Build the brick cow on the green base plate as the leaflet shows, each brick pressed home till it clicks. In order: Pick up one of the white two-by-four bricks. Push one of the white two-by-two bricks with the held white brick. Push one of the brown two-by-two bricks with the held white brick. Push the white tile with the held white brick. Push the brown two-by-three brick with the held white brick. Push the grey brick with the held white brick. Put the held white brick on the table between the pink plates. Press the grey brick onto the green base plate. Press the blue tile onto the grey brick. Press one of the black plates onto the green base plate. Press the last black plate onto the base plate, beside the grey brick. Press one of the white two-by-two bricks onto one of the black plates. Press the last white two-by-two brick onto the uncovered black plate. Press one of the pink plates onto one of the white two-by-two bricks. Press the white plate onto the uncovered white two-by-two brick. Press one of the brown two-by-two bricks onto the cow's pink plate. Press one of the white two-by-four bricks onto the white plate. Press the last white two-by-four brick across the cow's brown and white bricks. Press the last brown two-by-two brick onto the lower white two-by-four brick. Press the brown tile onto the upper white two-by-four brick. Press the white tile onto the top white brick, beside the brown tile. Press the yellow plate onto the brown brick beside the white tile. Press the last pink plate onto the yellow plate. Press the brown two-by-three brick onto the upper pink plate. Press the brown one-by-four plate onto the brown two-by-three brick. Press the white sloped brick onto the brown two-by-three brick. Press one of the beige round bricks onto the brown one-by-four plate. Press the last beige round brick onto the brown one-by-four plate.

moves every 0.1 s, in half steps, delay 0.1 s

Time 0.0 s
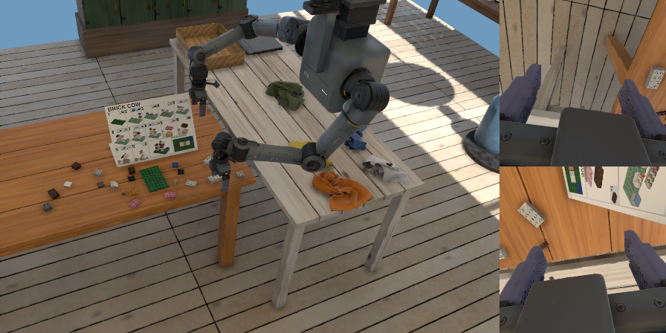C542 R467852735500600500457500590094e524754771 L499855611500600500457500590094e588801600

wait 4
R505508494500496503460 L500484500
R500500500500500500460 L500500500
R498496504500502497468
hold
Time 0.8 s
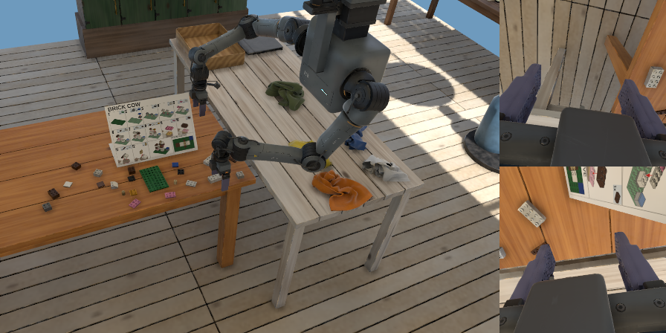C542 R468853735500600500456500590066e524754771 L499854611500600500457500590094e588801600

R500500500500500500500
hold
hold
L495494494500500503500
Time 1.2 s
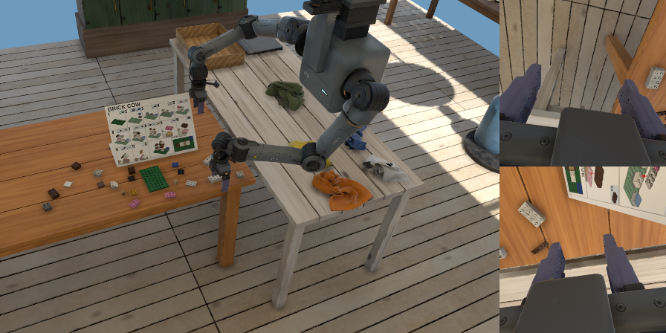C542 R467852735500600500457500590048e524754771 L499855611500600500457500590094e588801600

L474474467497498510500
L441436420493496520500
L407384370487496535500
L390328327481494547500
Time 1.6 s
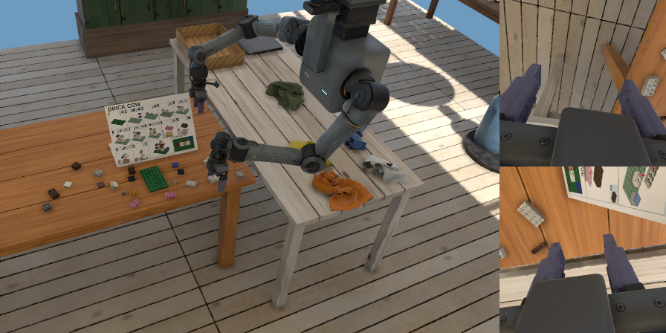C542 R467852736500600500457500590048e524754771 L490844599489599496455498589094e584799593

L392274298475494557500
L411222283467494566500
L448182288461492568500
L491164308458490567500
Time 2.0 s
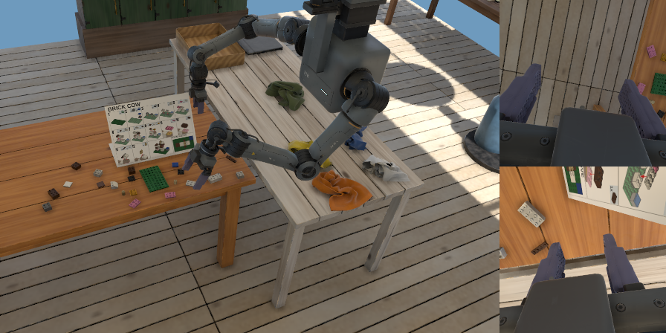C542 R467852735500600500457500590048e524754771 L469791555447582476453496588094e574789572

L534174340456490564500
L564208377458490557500
L574262413464490545500
L563334447473492531500
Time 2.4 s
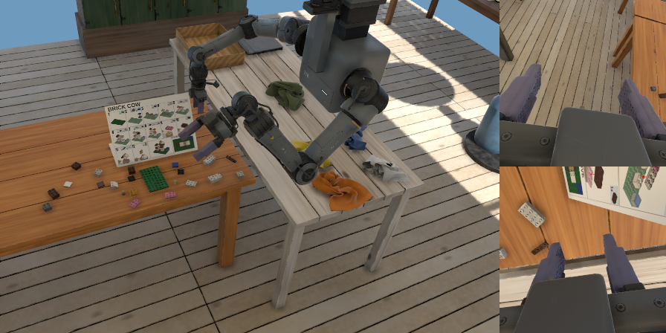C542 R467852735500600500457500590048e524754771 L477724523422540452448499585094e569775556

L540408474483494518500
L517468492
hold
hold
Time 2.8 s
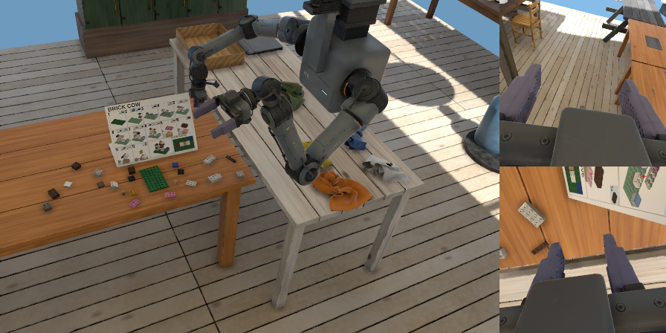C542 R467852735500600500457500590048e524754771 L484706518420526446445502583094e569772552

hold
hold
hold
L498502501
hold
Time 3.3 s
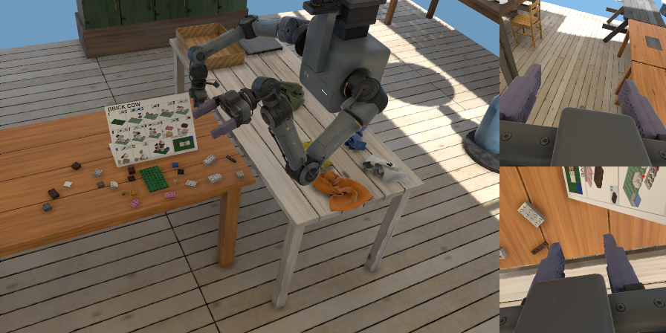C542 R467852735500600500457500590048e524754771 L484707518420526446445502583094e569772551

hold
R502502499
R507510492500496503500
R515524483496490505500
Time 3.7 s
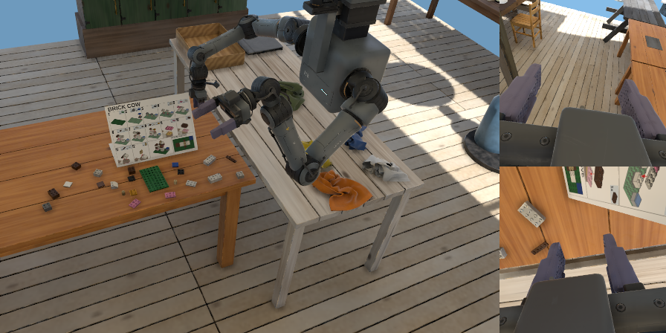C542 R468853735499600500456500590048e524754771 L484707518420526446445502583094e569772551

R529544472495482509500
R539560462493474513500
R546572455489470516500
R549576449487468515500
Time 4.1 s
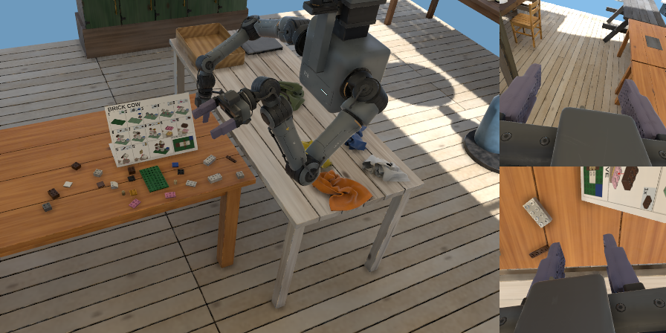C542 R475865727491599494441500581048e529757773 L484707518420526446445502583094e569772552

R551578448488468514500
R548576451488468514500
R541568455487472513500
R536558465487476510500
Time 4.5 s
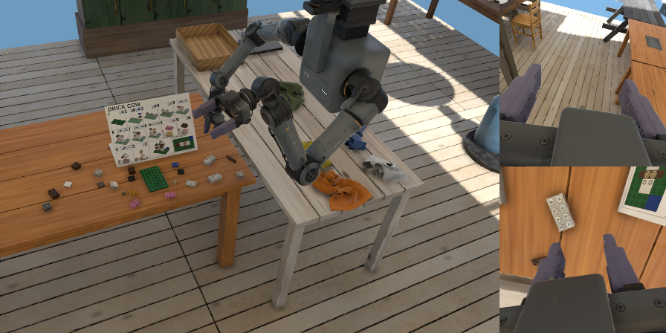C542 R485882716485597482424500565048e534765772 L484707518420526446445502583094e569772552

R525540473490482507500
R515524483494488505500
R507512492
hold
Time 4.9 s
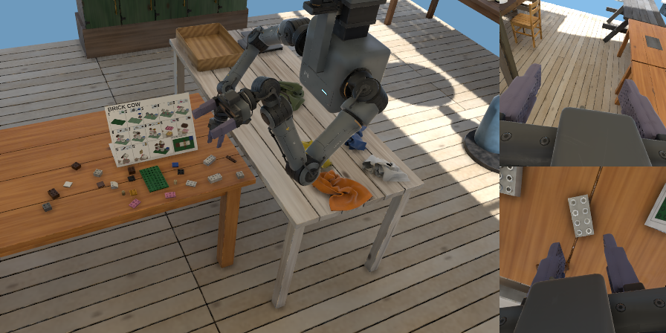C542 R489888712483595475418500557048e536768770 L484707518420526446445502583094e569772551

hold
hold
R499504498494500505500
R498510497486500511500
R499518496473500518500
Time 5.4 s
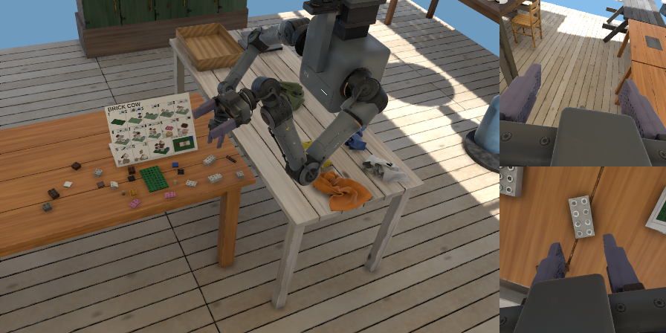C542 R489888712482595473418500557048e537769770 L484707518420526446445502583094e569772551

R497522492463500524500
R497526492458502527500
R495530494458502530500
R495534494462500529500
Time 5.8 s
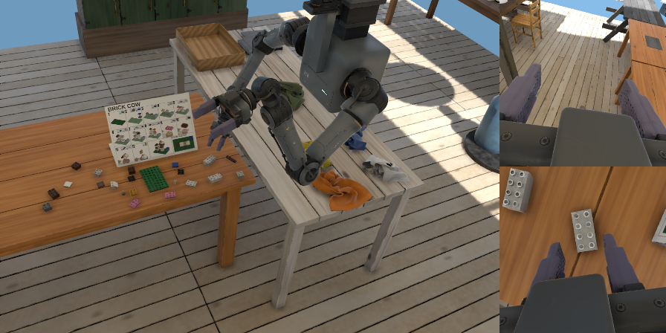C542 R488894710465578449418501557048e547777769 L484707518420526446445502583094e569772552

R496538495468500524500
R498540497479500516500 L499500498
R499538496490500507500
R499530498
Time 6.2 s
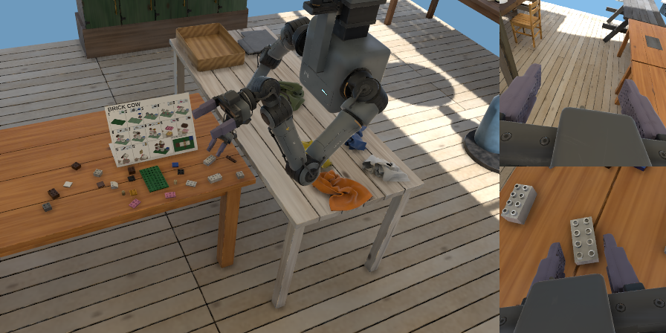C542 R488902710455561435418500557048e551789757 L484707518420526446445502583094e569772551

R500520500498500501460
R500510500500500500460
R500504500500500500460
R498500501
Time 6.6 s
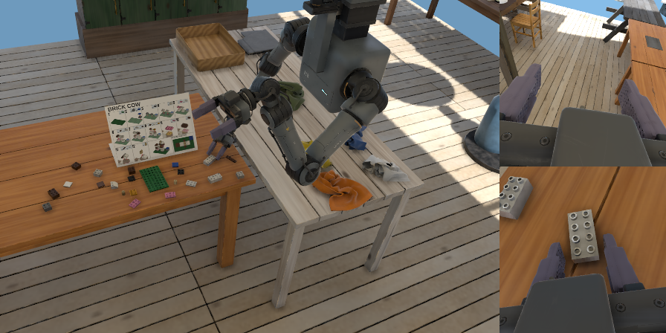C542 R488906709454559434418500557048e551792754 L484707518420526446445502583094e569772551

hold
R500500500502502499462
hold
R501500502500500500500
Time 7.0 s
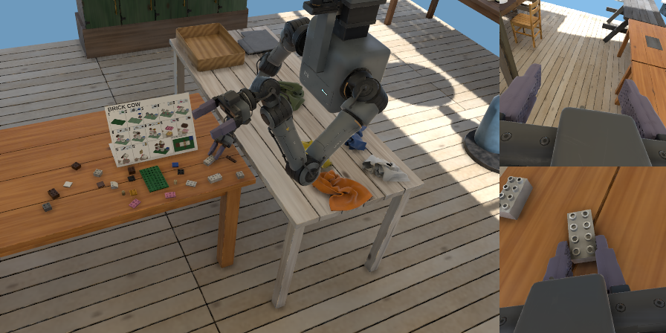C542 R487906709454560434418500558031e551791754 L484707518420526446445502583094e569772551

R501498502
R500488500
R497472500
R498450501
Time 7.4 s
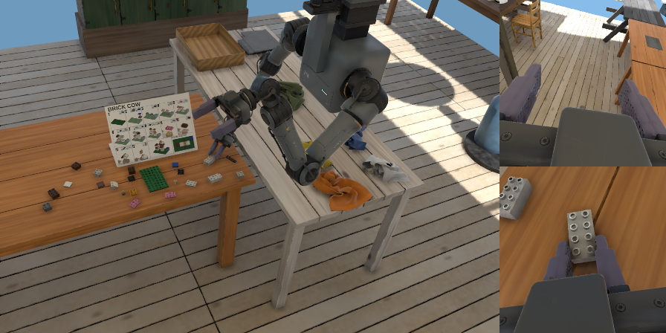C542 R488904709454560434418500557031e551789757 L484707518420526446445502583094e569772551

R501428502
R501414502e497430568
R500408500
R499416498
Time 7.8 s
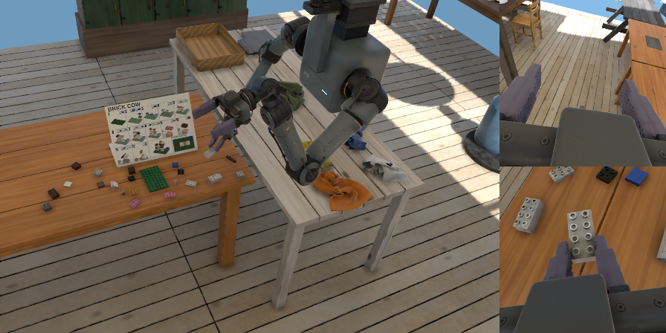C542 R488891710454560435418500558031e552779768 L484707518420526446445502583094e569772551

R500432497
R500454497
R500472500
R500486500
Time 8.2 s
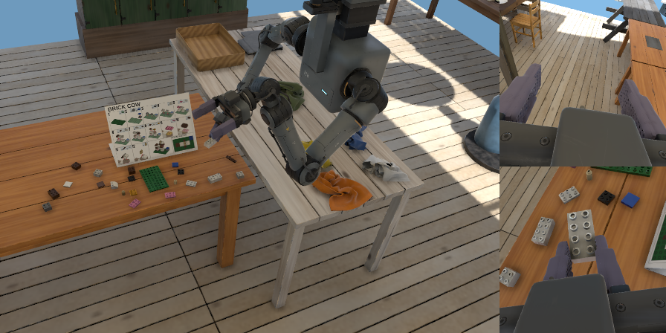C542 R487875709454560434418500557031e550765778 L484707518420526446445502583094e569772551

hold
hold
R500500500
hold
B500500505
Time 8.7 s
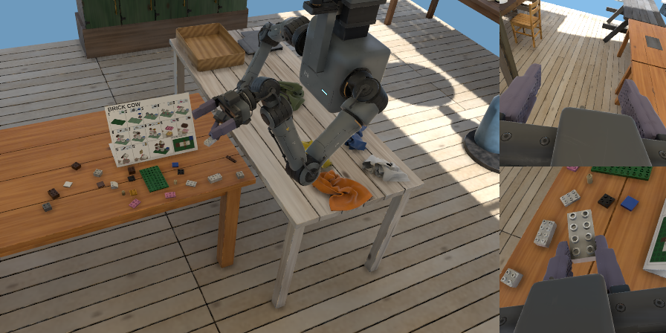C542 R487874709454560434418500557031e550765778 L484707518420526446445502583094e569772551

B500499513
B500498522
B501498530
B501497539
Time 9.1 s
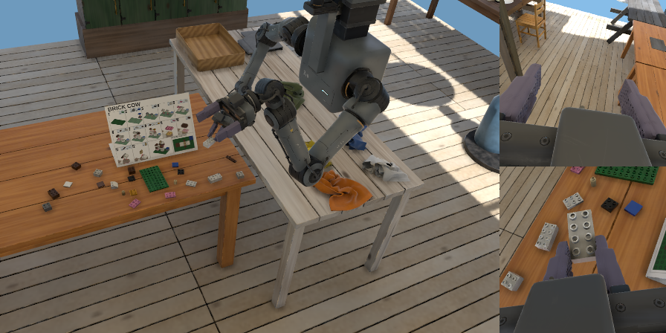C542 R485874704457560432415500553031e542765775 L491707513423526443441502581094e575772550

B501496547
B501496554
B501496560
B501495566
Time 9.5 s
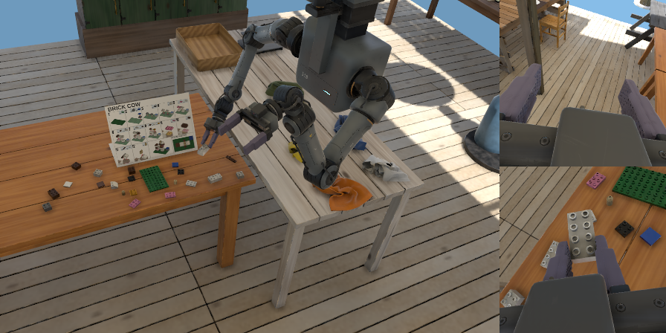C542 R478874687468560426408500540031e522765764 L512707498432526432430502571094e592772548

B502495571
B502495575
B502494578
B501494580
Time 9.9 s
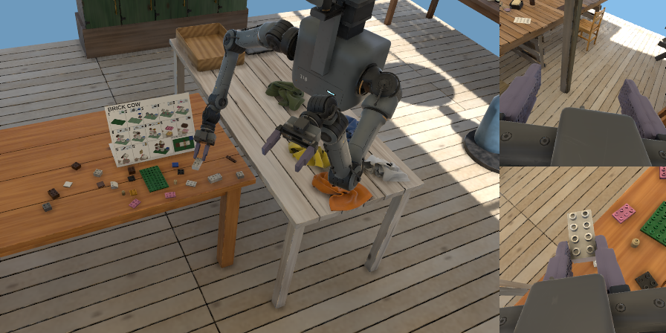C542 R472874659485560421402500519031e498765744 L547707483449526418416502554094e614772549

B501494581
B502494580
B502494579
B502495577
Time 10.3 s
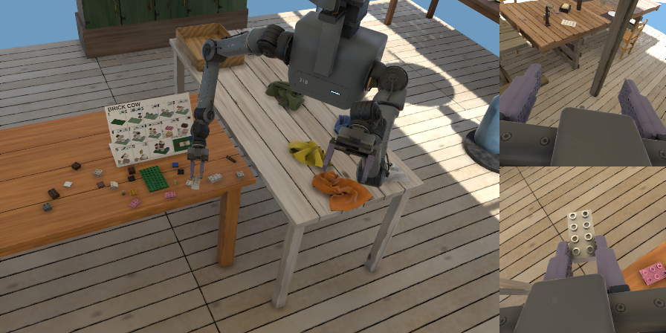C542 R473874628504560420400500494031e478765717 L589707476470526408405502531094e638772556

B502495574
B501495570
B502496565
B502497560
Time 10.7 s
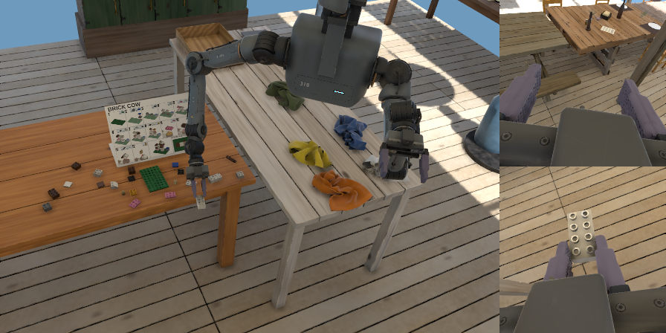C542 R481874601522560423404500472031e466765689 L628707478491526404400502510094e657772567

B502497553
B502497546
B502497538
B501498529
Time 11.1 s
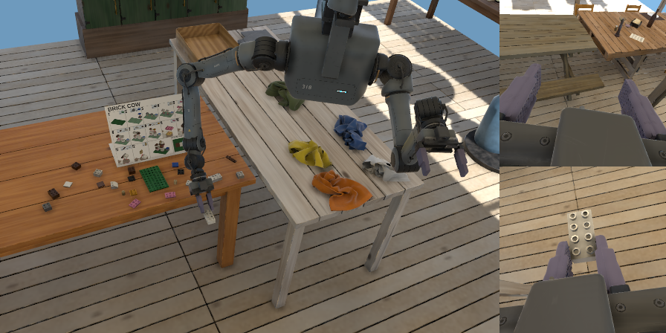C542 R490874583534560427409500458031e462765669 L654707484506526404400502494094e669772576

B501499520
B500499512
hold
hold
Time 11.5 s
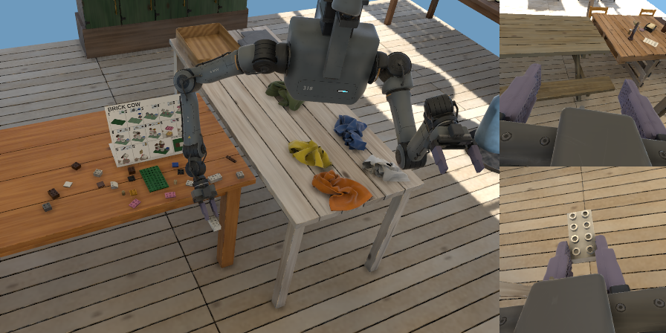C542 R494874577538560429412500453031e461765663 L663707488512526404401502489094e672772579

hold
hold
hold
R491494502502498503500
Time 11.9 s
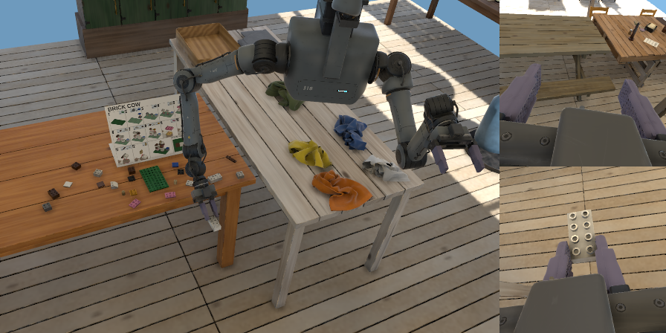C542 R494874577538560429412500453031e461765664 L663707488512526404401502489094e672772579

R481486505503498508500
R460474508507496512500
R445464514511492517500
R425448517513490523500
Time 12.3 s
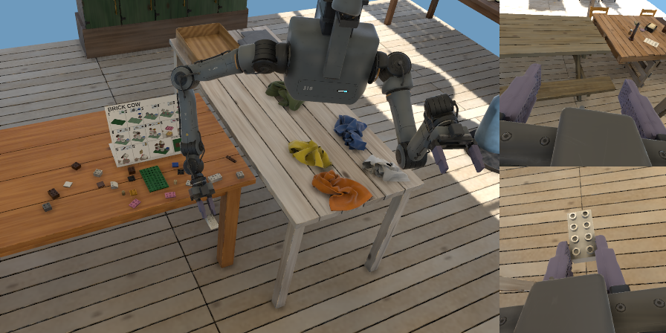C542 R489871579536564432413497451031e458759662 L663707488512526404401502489094e672772579

R416440522514488527500
R411436523516488531500
R413436524516488531500
R412434527516488531500
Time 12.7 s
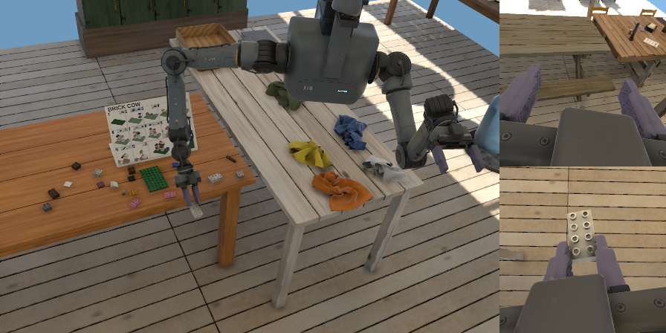C542 R469856584525579444420484442031e449726646 L663707488512526404401502489094e672772579

R411434528516488531500
R411434528516488531500
R412434530516488531500
R413434534517488532500
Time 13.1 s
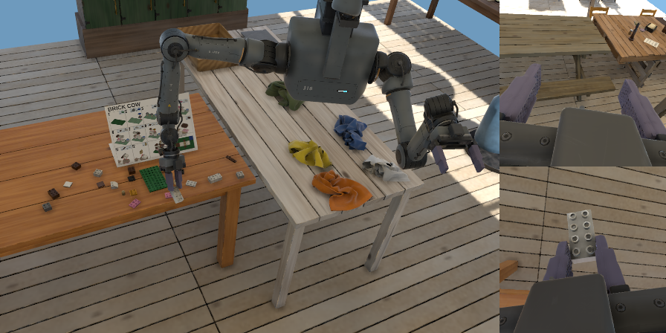C542 R452843589512588454430475434031e452708633 L663707488512526404401502488094e672772579

R414434533517488532500
R416432535516488531500
R417432536516488531500e539442465
R416432539516488531500e539448465
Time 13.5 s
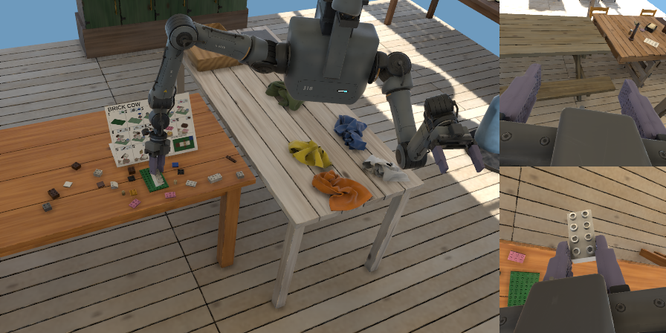C542 R431826598492594467445468423031e462688622 L663707488512526404401502489094e672772579

R418432538517488532500e536456472
R419430539517488532500e535462476
R421430541516488531500e533468477
R421428541516488531500
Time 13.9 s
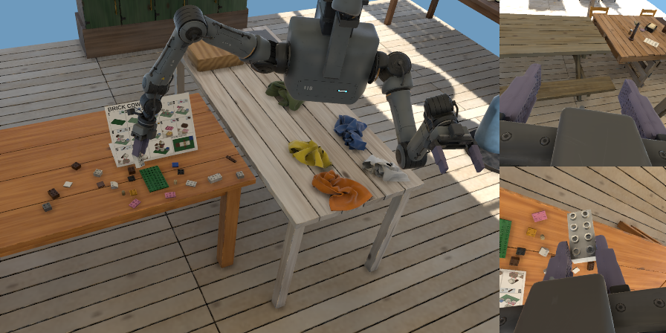C542 R413811607472593478460468414031e470679617 L663707488512526404401502489094e672772579

R421428541517488532500
R423428544517488532500
R424428546516488531500e519488485
R427428546516488531500e516494485
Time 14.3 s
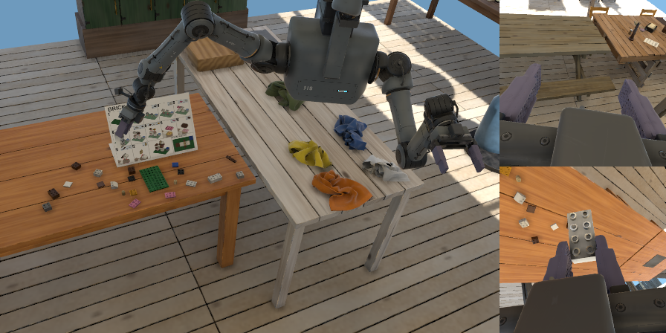C542 R396795617452587486476471407031e474675614 L663707488512526404401502489094e672772579

R427426546517488532500e510496490
R427426549517488532500e505496496
R428426550516488531500
R431426551514488532500e496504501
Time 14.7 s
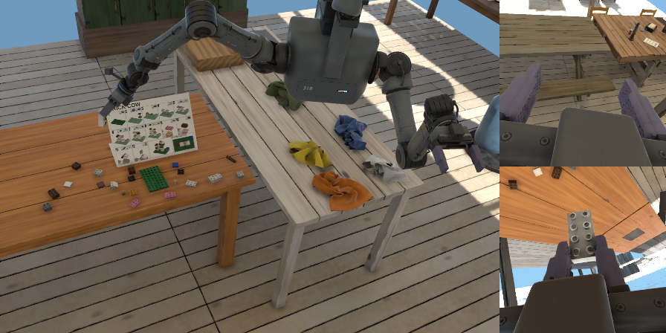C542 R380779627434575491491480402031e476674613 L663707488512526404401502489094e672772579

R432424552516488533500
R435426553516490531500
R436428552515490529500
R446436544514490527500e485512509
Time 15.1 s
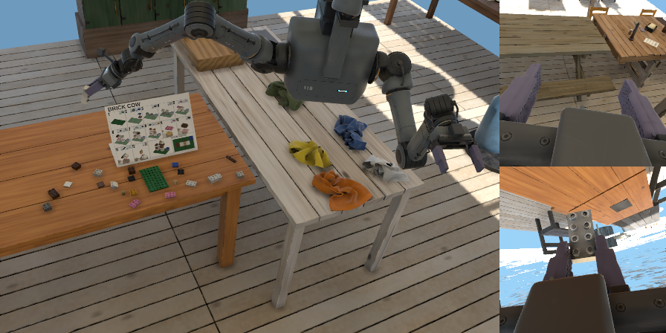C542 R365762639420559492503491400031e473675615 L663707488511526404401502489094e672772579

R457448536513492523500
R472466526507494515500
R482478516505496509500
R492490509
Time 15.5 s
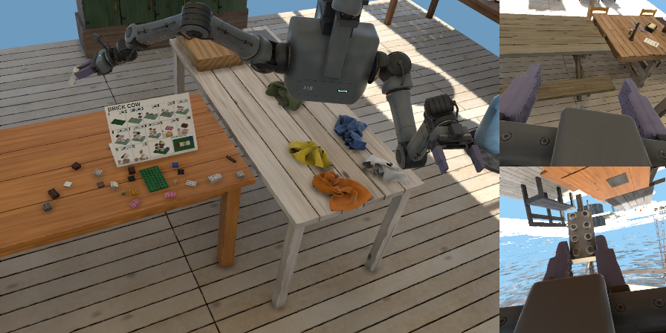C542 R358753645413548492509499400031e471677617 L663707488512526404401502489094e672772579

hold
hold
hold
R502504499 L500504500
R502510499e500510497 L500510500e500510500
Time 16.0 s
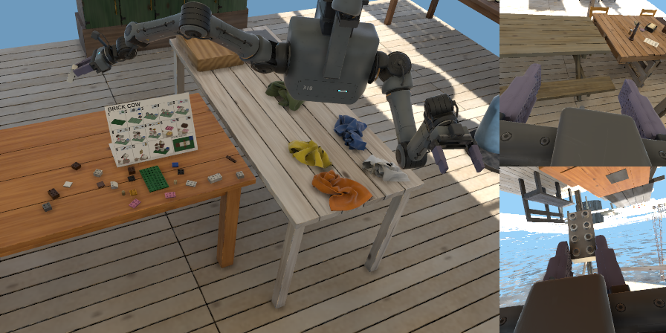C542 R357752646412546492510500400031e471677617 L663707488512526404401502489094e672772579

R500516500e500520497 L500516500e499516498
R500522500e500526500 L500520500e498522497
R499526498e500528500 L500526500e499528498
R500534500e500534500 L500536500e500536500
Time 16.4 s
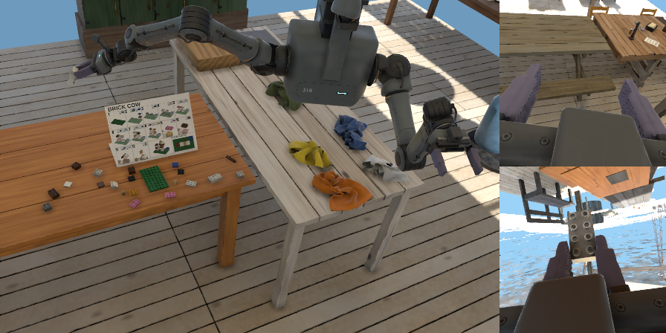C542 R357755646412547492510500400031e471680617 L663710488512526404401502488094e672775579

R500540500e500540500 L500540500e501540502
R500546500e498542501 L500546500e502544503
R500550500e497544502 L500550500e504546505
R500548500e497544502 L500548500e502546503
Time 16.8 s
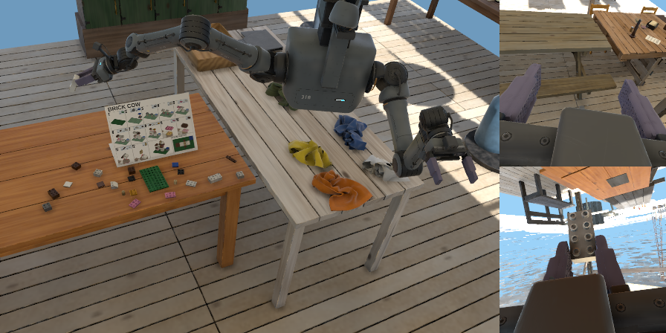C542 R357765646412547492510500400031e470691617 L663721488512526404401502489094e672787580

R500544500e500542500 L500542500e500542500
R500538500e500542500 L500538500e499540498
R500542500e500542500 L500542500e500542500
R500542500e500542500 L500544500e500542500
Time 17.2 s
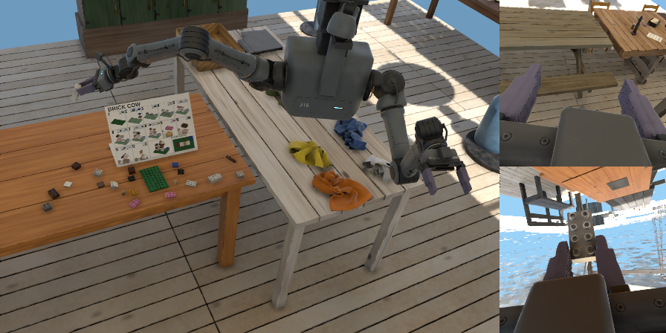C542 R357774646412547492510500400031e470698617 L663729488512526404401502488094e672794580

R500542500e500542500 L501542502e500542500
R500542500e500542500 L500540500e500542500
R500540500e500542500 L500540500e499542498
R500540500e500542500 L500542500e500542500
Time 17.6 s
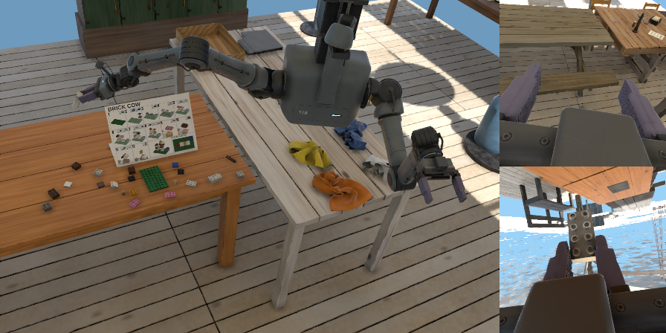C542 R357784646412547492510500400031e470708617 L663739488512526404401502489094e672803580

R500540500e500542500 L500540500e500540500
R500542500e498542501 L500542500e501542502
R500542500e500542500 L500542500e500542500
R500544500e500542500 L500544500e500542500
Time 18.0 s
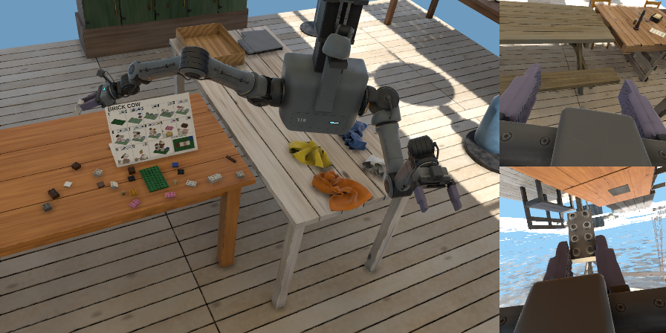C542 R357794646412547492510500400031e470719617 L663749488512526404401502489094e672815580

R500542500e500542500 L500540500e500540500
R500540500e500540500 L500540500e500540500
R500538500e500540500 L500538500e499540498
R500542500e500542500 L500542500e500542500
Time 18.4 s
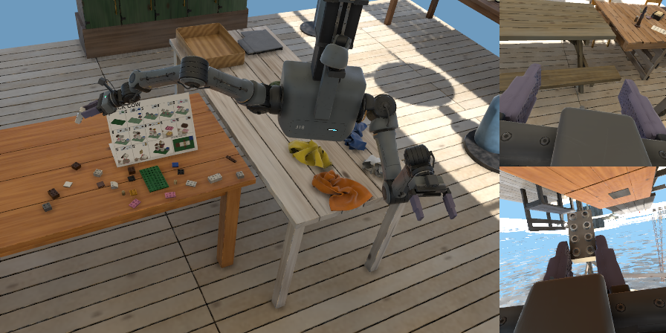C542 R357803646412547492510500400031e470728617 L663758488512526404401502489094e672824580

R500542500e500542500 L500542500e500542500
R500538500e500540500 L500540500e500540500
R500536500e500538500 L500538500e499538498
R500542500e500540500 L500542500e500540500
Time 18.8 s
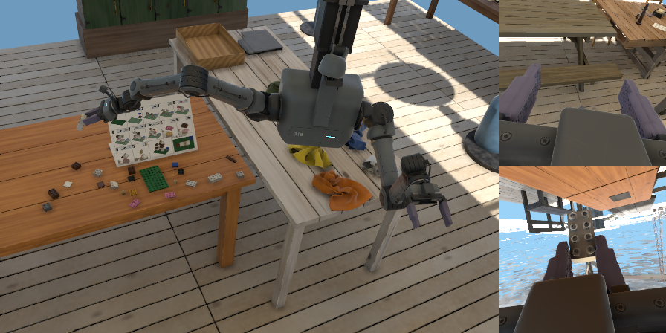C542 R357812646412547492510500400031e470737617 L663767488512526404401502489094e672833580

R500542500e500542500 L500540500e500540500
R500542500e500542500 L500540500e500542500
R500540500e500542500 L500542500e500542500
R500540500e500540500 L500540500e499540498
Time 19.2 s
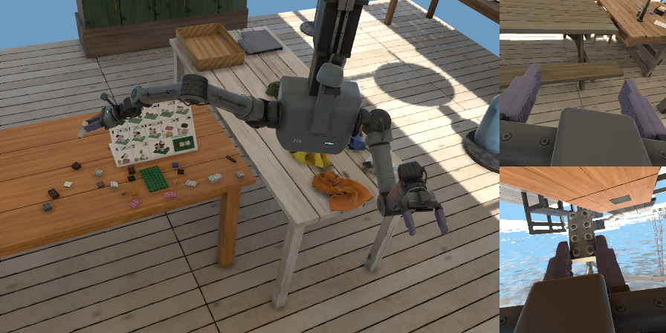C542 R357821646412547492510500400031e470746617 L663776488512526404401502489094e672842580

R500538500e500540500 L500538500e500540500
R500540500e500540500 L500540500e500540500
R500542500e500542500 L500544500e501542502
R500542500e500542500 L500540500e500540500
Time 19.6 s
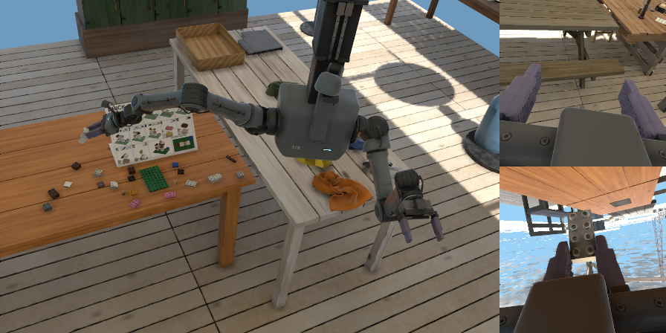C542 R356830646412547492510500400031e470755617 L663785488512526404401502489094e672851580

R500540500e500540500 L500540500e499540498
R500540500e500540500 L500542500e500542500
R500542500e500542500 L500542500e500542500
R500542500e500542500 L500542500e500542500
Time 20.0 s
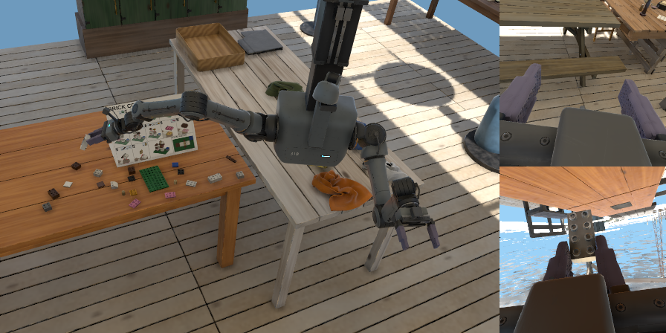C542 R357839646412547492510500400031e470764617 L663794488512526404401502489094e672860580

R500542500e500542500 L500540500e500542500
R500538500e502540499 L500538500e499540498
R500532500e503538498 L500534500e496536495
R500526500e504534499 L500526500e495530494
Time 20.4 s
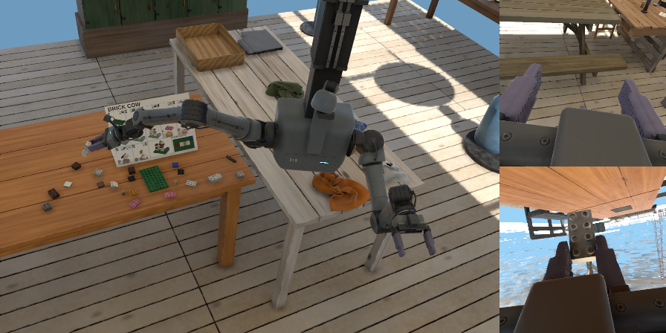C542 R357848646412547492509500400031e471773617 L663803488512526404401502489094e672869579

R500520500e502524499 L500520500e498522497
R500514500e500514500 L499514498e500514500
L500508500e501508502
R500504500 Le500504500
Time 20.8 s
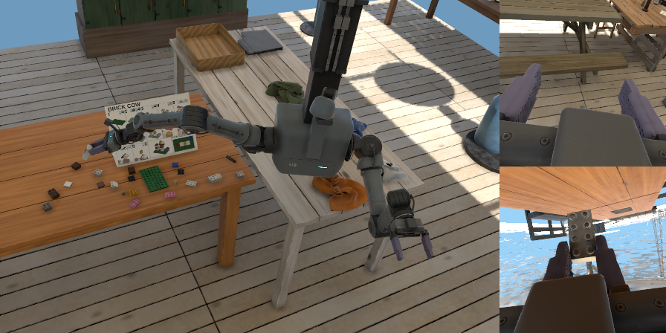C542 R357851646412547492510500400031e471777617 L663806488512526404401502489094e672872579

L500502500
hold
hold
R500502500 L500502500
R500512500e498510501 L500512500e501510502
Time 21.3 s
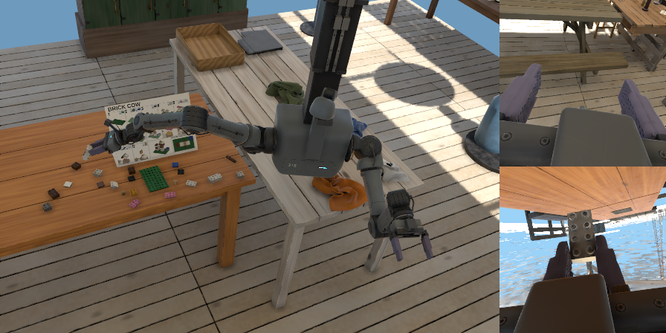C542 R357852646412547492510500400031e471777617 L663807488512526404401502489094e672872579

R500526500e500526500 L500526500e500524500
R500540500e500540500 L500540500e500540500
R500550500e498546501 L500550500e502548503
R500554500e497546502 L500554500e505550506
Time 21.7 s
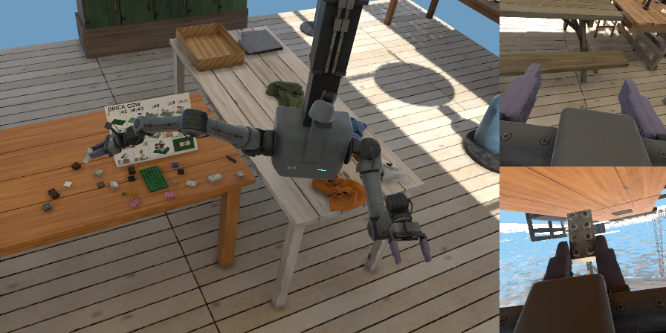C542 R357858646412547492510500400031e471785617 L663813488512526404401502489094e672880579

R500548500e498544501 L501548502e504546505
R500542500e500542500 L500542500e500542500
R500540500e500542500 L500540500e499540498
R500540500e500542500 L500540500e499540498
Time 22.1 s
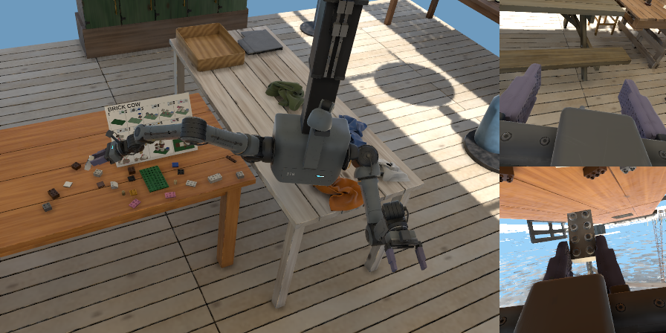C542 R357868646412547492509500400031e470792617 L663823488512526404401502488094e672888580

R500534500e503538498 L500532500e496536495
R500518500e505528496 L500518500e495524494
Re503510498
hold
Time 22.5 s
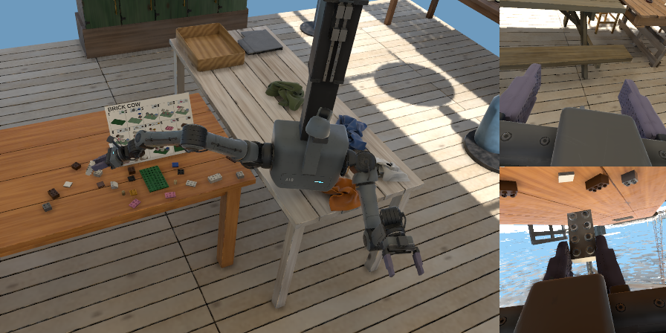C542 R357875646412547492510500400031e471800617 L663830488512526404401502489094e671895579

R500502500
L500504500
hold
R498504504
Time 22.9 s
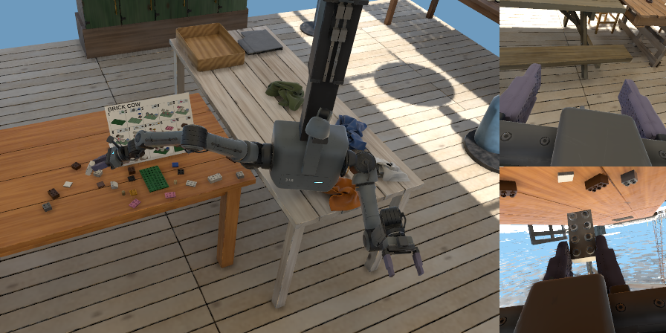C542 R357875646412547492510500400031e471800617 L663830488512526404401502489094e672895579

R495508514500504497500
R489512529500506493500
R481518545500510487500
R475526557501512484500
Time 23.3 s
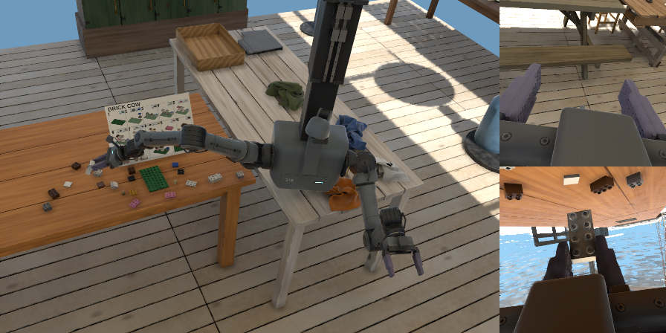C542 R355877651414550494506500400031e468802620 L663830488512526404401502489094e672895579

R475530562501512482500
R478528560501512482500e470530530
R481522550499510486500
R485520539500508490500
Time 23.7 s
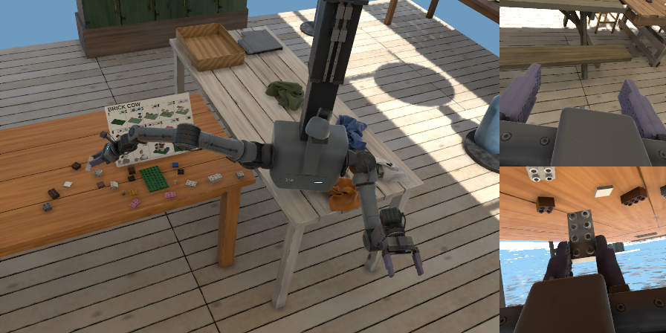C542 R350883664421561502497500400031e462808627 L663830488511526404401502489094e672895579

R489520529501506492500
R495522519501504494500
R496526511
R496530505499502498500
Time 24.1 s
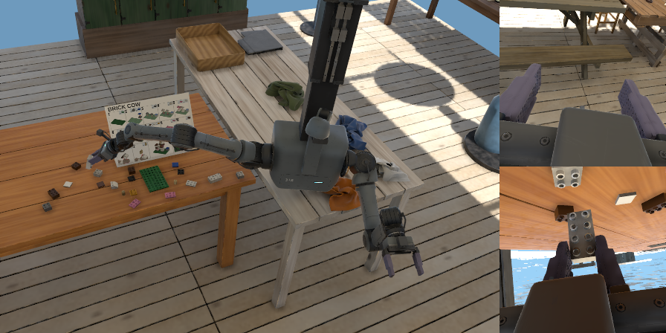C542 R348887669424565505493500400031e459810630 L663830488511526404401502489094e672895579

R500532503
R502530499
R502528499
R506524501
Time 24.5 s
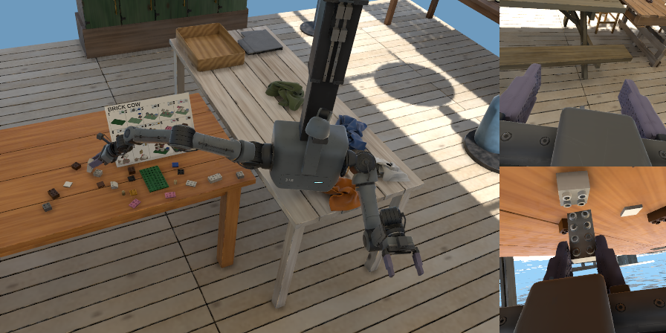C542 R347894670425566505492500400031e457814632 L663830488512526404401502489094e672895579

R512514499
R523506497
R536502498e513486477
R545502496
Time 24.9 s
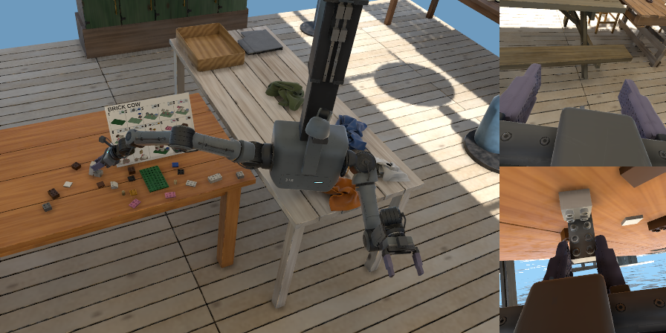C542 R350897670425566505493500400031e458813631 L663830488512526404401502488094e672895579

R548500496
R546500497
R544500499
R538500496
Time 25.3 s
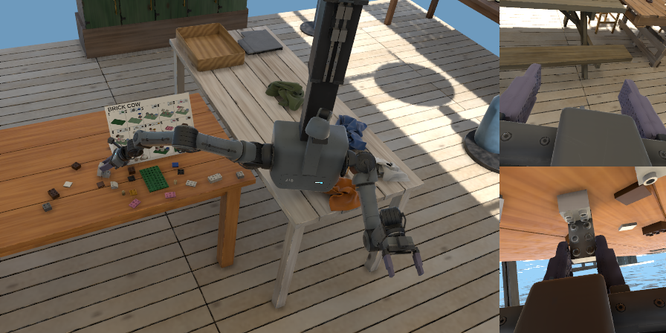C542 R361897669425566505493500400031e463807625 L663830488512526404401502488094e672895579

R529500498
R517496499
R504484499
R497472500
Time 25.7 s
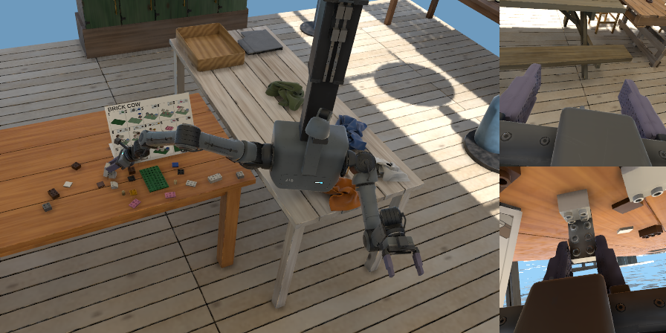C542 R367896668425566506492500400031e465805624 L663830488512526404401502488094e672895579

R494464502e508490491
R488466501
R482474503501502502500
R473484508500504503500
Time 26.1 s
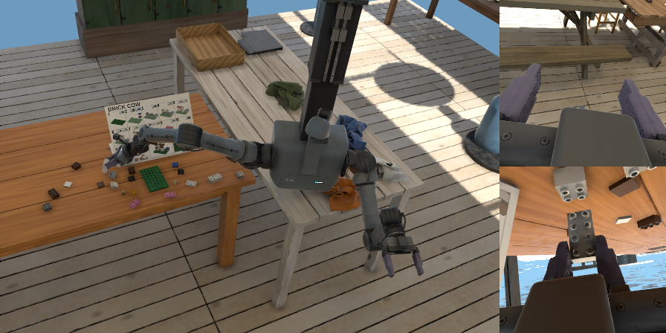C542 R365889669425566506492500400031e466803623 L663830488512526404401502489094e672895579

R462494509500504503500
R450500513501504504500
R435500517502506506500
R426500519500508507500
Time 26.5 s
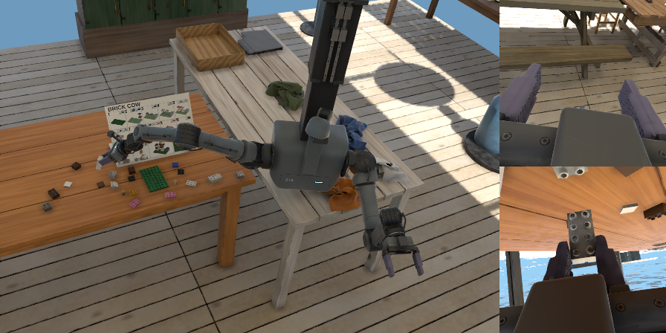C542 R356888671423564508489500401031e462807628 L663830488512526404401502489094e672895579

R422500520500510507500e469546532
R422500520500510507500e468552534
R422500520502508506500e470556540
R425500520502508506500e473558544
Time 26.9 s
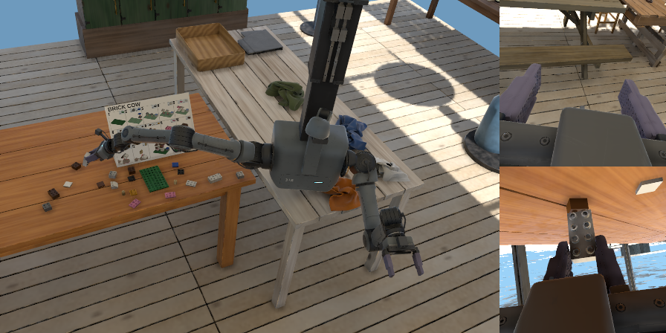C542 R338888676421560514482500402031e455818636 L663830488512526404401502489094e672895579

R427500520502508506500e474564548
R437500516500506507500
R451500512501506504500
R468502507500504503500
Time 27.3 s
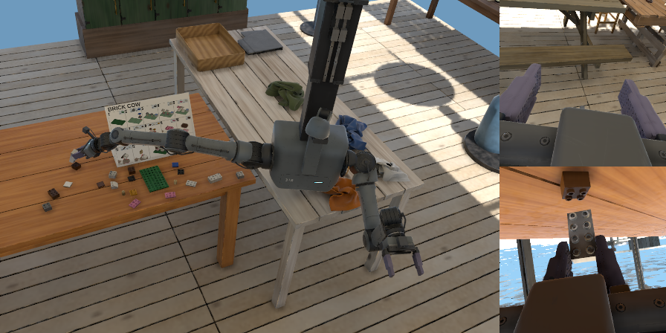C542 R324888680420557519477500403031e450832646 L663830488511526404401502489094e672895579

R479506506
R490508503501500502500
R496504501
hold
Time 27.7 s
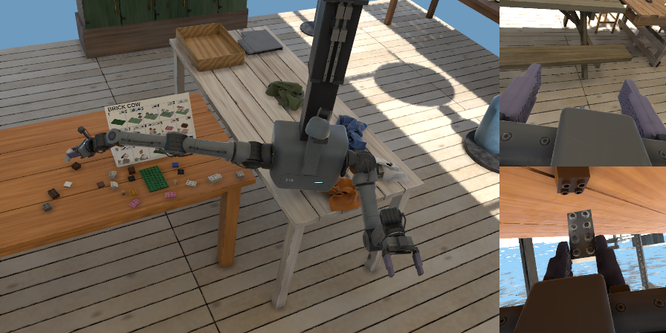C542 R320889681420556520475500403031e449837650 L663830488512526404401502489094e672895579

hold
hold
R497506500
R497512500
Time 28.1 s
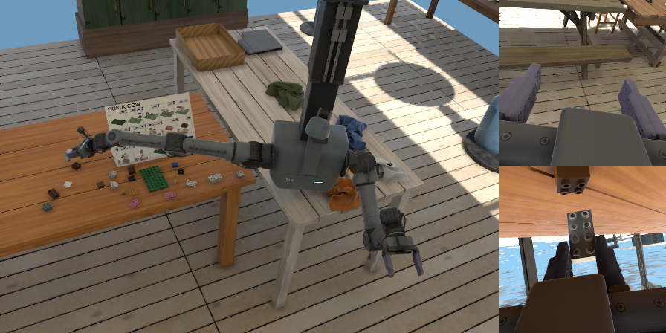C542 R320889681420556520476500403031e449837650 L663830488512526404401502489094e672895579

R498518501
R497520500
R500524500
R501524502
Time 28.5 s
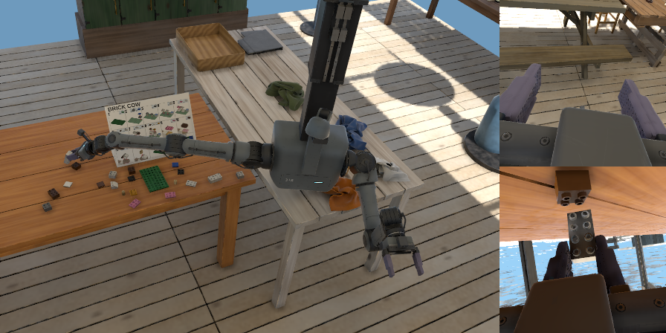C542 R319893681420556520476500403031e449841652 L663830488512526404401502489094e672895579

R504518499
R510512497499500498500
R521504494498500497500
R531502491498500494500
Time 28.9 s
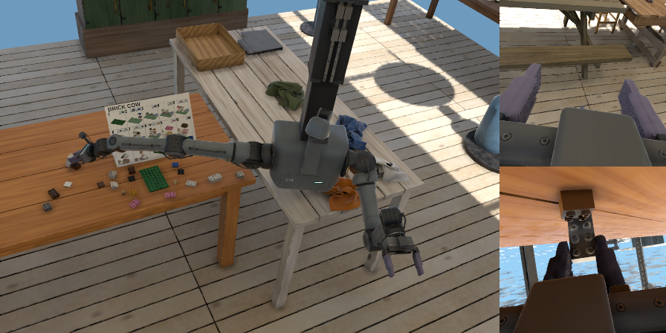C542 R322897680420557520476500403031e449838649 L663830488512526404401502488094e672895579

R537500489500500493500
R543500490500500493500
R543500490498500491500
R543500490498500491500
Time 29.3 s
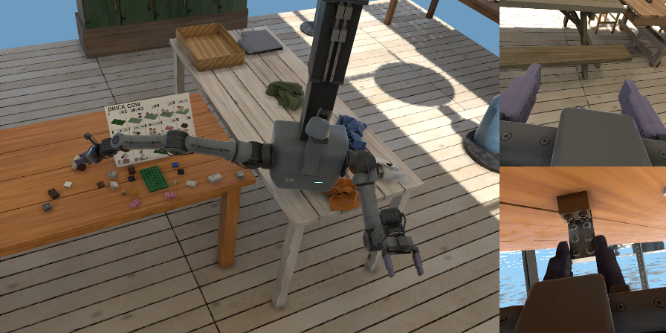C542 R331897678423561519476500403031e451827642 L663830488512526404401502488094e672895579

R543500490498500494500
R540498490498500494500e515468471
R538500491
R538500491499500496500
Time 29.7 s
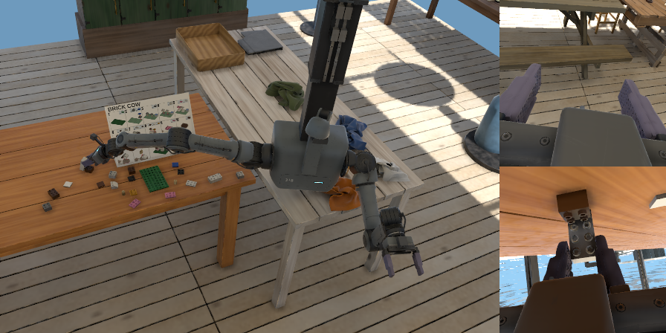C542 R340897675426565518476500403031e455819636 L663830488512526404401502488094e672895579

R541500491
R540500490
R534500492
R524498495
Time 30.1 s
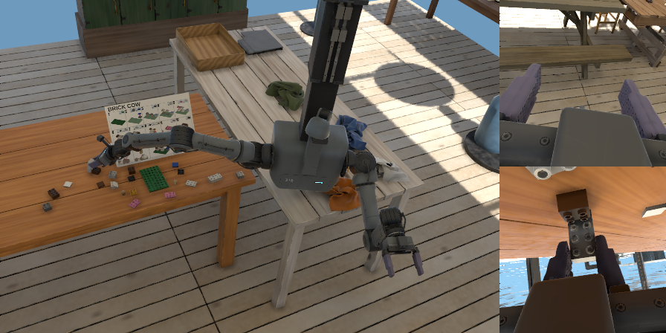C542 R348897673427565518476500403031e458813632 L663830488512526404401502488094e672895579

R509490498
R498480501
R494474502
R496470501
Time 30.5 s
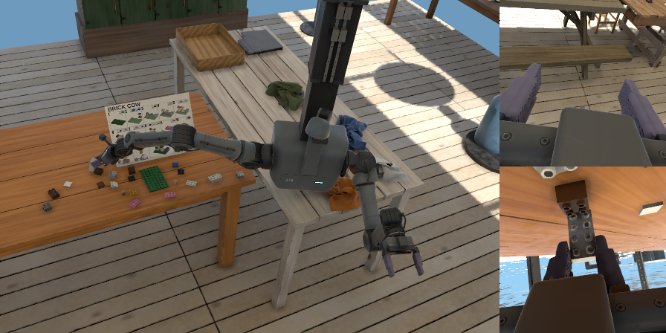C542 R349893673427566518476500403031e459811631 L663830488512526404401502489094e672895579

R497468500501500502500
R498470497501500504500
R498470494500500507500e509490483
R500470493502502509500e510490480
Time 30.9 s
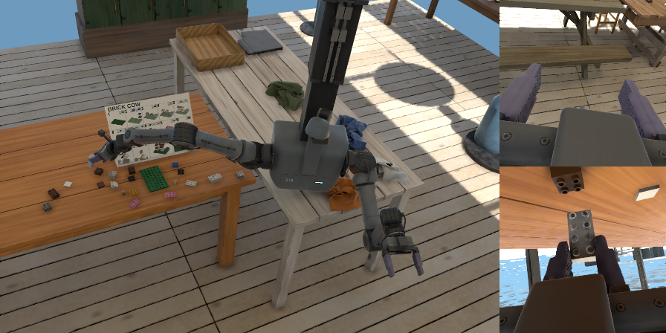C542 R348886673425563518476500403031e461808629 L663830488512526404401502489094e672895579

R500474493503500508500
R501482494502500506500
R500490500
R500496500
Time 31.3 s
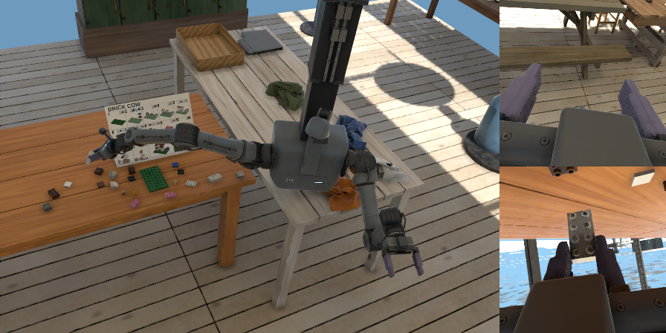C542 R348882671422560520476500403031e463806627 L663830488512526404401502489094e672895579

hold
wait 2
R498500497
R494502495501498502500
R487504493501496502500e495502514
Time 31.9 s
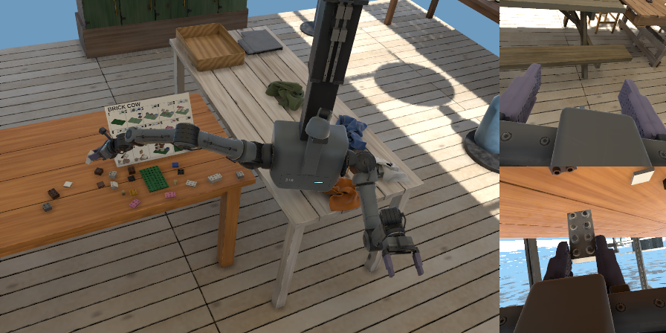C542 R348882671422560519476500403031e462806627 L663830488512526404401502489094e672895579

R480504487500494503500e494500525
R475504484500492503500e492502529
R469506479501490502500e487506533
R464508472500488503500e485510537
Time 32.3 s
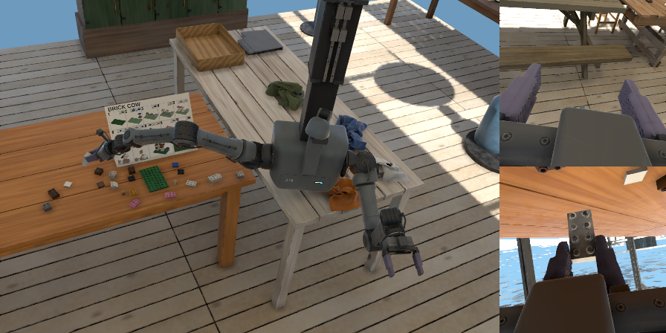C542 R344883669420558516480500402031e461807631 L663830488512526404401502489094e672895579

R460504468501488504500e486512541
R457502467501490504500e486514544
R456500466501492504500e484520545
R455498464500492507500e484524545
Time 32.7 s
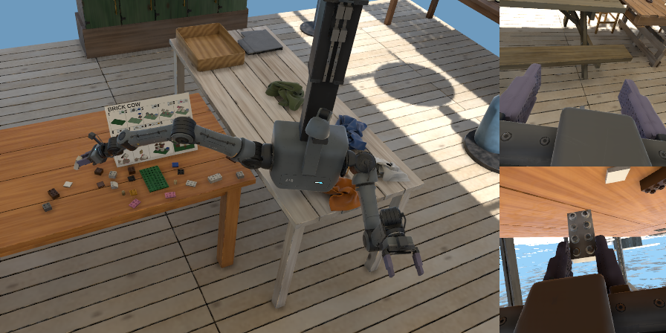C542 R335884662418557510488500401031e458809640 L663830488512526404401502489094e672895579

R455494464500494507500e483532543
R456490466500498507500e483536541
R460488470499502506500e483542533
R462486476500506507500e484550528
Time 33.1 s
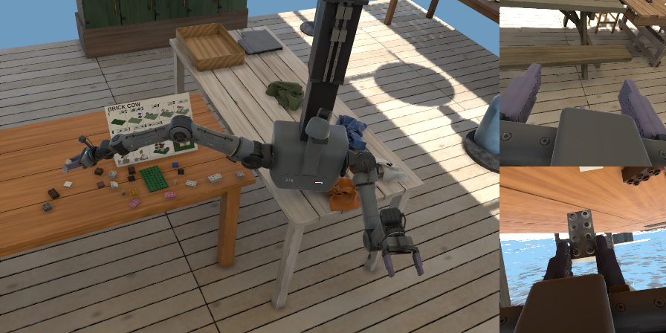C542 R325883655415553507492500400031e454816650 L663830488512526404401502489094e672895579

R465488481500512507500e483562518
R473490488500516507500e482570506
R481494495502516509500e485568497
R487500500502516506500e489566486
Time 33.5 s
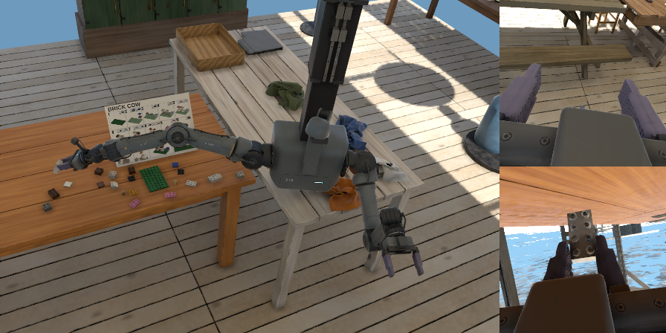C542 R317880650414548515482499402031e450833653 L663830488512526404401502488094e672895579

R494504502501516504500e491552479
R498508504502514503500
R501510502502510503500e497526492
R504510502502510503500e500520503
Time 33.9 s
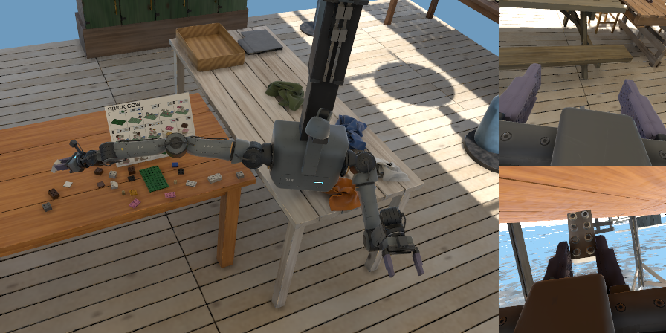C542 R316881651414546524473500404031e449841649 L663830488512526404401502489094e672895579

R503510500501510504500
R504512499500508503500
R507512500501508502500
R509514498502508503500
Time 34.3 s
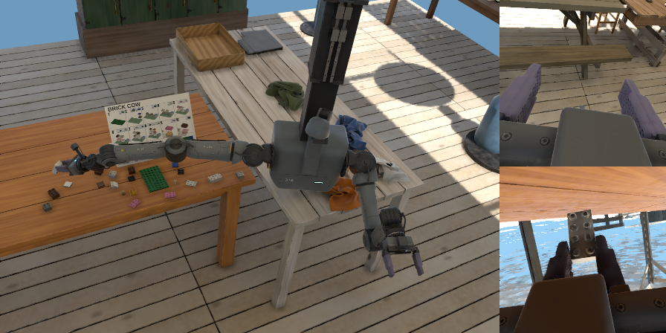C542 R317883651415543531466500406031e449845649 L663830488512526404401502489094e672895579

R509516495501508504500
R511516494500506503500
R509514495501504502500
R506508498
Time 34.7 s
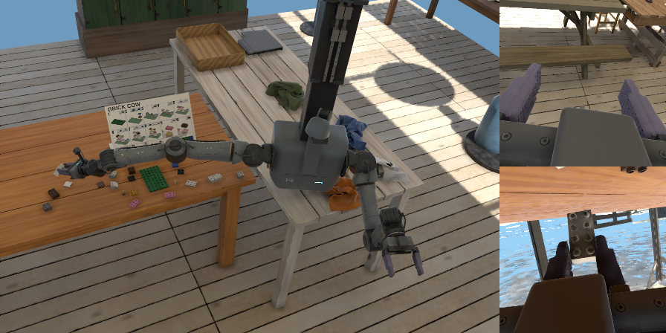C542 R319887650416541535461500408031e449845649 L663830488512526404401502489094e672895579

R503504498500502500500
hold
hold
R500502500
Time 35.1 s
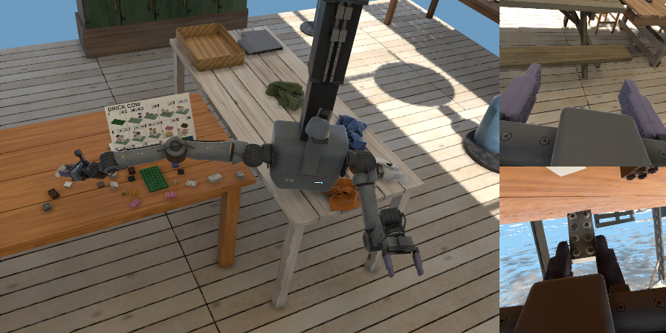C542 R320888650416541537460500409031e449845649 L663830488512526404401502489094e672895579

R500512500
R499522498
R500526497
R500526497
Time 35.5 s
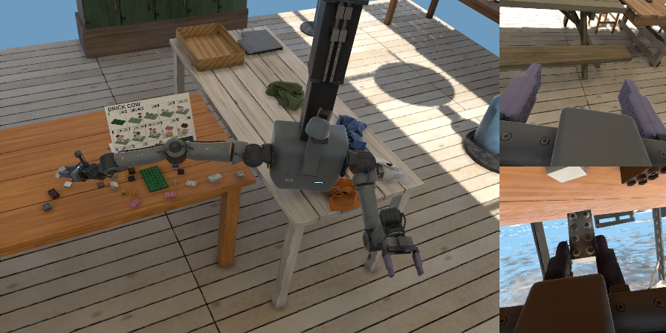C542 R320891650416541537460500408031e449848647 L663830488512526404401502489094e672895579

R500524497
R500522500
R501520502
R502520499
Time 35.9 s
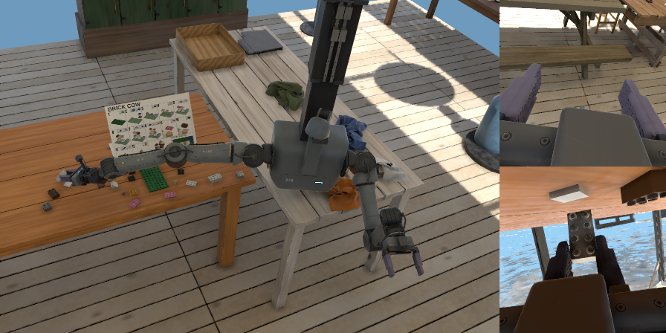C542 R320896649416541537460500408031e449851645 L663830488512526404401502489094e672895579

R509512495499500496500
R517504492497500492500
R525498490493500488500
R533498487492500483500
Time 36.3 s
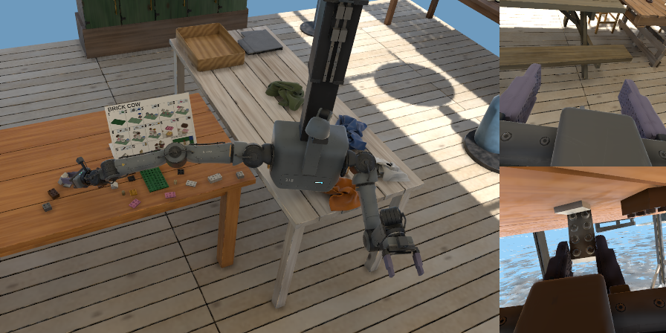C542 R323898648418545536460500408031e449847648 L663830488512526404401502489094e672895579

R537496486494500482500
R538498484494500482500
R538498484492500483500
R535498483492500483500
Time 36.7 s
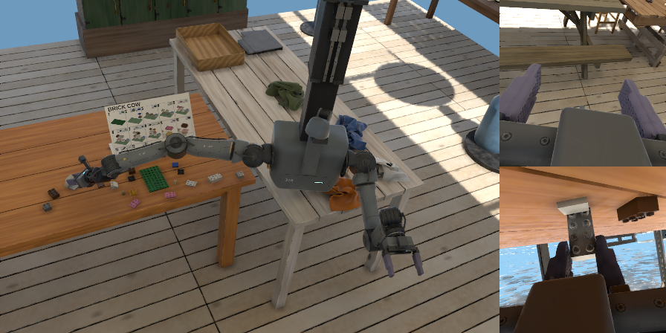C542 R331898645424556533460500408031e449840653 L663830488512526404401502489094e672895579

R536498485493500485500
R536500485496500488500
R536500485497500492500
R541500484
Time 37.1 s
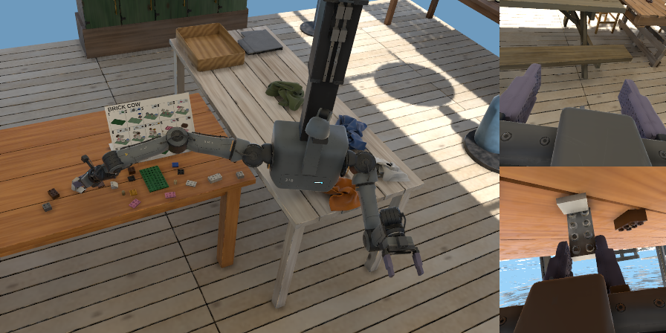C542 R338897641430565530460500408031e450835657 L663830488512526404401502489094e672895579

R545500480499500498500
R550502479
R550502479
R551500478
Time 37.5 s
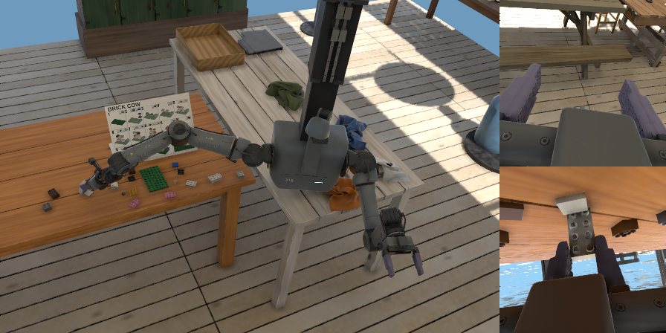C542 R349897637430565530460499408031e451830662 L663830488512526404401502489094e672895579

R553500477
R551500478e501500514
R551502478e501500512
R551502478
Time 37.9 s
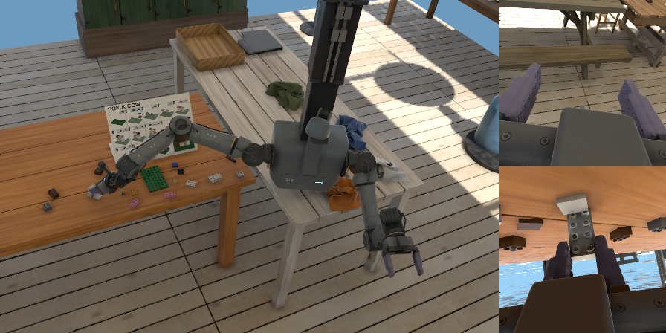C542 R360897632431566530460499408031e452828666 L663830488512526404401502489094e672895579

R551500478
R550500477
R550500477e500490490
R551500478e502480486
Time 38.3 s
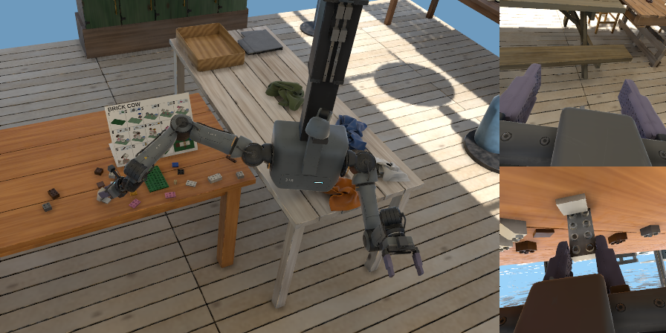C542 R371897626431566529460499408031e453826666 L663830488512526404401502488094e672895579

R550500479e503476485
R545500480e502482483
R536502485e502486486
R523498490e501488489
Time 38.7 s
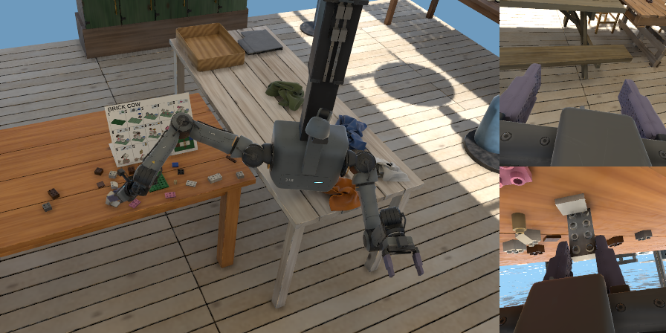C542 R382897622431566530460500408031e454822663 L663830488512526404401502488094e672895579

R509490495e504488495
R502478499e506482498
R497466502e509472495
R492460503e514462495
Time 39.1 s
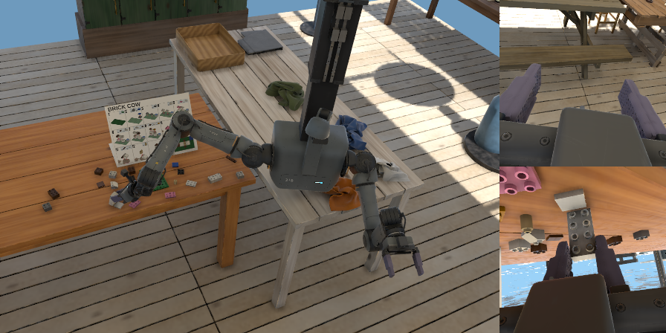C542 R384894621431566530460500408031e455817662 L663830488512526404401502488094e672895579

R487466503e514464492
R478476501501498502500e511468489
R468490502502494506500e510474487
R457496503503490510500e505486491
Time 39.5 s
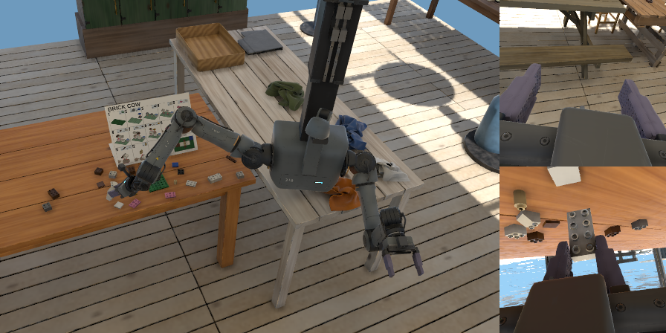C542 R381888622430565530461500408031e457812660 L663830488512526404401502488094e672895579

R444500505504488512500
R430500508505486514500
R425502507505486516500
R422502507503484518500
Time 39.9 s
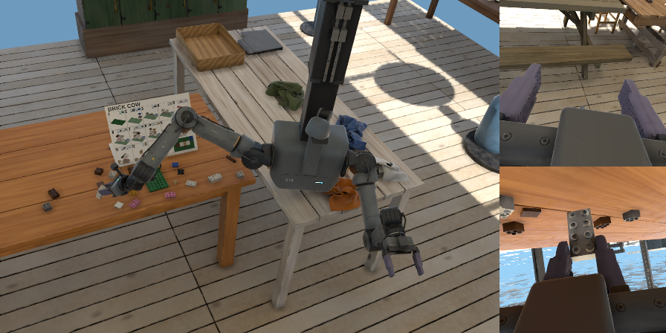C542 R369888623423558526468500405031e457811659 L663830488512526404401502489094e672895579

R419502507503484518500
R420502508502484516500
R420502508502484516500
R422502510503484518500
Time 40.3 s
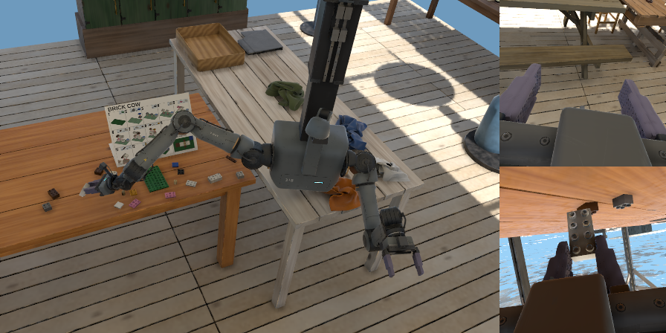C542 R352888625414548518479500402031e456814657 L663830488512526404401502489094e672895579

R422504510503484518500
R422504510501484517500
R420506508501484517500
R422506510501484517500
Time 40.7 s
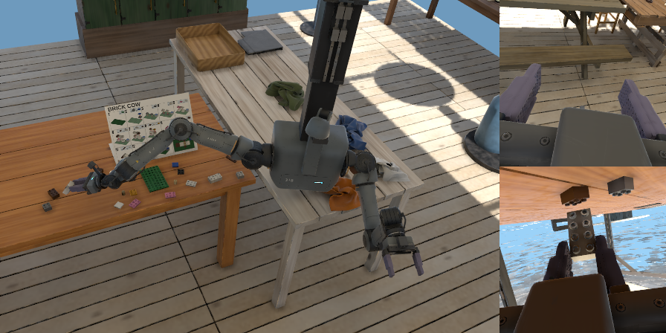C542 R332889627407535508492500400031e452824653 L663830488512526404401502489094e672895579

R425504510499486516500
R430504508499486516500
R445504507500488513500
R459504506500492510500
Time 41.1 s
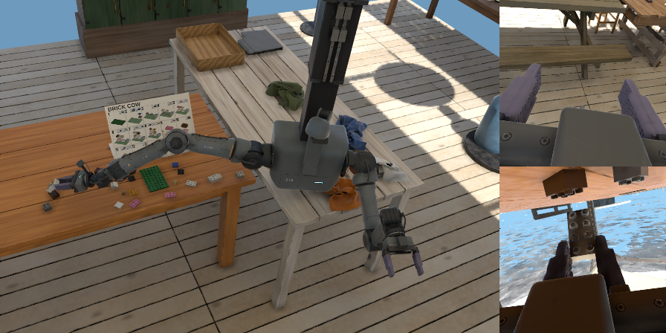C542 R317889629403525499501500400031e449837651 L663830488512526404401502489094e672895579

R472506504499494506500
R484510502498496504500
R491506502
hold
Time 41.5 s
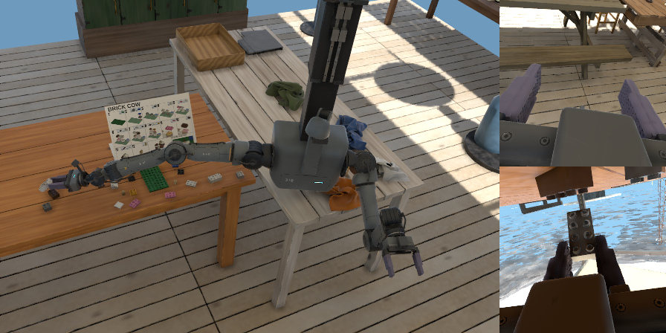C542 R311891630402520494506500400031e449852648 L663830488512526404401502489094e672895579

R500502500
hold
hold
R500506500
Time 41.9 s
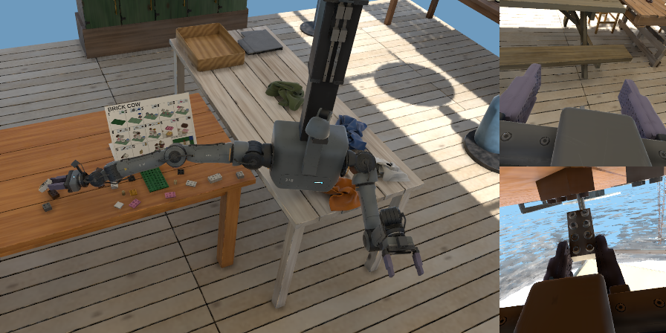C542 R310891630402520494506499400031e449852648 L663830488512526404401502489094e672895579

R500514500
R502518499501500502500
R503518500
R501516502
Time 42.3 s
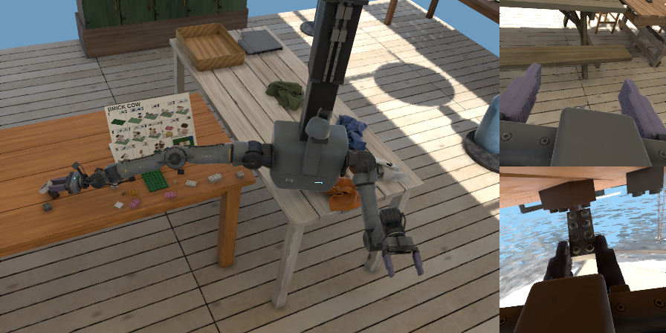C542 R311894630402520494506500400031e449854648 L663830488512526404401502489094e672895579

R498516501
R500516500500500497500
R504512499499500496500
R510506500500500490500
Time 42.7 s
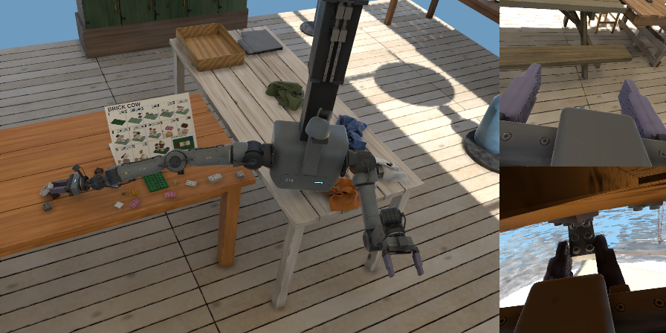C542 R311898630402521494506500400031e450858647 L663830488512526404401502489094e672895579

R517500502502500483500
R522498503501500479500
R524498502500500477500
R527498502502500476500
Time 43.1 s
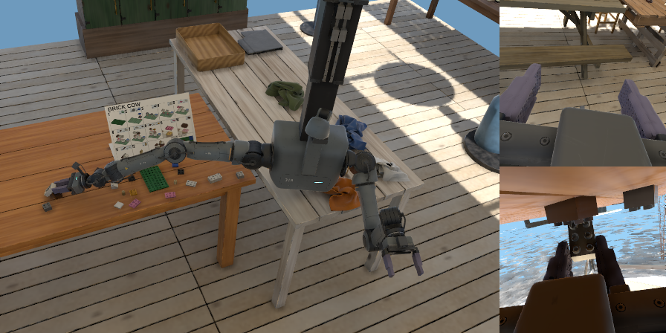C542 R315897631406535494506499400031e449843649 L663830488512526404401502489094e672895579

R527498502503500478500
R522496503503500478500
R521496501502500476500
R523496500500500477500
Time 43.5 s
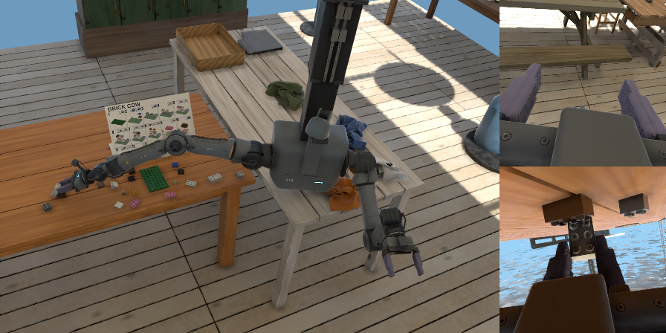C542 R321897631414550495506500400031e450834650 L663830488512526404401502489094e672895579

R523498500501500479500
R518498501501500482500
R514498502501500484500
hold
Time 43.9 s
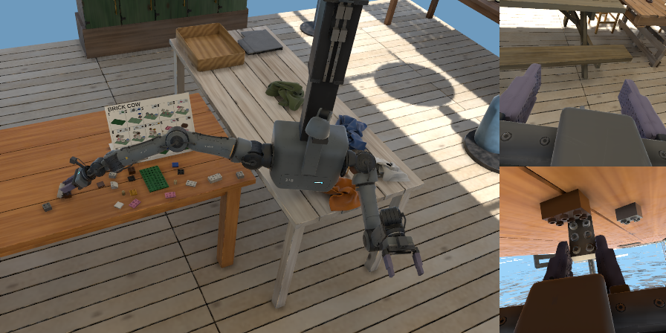C542 R324896631421561495506499400031e450831650 L663830488512526404401502489094e672895579

R503500500500500497500
hold
hold
R494500505500504500500
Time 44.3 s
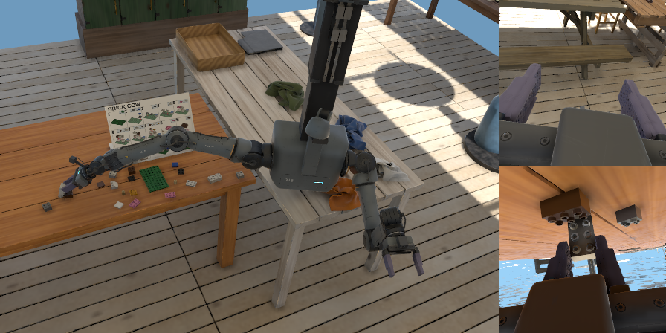C542 R325896631423563495506500400031e450830650 L663830488512526404401502489094e672895579

R491500512502508499500
R494500515500510497500
R500500513500508497500
R514502505
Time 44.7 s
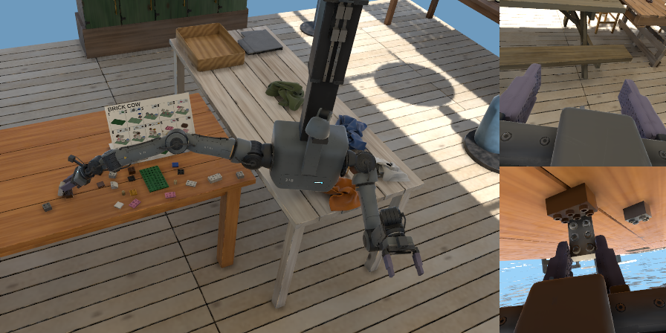C542 R324896634424564500500500400031e450833649 L663830488512526404401502489094e672895579

R528500501e507460522
R543498500500500497500
R551500501
R554500501
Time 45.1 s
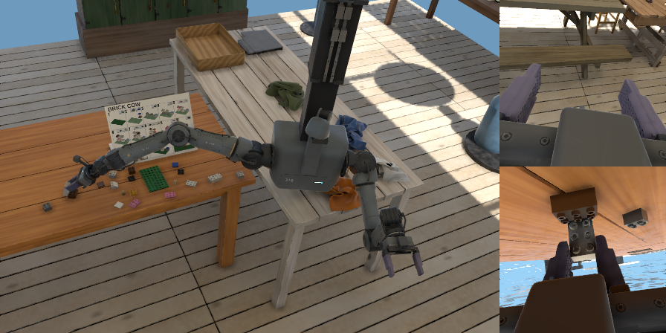C542 R333896634424565500500500400031e453822654 L663830488512526404401502489094e672895579

R554502501
R554502501500502497500
R556502500
R556502500500500497500
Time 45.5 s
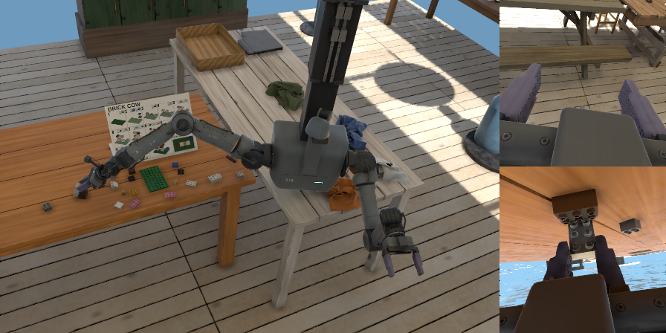C542 R345896634424565501499500400030e457811658 L663830488512526404401502489094e672895579

R554502501
R554502501499500496500
R554502501
R553502500
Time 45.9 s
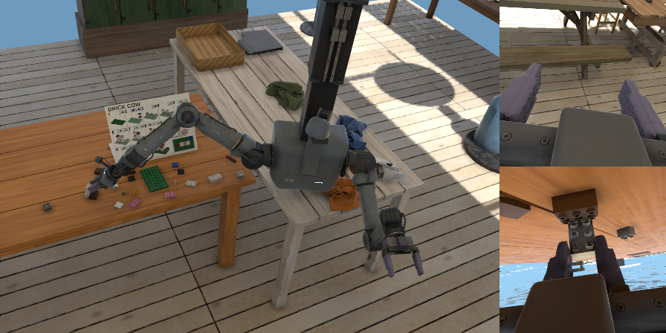C542 R357896634425566501499500400030e461803662 L663830488512526404401502489094e672895579

R547502499500500497500
R537502499
R524500499
R510492500
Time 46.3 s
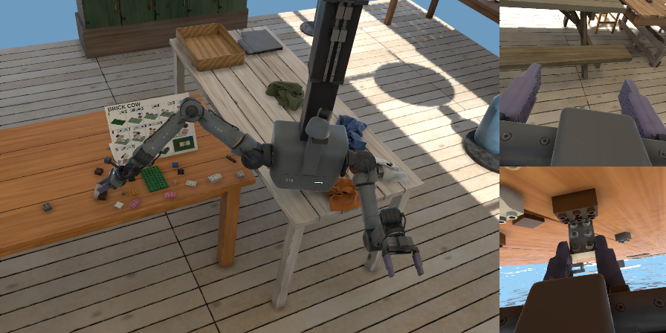C542 R365896634426567501499500400030e464799664 L663830488512526404401502489094e672895579

R500478500
R494466499
R492462499
R485470494500498503500
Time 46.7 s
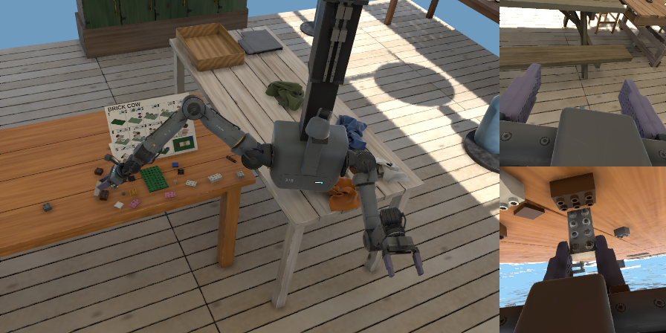C542 R364890634426567501499500400030e467796664 L663830488512526404401502489094e672895579

R477480490499498506500
R467492487500496510500
R457498483499496516500
R443502475499494518500
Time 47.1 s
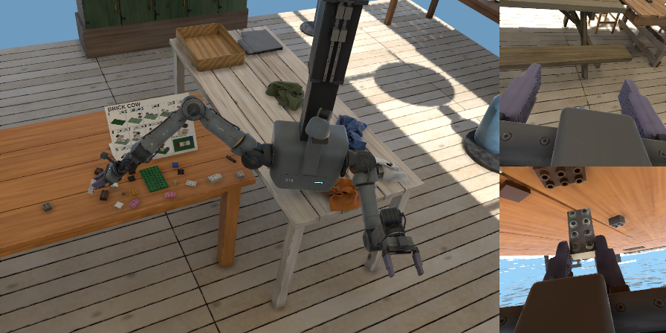C542 R359887631422563499501500400030e466798663 L663830488512526404401502489094e672895579

R434502470499494521500
R430502468498494524500
R428504469498492524500
R428504469498492524500
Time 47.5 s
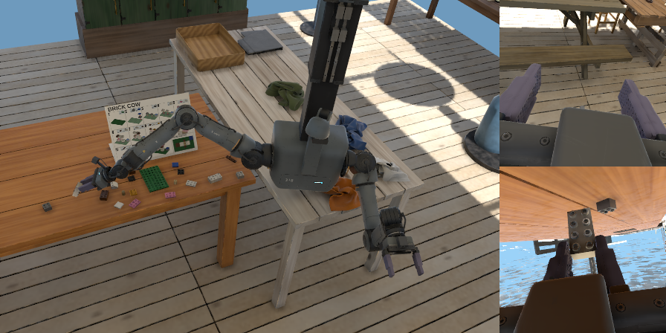C542 R344888625414550495506500400030e459807659 L663830488512526404401502489094e672895579

R427504468498492524500
R427504468498492524500
R428506469497492525500
R432506471495494524500
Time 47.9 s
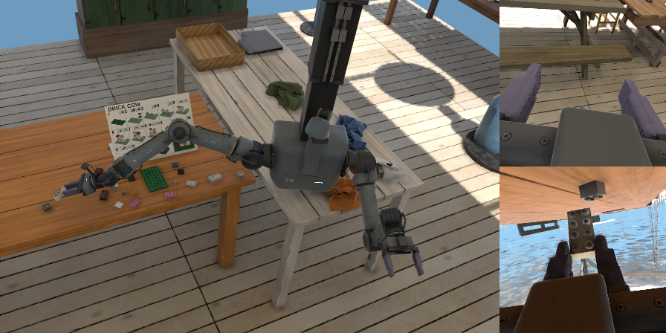C542 R328889619407535489512500401030e453822654 L663830488512526404401502488094e672895579

R438506472496494521500
R450504478498494517500
R462504484498496514500
R474506490499498508500
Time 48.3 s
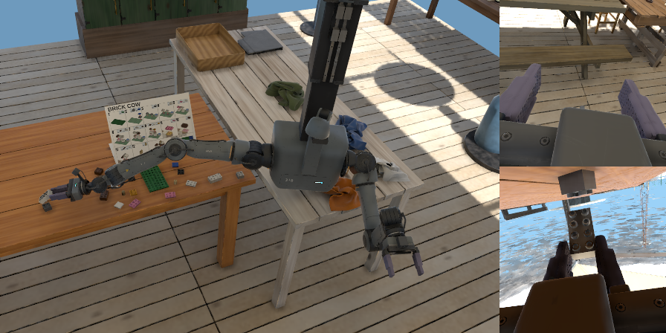C542 R316890613404521485516500401030e449843649 L663830488512526404401502488094e672895579

R485510497499498506500
R494506499
hold
hold
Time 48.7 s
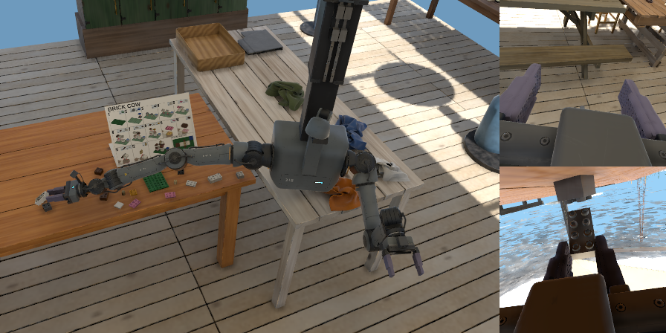C542 R313892613403518484517500401030e449856646 L663830488512526404401502489094e672895579

hold
R499504498500500497500
R500510497502500493500
R502514499501500494500
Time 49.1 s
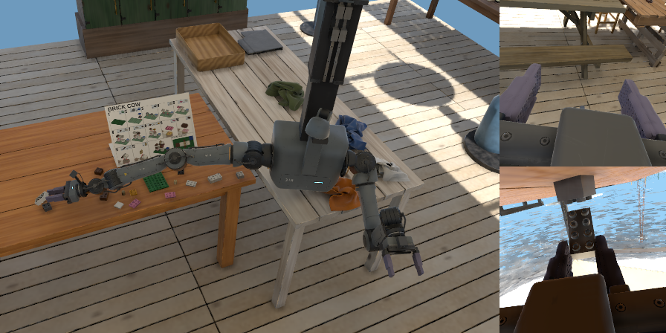C542 R313893612403520484517500401030e450856645 L663830488512526404401502489094e672895579

R500514500499500496500
R500516500
R500514500
R502512499502500499500
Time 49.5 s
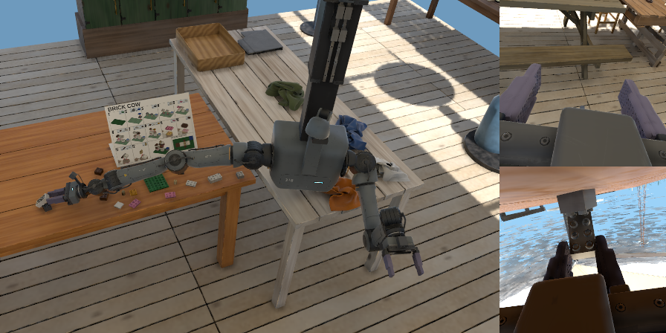C542 R313896612404522484517500401030e450859644 L663830488512526404401502489094e672895579

R506510501502500496500
R510502503501500492500
R516496505502500486500
R520494503504500482500
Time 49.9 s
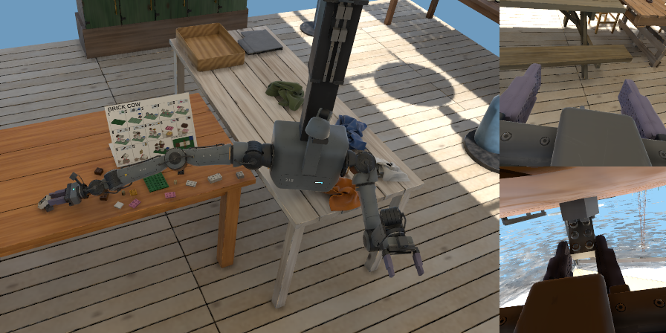C542 R315897613405528484517500401030e449852647 L663830488512526404401502489094e672895579

R522496503504500482500
R522498503503500480500
R524496505503500480500
R522496506504500482500e503454498
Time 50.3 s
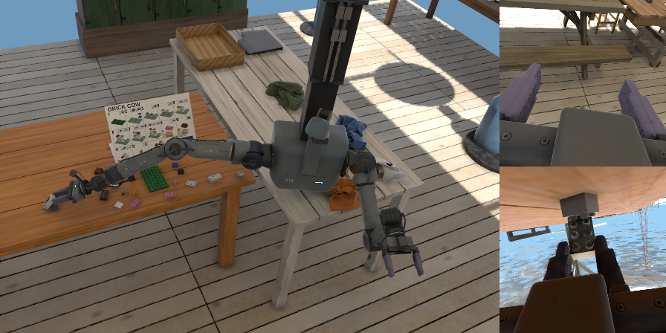C542 R320896613410541484517500401030e449840649 L663830488512526404401502489094e672895579

R522496506504500482500
R521496504504500482500
R520496503504502482500
R518498504503500485500
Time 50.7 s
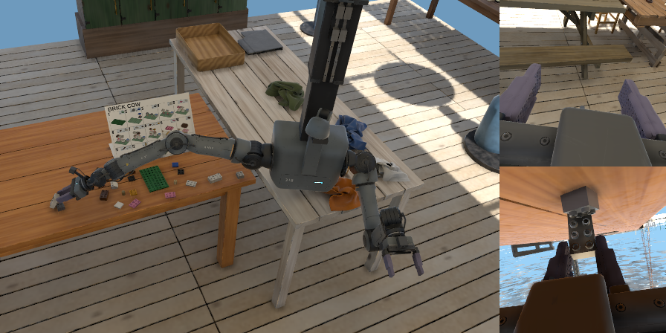C542 R324895614416552486517500401030e450833648 L663830488512526404401502489094e672895579

R515498503501500489500
R508498501501500492500
hold
R500500500
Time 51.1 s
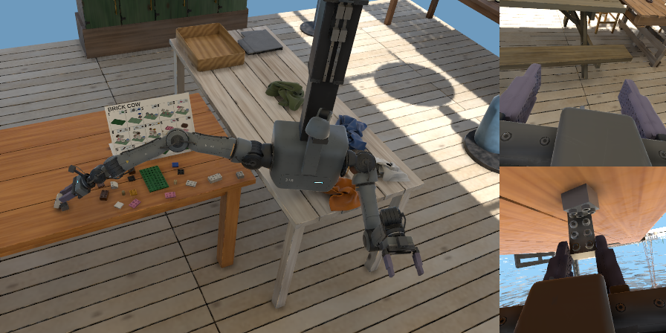C542 R327895615420558487517500401030e450830648 L663830488512526404401502489094e672895579

hold
R499500498500502500500
R497498492500508497500
R494496489501514494500
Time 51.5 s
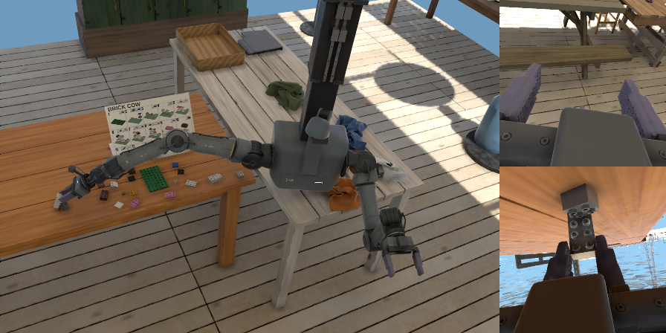C542 R327895614420559488515500401030e450831648 L663830488512526404401502489094e672895579

R500500493501514494500
R513502497500510497500
R526500500500504497500
R536500505
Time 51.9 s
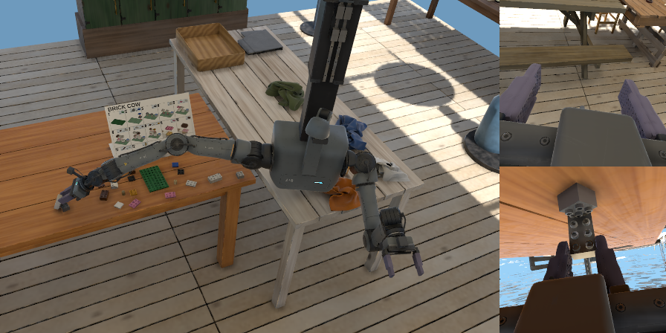C542 R329895613421562495507500400030e450831645 L663830488512526404401502488094e672895579

R542500505500500497500
R545500506500500497500
R544500504500500497500
R544502504499500496500
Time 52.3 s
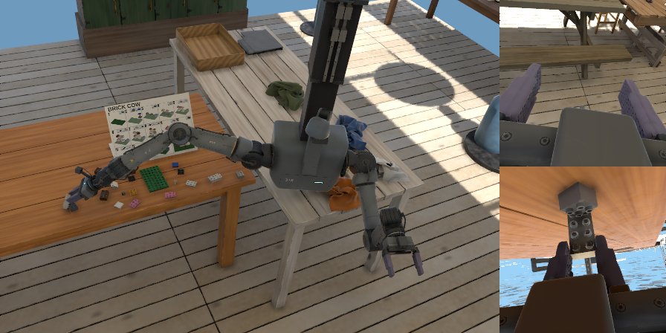C542 R338894614422563495507500400030e453820651 L663830488512526404401502489094e672895579

R544502504501500494500
R545500503
R545500503500500497500
R544500504500500497500
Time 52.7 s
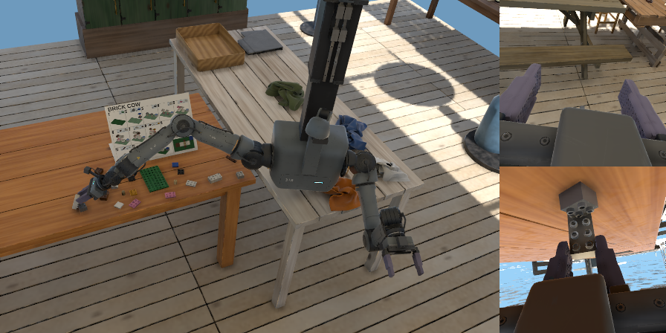C542 R348895615424565495507500400030e456812655 L663830488512526404401502489094e672895579

R544500504500500497500
R544500504500500497500
R542500503500500497500
R542500503500500497500
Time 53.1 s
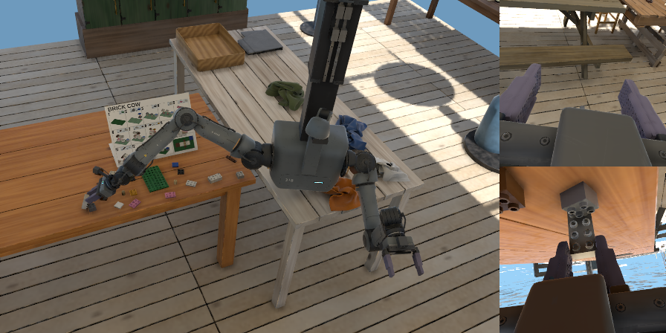C542 R358894615425566495507500400030e459806658 L663830488512526404401502489094e672895579

R540500502500500497500
R530500502500500497500
R518498501
R506492501
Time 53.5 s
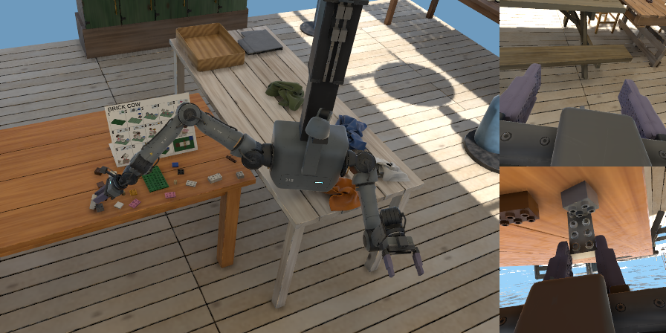C542 R364894616426567495507500400030e461803659 L663830488512526404401502489094e672895579

R499484498
R494478499
R494476499
R496480501
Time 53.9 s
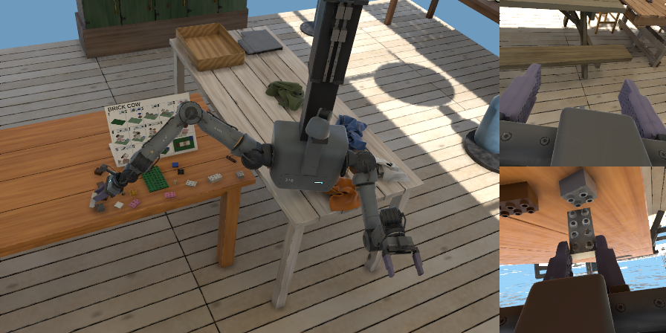C542 R364891616426567495507500400030e462801660 L663830488512526404401502489094e672895579

R497488500
hold
R500498500
hold
hold
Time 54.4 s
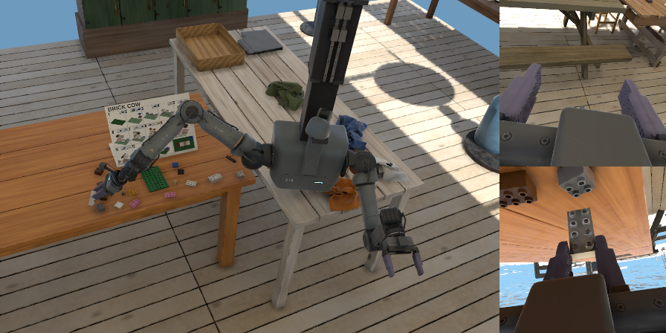C542 R364888616426567495507500400030e463800660 L663830488512526404401502489094e672895579

R506498501507496500500
R514496502516492501500
R524494505525486503500
R532492508534482504500
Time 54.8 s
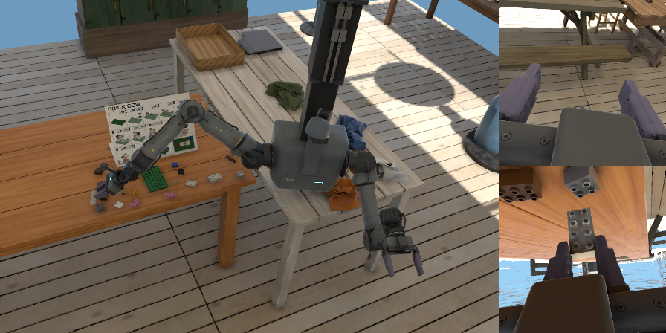C542 R366888616426567497511508401030e464799659 L663830488512526404401502489094e672895579

R537490509541480504500
R539490508544478501500
R536492508544478501500
R536492508543480500500
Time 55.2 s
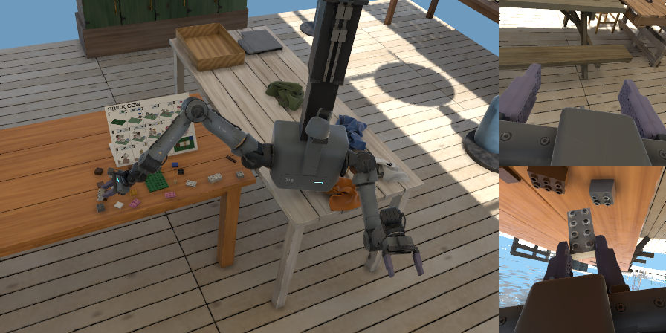C542 R375885618424564507528542414030e470791652 L663830488512526404401502488094e672895579

R537494509543482497500e512488486
R539494508543480497500e502498506
R537496509545480496500e496504511
R537496509544482494500e493506508
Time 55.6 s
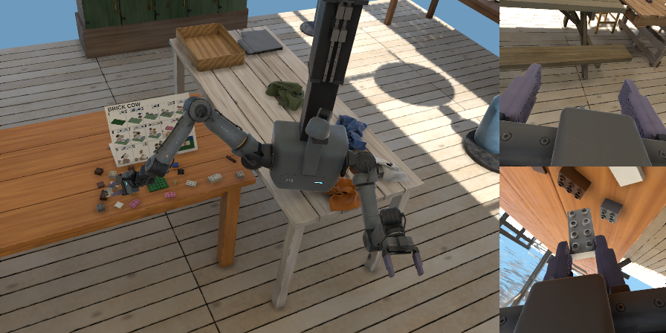C542 R383884620424562516541566437030e471789651 L663830488512526404401502489094e672895579

R537498509544482491500e496504498
R536498508544480491500e495506494
R536502508544482491500e498502484
R537504509544482489500e499502478
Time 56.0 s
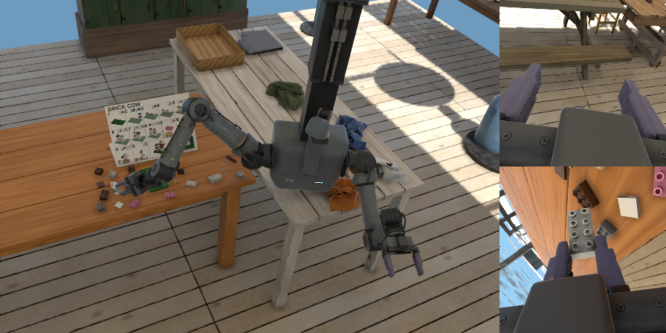C542 R392884622424560526553579468030e470790650 L663830488512526404401502488094e672895579

R537504509545482486500e500500474
R539506508545484486500
R537508509542484485500
R537510509542484483500
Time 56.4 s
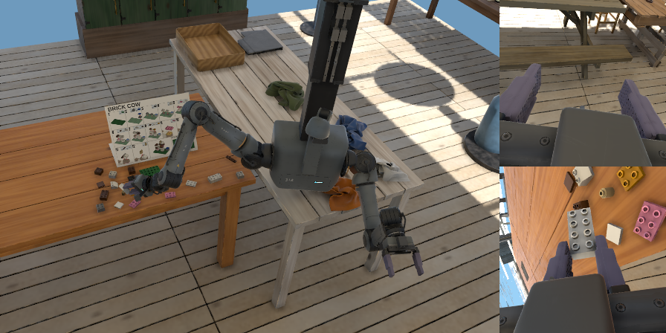C542 R400885624427558536563577503030e471790643 L663830488512526404401502488094e672895579

R536508508542484483500
R536510508543484480500
R539512508541484478500
R539514508541484478500
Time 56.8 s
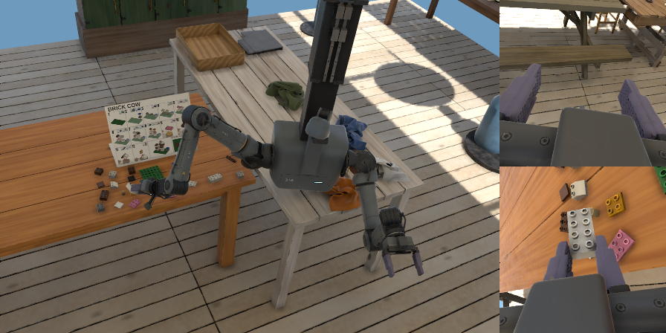C542 R407887625430556544571564531030e472790637 L663830488512526404401502488094e672895579

R537516509540484477500
R537516509540486474500
R537518509539486472500
R536518508539486472500e517506449
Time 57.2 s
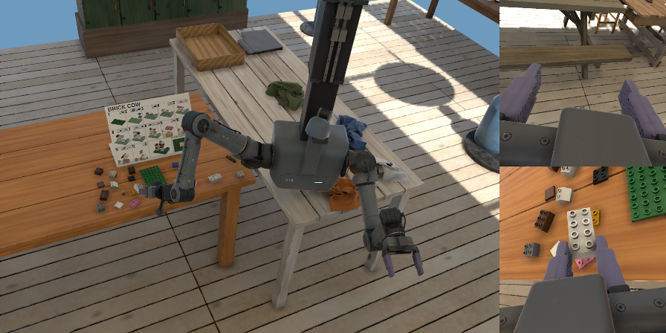C542 R417891627435554554575532558030e473792627 L663830488512526404401502488094e672895579

R533516507535488473500e527500444
R532514506530488477500e520504457
R524512505523492480500e508506474
R514508505515496486500e502506486
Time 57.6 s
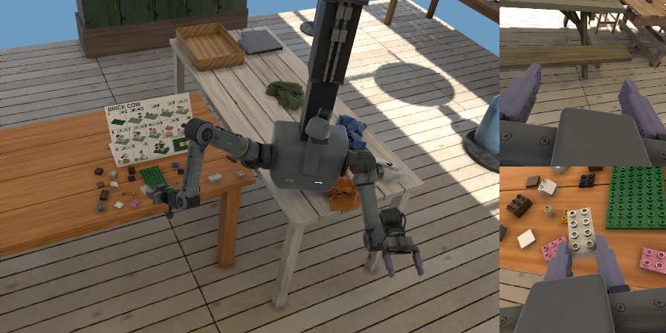C542 R423894628440552561573504569030e477793617 L663830488512526404401502488094e672895579

R507502502
R503500500502498499500
R500500500
hold
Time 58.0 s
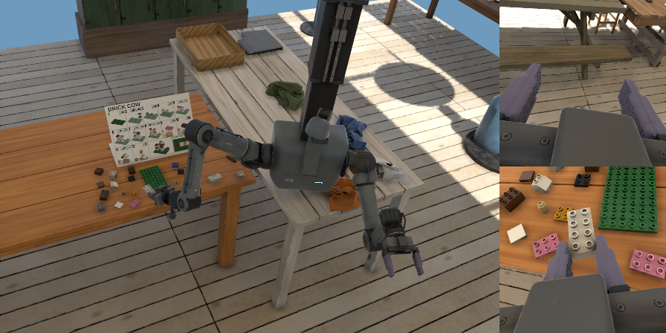C542 R424895629440552562572500570030e477793616 L663830488512526404401502489094e672895579

R500502500
R500512500
R500524500
R500532500
R500534500
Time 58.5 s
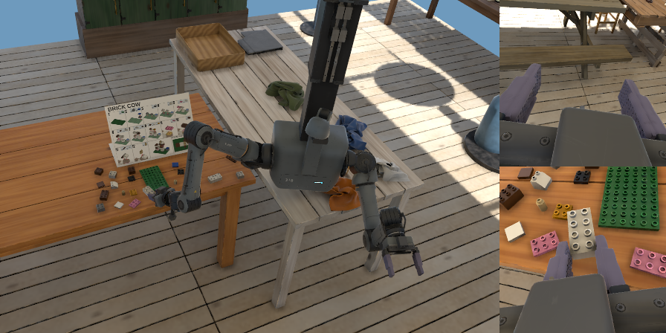C542 R424898629440552562572500570030e475797614 L663830488512526404401502489094e672895579

R499532498
R500526500
R500520500
R500514500500500500514
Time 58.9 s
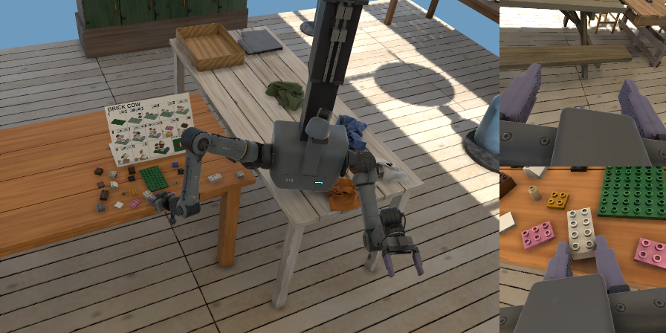C542 R424904629440552562572500570030e473802612 L663830488512526404401502488094e672895579

hold
R500502500
hold
hold
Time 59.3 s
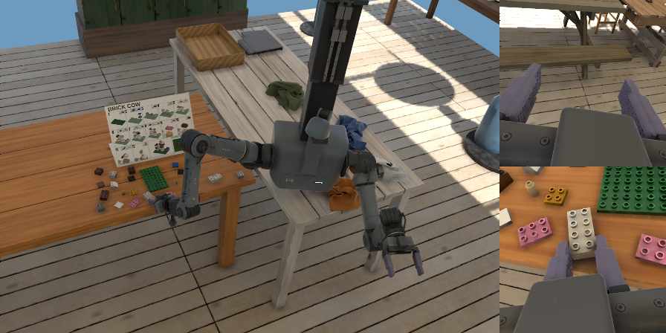C542 R424906629440552562572500569034e472802612 L663830488512526404401502489094e672895579

hold
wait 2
R500498500
R500488500
R500474500
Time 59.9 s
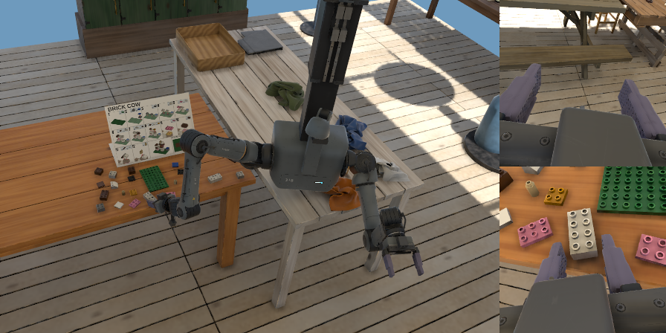C542 R424906629440552562572500569044e473802612 L663830488512526404401502489094e672895579

R503462498
R507458492
R510466490
R511480489
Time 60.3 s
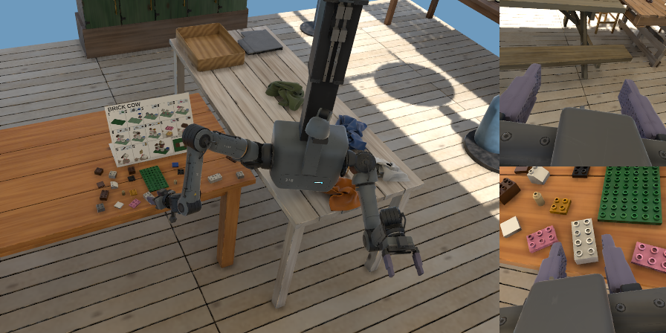C542 R425898628440552561572500570044e475797614 L663830488512526404401502489094e672895579

R507492492
hold
hold
hold
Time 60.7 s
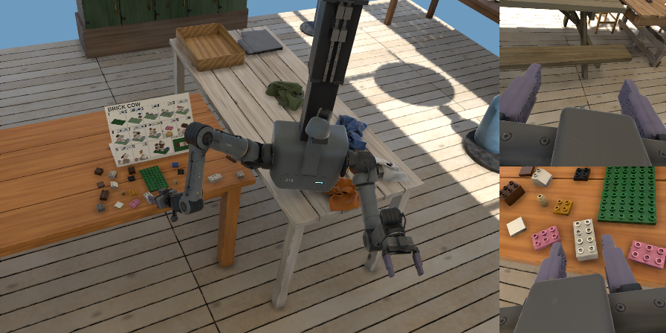C542 R426896626440551562572500570044e477795615 L663830488512526404401502489094e672895579

R500494500e502492499 L500494500e500494500
R500482500e502482499 L500482500e500482500
R500470500e502470499 L500470500e500470500
R500460500e501460502 L500460500e499460498
R500450500e502452503 L500450500e496454495
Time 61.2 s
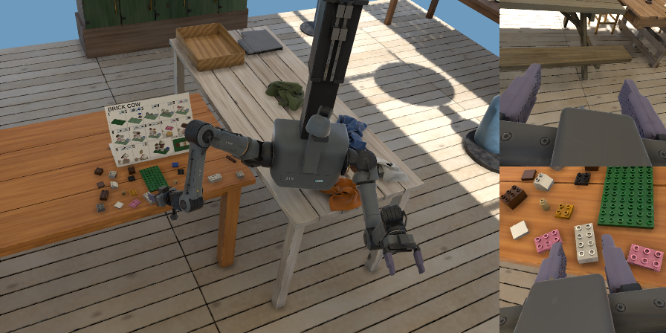C542 R426892627440551562572500570044e477791614 L663826488512526404401502488094e672891579

R500448500e504452505 L500448500e496452495
R500454500e501456502 L499454498e498456497
R500460500e500460500 L500458500e500458500
R500460500e499460498 L500460500e500460500
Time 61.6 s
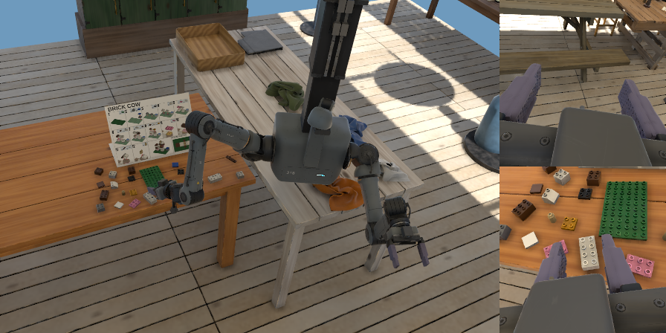C542 R426880626440552562572500569044e477778615 L663814487512527404401502489094e671879578

R500460500e500460500 L500460500e500460500
R500462500e499462498 L500462500e501462502
R500462500e499462498 L500462500e501462502
R500460500e499460498 L500462500e501460502
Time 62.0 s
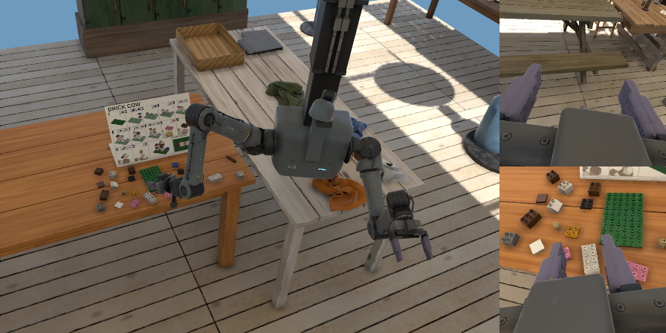C542 R426871627440551562572500569044e477770615 L663805488512526404401502489094e671870578

R500458500e500458500 L500458500e500458500
R500458500e500460500 L500458500e500458500
R500460500e500460500 L500458500e500460500
R500460500e502460499 L500460500e500460500
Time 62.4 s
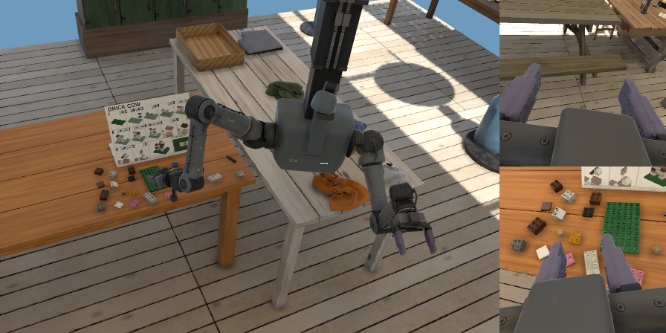C542 R426862626440551562572500569044e477761615 L663796488512526404401502488094e671861578

R500462500e500462497 L500464500e501462502
R500470500e495468494 L500470500e505466506
R500484500e495480494 L500482500e503478508
hold
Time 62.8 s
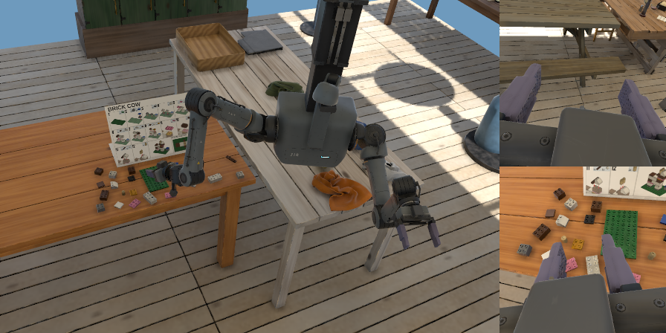C542 R426855626440551562572500569044e477754614 L663789488512526404401502489094e672854579

hold
R500498500
hold
hold
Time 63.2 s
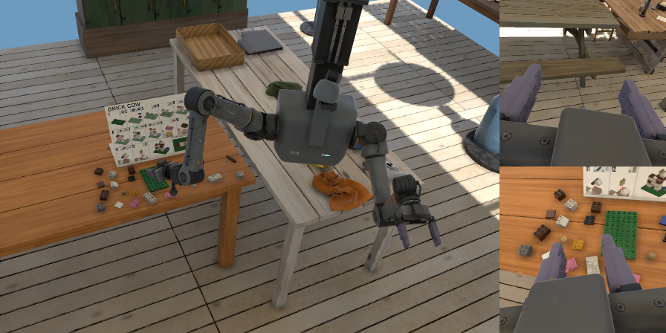C542 R426855626440552562572500569044e477754614 L663789488512526404401502489094e672854579

hold
R497504492496500501500
R487512477488500501500e487508510
R478522459480500503500e478514517
R469528440470498508500e470520523
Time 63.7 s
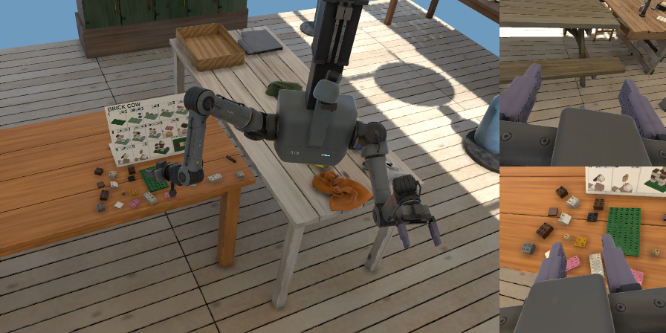C542 R425857623440555559572505569044e474755616 L663789488512526404401502489094e672854579

R460532425460500510500e463528531
R453532413453504511500e456534539
R443528403445506514500e452542542
R435520399439510516500e450552546
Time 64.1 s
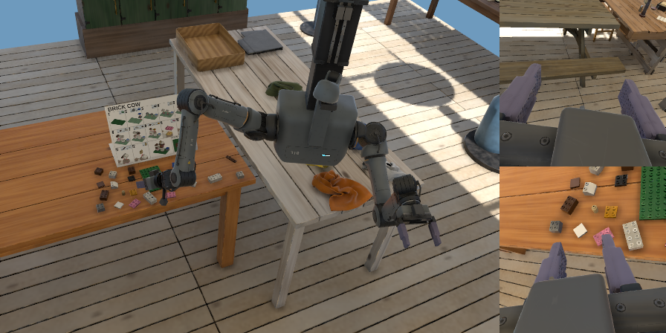C542 R415864606436565541572531562044e465763623 L663789488512526404401502489094e672854579

R427514402433518518500e451562551
R419506414433524521500e454570548
R412498431433530521500e457576549
R408496452435536520500e461582548
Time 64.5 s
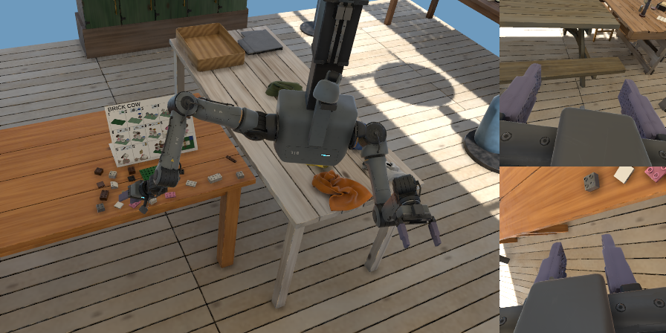C542 R401866588431570521572561533044e457774631 L663789488512526404401502489094e672854579

R406498479437542520500e467586543
R410506504445546520500e476588538
R417516523451548518500e483590533
R428526540457550516500e490584526
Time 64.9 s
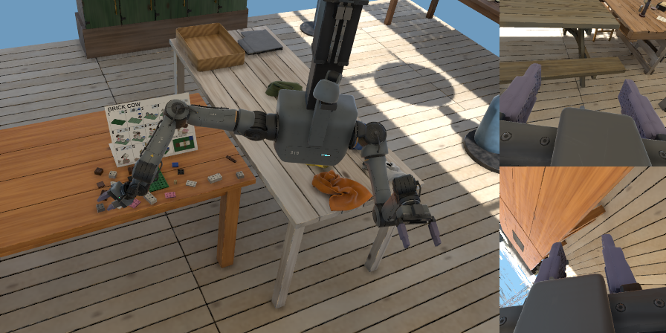C542 R379866584426566512561574473044e450797642 L663789488511526404401502489094e672854579

R442534552464548512500e495574519
R455542560472544509500
R469544554478538507500
R479540549485532507500
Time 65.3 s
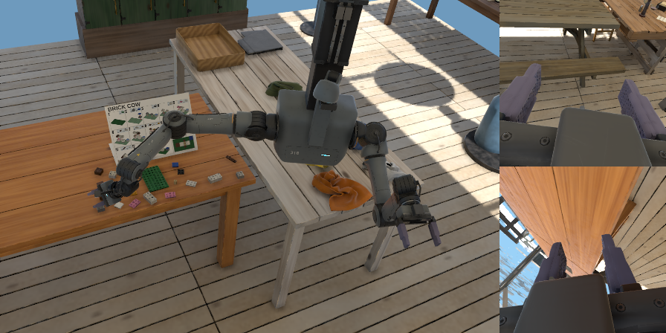C542 R368873594426564521542568440044e449808645 L663789488511526404401502489094e672854579

R489534539491526505500e504548505
R495524526494516502500e503534508
R498512514497508500500e503514500
Re500504500
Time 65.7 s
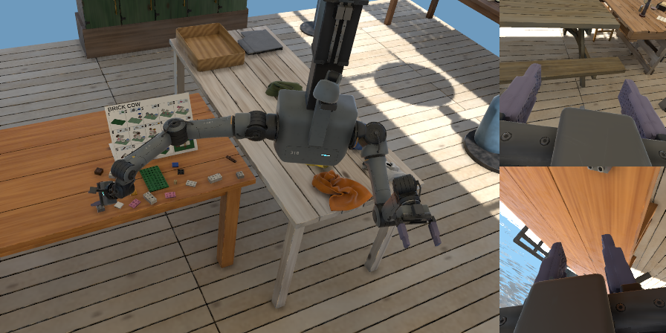C542 R365881603429564529527563427044e450817646 L663789488512526404401502489094e672854579

hold
hold
hold
R498496484486506505503
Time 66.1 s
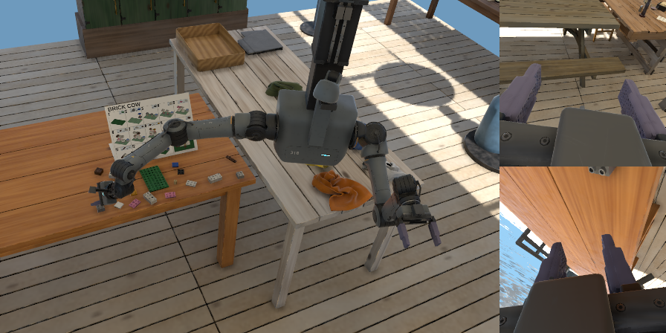C542 R365881603430564530526563427044e450818646 L663789488512526404401502489094e672854579

R493490468475512510500
R492484460466516511500
R492482460463518511500
R491478462460520510500
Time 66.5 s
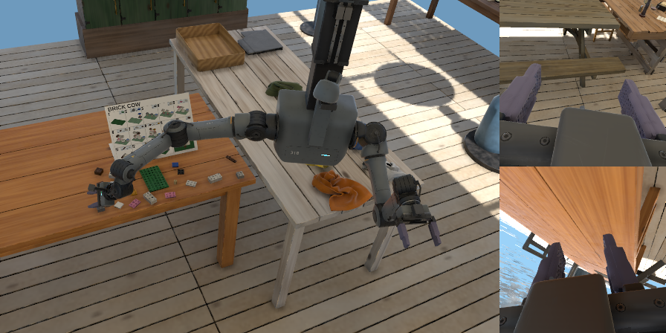C542 R363878597428565524514548414047e450820645 L663789488512526404401502489094e672854579

R489476463457524513500
R487472467454528513500
R488470471450532511500
R486466478449536512500
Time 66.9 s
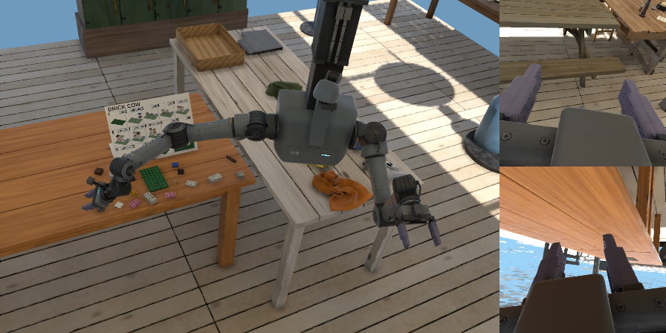C542 R361873589426565517493517402047e451822645 L663789488512526404401502488094e672854579

R486468485447538510500
R487470493446542509500
R486470501446544506500e506524498
R486474511445548504500
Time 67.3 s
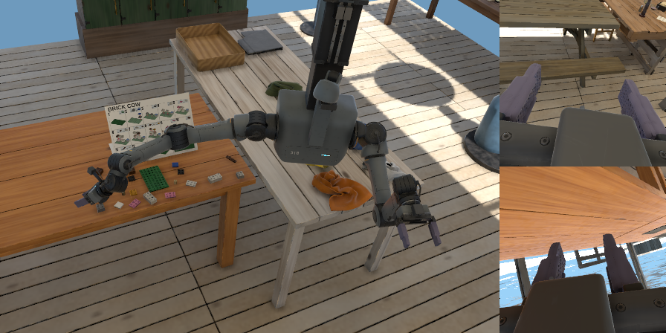C542 R358866587426566513463476410047e451826644 L663789488512526404401502489094e672854579

R487478520446552501500
R491484527446554499500
R494492532445556497500
R496502538448558495500
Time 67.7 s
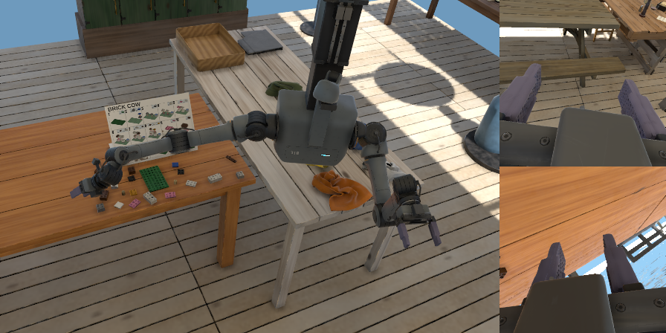C542 R356862590430570513437448442047e453830644 L663789488512526404401502489094e672854579

R500510543450558491500
R507518545450560488500
R511526547452562487500
R518534547455560484500
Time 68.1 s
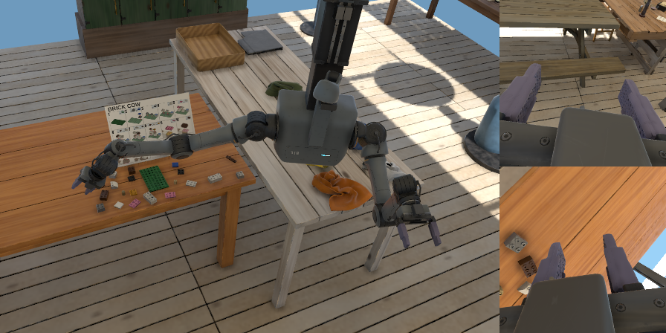C542 R356863600441580512420441498047e455836643 L663789488511526404401502489094e671854579

R521540544457560480500
R528546539460560478500
R532548536462558476500
R537552532462556474500
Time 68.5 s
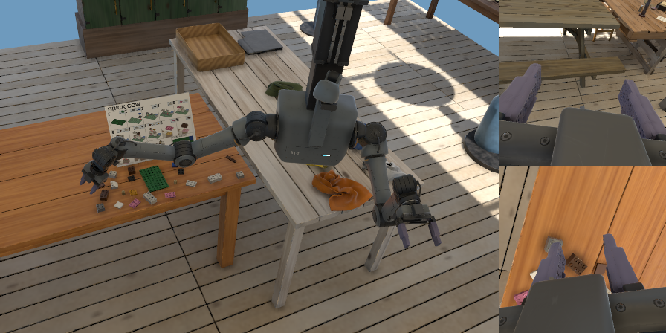C542 R362873610460592506427465558047e460847640 L663789488511526404401502489094e671854579

R539554528466554473500
R537554519472548474500
R530552512479538476500
R512546503491522485500
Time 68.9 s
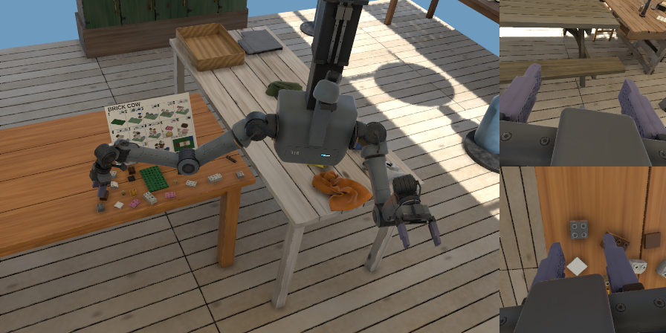C542 R369884615477597495449493586047e464852637 L663789488512526404401502489094e672854579

R495540496500508493500
R486536495502500496500
R489534496
R493530498502500499500
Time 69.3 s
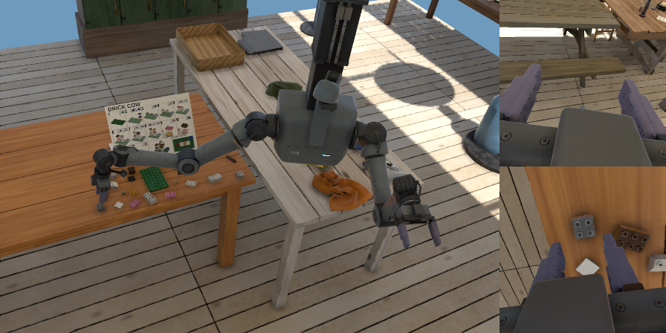C542 R369894615486599493457500590047e462850638 L663789488512526404401502489094e672854579

R496526498503500498500
R497516500
hold
hold
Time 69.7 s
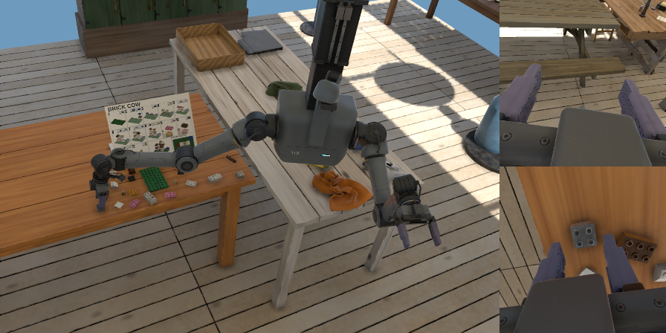C542 R368899615487599494457500590047e461849639 L663789488512526404401502489094e672854579

hold
R497512500
R494526499
R494536499
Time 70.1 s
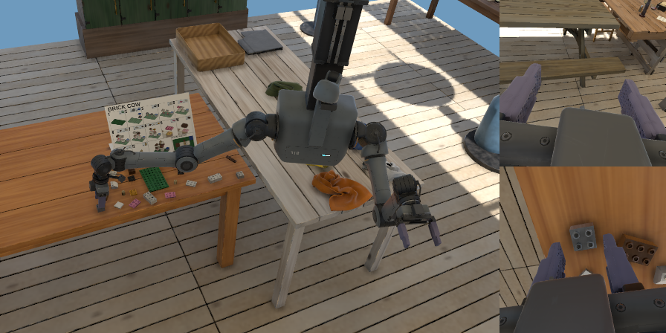C542 R368902615487599494457500590047e461848639 L663789488512526404401502489094e672854579

R497538500
R500530500
R502520499498498501500
hold
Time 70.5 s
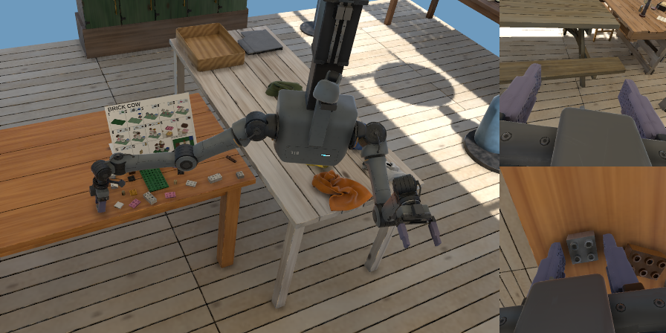C542 R367908615487599494457500590047e461848640 L663789488512526404401502489094e672854579

R500502500500500500500
hold
R500500500500500500460
R500500500500500500460
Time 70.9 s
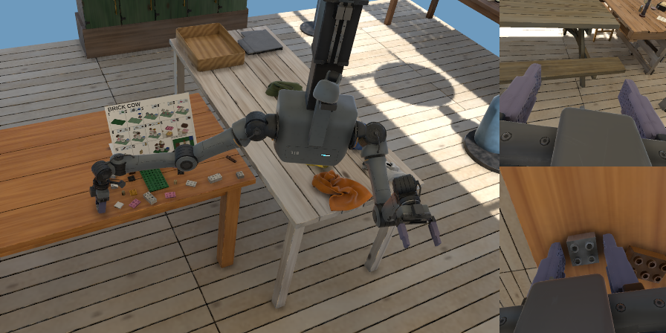C542 R367908614486599494457500590047e461848640 L663789488512526404401502489094e672854579

R500502500500500500460
R500500500
R500500500500500500467
hold
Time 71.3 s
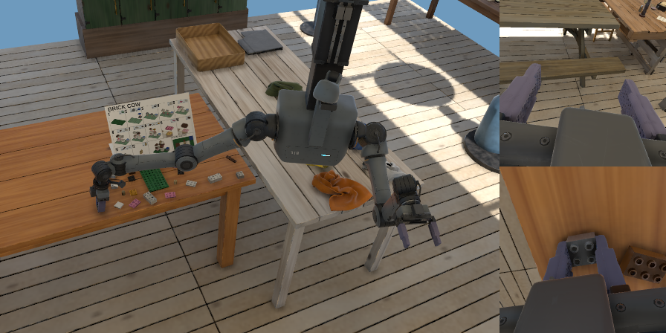C542 R367909615487599494456500590031e461848640 L663789488512526404401502489094e672854579

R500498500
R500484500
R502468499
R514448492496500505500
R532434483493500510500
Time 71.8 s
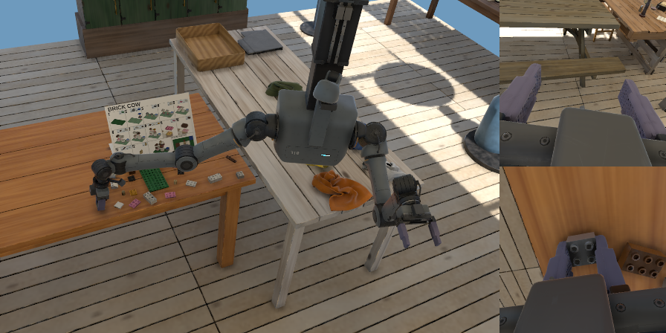C542 R368903614486599493457500590031e463851639 L663789488512526404401502488094e672854579

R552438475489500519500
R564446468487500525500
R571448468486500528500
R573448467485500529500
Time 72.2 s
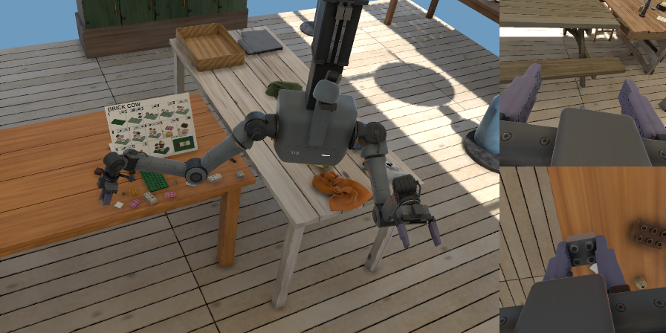C542 R377891610472595486457500590031e474864634 L663789488512526404401502488094e672854579

R565452470486500528500
R553460474490500523500
R538470481492500516500
R525480486493500510500
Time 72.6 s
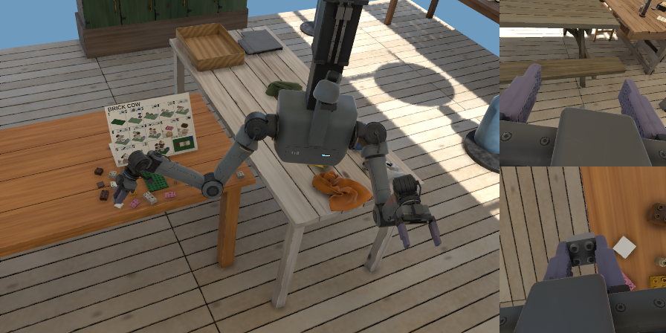C542 R392880603452585478457500590031e494877626 L663789488512526404401502488094e672854579

R512490493
hold
hold
hold
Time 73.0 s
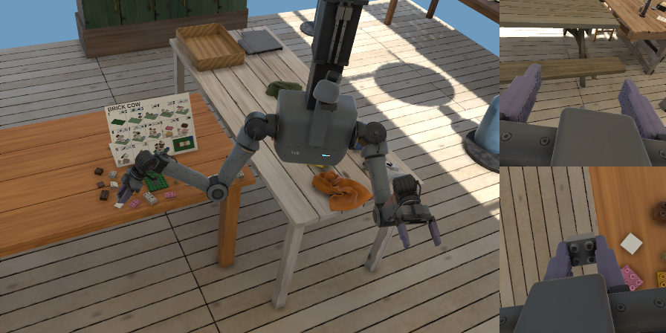C542 R395878602450583476457500590031e496878625 L663789488512526404401502489094e672854579

hold
R500498500 L500496500
R500488500e498484497 L500488500e500488500
R499472498e499468498 L500474500e501474502
R499460498e499458498 L500460500e500460500
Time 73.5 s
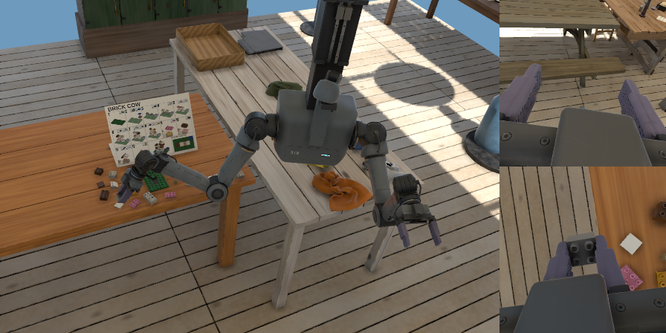C542 R395876602449583476457500590031e496874625 L663787488512526404401502489094e672851579

R500452500e498456494 L500452500e496454495
R500452500e498456494 L500452500e496454495
R500456500e499458496 L500454500e498456497
R500460500e502460499 L500458500e500460500
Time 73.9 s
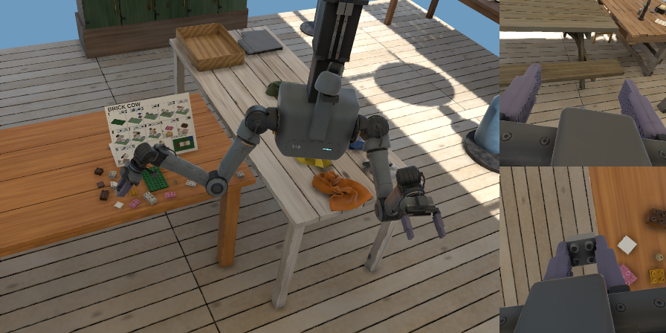C542 R395866601450583476457500590031e495865624 L663776488512526404401502488094e671841578

R500460500e501460502 L500460500e500460500
R500460500e501460502 L500460500e500460500
R500462500e501460502 L500460500e501462502
R500462500e503460500 L498462501e501460502
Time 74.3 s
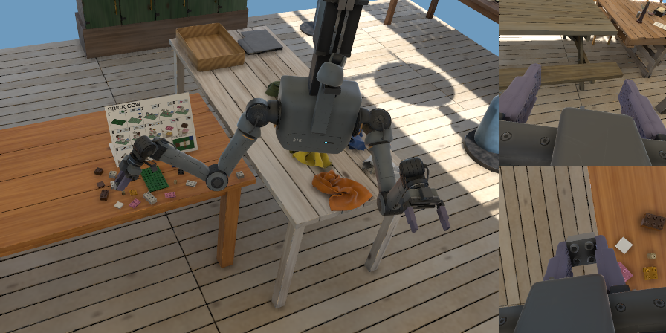C542 R395857601450583476457500590031e495856624 L663767488512526404401502489094e671832578

R500460500e502460499 L500460500e500458500
R500464500e501462502 L502462499e501462502
R500474500e505466509 L499474498e505472509
Re505482506 Le505486506
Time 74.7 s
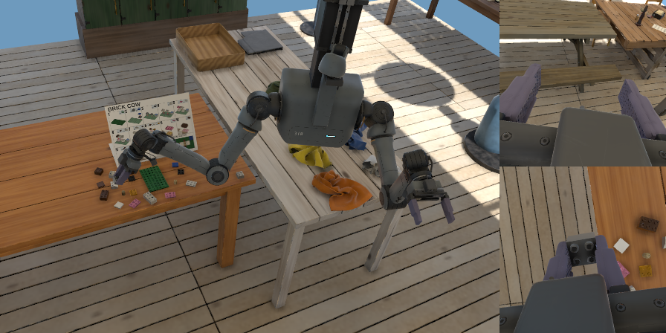C542 R395849601450583476457500590031e496847625 L663759487512526404401502489094e671824579

hold
hold
hold
hold
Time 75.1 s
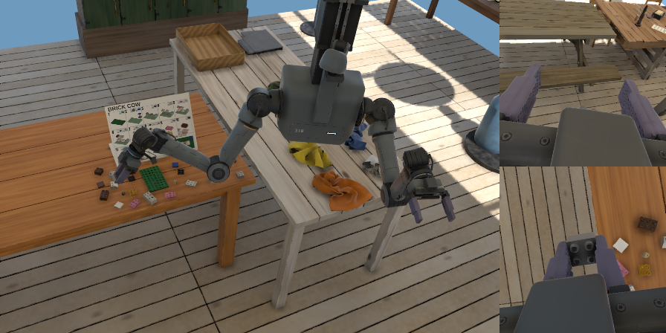C542 R395848602450583476457500590031e496847625 L663759488512526404401502489094e672824579

B500500499
B500500493
B500500480
B500500466
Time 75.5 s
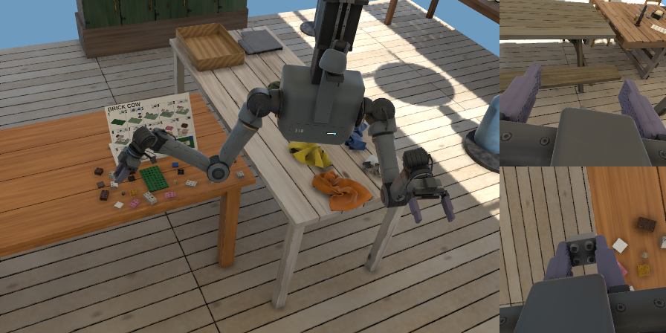C542 R394848604449583476458500591031e495847628 L660758486510526404401502490094e669824577

B500500453
B500500443
B500501435
B500501430
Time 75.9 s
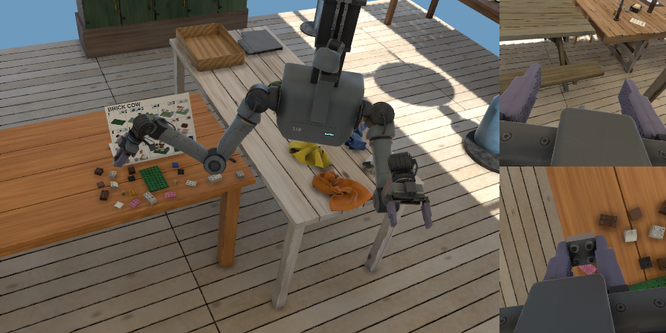C542 R388848636446583484472500596031e491847644 L633759479495526404400502505094e655824566

L501500502 B500500427
B500500428
B500500432
B500500437
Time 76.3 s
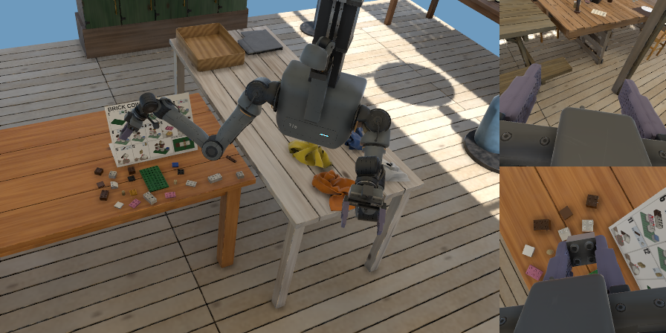C542 R388848676444583495491501600031e490847662 L598759475477526406403502524094e639824557

B500500446
B500500458
B500500471
B500500484
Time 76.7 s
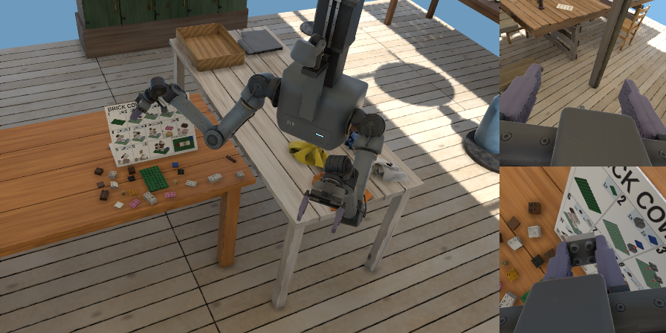C542 R394848713444583505509501600031e493847682 L566759477461526412409502541094e619824551

hold
hold
hold
hold
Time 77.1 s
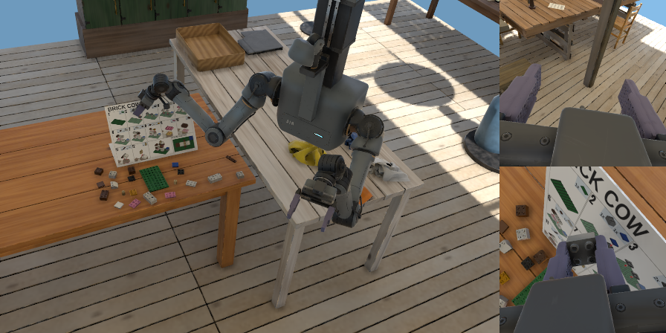C542 R395848716444583506511500599031e493847683 L563759478459526413410502543094e618824551

hold
R505508491500498497500
R514520479499494496500
R525534460500488493500
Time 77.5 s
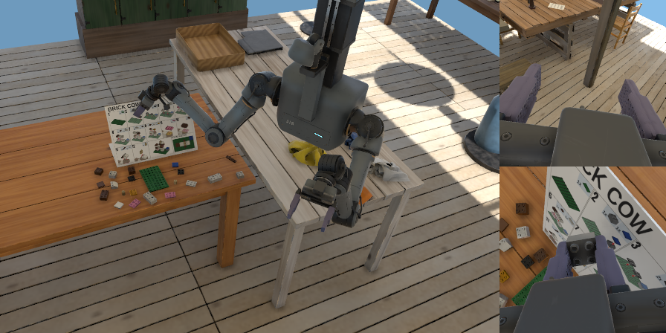C542 R396850714445584505509500600031e494848681 L563759478459526413410502543094e618824551

R535546448500486487500
R539554440499484486500
R541560435499480486500
R543562431502480486500
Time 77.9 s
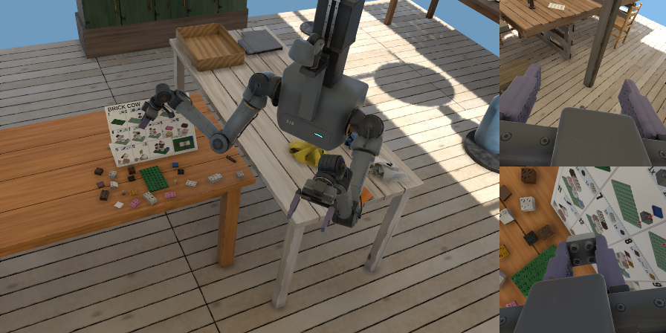C542 R405862701454589498496500600031e501851672 L563759478459526413410502543094e618824551

R545560430502480486500
R546560432501480484500
R544560433502480483500
R543562431503480485500
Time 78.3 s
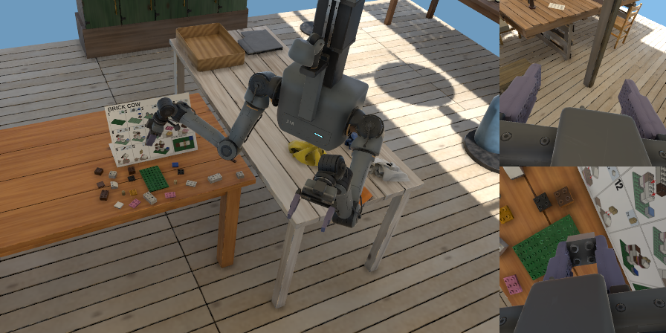C542 R413873688463593494483500599031e508853668 L563759478459526413410502543094e618824551

R544562433503480485500
R544560433503480485500
R544560433505480486500
R543560431505482486500
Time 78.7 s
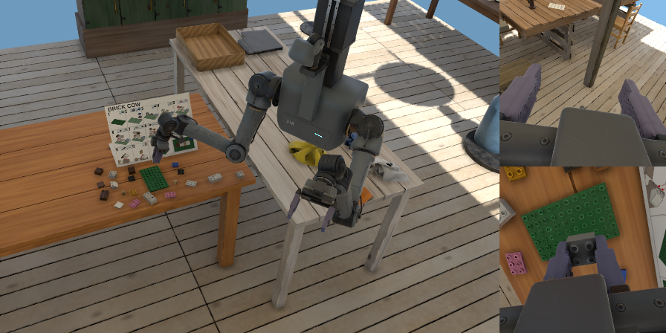C542 R424888671476597492467499594031e519856668 L563758478459526413410502543094e618824551

R543560434505482486500
R537554444503484488500
R529546455503486490500
R516536472
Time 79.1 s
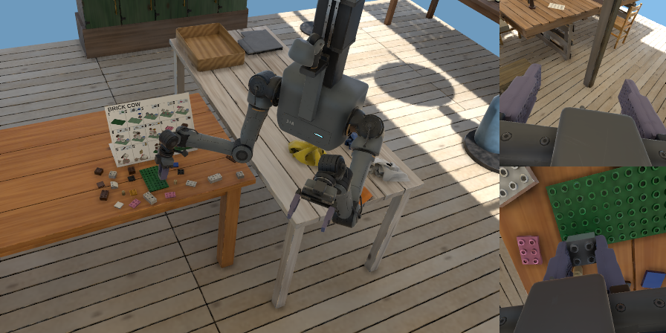C542 R432900659486599493455500589031e523858671 L563758478459526413410502543094e618824551

R507526490
R502514499500498500500
hold
hold
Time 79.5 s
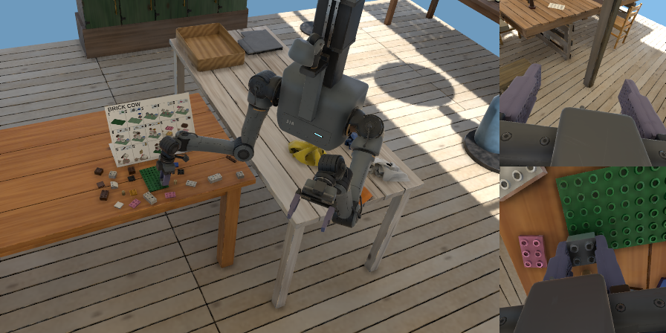C542 R433904658487599493454500589031e524859674 L563759478459526413410502543094e618824551

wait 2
R502502499
R503506500
R501508502
R500506500
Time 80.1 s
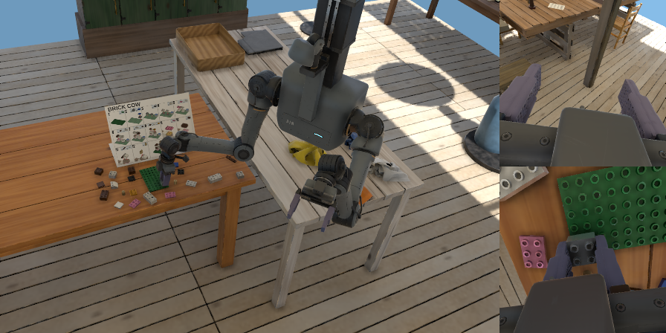C542 R433905657487599493454500589031e524859674 L563759478459526413410502543094e618824551

R500506500
R501508502
hold
R503502500
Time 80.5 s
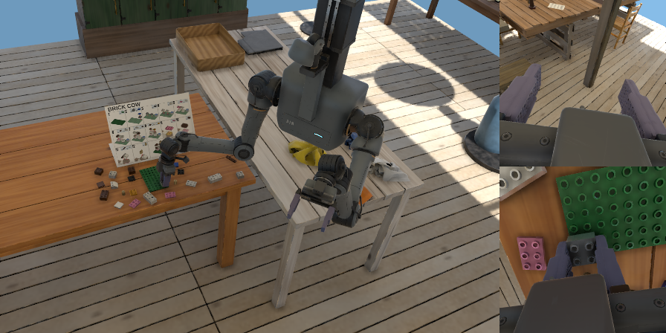C542 R433906657487599493454500589031e524859676 L563758478459526413410502543094e618824551

R503502500
R501502502
R500504500
R499508498
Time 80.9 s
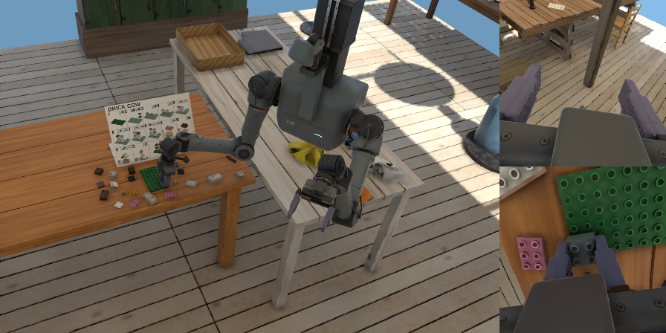C542 R433906657487599493454500589031e524859675 L563758478459526413410502543094e618824551

R500512500
R503516500
R506520501
R507522500
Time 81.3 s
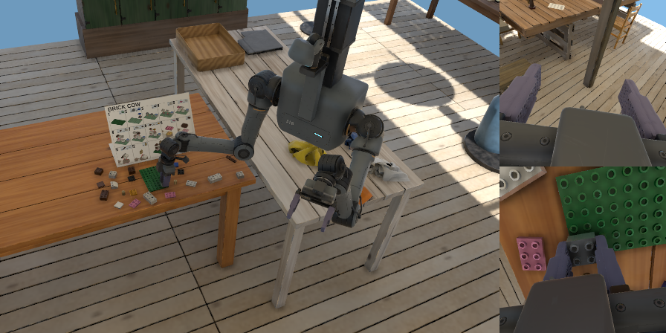C542 R433906657487599493454500589031e525859676 L562759478459526413410502543094e618824551

hold
hold
R506512501
R503506500
R501504502
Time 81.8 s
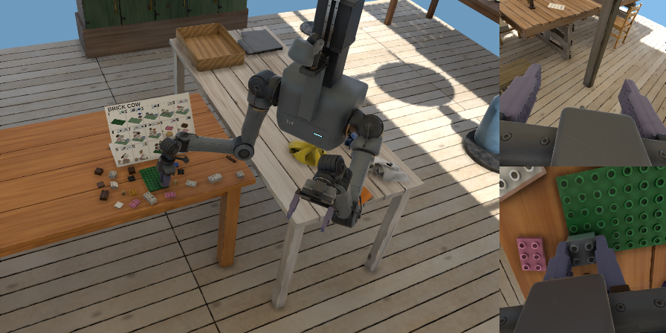C542 R433906657486599493454500589031e525859676 L562759478459526413410502543094e618824551

R501502502
R503502500
R504502499
R501502502
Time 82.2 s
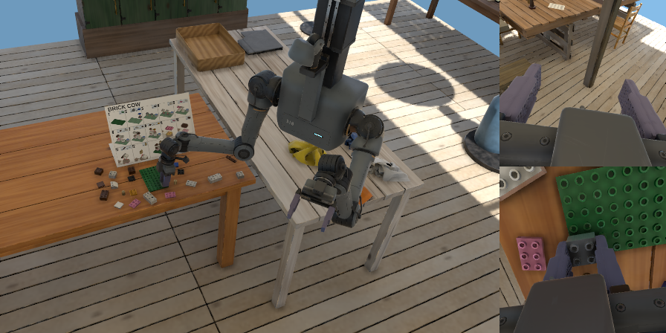C542 R433906657487599493454500589031e525859676 L563758478459526413410502543094e618824551

R498502504
R500502500
R502502496
R502504499
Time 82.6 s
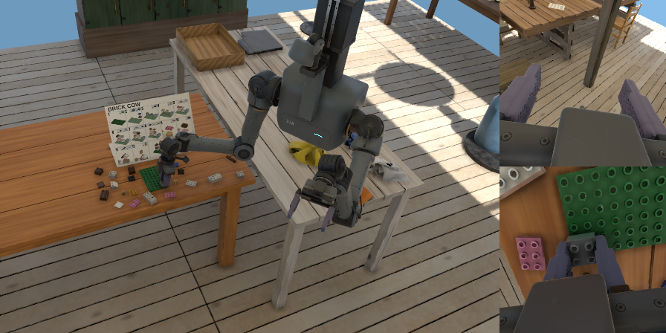C542 R433906657487599493454500589031e525859676 L562758478459526413410502543094e618824551

R501508502
R501512502
R503516500
R506518501499502498500
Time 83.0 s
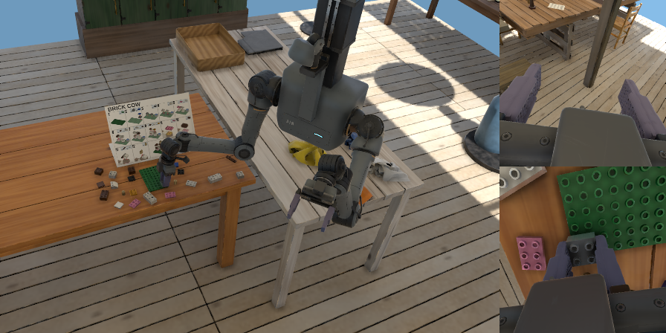C542 R433906657486599494454499589031e525859676 L563758478459526413410502543094e618824551

R506522501
hold
hold
R503512500
R501504502e489498496
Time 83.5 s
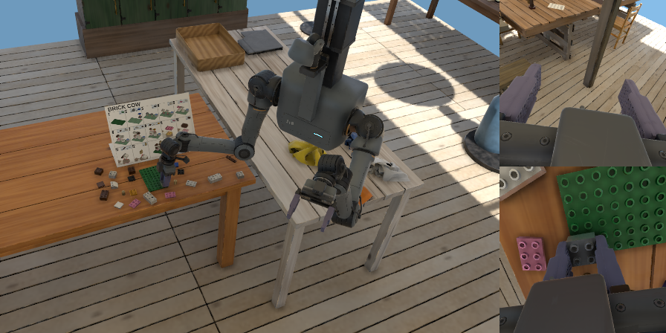C542 R433906657486599493454500589031e525859676 L562759478459526413410502543094e618824551

R500498500
R500494500
R500492500
hold
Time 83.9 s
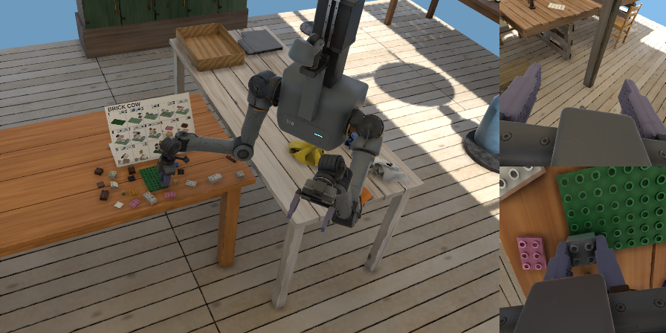C542 R433906657487599493455500589031e524859675 L563759478459526413410502543094e618824551

hold
hold
R498500501
R497498502
R496502501
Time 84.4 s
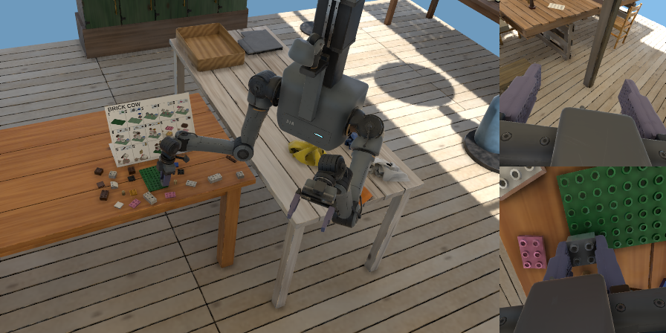C542 R433905658487599493455500589031e524859674 L563758478459526413410502543094e618824551

R497506500
R498508501
R501506502
hold
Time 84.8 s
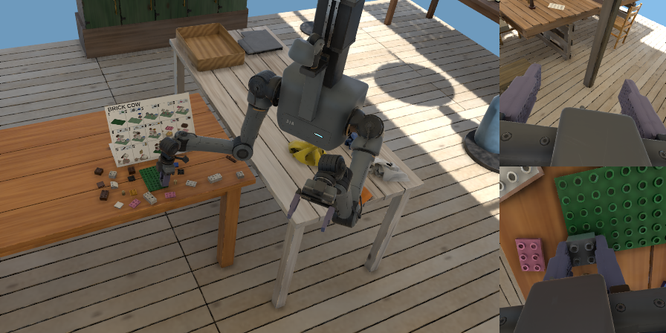C542 R433906658487599493455500589031e523859675 L563758478459526413410502543094e618824551

R504502499
R503502500
R498500504
R497502500
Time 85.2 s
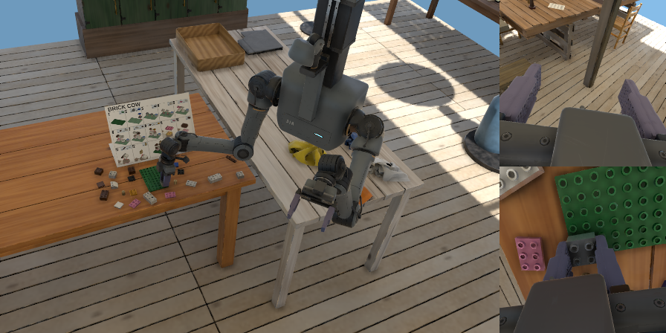C542 R433906658487599493455500589031e523859675 L563758478459526413410502543094e618824551

R501502494
R502504496
R501506502
R502510503
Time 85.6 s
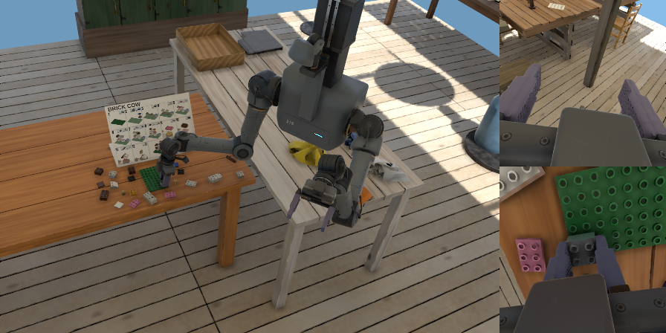C542 R433906658487599493455500589031e523859676 L563758478459526413410502543094e618824551

R504514502
R506516501
R506514501
R506514501
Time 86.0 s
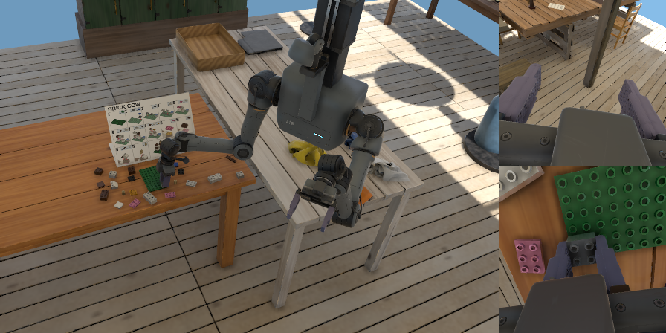C542 R433907658486599493455500589031e524859677 L562759478459526413410502543094e618824551

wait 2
R503508500500500500510
R500502500500500500506
hold
R500500500
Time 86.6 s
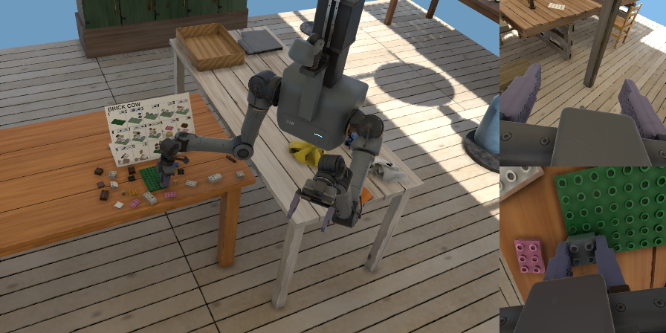C542 R433907657486599493454500589040e524859677 L563759478459526413410502543094e618824551

hold
R500498500
R500488500
R500472503500502500500
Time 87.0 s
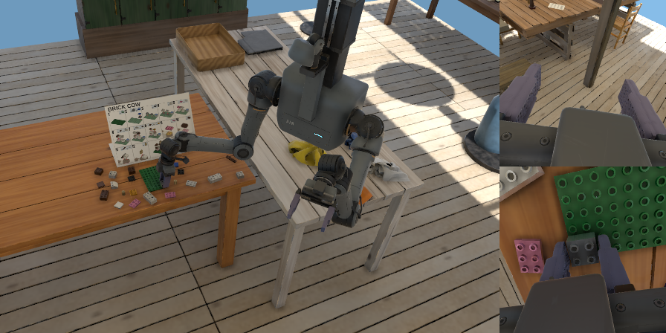C542 R433906658486599493454500589037e524859676 L563759478459526413410502543094e618824551

R503458513502516499500
R508452527500532497511
R511466537500544497500
R510484543502552496500
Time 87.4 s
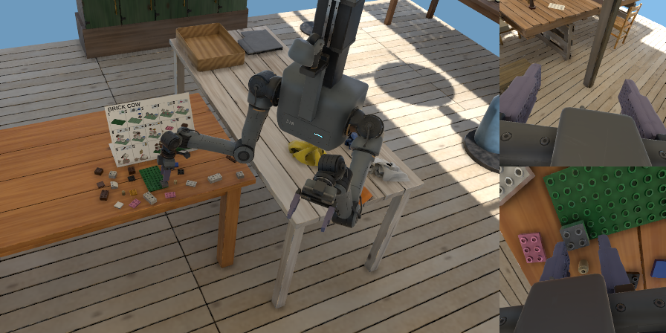C542 R434897663486599496474501597037e526858670 L563758478459526413410502543094e618824551

R509498544502556493500
R508502540501558494500
R510502535499556496500
R510504535499556496500
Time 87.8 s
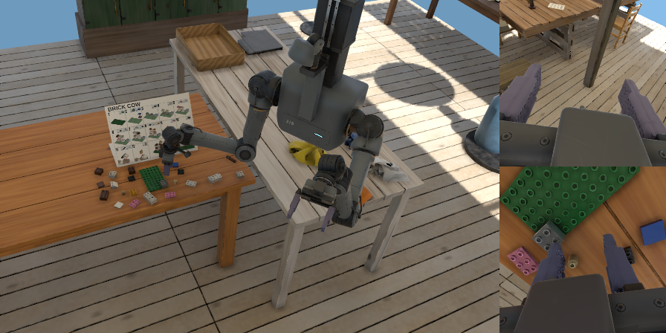C542 R436897672490599501517500598048e528859675 L563758478459526413410502543094e618824551

R510506535499558496500e501502512
R508504537499556496500e502502509
R508502537498556497500
R509504538498556497500
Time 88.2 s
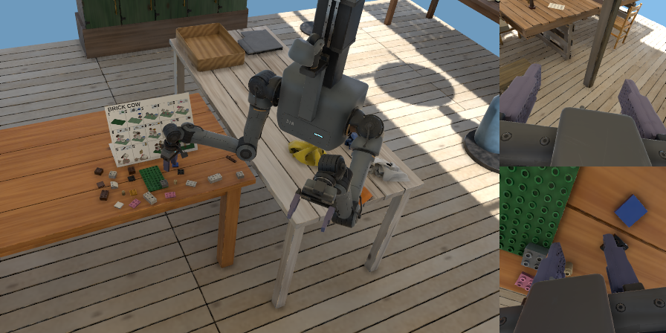C542 R438898679494600504557500582048e528860677 L563758478459526413410502543094e618824551

R509504538496556495500
R508502537496556495500
R508502537498556497500
R510504535496554498500
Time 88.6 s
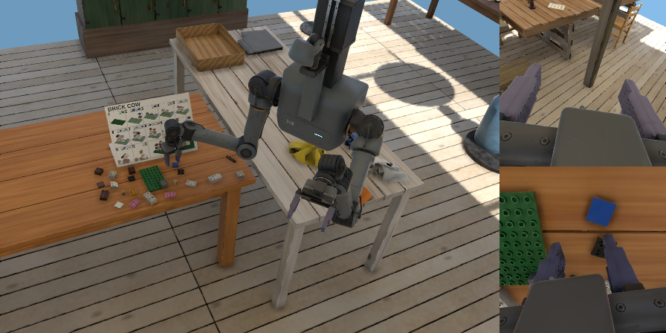C542 R440899688499600502587500550048e529860679 L563758478459526413410502543094e618824551

R509504531496548498500
R507502525497540500500
R503500518499526498500
R503502510499516498500
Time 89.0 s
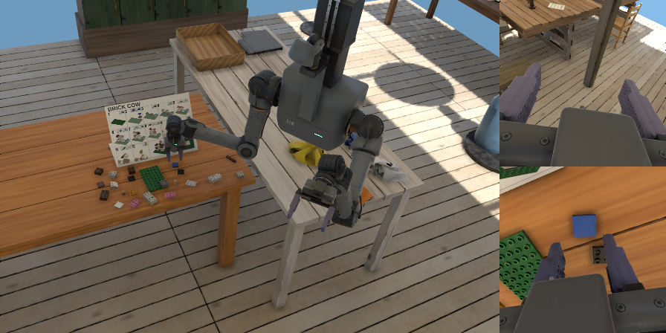C542 R442899693500600500597500524048e530860680 L563758478459526413410502543094e618824551

R501502504500508500500
R501500502
hold
R500500500500500500500
R498502501
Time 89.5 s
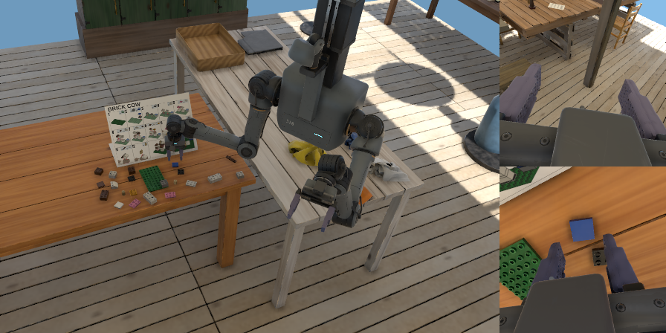C542 R442899694500600500598500518048e530860681 L563759478459526413410502543094e618824551

R500516503500504500500
R499530506500508500500
R501540504500508500500
R500540503
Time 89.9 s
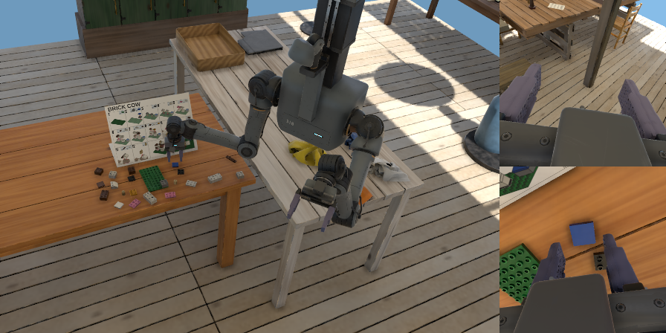C542 R442904695500600500599500515048e531860682 L563759478459526413410502543094e618824551

R500534500
R500522500
R500512500
hold
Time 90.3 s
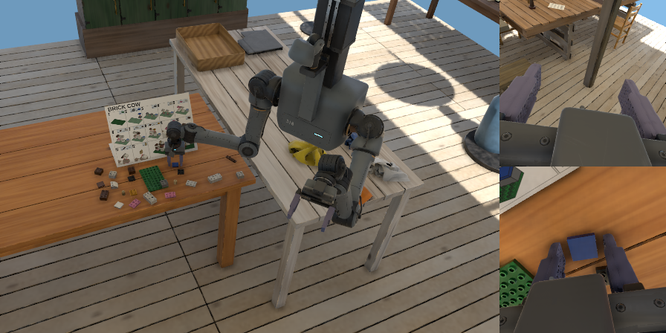C542 R442910695500600500599500514048e531860683 L563759478459526413410502543094e618824551

hold
R500498500500500500460
R500500500500500500460
R500500500500500500460
R500500500500500500460
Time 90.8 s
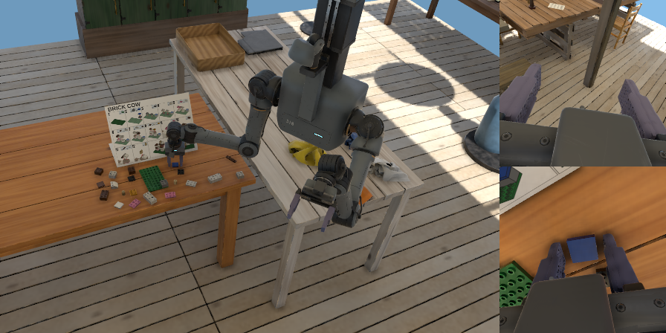C542 R442910695500600500599500514036e531860683 L563759478459526413410502543094e618824551

R500500500500500500469
hold
R500498500
R500484500
R499470496
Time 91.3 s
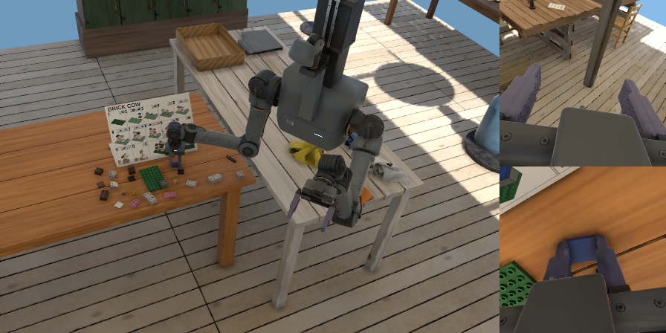C542 R442909695500600500599500514031e531860683 L563759478459526413410502543094e618824551

R493458475500494500500
R489452450500488500500e484496482
R481464423500482500500
R477482404500476500500
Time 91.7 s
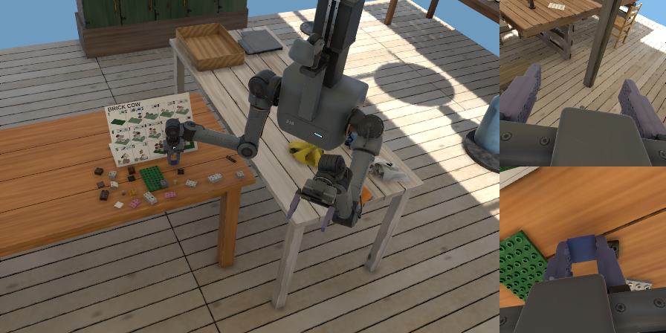C542 R440900685500600500598500522031e528860680 L563758478459526413410502543094e618824551

R476492400500472500500
R477494401500472500500
R479494413498476501500
R484500429497480500500
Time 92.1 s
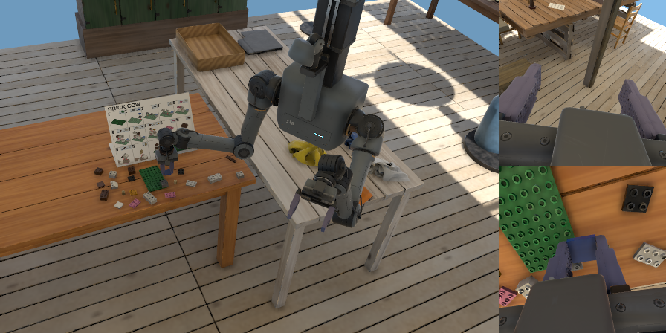C542 R434899664500600501591500541031e522858677 L563758478459526413410502543094e618824551

R490510457497488500500
R497516482500496500500
R499512496
R502506499
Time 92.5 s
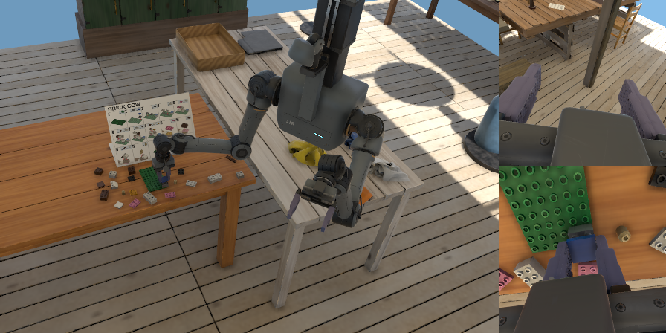C542 R433901658500600500589500546031e520858676 L563759478459526413410502543094e618824551

hold
hold
R500502500
R499504498
R499506498
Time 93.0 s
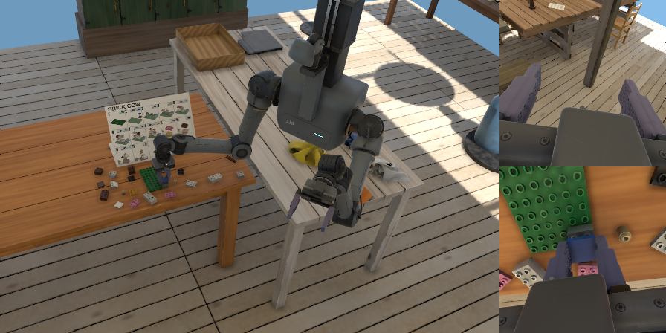C542 R433901658500600500589500546031e520858676 L563759478459526413410502543094e618824551

R498508501
R498508501
R500506500
R503504500
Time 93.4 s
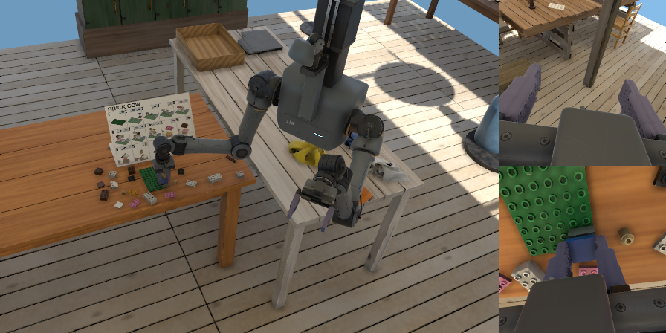C542 R433903658500600500589500546031e520858676 L563759478459526413410502543094e618824551

R503502500
R502504499
R499506498
R502510499
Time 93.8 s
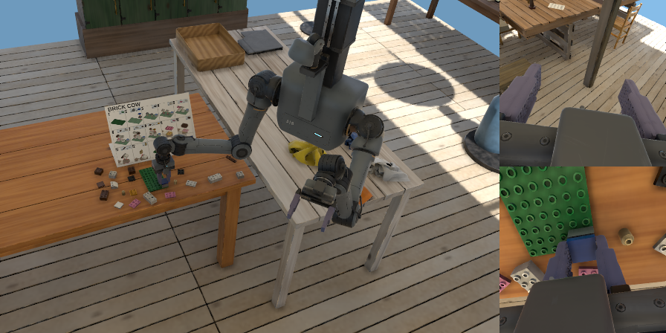C542 R433903658500600500589500546031e520858676 L563759478459526413410502543094e618824551

R503516500
R506518501
R508516501
R508516501
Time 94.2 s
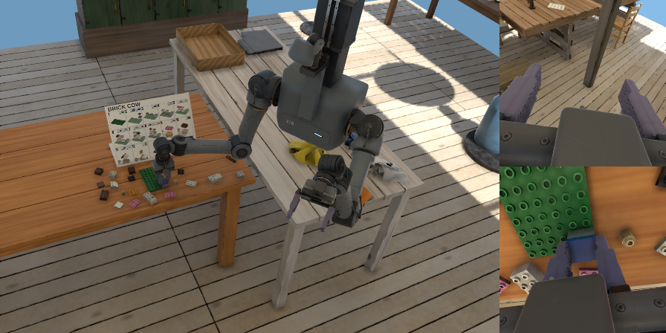C542 R433904658500600500589500546031e521858677 L562759478459526413410502543094e618824551

hold
hold
R503508500500500500510
R500502500500500500508
hold
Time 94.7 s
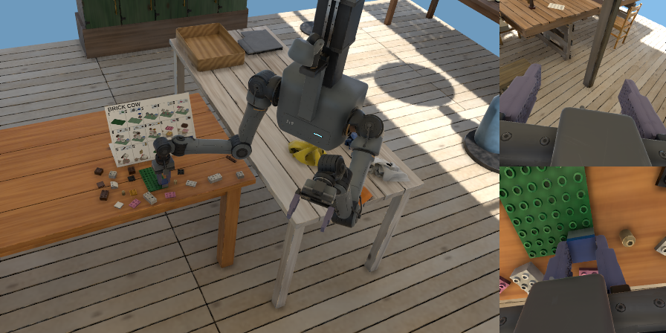C542 R433904658500600500589500546031e520858677 L562759478459526413410502543094e618824551

R498500501
hold
R498496501
R500486500
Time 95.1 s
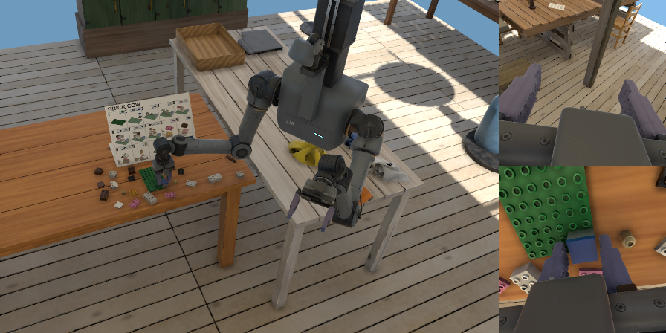C542 R433904658500600500589500546039e520858677 L563758478459526413410502543094e618824551

R494472499
R472468504
R445470510
R418484515500502500503
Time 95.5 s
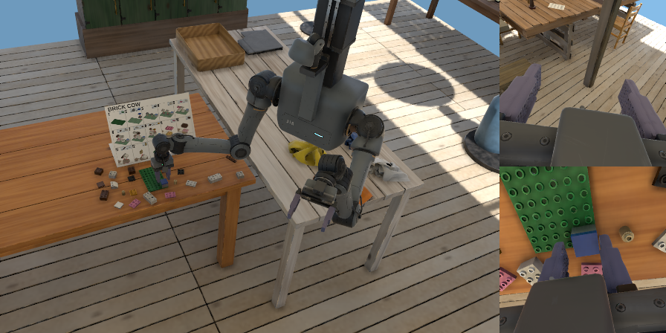C542 R429899658500600500589500546039e514856675 L563758478459526413410502543094e618824551

R403498519
R399506520500502500500
R399506520
R409504517501502502503
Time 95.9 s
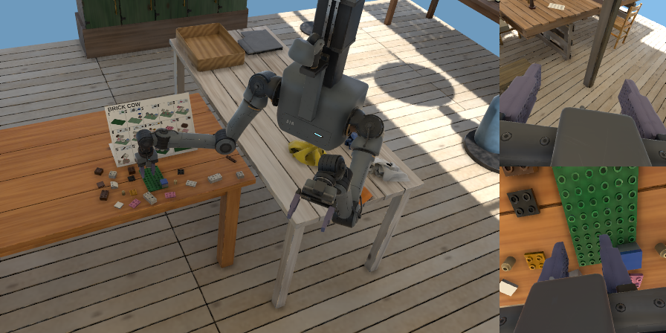C542 R408898663501600500590499544042e494847677 L563759478459526413410502543094e618824551

R427504513
R449504509498502501500
R466504506
R484502502
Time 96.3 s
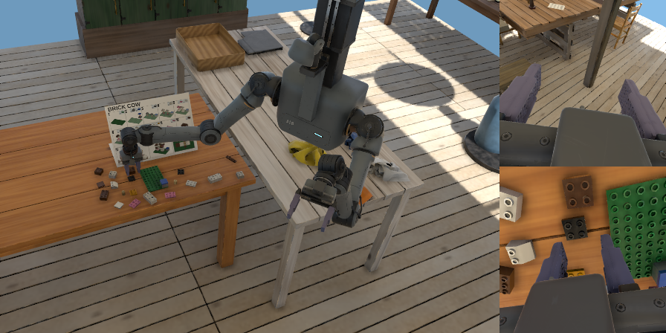C542 R395899665501600500590500543042e484840678 L562758478459526413410502543094e618824551

hold
hold
hold
R501514502
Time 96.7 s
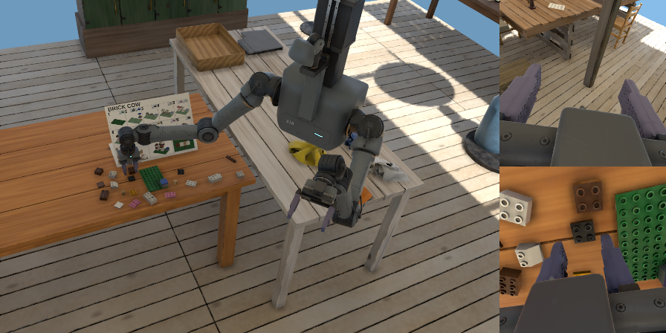C542 R393899665500600500590500543042e482838678 L563759478459526413410502543094e618824551

R501528502
R503536500
R500536500
R500528500501502502500
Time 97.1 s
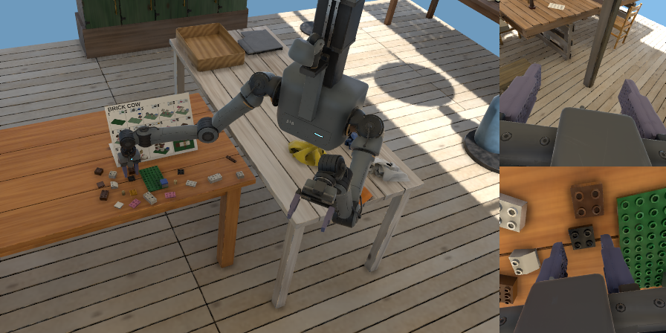C542 R393905666500600500590500543042e481837678 L563759478459526413410502543094e618824551

R500518500
R502512499500500500500
hold
hold
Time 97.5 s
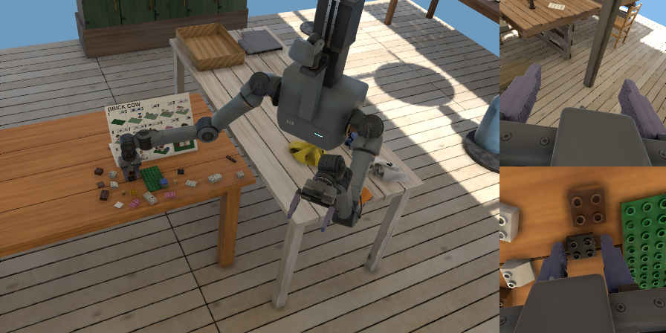C542 R393909666500600500590500543042e481837678 L563759478459526413410502543094e618824551

R500498500500500500460
R500500500500500500460
R500500500500500500460
R500500500500500500462
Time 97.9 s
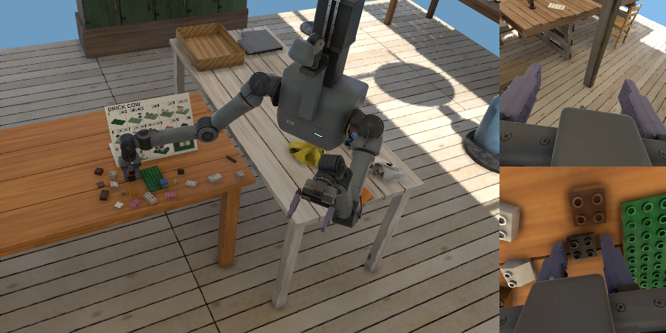C542 R393909666500600500590500543031e481837678 L563759478459526413410502543094e618824551

hold
hold
R500498500
R500486500
R503474500
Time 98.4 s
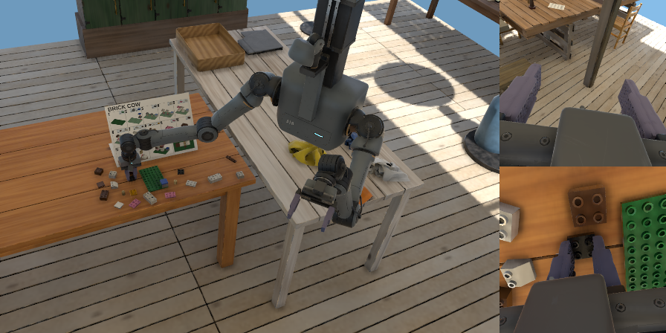C542 R393909666500600500590500543025e481837678 L563759478459526413410502543094e618824551

R517462509
R535460523500498500500
R558478539
R573498549500498497500
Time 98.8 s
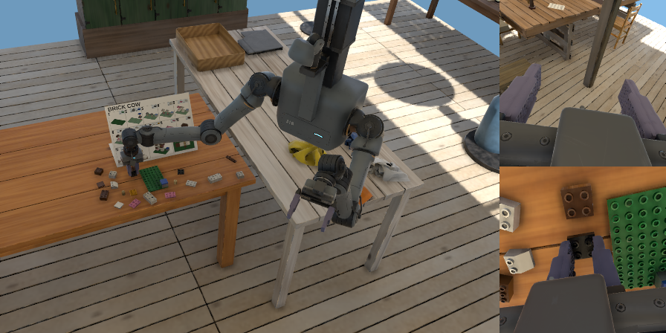C542 R398900669499600500590501543025e490845680 L563758478459526413410502543094e618824551

R572510548500496497500
R558512539
R535516523
R515520509
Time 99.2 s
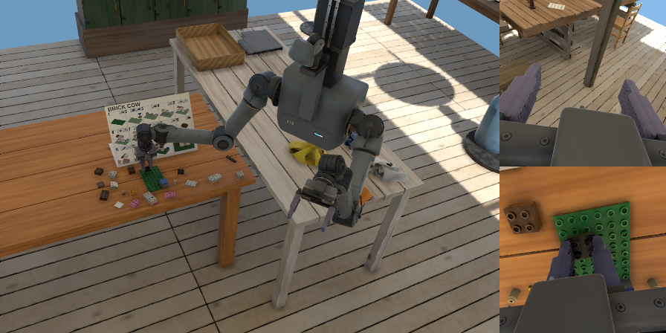C542 R412902678500600500589500545025e503852682 L563759478459526413410502543094e618824551

R504514502
hold
hold
R498502501
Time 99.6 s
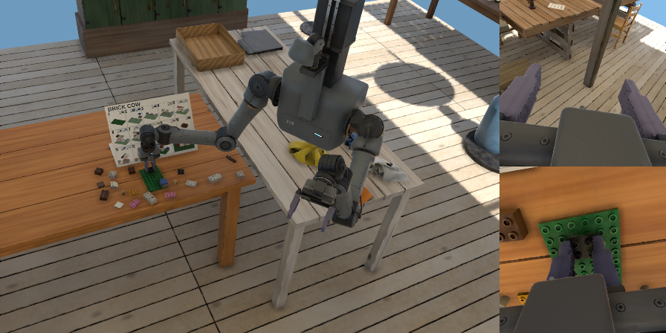C542 R413905679500600500589500545025e503852682 L563759478459526413410502543094e618824551

R496504501
R497504500
R500506500
R500508500
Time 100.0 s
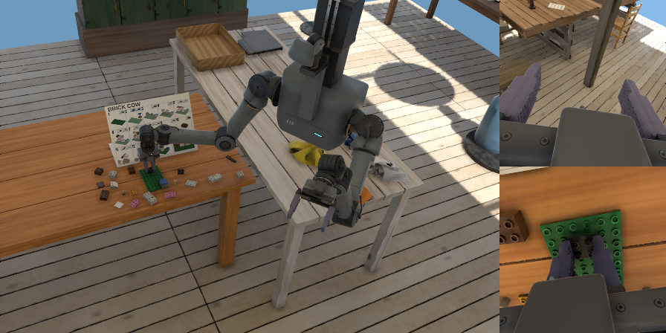C542 R413905679500600500589500545025e503852682 L563759478459526413410502543094e618824551

R500508500
R500502500
R503502500
R502504499
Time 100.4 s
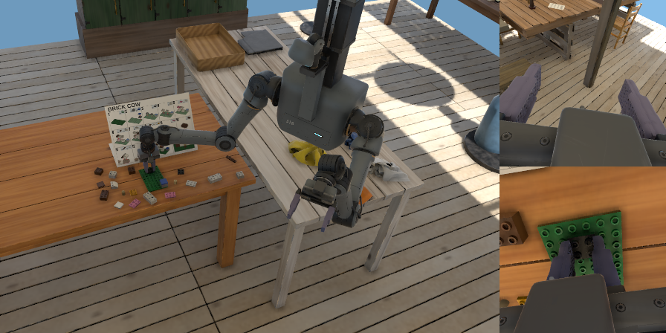C542 R413906679500600500589500545025e503852682 L563759478459526413410502543094e618824551

R499508498
R502512499500498500500
R504516499
R507518500
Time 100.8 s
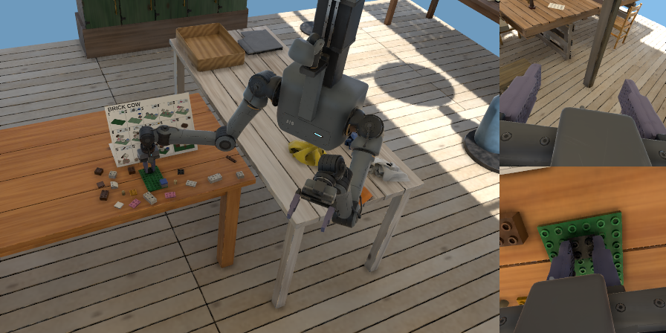C542 R413907679500600500589500546025e503852683 L562759478459526413410502543094e618824551

R510516500
R510518500
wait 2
R504510499500500500510
R500502500502500499506
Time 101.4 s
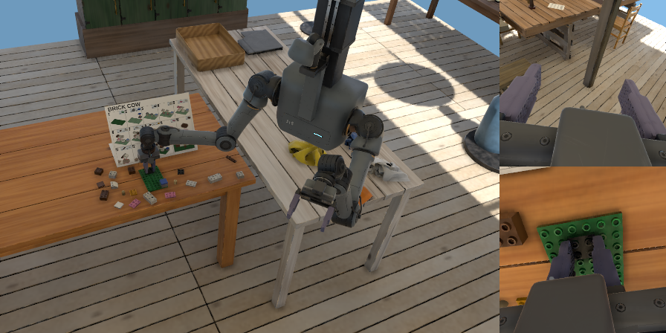C542 R413907679499600500589501546025e504853683 L562759478459526413410502543094e618824551

hold
R500502500500500500500
hold
R500498500
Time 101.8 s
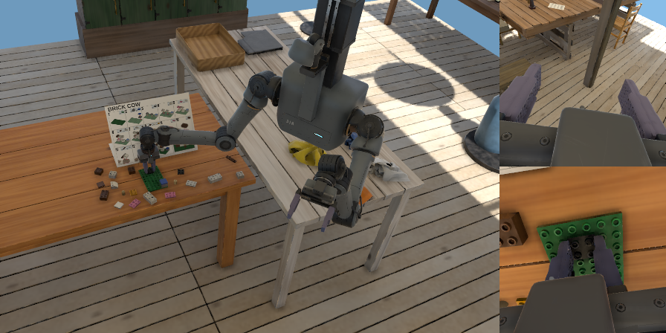C542 R413907679500600500589500546031e503852683 L563759478459526413410502543094e618824551

R500486500
R504474502500502500500
R522466503500506500500
R549466505500514500511
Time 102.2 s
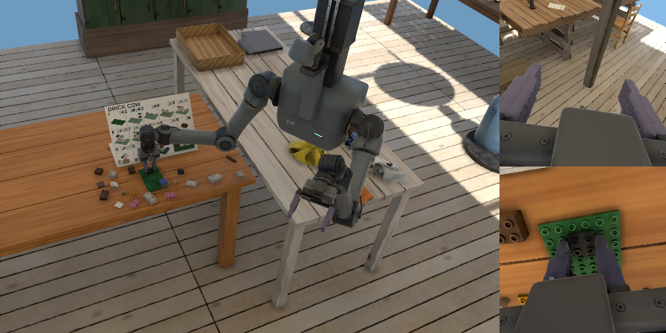C542 R413905679499600500589500545031e503853682 L563758478459526413410502543094e618824551

R576480507500522500500
R593494509499528498500
R599500510499532498500
R594500511502532499500
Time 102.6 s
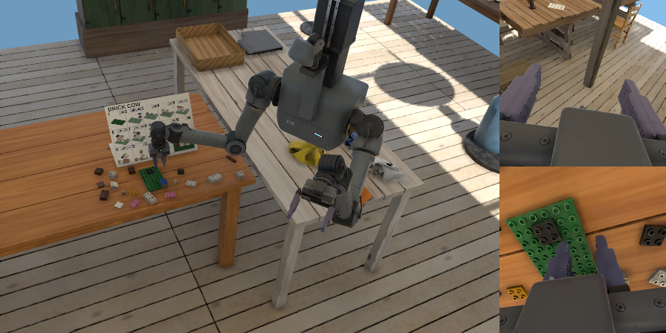C542 R430899681499600500596501528039e523859681 L563758478459526413410502543094e618824551

R583500509502528499500
R569500508499524498500
R546500505499516498500
R530500502500510500500
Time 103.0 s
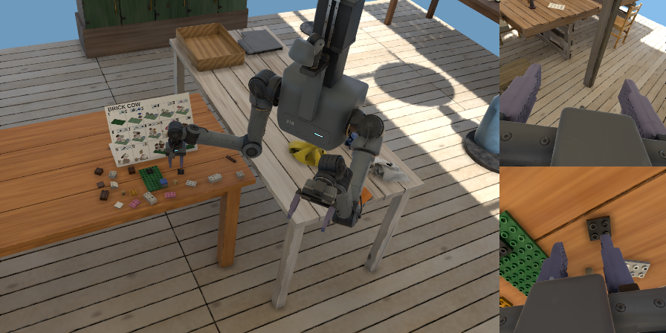C542 R446899682499600500600501510042e535860683 L563759478459526413410502543094e618824551

R514500502e514500495
hold
hold
hold
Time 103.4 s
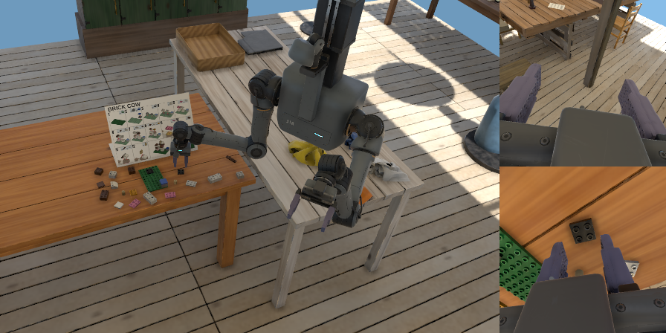C542 R450899683499600500600501505042e539860682 L563759478459526413410502543094e618824551

R501514502500494500500
R501528502500488500500
R501536502500490497500
R498536501500494500500
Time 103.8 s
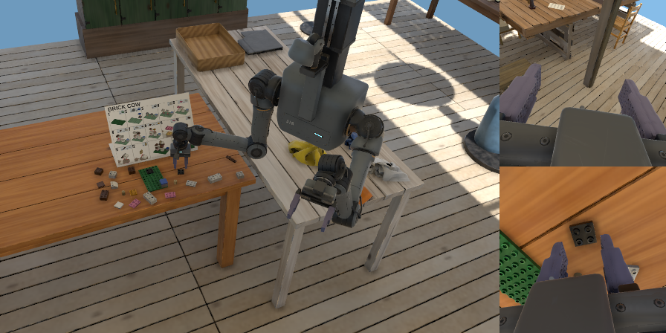C542 R450903683500600500599500511042e540860682 L563759478459526413410502543094e618824551

R498528501
R503520500500498500500
R500510500
hold
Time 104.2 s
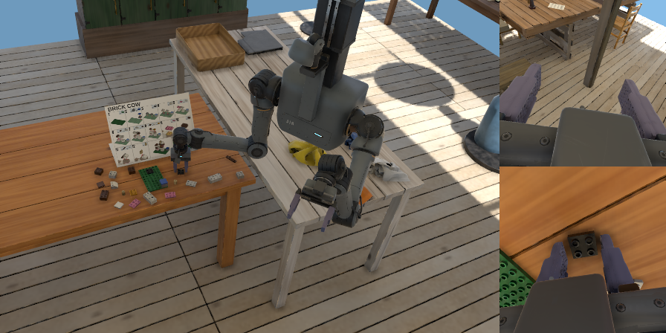C542 R450909683500600500599500513042e540860682 L563759478459526413410502543094e618824551

hold
R500500500500500500460
R502500499500500500460
R500500500500500500460
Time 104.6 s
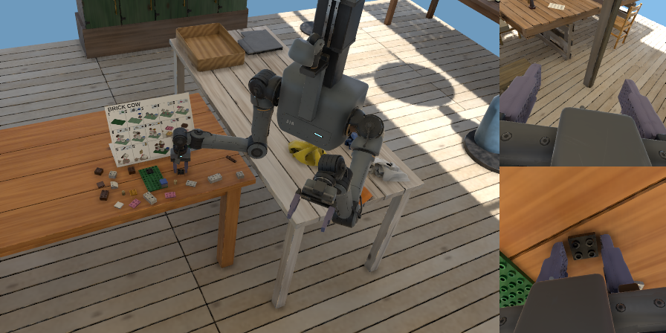C542 R450909683500600500599500513041e540860682 L563759478459526413410502543094e618824551

R500500500
R500500500500500500474
hold
R500498500
R500488500
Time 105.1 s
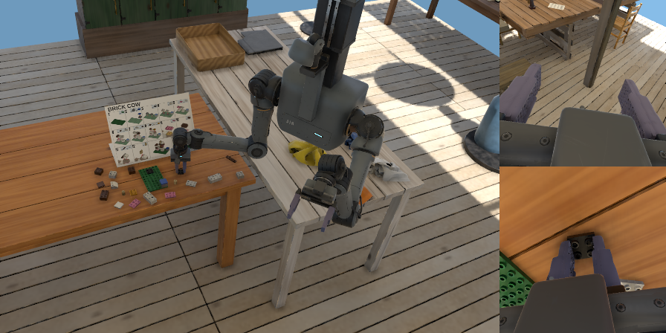C542 R450909683500600500599500513025e540860682 L563759478459526413410502543094e618824551

R496474498
R481462489500496500500
R465456477500490500500
R441472462500482500500
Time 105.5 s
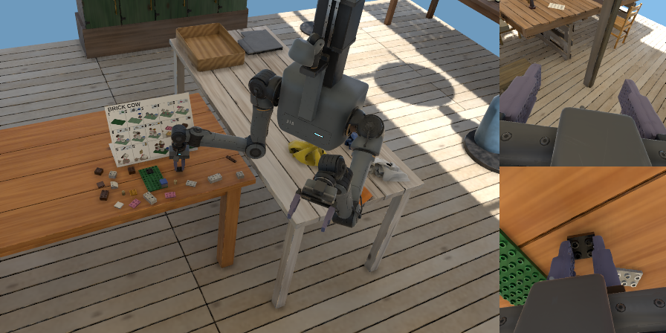C542 R446901680500600500599500517025e536860682 L563759478459526413410502543094e618824551

R423494453500474500500
R415502449500470500500
R418504449500472500500
R427506455498476501500
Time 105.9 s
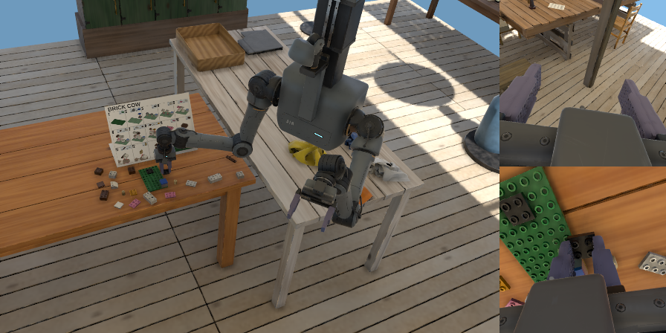C542 R431901671500600500594499534025e522859680 L563759478459526413410502543094e618824551

R442508464498480501500
R467514480
R487520490501496502500
R499516498
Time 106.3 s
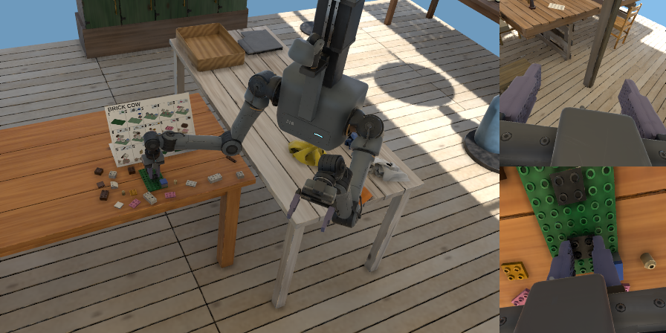C542 R420904665500600500589500545025e509855678 L562758478459526413410502543094e618824551

hold
hold
hold
R499500498
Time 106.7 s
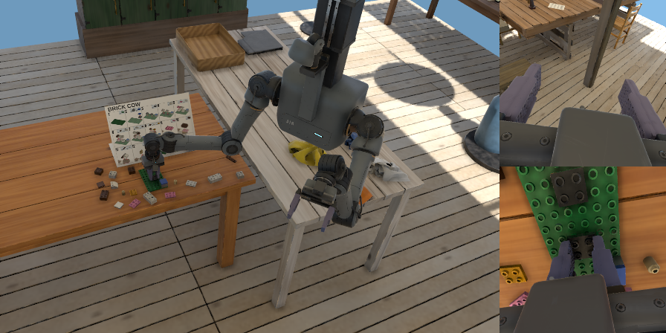C542 R420905665500600500589500545025e509855679 L563759478459526413410502543094e618824551

R497502500
R497504500
R497506500
R500508500
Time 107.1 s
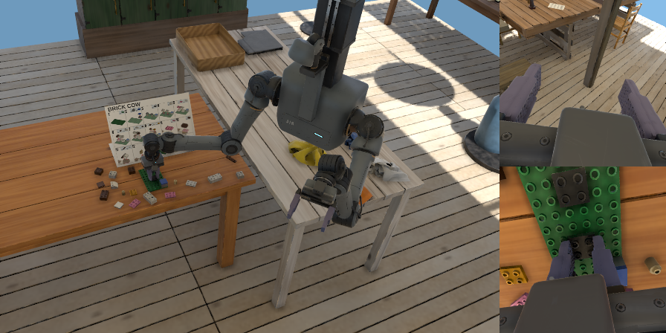C542 R420905665500600500589500545025e509855679 L563759478459526413410502543094e618824551

R500508500
R503504500
hold
R502504499
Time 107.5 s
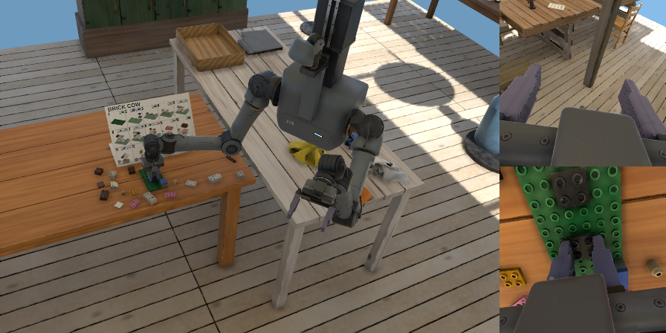C542 R420906665500600500589500545025e509855679 L563759478459526413410502543094e618824551

R499506498
R499510498
R503514500
R506516501
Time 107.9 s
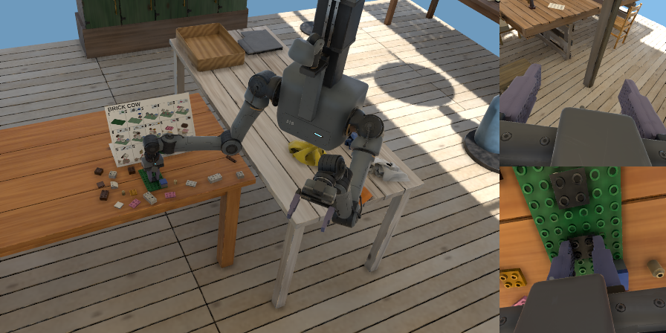C542 R420907664500600501589500545025e509855679 L562759478459526413410502543094e618824551

R508516501
hold
hold
R504508499500500500510
R500502500500500500506
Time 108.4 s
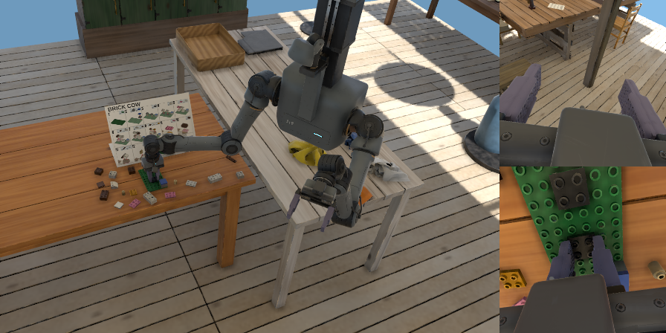C542 R420907664499600500589500545025e509855679 L562759478459526413410502543094e618824551

hold
R500500500
hold
hold
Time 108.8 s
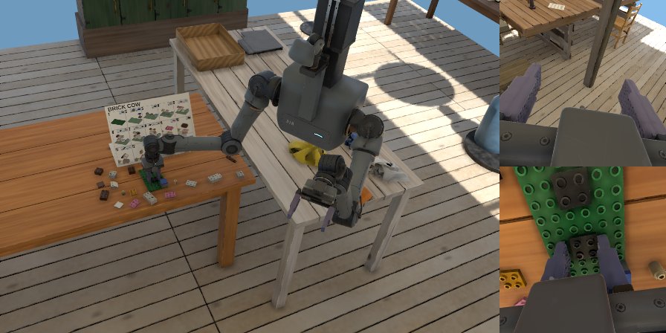C542 R420907664499600500589500545035e509855679 L563759478459526413410502543094e618824551

hold
R500498500
R500486500
R493470500503496500500
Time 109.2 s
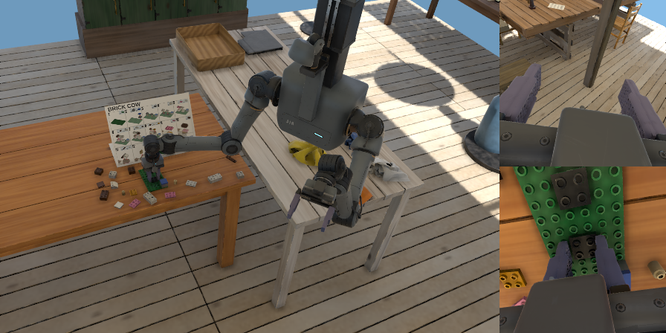C542 R420907664499600500589500545031e509855679 L563758478459526413410502543094e618824551

R468464502507482502500
R440466504512466509517
R421476505515454513500
R415488507517448515500
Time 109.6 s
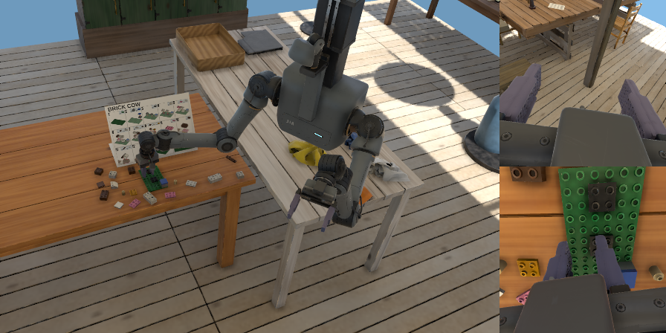C542 R411900665494600506580501561031e503852680 L563758478459526413410502543094e618824551

R414496506516444518500
R412496504516442521500
R411496506511442521500e450464536
R414496506508444524500e454462538
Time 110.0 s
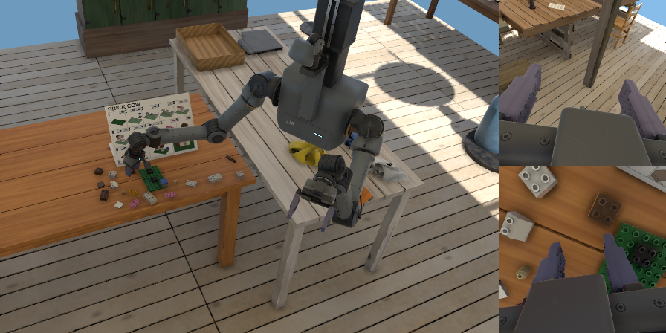C542 R389899667474596513542499591048e488843689 L563758478459526413410502543094e618824551

R424494506506450521500
R436496506503458518500
R453498501501468514500
R470500500500480510500
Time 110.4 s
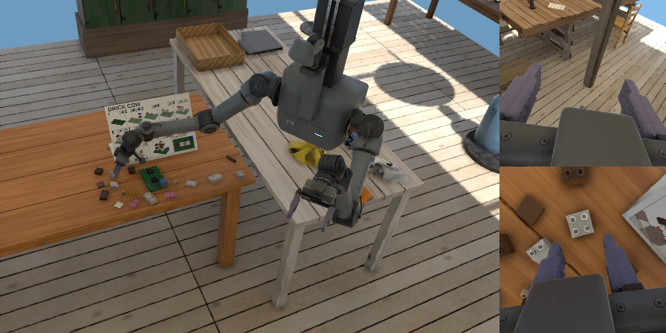C542 R375898668459591506512499599048e481836694 L563759478459526413410502543094e618824551

R487500500499490506500
hold
hold
hold
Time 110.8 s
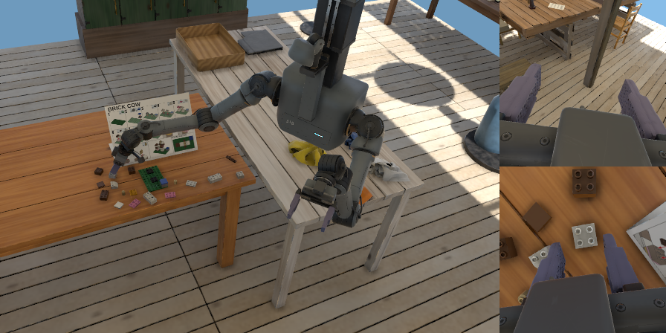C542 R373898668457590503507500600048e480836695 L563759478459526413410502543094e618824551

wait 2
R493508500
R488518501
R482526503
R481534505
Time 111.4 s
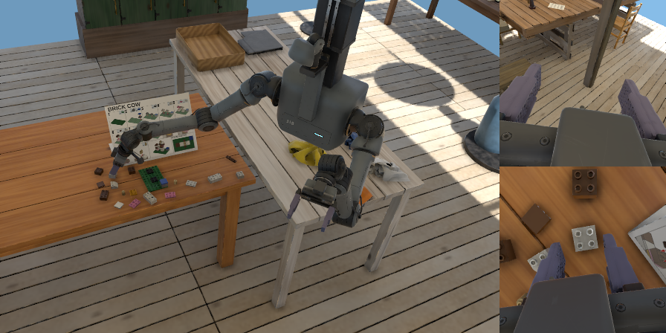C542 R372900668457590503507500600048e478834693 L563759478459526413410502543094e618824551

R485532504
R494528502
R498522501
R500514500500500500460
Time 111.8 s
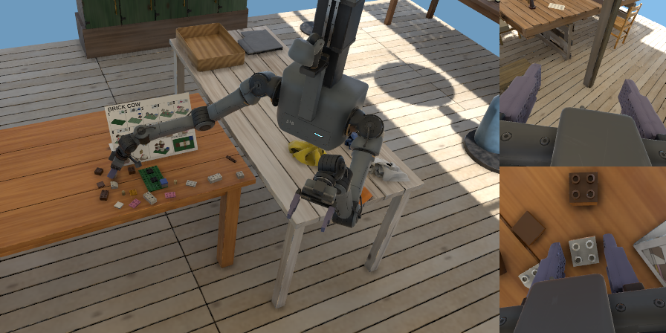C542 R369907669457590503507500600048e475831690 L563758478459526413410502543094e618824551

R500506500500500500460
R500502500500500500460
hold
R500500500500500500460
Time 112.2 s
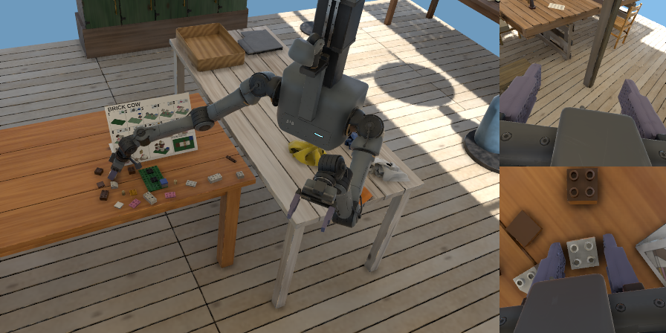C542 R369908669457590503508500600037e475831689 L563759478459526413410502543094e618824551

R500500500500500500469
R500496500
R500484500
R506470501500502500500
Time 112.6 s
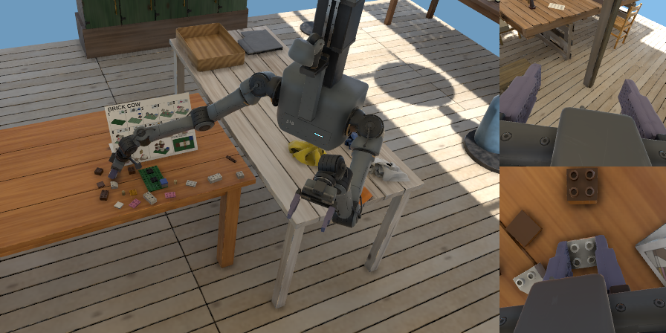C542 R369908669457590503507500600031e475831690 L563759478459526413410502543094e618824551

R526460505500514500500
R553458513500530500500
R573476519500546500500
R583494522500558500500
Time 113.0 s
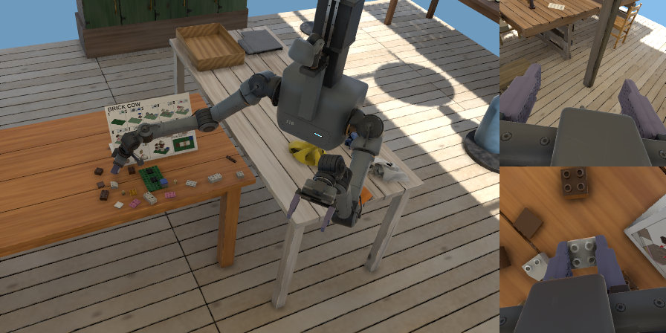C542 R375900670457590508518500598031e482837695 L562759478459526413410502543094e618824551

R585502523500562500500
R585502523500564500500
R585502523499564498500
R584504521500562497500
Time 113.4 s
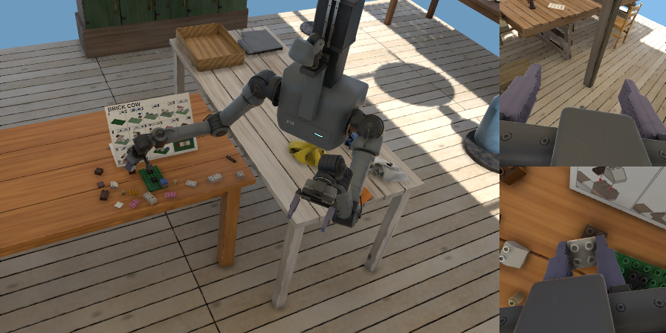C542 R395899676466590527564501577031e496847700 L563759478459526413410502543094e618824551

R576504520502554499500
R565506516502546499500
R541514511500528500500
R519520505500512500500
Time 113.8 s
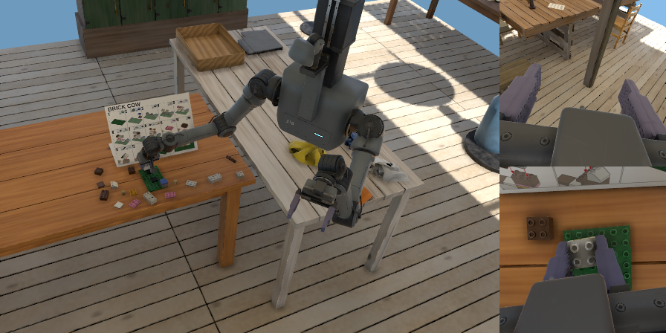C542 R411900679479590538588500548031e501849703 L563759478459526413410502543094e618824551

R507514502
hold
hold
hold
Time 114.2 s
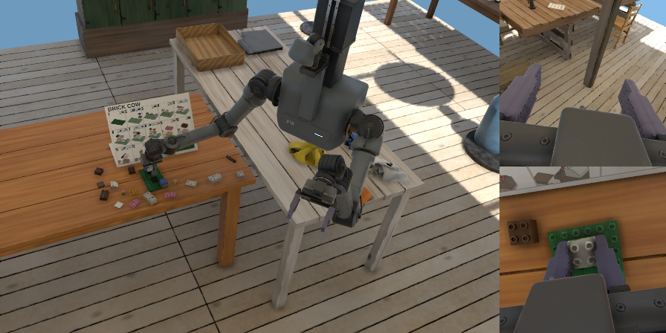C542 R412902680480590539589500546031e502849703 L563759478459526413410502543094e618824551

hold
R499504498
R499508498500498500500
R500510497
R502510499
R501506502
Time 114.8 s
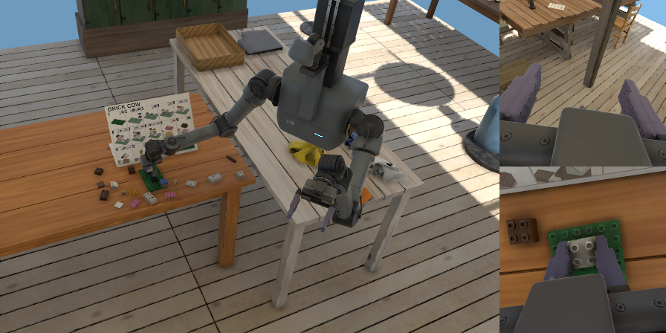C542 R412904679480590538589500546031e502849703 L563759478459526413410502543094e618824551

R502502503
hold
R500502503
R499504498
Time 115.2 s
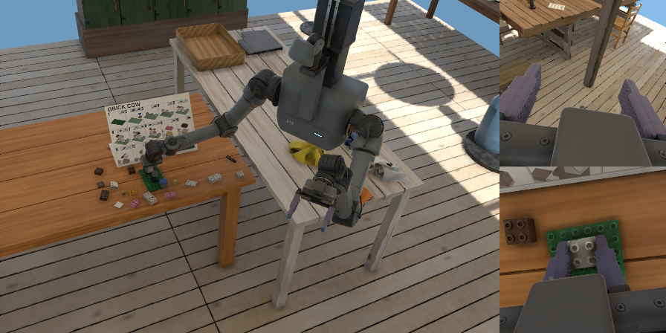C542 R412904680480590538589500546031e502849703 L563759478459526413410502543094e618824551

R499506496
R502510499
R504514502
R505516504
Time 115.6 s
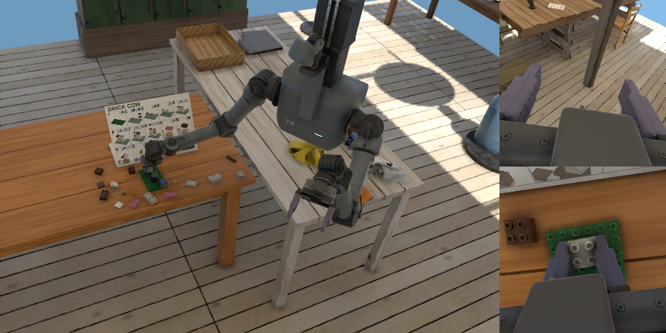C542 R412905680479590539589500546031e502849703 L562759478459526413410502543094e618824551

R506514505
R506514505
hold
hold
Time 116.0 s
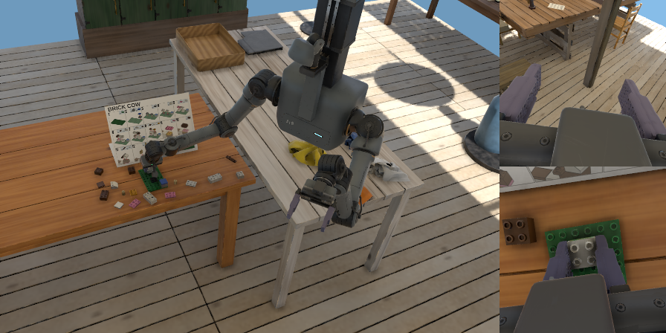C542 R412905680479590538589501546031e502849703 L562758478459526413410502543094e618824551

R503508500502500499510
R500502500502500499509
hold
R500502500
hold
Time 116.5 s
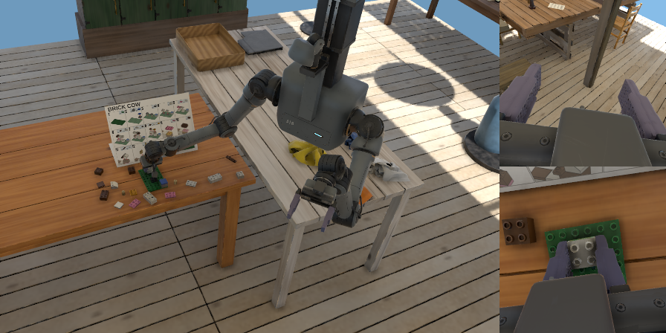C542 R412905680480590539589500546033e501849703 L563759478459526413410502543094e618824551

hold
hold
R500496500
R500486500
R500472500
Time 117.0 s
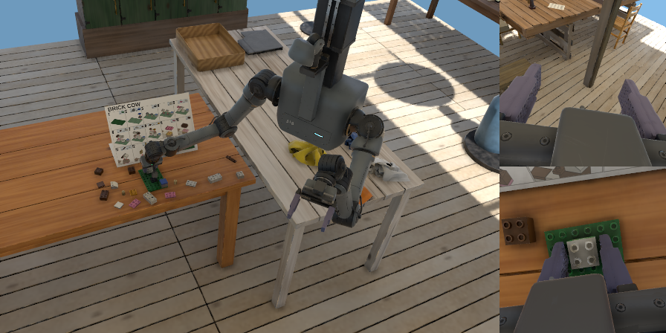C542 R412905680480590539589500546040e501849703 L563758478459526413410502543094e618824551

R509450498500498500500
R522438496500492500508
R551446491500482500500
R580466489499472498500
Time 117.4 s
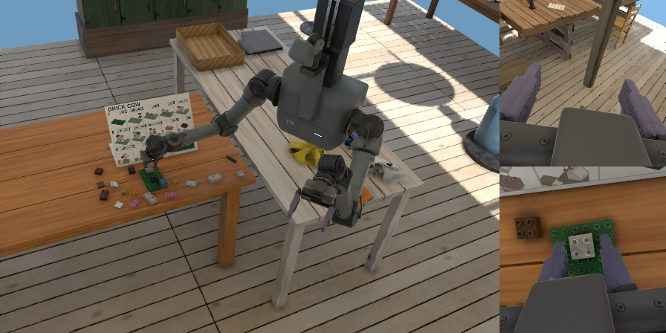C542 R414895679478590538587500549040e503849705 L562758478459526413410502543094e618824551

R597486486499464498500e583518542
R601496483502460499500e588510546
R599500484502458499500
R599502484500458500500
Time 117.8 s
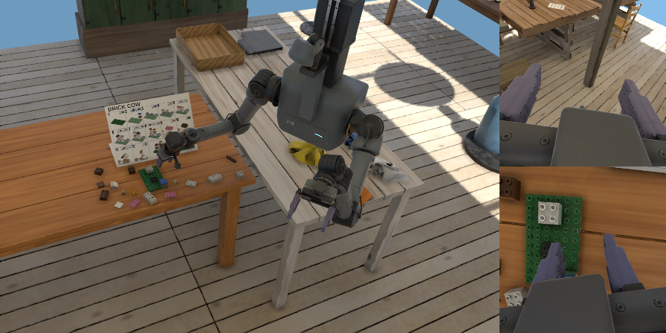C542 R436890675468590530569500572048e524852718 L563758478459526413410502543094e618824551

R602504485500458500500
R601502483500458500500
R596502484499458498500
R593502484499460498500
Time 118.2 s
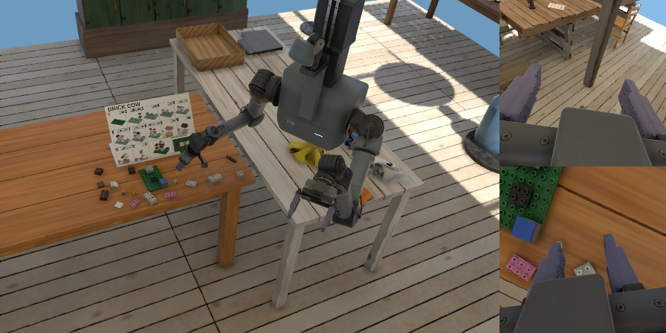C542 R455890672461590520547500588048e536847729 L563759478459526413410502543094e618824551

R583502487500464500500
R567500489500470500500
R547500492500480500500
R531502494499488498500
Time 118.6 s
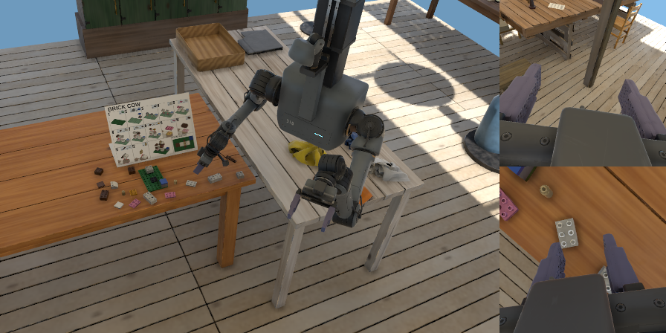C542 R474890669457590508519500598048e533832747 L563759478459526413410502543094e618824551

R515502496500494497500
hold
R502500499500500500500
hold
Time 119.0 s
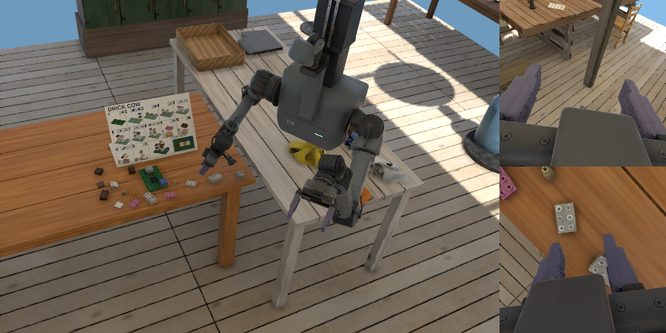C542 R477890668457590507515500599048e534831748 L563759478459526413410502543094e618824551

hold
B500500499
B500500490
B500500474
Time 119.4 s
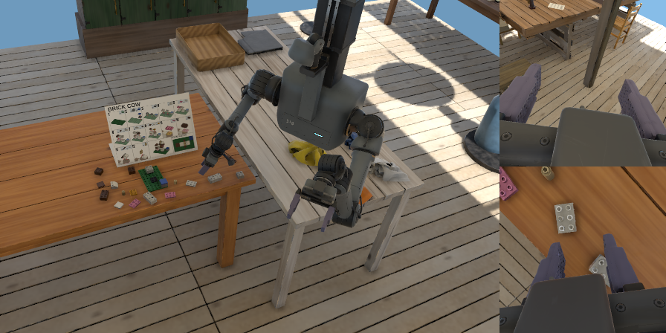C542 R477890668457590507515500599048e533831748 L562759478459526413410502543094e618824551

B500500457
B500500445
B499500439
B499500440
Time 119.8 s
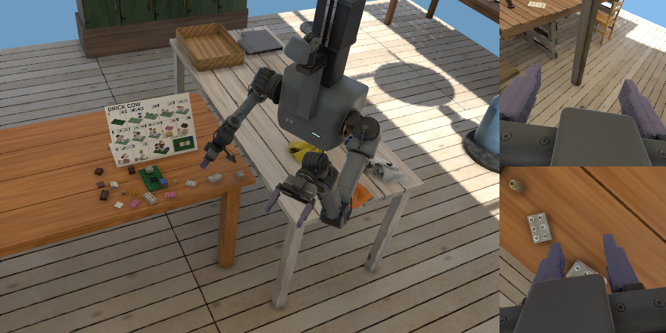C542 R480890685458590513529500596048e549831757 L537759484447526419417502555094e600824549

B500500448
B500501462
B500500480
hold
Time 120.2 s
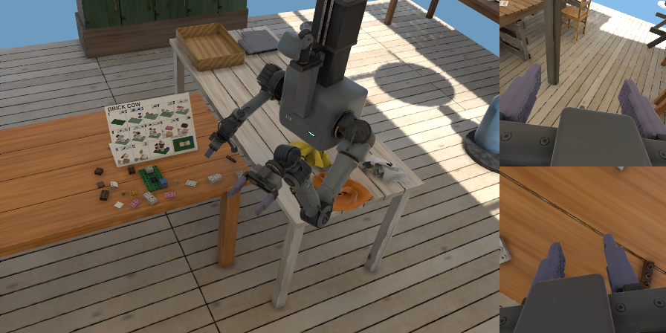C542 R484890700460590518542500591048e560831762 L515759494437526427425502566094e588824549

hold
hold
hold
hold
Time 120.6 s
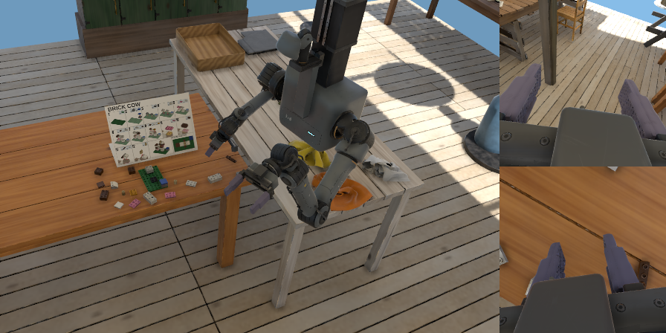C542 R485890701461590518542500591048e561831762 L513758495436526428425502566094e587824549

hold
R512502493499506498500
R527506486498514497500
R549510475499524496500
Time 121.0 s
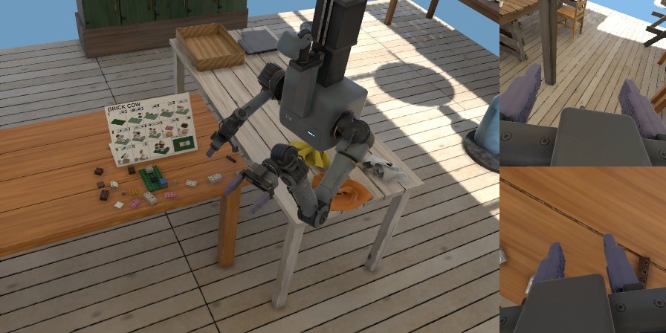C542 R488891700463591520547500588048e558830763 L513759495436526428425502566094e587824549

R567514466498532494500
R579514459495538494500
R590518453494544492500
R593518454493544490500
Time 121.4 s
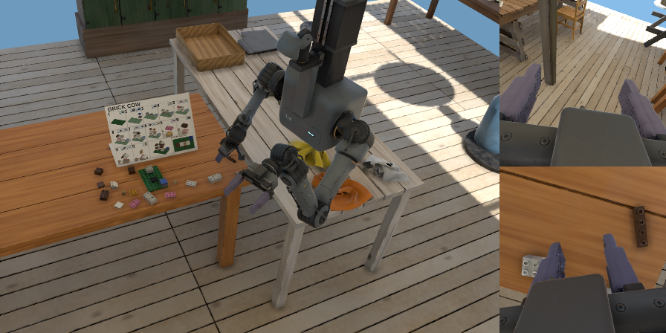C542 R502893693471592525566500575048e548830764 L513759495436526428425502566094e587824549

R589518455491542492500
R578516460492538493500e514532469
R566512467494532495500e515526473
R547508476495524496500e513516480
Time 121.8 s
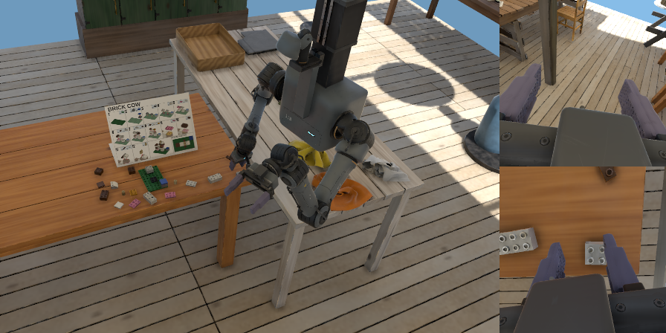C542 R519897683484595527586500551048e547837757 L513759495436526428425502566094e587824549

R529506485498514497500e507510487
R514504492499506498500e505506494
hold
hold
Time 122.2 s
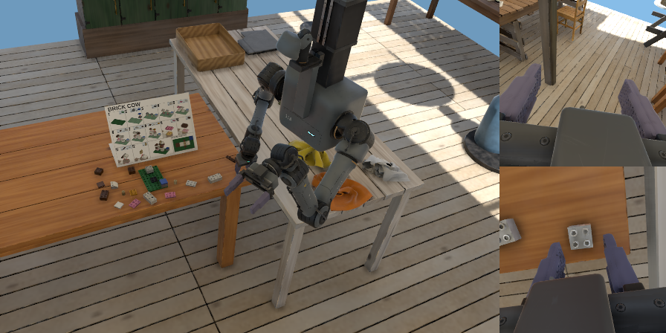C542 R525898680487596527590500543048e549840754 L513759495436526428425502566094e587824549

hold
R494514505500504500500
R489528511500508500500
R490538510500508500500
R496540505
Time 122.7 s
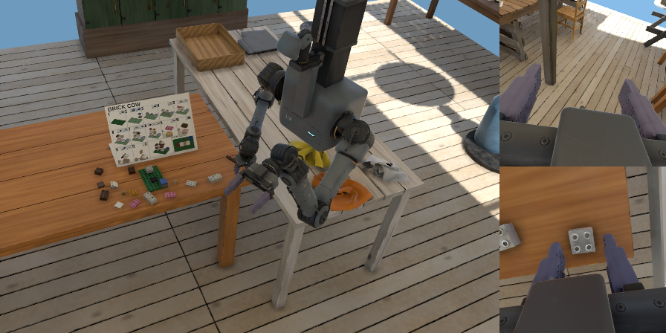C542 R524901682488596527591500540048e550840755 L513759495436526428425502566094e587824549

R498534501
R497522500500500500460
R500512500500500500460
R502504499498500501460
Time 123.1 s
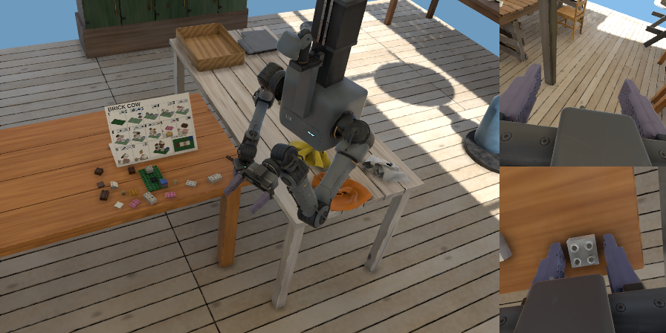C542 R523909682489595528592500539048e549840754 L513759495436526428425502566094e587824549

R500500500
R498498501500500500460
R500500500500500500469
R502498499
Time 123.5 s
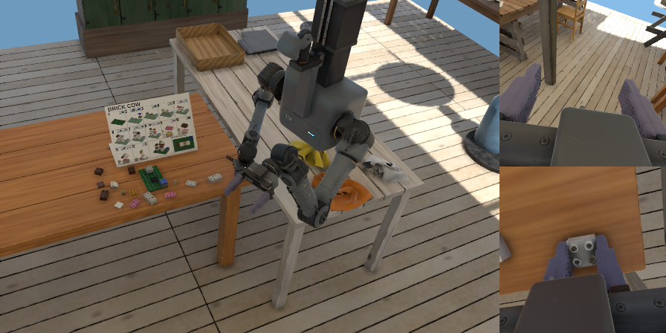C542 R523909682488596527592500539031e549840754 L513759495436526428425502566094e587824549

R500486500
R494470499
R476458495500492500500
R453454491502482499500
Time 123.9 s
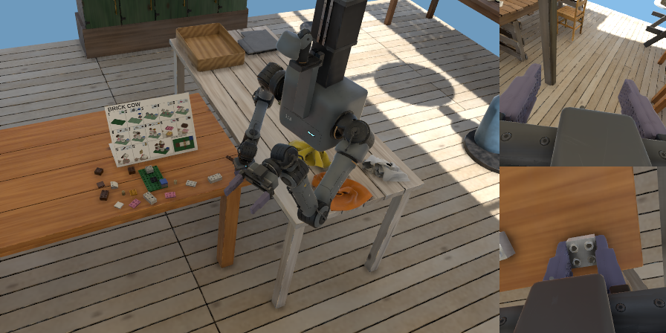C542 R522904682488596527592500539031e550840754 L513759495436526428425502566094e587824549

R423468486502468499500
R403486482500456500500
R395496482500452503500e506526462
R395498482500450503500e507528457
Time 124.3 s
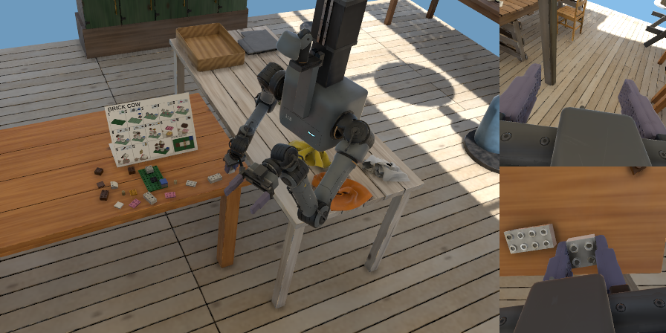C542 R505899679482596523578499562031e553845747 L513759495436526428425502566094e587824549

R397498481500450500500e505532448
R396496479500450500500e504534439
R393496479500450503500e500534432
R394498481500450503500e493534422
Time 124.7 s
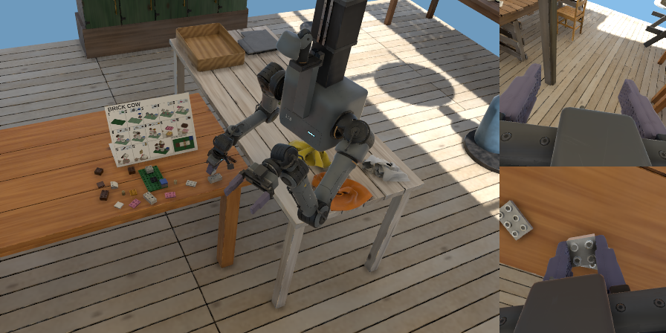C542 R482898675475596515550499587031e554853733 L513758495436526428425502566094e587824549

R394498481500450500500e486532413
R394496481500450500500e475528408
R394494481500450503500e460522409
R394496481500452503500
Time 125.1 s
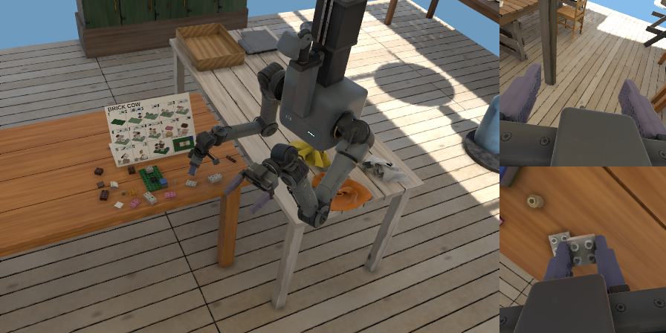C542 R462898672472596506519500598031e551858718 L513759495436526428425502566094e587824549

R394496481500452500500
R394496481500450500500
R396494479500450503500
R401496483500454503500
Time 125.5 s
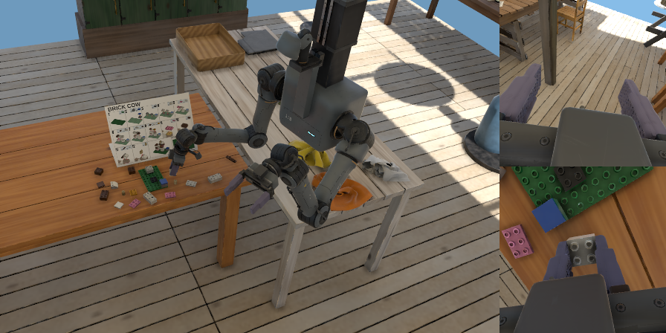C542 R436897667472596493477500597031e532859696 L513758495436526428425502566094e587824549

R417508488501464502500
R439520489500476500500
R468528494500488500500
R492528499
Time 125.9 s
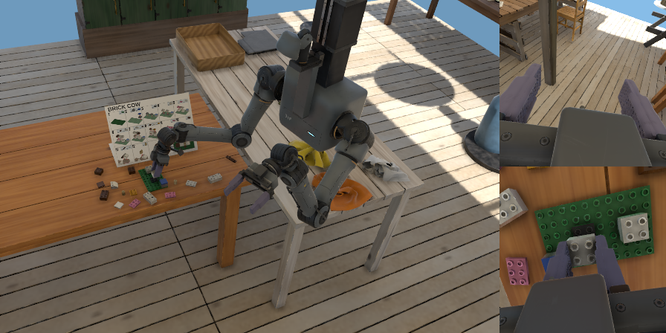C542 R419900664474596486454500589031e518854694 L513758495436526428425502566094e587824549

R501518502
hold
hold
hold
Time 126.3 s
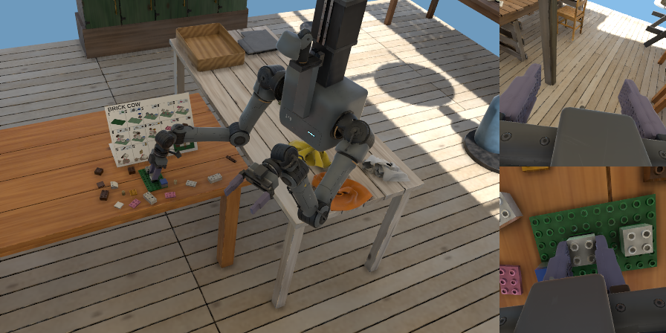C542 R419903664474596486454500589031e518854695 L513759495436526428425502566094e587824549

R499500498
R498502497
R496504498
R497506500
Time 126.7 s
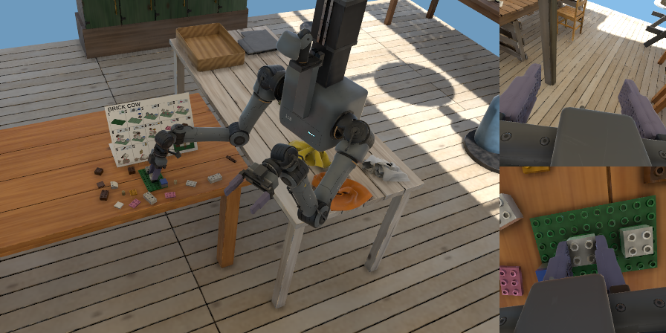C542 R419903664474596486454500589031e517854695 L513759495436526428425502566094e587824549

R500506500
R502506499
R503506500
R504506499
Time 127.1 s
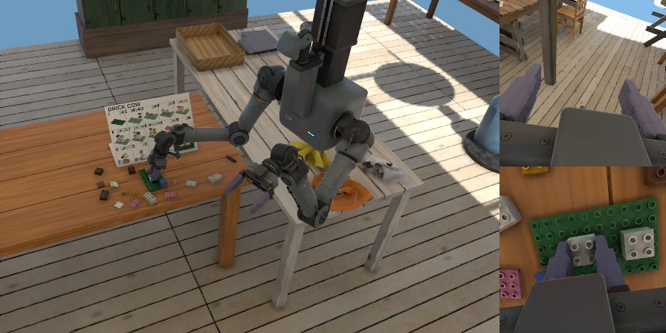C542 R418904664474595486454500589031e517854696 L513759495436526428425502566094e587824549

R504506502
hold
R503508500
R502512499
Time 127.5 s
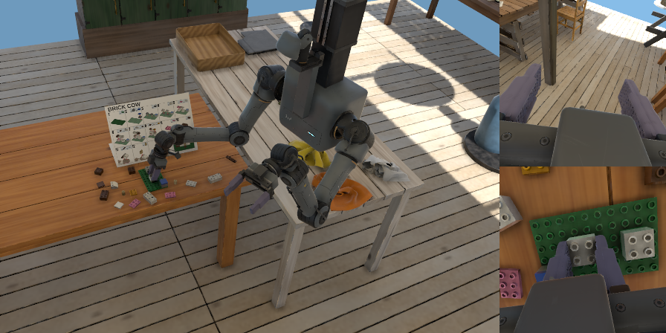C542 R418904664473595486454500589031e517854696 L513759495436526428425502566094e587824549

R504516499
R506520501
R508524501502502499500
R508526501
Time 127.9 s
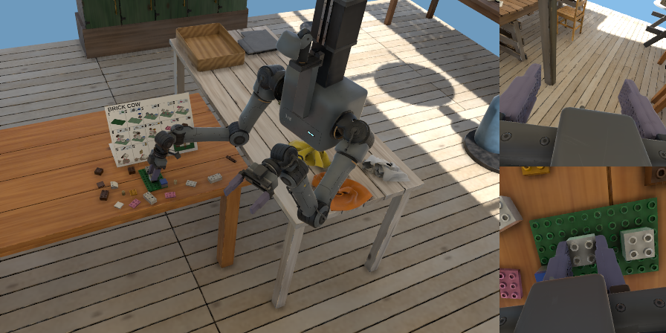C542 R418904664473595485454500589031e518854696 L513759495436526428425502566094e587824549

R510528500
hold
hold
R506514501
R503504500
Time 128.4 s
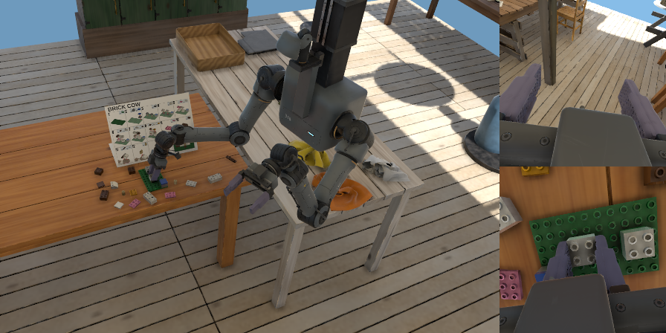C542 R418904664472595486454500589031e518855696 L513759495436526428425502566094e587824549

R503498500
R503492500
hold
hold
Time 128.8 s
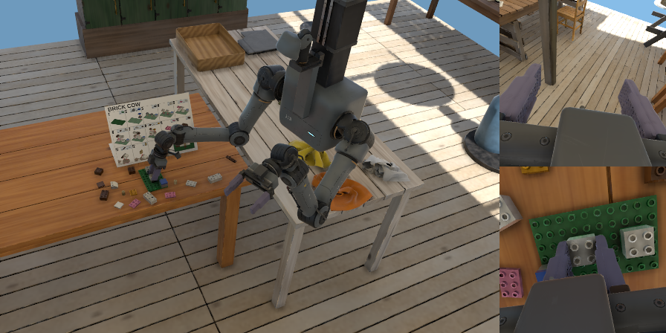C542 R419903664474596487454500589031e517854695 L513758495436526428425502566094e587824549

hold
R503498500
hold
R503502500
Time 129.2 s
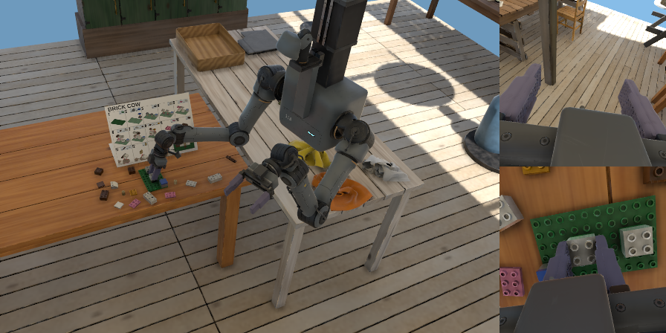C542 R419902664474596486454500589031e518854695 L513758495436526428425502566094e587824549

R500506500
R500508500
R500508500
R503504500
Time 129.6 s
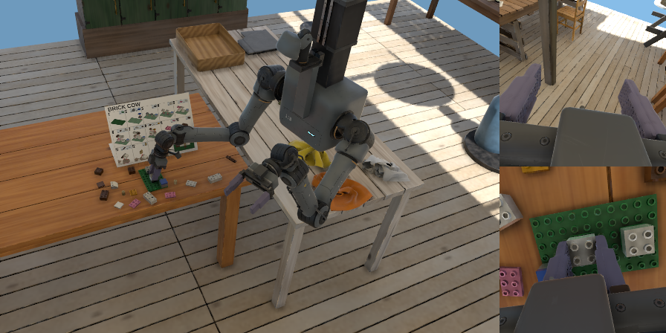C542 R419904664474596487454500589031e518854696 L513758495436526428425502566094e587824549

R504500499
R501500502
R495500504
R497500500
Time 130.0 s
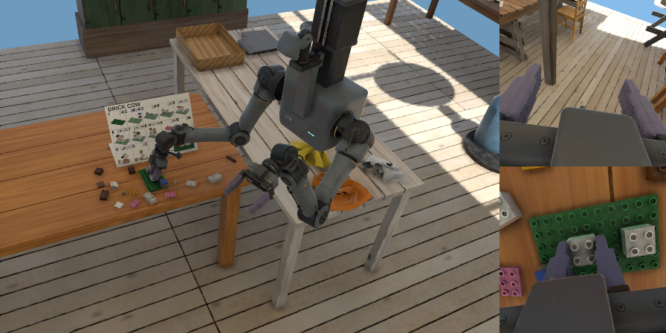C542 R420904664474596486454500589031e518855696 L513759495436526428425502566094e587824549

R501502494
R502504496
R501506502
R502510503
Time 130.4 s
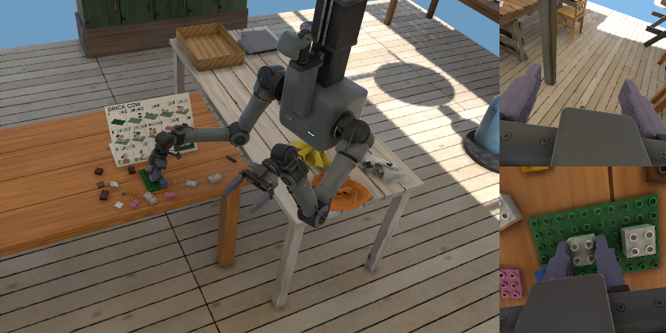C542 R419904664474595486454500589031e518855696 L513758495436526428425502566094e587824549

R504514502
R505516504
R507516502
R507516502
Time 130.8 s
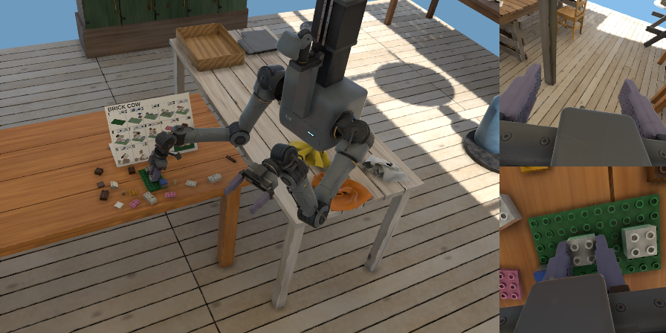C542 R419905664473595486454500589031e518855696 L513758495436526428425502566094e587824549

hold
hold
R508520504
R511522504
R511524504
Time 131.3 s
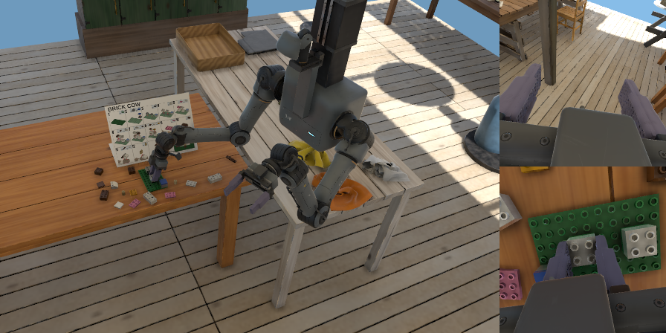C542 R419905664472595486454500589031e519855697 L513758495436526428425502566094e587824549

hold
hold
R506512501500500497510
R501502502500500500509
R500500500
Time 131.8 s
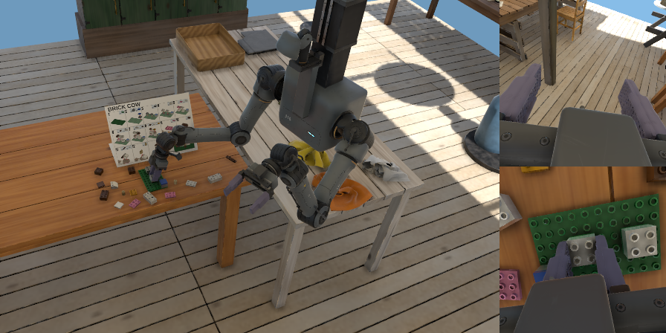C542 R419905664471595486454500589031e519855697 L513759495436526428425502566094e587824549

hold
hold
hold
hold
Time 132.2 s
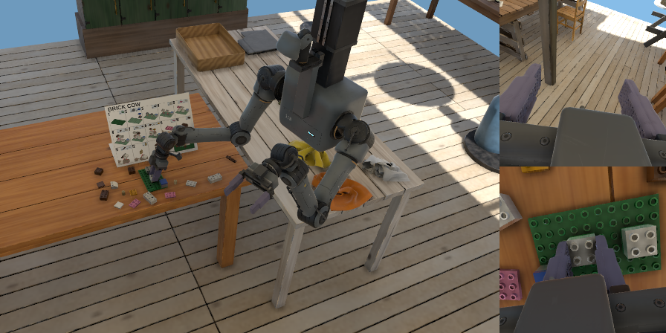C542 R419905664471595486454500589031e519855697 L513758495436526428425502566094e587824549

hold
hold
R500498500
R500488500
R502476499
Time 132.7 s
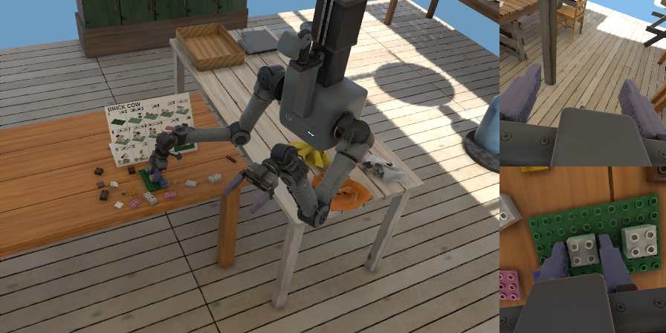C542 R419905664472595486454500589040e519855697 L513758495436526428425502566094e587824549

R510460490500502497500
R521454479502506496508
R541470461504514492500
R560492446506520485500
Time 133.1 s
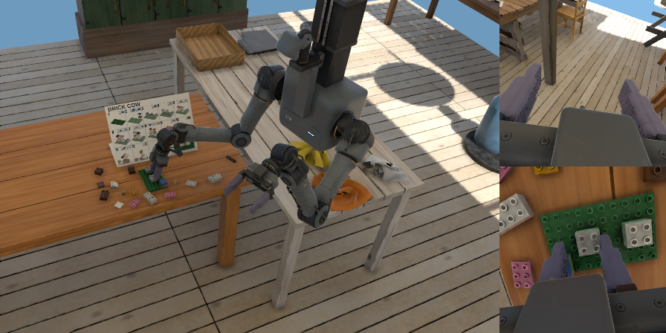C542 R421897662473595487456500590040e520855693 L513758495436526428425502566094e587824549

R568508440507522482500
R563514441507524482500
R555512450505522484500
R545510460503516488500
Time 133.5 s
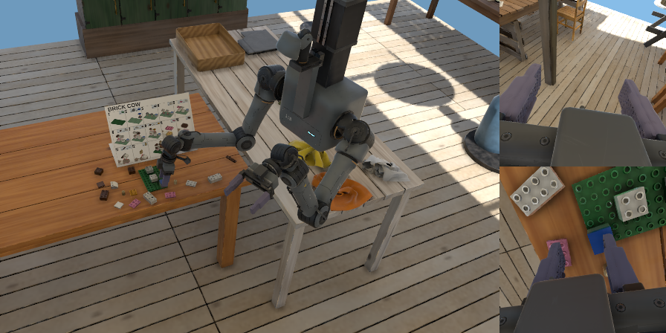C542 R436898648484599496474500597048e524856688 L513759495436526428425502566094e587824549

R531508471503512490500
R519506483502508493500
R508500491
R503500498
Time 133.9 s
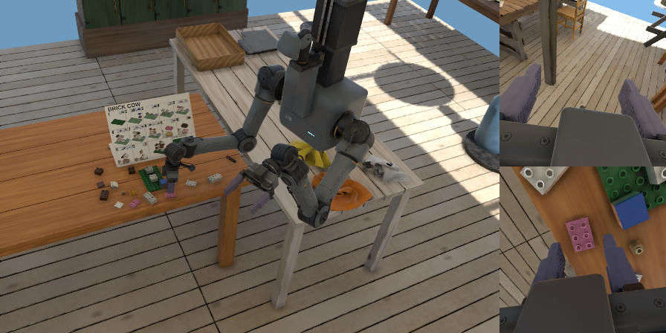C542 R442899642490599499482499598048e525856686 L513758495436526428425502566094e587824549

hold
hold
R497508500500494500500
R496518498499490498500
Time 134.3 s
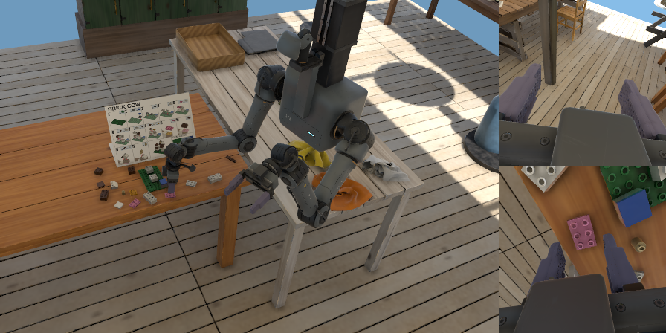C542 R442899642490599499480499598048e525856686 L513758495436526428425502566094e587824549

R496528498499488498500
R497536500500490500500
R498538501501494502500
R500532500
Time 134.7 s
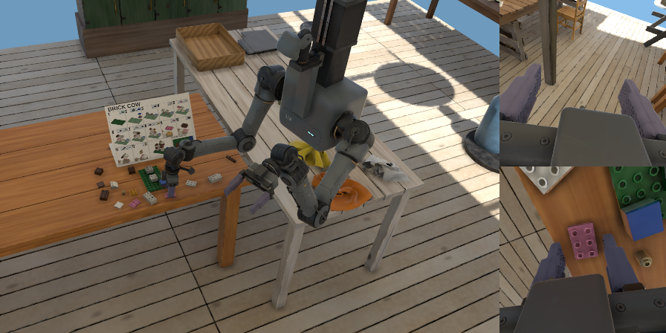C542 R442906642491600498474500596048e524856687 L513758495436526428425502566094e587824549

R500522500
R500514500498500501460
R500506500498500501460
R500502500500500500460
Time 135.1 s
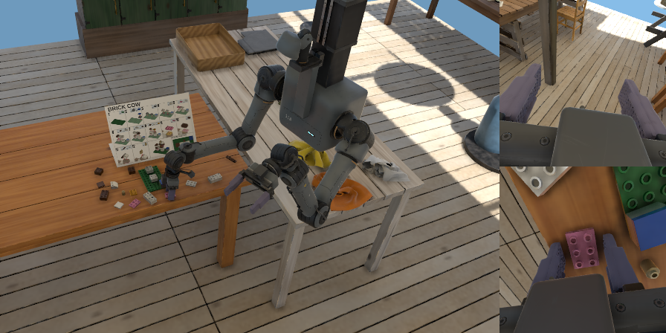C542 R442910642490599497473500596045e524856689 L513759495436526428425502566094e587824549

R500500500500500500460
R500498500500500500469
hold
R500498500
R499486498
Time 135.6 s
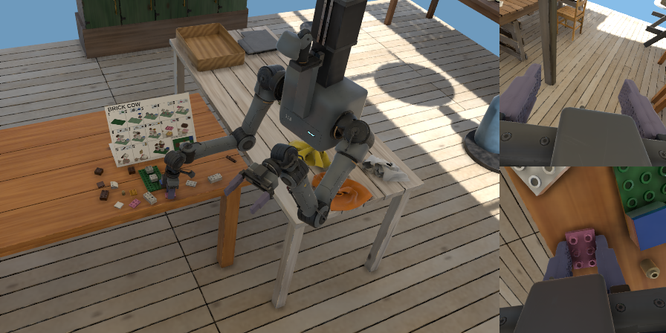C542 R442910642490599498473500596031e524856689 L513759495436526428425502566094e587824549

R497470502500502500500
R485456517500516500500
R474450532500530500500
R465462542500544500500
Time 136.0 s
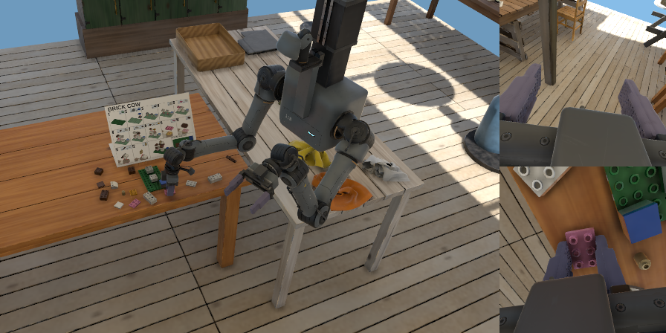C542 R440904644490599498478500598031e524856688 L513758495436526428425502566094e587824549

R461478548500554500500
R459488549500560500500
R459490549500560500500
R459490549500558500500
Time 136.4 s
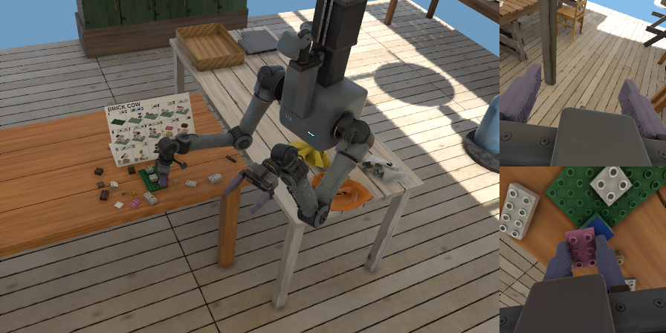C542 R431898655490599502522500597031e518854690 L513759495436526428425502566094e587824549

R459490549500558500500
R458488550500558500500
R459490549500558500500
R461490548500558500500
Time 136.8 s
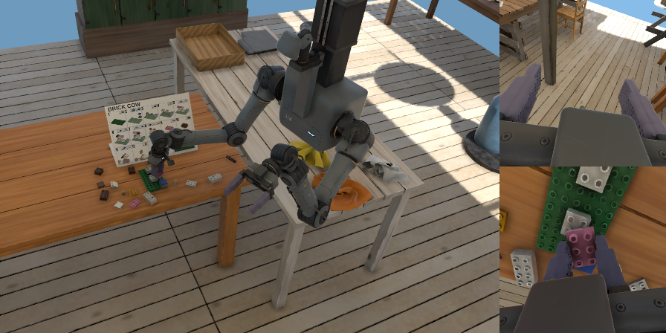C542 R422896666492600506562500578031e510851693 L513759495436526428425502566094e587824549

R463492546502554499500
R465502542501544502500
R470514536501532502500
R485524519500516500500
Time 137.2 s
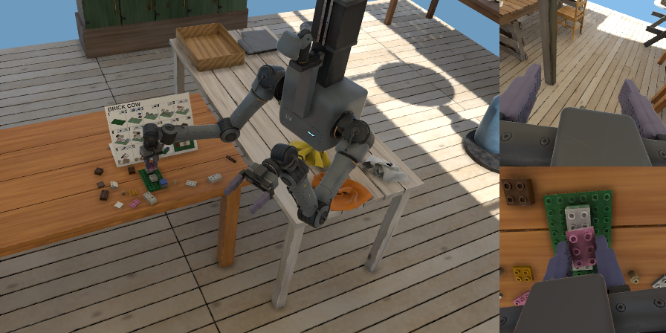C542 R414895676495599509587500550031e504847695 L513758495436526428425502566094e587824549

R495526506
R500516500500500500500
hold
R500500500
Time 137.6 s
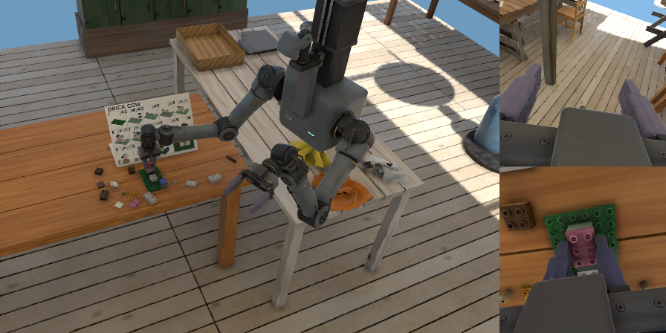C542 R413899677496600509589500546031e503847695 L513759495436526428425502566094e587824549

hold
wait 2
R500502500
R498504501
R498506501
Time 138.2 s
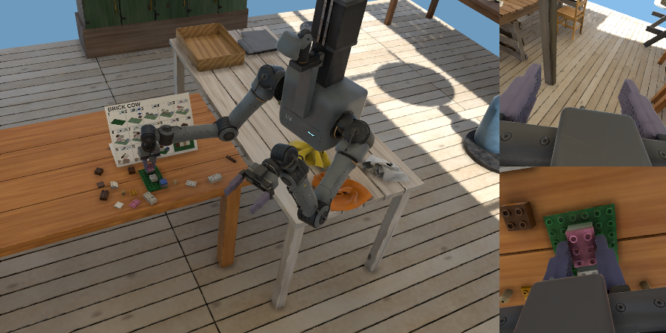C542 R413900677496600509589500546031e503847695 L513759495436526428425502566094e587824549

R498506501
R500508500
R500510500
R503510500
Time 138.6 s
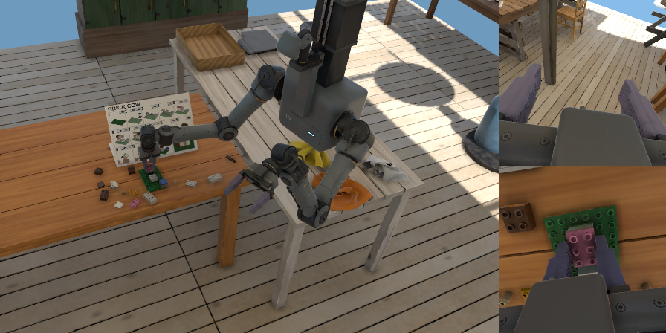C542 R413900677496600509589500546031e503847694 L513758495436526428425502566094e587824549

R506508501
R504510502
hold
R503512500
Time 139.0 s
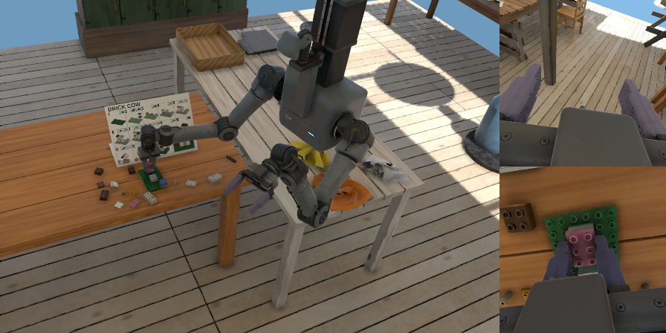C542 R413900677495600509589500546031e503847694 L513759495436526428425502566094e587824549

R502516499
R504520499
R507526502
R510530503
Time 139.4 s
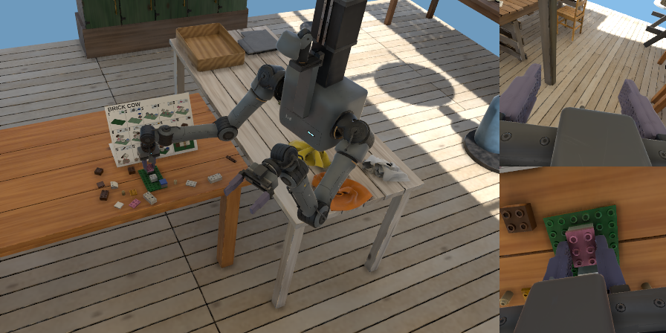C542 R412900677496600509589500546031e503847694 L513759495436526428425502566094e587824549

R511532501
R511532501
hold
hold
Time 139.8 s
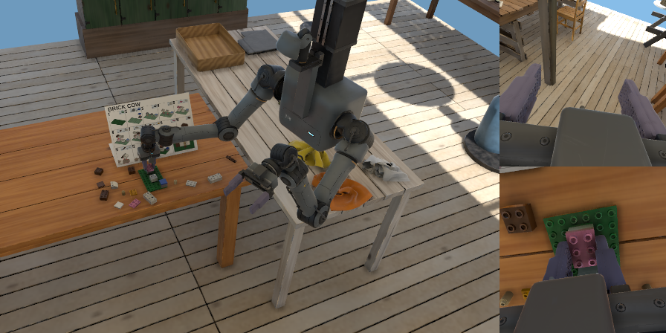C542 R412901677495600509589500546031e503847694 L513759495436526428425502566094e587824549

R508516501
R504504499
R503498500
R503494500
R500492500
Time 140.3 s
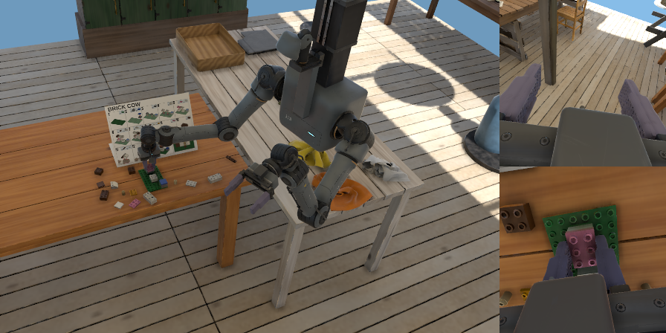C542 R413901677496600509589500546031e503847694 L513759495436526428425502566094e587824549

hold
hold
hold
R500498497500502500500
R501498494
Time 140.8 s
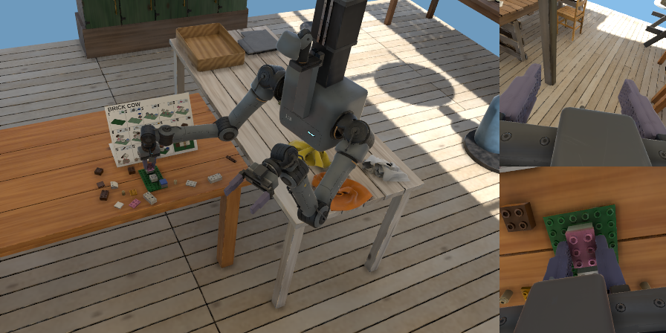C542 R413900677496600509589500546031e503847695 L513758495436526428425502566094e587824549

R501500494
R500504497
R500506500
R500504500
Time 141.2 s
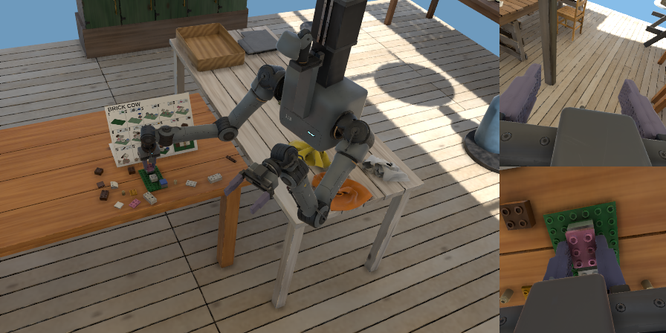C542 R413900677496600509589500545031e503847694 L513758495436526428425502566094e587824549

R500504500
R500504500
R503502500
hold
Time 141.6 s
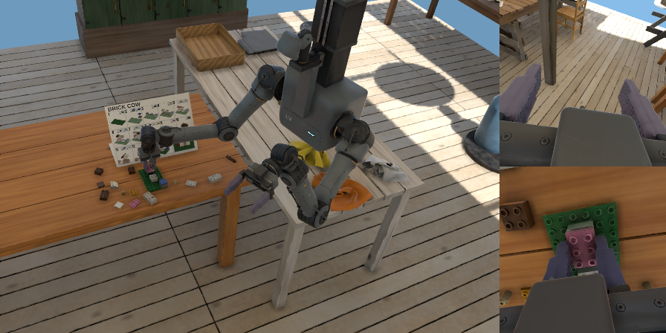C542 R413901677496600509589500545031e503847694 L513758495436526428425502566094e587824549

R501500502
R497500502
R497500500
R502502496
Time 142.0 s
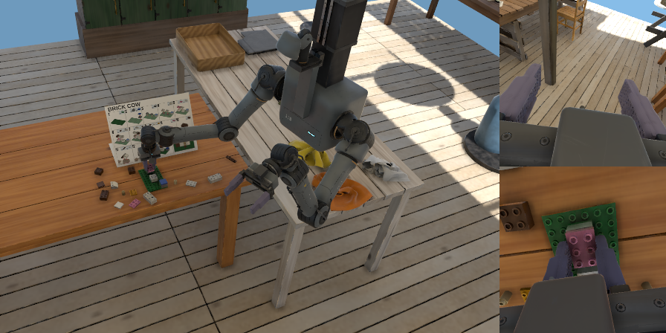C542 R413901677496600509589500545031e503847694 L513758495436526428425502566094e587824549

R503504498
R500506503
R500510503
R504516502
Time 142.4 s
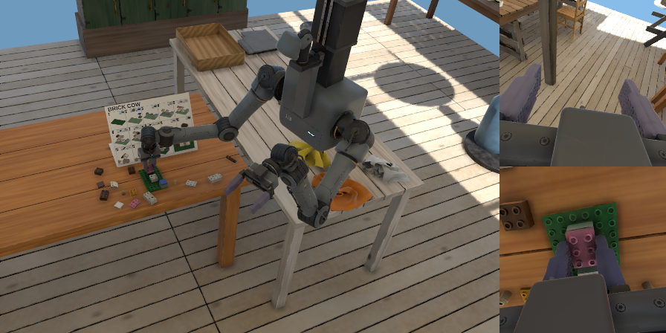C542 R413901677496600509589500545031e503847694 L513758495436526428425502566094e587824549

R507518502
R508520501
hold
hold
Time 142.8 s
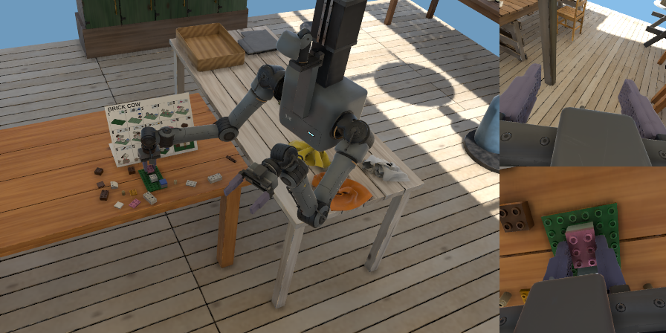C542 R413902677495599509589500545031e504847694 L513759495436526428425502566094e587824549

hold
R504510502500500500510
R500502500500500500509
hold
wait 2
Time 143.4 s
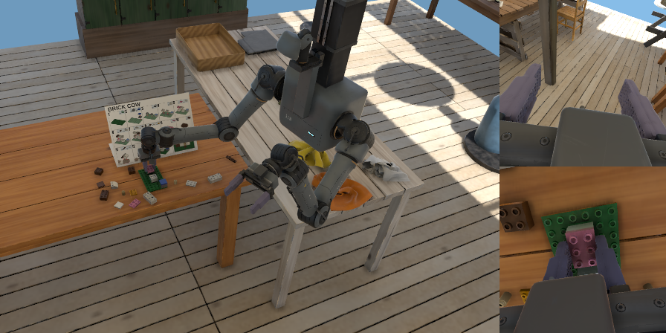C542 R413902677495599509589500545036e503847694 L513759495436526428425502566094e587824549

R500496500
R500484500
R506472498500498500500
R530470492499488498500
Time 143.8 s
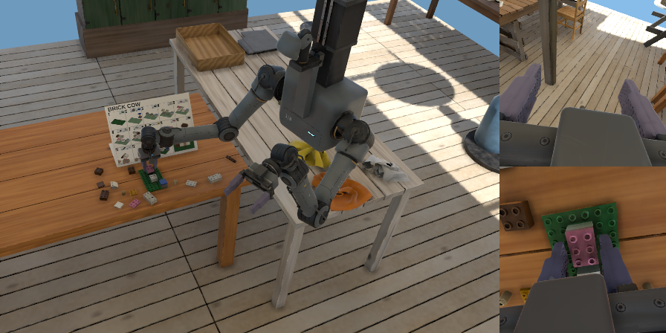C542 R413900677495599509589501546040e504847695 L513758495436526428425502566094e587824549

R557478486498476497508
R583496479498464497500
R596510474496454495500e588538496
R602516475496448495500
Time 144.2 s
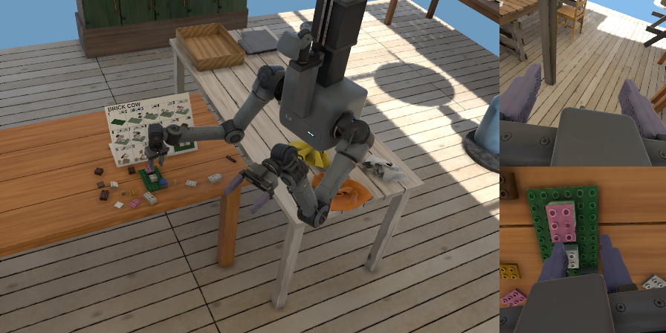C542 R427896673495600506577500564040e518855695 L513759495436526428425502566094e587824549

R602516475496448495500
R603516474496448495500
R600516473497450492500
R589514477498456494500
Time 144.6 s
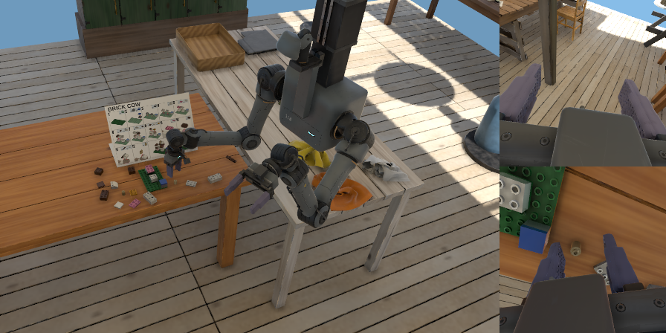C542 R449899667496600502547500588048e538860694 L513759495436526428425502566094e587824549

R571510481499462496500
R550508487499472496500
R534506492499482496500
R516502495
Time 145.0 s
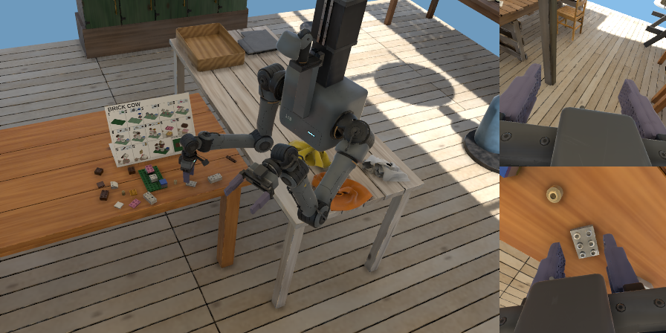C542 R463902663499600500523500597048e548860693 L513759495436526428425502566094e587824549

hold
R500500500500500500500
hold
R500502500
R498512501
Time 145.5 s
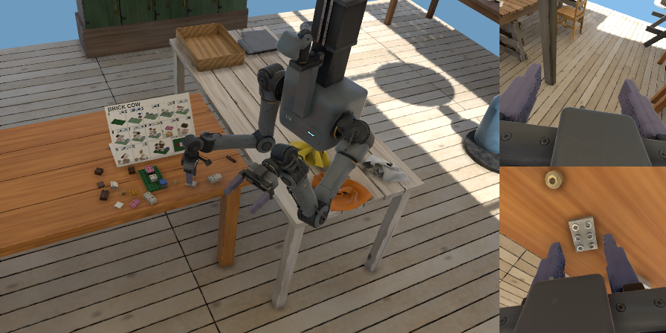C542 R465902663500600500521500598048e548860693 L513759495436526428425502566094e587824549

R500522503
R500530503
R500532500
R500526500
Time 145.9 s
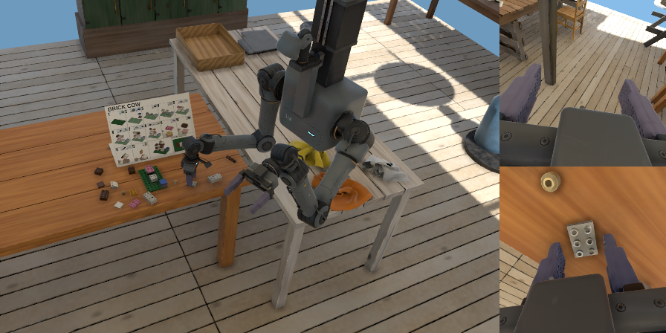C542 R465907663500600500521500598048e548860695 L513759495436526428425502566094e587824549

R500518500500500500460
R500510500500500500460
R500502500500500500460
hold
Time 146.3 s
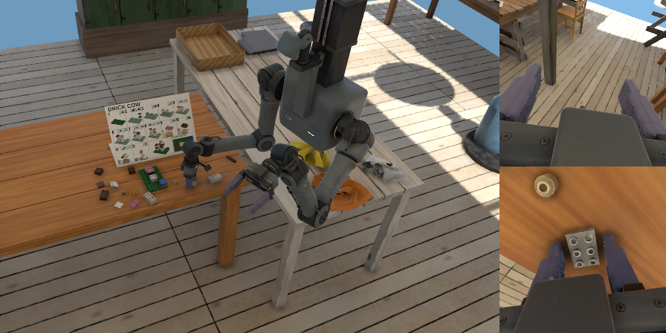C542 R465910663500600500521500598042e548860696 L513759495436526428425502566094e587824549

R500500500500500500465
hold
R500498500
R500486500
R497472500500502500500
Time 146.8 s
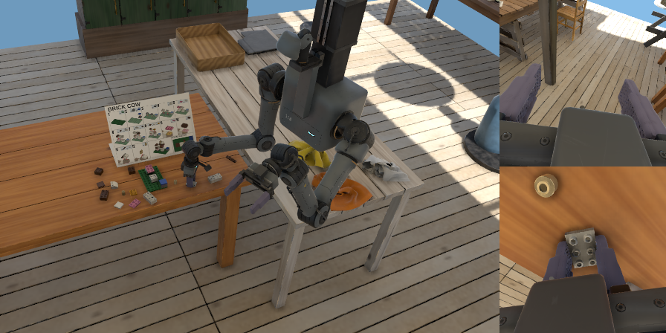C542 R465910663500600500521500598031e548860696 L513759495436526428425502566094e587824549

R477458500500510500500
R454450503500522500500
R426460502500538500500
R408480502500550500500
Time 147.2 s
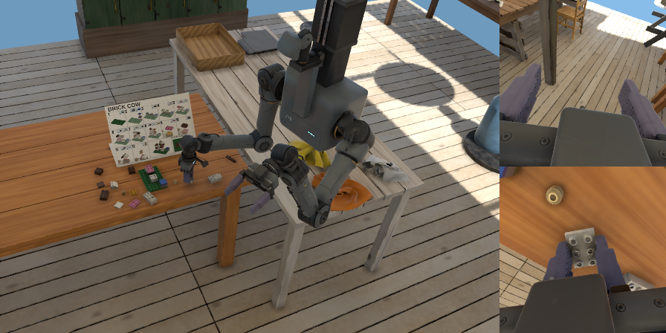C542 R460902663500600500529500596031e544860693 L513759495436526428425502566094e587824549

R402488504500556500500
R402490504501558502500
R402490504501558502500
R407490504500556503500
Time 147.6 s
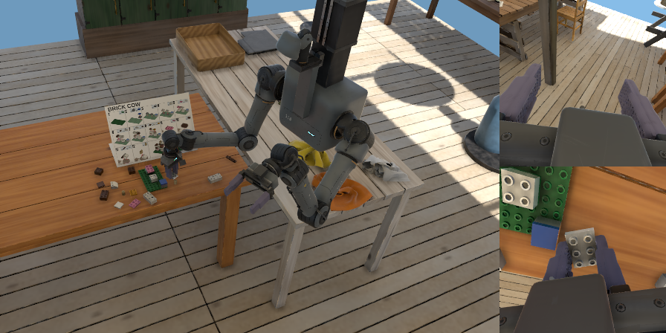C542 R439898664501600500565499576031e524856691 L513759495436526428425502566094e587824549

R418492502500546503500
R436498502500536500500
R460510500500522500500
R483516501
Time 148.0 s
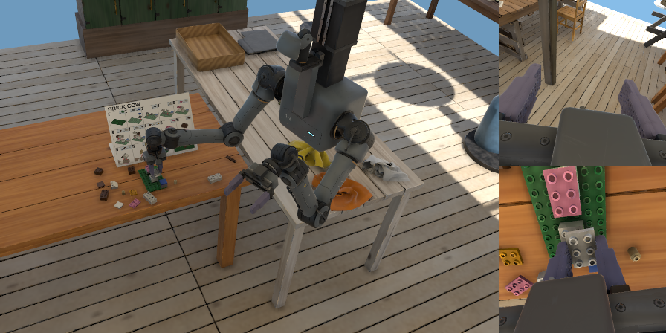C542 R420897665501600500588499547031e506848688 L513758495436526428425502566094e587824549

R497514500
hold
hold
hold
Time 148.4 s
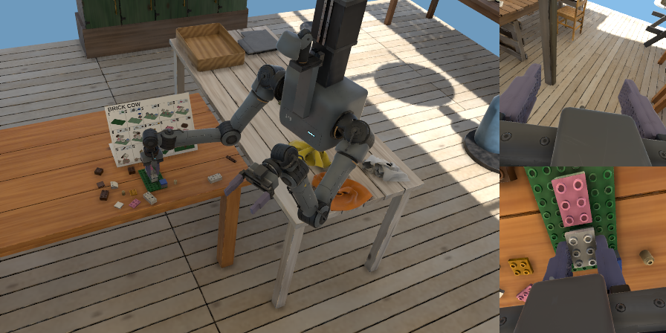C542 R419899665500600500589500546031e506848688 L513759495436526428425502566094e587824549

R500502503
R498504504
R498506504500502500500
R498506501
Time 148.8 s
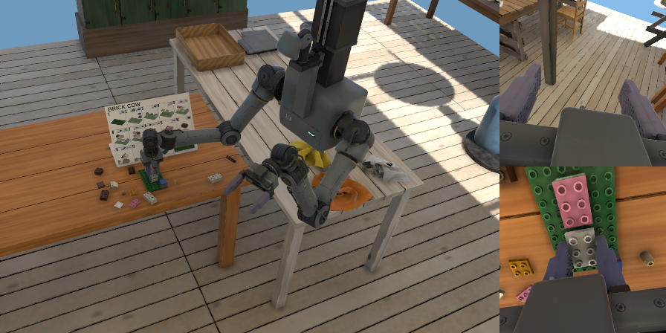C542 R419900665500600500589500546031e506848688 L513759495436526428425502566094e587824549

R500506500
R500504500
R498504501
R498504501
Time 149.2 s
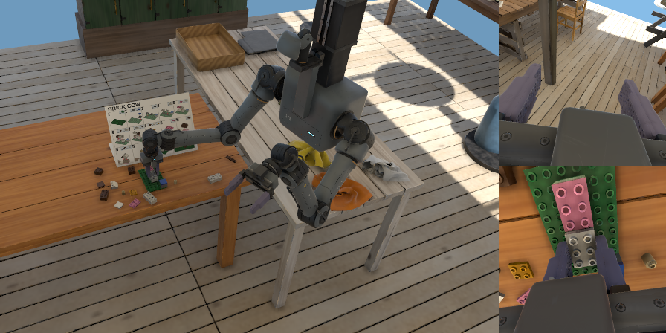C542 R419901666500600500589500545031e506848688 L513759495436526428425502566094e587824549

R501502502
hold
R502504499
R500506497
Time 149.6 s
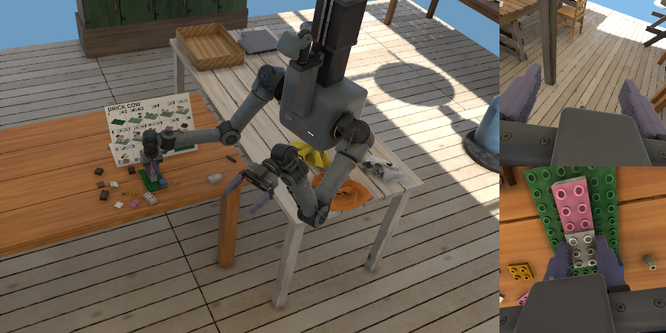C542 R419901666500600500589500545031e506848688 L513758495436526428425502566094e587824549

R502512499
R506518501
R507520502
R508518501
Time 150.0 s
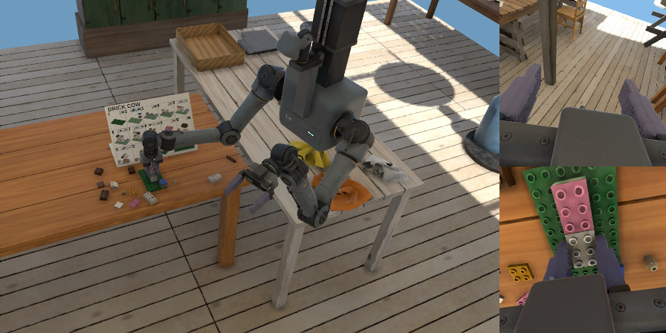C542 R418902666500600500589500545031e506848688 L513758495436526428425502566094e587824549

R510520503
hold
hold
R506510501500500500510
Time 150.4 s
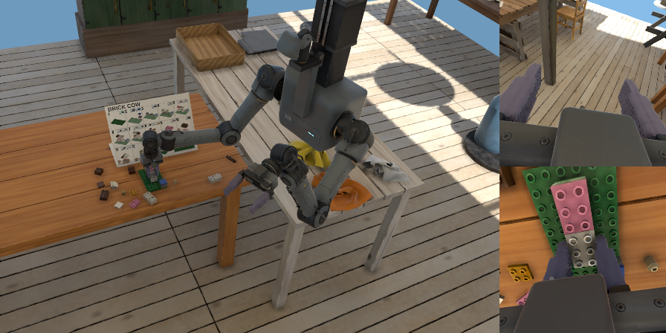C542 R418902666500600500589500545031e507848688 L513758495436526428425502566094e587824549

R502502499500500500509
R500500500
hold
hold
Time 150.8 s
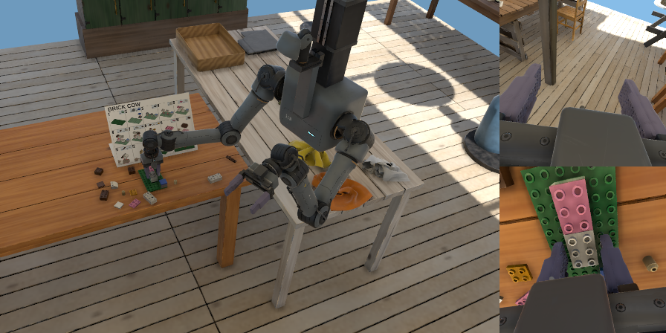C542 R419902666500600500589500545040e506848688 L513759495436526428425502566094e587824549

hold
R500486500
R496472501500494500500
R480468507501478502500
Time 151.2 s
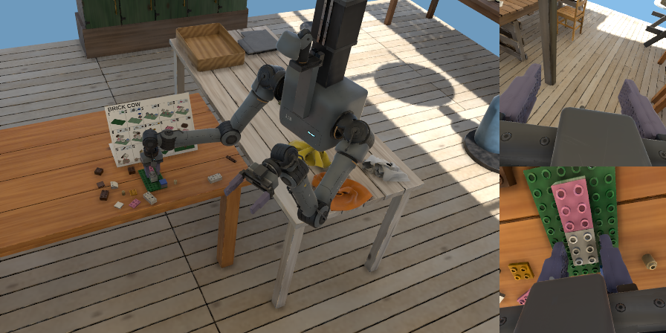C542 R418899666500600500589500546040e506848688 L513758495436526428425502566094e587824549

R468474514504460502508
R463486518505448504500
R465496517504442505500
R467504516504442505500
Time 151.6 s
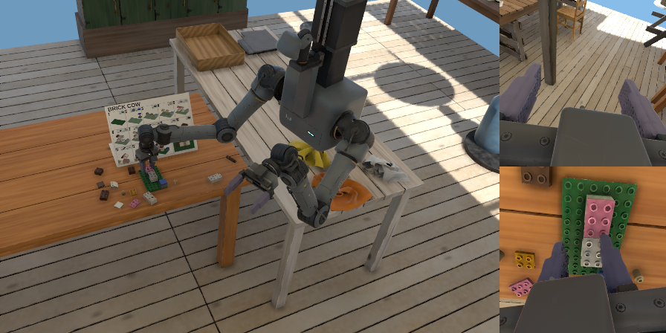C542 R412896669497600502570500571042e502846689 L513758495436526428425502566094e587824549

R467506516504442505500
R465504517504440505500
R465504517502440506500
R464504515499440506500e471478518
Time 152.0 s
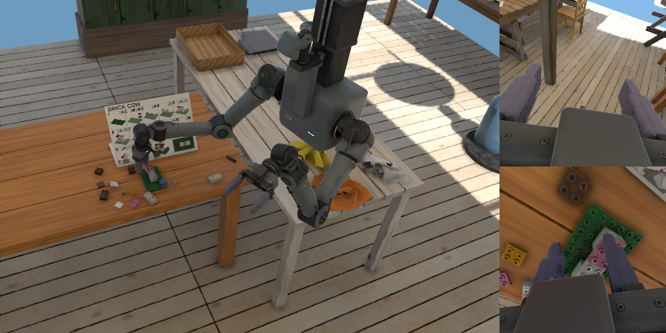C542 R403897673492600502526500597048e495841692 L513758495436526428425502566094e587824549

R467506516499442506500e469474522
R465504517499442506500e470474520
R467504516499442506500e471472518
R471504512499450506500e471472518
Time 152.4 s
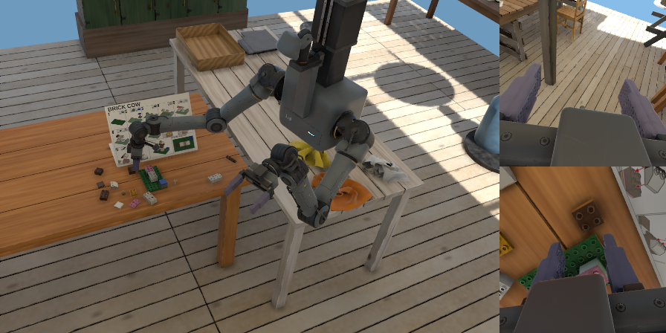C542 R396898676488599497481500598048e488835696 L513759495436526428425502566094e587824549

R476502511499458506500
R482502509500470503500
R489502506498482501500
R496500501498492501500
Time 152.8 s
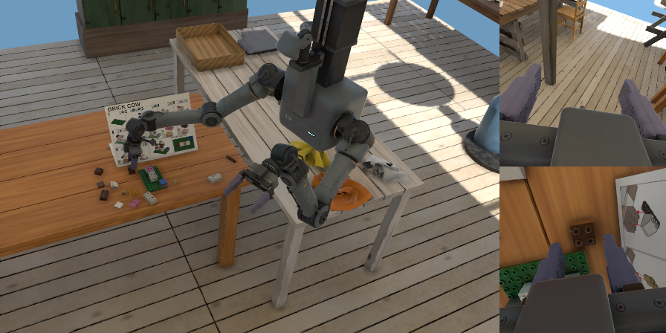C542 R392899678487599494458500591048e484830699 L513759495436526428425502566094e587824549

hold
R501500502500500500500
hold
R498502501
R496514498500504500500
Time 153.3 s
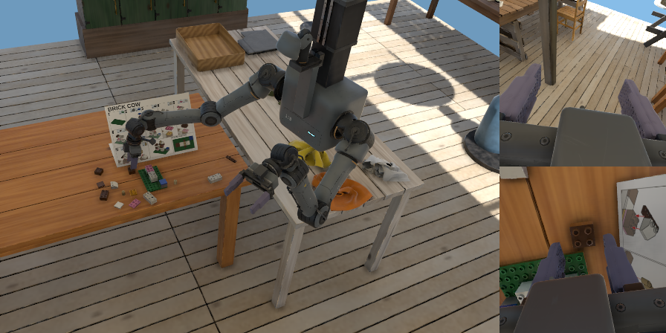C542 R392899678486599493457500590048e484830699 L513759495436526428425502566094e587824549

R494528495500508500500
R495538496500506500500
R497540500500504500500
R498532501
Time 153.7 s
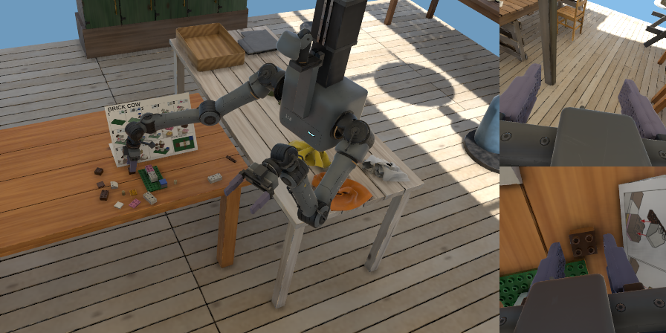C542 R391905678487599494461500592048e481828698 L513758495436526428425502566094e587824549

R500520500
R500510500
hold
hold
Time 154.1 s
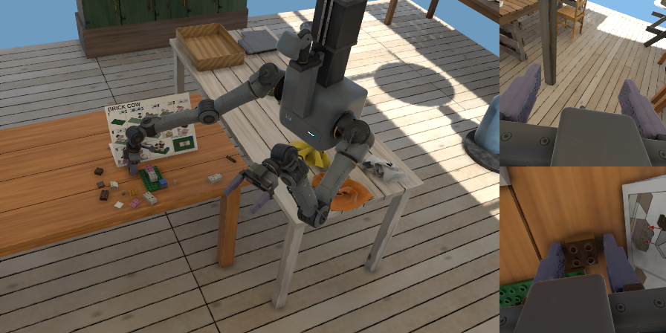C542 R391909678486599494462500592048e481827698 L513759495436526428425502566094e587824549

R500500500500500500460
R500500500500500500460
R502500499500500500460
hold
R500502500500500500468
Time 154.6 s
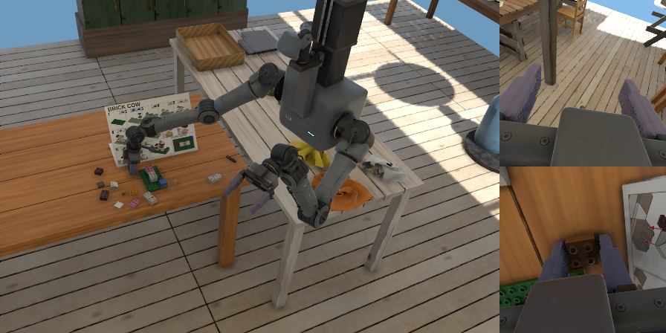C542 R391909678486599494462500592031e481827698 L513759495436526428425502566094e587824549

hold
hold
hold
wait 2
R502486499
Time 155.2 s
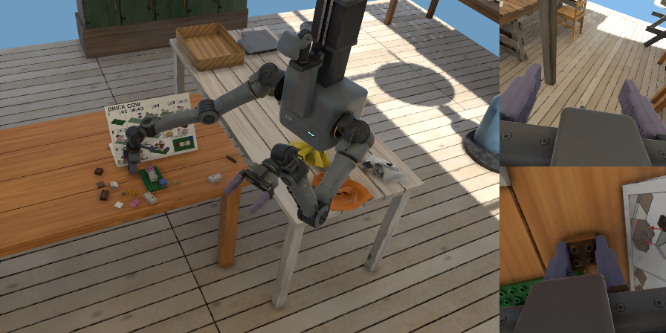C542 R391909678486599494462500592031e481827698 L513759495436526428425502566094e587824549

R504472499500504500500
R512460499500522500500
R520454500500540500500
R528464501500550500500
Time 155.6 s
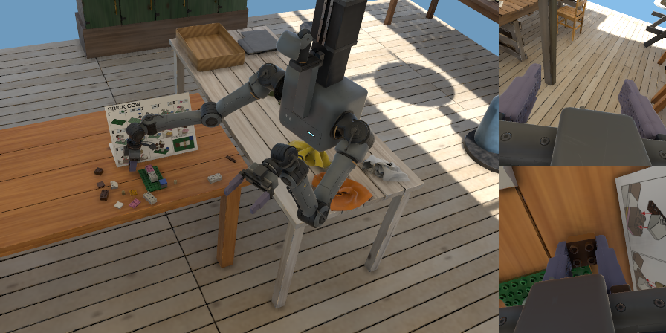C542 R393901678485599496477500597032e487834698 L513759495436526428425502566094e587824549

R531478501500556500500
R530488502500560500500
R528492501500560500500
R527492499500560500500
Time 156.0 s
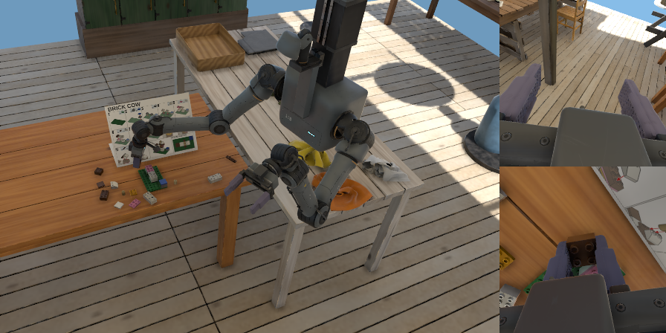C542 R399898678485599502515500599031e493840697 L513759495436526428425502566094e587824549

R526492500500560500500
R527494502499560498500
R527494502502560499500
R527494502502558499500
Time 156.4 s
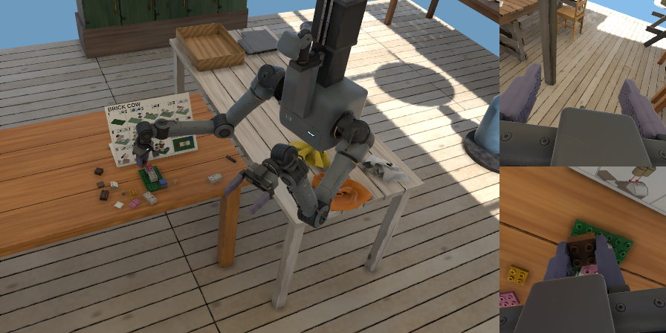C542 R406896678488599509562500578031e500845696 L513759495436526428425502566094e587824549

R526492500500556500500
R526494500500550500500
R521500501500540500500
R514510499500524500500
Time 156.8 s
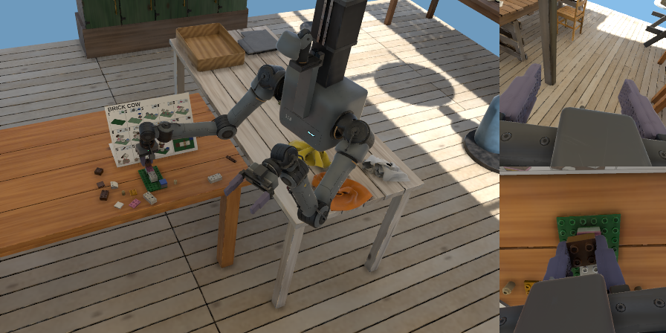C542 R411895679492599513587500550031e502846697 L513759495436526428425502566094e587824549

R510516500500512500500
R506512501
hold
hold
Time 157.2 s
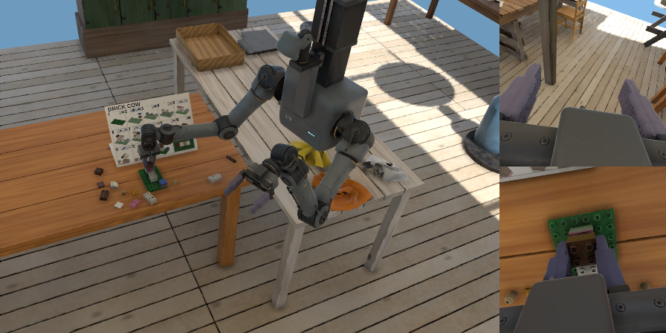C542 R412897679493599513589500545031e503847697 L513759495436526428425502566094e587824549

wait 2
R499502498
R497504500
R497508500
R500508500
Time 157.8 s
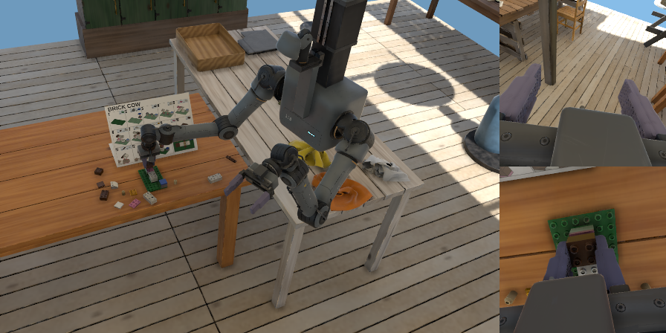C542 R412898678493599513589500545031e502847697 L513759495436526428425502566094e587824549

hold
R504502499
R504502502
R500502503
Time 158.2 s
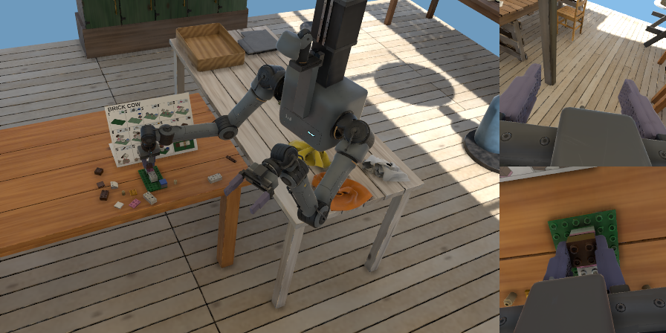C542 R412898678493599513589500545031e503847697 L513759495436526428425502566094e587824549

R497504500
R498506497
R502512499
R506516501
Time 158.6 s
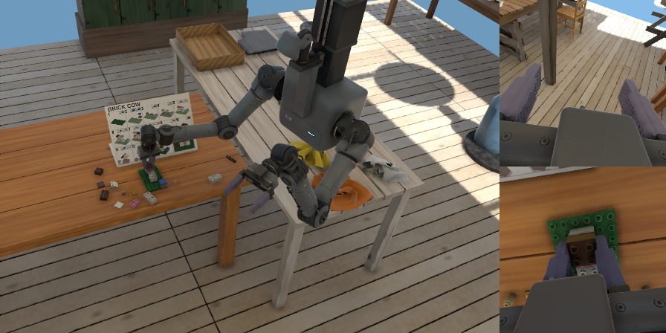C542 R412899678493599513589500545031e503847697 L513759495436526428425502566094e587824549

R507520502
R510520503
hold
hold
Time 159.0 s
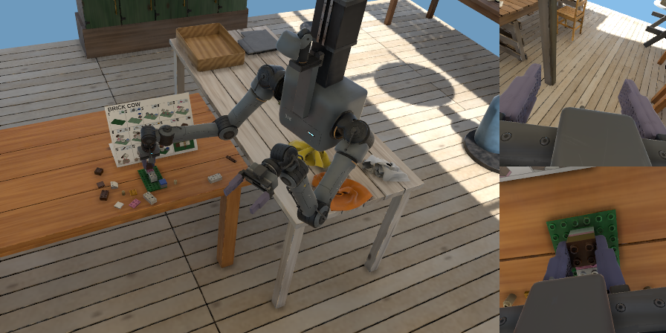C542 R412899678492599513589501545031e503847697 L513758495436526428425502566094e587824549

hold
R504510502500500497510
R500502500500500497509
R500500500500500500500
hold
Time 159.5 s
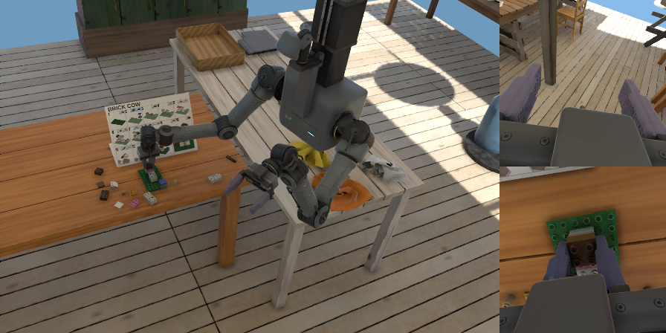C542 R412899678493599513589500545031e502847696 L513759495436526428425502566094e587824549

hold
R500498500
R500486500
R500472497
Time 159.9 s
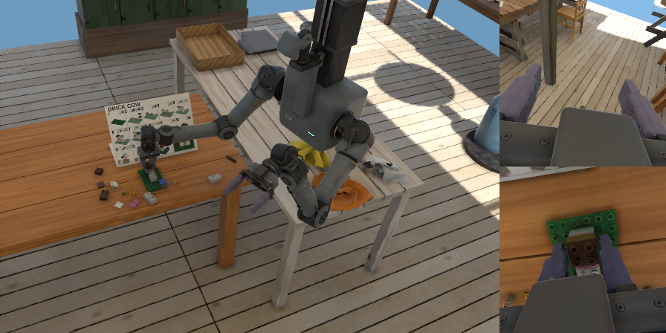C542 R412899678493599513589500545040e502847697 L513758495436526428425502566094e587824549

R502460483500498500500
R505456464499494498508
R511478436495490496500
R515504415494486495500
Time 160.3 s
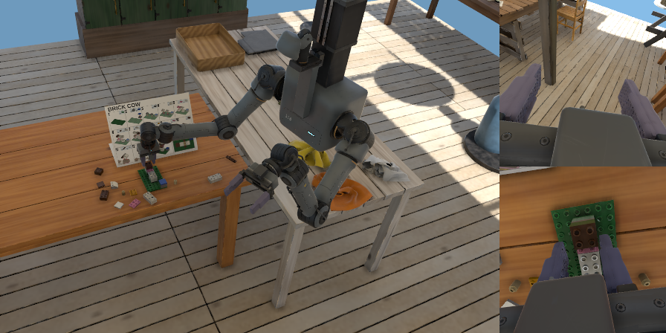C542 R412891675493599513588500547040e502846696 L513759495436526428425502566094e587824549

R519518407494482495500
R520522404491482495500
R518524405491482495500
R516522407492482496500
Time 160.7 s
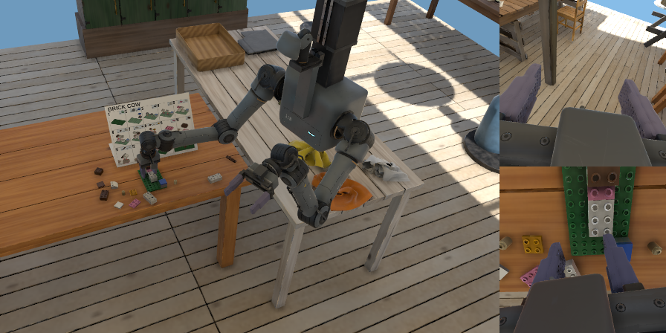C542 R416894655496600506582500558048e502845686 L513759495436526428425502566094e587824549

R513520419494484495500
R513516435494486495500
R509510453495490496500
R505508471499494498500
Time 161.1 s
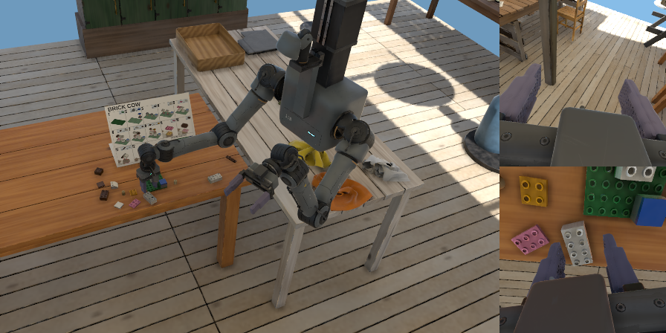C542 R419899636500600500573500568048e501841675 L513758495436526428425502566094e587824549

R503504488
hold
R500500500
hold
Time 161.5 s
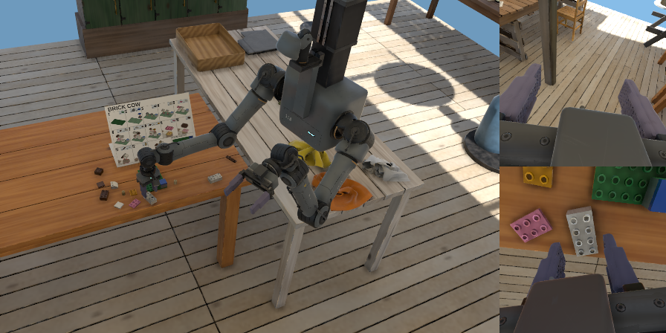C542 R420899633500600501572500569048e500841674 L513758495436526428425502566094e587824549

R500502500
R498514501
R498526504
R500534503
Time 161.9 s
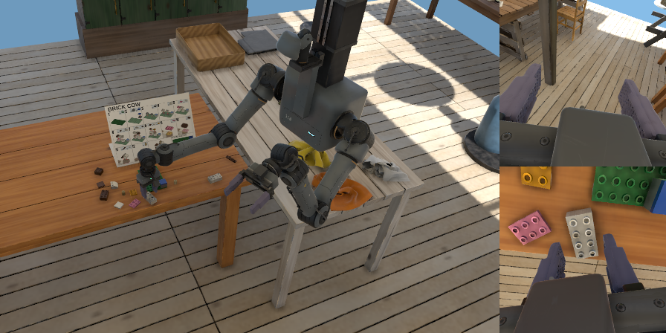C542 R420902633500600500572500569048e500841674 L513759495436526428425502566094e587824549

R500538503
R500532500
R500520500498500501500
R500508500
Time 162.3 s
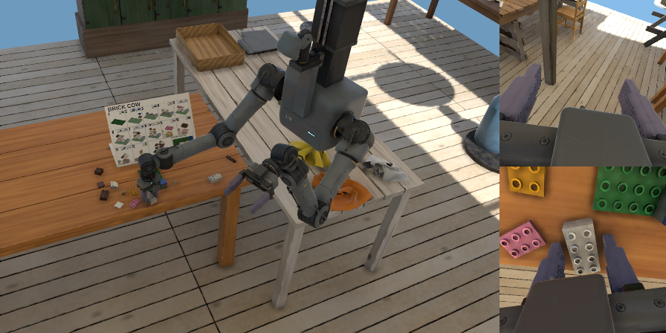C542 R420909634500600500572500569048e500840674 L513758495436526428425502566094e587824549

R501504502
hold
R500500500500500500460
R500500500500500500460
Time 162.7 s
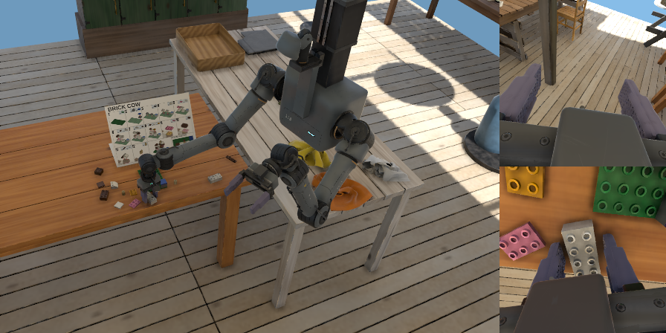C542 R420909634500600500572500569048e500840674 L513759495436526428425502566094e587824549

R500500500500500500460
R500500500500500500460
R500500500500500500469
hold
R500492500
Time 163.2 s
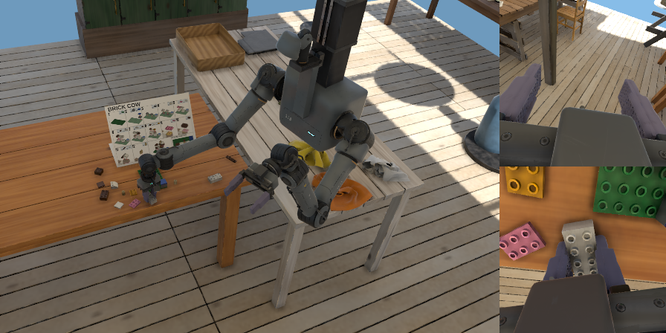C542 R420909634500600500572500569031e500840674 L513759495436526428425502566094e587824549

R500480500
R499460506
R499440518500504500500
R496440544499510498500
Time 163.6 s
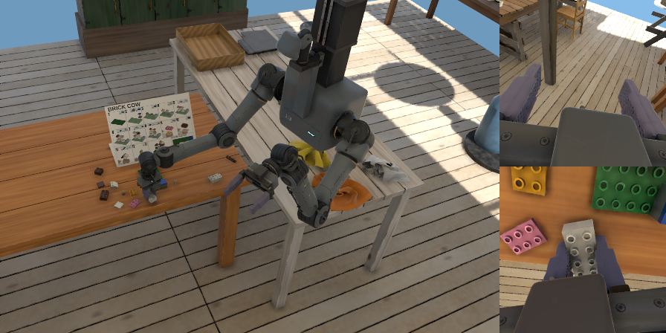C542 R420905634499600500572501569031e501841674 L513758495436526428425502566094e587824549

R496460574500518497500
R495478595502524499500
R494490600502528499500
R494496590500526500500
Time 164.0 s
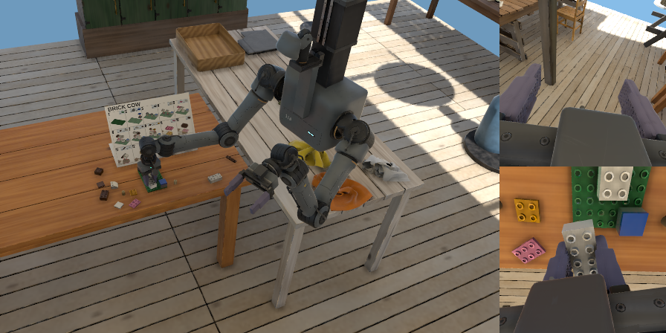C542 R419895652500600500582500557031e504846684 L513759495436526428425502566094e587824549

R494498578500522500500
R496506554500514500500
R499516528
R500516510502502499500
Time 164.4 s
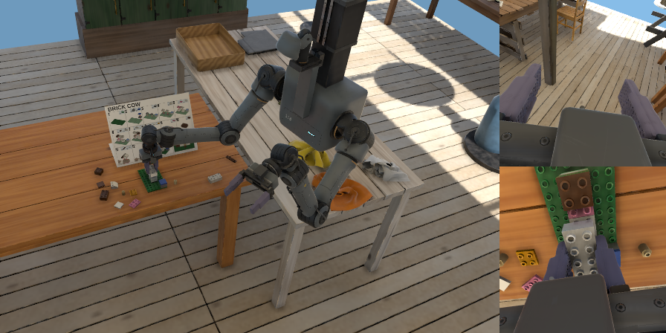C542 R418895666500600499589500546031e505848688 L513759495436526428425502566094e587824549

hold
R499502498501500502500
hold
hold
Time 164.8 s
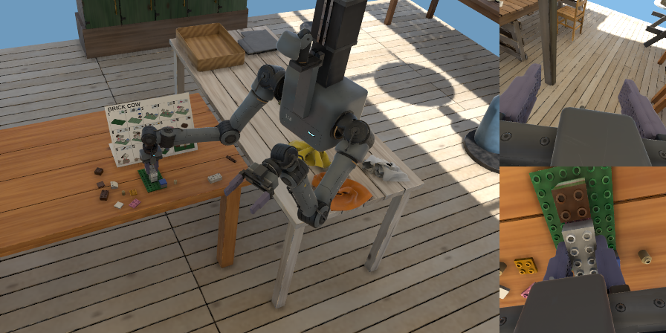C542 R418897667500600500589500545031e505848689 L513759495436526428425502566094e587824549

hold
R498500504
R496504505
R496506505
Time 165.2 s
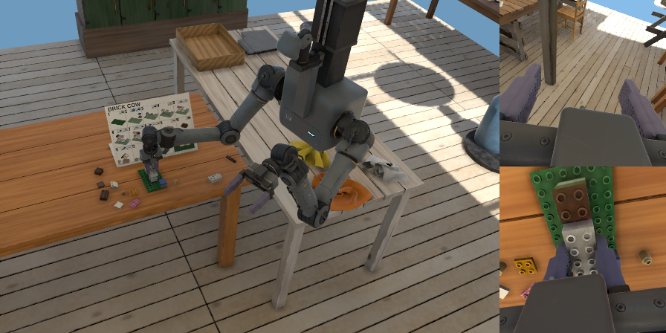C542 R418897667500600500589500545031e505848689 L513758495436526428425502566094e587824549

R498506504
R498504501
R500504500
R500504500
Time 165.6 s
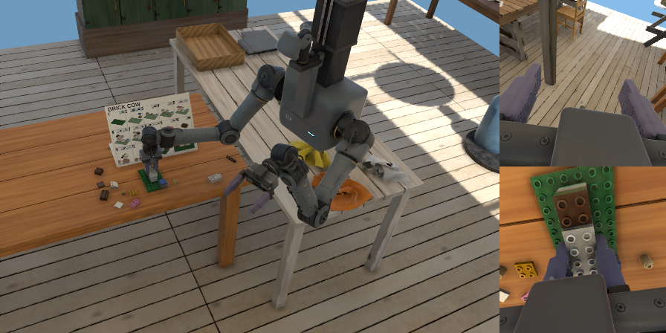C542 R417898668500600500589500545031e505848689 L513759495436526428425502566094e587824549

R500506500
R501502502
R503502500
R502504499
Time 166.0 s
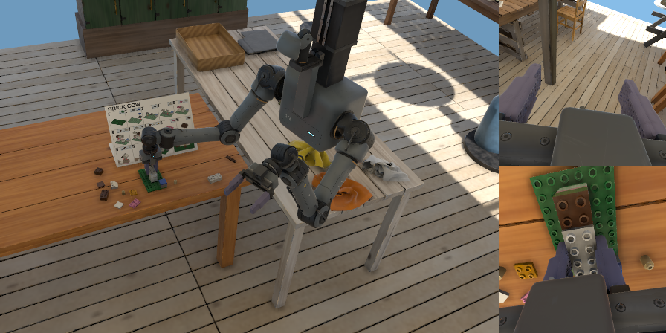C542 R417899668500600500589500545031e505848689 L513758495436526428425502566094e587824549

R499508498
R502516499
R507524502
R512530503
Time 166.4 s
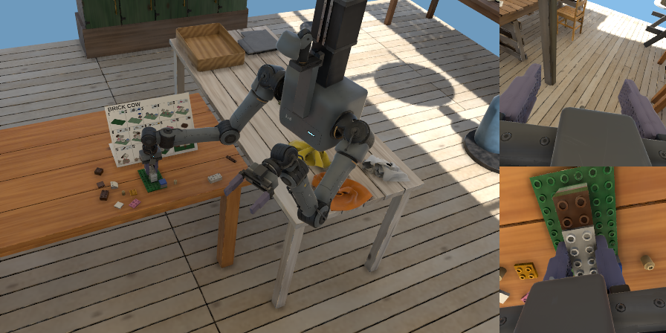C542 R417899668500600500589500545031e505848689 L513759495436526428425502566094e587824549

R514536502
R515532503
hold
hold
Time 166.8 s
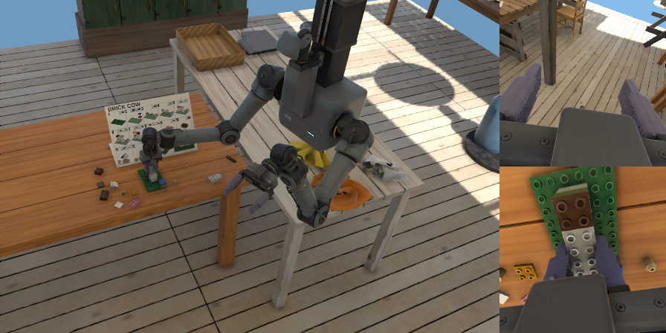C542 R417900668499600500589501545031e506848689 L513758495436526428425502566094e587824549

R507516502500500497510
R500504500500500497509
R500500500
hold
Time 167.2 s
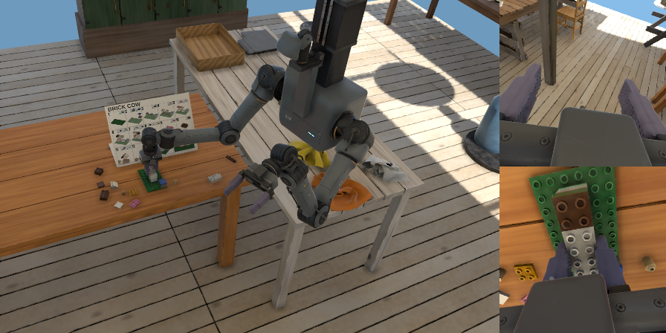C542 R417900668500600500589500545041e505848689 L513759495436526428425502566094e587824549

hold
R500496500
R500486500
R503474500
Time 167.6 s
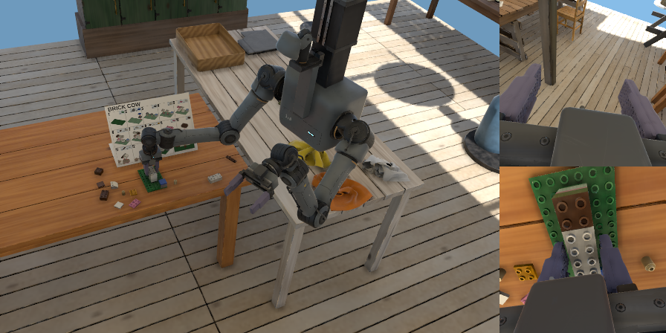C542 R417899668500600500589500545040e505848689 L513758495436526428425502566094e587824549

R516458501500506500500
R535452503500516500508
R564470504500532500500e551528517
R588492506500546500500
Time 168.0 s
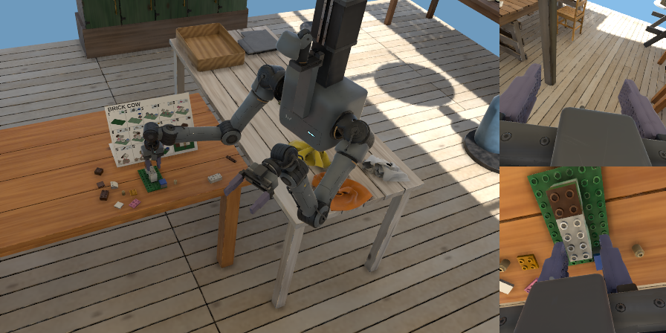C542 R422890668499600500593501537040e511851691 L513758495436526428425502566094e587824549

R600506509500554497500
R600510509500558497500
R599510507499558498500
R599512507499558498500
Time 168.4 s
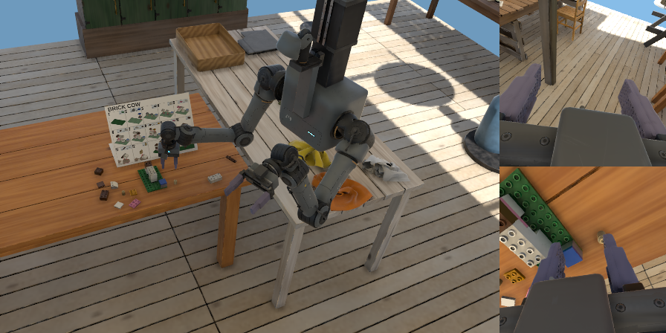C542 R441891670500600500600500503048e524857698 L513759495436526428425502566094e587824549

R599512507500558500500
R597510508500558500500
R597510508500556497500
R597510508500556497500
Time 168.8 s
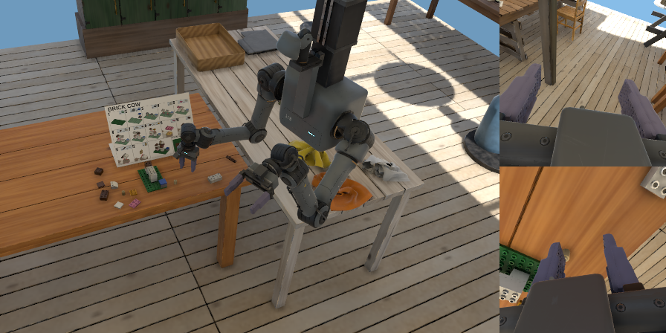C542 R465893671499600500589501454048e543859714 L513759495436526428425502566094e587824549

R596510507500556500500
R592512508500554500500
R582514508499546498500
R564514504499536498500
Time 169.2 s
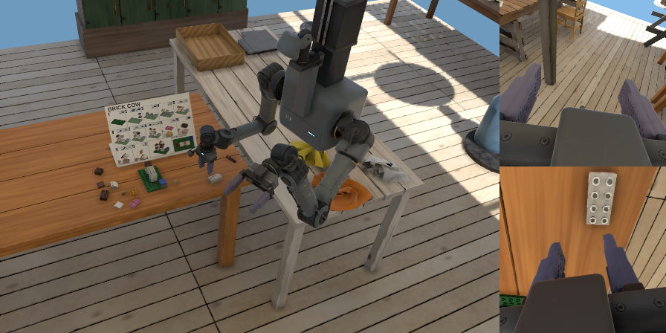C542 R486895673499600500563501423048e555855727 L513759495436526428425502566094e587824549

R537518502500520497500
R514522502502506499500
R502514499
R500504500500500500500
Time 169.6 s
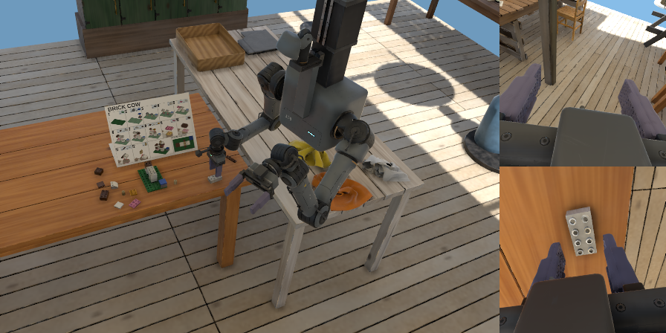C542 R493899673500600500553500415048e558854729 L513758495436526428425502566094e587824549

hold
hold
R498514501
R498528501
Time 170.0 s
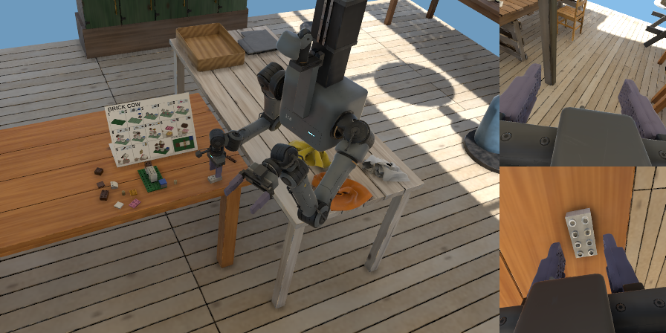C542 R493900673500600500553500415048e559854728 L513759495436526428425502566094e587824549

R500536500
R500536500
R500530500
R500522500
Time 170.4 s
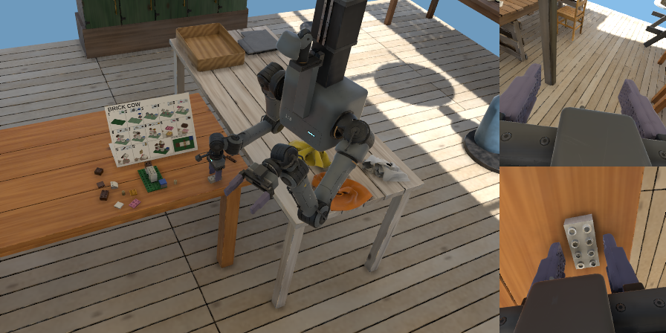C542 R493907674500600500553500415048e563855724 L513759495436526428425502566094e587824549

hold
hold
hold
R500500500498500501460
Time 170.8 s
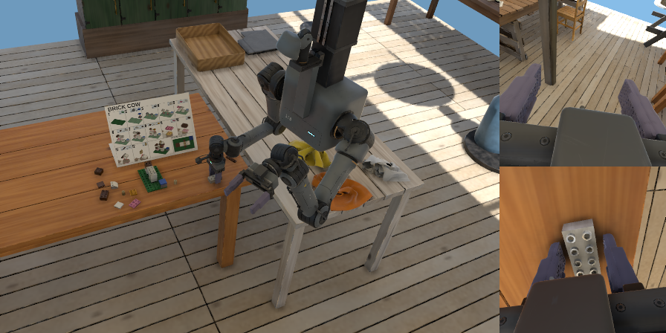C542 R493909673500600500553500415048e564855723 L513759495436526428425502566094e587824549

R500500500500500500460
R500500500500500500460
R498500501500500500460
R500500500500500500469
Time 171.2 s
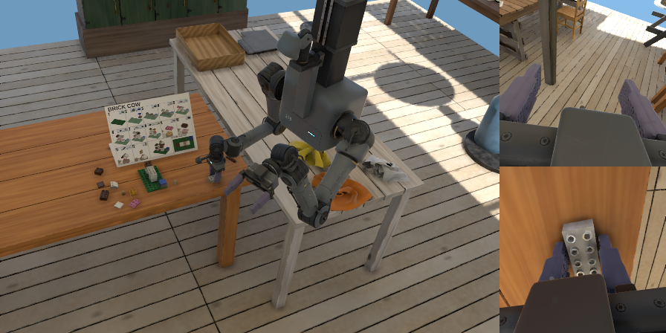C542 R493909674500600500553500415031e564855723 L513759495436526428425502566094e587824549

hold
hold
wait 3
R500488500
R497472500
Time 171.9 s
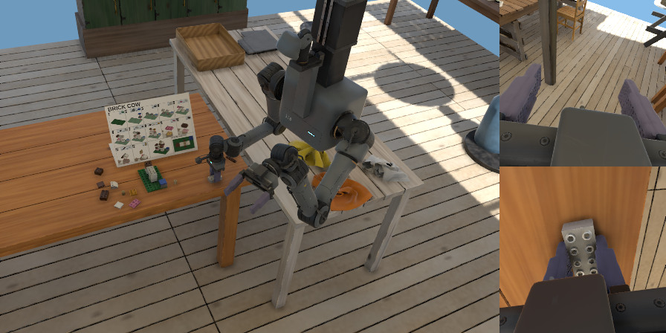C542 R493909673500600500553500415031e563855724 L513759495436526428425502566094e587824549

R478456501500492500500
R456448501500480500500e464508492
R427460500500464500500e455516464
R409476500500452500500
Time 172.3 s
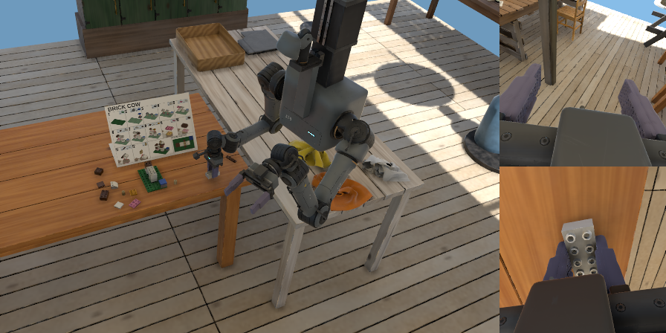C542 R486899674499600500562500421031e556857722 L513759495436526428425502566094e587824549

R400484498500446500500
R399486500500444500500
R400486501500444500500
R400486501501444502500
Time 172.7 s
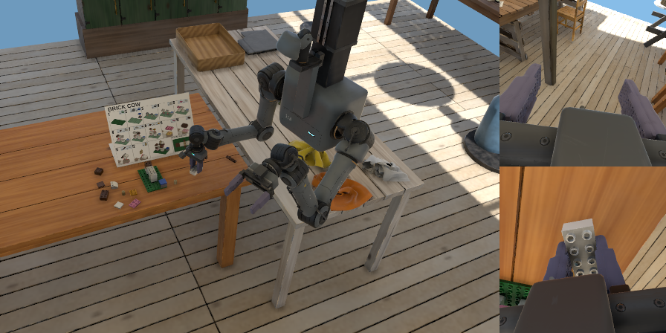C542 R464896674501600500588499453031e541859709 L513758495436526428425502566094e587824549

R399486500501444502500
R399486500498444501500
R398486502498444501500
R400486501501444502500
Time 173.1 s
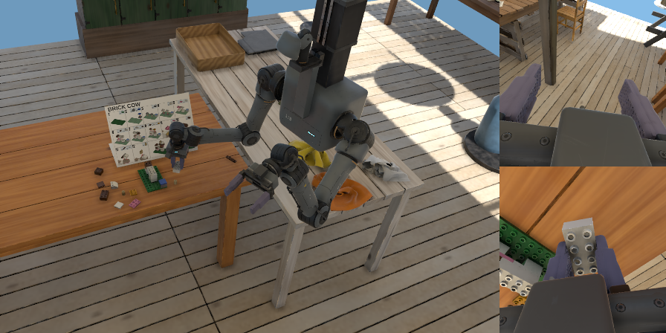C542 R442893674501600499600499494031e524857698 L513758495436526428425502566094e587824549

R400486501501446502500
R404486500500448503500
R418488502500456503500
R438494502500466500500
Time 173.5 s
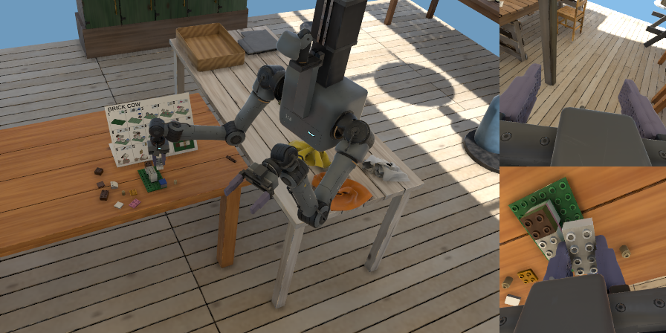C542 R421890674500600500594500534031e507849692 L513758495436526428425502566094e587824549

R463508501500480500500
R483516501
R497514500
hold
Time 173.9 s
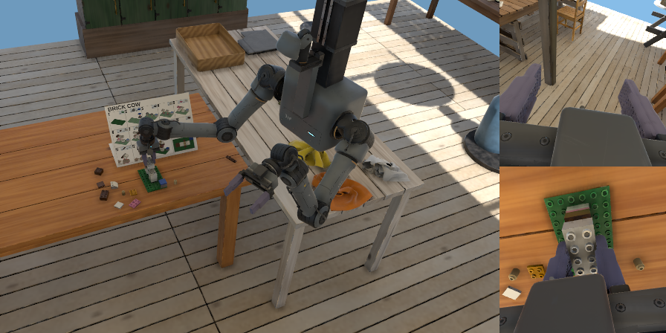C542 R414892675501600500589500545031e502846691 L513758495436526428425502566094e587824549

R500500500
hold
hold
R500498500
R497496500
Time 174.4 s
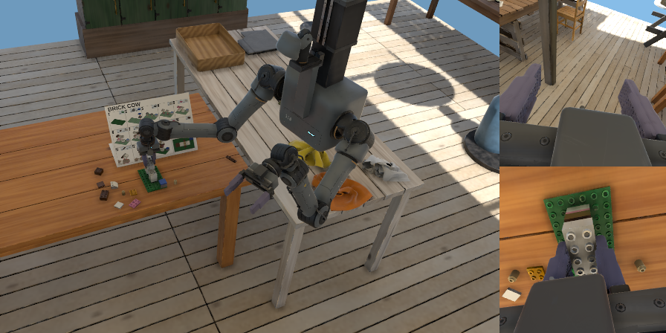C542 R414892675500600500589500545031e502846691 L513759495436526428425502566094e587824549

R497500500
R497504500
R500508500
R500508500
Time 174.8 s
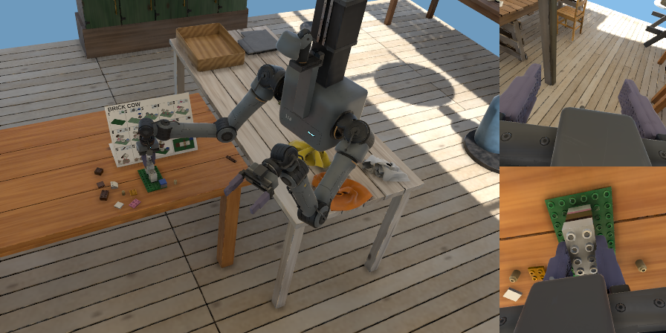C542 R413892675500600500589500545031e502846691 L513759495436526428425502566094e587824549

R503504500
hold
R502504499
R499506498
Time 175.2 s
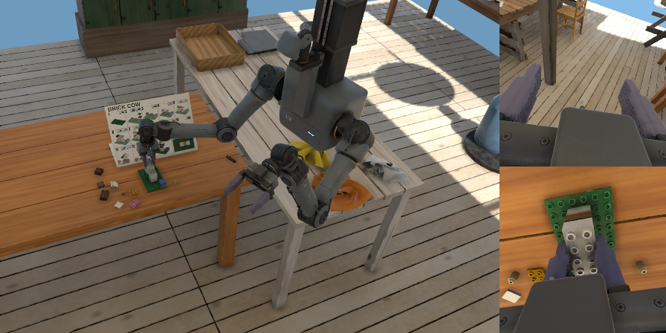C542 R414893675500600500589500545031e502846691 L513759495436526428425502566094e587824549

R502514499
R507522502
R511530501
R512534503
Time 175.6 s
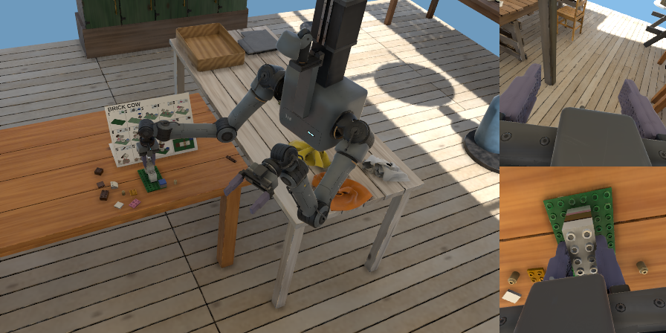C542 R413894675500600499589501545031e503846691 L513758495436526428425502566094e587824549

R514530502
hold
hold
R506516501502500499510
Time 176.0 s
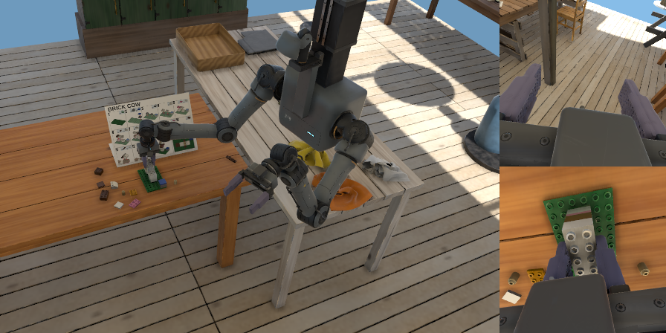C542 R413894675499600499589501545031e503847691 L513758495436526428425502566094e587824549

R500504500502500499509
R500500500
hold
R498498501500500500500
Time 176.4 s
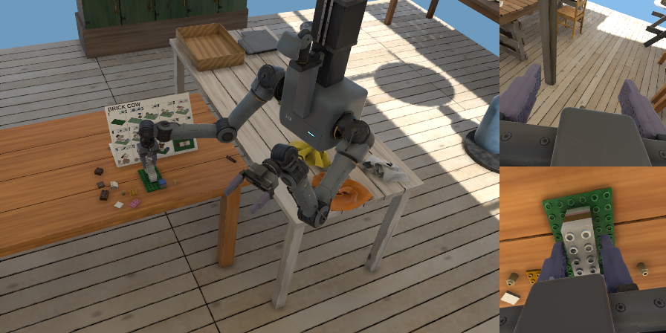C542 R413894674500600500589500545041e502846691 L513759495436526428425502566094e587824549

R498498501
R500490500
R500482500
R500472500
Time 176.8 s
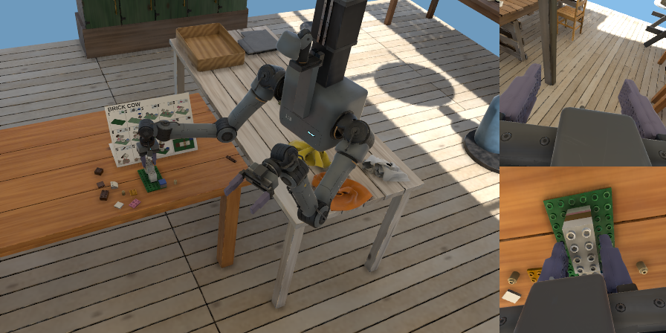C542 R413893675500600500589500545040e502846691 L513758495436526428425502566094e587824549

R500464500500500500508
R499468498
R500480500
R500492500
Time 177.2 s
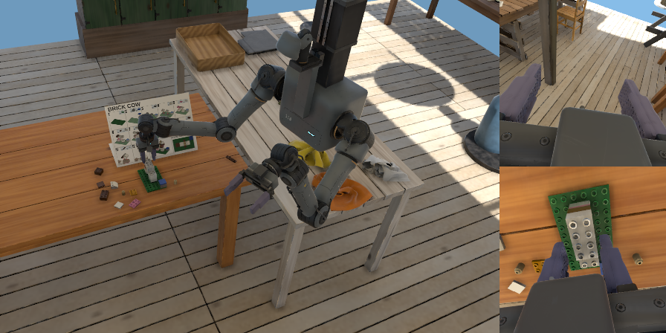C542 R413886675500600500589500545042e501845691 L513758495436526428425502566094e587824549

R500498500
hold
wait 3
B500500504
B500500515
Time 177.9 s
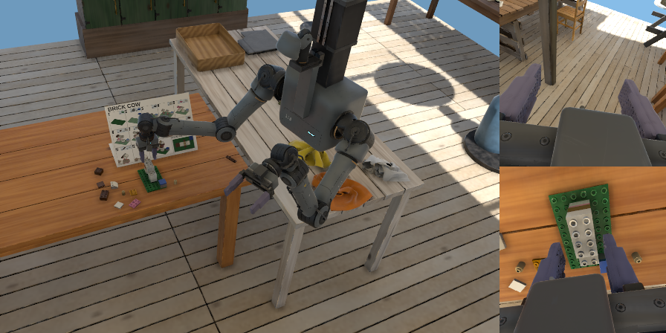C542 R413885674500600500589500545048e501845691 L514759494437526427425502566094e588824549

B500501531
B500501546
B500500558
B500500566
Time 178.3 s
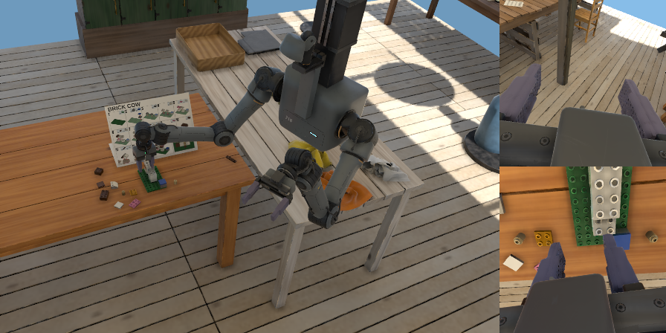C542 R413886650500600500583500556048e498845678 L536758485446526420417502556094e602824549

B500500569
B499500567
B499500562
B500501553
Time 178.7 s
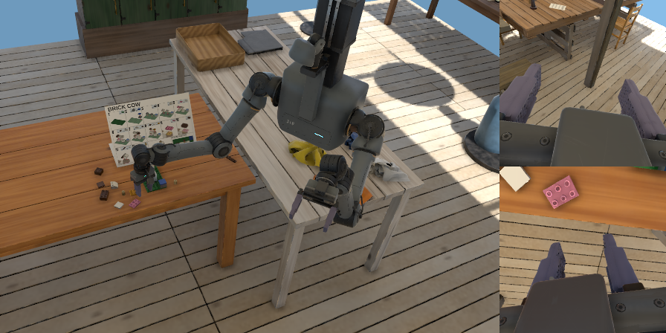C542 R419886613500600500569500572048e496845658 L573758477464526411408502538094e624824552

B500501541
B500500525
B500500510
hold
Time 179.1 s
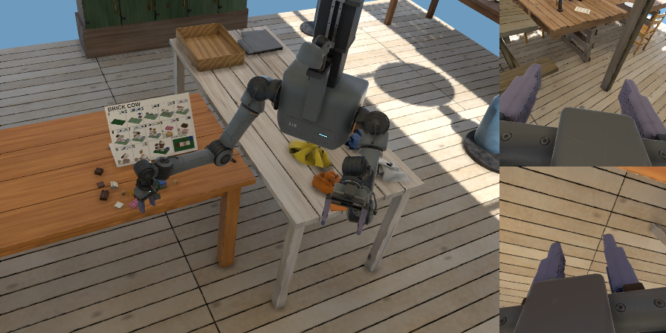C542 R423886598500600500563500578048e496845649 L589758475471526408405502530094e633824555

hold
hold
hold
hold
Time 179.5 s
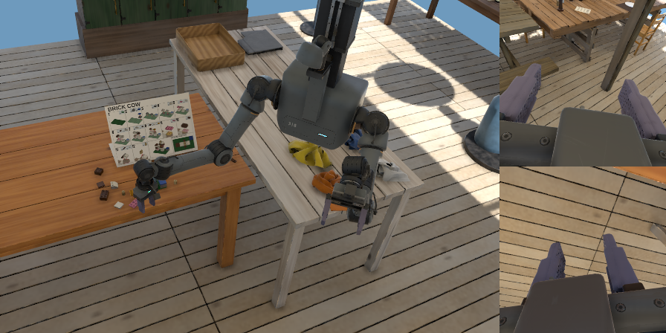C542 R423886598500600500563500578048e497845649 L588759475471526408405502530094e633824555

hold
R500506500 L500506500
R500520500e500518500 L500520500e500518500
R501536502e500536500 L500536500e500536500
R501546502e500544500 L500546500e501546502
R500548500e500542500 L500548500e505546504
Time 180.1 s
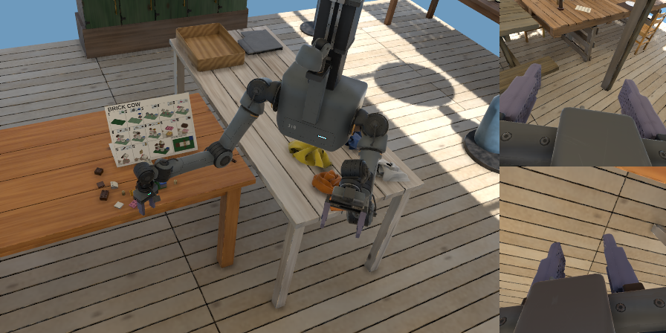C542 R423891598500600500563500578048e497852649 L588764475471527408405502530094e634831555

R500544500e500540500 L500544500e503542500
R500536500e500540500 L500536500e499538498
R500524500e499536498 L500522500e492528496
hold
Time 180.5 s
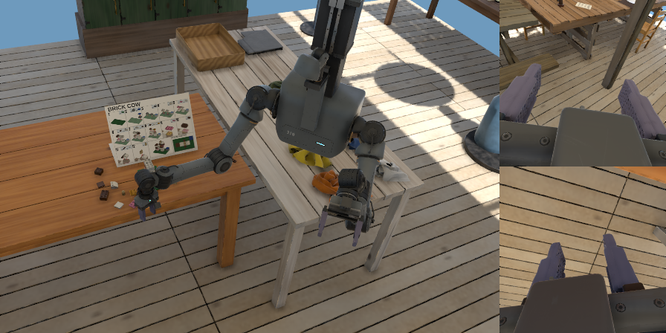C542 R423900598500600500563500578048e497860649 L588774475472526408405502530094e634839555

R499500498 L500500500
hold
hold
hold
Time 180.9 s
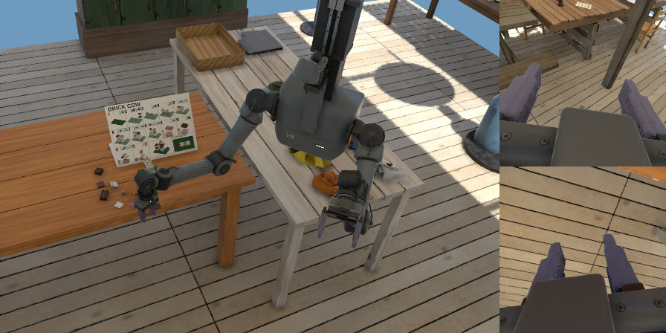C542 R423901598500600500563500578048e497860649 L588774475471526408405502530094e633839555

R490500510501498502500
R480500523504496505500
R463498541505494506500
R450498556507492510500
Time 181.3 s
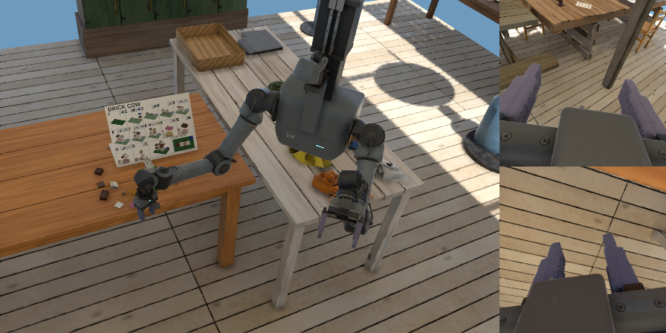C542 R421901600498600501562500579048e496860650 L588774475471526408405502530094e634839555

R438496568509488511500
R434496571510488513500
R432496572508488514500
R432498572508486514500
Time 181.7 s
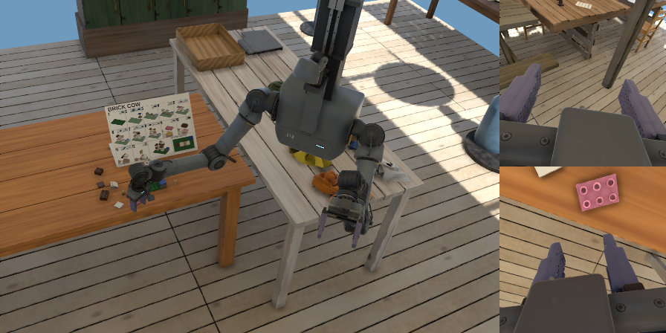C542 R407900616489599508555500584048e489859659 L588774475471526408405502530094e633839555

R433498574508488514500
R433496574508488514500
R433496574507488515500
R433498574507488515500
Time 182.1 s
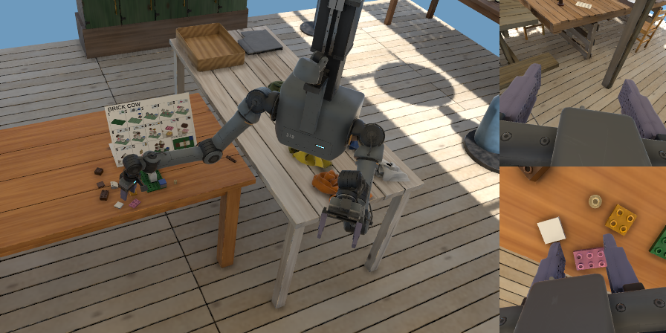C542 R392899633478597512546500589048e484857668 L588774475471526408405502530094e633839555

R433498574507488515500
R432496572507488515500
R432496572507486515500
R432496572505486516500
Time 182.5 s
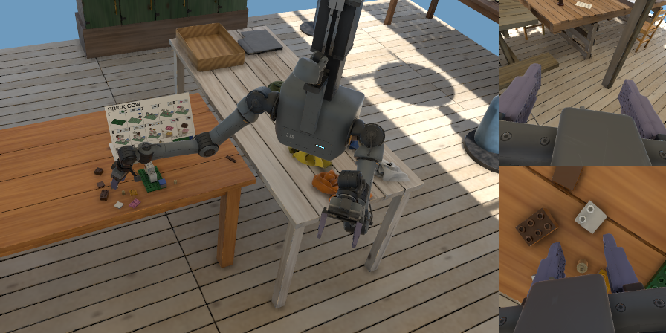C542 R377899649466593514537500593048e479853675 L588774475471526408405502530094e633839555

R435496573505488516500
R436496572505490516500
R444496561505490514500
R453498551503490510500
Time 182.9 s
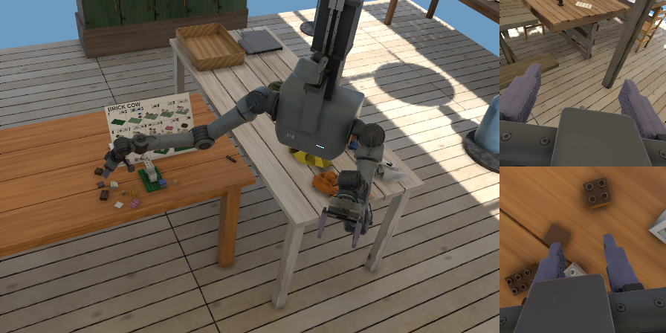C542 R363898665455588514529500596048e475848682 L588774475471526408405502530094e633839555

R467498536502494509500
R480500523502496506500
R491500512
hold
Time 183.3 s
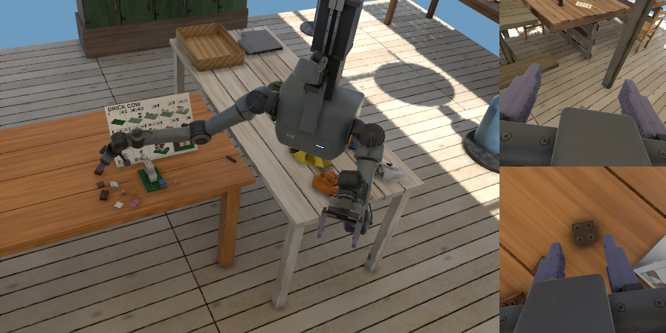C542 R357898672450585513525500597048e473846684 L588774475471526408405502530094e633839555

R500500500
hold
hold
hold
R493508500
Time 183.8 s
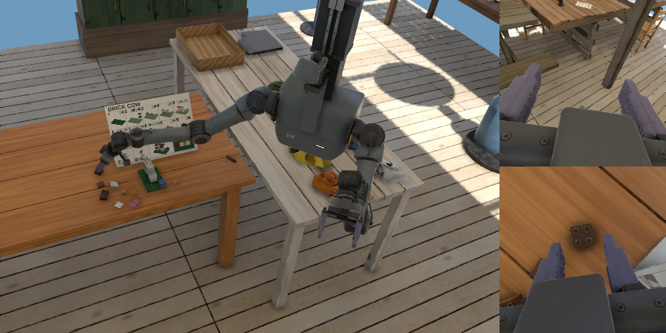C542 R357898672449585513524500597048e473846684 L588774475471526408405502530094e634839555

R487518503
R482526503
R482532503
R485532504
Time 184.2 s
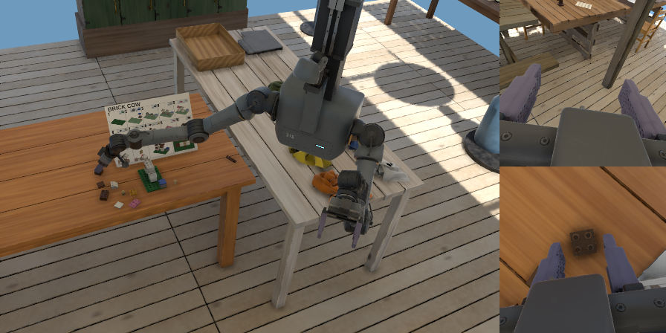C542 R353903673450585513524499597048e469842681 L588774475472526408405502530094e634839555

R491528502
R497520500
R500514500
hold
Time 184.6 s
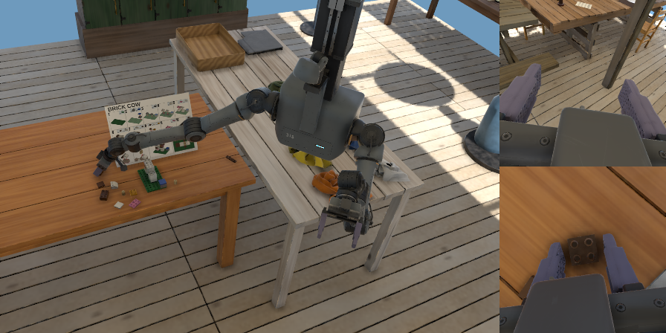C542 R352908673449585513525500597048e467839679 L588774475472526408405502530094e634839555

hold
hold
R500500500500500500460
R500500500500500500460
R500500500500500500460
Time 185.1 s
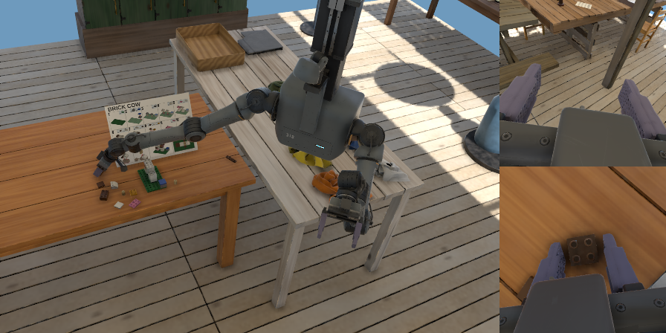C542 R352908673449585513525500597048e467839679 L588774475471526408405502530094e634839555

hold
R500500500500500500461
hold
R500498500
R500488500
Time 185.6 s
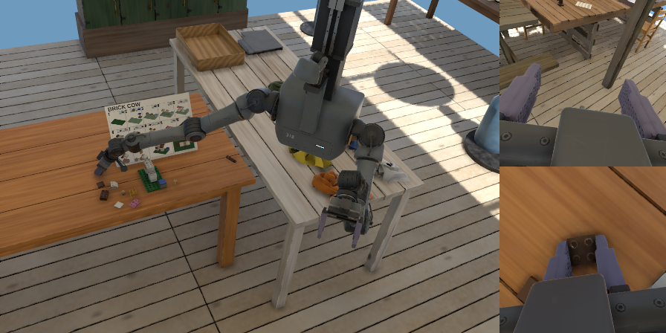C542 R352908673449585513525500597031e467839679 L588774475471526408405502530094e634839555

R502474499
R511454491
R522438483
R540434470e533540523
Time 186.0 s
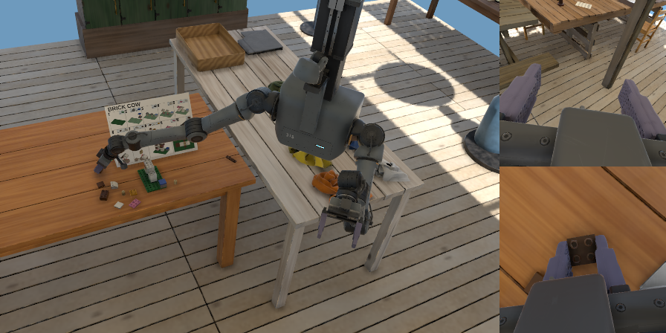C542 R354900672449585513524500597031e471844682 L588774475471526408405502530094e633839555

R554438459e538542516
R560442454499500498500e538540506
R560444454e533532497
R551452458
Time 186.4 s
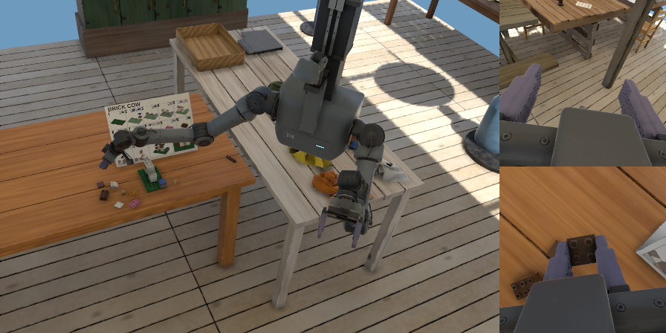C542 R364888664449585513524500597031e477851684 L588774475471526408405502530094e633839555

R542460465
R529472475
R521484484
R510492493
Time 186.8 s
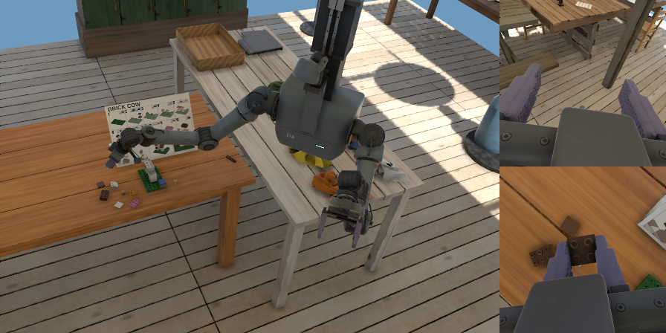C542 R373879657449585513525500597031e481855683 L588774475471526408405502530094e633839555

hold
hold
B500501499
B498509494
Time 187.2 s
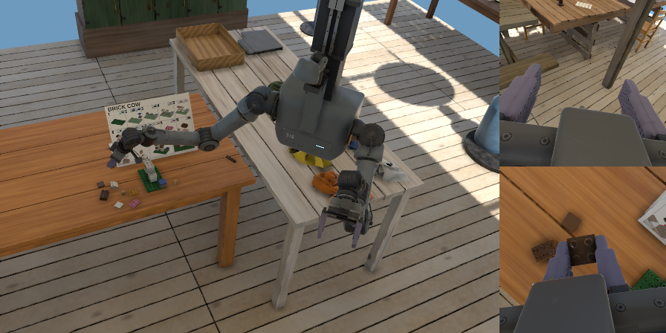C542 R374878656450585513525500597031e482855683 L588774475471526408405502530094e633839555

B495523485
B492538476
B489548470
B489551468
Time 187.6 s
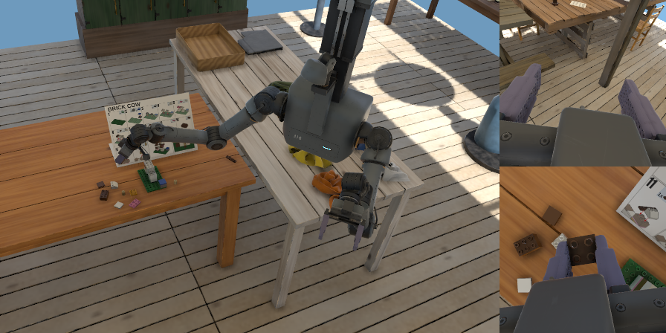C542 R389878667451585516531500595031e498855687 L591774472466526410407502536094e641839549

B490547470
B493536476
R494496499 B496521486
hold
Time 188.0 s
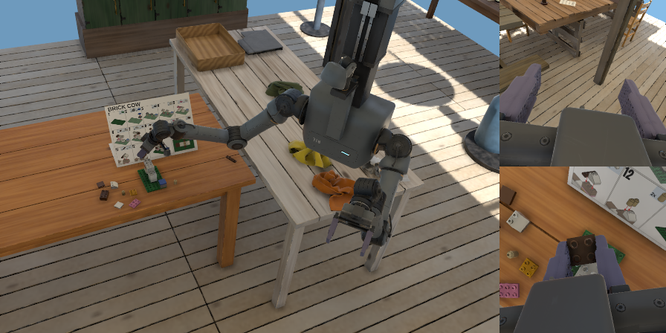C542 R407879678452586519538500593031e517855690 L594774469459526413410502543094e649839542

hold
hold
hold
hold
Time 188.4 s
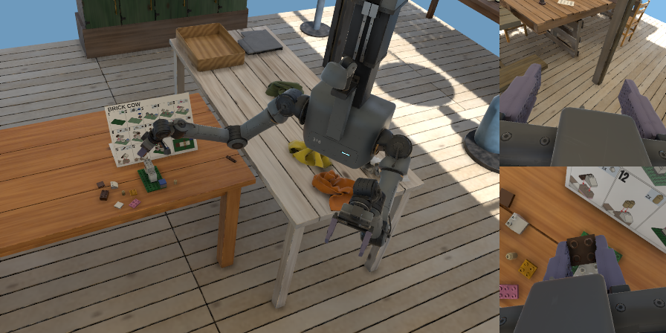C542 R405878678452585520538500593031e516855690 L593774469459526413410502543094e649839542

hold
hold
R502500496500508500500
R510502490500516500500
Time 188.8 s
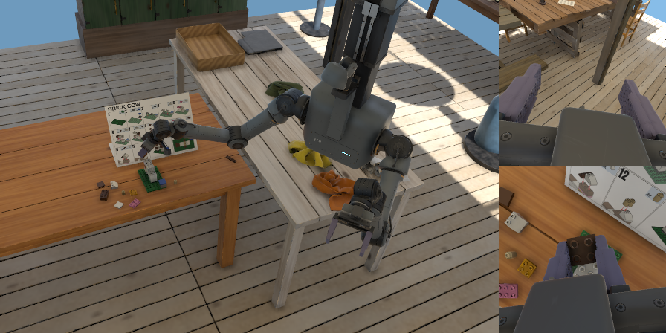C542 R406878677452585521540500592031e516855690 L593774469459526413410502543094e649839542

R518504484500528500500
R523504477500540500500
R526506472500548500500
R530508467500554500500
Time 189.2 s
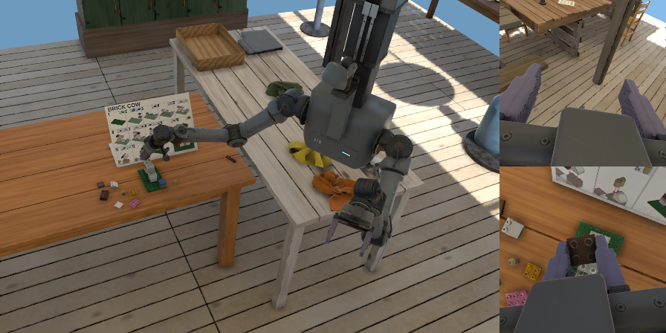C542 R411879673460585533564500577031e513852691 L593774469459526413410502543094e649839542

R535512463500556500500
R535520463500552500500
R528536471500538500500
R521548479499522498500
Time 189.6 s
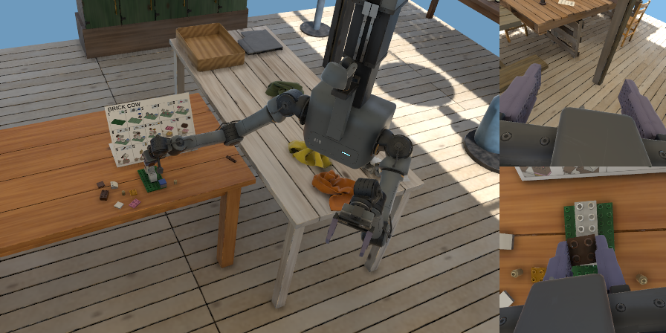C542 R418884665474585546587500549031e509849686 L593774469459526413410502543094e649839542

R511542489499510498500
R503528498
R500514500
hold
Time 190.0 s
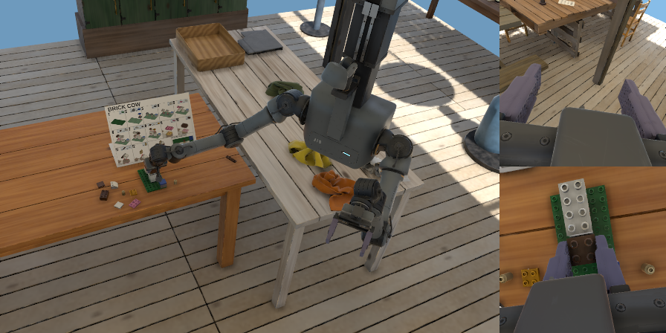C542 R419891664477585547590500544031e509850684 L593774469459526413410502543094e649839542

R500500500
hold
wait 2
R497502500
R496502501
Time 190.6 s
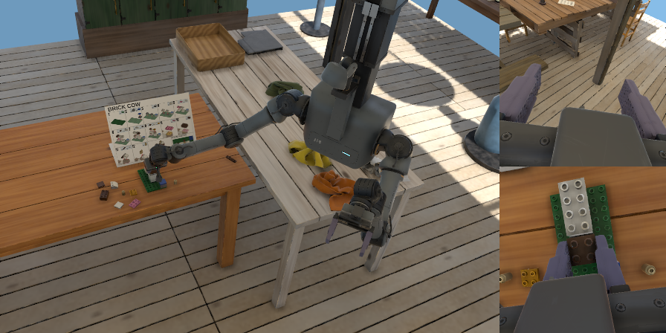C542 R419891664477585546589500545031e509850684 L593774469459526413410502543094e649839542

R494504502
R497506502
hold
R500504500
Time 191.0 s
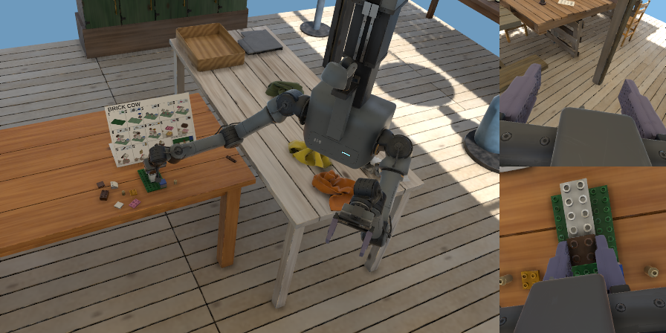C542 R418892664477585547589500545031e509850684 L593774469459526413410502543094e649839542

R500504500
R500504500
hold
R501500502
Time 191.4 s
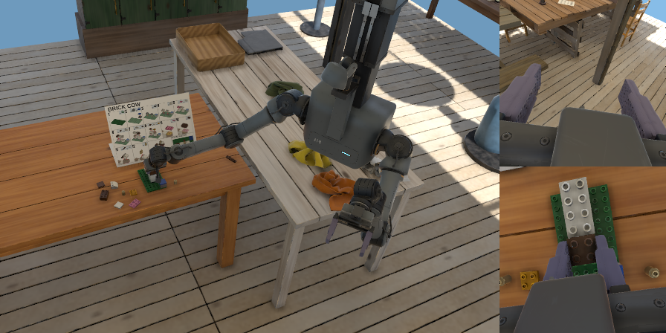C542 R418893664477585546589500545031e509850684 L593774469459526413410502543094e649839542

hold
R500502500
R499504498
R500506497
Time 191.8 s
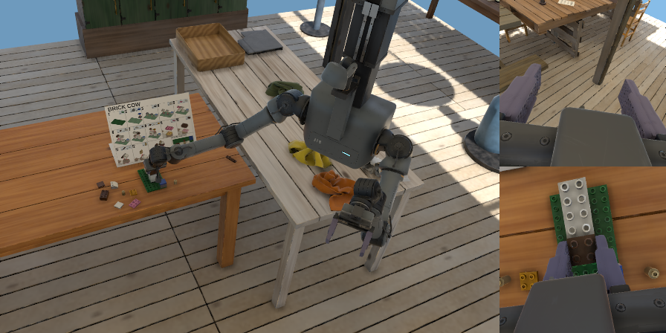C542 R418893664477585547589500545031e509850684 L593774469459526413410502543094e649839542

R502510499
R502514503500500500500
R504516505
R504518505
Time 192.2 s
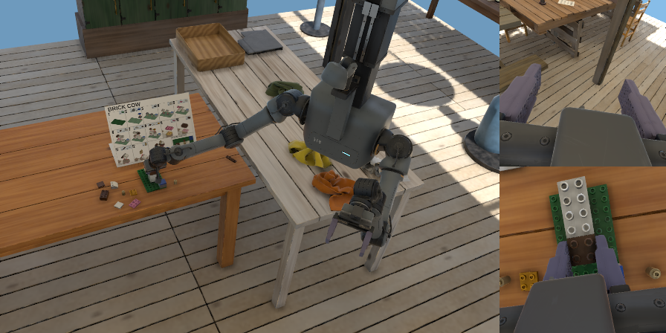C542 R418894664476585547590500545031e509850684 L593774469459526413410502543094e649839542

hold
hold
R502508503500500500510
R500502500502500499509
R500500500
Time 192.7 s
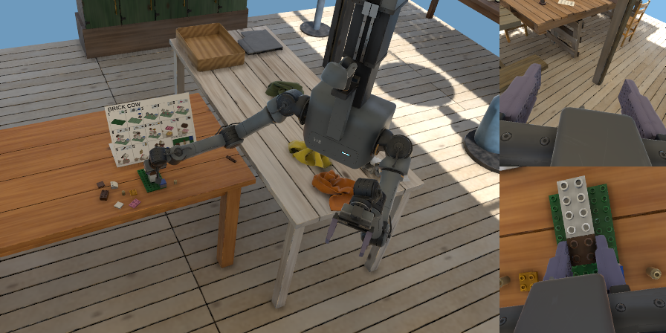C542 R418894664477585547590499545036e509850683 L593774469459526413410502543094e649839542

hold
hold
R498498501
R500484500
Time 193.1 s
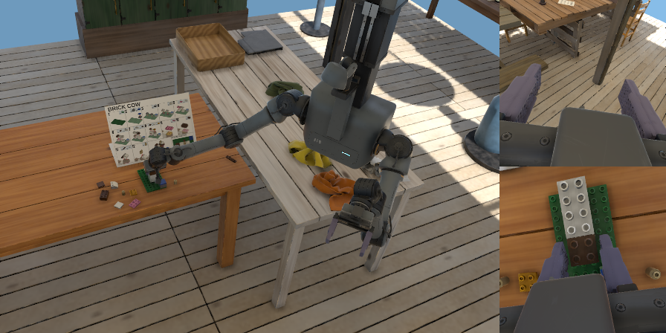C542 R418894664477585547590499545040e509849683 L593774469459526413410502543094e649839542

R500468500
R498450501
R498438501500500500508
R500446500
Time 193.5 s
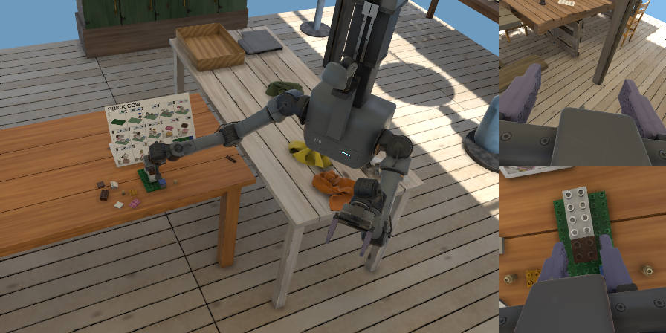C542 R418883664477585547589500545040e507848685 L593774469459526413410502543094e649839542

R502466499
R500484500
hold
R500500500
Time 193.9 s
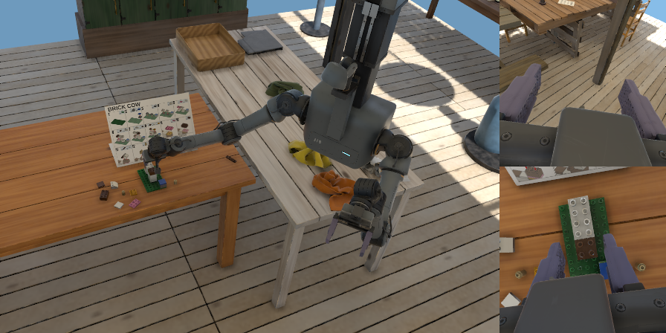C542 R418879664477585547589500545048e506847685 L593774469459526413410502543094e649839542

hold
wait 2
B500498504
B501492515
B502484531
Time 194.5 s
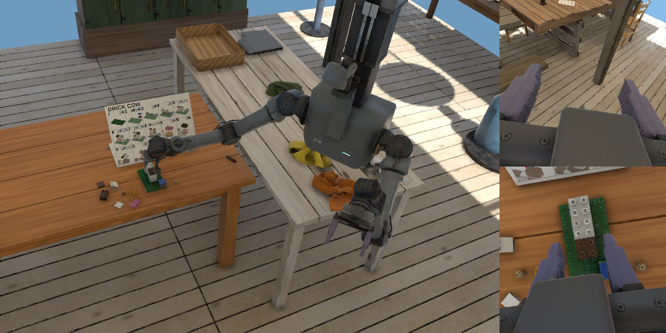C542 R418879663476585547589499545048e505846684 L594774469460526412409502542094e650839543

B503476546
B504470557
B505466565
B506464569
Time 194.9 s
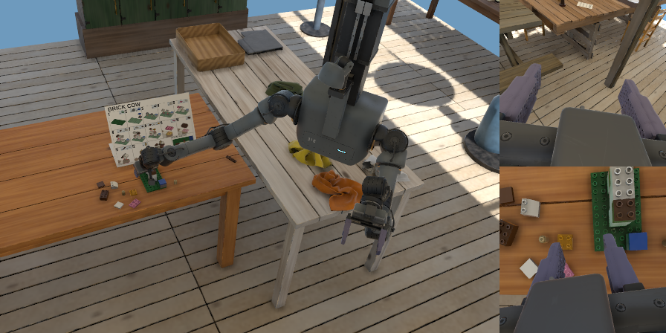C542 R408879636470585543581499558048e489846668 L611774471473526407404502528094e656839553

B506465568
B505467563
B504472553
B503479541
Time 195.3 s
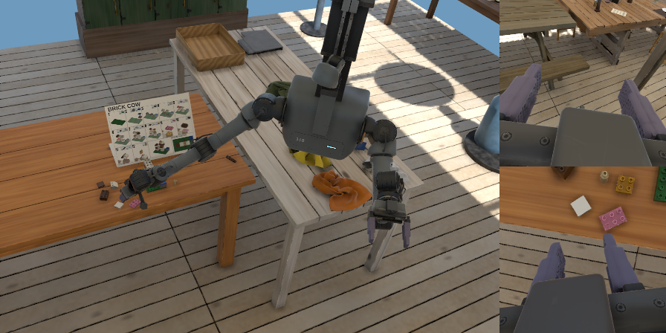C542 R401879598462585536568499573048e475846647 L633774477492526404400502509094e660839566

B502487527
hold
hold
hold
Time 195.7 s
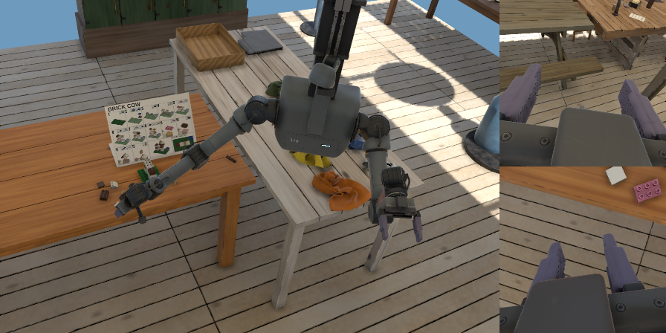C542 R400879585459585534563499578048e472846641 L640774480499526404400502502094e661839569

hold
hold
hold
R500510500e500508500 L500510500e500510500
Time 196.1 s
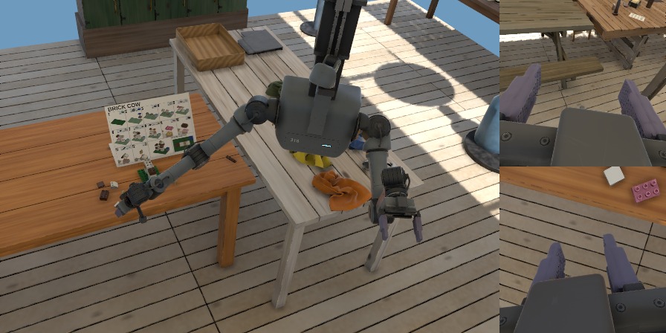C542 R400879586459585534563500577048e472846641 L640774480499526404400502502094e661839569

R500524500e500524500 L500524500e500524500
R501538502e500538500 L500540500e500538500
R501548502e501544502 L500548500e502546503
R500552500e503544500 L500550500e504548505
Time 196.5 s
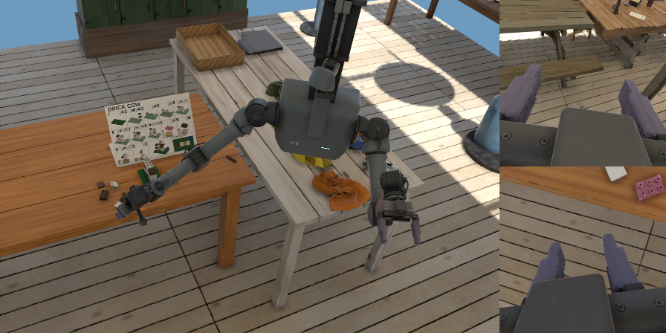C542 R400885586459585534563500577048e472854642 L640780480499526404400502502094e661847570

R500546500e502542499 L500546500e502544503
R500540500e500540500 L500540500e500540500
R500538500e500540500 L500538500e500540500
R500538500e500540500 L500538500e499540498
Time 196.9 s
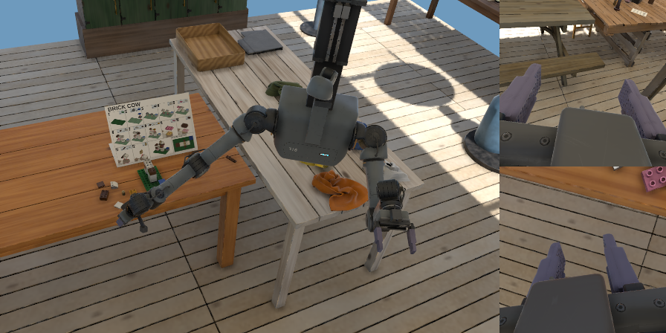C542 R400895586459585534563499577048e473863641 L640790480499526404400502502094e662856570

R500534500e497540500 L500534500e496536495
R500522500e497530500 L500520500e494526492
hold
hold
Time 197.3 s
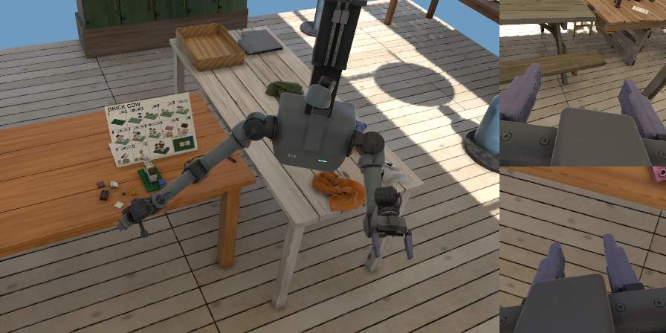C542 R401901586459585534563499577048e472869642 L640796480499526404400502502094e661862569

R499500498 L500502500
hold
hold
R493500513499494498500
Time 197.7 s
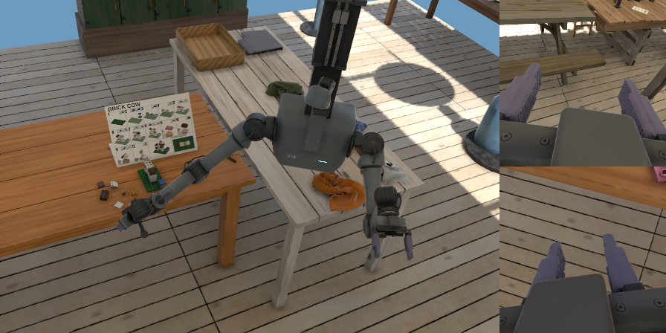C542 R400901586459585534563500577048e472869641 L640796480499526404400502502094e661862569

R482500526498486497500
R473502546495476494500
R460502563494466492500
R453500577495460491500
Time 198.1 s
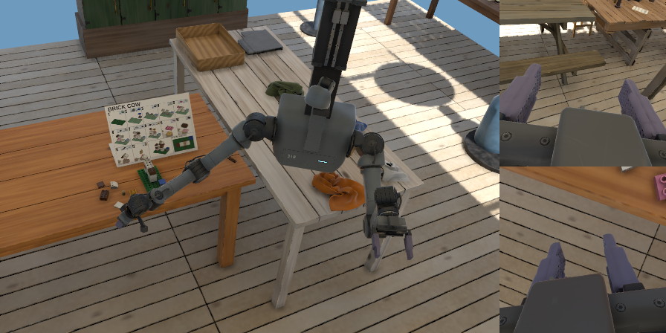C542 R397901591459587527555500584048e474872646 L640796480499526404400502502094e661862569

R448498583496456488500
R445498585496454488500
R445500585497456490500
R446500587499456488500
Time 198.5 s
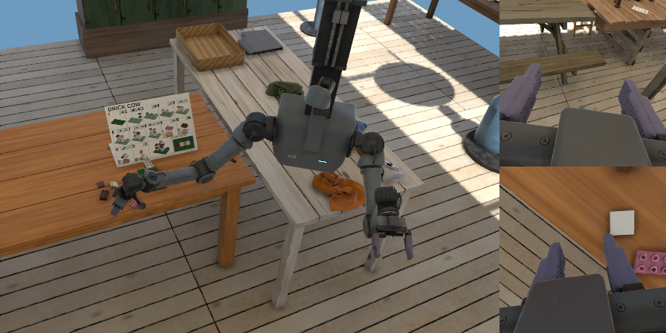C542 R384901612461592508520500598048e480878651 L640796480498526404400502502094e661862569

R447500586500454487500
R446498584500454487500
R445500585503456488500
R446500587504456489500
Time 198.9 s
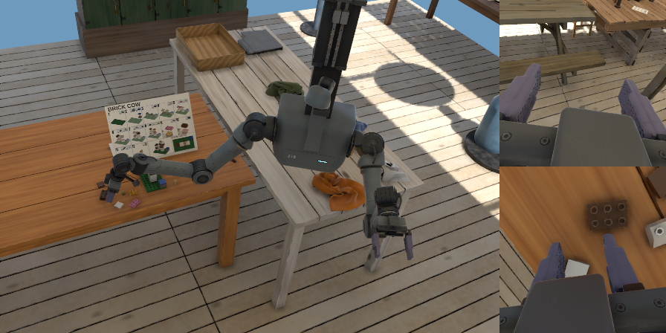C542 R373901631469595495486500599048e473872650 L640796480499526404400502502094e661862569

R449498585504458489500
R455498573504462489500
R462498559504468492500
R475498542504478495500
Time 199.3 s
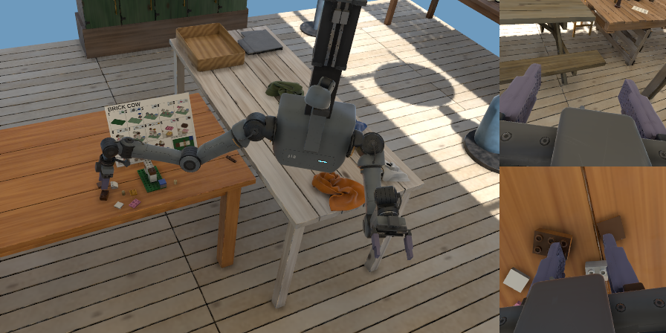C542 R363901646479597490459500591048e463860655 L640796480499526404400502502094e661862569

R485500527502486496500
R494502512502494499500
R498500504
hold
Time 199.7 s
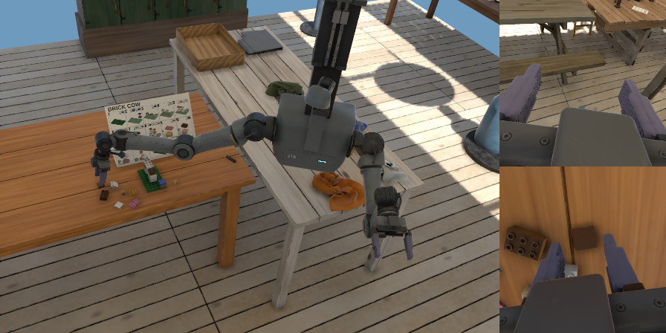C542 R359901653483598489448500585048e458850660 L640796480499526404400502502094e661862569

hold
R496510498
R492522496
R495530496
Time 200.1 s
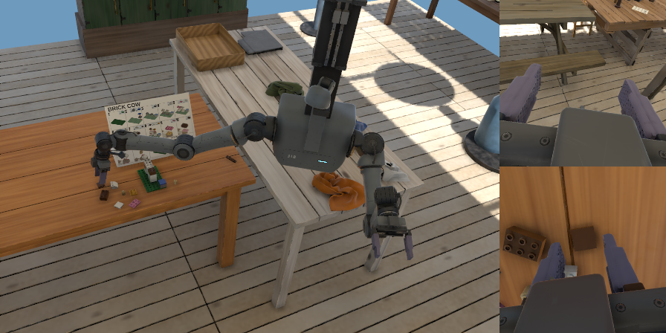C542 R359903652483598490448500586048e457849660 L640796480499526404400502502094e661862569

R497532500
R500528500
R500518500
R500510500
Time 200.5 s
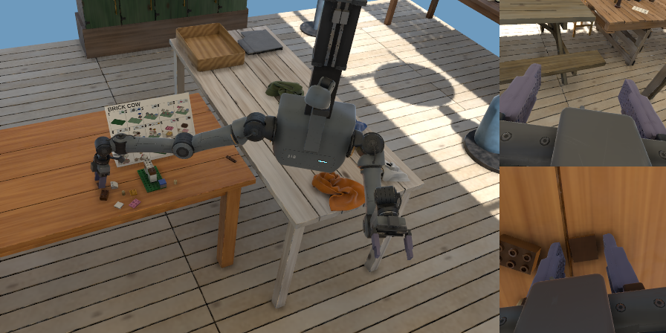C542 R358909652483598490448500586048e457848661 L640796480499526404400502502094e661862569

hold
R500500500
R500500500500500500460
R500500500500500500460
R500500500500500500460
hold
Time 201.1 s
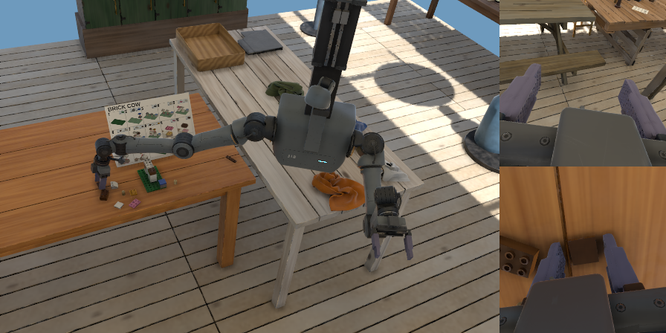C542 R358910652483598490448500586048e457848661 L640796480499526404400502502094e661862569

hold
R500500500500500500461
hold
hold
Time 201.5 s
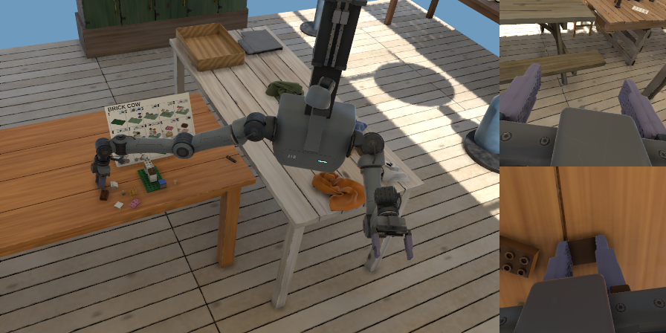C542 R358910652483598490448500586031e457848661 L640796480499526404400502502094e661862569

R500498500
R500490500
R500482500
R500472500
R500464500
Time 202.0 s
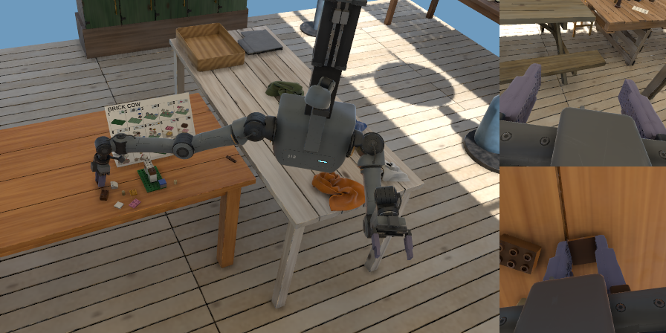C542 R358907652483598490448500586031e457849661 L640796480499526404400502502094e661862569

R500468500
R500478500
hold
hold
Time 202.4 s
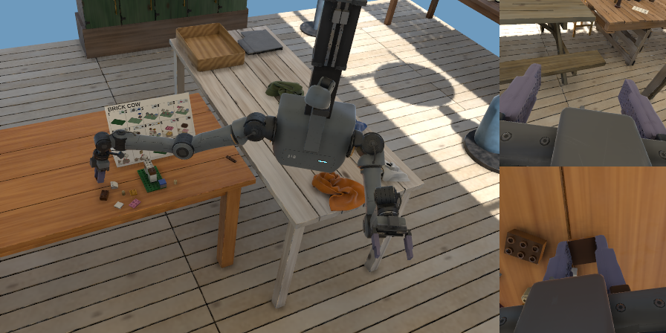C542 R358901652483598490448500586031e457849660 L640796480499526404400502502094e661862569

R500500500
hold
Re496492505
R500494500 L500494500
R500484500e498480501 L500484500e500484500
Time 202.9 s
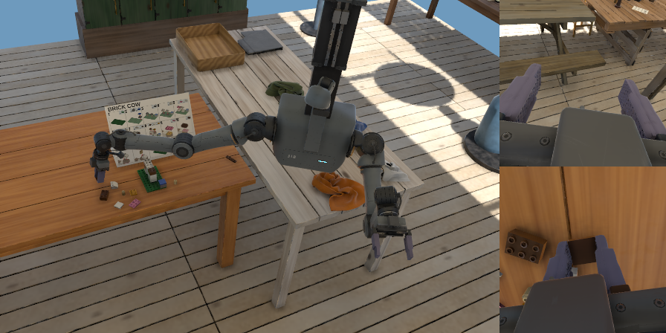C542 R358901652483598490448500586031e456848661 L640796480499526404400502502094e661862569

R499474498e500468500 L500474500e501472502
R499464498e500460500 L500464500e501462502
R500456500e500460500 L500458500e499458498
R500446500e499458498 L500446500e495450494
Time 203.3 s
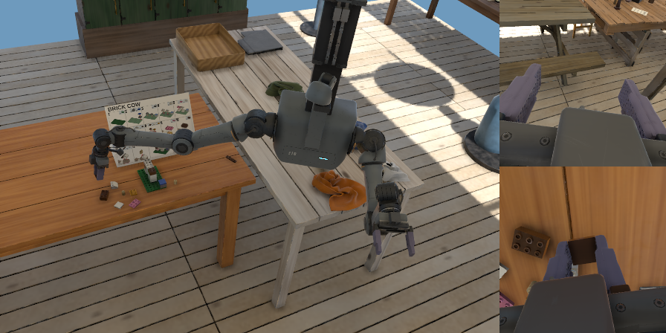C542 R358895652483598490448500586031e456842661 L640791480499526404400502502094e661856569

R500448500e499458498 L500448500e494452495
R500456500e500458500 L500456500e499456498
R500460500e500458500 L500460500e501458502
R501460502e500458500 L500458500e501458502
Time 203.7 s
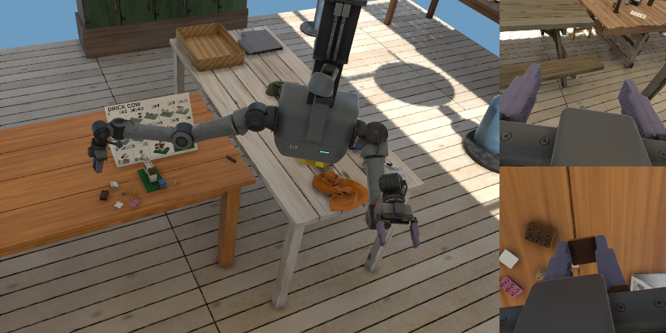C542 R358883652483598490448500586031e456830661 L640779480499526404400502502094e660843568

R500458500e500458500 L500458500e500458500
R500458500e500458500 L500458500e500458500
R500458500e500458500 L500458500e500458500
R500458500e500458500 L500458500e500458500
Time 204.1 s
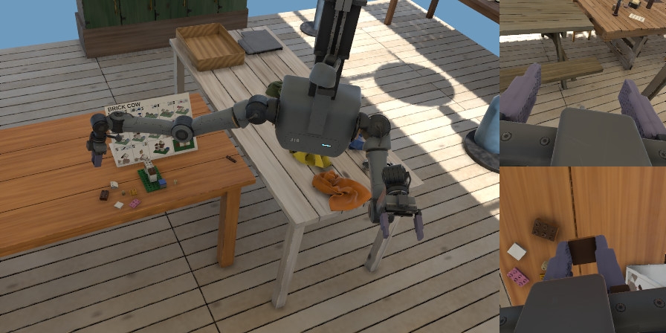C542 R358874652483598490448500586031e456821661 L640769480499526404400502502094e660834568

R500458500e500458500 L500458500e500458500
R500460500e500458500 L500458500e500460500
R500462500e500458500 L500460500e500460500
R500460500e500458500 L500460500e501460502
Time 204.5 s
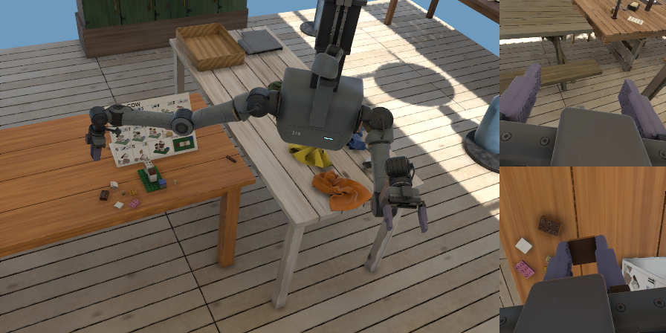C542 R358865652483598490448500586031e456812661 L640760480499526404400502502094e660825568

R500456500e500458500 L500458500e500458500
R500458500e500458500 L500460500e500460500
R500460500e500458500 L500460500e501460502
R500466500e500458500 L500466500e502462503
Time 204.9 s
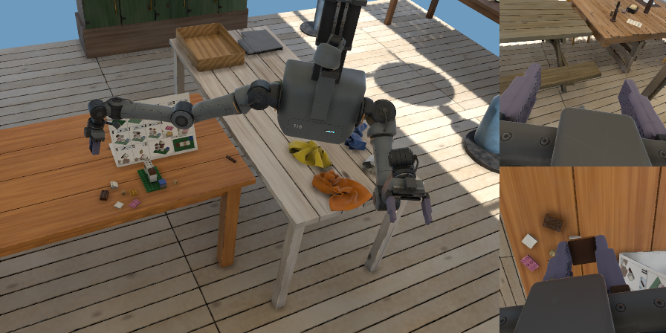C542 R358856652483598490448500586031e456803661 L640751480499526404400502502094e660816569

R500474500e500462500 L500474500e505470506
R500486500e500478500 L500484500e504484505
R500494500 Le501494502
L500500500
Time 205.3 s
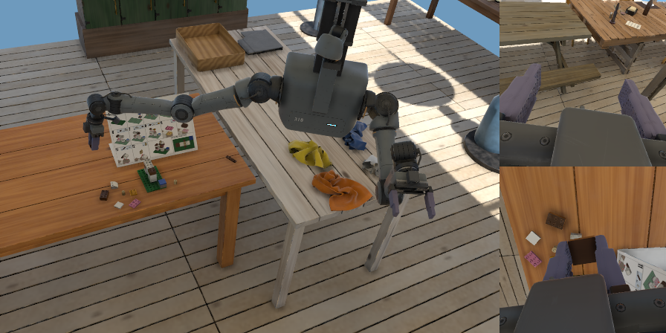C542 R358851652483598490448500586031e456797661 L640746480498526404400502502094e661812570

hold
hold
R509504505500508500500
R521514511500518500500
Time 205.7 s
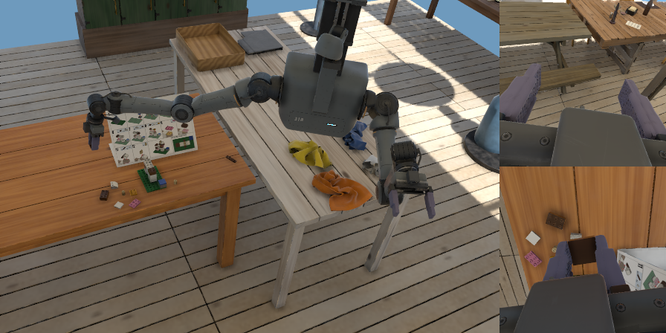C542 R358851652483598490449500586031e457799661 L640746480499526404400502502094e661812570

R540528520500534500500
R554534527500548500500
R564540531502556499500
R567544534502560499500
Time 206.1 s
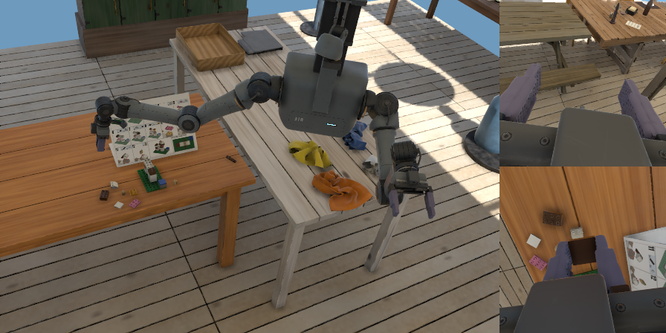C542 R366856656480598494471500596031e465813660 L640746480499526404400502502094e661812570

R568544536500562500500
R568544536499562498500
R568544536499562498500
R567544534502562499500
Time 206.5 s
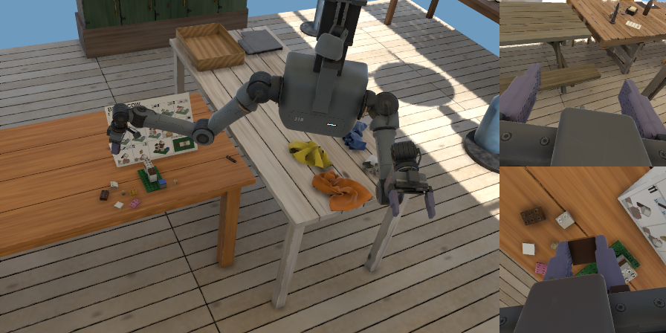C542 R383866665481598504523500597031e484831662 L640746480499526404400502502094e661812570

R567544534502562499500
R568544536500562500500
R568544536500562500500
R566544533500560500500
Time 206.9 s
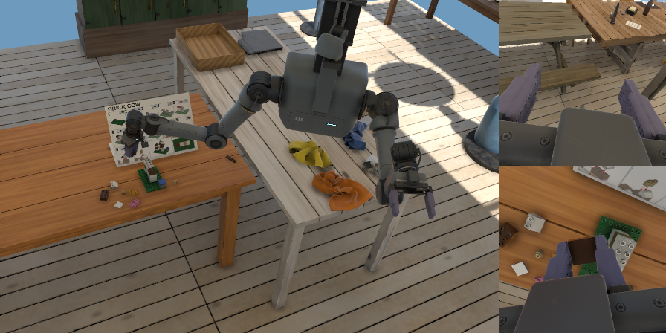C542 R398876672485598513565500576031e497839669 L640746480499526404400502502094e661812569

R560540529500554500500
R550536525499544498500
R531532517499526498500
R513526507502510499500
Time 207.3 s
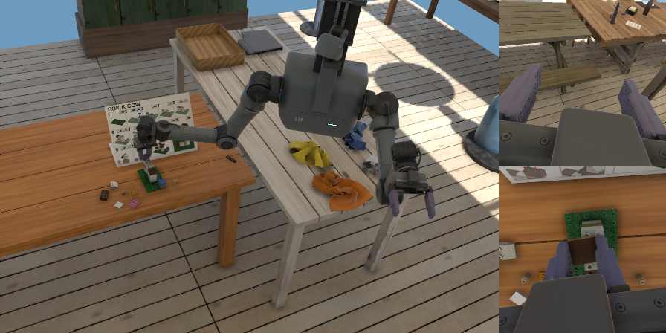C542 R410885679491598517588500547031e505842672 L640746480499526404400502502094e661812570

R504516502
R500504500500500500500
hold
hold
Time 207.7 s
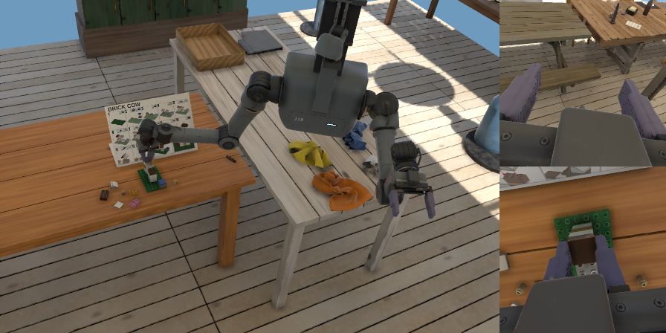C542 R411887679491598518589500545031e505842673 L640746480499526404400502502094e661812569

R499502498
hold
R499504498
R499506498
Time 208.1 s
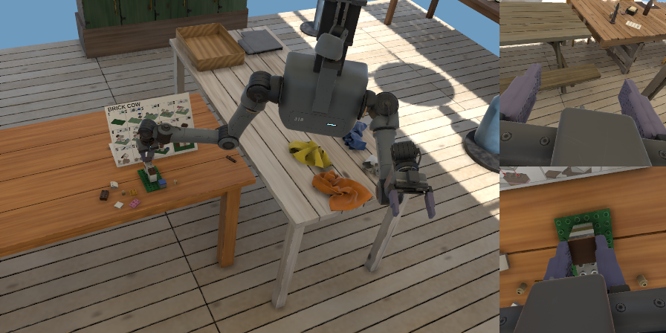C542 R411888679491598518589500545031e505842672 L640746480499526404400502502094e661812570

R499508498
R500506500
R503504500
R504500502
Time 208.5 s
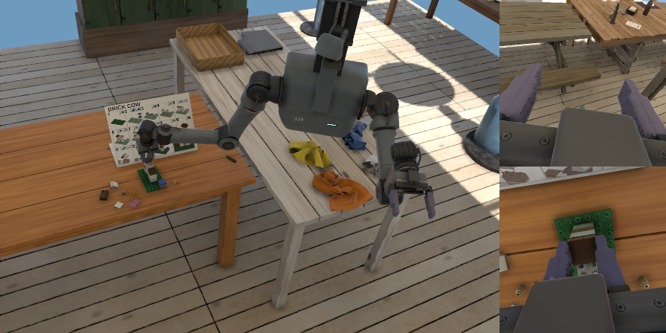C542 R411889679491598518589500545031e506842672 L640746480499526404400502502094e661812569

hold
R498500501
R497504500
R498506497
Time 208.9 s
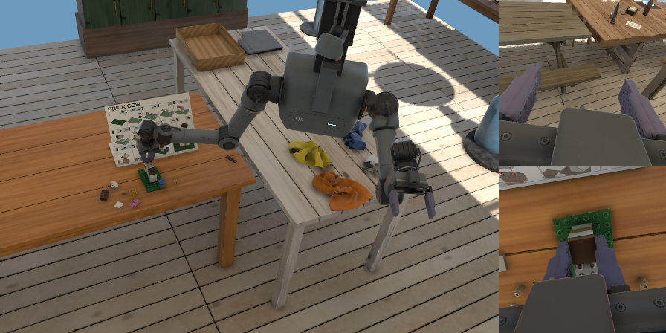C542 R411889679491598518589500545031e506842672 L640746480499526404400502502094e661812569

R500508497
R504512499
R507516502
R508518501
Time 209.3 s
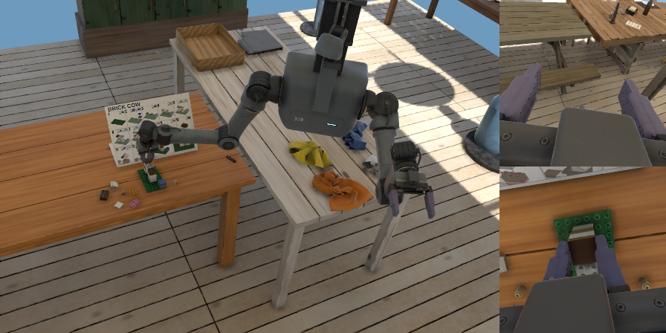C542 R411890679491598518589500545031e506842672 L640746480499526404400502502094e661812570

R508516501
hold
hold
R504508499499500498510
R500502500499500498509
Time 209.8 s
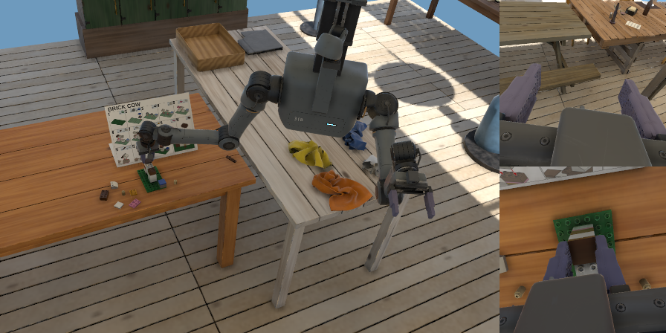C542 R411890679491598518589500545031e506842672 L640746480499526404400502502094e661812570

R500500500
R500500500500500500500
hold
R500498500
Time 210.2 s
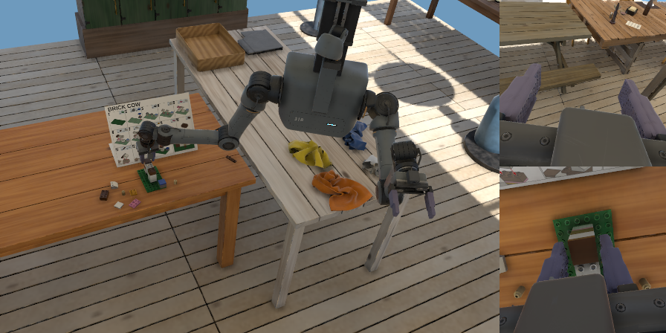C542 R411890679491598518589500545040e506842672 L640746480499526404400502502094e661812569

R499486498
R498472494500498500500
R489472473500492500500
R480482447500484500508
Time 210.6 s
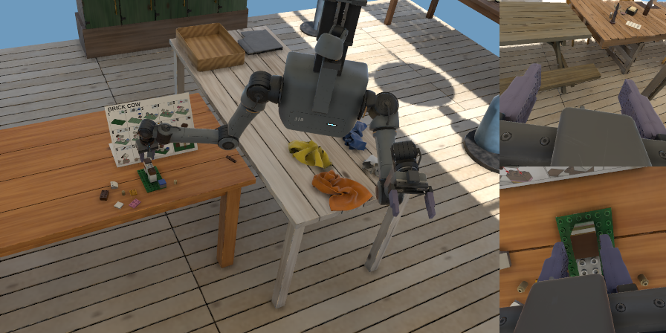C542 R410886676491598518588500547040e504841672 L640746480499526404400502502094e661812569

R470500422500476500500
R465516408500470500500
R463524402500466500500
R463522402500464500500
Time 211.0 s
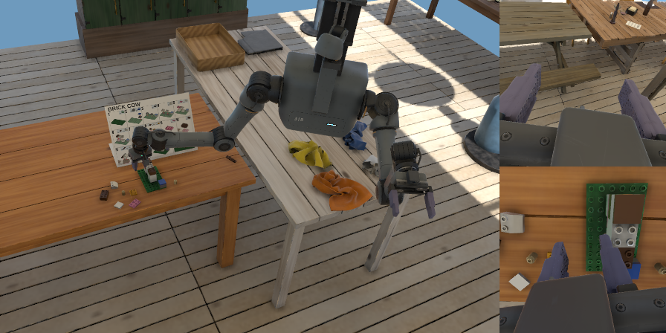C542 R403888660488598516578500563042e500840668 L640746480499526404400502502094e661812569

R463522402500464500500
R462524401498464501500
R462524401498464501500
R462522405500466500500
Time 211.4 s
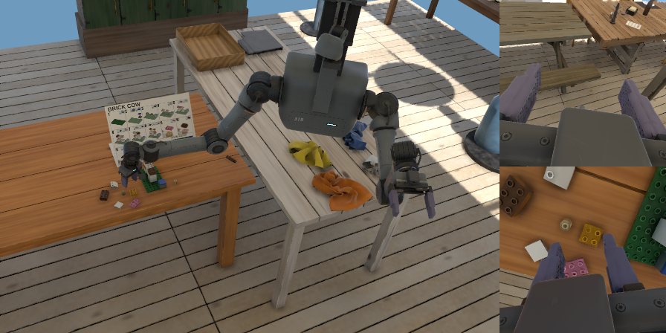C542 R394894636484598511555499583048e489835656 L640746480499526404400502502094e661812569

R467522417500470500500
R473522432498476501500
R487526460498486501500
R495526484
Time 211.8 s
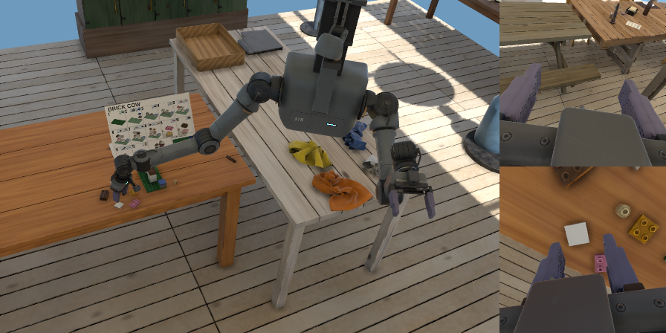C542 R388899621482598509540499592048e482829648 L640746480499526404400502502094e661812569

R500516497
R500504500
hold
hold
R496512501e490494503
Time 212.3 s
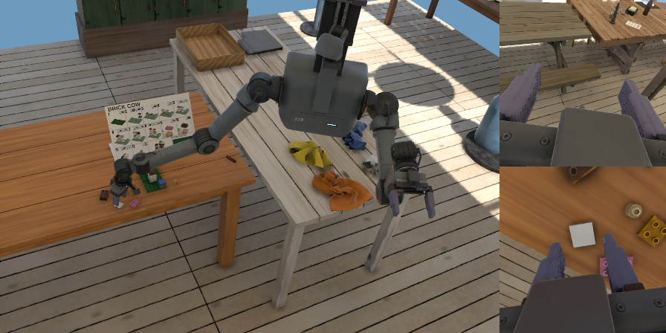C542 R388901621482598508540500592048e481829647 L640746480499526404400502502094e661812569

R491524502
R492530503
R496532501
R500528500
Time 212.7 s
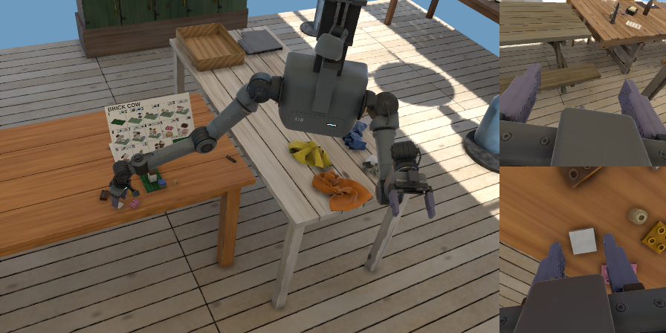C542 R387906621482598508540500592048e478826646 L640746480499526404400502502094e661812569

R500518500
hold
R500502500
R500500500500500500460
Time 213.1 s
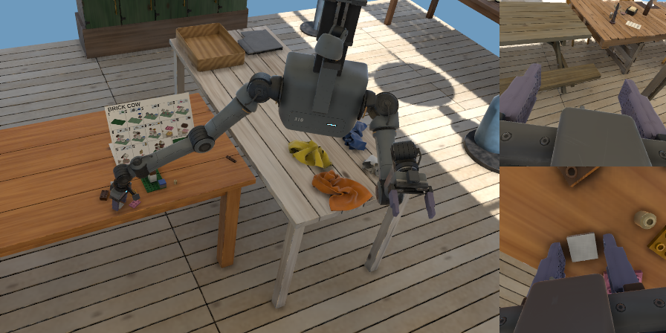C542 R387910621482598508540500592048e477825645 L640746480499526404400502502094e661812569

R500502500500500500460
R500500500500500500460
hold
R500500500500500500460
R500502500500500500469
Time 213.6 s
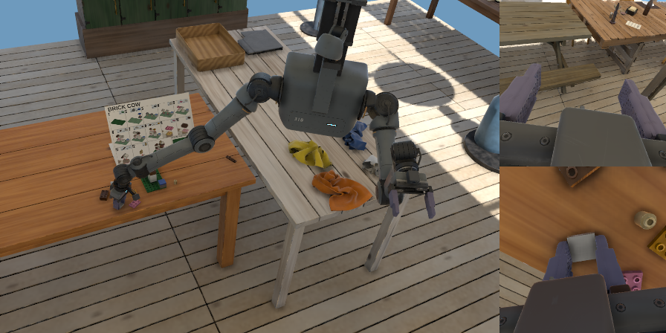C542 R386910621482598508540500592031e477825645 L640746480499526404400502502094e661812569

R500498500
R500486500
R501470502
R507448512499504498500
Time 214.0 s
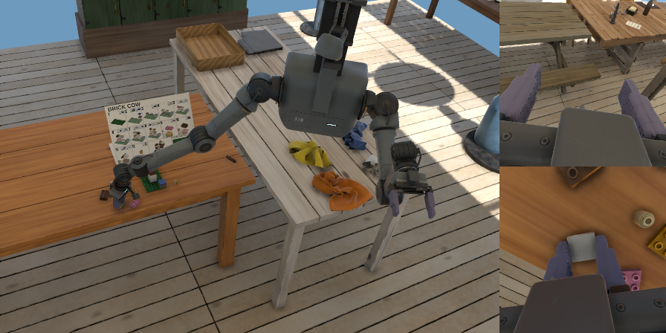C542 R387906621482598508540500592031e478826646 L640746480499526404400502502094e661812569

R516432528499510498500
R531440554500520500500
R544458577502530499500
R553472588502536499500
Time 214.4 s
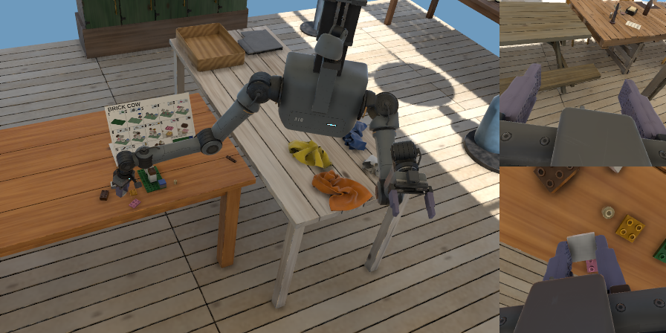C542 R393894632483598510552500585031e488835654 L640746480499526404400502502094e661812569

R552476591500538500500
R552480591500540500500
R552482591502540499500
R551482589502538499500
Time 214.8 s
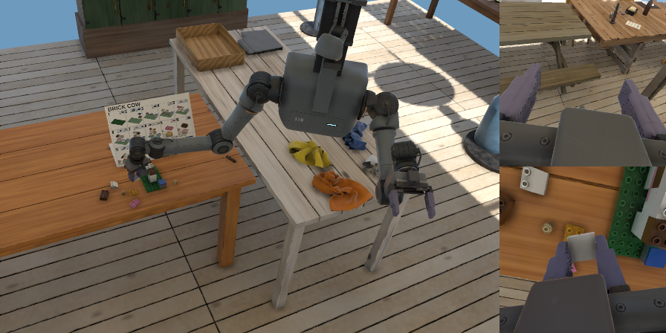C542 R403889649486598514572501569031e497840662 L640746480499526404400502502094e661812569

R549482586500538497500
R543486575500532497500
R534490560500524500500
R521504537500516500500
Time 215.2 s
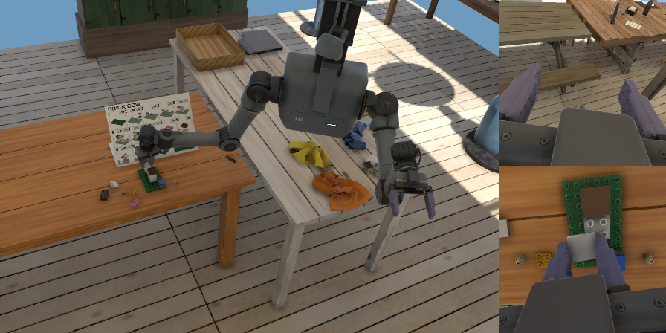C542 R413885667490598517587500549031e506842670 L640746480499526404400502502094e661812569

R509516515
R501514504
hold
hold
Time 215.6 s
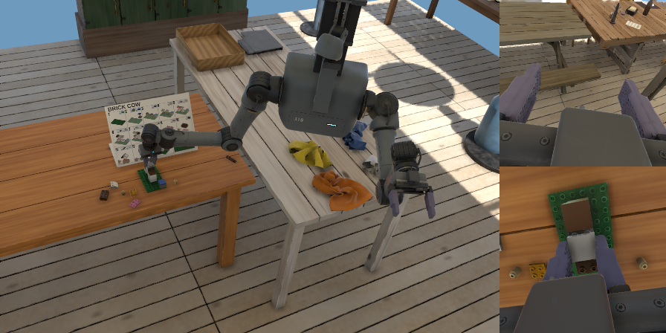C542 R415888670491598517589500545031e509843672 L640746480499526404400502502094e661812569

hold
R498502501
hold
R498504501
R498506501
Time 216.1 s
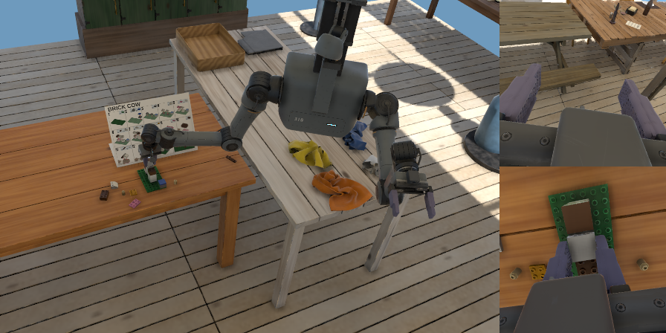C542 R415888671491598517589500545031e509843672 L640746480499526404400502502094e661812569

R500506503
R501504502
R500504500
R500504500
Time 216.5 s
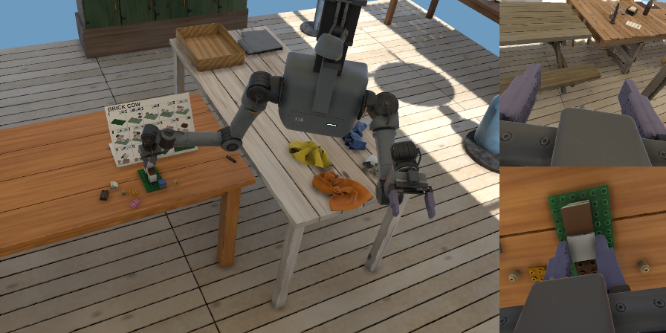C542 R415889671491598517589500545031e509843672 L640746480499526404400502502094e661812569

hold
R503500500
R501502502
hold
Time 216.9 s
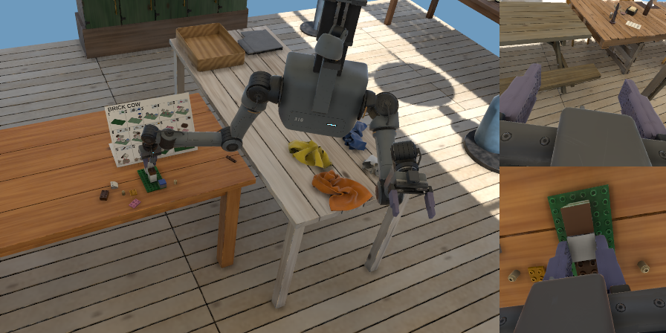C542 R415889671491598517589500545031e509843672 L640746480499526404400502502094e661812569

R497504500
R499506498
R502512499
R504516502
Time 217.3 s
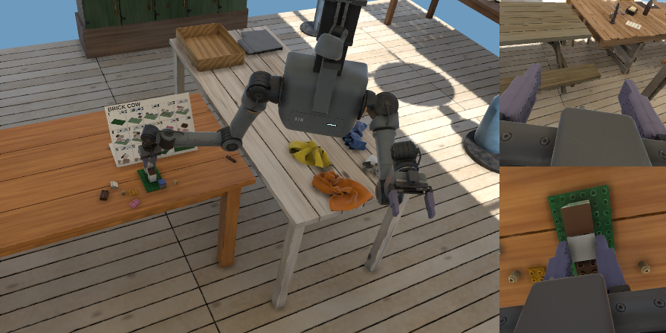C542 R414890671491598517589500545031e509843672 L640746480499526404400502502094e661812569

R507518502
R507518502
hold
hold
R503510500500500500510
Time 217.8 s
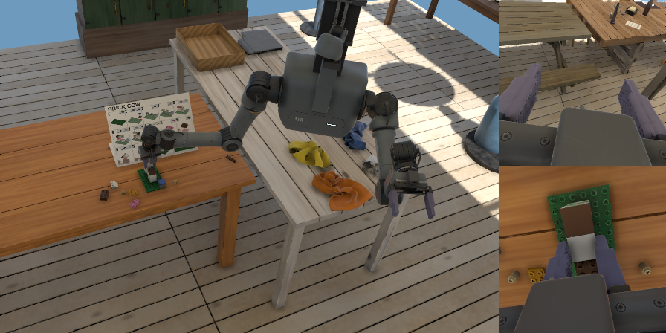C542 R415890671491598517589500545031e509843672 L640746480499526404400502502094e661812569

R500502500500500500508
R500500500
hold
hold
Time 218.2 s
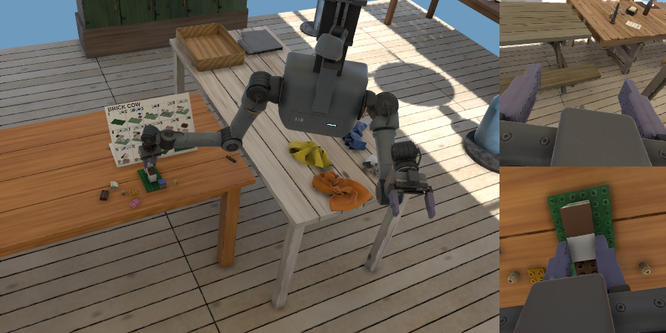C542 R415890671491598517589500545039e509843672 L640746480499526404400502502094e661812569

R500498500
R499486498
R496472495
R486474475499500498500
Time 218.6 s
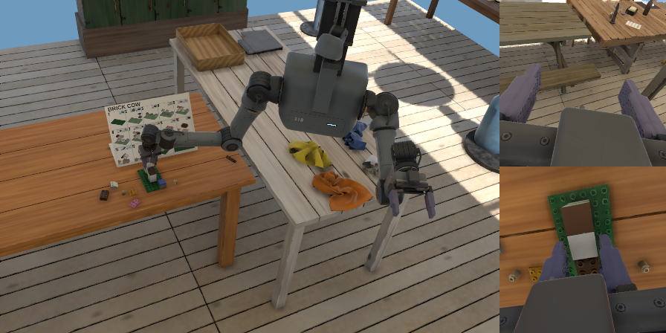C542 R414887670491598517589500545039e508843672 L640746480499526404400502502094e661812569

R476484453498502497504
R465504428495506496500
R458520416492506496500
R457528412490506497500
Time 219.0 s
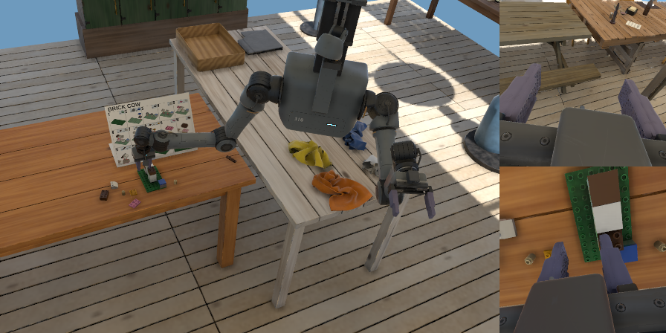C542 R407888656494599514591500542043e499840665 L640746480499526404400502502094e661812569

R458532416490506497500
R467544434
R479550456497502500500
R491546479
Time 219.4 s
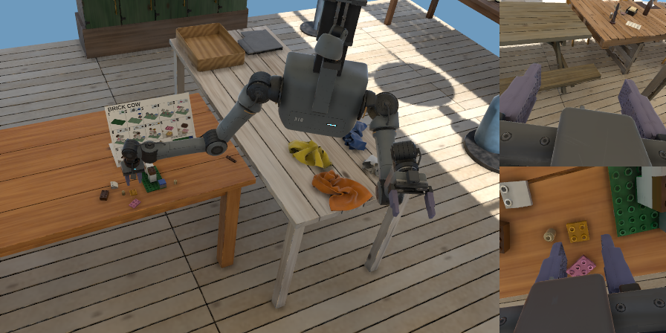C542 R400897642496599510592500539043e490836654 L640746480499526404400502502094e661812569

R498534494
R498516501
hold
hold
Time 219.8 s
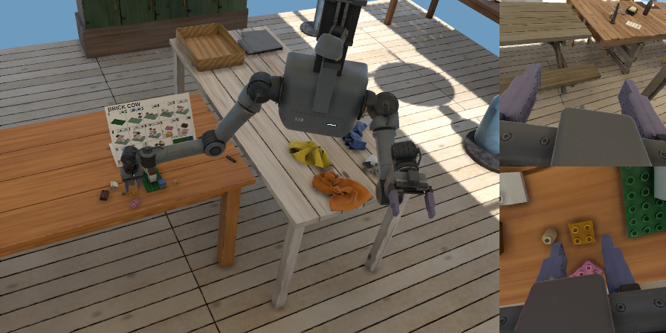C542 R399901641496599509592500539043e489835652 L640746480499526404400502502094e661812569

hold
R500502500
R500504500
R500512503
R498522507
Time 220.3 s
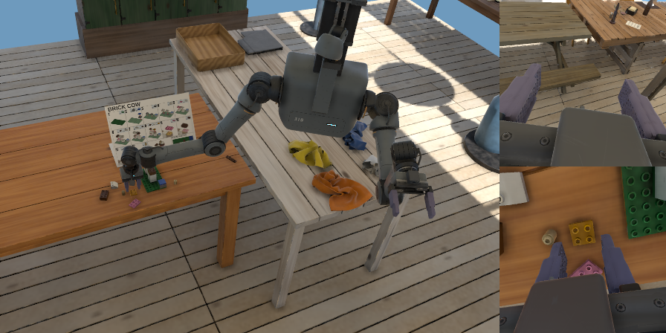C542 R399902641496599509592500539043e489835652 L640746480499526404400502502094e661812569

R498530504
R498532501
R500526500
R500518500e496498505
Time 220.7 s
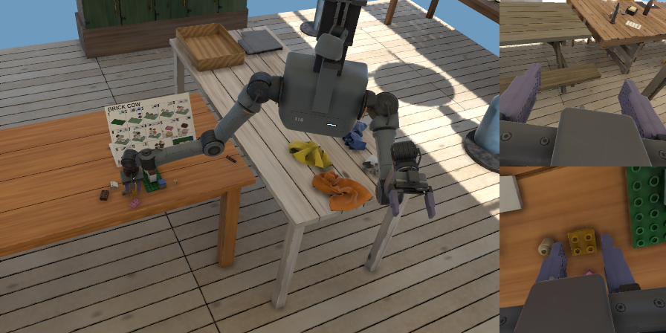C542 R399908642496600509592500539043e488834651 L640746480499526404400502502094e661812569

R500510500
hold
hold
R502500499500500500460
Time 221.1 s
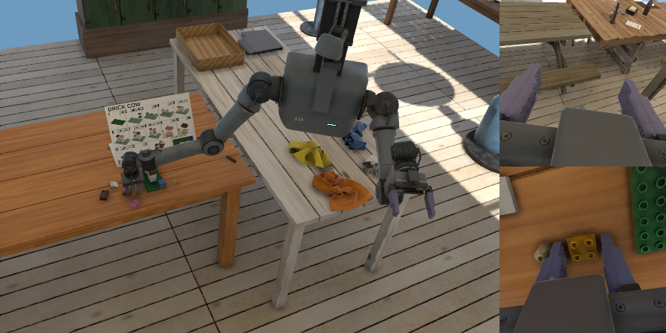C542 R399910642496599509592500539043e488834652 L640746480499526404400502502094e661812569

R500500500500500500460
R500500500500500500460
hold
hold
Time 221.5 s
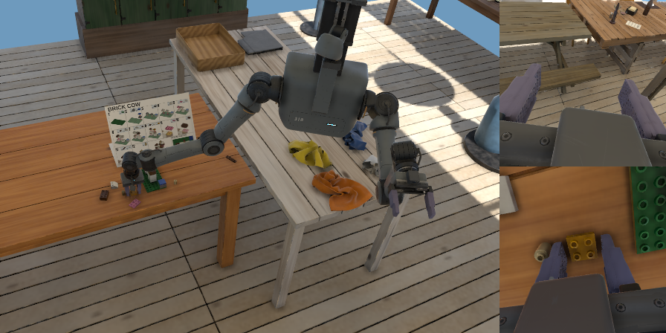C542 R399910642496599509592500539038e488834652 L640746480499526404400502502094e661812569

R500500500500500500469
R500498500
R500486500
R501470502
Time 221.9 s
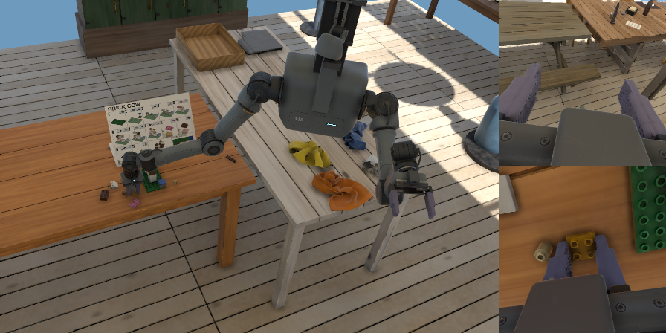C542 R399909642496599509592500539031e488834652 L640746480499526404400502502094e661812569

R504444505
R510424513
R528424529499498498500
R548434549500496497500
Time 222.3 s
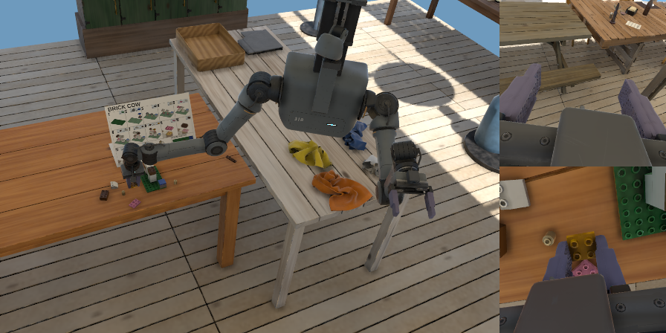C542 R402894645495600509592501540031e493838657 L640746480499526404400502502094e661812569

R562452564502494499500
R564470567502494499500
R558482562500494497500
R545490549499496498500
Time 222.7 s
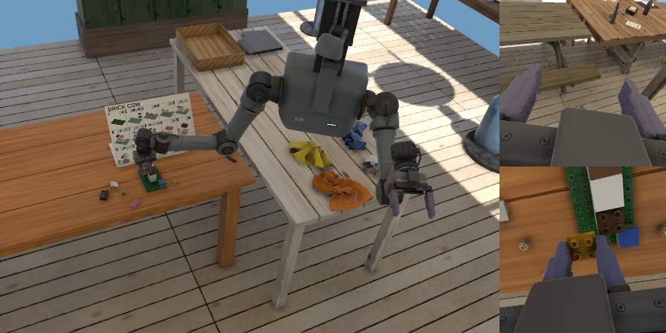C542 R415886658495600509590500544031e506843665 L640746480499526404400502502094e661812569

R526504530500498500500
R512516516
R504512505
hold
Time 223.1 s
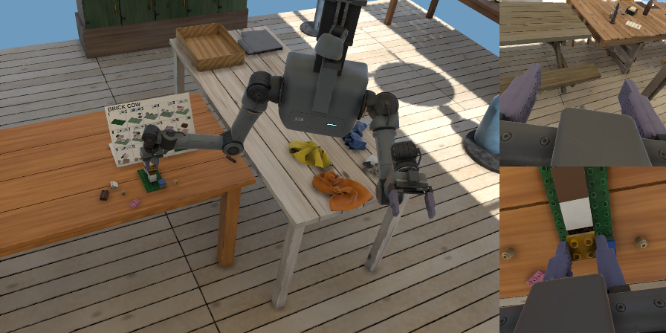C542 R419888663495600509589500545031e511844666 L640746480499526404400502502094e661812569

hold
R498504501
R498506504
R500506503
R498506501
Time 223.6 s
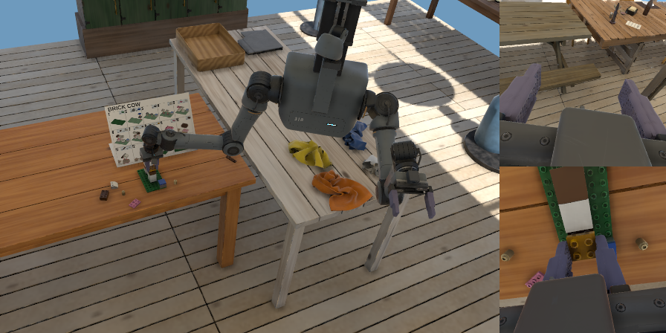C542 R419889663495600509589500545031e510844666 L640746480499526404400502502094e661812569

R498506501
R498504501
R500504500
R500504500
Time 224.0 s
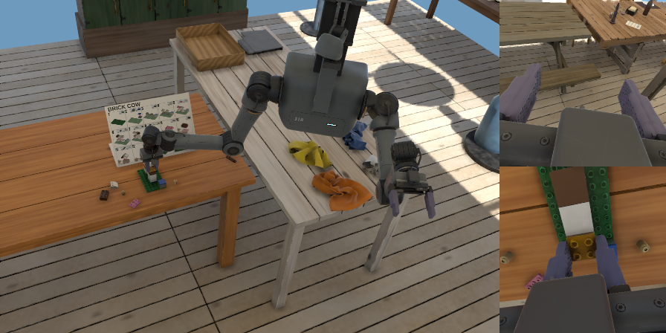C542 R418890663495599509589500545031e510844666 L640746480499526404400502502094e661812569

R503504500
R503502500
hold
R501504502
R500506500
R500508497
R502514499
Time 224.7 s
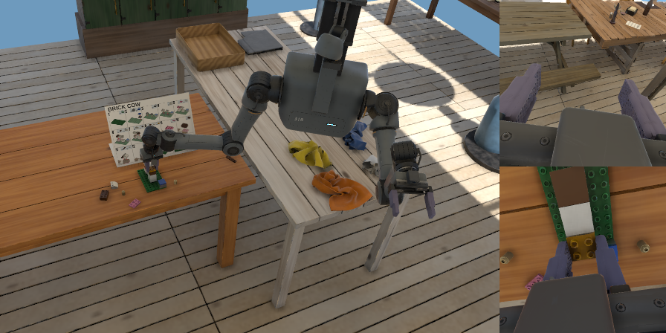C542 R418890663495599509589500545031e510844666 L640746480499526404400502502094e661812569

R504518502
R507518502
R507520502
hold
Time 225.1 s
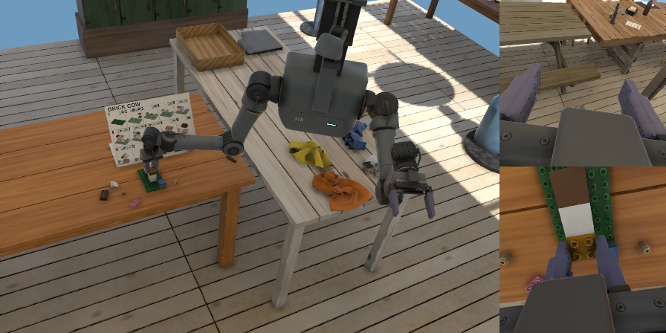C542 R418891663495599509589500545031e511844666 L640746480499526404400502502094e661812570

hold
R504510502500500500510
R500504500500500500508
R500502500
hold
R500500500500500500500
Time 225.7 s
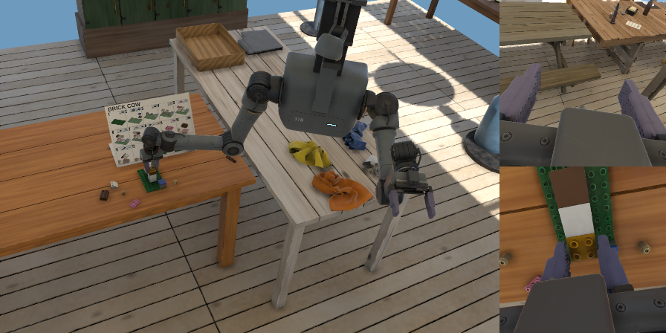C542 R418891663495599509589500545041e510844666 L640746480499526404400502502094e661812569

R499496498
R499486498
R498476497500498500500
R492474483500494500500
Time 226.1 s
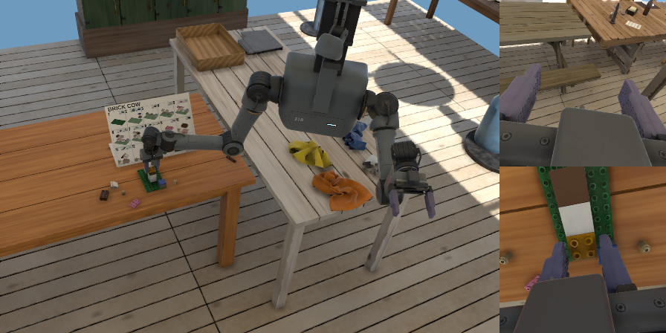C542 R418889663496599509589500545039e510844666 L640746480499526404400502502094e661812569

R488478464500490500524
R479496440500480500500
R473516422500470500500
R470524415500466500500
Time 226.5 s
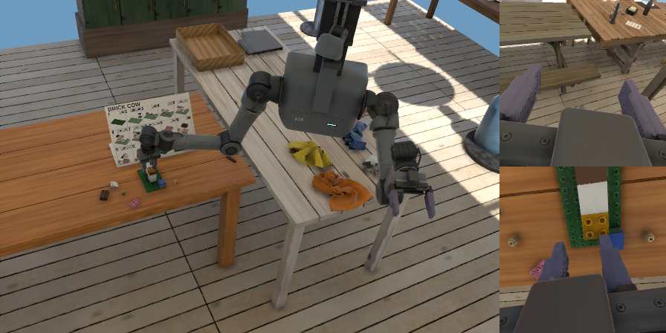C542 R415886656495599509585500553039e507843664 L640746480499526404400502502094e661812569

R470526415500466500500
R470526415500466500500
R471524419498466501500
R476524433498474501500
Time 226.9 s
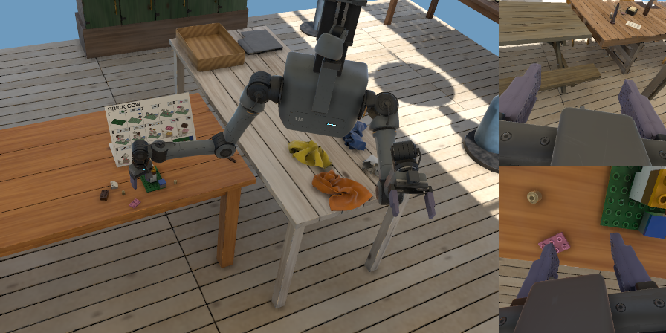C542 R408892635493599507566499575063e498840654 L640746480499526404400502502094e661812569

R483526448500482500500
R490526470500488500500
R497522490
R500514500
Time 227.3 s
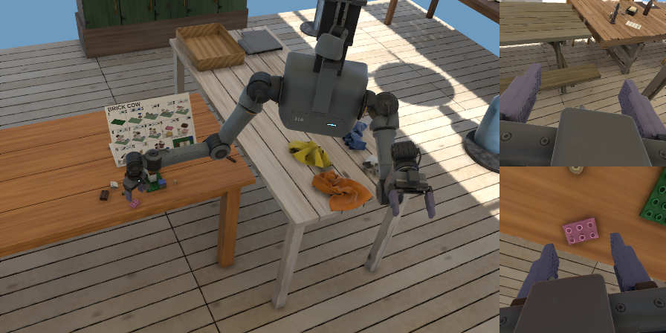C542 R404898625492599506556499583063e494838651 L640746480499526404400502502094e661812569

hold
hold
hold
hold
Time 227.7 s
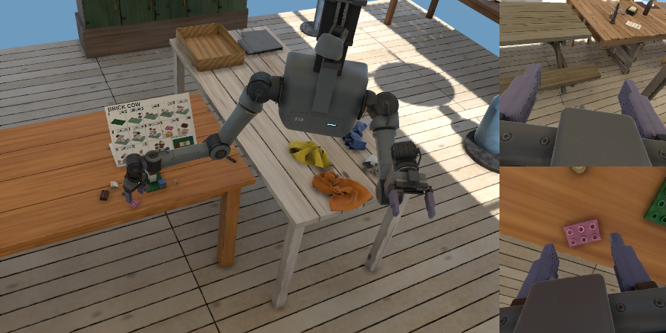C542 R404899625492599506556500583063e494838650 L640746480499526404400502502094e661812569

hold
hold
R501500502
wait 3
R496508501500496500500
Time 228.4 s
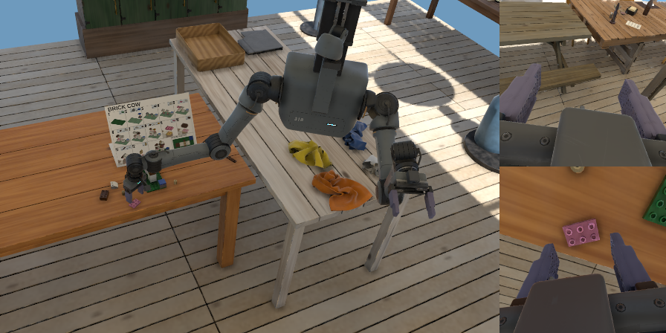C542 R404899626492599506556500583063e495838651 L640746480499526404400502502094e661812569

R494518502500492500500
R494528502500492500500
R496536501500492500500
R500536500
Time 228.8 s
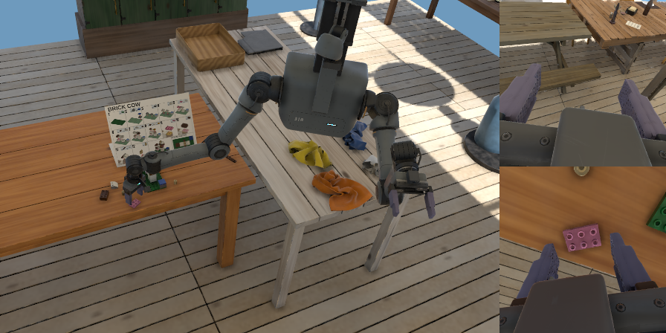C542 R403904626492600506552499585063e493837650 L640746480499526404400502502094e661812569

R500528500
R500520500
R499514498
hold
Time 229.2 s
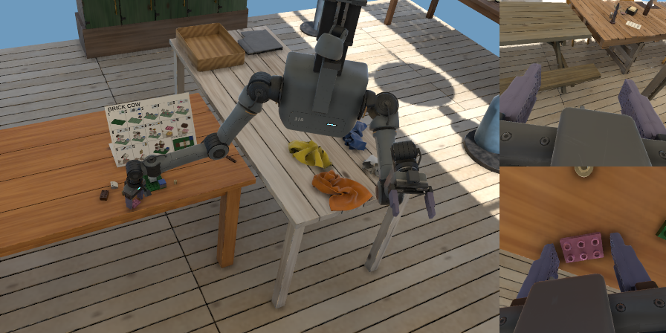C542 R403910626492600506551499586063e492837650 L640746480499526404400502502094e661812569

hold
R500500500498500501460
R501500502500500500460
R501500502500500500460
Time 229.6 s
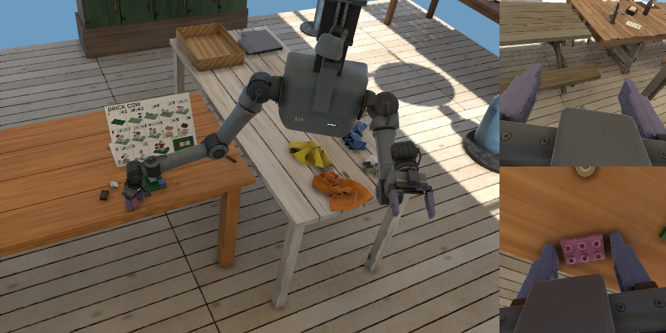C542 R403910626491599505551500586063e493837650 L640746480499526404400502502094e661812569

R500500500500500500460
R500502500500500500460
R500500500500500500490
R500500500500500500490
R500500500500500500490
hold
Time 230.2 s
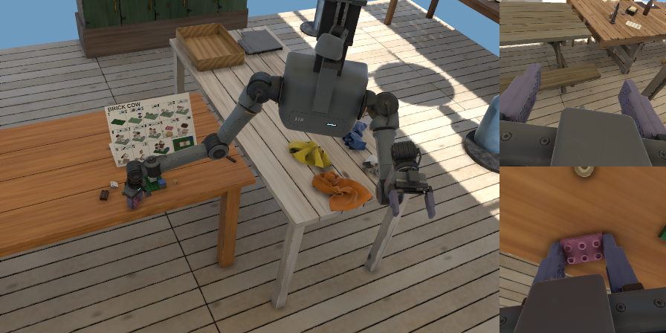C542 R403910626492600505551500586047e493837650 L640746480499526404400502502094e661812569

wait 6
Re503500485
hold
Re500498477
hold
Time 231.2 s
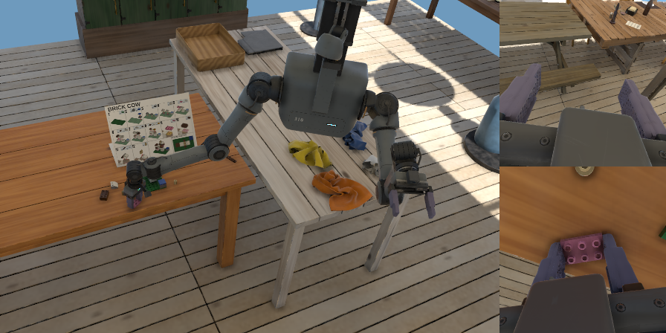C542 R403910626491600505551500586047e493837646 L640746480499526404400502502094e661812569

R502488499e501498489
R501472504500498500500
R505452514500490500500
R513440530500478500500
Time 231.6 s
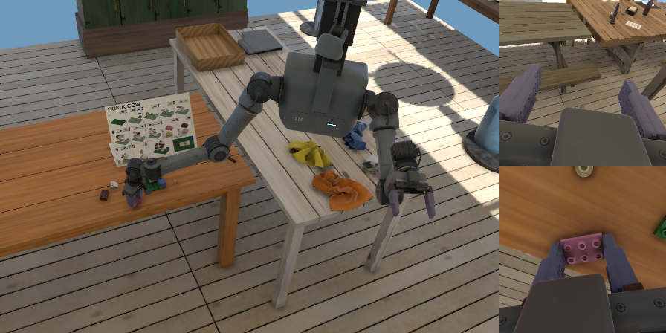C542 R404904627491599505548500588047e495837647 L640746480499526404400502502094e661812569

R521444550500462500500
R526454563502450499500
R530462568500444497500
R528464569499442498500
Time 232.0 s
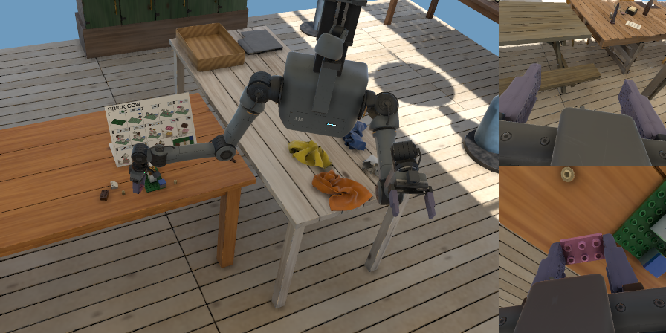C542 R409893639490599501515500599047e503842655 L640746480499526404400502502094e661812569

R527464568500444500500
R526466566502444499500
R526468563502448499500
R524470557500454500500
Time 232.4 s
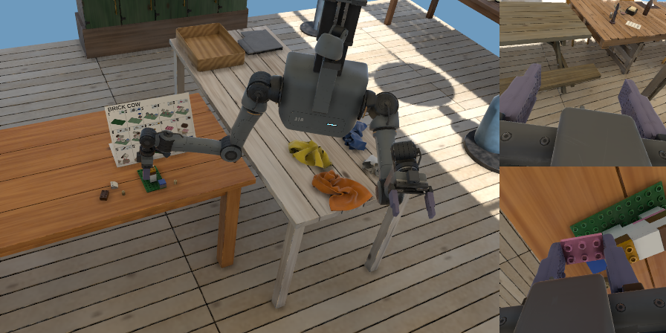C542 R415885654490599497473500596047e510844655 L640746480499526404400502502094e661812569

R521486547500464500500
R515504536500478500500
R509518521502490499500
R503522508
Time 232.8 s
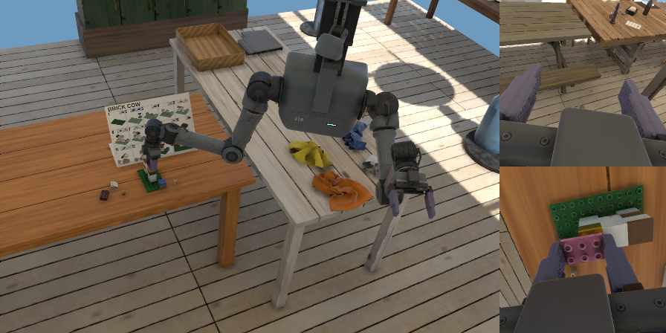C542 R419885662491600495455500590047e512845654 L640746480499526404400502502094e661812569

R500514500
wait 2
R500500500
hold
R500504500
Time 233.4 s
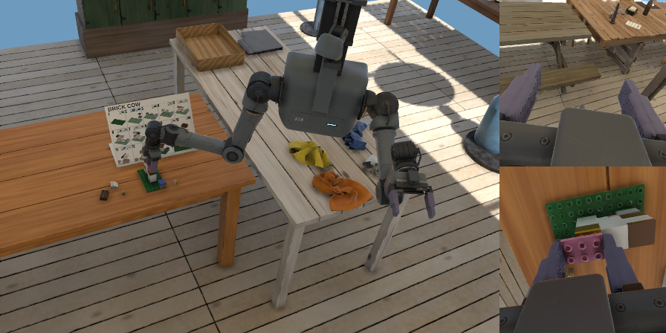C542 R419887662491600496455500590047e512845655 L640746480499526404400502502094e661812569

R498506501
R498508501
R500506500
R502504499
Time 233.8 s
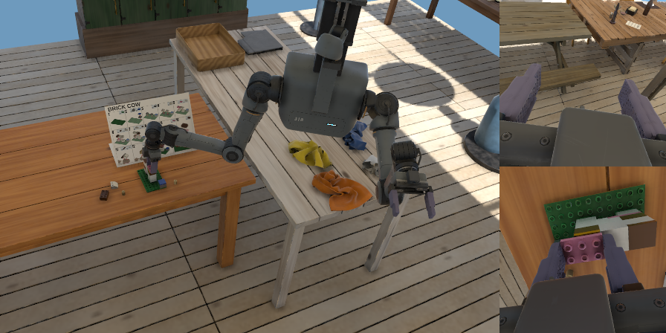C542 R418888662491600496456500590047e512845655 L640746480499526404400502502094e661812569

R503502498
hold
R501502502
R498504501
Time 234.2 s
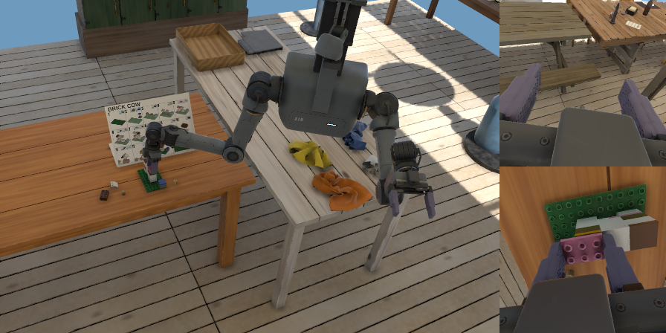C542 R419888662491600496455500590047e513845655 L640746480499526404400502502094e661812569

R499508498
R500512497
R504516499
R504518499
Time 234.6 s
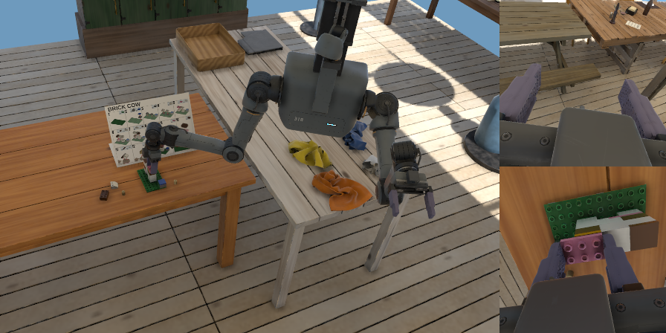C542 R419889662491600496456500590047e513845655 L640746480499526404400502502094e661812570

R506518498
hold
hold
R504510499499500498510
R500502500499500498508
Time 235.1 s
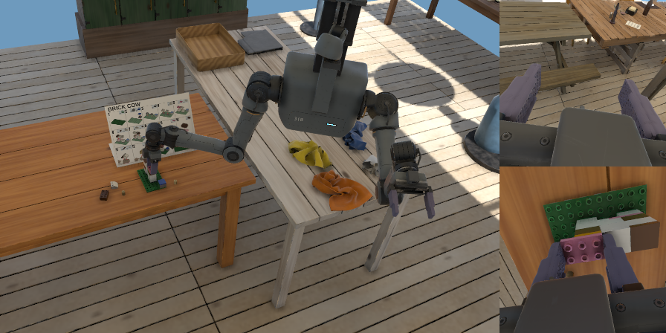C542 R419889662491600496456499590047e513845655 L640746480499526404400502502094e661812570

hold
R500502500
hold
R500496500
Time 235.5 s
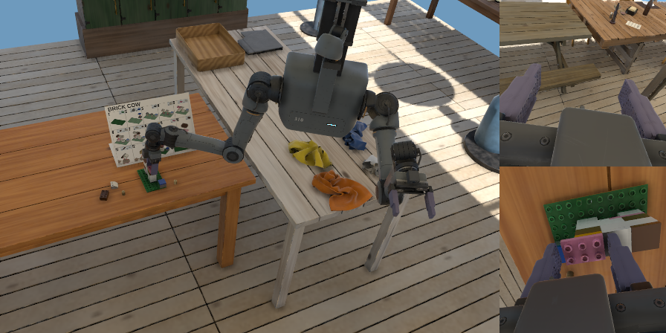C542 R419889662492600496456500590057e513845655 L640746480499526404400502502094e661812569

R500486500
R496476498
R479472489498504504500
R459478476496508508500
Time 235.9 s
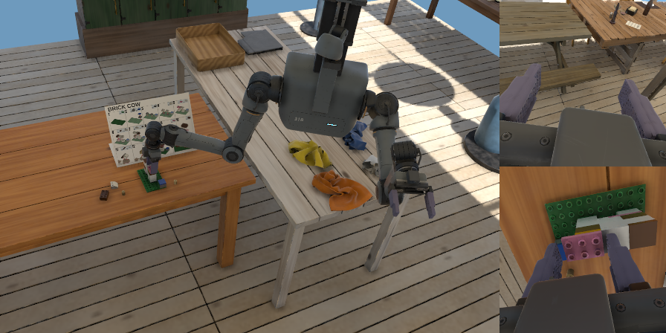C542 R418886662491600496456500590055e511845654 L640746480499526404400502502094e661812569

R440498465494514515500
R429516456492522519500
R423526453493524520500
R421528453494524522500
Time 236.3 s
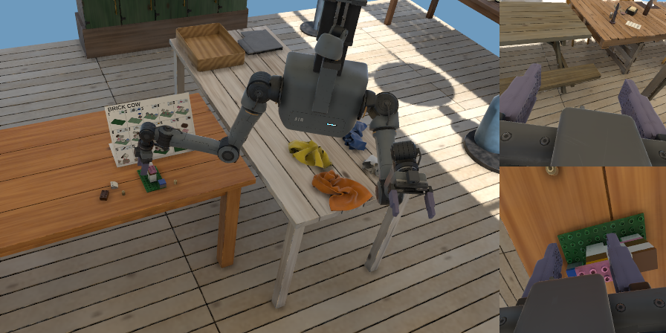C542 R406886655481598493465500594055e506843653 L640746480499526404400502502094e661812569

R421526453494522522500
R421526453495522524500
R421526453495524524500
R425524455497524522500
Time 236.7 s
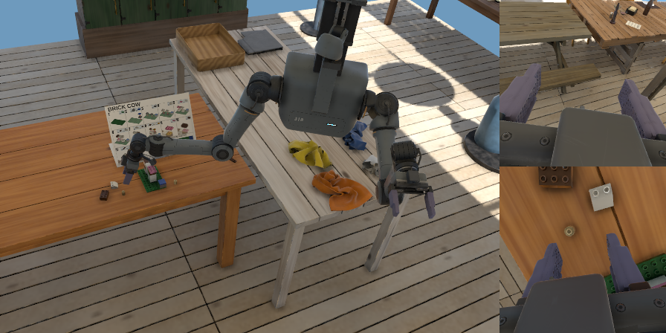C542 R387892643463593494484500599055e496839651 L640746480499526404400502502094e661812569

R434520460499520521500
R444518467499516518500
R462514476500510513500
R476508485499506508500
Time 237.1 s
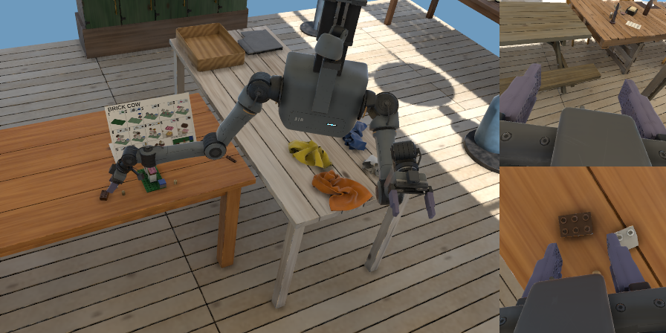C542 R374897636451587499497500600055e490835648 L640746480499526404400502502094e661812569

R487504493
R496502498501502502500
R500500500
R503500500500500500500
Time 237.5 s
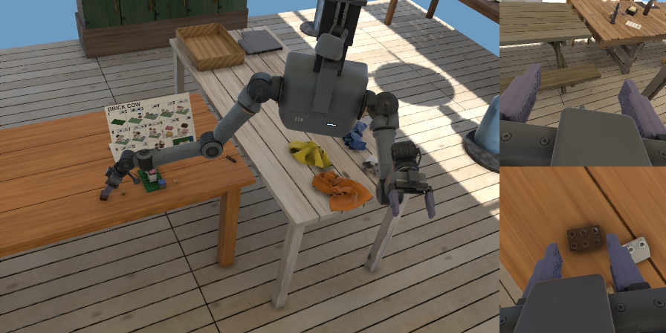C542 R371898634448585501501500600055e487833647 L640746480499526404400502502094e661812569

hold
hold
R493508500500500500504
R486518501
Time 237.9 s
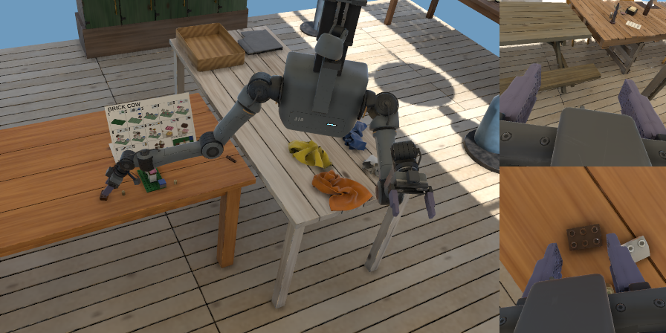C542 R371898634448585500500500600055e486832647 L640746480499526404400502502094e661812569

R481526502
R478532501
R486532501
R493528500
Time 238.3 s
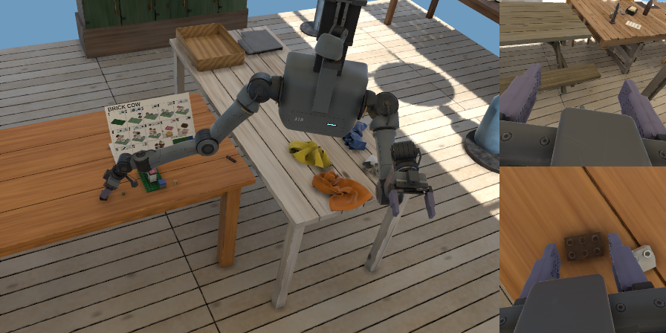C542 R367904634448585500500500600059e479827646 L640746480499526404400502502094e661812569

R497522500
R500514500
R500506500
hold
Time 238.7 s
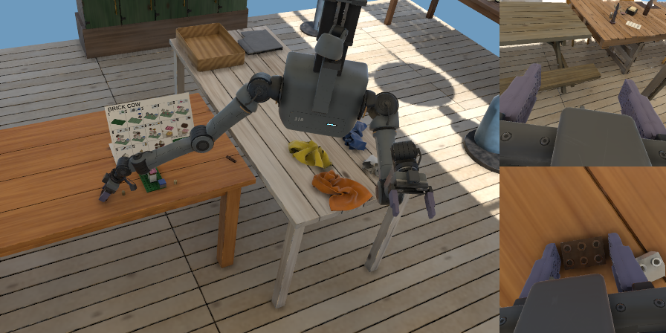C542 R366908634448585500501500600059e477825646 L640746480499526404400502502094e661812569

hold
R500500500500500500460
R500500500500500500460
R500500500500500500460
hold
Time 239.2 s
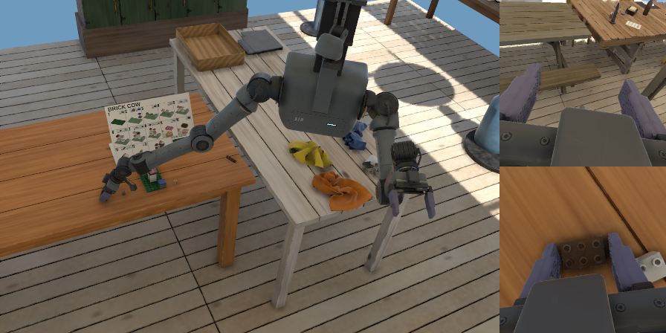C542 R366908634448585500500500600057e477824646 L640746480499526404400502502094e661812569

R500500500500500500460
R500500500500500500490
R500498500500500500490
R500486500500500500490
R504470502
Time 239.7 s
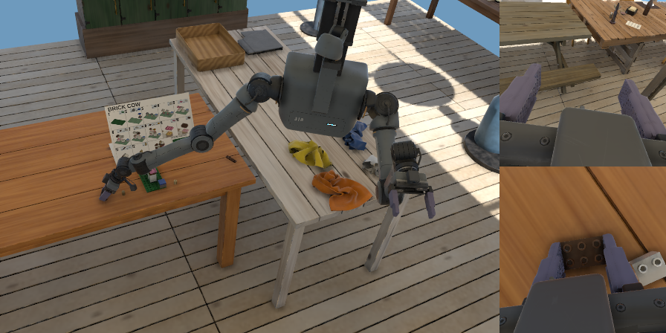C542 R366908634448585500500500600047e477825646 L640746480499526404400502502094e661812569

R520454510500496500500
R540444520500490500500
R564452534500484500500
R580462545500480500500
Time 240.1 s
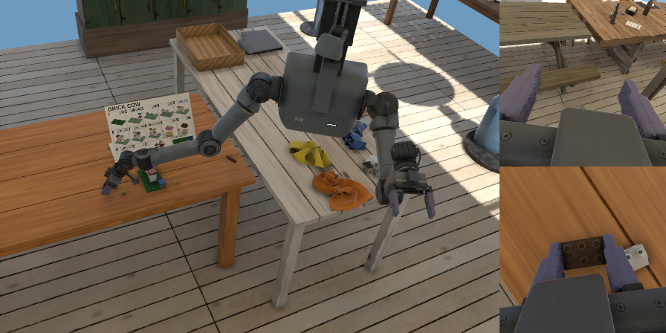C542 R372897637448585498495500600047e492837650 L640746480499526404400502502094e661812569

R588468549500476500500
R591468549500474500500
R589468550499474498500
R588468549499476498500
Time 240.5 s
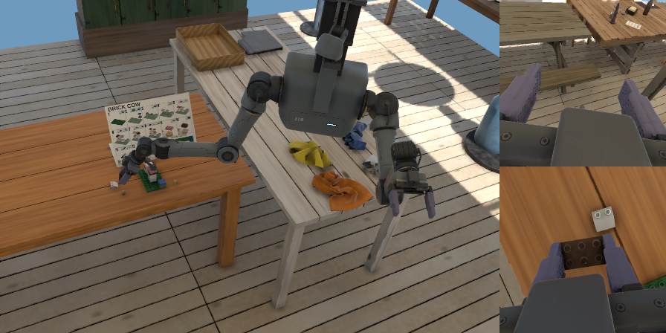C542 R392889648449585488478500597047e512845650 L640746480499526404400502502094e661812569

R587470547500476500500
R585472545500476500500
R576476540500480500500
R559484530500484497500
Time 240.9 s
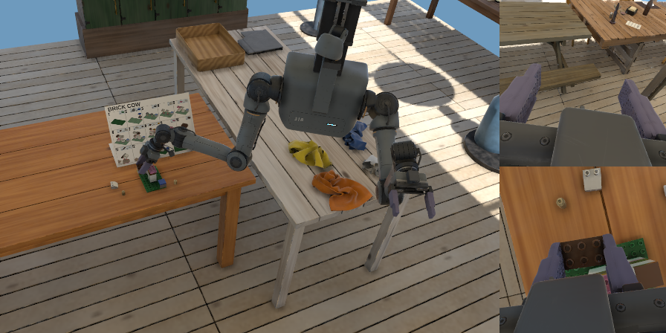C542 R411882658451585480461500592047e519843635 L640746480499526404400502502094e661812569

R536500518500490497500
R516514508
R507514502
R503506500
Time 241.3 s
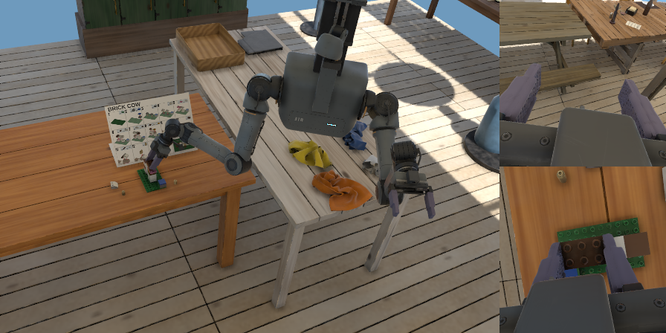C542 R418883662453585477456500590047e518842630 L640746480499526404400502502094e661812569

hold
hold
hold
hold
R500502500500498500500
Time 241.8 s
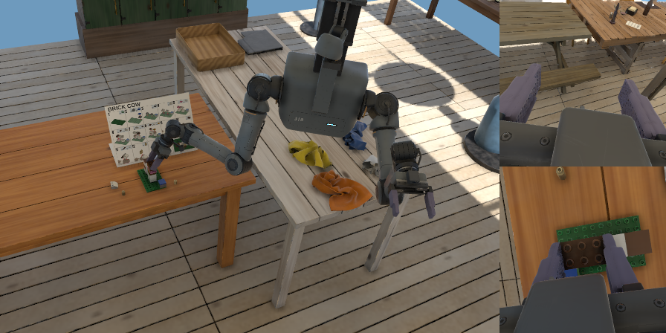C542 R418883662453585477456500590047e518842630 L640746480499526404400502502094e661812569

R503504500
R503506500
R501508502
R498508501
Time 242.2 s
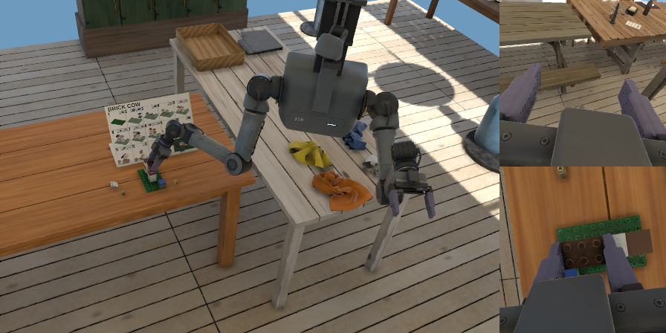C542 R418884662453585477455500589047e518842630 L640746480499526404400502502094e661812569

R500506500
R500502497
R502502496
hold
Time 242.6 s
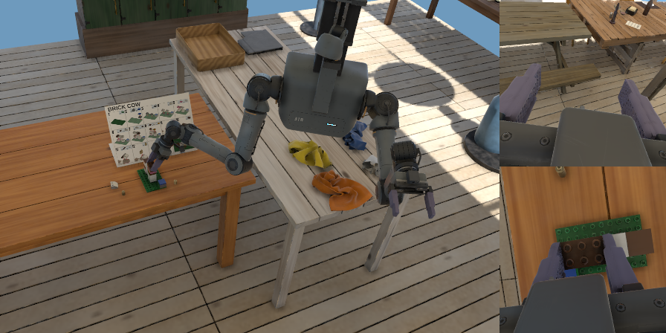C542 R418885661453585477455500589047e519842631 L640746480499526404400502502094e661812569

R503502500
R501504502
R498506501
R500512500
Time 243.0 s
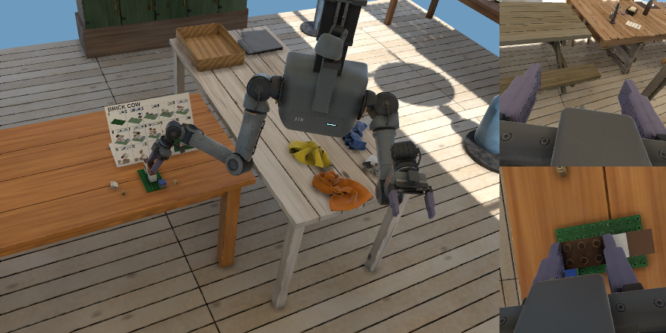C542 R418885661453585477455500589047e518842631 L640746480499526404400502502094e661812569

R503516498
R505520496
R506522495
R506520495
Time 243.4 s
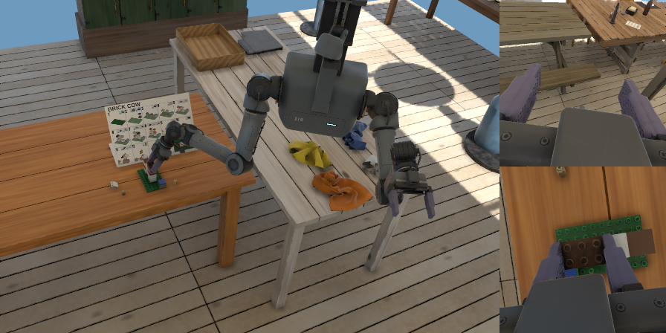C542 R418886661453585477455499589047e520842631 L640746480499526404400502502094e661812570

hold
hold
R503510498499500498510
R500504500499500498509
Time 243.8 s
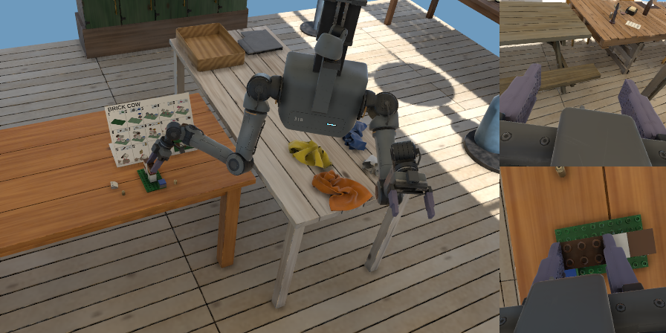C542 R418886661453585476455500589047e519842631 L640747480499526404400502502094e661812570

R500502500
hold
hold
R498498501
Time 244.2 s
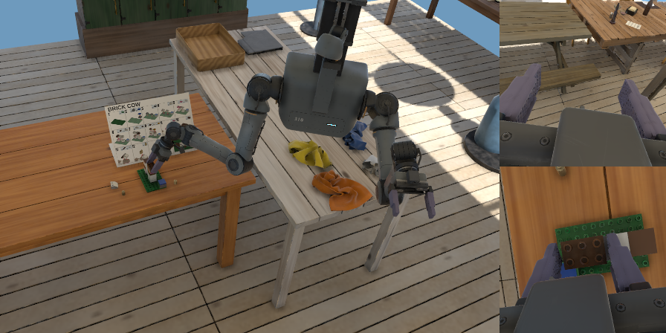C542 R418886661453585476455500589056e519842631 L640746480499526404400502502094e661812569

R498490501
R500480500
R500470500
R500466500500500500524
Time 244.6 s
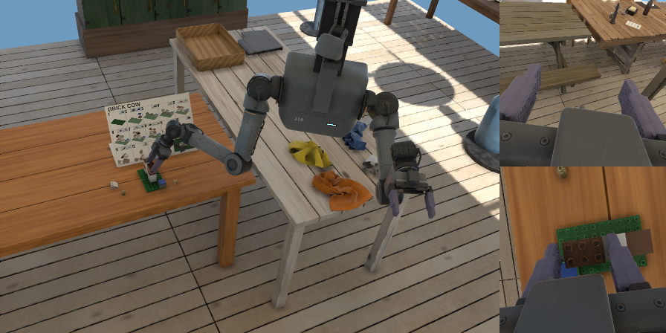C542 R418882662453585476455500589056e517841629 L640746480499526404400502502094e661812569

R499470498
R500480500
R500490500
hold
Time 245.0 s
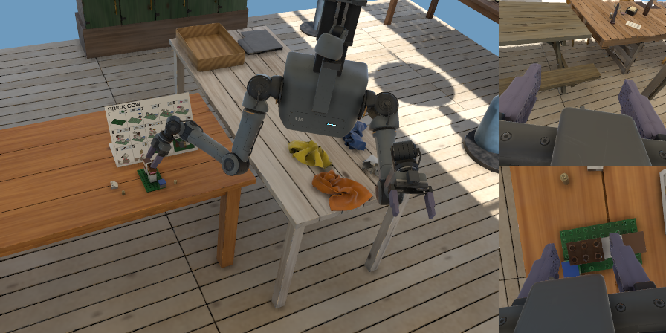C542 R418877661453585476455500589076e514839626 L640746480499526404400502502094e661812569

R500500500
hold
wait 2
B501502497
B503505489
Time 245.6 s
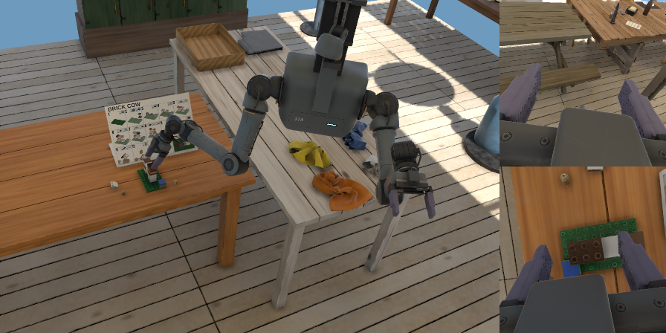C542 R418877662453585476455500589080e514839626 L640746480498526404400502502094e661812569

B507510477
B511515464
B514520453
B517524444
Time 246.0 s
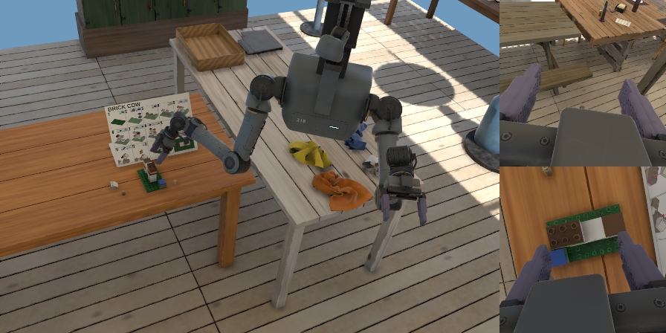C542 R425877675451585481464500593080e517839629 L626746471489526404401502512094e657812558

B519527436
B521529430
B523530426
B524531424
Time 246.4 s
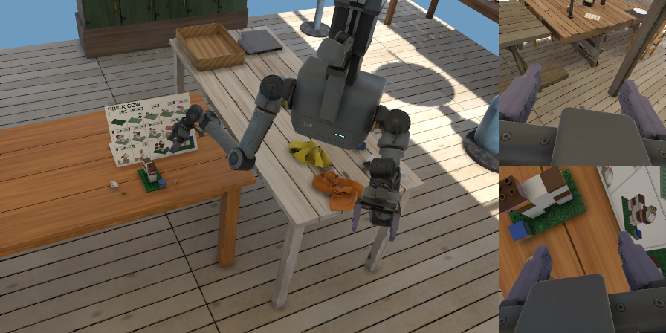C542 R440877696448585490482500598080e521839633 L602746459472526408405502530094e649812542

B524532424
B523531426
B522529430
B520526436
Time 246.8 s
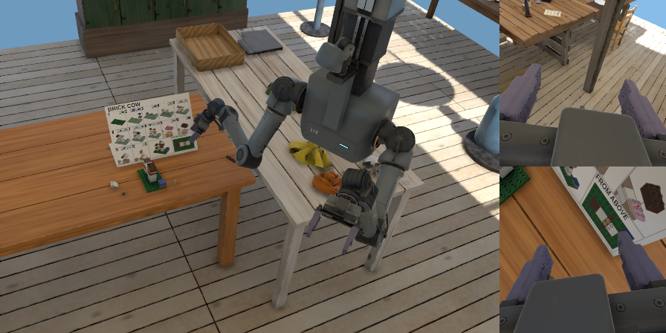C542 R464877717448585502505500600080e528839638 L567746450451526417414502551094e632812520

B517523444
B514519454
B510515465
B506510477
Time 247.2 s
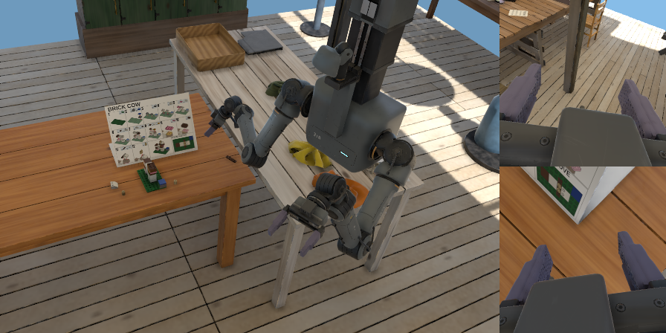C542 R484877730449585511522500598080e535839641 L540746449438526426424502565094e614812504

B503505489
hold
hold
hold
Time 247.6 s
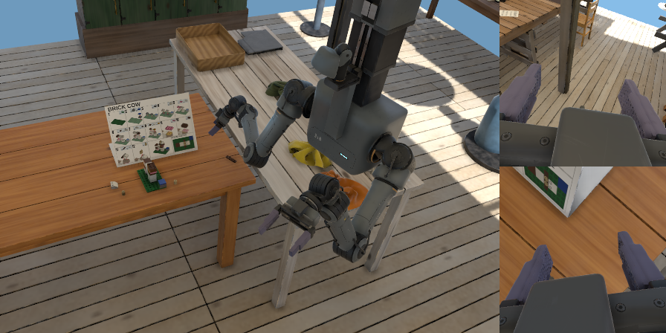C542 R486877731449585512524500597080e536839641 L537746449436526428425502566094e612812503

hold
hold
R505504496500494497500
R511510491500486493500
R519520485497474487500
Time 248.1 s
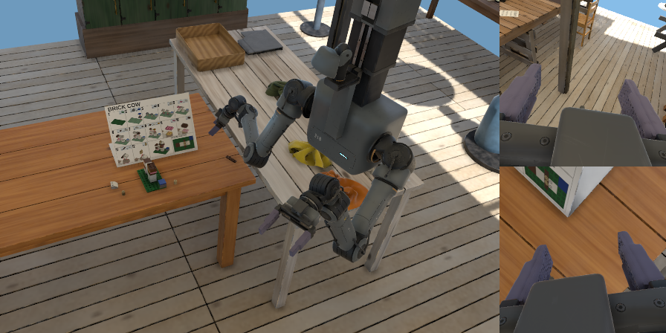C542 R487878730450586511521500598080e536838642 L538746449436526428425502566094e612812503

R527526479497464482500
R533532477500458480500
R538536474502452476500
R541538471503450475500
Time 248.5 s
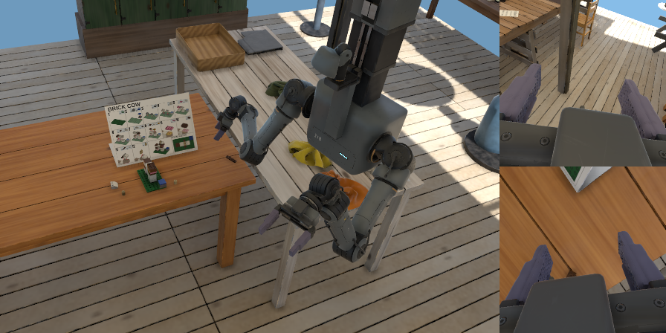C542 R493884726461592497493500600080e534838645 L537746449436526428425502566094e612812503

R539536472506450475500
R539538472507450477500
R539538472509452478500
R538538471511452479500
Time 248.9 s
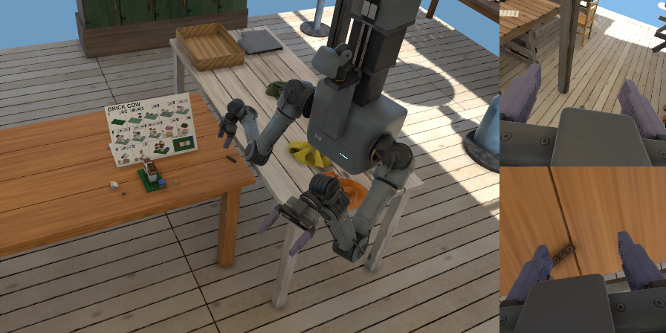C542 R502892720481598491456500590080e542842647 L538746449436526428425502566094e612812503

R536536472514454482500
R533532477513460485500
R527524482511466489500
R517516487507476492500
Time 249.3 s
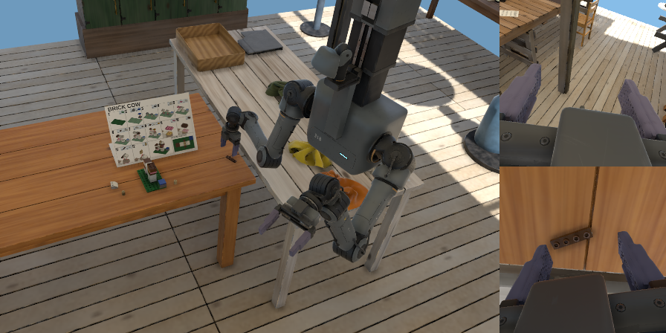C542 R510900714497600497429500570080e557846647 L538746449436526428425502566094e612812503

R510512490505486496500
hold
R503502500500498500500
hold
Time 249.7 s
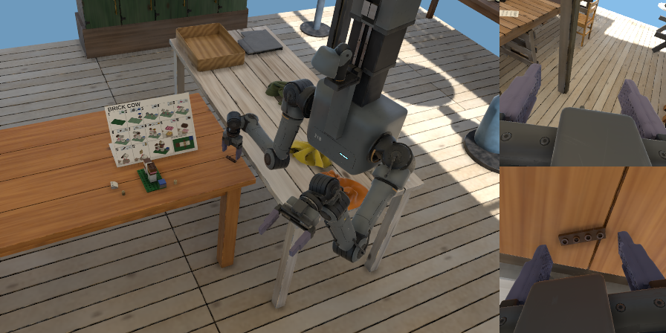C542 R512902712500600500423500563080e560847648 L538746449436526428425502566094e612812503

hold
hold
hold
R499500498
hold
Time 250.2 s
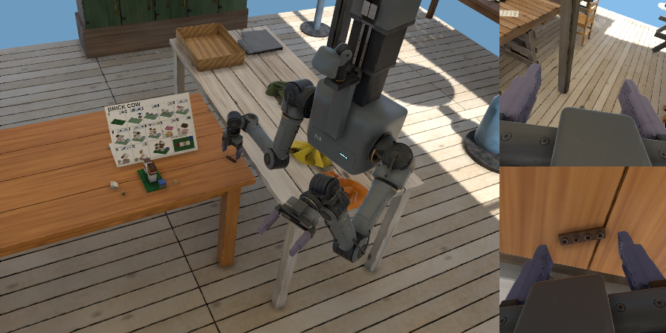C542 R512902712500600500422500563080e560847648 L538746449436526428425502566094e612812503

hold
hold
R500500500500510500500
R500500500500520500500
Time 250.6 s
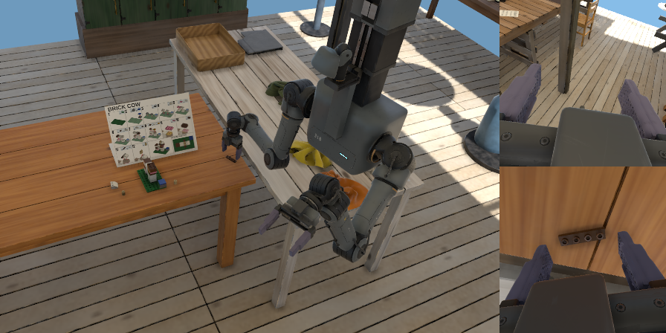C542 R512902712500600500424500565080e561847648 L538746449436526428425502566094e612812503

R500500500500534500500
R500500500500548500500
R501502502500558500500
R500502500499562498500
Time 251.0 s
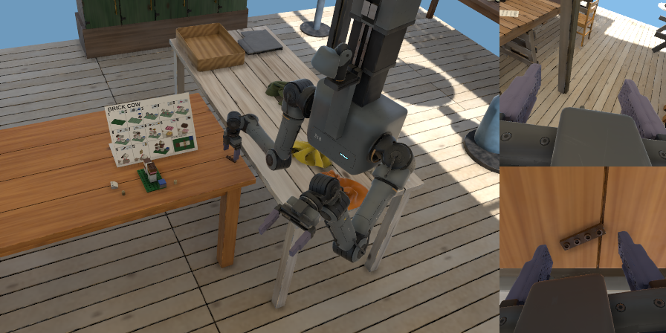C542 R512902712500600500445500584080e563847648 L538746449436526428425502566094e612812503

R502502499499562498500
R500502500500562500500
R501502502500562500500
R500502500500562500500
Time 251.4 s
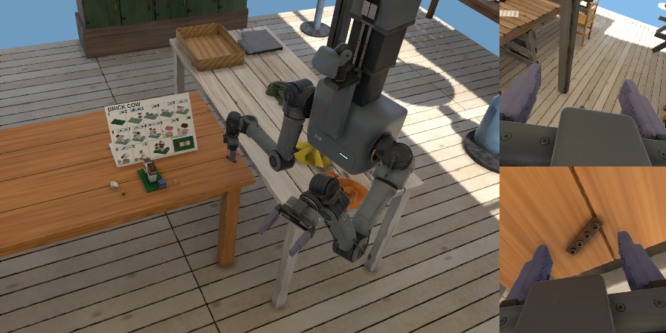C542 R512902712500600500490500600080e566847647 L538746449436526428425502566094e612812503

R500502500500562500500
R502502499500562500500
R502502499500562500500
R500502500500560500500
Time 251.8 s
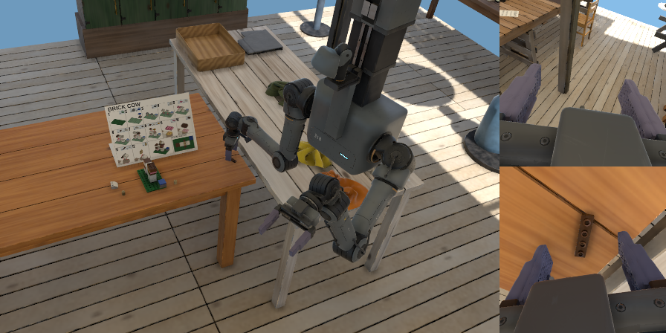C542 R512903712500600499543501590080e571848647 L538746449436526428425502566094e612812503

R500502500502562499500
R500502500502562499500
R500504500500562500500
R500504500500562500500
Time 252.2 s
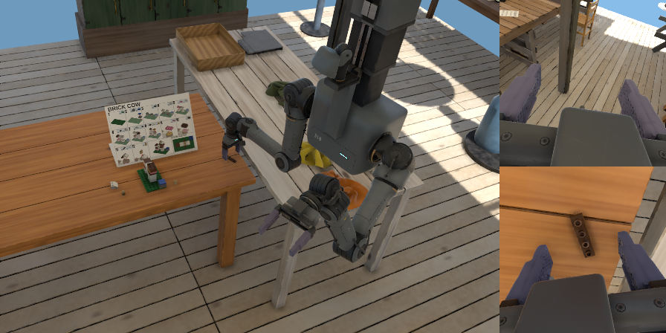C542 R512903712500600500580500560080e574848648 L538746449436526428425502566094e612812503

R500504500500562500500
R500504500501562502500
R500504500500560500500
R500504500500560500500
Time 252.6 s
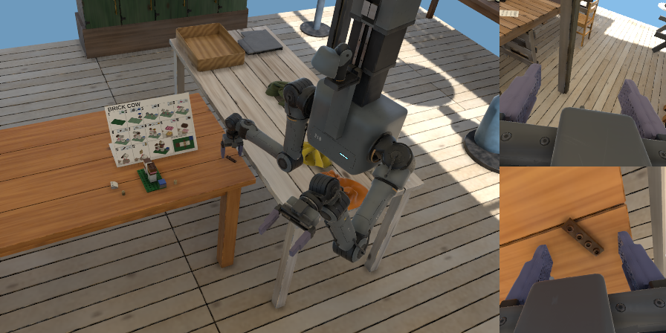C542 R512904712500600500599500517080e576848648 L538746449436526428425502566094e612812503

R500504500500562500500
R502504499500560500500
R500506500500558500500
R500506500500556500500
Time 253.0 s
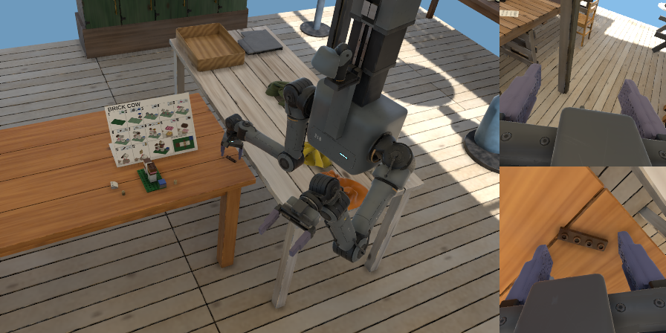C542 R512905712500600500596500471080e577848649 L538746449436526428425502566094e612812503

R500506500500550500500
R500506500500542500500
R500510500500532500500
R500514500500524500500
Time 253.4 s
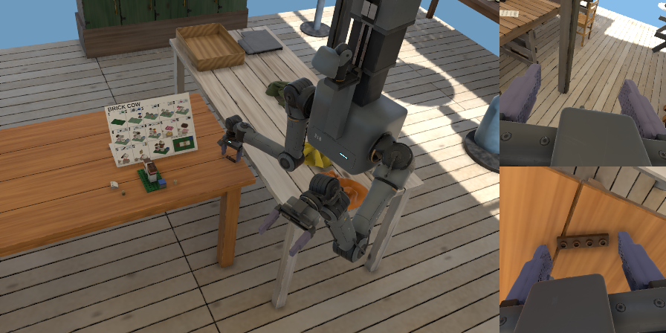C542 R512907712500600500583500444080e577848650 L538746449436526428425502566094e612812503

R500516500
R500516500500504500500
R500510500
R500504500500500500460
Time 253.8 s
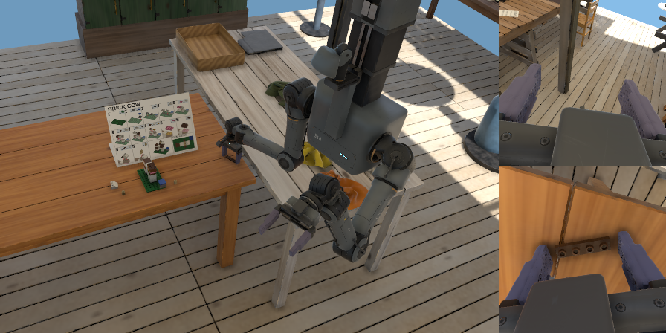C542 R512910712500600499577500437080e576848650 L538746449436526428425502566094e612812503

R500500500500498500460
R500500500500498500460
hold
hold
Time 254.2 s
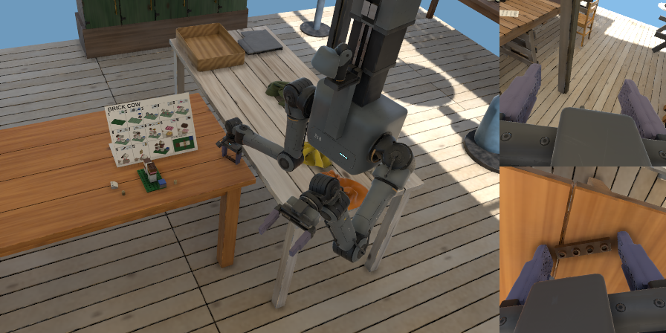C542 R512910712500600499578500437064e576848650 L538746449436526428425502566094e612812503

R500500500500500500460
R500500500500500500490
R500500500500500500490
R500500500500500500490
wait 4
R500484500
R496468498
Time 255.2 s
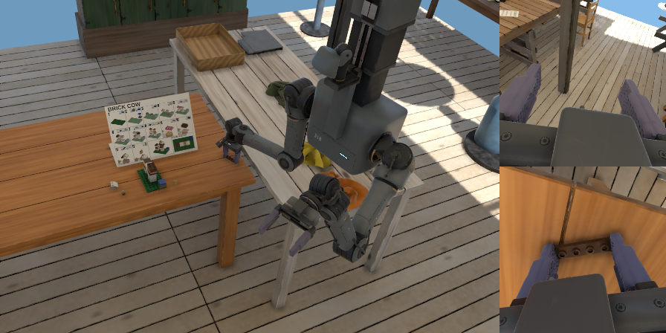C542 R512909712500600500578500437063e577848650 L538746449436526428425502566094e612812503

R479452489500494500500
R456446479500486500500
R432454467500478500500
R414468457500472500500
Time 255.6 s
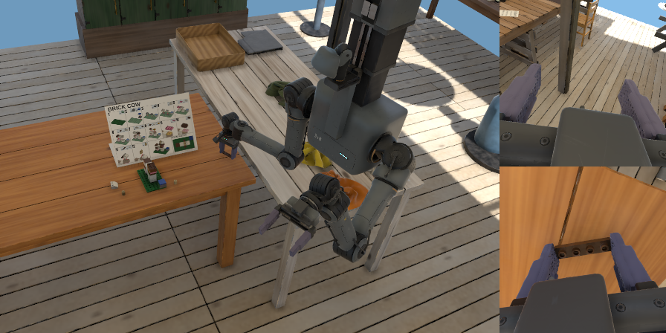C542 R503899708500600500584500445063e576848655 L538746449436526428425502566094e612812503

R406476454500468500500
R406478454500466500500
R406476454498466501500
R406476454498468501500
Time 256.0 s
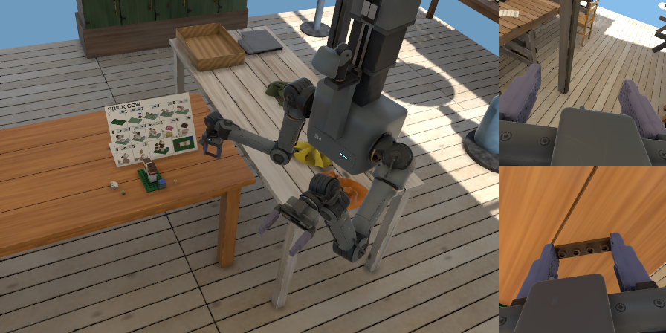C542 R482893698500600500595500468063e564847660 L538746449436526428425502566094e612812503

R406476454500468500500
R406476454500466500500
R406476454498466501500
R408476452500468503500
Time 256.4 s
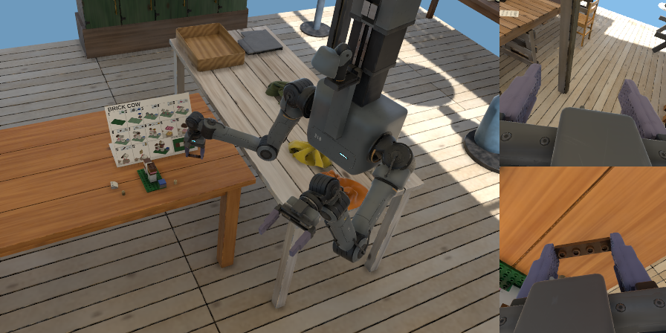C542 R462888688501600500600499493063e547844662 L538746449436526428425502566094e612812503

R408476452500468503500
R409476454500468500500
R406476454500468500500
R406476454498468501500
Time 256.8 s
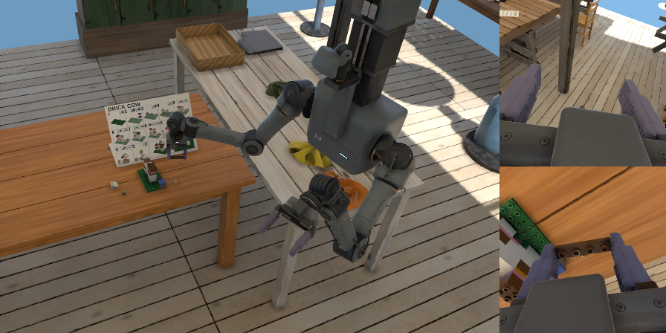C542 R441883677501600500598499517063e530836661 L538746449436526427425502566094e612812503

R407476455498468501500
R411478457500468503500
R424482463500472503500
R440488468500480500500
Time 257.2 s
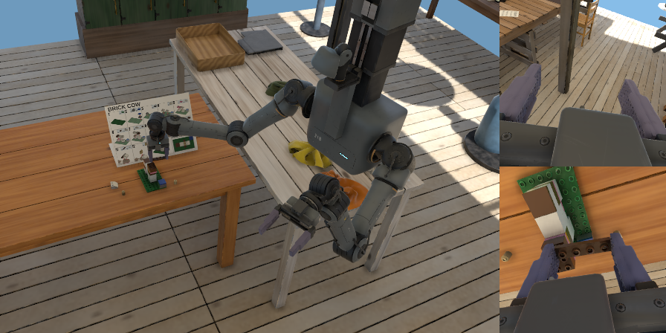C542 R422879668500600500592500540063e512822659 L537746449436526427425502566094e612812503

R464502480500488500500
R484514492
R498514497
R499506498
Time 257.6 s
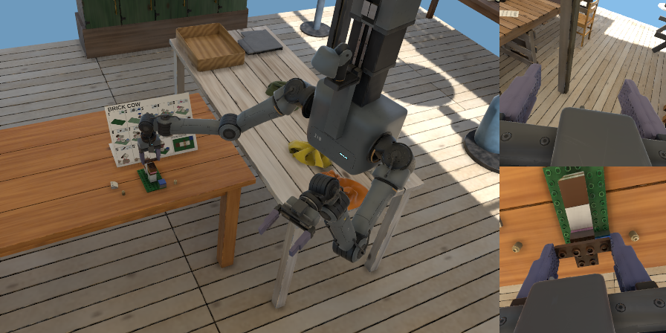C542 R417880666500600500589500545063e507816659 L538746449436526428425502566094e612812503

hold
hold
R502502499
R503504498500498500500
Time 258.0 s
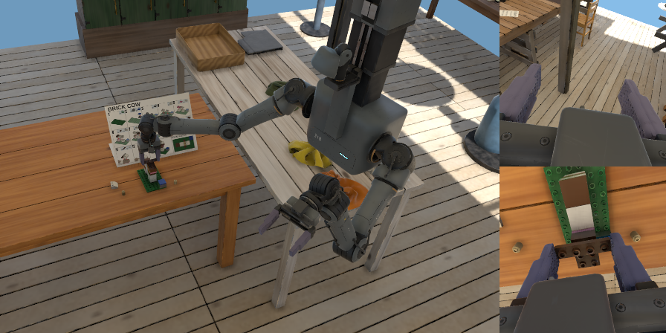C542 R417880666500600500590500545063e507816659 L538746449436526428425502566094e612812503

R502506496
R500506497
R500506500
R498508501
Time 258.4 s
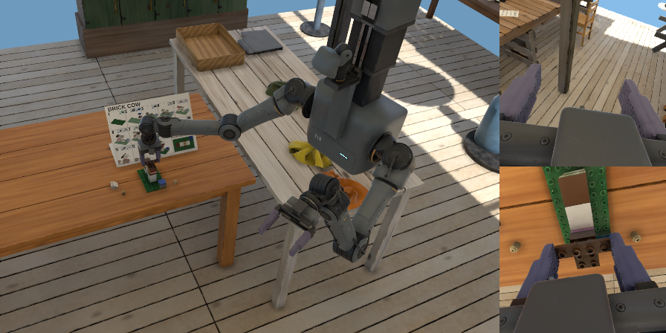C542 R417882665500600500589500545063e507816659 L538746449436526428425502566094e612812503

R501504502
R503500500
R502502499
R499506498
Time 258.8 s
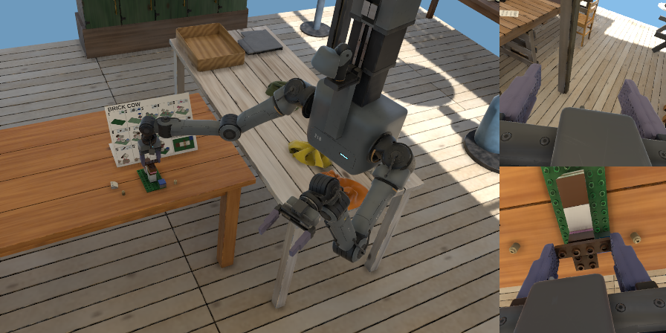C542 R417882665500600500589500545063e507817659 L538746449436526428425502566094e612812503

R499510498
R504514499
R507514500
R507514500
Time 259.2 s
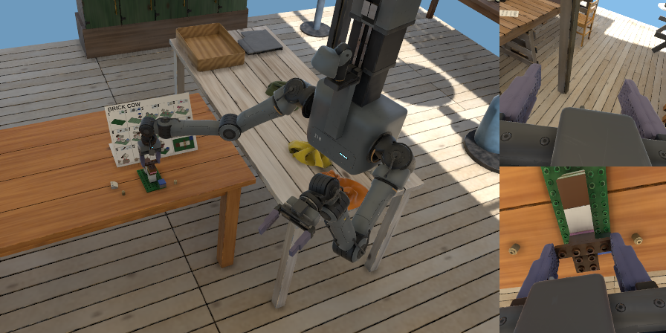C542 R417883665500600500589500545063e507817659 L537746449436526428425502566094e612812503

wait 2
R504508499500500500510
R500502500500500500508
R500500500
hold
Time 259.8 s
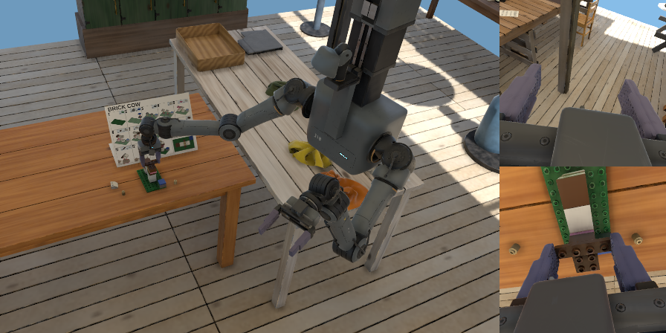C542 R417883665500600500589500545063e507816659 L538746449436526428425502566094e612812503

hold
R500498500
R500484500
R500468500
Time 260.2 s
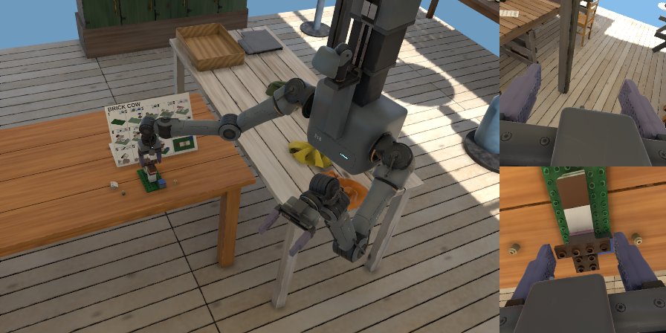C542 R417883665500600500589500545071e507817659 L538746449436526428425502566094e612812503

R500450500
R500438500500500500476
R498448501
R498464501
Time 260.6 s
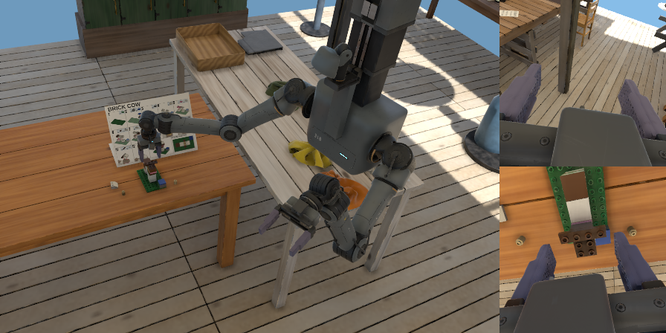C542 R417871665499600500589501545071e508818658 L538746449436526428425502566094e612812503

R500482500
hold
hold
hold
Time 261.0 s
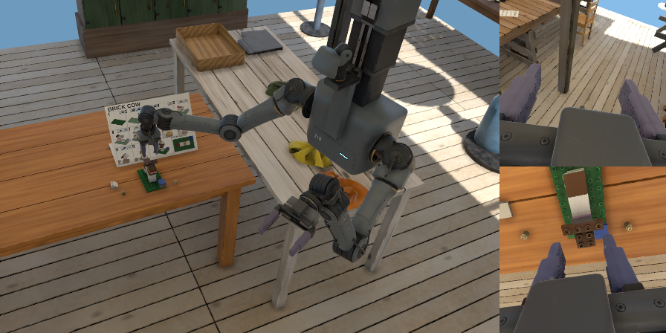C542 R417868665500600500589500545047e508817658 L538746449436526428425502566094e612812503

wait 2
B499498504
B496492513
B492484527
B488476540
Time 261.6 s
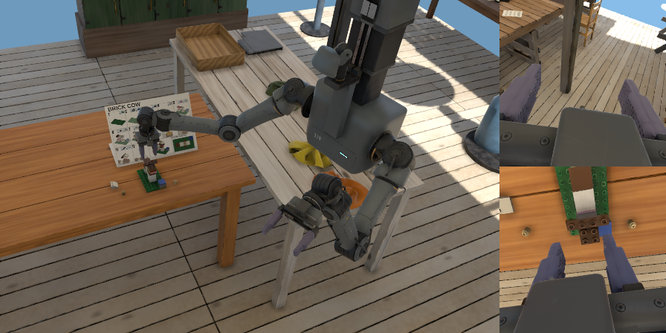C542 R414868660500600500587500549047e505817657 L543746449439526425423502563094e615812507

B484470552
B482464562
B481460569
B480457572
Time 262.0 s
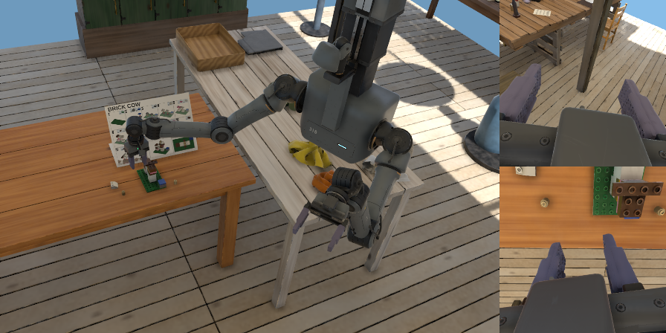C542 R405868639500600500577500564047e494817652 L570746454454526415412502548094e630812524

B480457573
B481458571
B482461566
B483466558
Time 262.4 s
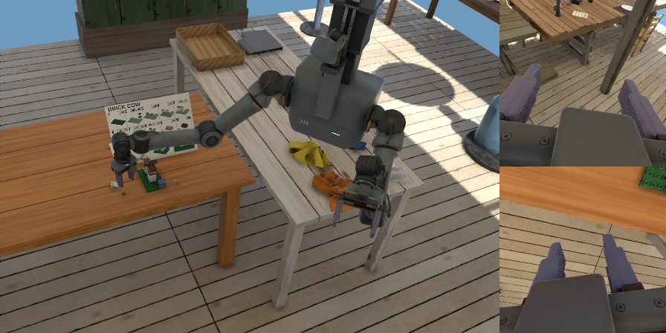C542 R398868611500600500561500579047e482817643 L599746467473526407404502528094e642812547

B486472548
B489479537
B493487523
B498495509
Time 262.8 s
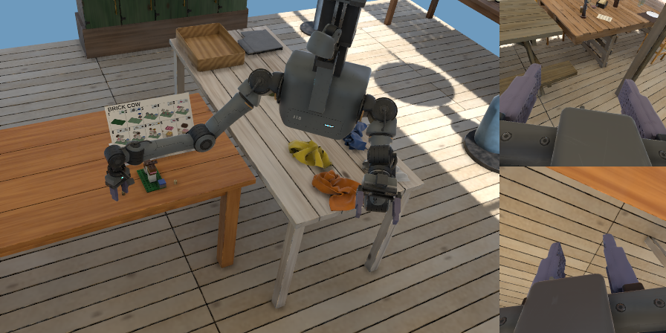C542 R396868596500600500552500586047e477817638 L613746476484526405401502517094e647812561

hold
hold
hold
hold
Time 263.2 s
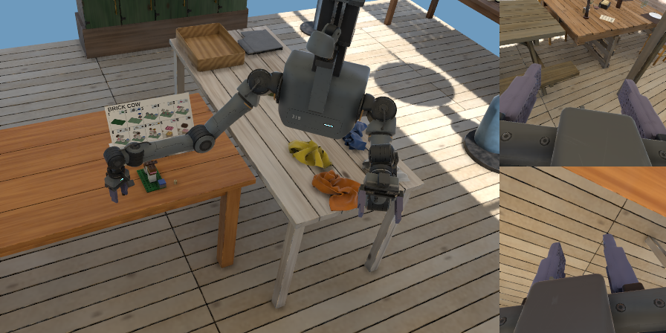C542 R397868595500600500552500586047e477817637 L613746475484526405401502517094e647812561

hold
hold
hold
R500508500e500508500 L500508500e500508500
R500522500e500522500 L500522500e500522500
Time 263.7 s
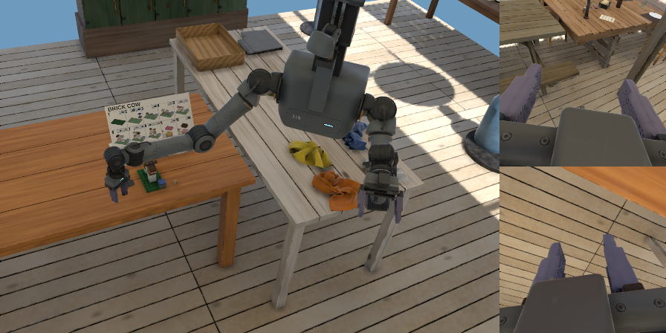C542 R397868595500600500551500586047e477818637 L613746476484526405401502517094e647812561

R500536500e500536500 L500538500e500536500
R501548502e500542500 L500548500e502546503
R500554500e500542500 L500552500e506550505
R500546500e500540500 L500546500e502544503
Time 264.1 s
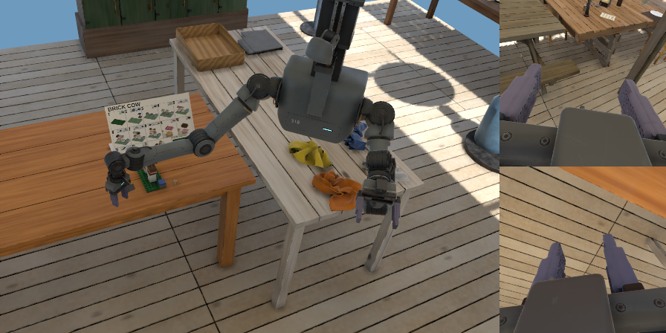C542 R397877595500600500551500586047e477826637 L613756476484527405401502517094e648822562

R500538500e500540500 L500540500e500540500
R500540500e500540500 L500538500e500540500
R500540500e500540500 L500538500e499538498
R500540500e500540500 L500540500e500540500
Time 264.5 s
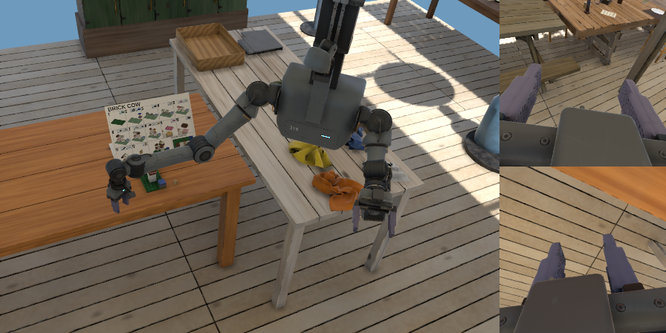C542 R397887595500600500552500586047e477835637 L613765476484526405401502517094e648831562

R500538500e500540500 L500538500e499540498
R500536500e500542500 L498536501e498538497
R500528500e500542500 L500528500e492532493
R500514500 L500514500
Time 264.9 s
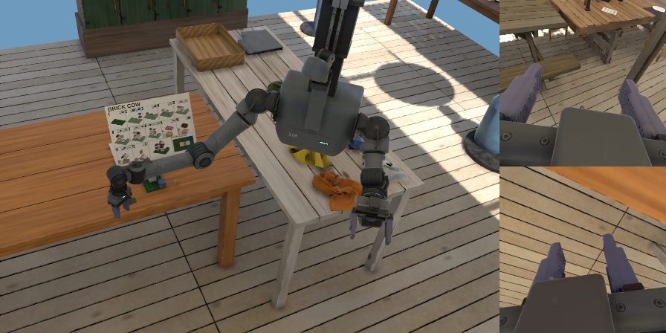C542 R397895595500600500551500586047e477844637 L613773476484526405401502517094e648839561

hold
hold
hold
hold
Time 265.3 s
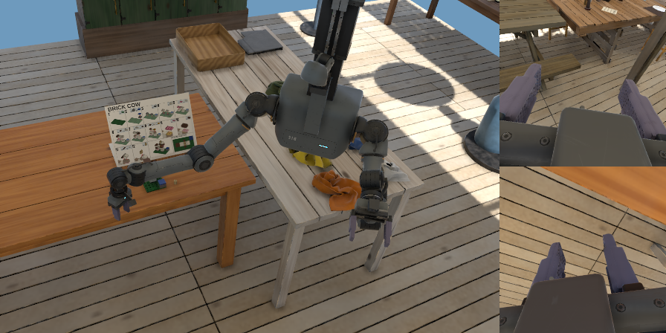C542 R396896595500600500551500586047e477845637 L613774476484526405401502517094e647839561

R495502514500494500500
R489502531500486500500
R478502557502476499500
R470506579502468499500
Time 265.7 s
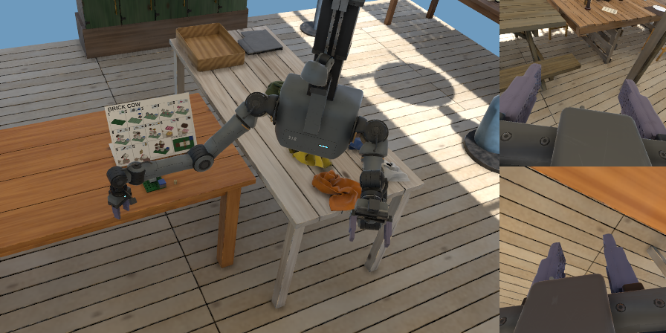C542 R395896598500600500547500588047e476845639 L613774476484526405401502517094e647839561

R464508591500462500500
R463508596500460500500
R463506599500458500500
R461506600500458500500
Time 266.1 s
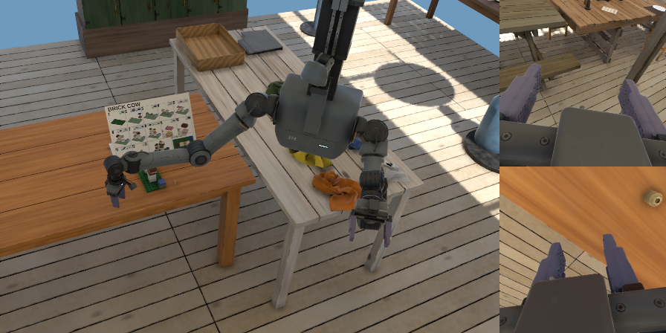C542 R387898620500600500517500598047e472845650 L613774476484526405401502517094e647839561

R461506600500458500500
R463506596500458500500
R467504586501464502500
R472504572501470502500
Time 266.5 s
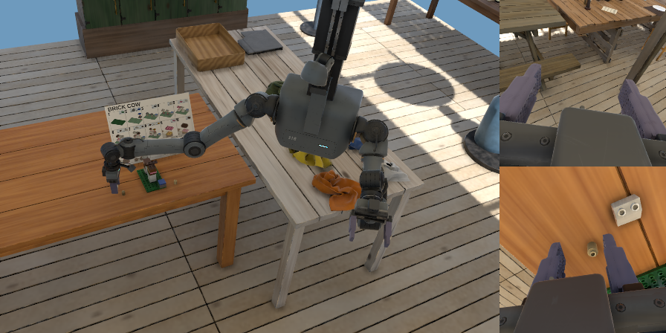C542 R379899642500600500485500599047e466840660 L613774476484526405401502517094e647839561

R482504552500478500500
R487502533500486500500
R494502515
R498500504
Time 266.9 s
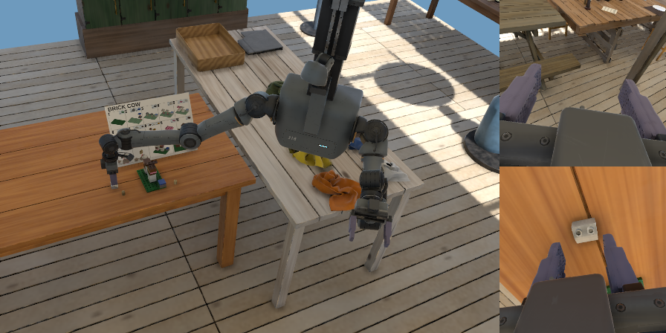C542 R375899652500600500471500596047e463836665 L613774476484526405401502517094e647839561

R502500499500500500500
hold
R500504500
R500514500
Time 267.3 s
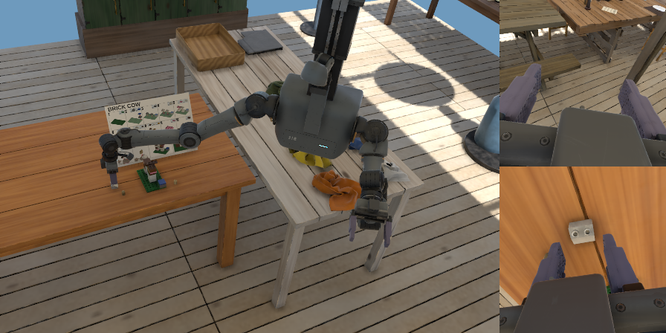C542 R375899652500600500471500596047e463836665 L613774476484526405401502517094e647839561

R499526498
R499534498
R500536500
R500530500
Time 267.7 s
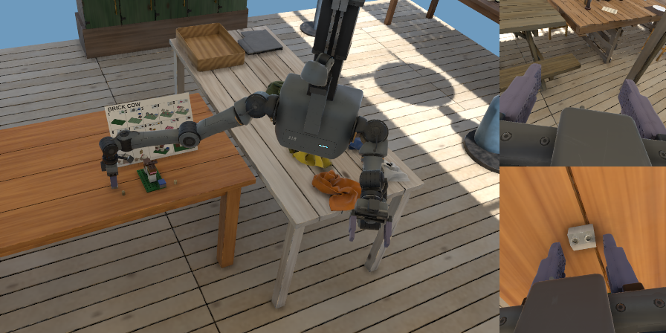C542 R375904651500600500471500596047e462835665 L613774476484526405401502517094e647839561

R500520500
R500510500
hold
hold
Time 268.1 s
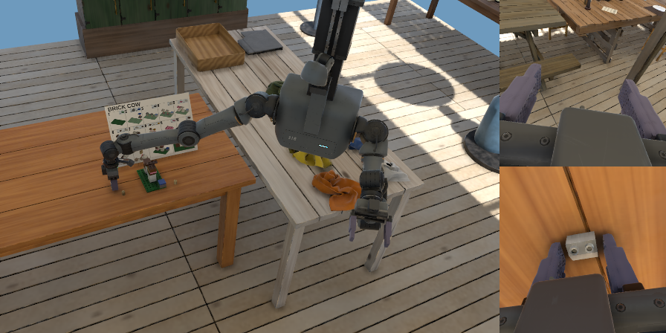C542 R375909652500600500471500596047e461833665 L613774476484526405401502517094e647839561

R500500500500500500460
R500500500500500500460
R499500498500500500460
hold
R500500500500502500468
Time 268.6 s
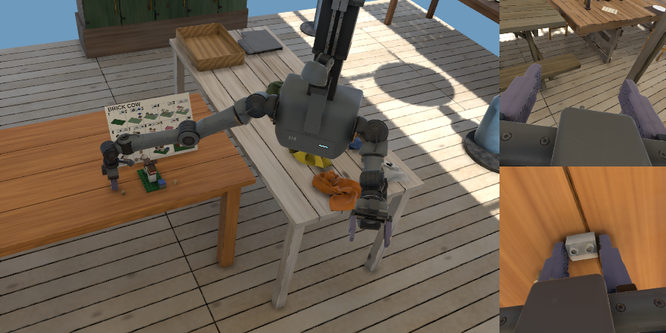C542 R375909651500600500471500596031e461833664 L613774476484526405401502517094e647839561

R501500502
R501498502
R500486500
R501470494500498500500
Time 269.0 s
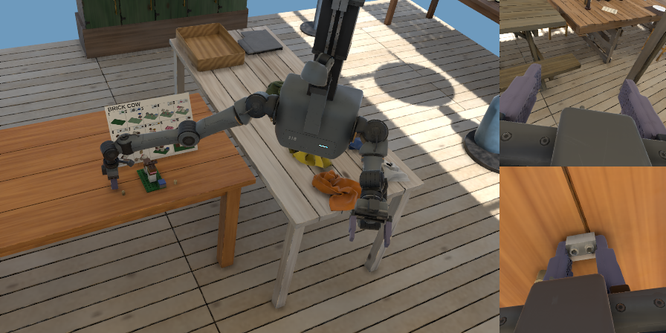C542 R376909652500600500472500596031e462834665 L613774476484526405401502517094e647839561

R513454480500498503500
R529444465498498504500
R549454449496498508500
R560466436496496511500
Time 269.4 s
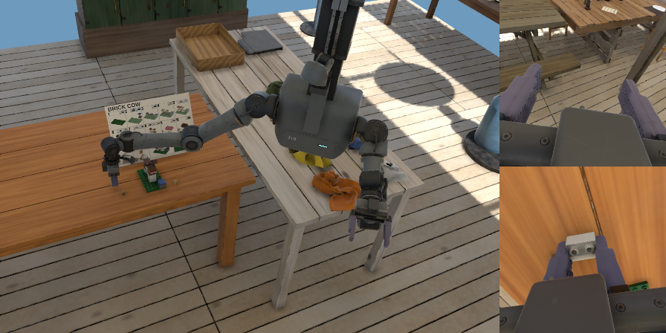C542 R379898646496600499470500595031e470846661 L613774476484526405401502517094e648839561

R568476430497496512500
R568474428495496514500
R565474427494496512500
R564474426494496512500
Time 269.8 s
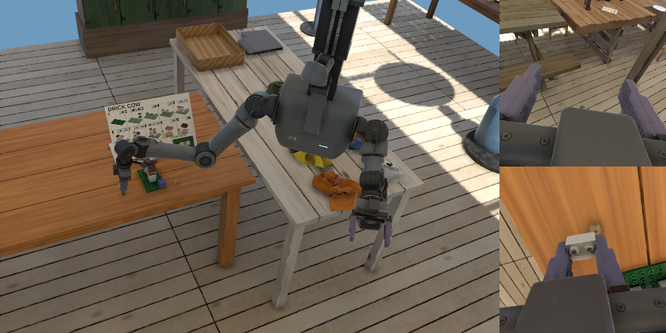C542 R394892631486599496468499595031e486858651 L613774476484526405401502517094e648839561

R564474426494496515500
R565476427494496515500e561526471
R565476427494496512500e555522473
R564474426494494512500e552520483
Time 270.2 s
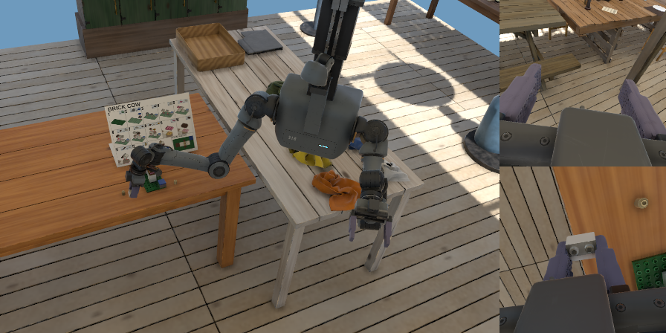C542 R408886615475596491465500594031e500865645 L613774476484526405401502517094e648839561

R564474426494496512500
R565474427494496515500
R564474428494496515500
R564474428494494512500
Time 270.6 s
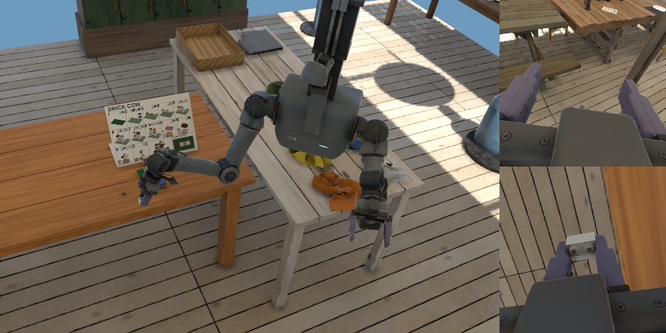C542 R422880599465593487462499593031e509869646 L613774476484526405401502517094e647839561

R564474428494494512500
R564474428493496513500
R564476428493496513500
R560476431493496513500
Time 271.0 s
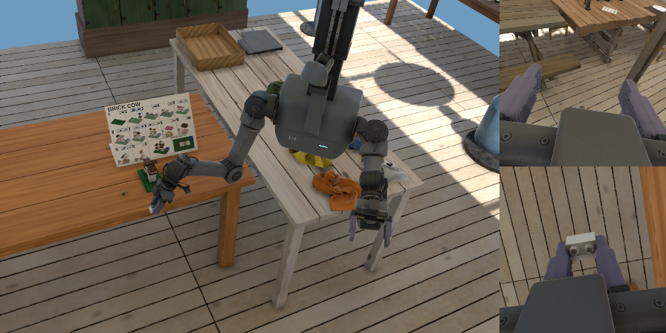C542 R436875583456588481459499591031e510870650 L613774476484526405401502517094e647839561

R554478439493496510500e484496505
R545482450495496509500
R532486463
R519492478498498504500
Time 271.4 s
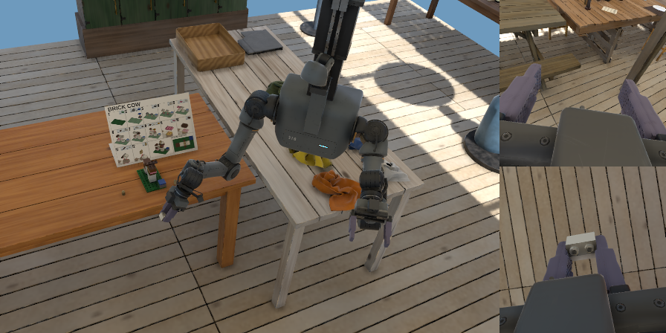C542 R447870571450583476457499590031e505869652 L613774476484526405401502517094e647839561

R507496490
hold
R500500500
hold
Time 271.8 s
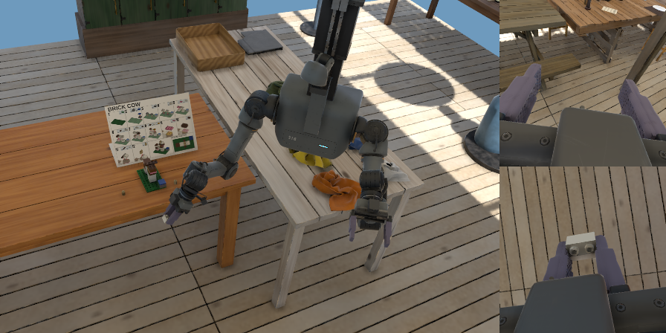C542 R448869569449582475456500590031e505869652 L613774476484526405401502517094e647839561

R500498500 L500498500
R498490501e503490498 L500490500e500490500
R500474500e503474498 L500474500e500474500
R500460500e503462498 L500458500e499460498
R500452500e504458495 L500452500e496454498
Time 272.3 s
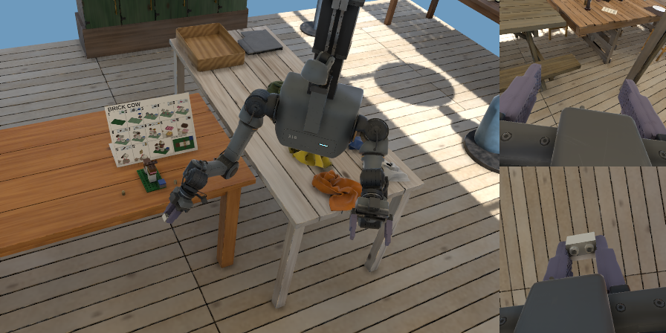C542 R449865569449582475456500590031e505864651 L613770476484526405401502517094e647834561

R500450500e502458496 L500452500e496454498
R500456500e500458500 L500456500e499458498
R500470500e496460508 L500470500e505466504
R500488500e497474510 L500486500e506482505
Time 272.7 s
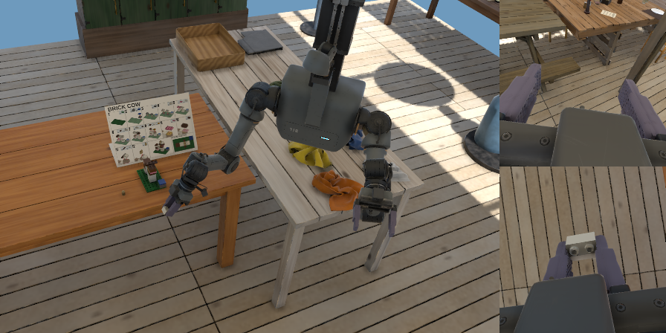C542 R448855569449582475456500590031e505855651 L613760476484526405401502517094e647825561

Re499492506 L500498500
L500502500
hold
hold
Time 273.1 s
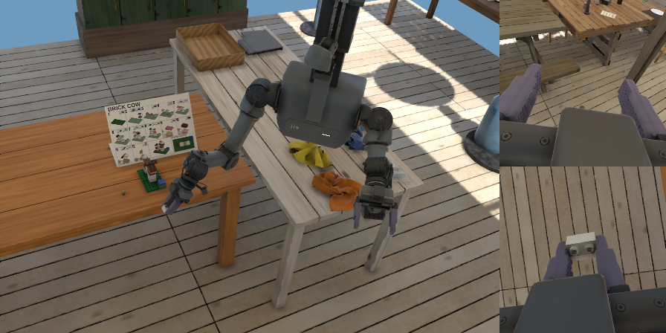C542 R449855569449582476456500590031e505854652 L613759476484526405401502517094e647825561

B500500499
B500500495
B500500487
B500500477
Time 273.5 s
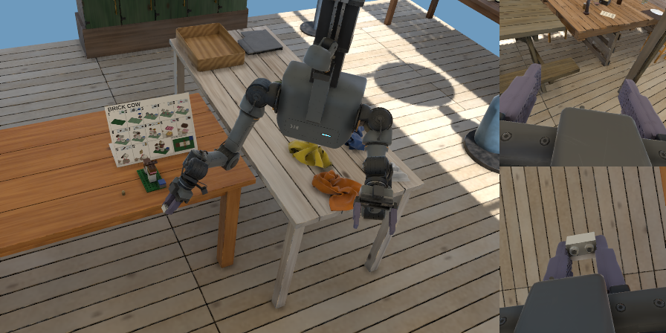C542 R448854569449582476457500590031e505854652 L612759476484526405402502517094e647824561

B500500467
B500500458
B500500449
B500500442
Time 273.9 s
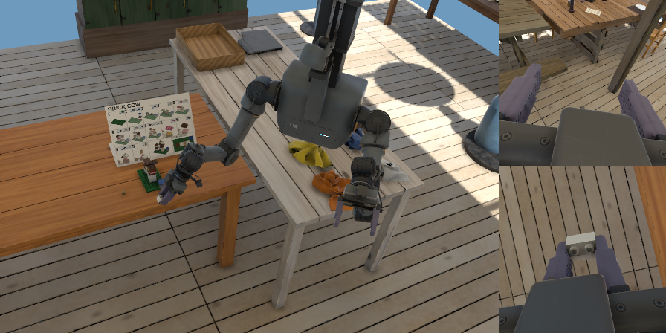C542 R440854584447582481466500594031e505854661 L595759475475526407404502526094e637824556

B500500436
B501500431
B501499426
B500499423
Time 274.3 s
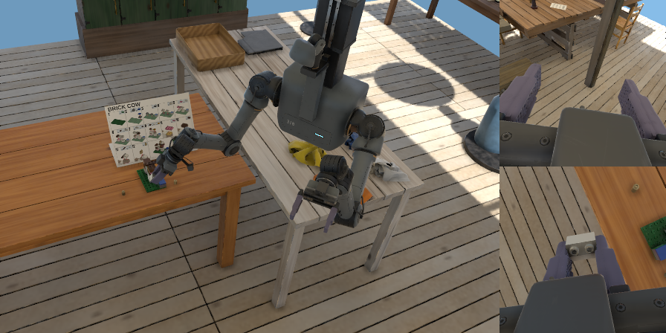C542 R428854620444582493487500599031e508854683 L554759479455526415412502547094e611824549

B500500421
B500500420
B500500421
B500500423
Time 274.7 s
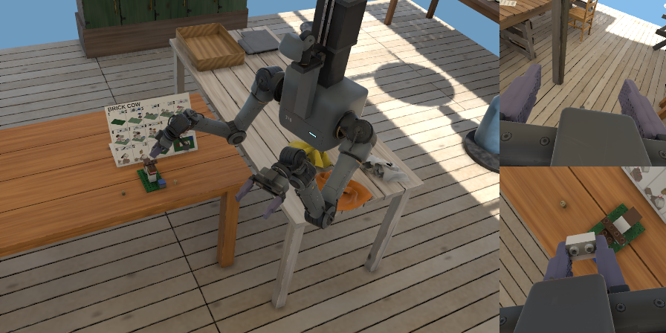C542 R423854662444582506511500599031e517854704 L512759495436526428426502567094e584824549

B500499425
B500499429
B500500434
B500500441
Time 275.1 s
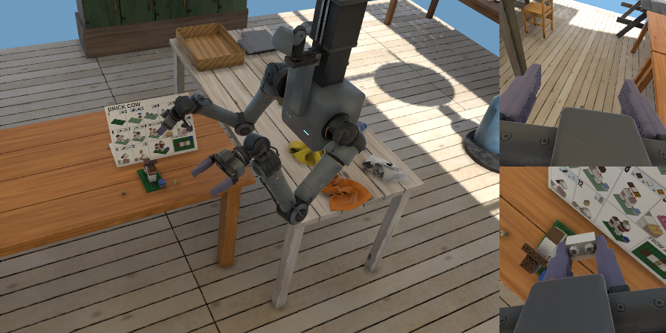C542 R427854697446582517531500595031e525854717 L481759515423526442440502580094e565824553

B500500448
B500500456
B500500465
B500500474
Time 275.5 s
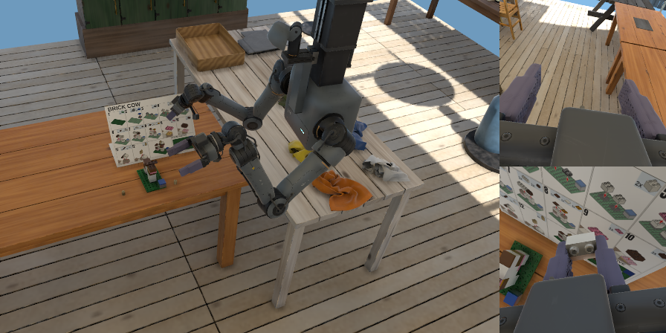C542 R436854726450582527547500588031e537854729 L458759538414526457455502589094e546824560

B500500483
B501500493
hold
hold
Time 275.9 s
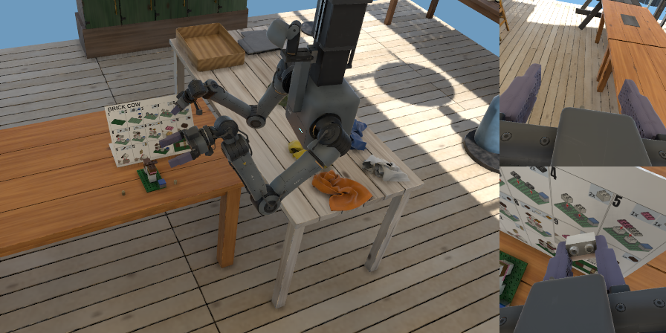C542 R439854733451582529551500586031e540854731 L453759544412526460459502591094e543824562

hold
hold
hold
hold
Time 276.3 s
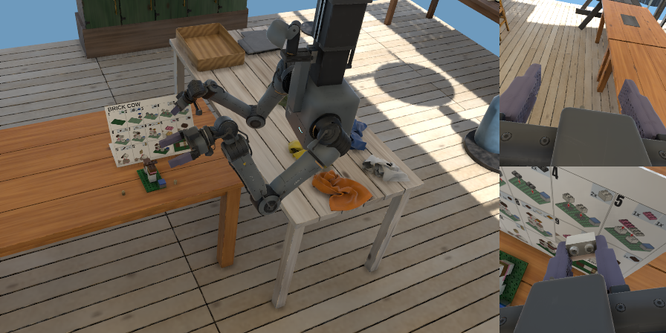C542 R439854732451582529551500586031e539854731 L453759543412526460459502591094e543824562

R497504487498504497500
R492510470495506494500
R486516445493512490500
R481522426492516486500
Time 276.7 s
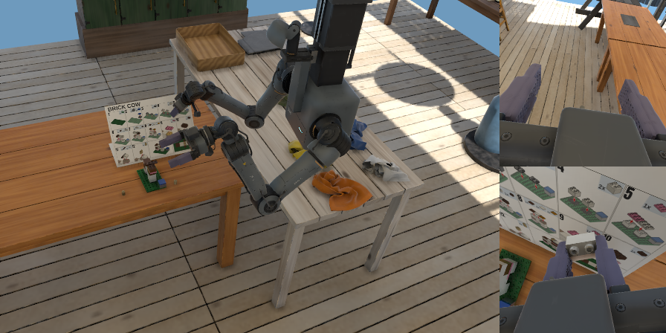C542 R437857726457585529555500583031e535852728 L453759543412526460459502591094e543824562

R479524413489520483500
R475526405487520483500
R476528403484522482500
R477528404482522483500
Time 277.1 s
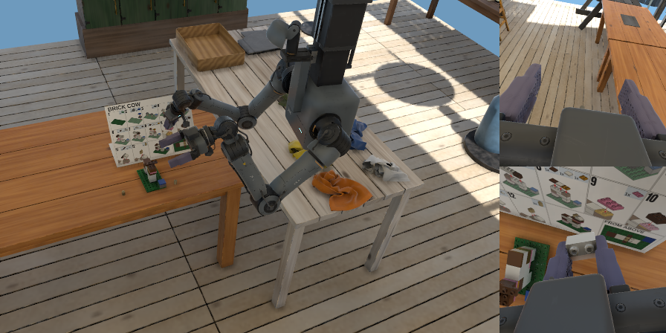C542 R432862706473593526568499574031e524847719 L453759543412526460459502591094e543824562

R477528404483520485500
R477528404483520485500
R477528404482522486500
R475528405482522486500
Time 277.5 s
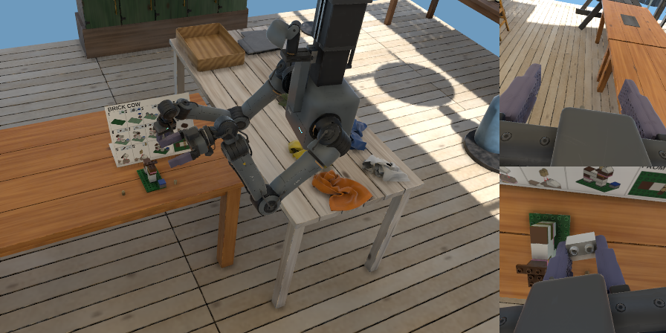C542 R427869685488598516579499561031e514840706 L453759543412526460459502591094e543824562

R475528405480520487500
R476526407481520489500
R479524417484518492500
R483522432485514494500
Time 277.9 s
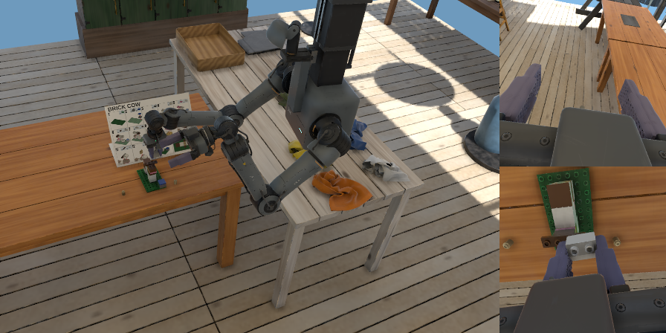C542 R422875665499600505587499549031e506829694 L453759543412526460459502591094e543824562

R490524460490508497500
R495524484
R500516497498502501500
R500506500
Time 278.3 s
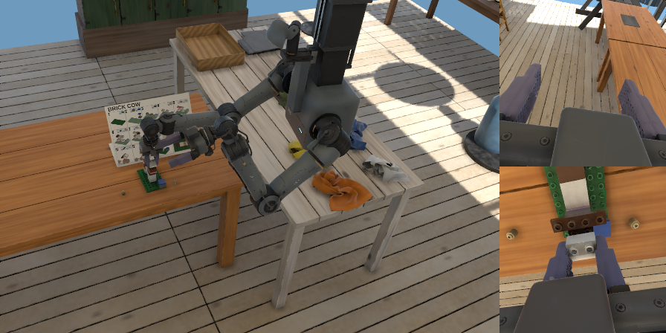C542 R420879659500600500589500545031e505826692 L453759543412526460459502591094e543824562

hold
hold
hold
hold
R500502500
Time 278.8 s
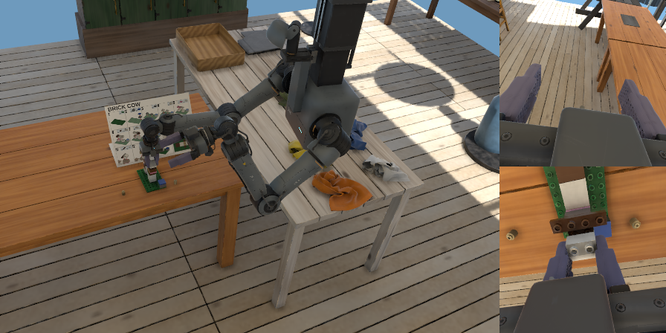C542 R420879659500600500589500545031e505826692 L453759543412526460459502591094e543824562

R498504501
R498506501
R498506501
R500506503
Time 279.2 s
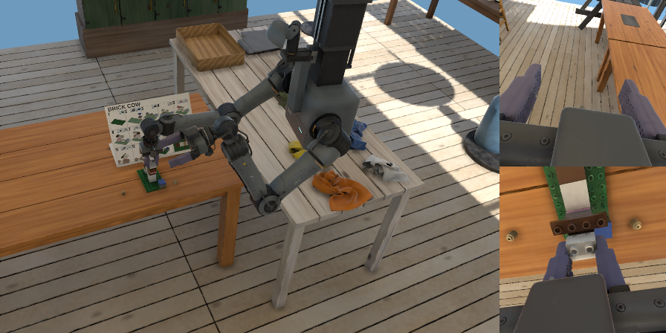C542 R420880659500600500589500545031e504825692 L453759543412526460459502591094e543824562

hold
R500504500
R500504500
hold
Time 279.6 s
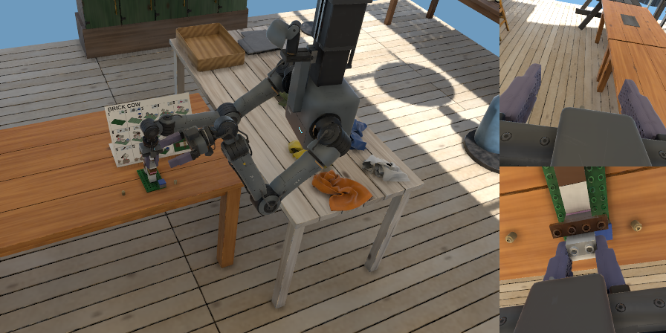C542 R420881660500600500589500545031e504825692 L453759543412526460459502591094e543824562

R503500500
R500504500
R499506498
R500510500
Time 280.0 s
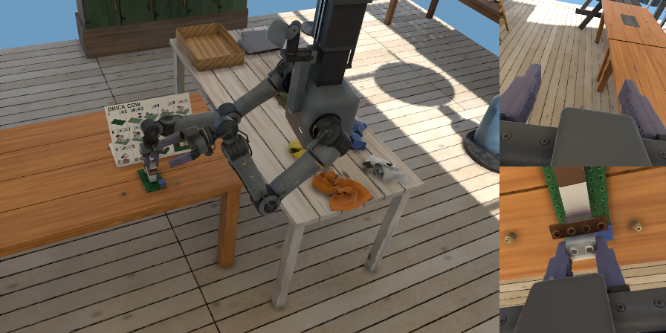C542 R420882660500600500589500545031e504826692 L453759543412526460459502591094e543824562

R504516502
R507522502
R508522504
hold
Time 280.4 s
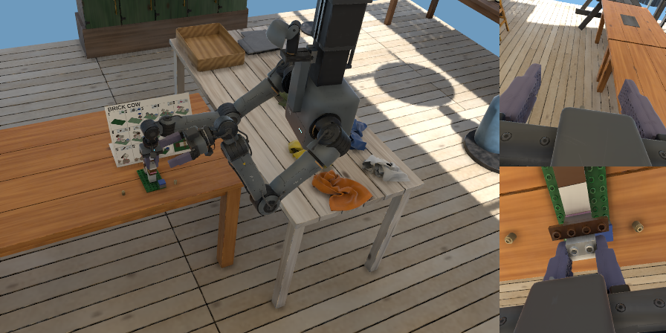C542 R420882660500600500589500545031e505826692 L453759543412526460459502591094e543824562

hold
R504510502502500499510
R500502500502500499509
hold
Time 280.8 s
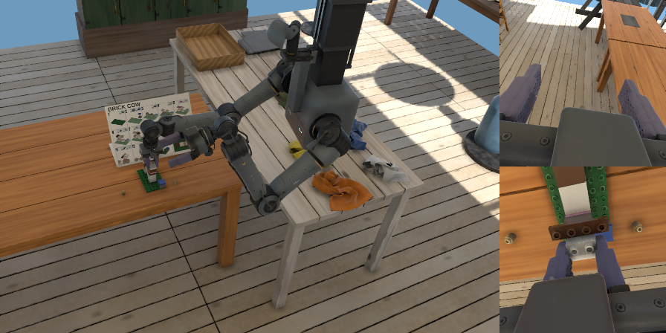C542 R420882660500600500589500545031e505826692 L453759543412526460459502591094e543825562

hold
R500500500
R500496500
R500484500
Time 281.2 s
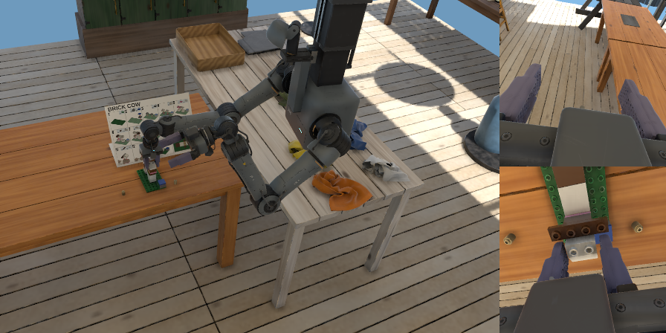C542 R420882660500600500589500545040e504825692 L453759543412526460459502591094e543824562

R502470499
R508454501
R522452503499500498484
R545476506
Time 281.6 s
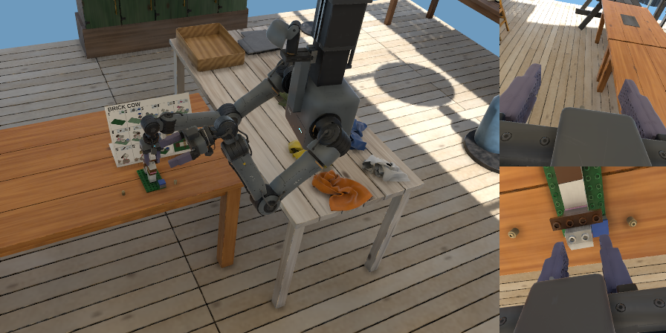C542 R422873660500600500589500545040e506828692 L453759543412526460459502591094e543824562

R565508506500500500500
R575534505
R573548507
R567564509
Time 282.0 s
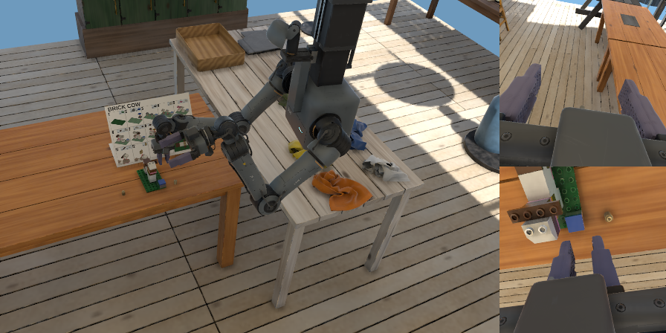C542 R437879661500600500589500545024e520841694 L453759543412526460459502591094e543824562

R559576508
R539578505
R520570503
R504550502
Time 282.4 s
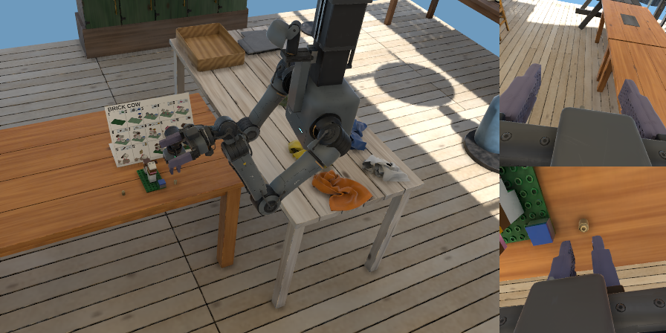C542 R446893662500600500589500545024e528848697 L453759543412527460459502591094e543824562

R500532500
R500516500
hold
hold
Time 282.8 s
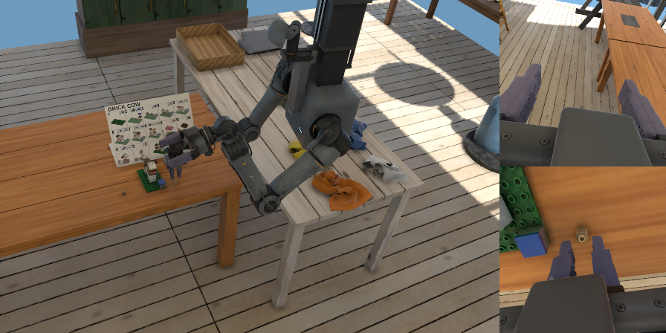C542 R446899663500600500589500545024e529849698 L453759543412526460459502591094e543824562

hold
R499510498
R499518498
R500522500
R498524501
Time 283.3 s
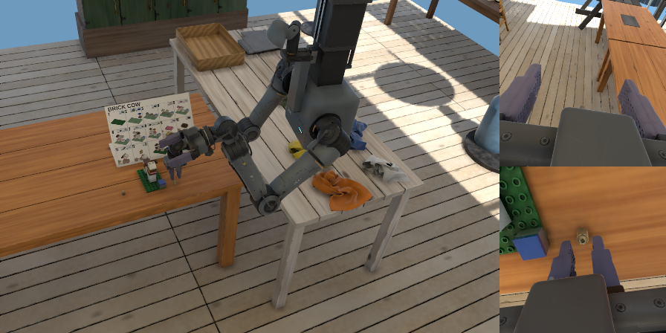C542 R446902662500600500589500545024e529849698 L453759543412526460459502591094e543824562

R498520501
R500512500
R500506500
hold
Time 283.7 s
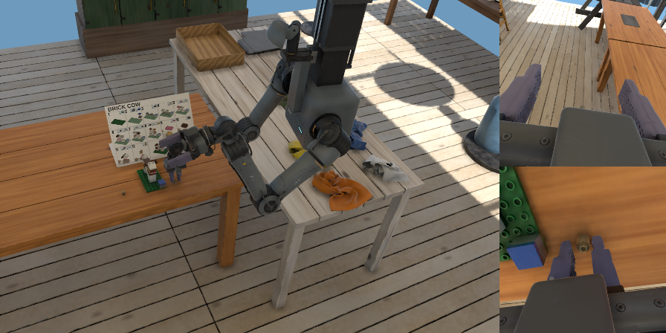C542 R446905662500600500589500545024e529848698 L453759543412526460459502591094e543824562

hold
R500500500500500500476
hold
hold
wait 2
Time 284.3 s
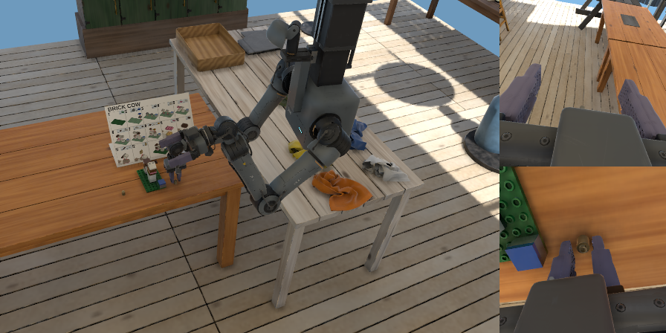C542 R446906663500600500589500545015e529849698 L453759543412526460459502591094e543824562

hold
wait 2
R500498500
R500486500
R500472500
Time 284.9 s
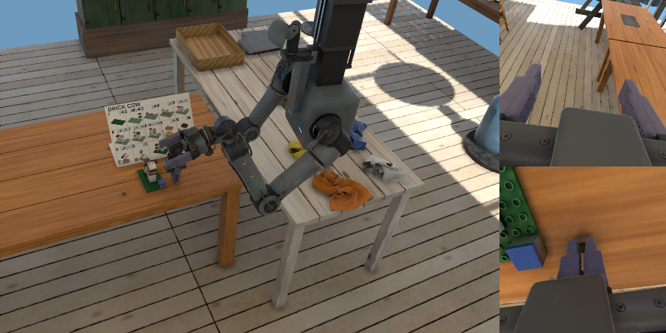C542 R446905663500600500589500545008e529849698 L453759543412526460459502591094e543824562

R500450500
R500430500
R497414500
R492406499
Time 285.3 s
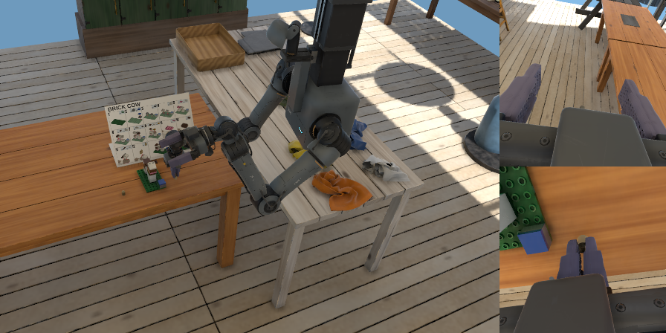C542 R446893663500600500589500545008e528848697 L453759543412526460459502591094e543824562

R473408501
R451418502
R431440505
R418460508
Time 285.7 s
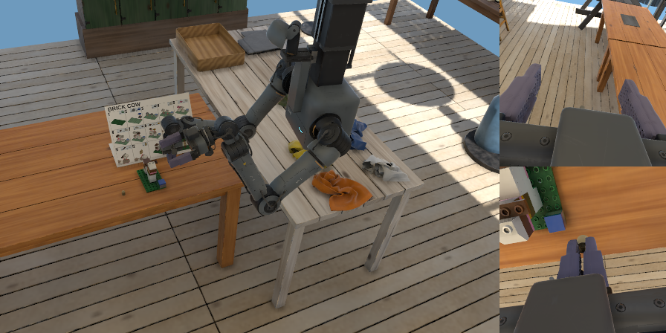C542 R440876663500600500589500545008e522843695 L453759543412526460459502591094e543824562

R413476509
R415484507
R428502508
R446516506
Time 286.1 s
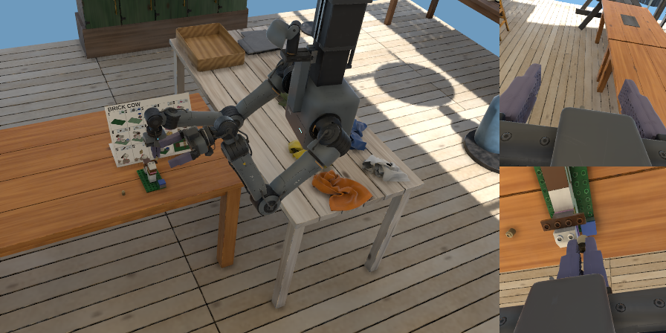C542 R420869665501600500589499545008e503825693 L453759543412526460459502591094e543824562

R474526502
R493526500
R500518500
hold
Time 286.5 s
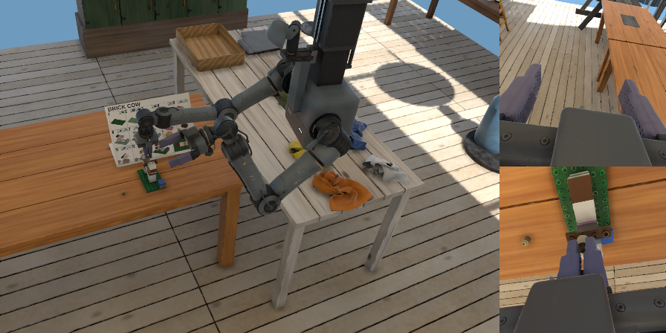C542 R415873665500600500589500545008e501821693 L453759543412526460459502591094e543824562

hold
hold
R500502497
R501504494
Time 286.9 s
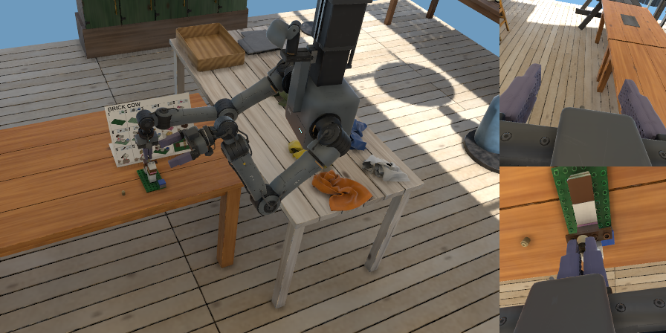C542 R415874665500600500589500545008e501821693 L453759543412526460459502591094e543824562

R501504494
R500506497
hold
R500504500
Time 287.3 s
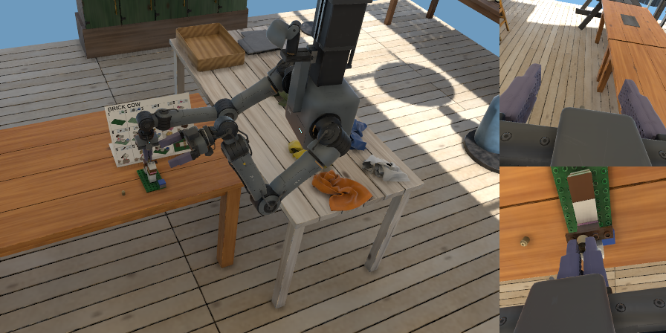C542 R415875664500600500589500545008e501821693 L453759543412526460459502591094e543824562

hold
R502504499
R500506500
R500508500
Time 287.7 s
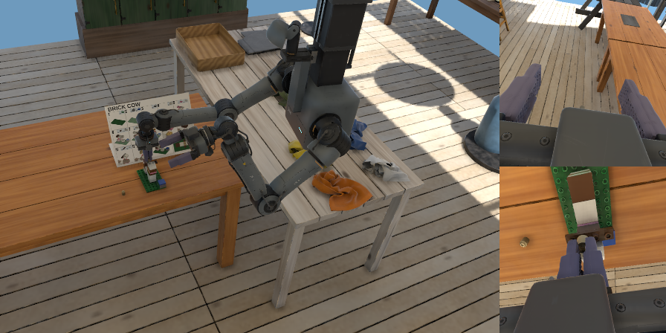C542 R415876664500600500589500545008e501821693 L453759543412526460459502591094e543824562

R503512500
R506516501
R506518501
R508522501
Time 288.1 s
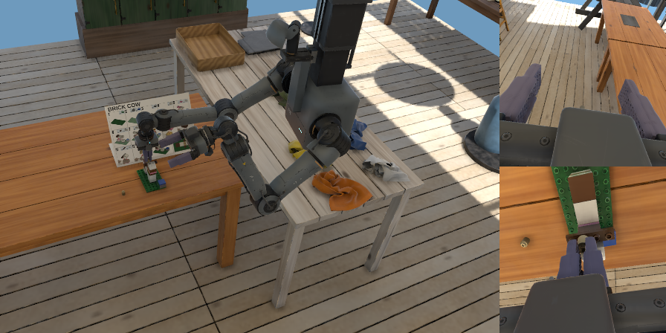C542 R414876664500600500589500545008e501821693 L453759543412526460459502591094e543824562

hold
hold
R507510500
R506502501
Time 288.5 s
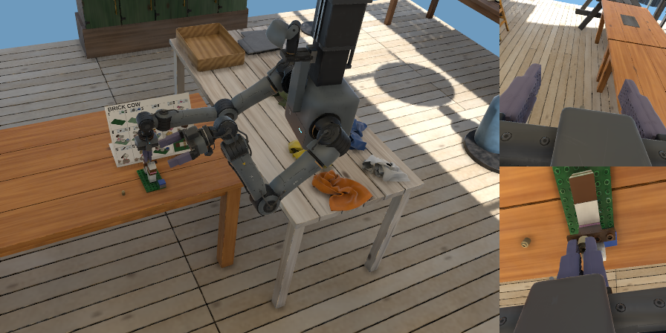C542 R414876664499600500589501545008e501821693 L452759543412526460459502591094e543825562

R503494500
R498488501
hold
hold
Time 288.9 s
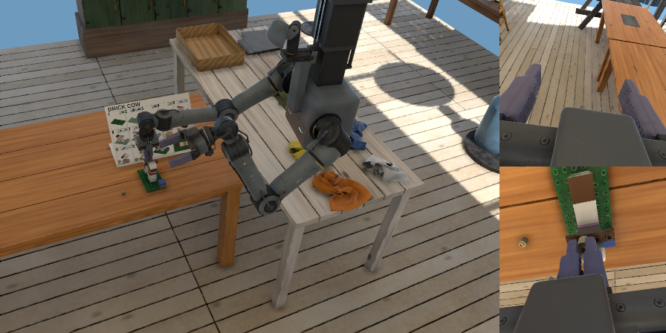C542 R415875664500600500589500545008e501821693 L453759543412526460459502591094e543824562

hold
R499496496
R497494492
R498498494
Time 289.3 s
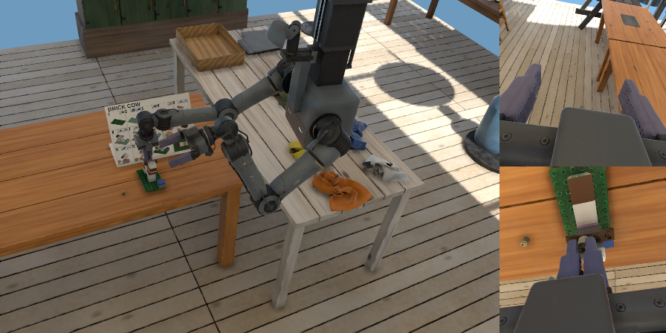C542 R415875664500600500589500545008e500820693 L453759543412526460459502591094e543824562

R500504497
R502506499
hold
R499502498
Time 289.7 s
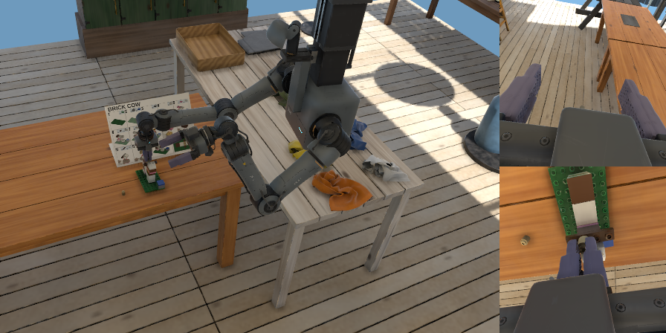C542 R415875663500600500589500545008e500820692 L453759543412526460459502591094e543824562

R499502498
R500504500
R500506500
R501508502
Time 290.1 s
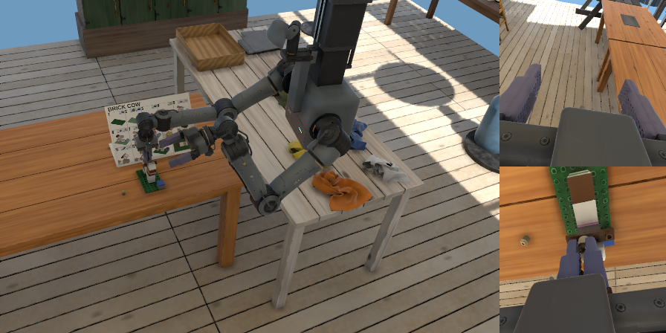C542 R415876663500600500589500545008e500820692 L453759543412526460459502591094e543824562

R503510500
R504512502
R504512502
R504512502
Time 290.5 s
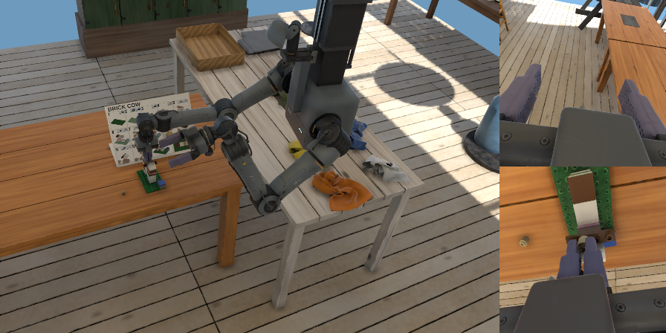C542 R415877663500600500589500545008e501820692 L453759543412526460459502591094e543824562

hold
hold
R507516502
R510520503
R510522503
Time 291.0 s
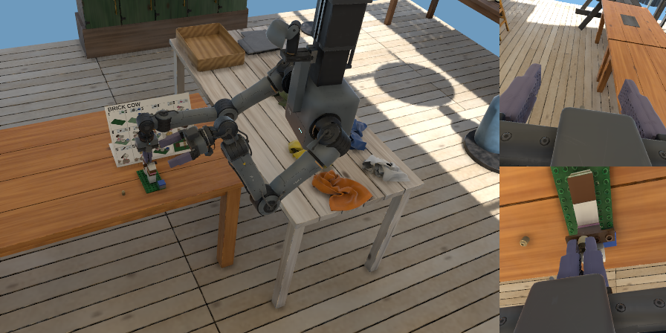C542 R415877663499600500589501545008e501821692 L453759543412526460459502591094e543824562

hold
hold
R504510502502500499510
R501502502502500499509
R500500500
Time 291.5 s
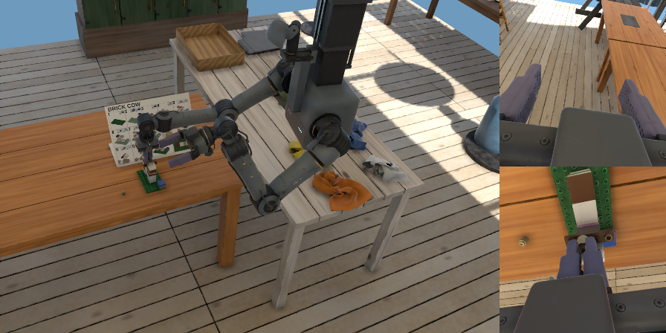C542 R415877663500600500589500545008e501821692 L453759543412526460459502591094e543825562

hold
hold
hold
R500492500
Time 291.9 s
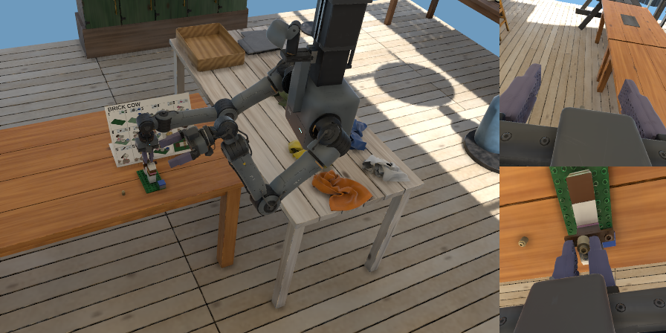C542 R415877663500600500589500545017e501820692 L453759543412526460459502591094e543824562

R500482500
R500470500
R500464500500500500506
R500470500
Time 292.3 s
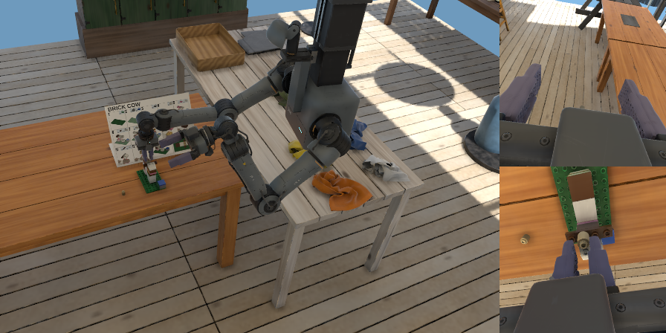C542 R415872663500600500589500545017e501820692 L453759543412526460459502591094e543824562

R500480500
R500490500
hold
hold
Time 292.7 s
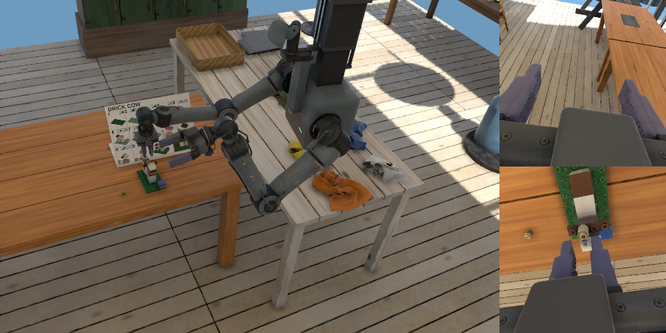C542 R415868663500600500589500545023e501820692 L453759543412526460459502591094e543824562

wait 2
B500500503
B500500510
B500500520
B500500531
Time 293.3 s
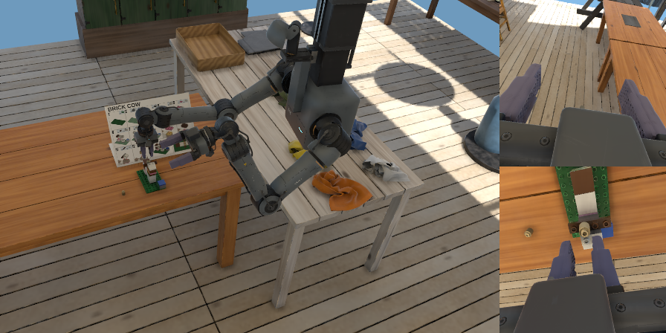C542 R415868661500600500589500546023e500820691 L454759542413526459458502591094e544824561

B500500542
B500500551
B500500559
B500500565
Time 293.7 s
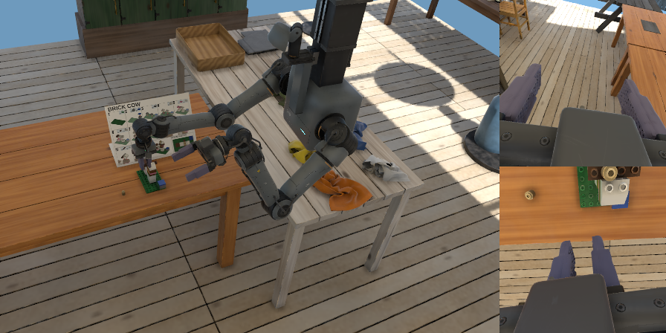C542 R416869635500600500581500558023e496820674 L472759522419526447446502584094e561824554

B500500571
B499500575
B499500577
B500500578
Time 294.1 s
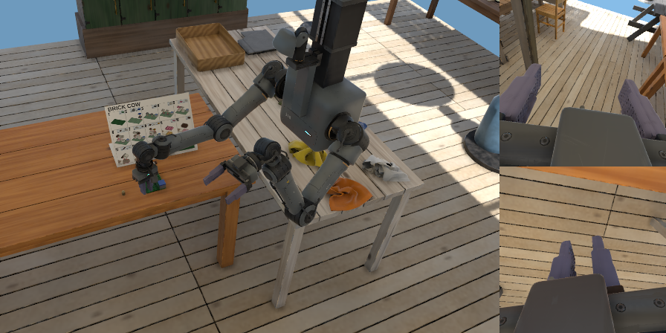C542 R426868596500600500566500575023e495820652 L505759499433526431429502570094e585825549

B500500578
B500500576
B500500572
B500500567
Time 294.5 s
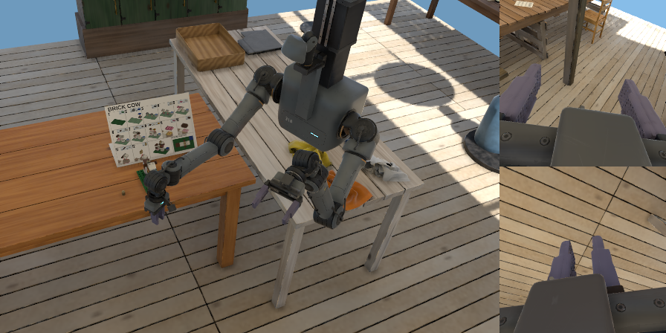C542 R446869558500600500547500588023e499820628 L546759482451526417414502551094e611825550

B500500560
B500500552
B500500544
B500500534
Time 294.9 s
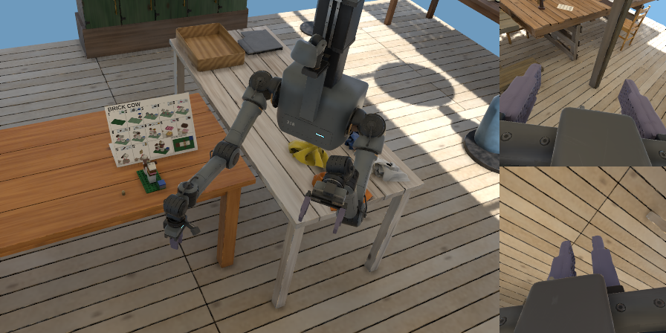C542 R466869533500600500531500595023e506820613 L577759476466526410407502535094e629825554

B500500524
B500500513
hold
hold
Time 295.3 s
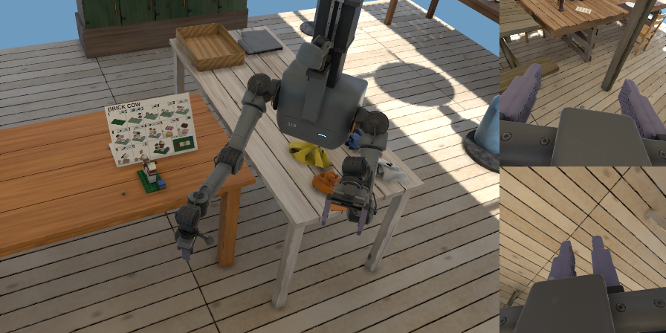C542 R474869525500600500525500597023e508820609 L589759475472526408404502530094e634825555

R490502513 B500500500
R481508527500498500500
R464516548
R450518566500496500500
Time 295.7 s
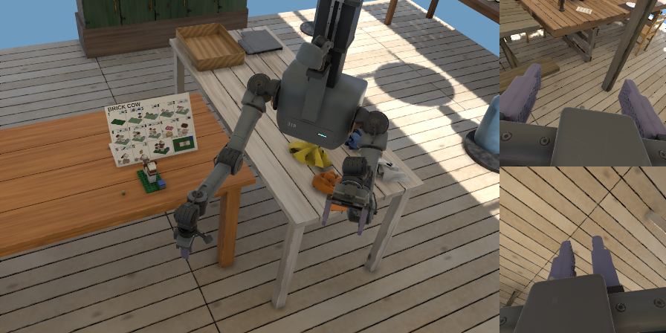C542 R471870529500600500524500597023e507825613 L589759475472526408404502529094e634824555

R441520578500496500500
R438524583500496500500
R436524584500496500500
R436524584502496499500
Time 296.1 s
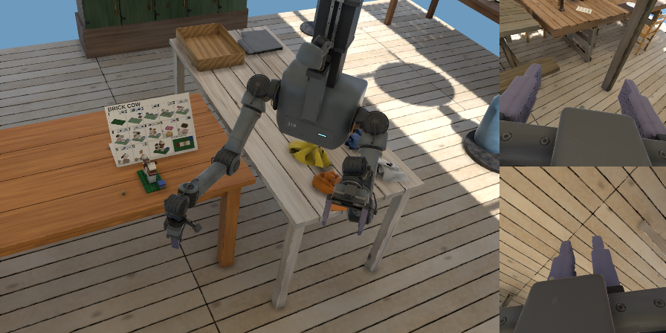C542 R458874547500600499521501598023e504835625 L589759475472526408404502529094e634824555

R438524583502496499500
R436522584500496500500
R436522584501496502500
R436524584501496502500
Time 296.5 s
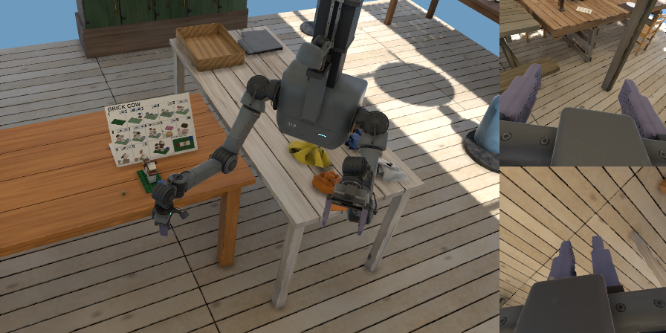C542 R444879565500600500518500598023e501841634 L589759475472526408404502529094e634824555

R436524584500494500500
R436524584
R436522584500496500500
R438522583500496500500
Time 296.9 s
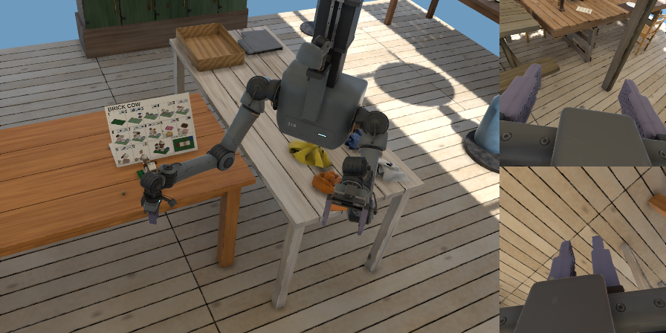C542 R432884582500600500515500599023e499844641 L589759475472526408404502529094e634824555

R436522584500496500500
R436524584501496502500
R436522584501494502500
R436524584
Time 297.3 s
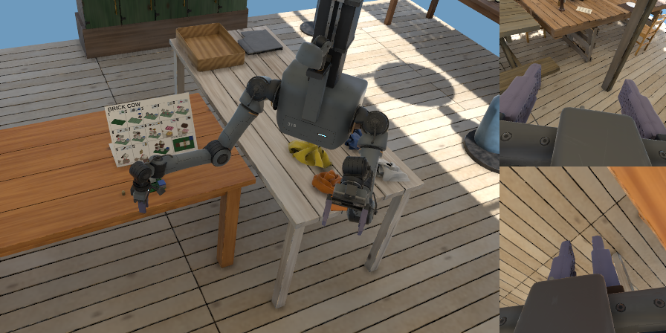C542 R416890603500600500511500599023e492844650 L589759475472526408404502529094e634824555

R436524584500496500500
R436522584500496500500
R436520584500496500500
R438520580501496502500
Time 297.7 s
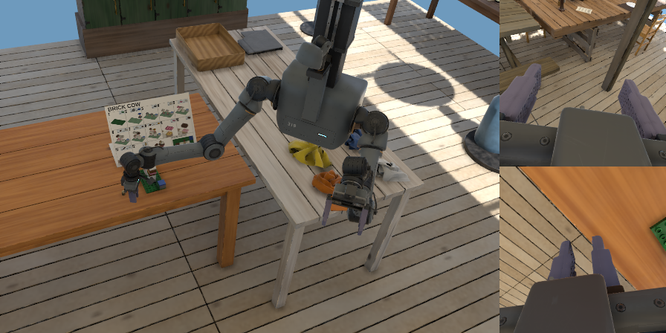C542 R404894619500600500508500600023e486842655 L589759475472526408404502529094e634824555

R445520573501496502500e454470535
R455516563
R467510546500498500500
R478508527
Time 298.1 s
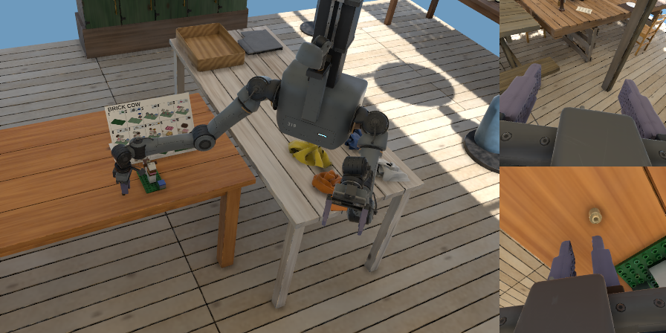C542 R392898636500600500505500600023e477835662 L589759475472526408404502529094e634824555

R490504513
hold
R500500500
hold
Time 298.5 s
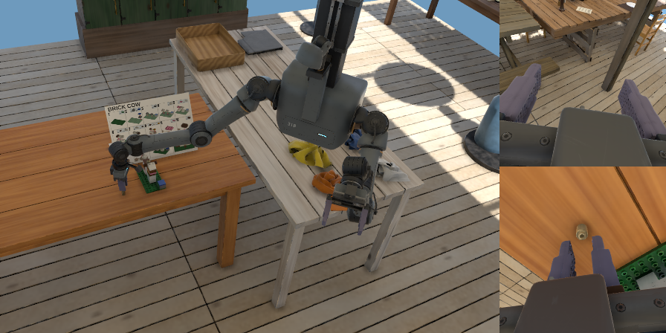C542 R389899639500600500505500600023e474833664 L589759475472526408404502529094e634824555

hold
R500508500
R500518500
R500522500
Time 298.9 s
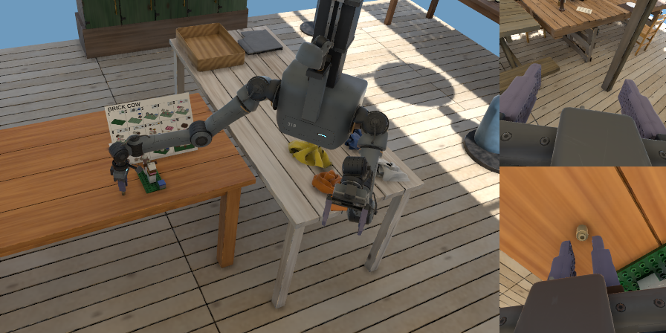C542 R389901639500600500505500600023e474833664 L589759475472526408404502529094e634824555

R499522498
R499520498
R502514499
hold
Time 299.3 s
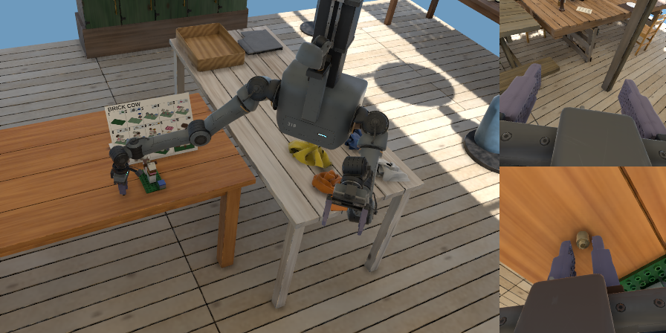C542 R389905639500600500505500600023e473831664 L589759475472526408404502529094e634824555

hold
hold
R500500500500500500477
hold
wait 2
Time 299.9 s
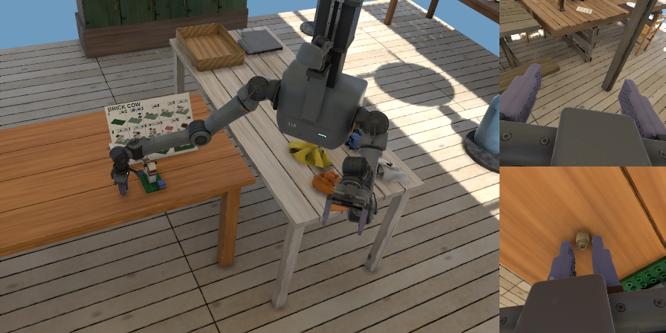C542 R389906639500600500505500600014e473832664 L589759475472526408404502529094e634824555

hold
hold
R500496500
R500486500
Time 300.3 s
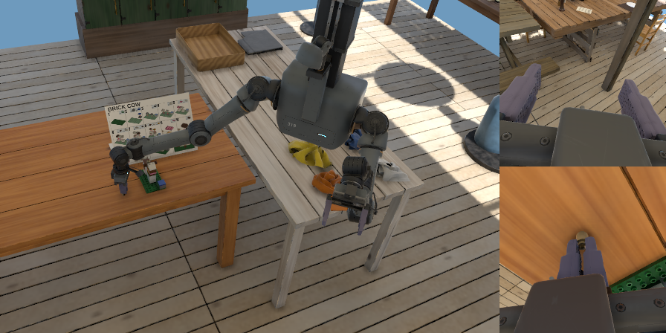C542 R389906639500600500505500600008e473832664 L589759475472526408404502529094e634824555

R500476500
R500468500
R500466500
R498474501
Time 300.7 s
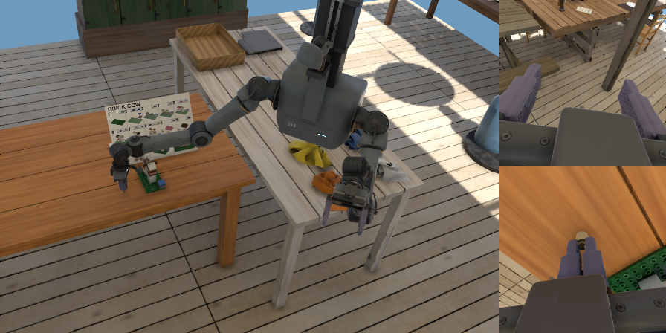C542 R389900639500600500505500600008e474833664 L589759475472526408404502529094e634824555

R500486500
R500494500
R500498500
hold
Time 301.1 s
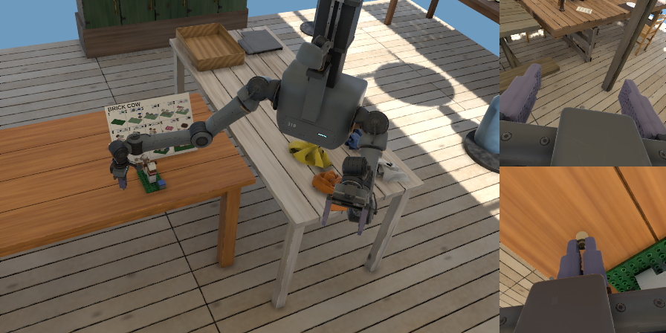C542 R389897639500600500505500600008e475833664 L589759475472526408404502529094e634824555

hold
R500498500 L500498500
R500488500e500488500 L500488500e498488501
R500476500e500474500 L500476500e498476501
R499464498e500464500 L500464500e500464500
R500456500e500462500 L500456500e496458498
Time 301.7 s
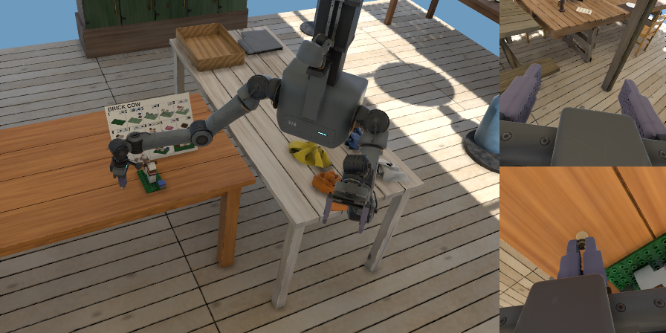C542 R389893639500600500505500600008e475829664 L589755475472526408404502529094e633820555

R500452500e500462500 L500452500e495454496
R500456500e500462500 L500456500e497458500
R500460500e500460500 L500460500e500460500
R500462500e500460500 L500462500e500460500
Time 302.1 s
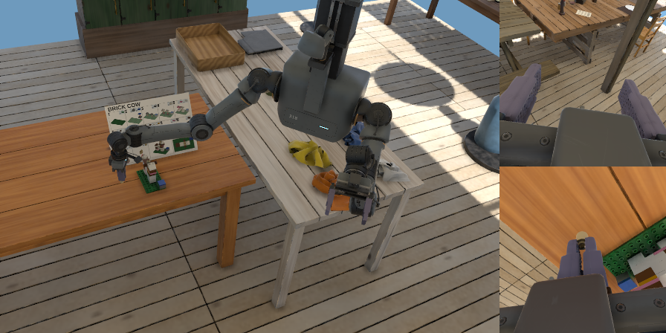C542 R389883639500600500505500600008e475820664 L589745475472526408404502529094e633810555

R500460500e500460500 L500460500e500460500
R500458500e500460500 L500458500e498460501
R500458500e500460500 L500458500e498460501
R500464500e500460500 L500462500e501462502
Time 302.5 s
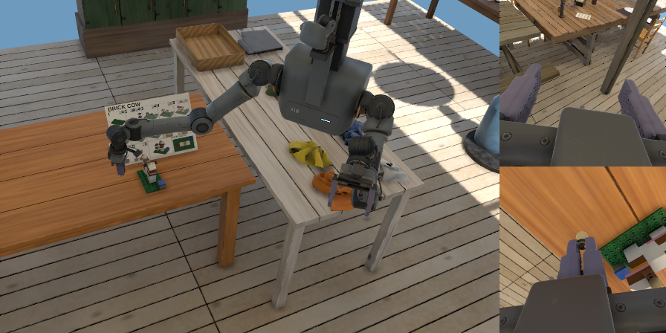C542 R389875639500600500505500600008e475813664 L589737475472526408404502529094e633803555

R502462499e500460500 L500462500e500460500
R500460500e500460500 L500462500e501460502
R500458500e500460500 L500458500e500460500
R500460500e500460500 L500460500e500460500
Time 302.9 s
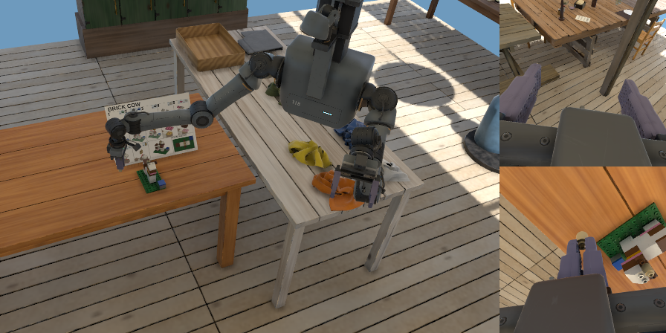C542 R389865639500600500505500600008e475802664 L589727475472526408404502529094e633792555

R500462500e500460500 L500460500e500460500
R500468500e500460500 L500466500e502466503
R500478500e498462501 L500478500e508474507
R500490500
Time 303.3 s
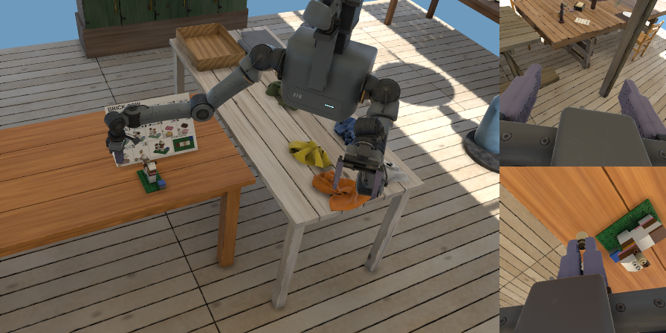C542 R389858639500600500505500600008e475796664 L589720475472526408404502529094e633786555

hold
L500500500
hold
hold
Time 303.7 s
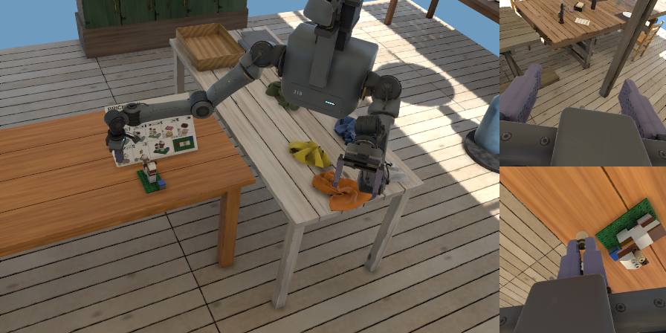C542 R389857639500600500505500600008e475793664 L589719475472526408404502529094e634785555

R510502510500494500500
R524506522500486500500
R546512540500476500500
R563514555500468500500
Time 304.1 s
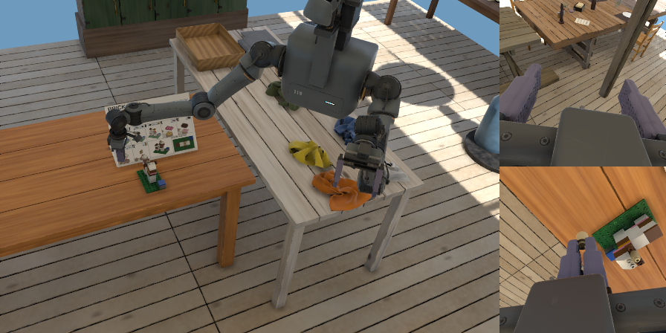C542 R393858642500600500497500600008e480799666 L589719475472526408404502529094e634785555

R573518565500464500500
R578520569500462500500
R579522570502460499500
R575528568502464499500
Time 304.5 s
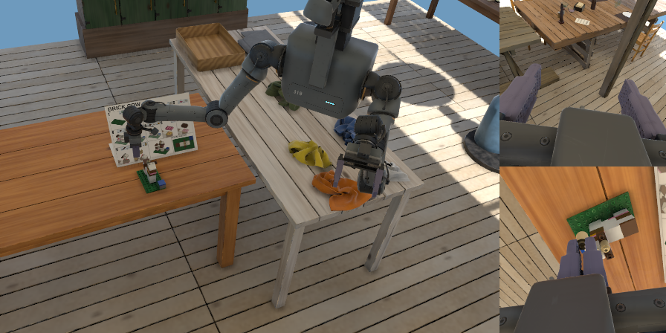C542 R409861657499600499470500595008e497811669 L589719475472526408404502529094e634785555

R557542552500474497500
R536554533500486497500
R515546513500494500500
R504532505
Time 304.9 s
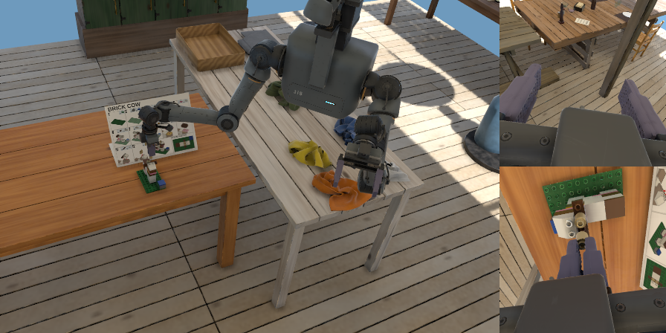C542 R420870666500600500455500590008e505814672 L589719475472526408404502529094e634785555

R500516500500500500500
hold
hold
hold
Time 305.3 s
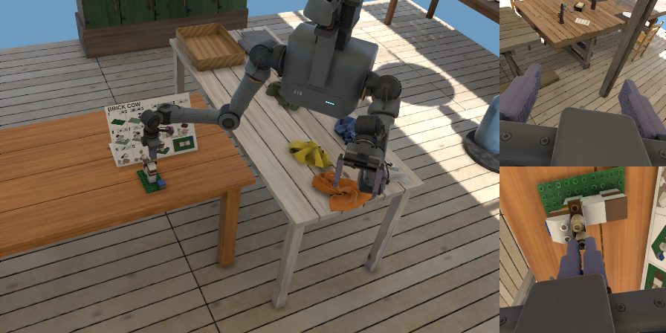C542 R420874667500600500455500589008e505815675 L589719475472526408404502529094e634784555

hold
R499502498
R499504496
R499506496
R499506496
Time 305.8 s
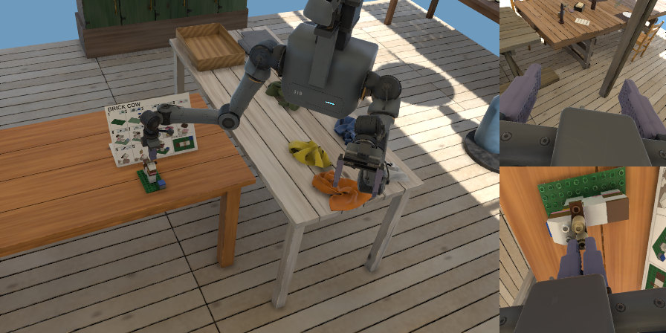C542 R420875666500600500455500589008e505815675 L589719475472526408404502529094e634784555

R499504498
R500504500
R500504500
R500504500
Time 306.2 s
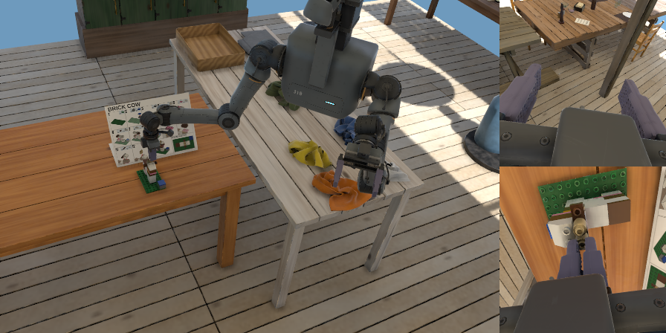C542 R420876666500600500455500589008e505815676 L589719475472526408404502529094e634784555

R500506500
R500508500
R502508499
R504510499
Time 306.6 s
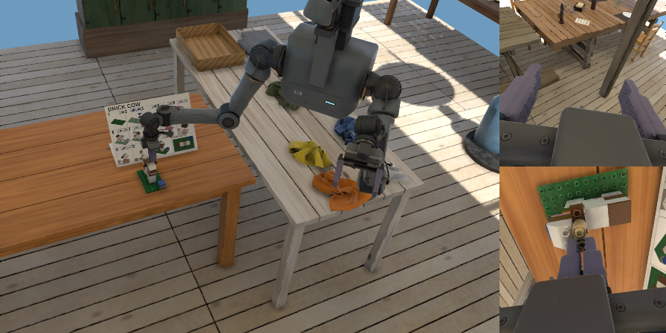C542 R420877666500600500455500589008e505815676 L589719475472526408404502529094e634784555

R504510499
R506512498
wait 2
R503506500500500500510
R500502500
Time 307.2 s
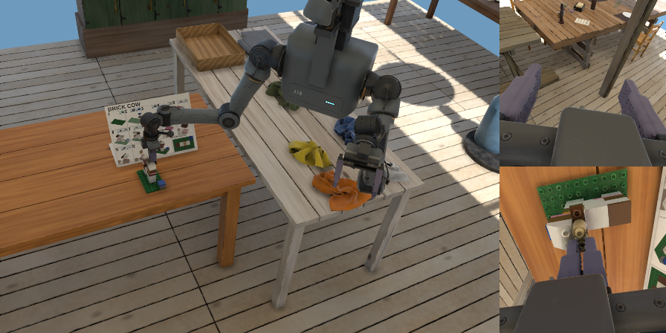C542 R420877666500600500455500589008e505815676 L589719475472526408404502529094e634785555

R500500500
hold
hold
R499498498
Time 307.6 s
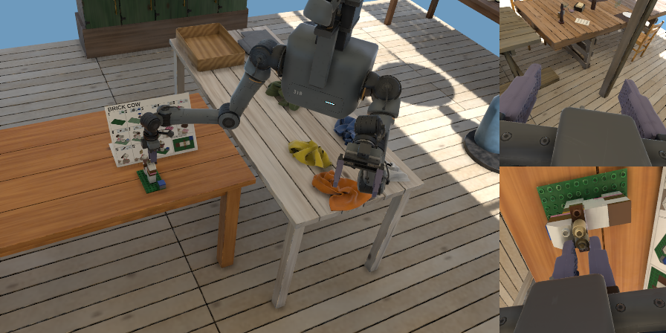C542 R420877666500600500455500589018e505815676 L589719475472526408404502529094e634784555

R499488498
R500474500
R506454501498506504500
R511438501496516508540
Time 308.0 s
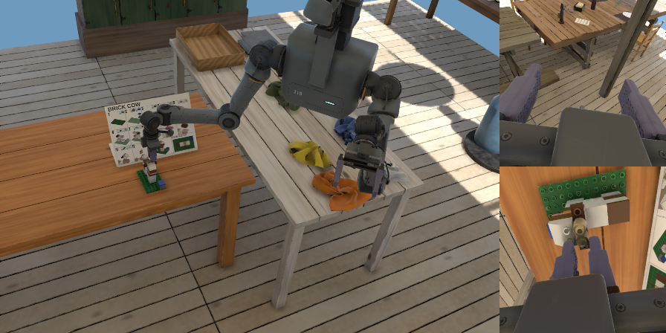C542 R420873666499600500455500589018e507815673 L589719475472526408404502529094e634784555

R522434503494528512540
R531438504495538516540
R532448506495538516540e554510471
R526460505497532515540
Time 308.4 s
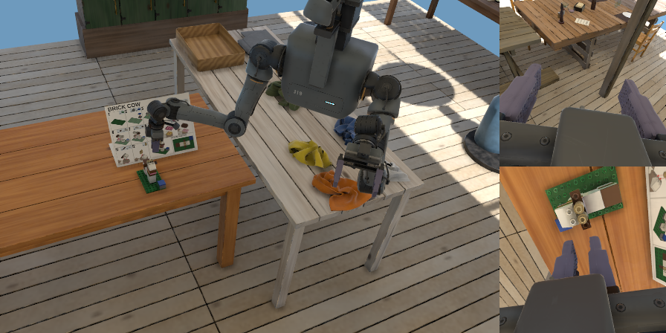C542 R425859666488599497476500597025e518818664 L589719475472526408404502529094e634784555

R515472503499522511540
R511484504499514506540
R506492501500508503533
R502498499
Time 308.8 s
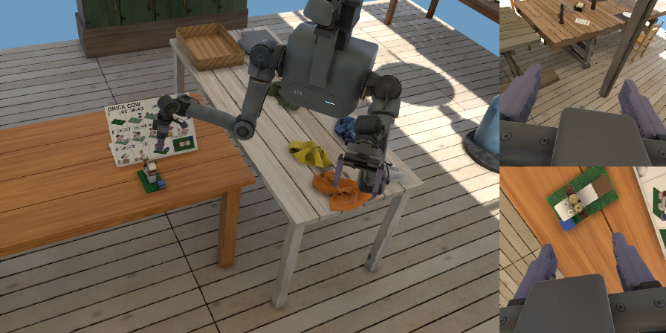C542 R428853667480598498491500600075e522819664 L589719475472526408404502529094e634784555

hold
hold
hold
hold
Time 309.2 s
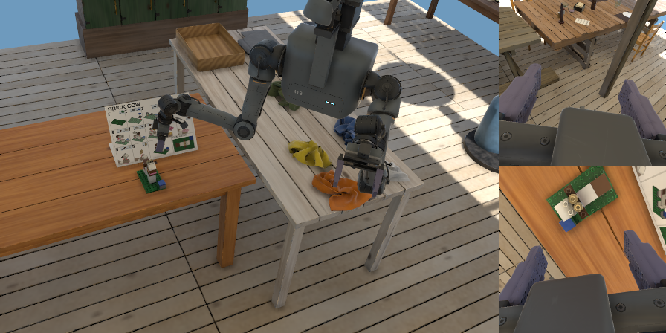C542 R428853667480598499492500600094e523819664 L589719475472526408404502529094e634784555

hold
hold
hold
hold
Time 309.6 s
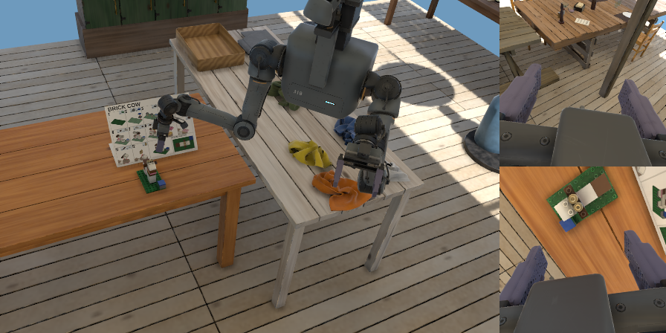C542 R428853667480598499492500600094e523819664 L589719475472526408404502529094e634784555

hold
hold
hold
hold
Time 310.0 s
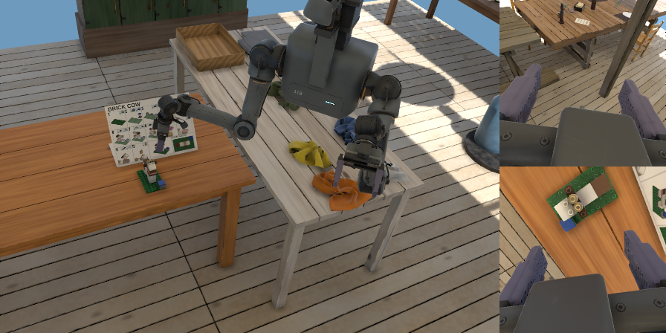C542 R428853667480598499492500600094e523819664 L589719475472526408404502529094e634784555

done
